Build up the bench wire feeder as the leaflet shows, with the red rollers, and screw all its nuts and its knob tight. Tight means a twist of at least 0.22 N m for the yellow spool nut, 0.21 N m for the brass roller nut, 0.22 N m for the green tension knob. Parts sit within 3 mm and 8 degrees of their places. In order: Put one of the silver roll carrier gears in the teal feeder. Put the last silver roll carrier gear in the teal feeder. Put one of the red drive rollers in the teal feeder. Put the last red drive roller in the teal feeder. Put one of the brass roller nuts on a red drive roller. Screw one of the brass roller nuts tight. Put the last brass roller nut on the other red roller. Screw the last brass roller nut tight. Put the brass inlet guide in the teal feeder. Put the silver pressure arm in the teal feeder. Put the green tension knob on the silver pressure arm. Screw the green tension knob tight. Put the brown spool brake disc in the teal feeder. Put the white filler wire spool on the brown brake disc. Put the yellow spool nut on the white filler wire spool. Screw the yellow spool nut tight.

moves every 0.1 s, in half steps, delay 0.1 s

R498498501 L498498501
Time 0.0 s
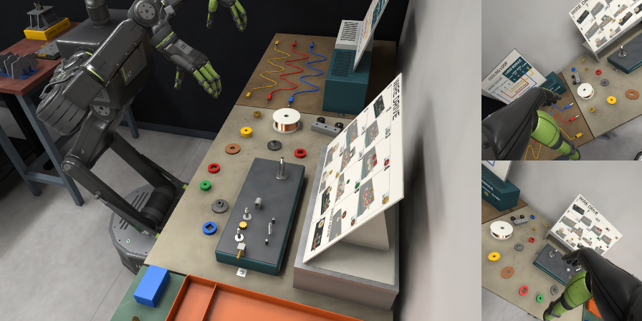C542 R461628465499600500596501472096t515488623i521606624m504606625r487607622l472604602e391612421 L478622553500600500404500528096t515512623i521394624m504394625r487393622l472396602e461600633

B501498499
B503492496
B505484493
B508476490
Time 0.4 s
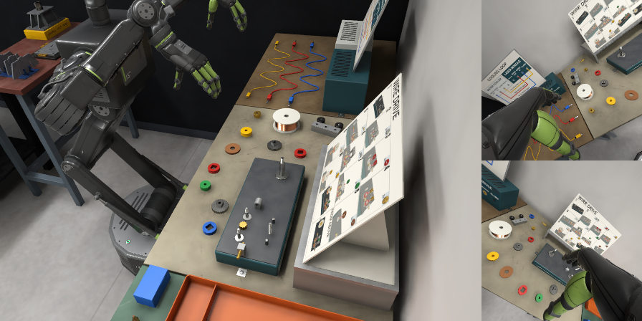C542 R460628462499600499596501471096t515488623i521606624m504606625r487607622l472604602e390612417 L478622550500600499404500529096t515512623i521394624m504394625r487393622l472396602e463600628

B511468486
R496500493 L496498493 B514461483
B515455480
B517450478
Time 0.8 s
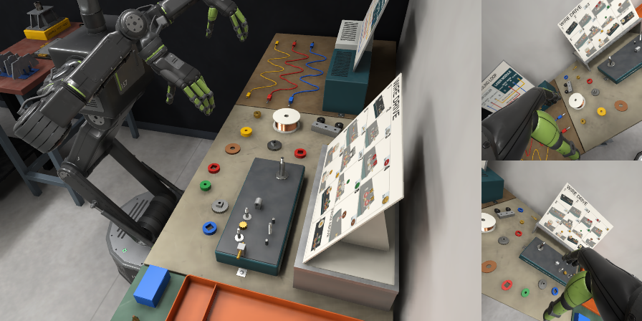C542 R457629439499600500594501466096t515488623i521606624m504606625r487607622l472604602e384612399 L479622526500600500406500534096t515512623i521394624m504394625r487393622l472396602e467600606

B518445475
B519442474
B520439473
B521437472
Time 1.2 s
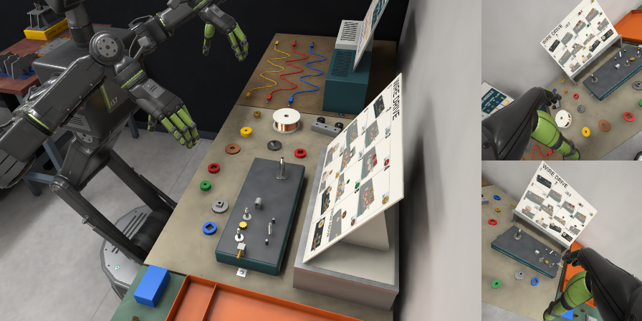C542 R448628407499600500591501459096t515488623i521606624m504606625r487607622l472604602e373612372 L477622492500600500409500541096t515512623i521394624m504394625r487393622l472396602e472600572

B521436472
B521437472
B520439473
B520441474
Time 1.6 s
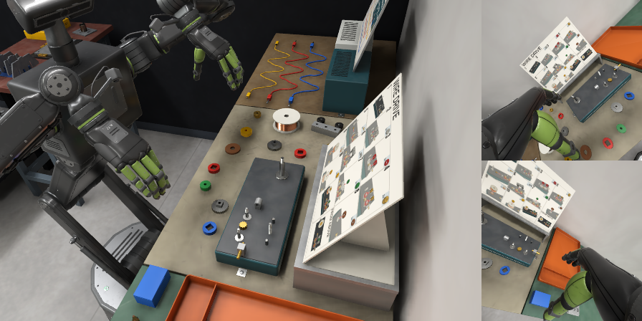C542 R437629371499600500587501452096t515488623i521606624m504606625r487607622l472604602e358612344 L472622454500600500413500549096t515512623i521394624m504394625r487393622l472396602e474600535

B519444475
B517449477
B515454480
B513460483
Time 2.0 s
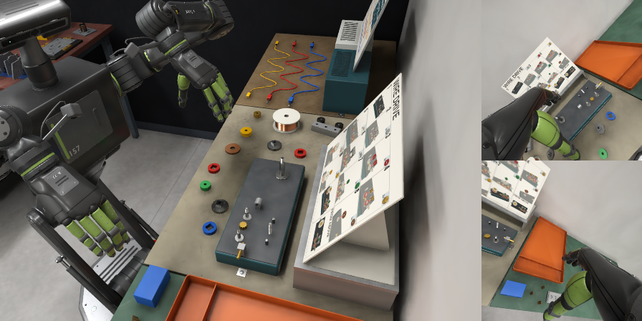C542 R424629343499600500584501445096t515488623i521606624m504606625r487607622l472604602e345612321 L466622423500600500416500555096t515512623i521394624m504394625r487393622l472396602e473600504

B511467485
B509475488
B506483492
B504490496
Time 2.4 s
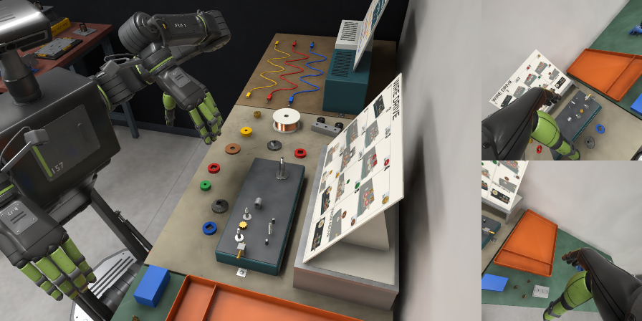C542 R417629329499600500582501442096t515488623i521606624m504606625r487607622l472604602e337612310 L462622407500600500418500558096t515512623i521394624m504394625r487393622l472396602e472600489

hold
hold
hold
hold
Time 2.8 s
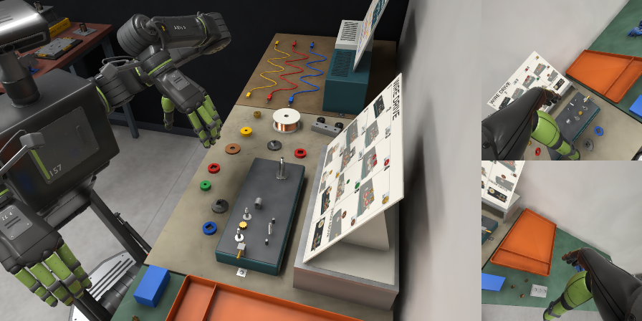C542 R417628329499600500582501442096t515488623i521606624m504606625r487607622l472604602e337612309 L462622407500600500419500558096t515512623i521394624m504394625r487393622l472396602e472600487

hold
hold
hold
hold
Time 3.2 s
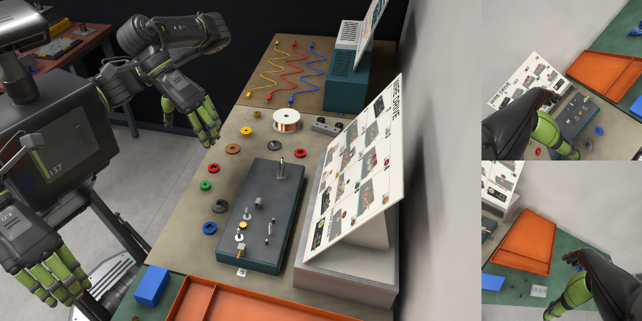C542 R417629328499600500582501442096t515488623i521606624m504606625r487607622l472604602e337612309 L462622406500600500419500558096t515512623i521394624m504394625r487393622l472396602e472600487

hold
E507501
E528504
E561508
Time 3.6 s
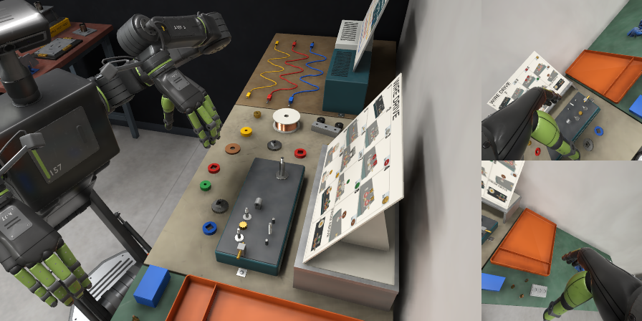C542 R417628328499600500582501442096t515488623i521606624m504606625r487607622l472604602e337612309 L462622406500600500419500558096t515512623i521394624m504394625r487393622l472396602e472600487

E594512
E618514
E626515
E616514
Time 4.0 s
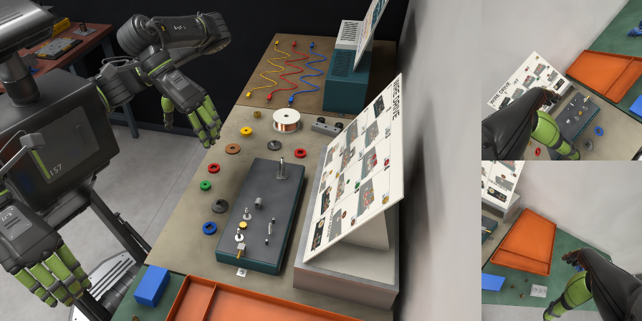C542 R417628328499600500582501442096t515488623i521606624m504606625r487607622l472604602e337612309 L462622406500600500419500558096t515512623i521394624m504394625r487393622l472396602e472600487

E590512
E554507
hold
hold
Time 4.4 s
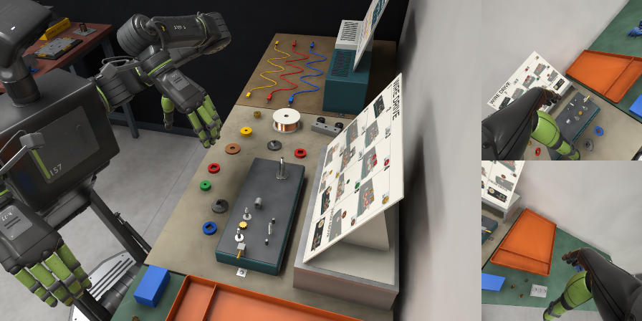C542 R417628328499600500582501442096t515488623i521606624m504606625r487607622l472604602e337612309 L462622406500600500419500558096t515512623i521394624m504394625r487393622l472396602e472600487

hold
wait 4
Lr500503501
Li501500500m501500500r500525500l501510505
Li502500500m502500500r501555484l504540505
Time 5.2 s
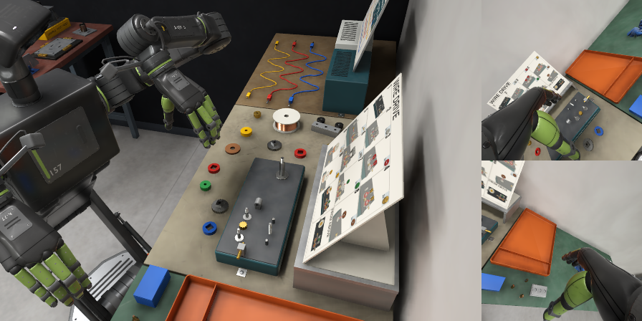C542 R417628328499600500582501442096t515488623i521606624m504606625r487607622l472604602e337612309 L462622406500600500419500558096t515512623i521394624m504394625r487400623l472397603e472600487

Lr502560458l507562484
Li502500500r502539446l506553457
Lr502514461l503526455
Ll500503472
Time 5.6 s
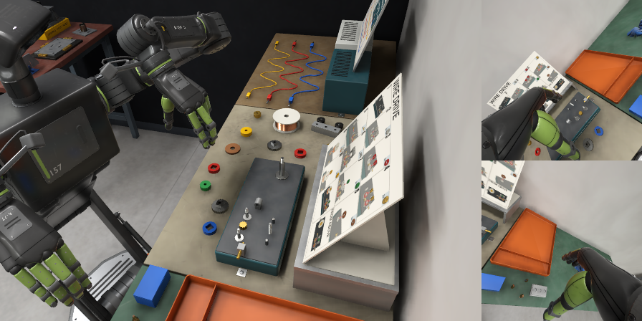C542 R417628328499600500582501442096t515488623i521606624m504606625r487607622l472604602e337612309 L462622406500600500419500558096t515512623i524395624m506394625r490460571l479462570e472600487

Lr500500495l500500493
L502502506t500494501i500509501m500507500l501499496
L510514520500496500500t500488501i500515501m500512500
L522528538500492500500t500487501i500514500m500512500
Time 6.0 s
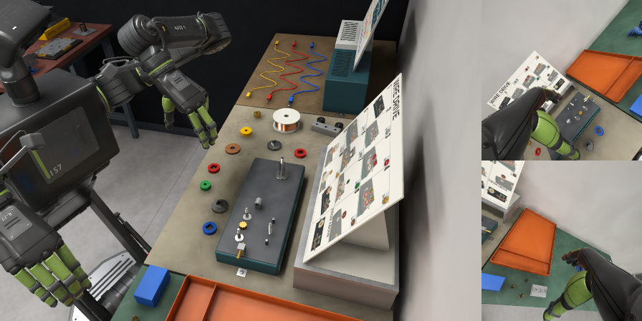C542 R417628328499600500582501442096t515488623i521606624m504606625r487607622l472604602e337612309 L463624408500600500418500557090t515506624i524403626m506400625r490460566l479461560e473601489

L533542558500488500500t500487500i500511500m500512500
L541552570500486500500t500488500i500505500m500512500
L545558577500484500500t500494500i500506500m500510500
L545560579500482500500t500494500i500505500m500505500
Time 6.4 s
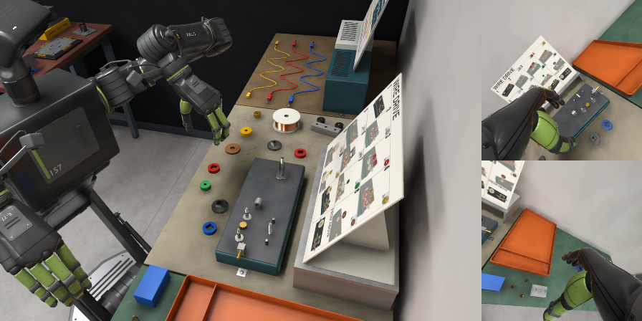C542 R417628329499600500582501442096t515488623i521606624m504606625r487607622l472604602e337612309 L472635422500600500413500548062t515492624i524414625m506415625r490460566l479461560e472611504

L545560579500482500500t500496500i500502500
L545558577500484500500t500486499i499505500m500505499r500500498l500500498
L543558576502484500500t500495500i500503500m500503500r501500500l500500499
L543560576502484500500t500502500i500501500m501500500r500500501l500501500
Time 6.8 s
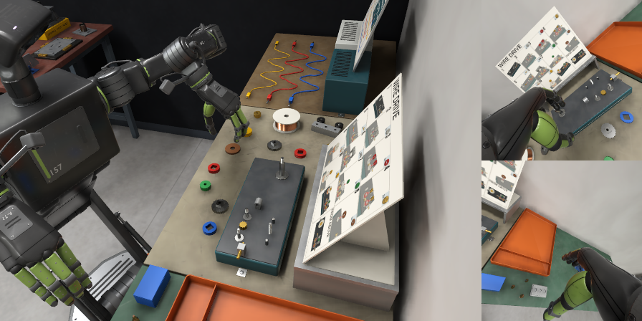C542 R417628329499600500582501442096t515488623i521606624m504606625r487607622l472604602e337612309 L481646436500600499408500538050t515484624i523419625m506419625r490460565l479461559e467620517

L545560577500484498500l500500501
L545558577500484498500i500498500
L545558577500482500500
L545558577500482500500
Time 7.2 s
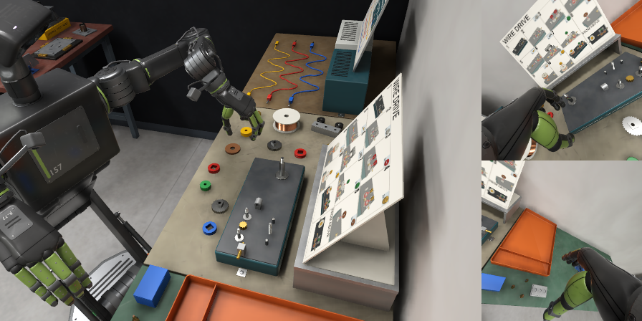C542 R417628329499600500582501442096t515488623i521606624m504606625r487607622l472604602e337612309 L493661455500600500403500525056t515489624i524418625m507417625r490460566l478461559e453629535

L545558577500484500500
L545558577500484498500
L545560577502484498500
Re502500500 L543558574502482498500e468510522
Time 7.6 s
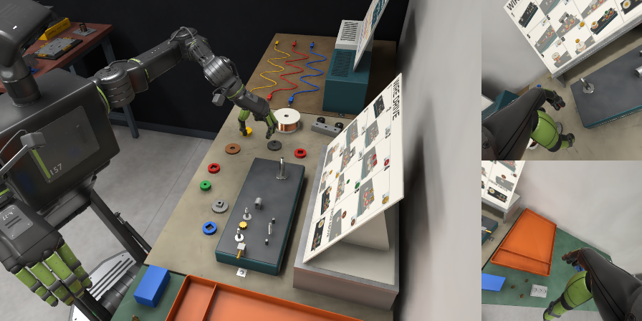C542 R417628329499600500582501442096t515488623i521606624m504606625r487607622l472604602e337612309 L503675472500600500401500513056t515489624i524418625m507417625r490460566l478461559e443630543

L543556574500482498500
L543556574500484498500
L539556568500486500500
L533550556500488500500
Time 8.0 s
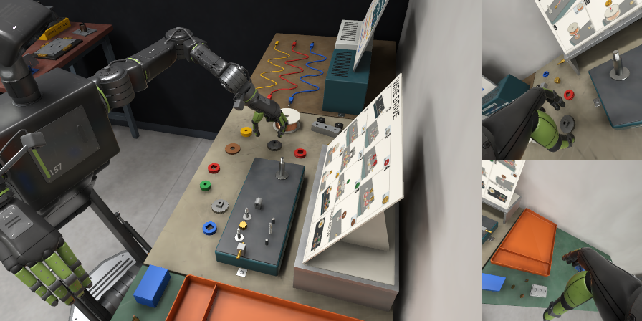C542 R417628329499600500582501442096t515488623i521606624m504606625r487607622l472604602e337612309 L512686486500600500400500502056t515489624i524418625m507417625r490460566l478461559e439632546

L522544538500490498500
L510534518
L502516506
hold
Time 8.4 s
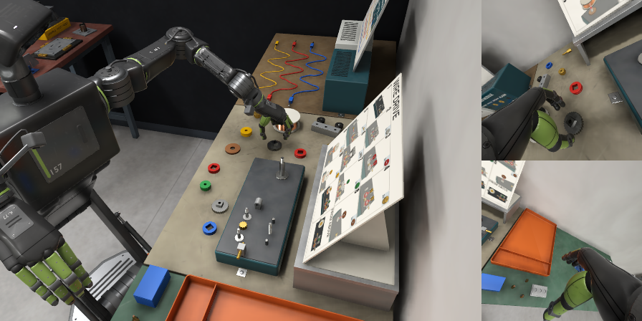C542 R417628329499600500582501442096t515488623i521606624m504606625r487607622l472604602e337612309 L517696493500600500400500496056t515489624i524418625m507417625r490460566l478461559e438631546

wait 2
L498498498
L498500498
L498510496500498500500
L496518496500496500500
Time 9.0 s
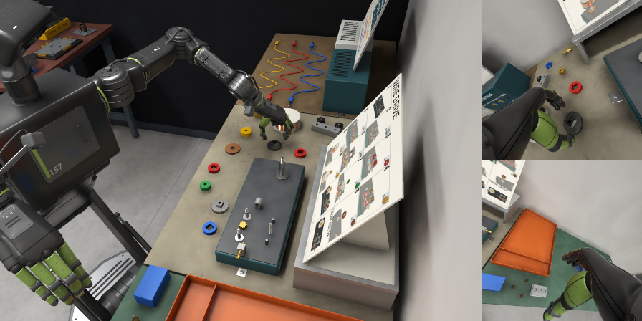C542 R417628329499600500582501442096t515488623i521606624m504606625r487607622l472604602e337612309 L517696493500600500400500496056t515489624i524418625m507417625r490460566l478461559e439631545

L496522496
L498522498
L498520500
L498518500
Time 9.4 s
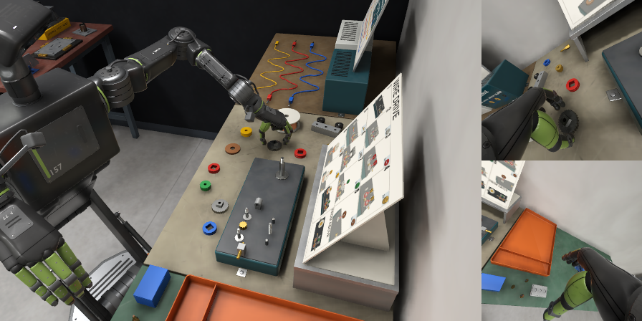C542 R417628329499600500582501442096t515488623i521606624m504606625r487607622l472604602e337612309 L516702492500600500400500495056t515489624i524418625m507417625r490460566l478461559e440631545

hold
hold
hold
L498500500m499500500
Lt500494500i500505500m500505500
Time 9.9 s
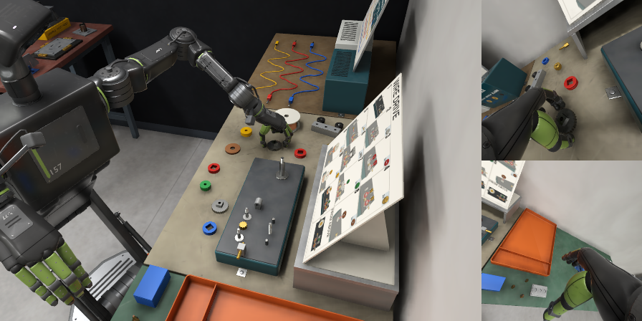C542 R417628329499600500582501442096t515488623i521606624m504606625r487607622l472604602e337612309 L516703492500600500400500495056t515489624i523418625m507417625r490460566l478461559e441631544

hold
hold
Lt500495500i500505500m500505500
Lt500501500i500505500m500505500
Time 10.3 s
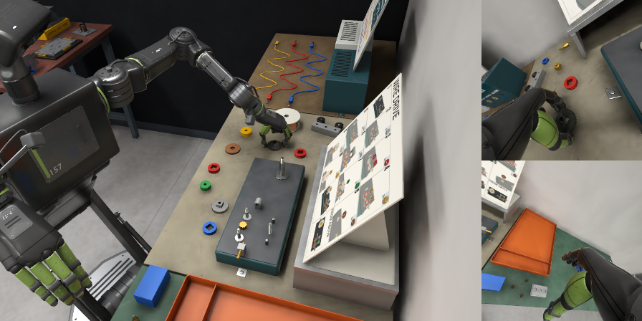C542 R417628329499600500582501442096t515488623i521606624m504606625r487607622l472604602e337612309 L516703492500600500400500495048t515486624i524422625m507423625r490460566l478461559e441631544

L498500500t500501500i500505500
Li500505500m500499500
Li500505500m500499500
Li500506500
Lt500497500i500501500m500501500
Lt500493499i500503499m500503499r500500499l501500499
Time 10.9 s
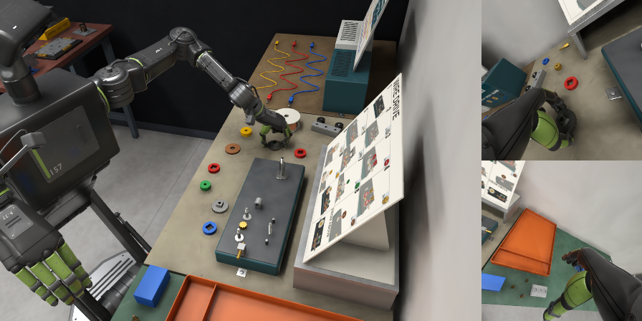C542 R417628329499600500582501442096t515488623i521606624m504606625r487607622l472604602e337612309 L517703492501600500400501494047t515487624i524425626m507424625r490460566l478461559e441631544

Lt501488499i499505499m500505499r500500497l501500497
Lt501488499i499507499m500506499
Li499508499r500500497
Lt501489499i499509499m499506499r500500497l501500498
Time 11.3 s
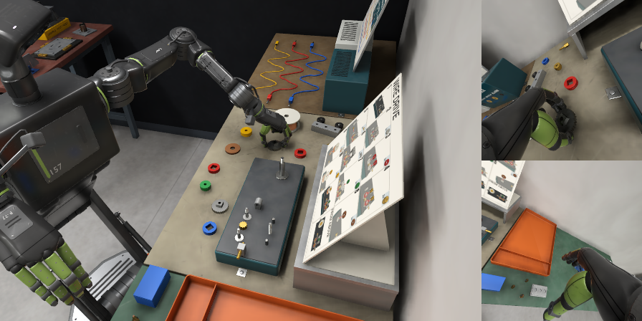C542 R417628329499600500582501442096t515488623i521606624m504606625r487607622l472604602e337612309 L517703492501600500400501495044t515484624i524425626m507425625r490460563l479461557e441631544

Ll501500498
Lr500500497l500500498
L496498500r500500497l500500498
L496490500
L498478500t501488498r500499497l500499498
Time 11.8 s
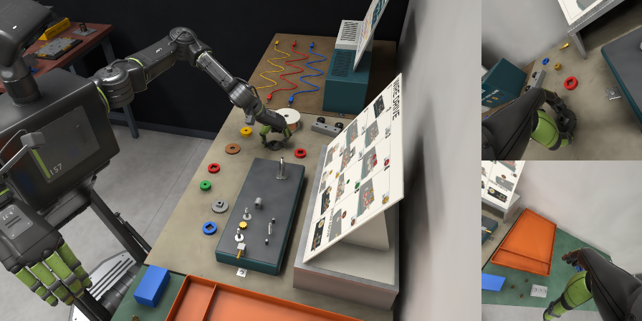C542 R417628329499600500582501442096t515488623i521606624m504606625r487607622l472604602e337612309 L516703492500600500400500495044t515485624i524426626m506426625r490460560l479461554e440631544

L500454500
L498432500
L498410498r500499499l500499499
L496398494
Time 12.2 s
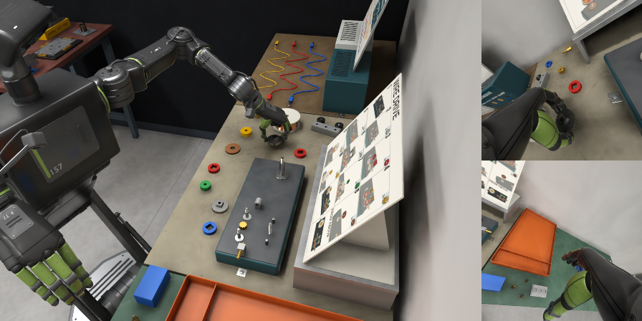C542 R418628329499600500582501442096t515488623i521606624m504606625r487607622l472604602e337612309 L516693492500600500400500495044t515485624i524426626m506426625r490459557l478460552e438631546

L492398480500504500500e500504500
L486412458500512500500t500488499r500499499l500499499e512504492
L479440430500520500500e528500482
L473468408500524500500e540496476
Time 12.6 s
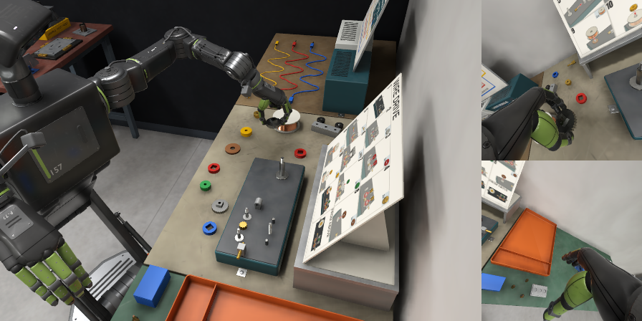C542 R417628329499600500582501442096t515488623i521606624m504606625r487607622l472604602e337612309 L515673486501600500400501500044t515485624i524426626m506426625r490458556l478458551e440631544

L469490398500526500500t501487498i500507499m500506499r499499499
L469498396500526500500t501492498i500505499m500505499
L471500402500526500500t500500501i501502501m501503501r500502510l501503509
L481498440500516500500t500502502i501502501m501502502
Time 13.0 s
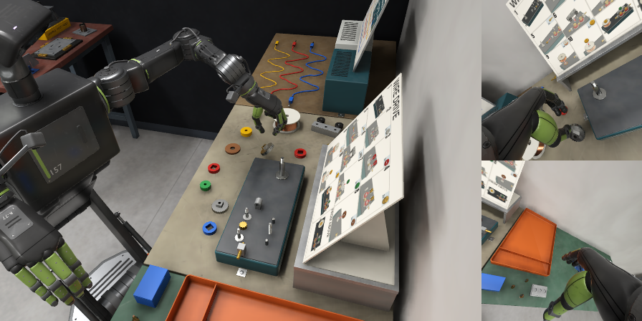C542 R417628329499600500582501442096t515488623i521606624m504606625r487607622l472604602e337612309 L508671464501600500402501520020t516470622i523436624m506434624r490457556l478458551e451630537

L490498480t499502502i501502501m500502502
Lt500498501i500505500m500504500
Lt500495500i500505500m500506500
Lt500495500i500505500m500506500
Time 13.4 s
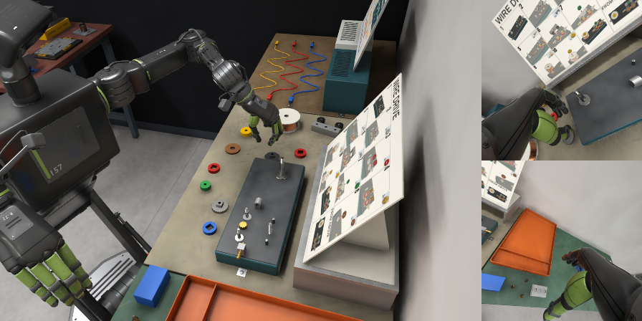C542 R417628329499600500582501442096t515488623i521606624m504606625r487607622l472604602e337612309 L507671459501600500403501524018t515471625i524439625m506437625r490460566l479461560e452630536

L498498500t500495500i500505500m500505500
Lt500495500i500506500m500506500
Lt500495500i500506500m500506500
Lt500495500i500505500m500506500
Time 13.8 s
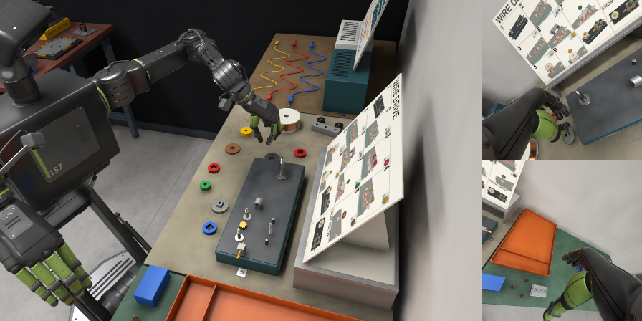C542 R417628329499600500582501442096t515488623i521606624m504606625r487607622l472604602e337612309 L507671459500600500403500524006t515465625i524445626m506444626r490460566l479461560e452630536

L498494502t500507500i500491500m500490500
L500488508t500520500i500478500m500476500
L504488514500498500500t500525500i501475500
L506510522i499479499m500481499
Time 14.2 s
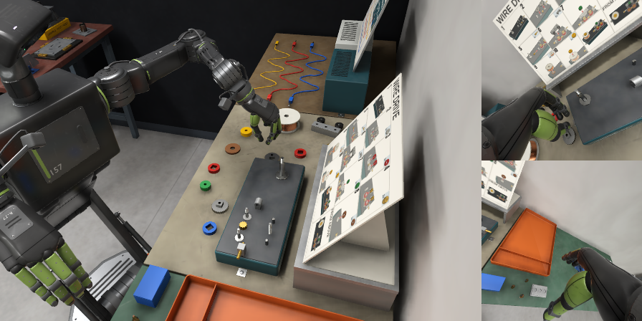C542 R417628329499600500582501442096t515488623i521606624m504606625r487607622l472604602e337612309 L507670460501600500403501524027t515475625i524434626m506432626r490460566l479461560e451630537

L508534530500498500500i499488499
L510550536500496500500
L512554538500496500500i500498500m500498500
L512554536500496500500
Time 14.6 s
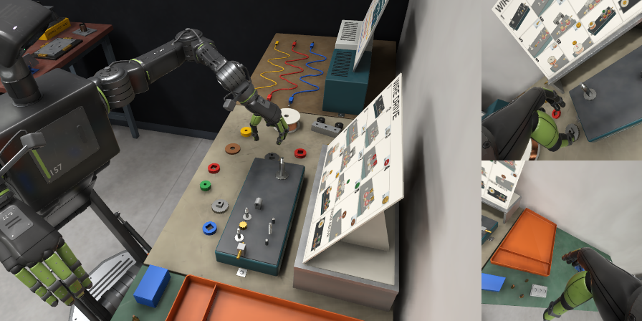C542 R417628329499600500582501442096t515488623i521606624m504606625r487607622l472604602e337612309 L510678467500600500402500522055t515488625i524418625m507418625r490460566l479461560e447631540

L512548532
L510548530500498500500
L508548526500498500500
L504542518
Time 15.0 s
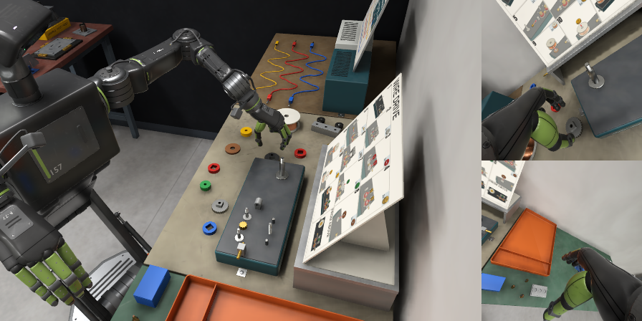C542 R417628329499600500582501442096t515488623i521606624m504606625r487607622l472604602e337612309 L513690474499600500402499520056t515489625i524418625m507418625r490460566l479461560e445631542

L500530508500498498500
L498514502
hold
hold
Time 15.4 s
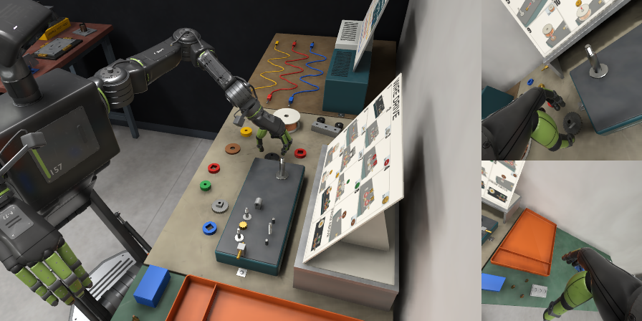C542 R417628329499600500582501442096t515488623i521606624m504606625r487607622l472604602e337612309 L513696476500600500402500519056t515489625i524418625m507418625r490460566l479461560e445631542

hold
hold
L496496500
L496494498
L496494500
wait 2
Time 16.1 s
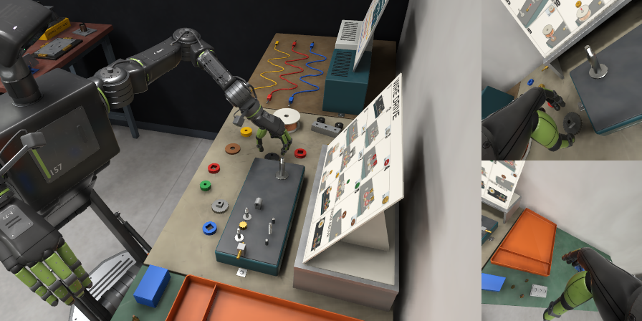C542 R417628329499600500582501442096t515488623i521606624m504606625r487607622l472604602e337612309 L513695476500600500402500519056t515489625i524418625m507418625r490460566l479461560e444631542

L498500500500492500500
L498504500500484500500
L498508498500478500500
L498510500500478500500
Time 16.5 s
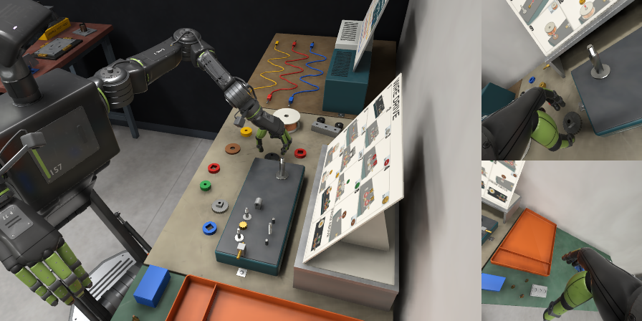C542 R417628329499600500582501442096t515488623i521606624m504606625r487607622l472604602e337612309 L513696476500600500401500513056t515489625i524418625m507418625r490460566l479461560e445631541

L498516500500486500500
L498522500500494500500
L498526500
L496524500
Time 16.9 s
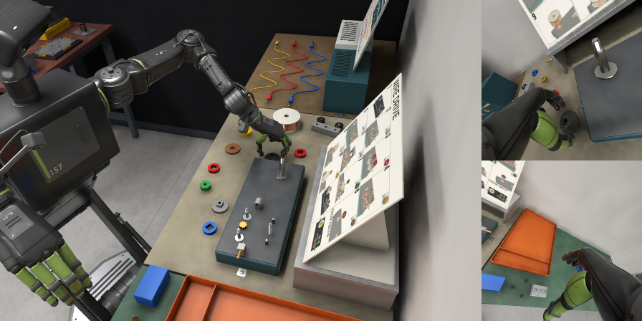C542 R417628329499600500582501442096t515488623i521606624m504606625r487607622l472604602e337612309 L513701475500600499400500502056t515489625i524418625m507418625r490460566l479461560e448632539

L496514500
hold
hold
Lt500495500i500505500m500505500
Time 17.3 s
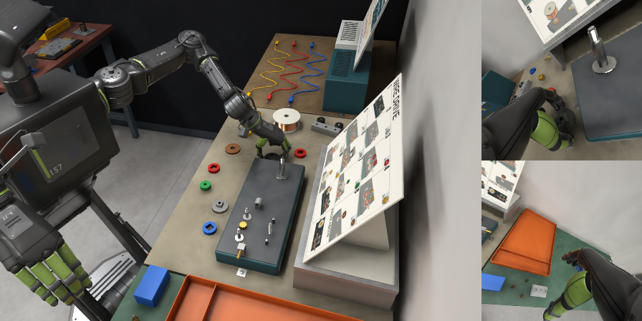C542 R417628329499600500582501442096t515488623i521606624m504606625r487607622l472604602e337612309 L513703475500600499400500502055t515488625i524418625m506418625r490460566l479461560e449632539

hold
Lt500495500i500505500
Lt500495500i500505500m500505500
Li500505500m500505500
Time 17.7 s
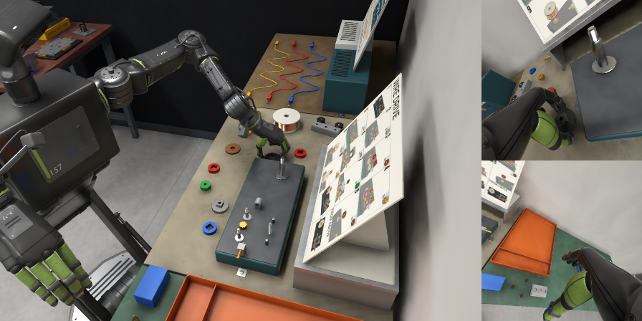C542 R417628329499600500582501442096t515488623i521606624m504606625r487607622l472604602e337612309 L513703475500600499400500502047t515485625i524423625m506423625r490460566l479461560e449632539

Lt500495500i500505500m500499500
Lt500497500i500501500m500501500
Lt500492499i499502500m500502500r500500499l500500499
Lt500488498i499504499m500505499r500500497l501500497
Lt501488498i499505499m500505499
Lt501487498i499507499m500507498r500500497
Lr500500497l501500497
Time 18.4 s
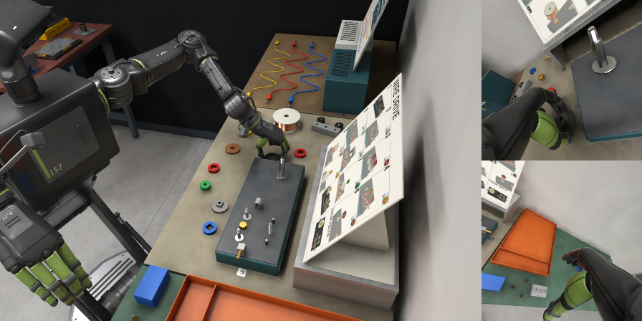C542 R417628329499600500582501442096t515488623i521606624m504606625r487607622l472604602e337612309 L513703475500600499400500502044t515483624i524424625m506424625r490460563l479461557e449632539

hold
Lr500500497
Lr500500497l500500498
L498494500
L498484500
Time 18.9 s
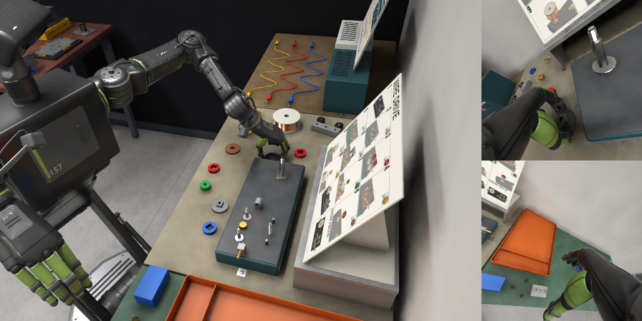C542 R417628329499600500582501442096t515488623i521606624m504606625r487607622l472604602e337612309 L513703475500600499400500502044t515483624i524424625m507424625r490460560l480461554e448632539

L500462500500498498500i500507499r500499498l500499498
L498438500
L498416498500500500500
L498398498r499499499l500499499
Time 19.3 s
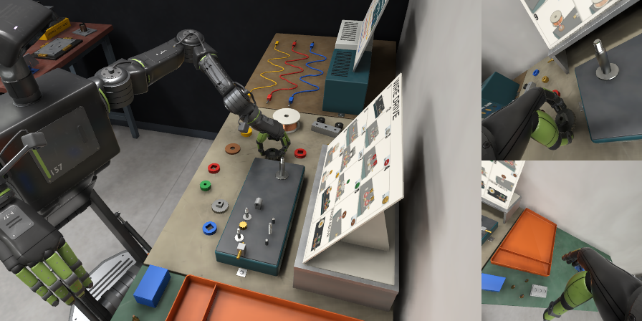C542 R418628329499600500582501442096t515488623i521606624m504606625r487607622l472604602e337612309 L513694476500600500400500501044t515483624i524425625m507424625r491459557l479460552e446631541

L494394484500502500500
L486404462500504500500
L477428432500506500500r500498499l500499500
L471462408500510500500
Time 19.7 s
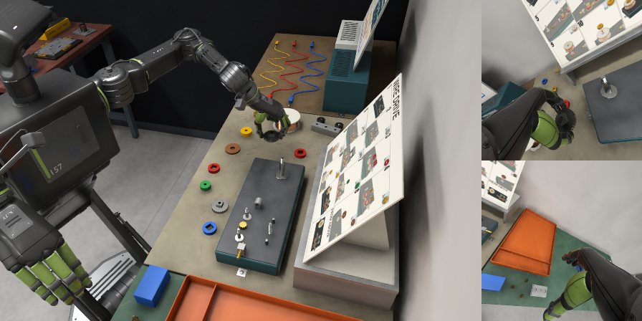C542 R417628329499600500582501442096t515488623i521606624m504606625r487607622l472604602e337612309 L511674470500600499400500503044t515483624i524425625m507424625r490459556l478459551e450630538

Re500500500 L467486396500510500500e561494443
L465494392502510500500e563490435
L467494394500512500500
L465498396500512500500
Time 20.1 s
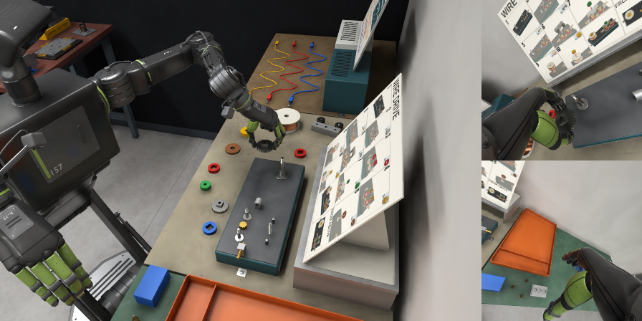C542 R418629329499600500582501442096t515488623i521606624m504606625r487607622l472604602e337613309 L505671448500600500401500511044t515483624i524425625m507424625r490457556l478458551e463629524

L463496394500510500500
L465496392500510500500
L467498396500512500500e541490408
L465500398500512500500
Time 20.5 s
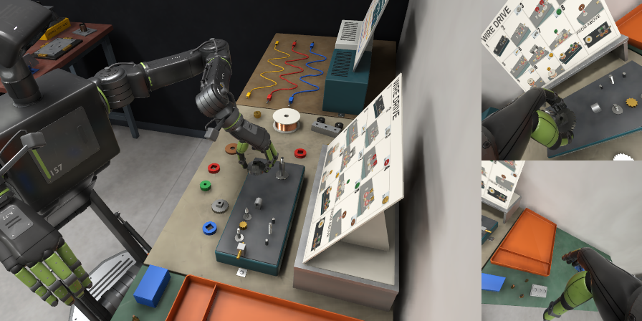C542 R417628329499600500582501442096t515488623i521606624m504606625r487607622l472604602e337612309 L498671428500600500402500518044t515483624i524425625m507424625r490457556l478458551e472629509

L469506408498510500500
L473518422498508500500
L483532450
L492538478500502500500
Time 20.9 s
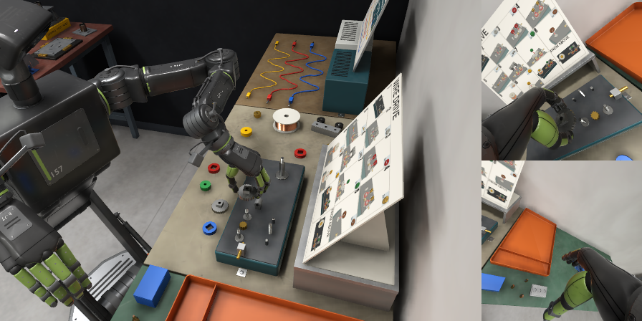C542 R417628328499600500582501442096t515488623i521606624m504606625r487607622l472604602e337613309 L491674406500600500403500526044t515483624i524425625m507424625r490457556l478458551e478629488

L498530498
L498514504
hold
hold
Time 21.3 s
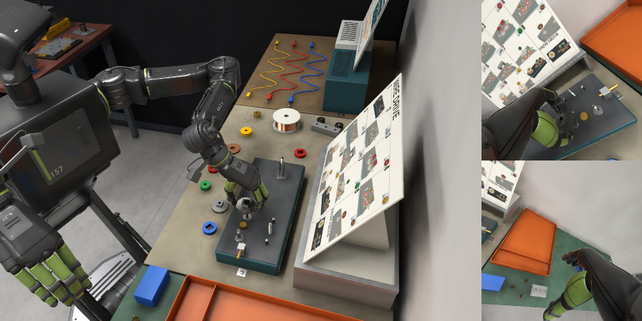C542 R417628329499600500582501442096t515488623i521606624m504606625r487607622l472604602e337613309 L491680404500600500404500527044t515483624i524425625m507424625r490457556l478458551e478631488

hold
hold
hold
L500498504
hold
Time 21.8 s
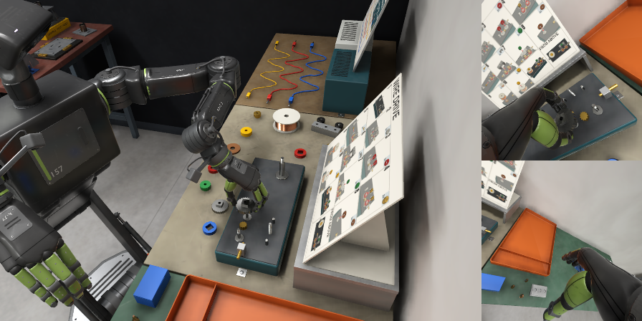C542 R417628328499600500582501442096t515488623i521606624m504606625r487607622l472604602e337613309 L491680404500600500404500527044t515483624i524425625m507424625r490457556l478458551e478632488

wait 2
L500500500
L500504502498498500500
L498504502t502488498i499507499
L498502502
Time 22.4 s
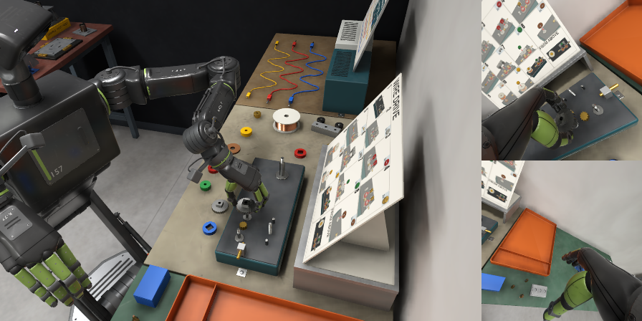C542 R417628328499600500582501442096t515488623i521606624m504606625r487607622l472604602e337613309 L491681404500600500403500526044t515483624i524425625m507424625r490457556l478458551e478632488

L498502500
L498504500
hold
L498498502
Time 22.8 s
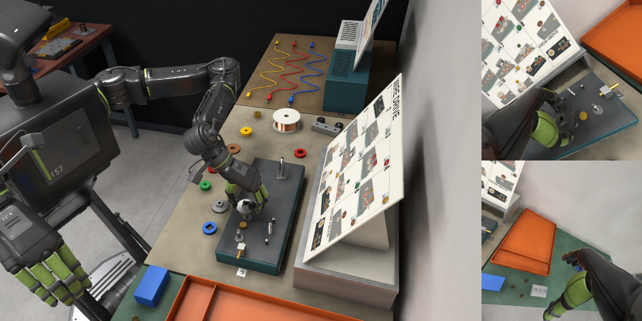C542 R417628329499600500582501442096t515488623i521606624m504606625r487607622l472604602e337613309 L491682404500600500403500526044t516483624i524425625m507425625r490457556l478458551e478633488

hold
hold
L498508500
L498518502
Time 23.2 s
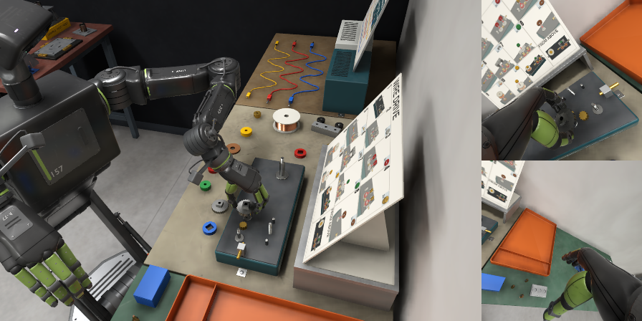C542 R417628329499600500582501442096t515488623i521606624m504606625r487607622l472604602e337613309 L491683404500600499403500526044t516484624i524425625m507425625r490457556l478458551e478633488

L498524502
L498524502
L498526502
L498522500
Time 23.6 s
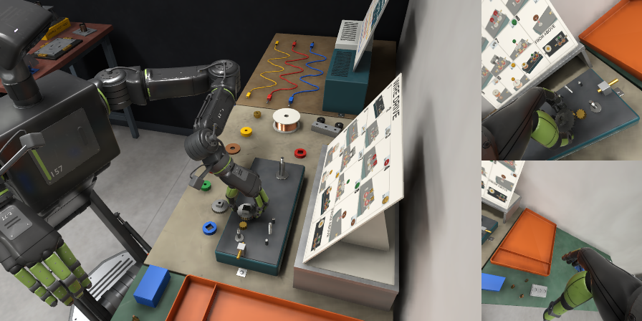C542 R417628329499600500582501442096t515488623i521606624m504606625r487607622l472604602e337613309 L491688405500600499403500526044t516484624i524425625m507425625r490457556l478458551e478636488

hold
L498500502
hold
hold
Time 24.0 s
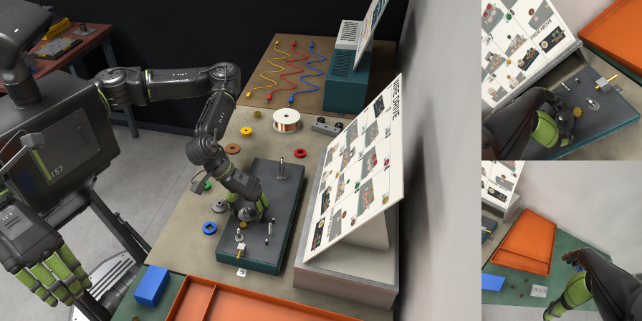C542 R417628329499600500582501442096t515488623i521606624m504606625r487607622l472604602e337613309 L491690404500600499403500526045t516484625i524424626m507424625r490457556l478458551e478637488

L498500502t500494500i499503500m500503500
Lt501500500i500501500m500501500
Lt500502500i500498500m500498500
Lt500504500i500496500m500496500
Lt500505500i500493500m500494500r500501502l500501501
L498498500t499504500r500503503l500500503
Lt499501500i500497500r500501505l501502504
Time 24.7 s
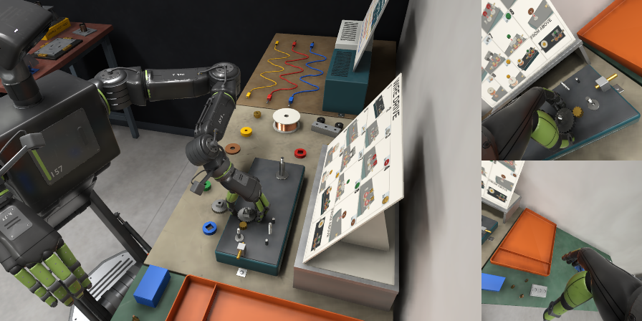C542 R417628328499600500582501442096t515488623i521606624m504606625r487607622l472604602e337613309 L491691404500600499403500526055t516489624i524418626m507419625r490458557l478459552e478637488

Lr500501503l501502506
Lr500499505
Lr500501505l500501504
Lr500501505l500500502
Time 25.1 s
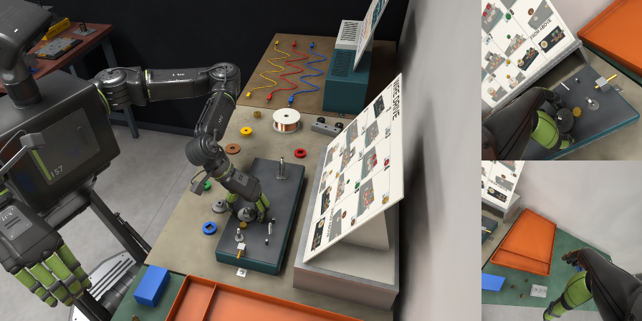C542 R417628328499600500582501442096t515488623i521606624m504606625r487607622l472604602e337613309 L491691404500600499403500526056t515489624i524417626m507418625r490459563l479461558e478637488

hold
hold
L498474502
L498448504500504500500
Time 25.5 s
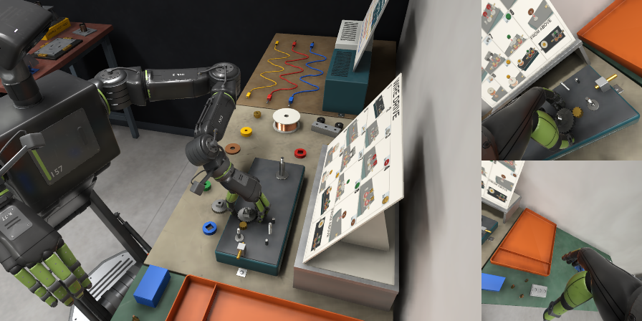C542 R417628328499600500582501442096t515488623i521606624m504606625r487607622l472604602e337613309 L491689404500600499403500526056t515489624i524417626m507418625r490460566l478461559e478636488

L490436510500522500500e498468530
L482442518500542500500e489470550
L478462522500552500500e485484562
L478480524500554500500e483498562
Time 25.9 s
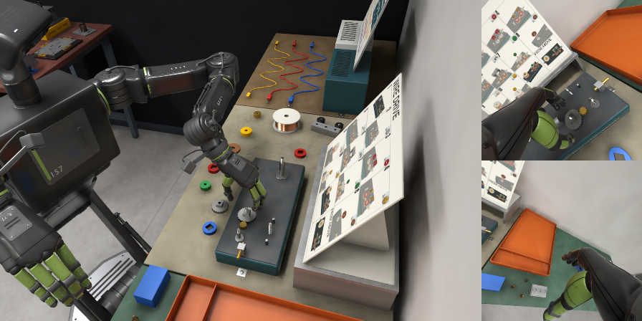C542 R417628329499600500582501442096t515488623i521606624m504606625r487607622l472604602e337613309 L488678407500600500413500550056t515489624i524417626m507418625r490460566l478461559e476631497

L480492520500550500500e481500554
L482496518500546500500
L478500520500550502500
L474498522500556502500
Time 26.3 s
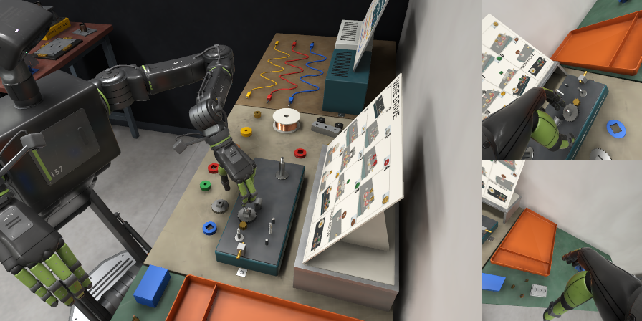C542 R417628329499600500582501442096t515488623i521606624m504606625r487607622l472604602e337613309 L484677412500600500438500579056t515489624i524417626m507418625r490460566l478461559e473631508

L474500526500562500500
L474498526500566500500
L474498526500566500500
L474498524500562500500
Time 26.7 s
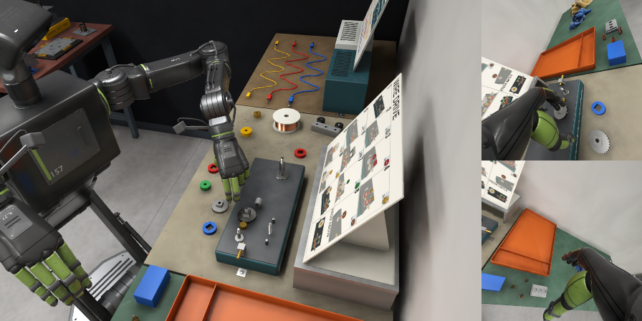C542 R417628329499600500582501442096t515488623i521606624m504606625r487607622l472604602e337613309 L478677417500600500481500598056t515489624i524417626m507418625r490460566l478461559e468632516

L478498522500554502500
L480498518500548502500
L480504518500548500500
L478510520500552500500e502500500
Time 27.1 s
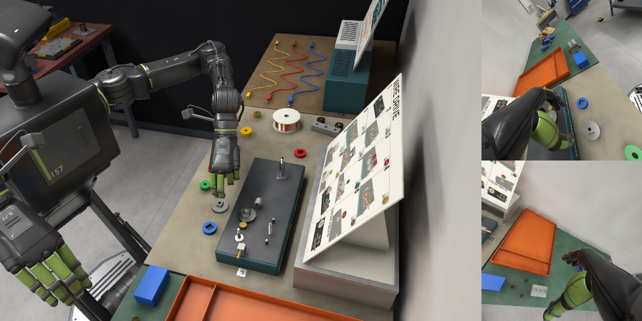C542 R417628329499600500582501442096t515488623i521606624m504606625r487607622l472604602e337613309 L474677420500600500515500599056t515489624i524417626m507418625r490460566l478461559e467633518

L478524522500552500500
L480542520500548500500
L486556512500530500500
L494560506500512500500
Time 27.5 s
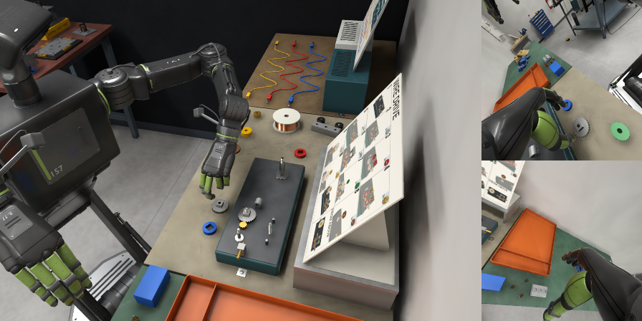C542 R417628329499600500582501442096t515488623i521606624m504606625r487607622l472604602e337613309 L470686425500600500550500587056t515489624i524417626m507418625r490460566l478461559e468636517

L498556502500504500500
L498544502
L498522500
L498506500
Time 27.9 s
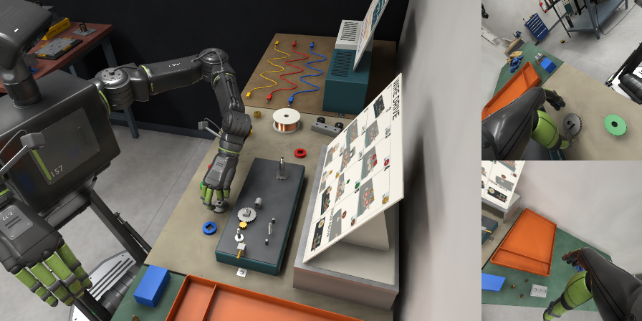C542 R417628329499600500582501442096t515488623i521606624m504606625r487607622l472604602e337613309 L470695425499600500551500586056t515489624i524417626m507418625r490460566l478461559e468638516

hold
hold
L500508500500500498500
L500520500
L500524500500502498500
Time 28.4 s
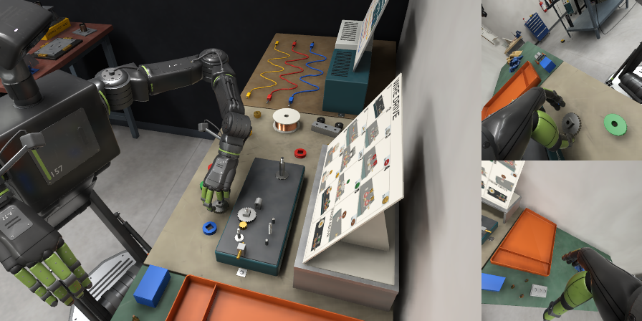C542 R417628329499600500582501442096t515488623i521606624m504606625r487607622l472604602e337613309 L470697425500600500551500586056t515489624i524417626m507418625r490460566l478461559e468639516

L498522500
L498522500
L498520500
L500512500
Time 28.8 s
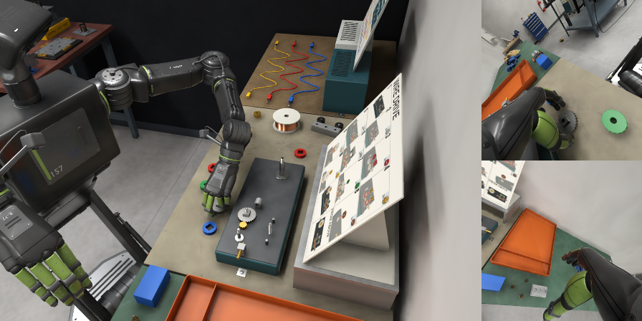C542 R417628329499600500582501442096t515488623i521606624m504606625r487607622l472604602e337613309 L470703424501600500552500585056t515489624i524417626m507418625r490460566l478461559e468641515

hold
L498502502
hold
Lt500495500i499505500m500505500
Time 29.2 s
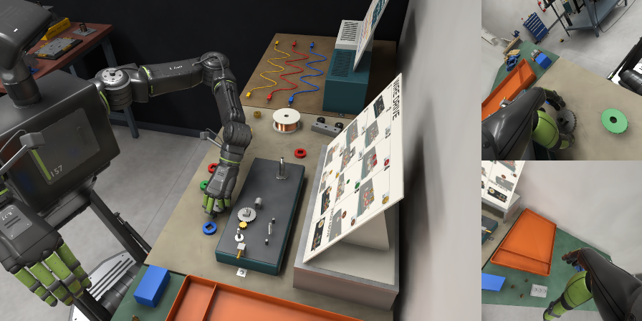C542 R417628329499600500582501442096t515488623i521606624m504606625r487607622l472604602e337613309 L470703424501600499552500585056t515489624i524418626m507418625r490460566l478461559e468641515

hold
L500500502t500495500i500505500
Lt500501500i500505500m500505500
Li500505500m500505500
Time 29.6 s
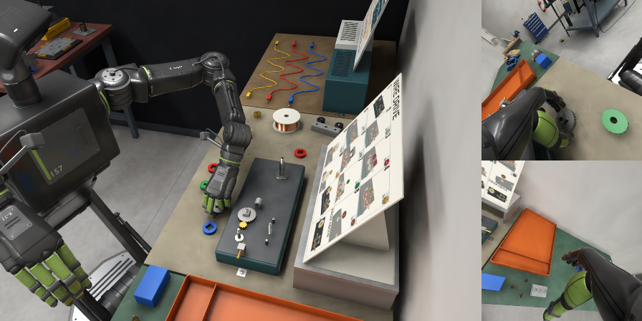C542 R417628329499600500582501442096t515488623i521606624m504606625r487607622l472604602e337613309 L470703424501600499552500586049t515485625i524420626m507423625r490460566l478461559e468641515

Li500505500m500502500
Li500506500m500499500
Li500506500
Li499506500
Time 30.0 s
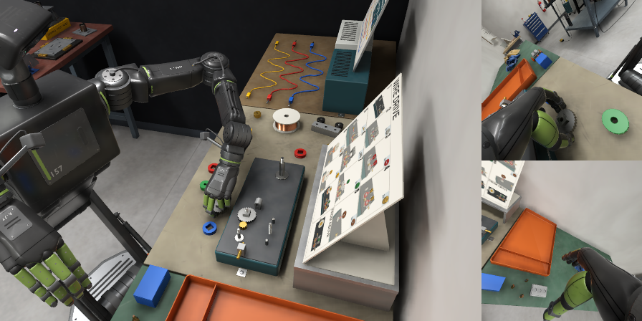C542 R417628329499600500582501442096t515488623i521606624m504606625r487607622l472604602e337613309 L471703424501600499552500586049t515487625i524424626m507424625r490460566l478461559e468641515

Li499507500
Li499507500
L500500504i500508499
L500492504t500497500i500504499m500502500
L500478504t501492499i500505498m500504499r500500498l501500499
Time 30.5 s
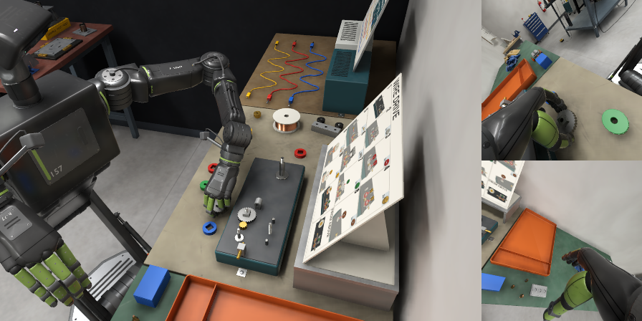C542 R417628328499600500582501442096t515488623i521606624m504606625r487607622l472604602e337613309 L471703424501600500552500586047t515488625i524429626m507424625r490460566l478461559e468641515

L498452502t501486499i499505499m499506499r500500497l501500497e500480504
L498430500500498500500i499506499m499505499e500476504
L500412492500490500500t500490499i499506499m500505499r500500497e500472506
L504404482500478500500t499499501i500502501m500503501r500500503l500500503e502474500
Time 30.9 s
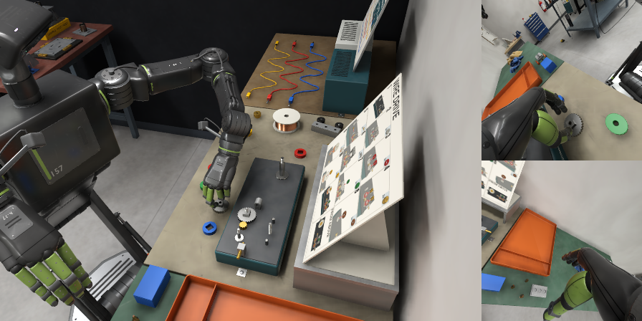C542 R417628329499600500582501442096t515488623i521606624m504606625r487607622l472604602e337613309 L471689424501600500549500587027t516475624i523435624m506430624r490460563l479461556e468636516

L512424468500460500500t499499501i501502501m500503501e506476492
L516458458500448500500t499499501i501502501m500503501
L516480458500448500500t500496500i500505500m500505500
L514490464500454500500t500494500i500505500m500505500
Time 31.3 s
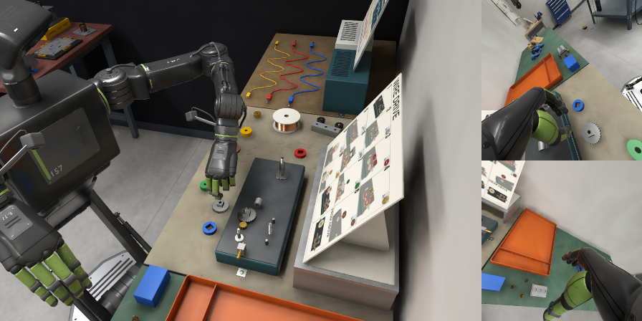C542 R417628329499600500582501442096t515488623i521606624m504606625r487607622l472604602e337613309 L474679417501600500522500598023t515473625i524437625m506433625r490460566l479461560e469633515

L514496462500452500500t500495500i500505500m500505500
L516496458500442500500t500495500i500505500m500505500
L519494452500436500500t500495500i500506500m500505500
L521494448500434498500t500495500i500506500m500505500e525490442
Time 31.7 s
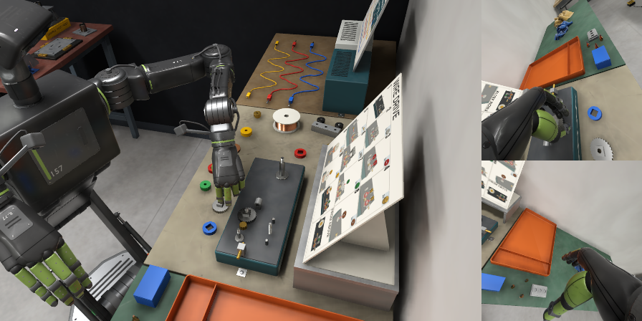C542 R417628329499600500582501442096t515488623i521606624m504606625r487607622l472604602e337613309 L478678408500600501482499598011t515467625i524444626m506440625r490460566l479461560e472632509

L521496450500436498500t500495500i500505500m500505500e523490436
L516498456498442498500t500495500m500505500e519490436
L514498462500450500500t500495500m500505500
L514494466500456500500t500495500m500505500
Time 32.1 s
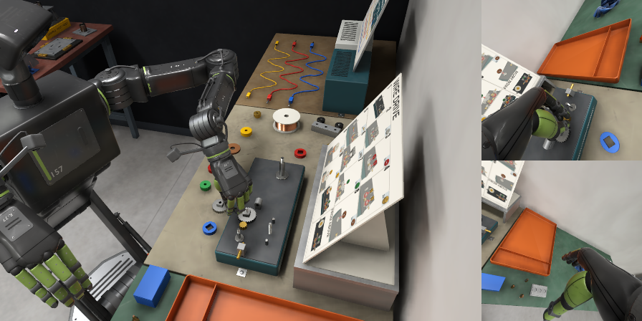C542 R417629328499600500582501442096t515488623i521606624m504606625r487607622l472604602e337613309 L482678398500600501441499581000t515461625i524449626m506446625r490460566l479461560e477630496

L516498464500450500500t500496499i499502499m500502499r500500499
L516502462500448498500t501492497i499504498m500503498r500500498l500500498
L510508468500458498500t501489495i498506497m500505497r500500497l500500497
L506514480500474500500t500496498i499502499m500501499r500500497l501500497
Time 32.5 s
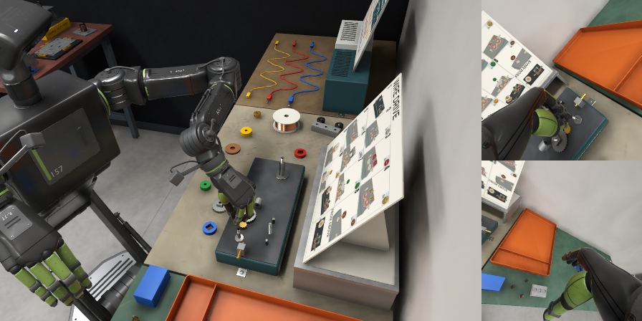C542 R417628328499600500582501442096t515488623i521606624m504606625r487607622l472604602e337613309 L486678389499600501415499552000t515457624i524450625m506449625r490460565l479461558e479629478

L502512494500488500500m500501500r500500497l501500497
Lr500500497
Lr500499498l500499498
Lt501497499
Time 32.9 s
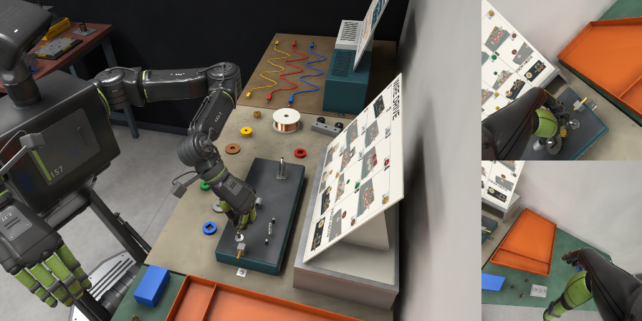C542 R417628328499600500582501442096t515488623i521606624m504606625r487607622l472604602e337613309 L486680388499600501412499547000t515458624i523449625m506449625r491460561l479461555e479630476

L500496502
L498484506500508500500t500505501i501494501m500493501r499500501l500500501
L494474516498518500500t500519502i501485502m501480502r500500502
L486482530498534500500t500529501i502474501m501476501r500501503l500500502e497492556
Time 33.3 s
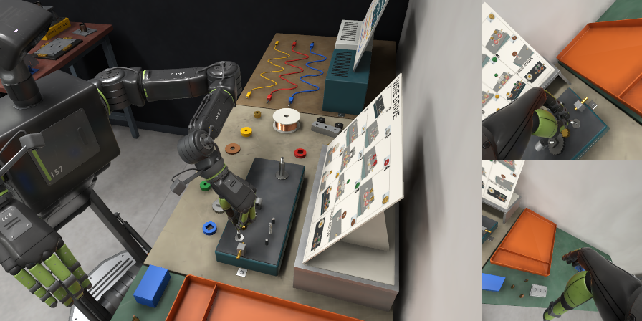C542 R417628328499600500582501442096t515488623i521606624m504606625r487607622l472604602e337613309 L486678388499600501414499551000t515460624i524447626m506446625r490460561l479460555e479630477

L482498542500548500500t500525500i500474500m500476500r500501503e493498568
L484506544500548500500t500515499i499482499m499485499r500500502l500500502e491508572
Re500496502 L486510538500544500500r500500502e489510562
L486512536500544500500l500500502e487508558
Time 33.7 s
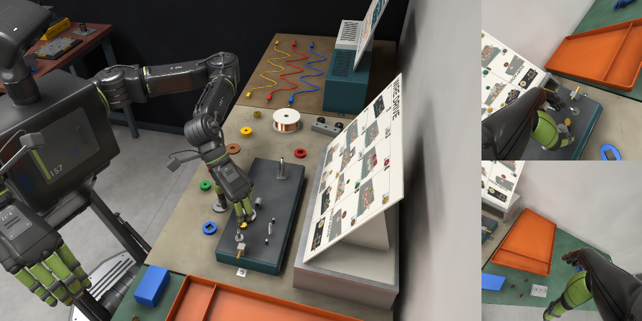C542 R417628329499600500582500442096t515488623i521606624m504606625r487607622l472604602e337612309 L482678397500600500438500579054t515488625i524418626m506418626r490460565l479460558e477630493

Re504506500 L484514540500546502500r500500501e483510558
L482510544498554500500l500501501e479508562
L477516550500560500500e479510562
L477514552500562500500e479506554
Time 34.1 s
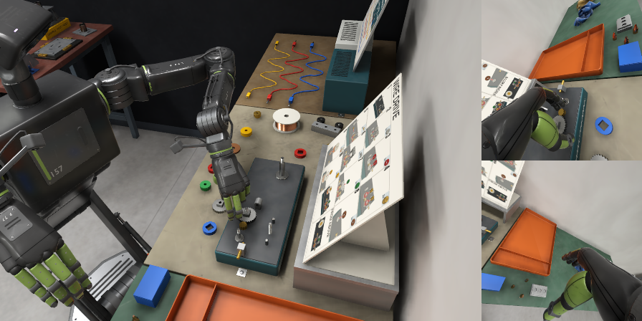C542 R417628329499600500582501442096t515488623i521606624m504606625r487607622l472604602e337613309 L479681407501600500474500596056t515489624i523418626m506417626r490460566l478461559e473632506

L479516550500560502500l501500501
L484514544500552502500
L484512536500546500500
L484512536500544500500
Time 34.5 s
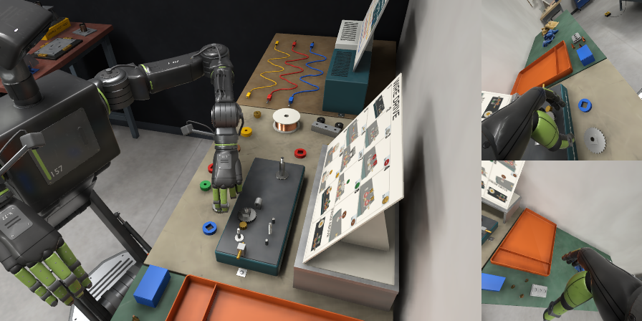C542 R417628329499600500582501442096t515488623i521606624m504606625r487607622l472604602e337613309 L475685416500600500513500599056t515489624i523418626m506417626r490460566l479461560e470634514

L484516538500546500500
L484526542500550500500
L484532538500548500500
L490538524500530500500
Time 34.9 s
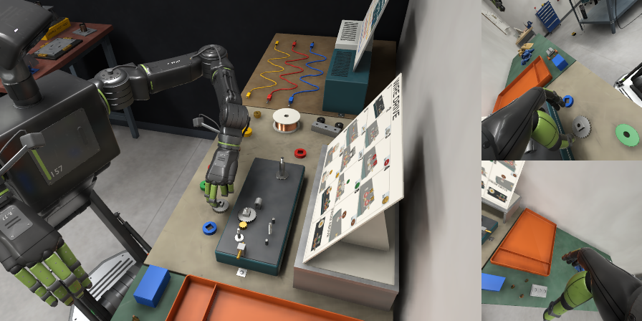C542 R417628329499600500582501442096t515488623i521606624m504606625r487607622l472604602e337613309 L472689423501600499543500590056t515489624i523418626m506417626r490460566l479461560e468635517

L494536508
L496522502502502500500
L498506500
hold
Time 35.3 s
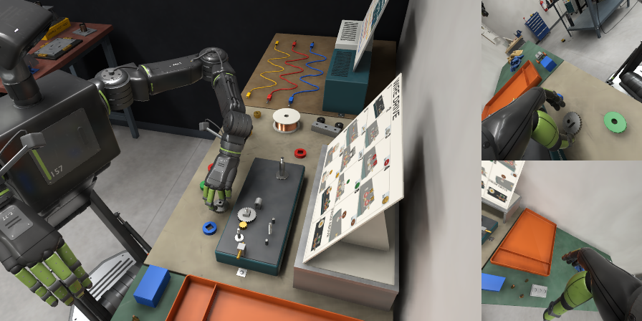C542 R417628329499600500582501442096t515488623i521606624m504606625r487607622l472604602e337613309 L471696425500600500551500586056t515489624i523418626m506417626r490460566l479461560e468638517

hold
L498508500498502500500
L496520500
L496524500498502500500
L498522500
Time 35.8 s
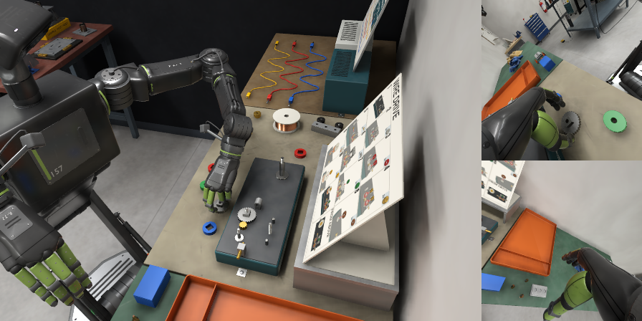C542 R417628329499600500582501442096t515488623i521606624m504606625r487607622l472604602e337613309 L471699425500600499551501586056t515489624i523418626m506417626r490460566l479461560e468639516

L498522500
L498520500
L498512500
hold
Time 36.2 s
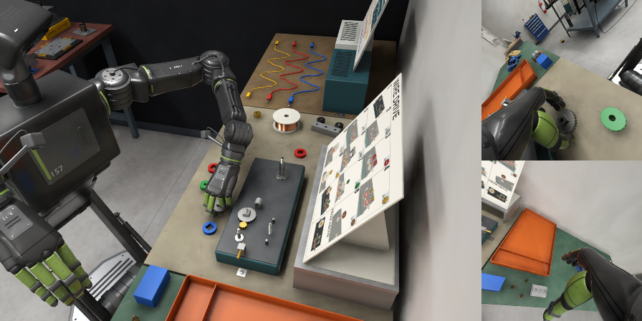C542 R417628329499600500582501442096t515488623i521606624m504606625r487607622l472604602e337613309 L471703425500600498552501586056t515489624i524418626m506418625r490460566l479461560e468641516

Li500500499
hold
Lt500495500i500504500m500505500
Li500505500
L500500502i500505500e502492498
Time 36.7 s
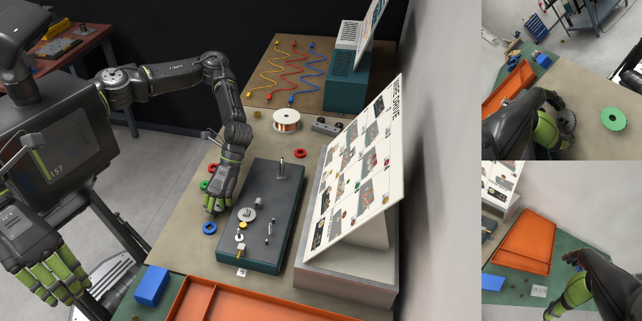C542 R417628329499600500582501442096t515488623i521606624m504606625r487607622l472604602e337613309 L471703425500600499552501586053t515489625i524421625m506420625r490460566l479461560e468641516

Li500505500m500505500
Lt500495500i500505500m500505500
Li500505500m500505500
Lt499495500i500499500m500505500
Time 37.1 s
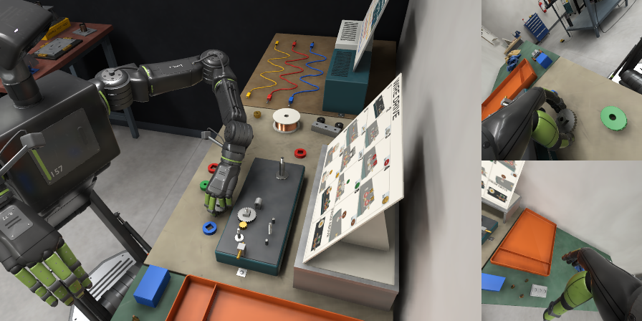C542 R417628329499600500582501442096t515488623i521606624m504606625r487607622l472604602e337613309 L471703425500600499552501586046t515487625i524426625m506426626r490460566l479461560e468640515

Lt499500500i500499500m500505500
Lt500497500i500502500m500501500
Lt500492499i500505500m500503499r500499499l500500498
L498500502t500487498i500507499m500504498r500500497
L498498502t500486498m500505498l500500497
L498490502t501486498i499507498m500506498r500500497
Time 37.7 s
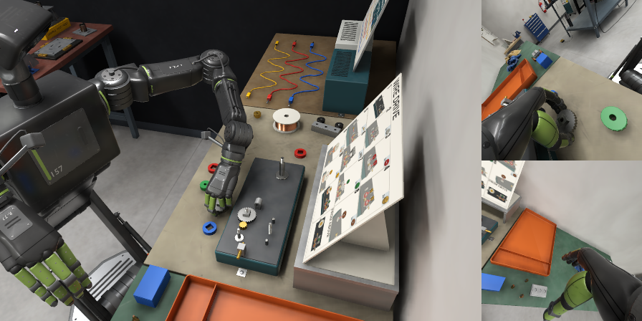C542 R417628329499600500582501442096t515488623i521606624m504606625r487607622l472604602e337613309 L471703425500600499552501586044t515486624i524427626m506427625r490460564l479461558e468640516

L496476502i499507499r500500497l501500498
L498452500l501499498
L498430498500498500500r500500497l501499498
L502410490500488500500l500500498
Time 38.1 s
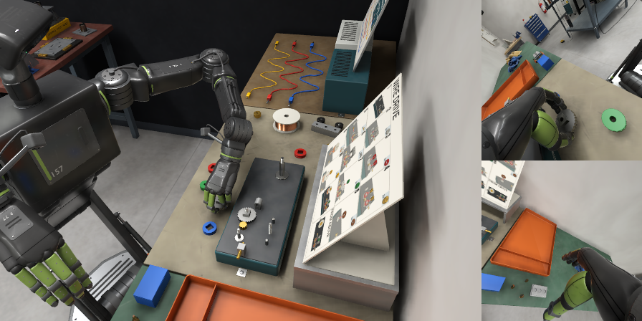C542 R417628329499600500582501442096t515488623i521606624m504606625r487607622l472604602e337613309 L471697425500600499552501586043t515485624i524427626m506427625r491460561l479460555e468637517

L506402482500476500500r499500497l500500498
L512426470500460500500
L516458458500448500500r500499498l500500498
L514480458500448500500e512486482
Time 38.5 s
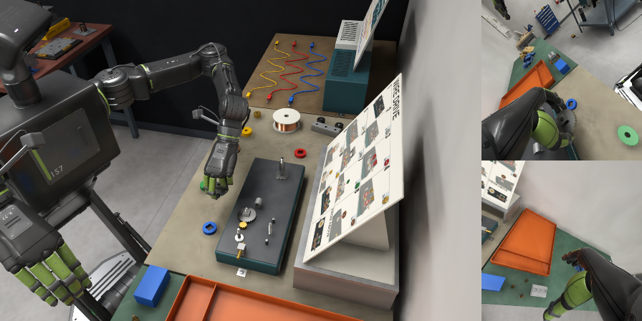C542 R417628329499600500582501442096t515488623i521606624m504606625r487607622l472604602e337613309 L473680420500600499531501595043t515485624i524427626m506427625r490460558l479460553e469633516

L512490462500452500500e510486482
L514494462500450500500r499499499l500499499e512486478
L516494456500444500500
L519494452500436498500
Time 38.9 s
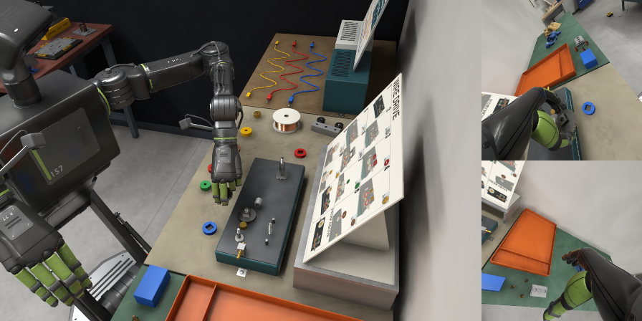C542 R417629329499600500582501442096t515488623i521606624m504606625r487607622l472604602e337613309 L477678412500600499498501600043t515485624i524427626m506427625r490459557l479460552e471631512

L521494448500432500500r500498499l500499499
L521494450498436500500
L518494456498442498500
L514496462500450498500
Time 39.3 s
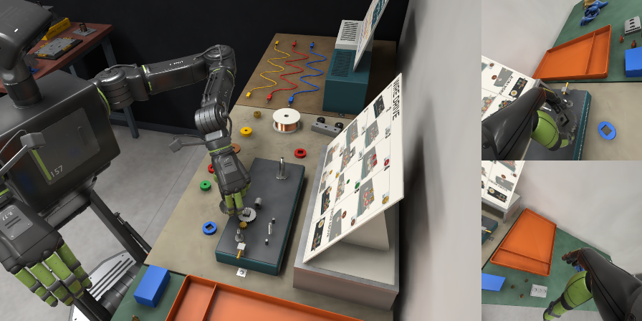C542 R417628328499600500582501442096t515488623i521606624m504606625r487607622l472604602e337613309 L482678400500600499448501586043t515485624i524427626m506427625r490457556l478458551e476629497

L512496466500454500500
L514498464500450500500
L516500460500448500500e509492420
L512508468500458500500e505494434
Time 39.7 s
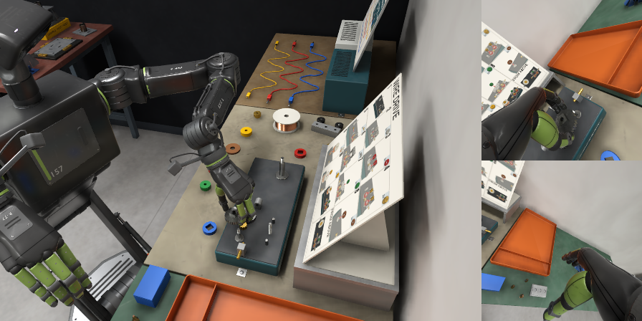C542 R417628329499600500582501442096t515488623i521606624m504606625r487607622l472604602e337613309 L485678392500600499421501561043t515485624i524427626m506427625r490457556l478458551e479628481

L508512480500474500500
L502510494500488500500
hold
hold
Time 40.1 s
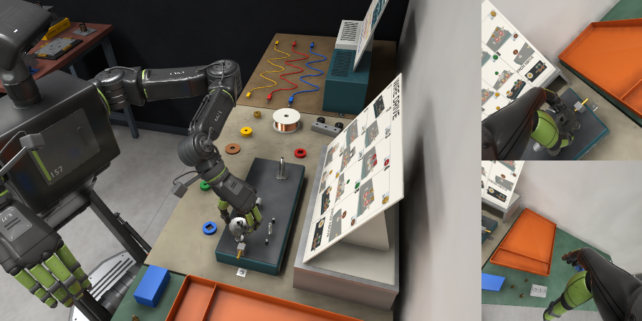C542 R417629328499600500582501442096t515488623i521606624m504606625r487607622l472604602e337613309 L487680388500600500411500546043t515485624i524427626m506427625r490457556l478458551e479629476

hold
L498500502500500498500
L498504500
L496506500
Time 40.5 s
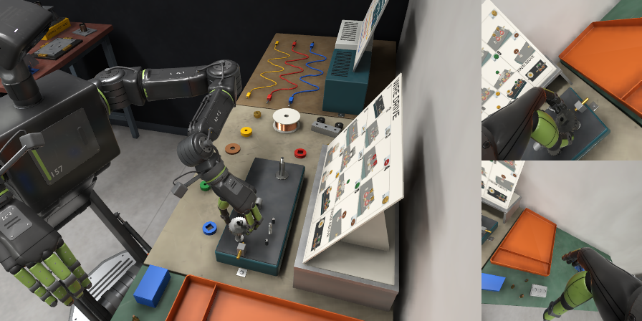C542 R417628328499600500582501442096t515488623i521606624m504606625r487607622l472604602e337613309 L487681388501600500411501546043t515485624i524427626m506427625r490457556l478458551e479629476

L498504502
L498502502
L498502502
L498502502
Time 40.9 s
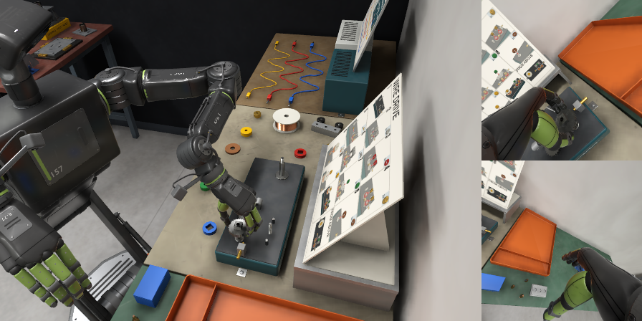C542 R417628328499600500582501442096t515488623i521606624m504606625r487607622l472604602e337613309 L486682388501600500411501546043t515485624i524427626m506427625r490457556l478458551e479630476

hold
hold
L498508502
L498518502
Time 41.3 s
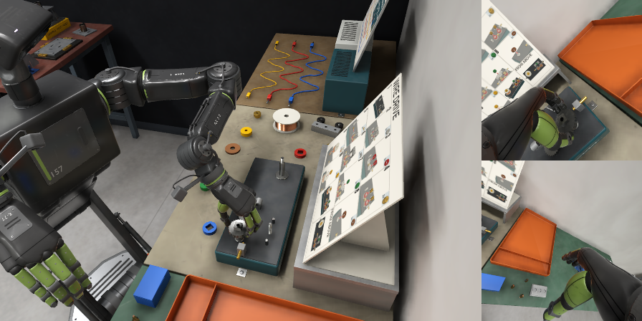C542 R417628328499600500582501442096t515488623i521606624m504606625r487607622l472604602e337613309 L487683388501600500411501546043t515485624i524427626m506427625r490457556l478458551e479630476

L500524502
L500522502
L500522502
L500520502
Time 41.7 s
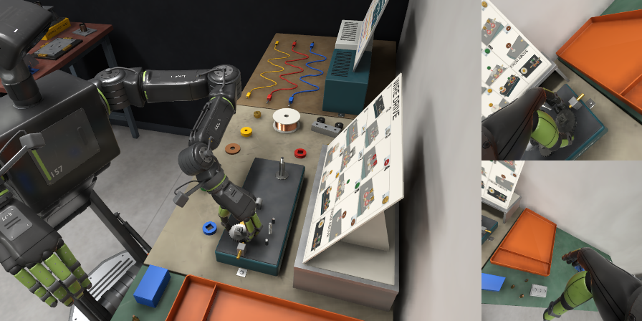C542 R417628328499600500582501442096t515488623i521606624m504606625r487607622l472604602e337613309 L487688388501600500411501546043t516485624i524427626m506427625r490457556l478458551e479633475

L498510502
Lt502487499m500506499
hold
hold
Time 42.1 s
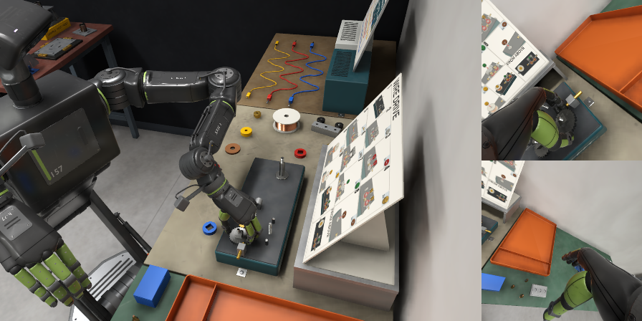C542 R417628328499600500582501442096t515488623i521606624m504606625r487607622l472604602e337613309 L487690388501600500411501546043t516485624i524427626m506427625r490457556l478458551e479634475

L498500502t501493499i499504499m500503499
Lt499500500i500501500m500500499
Lt500502500i500498500m500498500
Lt500504500i500496500m500496500
Lt500508500i500489500m500489500r500501502l500501501
Lt499506500i500490500r500503503l501502505
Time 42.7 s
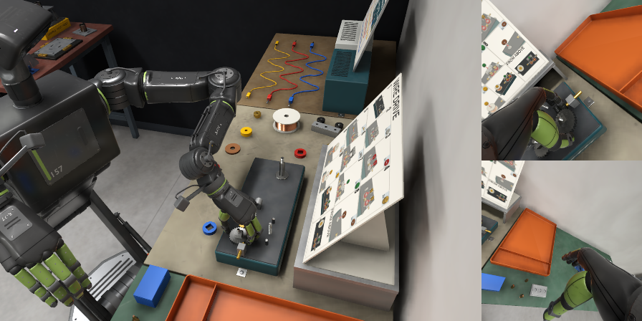C542 R417628328499600500582501442096t515488623i521606624m504606625r487607622l472604602e337613309 L486691388501600500411501546049t516488625i524424626m506424625r490457556l478458551e479634475

L500498502t499501500i500494500m500494500r500502506l500501504
Lr500501504l501502504
Ll500501504
Lr500500502l501501504
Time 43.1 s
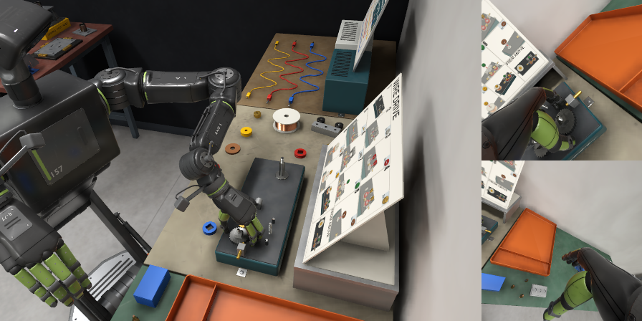C542 R417628328499600500582501442096t515488623i521606624m504606625r487607622l472604602e337613309 L486691388501600500411501546060t515491625i524416626m506416625r490459561l478461555e479634475

Lt500499500r500500502
Lr500500502
Lr500500502l500500501
L498486502r500500502
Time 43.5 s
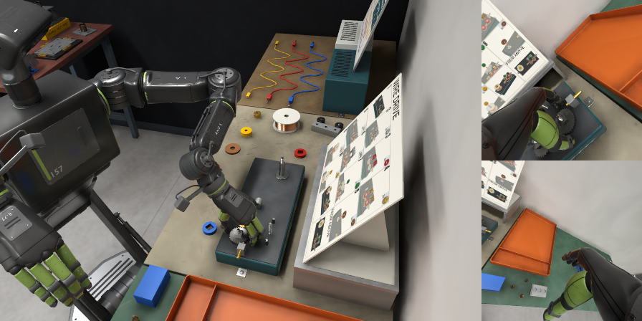C542 R417628328499600500582501442096t515488623i521606624m504606625r487607622l472604602e337613309 L487691388501600500411501546059t515491625i524416626m506416625r490459564l479461559e479634475

L498464502r500500502
Re500500500 L508448518500502500500e500470518
L523444544500504500500
L537456570500506500500
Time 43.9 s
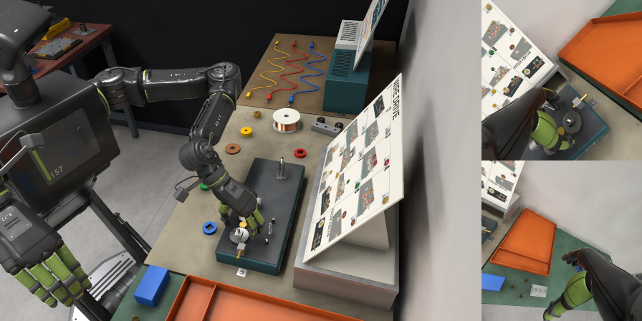C542 R417629328499600500582501442096t515488623i521606624m504606625r487607622l472604602e337613309 L489682392501600500412501547059t515490625i524416626m506416625r490459566l478461559e479629481

L545478587500508502500
L549492595500508502500
L551498595500508500500e473498598
L551498595500508500500
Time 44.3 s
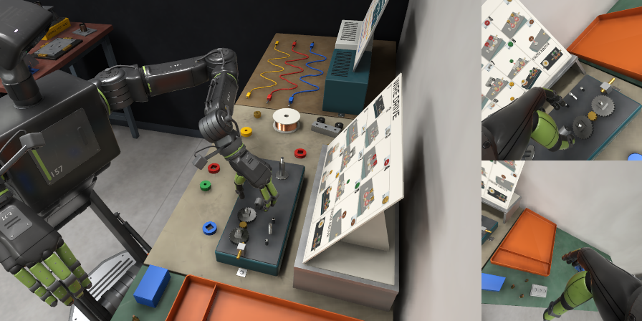C542 R417628329499600500582501442096t515488623i521606624m504606625r487607622l472604602e337613309 L500679411501600500415501553059t515490625i524416626m506416625r490459566l478461559e475629502

L549498595500508500500
L549498595500508500500
L549498593500508500500
L549498593500508500500
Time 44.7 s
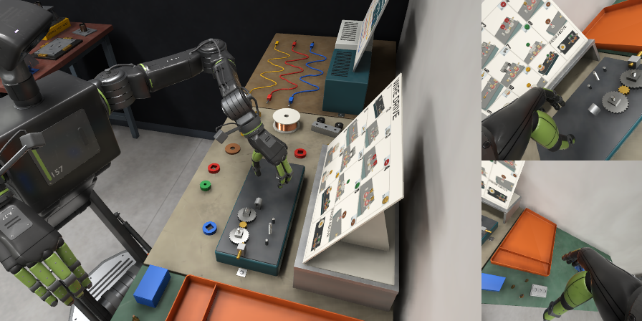C542 R417628329499600500582501442096t515488623i521606624m504606625r487607622l472604602e337613310 L509679429500600500418501557059t515490625i524416626m506416625r490459566l478461559e469630516

L549500593500508500500
L549498595500508500500
L549498593500508500500
L549498593500508500500
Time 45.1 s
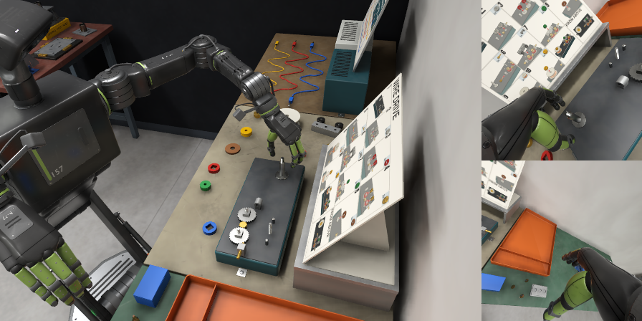C542 R417628329499600500582501442096t515488623i521606624m504606625r487607622l472604602e337613309 L522679452500600499422501563059t515490625i524416626m506416625r490459566l478461559e459632530

L549498593500508500500
L547500591502508500500
L545504587502508500500
L537518572500508498500
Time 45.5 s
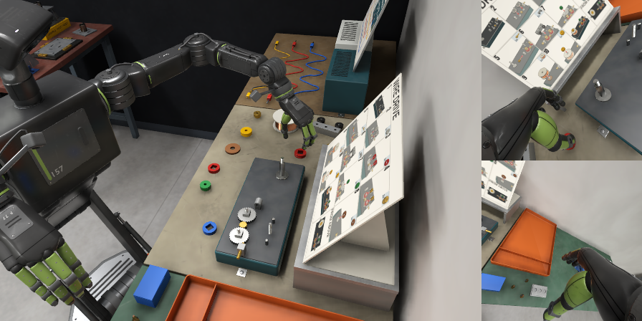C542 R417628329499600500582501442096t515488623i521606624m504606625r487607622l472604602e337613310 L533680471500600500426500567059t515490625i524416626m506416625r490459566l478461559e455632533

L527538554500506498500
L516554532
L506558512e506502496
L500554502e506502496
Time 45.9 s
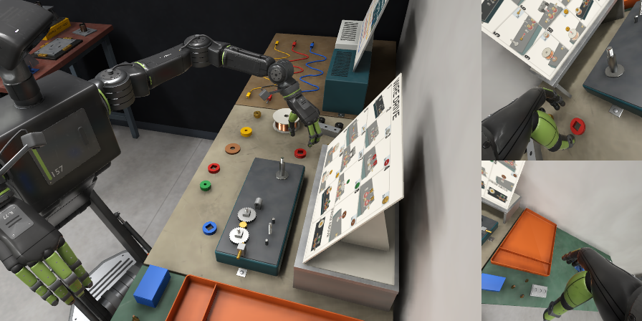C542 R417628329499600500582501442096t515488623i521606624m504606625r487607622l472604602e337613309 L538691479500600499428500569059t515490625i524416626m506416625r490459566l478461559e456634533

L498546500e508502496
L496532500
hold
hold
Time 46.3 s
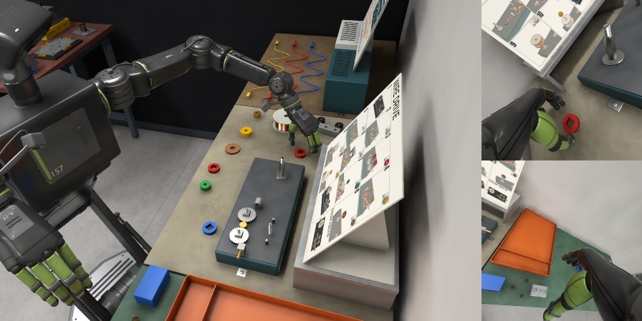C542 R417628329499600500582501442096t515488623i521606624m504606625r487607622l472604602e337613309 L538698479500600500428501569059t515490625i524416626m506416625r490459566l478461559e456634532

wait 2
L498498500
L496504500t500496500i500504500m500505500
L494514500
L494522500t500495500i500505500m500505500
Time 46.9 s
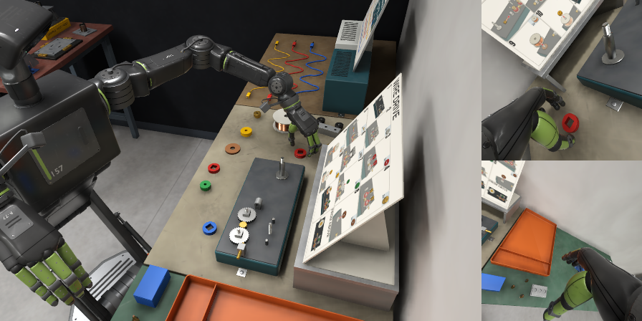C542 R417628329499600500582501442096t515488623i521606624m504606625r487607622l472604602e337613309 L538699479500600500428501569056t515489625i524418626m506418625r490459566l478461559e456634532

L496522500t500496500i500504500m500504500
L498516500t500498500i500501500m500501500
Lt500493499i499504499m500504499r500500499l501500499
Lt500498500i500502500m500501500r500500501l501500500
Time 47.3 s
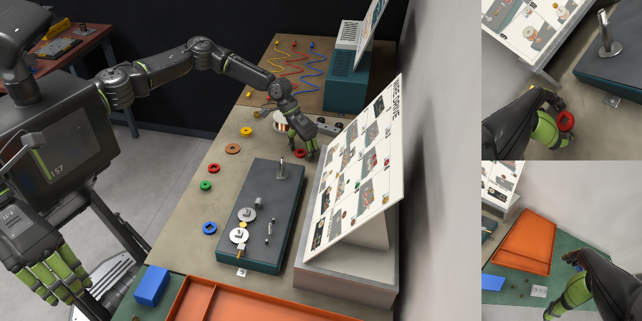C542 R417628329499600500582501442096t515488623i521606624m504606625r487607622l472604602e337613309 L538703479500600499427501569048t515485625i524422626m506423625r490459566l478461559e457635531

Lt500492499i499505499m500504499r500500499l500500499
Lt501487498i500506499m500505499r500500497l500500497
Lt501486498i499508499m500507499l501500497
Lt501487498i500506500m500506499r500500497l501499497
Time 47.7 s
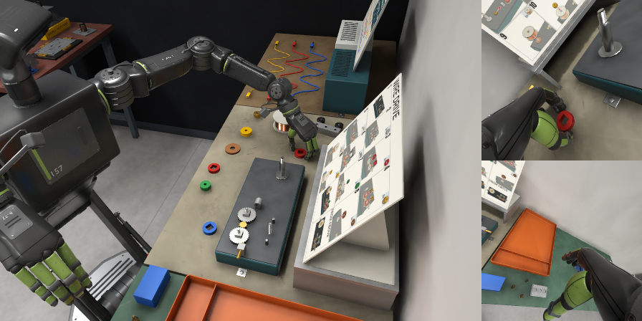C542 R417628329499600500582501442096t515488623i521606624m504606625r487607622l472604602e337613309 L537703480500600500427500569037t515479624i523428624m506428624r490460564l479461557e457635531

Lt501489498i500507499m500506499r500500497l501499498
Lt501488498m500506499l500500498
Lr500500497l500500498
Lt500487498i499506499m500506499l500500498
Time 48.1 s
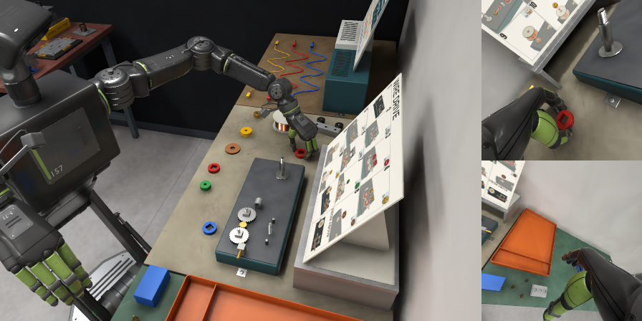C542 R417628329499600500582501442096t515488623i521606624m504606625r487607622l472604602e337613309 L538703479500600499427501569033t515478624i524429625m506429625r490460559l479460554e457635531

Li499507499r500499497l500499498
hold
hold
L498500500r499499499l500499499
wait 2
Lt501487497i499506499r500499499l500499499
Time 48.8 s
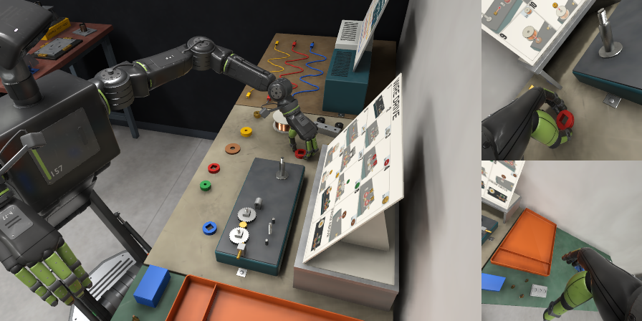C542 R417628329499600500582501442096t515488623i521606624m504606625r487607622l472604602e337613309 L538703479500600500427501569033t515478624i524430625m506430625r490458556l478458551e457635531

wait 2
L496476500
L496448500
L498418500
L496400496
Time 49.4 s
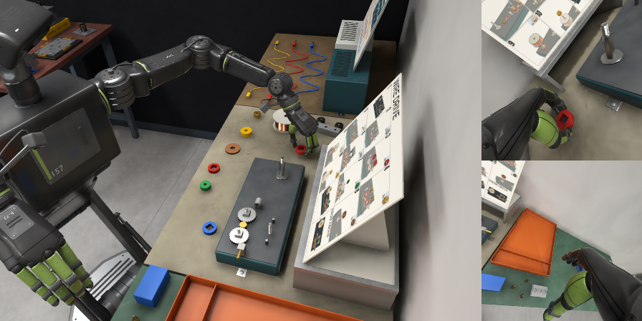C542 R418628329499600500582501442096t515488623i521606624m504606625r487607622l472604602e337613309 L538694479501600500428501569033t515478624i524429625m506430625r490457556l478458551e455634533

L496398478
L497412452
L497442422
L495470402
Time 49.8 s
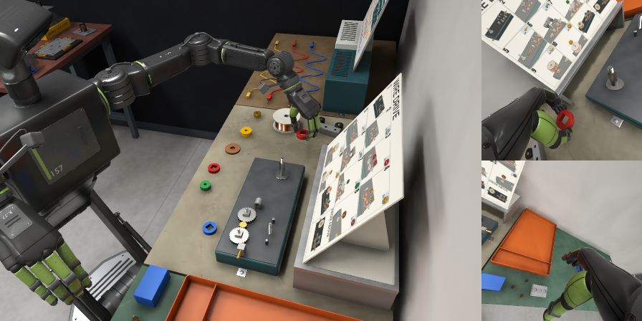C542 R417628329499600500582501442096t515488623i521606624m504606625r487607622l472604602e337613309 L537676470501600500428501569033t515478624i524429625m506430625r490457556l478458551e458631530

L495488392e539490450
L491494392500502500500e539488448
L479494394
L467496400
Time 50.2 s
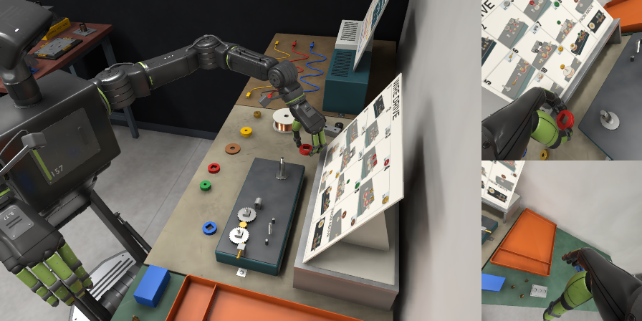C542 R418629329499600500582501442096t515488623i521606624m504606625r487607622l472604602e337613309 L535675446500600500428500570033t515478624i524429625m506430625r490457556l478458551e466630520

L453496405
L441498409
L427498421
L419496429e510492480
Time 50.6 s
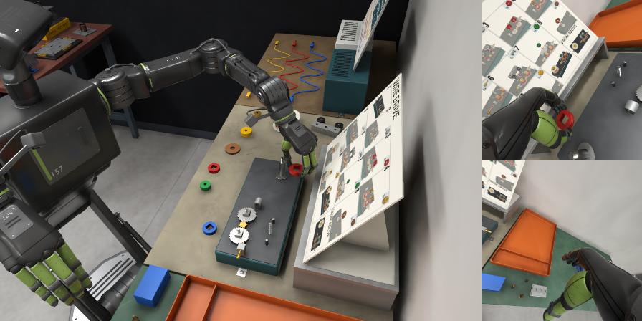C542 R417628329499600500582501442096t515488623i521606624m504606625r487607622l472604602e337613310 L523675427500600500428500570033t515478624i524429625m506430625r490457556l478458551e470629513

L413496435e510486478
L411496437
L411500441
L417500443
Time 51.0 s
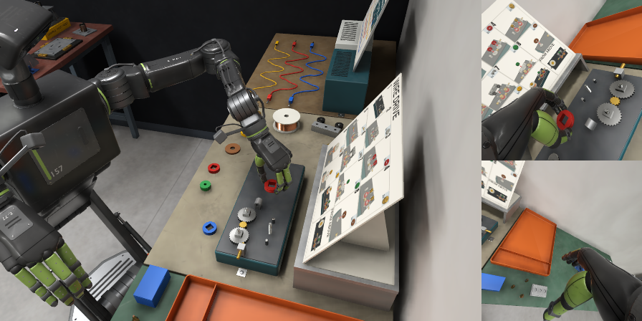C542 R417628329499600500582501442096t515488623i521606624m504606625r487607622l472604602e337613309 L504675413500600500428501570033t515478624i524429625m506430625r490457556l478458551e473627507

L427512449498502502500
L440524459
L464534478
L486534494e504510486
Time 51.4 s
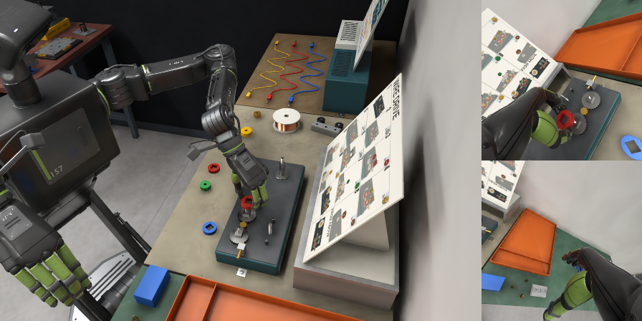C542 R417628328499600500582501442096t515488623i521606624m504606625r487607622l472604602e337613309 L492680404500600499429500570033t515478624i524429625m506430625r490457556l478458551e476629500

Re502502500 L498522502500500500500e504502496
L500506502
hold
hold
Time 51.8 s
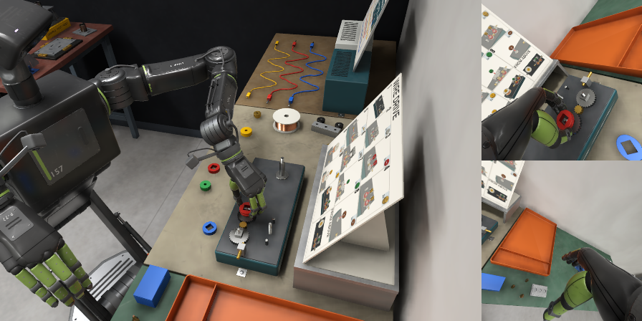C542 R417628329499600500582501442096t515488623i521606624m504606625r487607622l472604602e337613309 L492683404500600499429500570033t515478624i524429625m506430625r490457556l478458551e476629500

L498502502500498500500
L498506502
L498506502
L498504500
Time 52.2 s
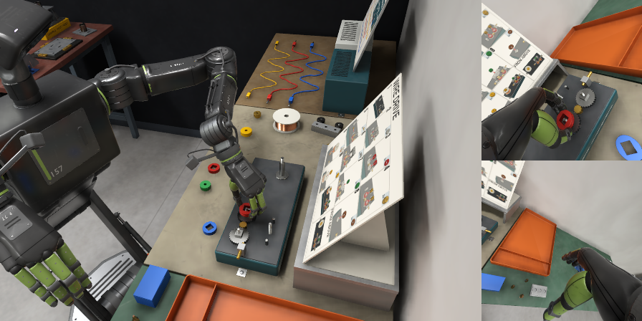C542 R417628329499600500582501442096t515488623i521606624m504606625r487607622l472604602e337613309 L491685405500600499428500570033t515478624i524429625m506430625r490457556l478458551e476630499

L498502500
L498502502
hold
Li499507499m500507498
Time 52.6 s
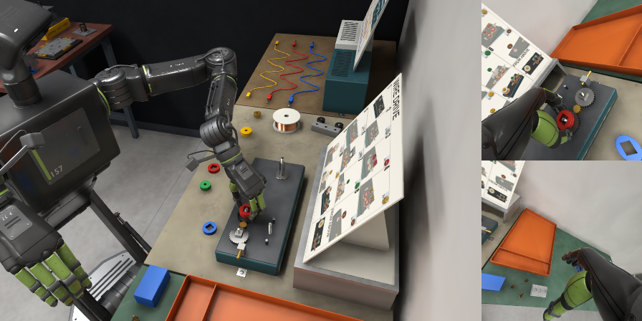C542 R417628329499600500582501442096t515488623i521606624m504606625r487607622l472604602e337613309 L491685405500600499428500570033t515478624i524429625m506430625r490457556l478458551e476630499

hold
hold
L498506500
L498514500
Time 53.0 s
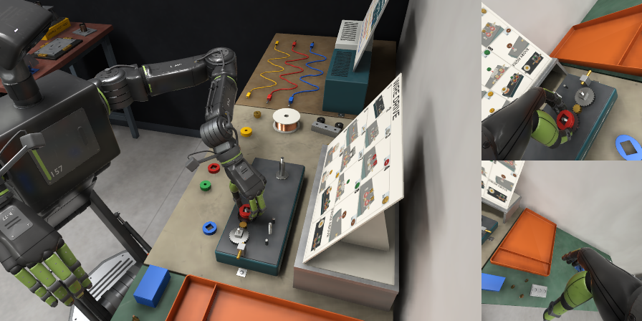C542 R417628329499600500582501442096t515488623i521606624m504606625r487607622l472604602e337613309 L491686405500600499428500570033t516478624i524430625m506430625r490457556l478458551e476630499

L498510502
L500502502
hold
hold
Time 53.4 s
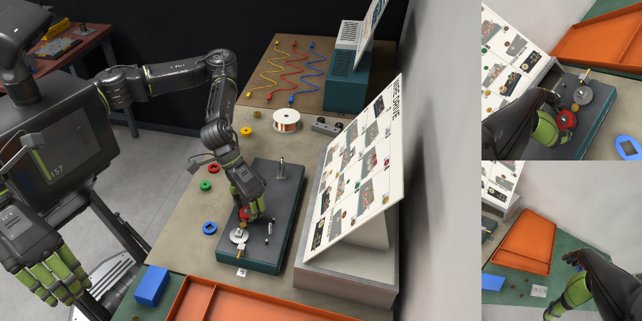C542 R417628329499600500582501442096t515488623i521606624m504606625r487607622l472604602e337613309 L491688404500600499428500570033t516478624i523430625m506430625r490457556l478458551e476631499

Lt501490499i499505499m500505499
Lt500497500i500502500m500502500
Lt500501500i500499500m500499500
L498500502t500503500i500497500m500497500
Lt500503500i500496500m500496500
hold
Lt500501500
Lm500497501
hold
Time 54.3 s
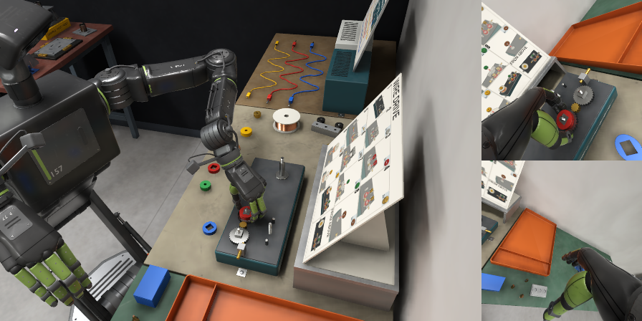C542 R417628329499600500582501442096t515488623i521606624m504606625r487607622l472604602e337613309 L491688405500600499428500570041t515482624i524425626m506427625r490457556l478458551e476631499

hold
L498476502t500501500i500498500m500496500r500500501l500500501
L500454506500502500500m500498500r500500503l500502504
L508452530500516498500r500501503l501503504
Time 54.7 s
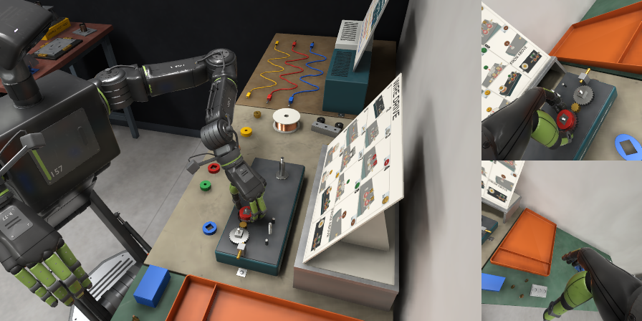C542 R417628328499600500582501442096t515488623i521606624m504606625r487607622l472604602e337613309 L491685405500600499428500570043t515482624i524424626m506424625r490458556l478458551e476630500

L513464556500530500500r500502507l500501503
L515480566500532500500l501502503
L511492564500532500500r500500504l501502503
L497498572500540500500r500500502l501501503
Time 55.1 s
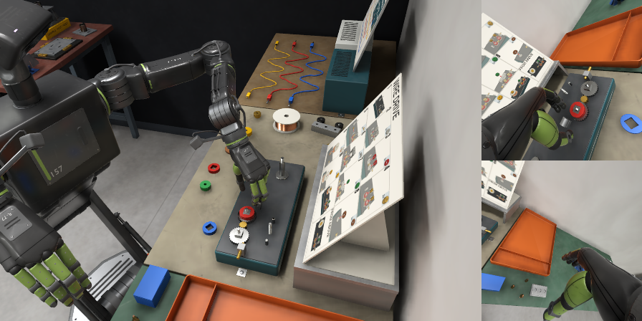C542 R417628329499600500582501442096t515488623i521606624m504606625r487607622l472604602e337613309 L494679416500600499443501582044t515483624i524423626m506423626r490460563l478461556e469629514

L481498584500548500500r500500502
L463498590500552500500
L449498587500554500500l500500501
L441498585502554500500l500500501
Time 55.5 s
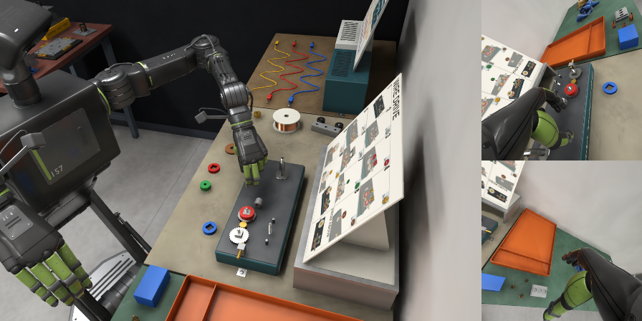C542 R417628329499600500582501442096t515488623i521606624m504606625r487607622l472604602e337613309 L490679434501600499475501597044t515483624i524423626m506423626r490459565l479461558e457631531

L435498581502554502500
L431500579502554502500
L431502579502554502500
L435506577502550500500
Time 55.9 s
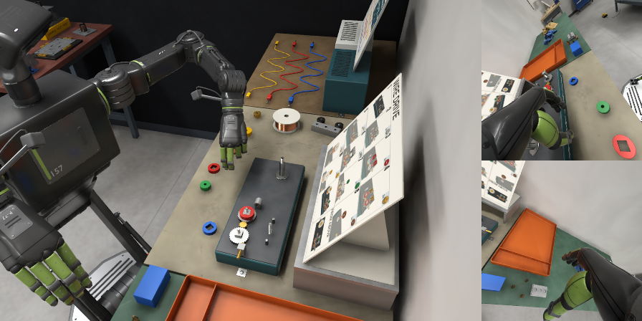C542 R417628329499600500582501442096t515488623i521606624m504606625r487607622l472604602e337613309 L476679452501600499515501599044t515483624i524423626m506423626r490459566l479461559e445632542

Re500500500 L441514569500546500500e452510529
L453532553502536502500
L470550536502524502500
L484560518502512502500
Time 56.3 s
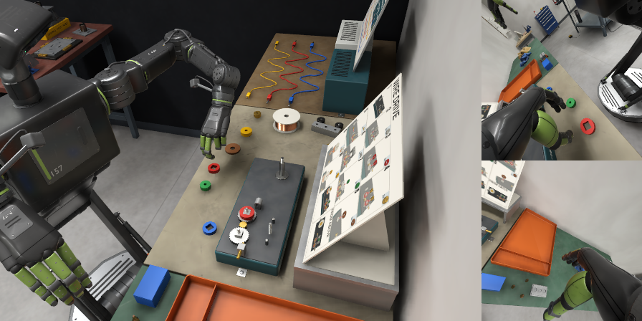C542 R417628329499600500582501442096t515488623i521606624m504606625r487607622l472604602e337613309 L466684465501600499543501590044t515483624i524423626m506423626r490459566l479461559e436633547

L494560506
L498552500
L498538500
L498520500
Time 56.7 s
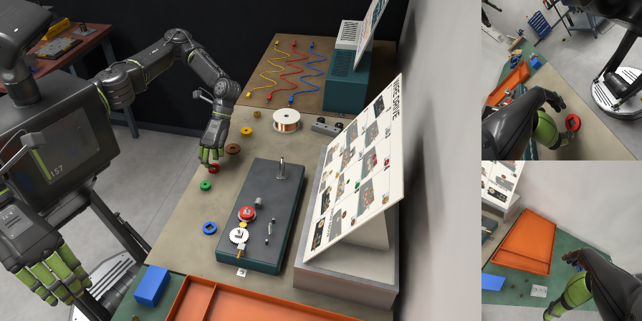C542 R417628329499600500582501442096t515488623i521606624m504606625r487607622l472604602e337613309 L465696466500600499546501589044t515483624i524423626m506423626r490459566l479461559e437633546

hold
hold
hold
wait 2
L498498498
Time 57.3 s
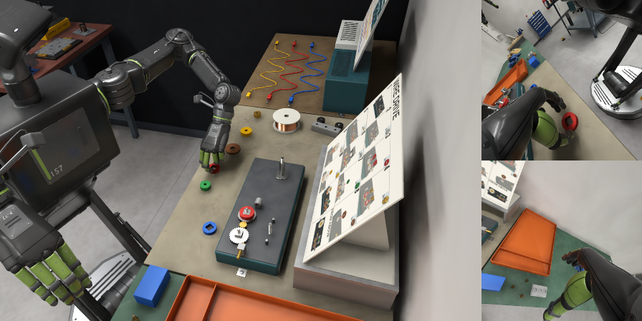C542 R417628329499600500582501442096t515488623i521606624m504606625r487607622l472604602e337613309 L465698466500600499546500589044t515483624i524423626m506423626r490459566l479461559e437633546

hold
hold
hold
L496510498
L494520498
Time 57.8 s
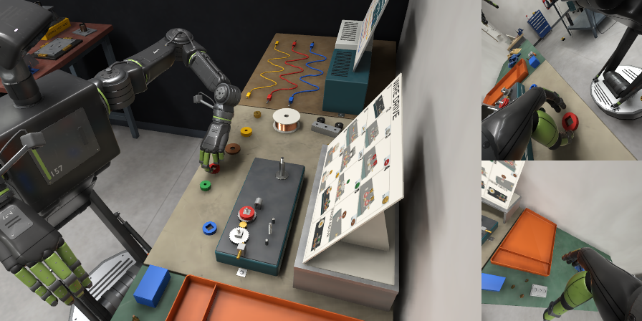C542 R417628329499600500582501442096t515488623i521606624m504606625r487607622l472604602e337613309 L465698466500600499546500589044t515483624i524423626m506423626r490459566l479461559e438633546

L496524500
L498522500
L498512500
L498502500
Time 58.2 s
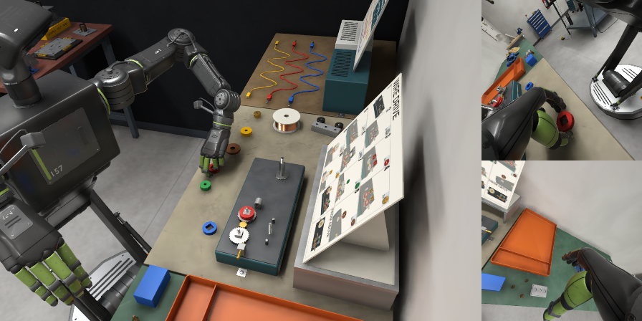C542 R417628329499600500582501442096t515488623i521606624m504606625r487607622l472604602e337613309 L464703466500600499546501589044t515483624i524424626m506423625r490459566l479461559e439633545

hold
Lt499500500
Lt500495500i500505500m500505500
hold
L500500500i500506500m500505500
Lt500501500i500506500m500505500
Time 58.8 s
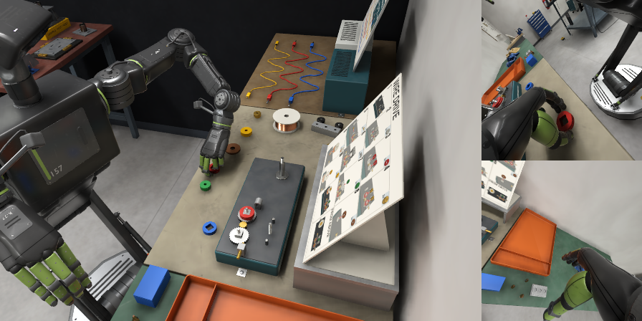C542 R417628329499600500582501442096t515488623i521606624m504606625r487607622l472604602e337613309 L464703466500600499546501589040t515481624i524426626m506427625r490459566l479461559e439633545

Lt500501500i500506500m500505500
Li500507500m500505500
Li500508500m500499500
Li500508500
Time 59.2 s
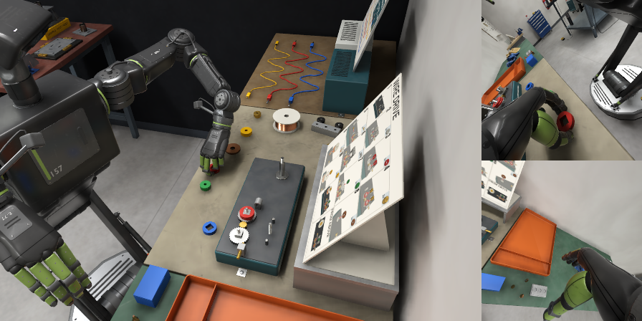C542 R417628329499600500582501442096t515488623i521606624m504606625r487607622l472604602e337613309 L464703465500600499546501589037t515483625i524431626m506431626r490459566l479461559e439633545

Li499509499
Lt500497500i499506499m500502500
Lt500491499i499507498m500505499r500500499
Lt501485498i499509497m500507498r500500497l501499498
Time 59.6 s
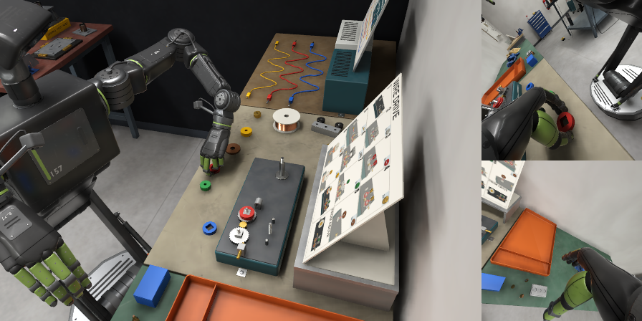C542 R417628329499600500582501442096t515488623i521606624m504606625r487607622l472604602e337613309 L464703465500600499546501589035t515483625i524433627m506431626r490459566l479461559e439633545

Lt501483497i498511497m500507498
Lr500500497l501499497
Lt501484497i498512497m499507498r500500497
Ll500500498
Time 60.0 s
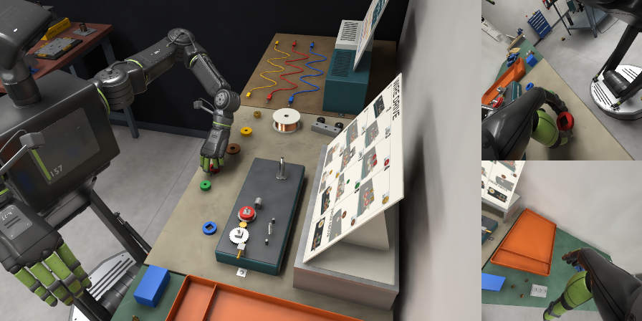C542 R417628329499600500582501442096t515488623i521606624m504606625r487607622l472604602e337613309 L464703466500600499546501589033t515481625i524434626m506432625r490459561l479460556e439633545

Lr500500497l500500498
hold
Lr500499497l500499498
hold
Lr500499498l500499498
L500498502
L500478502r499499498l500499498
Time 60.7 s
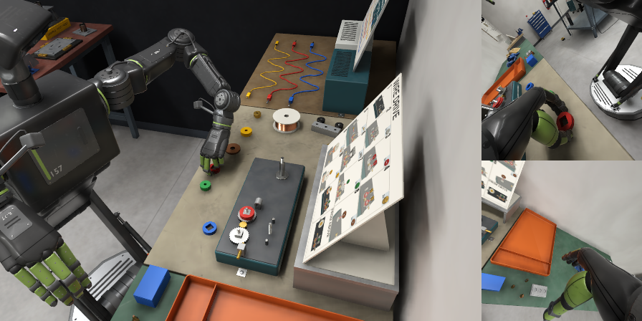C542 R417628329499600500582501442096t515488623i521606624m504606625r487607622l472604602e337613309 L464703466500600499546501589033t515481625i524434626m506432625r490458557l479459552e439633545

L500452502t502486497i498510497m500506498
L498422500t502488498i499508498m500505499
L498404496500496500500t502487498r500499499e484506506
L502402478500486500500t501485497i499509497m500505498e500508500
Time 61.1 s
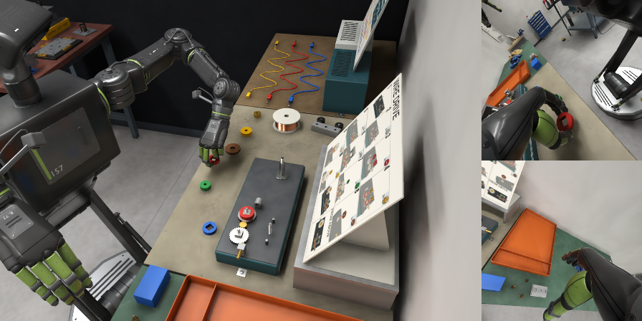C542 R417628329499600500582501442096t515488623i521606624m504606625r487607622l472604602e337613309 L464688466500600499545501589033t515482625i524435626m506432626r490458556l478458551e436633547

L510412458500474500500t501483497m500506498
L519442430502456500500i498510497
L525472410502442500500
L527490398500436500500
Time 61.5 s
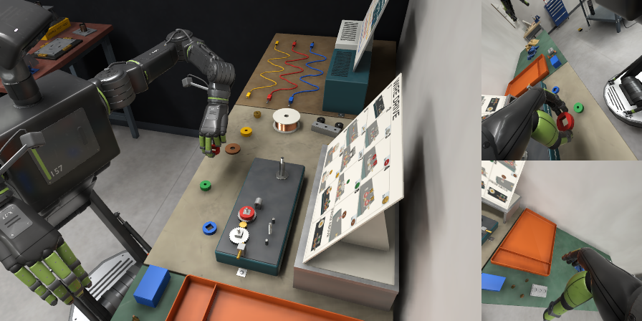C542 R417628329499600500582501442096t515488623i521606624m504606625r487607622l472604602e337613309 L468675452501600500516499599033t515481625i524435626m506433625r490457556l478458551e443632543

L527496396498434500500t502483497
L527498396498434500500
L527498396498434498500
L529498396498434498500e583486399
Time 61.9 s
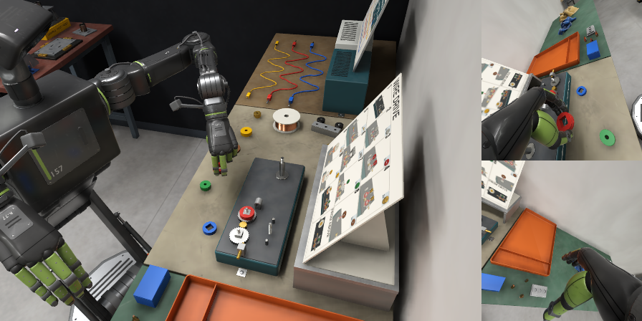C542 R417628329499600500582501442096t515488623i521606624m504606625r487607622l472604602e337613309 L474675430499600500468499595033t515481625i524435626m506433625r490457556l478458551e460631528

L529498396498434498500e579478387
L529498396498434496500
L529498396498432496500
L527498398498434498500
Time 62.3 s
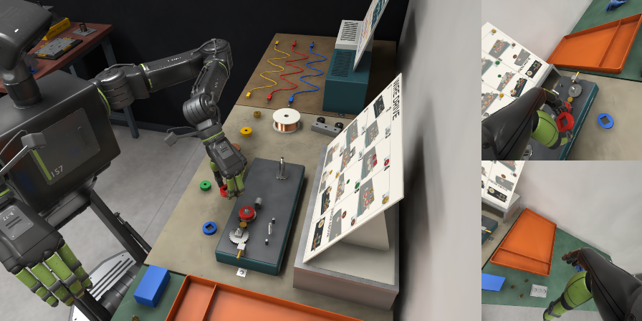C542 R417628329499600500582501442096t515488623i521606624m504606625r487607622l472604602e337613309 L481675407500600499426501568033t515481625i524435626m506433625r490457556l478458551e475627501

L527502404500438498500
L523514418500446498500
L517526436500458498500
L510534466500476498500
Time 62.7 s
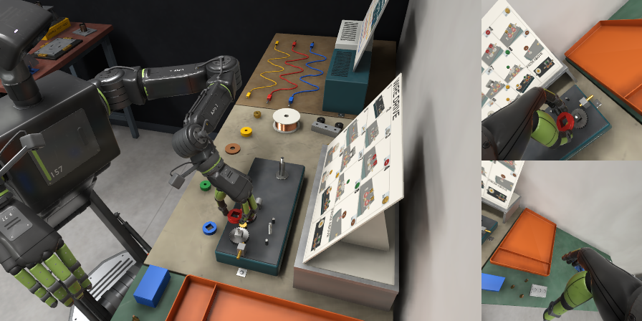C542 R417628328499600500582501442096t515488623i521606624m504606625r487607622l472604602e337613309 L485677390500600499407501537033t515481625i524435626m506433625r490457556l478458551e479627479

L504536490e500514478
L500522504500498500500e500508496
L500506504e500498500
Le500500500
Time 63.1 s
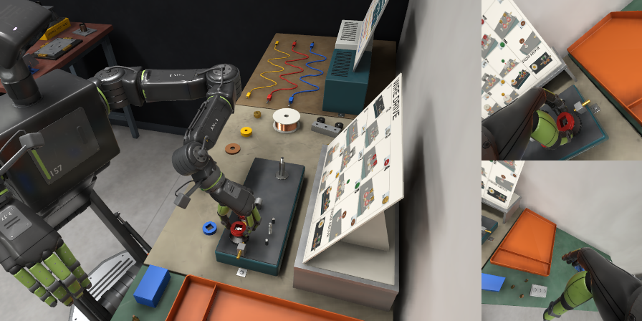C542 R417629328499600500582501442096t515488623i521606624m504606625r487607622l472604602e337612309 L486683387500600499405501530033t515481625i524435626m506433625r490457556l478458551e479629471

hold
L498500502
L500504500
L500506500
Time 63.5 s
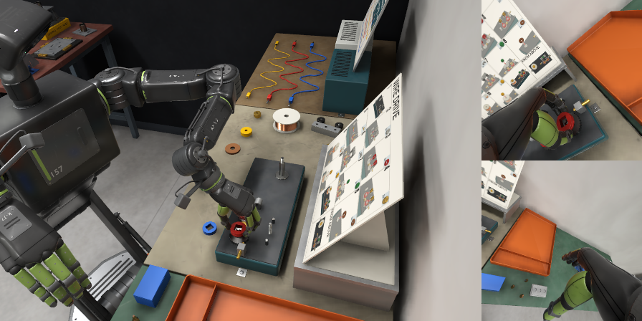C542 R417628328499600500582501442096t515488623i521606624m504606625r487607622l472604602e337613309 L486683387500600499405501530033t515481625i524435626m506433625r490457556l478458551e479629471

L500506500
L498504502t503483497m500507498
L498504502
L498504502
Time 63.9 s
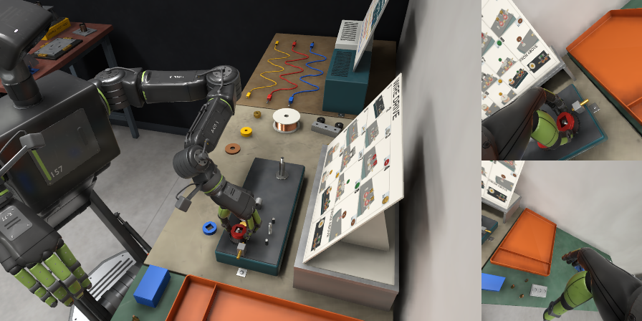C542 R417628328499600500582501442096t515488623i521606624m504606625r487607622l472604602e337613309 L487685387500600499405501530033t515481625i524435626m506433625r490457556l478458551e479630471

hold
hold
L500496502
hold
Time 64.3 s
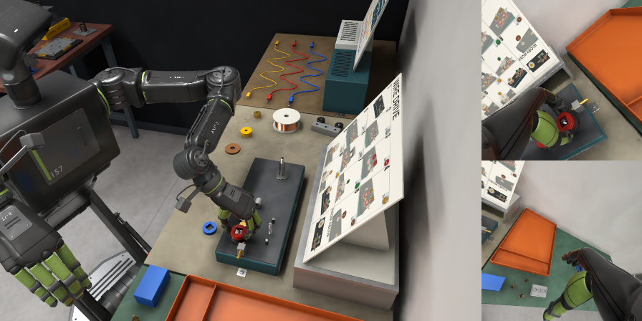C542 R417628328499600500582501442096t515488623i521606624m504606625r487607622l472604602e337613309 L487686387500600499405500530033t515482625i524435626m506433625r490457556l478458551e479631471

L500494504500496498500
L500496504500492498500
L498498502500502500500
L498498502500514500500
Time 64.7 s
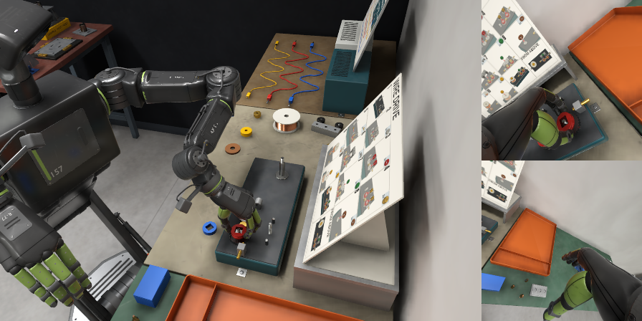C542 R417628328499600500582501442096t515488623i521606624m504606625r487607622l472604602e337613309 L487686387501600499404501528033t516482625i524435626m506433626r490457556l478458551e479631470

L498498502500508500500
L498498502500496500500t501483497m500506497
L498498500500490500500
L498496500500490500500
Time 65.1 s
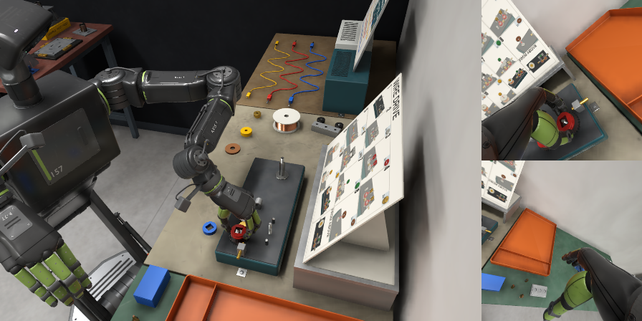C542 R417628328499600500582501442096t515488623i521606624m504606625r487607622l472604602e337613309 L487686387501600499404501529033t516482625i524435626m506433625r490457556l478458551e479631470

L500496500500502500500
L502498502500514500500
L502498502498508500500
L500498504498496500500
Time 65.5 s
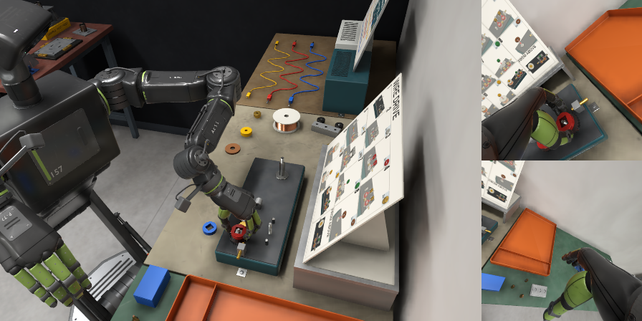C542 R417628329499600500582501442096t515488623i521606624m504606625r487607622l472604602e337613309 L487686387501600499405501532033t515482625i524435626m506433625r490457556l478458551e479631471

hold
L498500502
hold
hold
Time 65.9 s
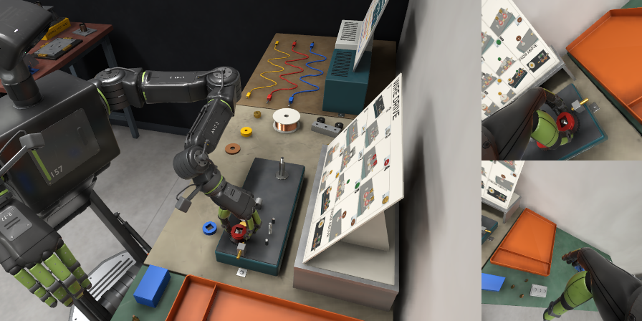C542 R417628328499600500582501442096t515488623i521606624m504606625r487607622l472604602e337613309 L487686387501600499405501530033t515482625i524435626m506433625r490457556l478458551e479631471

hold
hold
hold
L500498504
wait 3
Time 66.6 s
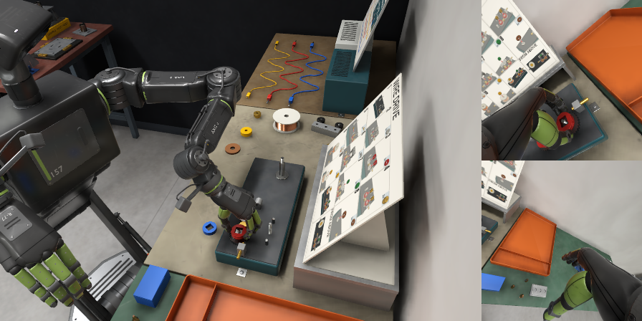C542 R417628328499600500582501442096t515488623i521606624m504606625r487607622l472604602e337613309 L487686387501600499405501530033t515482625i524435626m506433625r490457556l478458551e479632471

L498506504
L498514504
L498512502
hold
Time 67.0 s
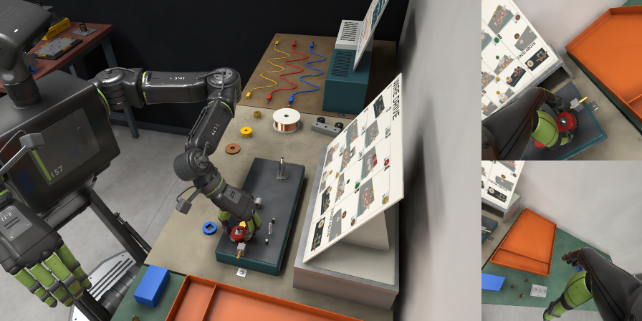C542 R417628328499600500582501442096t515488623i521606624m504606625r487607622l472604602e337613309 L487688387501600499405501530033t515482625i524435626m506433625r490457556l478458551e479632471

Lt500483496i498509498
hold
Lt500487498i499507499m500504499
Lt501496500i500502500m500502500
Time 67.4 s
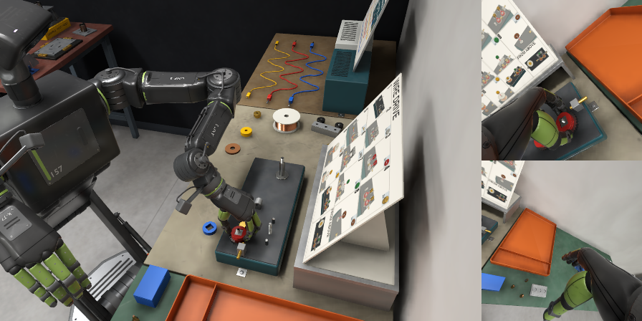C542 R417628328499600500582501442096t515488623i521606624m504606625r487607622l472604602e337613309 L487688387501600499405501530033t514482624i524435626m506433625r490457556l478458551e479633471

L500502504t501501500i500499500m500499500
Lt501503500i500497499m500497500
Lt501505500i500495499m500495500
Lt500509500i500483499m500487500r500502504l500502504
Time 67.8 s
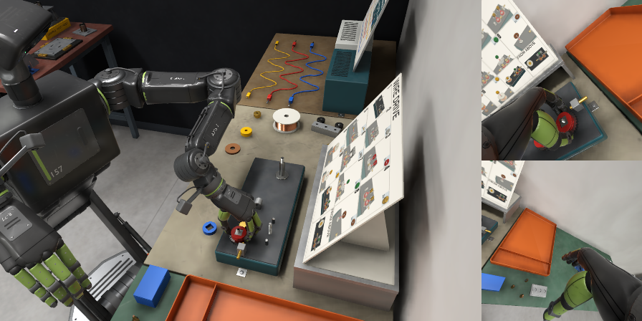C542 R417628328499600500582501442096t515488623i521606624m504606625r487607622l472604602e337613309 L487688387501600499405501530037t515484624i524433626m506431625r490457556l478458551e479633471

Lt500506500i500486499m500485500r500501503l500501503
Lt499500500i499491500m500490500r500502507l501502506
Lt500497500i500499500m500498500r500501504
Li500501500m500502500l500500503
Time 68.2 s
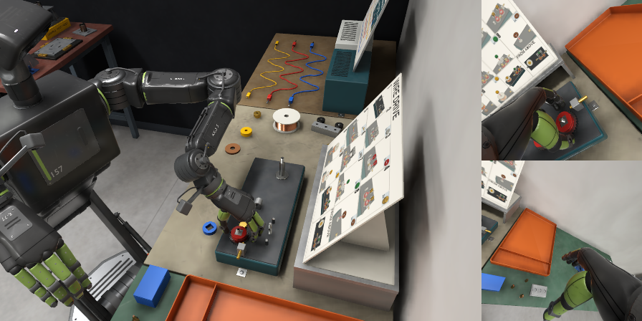C542 R417628328499600500582501442096t515488623i521606624m504606625r487607622l472604602e337613309 L487688388501600499405501530055t515489624i524419625m506418625r490460562l479461556e479633471

Lt500498500i500501500r500500502l500500502
Lr500500502l500500502
Lr500500502
Lr500500502
Lr500500502
L498494502
L498474502e498482496
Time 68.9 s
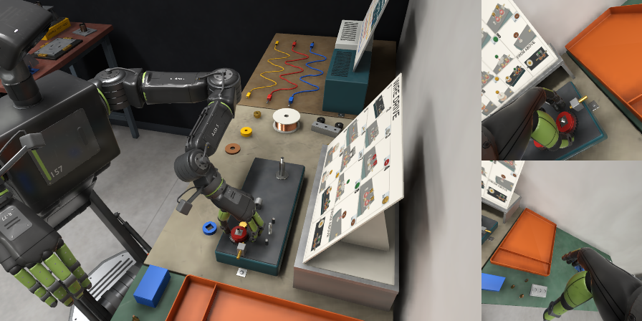C542 R417628328499600500582501442096t515488623i521606624m504606625r487607622l472604602e337613309 L487688388501600499405501530052t515487624i524420625m506419625r490460566l478461559e479633471

L500448504e500470504
L506426514e500464516
L514416530500498500500e498458528
L527436558
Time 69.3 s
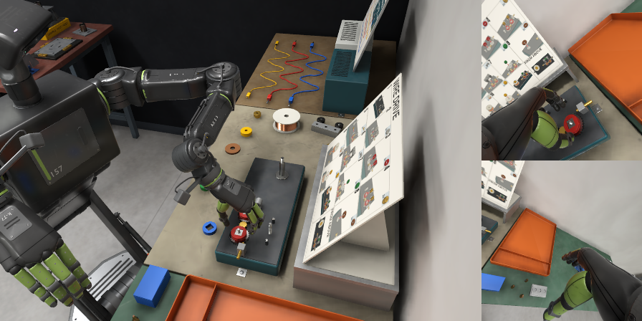C542 R417628328499600500582501442096t515488623i521606624m504606625r487607622l472604602e337613309 L488676389501600499405501530052t515487624i524420625m506419625r490460566l478461559e479625475

L541466584500496500500
L549486599
L551496601500496502500
L549498601502496502500
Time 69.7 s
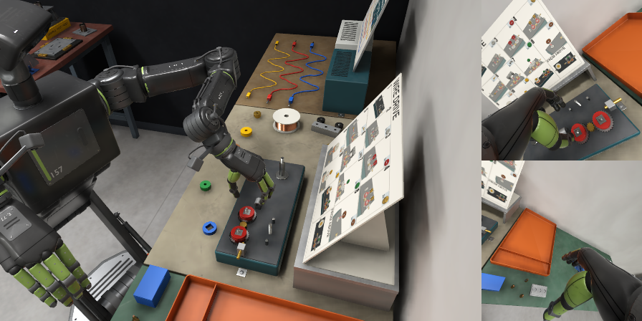C542 R417628329499600500582501442096t515488623i521606624m504606625r487607622l472604602e337613309 L497670407501600499404501527052t515487624i524420625m506419625r490460566l478461559e477625495

L547498599502496500500e473506586
L547500597500496500500e467504586
L549498597500496500500e463506582
L549498599500496500500
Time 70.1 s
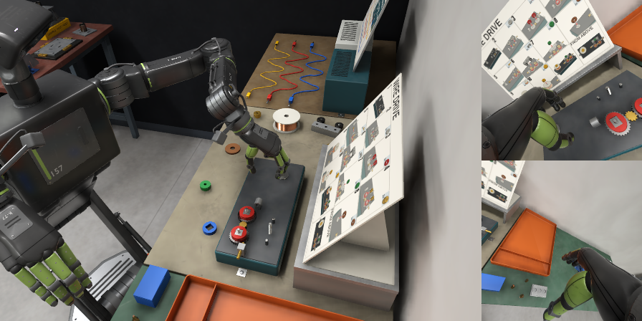C542 R417628329499600500582501442096t515488623i521606624m504606625r487607622l472604602e337613309 L508670428500600499403500525052t515487624i524420625m506419625r490460566l478461559e470627513

L549498599500496500500
L549500599500496500500
L549498597500496500500
L549496597500496500500
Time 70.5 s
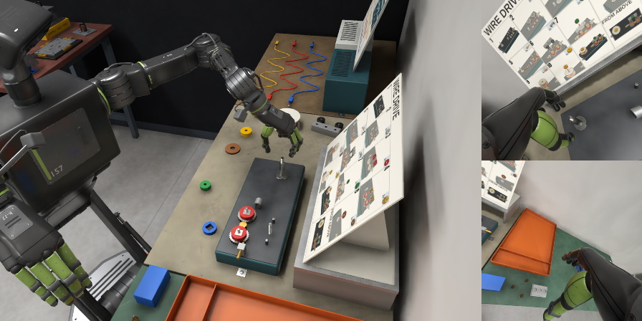C542 R417628329499600500582501442096t515488623i521606624m504606625r487607622l472604602e337613309 L518670447500600499402500522052t515487624i524420625m506419625r490460566l478461559e463629524

L549498597502496500500
L557498593502496498500
L565498583500496498500
L575498571500496500500
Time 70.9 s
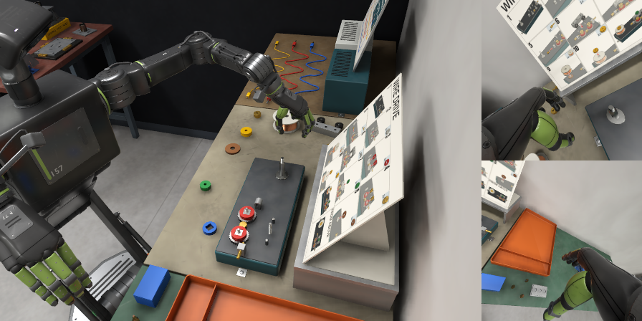C542 R417628329499600500582501442096t515488623i521606624m504606625r487607622l472604602e337613309 L530670468500600500402500519052t515487624i524420625m506419625r490460566l478461559e457630532

L587498559500496500500
L594498541500496498500e536490456
L592504527502496498500e545486445
L580520517502496498500e541496444
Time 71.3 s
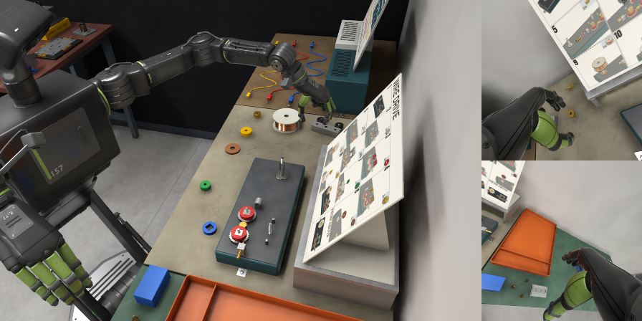C542 R418628329499600500582501442096t515488623i521606624m504606625r487607622l472604602e337613309 L551671482499600499401500516052t515487624i524420625m506419625r490460566l478461559e463629524

L558542511
L532556504500498498500
L514562500
L502564498
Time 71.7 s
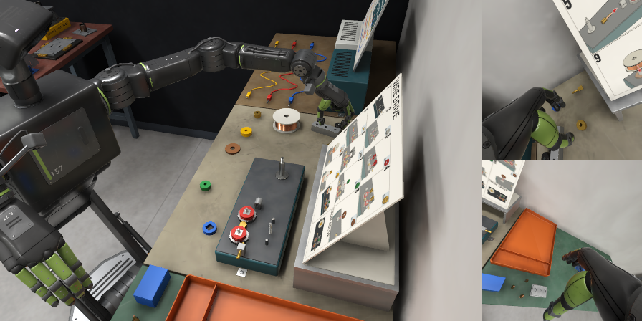C542 R418628329499600500582501442096t515488623i521606624m504606625r487607622l472604602e337613309 L563681484499600499401500515052t515487624i524420625m506419625r490460566l478461559e468632517

L498564498
L498554498
L496542498
L496522498
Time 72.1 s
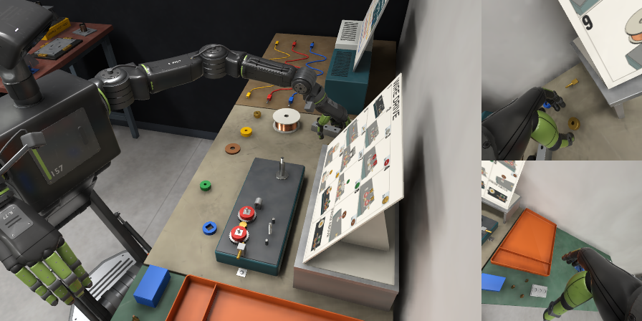C542 R417628329499600500582501442096t515488623i521606624m504606625r487607622l472604602e337613309 L563693484500600499401500514052t515487624i524420625m506419625r490460566l478461559e469635516

hold
hold
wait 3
L496496498
hold
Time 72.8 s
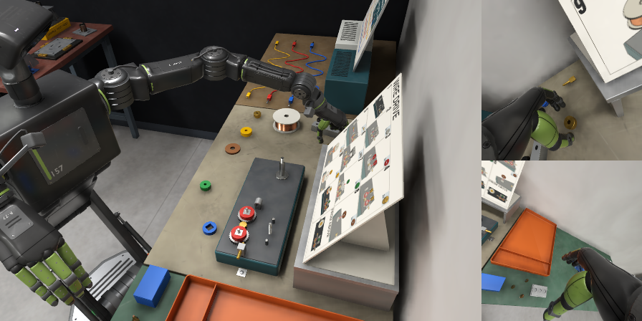C542 R417628329499600500582501442096t515488623i521606624m504606625r487607622l472604602e337613309 L563696483500600499401500514052t515487624i524420625m506419625r490460566l478461559e469636516

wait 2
Lt500490500i500510500m500510500
Lt500495500i500502500m500502500r500500499
Li500504500m500503500r500501500
Lt500496500i500504500m500504500r500500501
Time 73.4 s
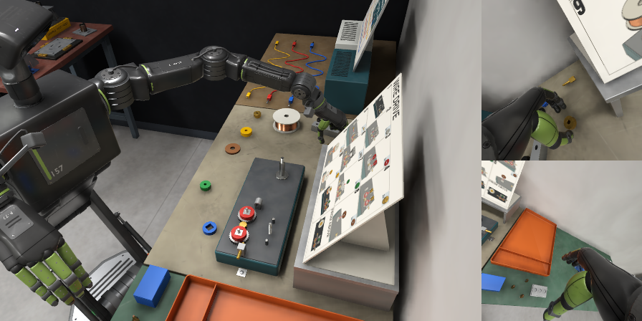C542 R417628329499600500582501442096t515488623i521606624m504606625r487607622l472604602e337613309 L563696483500600499401500514041t515481625i524424625m506424625r490460566l478461559e469636516

Lm500504500r500500501
Lm500504500
Lt500496499i500502500r500500499
Lt501490498i499505499m500505499r500500497l501500499
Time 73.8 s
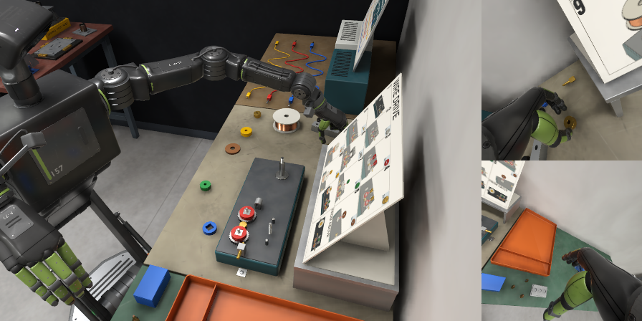C542 R417628329499600500582501442096t515488623i521606624m504606625r487607622l472604602e337613309 L563696483500600499401500514034t515477625i524429625m506428625r490460567l478461559e469636516

L496504500t500497500i500502500m500501500r500500499l501500500
L496516500500498498500t500502500i500499500r500500501l500500501
L496524500
L496526500r500500501
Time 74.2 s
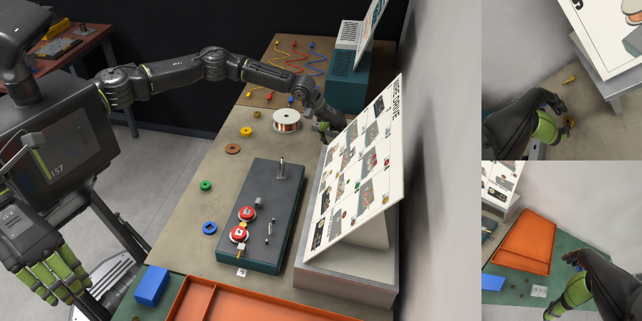C542 R417628329499600500582501442096t515488623i521606624m504606625r487607622l472604602e337613309 L563699483501600499401501514029t515474624i524431625m506430625r490460566l479461559e469637516

L496520500
hold
hold
hold
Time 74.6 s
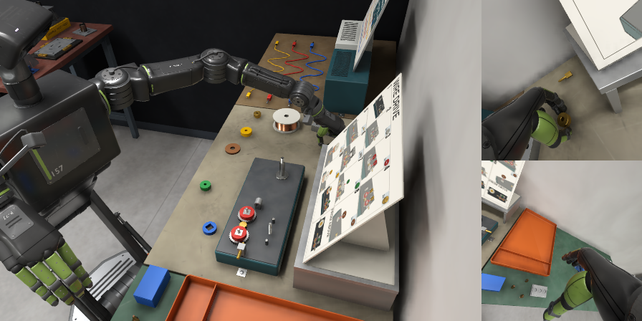C542 R418628329499600500582501442096t515488623i521606624m504606625r487607622l472604602e337613309 L563703483501600499401501513032t515476624i524429625m506430625r490460566l478461560e469638515

Lt500496500i500505500m500504500
hold
Li500505500m500504500
Lt500502500i500505500m500504500
Li500505500m500504500
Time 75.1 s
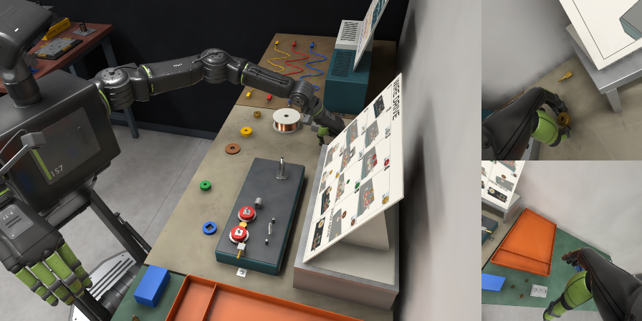C542 R417628329499600500582501442096t515488623i521606624m504606625r487607622l472604602e337613309 L563702483501600499401501513025t515473624i524434625m506433625r490460566l478461560e469638515

Li500501500m500504501
Lm500504500
Li500498500m500505500
Lt500497500i500503499m500501499
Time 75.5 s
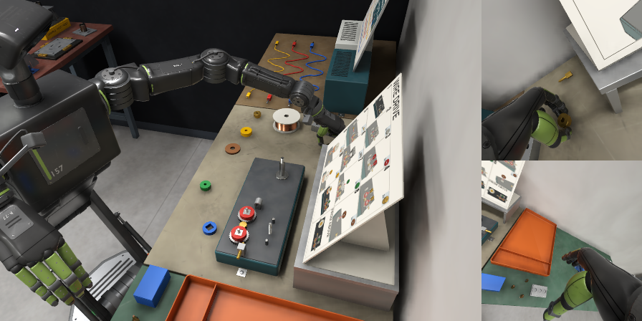C542 R417628329499600500582501442096t515488623i521606624m504606625r487607622l472604602e337613309 L563702483501600499401501513024t515476624i524436626m506437626r490460566l478461560e469638515

Lt500492499i499506499m500502499r500500497l501500498
hold
Lm500503498r500500497l501500497
Lt501492498i500504499m500504498r500500497l501500497
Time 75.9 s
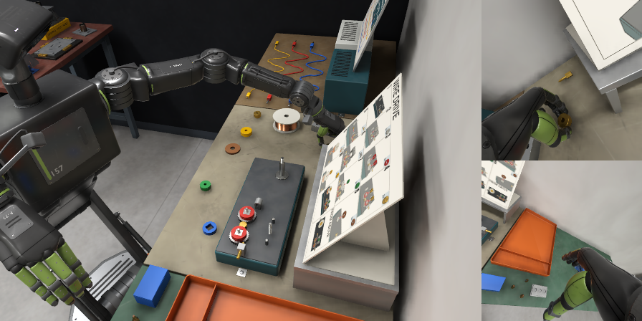C542 R417628329499600500582501442096t515488623i521606624m504606625r487607622l472604602e337613309 L563702483501600499401501513022t515475624i523438625m506438625r490460564l479461558e469638515

Lt501490498i499505498r500500497
Lr500500497l500500498
L498484500t501489498i499506499m500505499r500500497l500500498
L498462500l500500498
L498434500r500499497l500499498
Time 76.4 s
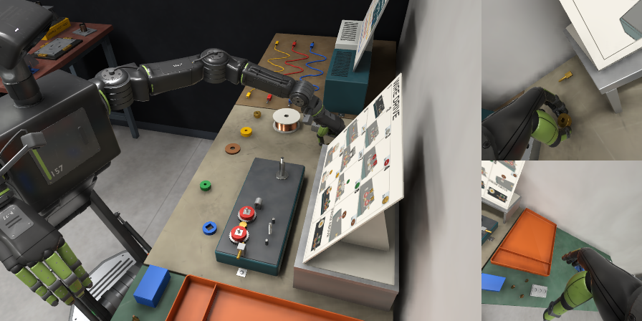C542 R418628329499600500582501442096t515488623i521606624m504606625r487607622l472604602e337613309 L563701484501600499401501513021t515474624i524438626m506438625r490460560l479461554e468637516

Re500500500 L496408500e498468508
L494396498t501488497i499507497m499506497l500499498e498466508
L492390494t501486497i499508497m499507497r499499499e498468502
L480404480502498500500t501485496l500499499
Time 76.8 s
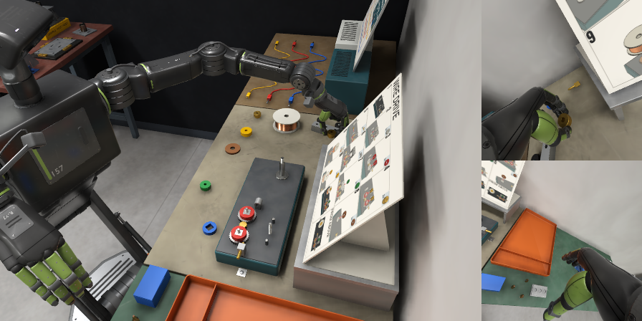C542 R417628329499600500582501442096t515488623i521606624m504606625r487607622l472604602e337613309 L562682484501600499401501513020t515474624i524439625m506439625r490459557l479459552e467631518

L461422456r500499499l500499499
L443450437500496500500r500499499
L431476425t501485496
L427492419500496502500
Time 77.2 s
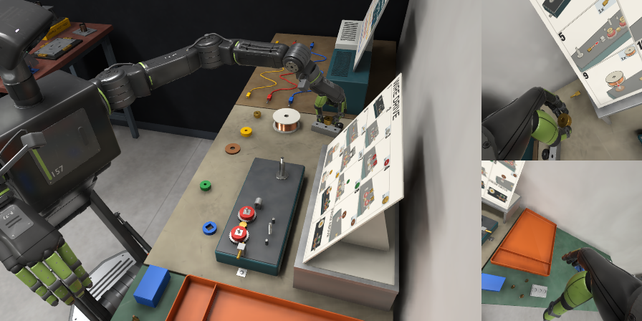C542 R417628329499600500582501442096t515488623i521606624m504606625r487607622l472604602e337613309 L555668475501600500401501512020t515474624i524439625m506439625r490458556l478458551e466628520

L427496419500494502500
L427498419500494500500e506492490
L427498417498496500500e510492484
L427496417498496502500e514490476
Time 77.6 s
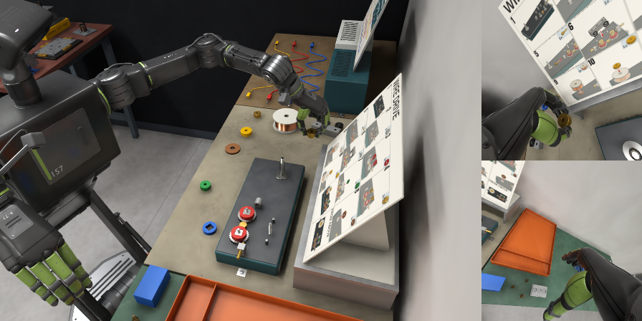C542 R418628329499600500582501442096t515488623i521606624m504606625r487607622l472604602e337613309 L538667456502600500400502507020t515474624i524439625m506439625r490458556l478458551e466627519

L427498419500496502500
L427496419500496500500
L427498421500496502500
L429498419500494502500
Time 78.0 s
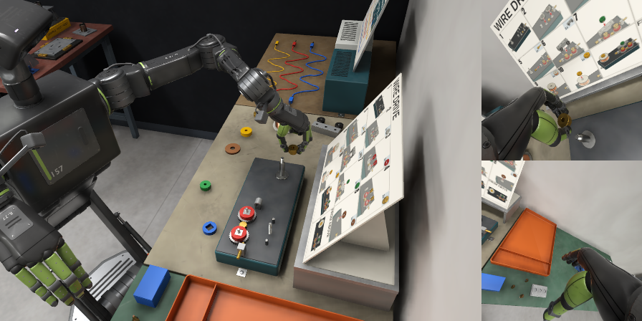C542 R417628329499600500582501442096t515488623i521606624m504606625r487607622l472604602e337613309 L524667441501600499400501504020t515474624i524439625m506439625r490458556l478458551e470626514

L429498419e527488434
L427498419500496500500e525486430
L427496421500496500500e521482424
L429500423500496500500
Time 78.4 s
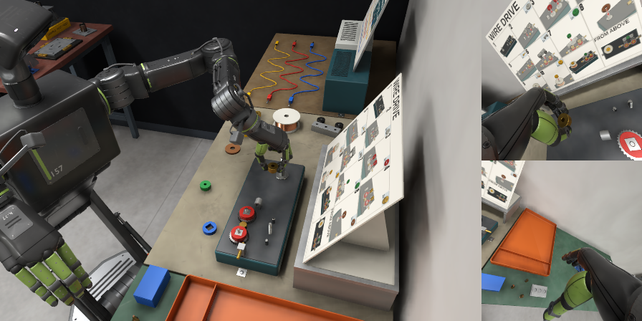C542 R417628329499600500582501442096t515488623i521606624m504606625r487607622l472604602e337613309 L507668421501600499400501500020t515474624i524439625m506439625r490458556l478458551e476623496

L433504427500496500500
L445516441500496502500
L462536460
L480546478
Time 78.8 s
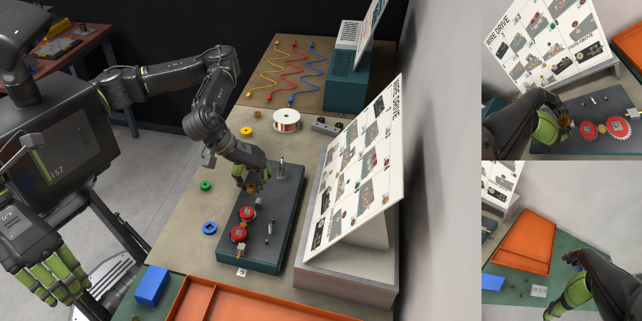C542 R417628328499600500582501442096t515488623i521606624m504606625r487607622l472604602e337613310 L494671406500600500400500497020t515474624i524439625m506439625r490458556l478458551e479624482

L492544492498500500500
L496530502i498509497r500499499
L498512504
hold
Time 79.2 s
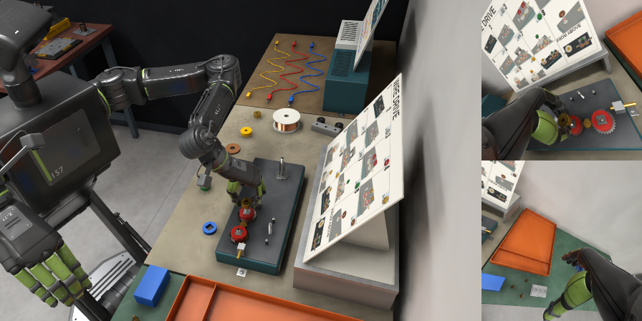C542 R417628328499600500582501442096t515488623i521606624m504606625r487607622l472604602e337613310 L492679404500600499400500497020t515474624i524439625m506439625r490458556l478458551e479627480

hold
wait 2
L500498502
L502500502
hold
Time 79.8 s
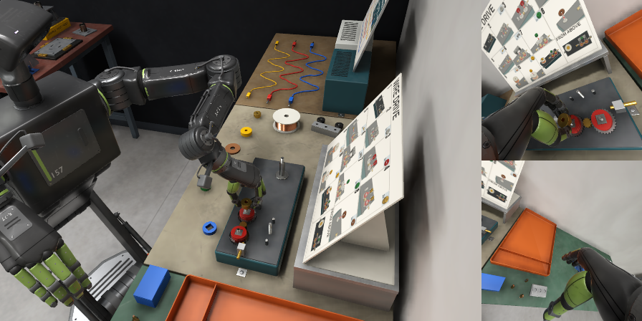C542 R417628328499600500582501442096t515488623i521606624m504606625r487607622l472604602e337613310 L492679404500600499400500497020t515474624i524439625m506439625r490457556l478458551e479627481

hold
L498496502
hold
L496498502
L496502502502498500500
L496504502
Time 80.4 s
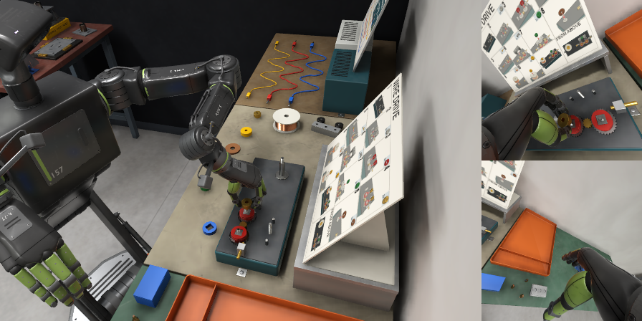C542 R417628328499600500582501442096t515488623i521606624m504606625r487607622l472604602e337613310 L492679405500600499400500497020t515474624i524439625m506439625r490457556l478458551e479628480

L496504502m501506498
L498504502
L500504502
L500504502
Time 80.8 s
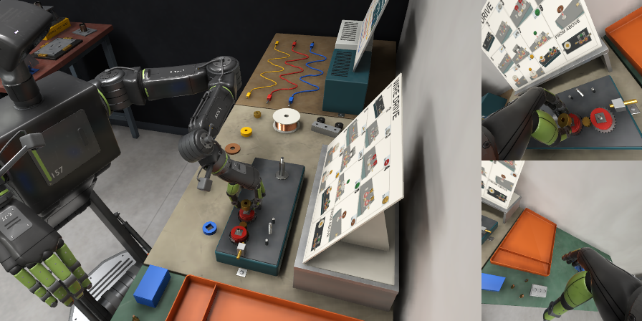C542 R417628328499600500582501442096t515488623i521606624m504606625r487607622l472604602e337613310 L492681405500600500400500496020t515474624i524439625m507438626r490457556l478458551e479628480

L498500502
hold
hold
hold
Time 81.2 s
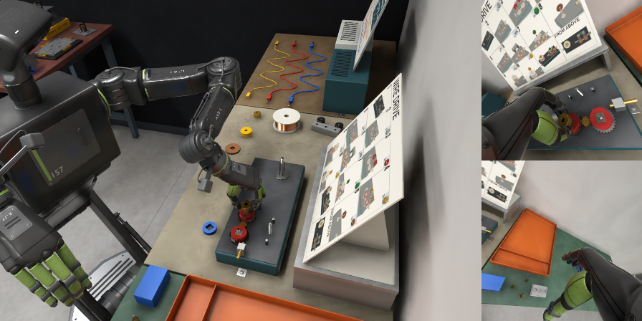C542 R417628328499600500582501442096t515488623i521606624m504606625r487607622l472604602e337613310 L492681405500600500400500496020t515474624i524439625m507438626r490457556l478458551e479628480

L498504502e500496498
L498510502500506500500
L498508502500544500500
L498504502500584500500
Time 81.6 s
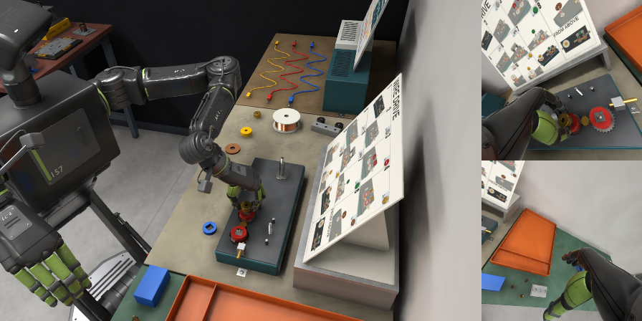C542 R417628328499600500582501442096t515488623i521606624m504606625r487607622l472604602e337613309 L492683404500600500400500502020t515474624i524439625m507438626r490457556l478458551e479628483

L496500504498602500500e485504592
Re502504498 L496500504500604500500
L496502504500598500500e481494564
L496502504500590502500
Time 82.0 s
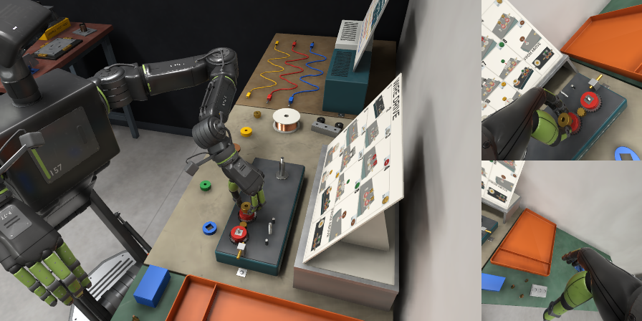C542 R417629329499600500582501442096t515488623i521606624m504606625r487607622l472604602e337614309 L492683404501600500428500569020t516473624i524439625m507438626r490457556l478458551e476628500

L496500504500584502500
L496500504500580502500
L496500504500578502500
L496500504500578502500e506508482
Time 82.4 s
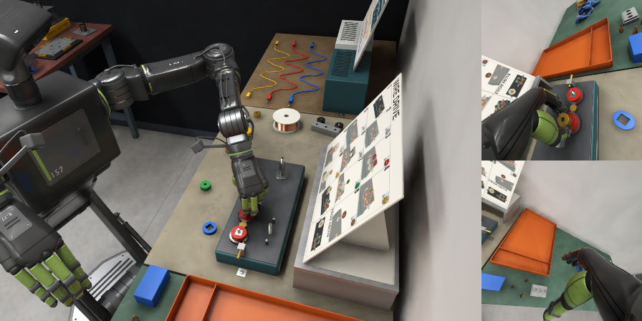C542 R417628328499600500582501442096t515488623i521606624m504606625r487607622l472604602e337614309 L491683404501600500481500598020t516473624i524439626m507438626r490457556l478458551e475630503

L498500504500580500500
L498500504500586500500e515514454
L498500504502594502500
L498500504502602502500
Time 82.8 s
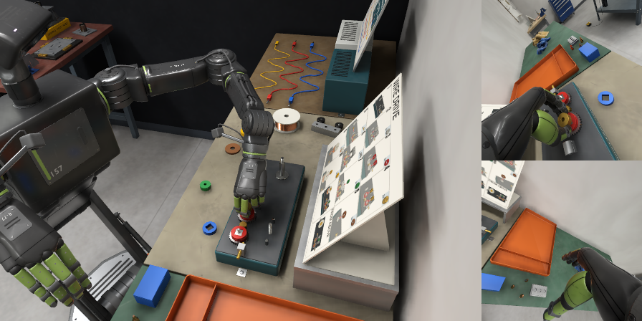C542 R417628328499600500582501442096t515488623i521606624m504606625r487607622l472604602e337613309 L491683404501600500541500591020t516473624i524438626m507438626r490457555l478458551e477632493

L498500504500608502500e513510402
L500500504500608500500
L500498504502608500500
L500498504504608500500e491496388
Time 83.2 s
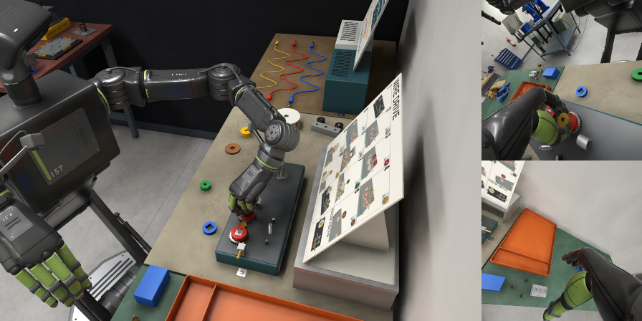C542 R417628328499600500582501442096t515488623i521606624m504606625r487607622l472604602e337613309 L491683404501600498594500535020t516473624i524438626m507438626r490457555l478458551e479634472

L500500504504606500500
Re502500500 L500498504502596500500e483476416
L500498504502560500500
hold
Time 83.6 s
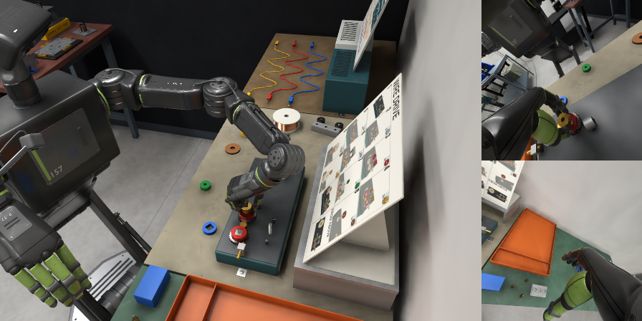C542 R417628328499600500582501442096t515488623i521606624m504606625r487607622l472604602e337613309 L491683405500600499595500469020t516473624i524439626m507438626r490457555l478458551e477631457

hold
Lt501487497
Lt501494499i499505499m500503499
Lt500501500i500499500m500499500
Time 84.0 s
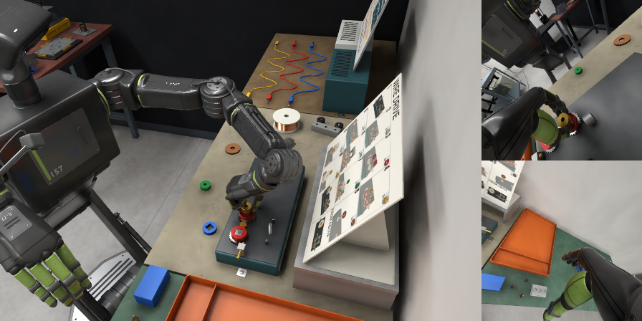C542 R417628328499600500582501442096t515488623i521606624m504606625r487607622l472604602e337613309 L491683405500600500592500461021t516474624i524438626m507437626r490457555l478458551e476630455

L500498502t500502500i500498500m500498500
Lt500504500i500496500m500496500
hold
Lt500501500
Lt500498500i500496500m500496500r500501502l500501501
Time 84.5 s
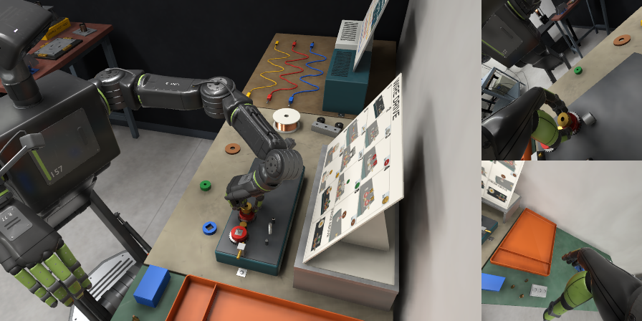C542 R417628328499600500582501442096t515488623i521606624m504606625r487607622l472604602e337613309 L491683405500600500592500461028t516477624i524434626m507434626r490457555l478458551e476630455

Lm500497500
L498498502500472500500r500501505l501502505
L498498502500430500500r500501504l501501504e509504548
L498500504498404500500t499500500m499500499r500501507
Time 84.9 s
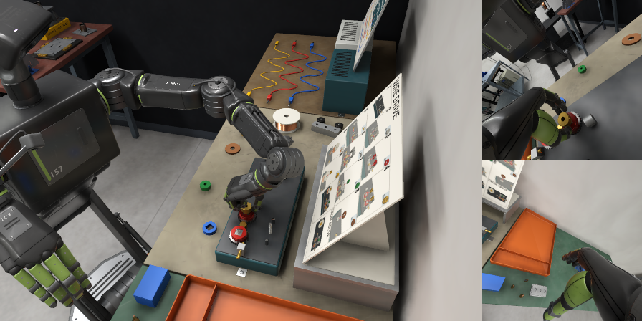C542 R417628328499600500582501442096t515488623i521606624m504606625r487607622l472604602e337613309 L491683404500600500599500484030t516475624i524431626m507431626r490459560l479460555e478631460

Re502502500 L500498504498394500500l501501503e513502598
L500498504498392500500r500501504
L498498502498394500500r500500502l500501503
L498496500498392500500e491490602
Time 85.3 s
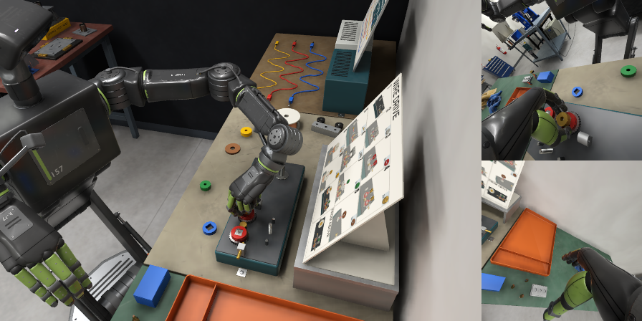C542 R417628329499600500582501442096t515488623i521606624m504606625r487607622l472604602e337613309 L491683405501600500581499559030t515475624i524431626m506431625r490460565l479461558e479631482

L498498500498392500500
L498496500498400500500l500499501
L498498502498410500500e483466556
L498498502498420498500
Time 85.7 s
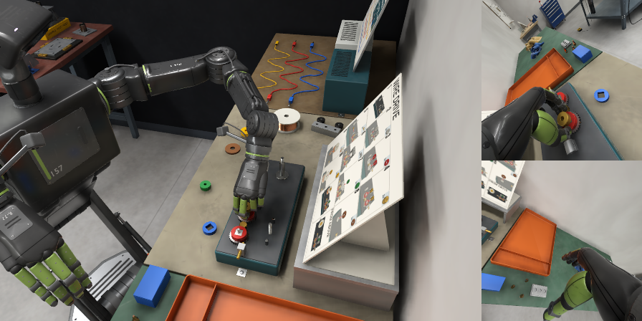C542 R417628329499600500582501442096t515488623i521606624m504606625r487607622l472604602e337613309 L491683405500600501527499596030t515475624i524431626m506431625r490460566l479461559e477628496

L496496500498426498500
L496498500498430500500
L498498502498432500500
L498498502500430500500e502498494
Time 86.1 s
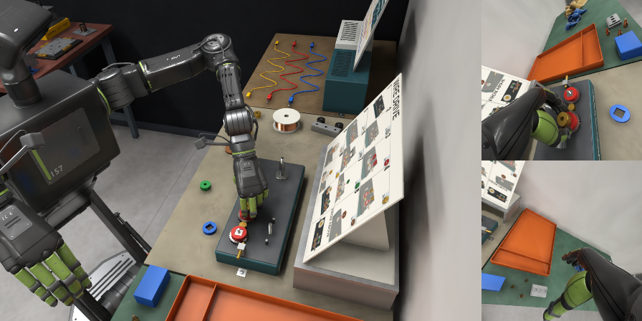C542 R417628329499600500582501442096t515488623i521606624m504606625r487607622l472604602e337613309 L491683405501600500467500594030t515475624i524431626m506431625r490460566l479461559e474620502

L500498500500426500500
L500498500498422500500
L500498500498412500500e513490446
L500498500500400500500
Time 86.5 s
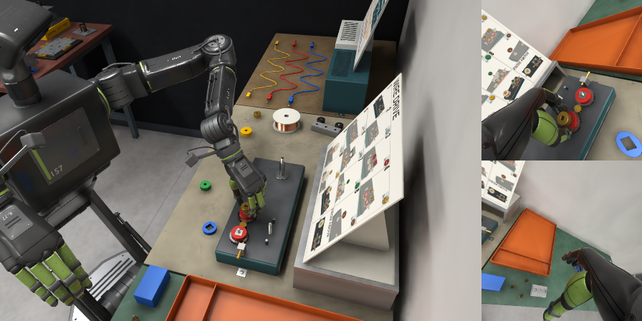C542 R417628329499600500582501442096t515488623i521606624m504606625r487607622l472604602e337613309 L491684405500600499420500560030t515475624i524431626m506431625r490460566l479461559e476620496

L500496498500394498500
L498496498500392498500e511490396
L498498502502392500500
L498498502502394500500e499502400
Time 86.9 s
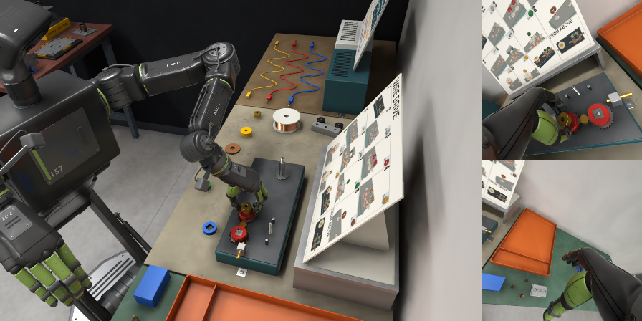C542 R417628328499600500582501442096t515488623i521606624m504606625r487607622l472604602e337613309 L492683405501600499401500485030t515476624i524431626m506431625r490460566l479461559e478618476

L496500502502392502500e491492406
L496500502500392502500e479464406
L498498502500394500500e473458414
L498494502502398500500e473470426
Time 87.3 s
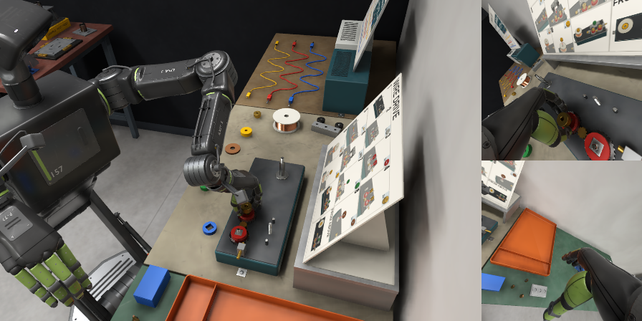C542 R417628328499600500582501442096t515488623i521606624m504606625r487607622l472604602e337613309 L491684405501600499442500418030t515476624i524431626m506431625r490460566l479461559e474613457

L498496502500432500500
hold
hold
hold
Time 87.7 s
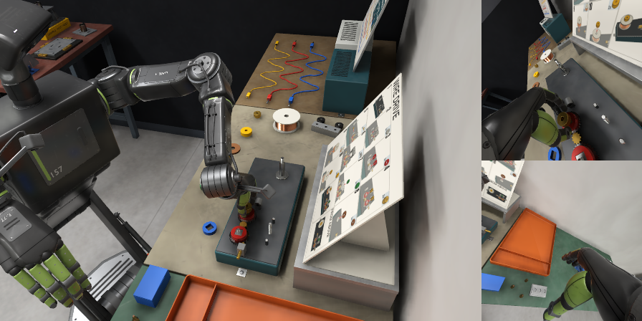C542 R417628328499600500582501442096t515488623i521606624m504606625r487607622l472604602e337613309 L491684405501600499469500405030t515476624i524431626m506431625r490460566l479461559e473612452

hold
hold
L498498502t500495500i500507499m500504500
hold
Lm500504500
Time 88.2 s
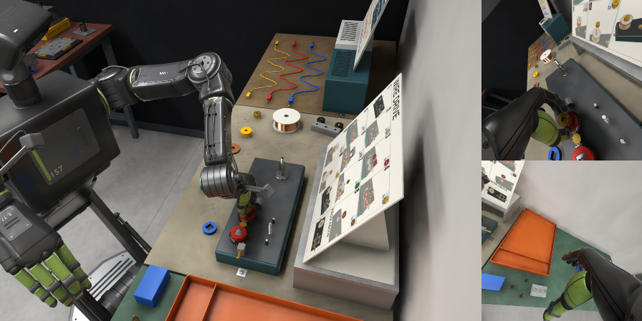C542 R417628328499600500582501442096t515488623i521606624m504606625r487607622l472604602e337613309 L491683405501600499469500405025t515474624i524434625m506432625r490460566l479461559e473612452

Lt500501500i499500500m500504500
Lm500504500
Lm500504500
Lt501493498i500503499m500501499
Lt501487497i500505498m500502498r500500497l500500497
L500498502500520500500t501491498i500504499m500501499l501500497e498490502
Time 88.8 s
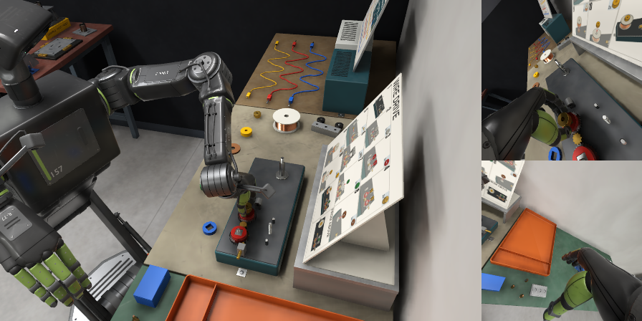C542 R417628328499600500582501442096t515488623i521606624m504606625r487607622l472604602e337613309 L491683405501600499468500405022t515473624i524435625m506436625r490460566l479461559e473612452

L500498502500560500500t501491498m500503499
L500498504500592500500t501490498i499505499m500504499r500500497l501499498
L502498504500604500500t501489497m500505498l500500498e505472558
L502498502500606500500t501487497i499506499m500506498r500500497l500500498
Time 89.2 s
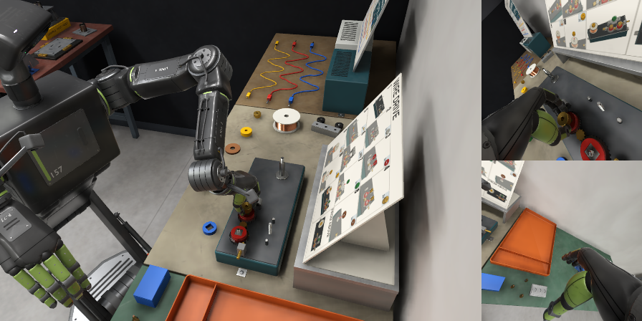C542 R417628328499600500582501442096t515488623i521606624m504606625r487607622l472604602e337613309 L491683405500600500434500425021t515472624i524436625m506436625r490460562l479460556e473608457

L500498502500608500500t501485496i499506498r500500497l500500498
L500498502500606500500t501484496i499507498l500499498e505496590
L500498502500606500500r500499497l500499498e505514600
L500498502500604500500t500485496l500499498
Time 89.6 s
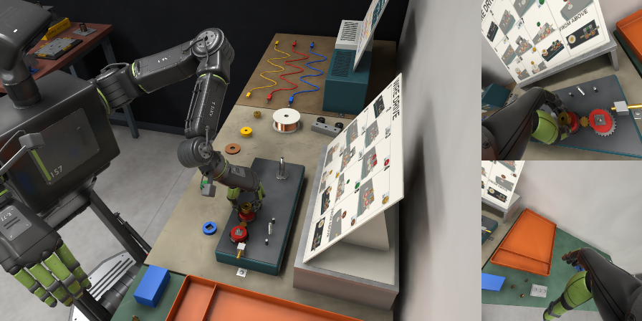C542 R417628328499600500582501442096t515488623i521606624m504606625r487607622l472604602e337613309 L491683405500600500400500506020t516471624i524436625m506437625r491460559l479460553e475606480

L500498502500604500500
L500498502500598500500m500506497r499499499l500499499
L500498502500584500500
L498500502500574502500
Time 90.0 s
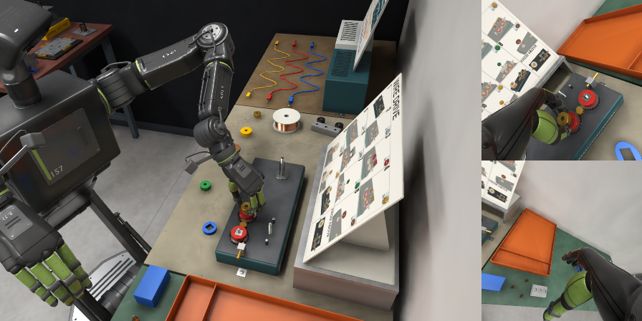C542 R417628329499600500582501442096t515488623i521606624m504606625r487607622l472604602e337613309 L491683405501600501431500572020t516471624i524436625m506437625r490459557l478459552e474611497

L498500502500568502500r500499499
L498498502498564502500
L500498502498562502500
L498498500500564500500
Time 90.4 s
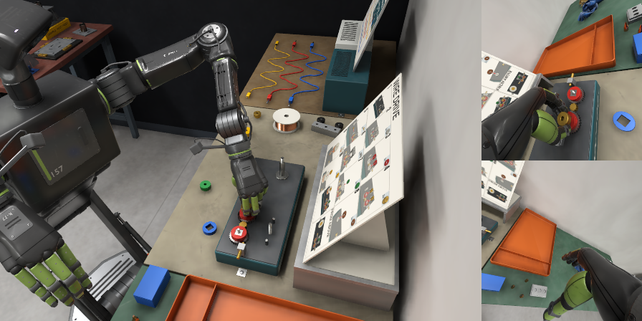C542 R417628328499600500582501442096t515488623i521606624m504606625r487607622l472604602e337613309 L491683405500600500469500595020t515471624i524436625m506436625r490458556l478458551e473613500

L498498500500568498500
L498498500500574500500
L498498500500580500500
L498498502500592500500
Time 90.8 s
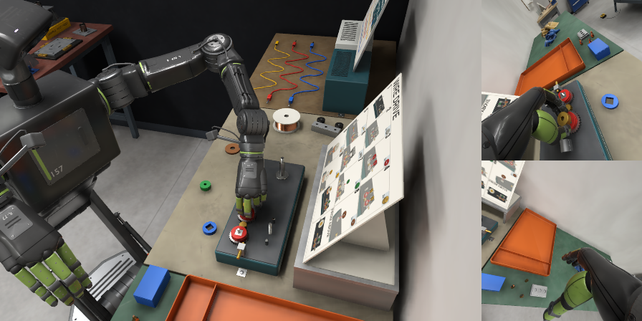C542 R417628329499600500582501442096t515488623i521606624m504606625r487607622l472604602e337613309 L491683405500600500526500597020t515471624i524436625m506436624r490458556l478458551e476623496

L496498502500602500500e519522416
L496498500500606500500
L496498500500606500500
L496498502500608500500e499504390
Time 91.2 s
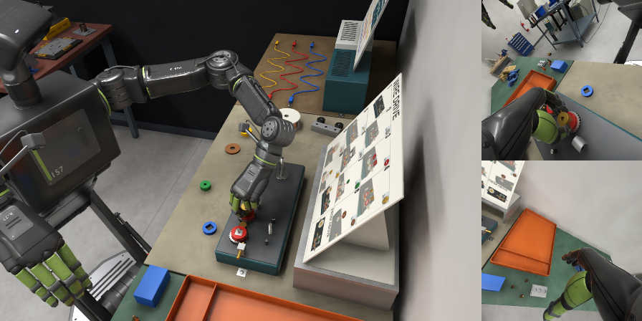C542 R417628329499600500582501442096t515488623i521606624m504606625r487607622l472604602e337613309 L491683405500600499585500553020t515471624i524436625m506436624r490458556l478458551e479628477

L496498502502608498500
L498498502502608498500
L498498502502598498500e483498412
L496496502502558498500
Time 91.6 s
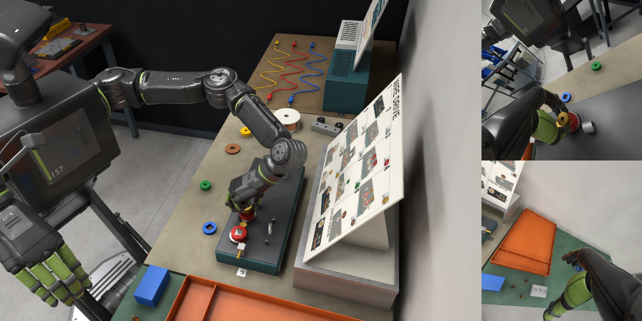C542 R417629328499600500582501442096t515488623i521606624m504606625r487607622l472604602e337613309 L491684404500600499597500477020t515471624i524436625m506436624r490458556l478458551e477628457

hold
L498498504502504498500
hold
hold
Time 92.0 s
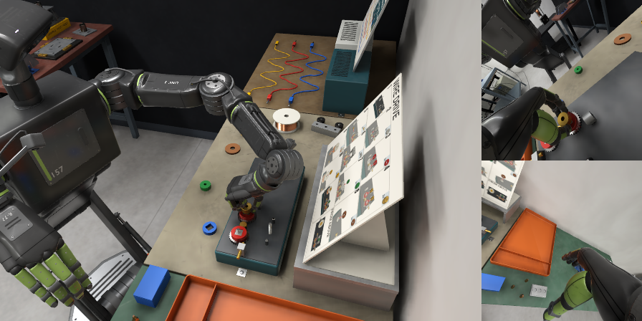C542 R417628329499600500582501442096t515488623i521606624m504606625r487607622l472604602e337613309 L491684404499600499592500460020t516472624i524437625m506437624r490458556l478458551e476627455

Lt499489497i499505499m500503499
Lt500497500i500501500m500501500
Lt500501500i500499500m500499500
Lt500503500i500496500m500496500
hold
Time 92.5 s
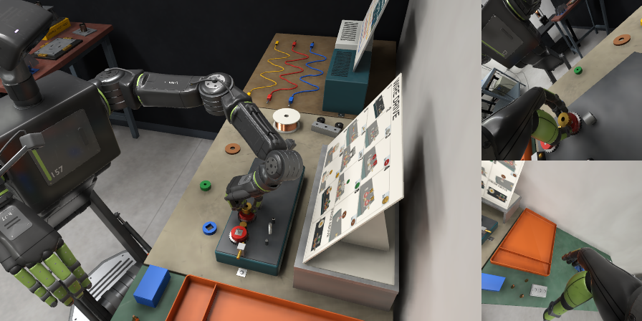C542 R417628329499600500582501442096t515488623i521606624m504606625r487607622l472604602e337613309 L491683404500600500592500460023t516474625i524436625m506436625r490458556l478458551e476627455

L500498502
hold
Lr500501501l500501501
L500498504500490500500i500499500m500499500r500503503l500500503
L500498502498450500500r500502506l501502505
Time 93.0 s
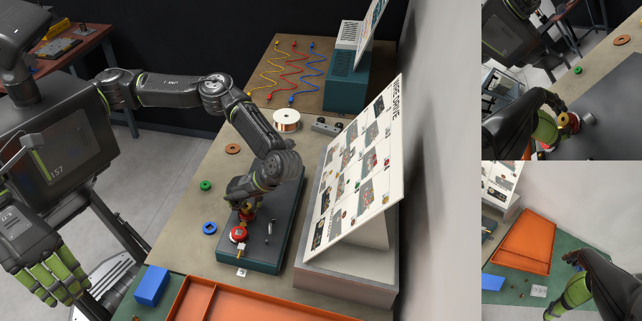C542 R417628328499600500582501442096t515488623i521606624m504606625r487607622l472604602e337613309 L491684404500600500592500460028t516475624i524433625m506433625r490458556l478458551e476627454

L500500502498412498500t499500500m500499501l500501503e515504568
L498500504500396500500m500499501l501503504
L498498506500394500500r500500502e509498602
L498496504498392500500r500500502l501501503
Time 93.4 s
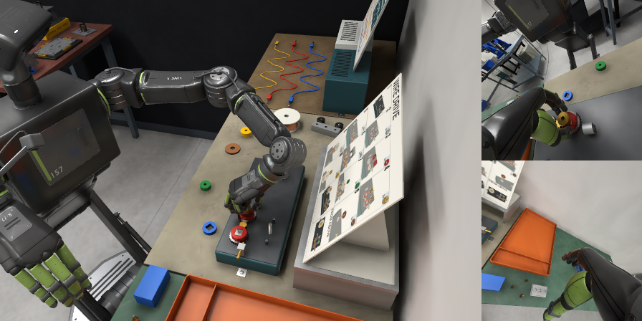C542 R417628328499600500582501442096t515488623i521606624m504606625r487607622l472604602e337613309 L491684404501600500597499523029t515475624i524432625m506431625r490460562l478461557e479628473

L498496502498392500500r500500502e495486604
L498498500498392500500r500500502
L498498502498394500500r500500502l500499501
L498496502496408500500e481472568
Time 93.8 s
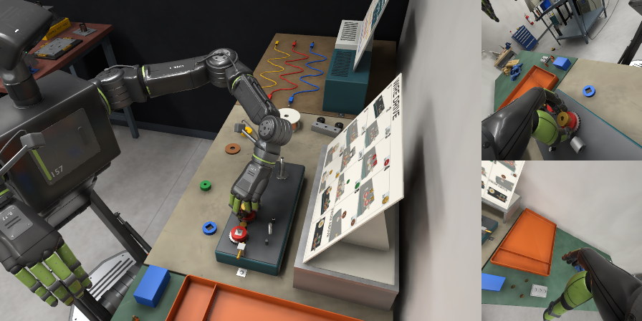C542 R417628329499600500582501442096t515488623i521606624m504606625r487607622l472604602e337613309 L491684405501600501551499586029t515475624i524432625m506431625r490460565l479461559e477624494

L498496500496418500500e484456540
L498498500498426498500
L498498500500432500500e488452508
L496498500500438500500
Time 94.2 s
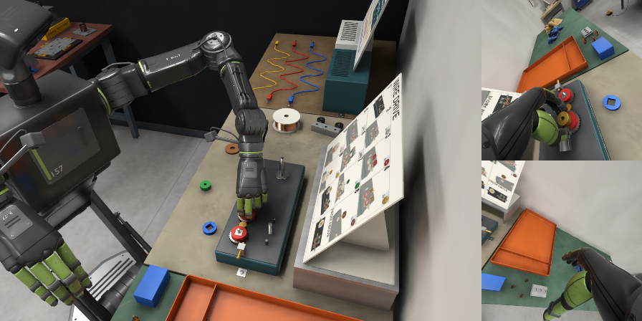C542 R417628329499600500582501442096t515488623i521606624m504606625r487607622l472604602e337613309 L492684405501600500494500600029t515475624i524432625m506431625r490460566l479461560e474615500

L496498502500440500500e496486500
L498498502500436500500e504520502
L500498502498430500500e510536496
L502496500498426498500e514538482
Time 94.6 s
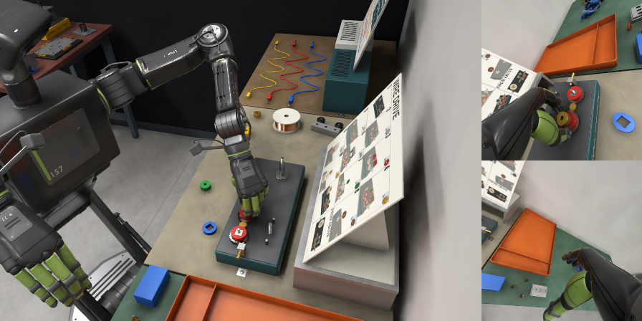C542 R417628329499600500582501442096t515488623i521606624m504606625r487607622l472604602e337613309 L491684405500600500449500586029t515475624i524432625m506431625r490460566l479461560e474616500

L502498500500414498500
L498498500500402500500
L498498498500396500500
L498498498500394498500e511492398
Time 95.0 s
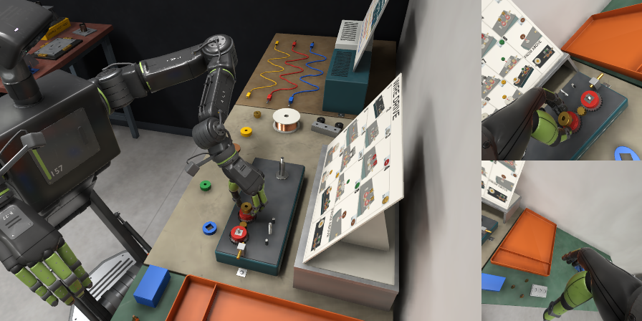C542 R417628329499600500582501442096t515488623i521606624m504606625r487607622l472604602e337613309 L491684405500600499407500536029t515475624i524432625m506431625r490460566l479461560e477618487

L498498500500392498500e503486392
L498498502502392500500
L496498504502394502500e491494404
L496500504502394502500e481474408
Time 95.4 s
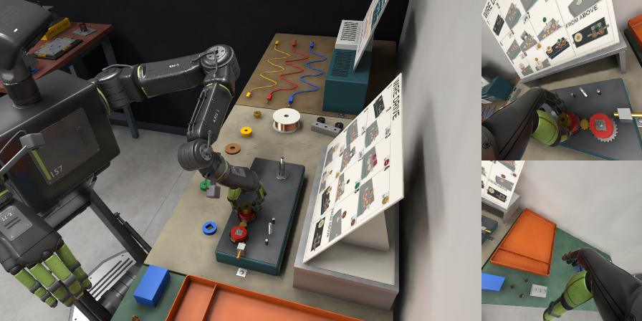C542 R417628328499600500582501442096t515488623i521606624m504606625r487607622l472604602e337613309 L491684405500600499409500458029t515476625i524432625m506431625r490460566l479461560e477617466

L498498502500392500500e475466412
L498496502500394500500e477480426
L498496502500430500500
L498498502500472500500
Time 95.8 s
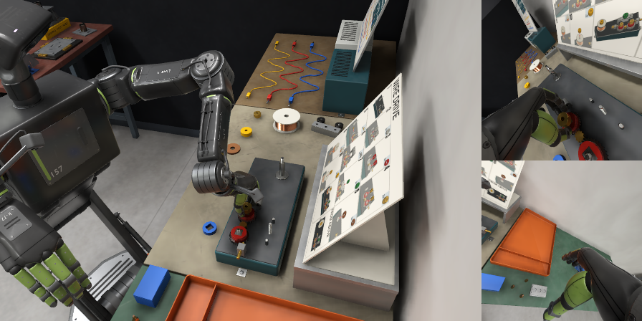C542 R417628328499600500582501442096t515488623i521606624m504606625r487607622l472604602e337613309 L491684405501600499464500407029t515476625i524432625m506431625r490460566l479461560e473613452

hold
hold
Lt500496500i500503500m500504500
Lt500494500i500505500m500505500
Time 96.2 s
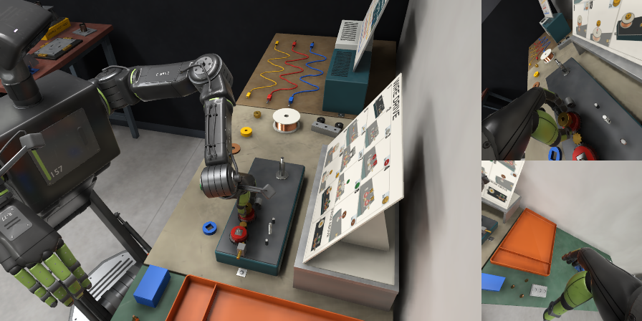C542 R417628329499600500582501442096t515488623i521606624m504606625r487607622l472604602e337613309 L491684405500600500469500405029t515476625i524432625m506431625r490460566l479461560e473613452

Lm500505500
Lt501500500i499505500m500506500
Lt501498499i499501499m500501499
Lt501491498i499504499m500503498r500500499l500500499
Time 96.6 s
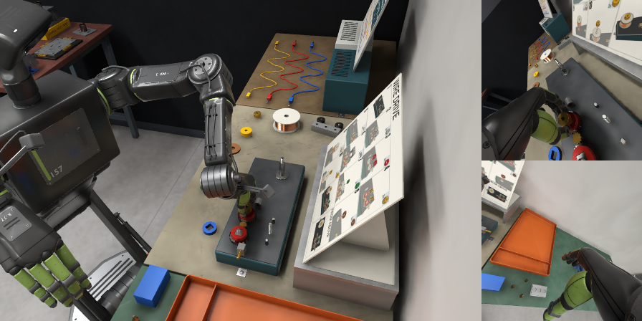C542 R417628328499600500582501442096t515488623i521606624m504606625r487607622l472604602e337613309 L491684405500600500469500405023t515474625i524435626m506437626r490460566l479461560e473613452

Lt501484496i499505498m500505497r500500497l500500497
Lt502481495i499507498m500507497l501500497
L500498502500502500500t502483495i499508498r500500497
L500498504500536500500r500500497l501499498e498482508
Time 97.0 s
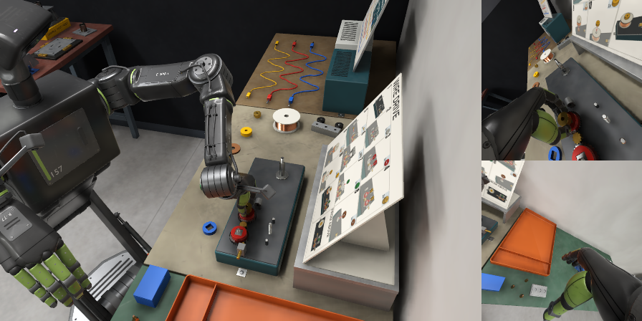C542 R417628328499600500582501442096t515488623i521606624m504606625r487607622l472604602e337613309 L491684405500600500469500405020t515471624i524436625m506437625r490460563l479461557e473613452

L502498504500578500500l500500498
L502498504500600500500r500500497l500500498
L502498502500606500500r500500497l500500498
L502498502500606500500e507482576
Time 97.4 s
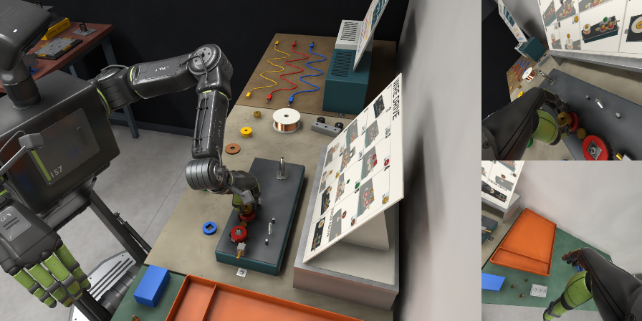C542 R417628328499600500582501442096t515488623i521606624m504606625r487607622l472604602e337613309 L491684405500600500422500438020t515471624i524436625m506437625r490460560l479460555e474608462

L502498502500606500500r500499498l500499498
L502498502500604500500e503496592
L500498500500606500500
L500498500500606500500t501483495r500499499l500499499e501534606
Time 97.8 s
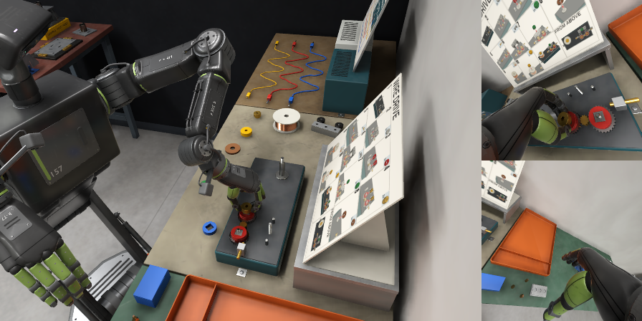C542 R417628328499600500582501442096t515488623i521606624m504606625r487607622l472604602e337613309 L491684405500600500401500513020t515472624i524436625m506437625r490459558l478459552e475607482

L500498502498604500500
L498498502498594500500
L498498502500580500500r499499499l500500499e489504544
L498498500500570500500
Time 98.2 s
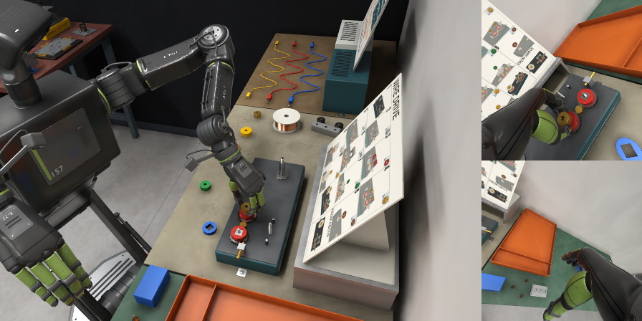C542 R417628329499600500582501442096t515488623i521606624m504606625r487607622l472604602e337613309 L491684405501600500435500576020t515471624i524436625m506437625r490459557l478458552e474612498

L496498500500566502500
L496498502500564500500
L498498502500564500500
L498498502500566500500
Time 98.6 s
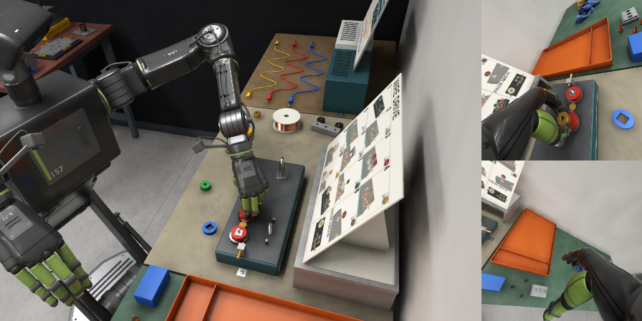C542 R417628329499600500582501442096t515488623i521606624m504606625r487607622l472604602e337613309 L491684405500600500479500598020t515471624i524436625m506437625r490458556l478459551e474616500

L496498502500570500500t500484496r500499500
L496498500500576500500
L496498500500584500500
L496498502500596500500
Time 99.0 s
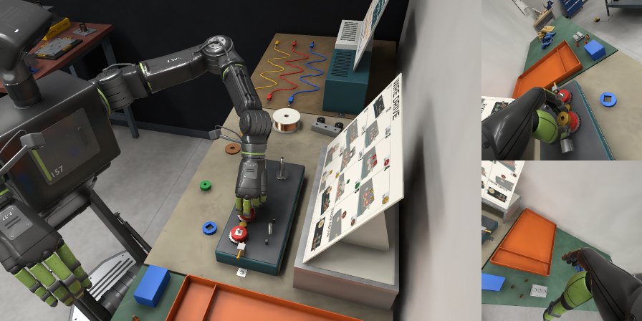C542 R417628329499600500582501442096t515488623i521606624m504606625r487607622l472604602e337613309 L491684405500600500532500595020t514471624i524436625m506436625r490457556l478459551e477624495

L496498502500604500500e517522412
L496498502500606500500
L496498502500608500500e505508388
L496498502502608498500
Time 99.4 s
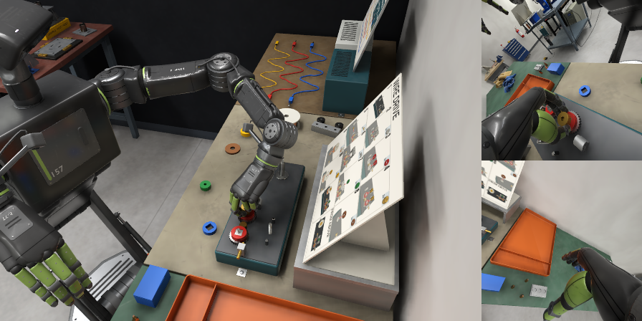C542 R417628328499600500582501442096t515488623i521606624m504606625r487607622l472604602e337613309 L491684404500600499589500546020t514471625i524436625m506436625r490457556l478459551e479628475

L496498502502608498500
L498498504502608498500e483494400
L498496504502584500500
L498496504502542498500
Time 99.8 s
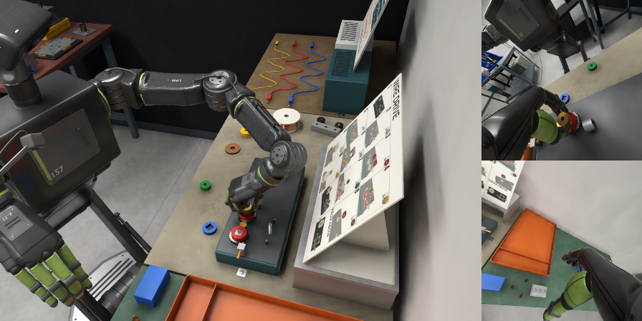C542 R417628328499600500582501442096t515488623i521606624m504606625r487607622l472604602e337613309 L491684404500600499595500470020t514471625i524436625m506437625r490457556l478459551e476628456

hold
hold
hold
Lt501491498i499504499m500503499
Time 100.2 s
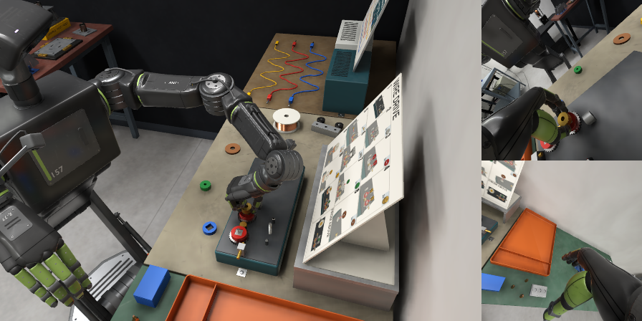C542 R417628328499600500582501442096t515488623i521606624m504606625r487607622l472604602e337613309 L491684404500600499592500460020t514472625i524436625m506437625r490457556l478459551e476627455

Lt500499500i500500501m500501500
Lt500502500i500498500m500498500
Lt500504500i500496500m500496500
Li500496499m500495499
Lm500497500
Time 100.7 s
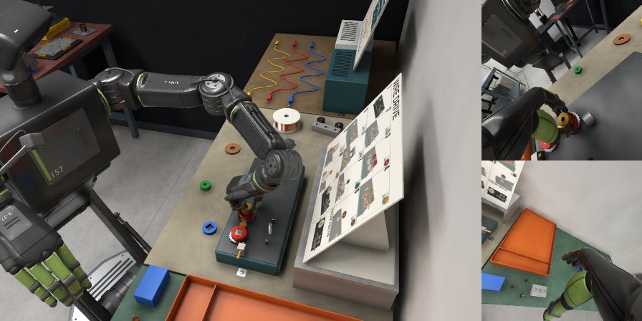C542 R417628328499600500582501442096t515488623i521606624m504606625r487607622l472604602e337613309 L491684405500600499592500461026t514475625i524433626m506434625r490457556l478459551e476627455

Lr500501502l500501502
Lr500503504l500501503
L498498502500476500500t501499499m500499500r500502506l501503504
L498498502500434500500r500501503l501501505
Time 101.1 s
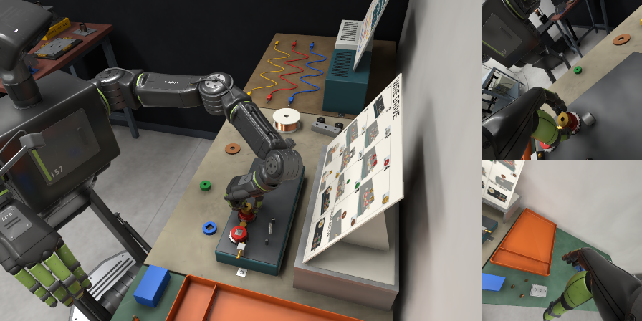C542 R417628328499600500582501442096t515488623i521606624m504606625r487607622l472604602e337613309 L491684405500600499592499461030t514476625i524431625m506432625r490459558l478459552e476627455

L500500504500404500500r500500502e515504574
L500500504498394500500r500500502l501500503
L498498504498392500500l500500502e507494606
L498496502498394500500r500500502l500500502
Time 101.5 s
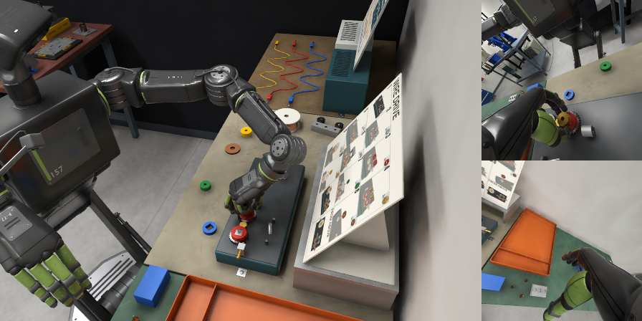C542 R417628329499600500582501442096t515488623i521606624m504606625r487607622l472604602e337613309 L491684405501600500595499531029t515475624i524431625m506431625r490460563l479461558e479628475

L498496502498392500500r500500502
L498498500498392500500r500500502e485482596
L498498500498398500500r500500502
L498496500496412500500e481464558
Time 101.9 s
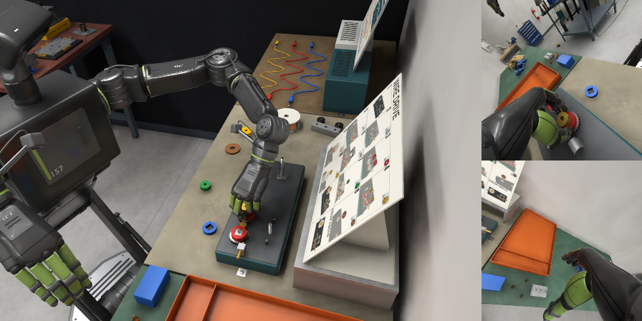C542 R417628329499600500582501442096t515488623i521606624m504606625r487607622l472604602e337613309 L491684405500600501545499590029t515475624i524431625m506431625r490460565l478461559e477624495

L498498502498420498500
L498498502500428498500e486452518
L498496500498434500500
L498496500498440500500e494474500
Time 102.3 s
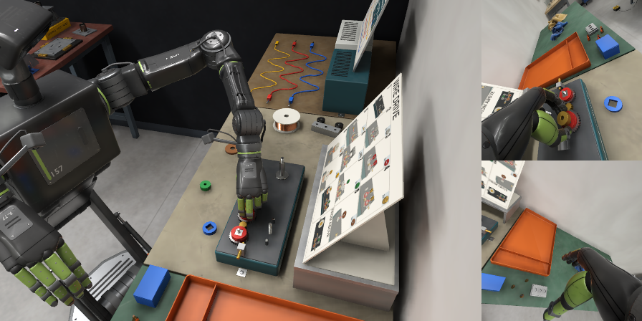C542 R417628329499600500582501442096t515488623i521606624m504606625r487607622l472604602e337613309 L491684405501600500488500599029t515475624i524431625m506431625r490460566l478461559e473614500

L496498500500438500500e500500502
L498500502500432500500e506522496
L500498500498426500500e512540486
L502496500498420500500e516538472
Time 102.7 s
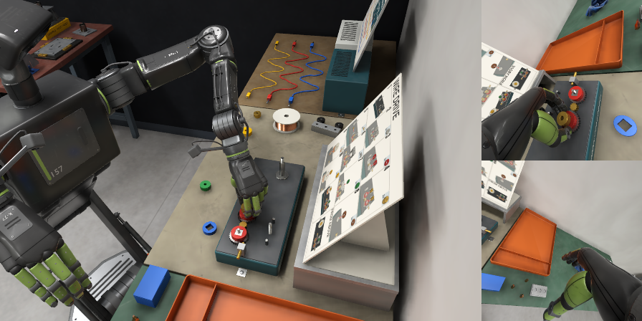C542 R417629329499600500582501442096t515488623i521606624m504606625r487607622l472604602e337613309 L491684405500600500449500586029t515475624i524431625m506431625r490460566l478461559e474615500

L502498500500408500500
L500498500500398498500
L498498500500394498500e513490402
L498498500500392500500e507486396
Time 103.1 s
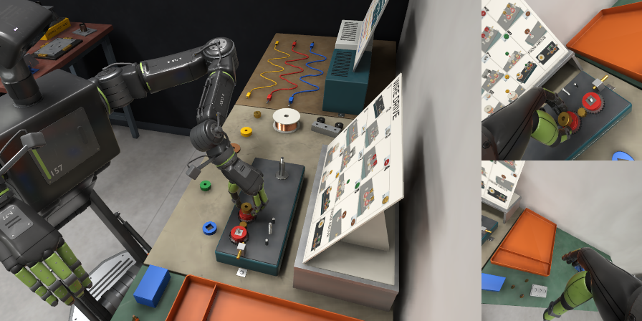C542 R417628329499600500582501442096t515488623i521606624m504606625r487607622l472604602e337613309 L492684405500600499404500527029t515475624i524431625m506431625r490460566l478461559e478619485

L498498500502392500500e499484390
L498498502502392500500
L496498504502394500500e487486406
L496500504502392502500e477464408
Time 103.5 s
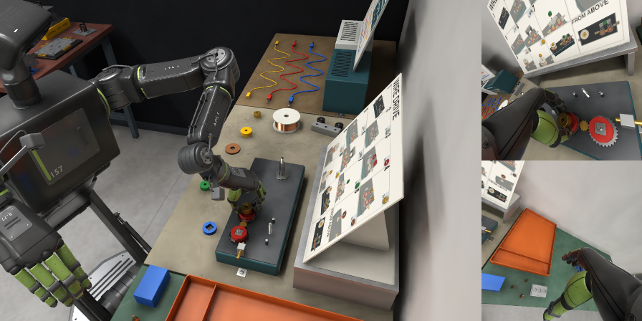C542 R417628328499600500582501442096t515488623i521606624m504606625r487607622l472604602e337613309 L491684405501600499414500449029t515476624i524431625m506431625r490460566l478461559e477617464

L498496502500392500500e473464418
L498494502500410500500e479482440
L498496502500450500500
hold
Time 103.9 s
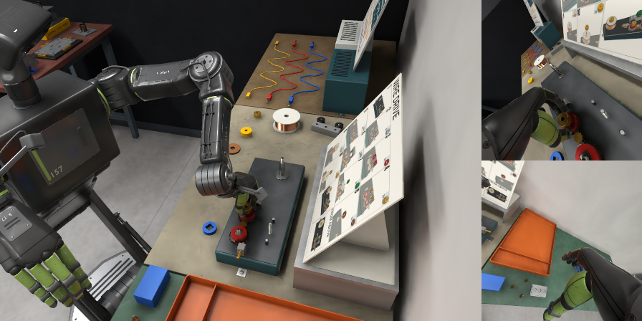C542 R417629328499600500582501442096t515488623i521606624m504606625r487607622l472604602e337613309 L491684405501600500467500406029t515476624i524431625m506431625r490460566l478461559e473612452

hold
hold
hold
Lt500498500i500503500m500503500
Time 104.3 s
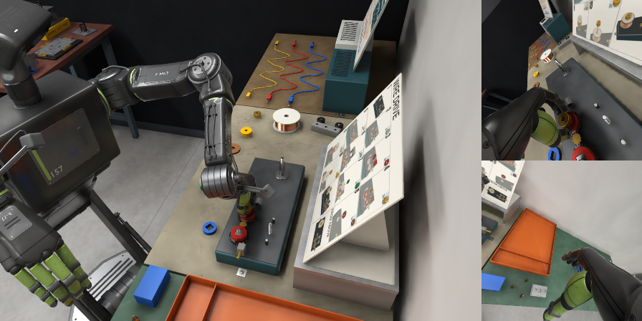C542 R417628328499600500582501442096t515488623i521606624m504606625r487607622l472604602e337613309 L491684405501600500469500405029t515476624i524431625m506431625r490460566l478461559e473612452

Lt500496500i500504500m500504500
Lm500504500
Lt500501500i500504500m500504500
Li500504500m500504500
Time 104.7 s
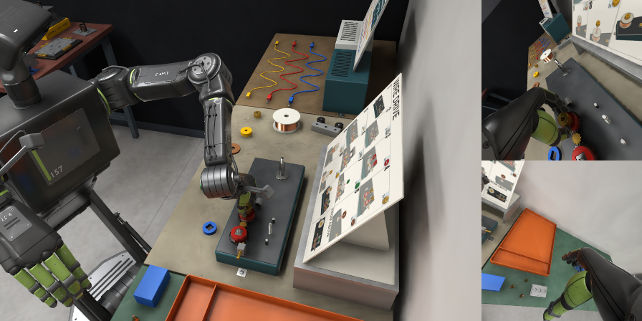C542 R417628328499600500582501442096t515488623i521606624m504606625r487607622l472604602e337613309 L491684405501600500469500405024t515474624i524435625m506435625r490460566l478461559e473612451

Li499500500m500504500
Lt500495499i499501499m500501499
Lt501488498i499504499m500503498r500500497l501500498
L498498502500502500500t501487498i499505499m500504498
L500498502500536500500t501490498r500500497l501499497
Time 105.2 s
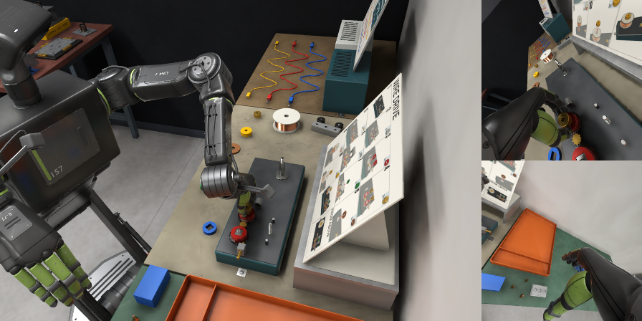C542 R417628328499600500582501442096t515488623i521606624m504606625r487607622l472604602e337613309 L491684405501600500469500405022t515473624i524436625m506437625r490460565l479461558e473612452

L502498502500578500500t501490498i499506498m500505498r500500497e502472532
L502498502500600500500l501500498
L500498502500606500500t500489497i499507498m499506498r500500497l500500498
L500498502500606500500t501487496r500500497l500500498e507482576
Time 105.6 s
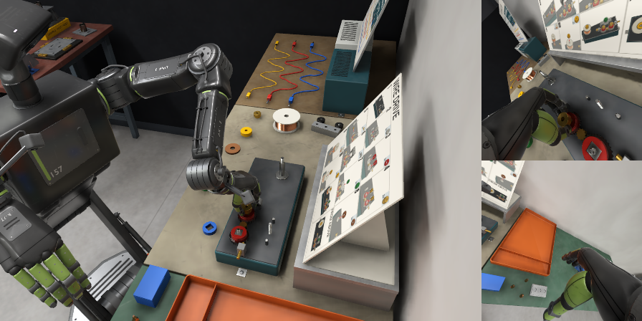C542 R417628328499600500582501442096t515488623i521606624m504606625r487607622l472604602e337613309 L491684405500600500422500438021t515473624i524436625m506437625r490460561l479460556e474607462

L502498502500606500500t500485496i499508498m500507498l500500498
L500498502500606500500r500499497l500499498e503496592
L498498502500606500500i499507498m500506498l500499498e505520604
L498498502500606500500l500499498
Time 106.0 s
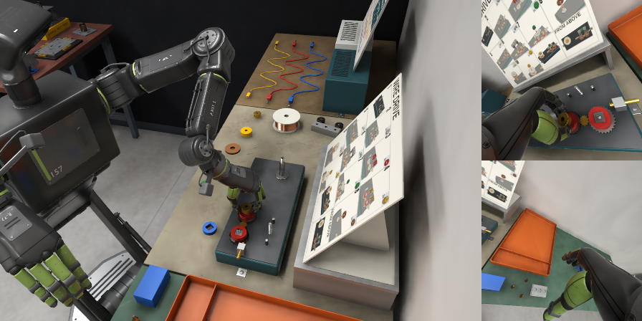C542 R417628328499600500582501442096t515488623i521606624m504606625r487607622l472604602e337613309 L491684405500600500401500513020t516472624i524437625m506438625r490459558l479459553e475607482

L500498502500604500500
L498498502500594500500r500499499l500499499
L498500502500578502500
L498500502500570502500
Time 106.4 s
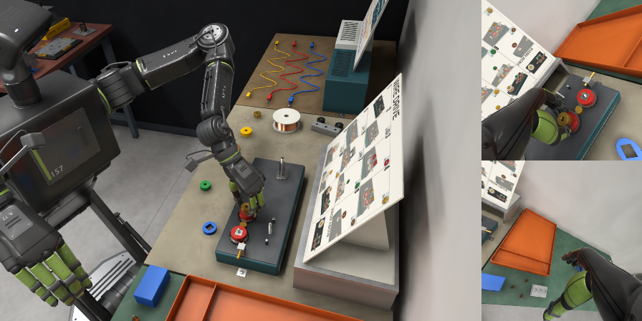C542 R417628329499600500582501442096t515488623i521606624m504606625r487607622l472604602e337613309 L491684405501600500435500576020t516472624i524436625m506437625r490459557l478458551e474612498

L498498502500568502500r499499499
L498498502500564500500
L498500502500562500500
L498498502500564500500
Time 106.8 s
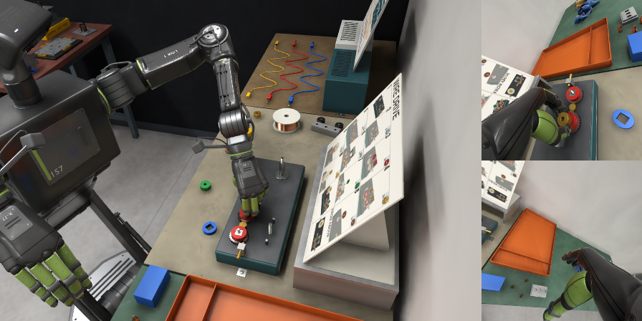C542 R417628328499600500582501442096t515488623i521606624m504606625r487607622l472604602e337613309 L491684405501600500479500598020t516472624i523436625m506437625r490458556l478458551e474616500

L498498502500570500500
L498498502500576500500t499487496r500499500
L498498502500586500500
L498498502500596500500e519526430
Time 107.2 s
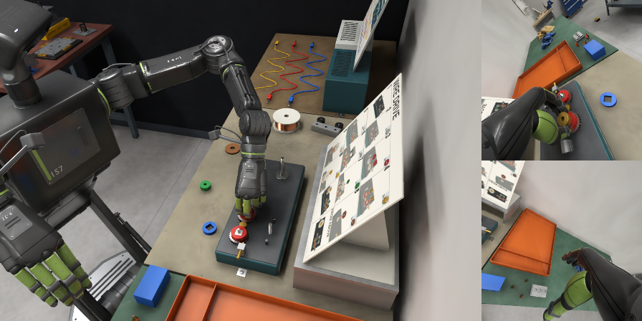C542 R417628329499600500582501442096t515488623i521606624m504606625r487607622l472604602e337613309 L491684405501600500532500595020t516472624i523436625m506437625r490457556l478458551e477624495

L498498502500604500500
L498498502502606500500
L498498502502608500500e503508388
L498498502502608500500
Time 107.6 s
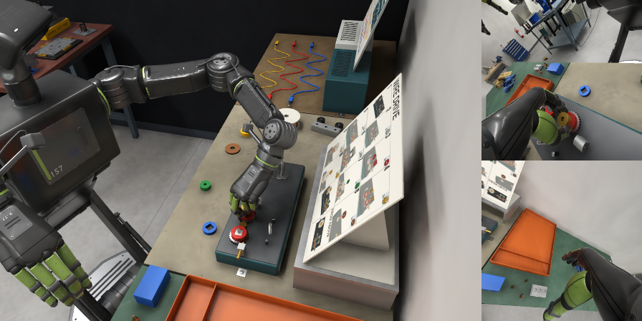C542 R417628328499600500582501442096t515488623i521606624m504606625r487607622l472604602e337613309 L491684404500600499589500546020t515472624i523436625m506437625r490457556l478458551e479628474

L498498502502606498500
L498498504500606498500e485496404
L498498504502584498500
L498496502502540498500
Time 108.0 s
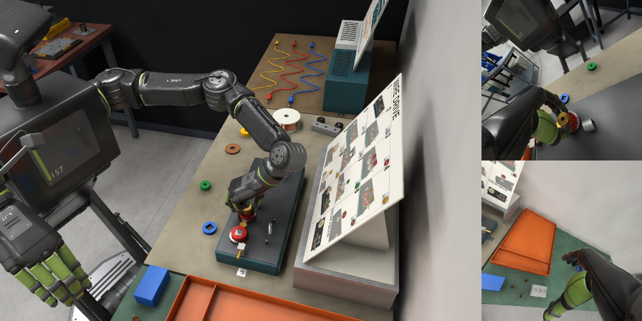C542 R417628328499600500582501442096t515488623i521606624m504606625r487607622l472604602e337613309 L491684404500600499595500470020t515472624i523437625m506437625r490457556l478458551e476628456

hold
Lt498486496
hold
Lt499493498i500504499m500503499
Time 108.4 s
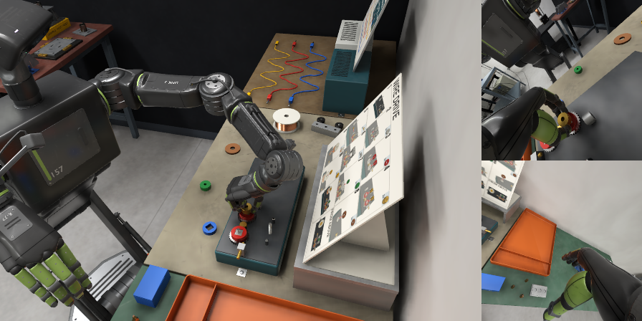C542 R417628329499600500582501442096t515488623i521606624m504606625r487607622l472604602e337613309 L491684404500600499592500461020t515472624i523437625m506438625r490457556l478458551e476627455

Lt501500500i500499500m500501500
Lt501502500i500498500m500498500
Lt500503500i500496500m500497500
hold
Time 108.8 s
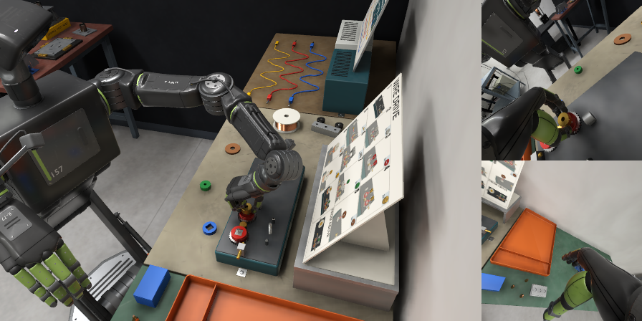C542 R417628328499600500582501442096t515488623i521606624m504606625r487607622l472604602e337613309 L491684404500600500592499461025t516475624i524434625m506436625r490457556l478458551e476627455

Lm500498500
L500500504500480500500t500499500i500499500m500497500r500500503l500500502
L500500502500440500500t500499500i500499500r500500504l501502505
L500500504500410500500r500501504l501503505e513500570
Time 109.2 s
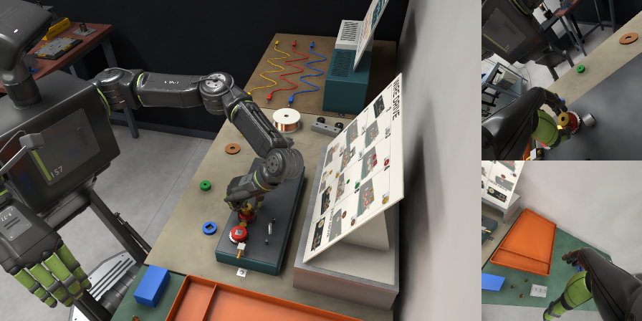C542 R417629328499600500582501442096t515488623i521606624m504606625r487607622l472604602e337613309 L491684404501600500598499480028t515475624i524432625m506432625r490457558l478458553e477628459

L500498504498402500500r500502506l501502505
L498496504498402500500r500503504l500500503
L498498502498402500500m501499500r500502503l500500502e501496600
L498498502498400500500r500500502l500500502
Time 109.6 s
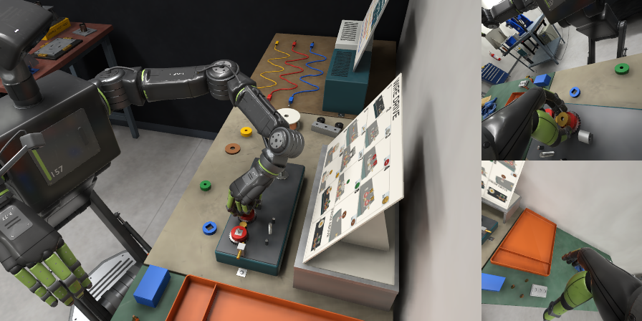C542 R417628329499600500582501442096t515488623i521606624m504606625r487607622l472604602e337613309 L491684405501600500586499551028t515475624i524432625m506432625r490460564l478460558e479627479

L498496502498400500500r500500502e489484592
L498498502498404500500
L498498500498406500500
L498498500498412500500e483466548
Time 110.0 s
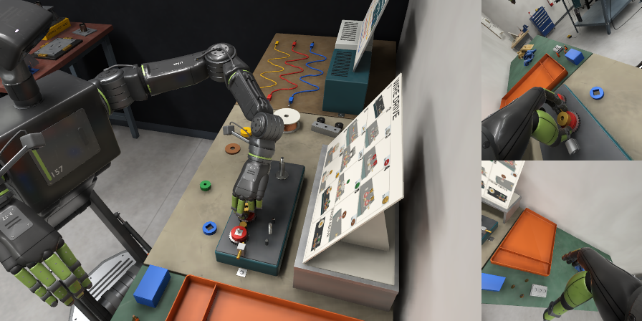C542 R417628329499600500582501442096t515488623i521606624m504606625r487607622l472604602e337613309 L491684405500600501530499595029t515475624i524432625m507431625r490460566l478461559e476623496

L498496500498426500500e484450530
L498496500498434500500
L498498500498438500500
L496498500500440500500e496480500
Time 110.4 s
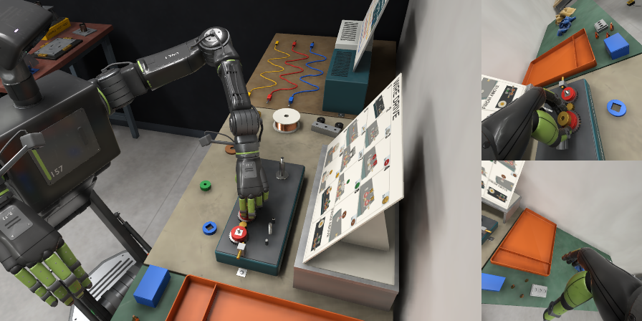C542 R417628329499600500582501442096t515488623i521606624m504606625r487607622l472604602e337613309 L491684405500600499479501598029t515475624i524432625m507431625r490460566l478461559e473613500

L496498502500440500500e502506498
L500498502500438500500e506524498
L502498502500428498500e512540486
L502498500500414498500
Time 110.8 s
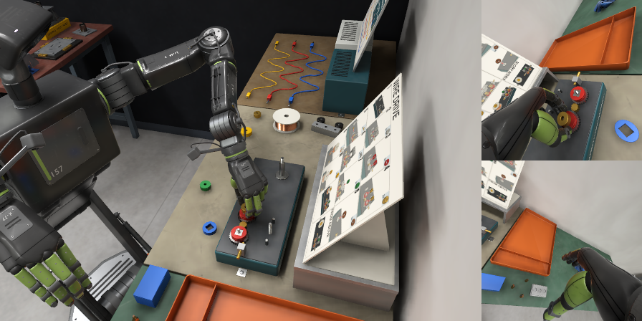C542 R417629329499600500582501442096t515488623i521606624m504606625r487607622l472604602e337613309 L491684405500600500436500577029t515475624i524432625m507431625r490460566l478461559e474618499

L500496500500406498500
L498496500500402500500
L498498500500400500500
L498498500500402498500
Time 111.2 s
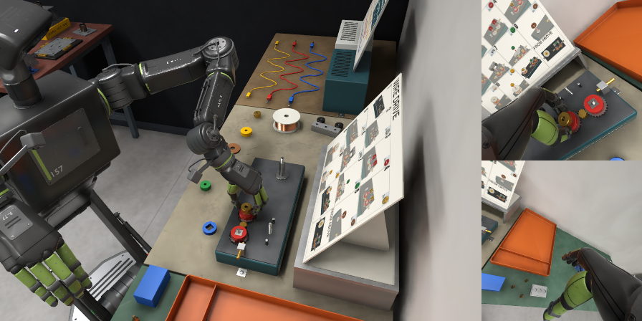C542 R417628329499600500582501442096t515488623i521606624m504606625r487607622l472604602e337613309 L491684405500600499403500525029t515475624i524432625m507431625r490460566l478461559e477618489

L498498500502430498500
L498500502502470500500
hold
hold
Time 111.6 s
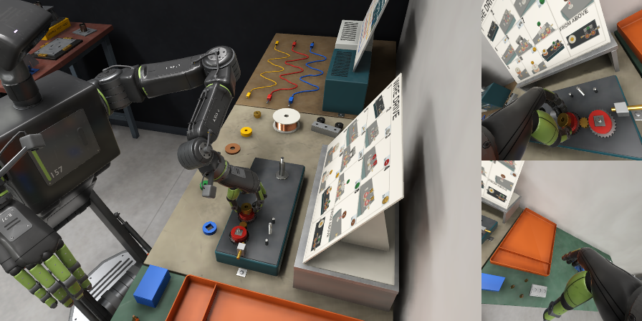C542 R417629328499600500582501442096t515488623i521606624m504606625r487607622l472604602e337613309 L491684405501600499401501485029t515475624i524432625m507431625r490460566l478461559e478619476

hold
hold
Lt500496500i500505500m500505500
hold
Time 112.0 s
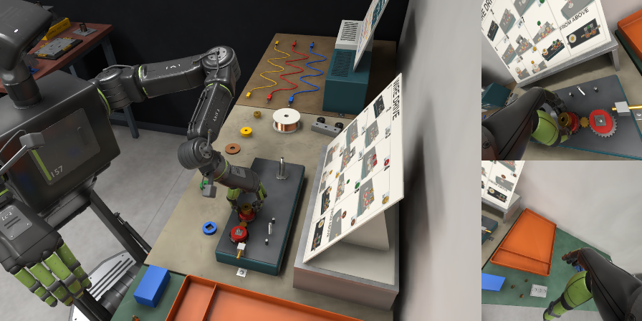C542 R417628328499600500582501442096t515488623i521606624m504606625r487607622l472604602e337613309 L491684405501600500401501485028t515475624i524432625m507432625r490460566l478461559e478619475

Lt500501500m500505500
Li500505500m500505500
Li499500500m500505500
Lt500497500i499501500m500501500
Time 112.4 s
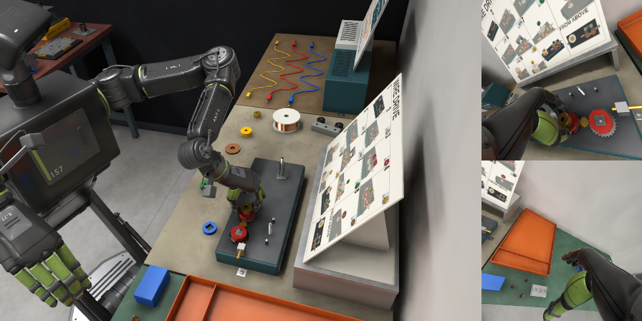C542 R417628328499600500582501442096t515488623i521606624m504606625r487607622l472604602e337613309 L492684405501600500401501485024t515476624i524437626m507437626r490460566l478461559e478619475

Lt501485497i499506498m499506497r500500498l501500499
Lt502476493i499511496m499509495r500500497l501500497
L498498502500508500500t502479493m499510495
L500498502500536500500t502479493i498512496m499511495r500500497e500496534
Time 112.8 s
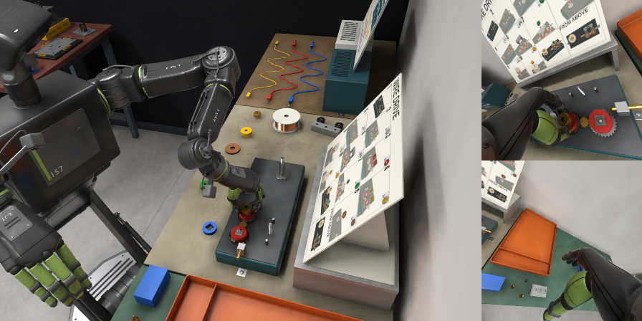C542 R417628328499600500582501442096t515488623i521606624m504606625r487607622l472604602e337613309 L491684405501600500401501486020t515472624i524437625m506438625r490460564l479460558e478619475

L500496502500564500500t502479494r500500497l501500498
L500496502500574500500i498511497l501500498
L498498502500576500500r500500497l500500498e491504568
L498498502500574500500t501475491i498513495m500511495l500500498
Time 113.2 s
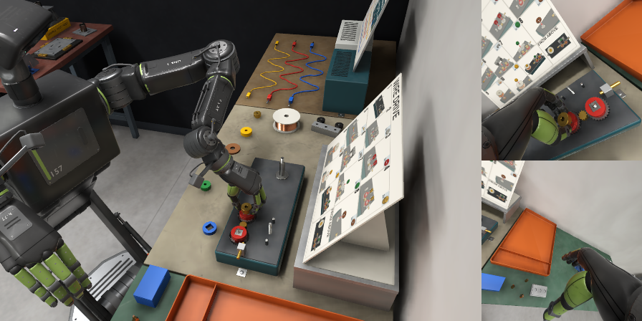C542 R417628329499600500582501442096t515488623i521606624m504606625r487607622l472604602e337613309 L491684405500600500407500538019t516472624i524437625m505439625r490460560l479460555e477619489

L498498502500574500500t501472490i498515495m500513495r500499497l500500498
L498498502500574502500t501471489i497516494m500514494l500499498
L498498502498576502500r500499498l500499498e488500542
L498498502498574500500t500471489r500499499
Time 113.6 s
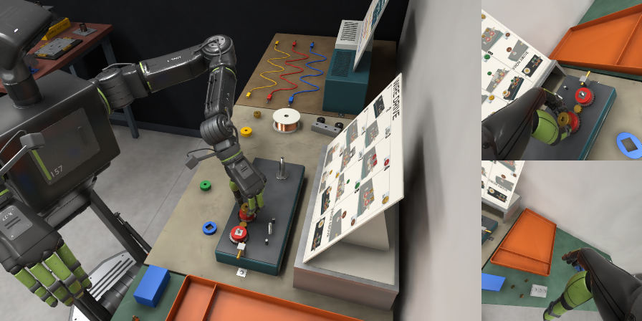C542 R417628329499600500582501442096t515488623i521606624m504606625r487607622l472604602e337613309 L491684405500600500442500581019t517472624i523437625m505439625r490459557l478460552e475620500

L498498502500572500500i498517494r500499499l500499499
L498498502500570502500
L498498502500570502500
L498498502500572500500r499499499
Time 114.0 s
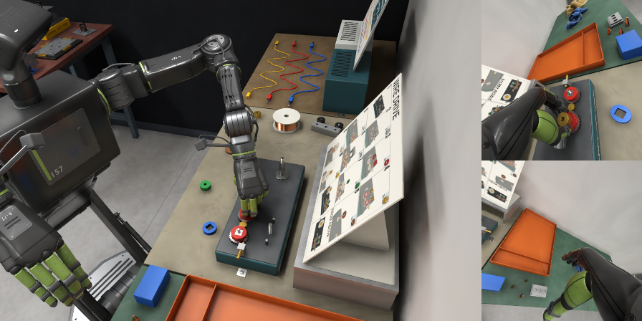C542 R417628328499600500582501442096t515488623i521606624m504606625r487607622l472604602e337613309 L491684404501600500491500600018t516471624i524437625m505439625r490458557l478459551e474623502

L498498502500574500500
L498498502500574502500
L498498502500574502500
L496498502500566502500t498472489r500499500e513510448
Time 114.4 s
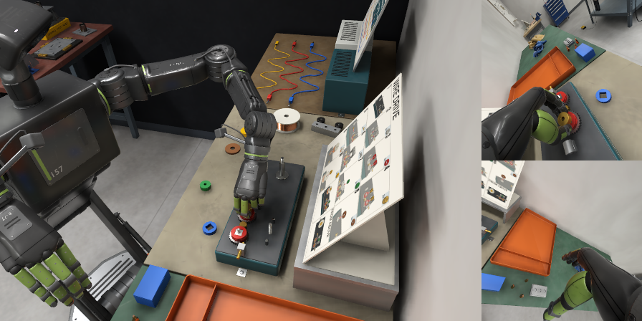C542 R417628328499600500582501442096t515488623i521606624m504606625r487607622l472604602e337613309 L492684404501600499544500590018t517471624i524437625m505439625r490458556l478459551e477629494

L496498504500556502500
L496496504502550500500
L496496504502548500500
L496498504500546500500
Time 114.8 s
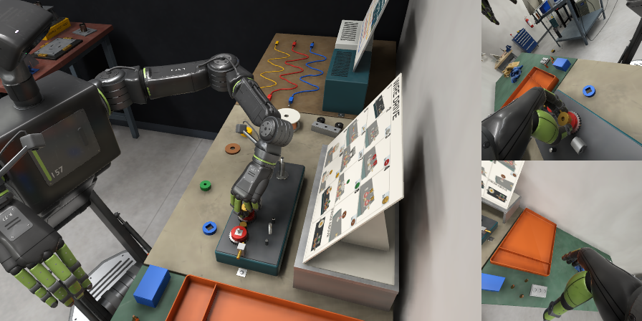C542 R417628328499600500582501442096t515488623i521606624m504606625r487607622l472604602e337613309 L491684404500600499574500567018t518471624i523437625m505439625r490457556l478459551e479630485

L496498504500548500500t495472489m501513494
L496496504502548500500
L498496504502546500500
L498496504502530500500t492471489m500512495
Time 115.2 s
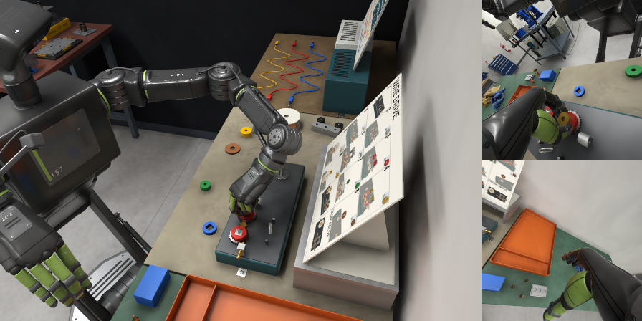C542 R417628328499600500582501442096t515488623i521606624m504606625r487607622l472604602e337613309 L491684404500600499592500538018t521471624i523437626m506440625r490457556l478459551e479631475

hold
L498496508500504500500t489471488m500510495
hold
hold
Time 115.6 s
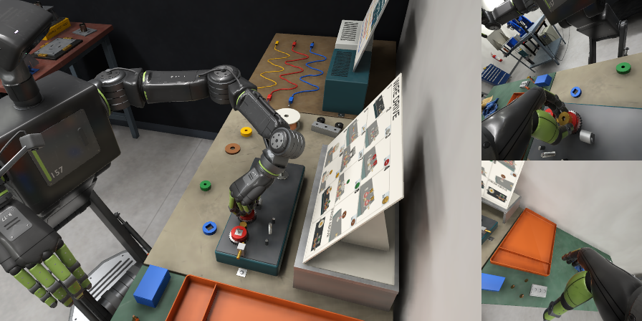C542 R417628328499600500582501442096t515488623i521606624m504606625r487607622l472604602e337613309 L491684404500600499594500534018t521471624i523436626m505440625r490457556l478459551e479632474

Lt493477491i498514495m500508496
Lt495491498i500506499m500503499
Lt500501500i500499500m500499500
Lt500503500i500497500m500497500
L496498506t499505500i500495500m500495500
Lt496506500i500494500m501491500r500500503l500501503
Lt495504500i500496500m501491500r500500504
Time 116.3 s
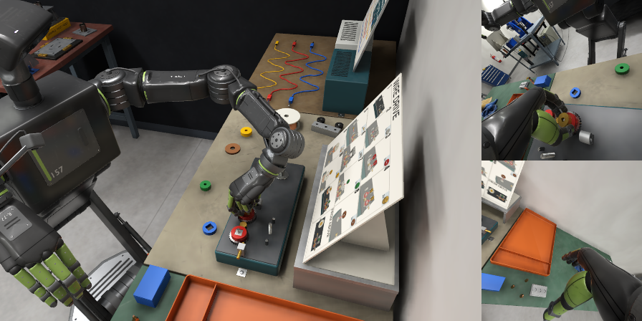C542 R417628329499600500582501442096t515488623i521606624m504606625r487607622l472604602e337613309 L491684405500600499594500533029t521476624i523431626m505434625r490457557l478459552e479632474

Lt495501500m501495500r500501503l501502506
Lt497499500r500502506
Lm500501500l500500503
Lt499499500i501501500r500500503l500500502
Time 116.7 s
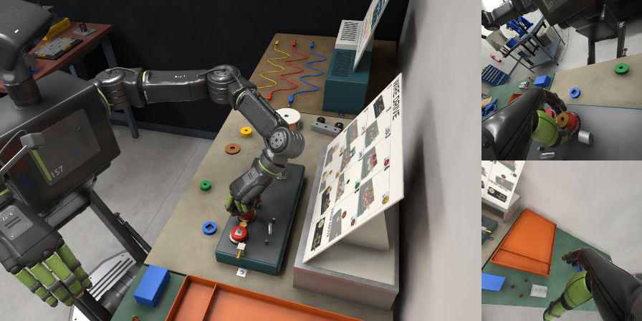C542 R417628328499600500582501442096t515488623i521606624m504606625r487607622l472604602e337613309 L491684405500600499594500533033t516477624i523429626m506429625r490459563l478461558e479632474

Lr500500502l500500502
hold
L500498502500496498500l501500501e500490500
L500498502500464498500r500501501
L500498502500424500500
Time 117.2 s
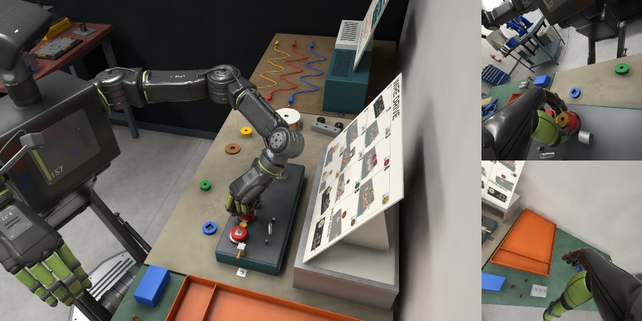C542 R417628328499600500582501442096t515488623i521606624m504606625r487607622l472604602e337613309 L491684404501600500593499537032t515477624i524430626m506430625r490459565l478461559e479630477

L498500504500404500500e493492588
L498498504498400500500
L498496502498402500500
L498496500498406500500e483472560
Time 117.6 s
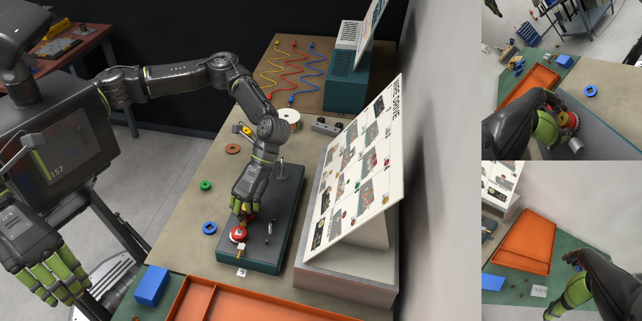C542 R417628329499600500582501442096t515488623i521606624m504606625r487607622l472604602e337613309 L491684405501600501547499588032t515477624i524430626m506430625r490460566l479461560e477628495

L498496498496438500500
L496496498496476500500e494482514
hold
L498498500500500500500
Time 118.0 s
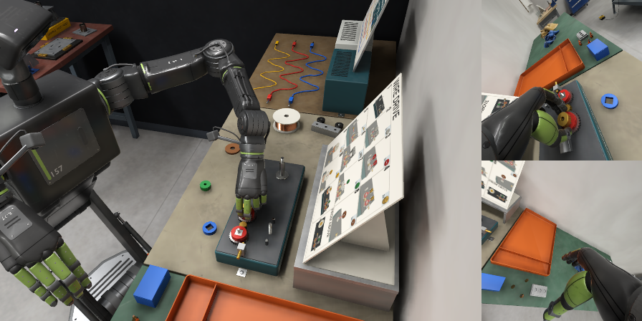C542 R417629329499600500582501442096t515488623i521606624m504606625r487607622l472604602e337613309 L491684404500600499512501599032t515477624i524430626m506430625r490460566l479461560e475624500

Lt500497500i500505500m500504500
Lt500495500i500507500m500505500
Li500507500m500505500
Lt500496500i500507500m500505500
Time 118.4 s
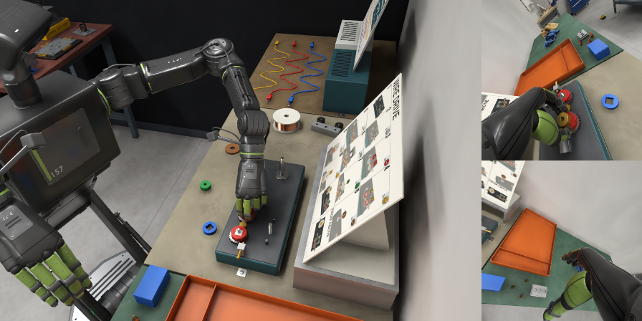C542 R417628329499600500582501442096t515488623i521606624m504606625r487607622l472604602e337613309 L491684404500600499512501599025t515474624i524435626m506434625r490460566l479461560e475624500

Lt500501500i499502499m500505500
Lt500497499i499505498m500502499
Lt501485496i498510497m500506497r500500498l500500499
Lt503473491i498515495m500510495r500500497l500500497
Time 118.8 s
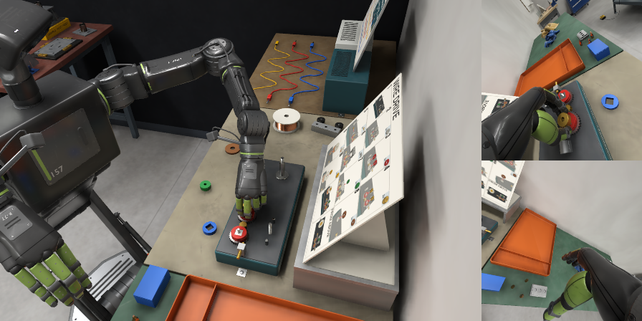C542 R417628328499600500582501442096t515488623i521606624m504606625r487607622l472604602e337613309 L491684404500600499512501599023t515474624i524437626m506436626r490460566l479461560e475624500

Lt503468488i497517494m499513494
L500496502500518500500m499513494r500500497
L500496502500542500500i496517494m499514494r500500497l501499498
L500498502500554500500l501499498
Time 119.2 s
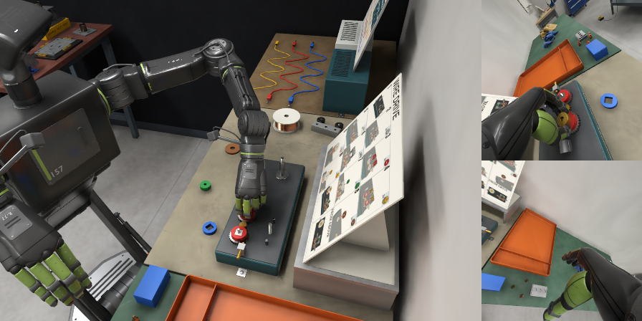C542 R417628329499600500582501442096t515488623i521606624m504606625r487607622l472604602e337613309 L491684405500600499521500598019t515471624i524437626m506437625r490460562l479461557e476626498

L498498500500556500500t501474490i497517494m500512495r500500497l501499498
L496496502500552500500t499471489i498519493m500512495l500500498
L496496502500550500500t496471489i498520493r500499497l500500498
L496496504502548498500l500500498e506502458
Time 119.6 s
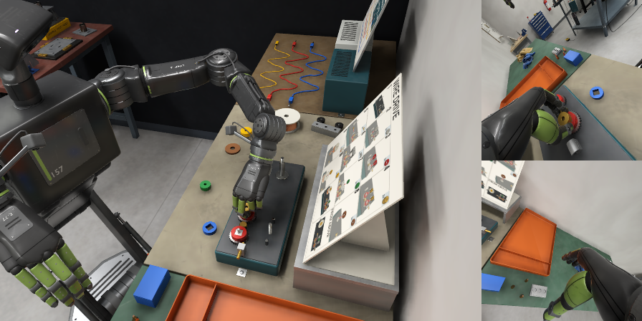C542 R418629328499600500582501442096t515488623i521606624m504606625r487607622l472604602e337613309 L492684404500600499557501582017t522470624i524437626m505440624r490460559l479460554e478629490

L494496504502548498500t492472489m501509496r500499498l500499498
L494498504502548500500
L496498504500548500500t488473489i496520492m501509495r500499499
L498496504500548500500e503500446
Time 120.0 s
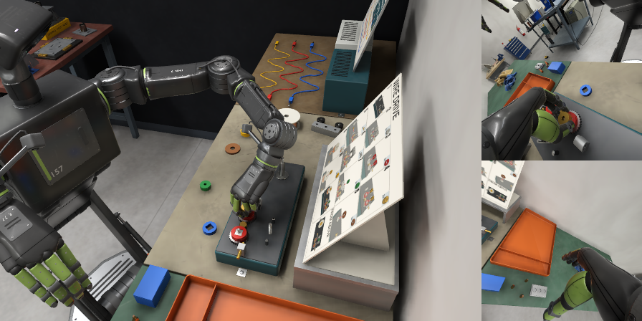C542 R417628328499600500582501442096t515488623i521606624m504606625r487607622l472604602e337613309 L491684404500600500582500557015t525469624i525438626m505439625r490459557l478459552e479630481

L500496502502546500500t485474488i497517493m500511494r500499499l500499499
L502496502502532498500
L502496498t485475489i497512495m501514494r499499499
Lt485477489i497511496m501515493
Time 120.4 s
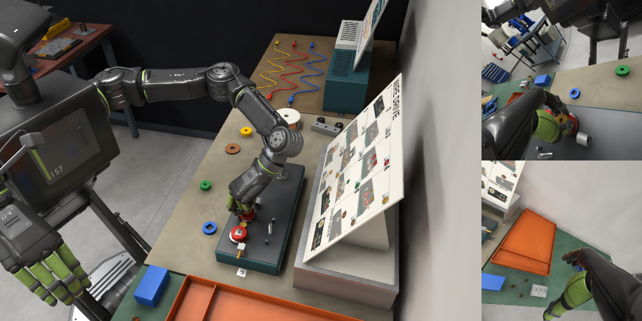C542 R417628329499600500582501442096t515488623i521606624m504606625r487607622l472604602e337613309 L491684406500600500594500534011t523466623i525443624m505437625r490458556l478458551e479630474

hold
Lt490480492i498509497m500513495
Lt494492498i499504499m500506498
Lt500501500i500499500m500499500
Lt500502500i500497500m500497500
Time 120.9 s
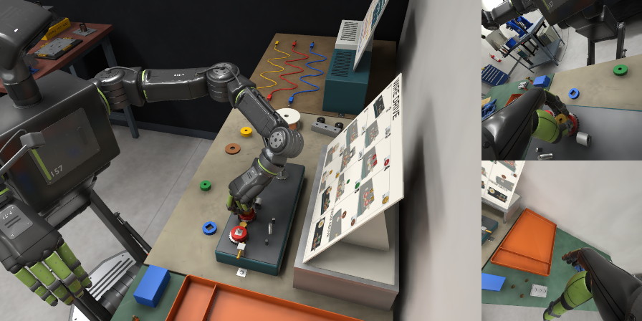C542 R417628329499600500582501442096t515488623i521606624m504606625r487607622l472604602e337613309 L491684406500600500594500533013t523467623i524442625m506437625r490458556l478458551e479630474

Lt499504500i500496500m500495500
Lt494506501i500492500m500494500r500501504l501502502
Lt490507501i499492500m500496500l500501502
L498498500500500500500t489506500i499492499m500499500r500502507l500501504
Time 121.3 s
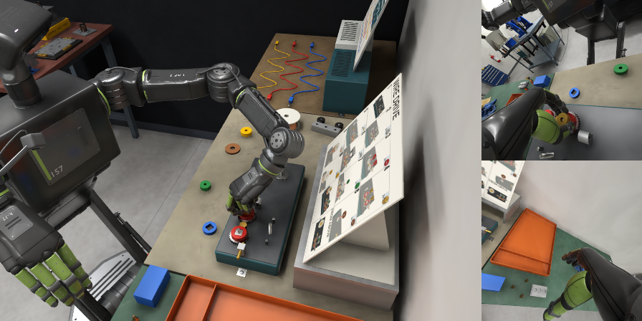C542 R417629328499600500582501442096t515488623i521606624m504606625r487607622l472604602e337613309 L491684405500600500594500533025t522473624i524435625m506431625r490458558l478459552e479630473

Lt494503500i499497500m500501500l500501503
Lt499500500i500500501r500500504l501503504
Lr500500502l501502503
L500498502i500502500r500500502l501501504
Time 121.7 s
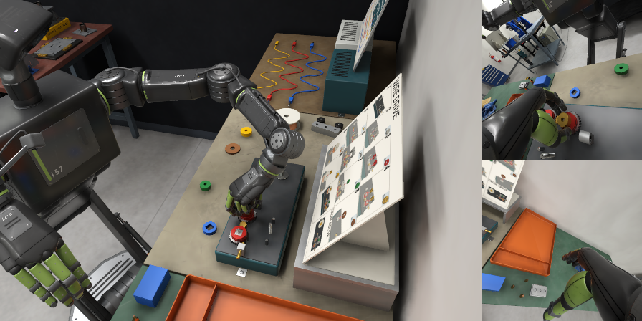C542 R417628328499600500582501442096t515488623i521606624m504606625r487607622l472604602e337613309 L491684404500600500594500533031t515476624i524430626m506431625r490460563l478461556e479630473

Lr500500502
Lt500501500i500499499m500499500
L498478502i500498500
L498454506
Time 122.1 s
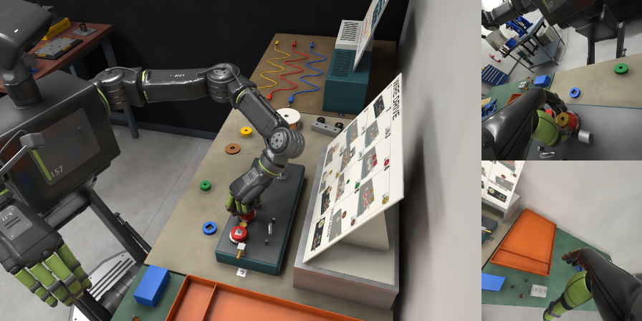C542 R417628328499600500582501442096t515488623i521606624m504606625r487607622l472604602e337613309 L491684405500600500594500533030t515476624i524431625m506430625r490459566l479461559e479629473

L502446534500490498500
L505454572500480500500e493474584
L507472602498474500500
L507488612498470500500
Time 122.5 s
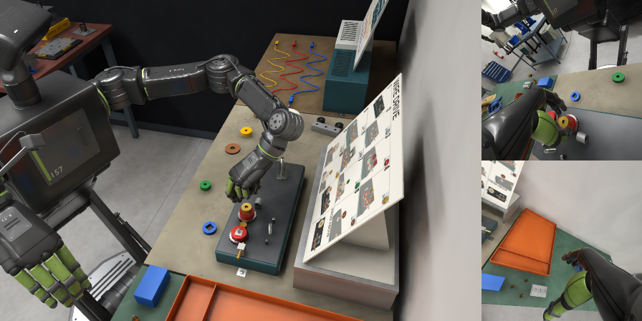C542 R417629328499600500582501442096t515488623i521606624m504606625r487607622l472604602e337613309 L492675412501600500592499540032t515476624i524429625m506430625r490459566l479461559e479625483

L509498614500468502500
L511498612500470502500
L509498612500470500500
L507498610502470500500e451506591
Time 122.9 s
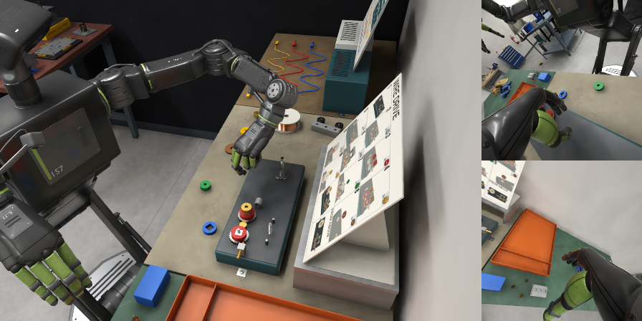C542 R417628329499600500582501442096t515488623i521606624m504606625r487607622l472604602e337613309 L495673439501600499579500562032t515476624i524429625m506430625r490459566l479461559e470628514

L507498612502470502500e447502581
L507498610500470502500
L507500610500470500500
L509498610500470500500
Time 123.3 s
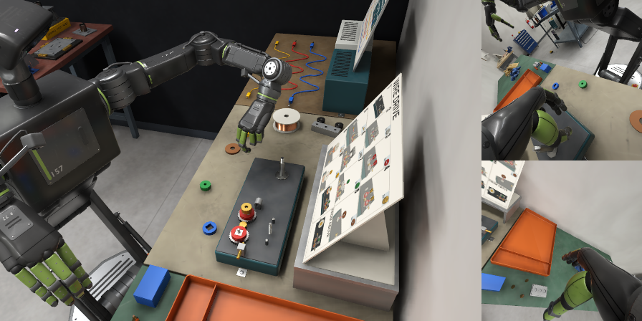C542 R417628329499600500582501442096t515488623i521606624m504606625r487607622l472604602e337613309 L497673464500600499562501578032t515476624i524429625m506430625r490459566l479461559e457630531

L509498612502470500500
L507498610502470500500
L507498608502470500500
L507498608500470500500
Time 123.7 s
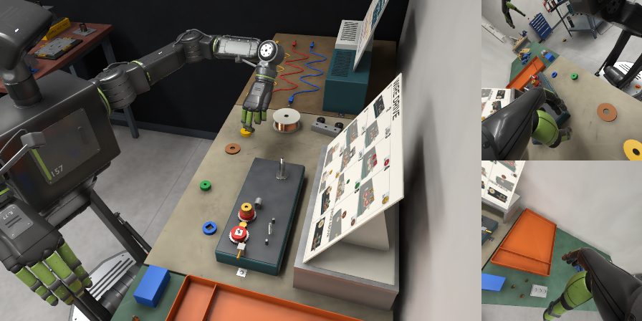C542 R417628329499600500582501442096t515488623i521606624m504606625r487607622l472604602e337613309 L499674488500600499543501590032t515476624i524429625m506430625r490459566l479461559e445633541

L507498612500470500500
L507498612502470500500
L507498608502470500500
L507498608502470500500
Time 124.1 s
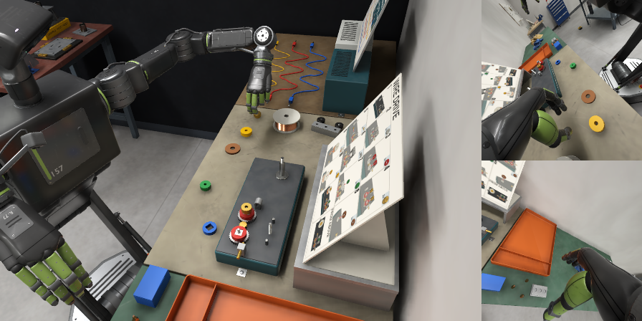C542 R417628329499600500582501442096t515488623i521606624m504606625r487607622l472604602e337613309 L501674510500600499524501597032t515476624i524429625m506430625r490459566l479461559e438634546

L507506602502472500500e484506506
L507518592500476500500e494506502
L505536568500482500500e498504500
L502554540502488500500e496508500
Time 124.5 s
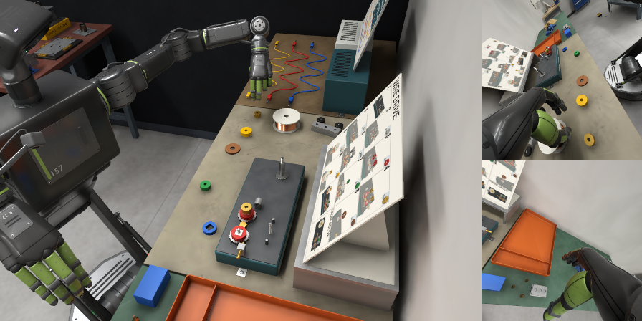C542 R417628329499600500582501442096t515488623i521606624m504606625r487607622l472604602e337613309 L503676532500600499503501600032t515476624i524429625m506430625r490459566l479461559e435635547

L502564518e500504500
L500566504502498498500
L498558500
L498544498
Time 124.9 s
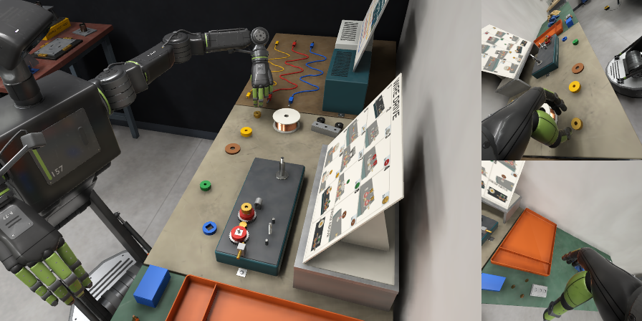C542 R417628329499600500582501442096t515488623i521606624m504606625r487607622l472604602e337614309 L504691538500600500497500600032t515476624i524429625m506430625r490459566l479461559e435636547

L498526498
L498508500
hold
hold
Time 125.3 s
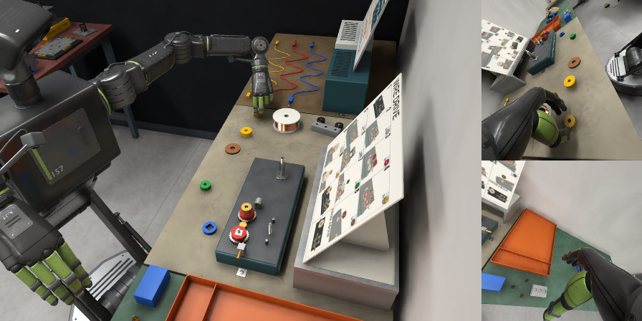C542 R417628329499600500582501442096t515488623i521606624m504606625r487607622l472604602e337614309 L504696538501600500497500600032t515476624i524429625m506430625r490459566l479461559e436636547

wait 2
L498498496
hold
L498496496
hold
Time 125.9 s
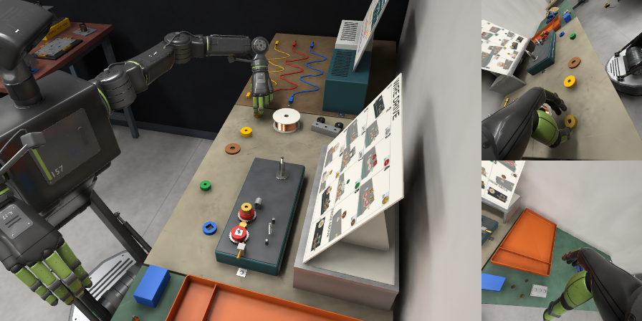C542 R417628329499600500582501442096t515488623i521606624m504606625r487607622l472604602e337614309 L504696538501600500497500600032t515476624i524429625m506430625r490459566l479461559e435636547

hold
Re498492498 L494510502e502486498
L490522502500498500500
L494528500
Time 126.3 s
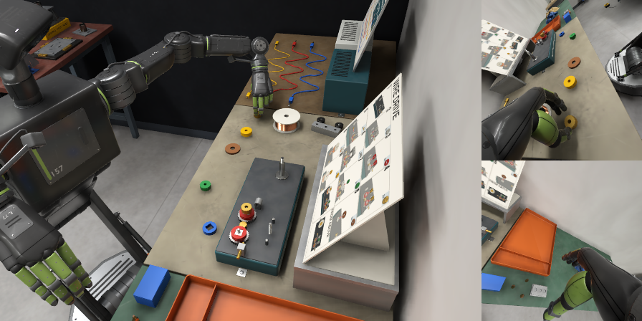C542 R417628329499600500582501442096t515488623i521606624m504606625r487607622l472604602e337612309 L503698538500600500497500600032t515476624i524429625m506430625r490459566l479461559e435634547

L496526500
L498512500
hold
hold
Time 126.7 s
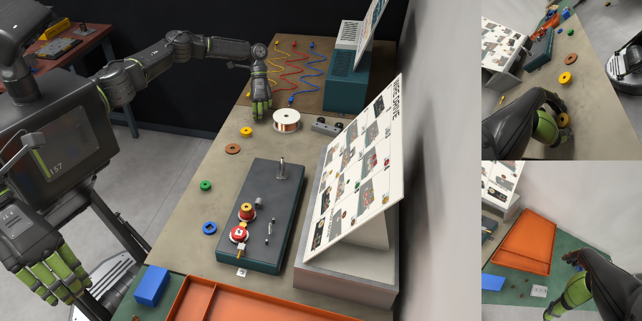C542 R417628329499600500582501442096t515488623i521606624m504606625r487607622l472604602e337613309 L503703538500600500496500600032t515476624i524429625m506430625r490459566l479461559e436635547

hold
Lt500496500i500505500m500505500
hold
Lt500496500i500505500
Lt500501500i500505500m500505500
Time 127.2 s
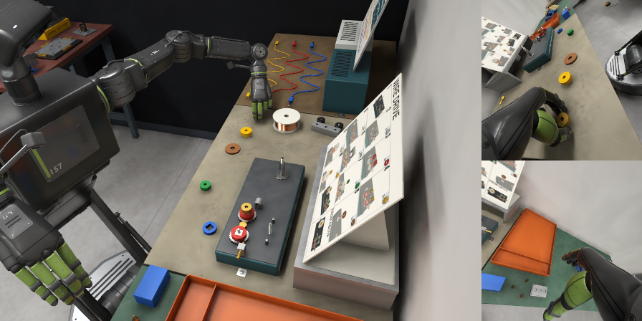C542 R417628329499600500582501442096t515488623i521606624m504606625r487607622l472604602e337613309 L503703538500600500496500600024t515473624i524434625m506434625r490459566l479461559e436635547

Li500505500
Li500506500m501500500
Li500506500m500498500
Lt500495499i500502499m500502499
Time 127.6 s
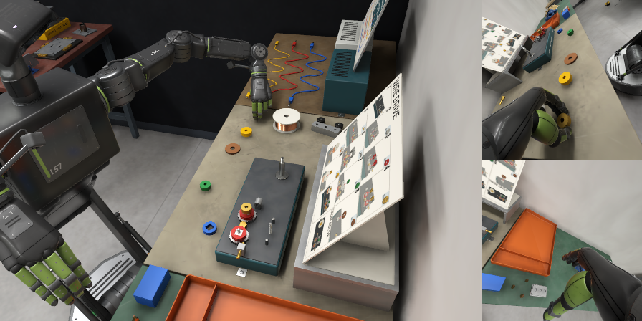C542 R417628329499600500582501442096t515488623i521606624m504606625r487607622l472604602e337613309 L503703538501600500496500600024t515476624i524438626m506436625r490459566l479461559e436635547

Lt501489498i499503498m500506498r500500498l500499498
Lt501487497i499504498m500507498r500500497l501500497
hold
Lt501489498r500500497l501499497
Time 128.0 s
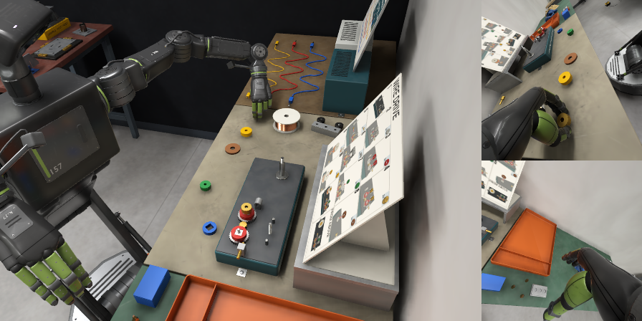C542 R417628329499600500582501442096t515488623i521606624m504606625r487607622l472604602e337613309 L503703538500600500496500600021t515474624i524438625m506437625r490459563l479461557e436635547

Li499506498r500500497l501499497
hold
Lr500500497l500500498
L498484500
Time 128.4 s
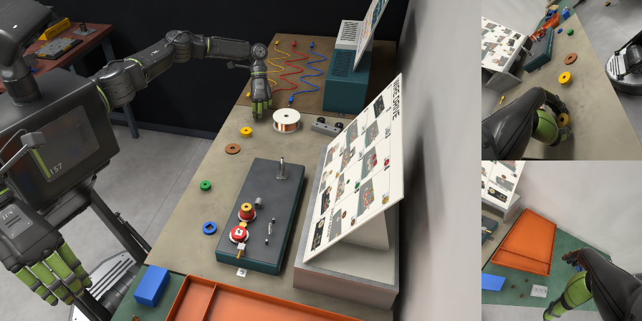C542 R417628329499600500582501442096t515488623i521606624m504606625r487607622l472604602e337613309 L503703538501600500496500600021t515474624i524439625m506437625r490460560l479460554e436635547

L498462500r500499497l500500498
L498434498
L498408498
L496400482500494500500t501488497m500506498r500499498l500499499
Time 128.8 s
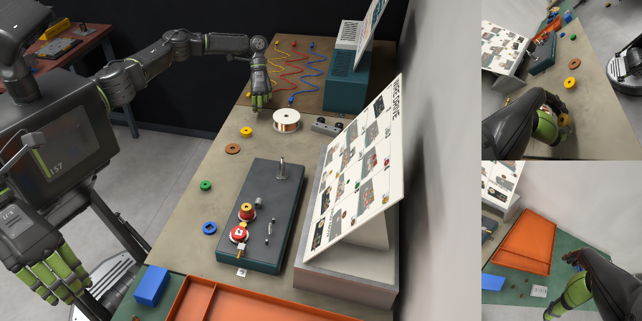C542 R417628329499600500582501442096t515488623i521606624m504606625r487607622l472604602e337613309 L503690538501600500496500600021t515474624i524439625m506437625r490459558l479460552e433634548

L492408456500484500500t501486496i499507498m499507497
L491434430500474502500t501484496r500499499
L489464408500466502500r500499499l500499499
L487486394500462500500t501485496m500507497e458508514
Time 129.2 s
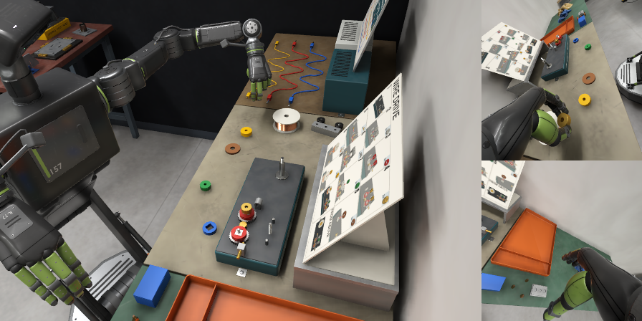C542 R417628329499600500582501442096t515488623i521606624m504606625r487607622l472604602e337613309 L501676524500600500478500598020t515473624i524439625m506438625r490458556l478459551e426634551

L485496388498460500500e468510510
L487498388498460500500
L487496390498460498500
L487496390498458498500
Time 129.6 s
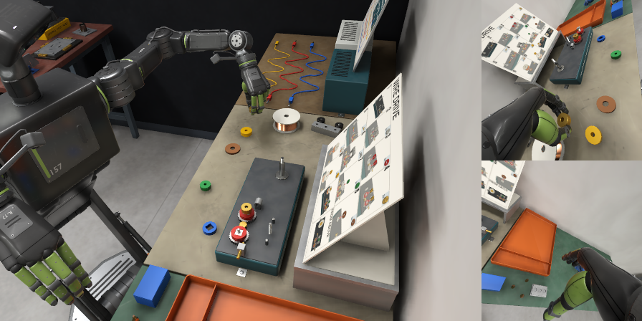C542 R417628329499600500582501442096t515488623i521606624m504606625r487607622l472604602e337613309 L498675501500600500451500587020t515473624i524439625m506438625r490457556l478458550e421634553

L487498388498458500500
L487498388500460500500
L487498388500460500500e554492483
L487496390498458500500e572498471
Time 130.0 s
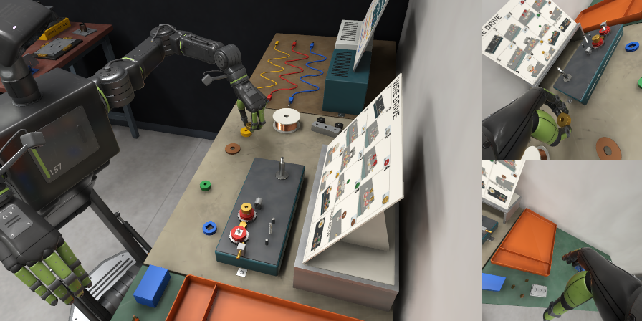C542 R417628329499600500582501442096t515488623i521606624m504606625r487607622l472604602e337613309 L496675477500600500427500568020t515473624i524439625m506438625r490457556l478458550e429631550

L487496390498458500500
L489496390498458498500
L489498392500458498500
L487496390500460500500e617500403
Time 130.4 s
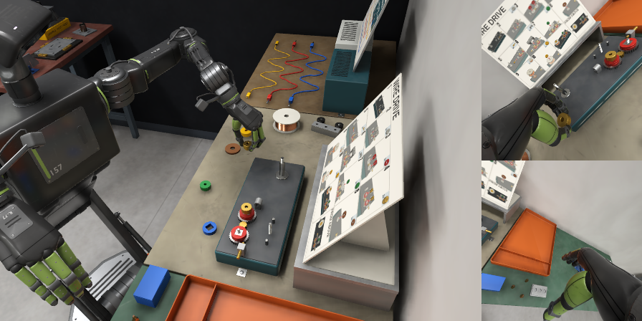C542 R417628329499600500582501442096t515488623i521606624m504606625r487607622l472604602e337613309 L493675456500600500412500547020t515473624i524439625m506438625r490457556l478458550e444631542

L487496388498460500500e613496383
L487496392498458498500e601496369
Re500504500 L485498392500458498500e588496355
L485498392500460500500e570498349
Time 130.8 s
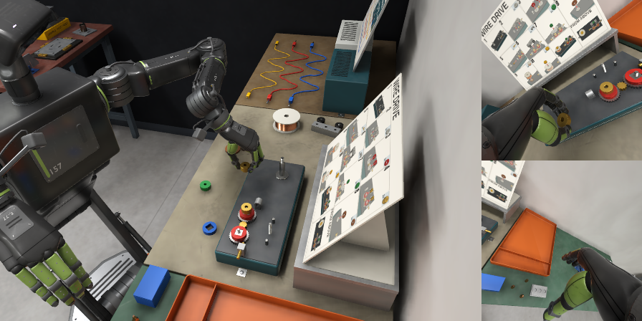C542 R418629329499600500582501442096t515488623i521606624m504606625r487607622l472604602e337613309 L491675429501600499401501514020t515473624i524439625m506438625r490457556l478458550e472630510

L485496390500460500500e550496341
L485496390500460500500e532484344
L485498392500460500500e514468350
L487498398498462500500e496454358
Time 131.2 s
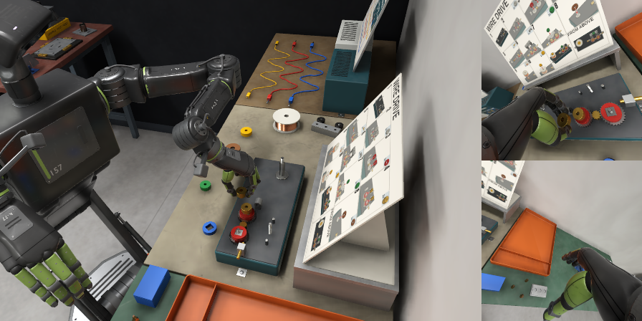C542 R417628328499600500582501442096t515488623i521606624m504606625r487607622l472604602e337613309 L488675405500600500401500483020t515473624i524439625m506438625r490457556l478458550e479626476

L487500404498466500500e482446368
L489508426500474498500e477456400
L494518458500484498500e481474436
L498520484498492500500i498508497e490490470
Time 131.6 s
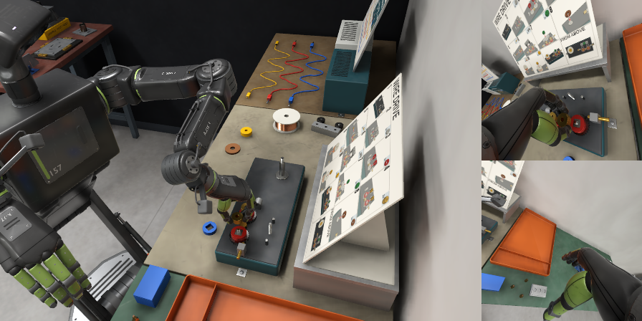C542 R417629328499600500582501442096t515488623i521606624m504606625r487607622l472604602e337613309 L486678388500600500407501464020t515473624i524439625m506438625r490457556l478458550e475618454

L500508498e496496490
hold
hold
hold
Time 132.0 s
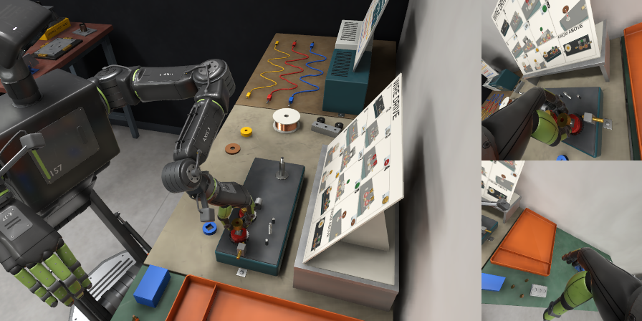C542 R417628329499600500582501442096t515488623i521606624m504606625r487607622l472604602e337613309 L486679388500600499407500463020t515473624i524439625m506438625r490457556l478458550e475617453

hold
hold
L500500506
hold
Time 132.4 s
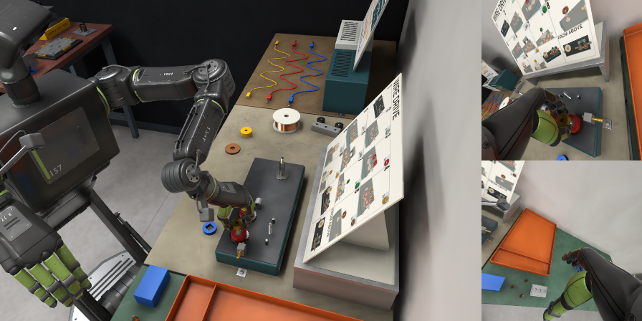C542 R417628328499600500582501442096t515488623i521606624m504606625r487607622l472604602e337613309 L486679388500600499407500463020t515473624i524439625m506438625r490457556l478458550e475617454

hold
L500498504
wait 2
L500500500
L500504500500498500500
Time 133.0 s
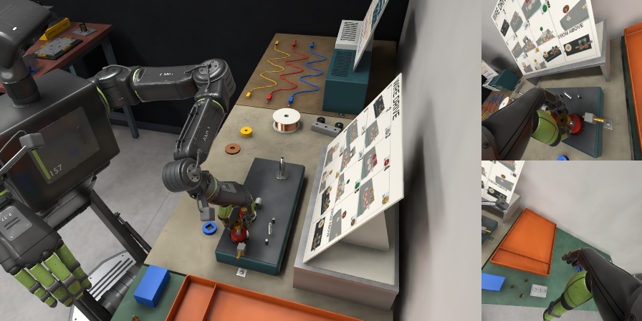C542 R417628328499600500582501442096t515488623i521606624m504606625r487607622l472604602e337613309 L486680388500600499407500463020t515473624i524439625m506438625r490457556l478458550e475617454

L500506502
L500506502
L500504502
L498502502
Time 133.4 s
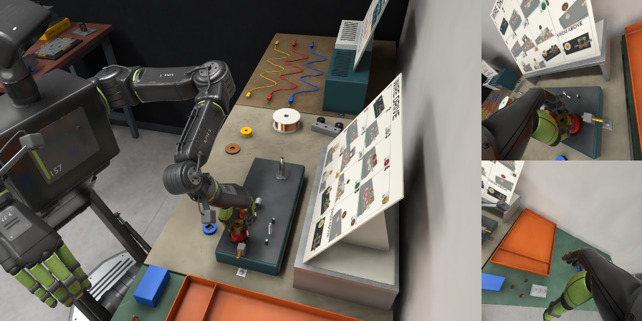C542 R417628328499600500582501442096t515488623i521606624m504606625r487607622l472604602e337613309 L486681388500600500408500462020t515473624i524439625m506438625r490457556l478458550e475618453

hold
hold
L500498504
hold
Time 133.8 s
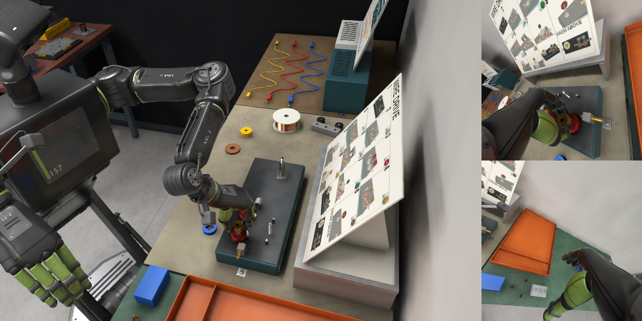C542 R417628328499600500582501442096t515488623i521606624m504606625r487607622l472604602e337613309 L486682388500600499407500462020t515473624i524439625m506438625r490457556l478458550e475618453

hold
hold
L500504502
L500510502500508500500
L498508502500544500500
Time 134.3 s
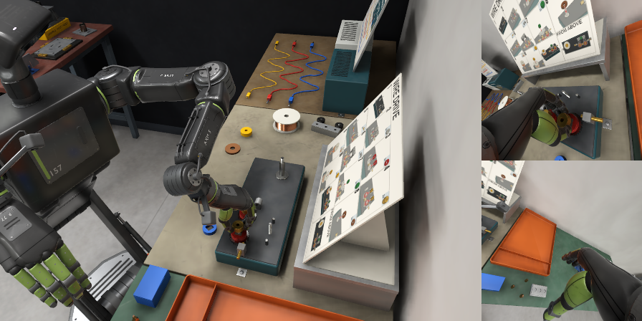C542 R417628328499600500582501442096t515488623i521606624m504606625r487607622l472604602e337613309 L486682388500600499407500462020t515473624i524439625m506438625r490457556l478458550e475619453

L498500504500584500500e515490568
L498498506500602500500
L498498504500608500500e511496594
L498498504500608500500
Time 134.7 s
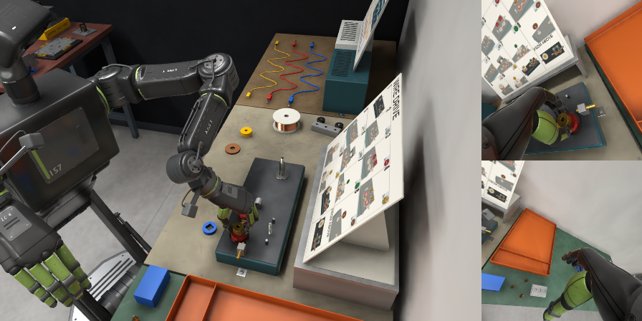C542 R417628328499600500582501442096t515488623i521606624m504606625r487607622l472604602e337613309 L486683388500600500403500523020t517473624i524438625m506438625r490457556l478458550e478618470

L496498504500604500500t498486496
L496498504500594500500e497500564
L498500506500584502500
L498500506500578502500e498500530
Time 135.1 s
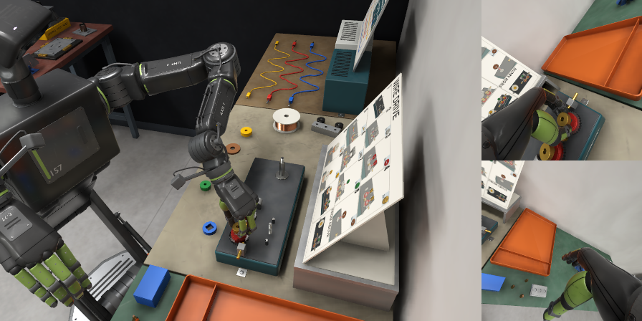C542 R417628328499600500582501442096t515488623i521606624m504606625r487607622l472604602e337613309 L486683388501600501444500583020t516472624i524438625m506437625r490457556l478458550e478618484

L498498504498570502500
L500498504498568500500
L500498504500568500500e504538500
L500498502500572502500e506564488
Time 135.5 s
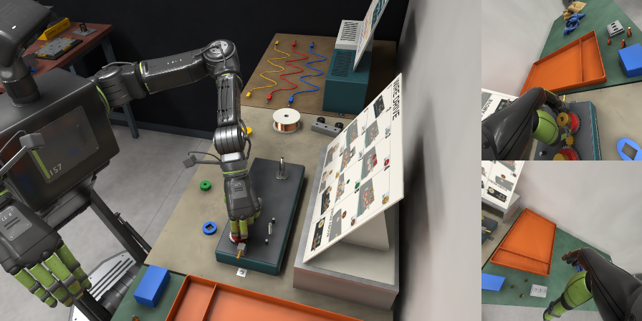C542 R417629328499600500582501442096t515488623i521606624m504606625r487607622l472604602e337613309 L486683388501600500493500600020t516472624i524437625m506437625r490457556l478458550e478622486

Re504506498 L498498502500578502500e506584472
Re500494500 L500498504500586502500e505574450
L500500504502598502500
L498498504502604500500
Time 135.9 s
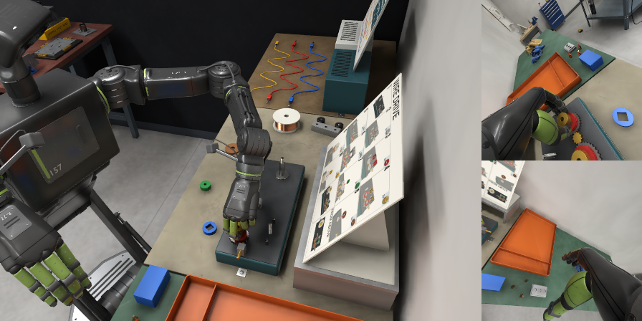C542 R417628328499600500582501442096t515488623i521606624m504606625r487607622l472604602e337612309 L486683388501600499552500585020t515472624i524438625m506437625r490457556l478458550e479636476

L498498502502606500500
L498498502500588502500
L498496502500546502500
hold
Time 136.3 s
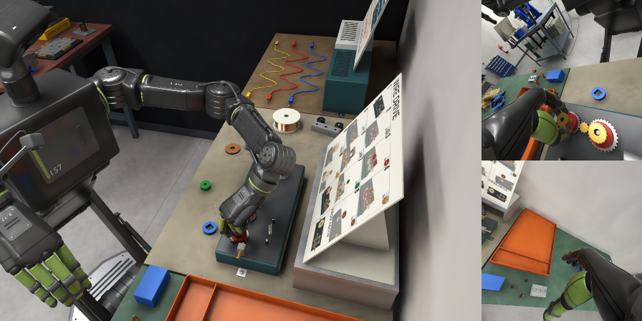C542 R417629328499600500582501442096t515488623i521606624m504606625r487607622l472604602e337613309 L486683388500600499594501534020t515473624i524438625m506437625r490457556l478458550e477637459

hold
hold
Lt499492498i499504499m500505498
Lt500499500i500501500m500501500
Lt500502500i500498500m500498500
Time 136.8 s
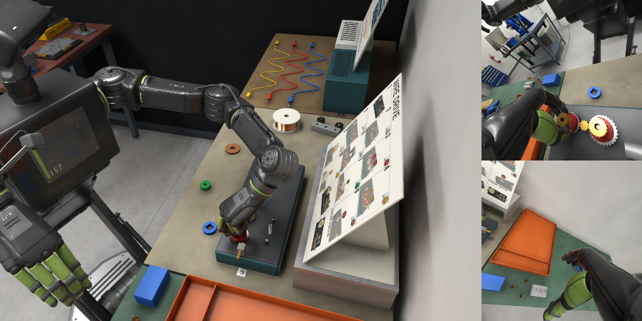C542 R417628328499600500582501442096t515488623i521606624m504606625r487607622l472604602e337612309 L486683388500600500595500532022t515474624i524438625m506437625r490457556l478458550e477637459

Lt500503500i500497500m500496500
hold
Li500498500m500498500
Lt500499500i500496500m500498500r500500503l501502502
Lm500498500r500501504l501502505
L500500502500480500500r500502507l500501504e504498518
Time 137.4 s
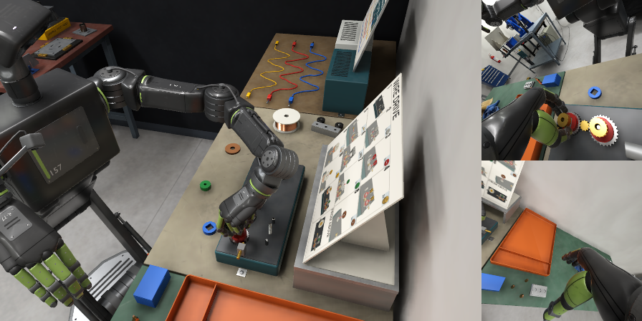C542 R417628328499600500582501442096t515488623i521606624m504606625r487607622l472604602e337613309 L486683388500600500595500532028t515476624i524433625m506433625r490458557l479460551e477637459

L500500502500438498500l500501506
L500498504500406498500r499499503e511498600
L498498506498396500500r500500502
L500496504498398500500r500500502
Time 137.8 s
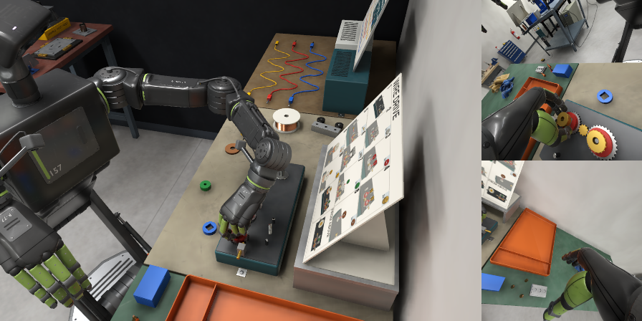C542 R417628328499600500582501442096t515488623i521606624m504606625r487607622l472604602e337612309 L486683388501600501568499574029t515475624i524431625m506431625r490459563l478461558e479636476

L498498502498408500500l500500501e497480568
L498496500496416500500
L498498500498420500500r500501501
L498498500498422500500
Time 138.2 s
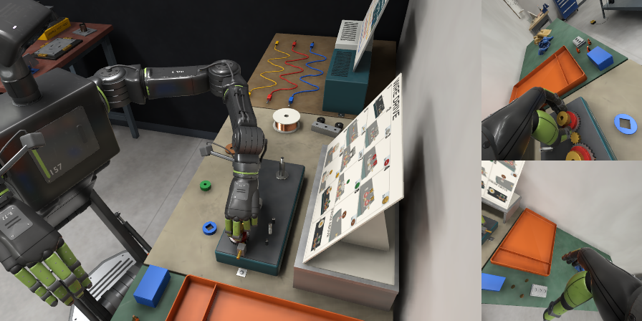C542 R417628329499600500582501442096t515488623i521606624m504606625r487607622l472604602e337612309 L486683388501600500507500600029t515475624i524431625m506431625r490459565l478461559e478631487

L498498502498422500500
L498496502498420500500
L498496500500416500500
L500498500500410500500
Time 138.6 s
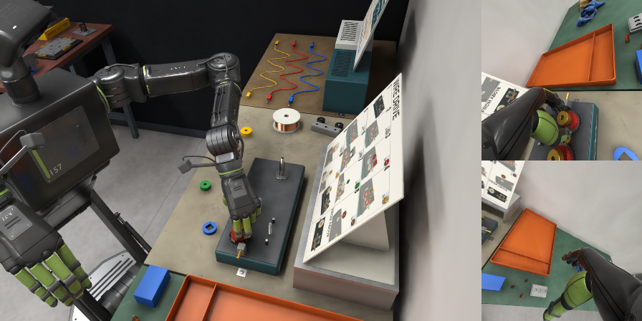C542 R417628329499600500582501442096t515488623i521606624m504606625r487607622l472604602e337612309 L486683388500600500450500587029t515475624i524431625m506431625r490460566l478461559e479629486

L500498500500400500500
L500498500500394500500e501496412
L500498502500394498500
L498498502502392498500
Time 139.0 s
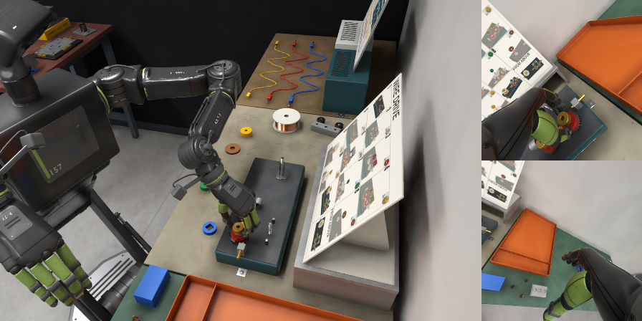C542 R417629328499600500582501442096t515488623i521606624m504606625r487607622l472604602e337613309 L486683388500600499405500530029t515475624i524431625m506431625r490460566l478461559e479629469

L496498502502392500500e483488400
L496500502502394502500e475458402
L498498504502392500500e467442406
L498496504502416500500e471456432
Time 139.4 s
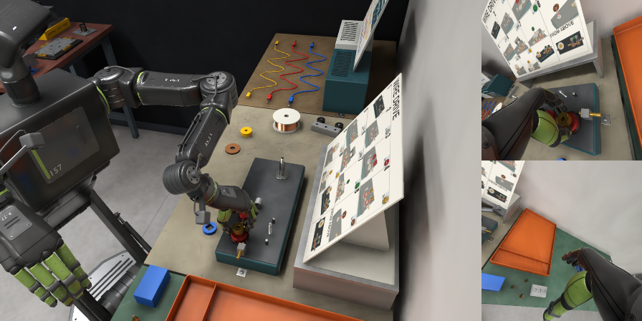C542 R417628328499600500582501442096t515488623i521606624m504606625r487607622l472604602e337613309 L486684388500600499412500453029t515475624i524431625m506431625r490460566l478461559e474623449

L498494502500458500500
hold
hold
hold
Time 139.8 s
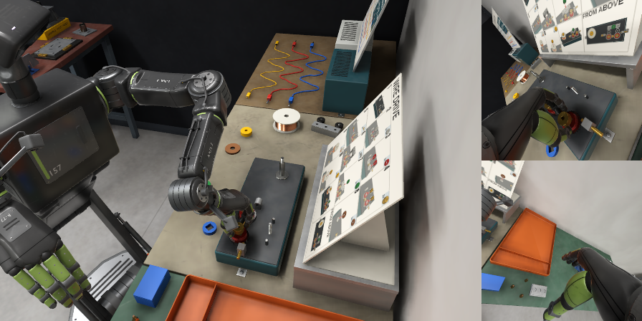C542 R417629328499600500582501442096t515488623i521606624m504606625r487607622l472604602e337612309 L485684388500600500429500430029t515475624i524431625m506431625r490460566l478461559e472620445

Lt500496500i500505500m500504500
hold
Lt500496500i500505500m500504500
Lt500501500i500501500m500504500
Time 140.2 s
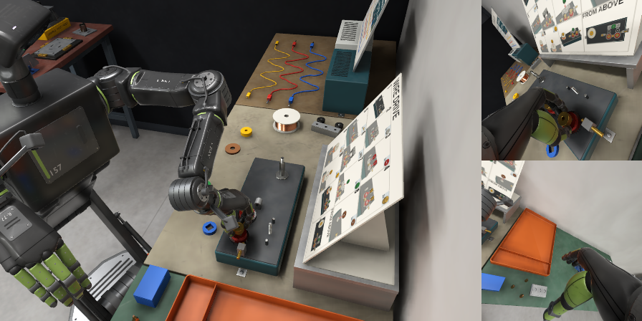C542 R417628328499600500582501442096t515488623i521606624m504606625r487607622l472604602e337613309 L485684388500600500429500430023t515473624i524435626m506435625r490460566l478461559e472620445

Lm500504500
Lm500505500
Lt500493499i499504499m500501499
Lt501488497i499506498m500503498r500500497l501499498
L500498502500524500500t501487497i499506498e500476510
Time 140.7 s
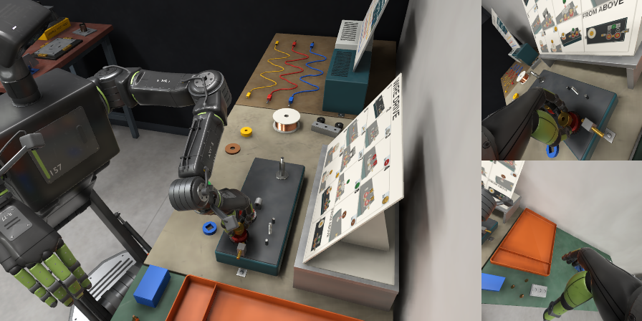C542 R417628328499600500582501442096t515488623i521606624m504606625r487607622l472604602e337613309 L486684388500600500429500430022t515473624i524436625m506437625r490460566l478461559e472620445

L500498502500564500500i499506498m500505498r500500497l501499497e506458534
L502496504500592500500t501490498r500500497
L500496504500600500500t501489498i499507499l500500498
L500498502500602500500t501487497i499508498m500506498r500500497l500500498
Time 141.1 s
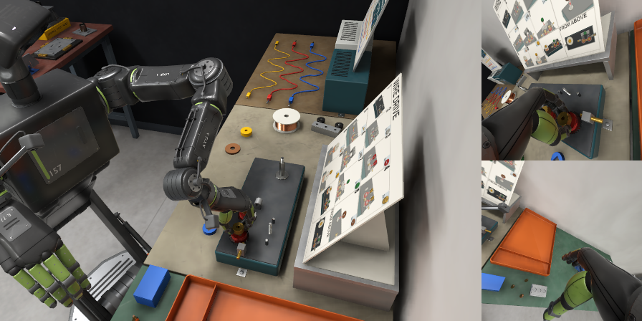C542 R417628328499600500582501442096t515488623i521606624m504606625r487607622l472604602e337613309 L486684388500600500404500473021t515472624i524436625m506437625r490460562l479460556e475614457

L500498500500602500500t500486496r500500497l500500498
L500498502500602500500t501485496i499509498l500499498
L498498502500602500500i499508498r500499498l500499498e507508590
L498498502500596500500r500499498l500499498
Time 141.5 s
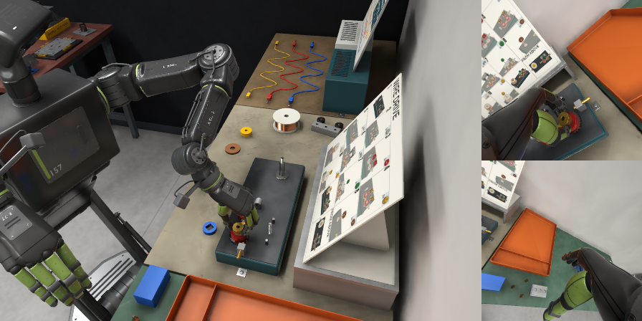C542 R417628329499600500582501442096t515488623i521606624m504606625r487607622l472604602e337613309 L486683388500600500408500539020t515472624i524436625m506438625r490460559l479460554e477615471

L498498502498586502500
L496498502500578502500e498504538
L496498502500572502500i498509497m500507497r499499499l500499499
L496498500500568502500
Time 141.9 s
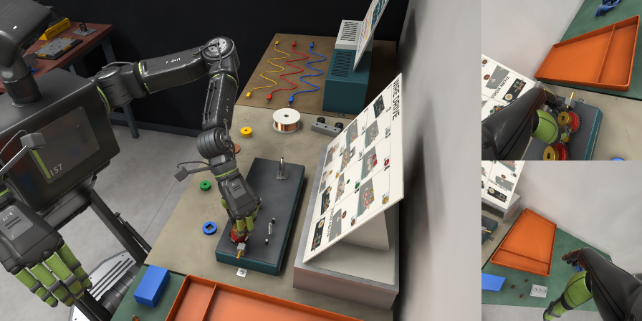C542 R417628329499600500582501442096t515488623i521606624m504606625r487607622l472604602e337613309 L486683388501600500452500588020t515471624i524436626m506437625r490459557l478459552e477616484

L496498500500566502500
L496498502500568502500t501486496r500498499e506548500
L496498502500570500500
L496498502500574500500
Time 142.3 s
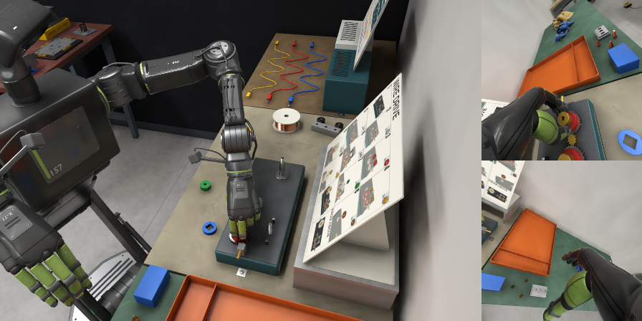C542 R417629328499600500582501442096t515488623i521606624m504606625r487607622l472604602e337613309 L486683388500600500507500600020t515471624i524436626m506437625r490458556l478458551e478624485

L496498502502586500500
L496498502502596500500
L496498504500602500500e501522408
L496498504500604500500
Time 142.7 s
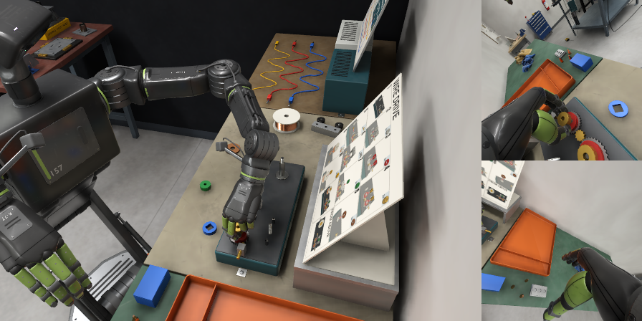C542 R417628328499600500582501442096t515488623i521606624m504606625r487607622l472604602e337613309 L486683388501600500566500575020t515472624i524436625m506437625r490457556l478458551e479631472

L496498504500604500500t501490497i499506498m500505498
L496498504502598500500m500504498e475498386
L496498504502564500500t501488497i499507498m500505498
L498496504502526500500t502485496
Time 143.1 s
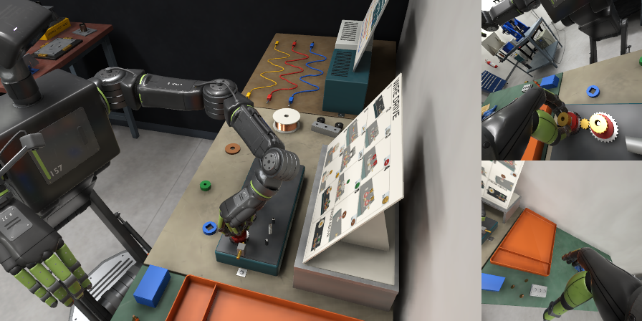C542 R417628328499600500582501442096t515488623i521606624m504606625r487607622l472604602e337613309 L486684388500600499599500512021t515473624i523437625m506438625r490457556l478458551e475632452

Lt501483495m500505498
hold
Lt501487497i500506499m500504499
Lt501495499i500502499m500502499
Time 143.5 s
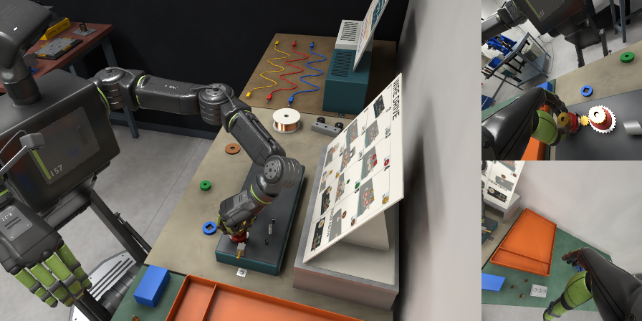C542 R417628328499600500582501442096t515488623i521606624m504606625r487607622l472604602e337613309 L486684388499600499600501507020t514473624i523437625m506438625r490457556l478458551e475632450

Lt500501500i500499500m500499500
Lt500503500i499497500m500497500
Lt500503500i499496500m500496500
Lt501502500i500497500
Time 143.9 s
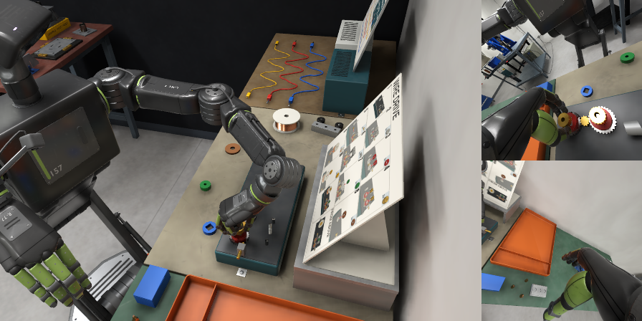C542 R417628328499600500582501442096t515488623i521606624m504606625r487607622l472604602e337613309 L485683388499600500600501507024t514475624i524436625m506437625r490457556l478458551e475632450

hold
Lt501499500i500499500m500498500r500502504l501502502
L500498504500494498500i500499500m500498500l500501503
L500500504500462498500r500502507l501502506
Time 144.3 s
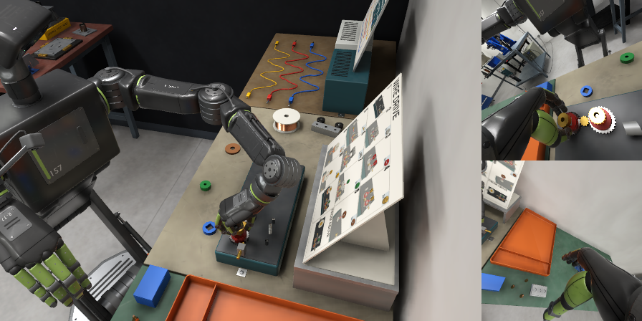C542 R417628328499600500582501442096t515488623i521606624m504606625r487607622l472604602e337613309 L486683388500600500600500507029t515476624i523433625m506433625r490458557l478459552e475632450

L500500502498422498500i500499500l500501503
L500498504498400500500r500500503e521500608
L498496504498396500500m500499500r500500502l500500502
Re500500500 L498498504498396500500r500500502e505482598
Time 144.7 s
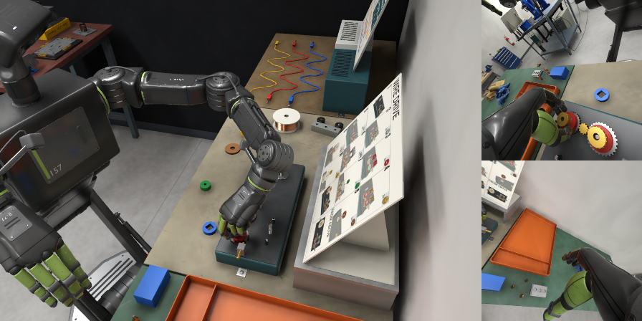C542 R417628329499600500582501442096t515488623i521606624m504606625r487607622l472604602e337612309 L486683388501600501574499568029t515476624i523432625m506432625r490459563l478460556e479631471

L498500502498398500500r500500502
L498496500496408500500r500500502l500500502e495458560
L498496500496422500500
L498498502498428500500
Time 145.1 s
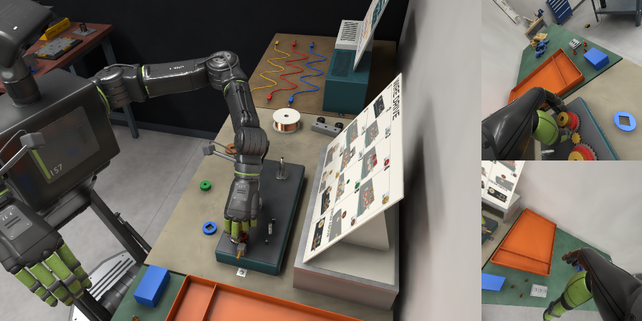C542 R417628329499600500582501442096t515488623i521606624m504606625r487607622l472604602e337612309 L486683388501600500521500598029t515476624i523432625m506431625r490459565l478460559e479626483

L498498502498432500500l501501501e494456506
L498496502498436500500
L498498502500436500500e500492494
L498500502500430500500
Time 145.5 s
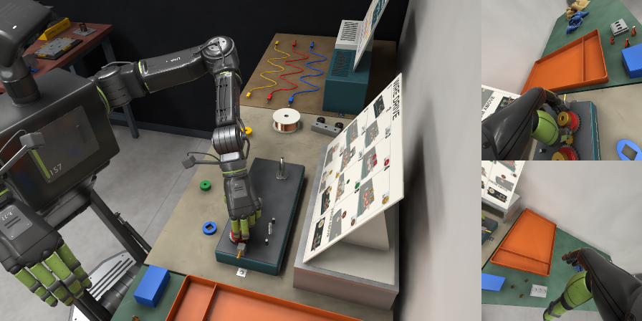C542 R417628329499600500582501442096t515488623i521606624m504606625r487607622l472604602e337612309 L486684388501600500466500594029t515476624i523432625m506431625r490459566l479461560e477617486

L500496500498424500500
L500496500498418500500
L500498500500408500500e501490434
L500498502500400500500
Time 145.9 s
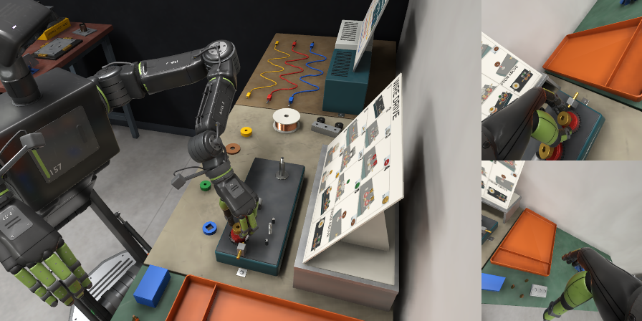C542 R417628329499600500582501442096t515488623i521606624m504606625r487607622l472604602e337612309 L486684388500600499418500558029t515476624i523432625m506431625r490459566l479461560e478617477

L500496502500396498500e493492408
L498498502500396500500
L498498502502396500500e483504404
L498498504502396500500
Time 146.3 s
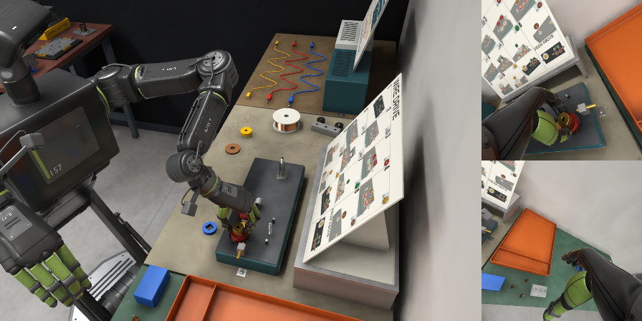C542 R417628328499600500582501442096t515488623i521606624m504606625r487607622l472604602e337612309 L486684388501600499401500484029t515476624i523432625m506431625r490459566l479461560e476616458

L496498502502396502500e473500414
L496500502500410502500e467478422
L496498502500450500500
L498496504500484500500
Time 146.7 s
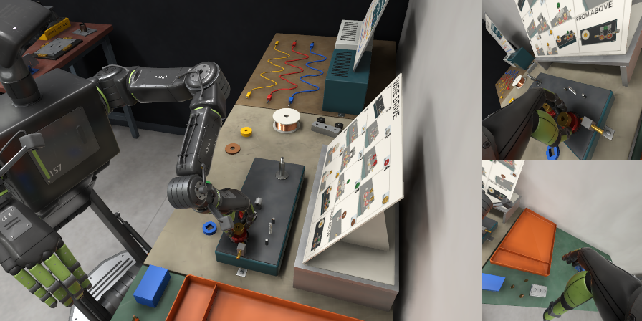C542 R417629328499600500582501442096t515488623i521606624m504606625r487607622l472604602e337612309 L486684388501600499428500431029t515476624i523432625m506431625r490459566l479461560e471614444

hold
hold
hold
Lt500497500i500502500m500501500
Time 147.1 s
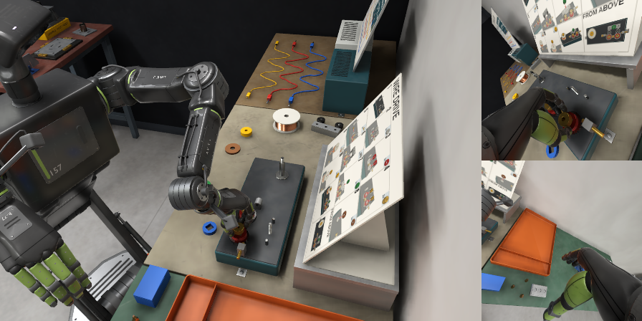C542 R417628329499600500582501442096t515488623i521606624m504606625r487607622l472604602e337612309 L486684388500600499428500430029t515476624i523432625m506431625r490459566l479461560e471614444

Lt500495500i500504500m500504500
Lt500495500i500504500
Lt500501500i500504500m500504500
Lt500501500i501500500m500504501
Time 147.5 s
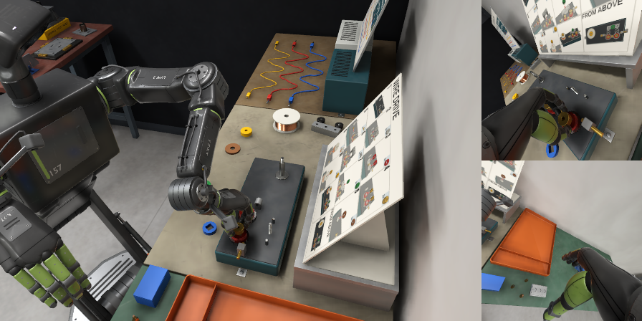C542 R417628328499600500582501442096t515488623i521606624m504606625r487607622l472604602e337612309 L485684388500600499428500430024t515473625i523434625m506434625r490459566l479461560e471614444

Li500499500m500504501
Li500499500m500505500
Lt500495499i499503500m500502499
Lt501490498i499506499m500503498r500500498l500500498
Lt501489498r500500497l501500497
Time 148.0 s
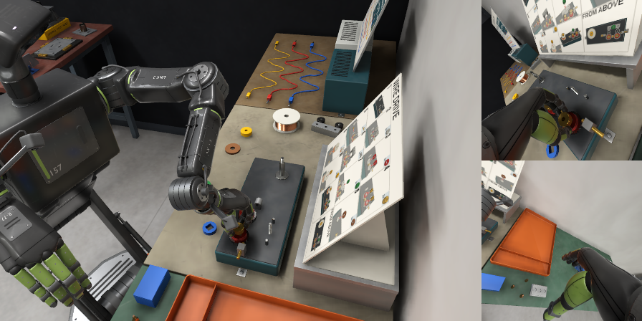C542 R417628328499600500582501442096t515488623i521606624m504606625r487607622l472604602e337612309 L486684388500600500428500430022t515473624i523435626m506437626r490459566l479461560e471614444

Lm500504498
L500498502500530500500t501489497i500505498m500505497r500500497l501499497
L500498502500572500500r500500497e513482544
L502498502500594500500i499506498m500505498l500500498
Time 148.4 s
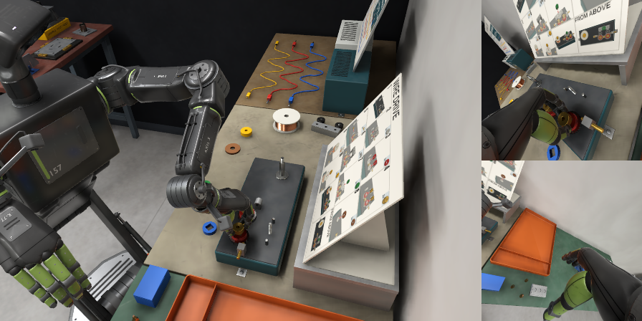C542 R417629328499600500582501442096t515488623i521606624m504606625r487607622l472604602e337612309 L486684388500600500418500443021t515472624i524435625m506437625r490459562l479461556e471614446

L502498502500600500500r500500497l500500498e517480574
L500498502500602500500t501488497i499507498m500506498l500500498
L498498502500604500500t501489498i500506499m500505499r500499497l500499498e515494590
L498498500500602500500t501488497m499506498r500499497l500499498
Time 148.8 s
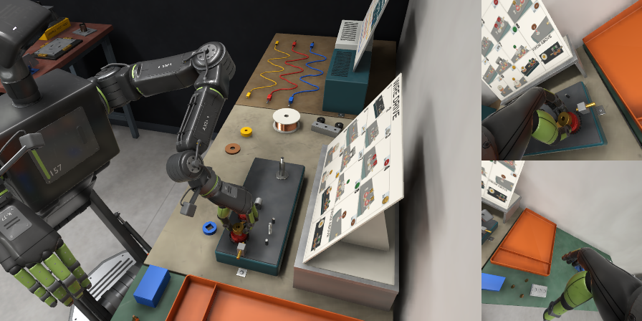C542 R417628328499600500582501442096t515488623i521606624m504606625r487607622l472604602e337613309 L486684388500600500401500515021t515472624i524435625m507437625r490460559l479460554e475610461

L498498500500600500500t501486496i499507498
L496498502500594500500t500488497r499499498l500499498e503510570
L496498502500584500500t500487496e497496550
L496500502500576502500t500486496i499509498m500507497r499499499l500499499
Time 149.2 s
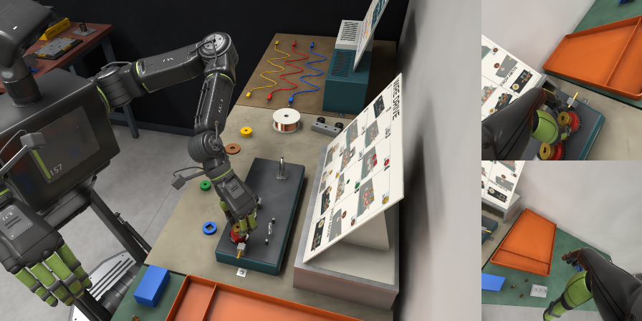C542 R417628329499600500582501442096t515488623i521606624m504606625r487607622l472604602e337612309 L486684388501600500442500581020t516471624i524435625m505437625r490458556l478459551e476610481

L496498502500570502500r500499499e498500520
L496498502498564502500
L496498500498562500500r500499500e510548510
L496498500500566500500e514576508
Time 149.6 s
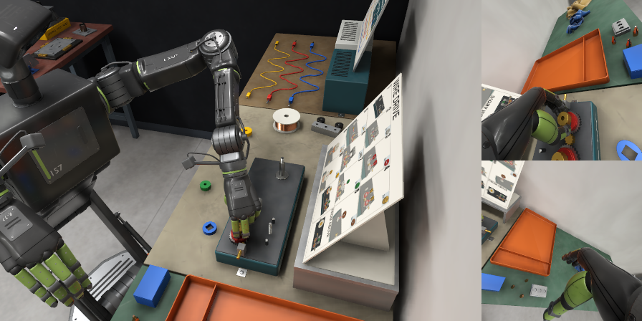C542 R417628328499600500582501442096t515488623i521606624m504606625r487607622l472604602e337612309 L486683388501600499488501599020t515471624i524436626m505437625r490457556l478458551e477615485

L496498502502570500500t501488497i498507498
L496500502502576500500t501491498i498505498m501505498
L496500502500586500500t501490498i498506498m501506498
L496498502500596500500t501488497i499507498m501507498
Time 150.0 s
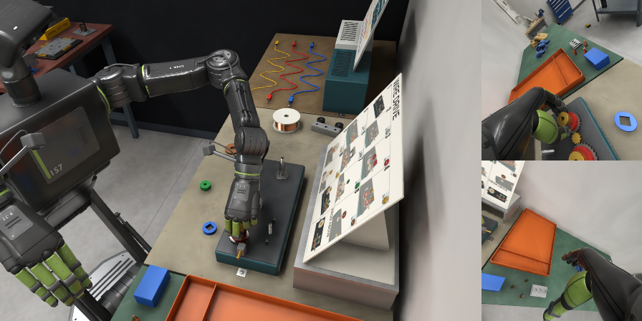C542 R417628328499600500582501442096t515488623i521606624m504606625r487607622l472604602e337612309 L486683388501600500543500590020t515472624i523436625m506437625r490457556l478458551e479627481

L496498504500602500500t501486496i499508498m500507497
L496500504502604500500e493512394
L496500504502604500500
L496498504502600500500t501485496
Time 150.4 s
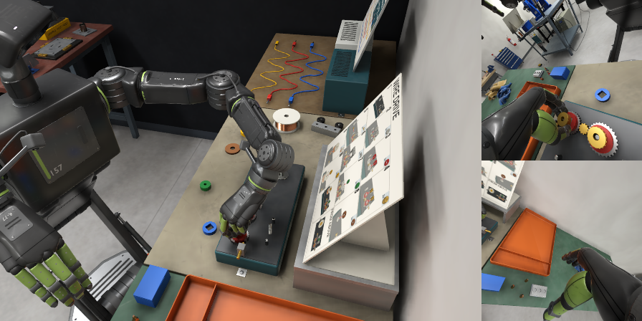C542 R417628328499600500582501442096t515488623i521606624m504606625r487607622l472604602e337612309 L486684388500600499594500535020t515472624i523436625m506438625r490457556l478458551e478631460

L496498504502564500500
L498498504502526498500
hold
hold
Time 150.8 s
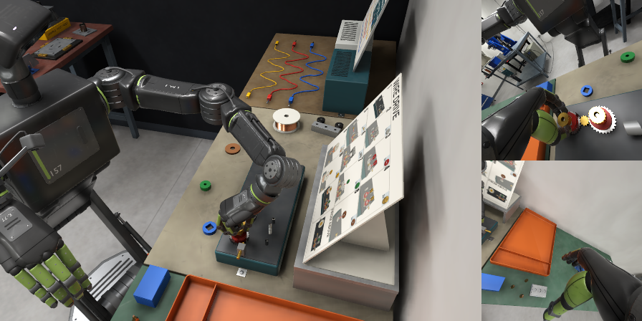C542 R417628328499600500582501442096t515488623i521606624m504606625r487607622l472604602e337612309 L486684388500600499600500507020t515473624i523437625m506438625r490457556l478458551e475632451

Lt501487497i499505499m500504499
Lt500495499i500502500m500502500
Lt500501500i500499500m500499500
Lt500503500i500497500m500497500
Lt500503500i500496500m500496500
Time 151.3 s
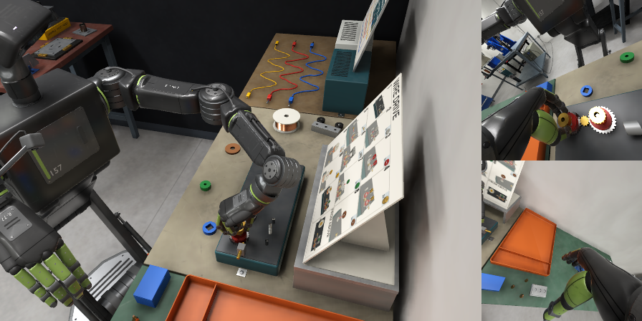C542 R417628328499600500582501442096t515488623i521606624m504606625r487607622l472604602e337612309 L485684388500600500600500507024t515475625i523436625m506437625r490457556l478458551e475632450

L500498504m500497500
hold
Lt500499500i500499500m500498500r500502503l500501503
L500498502500494500500i500499500m500498500r500503504
L500498502500460500500m500498500r500502506l501502506e512496540
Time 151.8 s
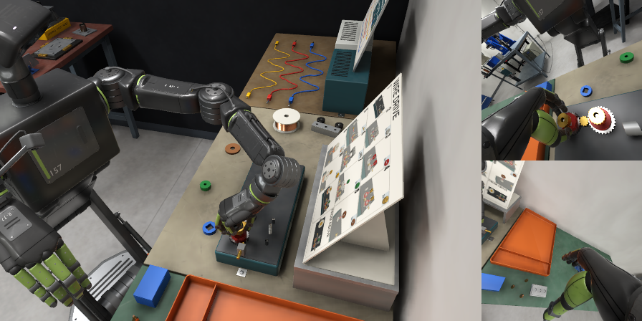C542 R417628328499600500582501442096t515488623i521606624m504606625r487607622l472604602e337612309 L485684388500600500600500507028t515477625i524433626m506434625r490458556l478459551e475632451

L500498502498422498500i500499500l500501504
L500498506498402498500l500500503
L500498506498396500500r500500502l500500502e515492608
L500496504498396502500r500500502
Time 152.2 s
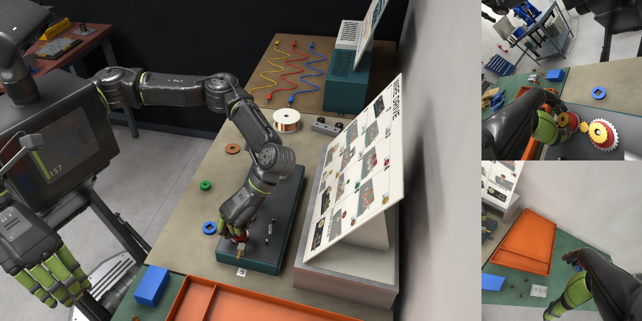C542 R417628328499600500582501442096t515488623i521606624m504606625r487607622l472604602e337612309 L486684388501600501580499560029t515476625i524431626m506432625r490460562l478460557e479631471

L498496500498398500500m500499500r500500502e499470580
L496498500498408500500r500500502l501500501e495456558
L498496500496422500500r500500502
L498498502496428500500e492450520
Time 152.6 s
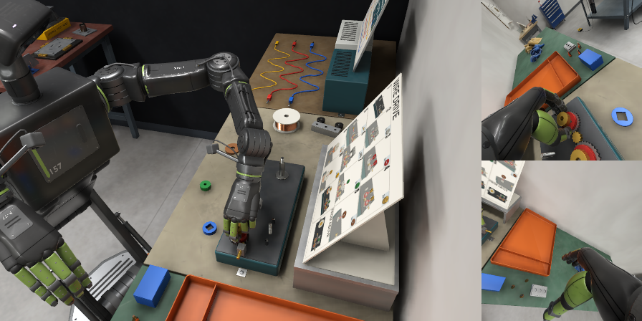C542 R417628329499600500582501442096t515488623i521606624m504606625r487607622l472604602e336612309 L486684388500600501521499598029t515476625i524431626m506431625r490460565l478460558e478622485

L498496502498432500500l500501501
L498496502500436500500
L498498502500438500500e500496494
L498498502500430500500e504520490
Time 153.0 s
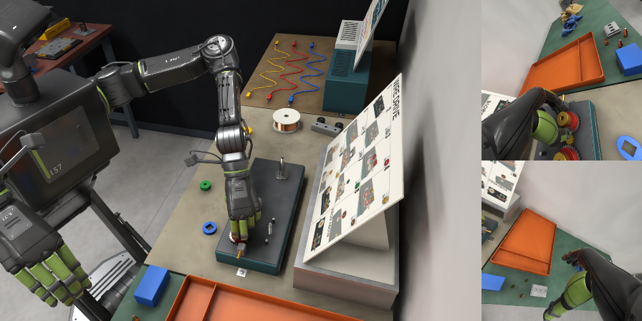C542 R417628329499600500582501442096t515488623i521606624m504606625r487607622l472604602e337612309 L486684388500600500473500596030t515476625i524431626m506431625r490460566l478461560e477615485

L500498502498420500500
L500496500498412498500
L500496500500404498500
L500498500500398500500
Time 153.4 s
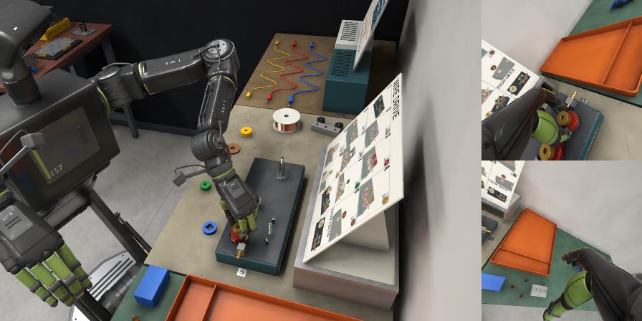C542 R417628329499600500582501442096t515488623i521606624m504606625r487607622l472604602e337613309 L486684388500600499423501563030t515476625i524431626m506431625r490460566l478461560e478617477

L500498500500396500500e493494404
L498498502502398500500
L498498502502398500500
L498500504502396500500e481516414
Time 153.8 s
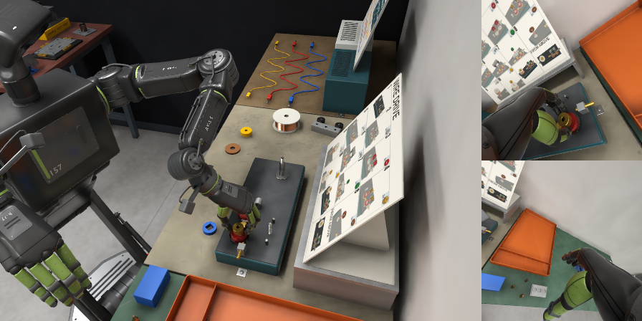C542 R417628328499600500582501442096t515488623i521606624m504606625r487607622l472604602e337612309 L486684388500600499400500492030t515476625i524431626m506431625r490460566l478461560e476617458

L496500504502396500500e471494412
L496498504502412500500e467474426
L498496502500452500500
L498496502
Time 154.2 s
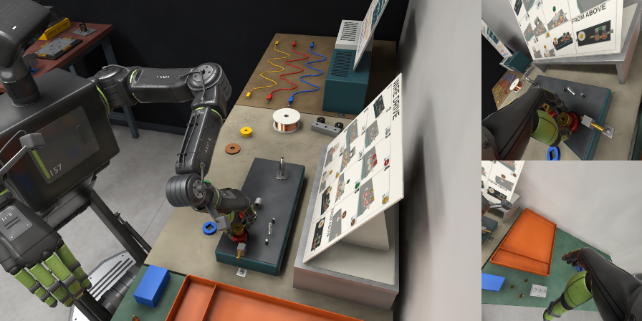C542 R417629328499600500582501442096t515488623i521606624m504606625r487607622l472604602e337612309 L486684388501600500427501431030t515476625i524431626m506431625r490460566l478461560e471615444

hold
hold
hold
Lt500495500i500504500m500503500
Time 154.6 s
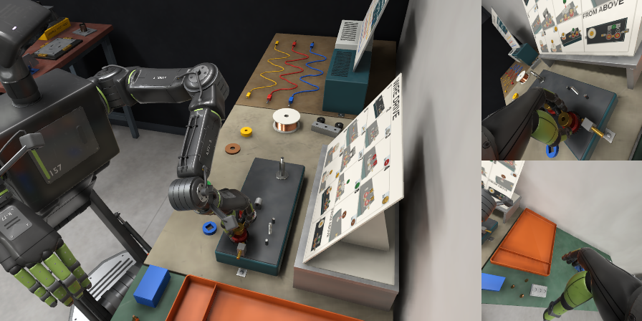C542 R417628329499600500582501442096t515488623i521606624m504606625r487607622l472604602e337612309 L486684388500600499429500430030t515476625i524431626m506431625r490460566l478461560e471615444

Lt500494500i500506500m500504500
Lt500494500i500506500m500504500
Lt500500499i500501499m500505500
Li500501499m500505500
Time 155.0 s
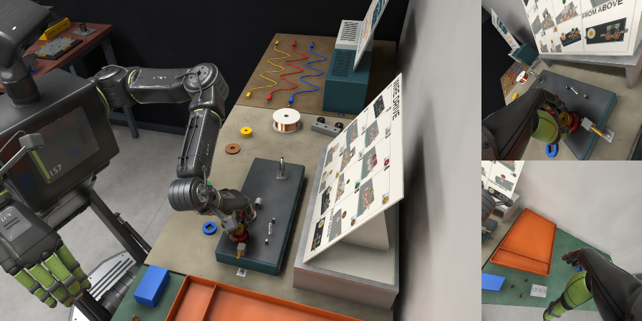C542 R417628328499600500582501442096t515488623i521606624m504606625r487607622l472604602e337612309 L485684388500600500429500430023t514473625i524435626m506434625r490460566l478461560e471615444

Lm500502500
Lt501491498i499505499r500500499
Lt502485497i499507499m500502498r500500497l501500497
L498498502500502500500t501487498
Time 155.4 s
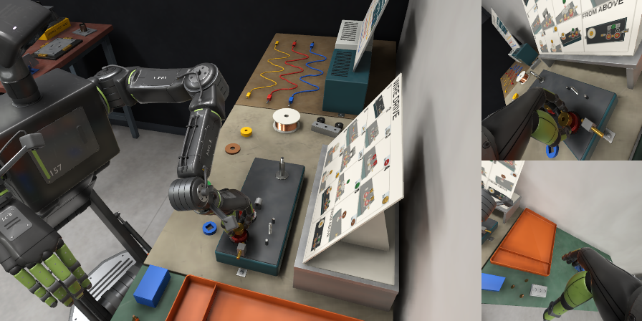C542 R417628328499600500582501442096t515488623i521606624m504606625r487607622l472604602e337612309 L486684388500600500428500430021t514472624i524436625m506436625r490460565l479461559e471615444

L500498504500534500500t501487497i499507498m500504498r500500497
L502498504500576500500r500500497l501499497e513478546
L502498504500596500500i499508498
L502498502500602500500t502487497i499508498m500505498r500500497
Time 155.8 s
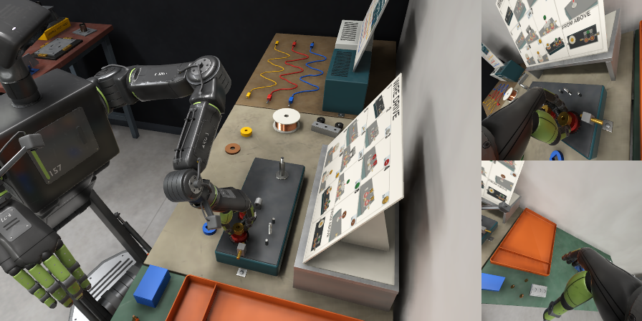C542 R417628328499600500582501442096t515488623i521606624m504606625r487607622l472604602e337612309 L486684388500600500405500469021t514472624i524436625m506436625r490460561l479460555e473611453

L500498502500602500500t502485496i499509498r500499497l500500498e517490582
L500500502500602500500t502483495i499510497m500506498l500500498
L500500502500602500500r500499497l500500498e511502590
L498498502500602502500l500499498
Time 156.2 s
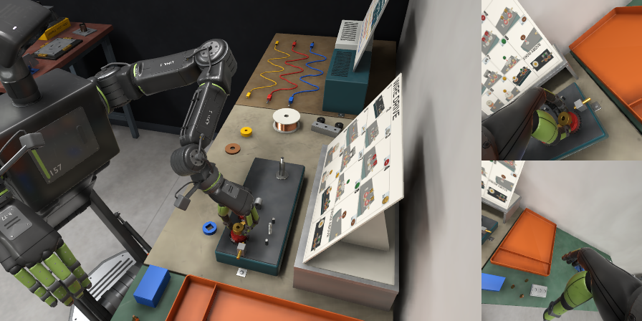C542 R417628329499600500582501442096t515488623i521606624m504606625r487607622l472604602e337612309 L486684388501600500410500544020t514471624i525436626m506437625r490459558l479460553e476610472

L498498500500594502500r500499498
L496500500500582500500e497498546
L496500502500574500500
L496500502500568502500t503485496i498510497r499499499l500499499
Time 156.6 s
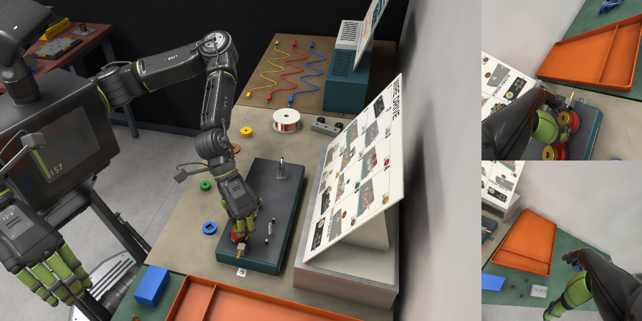C542 R417629329499600500582501442096t515488623i521606624m504606625r487607622l472604602e337612309 L486684388501600500455500589020t514471624i525436626m506436625r490458557l479459551e476611483

L496500500498564502500
L496498500498564502500e508542512
L496498502500568500500e512570504
L496500502502572500500
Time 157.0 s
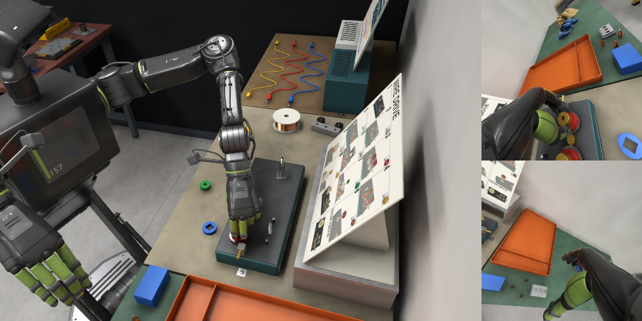C542 R417628329499600500582501442096t515488623i521606624m504606625r487607622l472604602e337612309 L486684388501600500502500600020t514471624i524436626m506436625r490458556l478458551e478620486

L494500502502574500500
L494500502500584500500
L494500502500594500500
L494500504502600500500
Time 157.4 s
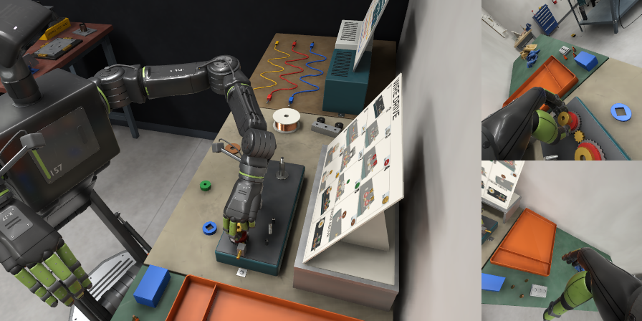C542 R417628328499600500582501442096t515488623i521606624m504606625r487607622l472604602e337612309 L486684388501600499552500586020t514471624i524436625m506436625r490458556l478458551e479628480

L494500504502604500500e493514392
L496500504502604500500
L496498504502598500500t505484496i498510497r500499500
L496498506502564500500
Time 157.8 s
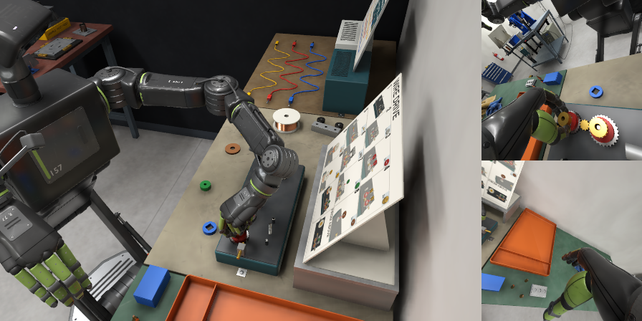C542 R417628328499600500582501442096t515488623i521606624m504606625r487607622l472604602e337612309 L486684387500600498598500518020t514472624i524436625m506437625r490458556l478458551e476632455

L496498506504526498500
hold
L498498508502500498500
hold
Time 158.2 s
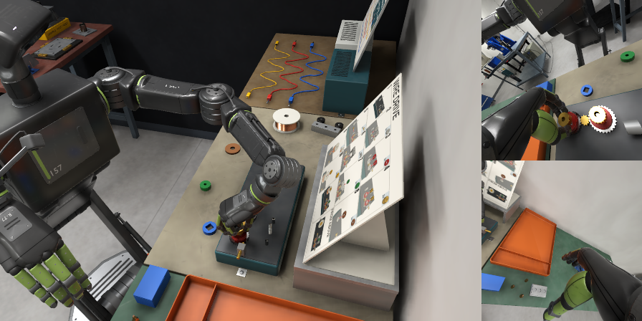C542 R417629328499600500582501442096t515488623i521606624m504606625r487607622l472604602e336612309 L486684387500600499600500507020t515473625i524437625m506438625r490457556l478458551e475632451

hold
Lt502486496i499507498m500503499
Lt501495499i500503500m500501500
Lt500501500i500499500m500499500
Lt500503500i500497500m500497500
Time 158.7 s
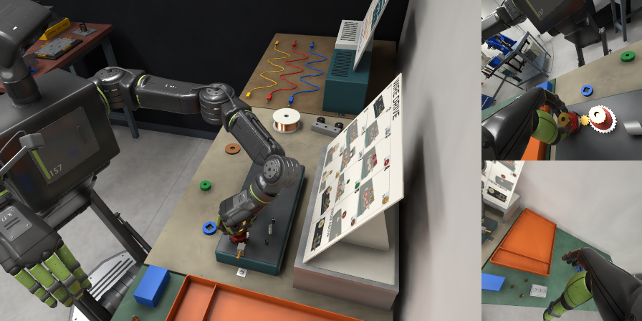C542 R417628328499600500582501442096t515488623i521606624m504606625r487607622l472604602e336612309 L486684388500600499600500507022t514474625i524437626m506438625r490457556l478458551e475632451

Lt501503500i500495500m500495500
Lt501502500i500496500
Lm500498500
Li500499500m500499500r500501502l500501501
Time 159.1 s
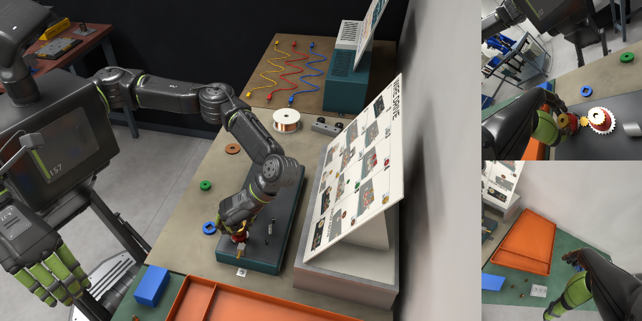C542 R417628328499600500582501442096t515488623i521606624m504606625r487607622l472604602e337612309 L485684388500600499600500507030t515477625i524432625m506433625r490457556l478458551e475632451

L500498502500496500500t500499500m500499500r500500504l501502505
L500498502500462500500r500501504l500502504e512494536
L500500502500422498500t500498500r500502506l500500505
L500498504500402500500r500501504l500501504
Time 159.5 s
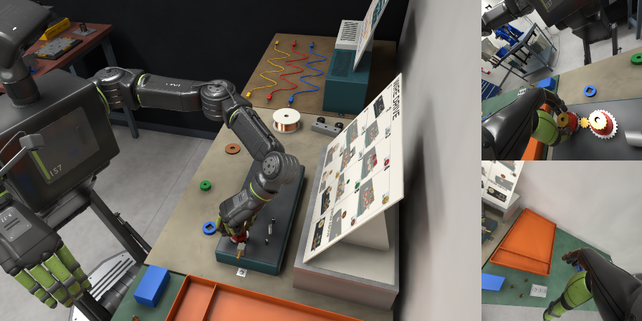C542 R417629328499600500582501442096t515488623i521606624m504606625r487607622l472604602e337613309 L486684388501600500594499535029t515476625i524432626m506432625r490458561l478460555e478631460

L498496504498396500500r500500503l501501504e515494606
L500496504498396500500r500500502
L498496502496398500500r500500502l501500502e499466584
L498498500496408500500
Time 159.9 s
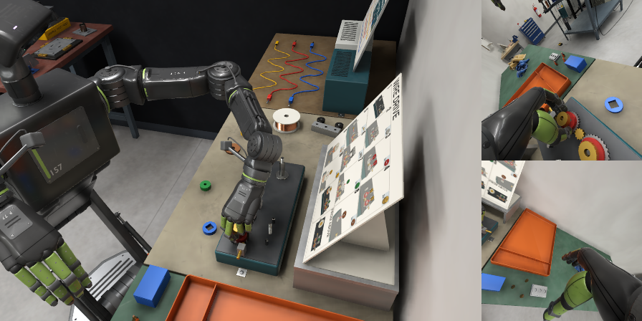C542 R417628329499600500582501442096t515488623i521606624m504606625r487607622l472604602e337612309 L486684388501600501543499590028t515475625i524432626m506432625r490459565l479461559e479628480

L498496500498420500500r500501501e494452536
L498496502498430500500r500501501
L498496502498434500500
L498498502498436500500e490446492
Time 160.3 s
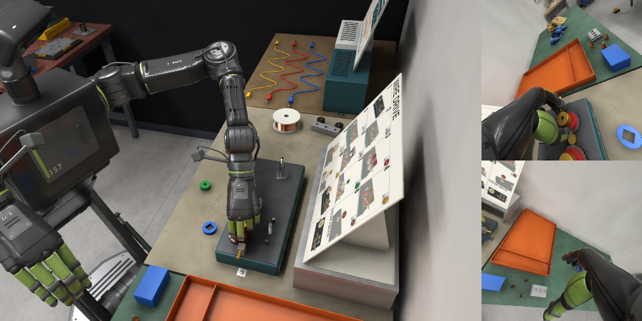C542 R417628328499600500582501442096t515488623i521606624m504606625r487607622l472604602e337612309 L486684388500600500490500599028t515475625i524432626m506432625r490460566l479461560e478618486

L498498500500436500500
L498496502500432500500
L498496502500426500500
L500496500498422498500e500490458
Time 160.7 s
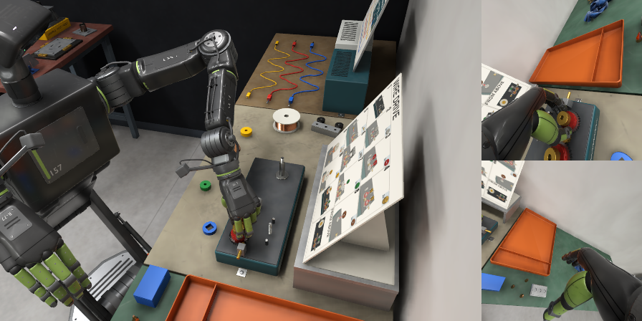C542 R417628328499600500582501442096t515488623i521606624m504606625r487607622l472604602e337612309 L486684389500600500443500582029t515475625i524431626m506432625r490460566l479461560e476611482

L500498500500412498500
L500498500500404500500e495490420
L500498500500398500500
L498498502500396500500e487498406
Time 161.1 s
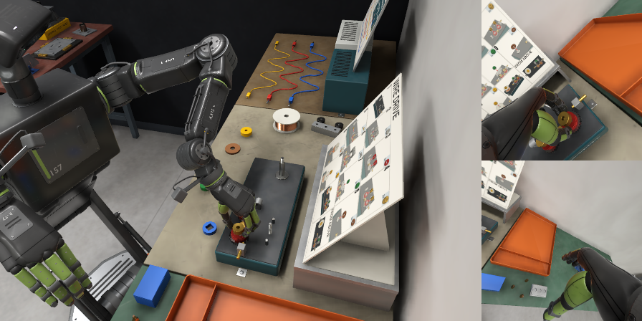C542 R417629328499600500582501442096t515488623i521606624m504606625r487607622l472604602e337613309 L486684388500600499403500526029t515475625i524431626m506432625r490460566l479461560e475609467

L496500502500396500500
L498498502500396500500e479512410
L498500504500398502500
L496498504500404502500
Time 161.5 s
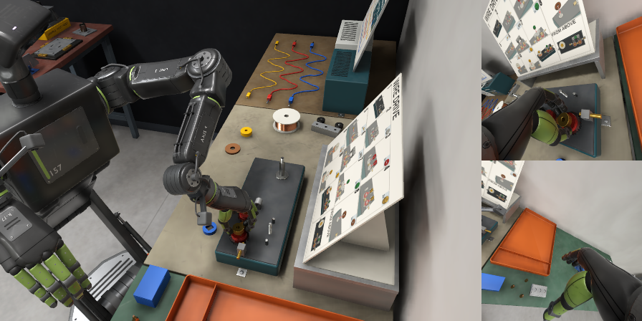C542 R417629328499600500582501442096t515488623i521606624m504606625r487607622l472604602e337612309 L486684388501600499408500460029t515475625i524431626m506432625r490460566l479461560e473610453

L496500502502440500500
L498500502502478500500
hold
hold
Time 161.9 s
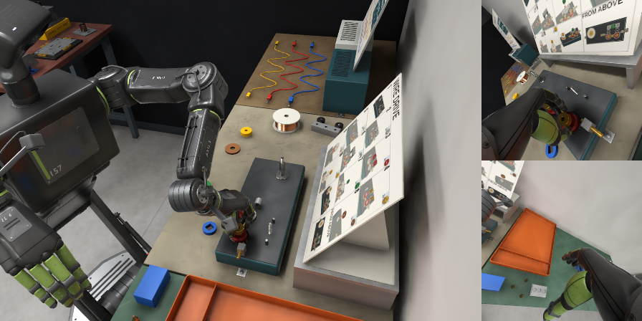C542 R417629328499600500582501442096t515488623i521606624m504606625r487607622l472604602e337612309 L486684388501600500429501430029t515475625i524431626m506432625r490460566l479461560e470614443

Lt500493500i500506500m500504501
hold
Lt500498499i500506500m500505500
Li500501499m500506499
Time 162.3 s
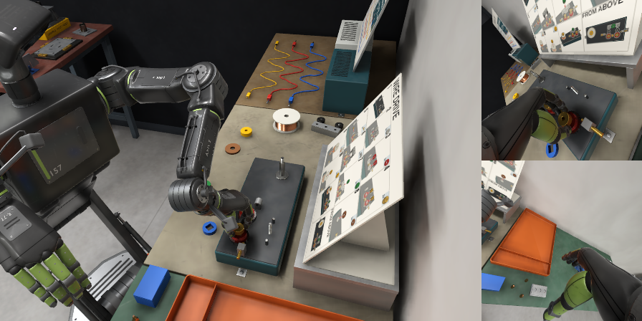C542 R417628328499600500582501442096t515488623i521606624m504606625r487607622l472604602e337612309 L485684388501600500429500430023t515473625i524435626m506435626r490460566l479461560e470614443

Lm500506499
Lt501494499i499504499m500501499
Lt501488498i499506499m500502499r500500498l500500498
Lt501485497i499507499m500503498r500500497l501500497
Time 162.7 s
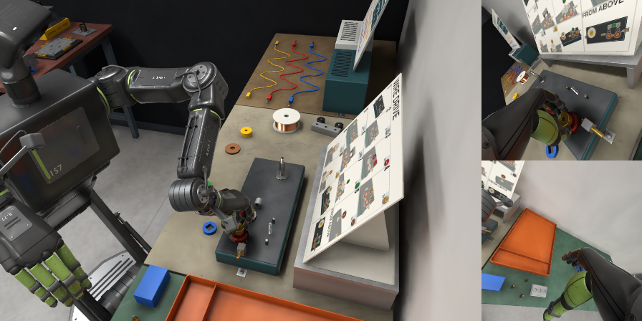C542 R417628328499600500582501442096t515488623i521606624m504606625r487607622l472604602e337613309 L486684388501600500429500430022t515474625i524436625m506438625r490460566l479461560e470614443

L498498502500508500500m500504498
L500498504500542500500i499508498m500505498r500500497l501499497e508484526
L502498504500580500500r500500497
L502498504500598500500l500500498e519476570
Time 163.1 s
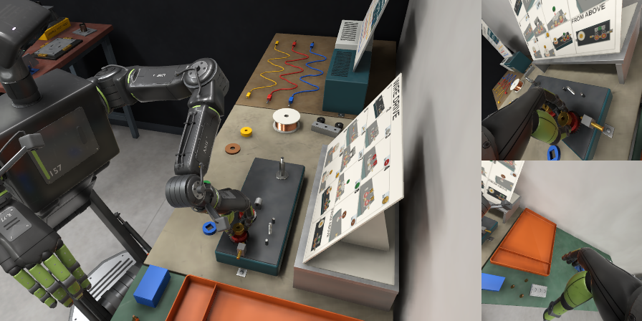C542 R417628328499600500582501442096t515488623i521606624m504606625r487607622l472604602e337612309 L486684388501600500415501447020t515472625i524436626m506437625r490460562l479461556e471613446

L500498504500602502500t502486496r500500497l500500498
L500498502500602502500t502484496i498509498m500506498l500500498e517490586
L500498502500604500500t502483495i498510497m500507497r500499497l500499498
L498498502500602500500l500499498e511504590
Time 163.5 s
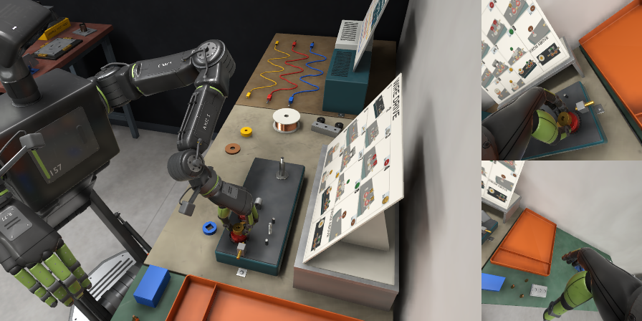C542 R417629328499600500582501442096t515488623i521606624m504606625r487607622l472604602e337612309 L486684388500600500405500530020t515472625i524437626m506437625r490460559l479460553e476609467

L498498502500600500500r500499498l500499498
L498498502498592502500
L496498502498580502500e498496544
L496500502500572502500t501484495r500499499l500499499
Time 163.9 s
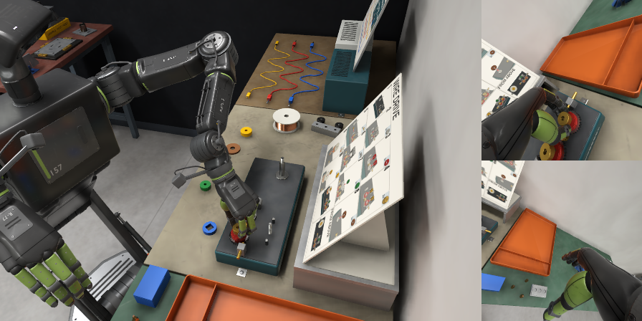C542 R417628329499600500582501442096t515488623i521606624m504606625r487607622l472604602e337612309 L486684388501600500445500584020t515471624i524436626m506437625r490459557l478459552e476610481

L496498502500566502500
L496498502500562502500
L496498502500560500500r499499499e512560512
L496498502500564502500e514586512
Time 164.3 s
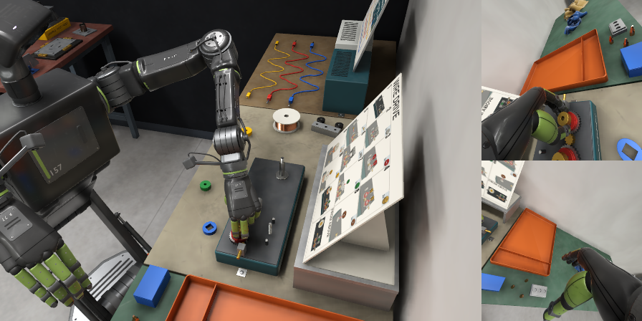C542 R417628328499600500582501442096t515488623i521606624m504606625r487607622l472604602e337612309 L486684388501600500490500599020t514471624i524437626m506437625r490458556l478458551e477615485

L496498502500570502500e512590494
L496498502500574502500e510584474
L496498502502586502500
L496500504502596500500
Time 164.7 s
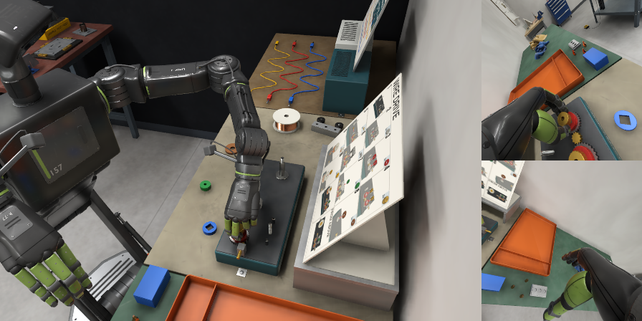C542 R417628329499600500582501442096t515488623i521606624m504606625r487607622l472604602e337612309 L486684388500600500545500590020t513471624i524437626m506437625r490457556l478458551e479632481

L496498504500602500500t504484496r500499500
L496498504500604500500
L496498504502604500500e483490382
L496498504502596500500
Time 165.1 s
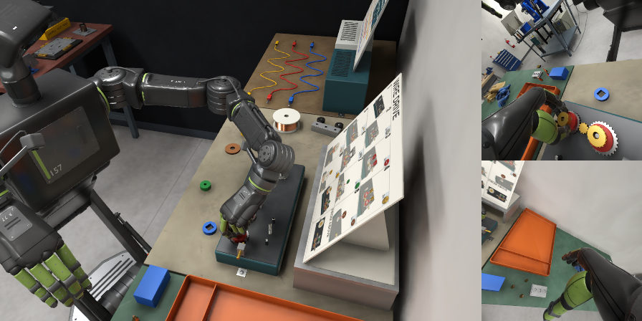C542 R417629328499600500582501442096t515488623i521606624m504606625r487607622l472604602e337612309 L486684388500600499594500534020t514472625i524437626m506438625r490457556l478458551e477634460

L496496506502560500500
L498498506502522498500
hold
hold
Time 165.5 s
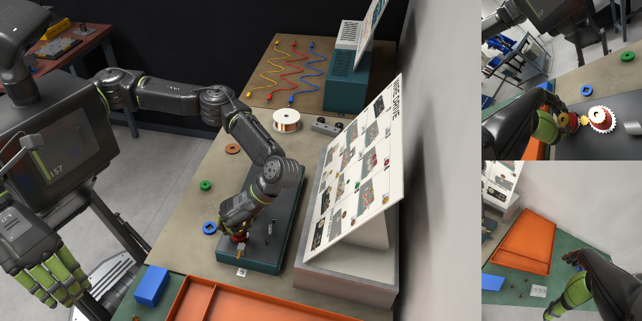C542 R417628328499600500582501442096t515488623i521606624m504606625r487607622l472604602e337613309 L486684388500600499600500507020t514473625i524438625m506438625r490457556l478458551e475633451

Lt503486496i499506498m500504498
Lt501495499i500502499m500501499
Lt500501500i500499500m500499500
Lt500503500i500497500m500497500
Lt501505500i500495500m500495500
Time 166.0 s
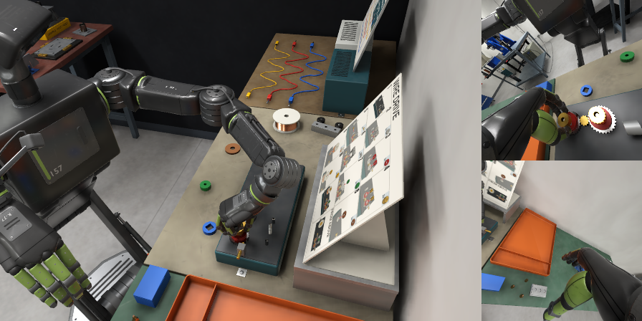C542 R417628328499600500582501442096t515488623i521606624m504606625r487607622l472604602e337613309 L485684388500600499600500507023t514475625i524437625m506437625r490457556l478458551e475633451

hold
Lt501501500i500496500m500497500r500501501l500500501
L500498502t500499500r500502504l500502504
L498498502500492500500t500498500r500501503l500501503
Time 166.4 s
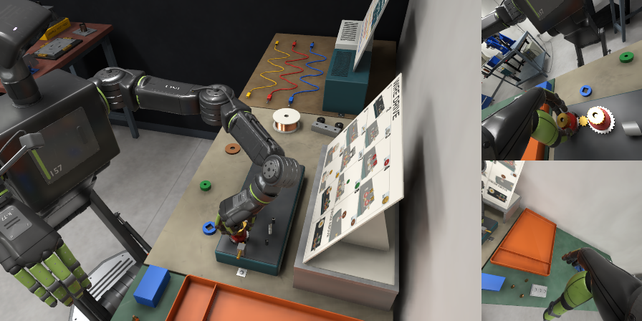C542 R417628328499600500582501442096t515488623i521606624m504606625r487607622l472604602e337613309 L486684388500600500600500507031t515478625i524431625m506432625r490458557l478459552e475633451

L498498502500458500500t500498500m500499501r500502506l501502505
L500498502500418500500r500500504l501500503e521502584
L502498504498400500500i499500500m500499500r500500504l500500503
L500498506498396500500r500500502l500500502e513488610
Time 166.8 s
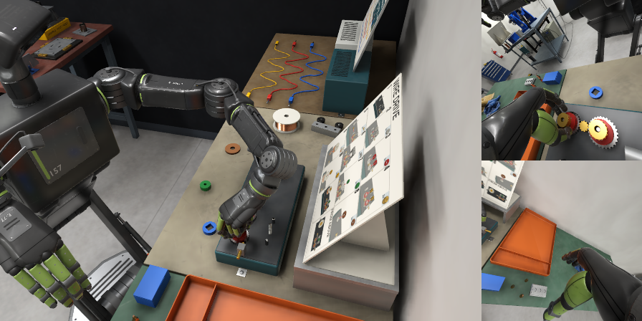C542 R417628328499600500582501442096t515488623i521606624m504606625r487607622l472604602e337612309 L486684388501600501584499554030t515476625i524431625m506431626r490459563l478460557e479634466

L498498504498398500500t500499500r500500502
L498496500498400498500r500500502l501500501
L498494500496410498500r500500502l501500501e495460562
L498496500496422500500
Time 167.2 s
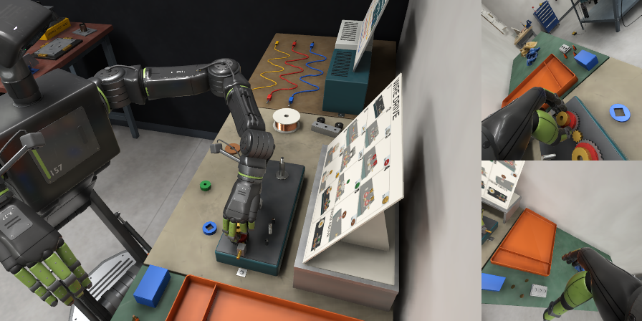C542 R417628329499600500582501442096t515488623i521606624m504606625r487607622l472604602e337613309 L486684388501600501534499594029t515475625i523431625m506431625r490459565l478460558e479630481

L498496500498428500500r500501501
L498498502498432500500l500501501
L498498502498432500500
L498498502500432500500e502506494
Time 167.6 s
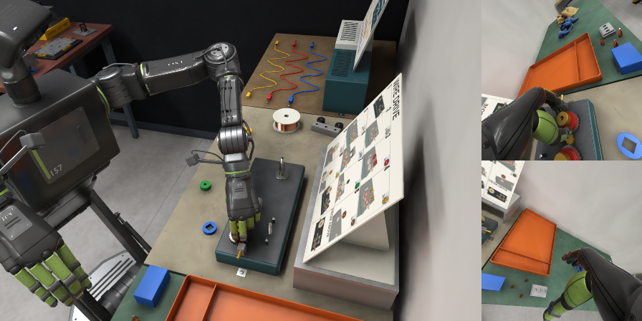C542 R417628328499600500582501442096t515488623i521606624m504606625r487607622l472604602e337613309 L486684388500600500476500597029t515475625i523431625m506431625r490460566l479461559e478620487

L498498500500424500500e506538484
L502498502498412500500e506544468
L500498502498402500500
L500496500500398498500
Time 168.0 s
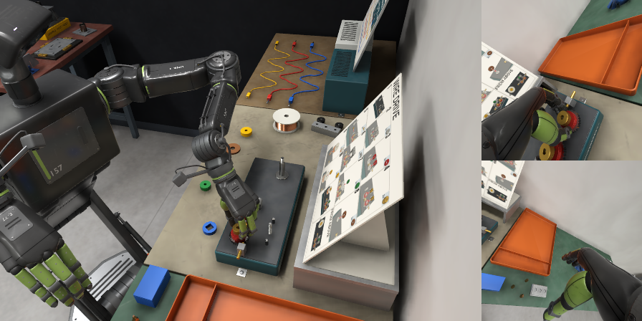C542 R417629329499600500582501442096t515488623i521606624m504606625r487607622l472604602e337613309 L486684389500600499423500564029t515475625i523431625m506431625r490460566l478461560e479627481

L498496500500428498500
L498498500500468498500
hold
L500498504
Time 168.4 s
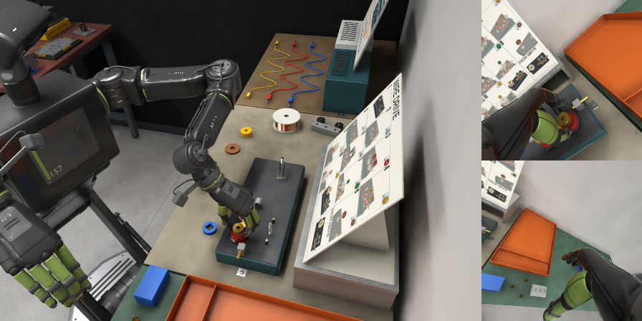C542 R417628328499600500582501442096t515488623i521606624m504606625r487607622l472604602e337613309 L486684388501600499406501535029t515475625i523431625m506431625r490460566l478461560e479627473

Lt500496499i500502500m500502500
Lt500493499i500505500m500504500
Lt500494500m500504500
Lt500501500i500505500m500504500
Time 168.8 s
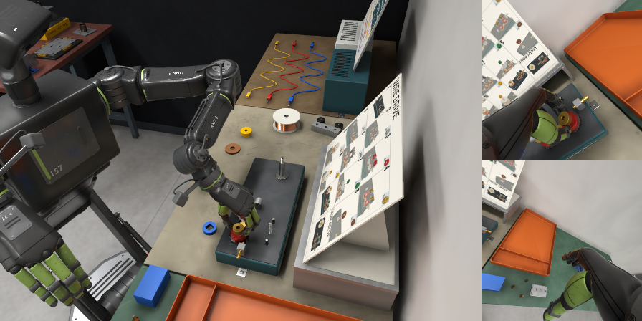C542 R417628328499600500582501442096t515488623i521606624m504606625r487607622l472604602e337613309 L486684388501600499406501535023t515472625i524434626m506434625r490460566l478461560e479627473

Li500500499m500504501
Lm500504500
Lt500498500i500502500m500501500
Lt501485496i499508498m500505497r500500498l500500499
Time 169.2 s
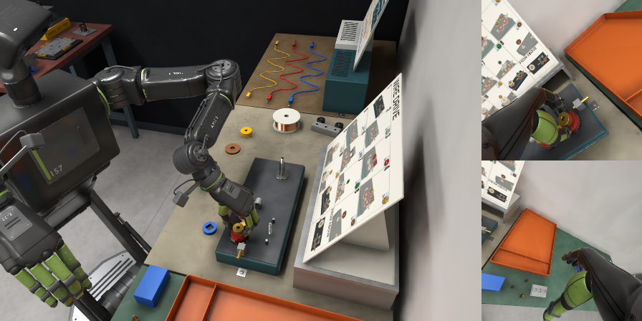C542 R417628328499600500582501442096t515488623i521606624m504606625r487607622l472604602e337613309 L486684388501600499406501535024t515474624i524434625m506437626r490460566l478461560e479627473

L496498502500502500500t502479494i499512498m500508496r500500497l501500497
L498498502500524502500t502480494i499511497m500509496
L498498502500554502500t502479493i498512496m499510495r500500497l501499497
L498498502500572500500r500500497l501499497
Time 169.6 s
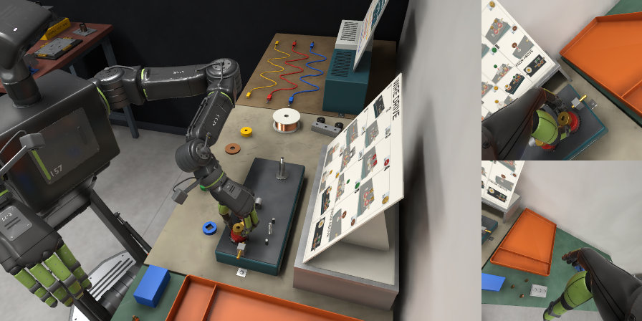C542 R417628328499600500582501442096t515488623i521606624m504606625r487607622l472604602e337613309 L486684388500600500415500553019t515471624i524436625m506437625r490460563l479461557e479628478

L498498502500576500500t502479493i498512496e497500554
L498498502500578500500t503476492i498514496m500511496r500500497l500500498
L496498502500578500500t503473490i498516495m500513495l500500498
L496498502500576500500t503471488i498517494m500513494r500499497l500500498
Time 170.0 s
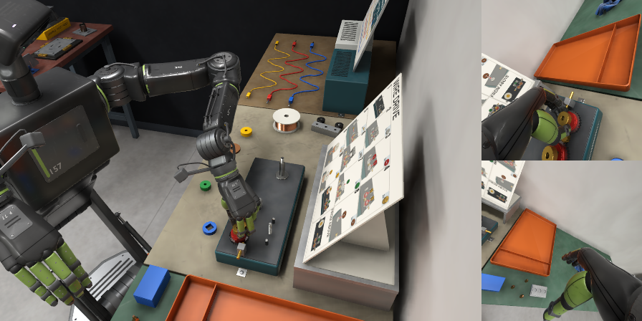C542 R417628329499600500582501442096t515488623i521606624m504606625r487607622l472604602e336612309 L486684388501600500458500591019t515470624i524436625m505437625r490460560l479460554e478628487

L496498502500574502500t503472489l500499498
L496498502500576502500i497517494r500499498
L494498502500578500500t502472489m500514494r500499498
L494498502500578500500
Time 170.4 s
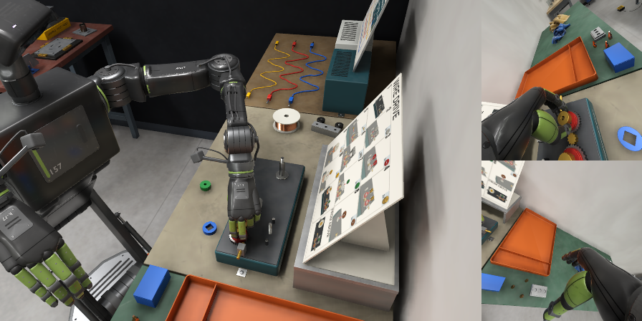C542 R417628328499600500582501442096t515488623i521606624m504606625r487607622l472604602e336612309 L486684388501600500512500599018t517470624i524435625m505438625r490459557l479459552e479631486

L494498502500580500500m501513495r500499499l500499499
L494498502502572502500
L492498504502560502500t498472489m501511495r499498499
L492498506502552500500e501506452
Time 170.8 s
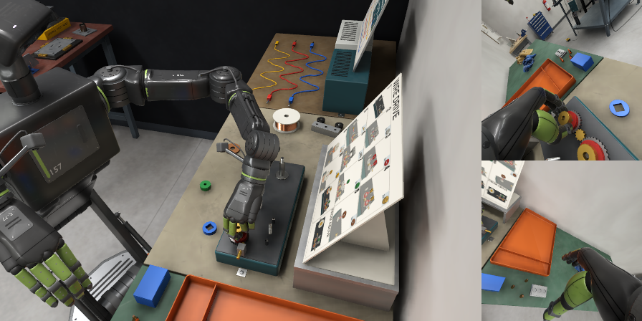C542 R417629328499600500582501442096t515488623i521606624m504606625r487607622l472604602e336612309 L487684387501600499559501581018t520471624i523435625m506440625r490458556l478458551e479636477

L492498506502550500500t495471488e499500452
L492498508502550500500e497502450
L492498508502550500500t493471488m500509496e495502448
L490498510504550502500e493502444
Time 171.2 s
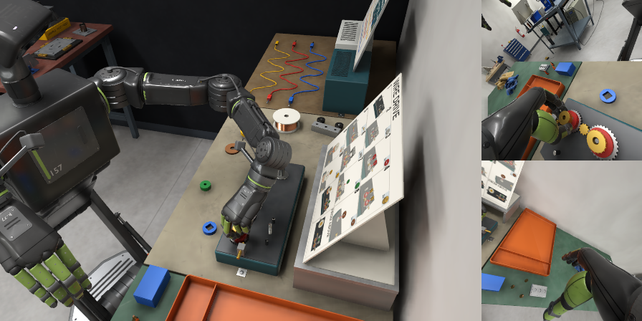C542 R417628328499600500582501442096t515488623i521606624m504606625r487607622l472604602e336612309 L487684387501600498583500556017t518470624i523435626m506441624r490457556l478458551e479636467

L490498510504550502500e491500440
L490498512504538500500e493498454
Lt494471488i499519493m500505497
hold
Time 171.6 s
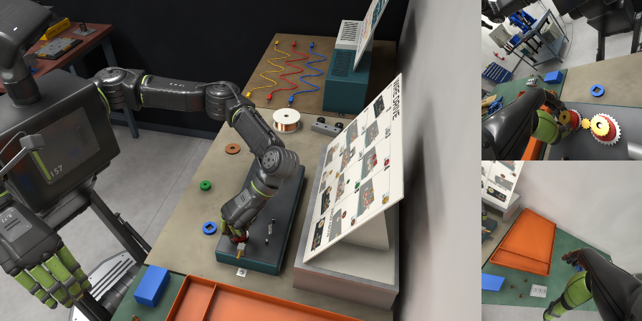C542 R417629328499600500582501442096t515488623i521606624m504606625r487607622l472604602e336612309 L486684387501600498594500535017t518471624i523435626m506443624r490457556l478458551e477635460

hold
Lt496479493i498513496m500503499
Lt499494498i498503499m501502499
Lt501502500i499498500m501499500
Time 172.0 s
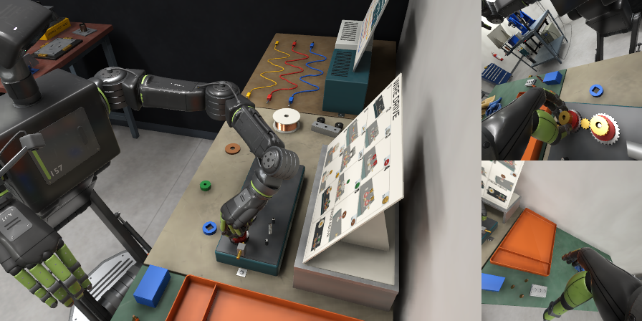C542 R417629328499600500582501442096t515488623i521606624m504606625r487607622l472604602e336612309 L486684387501600499594500535018t518471624i524435626m505442624r490457556l478458551e477635460

Lt500503500i499496500m501497500
Lt500504500i499495500m501494500
Lm500496500
Lt500502500i500499500
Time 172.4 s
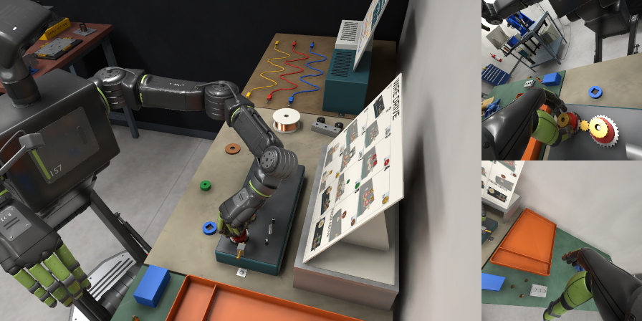C542 R417628329499600500582501442096t515488623i521606624m504606625r487607622l472604602e336612309 L485684388500600499594500534027t518476624i523430626m506437624r490457556l478458551e477635460

Lt500501500
Lm500501499
L500498502i500501500
hold
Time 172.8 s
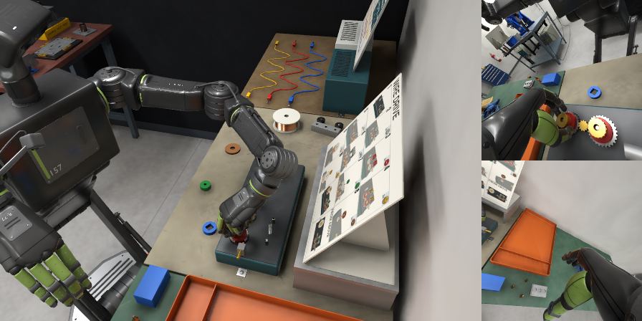C542 R417629328499600500582501442096t515488623i521606624m504606625r487607622l472604602e337612309 L486684388500600500594500533029t518477624i523430626m505436624r490457556l478458551e477635459

hold
L500498502500460500500
L500498502500418500500m500502499
L500498506498400500500t499500500m500498500r500501501l500501501e509496604
L500498506498402500500
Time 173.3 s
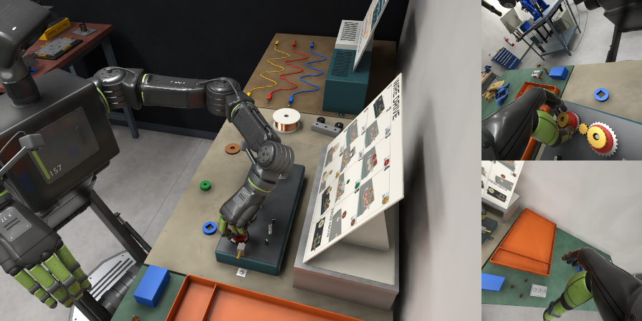C542 R417629328499600500582501442096t515488623i521606624m504606625r487607622l472604602e337612309 L486684388500600501575499566028t518477624i523431626m505436624r490457556l478458551e479636474

L500498504498406500500m501498500
L498500500498412500500e497472558
L498496500498438500500
L498496500498472500500m500501500
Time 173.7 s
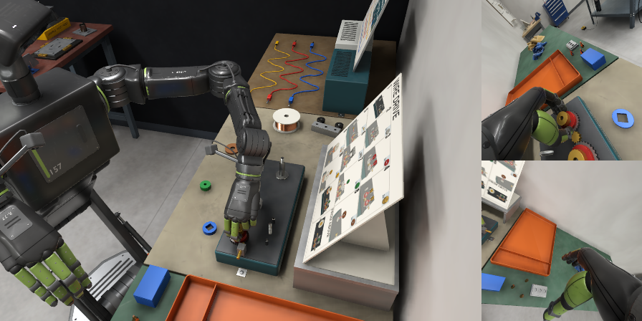C542 R417629329499600500582501442096t515488623i521606624m504606625r487607622l472604602e337612309 L486684388500600500518500598030t517477624i523431626m506433624r490458557l478459552e479630486

hold
L498498502
Lt498499500i501502500m500499501r500501504l501502504
Lt498495500i501505500m500503501r500502509l501502508
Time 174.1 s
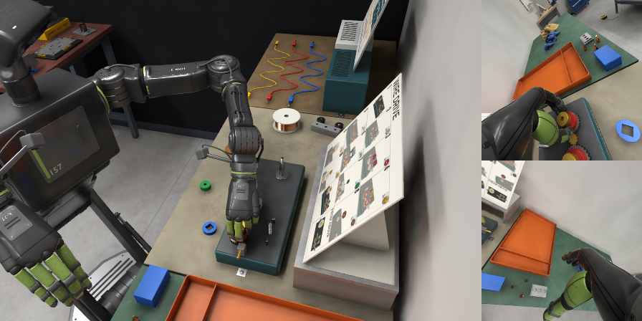C542 R417628328499600500582501442096t515488623i521606624m504606625r487607622l472604602e337612309 L486684388500600500512500599030t517477624i523431626m506433624r490458557l478459552e479630486

Li500505500
Lt499495500i500506500m500504500
Lt499496500i500504500m500499500
Lt500499500i500502500m500501500
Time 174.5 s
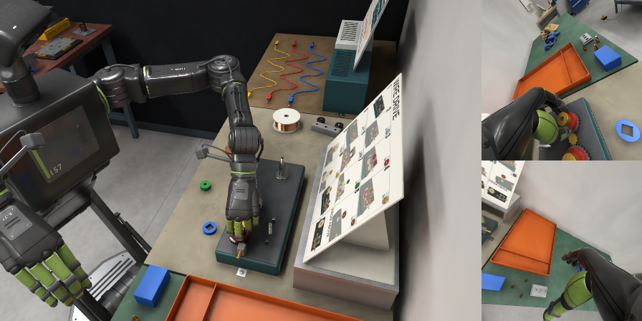C542 R417628328499600500582501442096t515488623i521606624m504606625r487607622l472604602e337612309 L486684388500600500512500599022t515472625i524436626m506434626r490460566l478461560e479630486

Lt501487496i499507497m500507497r500500499l501499499
Lt502477492i498512496m500513495r500500497l501500497
Lt502479493m500511495
L498498502500514500500m500511496r500500497l501500497
L498498502500536500500i498512496r500500497l501500497
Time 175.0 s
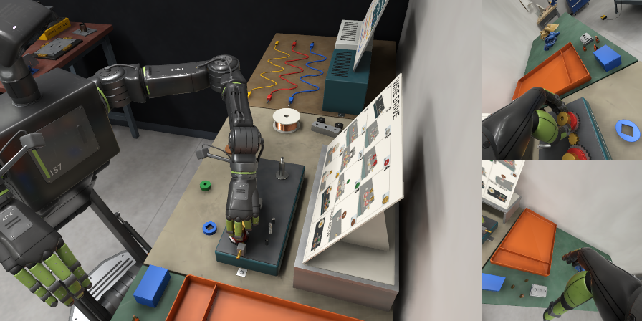C542 R417628328499600500582501442096t515488623i521606624m504606625r487607622l472604602e337612309 L486684388500600500516500599019t516470624i524436626m506435625r490460563l479461557e479631486

L498498502500552500500
L496498502500558500500t500477492i498514496m500512496r500500497l500500498
L496498504500554500500t498474490i497516495m500512495r500499497l500500498
L496498504500550500500t497471488i497516494m500513494
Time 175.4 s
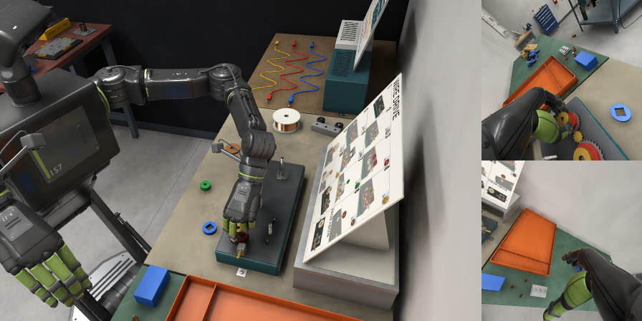C542 R417628328499600500582501442096t515488623i521606624m504606625r487607622l472604602e337612309 L486684388500600499552500585018t521470624i524437626m506437625r490460559l479461554e479635479

L496498502502548500500t495472488r500499498l500499498e501504450
L498498502502548500500t493473489m500513494r500499498
L498496504500548500500t491473489
L496496504500548500500t488473489m500512495r500499499l500499499
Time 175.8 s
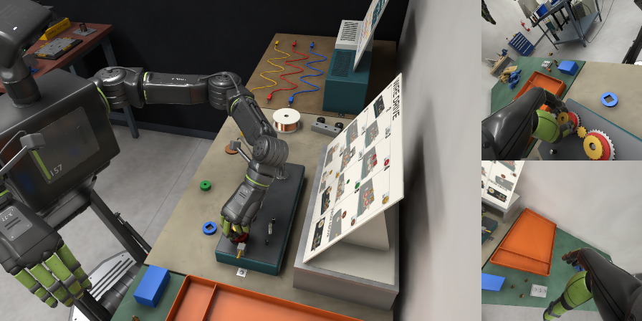C542 R417629328499600500582501442096t515488623i521606624m504606625r487607622l472604602e337612309 L486684388500600499578500562015t526468623i524437625m506439624r490459557l479460552e479636470

L496496506502548500500
L502496502500548498500t486474489i498512496r500499499l500499499e491492444
L504498500500536498500
Lt495476490i498511496r499499499l500499500
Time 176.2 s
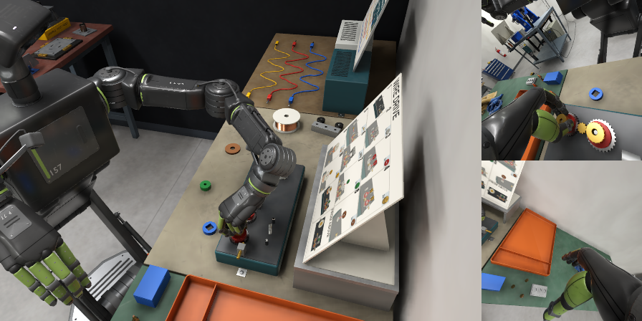C542 R417628329499600500582500442096t515488623i521606624m504606625r487607622l472604602e337612309 L485684389500600500593500536010t524465623i523443624m506437625r490458556l478459551e478636462

L504496494
hold
Lt496480491m499514494
Lt495485493i499506497m499512495r500500501
Lt493497499i500499500m500505498r500501502l501502503
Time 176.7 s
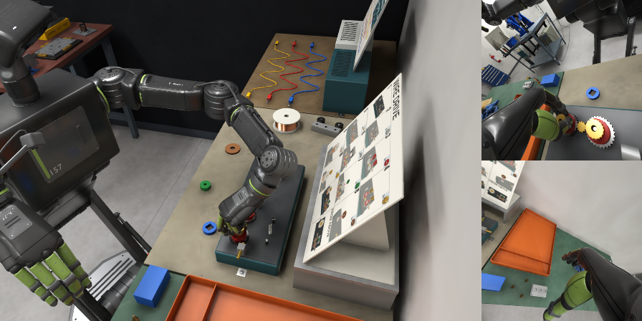C542 R417628329499600500582501442096t515488623i521606624m504606625r487607622l472604602e337612309 L485684389500600500595500533006t526460621i523443624m506436625r489457556l478458551e477635460

Lt491511503i500490502m501497500r501502506l501501505
Lt490514503i501489502m501495500r500502509l501502507
L502496494t489516502i500489501m500495500r500501507
L500496496500500500500t487513501i500495500m500496500l500501504
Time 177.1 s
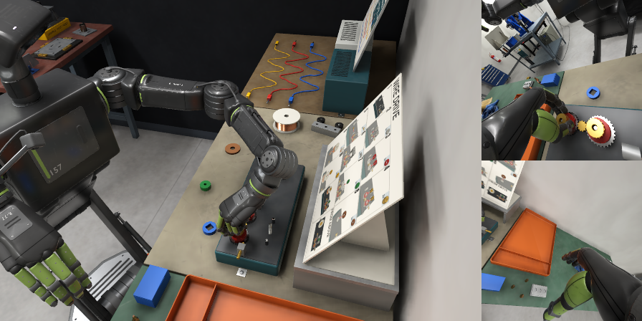C542 R417628328499600500582501442096t515488623i521606624m504606625r487607622l472604602e337612309 L486684388500600500594500533026t519474624i524432625m506432625r490460564l479460558e477635459

L498496500500500500500t492507500m500499500r500500502
Lt498500500i500501500
Lt502496500
hold
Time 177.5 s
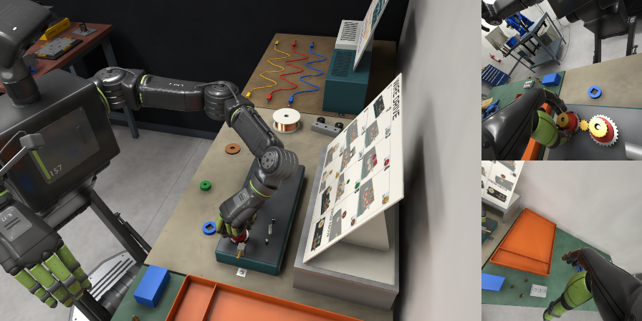C542 R417628328499600500582501442096t515488623i521606624m504606625r487607622l472604602e337612309 L486684388500600500594500533033t512479624i523431625m506431625r490460566l478461560e477635459

hold
Lt501499500
hold
L498490502
L498476502
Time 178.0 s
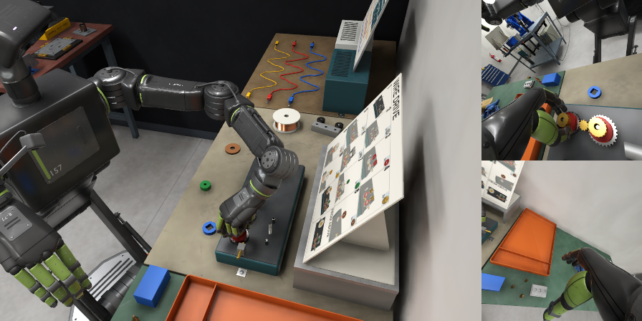C542 R417628328499600500582501442096t515488623i521606624m504606625r487607622l472604602e337612309 L486684388500600500594500533029t515475624i524432625m506431625r490460566l478461560e477635459

L500470504
L500472504
L498478502
hold
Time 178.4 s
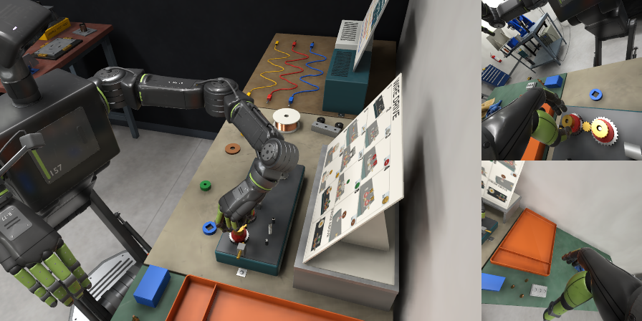C542 R417628328499600500582501442096t515488623i521606624m504606625r487607622l472604602e337612309 L486678388500600500594500533029t515475624i524432625m506431625r490460566l478461560e477633459

hold
L500496502
L500480502500492500500
L498464502500484500500
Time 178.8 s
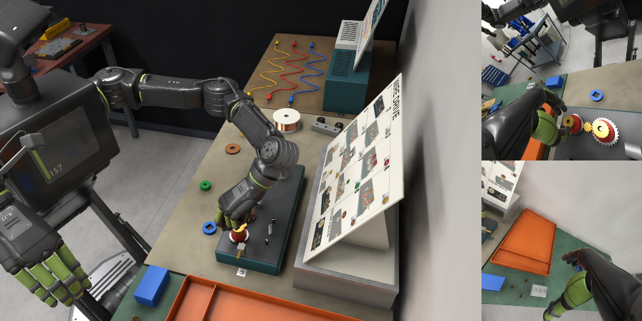C542 R417628328499600500582501442096t515488623i521606624m504606625r487607622l472604602e337612309 L486676388500600500594500535029t515475624i524432625m506431625r490460566l478461560e477632460

L498464504500468500500
L498470504498456500500e507484546
L498480504498456500500
L498484502500460500500
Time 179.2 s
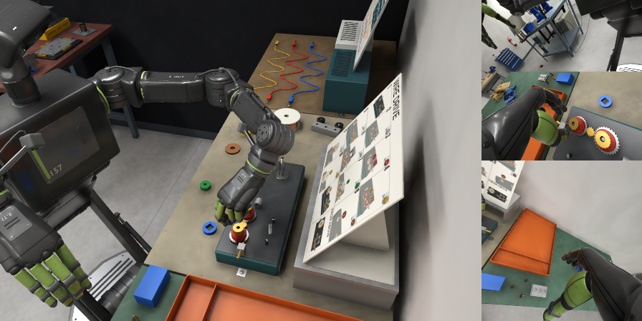C542 R417628329499600500582501442096t515488623i521606624m504606625r487607622l472604602e337612309 L486670388500600499580500559029t515475624i524432625m506431625r490460566l478461560e479629469

L498484502500454500500
L500480502500444500500
L498480502498440500500e499480550
L498480502498442500500
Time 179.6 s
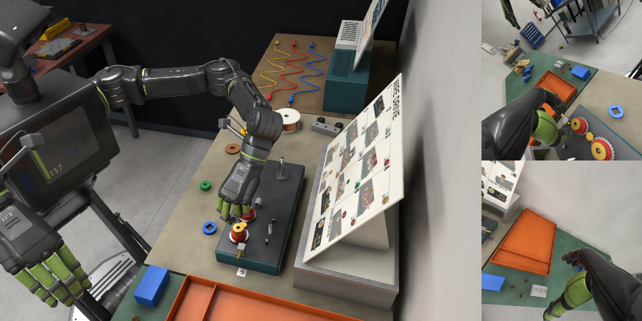C542 R417628328499600500582501442096t515488623i521606624m504606625r487607622l472604602e337612309 L486667388500600500551500586029t515475624i524432625m506431625r490460566l478461560e479626479

L498480504500450500500
L498484502500456500500
L498486500498458500500
L498484502498458500500
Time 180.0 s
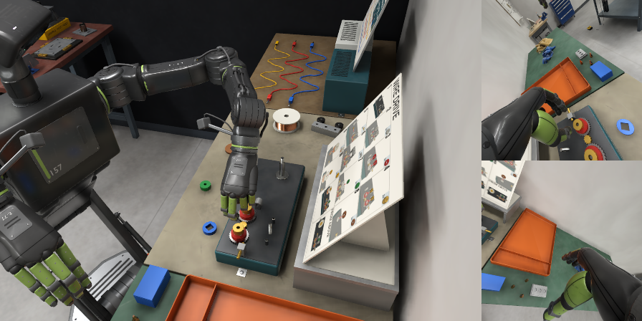C542 R417628328499600500582501442096t515488623i521606624m504606625r487607622l472604602e337612309 L485663388500600499518500598029t515475624i524432625m506431625r490460566l478461560e478622486

L498486502500462500500e496478512
L498488502500472500500e496478508
L498492502500484500500
hold
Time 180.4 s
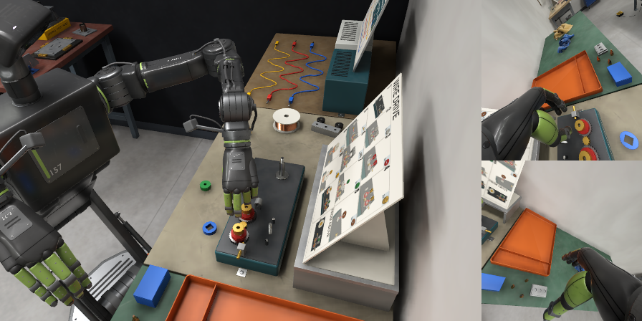C542 R417628329499600500582501442096t515488623i521606624m504606625r487607622l472604602e337612309 L485661388500600499497501600029t515475624i524432625m506431625r490460566l478461560e477618488

hold
hold
B499503498
B497511490
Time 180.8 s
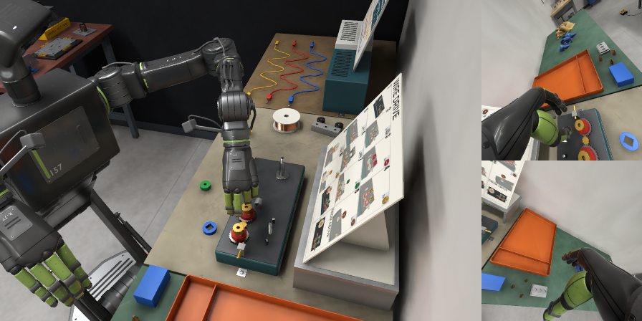C542 R417629328499600500582501442096t515488623i521606624m504606625r487607622l472604602e337612310 L485661388500600500497500600029t515475624i524432625m506431625r490460566l478461560e478618488

B495524479
B493536469
B491546462
B489553456
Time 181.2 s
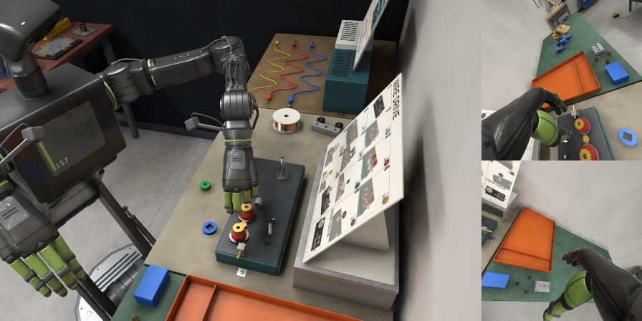C542 R413628337499600500576501435096t515488623i521606624m504606625r487607622l472604602e332612325 L487661391500600500505500600029t515475624i524432625m506431625r490460566l478461560e487618492

B489557452
B489558450
B489557451
B490552456
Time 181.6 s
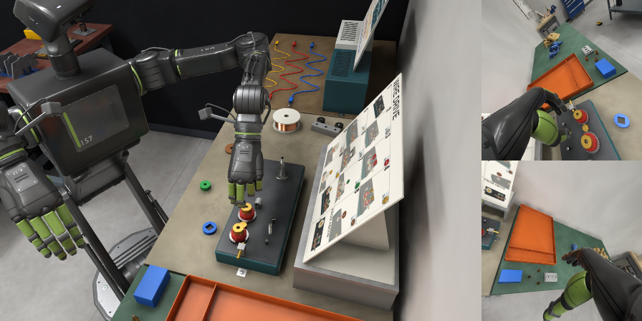C542 R409628354499600500566501425096t515488623i521606624m504606625r487607622l472604602e327612354 L490661396500600500520500598029t515475624i524432625m506431625r490460566l478461560e505618494

B491544463
B493535471
B495523480
B498510490
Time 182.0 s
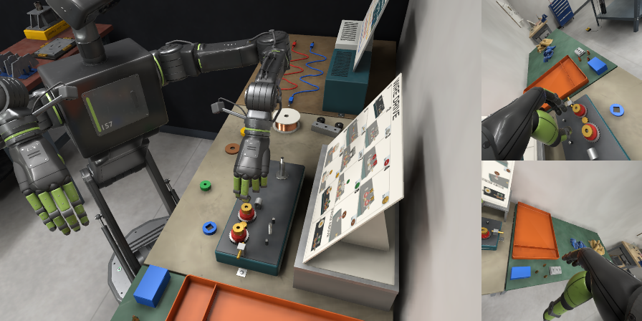C542 R409628365499600500559500419096t515488623i521606624m504606625r487607622l472604602e326613372 L493661400500600499529501596029t515475624i524432625m506431625r490460566l478461560e516618495

hold
hold
hold
L503498508
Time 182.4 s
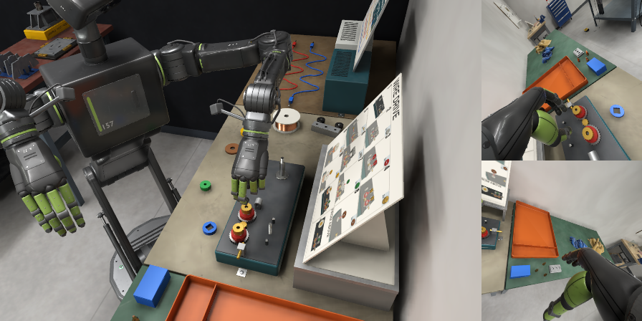C542 R407629363499600500558501419096t515488623i521606624m504606625r487607622l472604602e325613372 L491661398500600500530500596029t515475624i524432625m506431625r490460566l478461560e517618495

hold
hold
hold
hold
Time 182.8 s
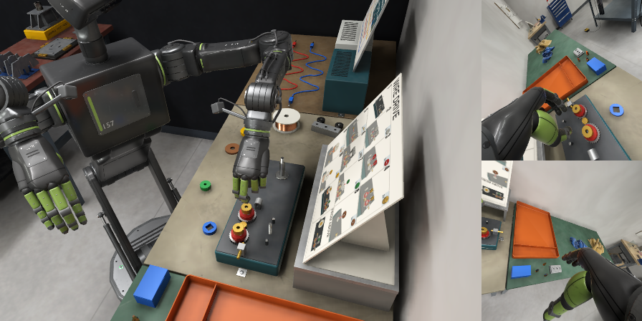C542 R408628364499600500558501419096t515488623i521606624m504606625r487607622l472604602e326612372 L492661399500600499529501596029t515475624i524432625m506431625r490460566l478461560e517618495

hold
hold
Lt500502500i500496501m500503499
Lt500512502i498485503m499514490
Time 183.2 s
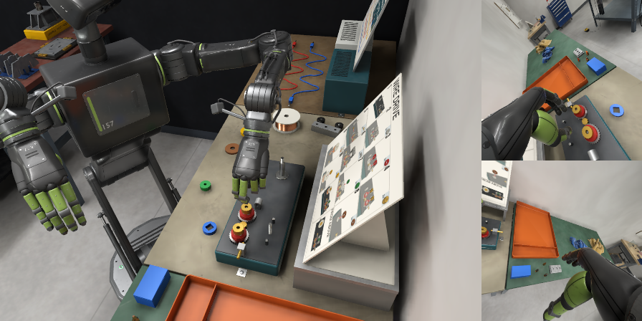C542 R408628364499600500558501419096t515488623i521606624m504606625r487607622l472604602e326612372 L492661399500600500529500596029t515476624i524431625m506431625r490460566l478461560e517618495

Lt500525501i496473501m499522474
Lt501532499i493469498m500522457
Lt500526497i494478496m501510463
Lt500515497i495488497m501502477
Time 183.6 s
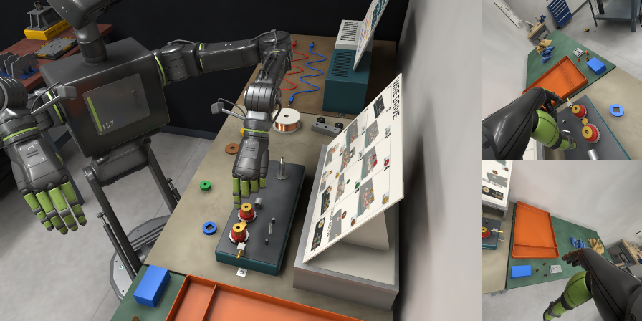C542 R408628364499600500558501419096t515488623i521606624m504606625r487607622l472604602e326612372 L492661399500600500529500596064t515507625i517398625m506456583r490460566l478461560e517618495

Lm500500491
hold
L499498504t500497501i500503501
L505500522t500489501i500512501
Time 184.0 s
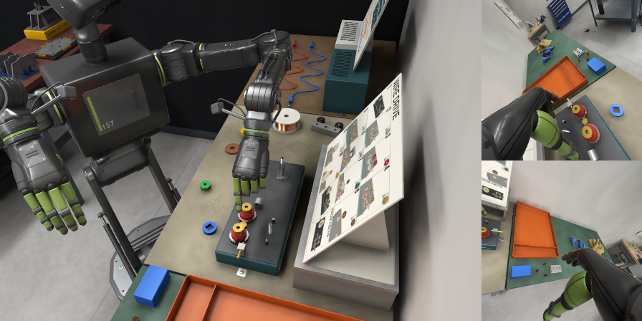C542 R408628364499600500558501419096t515488623i521606624m504606625r487607622l472604602e326612372 L492661399500600500529500596070t515512623i515396624m506456575r490460566l478461560e517618496

L511502545499500498500i500512501
L517504570499500496500t500487500i500511500
L521506590498500494500t500489500i500510500
L525506599498498494500t500494500i500504500
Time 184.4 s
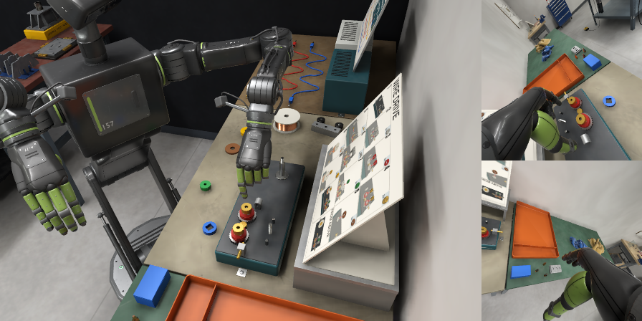C542 R408628364499600500558501419096t515488623i521606624m504606625r487607622l472604602e326612372 L495662410502600499529500596050t515498624i515410625m506456575r490460566l478461560e518619504

L526508603498498494500t500494500i500504500
L526508605499500496500t500494500i500503500m500500499
L525510606499500496500t500498500i500501500
L524508604498500494500t501492500i501508500r500500499l501500499
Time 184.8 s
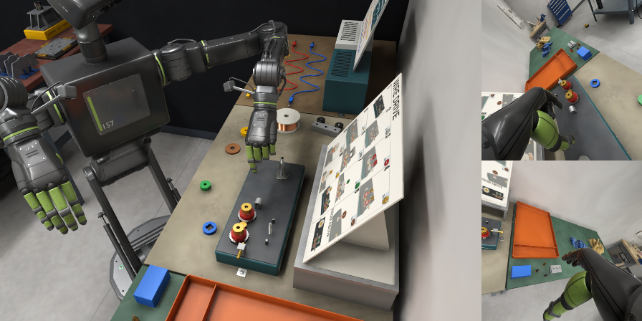C542 R408628364499600500558501419096t515488623i521606624m504606625r487607622l472604602e326612372 L501664432506600497529501596039t515490624i515416626m506456574r490460566l478461560e517624528

L524508604t500501500i500500499r501500500l501500500
L524508604501500496500t500501500i500499500m500500501r501500500
L526508603500498494500r500500501
L526508603498498494500r499500500e432530588
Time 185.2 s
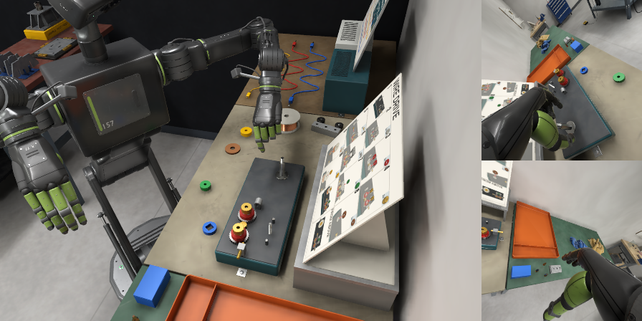C542 R408628364499600500558501419096t515488623i521606624m504606625r487607622l472604602e326612372 L508667457511599495528502596039t515490624i515416626m506456574r491460566l479461560e504631556

L525508606499500496500e428536581
L524508604499500496500e427532571
L526508603500500494500e424528563
L535510600500500494500e432526548
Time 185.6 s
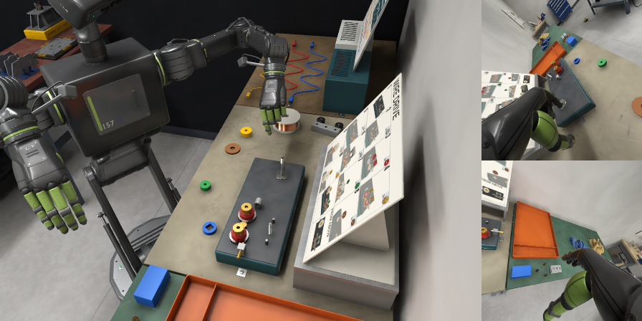C542 R408628365499600500558501419096t515488623i521606624m504606625r487607622l472604602e326613372 L514669480515599494527502596039t515490624i515416626m506456575r490460566l479461560e487638573

L548508587498500494500e447522532
L569512561498498494500
L590512529499498492500
L600512496499498492500
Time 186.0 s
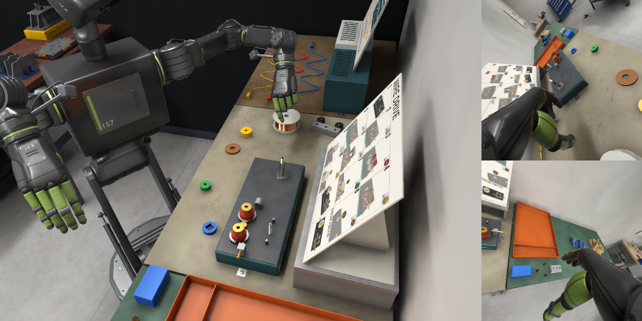C542 R408628365499600500558500419096t515488623i521606624m504606625r487607622l472604602e326612372 L529672494520598491527503596039t515490624i515416626m506456575r490460566l479461560e482640576

L600512471500500494500
L597510457499500492500
L594508454499498492500
L594506454497498492500
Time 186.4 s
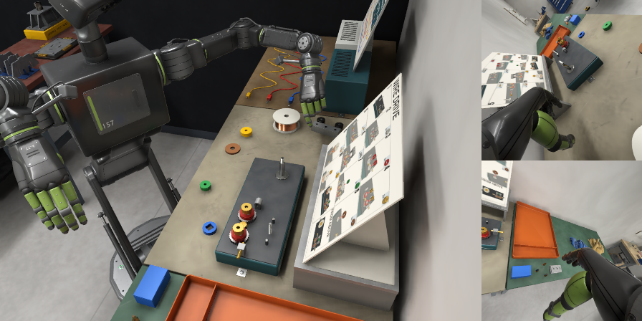C542 R408628364499600500558501419096t515488623i521606624m504606625r487607622l472604602e326612372 L551675487524597491526503596039t515490624i515416626m506456575r490460566l479461560e496635565

L594506452497498492500
L596506451497498492500
L596506451497498492500
L591510455497500492500
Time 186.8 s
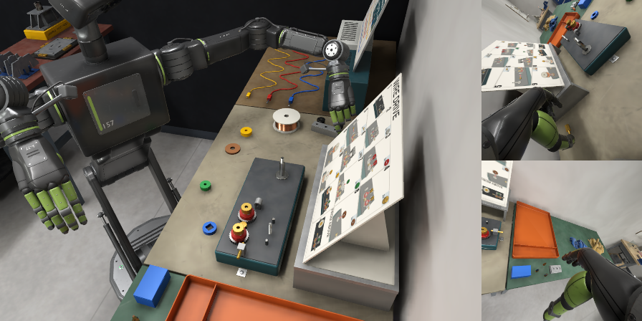C542 R408628364499600500558501419096t515488623i521606624m504606625r487607622l472604602e326612372 L572677477528595489526503597039t515490624i515416626m506456575r490460566l479461560e508630549

L585514457497500492500
L568528465
L548544474501498496500
L528556482501498496500e517514450
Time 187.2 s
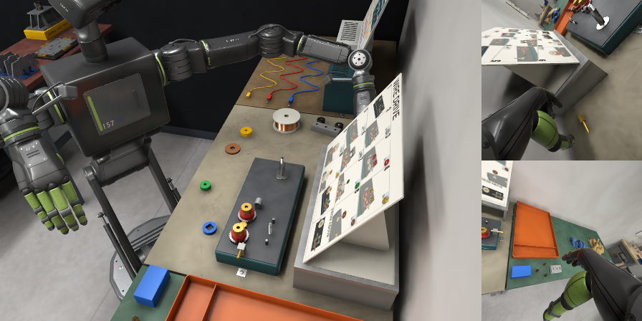C542 R408628364499600500558501419096t515488623i521606624m504606625r487607622l472604602e326612372 L588684469531594488525503597039t515490624i515416626m506456575r490460566l479461560e516630531

L510560492e509516470
L500552500499500498500
L496544501
L497524499
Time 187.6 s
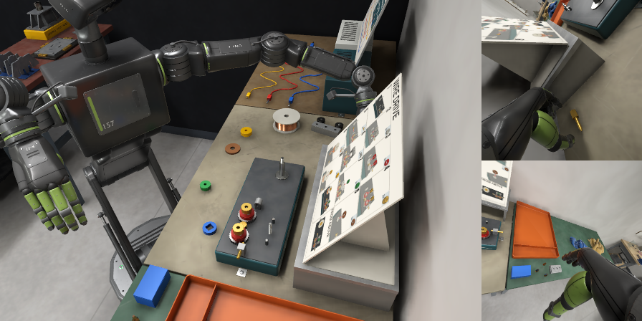C542 R408628365499600500558501419096t515488623i521606624m504606625r487607622l472604602e326612372 L590696469532594488525503597039t515490624i515416626m506456575r490460566l479461560e517634526

L497506499
hold
hold
L496496501
hold
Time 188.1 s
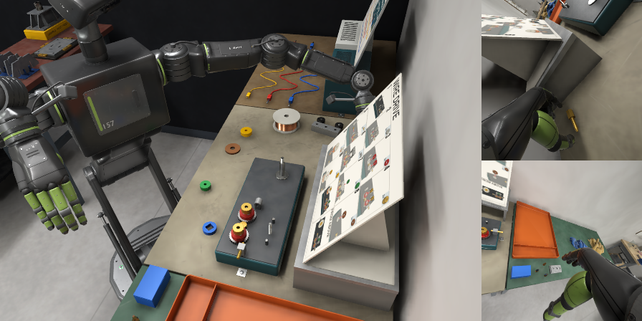C542 R408628364499600500558501419096t515488623i521606624m504606625r487607622l472604602e326612372 L590697468532594488525503597039t515490624i515416626m506456575r490460566l479461560e517634526

L498502501
L498514501
L498524501497500499500e499522496
L498528501e497526497
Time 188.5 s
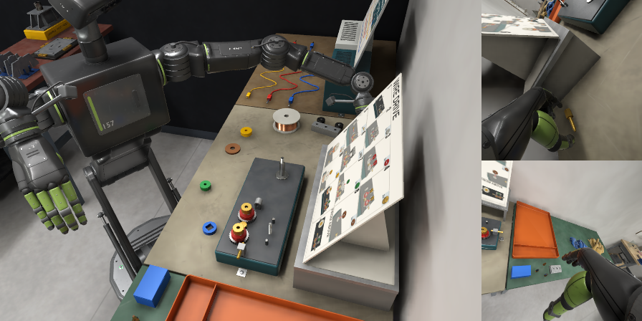C542 R408628364499600500558501419096t515488623i521606624m504606625r487607622l472604602e326612372 L590700468532594488525504597039t515490624i515416626m506456575r490460566l479461560e517636525

L496522501
L496508499
hold
L498502501
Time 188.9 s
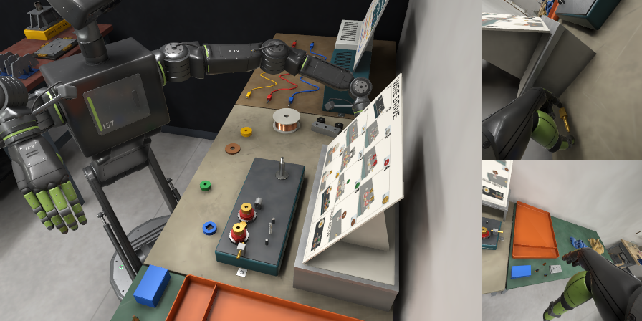C542 R408628364499600500558501419096t515488623i521606624m504606625r487607622l472604602e326612372 L590703468533594488525504597040t514491624i515416626m506456575r490460566l479461560e517638525

hold
L498502501500500500500t501495500i500504500
hold
Li500504500
Lt501495500i500505500
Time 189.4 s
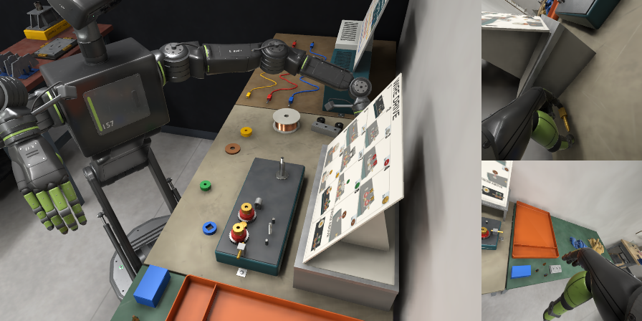C542 R408628364499600500558501419096t515488623i521606624m504606625r487607622l472604602e326613372 L590703469533594488525504597037t514489624i515419626m506456575r490460566l479461560e517638525

Li500505500
Lt501500500i500505500
Li500506500
Li500506500
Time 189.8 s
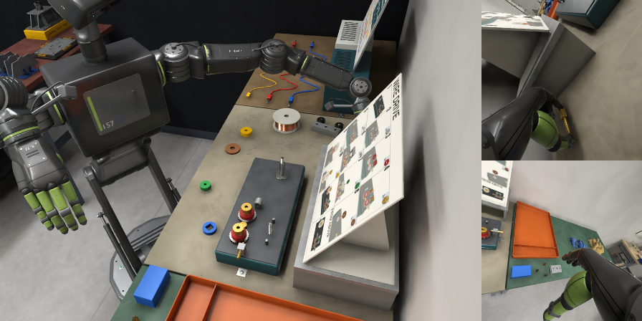C542 R408628364499600500558501419096t515488623i521606624m504606625r487607622l472604602e326613372 L590703469533594488525504597034t514490624i515425626m506456575r490460566l479461560e517638525

Li500506499
Lt501495500i500503499m500500499
Lt501490500i500506499m500500497r500500497l500500498
hold
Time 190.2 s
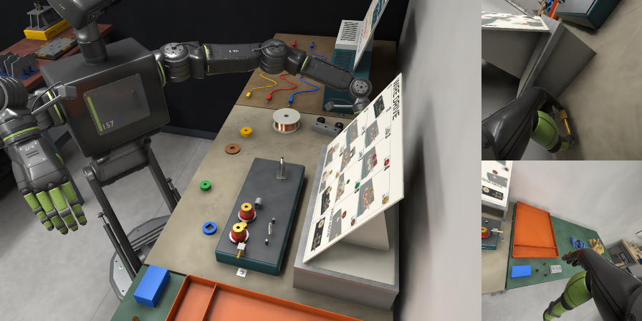C542 R408628364499600500558501419096t515488623i521606624m504606625r487607622l472604602e326613372 L590703468533594488525504597033t514490624i515428625m506456574r490460566l479461559e517638525

Li500506499m500500497r500500497l501500497
Lt501490500i501507499m500500497r500500497
Li501508499m500500497l501500498
Lm500500497r500500497l500500498
hold
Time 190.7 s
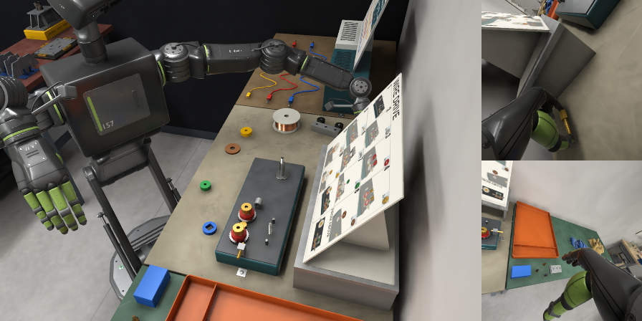C542 R408628364499600500558501419096t515488623i521606624m504606625r487607622l472604602e326613372 L590703469533594488525503597033t514490624i515428626m506456568r490460560l479461555e517638525

Lm500500497r500499497l500500498
L497500499
L497498499
Lm500499498r500499499l500499499
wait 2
L497488499
L496476501500498500500
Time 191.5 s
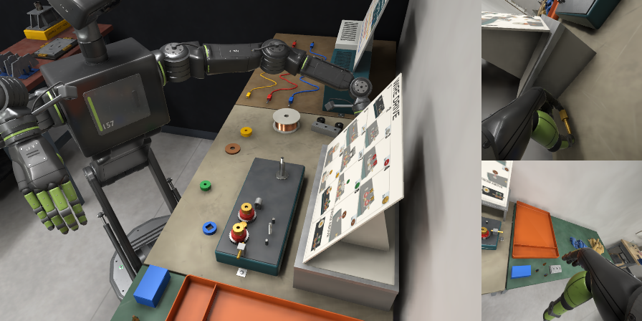C542 R408628364499600500558501419096t515488623i521606624m504606625r487607622l472604602e326613372 L590703468533594488525504597033t514489625i515428626m506455564r490459558l478460553e517638525

L492460503500490500500
L484452508500480500500
L475460515500462500500
L468480519500448500500
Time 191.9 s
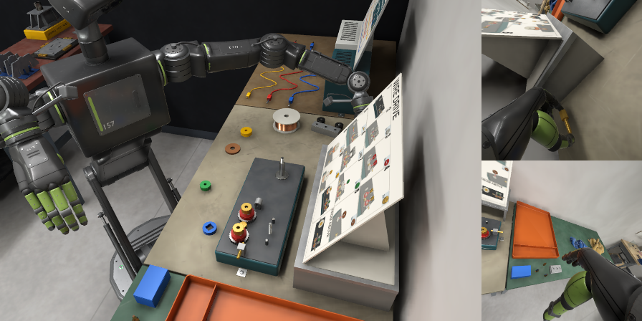C542 R408628364499600500558501419096t515488623i521606624m504606625r487607622l472604602e326613372 L588695470534594492514503599033t515489625i515428626m506455564r490459558l478460553e514633536

L469490515498450501500
L472494509498456501500
L472498511500456500500
L473498513500452500500
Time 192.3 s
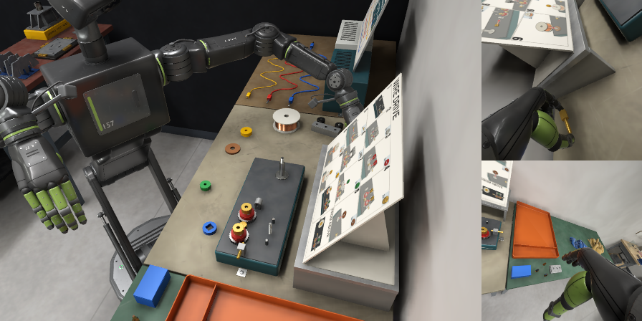C542 R408628364499600500558501419096t515488623i521606624m504606625r487607622l472604602e326613372 L582694473534594504478504597033t515489625i515428626m506455564r490459558l478460553e510632547

L472496516500448500500
L470496516500446500500
L470496518499444498500
L472496516501446497500
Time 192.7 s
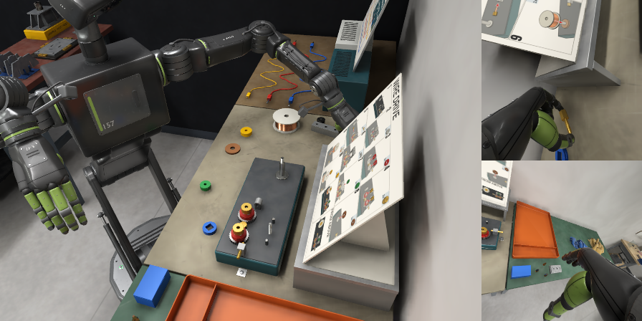C542 R408628364499600500558501419096t515488623i521606624m504606625r487607622l472604602e326613372 L576694477530594517443503582033t515489625i515428626m506455564r490459558l478460553e507632551

L473494515502448499500
L475496515500452500500
L475500515500454500500
L473510515500450500500t499491499r500499499l500499499
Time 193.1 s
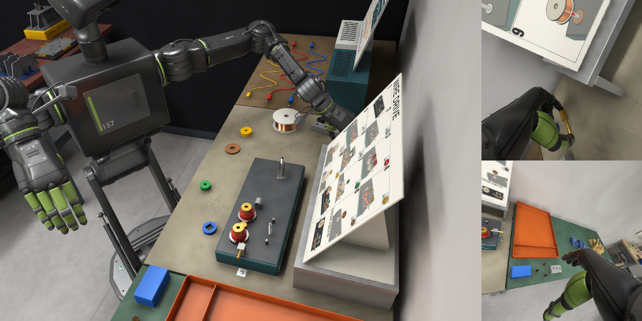C542 R408628364499600500558501419096t515488623i521606624m504606625r487607622l472604602e326612372 L570694481522594527417504555033t515489625i515428626m506455564r490459558l478460553e508632550

L473520515500450500500
L482532510502468499500
L491534505
L497522503500498500500
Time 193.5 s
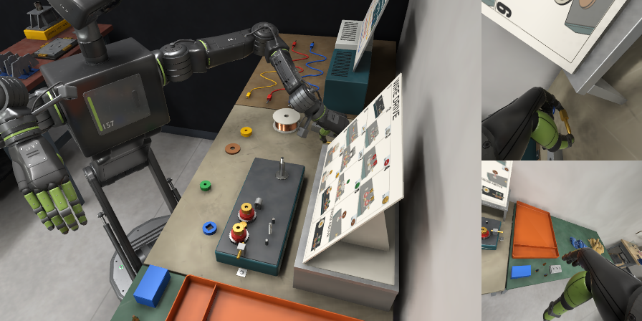C542 R408628364499600500558501419096t515488623i521606624m504606625r487607622l472604602e326613372 L566700484513594532405503530032t513489624i515428626m506455564r490458557l478459552e511633545

hold
hold
hold
hold
hold
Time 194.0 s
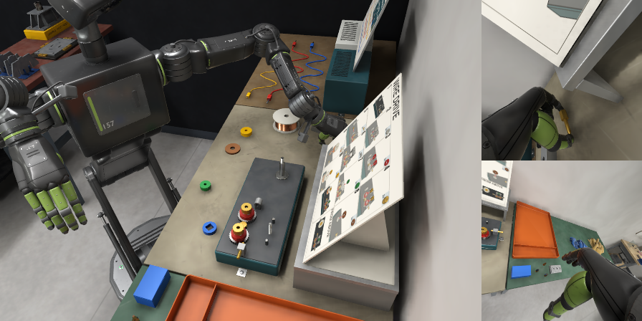C542 R408628364499600500558501419096t515488623i521606624m504606625r487607622l472604602e326612372 L566702484513594532405503530032t513489624i515428626m506455564r490458557l478459552e511633545

L497496499
L495494497
Lt502491499
hold
L498498501
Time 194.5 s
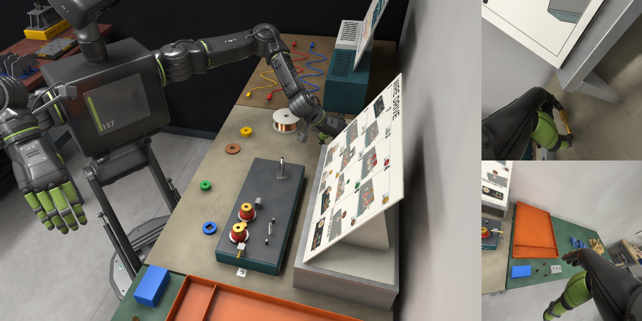C542 R408628364499600500558501419096t515488623i521606624m504606625r487607622l472604602e326612372 L566702483513594532405503530032t514489624i515428626m506455564r490458557l478459552e511633545

hold
L498500501
L498502501
L498504501
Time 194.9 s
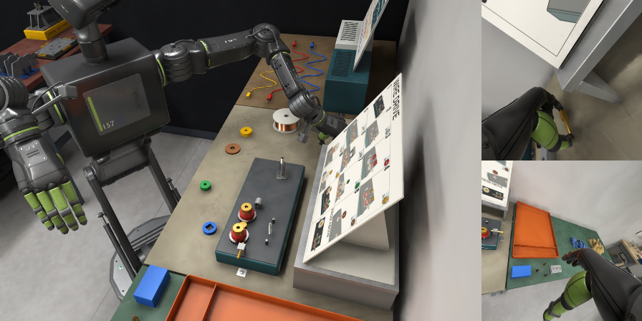C542 R408628364499600500558501419096t515488623i521606624m504606625r487607622l472604602e326612372 L566702483513594532405503530032t515489624i515428626m506455564r490458557l478459552e511633545

L496504501
L496502501
L498500501t499491500
hold
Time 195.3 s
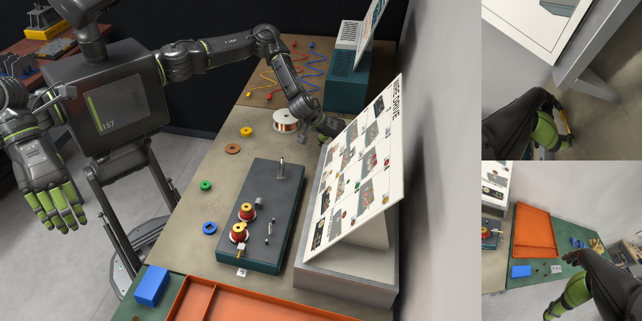C542 R408628364499600500558501419096t515488623i521606624m504606625r487607622l472604602e326612372 L566703483513594532405503530033t515489624i515428626m506455564r490458557l478459552e511633545

hold
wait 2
L498500501
hold
hold
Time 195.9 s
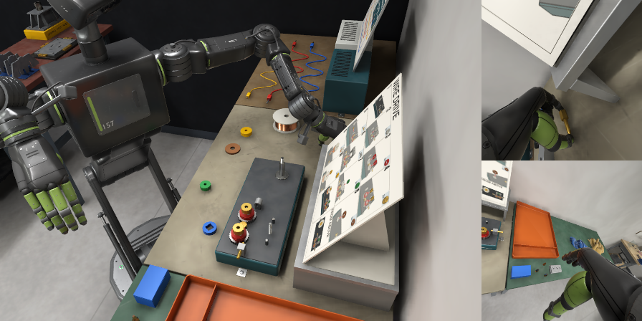C542 R408628364499600500558501419096t515488623i521606624m504606625r487607622l472604602e326613372 L566703483513594532405503530033t513489624i515428626m506455564r490458557l478459552e511633544

Lt501493500i501506499
Lt500498500i500502500
Lt500501500i500499500
Lt500503500i500497500
Lt500505500i500495500
L497500503t501507500i500488499m500501504r500501504l500501502
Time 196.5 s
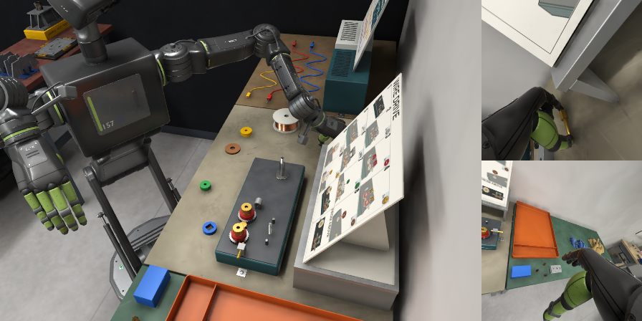C542 R408628364499600500558501419096t515488623i521606624m504606625r487607622l472604602e326613372 L566703483513594532405503530035t513490624i515426626m506455564r490458557l478459552e511633544

Lt502508500i500491500m500500506l501503503
Lt503507500m500500506l501502504
L498498501t504505500m500500506r500500502l501502503
L498486501i500501500m500501504r500500502l500500502
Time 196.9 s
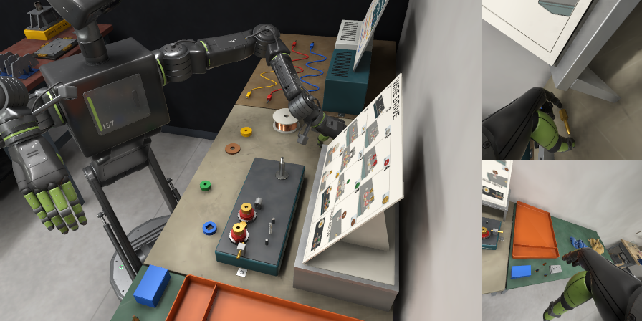C542 R408628364499600500558501419096t515488623i521606624m504606625r487607622l472604602e326612372 L566703483513594532405503530045t513496624i515415626m506456570r490459561l479461555e511633544

L498472501t504502500l500500502
L498468501t500497500m500500501r500500502
L496472501t499492500r500500502l500500502
L497482499
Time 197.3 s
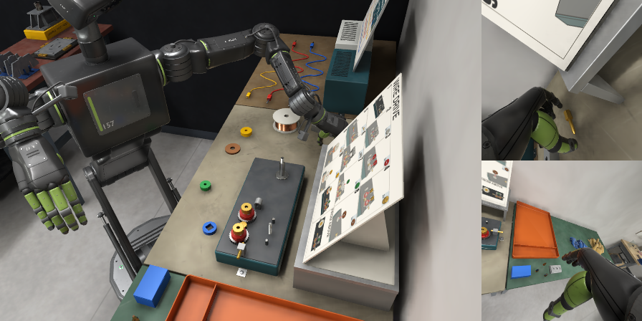C542 R408628364499600500558501419096t515488623i521606624m504606625r487607622l472604602e326612372 L566699484513594532405503530047t517498624i515416626m506456574r490459563l479461558e510633546

Lr500500502
Lr500501501l500500501
Lr500501501
hold
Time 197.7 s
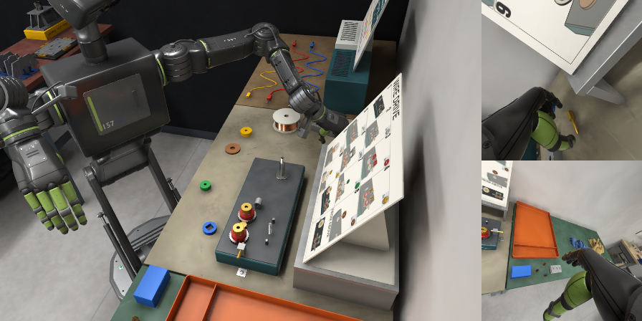C542 R408628364499600500558501419096t515488623i521606624m504606625r487607622l472604602e326613372 L566698483513594532405503530039t515491624i515416626m506456574r490460566l478461559e510632546

L496496501t500502500i500497500
Lt500509501i500490501
Lt500516500i500483499
Lt500518499i500483498
Lt500513498i500488498
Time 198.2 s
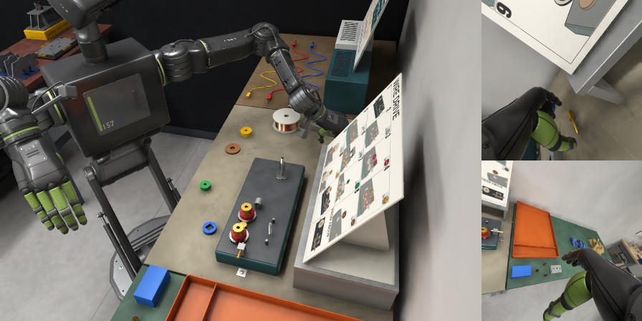C542 R408628364499600500558501419096t515488623i521606624m504606625r487607622l472604602e326612372 L566697483513594532405503530058t515502625i515403626m506456574r490460566l478461560e510632546

hold
hold
hold
L498482501498506501500t500495501i500505501
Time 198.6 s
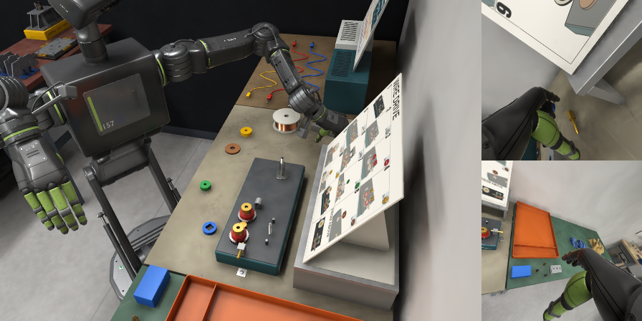C542 R408628364499600500558501419096t515488623i521606624m504606625r487607622l472604602e326612372 L566697483513594532405503530071t515512623i515396624m506456574r490460566l478461560e510632546

L498468501497516503500t500489501i500512501
L499472503495532504500t500486501i500512501
L499486503491546505500t500488498i500508499
L499492503489548506500t500490492i500509490
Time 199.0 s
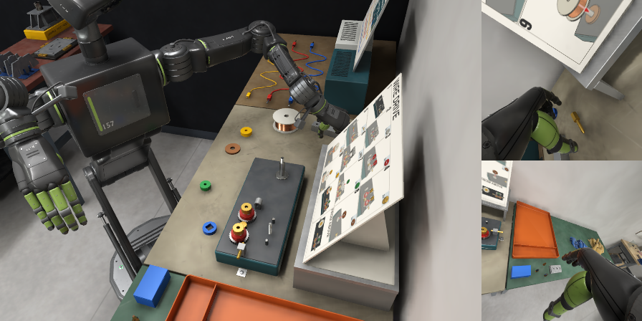C542 R408628364499600500558501419096t515488623i521606624m504606625r487607622l472604602e326612372 L566693483516595527411502546052t515500624i515409626m506456574r490460566l478461560e508632550

L499496503492542507500t500488484i500511484
L501498502492542507500t500490485i501511484
L501500502492544507500t501488489i502509490
L501500504492550509500t502488495i502510496
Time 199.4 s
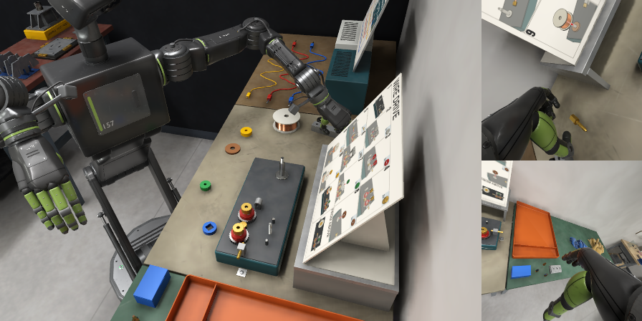C542 R408628364499600500558501419096t515488623i521606624m504606625r487607622l472604602e326613372 L566693483518597513434502575029t516484608i516423609m506456574r490460566l478461560e502632559

L501500504493554511500t501490498i501509499
L503498501491556511500t500497500i500505500
L502498499491556511500i500503500
L502498499495552510500t500502500i500501500
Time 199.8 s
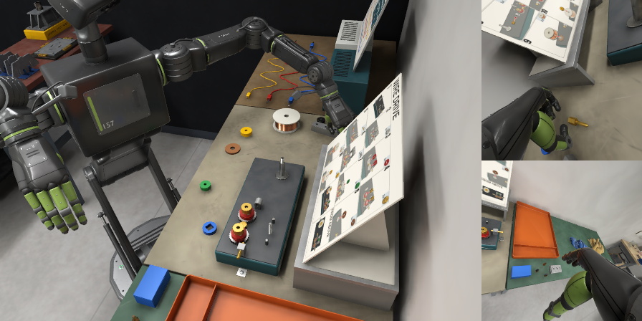C542 R408628365499600500558501419096t515488623i521606624m504606625r487607622l472604602e326613372 L567694483513599501469503595017t517476607i517432608m506456574r490460566l478461560e503632557

L499496498497544509500t500498500
L499498498497542509500t500499499i500503499
L500500500497544509500i500501500
Re500500500 L503510501497546511500t500498499i500503499e535496440
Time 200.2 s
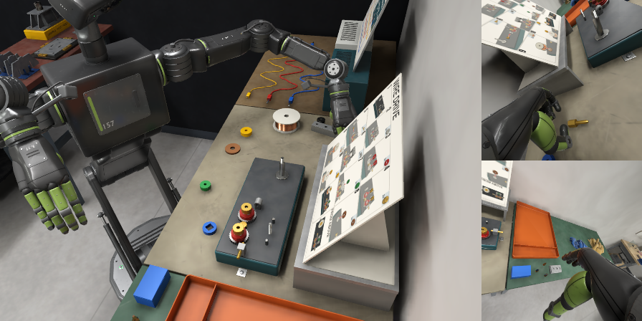C542 R408628364499600500558501419096t515488623i521606624m504606625r487607622l472604602e326613372 L568694483505600496501504600015t517475606i517434607m506456574r490460566l478461560e508632550

L502518499497548511500t501499500i500499500
L503522497498536507500
L498534501i500498501
L497524503
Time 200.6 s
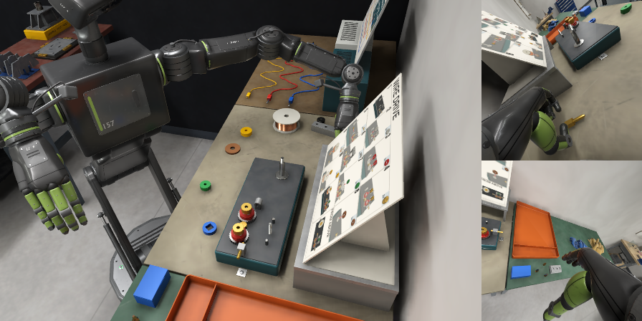C542 R409629364499600500558501419096t515488623i521606624m504606625r487607622l472604602e326613372 L568700482498600494526506596015t517474606i517433607m506456574r490460566l478461560e514633537

L497508503499500498500
hold
hold
L499504498500504500500
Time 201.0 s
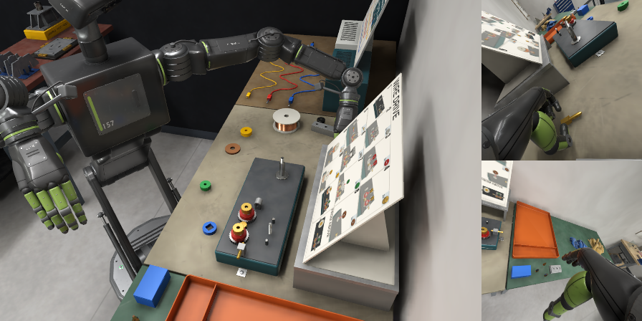C542 R408628365499600500558501419096t515488623i521606624m504606625r487607622l472604602e326612372 L568701483499600494526506596015t518474606i517432608m506456574r490460566l478461560e514633537

L501510496498508501500
L499516498498508501500
L498520501
L498520501
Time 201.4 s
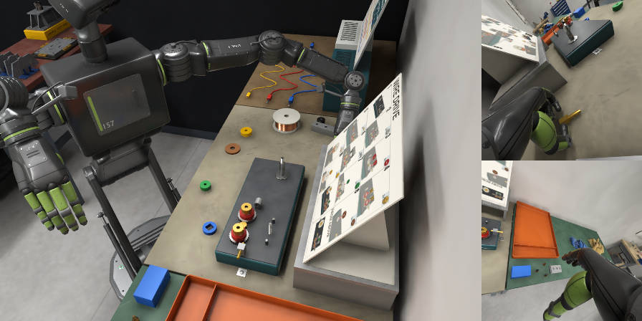C542 R408628364499600500558501419096t515488623i521606624m504606625r487607622l472604602e326613372 L569705482498600493530507595015t518474606i517432608m506456574r490460566l478461560e515635533

L498516501
L496508501
L496502501
hold
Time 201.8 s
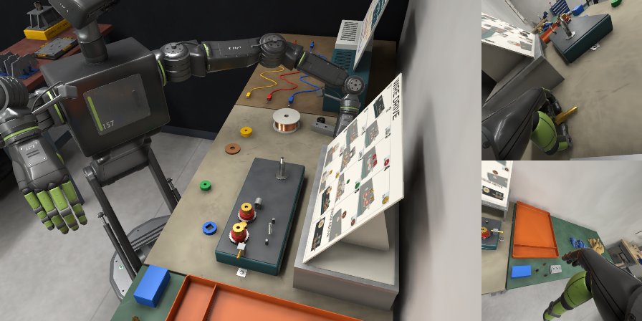C542 R408628364499600500558501419096t515488623i521606624m504606625r487607622l472604602e326612372 L569708482498600493530507595015t517474606i517432608m506456574r490460566l478461560e515636532

Lt500500501
Lt500495501i500505500
hold
Li500505500
Li501505500
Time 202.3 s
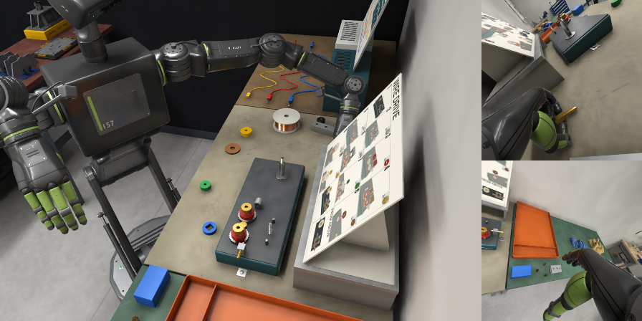C542 R408628365499600500558501419096t515488623i521606624m504606625r487607622l472604602e326612372 L569708483498600493530507595009t517470607i518437608m506456574r490460566l478461560e516636532

Li500505500
Lt500498500i501505500
Lt500501499i500501499
Lt501498498i501503497m500500498r500500499l501499499
Lt501496498i501504497m500500497r500500497l501499497
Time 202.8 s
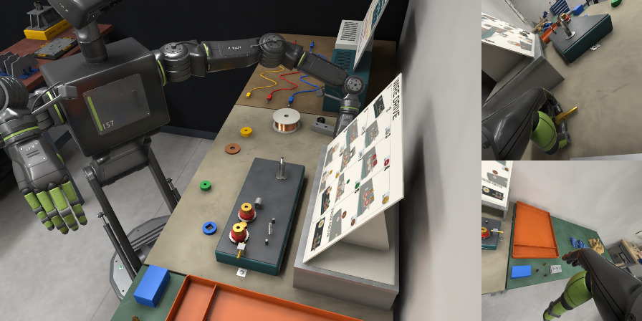C542 R408628364499600500558501419096t515488623i521606624m504606625r487607622l472604602e326612372 L569708482498600493530507595007t517470606i518440608m506456574r490460566l478461559e516636532

Lm500500497
Lt500496499i501505498m500500497r500500497
Lm500500497r500500497l501500498
Lm500500497l501500498
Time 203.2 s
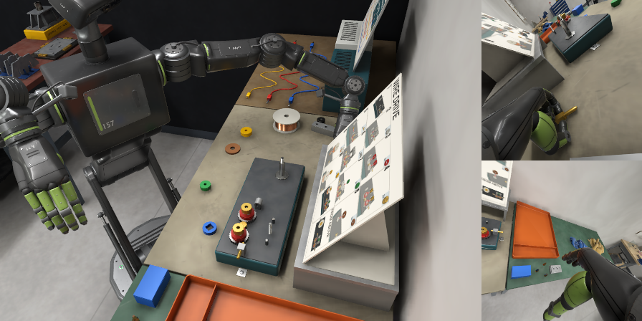C542 R408628364499600500558501419096t515488623i521606624m504606625r487607622l472604602e326612372 L569708482498600493530507595005t518468606i519440608m506456570r490460562l479460557e516636532

L497496499m500500497r500500497l500500498
L497488499m500500497r500500497l500500498
L497476499
L498456501m500500497r499499498l500499498
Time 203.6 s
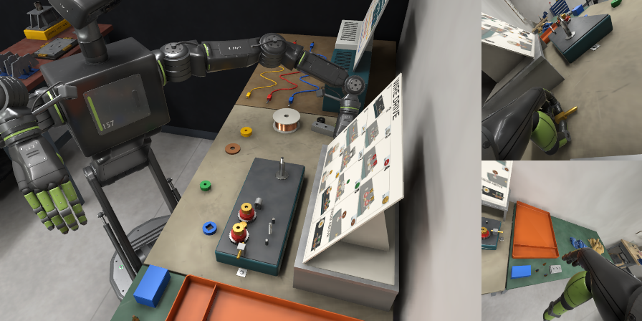C542 R408628364499600500558501419096t515488623i521606624m504606625r487607622l472604602e326613372 L569707482498600493530507595005t518468606i519440608m506456567r491460559l479460554e515636533

L496438501
L496416501
L496400501m500499498r500499499l500499499
L497392499
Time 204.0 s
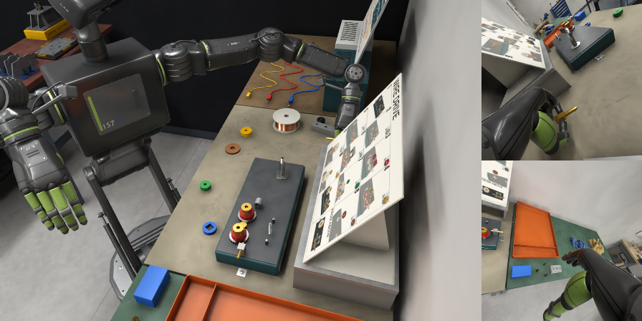C542 R408628364499600500558501419096t515488623i521606624m504606625r487607622l472604602e326612372 L569692482498600493530507595005t518468606i519440608m506456564r490459558l478459552e514631538

L492396494502496499500
L472408478502484499500r500499499l500499499
L452424463503468501500
L434454448503454501500
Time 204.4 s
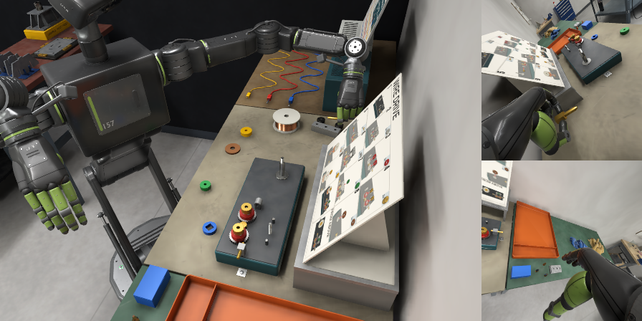C542 R408628364499600500558501419096t515488623i521606624m504606625r487607622l472604602e326613372 L565671479499600494522506597005t518468606i519440608m506455562r490458556l478458551e510629545

L422480435503446501500
L416492431503444501500
L415496429503442501500
L415498429503442501500
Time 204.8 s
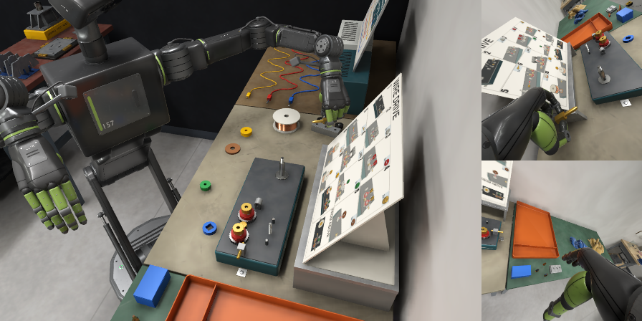C542 R408628365499600500558501419096t515488623i521606624m504606625r487607622l472604602e326612372 L549667466500600497483503598005t518468606i519440608m506455562r490458556l478458551e506630553

L414496432503442501500
L416496431501442502500
L416496431501442502500e532480437
L418496430501442502500e540468411
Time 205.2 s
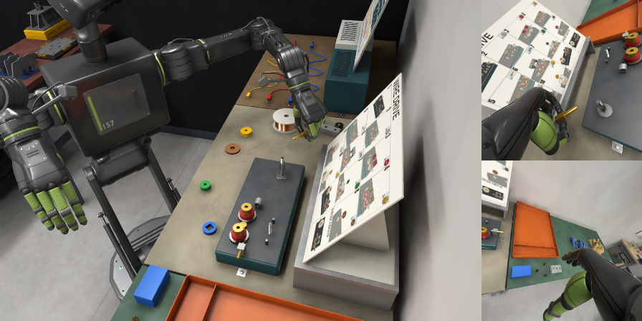C542 R408628364499600500558501419096t515488623i521606624m504606625r487607622l472604602e326612372 L531668451500600499443501582005t518468606i519440608m506455562r490458556l478458551e511628545

L420496432501442502500
L421500433501442502500
L422504437501444502500
L434520448501454502500e510474372
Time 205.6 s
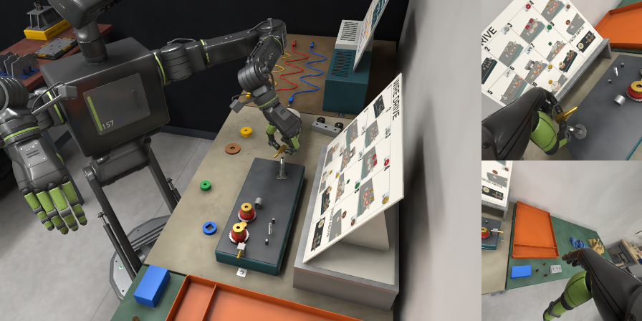C542 R408628364499600500558501419096t515488623i521606624m504606625r487607622l472604602e326612372 L514668436499600500414499551005t518468606i519440608m506455562r490458556l478458551e518621519

L448540458501464502500e503492394
L469554477501478502500e501514432
L484560490501490502500e501524464
L496562499e501526483
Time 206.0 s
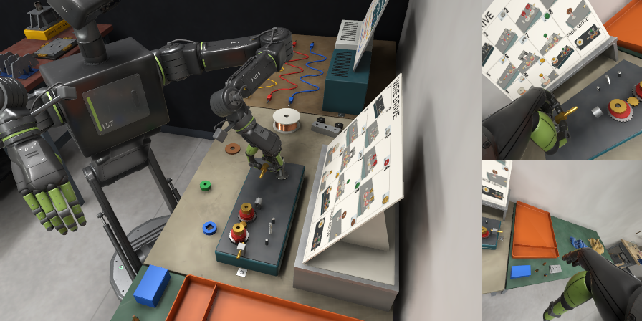C542 R408628364499600500558501419096t515488623i521606624m504606625r487607622l472604602e326612372 L504678428498600500405498531005t518468606i519440608m506455562r490458556l478458551e518622503

L499562503e501526489
L499554503
L499540503
L499522503
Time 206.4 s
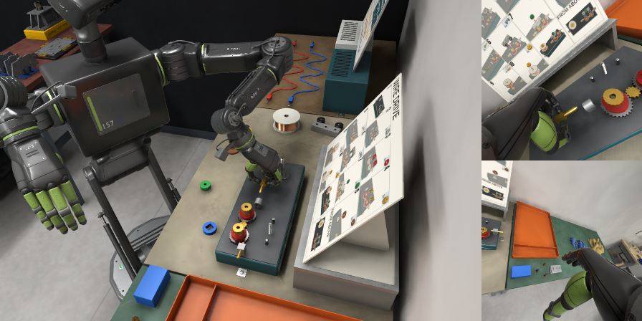C542 R408628364499600500558501419096t515488623i521606624m504606625r487607622l472604602e326612372 L504690428497600500405497530005t518468606i519440608m506455562r490458556l478458551e519627501

hold
hold
L499496503500498500500
hold
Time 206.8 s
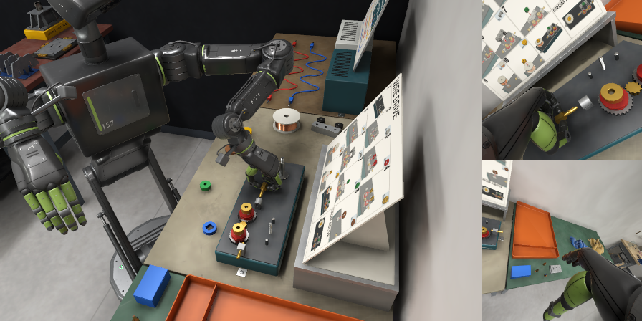C542 R408628364499600500558501419096t515488623i521606624m504606625r487607622l472604602e326612372 L504692428497600500404497530005t518468606i519440608m506455562r490458556l478458551e519628501

L498498501
hold
L497500499498500501500
L498502494496502499500
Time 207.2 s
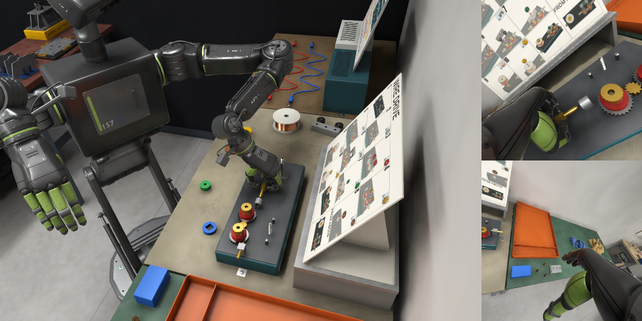C542 R408628364499600500558501419096t515488623i521606624m504606625r487607622l472604602e326612372 L504692428497600500404497529005t518468606i519440608m506455562r490458556l478458551e519628501

L497502492494502500500
L496500493
L496498495
L496498493
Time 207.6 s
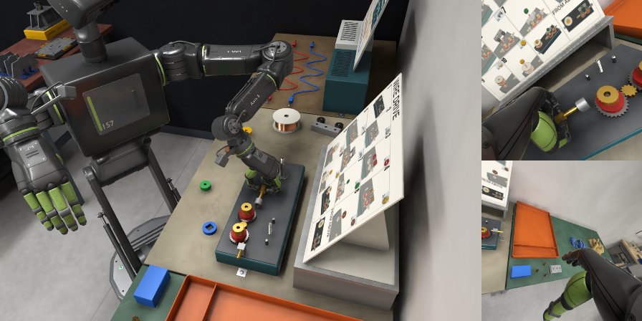C542 R408628364499600500558501419096t515488623i521606624m504606625r487607622l472604602e326612372 L503693426497600497405498530005t518468606i519440608m506455562r490458556l478458551e519628501

L496498493
L496496493
hold
L500498500
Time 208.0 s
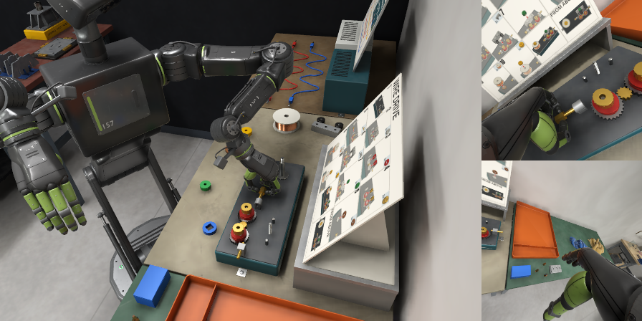C542 R408628364499600500558501419096t515488623i521606624m504606625r487607622l472604602e326612372 L503693424497600497405498530005t518468606i519440608m506455562r490458556l478458551e518629498

hold
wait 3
L499498503
L499498504
hold
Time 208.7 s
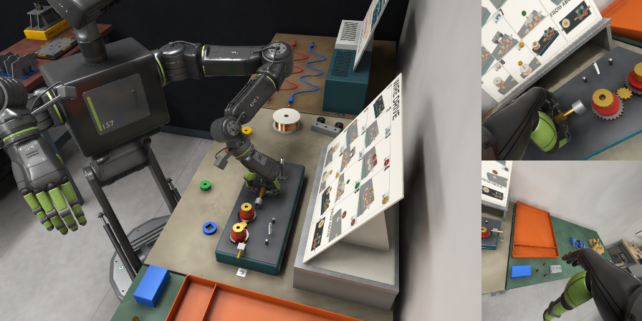C542 R408628364499600500558501419096t515488623i521606624m504606625r487607622l472604602e326612372 L503693424497600497405498530005t518468606i519440608m506455562r490458556l478458551e518629499

hold
hold
L496498493
L493498485
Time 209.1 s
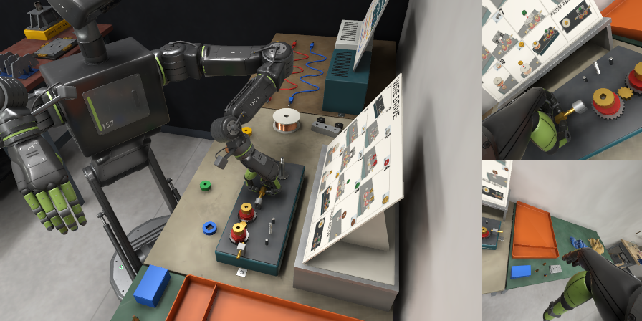C542 R408628364499600500558501419096t515488623i521606624m504606625r487607622l472604602e326612372 L503693424497600497405498530005t518468606i519440608m506455562r490458556l478458551e518629498

L492498482
L494498481
L494498481
L492498484
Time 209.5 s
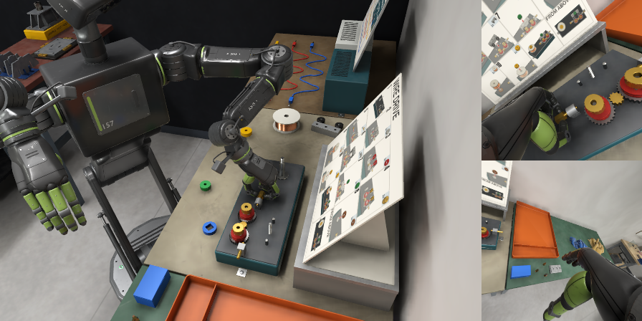C542 R408628364499600500558501419096t515488623i521606624m504606625r487607622l472604602e326612372 L501693420497600497405498530005t518468606i519440608m506455562r490458556l478458551e517629493

hold
L497498499
hold
hold
Li500504499r500499500
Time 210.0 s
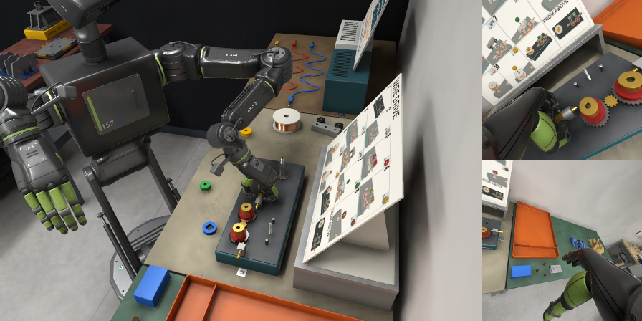C542 R408628364499600500558501419096t515488623i521606624m504606625r487607622l472604602e326612372 L501693418497600497405498530005t518468606i519440608m506455562r490458556l478458551e517629492

Lt500499500i500501500r500499500
Lt500501500i500499500r500501500
Lt500504500i500497499r500501500
Lt500506500i500495499
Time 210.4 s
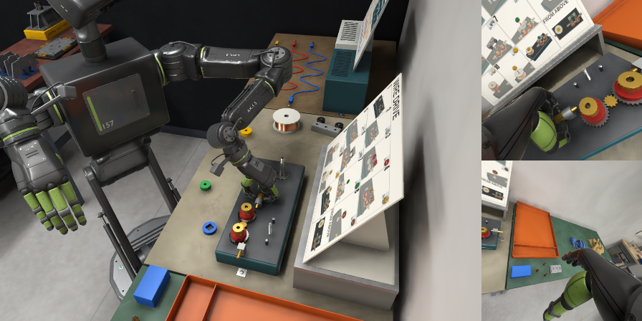C542 R408628364499600500558501419096t515488623i521606624m504606625r487607622l472604602e326612372 L501693418497600497405498530007t518468606i518438608m506455562r490458556l478458551e517629492

Lt500507501i499494499m500501505r500501504l501502502
Lt500503500i499496500m500502507l501503504
Lm500501509r500501507l500502504
L499494503m500500506r500501505
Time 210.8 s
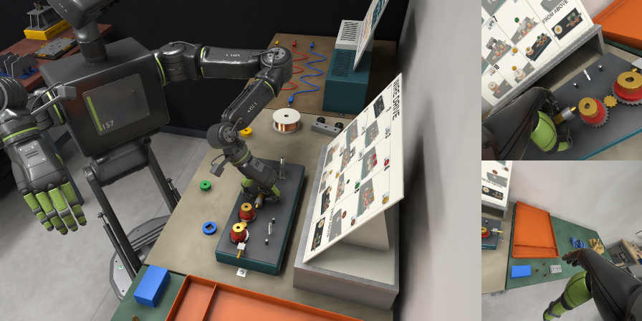C542 R408628364499600500558501419096t515488623i521606624m504606625r487607622l472604602e326612372 L501693418497600497405498530015t518475607i517432607m506457569r490459561l479460554e517629492

L501474502m500500505r500500504l500500502
L501452502m500500503r500500502e499470503
L499444503r500500502l501500502
L499452503
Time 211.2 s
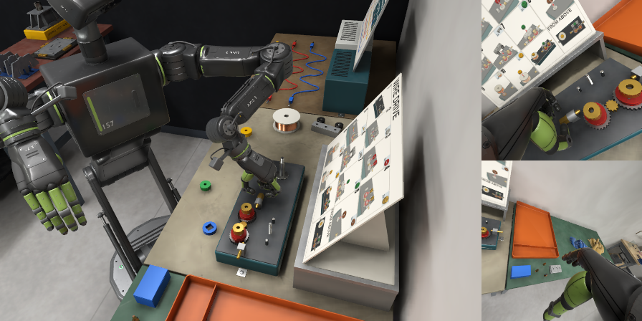C542 R408628364499600500558501419096t515488623i521606624m504606625r487607622l472604602e326612372 L501685418497600497405498530015t518474606i517432607m506457574r490460565l478460556e517624493

L499472503l500500502
L501490502l500500502
hold
hold
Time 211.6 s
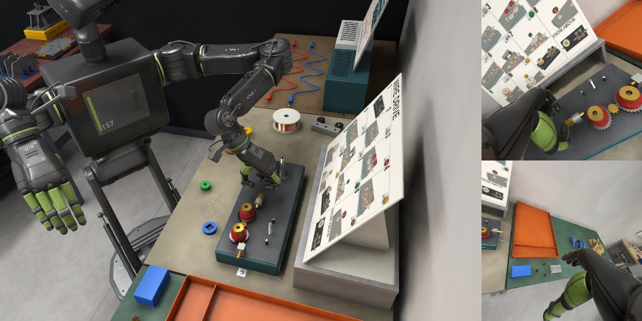C542 R408628364499600500558501419096t515488623i521606624m504606625r487607622l472604602e326612372 L501682418497600497405498530015t518474606i517432607m506457574r490460566l478460559e517623493

hold
Lt500502504i500496506m500500504
Lt500511514i500484516m499495523
Lt500525518i502471517m498472544
Lt499532512i506471510m498448544
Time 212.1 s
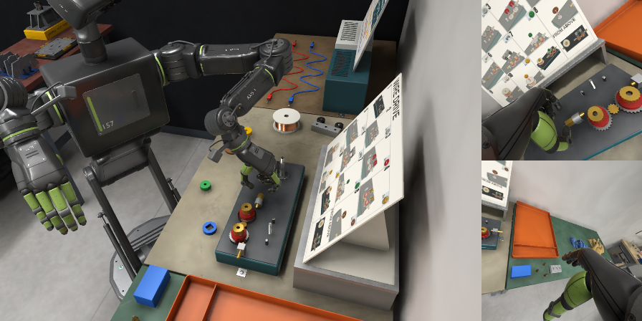C542 R408628364499600500558501419096t515488623i521606624m504606625r487607622l472604602e326612372 L501682418497600497405498530036t518485620i517416623m505452598r490460566l479460559e517623493

Lt499526504i506479501m500448527
Lt498514499i505490499m503462508
Lt498506499m502481501
hold
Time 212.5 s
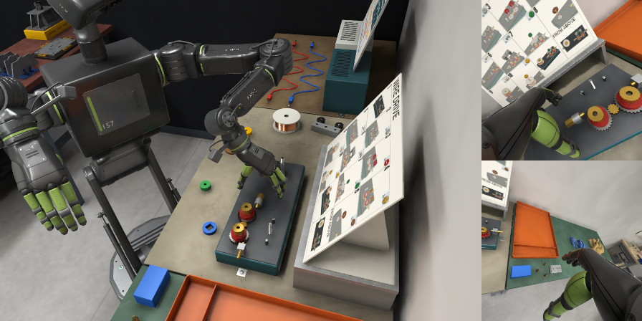C542 R408628364499600500558501419096t515488623i521606624m504606625r487607622l472604602e326612372 L501682418497600497405498530096t516510624i523394624m506399625r490460566l479460559e517623493

Lm500497500
L499496504t500490501i500506500m500506499
L506482511500506500500t500489501i500512500m500512499
L514470523500512500500t500486501i500512500m500512500
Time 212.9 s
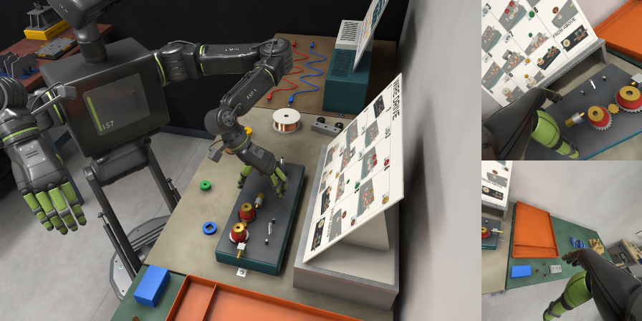C542 R408628364499600500558501419096t515488623i521606624m504606625r487607622l472604602e326612372 L501680419497600497405498532088t515504624i524403626m506400625r490460566l479460559e517623495

L532476551500528500500t500488500i500511500m500513501
L548490575500542500500t500488500i500513500m500513500
L559500588500550500500t500487500i500513500m500512500
L560504592500552500500t500488500i500512500m500512500
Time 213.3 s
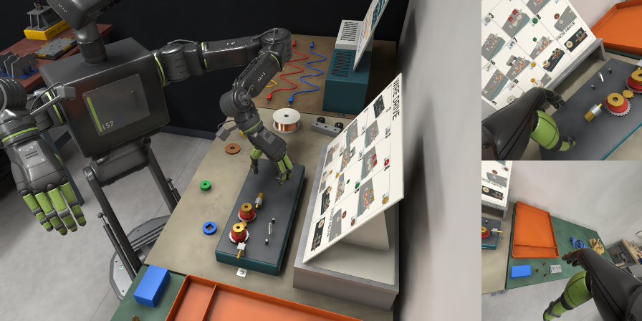C542 R408628364499600500558501419096t515488623i521606624m504606625r487607622l472604602e326612372 L511678433497600498418498557057t515490625i524418625m506416625r490460566l479460559e518625521

L559506590500552500500t500490500i500505500m500511500
L557506591500552500500t500498500i500505500m500505500
L557504589501552497500t500498500i500503500m500504500
L557504589501552497500i500502500
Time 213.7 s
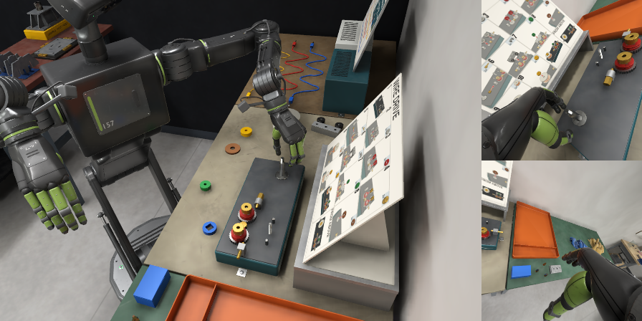C542 R408628364499600500558501419096t515488623i521606624m504606625r487607622l472604602e326612372 L524679452497600500445498584042t515482625i524426625m506425625r490460566l479460559e508630550

L559504588500554500500t501489498i500505499m500506498r500500499l500500499
L559504590500554500500t500495499i500503499m500503499r499500500l500501500
L557504589499552498500t501487497i499507499m500507498r500500498l500500499e470514531
L556504587499554498500t499504501i500498501m500498501r500500501l500500501e485512518
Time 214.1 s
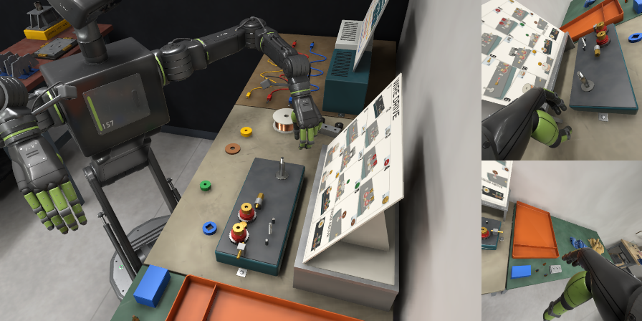C542 R408628364499600500558501419096t515488623i521606624m504606625r487607622l472604602e326613372 L537681472498600501481499598029t516474623i523430624m506430624r490460565l478461559e500633561

L556502587499554498500e497506503
L556504587499554498500
L556504587499554498500
L556504585500552500500
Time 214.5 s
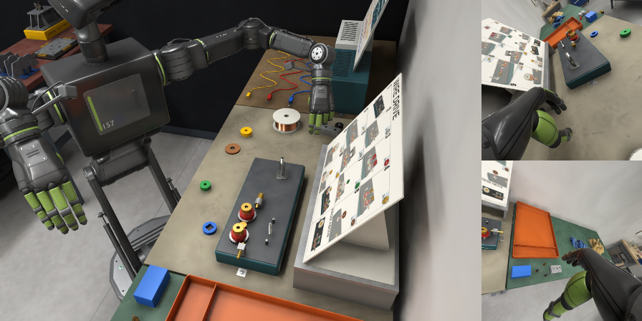C542 R408628365499600500558501419096t515488623i521606624m504606625r487607622l472604602e326613372 L550682491499600500520500598036t515479624i524428626m506428625r490460566l478461559e501633560

L552508582500550500500
L548514575501546497500
L536528558501536497500
L523542537502524499500
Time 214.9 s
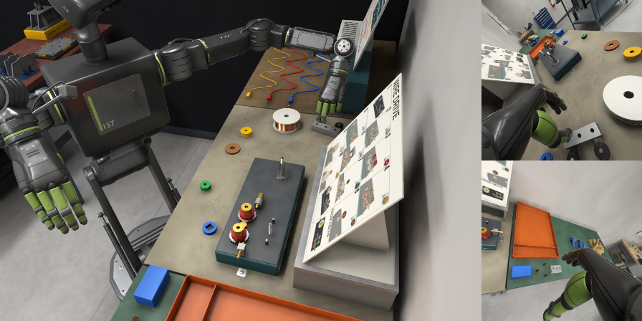C542 R408628364499600500558501419096t515488623i521606624m504606625r487607622l472604602e326613372 L561686506500600499550501587036t515479624i524427626m506428625r490460566l478461559e508631551

L510546518504514499500
L502540506
L496522501
L496504501
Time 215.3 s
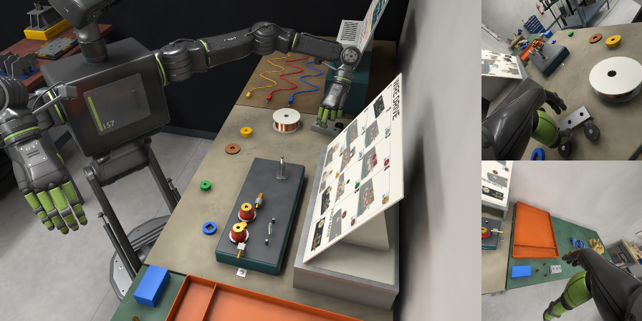C542 R408628364499600500558501419096t515488623i521606624m504606625r487607622l472604602e326613372 L563694509500600500555500583036t515479624i524427626m506428625r490460566l478461559e510632546

hold
hold
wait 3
L497496497
hold
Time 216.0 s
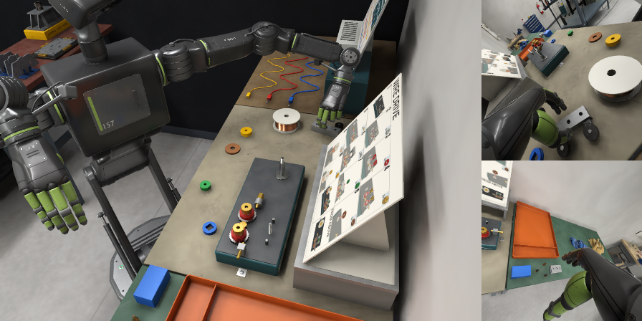C542 R408628364499600500558501419096t515488623i521606624m504606625r487607622l472604602e326613372 L563694509500600500555500583036t515479624i524427626m506428625r490460566l478461559e510632546

hold
hold
L497508503497498499500
L497518503
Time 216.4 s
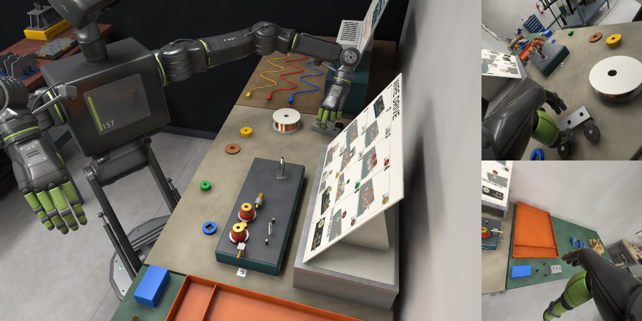C542 R408628364499600500558501419096t515488623i521606624m504606625r487607622l472604602e326613372 L563694508500600500555500583036t515479624i524427626m506428625r490460566l478461559e510632546

L497520503
L496518501
L496518501
L498516501
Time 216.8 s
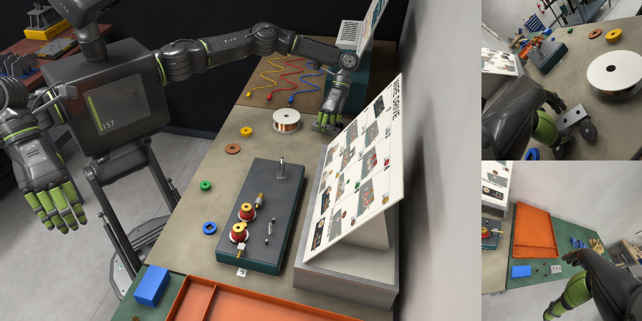C542 R408628364499600500558501419096t515488623i521606624m504606625r487607622l472604602e326613372 L563699509500600499555500584036t515479624i524427626m506428625r490460566l478461559e510633546

L498508501
hold
hold
hold
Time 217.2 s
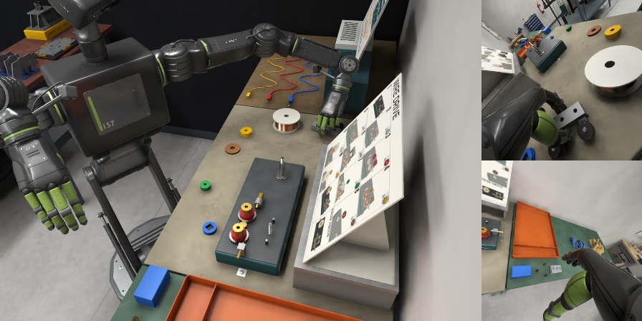C542 R408628364499600500558501419096t515488623i521606624m504606625r487607622l472604602e326613372 L563701509500600499555500584036t515479624i524427626m506428625r490460566l478461559e511633545

hold
Lt500494500i500506500m500504500
L497498499
Li500506500m500504500
Lt501500500i500506500m500504500
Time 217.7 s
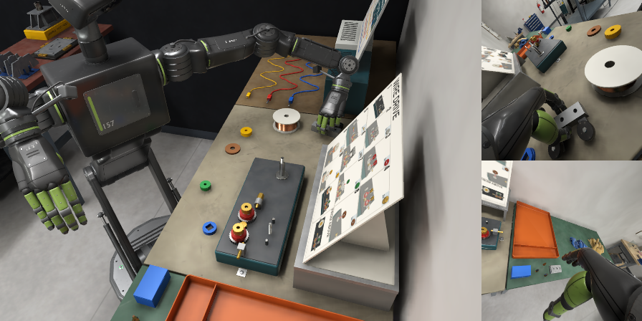C542 R408628364499600500558501419096t515488623i521606624m504606625r487607622l472604602e326613372 L563702509500600499555500584028t515475625i524433626m506431625r490460566l478461559e511633545

Li500506500m500504500
Li500501500m500504501
Lm500505500
Lt500499500m500505500
Lt500494499i499506499m500502499
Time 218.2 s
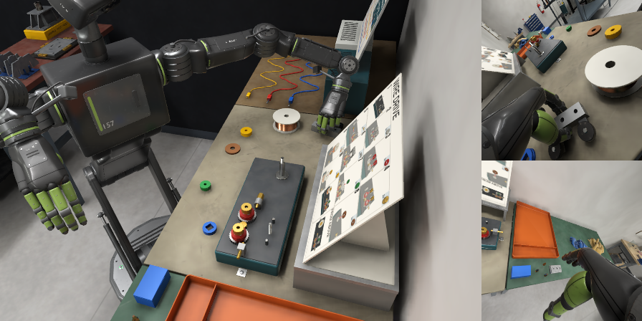C542 R408628364499600500558501419096t515488623i521606624m504606625r487607622l472604602e326613372 L563701508500600499555500584026t515476625i524435626m506436626r490460566l478461559e511633545

Lt501485496i499510497m500506497r500500497l501500498
Lt502476493i498513496m500509495
Lt502476492i498513496m500511495r500500497l501500497
Lt502476493r500500497
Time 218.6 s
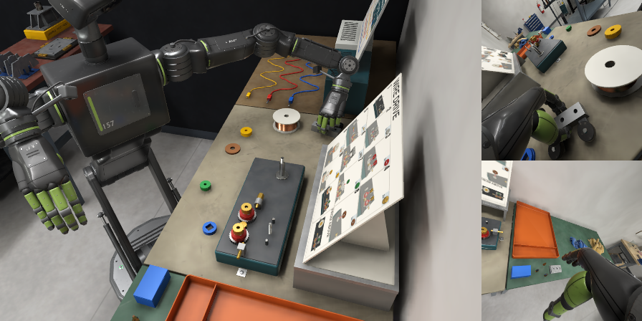C542 R408628364499600500558501419096t515488623i521606624m504606625r487607622l472604602e326613372 L563702508500600499555500584023t515474624i523437626m507436625r490460563l479461557e511633545

Lr500500497l501500498
Lr500500497l500500498
Lr500500497l500500498
hold
L496492501r500499497l500499498
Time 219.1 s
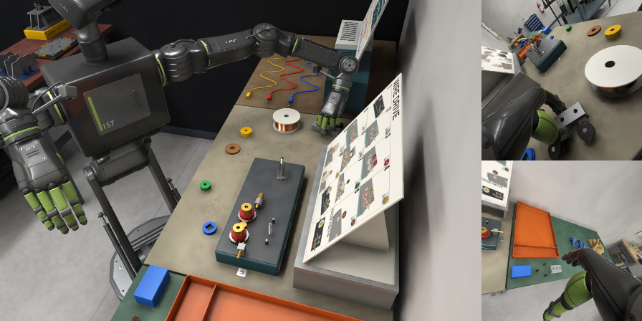C542 R408628364499600500558501419096t515488623i521606624m504606625r487607622l472604602e326613372 L563702508500600499555500584022t515474624i523437626m507437625r490460560l479460554e511633545

L498472501
L497446499
L497416499r499499499l500499498
L496396499
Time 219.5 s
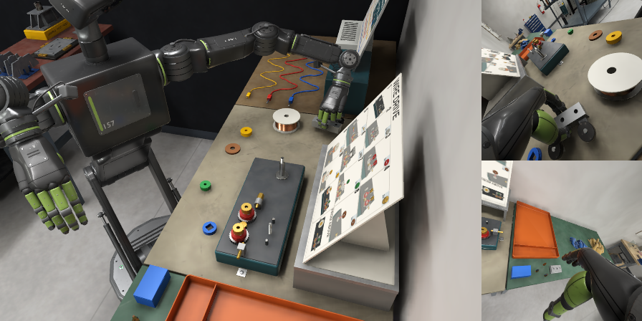C542 R408628364499600500558501419096t515488623i521606624m504606625r487607622l472604602e326613372 L563691508500600499555500584022t515474624i523437626m507437625r490459557l479459552e509631548

L495388497500498500500
L492388490500496500500r500499499l500499499
L482404466500486500500
L470426441500474500500
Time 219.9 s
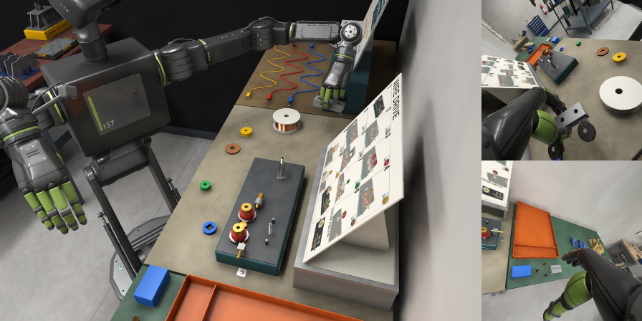C542 R408628364499600500558501419096t515488623i521606624m504606625r487607622l472604602e326613372 L562671507501600499552501585022t515474624i523437626m507437625r490458556l478458551e508630549

L458456419500464500500
L451480404500456500500
L450494401500454500500
L450496399498454501500
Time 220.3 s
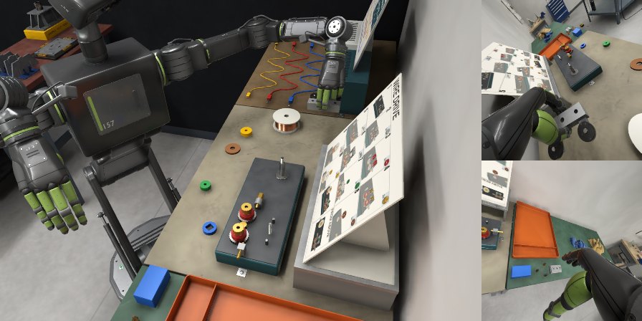C542 R408628364499600500558501419096t515488623i521606624m504606625r487607622l472604602e326613372 L552664486501600500522500597022t515474624i523437626m507437625r490458556l478458551e505631555

L450498399498456501500
L450498399500454500500
L450496399500454500500
L450496399497454499500
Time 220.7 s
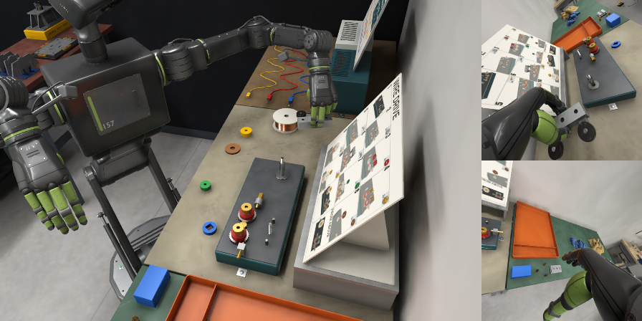C542 R408628364499600500558501419096t515488623i521606624m504606625r487607622l472604602e326613372 L542664464501600501489499599022t515474624i523437626m507437625r490458556l478458551e506630553

Re500502500 L448498399497454499500e527480453
L448496401500456500500e532472439
L450492401499456498500e535464421
L450498401500454500500e534460405
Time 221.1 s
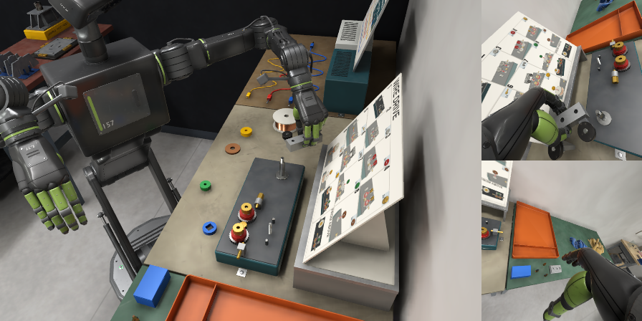C542 R408628364499600500558501419096t515488623i521606624m504606625r487607622l472604602e326613372 L531664442501600501457500590022t515474624i523437626m507437625r490458556l478458551e513625540

L450496399498454501500
L450496401498454501500
L450496401498454501500
L450494401499454498500
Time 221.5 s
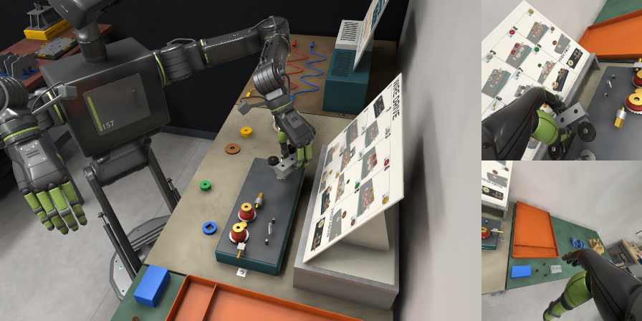C542 R408628364499600500558501419096t515488623i521606624m504606625r487607622l472604602e326613372 L521664420500600500429500570022t515474624i523437626m507437625r490458556l478458551e518616514

L451494403499454498500e485470353
L451496404500456500500t503476493m499510496r500499500e472474358
L455502409498458501500e462486367
L458512419498462501500e457496382
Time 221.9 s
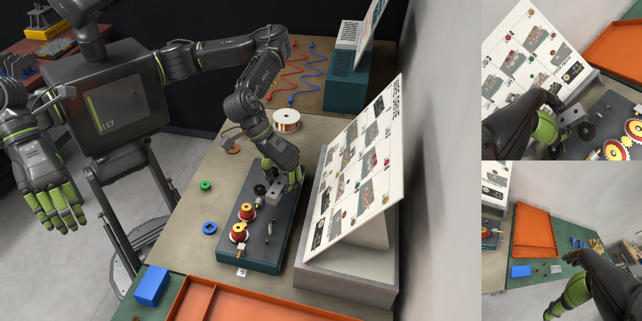C542 R408628364499600500558501419096t515488623i521606624m504606625r487607622l472604602e326612372 L510664399500600501410500543022t515474624i523437626m507437625r490457556l478458551e512611484

L471532444500474500500e465512415
L484546470499486498500e479522448
L492550490e491524473
L498540501498498501500
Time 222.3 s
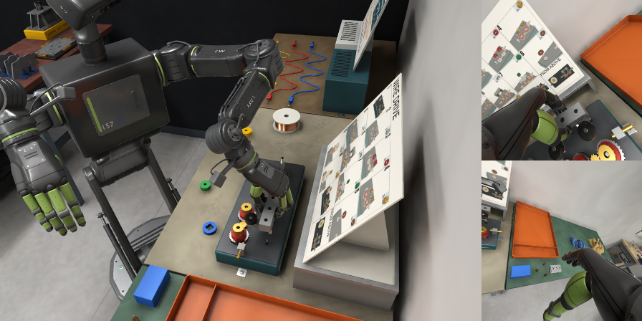C542 R408629364499600500558501419096t515488623i521606624m504606625r487607622l472604602e326613372 L506674390501600501405500531022t516474625i523437626m507437625r490457556l478458551e507615471

L501522504
hold
hold
hold
hold
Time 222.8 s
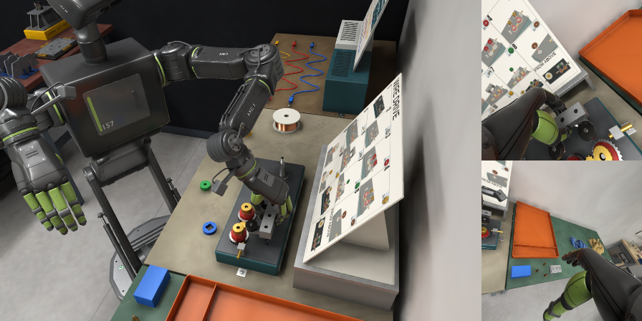C542 R408628364499600500558501419096t515488623i521606624m504606625r487607622l472604602e326613372 L506677390500600500405500531022t516474625i523437626m507437625r490457556l478458551e507616470

hold
L502496506
hold
hold
hold
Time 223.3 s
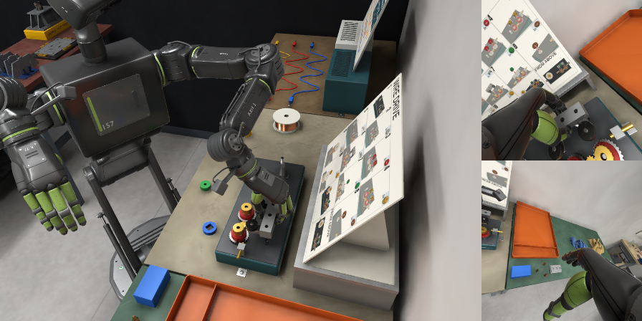C542 R408628364499600500558501419096t515488623i521606624m504606625r487607622l472604602e326613372 L506677391500600500405500531022t516474625i523437626m507437625r490457556l478458551e508616471

L499500503499500503500
L499504503497502505500
L501506502
L501504504498500501500
L499504503
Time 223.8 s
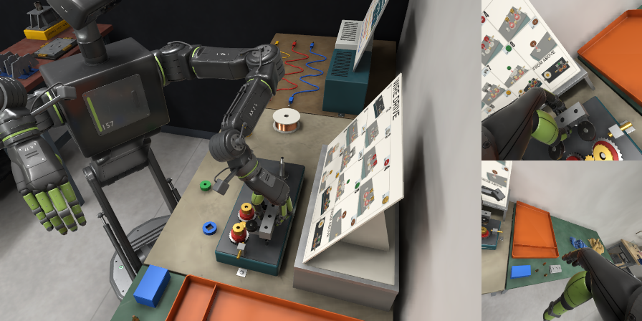C542 R408628364499600500558501419096t515488623i521606624m504606625r487607622l472604602e326613372 L506678390498600499405498531022t516474625i523437626m507437625r490457556l478458551e508618472

L499502503
L499500503
hold
hold
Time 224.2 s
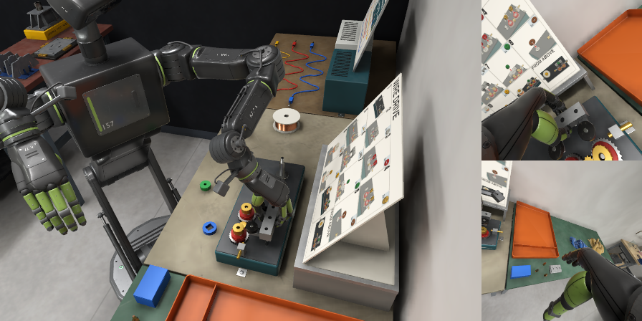C542 R408628364499600500558501419096t515488623i521606624m504606625r487607622l472604602e326613372 L506679390498600499405499531022t516474625i523437626m507437625r490457556l478458551e508618472

hold
L499506503
L499516503
L501518502
L501514502
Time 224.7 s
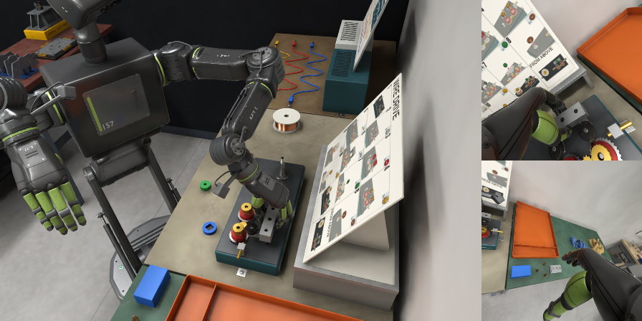C542 R408628364499600500558501419096t515488623i521606624m504606625r487607622l472604602e326613372 L506682391498600499405499531022t516474625i523437626m507437625r490457556l478458551e508620471

L499510504
L499506504
L501504502
L501502502
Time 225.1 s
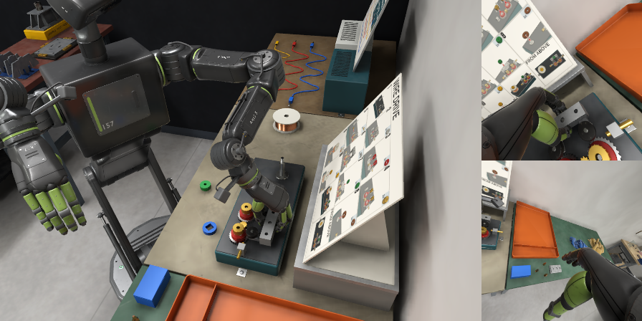C542 R408628364499600500558501419096t515488623i521606624m504606625r487607622l472604602e326613372 L506685391498600499405499531022t516474625i523437626m507437625r490457556l478458551e509621471

L499500503
hold
hold
hold
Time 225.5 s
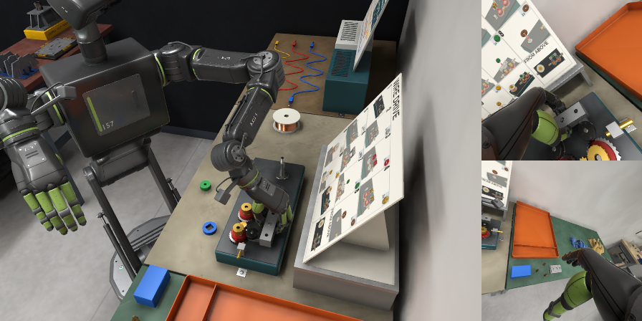C542 R408628364499600500558501419096t515488623i521606624m504606625r487607622l472604602e326613372 L506686391498600499405499531022t516474625i523437626m507437625r490457556l478458551e509622471

L501502502
L501510502
L499514503
L499512503
hold
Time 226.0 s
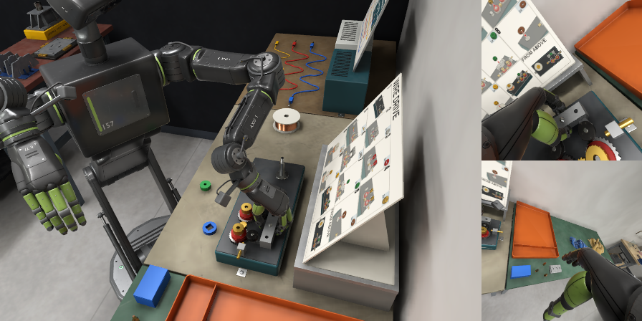C542 R408628364499600500558501419096t515488623i521606624m504606625r487607622l472604602e326613372 L506689390498600499405499531022t516474625i523437626m507437625r490457556l478458551e509623471

hold
L501500502t501482495i499510497m499507498
Lt500494499i500503499m500502499
Lt500501500i500499500m500499500
Lt500503500i500497500m500497500
Lt500505500i499495500m500495500
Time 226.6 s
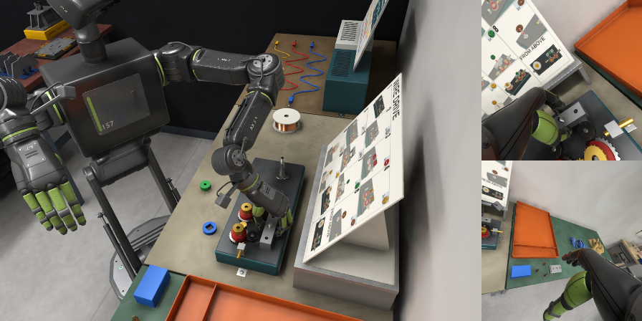C542 R408628364499600500558501419096t515488623i521606624m504606625r487607622l472604602e326613372 L506689390498600499405499531025t515476625i524436626m507435625r490457556l478458551e508623471

Lt500505500i500491500m500492500r500501502l500502503
Lt500502500i500494500m500494500r500502506l500501503
Lt500499500m500497500r500501504l501502506
Lr500501503l501501503
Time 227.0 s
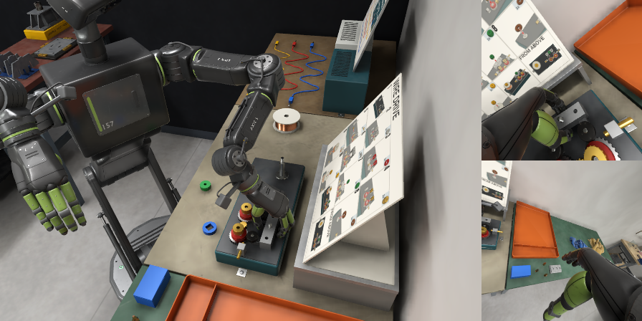C542 R408628364499600500558501419096t515488623i521606624m504606625r487607622l472604602e326613372 L506689390498600499405499531037t515480625i523428626m506428625r490459560l478459553e508624471

Lr500500502l501502504
hold
Lr500500502l500501503
Lr500500502
L499494504t500502500i500498500m500498500r500500502
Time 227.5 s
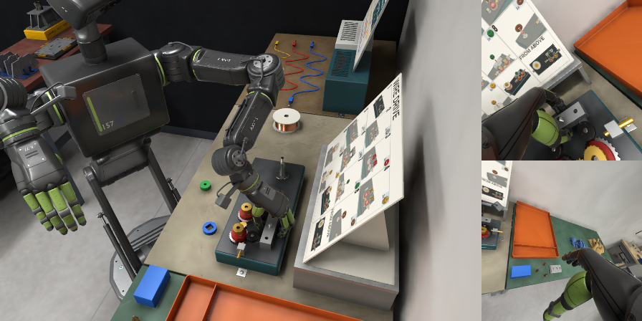C542 R408628364499600500558501419096t515488623i521606624m504606625r487607622l472604602e326613372 L506689390498600499405499531036t515479625i523428626m506428625r490459563l478462559e508624471

L499476504r500500502e498482501
L497452505500502500500
L487434513500514500500r500501501
L475428527500530500500r500501501
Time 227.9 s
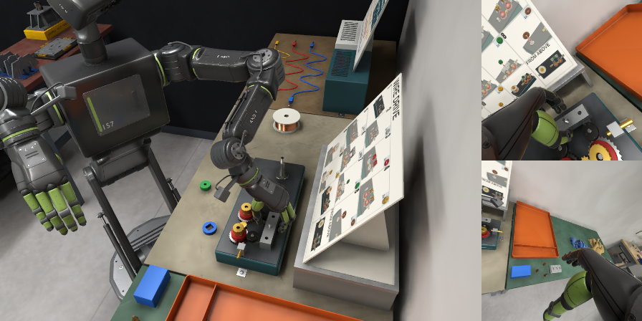C542 R408628364499600500558501419096t515488623i521606624m504606625r487607622l472604602e326613372 L506683391498600499406499533039t515480625i523426626m506426625r490459565l478462559e509620471

L464446544500546500500
L453472556500558500500e526486573
L451492561500562500500e526496578
L448498559500564500500e521502575
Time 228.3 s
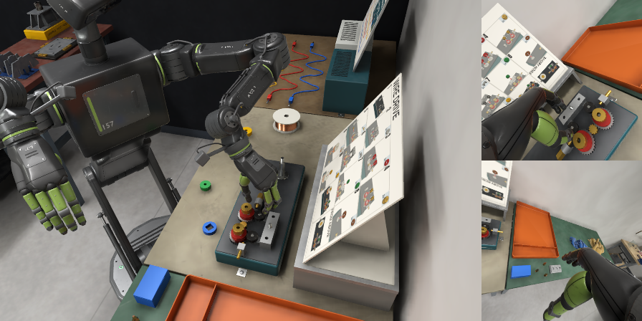C542 R408628364499600500558501419096t515488623i521606624m504606625r487607622l472604602e326613372 L496673402499600499428500569039t515480625i523426626m506426625r490460566l478462559e515615488

L448498559503564501500
L448498559503564501500
L448498559500564500500
L448500559500564500500
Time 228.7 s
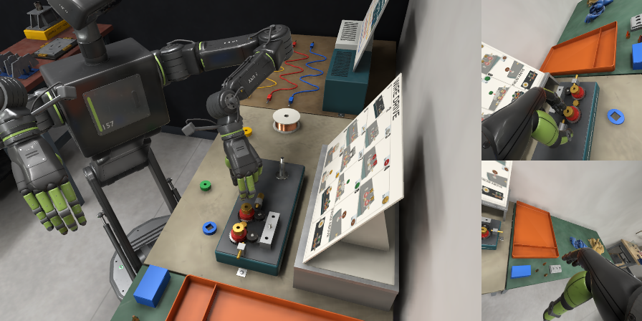C542 R408628364499600500558501419096t515488623i521606624m504606625r487607622l472604602e326613372 L485673415500600500468500595039t515480625i523426626m506426625r490460566l478462559e518617504

L448500559501564502500
L448500559501564502500e500508557
L448498559501564502500e498506551
L447498557501566502500e497508543
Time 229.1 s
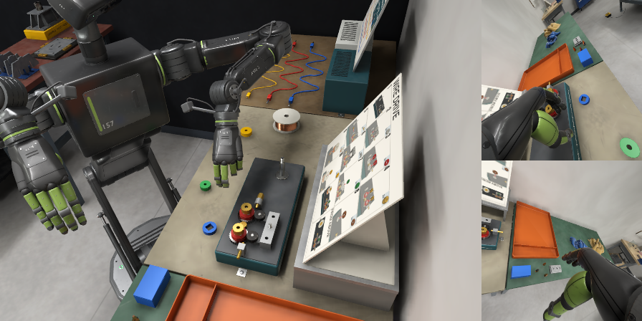C542 R408628364499600500558501419096t515488623i521606624m504606625r487607622l472604602e326613372 L474673428500600500516500599039t515480625i523426626m506426625r490460566l478462559e518619517

L447500557500564500500e496508533
L448504559500564500500
L451514556501560502500
L456530551501554502500
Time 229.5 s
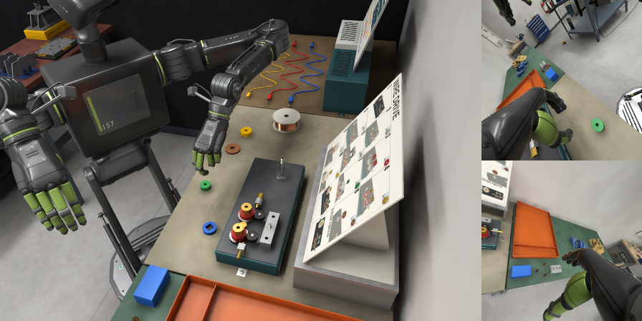C542 R408628364499600500558501419096t515488623i521606624m504606625r487607622l472604602e326613372 L463675440500600500559500581039t515480625i523426626m506426625r490460566l478462559e517622523

L468546536501540502500
L482558521502522499500
L491564511502510499500
L496562506
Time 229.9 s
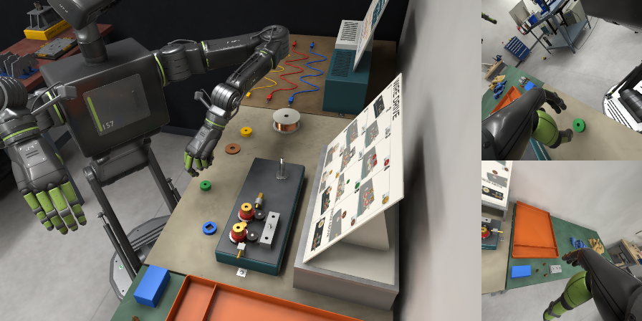C542 R408628364499600500558501419096t515488623i521606624m504606625r487607622l472604602e326613372 L458687445500600500574500567039t515480625i523426626m506426625r490460566l478462559e518627522

L499552503
L499540503e501510491
L499522503
hold
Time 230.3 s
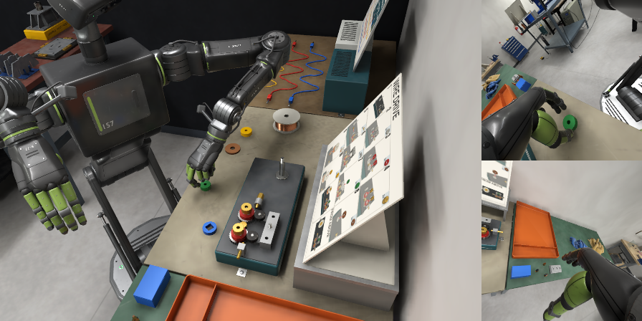C542 R408628364499600500558501419096t515488623i521606624m504606625r487607622l472604602e326613372 L458696446500600501574500567039t515480625i523426626m506426625r490460566l478462559e518630521

hold
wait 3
L498498501
L497500499
hold
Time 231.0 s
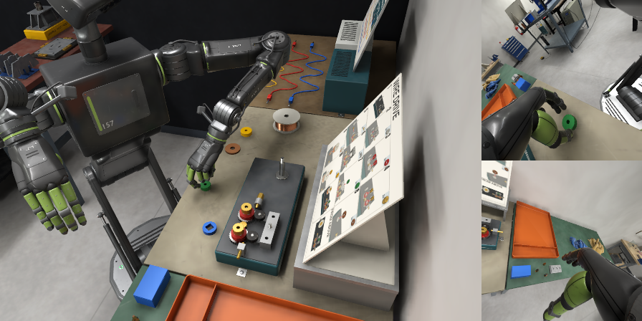C542 R408628364499600500558501419096t515488623i521606624m504606625r487607622l472604602e326613372 L458696445500600500574500567039t515480625i523426626m506426625r490460566l478462559e518630520

hold
hold
L501510502498500501500
L501524502
L501530502
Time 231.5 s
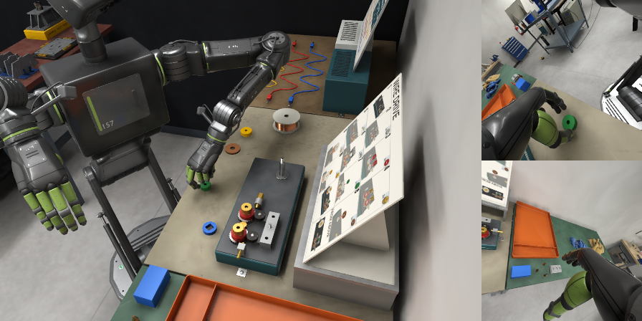C542 R408628364499600500558501419096t515488623i521606624m504606625r487607622l472604602e326613372 L458698445500600500574500567039t515480625i523426626m506426625r490460566l478462559e518631520

L498526501
L498514501
hold
hold
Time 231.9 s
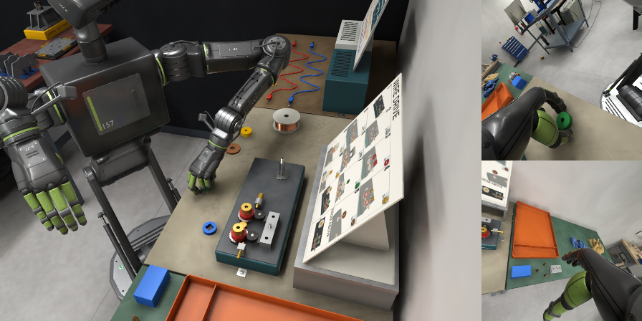C542 R408628364499600500558501419096t515488623i521606624m504606625r487607622l472604602e326613372 L458702445500600500574500567039t515480625i523426626m506426625r490460566l478462559e518633519

hold
Lt500494500i500507500m500505500
hold
Lt500494500i500507500m500505500
Lt500495500i500507500m500505500
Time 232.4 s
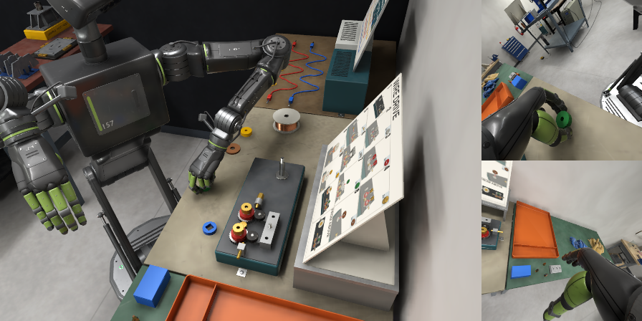C542 R408628364499600500558501419096t515488623i521606624m504606625r487607622l472604602e326613372 L458702445500600500574500567030t515476625i524432626m506430625r490460566l478462559e518633519

Lt500500499i500502500m500502500
Lt500493498i500504498m500502499r500500499
Lt501486497i499506498m500504498r500500497l501499498
Lt501481495i499508497m500506497l501499497
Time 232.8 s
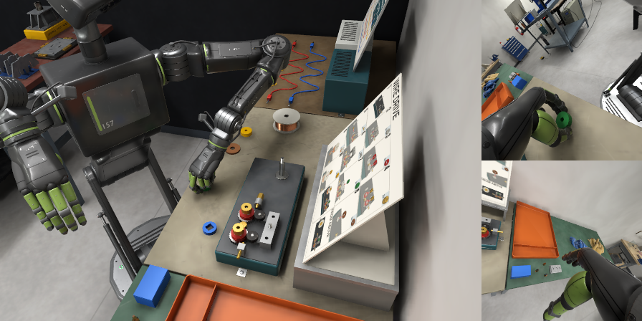C542 R408628364499600500558501419096t515488623i521606624m504606625r487607622l472604602e326613372 L458702445500600500574500567027t515475624i524434625m507431625r490460565l479461559e518633519

Lt502483496m499507498r500500497
Li499510498m499508498r500500497l501500498
Lr500500497l500500498
Lr500500497l500500498
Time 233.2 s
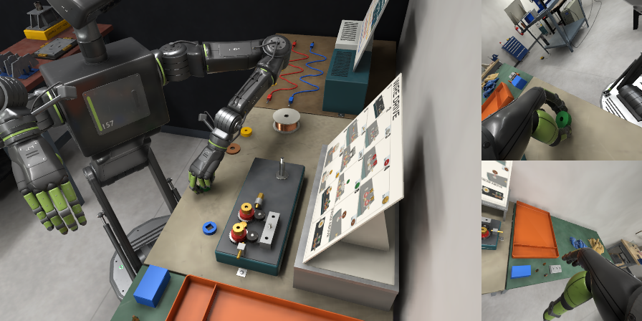C542 R408628364499600500558501419096t515488623i521606624m504606625r487607622l472604602e326613372 L458702445500600500574500567026t515474624i524434626m506432625r490460561l479461555e518633519

hold
L498486501r500499497l500499498
L498462501
L500434500
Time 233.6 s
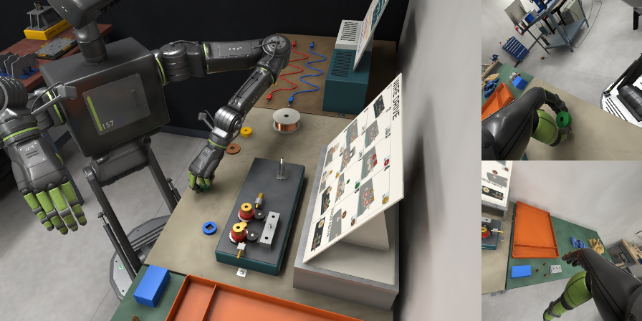C542 R408628364499600500558501419096t515488623i521606624m504606625r487607622l472604602e326613372 L458699445500600500574500567026t515474624i524434626m506432625r490459558l479460553e518631520

L500410500r499499498l500499498
L508404491500486500500e497460516
L520412477500466500500e495458510
L532434464500448500500i498509497m500507497r500498499l500499499e496470501
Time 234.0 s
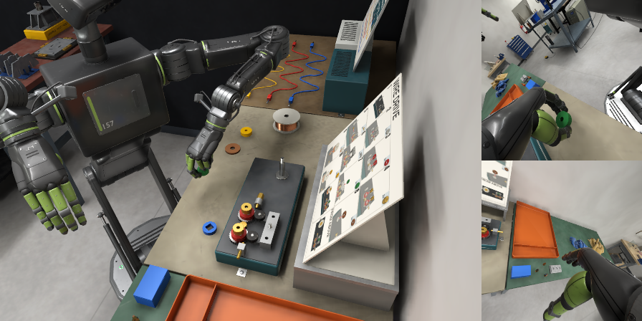C542 R408628364499600500558501419096t515488623i521606624m504606625r487607622l472604602e326613372 L460682443500600499569501573026t515474624i524434626m506432625r490459556l478459551e518626523

L540462455500438500500
L542484450500434500500
L542496450500434500500
L542498450499432498500
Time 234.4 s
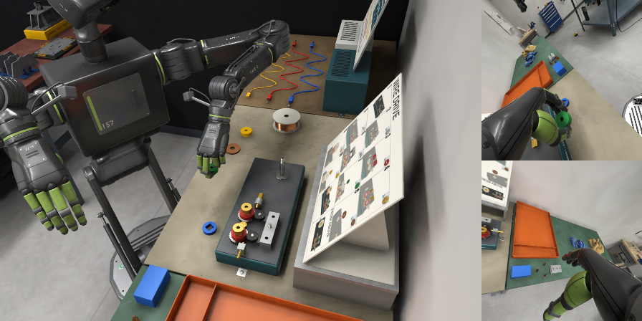C542 R408629364499600500558501419096t515488623i521606624m504606625r487607622l472604602e326613372 L470675432500600500523500597026t515474624i524434626m506432625r490457556l478458551e518620519

L541500453499432498500
L541500453499432498500e501488441
L543498452499432498500e496482432
L543498452499434498500e493486427
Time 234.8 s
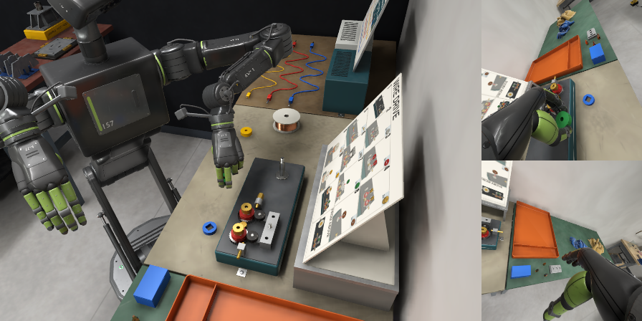C542 R408628364499600500558501419096t515488623i521606624m504606625r487607622l472604602e326613372 L478675422500600500479500598026t515474624i524434626m506432625r490457556l478458551e518619510

L541500453500434500500e493492427
L541500453500432500500e486488420
L543498452499432498500
L541500453499432498500
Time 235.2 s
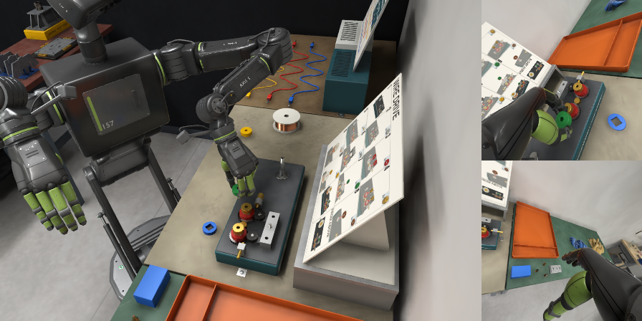C542 R408628364499600500558501419096t515488623i521606624m504606625r487607622l472604602e326613372 L487675412500600500434500575026t515474624i524434626m506432625r490457556l478458551e516616495

L541500453499432498500
L543500452499434498500
L543498452499434498500e467500425
L542500455500434500500e463504426
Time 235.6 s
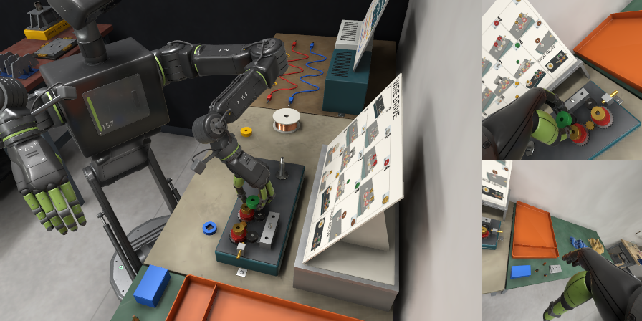C542 R408628364499600500558501419096t515488623i521606624m504606625r487607622l472604602e326613372 L498675399500600500404500528026t515474624i524434626m506432625r490457556l478458551e509616474

L539502458500436500500e460508429
L530508465499450498500
L522514478499468498500
L512514492499482498500
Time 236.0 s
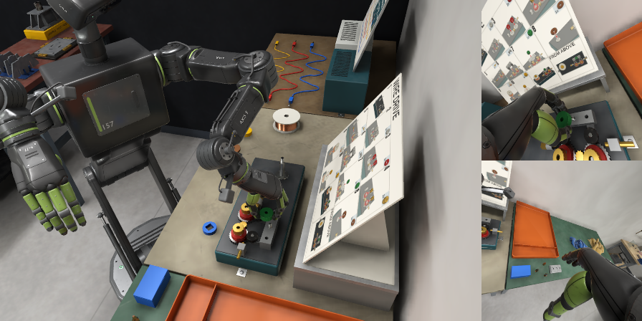C542 R408629364499600500558501419096t515488623i521606624m504606625r487607622l472604602e326613372 L504677391500600500400500491026t515474624i524434626m506432625r490457556l478458551e502619462

hold
L501500502
hold
hold
hold
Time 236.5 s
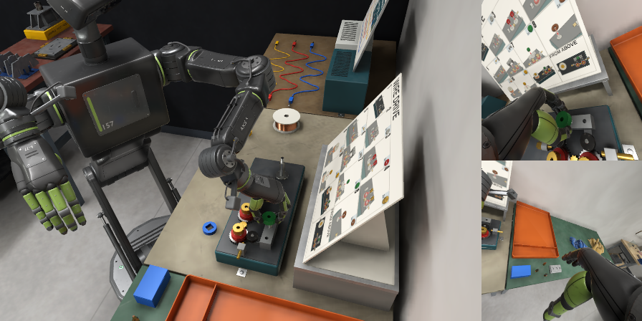C542 R408628364499600500558501419096t515488623i521606624m504606625r487607622l472604602e326613372 L505678390501600500401501488026t515474624i523434626m506432625r490457556l478458551e501619461

hold
L501498504
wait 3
L501502504498500501500
L503506503
L503508501
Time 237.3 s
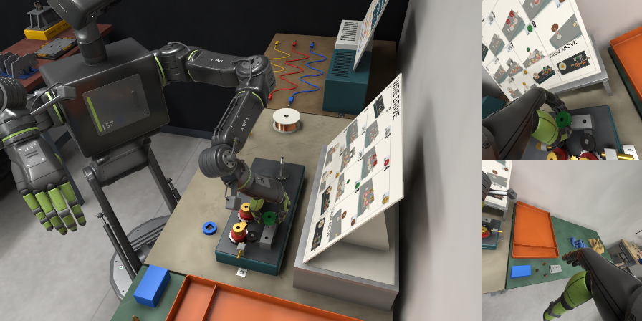C542 R408628364499600500558501419096t515488623i521606624m504606625r487607622l472604602e326613372 L505679391500600500401500488026t515474624i523434626m506432625r490457556l478458551e502620461

L501508502
L499504503498500501500
hold
hold
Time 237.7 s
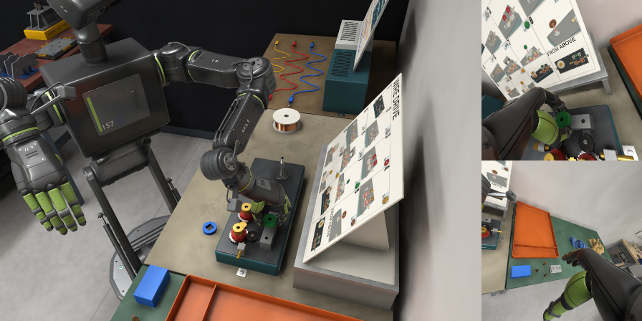C542 R408628364499600500558501419096t515488623i521606624m504606625r487607622l472604602e326613372 L506681390500600499401500488026t515474624i524434626m506432625r490457556l478458551e502621461

L499502503
L501506502t500484496
L501508502
L499506504500508500500
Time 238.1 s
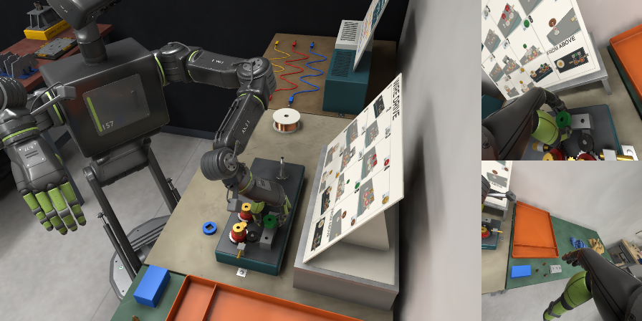C542 R408628364499600500558501419096t515488623i521606624m504606625r487607622l472604602e326613372 L506682390500600499401500488026t515474624i523434626m506432625r490457556l478458551e502622461

L499504504502544499500
L501502504503582501500e538492559
L501500504503602501500
L502500506500606500500e541494579
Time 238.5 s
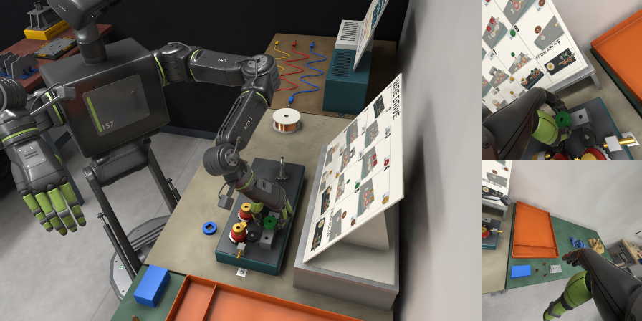C542 R408628364499600500558501419096t515488623i521606624m504606625r487607622l472604602e326613372 L505683390499600500404499529026t515474624i523434625m506432625r490457556l478458551e509621472

L502500506500604500500
L501500504500602500500
L501500504499594503500e521508556
L501500504499584503500
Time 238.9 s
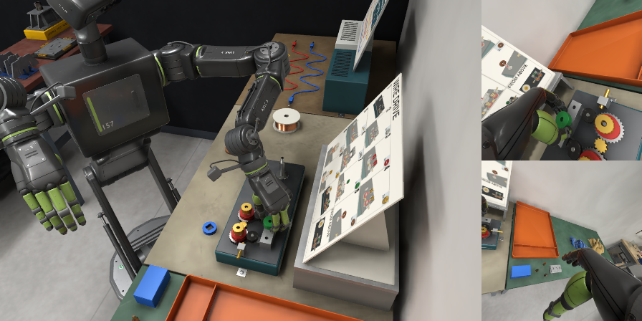C542 R408628364499600500558501419096t515488623i521606624m504606625r487607622l472604602e326613372 L505683391500600501451499587026t515474624i523434625m506432625r490457556l478458551e515621486

L501500504500578500500
L501500504500574500500
L501500502499572503500
L501500502499574503500e499548485
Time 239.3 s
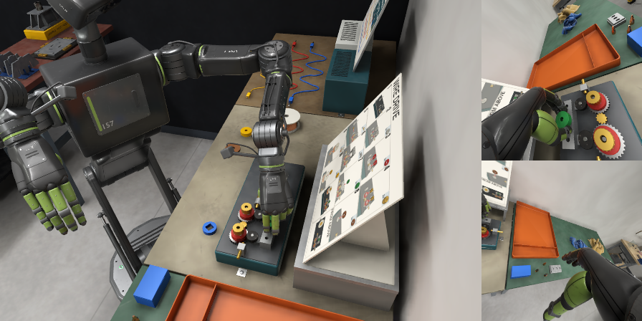C542 R408628364499600500558501419096t515488623i521606624m504606625r487607622l472604602e326613372 L505683391501600501507499600026t515474624i523434625m506432625r490457556l478458551e516625489

L501500502500580500500e492562469
L501500502501584502500
L501500502501592502500
L498500501501600502500
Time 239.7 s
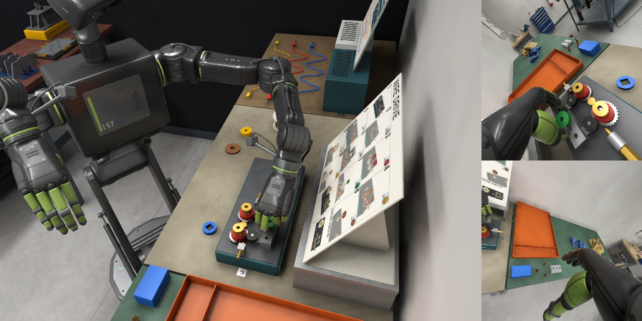C542 R408628364499600500558501419096t515488623i521606624m504606625r487607622l472604602e326613372 L506683391501600500562499579026t516474625i524434625m506432625r490457556l478458551e513635480

L498500501501592502500
L498500501501578502500
L496498501501568502500
L496498501500546500500
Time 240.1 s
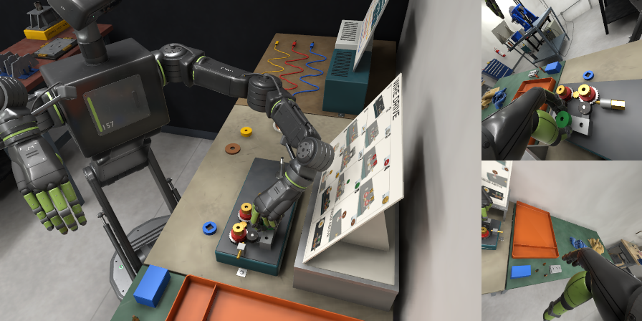C542 R408628364499600500558501419096t515488623i521606624m504606625r487607622l472604602e326613372 L506683391500600500597500526026t516474625i524434625m506432625r490457556l478458551e502635460

hold
hold
hold
Lt499491498i499505499m500503499
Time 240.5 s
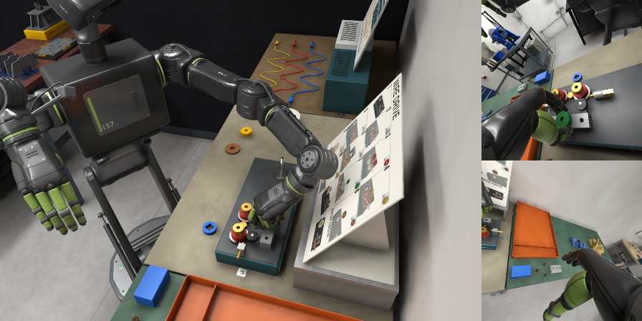C542 R408628364499600500558501419096t515488623i521606624m504606625r487607622l472604602e326613372 L506683391500600499599500512026t517474625i524434625m506433625r490457556l478458551e499635457

Lt500499500i500501500m500501500
Lt500502500i500498500m500498500
Lt500504500i500496500m500496500
Li500496500m500496500
Li500497500m500498500
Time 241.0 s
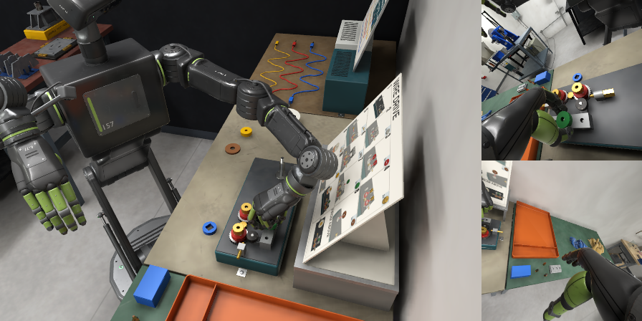C542 R408628364499600500558501419096t515488623i521606624m504606625r487607622l472604602e326613372 L505683391500600499599500512033t517478625i524431626m506430625r490457556l478458551e499635457

L497498505t500501500
hold
L499498504500486500500
L499498504500460500500t499500500i500499500r500502504l500502503e542502549
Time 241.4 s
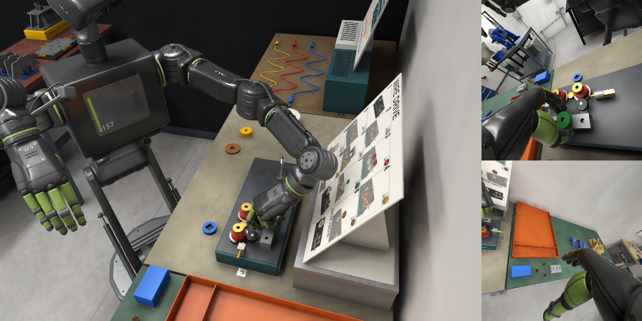C542 R408628364499600500558501419096t515488623i521606624m504606625r487607622l472604602e326613372 L505683390500600500599500514036t517479625i524429626m506429625r490457556l478458551e501635459

L501498504500438500500
L501498504500422500500r500501504l501501503
L501498504498410501500m500499501r500501504l501500503
L501496502498404501500t499499500r500501504l501500503e539492586
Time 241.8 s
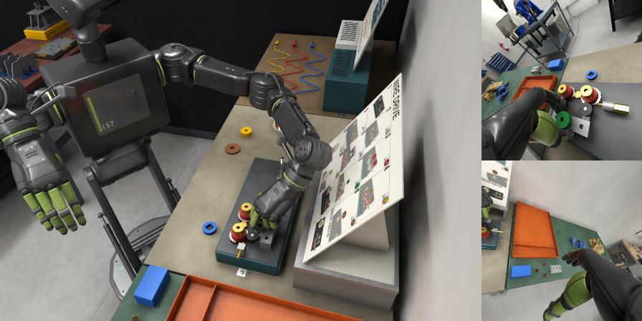C542 R408628364499600500558501419096t515488623i521606624m504606625r487607622l472604602e326613372 L506683391501600501581499559036t516479625i524428626m506429625r490459560l478460554e512636477

L499496503498406501500r500501505l500500503
L498496501497412499500r500500502
L498496501497418499500r500500502l500500502e509468535
L498496501498424501500r500500502
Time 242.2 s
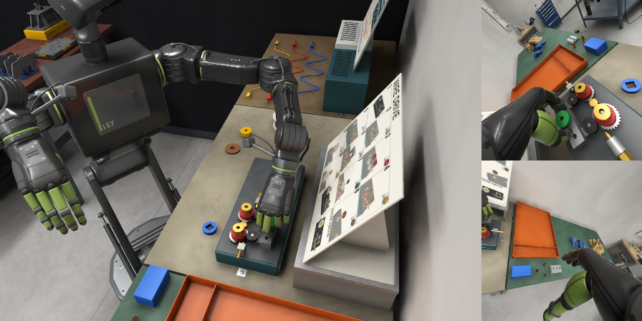C542 R408628364499600500558501419096t515488623i521606624m504606625r487607622l472604602e326613372 L506683391501600501526499596036t515479625i524428626m506428626r490460564l478460557e516631489

L501498502498424501500
L501498502500422500500r500500501l500501501
L498496501500420500500
L498498501499412498500
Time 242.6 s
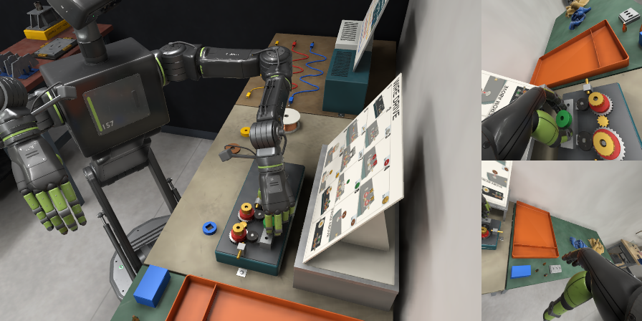C542 R408628364499600500558501419096t515488623i521606624m504606625r487607622l472604602e326613372 L506683391500600501470499595036t515479625i524428626m506428626r490460566l478460559e516626488

L501498502499404498500l501500501
L498498501499398498500
L498498501500396500500e465500419
L499498503500396500500
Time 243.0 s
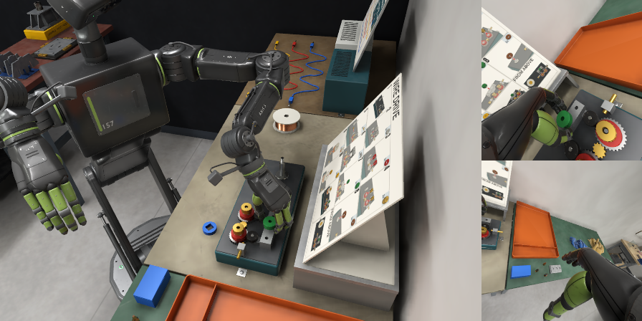C542 R408628364499600500558501419096t515488623i521606624m504606625r487607622l472604602e326612372 L506683391500600500415500552036t515479625i524428626m506428626r490460566l479461560e511626474

L499498503502396499500e448502412
L497500505502396499500
L497496505502398499500e438494421
L497498505503398501500e431484424
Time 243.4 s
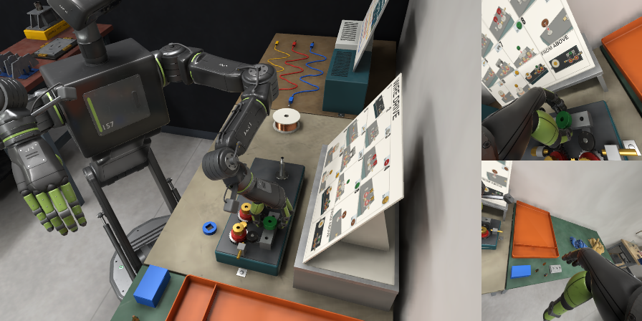C542 R408629364499600500558501419096t515488623i521606624m504606625r487607622l472604602e326613372 L506683391500600499403500478036t515479625i524428626m506428626r490460566l479461560e500626458

Re498496501 L499496503500400500500e428494429
L497496503500432500500
L497496505500474500500
hold
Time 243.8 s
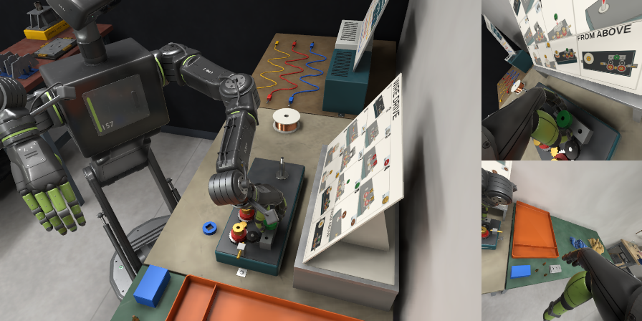C542 R408628364499600500558501419096t515488623i521606624m504606625r487607622l472604602e326612372 L505683391500600500432500427036t515479625i524428626m506428626r490460566l479461560e490626448

L501498504500500500500
L501498502
hold
Lt500495500i500504500m500504500
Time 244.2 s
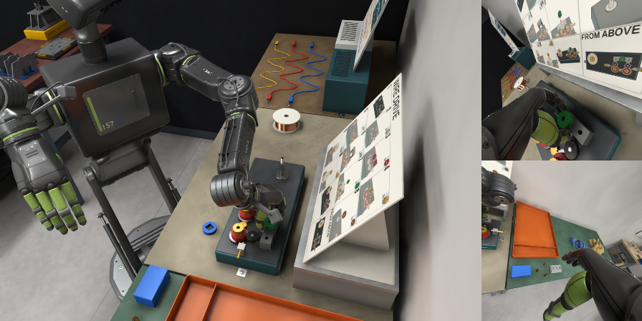C542 R408628364499600500558501419096t515488623i521606624m504606625r487607622l472604602e325612372 L505683391500600500432500427036t515479625i524428626m506428626r490460566l479461560e490626448

Lt500494500i500506500m500506500
Lt500494500i500506500
Lt500499500i500501500m500506500
Lt500494499i499504499m500502499
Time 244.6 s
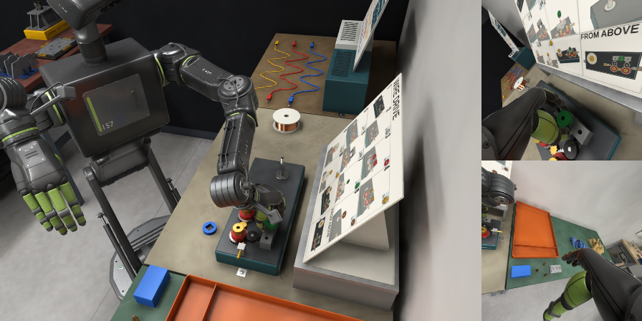C542 R408628364499600500558501419096t515488623i521606624m504606625r487607622l472604602e325612372 L505683391500600500432500427028t515475625i524431626m506433626r490460566l479461560e490626448

Lt500488497i499506498m500504498r500500497l500500498
L499498503500504500500t501485496i499508498m500505497
L501498504500534500500t501487497r500500497l501500497
L503498503500574500500r500500497l501500497
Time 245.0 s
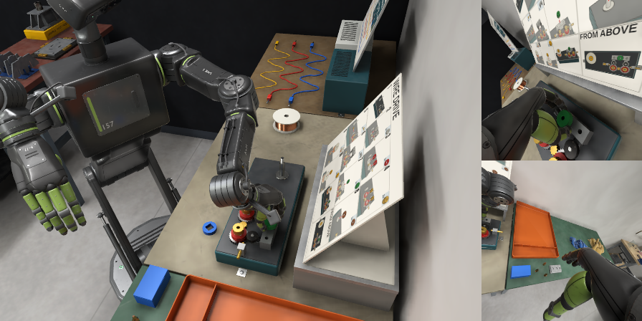C542 R408629364499600500558501419096t515488623i521606624m504606625r487607622l472604602e325612372 L505683391500600501425500434026t515474625i524432626m506433625r490460564l479461558e492625450

L503498503498598501500r500500497e557472559
L503498503499602503500t501487496m500506498r500500497l500500498
L503498501501600502500t501485496i499508498r500500497l500500498
L500500500500600500500t501483495i499509498m500507498l500500498e547484573
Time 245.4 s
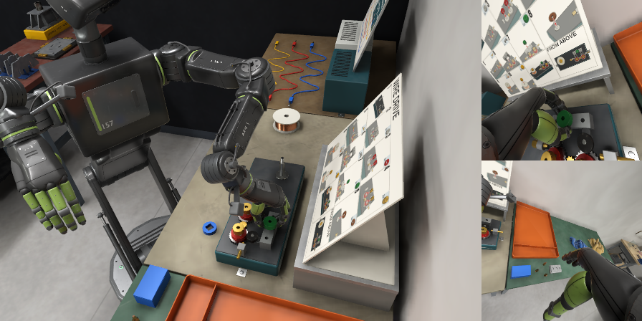C542 R408628364499600500558501419096t515488623i521606624m504606625r487607622l472604602e325612372 L506683391500600500400500494026t515474625i524432626m506433625r490460561l479460555e501621460

L500498500500602500500r500499497l500499498
L501498502501602502500t502483495i499508498l500499498
L500500500499600503500t502487497i499506498m500505498e537508578
L498500501499600503500r499499499l500499498
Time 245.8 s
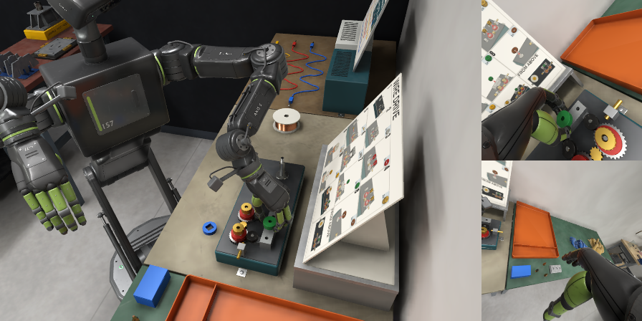C542 R408628364499600500558501419096t515488623i521606624m504606625r487607622l472604602e325612372 L506683391500600501423499564026t515474624i524433625m506433625r491459558l479459552e511619477

L498498501500594500500t502485496e517500551
L498498501498582501500t502484496i499508498m500506498r499499499
L496498501498574501500t502483495r500499499
L496498501500572500500t502485497i499507499m500505499r500498499
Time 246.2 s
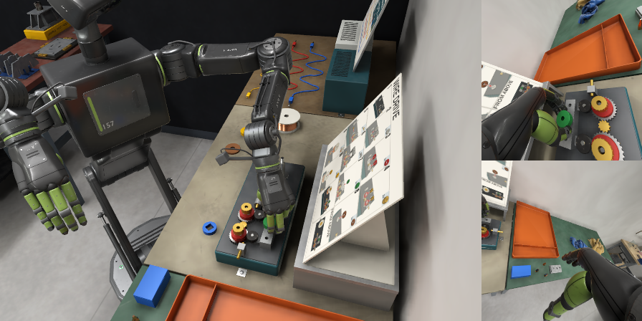C542 R408628364499600500558501419096t515488623i521606624m504606625r487607622l472604602e326612372 L506683391500600500486500599026t515474624i524432625m506433625r490458556l478459551e516621489

L496498501500572500500t502487497i499506499
L496498501500574500500t502488497m500504499e500552487
Re502502499 L496498501500578500500t502486496i499507498m500505498e492572471
L496498501501584502500t501487497i499506499e484574451
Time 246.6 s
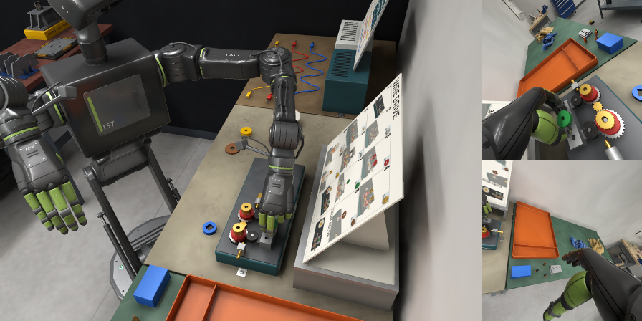C542 R408628364499600500558501419096t515488623i521606624m504606625r487607622l472604602e326613372 L506683391501600500539500592026t516474624i524432625m506433625r490457556l478459551e516632487

L496500501501592502500t501485496i499507498
L495500504500598500500t501484496i499508498m500506498
L495498504500592500500t501483495i499509498
L497498503502578499500
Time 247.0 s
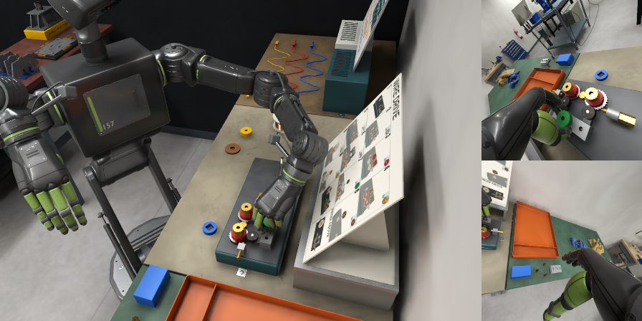C542 R408628364499600500558501419096t515488623i521606624m504606625r487607622l472604602e326612372 L506683391499600499589501546026t515474624i524432625m506433625r490457556l478459551e508638470

L497498503502568499500i499508498
L495496504501550497500
L496496506501524497500
hold
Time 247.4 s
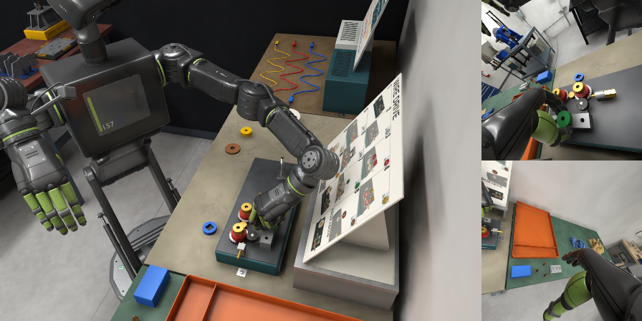C542 R408628364499600500558501419096t515488623i521606624m504606625r487607622l472604602e326612372 L506683390499600499599501513026t515475624i524433625m506434625r490457556l478459551e500636458

L497496505
hold
Lt501483496
Lt501492498i500503499m500502499
Lt500501500i500499500m500499500
Lt500502500i500497500m500497500
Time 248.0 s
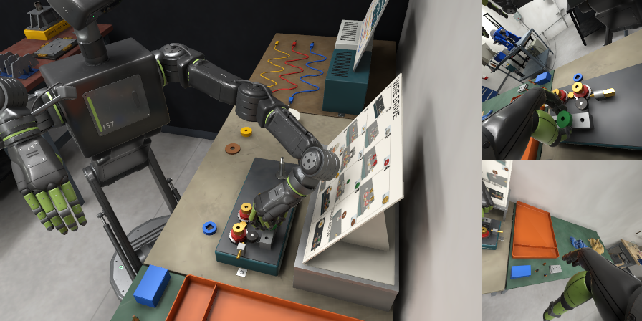C542 R408628364499600500558501419096t515488623i521606624m504606625r487607622l472604602e325612372 L506683390499600499599501512027t515476624i524433625m506434625r490457556l478459551e499635457

Lt500503500i500496500m500496500
Lt500502500
Li500498500m500498500
hold
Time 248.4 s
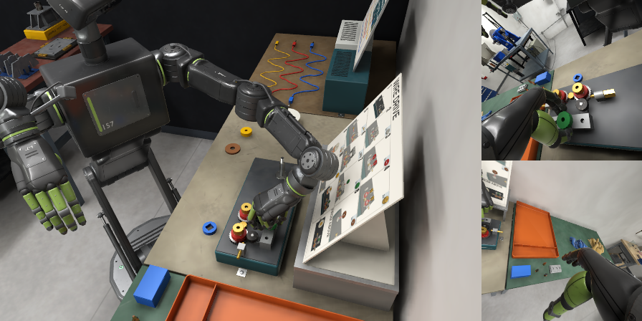C542 R408628364499600500558501419096t515488623i521606624m504606625r487607622l472604602e325612372 L505683391500600500599500512035t515479624i524429625m506430625r490457556l478459551e499635456

Lm500498500r500502502l500501501
L501498504499482498500i500499500r500501504l500501503e520498523
Re502500499 L499498504499456498500r500502507l501502506
L499498504500440500500t500499500l500500504e554508581
L500504506501426502500r500500504l500500502
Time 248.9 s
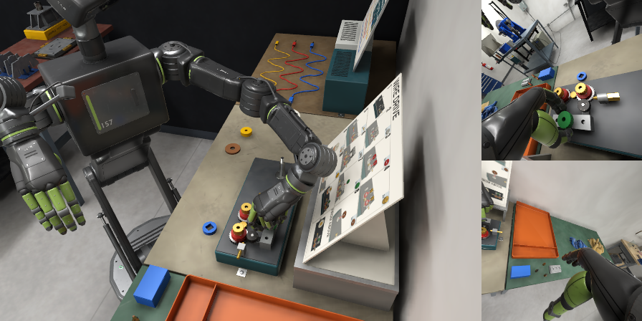C542 R408629364499600500558501419096t515488623i521606624m504606625r487607622l472604602e325613372 L505683390501600500595499533036t515479624i524428625m506428625r490459561l479460555e507637467

L501494502498410501500r500500502l500500502
L499500503498404501500r500500502
L499498503498408501500r500500502e528480573
L499496503497414499500r500500502l500500502
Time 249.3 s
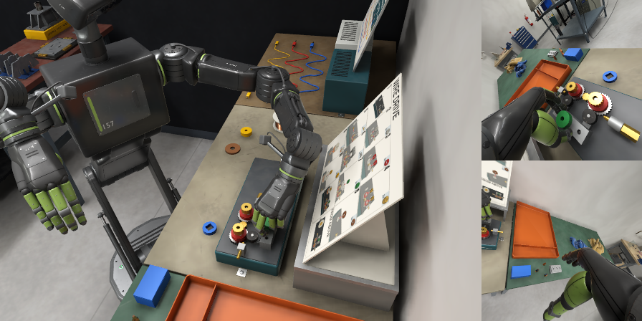C542 R408628364499600500558501419096t515488623i521606624m504606625r487607622l472604602e325612372 L506683391500600501555499583035t515478624i524428625m506428625r490459564l478460557e515635485

L498496501497418499500r500501501
L496498501498422501500
L499498503498422501500
L499498503500420500500l501501501
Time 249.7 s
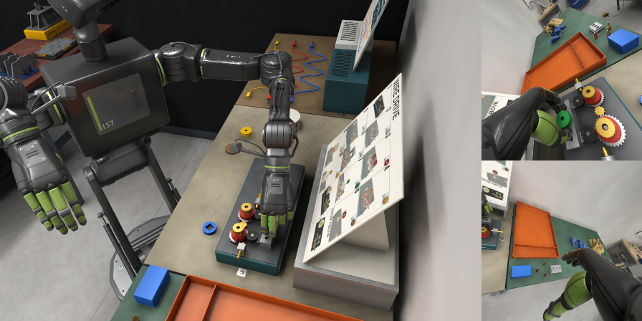C542 R408628364499600500558501419096t515488623i521606624m504606625r487607622l472604602e325612372 L506683391500600500505500600035t515478624i524428625m506428625r490460566l478460559e517630490

L498498501500418500500
L498498501500410500500
L500496500499402498500
L500496500499398498500
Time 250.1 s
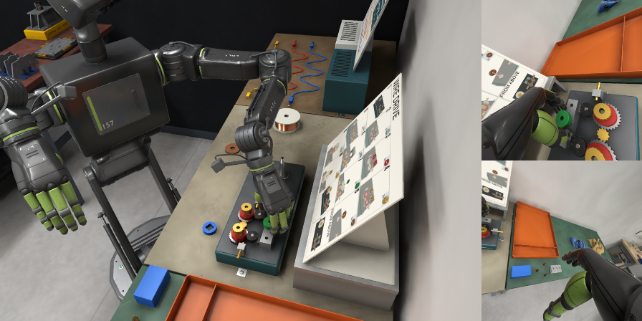C542 R408628364499600500558501419096t515488623i521606624m504606625r487607622l472604602e325612372 L506683391499600500446499584035t515478624i524428625m506428625r490460566l479461560e515628486

L501498502499396498500
L499498503500396500500e456504413
Re502502499 L497498503502396499500
Re502506499 L497500503502396499500e443498416
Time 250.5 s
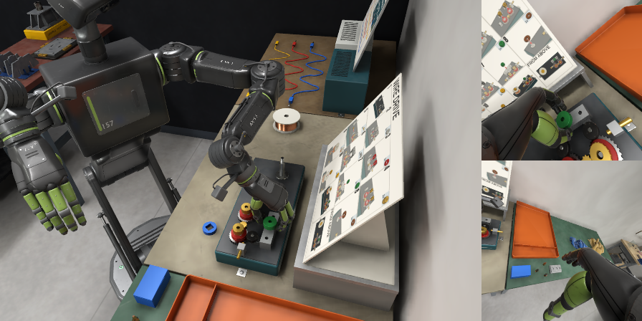C542 R408628364499600500558501419096t515488623i521606624m504606625r487607622l472604602e325612372 L506683391500600499403500524035t515478624i524428625m506428625r490460566l479461560e508629470

L496504506503396501500e436480420
L499492503500396500500e431474426
L499496504500402500500e431490430
L497498505502436499500
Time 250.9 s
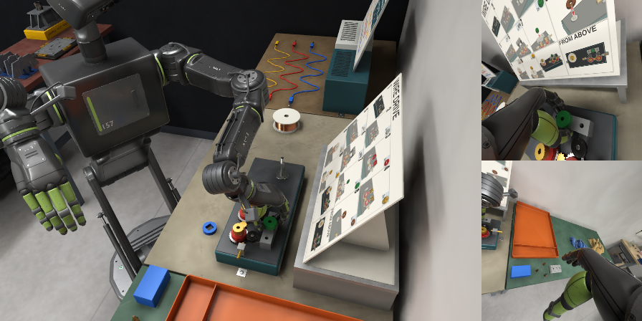C542 R408628364499600500558501419096t515488623i521606624m504606625r487607622l472604602e325612372 L506683391500600500419500441035t515478624i524428625m506428625r490460566l479461560e492626450

hold
hold
L501498504498500501500
hold
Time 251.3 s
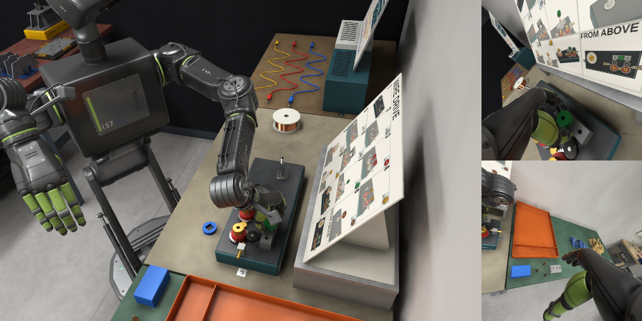C542 R408628364499600500558501419096t515488623i521606624m504606625r487607622l472604602e326612372 L505683391500600500432501427035t515478624i524428625m506428625r490460566l479461560e490626448

Lt500495500i500504500m500504500
hold
Lt500495500i500504500m500504500
Lt499500500i500499500m500504500
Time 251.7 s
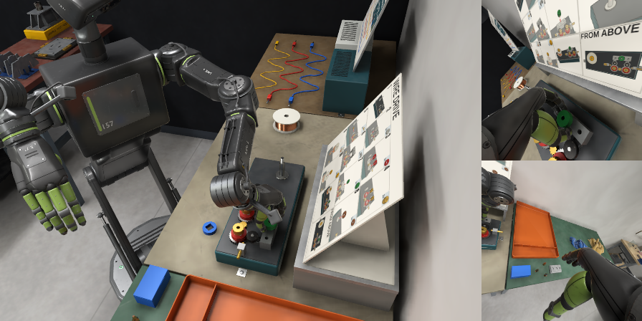C542 R408628364499600500558501419096t515488623i521606624m504606625r487607622l472604602e325612372 L505683391500600500432500427030t515475625i524430625m506431625r490460566l479461560e490626448

Lt500497499i500501500m500501500
Lt501491498i499504499m500503499r500499498l500499498
Lt501487497i499506499m500504498r500500497l501500497
Lt501490498i499505499m500503499
L501498504500504500500t501490498m500504499r500500497l501500497
L501498504500538500500r500500497
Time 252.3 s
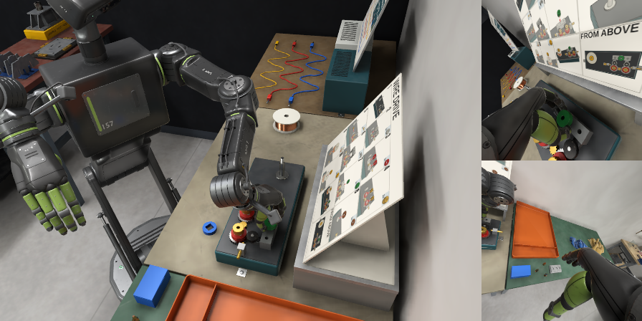C542 R408628364499600500558501419096t515488623i521606624m504606625r487607622l472604602e325612372 L505683391500600500432500427027t515474624i524431625m506432625r490460563l479461557e490626448

L503498503500578500500l500500497e547474548
L503498503500598500500r500500497l500500498
L503498503500602500500t501489497i500506499m500504498l500500498e553470565
L503498501501602502500t501487497m500505498r500499497l500499498
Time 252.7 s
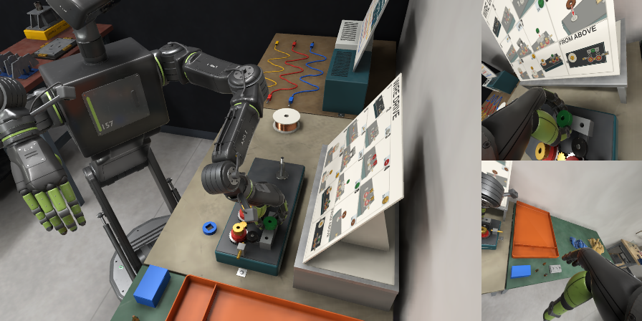C542 R408628364499600500558501419096t515488623i521606624m504606625r487607622l472604602e326612372 L505683391500600500403501476027t515474624i523431625m506432625r490460560l479461554e501620460

L503498501501602502500t501486496i500507498l500499498
L502498499499602503500t501485496m500505498e545490580
L500498500498602501500r500499499l500499499
L500498500498604501500i499506499l500499499
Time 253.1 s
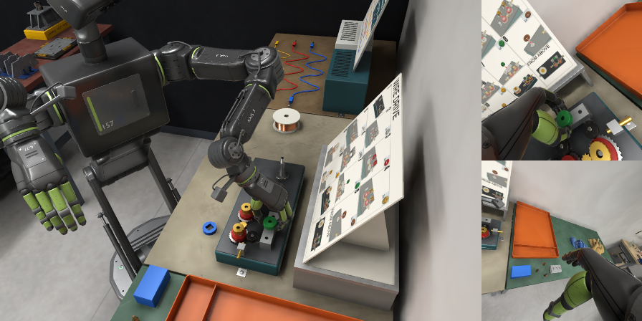C542 R408629364499600500558501419096t515488623i521606624m504606625r487607622l472604602e326613372 L506683391500600501413500550026t515474624i524432625m506433624r490459557l479460552e511618477

L500498500501602502500
L498498501500590500500r499499499l500499499e518504547
L498500501498580501500
L497498499499576503500e506508519
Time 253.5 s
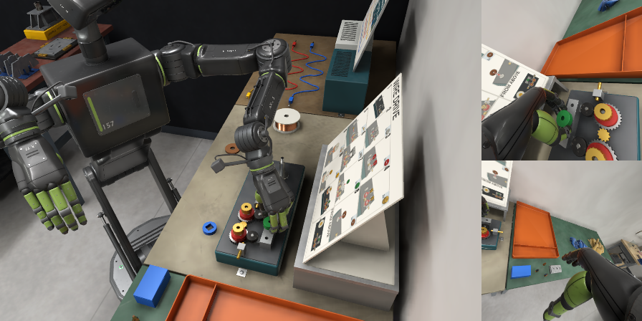C542 R408628364499600500558501419096t515488623i521606624m504606625r487607622l472604602e326612372 L506683391501600501467499594026t515473624i524431625m506433624r490458556l478458551e516620488

L498498501499572503500
L496498499500572500500
Re504500499 L496498499500572500500e499558485
Re502500499 L496498499500580500500e494580470
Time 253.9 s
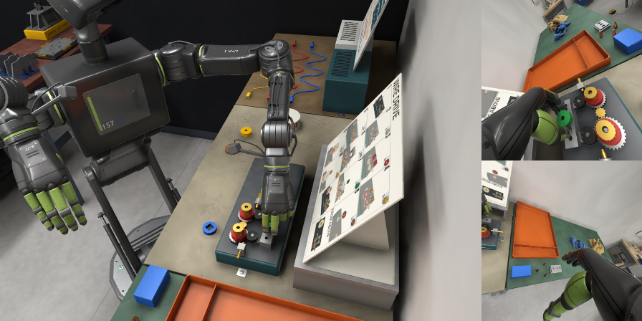C542 R408628364499600500558501419096t515488623i521606624m504606625r487607622l472604602e326612372 L506683391500600501520499598026t515474624i524431625m506433624r490458556l478458551e516627488

L496498501500586500500e484572451
L496498501500592500500
L494498502500598500500
L494498502501590502500
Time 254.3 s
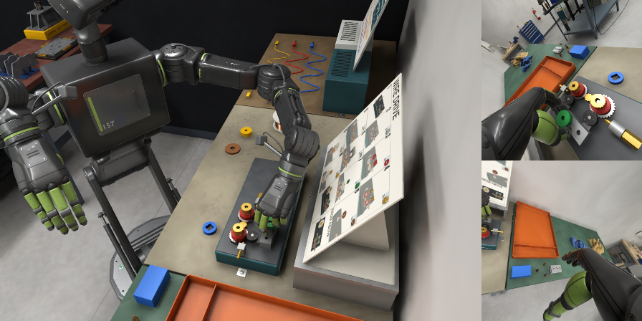C542 R408628364499600500558501419096t515488623i521606624m504606625r487607622l472604602e326612372 L506683391500600500575500566026t516474624i524431625m506433624r490458556l478458551e511637475

L494498502503578501500
L495498504502568499500
L495496504501548497500
hold
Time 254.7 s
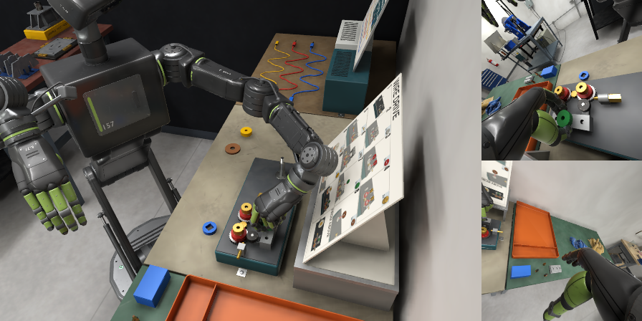C542 R408628364499600500558501419096t515488623i521606624m504606625r487607622l472604602e326612372 L506683390499600499598501517026t516474624i524431625m506433624r490458556l478458551e499636457

L496496506502506499500
L496496506502502499500
hold
Lt499486496m500504499r500499500
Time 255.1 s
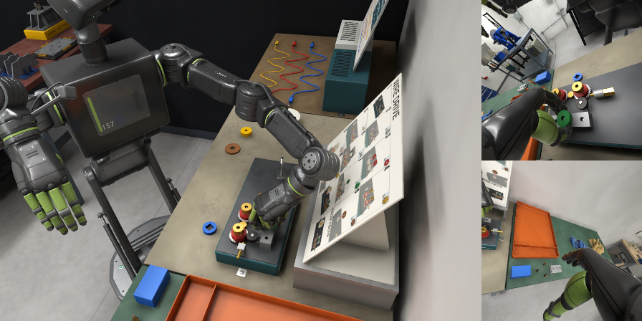C542 R408628364499600500558501419096t515488623i521606624m504606625r487607622l472604602e326612372 L506683390499600499599501512026t516474624i524431625m506433624r490458556l478458551e498635456

Lt500494499i500503500m500502500
Lt500501500i500499500m500499500r500501500
Lt500502500i500497500m500497500r500501500
Lt500503500i500496500m500496500
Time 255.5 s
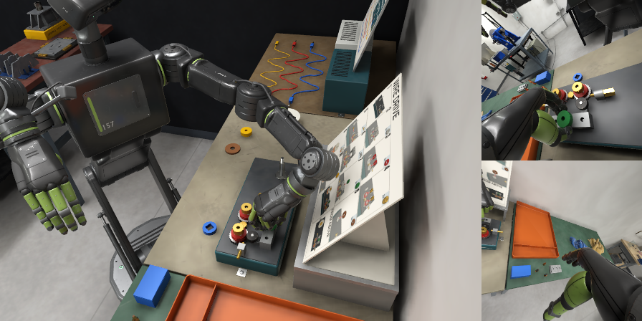C542 R408628364499600500558501419096t515488623i521606624m504606625r487607622l472604602e326612372 L506683390500600500599500512030t515476625i524430625m506432624r490458556l478458551e498635456

Li500498500m500498500
Li500499500m500499500
hold
hold
L499500504500480500500e524500528
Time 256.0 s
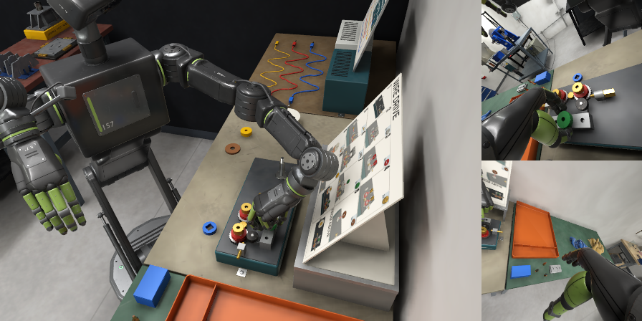C542 R408628364499600500558501419096t515488623i521606624m504606625r487607622l472604602e326612372 L506683390500600500599500512034t515478625i524428625m506430625r490458556l478458551e498635456

L499500504500454500500
L500498506500438500500
L499498504499424498500
L499498504499408498500r500500501l500500501e549500597
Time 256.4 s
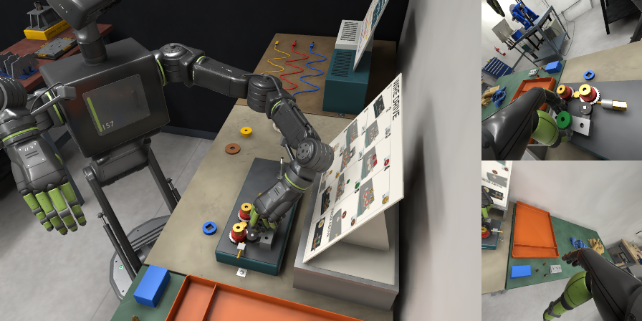C542 R408628364499600500558501419096t515488623i521606624m504606625r487607622l472604602e325612372 L506683391501600501585499552035t515478625i524428625m506430625r490458556l478458551e509637472

L499498503498404501500m500499500r500500503l500502504
L499498503496408501500r500501503l500501503
L499500503498414501500m500498501r500501507l501502505e518476553
L499498503498418501500r500501505l501500503
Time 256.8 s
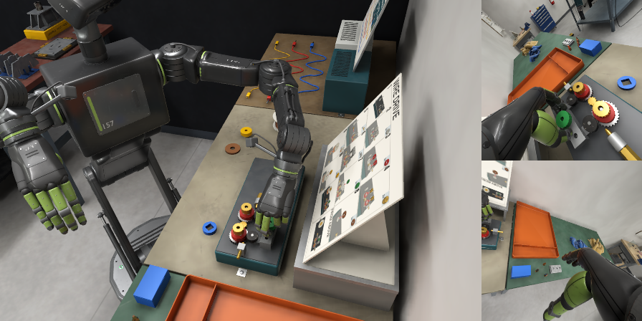C542 R408628364499600500558501419096t515488623i521606624m504606625r487607622l472604602e325612372 L506683391500600501532499595035t515478624i524428625m506429625r490459560l478460554e516633488

L498496501497422499500r500500504l500500503
L498498501500424500500r500500502l500500502
L498498501500422500500r500500502
L498498501499420498500r500500502
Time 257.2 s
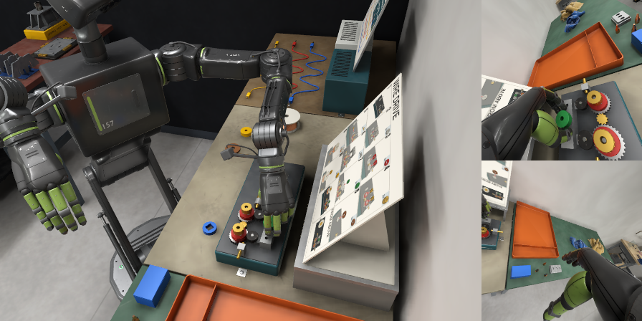C542 R408628364499600500558501419096t515488623i521606624m504606625r487607622l472604602e325612372 L506683391500600501483499599035t515478624i524428625m506428626r490460564l478460558e517629490

L500496500499412498500l501500501
L501496502500402500500
L499498503500398500500
L499498503499396498500l500501501e462498416
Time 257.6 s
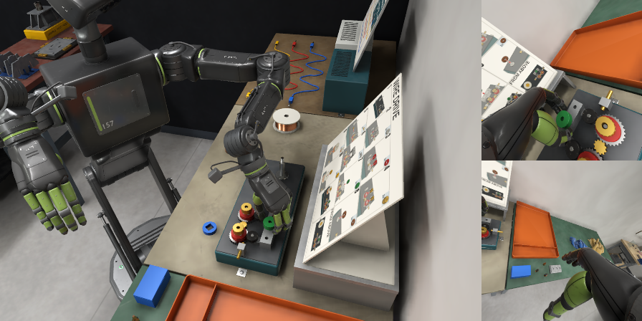C542 R408628364499600500558501419096t515488623i521606624m504606625r487607622l472604602e326612372 L506683391499600500419499559035t515478624i524428625m506428626r490460566l479460559e513628478

Re502502499 L499498503499396498500
L499496503502396499500
L499496503502396499500
L497506505503396501500e435490418
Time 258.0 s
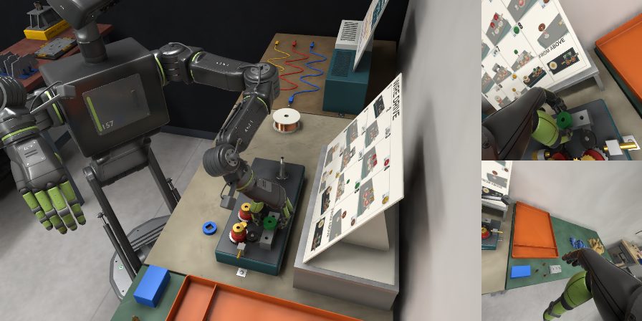C542 R408628364499600500558501419096t515488623i521606624m504606625r487607622l472604602e326612372 L506683391500600499400500495035t515478624i524428625m506428626r490460566l479461559e506627465

L497500505502398499500e431480424
L499492503499402498500e429488433
L497498503500436500500e450500458
L499496504
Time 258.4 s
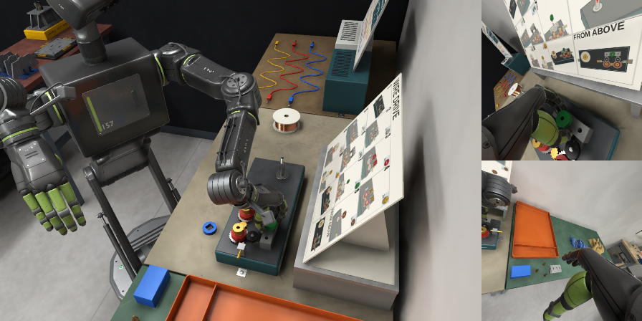C542 R408629364499600500558501419096t515488623i521606624m504606625r487607622l472604602e326613372 L505684391500600500431500428035t515478624i524428625m506428626r490460566l479461559e490625448

hold
L502498506500500500500
hold
Lt500495500i500505500m500505500
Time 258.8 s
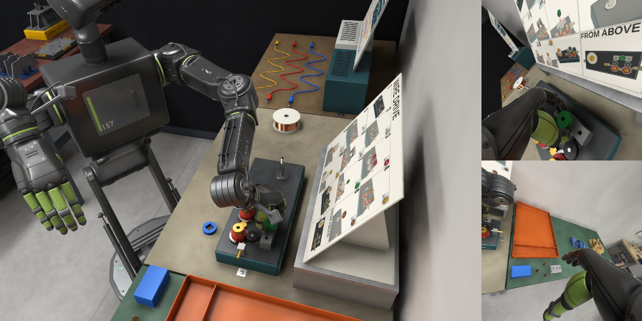C542 R408628364499600500558501419096t515488623i521606624m504606625r487607622l472604602e326612372 L505683391500600500432500427035t515478624i524428625m506428626r490460566l479461559e490625448

hold
Lt499495500i500505500m500506500
Lt499500500i500501500m501503500
Lt500494499i499504499m500503499
Lt501487497i499506499m500505498r500500497l501499498
L501498502500506500500
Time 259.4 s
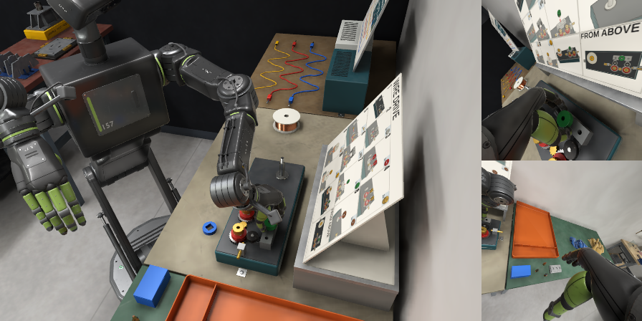C542 R408628364499600500558501419096t515488623i521606624m504606625r487607622l472604602e326612372 L505683391500600500432500427029t515476625i524432626m506432626r490460566l479461559e489625448

L501498502500538500500t501487497i499507499m500506498r500500497l501500497
L503498501500578500500i499507498r500500497l500500498
L503498503499598503500i499508498r500500497l500500498e555468558
L501500502499602503500t502486497m500507498r500500497l500500498
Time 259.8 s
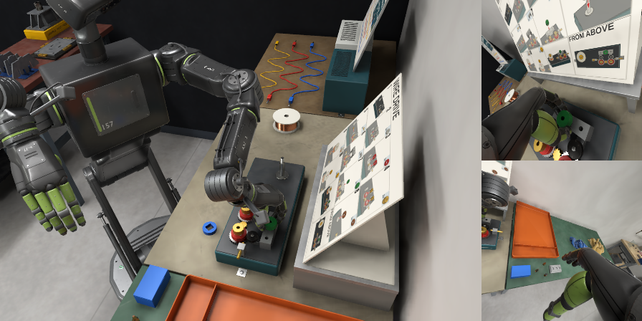C542 R408628364499600500558501419096t515488623i521606624m504606625r487607622l472604602e326612372 L505683391500600501409501458027t515474624i524432626m506433626r490460562l479461556e498621456

L501500502500602500500t502484496i499508498m500507497r500500497l501499498
L500500500500602500500t502485496l501499498
L500500500501602502500t501487497i499507498m500505498r500499497l500499498e544490576
L500498500501602502500l500500498
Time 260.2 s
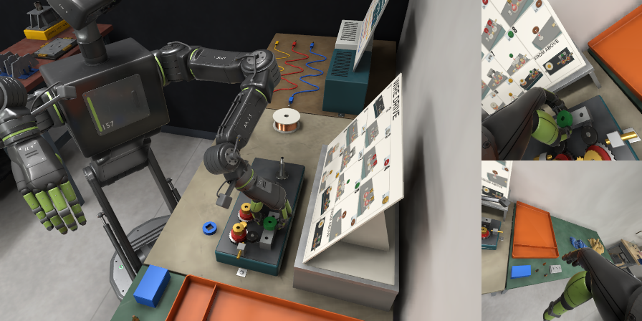C542 R408628364499600500558501419096t515488623i521606624m504606625r487607622l472604602e326613372 L506683391501600500403500524027t515475625i523433625m506433625r490460559l479460554e506619468

L498500501499602503500i500506499l500500498
L498500501499600503500r500499499l500499498e529512568
L496500501500592500500l500499499e517498551
L496500501500580500500t502485496i499508498m500506498r499499499
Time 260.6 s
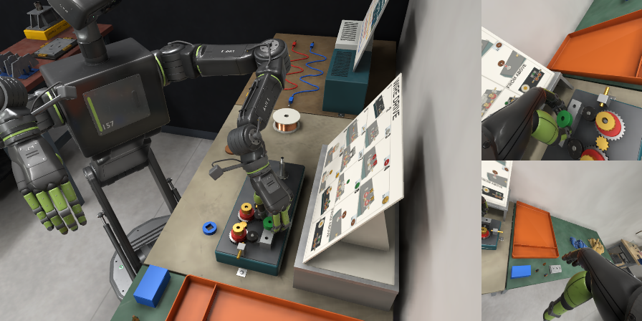C542 R408628364499600500558501419096t515488623i521606624m504606625r487607622l472604602e326612372 L506683391500600501453499588027t515475625i524432626m506433625r490459557l478459551e515618486

L496500501499574503500t502483496m500507498r499499499
L496500501499572503500i499509498
L496498501500570500500r500499499
L496498499500570500500e501554483
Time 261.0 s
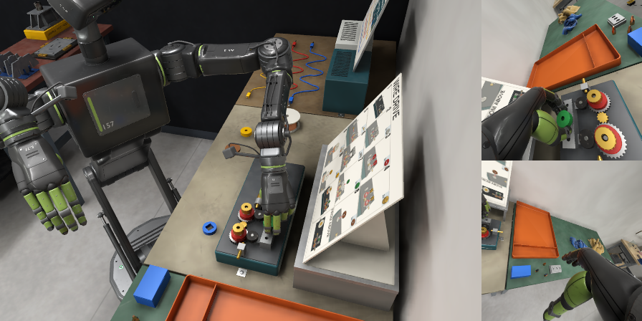C542 R408628364499600500558501419096t515488623i521606624m504606625r487607622l472604602e326613372 L506683391500600500507500600026t515474625i524433626m506433625r490458556l478459551e516624489

Re500498500 L494498500500576500500e495574472
L494500502500584500500e485572454
L495500504500592500500
L495500504503598501500
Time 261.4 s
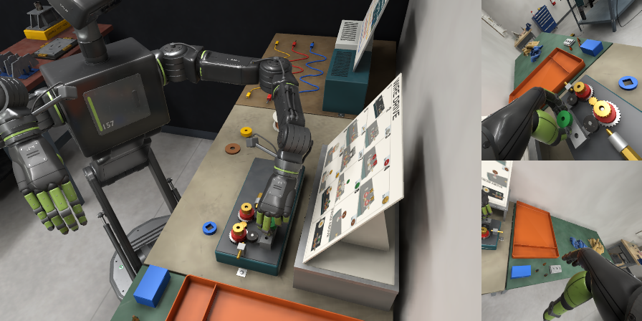C542 R408628364499600500558501419096t515488623i521606624m504606625r487607622l472604602e325612372 L506683391500600500560500580026t515475625i524433626m506434625r490457556l478459551e513637481

L495498504503592501500
L495498504502578499500
L497500503502570499500
L496498506502550499500
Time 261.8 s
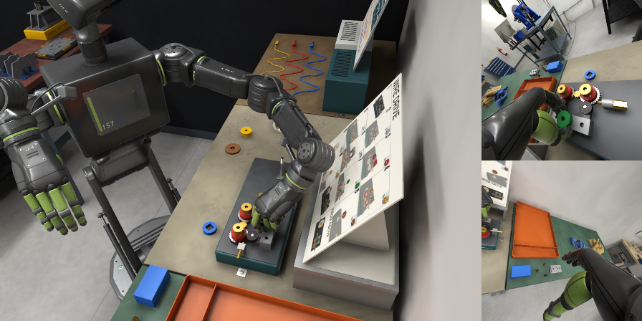C542 R408628364499600500558501419096t515488623i521606624m504606625r487607622l472604602e325612372 L506683390500600500596501528026t515475625i524433626m506434625r490457556l478459551e502636460

L496498506501522497500
L497498505501506497500
hold
hold
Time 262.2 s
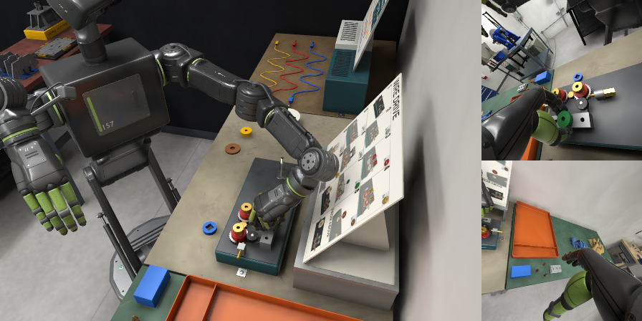C542 R408628364499600500558501419096t515488623i521606624m504606625r487607622l472604602e325612372 L506683390499600499599501512026t516475625i524433626m506434625r490457556l478459551e498635456

Li499507498m500505498
Lt501492498i499503499m500502499
Lt500501500i500499500m500499500
Lt500502500i500498500m500498500
Lt500504500i500496500m500496500
Lt500503500i500495500m500494500r500501502l500501501
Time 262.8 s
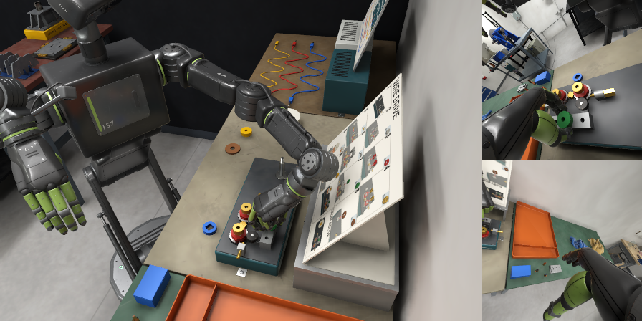C542 R408628364499600500558501419096t515488623i521606624m504606625r487607622l472604602e325612372 L505683390500600500599500512031t515478625i524432626m506433625r490457556l478459551e498635456

Lt500502499r500501504l500501503
Lt500500499r500503505l501503504
Lt500499500r500501506l501501506
L499498504500482500500l500500504
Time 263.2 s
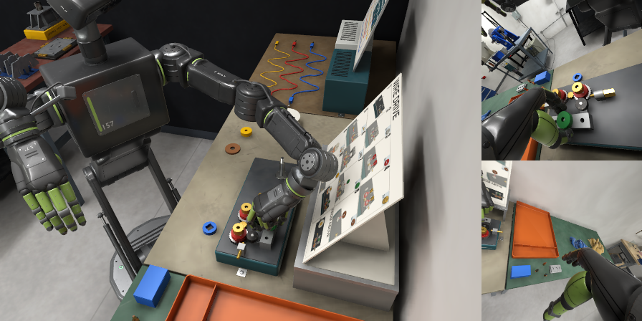C542 R408628364499600500558501419096t515488623i521606624m504606625r487607622l472604602e325612372 L505683390500600500599500512037t515480624i524427626m506427625r490460560l479461554e498635456

L499498504500456500500r500500504l500500503e549504560
L500498506500440500500l500500502
L500498506498426501500r500500502
L501498504497410499500
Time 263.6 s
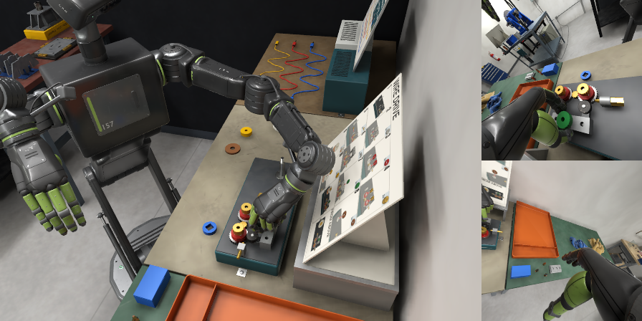C542 R408628364499600500558501419096t515488623i521606624m504606625r487607622l472604602e325612372 L505683391500600501590499544037t515479625i524427626m506427625r490460565l478461559e509636472

L499498503497404499500r500500501e540490590
L498498501498408501500e528474571
L499498503498416501500
Re500500500 L499496503498422501500e511464532
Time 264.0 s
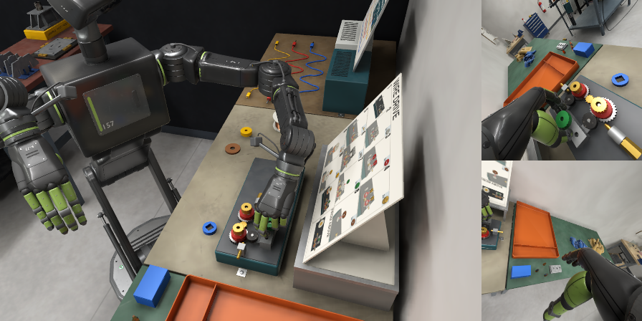C542 R408628364499600500558501419096t515488623i521606624m504606625r487607622l472604602e325612372 L506684391500600501548499587037t516479625i524427626m506427625r490460566l478461559e515634485

L498498501498426501500
L498498501497426499500e499460504
L498498501500426500500
L498496501500424500500
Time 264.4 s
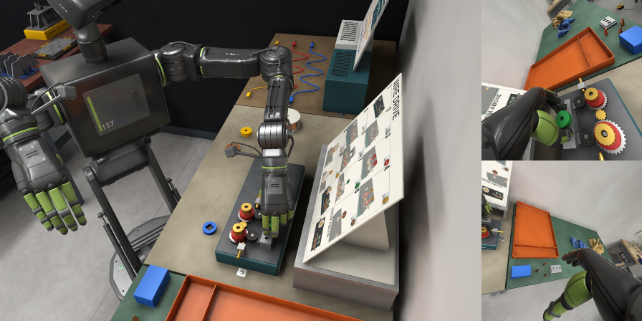C542 R408628364499600500558501419096t515488623i521606624m504606625r487607622l472604602e325612372 L506684391500600500487500599037t516479625i524427626m506427625r490460566l478461559e516624489

L499498503500418500500
L499496503499406498500e480484447
L500496500499398498500
L500496500499396498500
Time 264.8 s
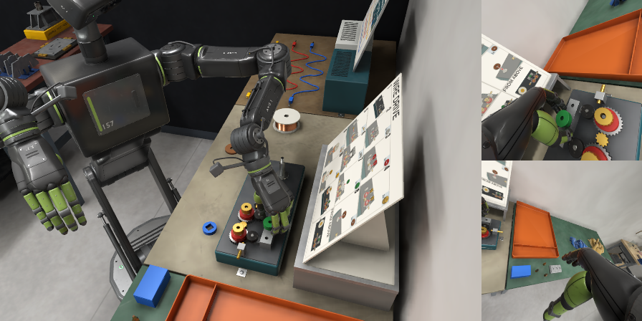C542 R408629364499600500558501419096t515488623i521606624m504606625r487607622l472604602e326612372 L506684391500600500430500571037t516479625i524427626m506427625r490460566l478461559e512622479

L499498503500398500500e460502418
L499498503502398499500
L499498503502396499500
L497502503502396499500e441516423
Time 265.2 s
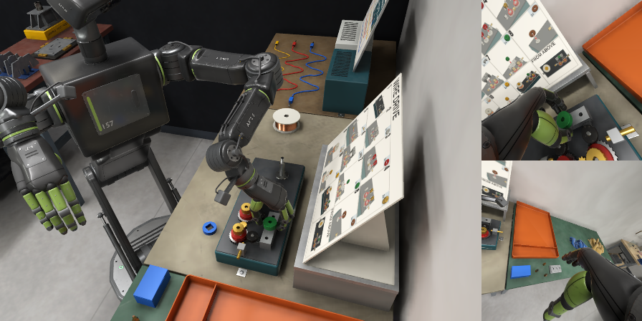C542 R408628364499600500558501419096t515488623i521606624m504606625r487607622l472604602e325612372 L506683391500600500400500502037t516479625i524427626m506427625r490460566l478461559e503624462

L497500505500398500500e434502423
L497496505500398500500
L497496503500420500500
L497500505501462502500
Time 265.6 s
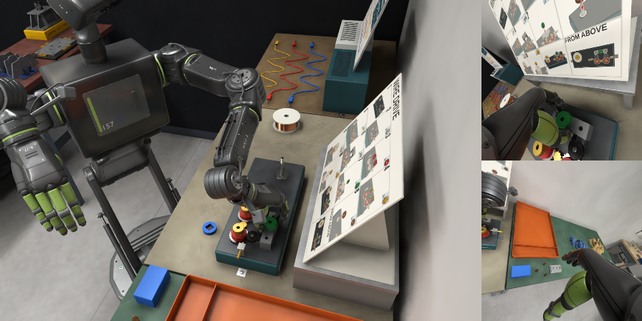C542 R408628364499600500558501419096t515488623i521606624m504606625r487607622l472604602e325612372 L506683391500600500425500433037t516479625i524427626m506427625r490460566l478461559e490626449

hold
hold
hold
Lt499494500i500506500m500505500
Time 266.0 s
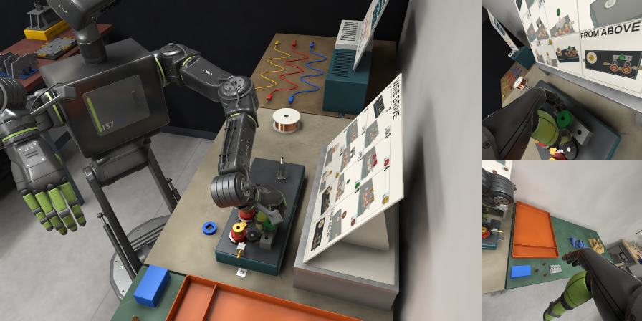C542 R408628364499600500558501419096t515488623i521606624m504606625r487607622l472604602e326612372 L505683391500600500432500427037t516479625i524427626m506427625r490460566l478461559e490627448

hold
Lt500494500i500506500m500505500
Lt500499500i500501500m500505500
Lt500495498i499503499m500502499
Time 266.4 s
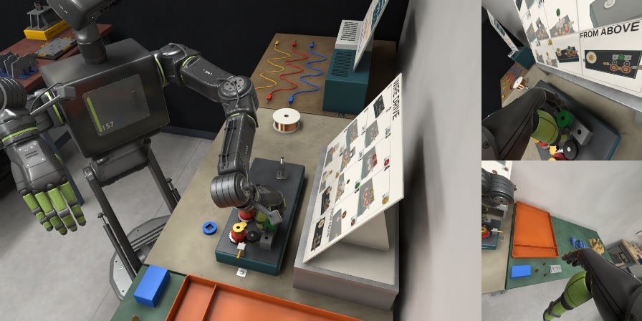C542 R408628364499600500558501419096t515488623i521606624m504606625r487607622l472604602e325612372 L505683391500600500432500427029t515476625i524432626m506433626r490460566l478461559e490627448

Lt501488497i499506498m500504498r500500498l501500499
Lt501483496i499508498m500505498r500500497l501500497
Lt501487497i499506498m500504498
L501498502500522500500r500500497
L501498502500564500500i499507498r500500497l500500498e537478534
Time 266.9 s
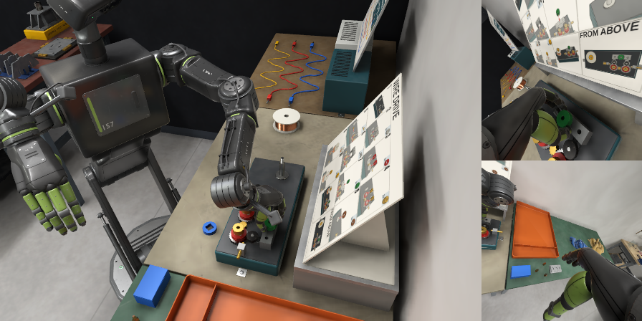C542 R408629364499600500558501419096t515488623i521606624m504606625r487607622l472604602e325612372 L505684391500600500427500431027t515474624i524432625m506432625r490460563l479461556e491626449

L501498504500592500500m500505498l500500498
L503498503500600500500t501487497i499508498m500506498r500500497l500499498
L503498501500602500500t501485496i499509498m500507498l501499498e552474569
L501498502499602503500t502484496r500499497l500499498
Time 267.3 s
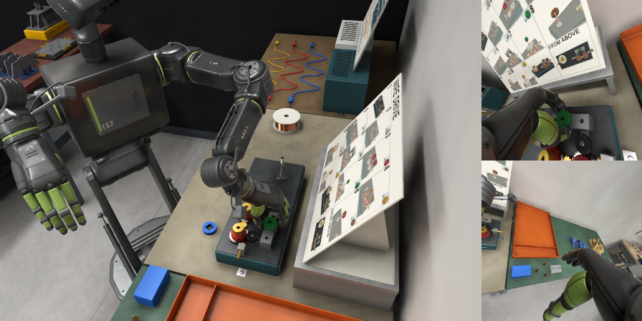C542 R408628364499600500558501419096t515488623i521606624m504606625r487607622l472604602e325612372 L505684391500600501400500497027t514474624i524432625m506432624r490460559l479460554e503620462

L501498502499602503500l500499498
L500498500500602500500r500499498e543496578
L500498500500602500500r500499498l500499499
L498498501501602502500
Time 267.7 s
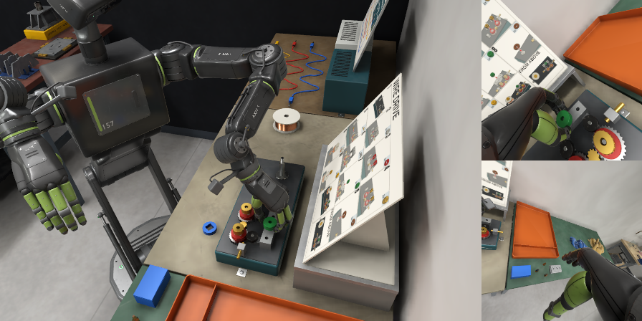C542 R408628364499600500558501419096t515488623i521606624m504606625r487607622l472604602e325612372 L506684391500600501420500560026t514474624i524433625m506433625r490459557l478459552e510619475

L498498501499596503500e521504558
L498498501498586501500r499498499l500500499
L496498501498576501500e508506525
L496498501501572502500
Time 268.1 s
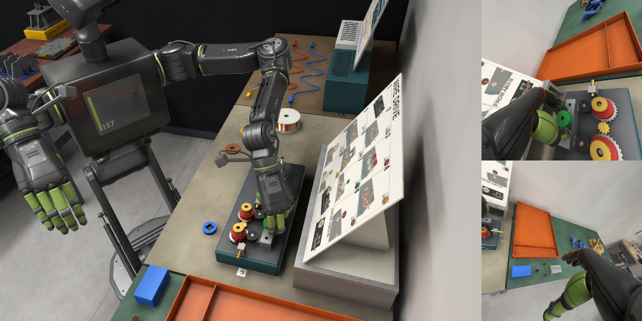C542 R408628364499600500558501419096t515488623i521606624m504606625r487607622l472604602e325612372 L506683391500600500482500598026t514474624i524433625m506433625r490457556l478458551e516620489

L496498501500572500500
L496498499498572501500e503554495
Re500500500 L496498499500576500500e497574478
L496498501500582500500e487576456
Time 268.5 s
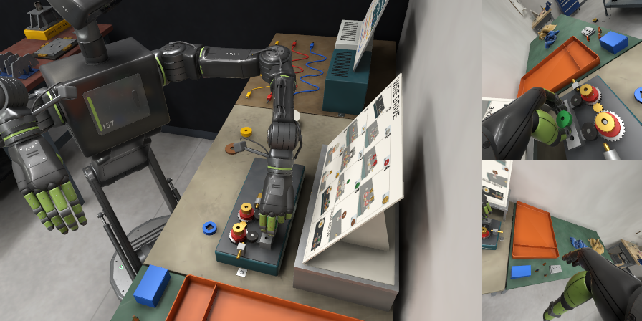C542 R408628364499600500558501419096t515488623i521606624m504606625r487607622l472604602e325612372 L506683391500600500528500596026t514474624i524433625m506433625r490457556l478458551e516626489

L496498501501590502500
L496498501501598502500
L494498502500596500500
L495498504500582500500
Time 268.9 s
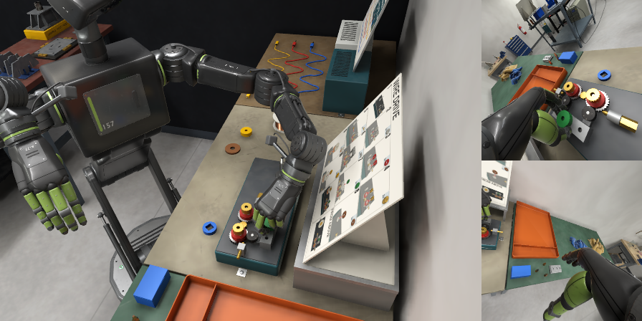C542 R408628364499600500558501419096t515488623i521606624m504606625r487607622l472604602e325612372 L506684390500600500582501557026t515474624i524433625m506433625r490457556l478458551e512638477

L495498504502572499500
L495498504502558499500
L495496504501532497500
hold
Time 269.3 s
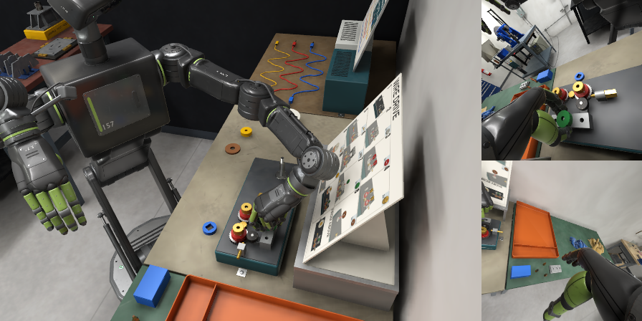C542 R408628364499600500558501419096t515488623i521606624m504606625r487607622l472604602e325612372 L506684390499600499599501513026t516475624i524433625m506434624r490457556l478458551e499636457

hold
Lt500485497i499506499m500504499
Lt500494499i500503500m500502500
L496496506502500499500t500501500i500499500m500499500
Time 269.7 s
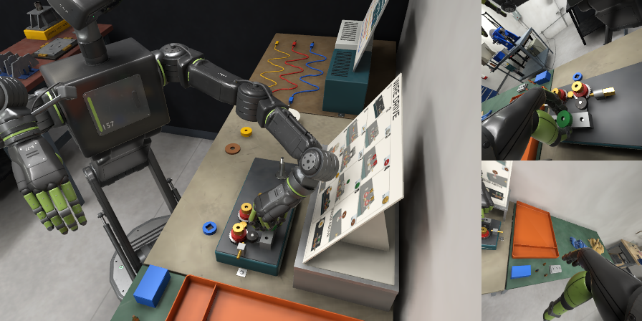C542 R408628364499600500558501419096t515488623i521606624m504606625r487607622l472604602e325612373 L506684390500600499599500512027t515475625i524433625m506433625r490457556l478458551e499635457

Lt500503500i500497500m500497500
L497498505t500503500i500495500m500496500
Li500497500
Lt501501500
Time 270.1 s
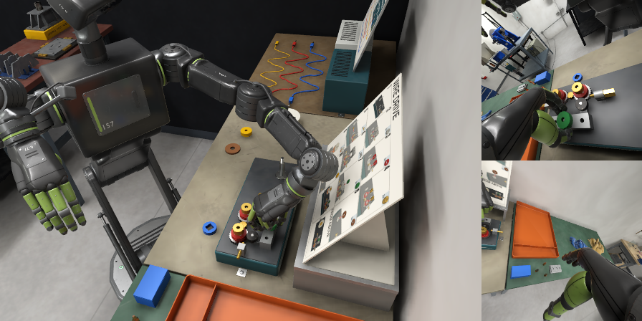C542 R408628364499600500558501419096t515488623i521606624m504606625r487607622l472604602e325612373 L505684391500600500599500512035t515479625i524429625m506430625r490457556l478458551e499636457

hold
L499498504500498500500
L501498502499478498500i500499500m500499500r500502504l500501503e525498530
L501498502499452498500
L500498506500436500500t499499500r500501503l501503504
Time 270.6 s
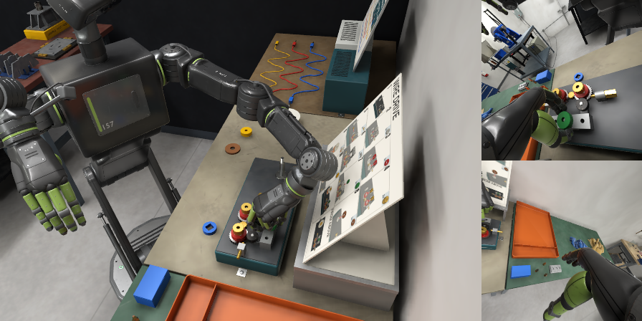C542 R408628364499600500558501419096t515488623i521606624m504606625r487607622l472604602e325612372 L505684390501600500597499523036t516480625i524429625m506429625r490458557l478459552e504636463

L500500506500422500500m500499500r500501505l501501504
L499500504500410500500e545502592
L499498503498406501500r500501505l500500503
L499496503498410501500l501501502
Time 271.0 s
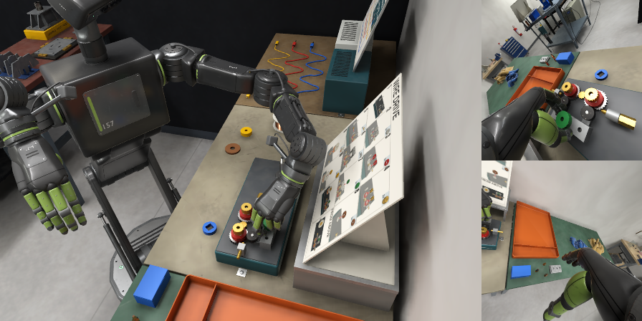C542 R408628364499600500558501419096t515488623i521606624m504606625r487607622l472604602e325612372 L506684391501600501573499568036t515479625i524428625m506428625r490459562l478461556e512637478

L499496503497416499500r500500502l500500502e518472547
L498498501497420499500l501500502
L498498501498422501500r500500501
L498496501498422501500
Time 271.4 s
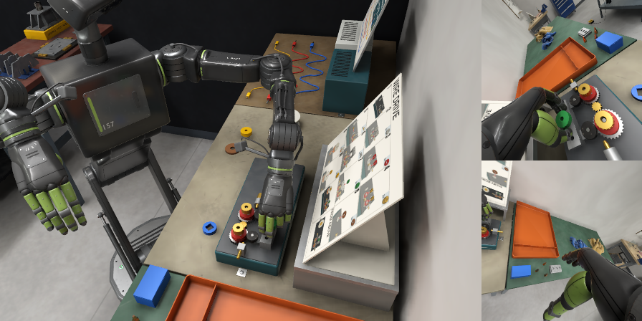C542 R408628364499600500558501419096t515488623i521606624m504606625r487607622l472604602e325612372 L506684391500600501511499599036t515479625i524428625m506428625r490460565l479461559e517630490

L499498503498422501500
L499498503500416500500
L500498500500410500500
L500496500499404498500
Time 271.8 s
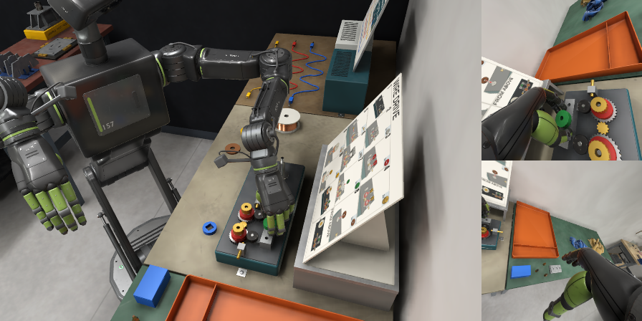C542 R408628364499600500558501419096t515488623i521606624m504606625r487607622l472604602e325612372 L505684391499600500453499588036t515479625i524428625m506428625r490460566l479461560e515628485

L500498500499402498500
L500498500499402498500
L499498503502404499500
L497498505502432499500e468502443
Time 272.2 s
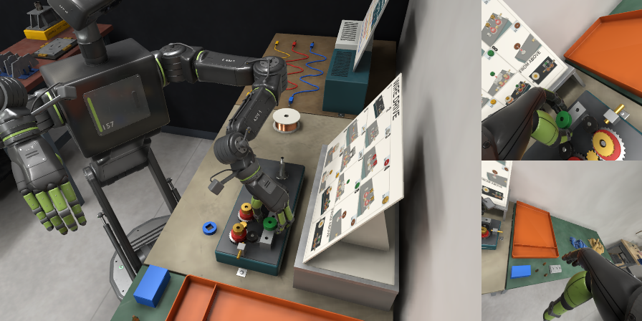C542 R408628364499600500558501419096t515488623i521606624m504606625r487607622l472604602e325612372 L506684391500600499406500535036t515479625i524428625m506428625r490460566l479461560e509629470

L497498505502470499500
hold
hold
Lt500496499i500502500m500502500
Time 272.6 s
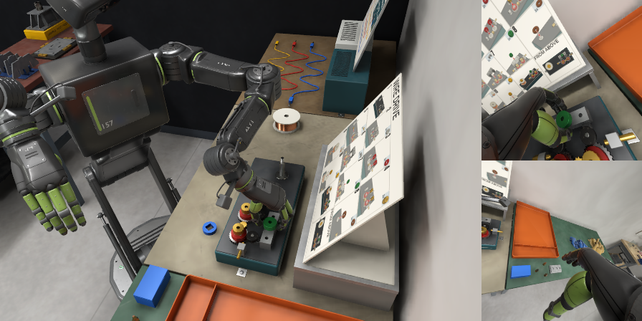C542 R408629364499600500559501419096t515488623i521606624m504606625r487607622l472604602e325612372 L505684391500600500401500513036t515479625i524428625m506428625r490460566l479461560e507629467

Lt500493499i500505500m500505500
Lt500494500
Lt500499500i500505500m500505500
Lt500498500i499502500m500501500
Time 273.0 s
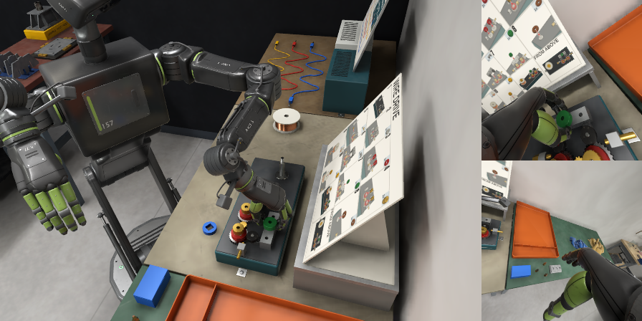C542 R408628364499600500558501419096t515488623i521606624m504606625r487607622l472604602e325612372 L505684391500600500401500514029t515475624i524431626m506431625r490460566l479461560e507629467

Lt502486496i499507498m500506498r500500498l500500498
Lt503474491i498512496m500511495r500500497l500500497
Lt504469488i498516495m500514494l501500497
Lt503471489r500500497l501499497
L501498502500520500500t503471489i497517495m499514494r500500497
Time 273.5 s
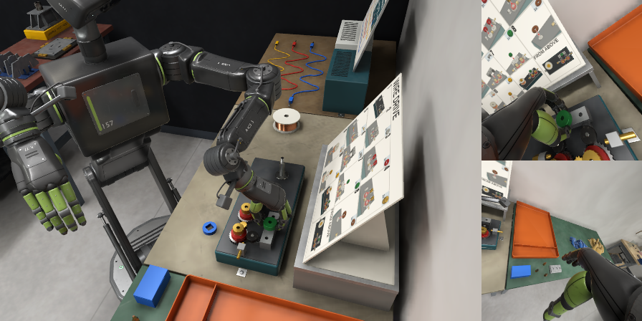C542 R408628364499600500558501419096t515488623i521606624m504606625r487607622l472604602e325612372 L505684391500600500401500514025t515473624i524432625m506433625r490460563l479461557e507629467

L501498502500550500500l500500498
L501498502501566502500r500500497l500500498
L501498502499570503500e526496554
L501498502498568501500m501514495r500499497l500499498
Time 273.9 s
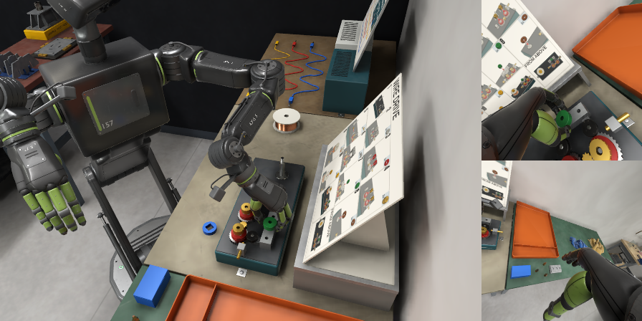C542 R408628364499600500558501419096t515488623i521606624m504606625r487607622l472604602e325612372 L505684391500600501410500543025t515473624i523432625m505433625r490460560l479461554e511629474

L501498502500568500500
L500498500500570500500
L500498500501570502500t503470489r500499498l500499499
L498498501501570502500e509502533
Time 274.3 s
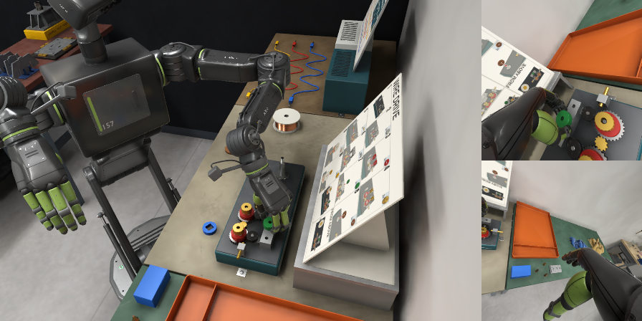C542 R408628364499600500558501419096t515488623i521606624m504606625r487607622l472604602e325612372 L506684391500600500448500586025t515473624i523433625m506433625r490459558l478460552e516629487

L498498501498570501500
L498498501498570501500
L496498501500570500500t501470488i498515495m500512495r500498499l500499499
L496500501500570500500
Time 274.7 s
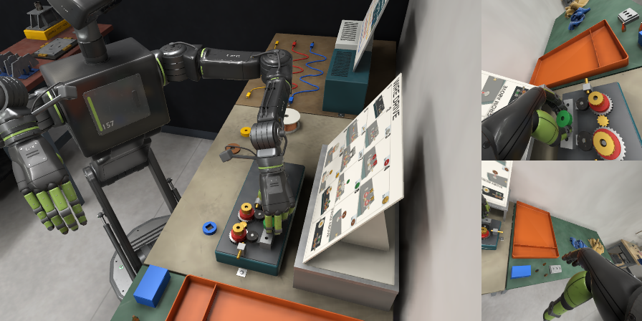C542 R408628364499600500558501419096t515488623i521606624m504606625r487607622l472604602e325612372 L506684391500600500498500600025t517473624i523433625m506434625r490458556l478459552e517631490

L494500502500572500500
L494498502500566500500
L494498500501556502500t497470489i499516495
L492498501501552502500
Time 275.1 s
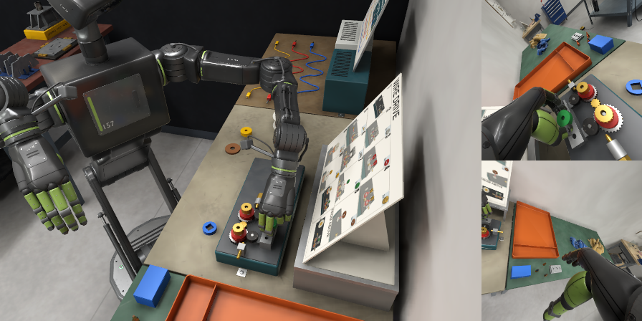C542 R408628364499600500558501419096t515488623i521606624m504606625r487607622l472604602e325612372 L506684391500600500544500590024t521473624i523432625m506435624r490457556l478458551e515636486

L491498503500550500500t492471489i499517495m500510496e486506458
L491498503502550499500e482502458
L491498505502550499500t490471488e480502452
L491498505502550499500
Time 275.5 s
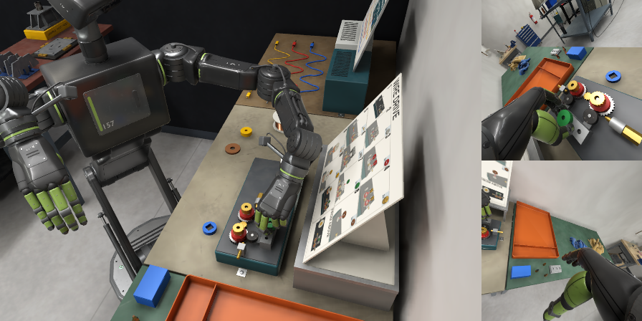C542 R408628364499600500558501419096t515488623i521606624m504606625r487607622l472604602e325612372 L506684390500600500572500569023t523473624i523432625m505436624r490457556l478458551e512637478

L491498505502550499500t488471488
L491498505500538500500
L490498508500520500500t484471488m502508497
hold
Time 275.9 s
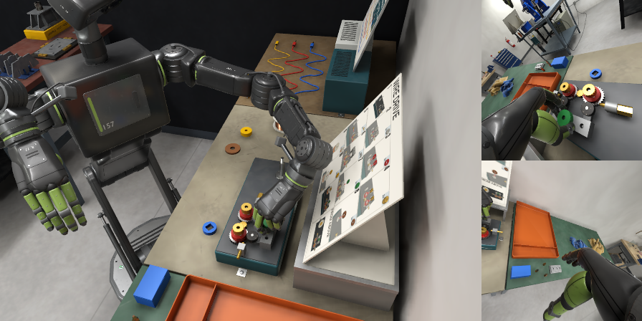C542 R408628364499600500558501419096t515488623i521606624m504606625r487607622l472604602e325612372 L506684390500600499587501549023t525472624i523432625m504437624r490457556l478458551e509637471

hold
Lt488473490i499515496m501507497
Lt494488497i500507499m501503499
Lt500501500i500499500m500499500
Lt500503500i500497500m500497500
Lt499504500i500495500m500495500
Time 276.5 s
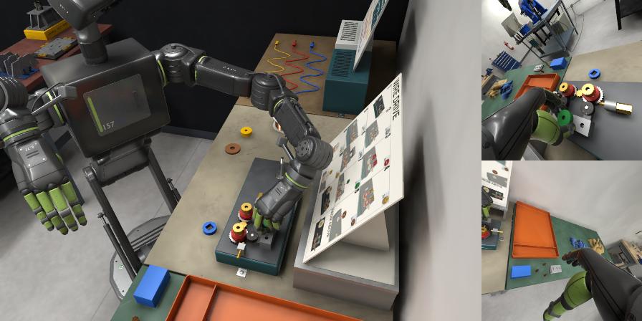C542 R408628364499600500558501419096t515488623i521606624m504606625r487607622l472604602e325612373 L506684390500600499588501547025t526474624i523431626m504437624r490457556l478458551e509637471

Lt495504500m501493500r500501502l500501501
L501498502502502499500t492503500i500499500m501494501r500502506l501503503
Lt492502501r500502504l501502506
Lm501498501r500503504l501501504
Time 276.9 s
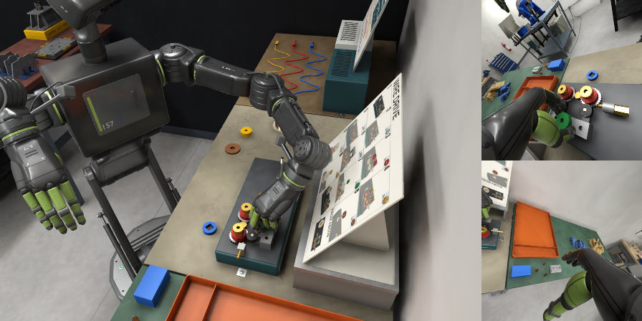C542 R408628364499600500558501419096t515488623i521606624m504606625r487607622l472604602e325612373 L505684391500600500589500545036t520479624i523427626m505429625r490458559l478460553e508637470

Lt496499500r500502504l500500502
L499498504t498499500l500500502
hold
Lr500500502
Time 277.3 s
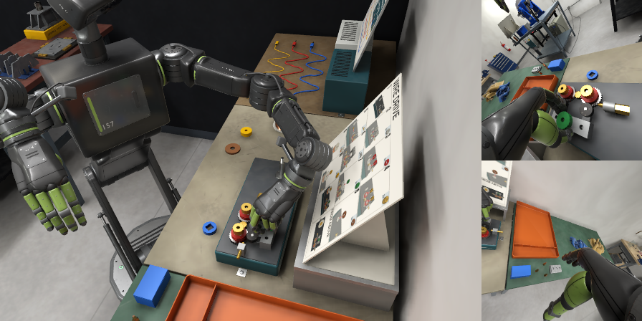C542 R408628364499600500558501419096t515488623i521606624m504606625r487607622l472604602e325612372 L505684391500600500589500545036t515479625i523428626m506428625r490461564l478460557e508637470

Lt500502500i500498500m500498500l500500502
L499482504t500512500i500487500m500487500
L498460507r500499501
L490454535t500510500l501501501
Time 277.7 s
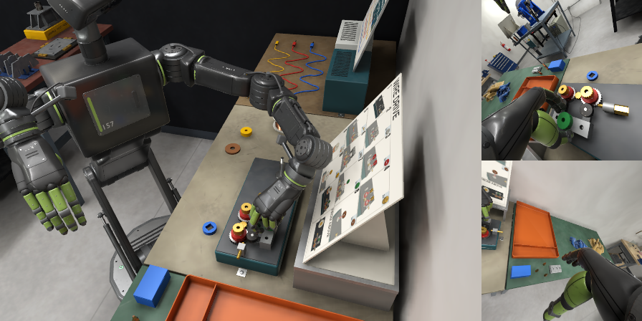C542 R408628364499600500558501419096t515488623i521606624m504606625r487607622l472604602e325612372 L505681391500600500589500545048t515485625i523421626m506421626r490461565l478460559e508636470

L480464572500502500500e537488580
L474478599e541496604
L471490609501502502500e533504607
L470498607e524504604
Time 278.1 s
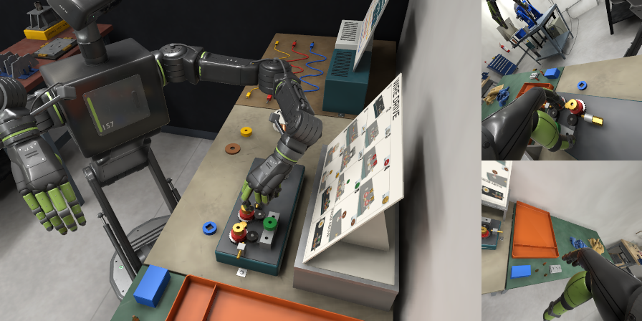C542 R408628364499600500558500419096t515488623i521606624m504606625r487607622l472604602e325612372 L500675409501600500590500544061t515491625i523415626m506415625r491460566l479461560e517634491

L470500607501504502500e516500604
L469498605
L469498605501502502500
L470498607501502502500
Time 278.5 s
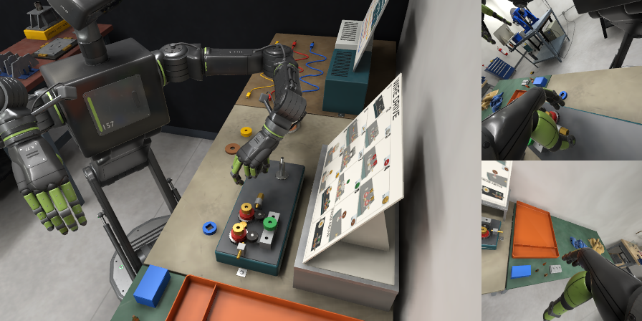C542 R408628364499600500558501419096t515488623i521606624m504606625r487607622l472604602e325612372 L494675432500600499590500543061t515491625i523415626m506415625r491460566l479461560e519634514

L470500607501504502500
L470498607
L469498605501504502500
L469498605
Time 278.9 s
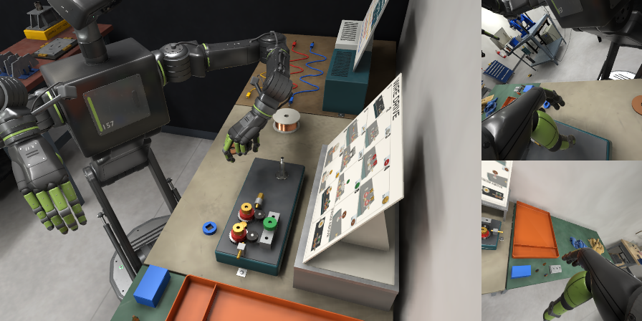C542 R408628364499600500558501419096t515488623i521606624m504606625r487607622l472604602e325612372 L488675455500600499592500540061t515491625i523415626m506415625r491460566l479461560e514633536

L470498607501502504500
L470498607501502504500
L469500605501504502500
L472512594
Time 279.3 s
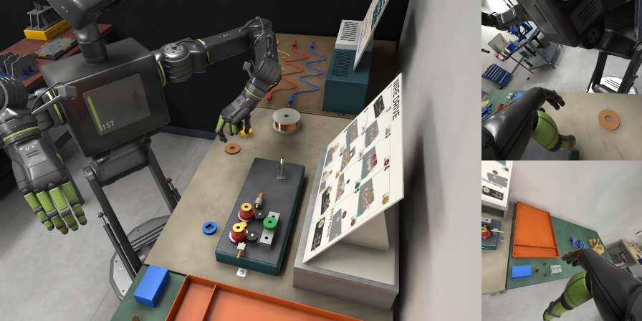C542 R408628364499600500558501419096t515488623i521606624m504606625r487607622l472604602e325612372 L482675478499600499592501539061t515491625i523415626m506415625r491460566l479461560e502629558

L474528580e436486568
L483546556503502501500
L491558530
L496564514
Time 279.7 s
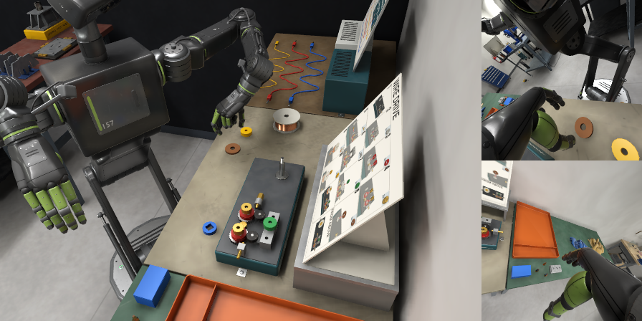C542 R408628365499600500558500419096t515488623i521606624m504606625r487607622l472604602e325612372 L479685491498600499593502538061t515491625i523415626m506415625r491460566l479461560e492626569

L499564504
L500558500
L498546501
L498528501
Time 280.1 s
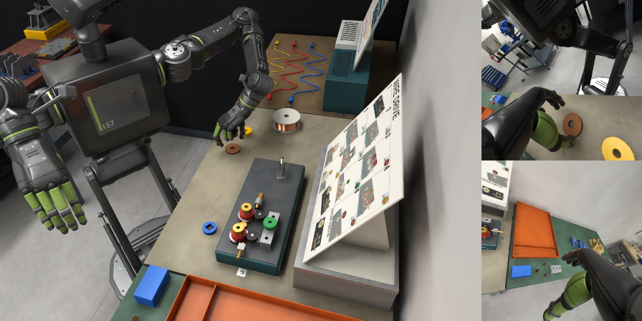C542 R408628364499600500558501419096t515488623i521606624m504606625r487607622l472604602e325612372 L479698491498600500593502537061t515491625i523415626m506415625r491460566l479461560e495626567

L498510501
hold
hold
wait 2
L499498498
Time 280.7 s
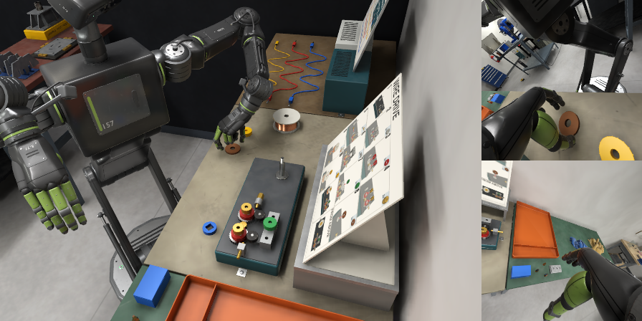C542 R408628364499600500558501419096t515488623i521606624m504606625r487607622l472604602e325612372 L478699491498600500593502538061t515491625i523415626m506415625r491460566l479461560e495626566

L499498496
hold
hold
L498508501498500501500
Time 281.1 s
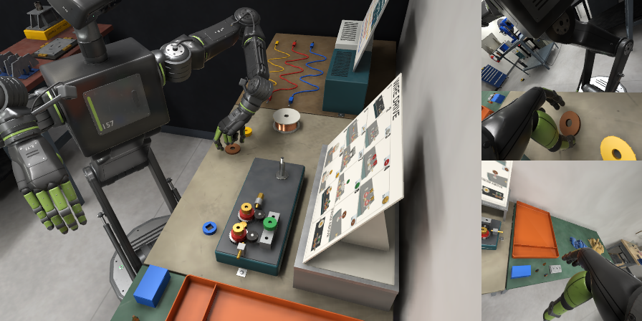C542 R408628364499600500558501419096t515488623i521606624m504606625r487607622l472604602e325612372 L479699491498600500593502538061t515491625i523415626m506415625r491460566l479461560e495627566

L498518501
L498522501497500499500
L497518499
L497510499
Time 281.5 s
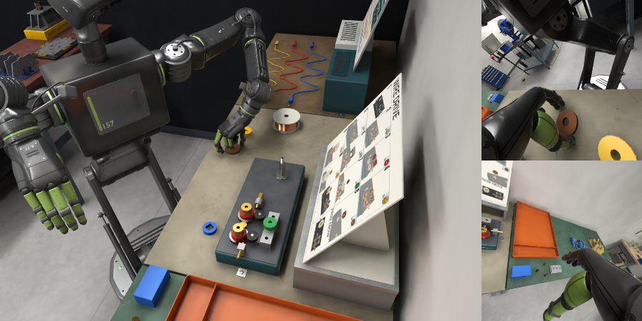C542 R408628364499600500558501419096t515488623i521606624m504606625r487607622l472604602e325612372 L478703491499600498593502538061t515491625i523415626m506415625r491460566l479461560e496627565

hold
hold
Lt499499500
Lt499495500i500505500m500505500
L500500500
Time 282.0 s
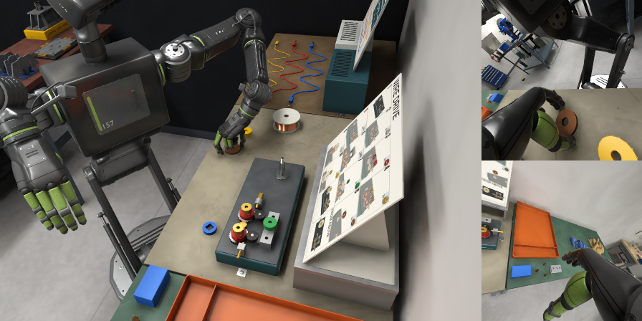C542 R408628364499600500558501419096t515488623i521606624m504606625r487607622l472604602e325612372 L478703490499600498593501538061t516492625i523416626m506416626r491460566l479461560e496627565

Lm500505500
Li500505500m500505500
L498500501t500496500i500505500m500505500
Li500505500m500505500
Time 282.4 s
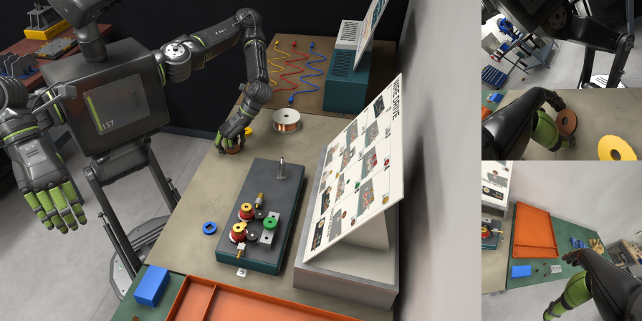C542 R408628365499600500558501419096t515488623i521606624m504606625r487607622l472604602e325612372 L479703491499600498593501538053t515490625i523423626m506423626r491460566l479461560e496627565

Lt499500500i500505500m500505500
Li500505500m500505500
Lt500499500i500501500m500501500
Lt500493499i500501499m500501499r500500499l500500499
Lt500491500m500501499r500500497l500500497
L500498500t500490500i500503500m500503499
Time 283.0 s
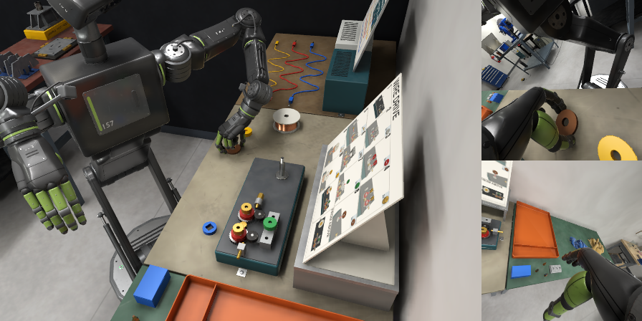C542 R408628364499600500558501419096t515488623i521606624m504606625r487607622l472604602e325612372 L478703491499600498593502538049t515490624i524426625m506426625r491460565l479461559e496627565

L498490501t500492500i500504500r500500497
L498478501m500504499r499500497l501499497
L497458499
L497438499r500500497
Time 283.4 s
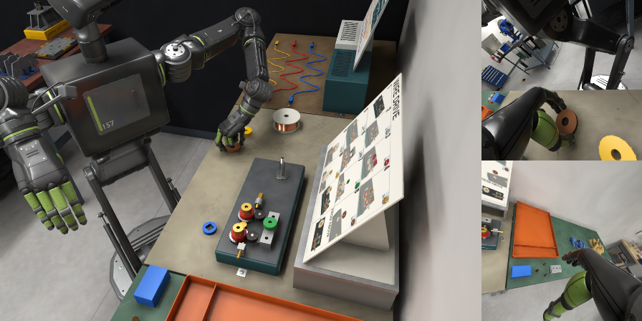C542 R408628364499600500558501419096t515488623i521606624m504606625r487607622l472604602e325612372 L478700491499600498593502538048t515489625i524426626m506426625r490460561l479461555e495626566

L499416498r500499498l500499498e481502519
L501402497501496502500e482506515
L512400485501482502500e490506508
L522412472502466499500r500499499
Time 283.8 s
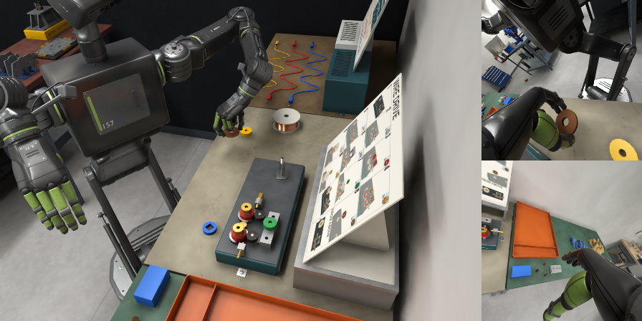C542 R408628365499600500558501419096t515488623i521606624m504606625r487607622l472604602e326612372 L479679489498600498590502543048t515489625i524426626m506426625r490459559l479459553e491627570

L536438456502450499500
L544468448500440500500
L548486442500436500500
L546494443500434500500
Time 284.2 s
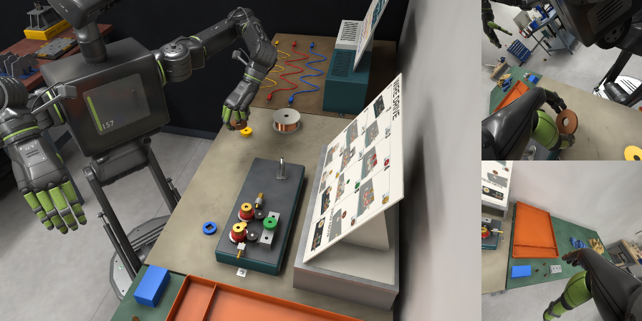C542 R408628364499600500558501419096t515488623i521606624m504606625r487607622l472604602e325612372 L487671480499600498570502572048t515489625i524426626m506426625r490458558l479459553e492627569

L546494443499434498500
L546494443499434498500
L548494442499434498500
L548496442499434498500
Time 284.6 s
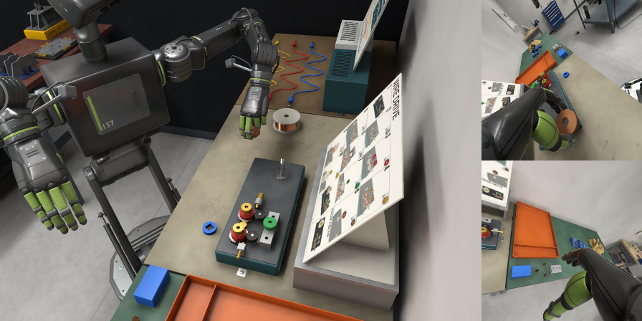C542 R408628364499600500558501419096t515488623i521606624m504606625r487607622l472604602e325612372 L497670468500600499528501596048t515489625i524426626m506426625r490458558l479459553e496626566

L546496443499434498500
L546496443499434498500t501493499i499504499
L546494441499434496500
L546494443499434496500
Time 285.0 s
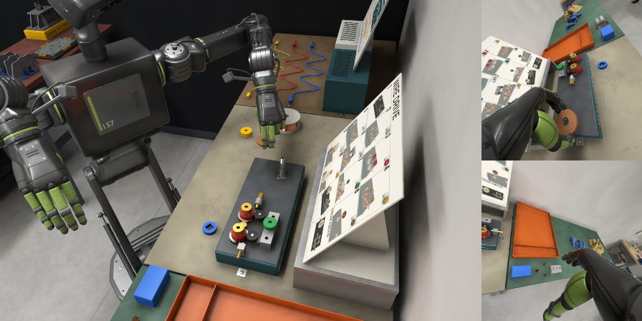C542 R408628364499600500558501419096t515488623i521606624m504606625r487607622l472604602e325612372 L509669454500600499473501596048t516490624i524426625m506426625r490458558l479459553e506629553

L545496445499436498500
L540500449499442498500e539516422
L528508463499458498500e527508441
L516514480499474498500
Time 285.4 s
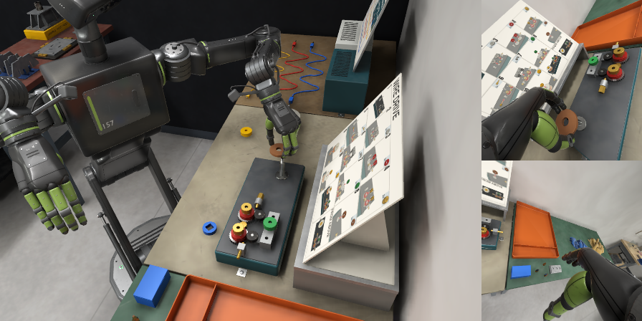C542 R408628364499600500558501419096t515488623i521606624m504606625r487607622l472604602e325612372 L518669443500600499437501578048t516490624i523426625m506426625r490458558l479459553e514633539

L506510494501488497500
L500502500
L498500501499500498500
hold
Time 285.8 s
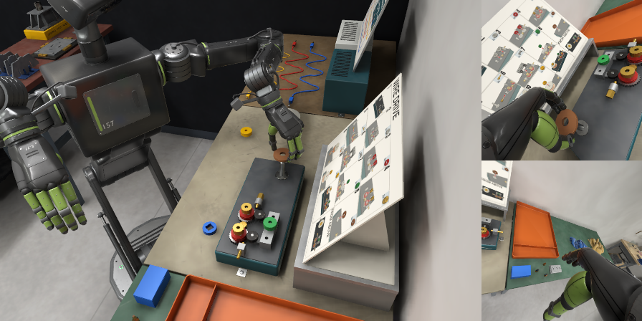C542 R408628364499600500558501419096t515488623i521606624m504606625r487607622l472604602e325612372 L519671442501600500433501574048t516490624i523426625m506426625r490458558l479459553e514634536

hold
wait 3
L497498503
hold
hold
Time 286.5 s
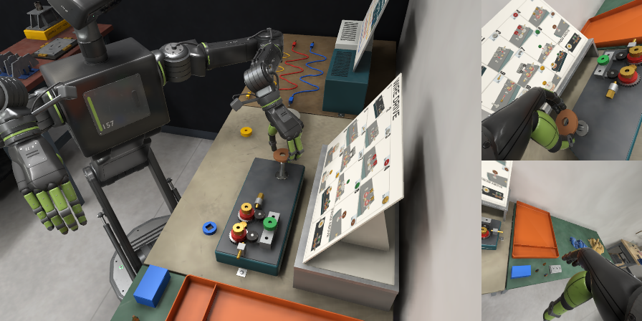C542 R408628364499600500558501419096t515488623i521606624m504606625r487607622l472604602e325612372 L519671442502600499433502574048t516490624i523426625m506426625r490458558l479459553e514634537

hold
L496508501
L496518501498500501500
L497520503
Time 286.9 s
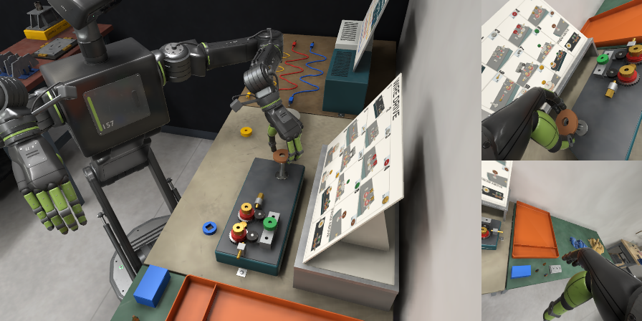C542 R408628364499600500558501419096t515488623i521606624m504606625r487607622l472604602e325612372 L518674442501600499433502574048t516490624i523426625m506426625r490458558l479459553e514634537

L497518503498500501500
L496514501
L498508501
L500504500
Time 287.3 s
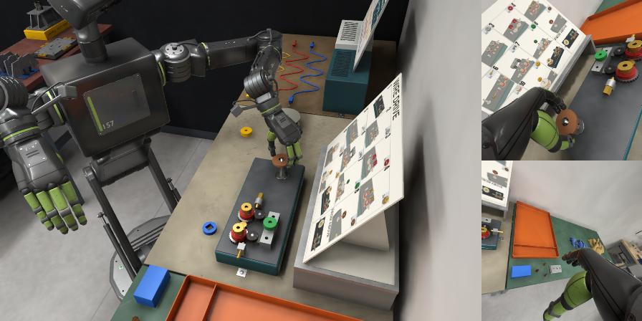C542 R408628364499600500558501419096t515488623i521606624m504606625r487607622l472604602e325612372 L518677443501600498433502574048t516490624i523426625m506426625r490458558l479459553e514635538

L501504502
hold
hold
hold
L496510501
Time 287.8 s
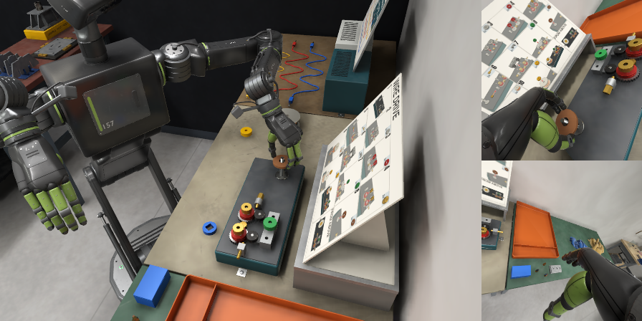C542 R408628364499600500558501419096t515488623i521606624m504606625r487607622l472604602e325612372 L518678443501600498433502574048t516490624i523426625m506426625r490458558l479459553e514635538

L496522501
L498526501
L498526501
L496526501
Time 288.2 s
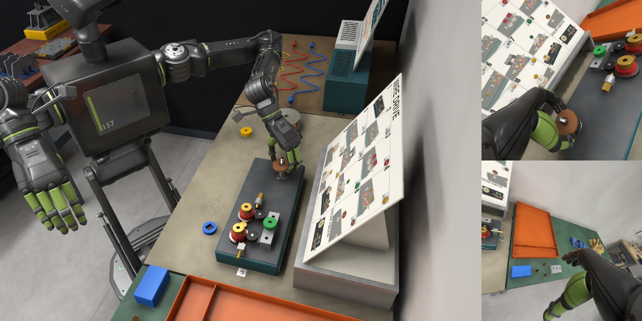C542 R408628364499600500558501419096t515488623i521606624m504606625r487607622l472604602e325612372 L518683443501600498433502574048t516489624i523426625m506426625r490458558l479459553e514636538

L496526501
L498526501
L498522501
L496510501
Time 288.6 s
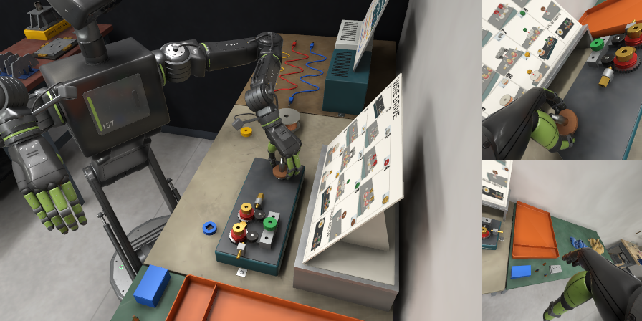C542 R408628364499600500558501419096t515488623i521606624m504606625r487607622l472604602e325612372 L518689443501600498433502574048t516489624i523426625m506426625r490458558l479459553e513637538

hold
L498498501
hold
Lt500494500i500503500m500503500
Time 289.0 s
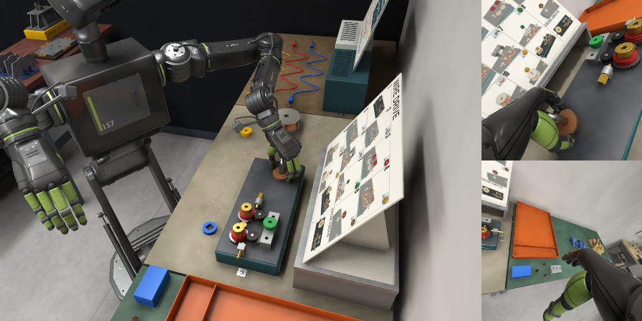C542 R408628364499600500558501419096t515488623i521606624m504606625r487607622l472604602e325612372 L518690443501600498433502574048t516489624i523426625m506426625r490458558l479459553e513637538

Lt500498500i500501500m500501500
Lt500501500i500499500m500499500
Lt500503500i500497500m500497500
Lt500505500i500495500m500495500
Lt500509500i500487500m500486500r500501503l500501502
Lt500504500i500489500m500488500r500501504l500501504
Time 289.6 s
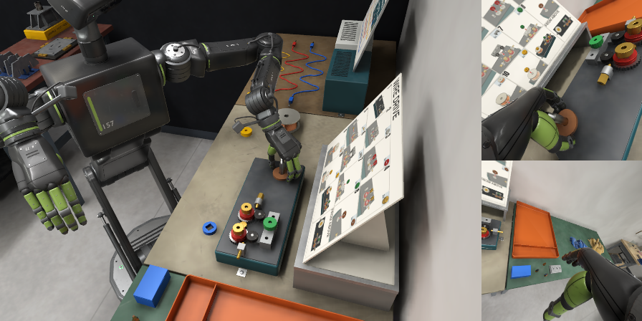C542 R408628364499600500558501419096t515488623i521606624m504606625r487607622l472604602e325612372 L518690443501600498433502574060t515495624i524419626m506420626r490459559l479460553e513638538

Lt500501500
Lt500498500m500498500r500500504l500500503
Lt500498500r500500502
L498494501r500500502l500500502
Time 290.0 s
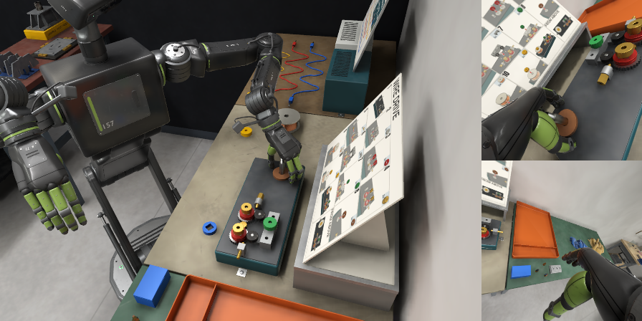C542 R408628364499600500558501419096t515488623i521606624m504606625r487607622l472604602e325612372 L518690443501600498433502574069t515496624i524412625m506412626r490460564l478460558e513638538

L498476501r500500502
L498454501
L499434503
L499426503l501501501
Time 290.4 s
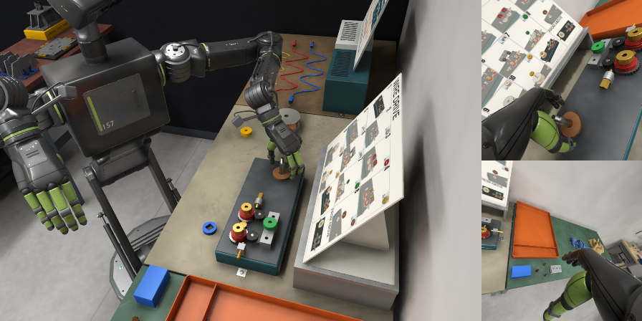C542 R408628364499600500558501419096t515488623i521606624m504606625r487607622l472604602e325612372 L518681443501600498433502574068t515495624i524412625m506412626r490460566l478460559e514636538

L498436501
L498452501
L498474501
hold
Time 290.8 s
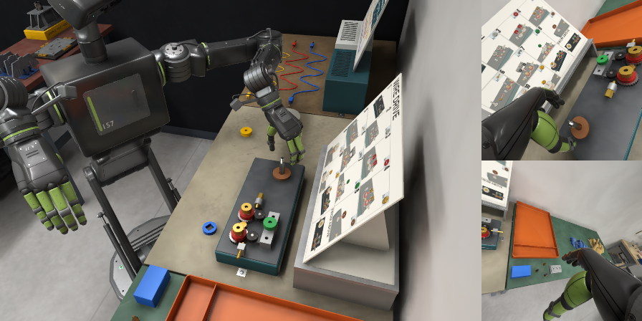C542 R408628364499600500558501419096t515488623i521606624m504606625r487607622l472604602e325612372 L518671443501600498433502574068t515495624i524412625m506412626r491460566l479461560e514634537

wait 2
Lt499505500i500493498m500497499r500500501
Lt499518498i499479494m500486497r499499515l500501505
Lt500532490i498471489m499474492r497478541l499494528
Lt500534485i498466484m498466487r494437546l494460545
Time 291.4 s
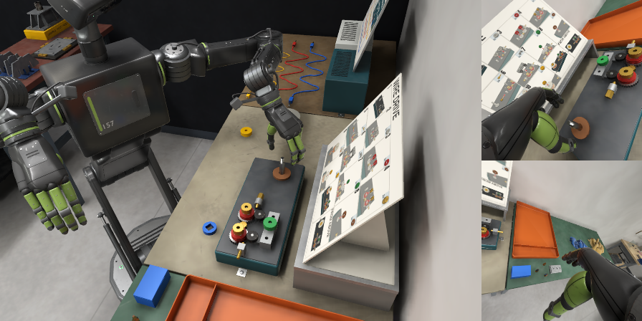C542 R408628364499600500558501419096t515488623i521606624m504606625r487607622l472604602e325612372 L518671443501600498433502574080t515501624i524404624m506408625r490460569l479462561e514634537

Lt499524485i498477487m498476489r496412522l489421525
Lt500512490m499485491r500430499l492422498
Lm500492494
Lt501502497i500499499r502490494
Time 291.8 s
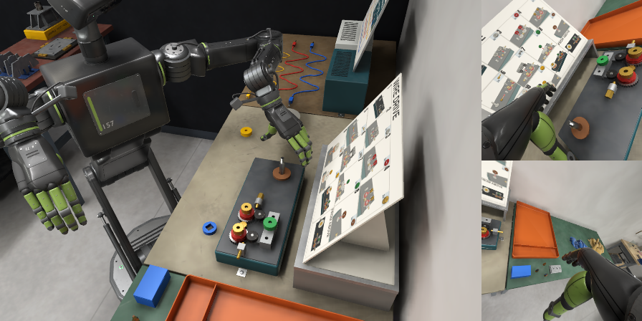C542 R408628364499600500558501419096t515488623i521606624m504606625r487607622l472604602e325612372 L518671443501600498433502574096t515535608i521371608m504374611r486374608l470385594e514634537

L499494503t500497503i500507505m500506505r501506505l502506506
L500482513500504500500t500488509i500512510m500511510r500512510l502510509
L501474529499508498500i500512510m500512510l502510509
L503486560497518497500t500489507i500512508m500512508r500512508
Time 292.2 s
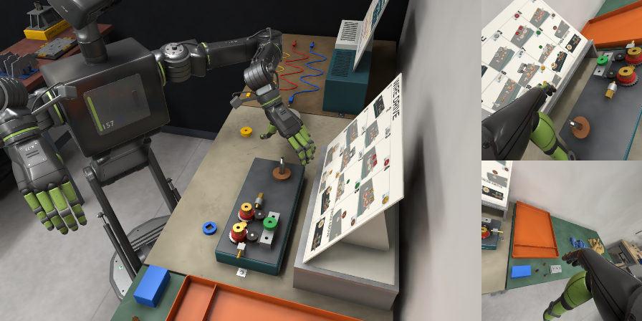C542 R408628364499600500558501419096t515488623i521606624m504606625r487607622l472604602e325612372 L518670443501600498434502575096t515533610i521376612m504376614r488376611l471385594e514634538

L506504589497526497500t500494504i500507504m500506504r500506504l500504503
L507516605497530497500t500496502i500506503m500505503r500506503
L507520605497532497500t500497502i500503502m500503502r500503502e408468611
L509522604497532497500t500495503i500503502
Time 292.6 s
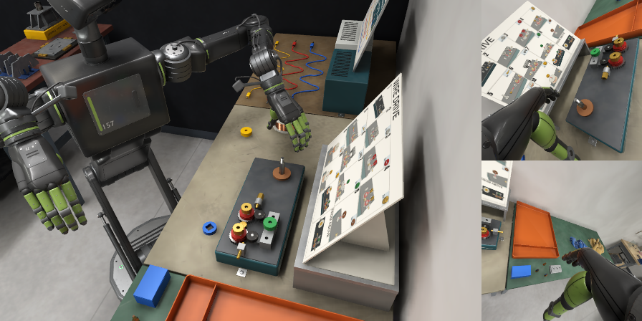C542 R408628365499600500558501419096t515488623i521606624m504606625r487607622l472604602e325612372 L520671463503600496451505587096t515521618i521388620m504387622r488388618l472391599e496626565

L509522604495532497500t500499501i500501501m500503501
L509522604497532497500t500493501i500507502m500505501
L509522604497532497500t500499500i500501500m499500500e422510549
L509522604497532497500t500493502i500502501m500501500
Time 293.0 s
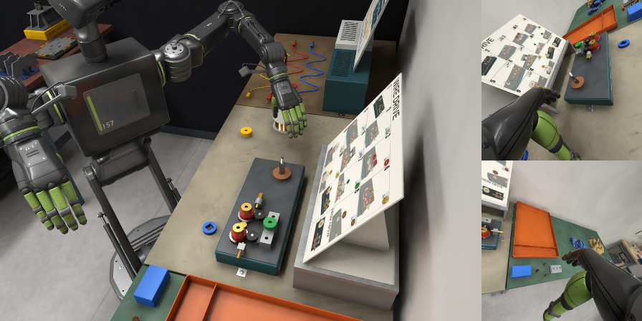C542 R408628364499600500558501419096t515488623i521606624m504606625r487607622l472604602e325612372 L523676486505600492472509596096t515515620i521393622m504392623r488389620l472392599e477623579

L509522602495534497500t500486504i500505502m500503501
L509522602495534497500t500499500i500498499m501500500
L507522599495532497500t500493502i500503501m500502501
L508522594497530499500t500510498i500495499m500496500
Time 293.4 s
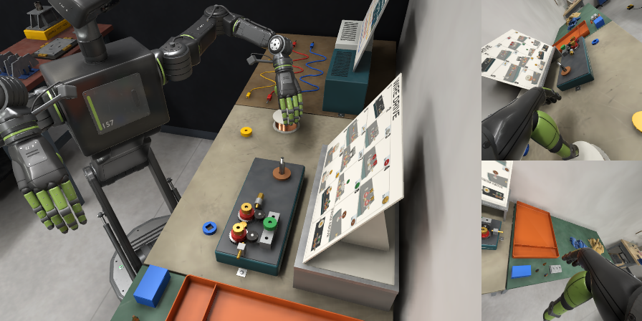C542 R408628365499600500558501419096t515488623i521606624m504606625r487607622l472604602e325612372 L525681508504599486496514599096t515508622i521394623m504393624r488389620l472392599e466631585

L508522582499528498500m500497499
L506526555499520498500
L501528529500510500500i500499499
L499516511502504499500
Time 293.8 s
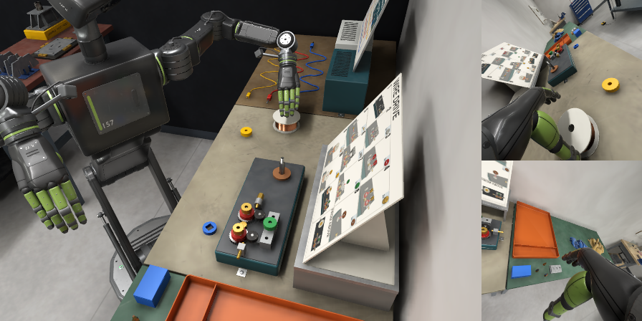C542 R408628365499600500558501419096t515488623i521606624m504606625r487607622l472604602e325612372 L527687523503598483512517598096t515516621i521390622m504390623r488389620l472392599e465635585

hold
L499498498
hold
hold
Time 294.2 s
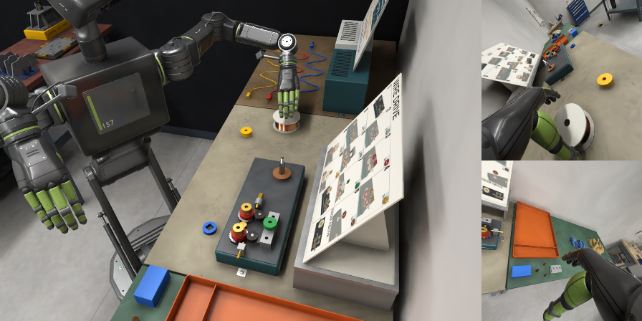C542 R408628365499600500558501419096t515488623i521606624m504606625r487607622l472604602e325612372 L527688524503599484514516598096t515516621i521390622m504389623r488389620l472392599e465635585

hold
L499498496
L501498496
hold
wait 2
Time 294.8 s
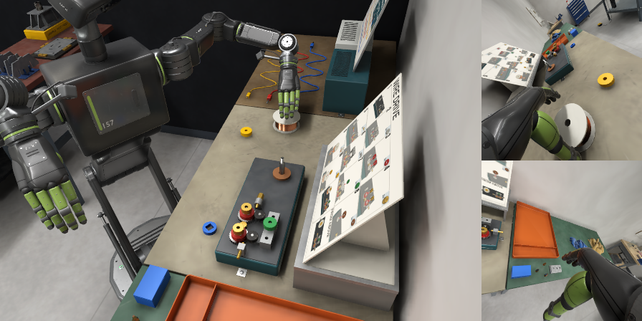C542 R408628365499600500558501419096t515488623i521606624m504606625r487607622l472604602e325612372 L527688524503599484514516598096t515516621i521390622m504389623r488389620l472392599e465635585

L499510496
L498522494498500501500
L500526494
L500524494
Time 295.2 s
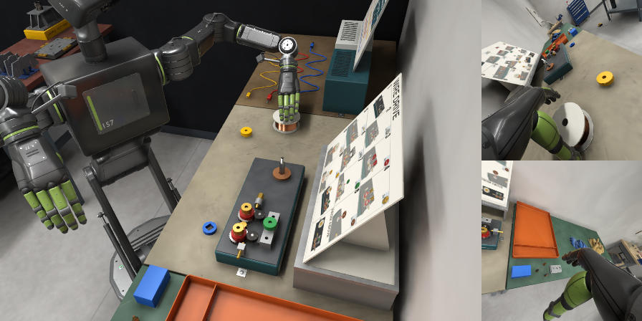C542 R408628365499600500558501419096t515488623i521606624m504606625r487607622l472604602e325612372 L527692523503598483513517598096t515516621i521390622m504389623r488389620l472392599e466636584

L498524494
L498524494
L500524494
L500520494
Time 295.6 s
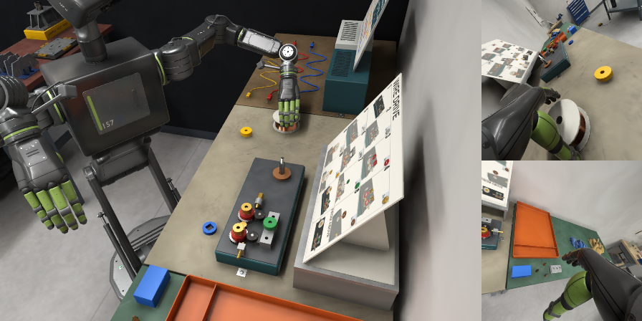C542 R408628365499600500558501419096t515488623i521606624m504606625r487607622l472604602e325612372 L527697522503598483513517598096t515516621i521390622m504389623r488389620l472392599e467637584

L499510496
hold
hold
hold
Lt503481503m500516502r500512502
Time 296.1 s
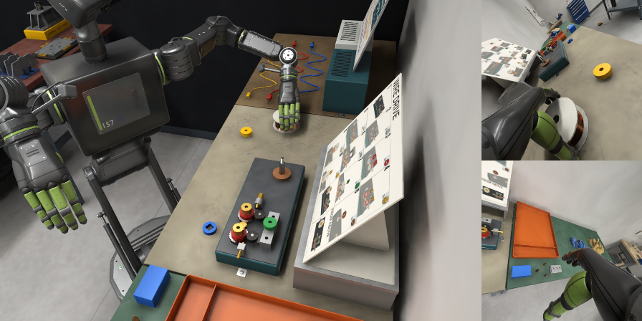C542 R408628365499600500558501419096t515488623i521606624m504606625r487607622l472604602e325612372 L527700522503598483514516598096t515516621i521390622m504389623r488389620l472392599e468638584

Lt504472505m499519502r499519504
Lt505461505m499518502r499519503
L499498496t504468503m499516501r500519501
Lm500518499r500519501
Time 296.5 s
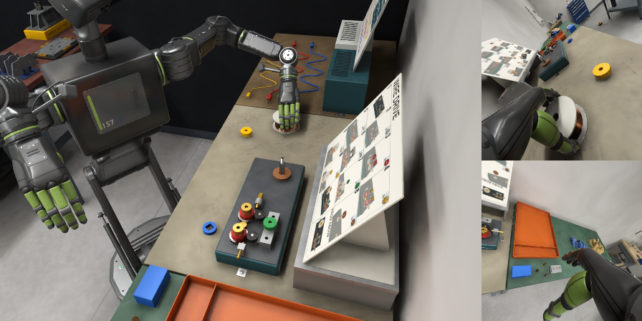C542 R408628365499600500558500419096t515488623i521606624m504606625r487607622l472604602e325612372 L528700522503599483513516598089t521499625i521390622m503400625r485402622l472392599e468638584

Lt498475501m501521499r501519501
Lt495475501m502520499r502517501
Lt493474501m502519499r503515501
hold
Lt492473501
hold
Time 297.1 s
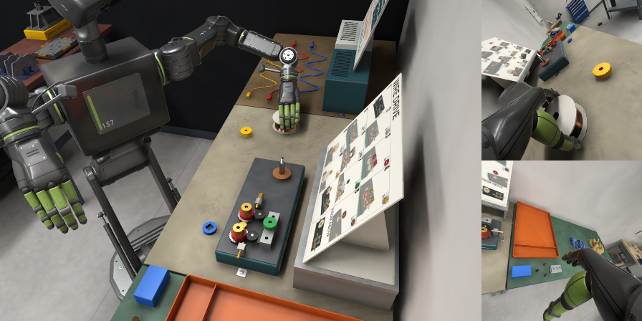C542 R408628365499600500558501419096t515488623i521606624m504606625r487607622l472604602e325612372 L528700522503599483513516598091t522502625i521390622m502401625r484403623l471392599e468638583

hold
L499488498
L499476498
L499454498
L499430496
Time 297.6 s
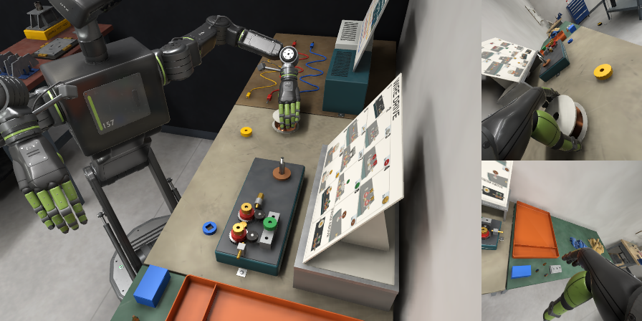C542 R409628365499600500558501419096t515488623i521606624m504606625r487607622l472604602e325612372 L528696522503599483513516598092t522502625i521390622m502401625r484403623l471392599e467637584

L496400495
L495388491
L493398466500498500500
L492416439500496500500
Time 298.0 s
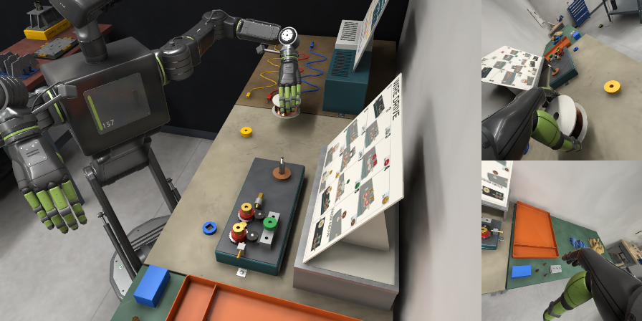C542 R408628365499600500558500419096t515488623i521606624m504606625r487607622l472604602e325612372 L527676519503599483513516598092t522502625i521390622m502401625r484403623l471392599e466632584

L489444415500494500500
L486466399500492500500
L484478396500494500500e544496481
L484480394499494498500
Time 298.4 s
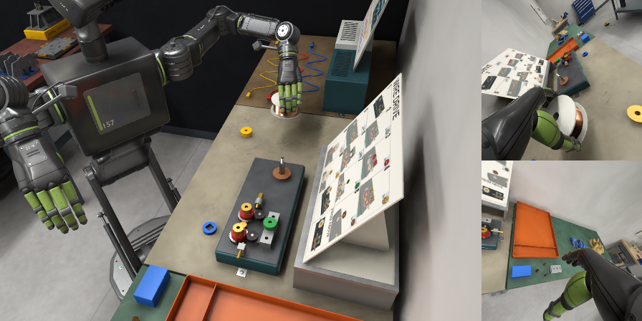C542 R408628365499600500558501419096t515488623i521606624m504606625r487607622l472604602e325612372 L524669499503599485508515598092t522502625i521390622m502401625r484403623l471392599e474629581

L484482394499492498500
L484482396499492498500
L484482396497494499500
L484480396497494499500
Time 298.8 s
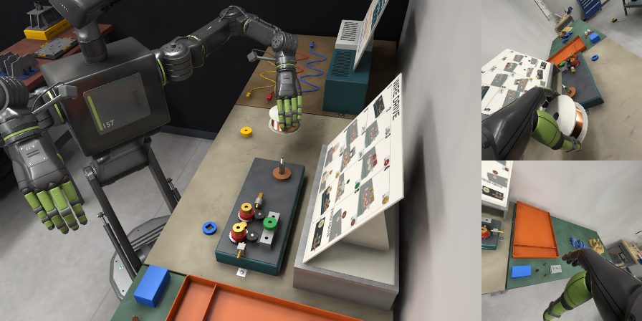C542 R408628364499600500558501419096t515488623i521606624m504606625r487607622l472604602e325612372 L521667476504599485503515599092t522502625i521390622m502401625r484403623l471392599e488627573

L484480396499494498500
L482480396499492498500
L484482402499492498500
L486486414497494499500
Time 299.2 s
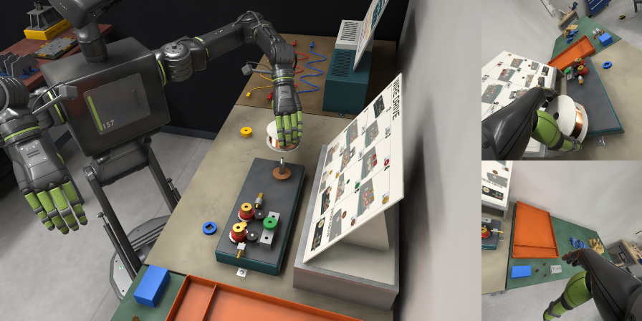C542 R408628364499600500558501419096t515488623i521606624m504606625r487607622l472604602e325612372 L518665453504599486499514599092t522502625i521390622m502401625r484403623l471392599e503629558

L491496440
L493504466499498498500
L496502489
hold
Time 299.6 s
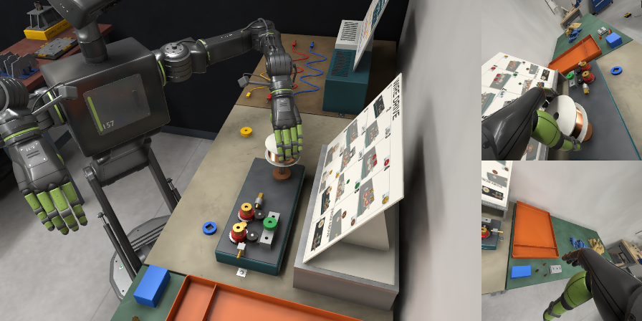C542 R408628364499600500558501419096t515488623i521606624m504606625r487607622l472604602e325612372 L517667444504599486497514599092t522502625i521390622m502401625r484403623l471392599e508630550

hold
L496490501
hold
L496490499499500498500
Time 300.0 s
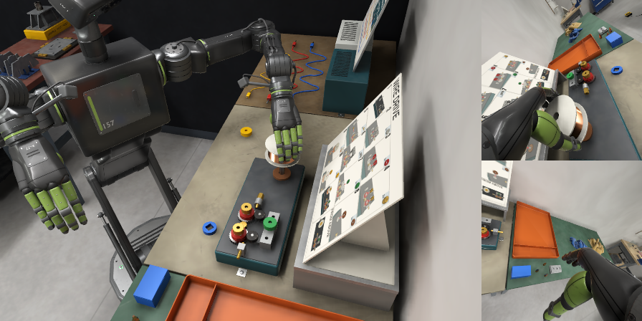C542 R408628364499600500558501419096t515488623i521606624m504606625r487607622l472604602e325612372 L517667444504599486497514599092t522502625i521390622m502401625r484403623l471392599e508630550

L496496501499500496500
L496508501498498494500
L496516501500498494500
L494516502500500494500
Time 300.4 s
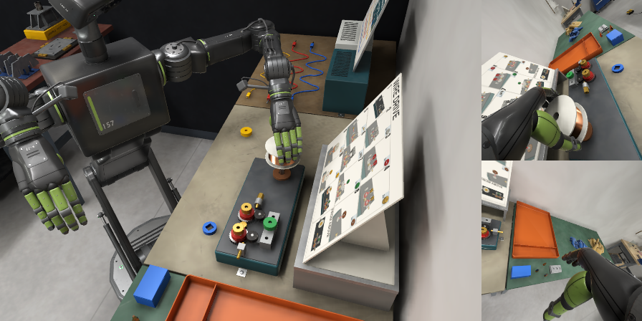C542 R408628364499600500558501419096t515488623i521606624m504606625r487607622l472604602e325612372 L517670444507599486496515599092t522502625i521390622m502401625r484403623l471392599e508631550

L494510500500500494500
L496504501
L496500501
L496498501499500498500
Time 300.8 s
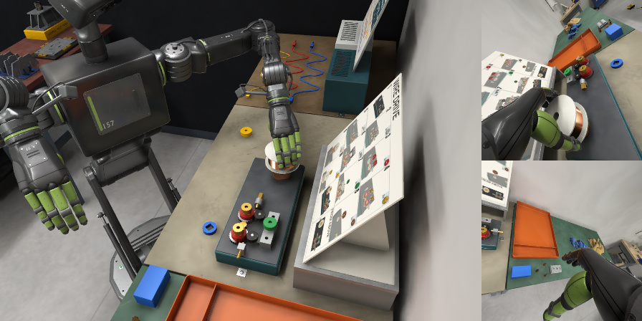C542 R408628364499600500558501419096t515488623i521606624m504606625r487607622l472604602e325612372 L517674444510599486497515599092t522502625i521390622m502401625r484403623l471392599e508631551

L496496501
hold
hold
hold
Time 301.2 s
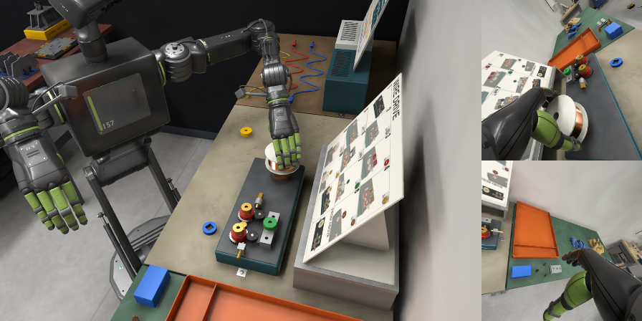C542 R408628364499600500558501419096t515488623i521606624m504606625r487607622l472604602e325612372 L517674444510598486497515599092t522502625i521390622m502401625r484403623l471392599e508631551

hold
L494490502
hold
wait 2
L496500501
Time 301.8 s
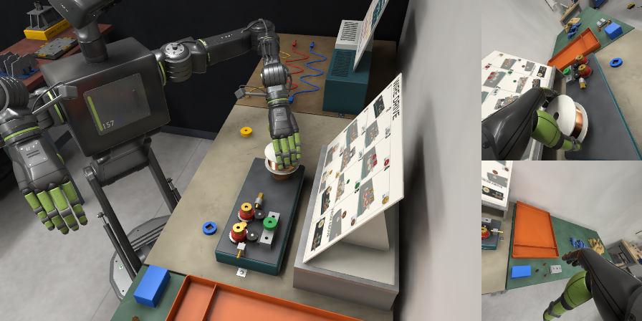C542 R408628364499600500558501419096t515488623i521606624m504606625r487607622l472604602e325612372 L516674444510598486497515599092t522502625i521390622m502401625r484403623l471392599e508631551

L496510501
L496516501
L496516501
L496516501
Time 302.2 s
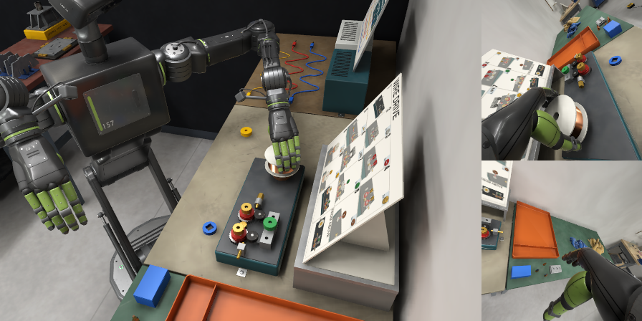C542 R408628364499600500558501419096t515488623i521606624m504606625r487607622l472604602e325612372 L517678444510598486497515599092t522502625i521390622m502401625r484403623l471392599e508631551

L496514499
L496514499
L496510501
L496504501
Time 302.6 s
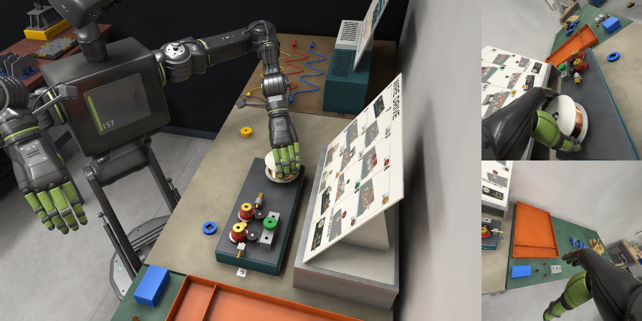C542 R408628364499600500558501419096t515488623i521606624m504606625r487607622l472604602e325612372 L517683444510598486497515599092t522502625i521390622m502401625r484403623l471392599e508632550

hold
L496492501
hold
L496498501t495479502m501514500r502511501
Lt498493501m500505500r501504501
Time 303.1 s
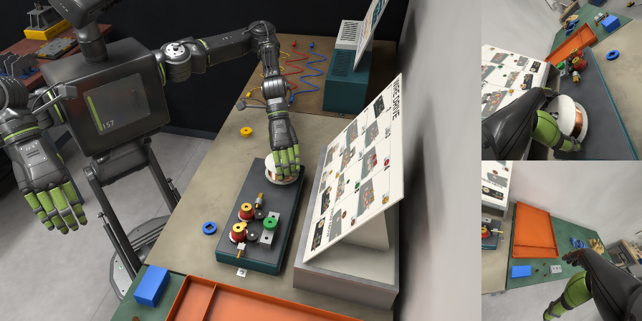C542 R408628364499600500558501419096t515488623i521606624m504606625r487607622l472604602e325612372 L517684444510598486497515599092t522502625i521390622m502401625r484403623l471392599e508632550

L496494501t500501500i500499499m500499500r500499500l500499499
L494482502t500503500i500496498m500497500r500497500l500497498
L495468504t500504499i500494496m500496500r500497500l500495496
L496454506t496510496m501490498r502489497l501496497
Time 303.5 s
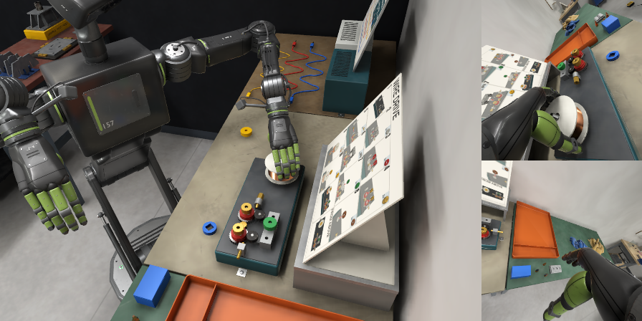C542 R408628364499600500558501419096t515488623i521606624m504606625r487607622l472604602e325612372 L516681444510598485497515599096t522508625i521387620m502395625r484399623l471389597e508631551

L496452506t494510495i500499500m502492498r502489497l501500500
L498458501t494508497i500504503m502495499r502492497l500502502
L501466496t497503499i500506504m501500500l500505503
L503480495t499500500r501500500
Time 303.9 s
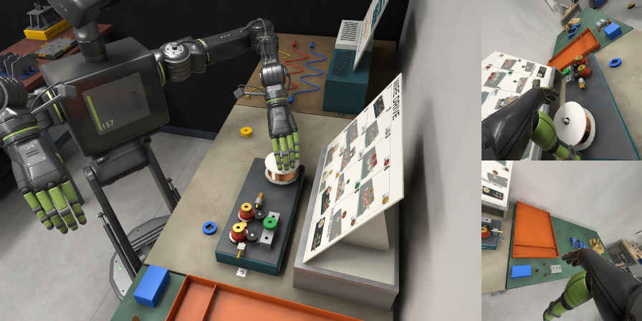C542 R408628364499600500558501419096t515488623i521606624m504606625r487607622l472604602e325612372 L516672444511598485497515599096t516517621i521388621m504388623r487389619l471390598e508631551

L500494500r501500500
hold
hold
hold
Lt499500500
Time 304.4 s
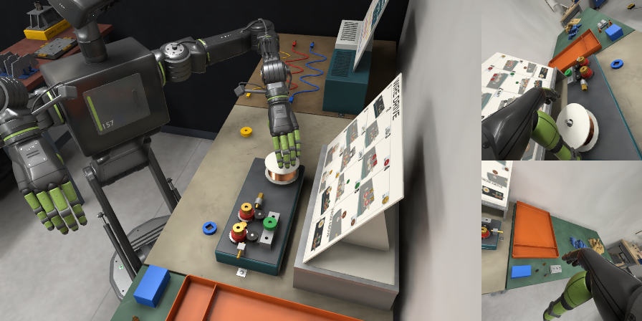C542 R408628364499600500558501419096t515488623i521606624m504606625r487607622l472604602e325612372 L516672444510598486497515599096t515516621i521390622m504389623r487389619l471392599e508631551

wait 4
Lt500499501i501501501m501501500r500508502l501501501
Lt500498502i502503502m501502501r500541498l501517507
Lt500496502i502504502m502504502r502567472l506554500
Lr502558451l507567473
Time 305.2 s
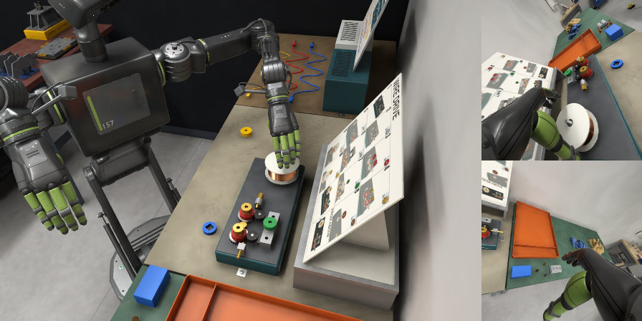C542 R408628364499600500558501419096t515488623i521606624m504606625r487607622l472604602e325612372 L516672444510598486497515599096t515515622i522391623m505390624r487415621l472402604e508631551

Li501502501r503529450l505548456
hold
Ll501500482
Ll501500495
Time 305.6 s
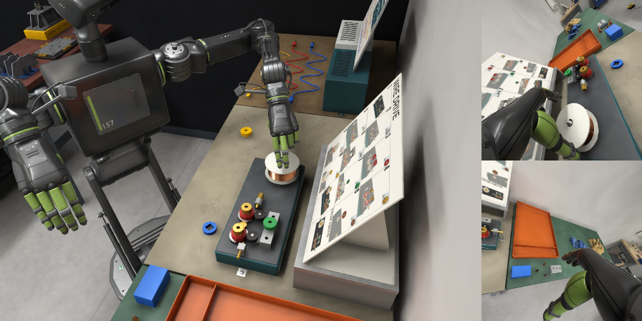C542 R408628364499600500558501419096t515488623i521606624m504606625r487607622l472604602e325612372 L516672444510598486497515599096t515512623i524394624m506393625r490460568l478461564e508631551

L496492508t500483501i500511501m501512500l501500497
L492480520501504502500i500512501
L483482544503508501500t500485501i500513500m500512500
L471504573505510503500t500487500i500511500m500512500e458486558
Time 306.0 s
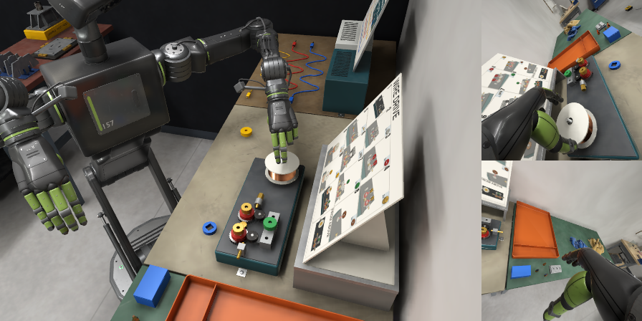C542 R408628364499600500558501419096t515488623i521606624m504606625r487607622l472604602e325612372 L515670449509599486500514599075t515496624i523407625m507405625r490460566l479461560e505629555

L463524590506512504500t500492500i500512500m500512500e442486572
L461532597506516504500t500493500i500512500m500512500e431484571
L461534597508516504500t500495500i500504500m500505500e427482566
L461538597508514506500i500504500m500505500e423482561
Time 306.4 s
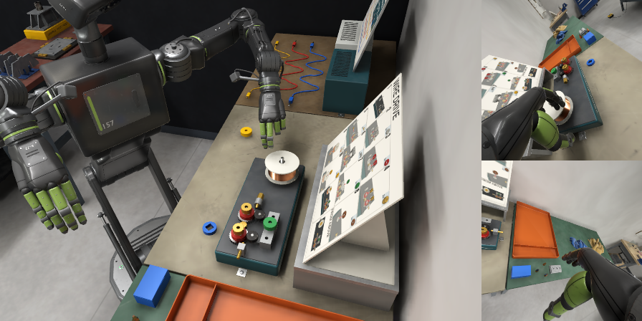C542 R408628365499600500558501419096t515488623i521606624m504606625r487607622l472604602e325612372 L507676470506599490509509599053t515487624i523420625m506418625r490460566l479461560e490626571

L462534595508514504500t500499500m500501500e421488554
L462534595508516504500t501490499i500507499m500506499r500500498l500500498
L461536597508516504500t500496500i500502500m500503500r500500499l500500499
L463534597508516504500t501486498i500507499m500508499r500500497l500499498
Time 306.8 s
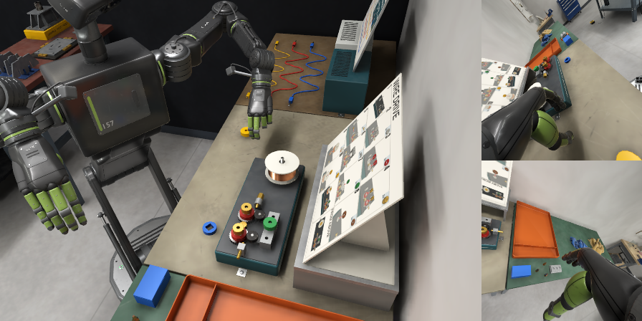C542 R408628365499600500558501419096t515488623i521606624m504606625r487607622l472604602e325612372 L499684491503600495520505598041t516480624i523425625m506423625r490460565l479461559e472623582

L465534592508516504500t499504500i500498500m500499500r500500501l500500501
L467534585508514504500
L473536566507510502500
L485534539504506501500e477506506
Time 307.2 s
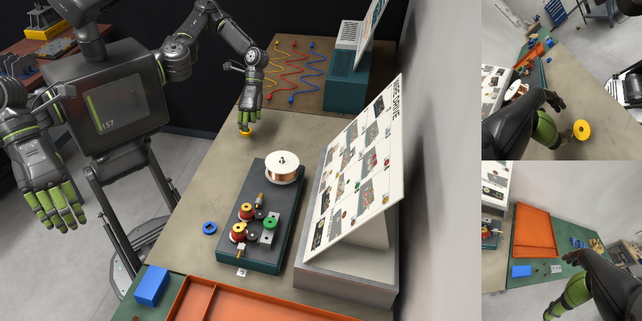C542 R408628365499600500558500419096t515488623i521606624m504606625r487607622l472604602e325612372 L492692509501600499529501596045t515483624i523423625m506422625r490460566l479461560e457622587

L494526519503504501500
hold
L500502500
hold
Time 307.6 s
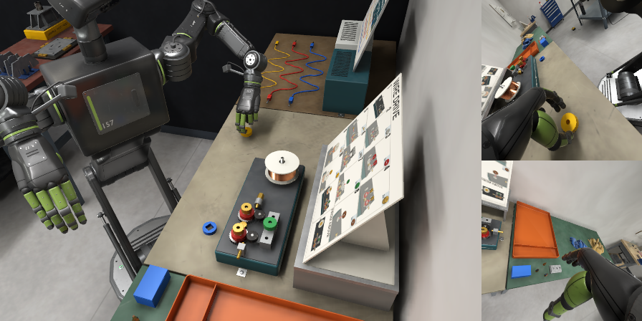C542 R408628365499600500558501419096t515488623i521606624m504606625r487607622l472604602e325612372 L491696511500600500531500595046t515484624i523423625m506422625r490460566l479461560e456623587

hold
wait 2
L501498497
hold
hold
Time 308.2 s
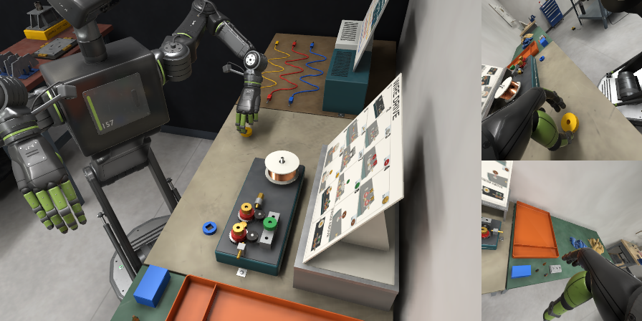C542 R408628365499600500558501419096t515488623i521606624m504606625r487607622l472604602e325612372 L491696511500600500531500595046t514484624i523423625m506422625r490460566l479461560e457623587

hold
L499512498
L499526498
L502530499
L500526500
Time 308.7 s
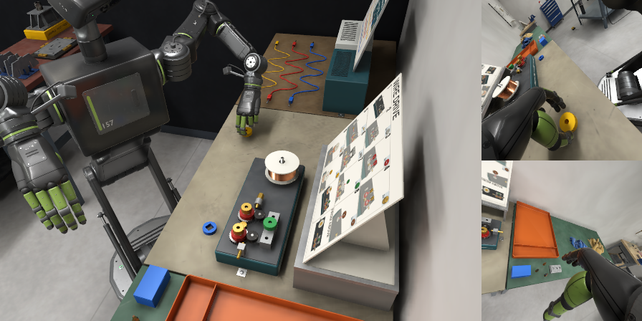C542 R408628365499600500558500419096t515488623i521606624m504606625r487607622l472604602e325612372 L491700511500600500531500595046t515484624i523423625m506422625r490460566l479461560e459624586

L499514498
L497504499
hold
hold
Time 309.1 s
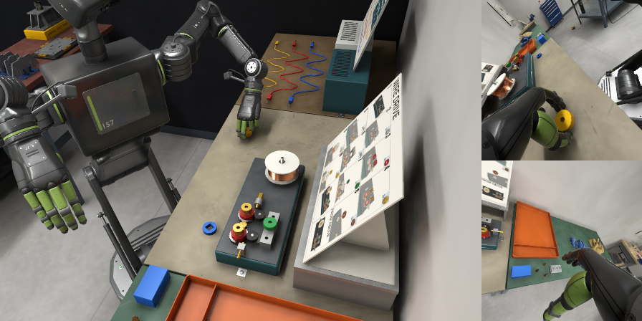C542 R408628365499600500558501419096t515488623i521606624m504606625r487607622l472604602e325612372 L491703511500600500531500595046t514484624i523423625m506422625r490460566l479461560e459625586

Lt501495500i500504500m500504500
hold
Li500504500m500504500
Lt500496500i500504500m500504500
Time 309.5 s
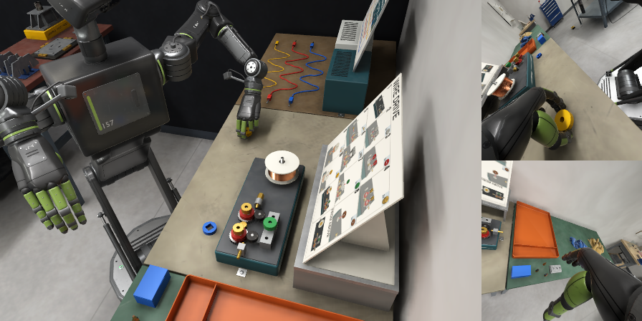C542 R408628365499600500558501419096t515488623i521606624m504606625r487607622l472604602e325612372 L491703511500600500531500595040t515481624i523426625m506425625r490460566l479461560e459625586

Lt500501500m500504500
Lt500501500i500499500m500499500
Lt500494499i500501500m500501500r500500499l500500499
Lt501486498i500504499m500503499r500500497l501500497
Lt501484497i499507499m500507498
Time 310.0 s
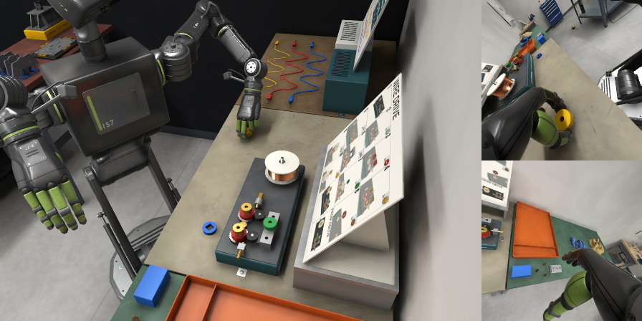C542 R408628365499600500558501419096t515488623i521606624m504606625r487607622l472604602e325612372 L491703511500600500531500595036t515478624i524427625m506426625r490460565l479461559e459625586

Lr500500497
Li499509499m500509498r500500497l501500497
Lt501486497
Lr500500497
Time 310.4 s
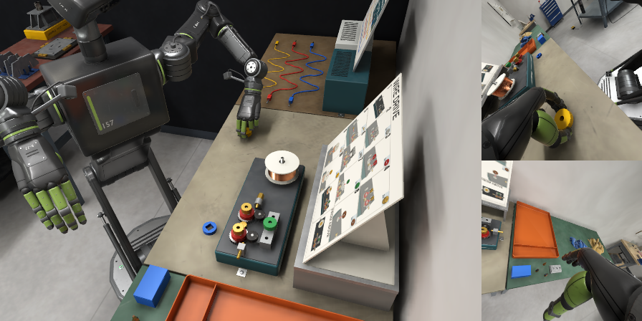C542 R408628365499600500558501419096t515488623i521606624m504606625r487607622l472604602e325612372 L491703511500600500531500595035t515478624i524428625m506427625r490460561l479461555e459625586

L500494500r500500497l500500498
L500474500
L499450498
L499422498500498500500r499499498l500499499
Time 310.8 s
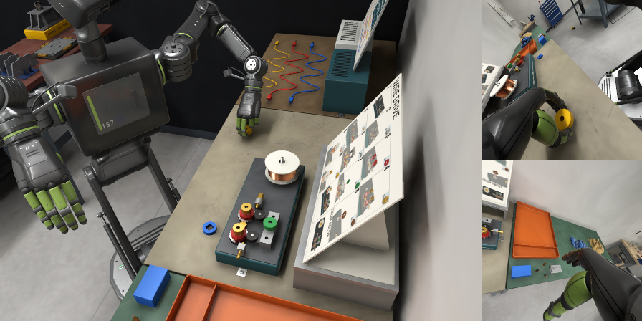C542 R408628365499600500558501419096t515488623i521606624m504606625r487607622l472604602e325612372 L491697511500600500531500595035t515478624i524428625m506428625r491460559l479461553e457623587

L501402497
L506396487500490500500
L517402475500478500500r500499499l500499499e494488500
L535428453500458500500
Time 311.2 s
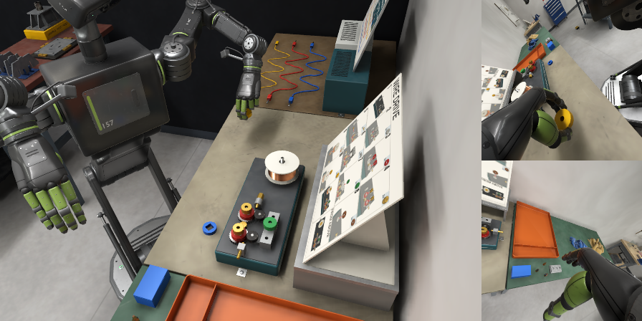C542 R408628365499600500558500419096t515488623i521606624m504606625r487607622l472604602e325612372 L493676509501600500523500597035t515478624i524428625m507428625r490459557l479460552e453619587

L550458435501442502500
L558480426501434502500r500499499l500499499
L559490424500432500500
L553494430499436498500
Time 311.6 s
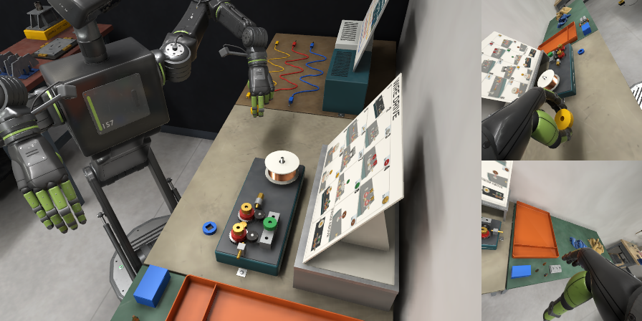C542 R408628365499600500558500419096t515488623i521606624m504606625r487607622l472604602e325612372 L505670494500600501477499597035t515478624i524428625m507428625r490458556l478458551e465609582

L546496434497442499500
L542496436497446499500e575478454
L542494436499444498500e591522455
L543494433499442496500e603556453
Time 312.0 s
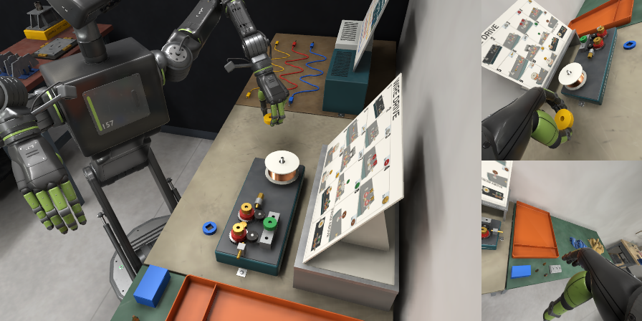C542 R408628364499600500558500419096t515488623i521606624m504606625r487607622l472604602e325612372 L513670482499600501444498583035t515478624i524428625m507428625r490458556l478458551e476602574

L539494432497442497500e610584436
L534494430497440497500e615612415
L523494431499442498500
L513496432500444500500e594640365
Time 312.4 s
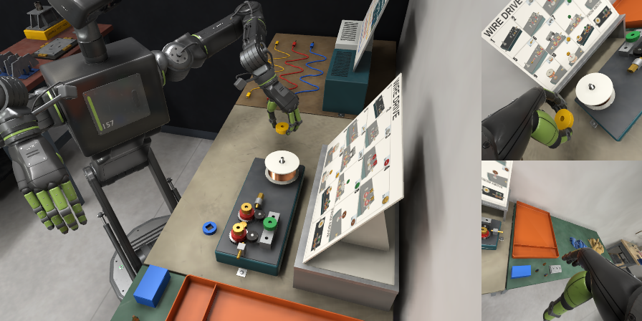C542 R408628365499600500558501419096t515488623i521606624m504606625r487607622l472604602e325612372 L521669466499600500412499547035t515478624i524428626m507428625r490458556l478458551e505627555

L504496435500448500500e569608359
L493494439499454498500e548568364
L484496446501460497500e533528384
L482496451501466497500e525486410
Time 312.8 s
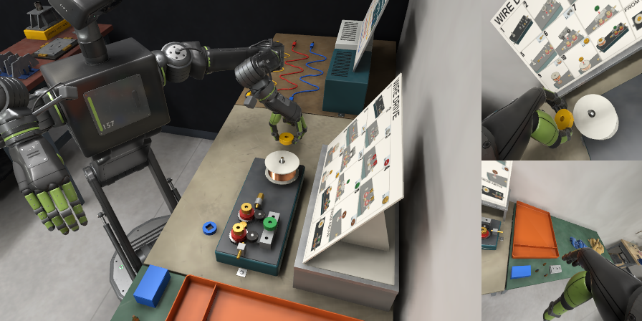C542 R408629364499600500558501419096t515488623i521606624m504606625r487607622l472604602e326612372 L521668453499600499401499514035t515478624i524428626m507428625r490458556l478458551e516643528

L485496454499468498500e518448429
Re501504497 L487500462500470500500e515438438
L490508470500476500500e508456449
L493514479500482500500e504480461
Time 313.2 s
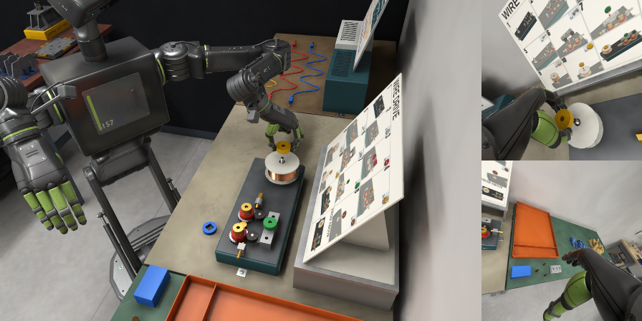C542 R408629364499600500558501419096t515488623i521606624m504606625r487607622l472604602e326613372 L518669445499600499400499492035t515478624i524428626m507428625r490458556l478458551e519632514

L495508491
L497502499500498500500
hold
hold
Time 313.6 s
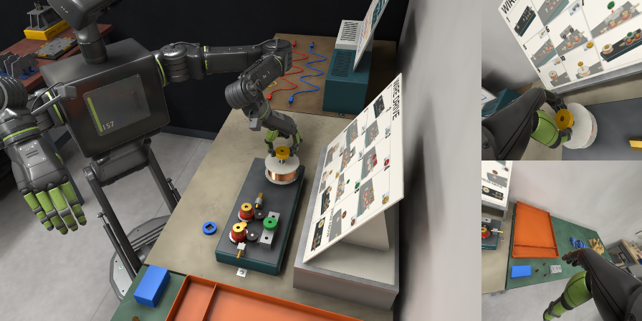C542 R408628364499600500558501419096t515488623i521606624m504606625r487607622l472604602e326613372 L518671443499600500401499488035t515478624i524428626m507428625r490458556l478458551e519631512

hold
hold
hold
L497498503
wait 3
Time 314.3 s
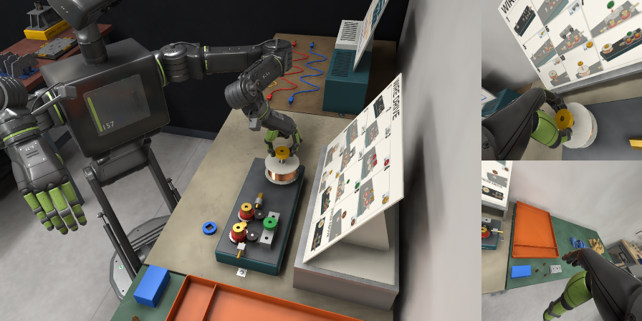C542 R408628364499600500558501419096t515488623i521606624m504606625r487607622l472604602e326613372 L518671443499600499401499488035t515478624i524428626m507428625r490458556l478458551e519631512

L498502501
L497504499497498499500e502494499
L498506501e502490499
L498504501e501490502
Re500500500 L499504503e500490500
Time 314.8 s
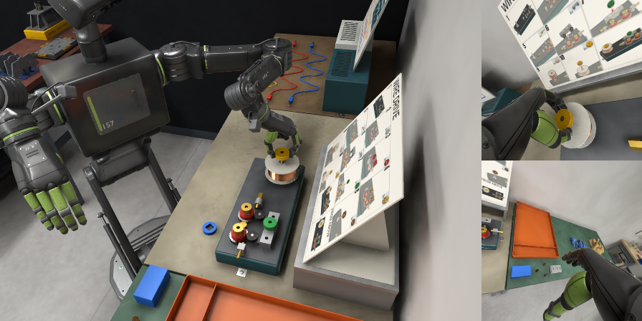C542 R408628364499600500558501419096t515488623i521606624m504606625r487607622l472604602e325612372 L517672443500600499401500487035t515478624i524428626m507428625r490458556l478458551e519630512

L498502501e499492498
L499502503e499498498
Le500500500
hold
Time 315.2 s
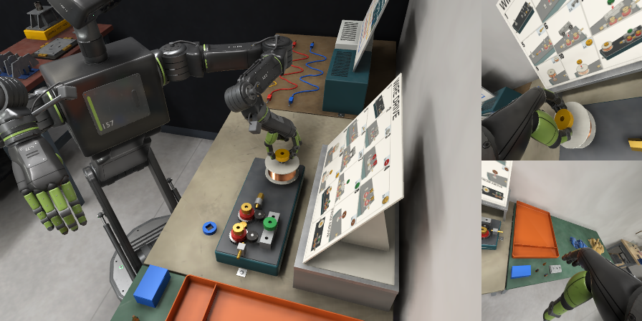C542 R408628364499600500558501419096t515488623i521606624m504606625r487607622l472604602e325612372 L518673443500600499401500487035t515478624i524428626m507428625r490458556l478458551e519629512

L498498501
L498498501
L498502501
Re500502500 L498506501e500492500
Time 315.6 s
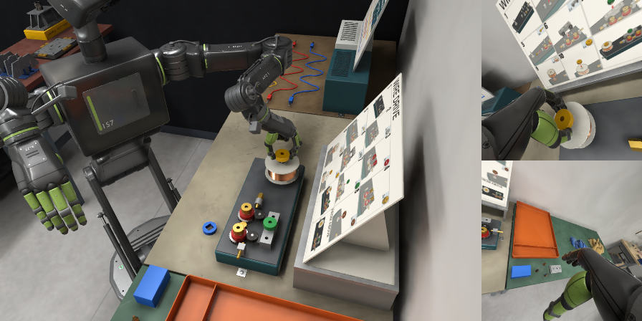C542 R408628364499600500558501419096t515488623i521606624m504606625r487607622l472604602e325612372 L518673443500600498401500487035t515478624i524428626m507428625r490458556l478458551e519629512

L499506503e499490498
Re502502499 L499504503500508500500e500490506
L498504501502544499500e497492541
L499502503503582501500
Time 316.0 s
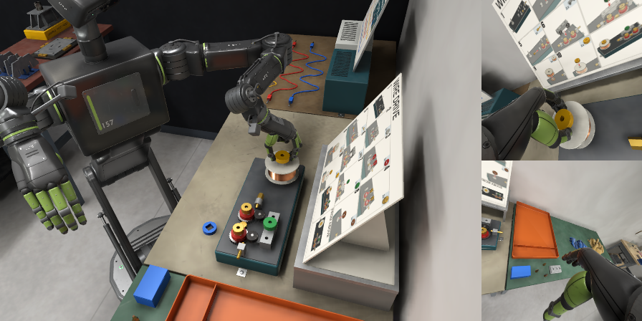C542 R408629364499600500558501419096t515488623i521606624m504606625r487607622l472604602e326613372 L518675443500600499400500500034t515478624i524429625m506428625r490458556l478458551e519627516

L499500503503602501500
L499500503500604500500
L499500503500604500500
L499500503498602501500
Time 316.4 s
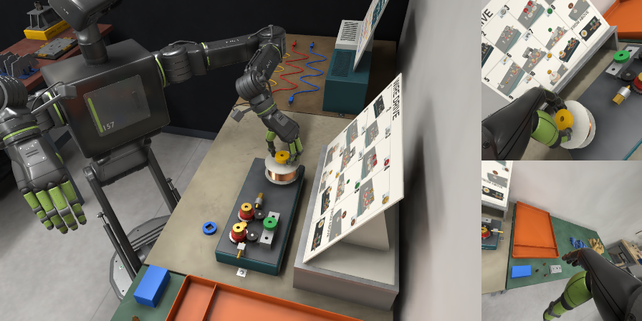C542 R408628364499600500558501419096t515488623i521606624m504606625r487607622l472604602e326613372 L518675443500600501427499569034t516478624i524429625m506428625r490458556l478458551e515630536

L499500503498594501500
L498500501498588501500e487498530
L498500501500586500500
L498500501501584502500
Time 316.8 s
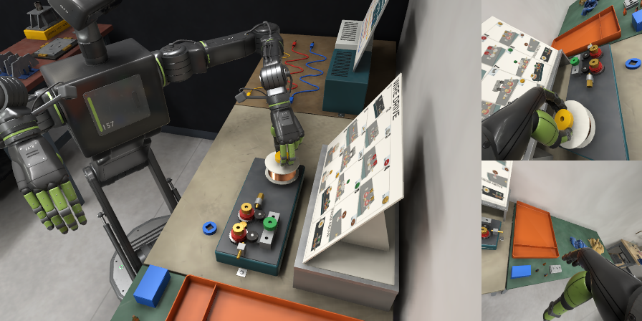C542 R408628364499600500558501419096t515488623i521606624m504606625r487607622l472604602e326612372 L518675443500600501487499599034t516478624i524429625m506428625r490458556l478458551e512630543

L498500501499584503500
L498500501498590501500
L496500499500596500500
L496500499501600502500
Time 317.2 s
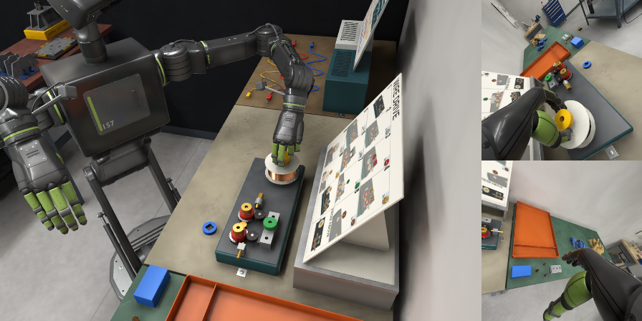C542 R408628364499600500558501419096t515488623i521606624m504606625r487607622l472604602e326613372 L518675443500600500542500591034t516478624i524429625m506428625r490458556l478458551e514630538

L496500499501604502500e524500414
L496498499500606500500t499485497m500506498r500499500
Re500500500 L496498501502606499500e514494403
L496498501502604499500
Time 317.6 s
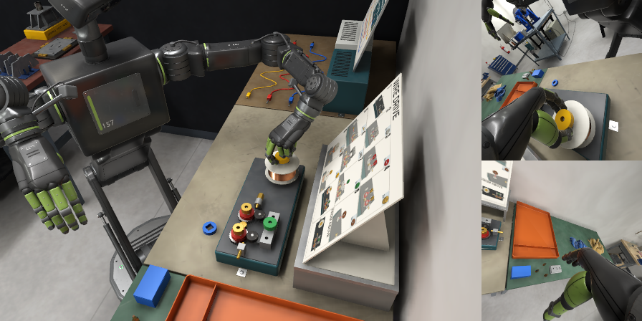C542 R408628364499600500558501419096t515488623i521606624m504606625r487607622l472604602e326612372 L518675443500600499596500527034t516479624i524429625m506429625r490457556l478458551e519630517

L496498501502606499500e500492405
L496498501502606499500e497484408
L496498499502602499500e491464423
L496498501502570499500
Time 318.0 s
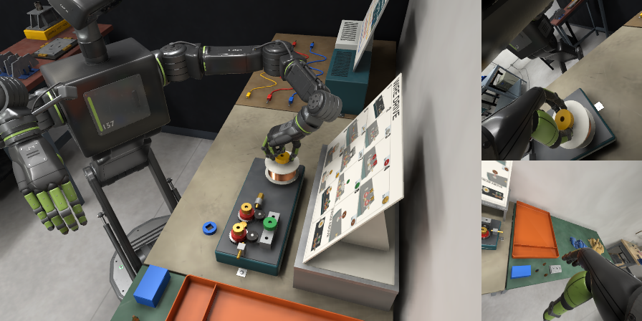C542 R408628364499600500558501419096t515488623i521606624m504606625r487607622l472604602e326613372 L518675443500600499588500452035t517479624i524429625m506429625r490457556l478458551e518626499

L496496501502528499500t497484497m500505499
L496496501502506499500
hold
Lt498487497i499506498
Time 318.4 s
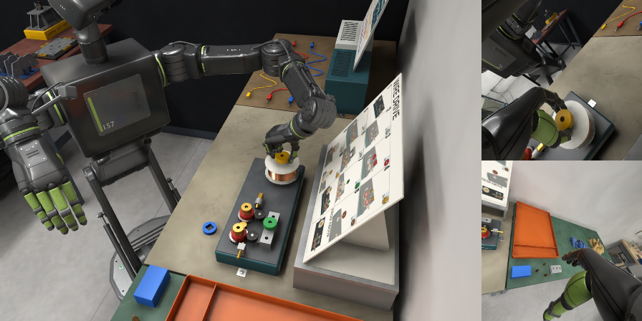C542 R408628364499600500558501419096t515488623i521606624m504606625r487607622l472604602e326613372 L518675443500600500581500441035t515479624i524429625m506428625r490457556l478458551e518625497

L494498500t500495499i499502499m500502499
Lt501501500i500499500m500499500
Lt501503500i500497500m500497500
Lt500504500i500496500m500495500
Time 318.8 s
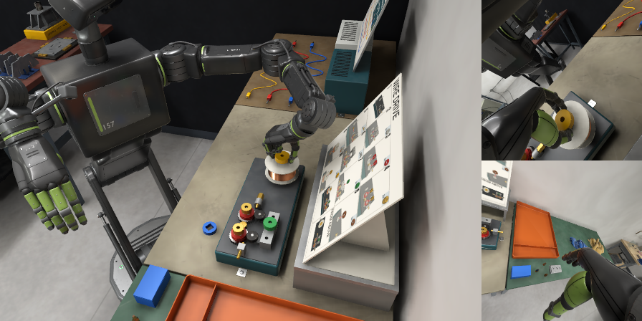C542 R408628364499600500558501419096t515488623i521606624m504606625r487607622l472604602e326613372 L518675443500600500581500441038t516481624i524428625m506428625r490457556l478458551e518625497

Lm500497500
hold
Lt499500500i500498500r500501502l500501503
L501498502500498500500m500499500r500502506e499494498
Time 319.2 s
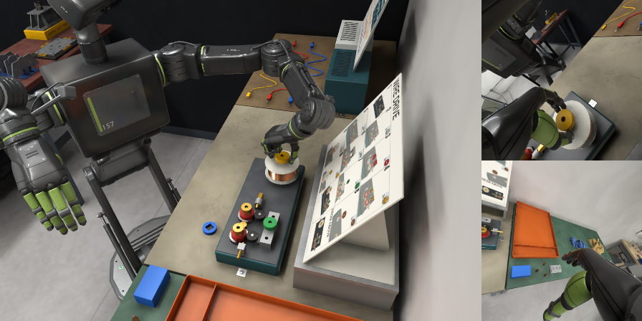C542 R408628364499600500558501419096t515488623i521606624m504606625r487607622l472604602e326613372 L517675443500600500581500441044t516484624i524425625m506424625r490457556l478459551e518625497

L499498503500466500500t499499500r500501505l501502506e501484516
L498498501499424498500r500501503l500501504
L499498503499402498500r500502503l500500503e506498568
L499496504500396500500r500502503l500500502
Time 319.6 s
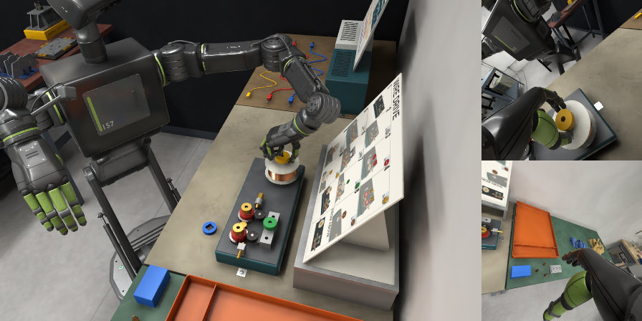C542 R408629364499600500558501419096t515488623i521606624m504606625r487607622l472604602e326612372 L517675443501600500599499483044t515483624i524424625m506423625r490459562l478460557e519623505

L499496503498394501500r500500504
L498498501498394501500r500500502
L498498501498396501500r500499501l501500501
L498498501499396498500r500500501
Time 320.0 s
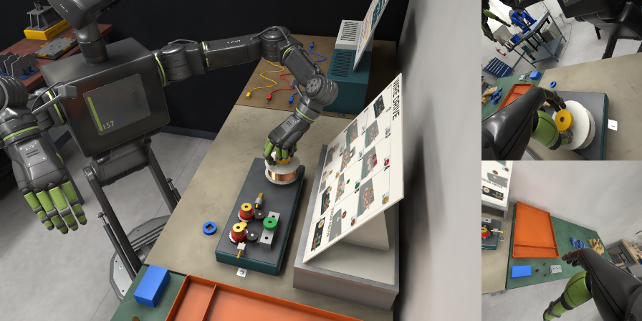C542 R408628364499600500558501419096t515488623i521606624m504606625r487607622l472604602e326612372 L518675443500600501582500558044t515483624i524424625m506423625r490460565l478460558e517626525

L498496501499398498500
L498496501497402499500l500501501
L498498501497408499500
L498498501497414499500
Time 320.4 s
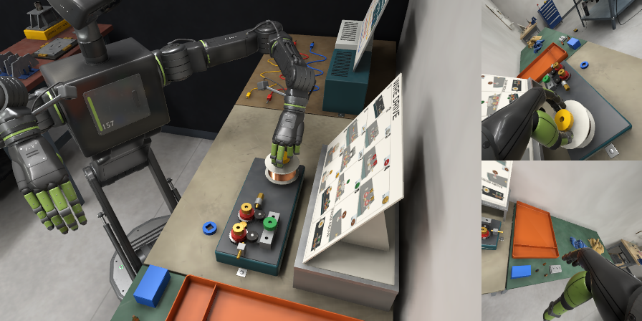C542 R408628364499600500558501419096t515488623i521606624m504606625r487607622l472604602e326612372 L518675443500600501522499598044t515483624i524424625m506423625r490460566l479461559e513628540

L498496501498416501500
L498496501500418500500e494494508
L498496501499418498500
L498496501499412498500
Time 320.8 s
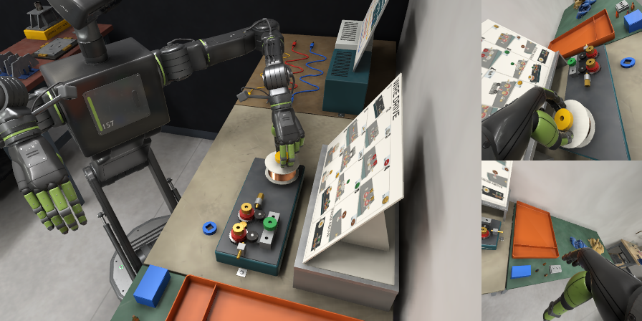C542 R408628364499600500558501419096t515488623i521606624m504606625r487607622l472604602e326612372 L518675443500600500461500592044t515483624i524424625m506423625r490460566l479461560e512627542

L498498501500408500500
L500498500500404500500e523476436
L498498501499400498500
L498496501501398497500e520462396
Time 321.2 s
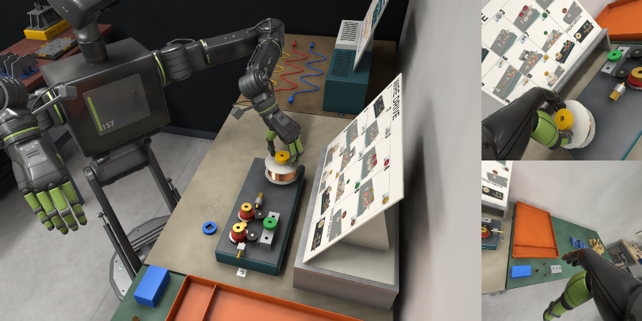C542 R408629364499600500558501419096t515488623i521606624m504606625r487607622l472604602e326613372 L518675444499600499411500545044t515483624i524424625m506423625r490460566l479461560e516623530

L498496501502396499500
L498496501502394499500
L496500501503396501500e497464396
L496500501503396501500e484438402
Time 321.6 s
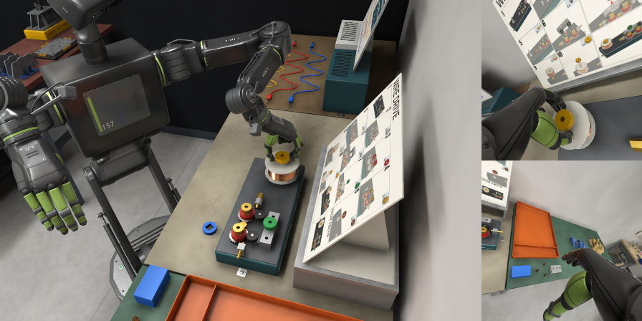C542 R408628364499600500558501419096t515488623i521606624m504606625r487607622l472604602e326612372 L518675443499600499405499469044t515483624i524424625m506423625r490460566l479461560e518616508

L497496503502394499500e475432413
L497494503502414499500
L499496503502456499500
hold
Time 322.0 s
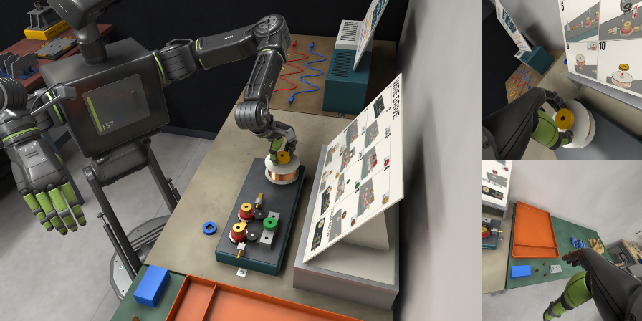C542 R408629364499600500558501419096t515488623i521606624m504606625r487607622l472604602e326612372 L517675443500600500438500422044t515483624i524424625m506423625r490460566l479461560e514608495

hold
hold
hold
Lt500495500i500504500m500504500
hold
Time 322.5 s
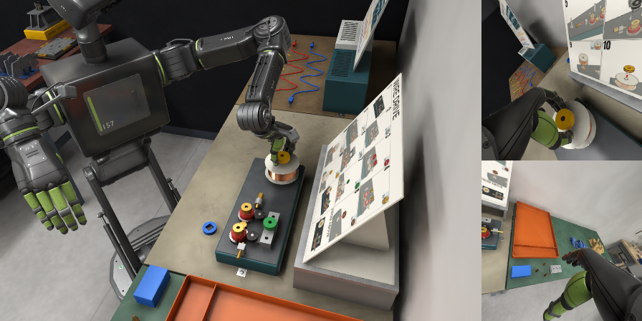C542 R408628364499600500558501419096t515488623i521606624m504606625r487607622l472604602e326612372 L518675443500600500438500422044t515483624i524424625m506423625r490460566l479461560e514608495

Lt500495500i500505500m500505500
Lt500496500i499500500m500505500
Lt500499500i499500500m500501500
Lt500492498i499503499m500502499r500499499l500500499
Lt501487497i500507499m500505498r500500497l501500497
Lt501489498i500506500m500504499
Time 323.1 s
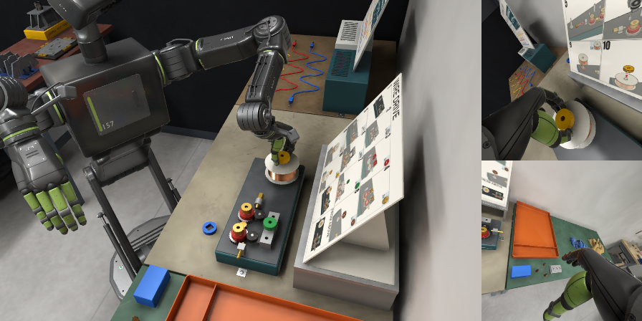C542 R408628364499600500558501419096t515488623i521606624m504606625r487607622l472604602e326612372 L518675443500600500438500422036t515478624i523427625m506427625r490460566l479461559e514608495

L499496503500504500500i500506499m500505499r500500497l501499497
L499496503500540500500t500489498r500500497l501499497e500490519
L501498502500580500500i499506499
L501498502500600500500m500505498r500500497l500500498
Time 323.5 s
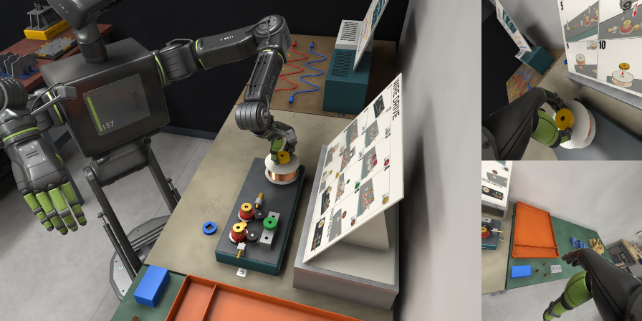C542 R408629364499600500558501419096t515488623i521606624m504606625r487607622l472604602e326612372 L518675443500600500429500430035t515478624i524427625m506428625r491460562l479460556e514607497

L501498502499606503500t501487497m500506498r499500497l500500498e507508584
L500498500499606503500t501486497i499507499l500500498
L498500501500606500500t501485496m500507498r500499497l500499498
L498500501500606500500r500499498
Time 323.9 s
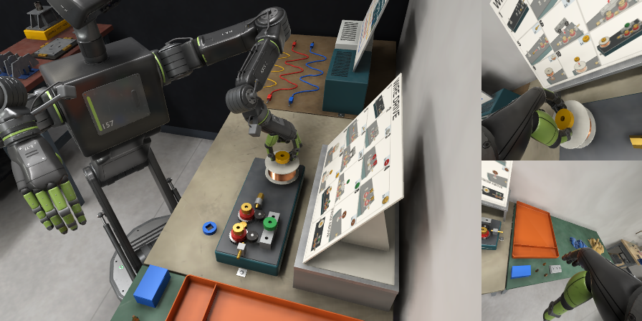C542 R408628364499600500558501419096t515488623i521606624m504606625r487607622l472604602e326612372 L518675443499600500401499510035t515478624i524428625m506428625r490460559l479460553e516611521

L498500501500604500500l500499499
L498498501498600501500r500499499l500499499
L498498501500594500500
L497500499500588500500
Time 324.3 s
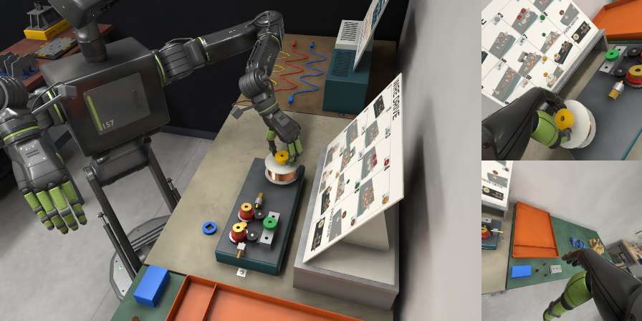C542 R408628364499600500558501419096t515488623i521606624m504606625r487607622l472604602e326612372 L518675444500600500428500570035t515478624i524428625m506428625r490459557l479459551e514620537

L497500499500582500500r499499499
L496498499499580503500
L496498499501578502500
L496500499500580500500
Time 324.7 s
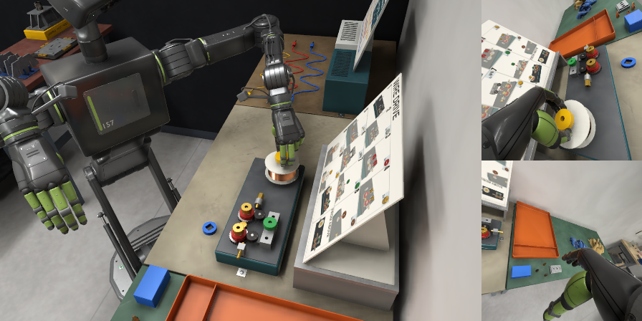C542 R408628364499600500558501419096t515488623i521606624m504606625r487607622l472604602e326612372 L518675443499600500490500599035t515478624i524428625m506429625r490458556l478459551e512624542

L496498499500582500500
L494498500500588500500
L494498500500596500500
L494498502500602500500e520480422
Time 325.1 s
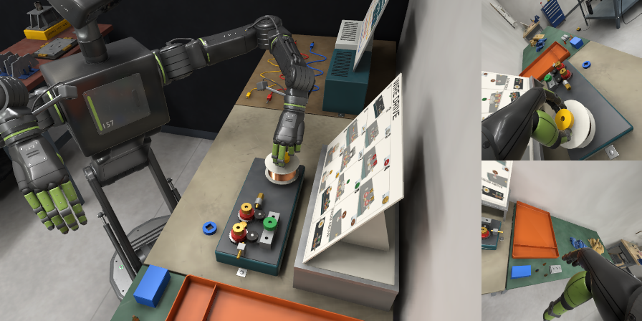C542 R408628364499600500558501419096t515488623i521606624m504606625r487607622l472604602e326612372 L518675443500600500551500586035t515478624i524429625m506429625r490458556l478459551e515622533

L494498502500606500500
L494498502500606500500
L494498502502608499500
L494498502502606499500e503492400
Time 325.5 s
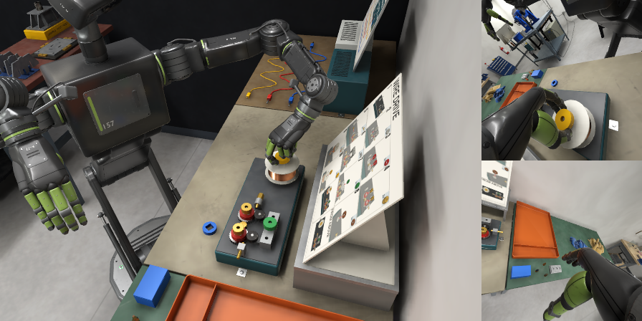C542 R408628364499600500558501419096t515488623i521606624m504606625r487607622l472604602e326612372 L518675443500600499597500526035t515479624i524429625m506429625r490458556l478459551e518620513

L496498501502608499500
L497496503502608499500e491490417
L497496503502602499500
L497496503504566499500
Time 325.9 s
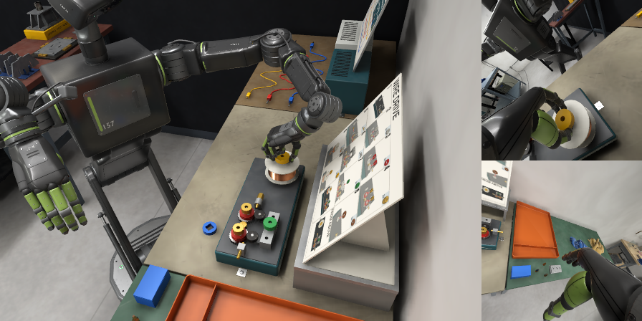C542 R408628364499600500558501419096t515488623i521606624m504606625r487607622l472604602e326612372 L518675443499600499586500449035t516479624i524429625m506429625r490458556l478459551e517618496

L497496503501526497500
Lt499483497m500505499r500499500
hold
Lt499487498i500505499m500504499
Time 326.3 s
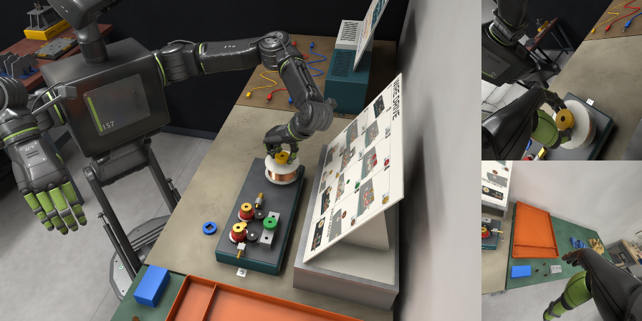C542 R408628364499600500558501419096t515488623i521606624m504606625r487607622l472604602e326612372 L518675443499600499574500432035t516479624i524429625m506429625r490458556l478458551e517618495

Lt500495499i500502499m500502499
Lt500501500i500499500m500499500r500501500
Lt500503500i499497500m500497500
Lt500503500i500496501m500496500
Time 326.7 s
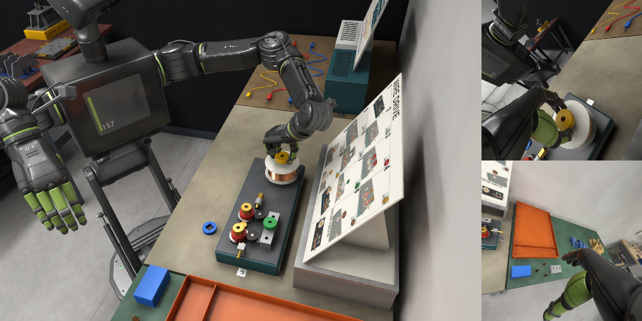C542 R408628364499600500558501419096t515488623i521606624m504606625r487607622l472604602e326612372 L517675443499600500574500432037t516481624i524428625m506429625r490458556l478458551e517618495

Li500497500
hold
hold
L500498500502496499500i500499500m500499500r500502503l501502503
L498498501500460500500t499500500r500501506l500502505e503498514
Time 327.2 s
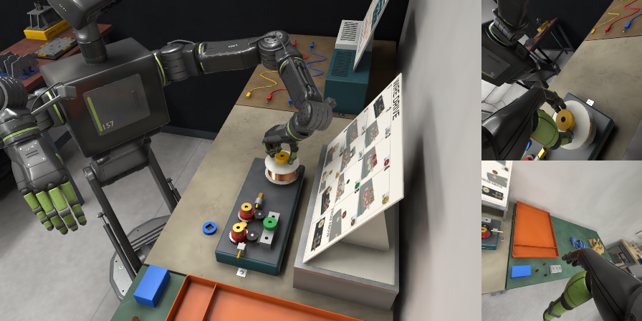C542 R408628364499600500558501419096t515488623i521606624m504606625r487607622l472604602e326612372 L517675443500600500574500433043t516483624i524424625m506425625r490458556l478459551e517618494

L499500503499418498500r500501505l500501504
L499498504499398498500l500501502
L499498503500394500500r500500502l500500502e506506580
L499498503498392501500r500500502
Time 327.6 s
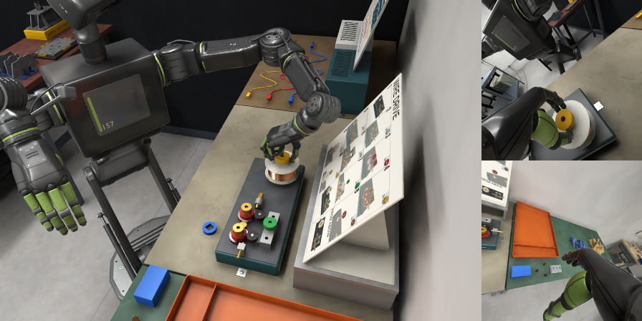C542 R408628364499600500558501419096t515488623i521606624m504606625r487607622l472604602e326612372 L517675443501600501599499485044t515483624i524424625m506424625r490460562l478461556e518619507

L498498501498392501500r500500502
L498498501498394501500r500500502l501500502e490508596
L498498501499394498500r500500502
L498498501499396498500r500500502
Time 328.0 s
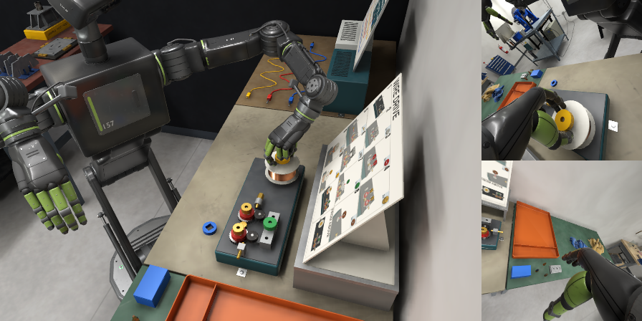C542 R408628364499600500558501419096t515488623i521606624m504606625r487607622l472604602e326612372 L518675443500600501585500553044t515483624i524424625m506424625r490460564l478461557e517621523

L498498501497400499500l500500501
L498496501497408499500l500500501
L498496501497416499500
L497498499497420499500
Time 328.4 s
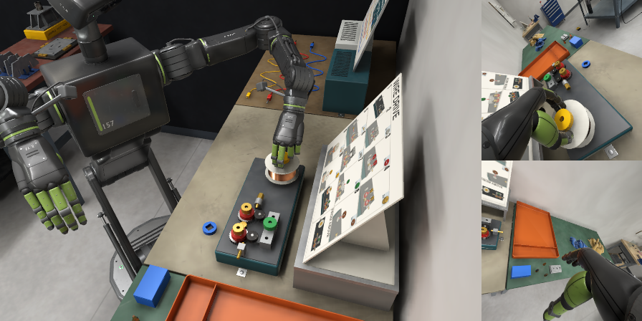C542 R408628364499600500558501419096t515488623i521606624m504606625r487607622l472604602e326612372 L518675443500600501520499598044t515483624i524424625m506424625r490460566l479461559e512625541

L498498501498422501500
L498496501500422500500
L498496501500418500500
L498498501499416498500
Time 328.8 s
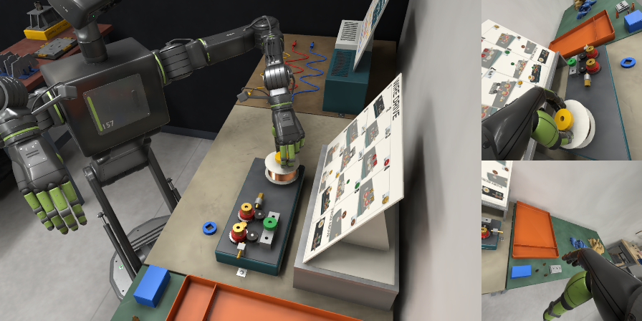C542 R408628364499600500558501419096t515488623i521606624m504606625r487607622l472604602e326612372 L518675443500600500462499592044t515483624i524424625m506424625r490460566l479461559e512625542

L498498501499412498500
L498496501500404500500
L498498501502396499500e523456404
L498498501502394499500
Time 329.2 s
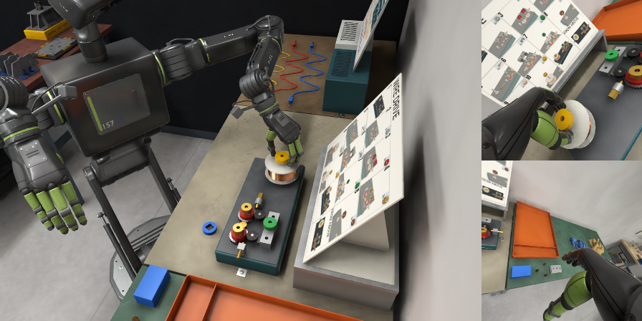C542 R408628364499600500558501419096t515488623i521606624m504606625r487607622l472604602e326613372 L518675443499600499412500547044t515483624i524424625m506424625r490460566l479461559e516619527

L500496500501394497500
L499498503502394499500e505478393
L497498503503394501500e493468397
L496498501503392501500e486462406
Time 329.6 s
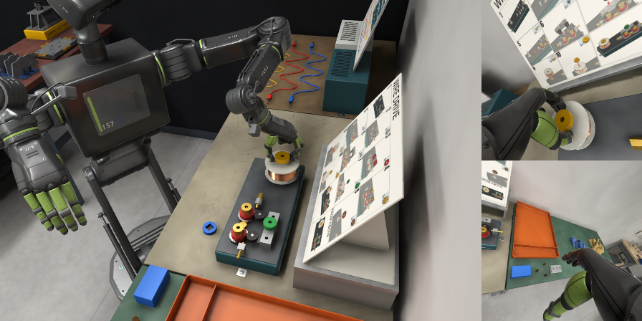C542 R408628364499600500558501419096t515488623i521606624m504606625r487607622l472604602e326612372 L518675443500600499402500480044t515483624i524424625m506424625r490460566l479461559e517615511

L496498501502398499500e480462420
L497496503502432499500
hold
hold
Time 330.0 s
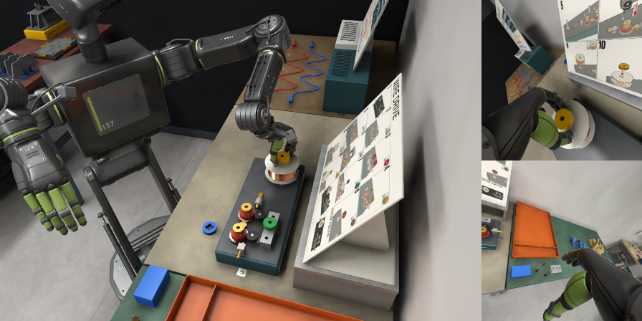C542 R408629364499600500558501419096t515488623i521606624m504606625r487607622l472604602e326612372 L518675443500600500438500422044t515483624i524424625m506424625r490460566l479461559e514608495

L499498503500500500500
hold
hold
Lt500495500i500505500m500504500
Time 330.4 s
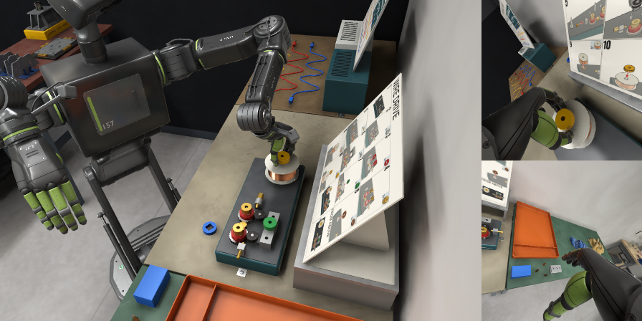C542 R408628364499600500558501419096t515488623i521606624m504606625r487607622l472604602e326612372 L518675443500600500438500421044t515483624i524424625m506424625r490460566l479461559e514608495

hold
Lt500495500i500505500m500504500
Lt500496500i499500500m500499500
Lt500496499i499503499m500501499
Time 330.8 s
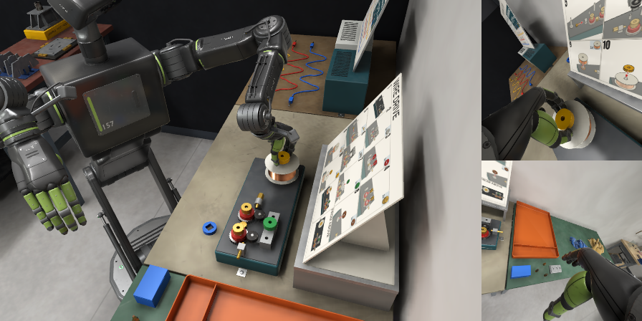C542 R408628364499600500558501419096t515488623i521606624m504606625r487607622l472604602e326612372 L518675443500600500438500422037t515479625i524426626m506427625r490460566l479461559e514608495

Lt500490498i499506499m500504499r500500498l500500498
L501498502500504500500t501485496i499509498m500508498r500500497l501500497
L501498502500540500500
L501498502500580500500t501485496i499509498r500500497l501499497e505492547
L501498502500602500500t501485497r500500497
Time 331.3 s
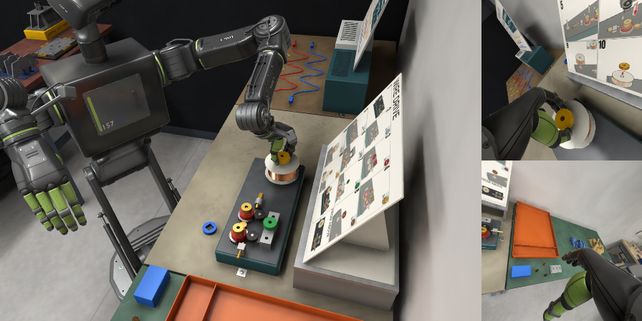C542 R408628364499600500558501419096t515488623i521606624m504606625r487607622l472604602e326612372 L518675443500600500423500436035t515478624i523427625m506428625r490460563l479461557e515607500

L501498502500606500500l500500498
L500498500499606503500r500500497l500500498e505520597
L498500501499606503500e500538608
L498498501500606500500r500499497l500499498
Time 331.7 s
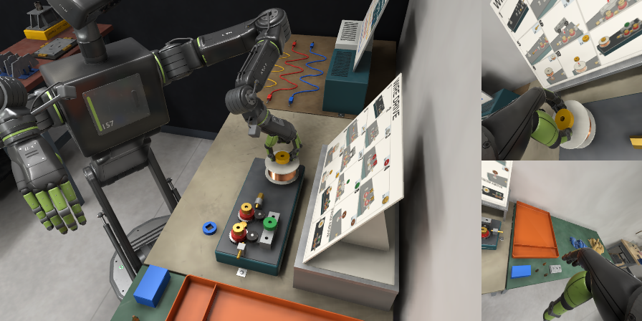C542 R408628364499600500558501419096t515488623i521606624m504606625r487607622l472604602e326612372 L518675443499600500401499510035t515478624i523428625m506429625r490460560l479460554e516612521

L498498501500604500500
L498500501500598500500
L498500501498594501500r500499498l500499498
L498500501498588501500
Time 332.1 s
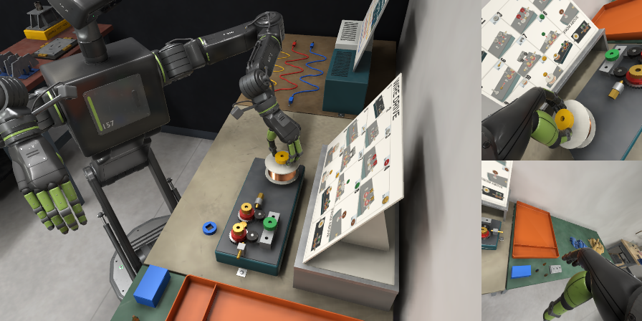C542 R408628364499600500558501419096t515488623i521606624m504606625r487607622l472604602e326612372 L518675443500600501434499576035t515478624i523428625m506429624r490459558l478459552e513622540

L496498499500584500500
L496500499500580500500i500508499r499498499
L496500499500580500500
L496498501500580500500
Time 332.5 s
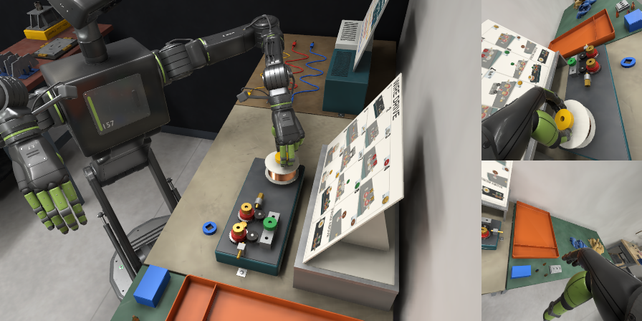C542 R408628364499600500558501419096t515488623i521606624m504606625r487607622l472604602e326612372 L518675443500600500490500600035t514478624i524428625m506429624r490458556l478458551e512625542

L496500499500582500500
L496500499501588502500
L494498502501594502500e520482439
L494498502500600500500
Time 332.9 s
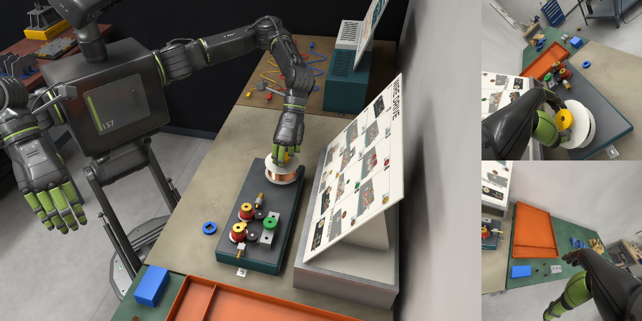C542 R408628364499600500558501419096t515488623i521606624m504606625r487607622l472604602e326612372 L518675443500600500551500586034t515478624i524429625m506429624r490457556l478458551e515622533

L494498502500606500500t502483497
L494498502500608500500e515488400
L494498502500608500500
L494498502502606499500e501490403
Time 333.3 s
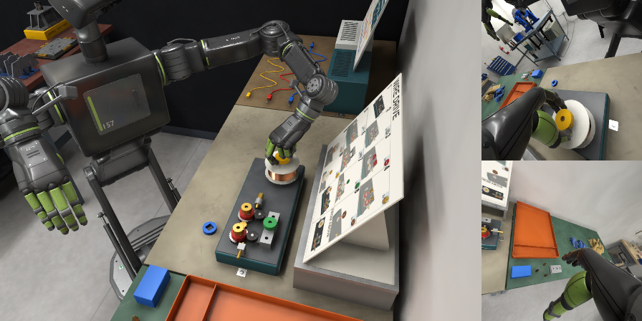C542 R408628364499600500558501419096t515488623i521606624m504606625r487607622l472604602e326612372 L518675443500600499597500525035t515478625i524429625m506429624r490457556l478458551e518620513

L494498502502606499500
L497498503502608499500e491490417
L497498503502602499500
L497498503502568499500
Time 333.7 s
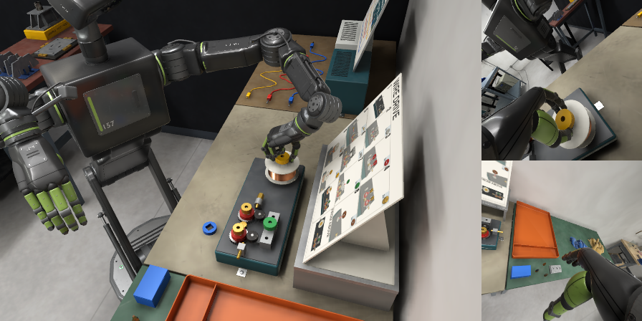C542 R408628364499600500558501419096t515488623i521606624m504606625r487607622l472604602e326612372 L518675443499600499586500449034t516479625i524429625m506429625r490457556l478458551e517618496

L497498503502528499500
hold
hold
Lt500487497i499506499m500504499
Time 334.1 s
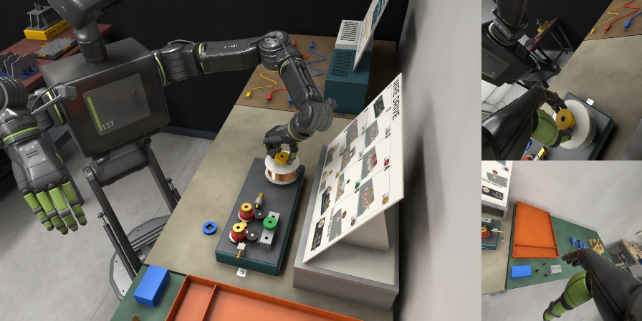C542 R408628364499600500558501419096t515488623i521606624m504606625r487607622l472604602e325612372 L518676443499600499574500432035t517479625i524429625m507429625r490457556l478458551e517618494

Lt500495499i500502500m500501500
Lt500501500i500499500m500499500
Lt500503500i500497500m500497500
Lt500504500i500495500m500495500
Li500496500m500497500
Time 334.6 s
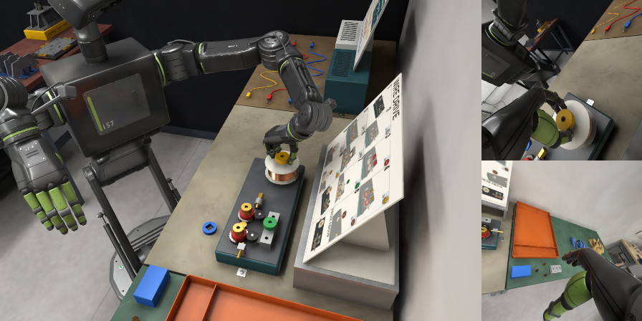C542 R408628364499600500558501419096t515488623i521606624m504606625r487607622l472604602e325612372 L517676443499600500574500432041t517482625i525426626m507427625r490457556l478458551e517618494

hold
Lt499501500m500499500r500501502l500501501
L501498502499494498500t499500500r500502506l501502505
L499498503499460498500t499499500i499500500r500501504l500502504
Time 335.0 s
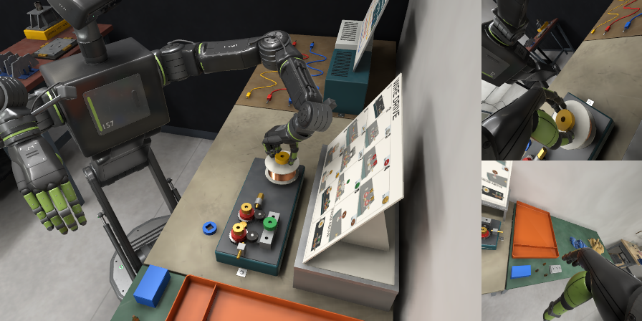C542 R408628364499600500558501419096t515488623i521606624m504606625r487607622l472604602e326612372 L517676443500600500575500433045t516484625i525423626m507425625r490458558l478459552e517618495

L498498501500420500500t499499500r500503504l501501506e507502540
L499498503500398500500r501502504
L499498503500394500500l501500504
L499498503500394500500r500500502e500504590
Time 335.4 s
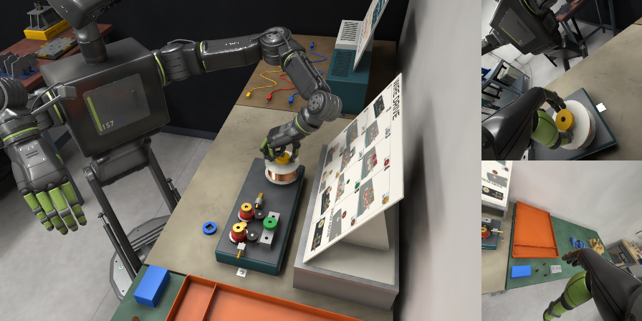C542 R408628364499600500558501419096t515488623i521606624m504606625r487607622l472604602e326612372 L517676443500600500599500486044t515483625i524423626m507424625r490461563l479461558e518619503

L499498503499394498500r500500502
L498498501499392498500
L498498501497394499500r500499502
L498496501497398499500e479512589
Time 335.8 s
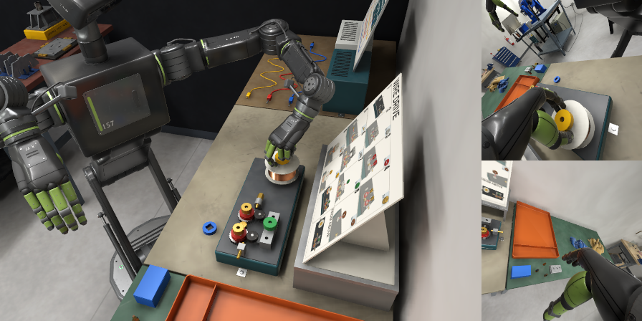C542 R408628364499600500558501419096t515488623i521606624m504606625r487607622l472604602e326612372 L518676443501600501579499561044t515483625i524423626m507424625r491461565l479461559e517621523

L498498501498400501500
L498498501497408499500
L498498501497416499500
L498496501498420501500
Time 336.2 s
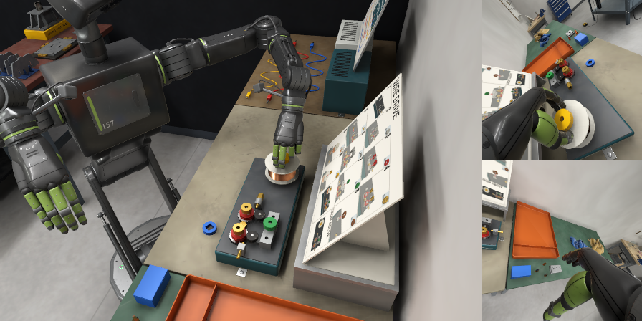C542 R408628364499600500558501419096t515488623i521606624m504606625r487607622l472604602e326612372 L518676443500600500513500599044t515483625i524423626m507424625r490460566l479460559e512625541

L498496501500420500500
L498498501499422498500
L498498501499420498500
L498498501500416500500
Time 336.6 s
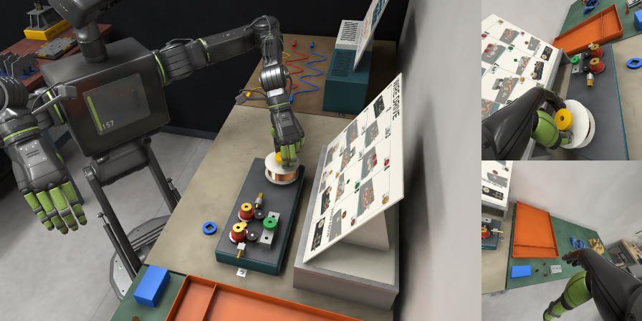C542 R408628364499600500558501419096t515488623i521606624m504606625r487607622l472604602e326612372 L518676444500600500462500593044t515483625i524423626m507424625r490460566l479460559e511625543

L498496501500410500500
L500496500499404498500
L498498501501398497500
L498498501502394499500e518458389
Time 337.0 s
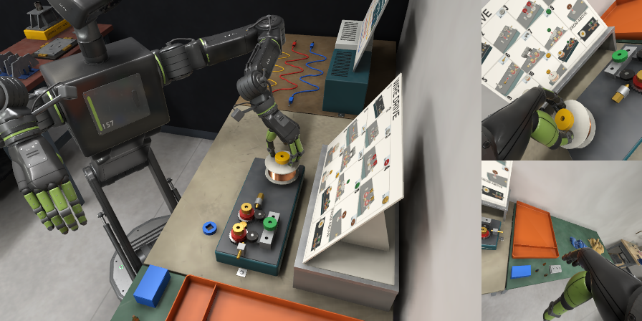C542 R408628364499600500558501419096t515488623i521606624m504606625r487607622l472604602e326612372 L518676444500600499408500539044t515483625i524423626m507424625r490460566l479460559e516620528

L498496501502392499500
L498496501502392499500
L496500501502392499500e493470397
L497500503503394501500e484460408
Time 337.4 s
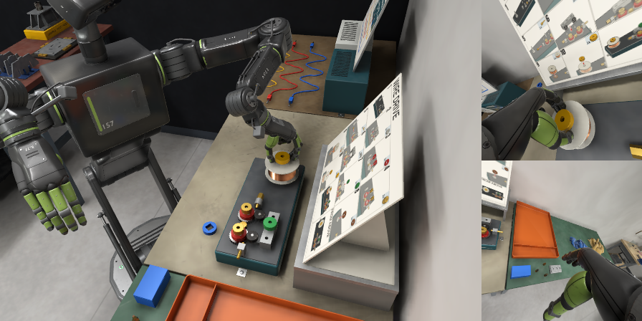C542 R408628364499600500558501419096t515488623i521606624m504606625r487607622l472604602e326612372 L518676443500600499408500461044t515483625i524423626m507424625r490460566l479460559e517613505

L497494503502398499500e481460422
L496494501502432499500
hold
L499500504501496502500
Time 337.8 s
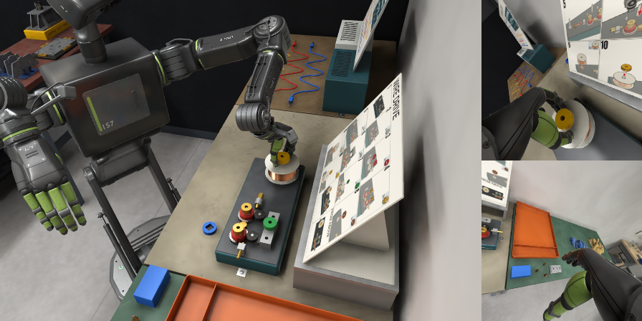C542 R408628364499600500558501419096t515488623i521606624m504606625r487607622l472604602e326612372 L517676443500600500438501422044t515483625i524423626m507424625r490460566l479460559e514608495

hold
hold
hold
Lt500494500i500505500m500504501
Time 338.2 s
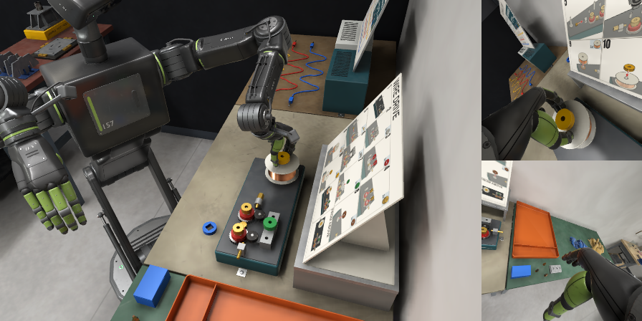C542 R408628364499600500558501419096t515488623i521606624m504606625r487607622l472604602e326612372 L518676444500600500438500422044t515483625i524423626m507424625r490460566l479460559e514608495

hold
Li500505500m500505501
Lt500500499i500501500m500506500
Lt500496499i500503499m500502499
Lt500489498i499505499m500504498r500500498l500500499
Lt501484497i499507498m499505497r500500497l500500497
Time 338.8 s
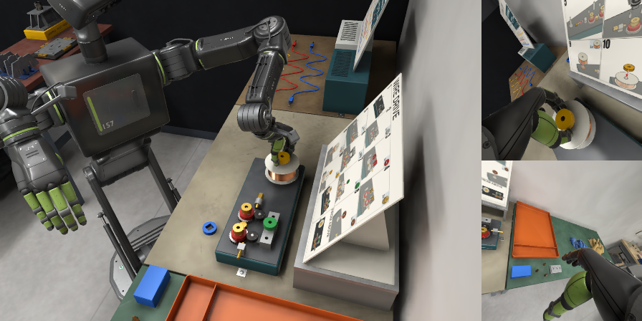C542 R408628364499600500558501419096t515488623i521606624m504606625r487607622l472604602e326612372 L518676444500600500438500422037t515480624i524427625m507429626r490460566l479460559e514608495

Li499507499m499506498
L498498501500520500500r500500497
L501498502500560500500i499508499m500507498r500500497l501499498e502490533
L501498502498592501500t501486497l501499498
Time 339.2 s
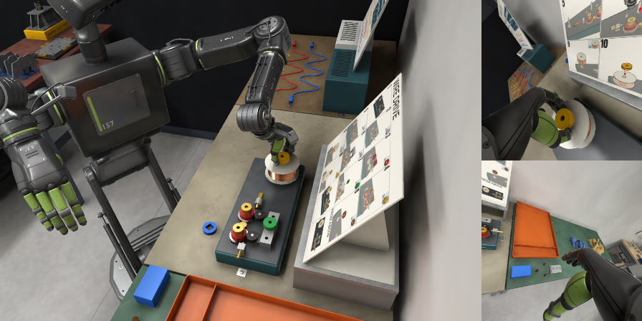C542 R408628364499600500558501419096t515488623i521606624m504606625r487607622l472604602e326612372 L518676443500600501429500430035t515478624i523427625m506429625r490460563l479460556e515607498

L501498502498604501500t501485497r500500497l501499498
L501498502500608500500t501484496i500509498r500500497l500500498e505512591
L498498501500606500500l500500498
L498498501500606500500r499499497l500500498e499552612
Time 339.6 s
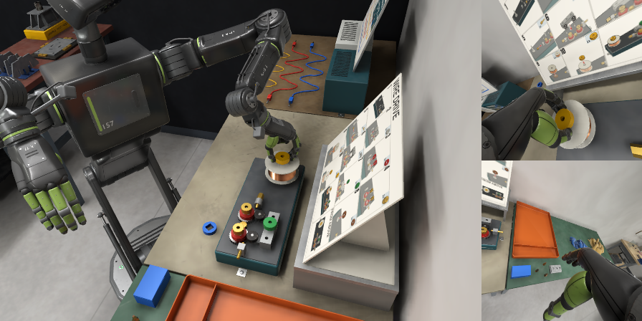C542 R408628364499600500558501419096t515488623i521606624m504606625r487607622l472604602e326612372 L518676444500600500401500490034t515478624i523428625m506429625r491460560l479459554e516609512

L498498501500606500500
L498498501500604500500
L498498501500596500500r500499499l500499499
L497498499499590503500
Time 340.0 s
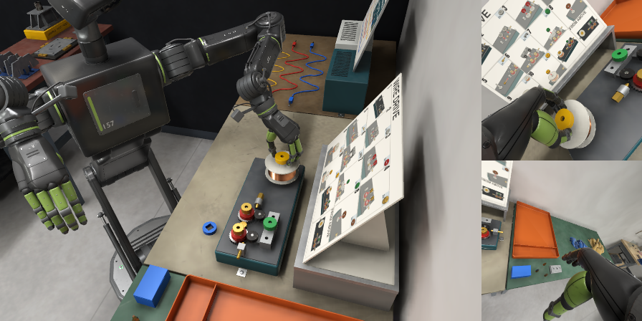C542 R408628365499600500558501419096t515488623i521606624m504606625r487607622l472604602e326612372 L518676444500600501429500570034t514478624i524428625m506429625r490459557l479459552e513622538

L496500499499586503500
L496498499498582501500t502484497r500498499
L496498499500580500500
L496498499500578500500
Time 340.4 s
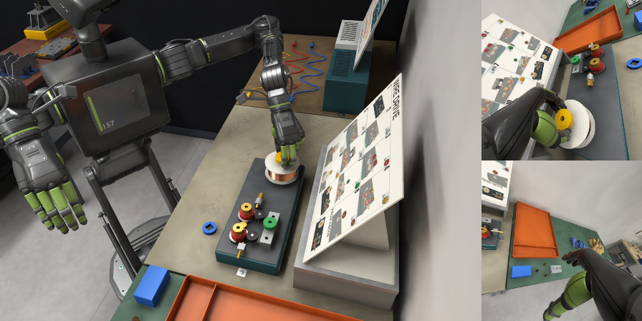C542 R408628364499600500558501419096t515488623i521606624m504606625r487607622l472604602e326613372 L518676443499600500476500597034t514478624i524428625m506429625r490458556l478458551e511625543

L494498500500580500500
L494498502500584500500e515486461
L494498502500592500500
L494498502500598500500
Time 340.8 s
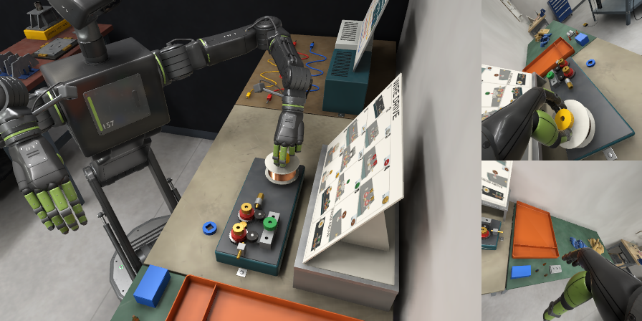C542 R408628364499600500558501419096t515488623i521606624m504606625r487607622l472604602e326612372 L518676443500600501543499590034t514478624i524428625m506429625r490457556l478458551e515623535

L494498502500604500500e520484415
L494498502501606502500
L494498502501606502500t503483496e512488397
L496498501500606500500
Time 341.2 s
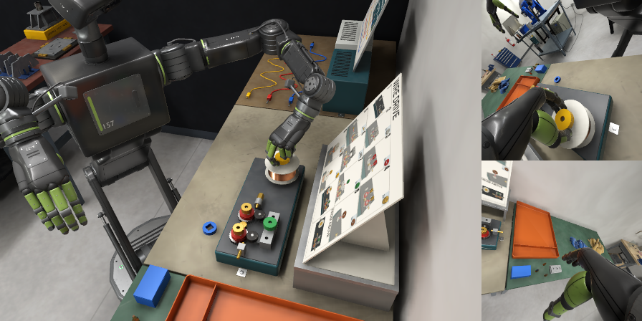C542 R408628364499600500558501419096t515488623i521606624m504606625r487607622l472604602e326612372 L518676443500600500594500535034t514479624i524429625m506430625r490457556l478458551e518620515

L497498503500606500500e498490406
L497498503500608500500
L497496503502606499500
L497496503502586499500e490492444
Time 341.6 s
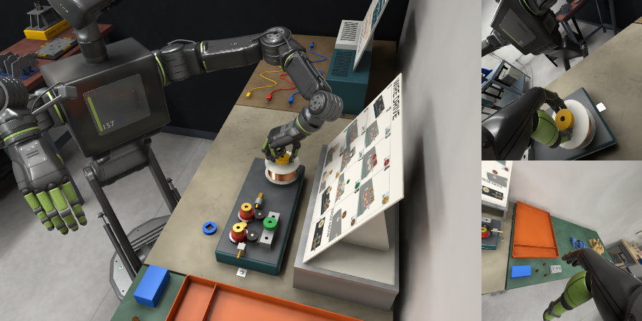C542 R408628364499600500558501419096t515488623i521606624m504606625r487607622l472604602e326612372 L518676443499600499590500457034t516479624i524429625m506430625r490457556l478458551e517619498

L497496503501546497500
hold
hold
hold
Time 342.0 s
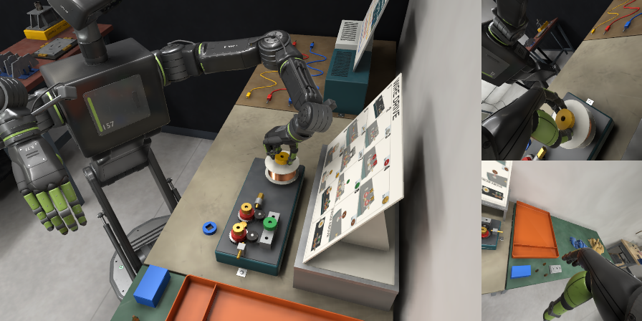C542 R408628364499600500558501419096t515488623i521606624m504606625r487607622l472604602e326612372 L517676443500600500574500432034t517479624i524429625m506430625r490457556l478458551e517618494

Lt500490498i499504499m500503499
Lt500499500i500501500m500501500
Lt500502500i500498500m500498500
Lt500504500i500496500m500496500
Li500496500m500496500
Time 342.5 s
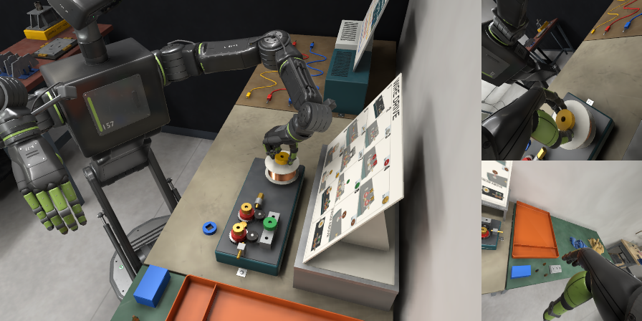C542 R408628364499600500558501419096t515488623i521606624m504606625r487607622l472604602e326612372 L517676443500600500574500432039t517482625i524427625m506428625r490457556l478458551e516618494

Lm500497500
Lm500498500r500501501l500500501
L501500502500500500500t499500500m500498500r500502504l500501501
L501500502500480500500r500501503l501502505
L498498501500438500500t499499500r500502506l500501503
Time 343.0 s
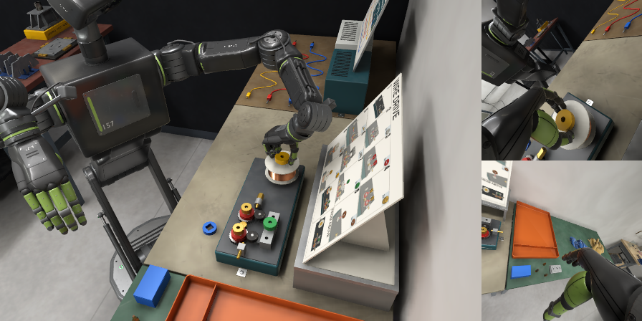C542 R408628364499600500558501419096t515488623i521606624m504606625r487607622l472604602e326612372 L518676443500600500575500433044t516484625i524424625m506425625r490458558l478459552e517618495

L499498503499406498500t499499500r500500504l501502504e509506558
L499498503499396498500r500501503l501502503
L499496503498394501500r500500502e504504587
L499498503498394501500r500500502l500500502
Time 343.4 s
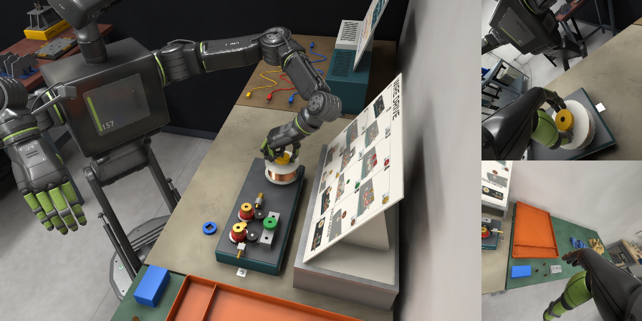C542 R408628364499600500558501419096t515488623i521606624m504606625r487607622l472604602e326612372 L517676443501600501600500495044t515483625i524424625m506424625r490459563l479462557e518619510

L498498501499394498500r500500502
L498498501499392498500r500500502e486506597
L498496501497394499500l500499501
L498496501497400499500
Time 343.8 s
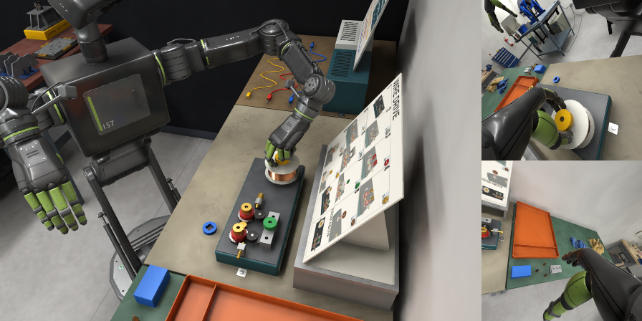C542 R408628364499600500558501419096t515488623i521606624m504606625r487607622l472604602e326612372 L518676443500600501574499568044t515483625i524424625m506424625r490460565l479461559e516621530

L498498501497404499500l500500501
L498498501497412499500
L497496499498418501500
L497496499498420501500
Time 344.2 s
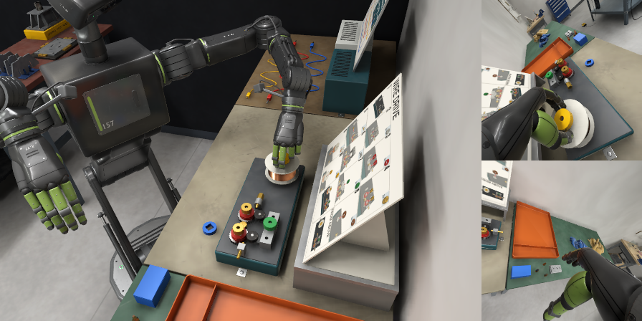C542 R408628364499600500558501419096t515488623i521606624m504606625r487607622l472604602e326612372 L518676444500600501521499598044t515483625i524424625m506424625r490460566l479461560e513624540

L498498501499422498500
L498496501499422498500
L500496500499416498500
L500498500500414500500e516492461
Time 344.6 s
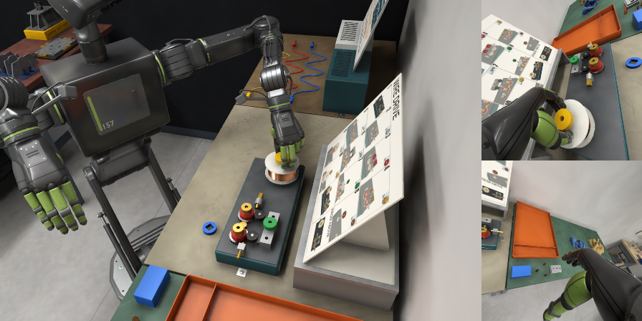C542 R408628364499600500558501419096t515488623i521606624m504606625r487607622l472604602e326612372 L518676444500600500456500590044t515483625i524424625m506424625r490460566l478461560e512624541

L498496501499428498500
L498498501499462498500
hold
hold
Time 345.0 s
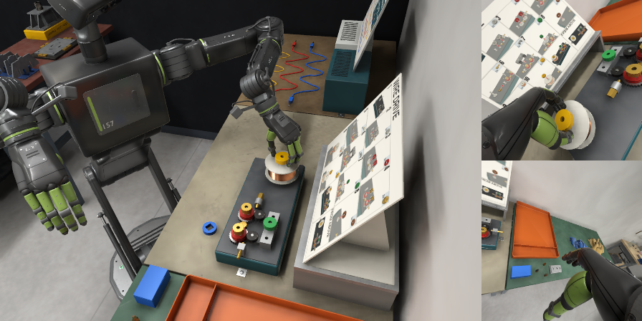C542 R408629364499600500558501419096t515488623i521606624m504606625r487607622l472604602e326612372 L518676443501600500424501565044t515483625i524424625m506424625r490460566l478461560e514623536

hold
hold
Lt500495500i500505500m500504500
Lm500505500
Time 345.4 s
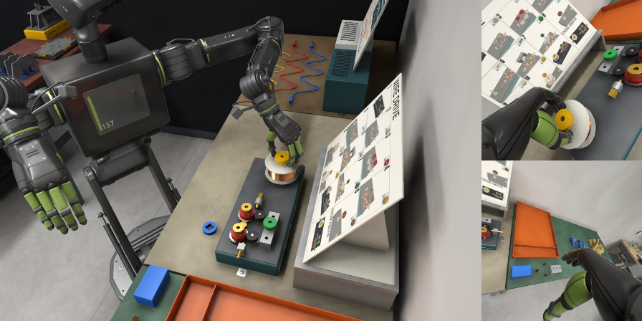C542 R408628364499600500558501419096t515488623i521606624m504606625r487607622l472604602e326612372 L518676443500600500424500565042t515482625i524425625m506425625r490460566l478461560e514623536

Lt500495500i500505500
Lt500501500i499500500m500505500
Lt500495499i499502500m500502500
Lt501483496i499508498m500507498r500500498l500499498
Lt502471492i499514497m500511496r500500497l501500497
Lt502477494i499511497m500509496l501499497
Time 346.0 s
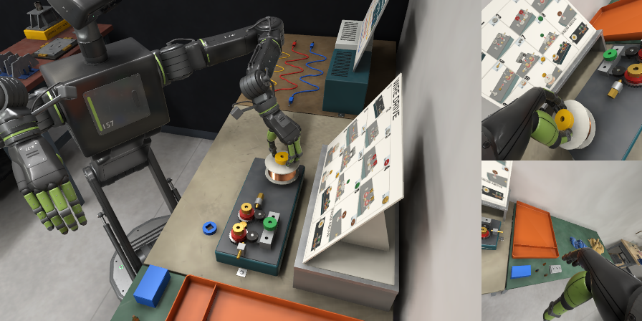C542 R408628364499600500558501419096t515488623i521606624m504606625r487607622l472604602e326612372 L518676443500600500424500565034t515478624i524429625m506429625r490459564l479461558e514623536

L498496501500502500500t502477494i499512497m500510496r500500497l501499497
L498498501501528502500t502477494m500511496r500500497
L498498501501560502500t502476494l500500498
L497498503500576500500t503474492i498513497m500512496r500500497l500500498
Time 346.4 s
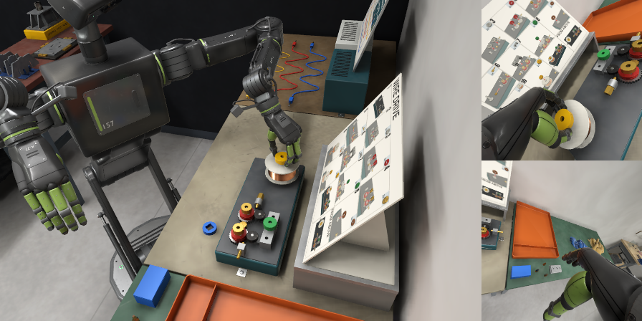C542 R408628364499600500558501419096t515488623i521606624m504606625r487607622l472604602e326612372 L518676443500600501440499580034t515478624i525429625m506429625r491460561l479460555e513625540

L496498501500578500500t503472492i498514497l500500498
L496498501500578500500t503470490i497516496m499514495r499499497l500499498
L496498501498576501500t503469490m499515495l500499498
L496498501498578501500
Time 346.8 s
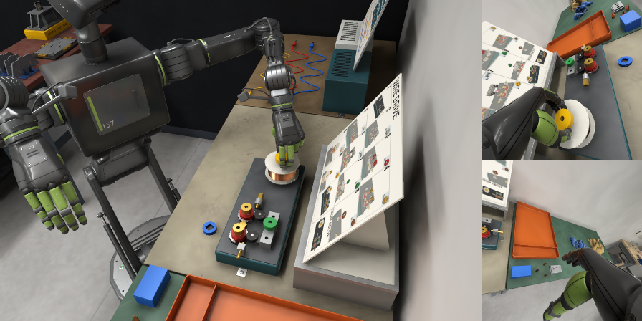C542 R408628364499600500558501419096t515488623i521606624m504606625r487607622l472604602e326612372 L518676443500600500493500600033t515478624i524429625m505430625r490459558l479459552e512627543

L496498501500578500500r500499498
L496498501500578500500
L496498499500578500500
L496498499500580500500e518486441
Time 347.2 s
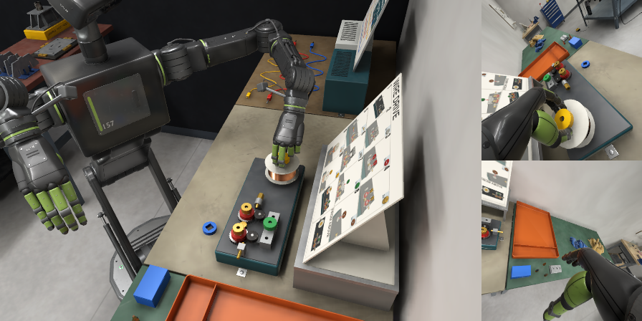C542 R408628364499600500558501419096t515488623i521606624m504606625r487607622l472604602e326612372 L518676443500600500549500587033t516478624i523429625m505430625r490458556l478459552e515626535

L496496501500578500500
L494496502500566500500t500469490r500499500l500499499
L494496502500554500500
L494496502500548500500t497469490m501512496
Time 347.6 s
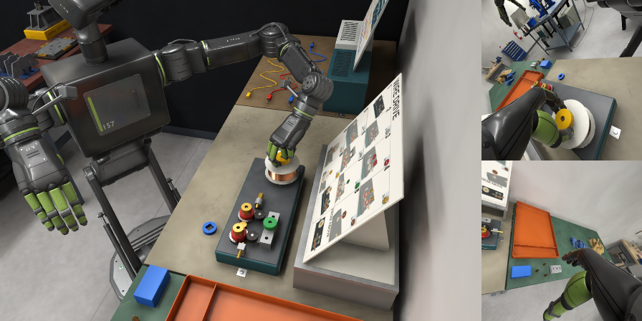C542 R408628364499600500558501419096t515488623i521606624m504606625r487607622l472604602e326613372 L518676443500600500582500557033t519478624i523429625m504431625r490458556l478458551e517624526

L494496502500548500500
L495496504502548499500
L495496504502548499500t494469489e504492450
L495496504500550500500
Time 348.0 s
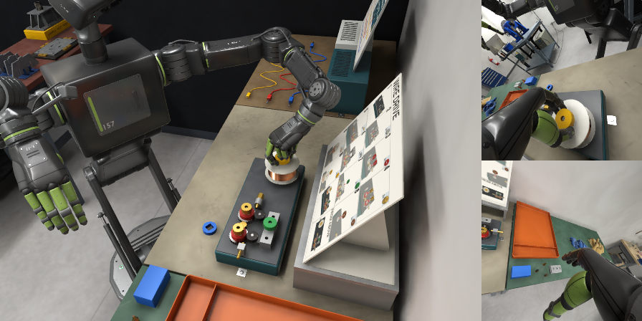C542 R408628364499600500558501419096t515488623i521606624m504606625r487607622l472604602e326612372 L518676443500600500598500522032t521478624i523429625m504432625r490457556l478458551e519624515

L493496504500548500500
L493496504502532499500t490469489
Lt487469489
L496496506
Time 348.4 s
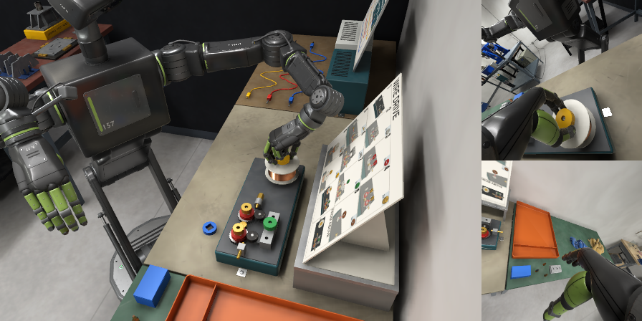C542 R408628364499600500558501419096t515488623i521606624m504606625r487607622l472604602e325612372 L518676443499600500600501501032t523478624i522430625m504432625r490457556l478458551e519624509

Lt485469489i500515496m502511495
Lt491474492i500512497m501510496
Lt495490498i500505499m501504499
Lt501501500i499499500m499500500
L496496501499504498500t500503500i499497500m500497500
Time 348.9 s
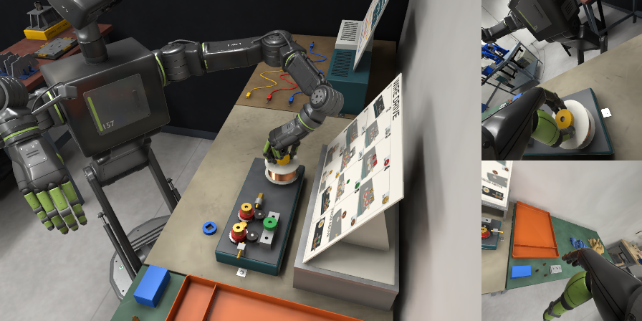C542 R408628364499600500558501419096t515488623i521606624m504606625r487607622l472604602e326612372 L518676443499600500600501500034t523479625i523429625m504431625r490457556l478458551e519624509

Lt500504500i500495500m499495500
L498498501t495505500i500494500m501493500r500501504l500501501
Lt493504500i501497500l501502505
Lt493501500m502497500r500503504l500502504
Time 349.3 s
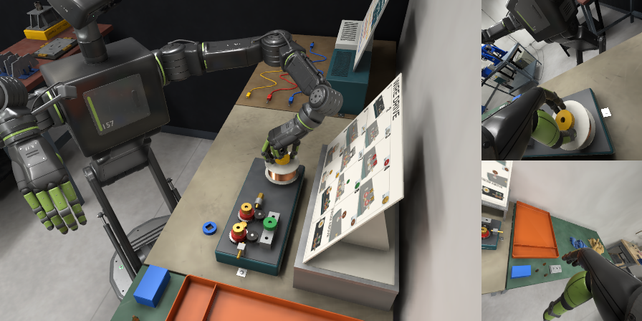C542 R408628364499600500558501419096t515488623i521606624m504606625r487607622l472604602e326612372 L517676443500600500600500499045t519484625i523424625m505424625r490458559l478459552e519624509

Lt496499500r500501505l501502506
Lm501500500r500501505
Ll501501504
hold
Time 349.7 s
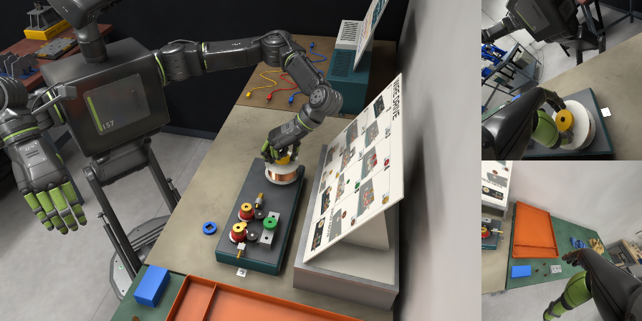C542 R408628364499600500558501419096t515488623i521606624m504606625r487607622l472604602e326612372 L517676443500600500600500499045t516483625i523424625m506423625r490460565l479461559e519624509

Lr500500502
L499494503t499504500i500495500m500495500r500500501
L499476503t499516500i500483500m500483500
L496454501t499519500i500480500m500480500
L488434502500496500500e497474503
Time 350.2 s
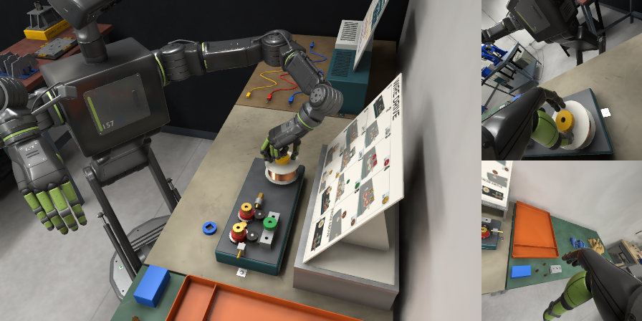C542 R408628364499600500558501419096t515488623i521606624m504606625r487607622l472604602e326612372 L518673443500600500600500499063t515492625i523413626m506413625r490460566l479461559e519622509

L473422502500492500500m500494500e496470512
L447426507500486500500e496478527
L425438510500480500500e496482537
L415448511500476500500e494484540
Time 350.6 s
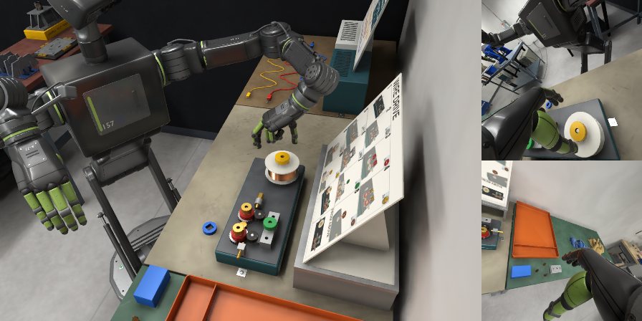C542 R408628364499600500558501419096t515488623i521606624m504606625r487607622l472604602e326612372 L510658444500600500600500507084t514503625i523403625m506403625r490460566l479461559e518617515

L417454511500474500500
L431464508501480502500
L453476505501486502500
L475488502
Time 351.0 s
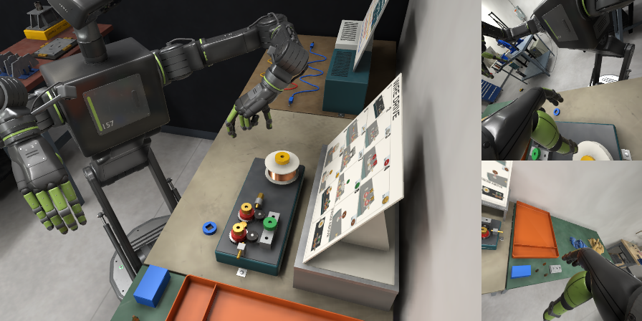C542 R408628364499600500558501419096t515488623i521606624m504606625r487607622l472604602e326612372 L494649446500600500597499523084t514503625i523403625m506403625r490460566l479461559e517615521

hold
L497498503
hold
hold
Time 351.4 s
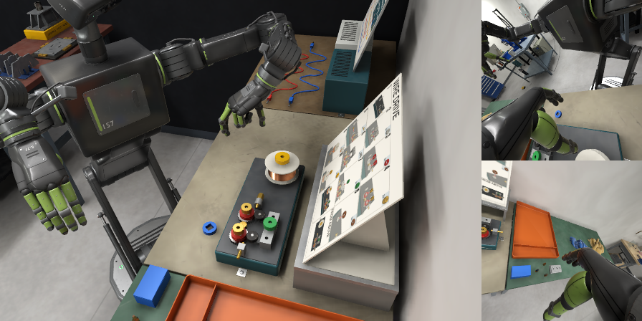C542 R408628364499600500558501419096t515488623i521606624m504606625r487607622l472604602e326612372 L492648446500600501597500525084t514503625i523403625m506403625r490460566l479461559e517615521

L498498501
hold
hold
hold
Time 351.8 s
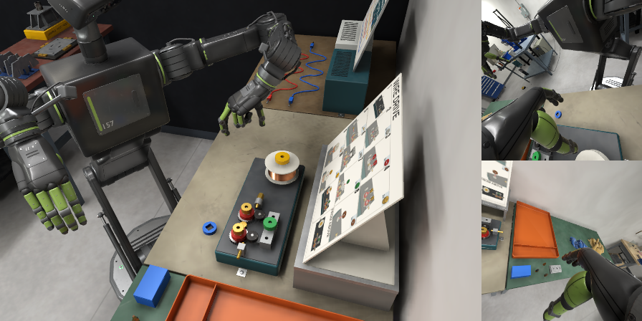C542 R408628364499600500558501419096t515488623i521606624m504606625r487607622l472604602e326612372 L492648446500600500597500525084t514503625i523403625m506403625r490460566l479461559e517615521

hold
hold
hold
hold
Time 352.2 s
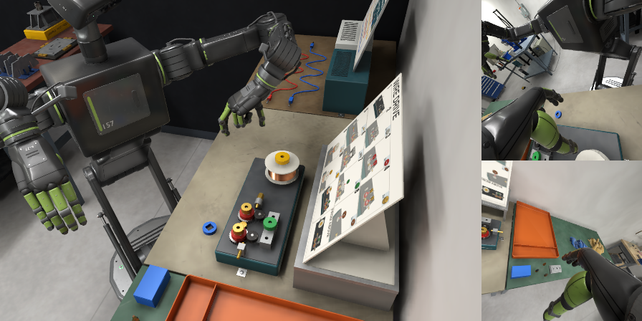C542 R408628364499600500558501419096t515488623i521606624m504606625r487607622l472604602e326612372 L492648446500600500597500525084t514503625i523403625m506403625r490460566l479461559e517615521

done
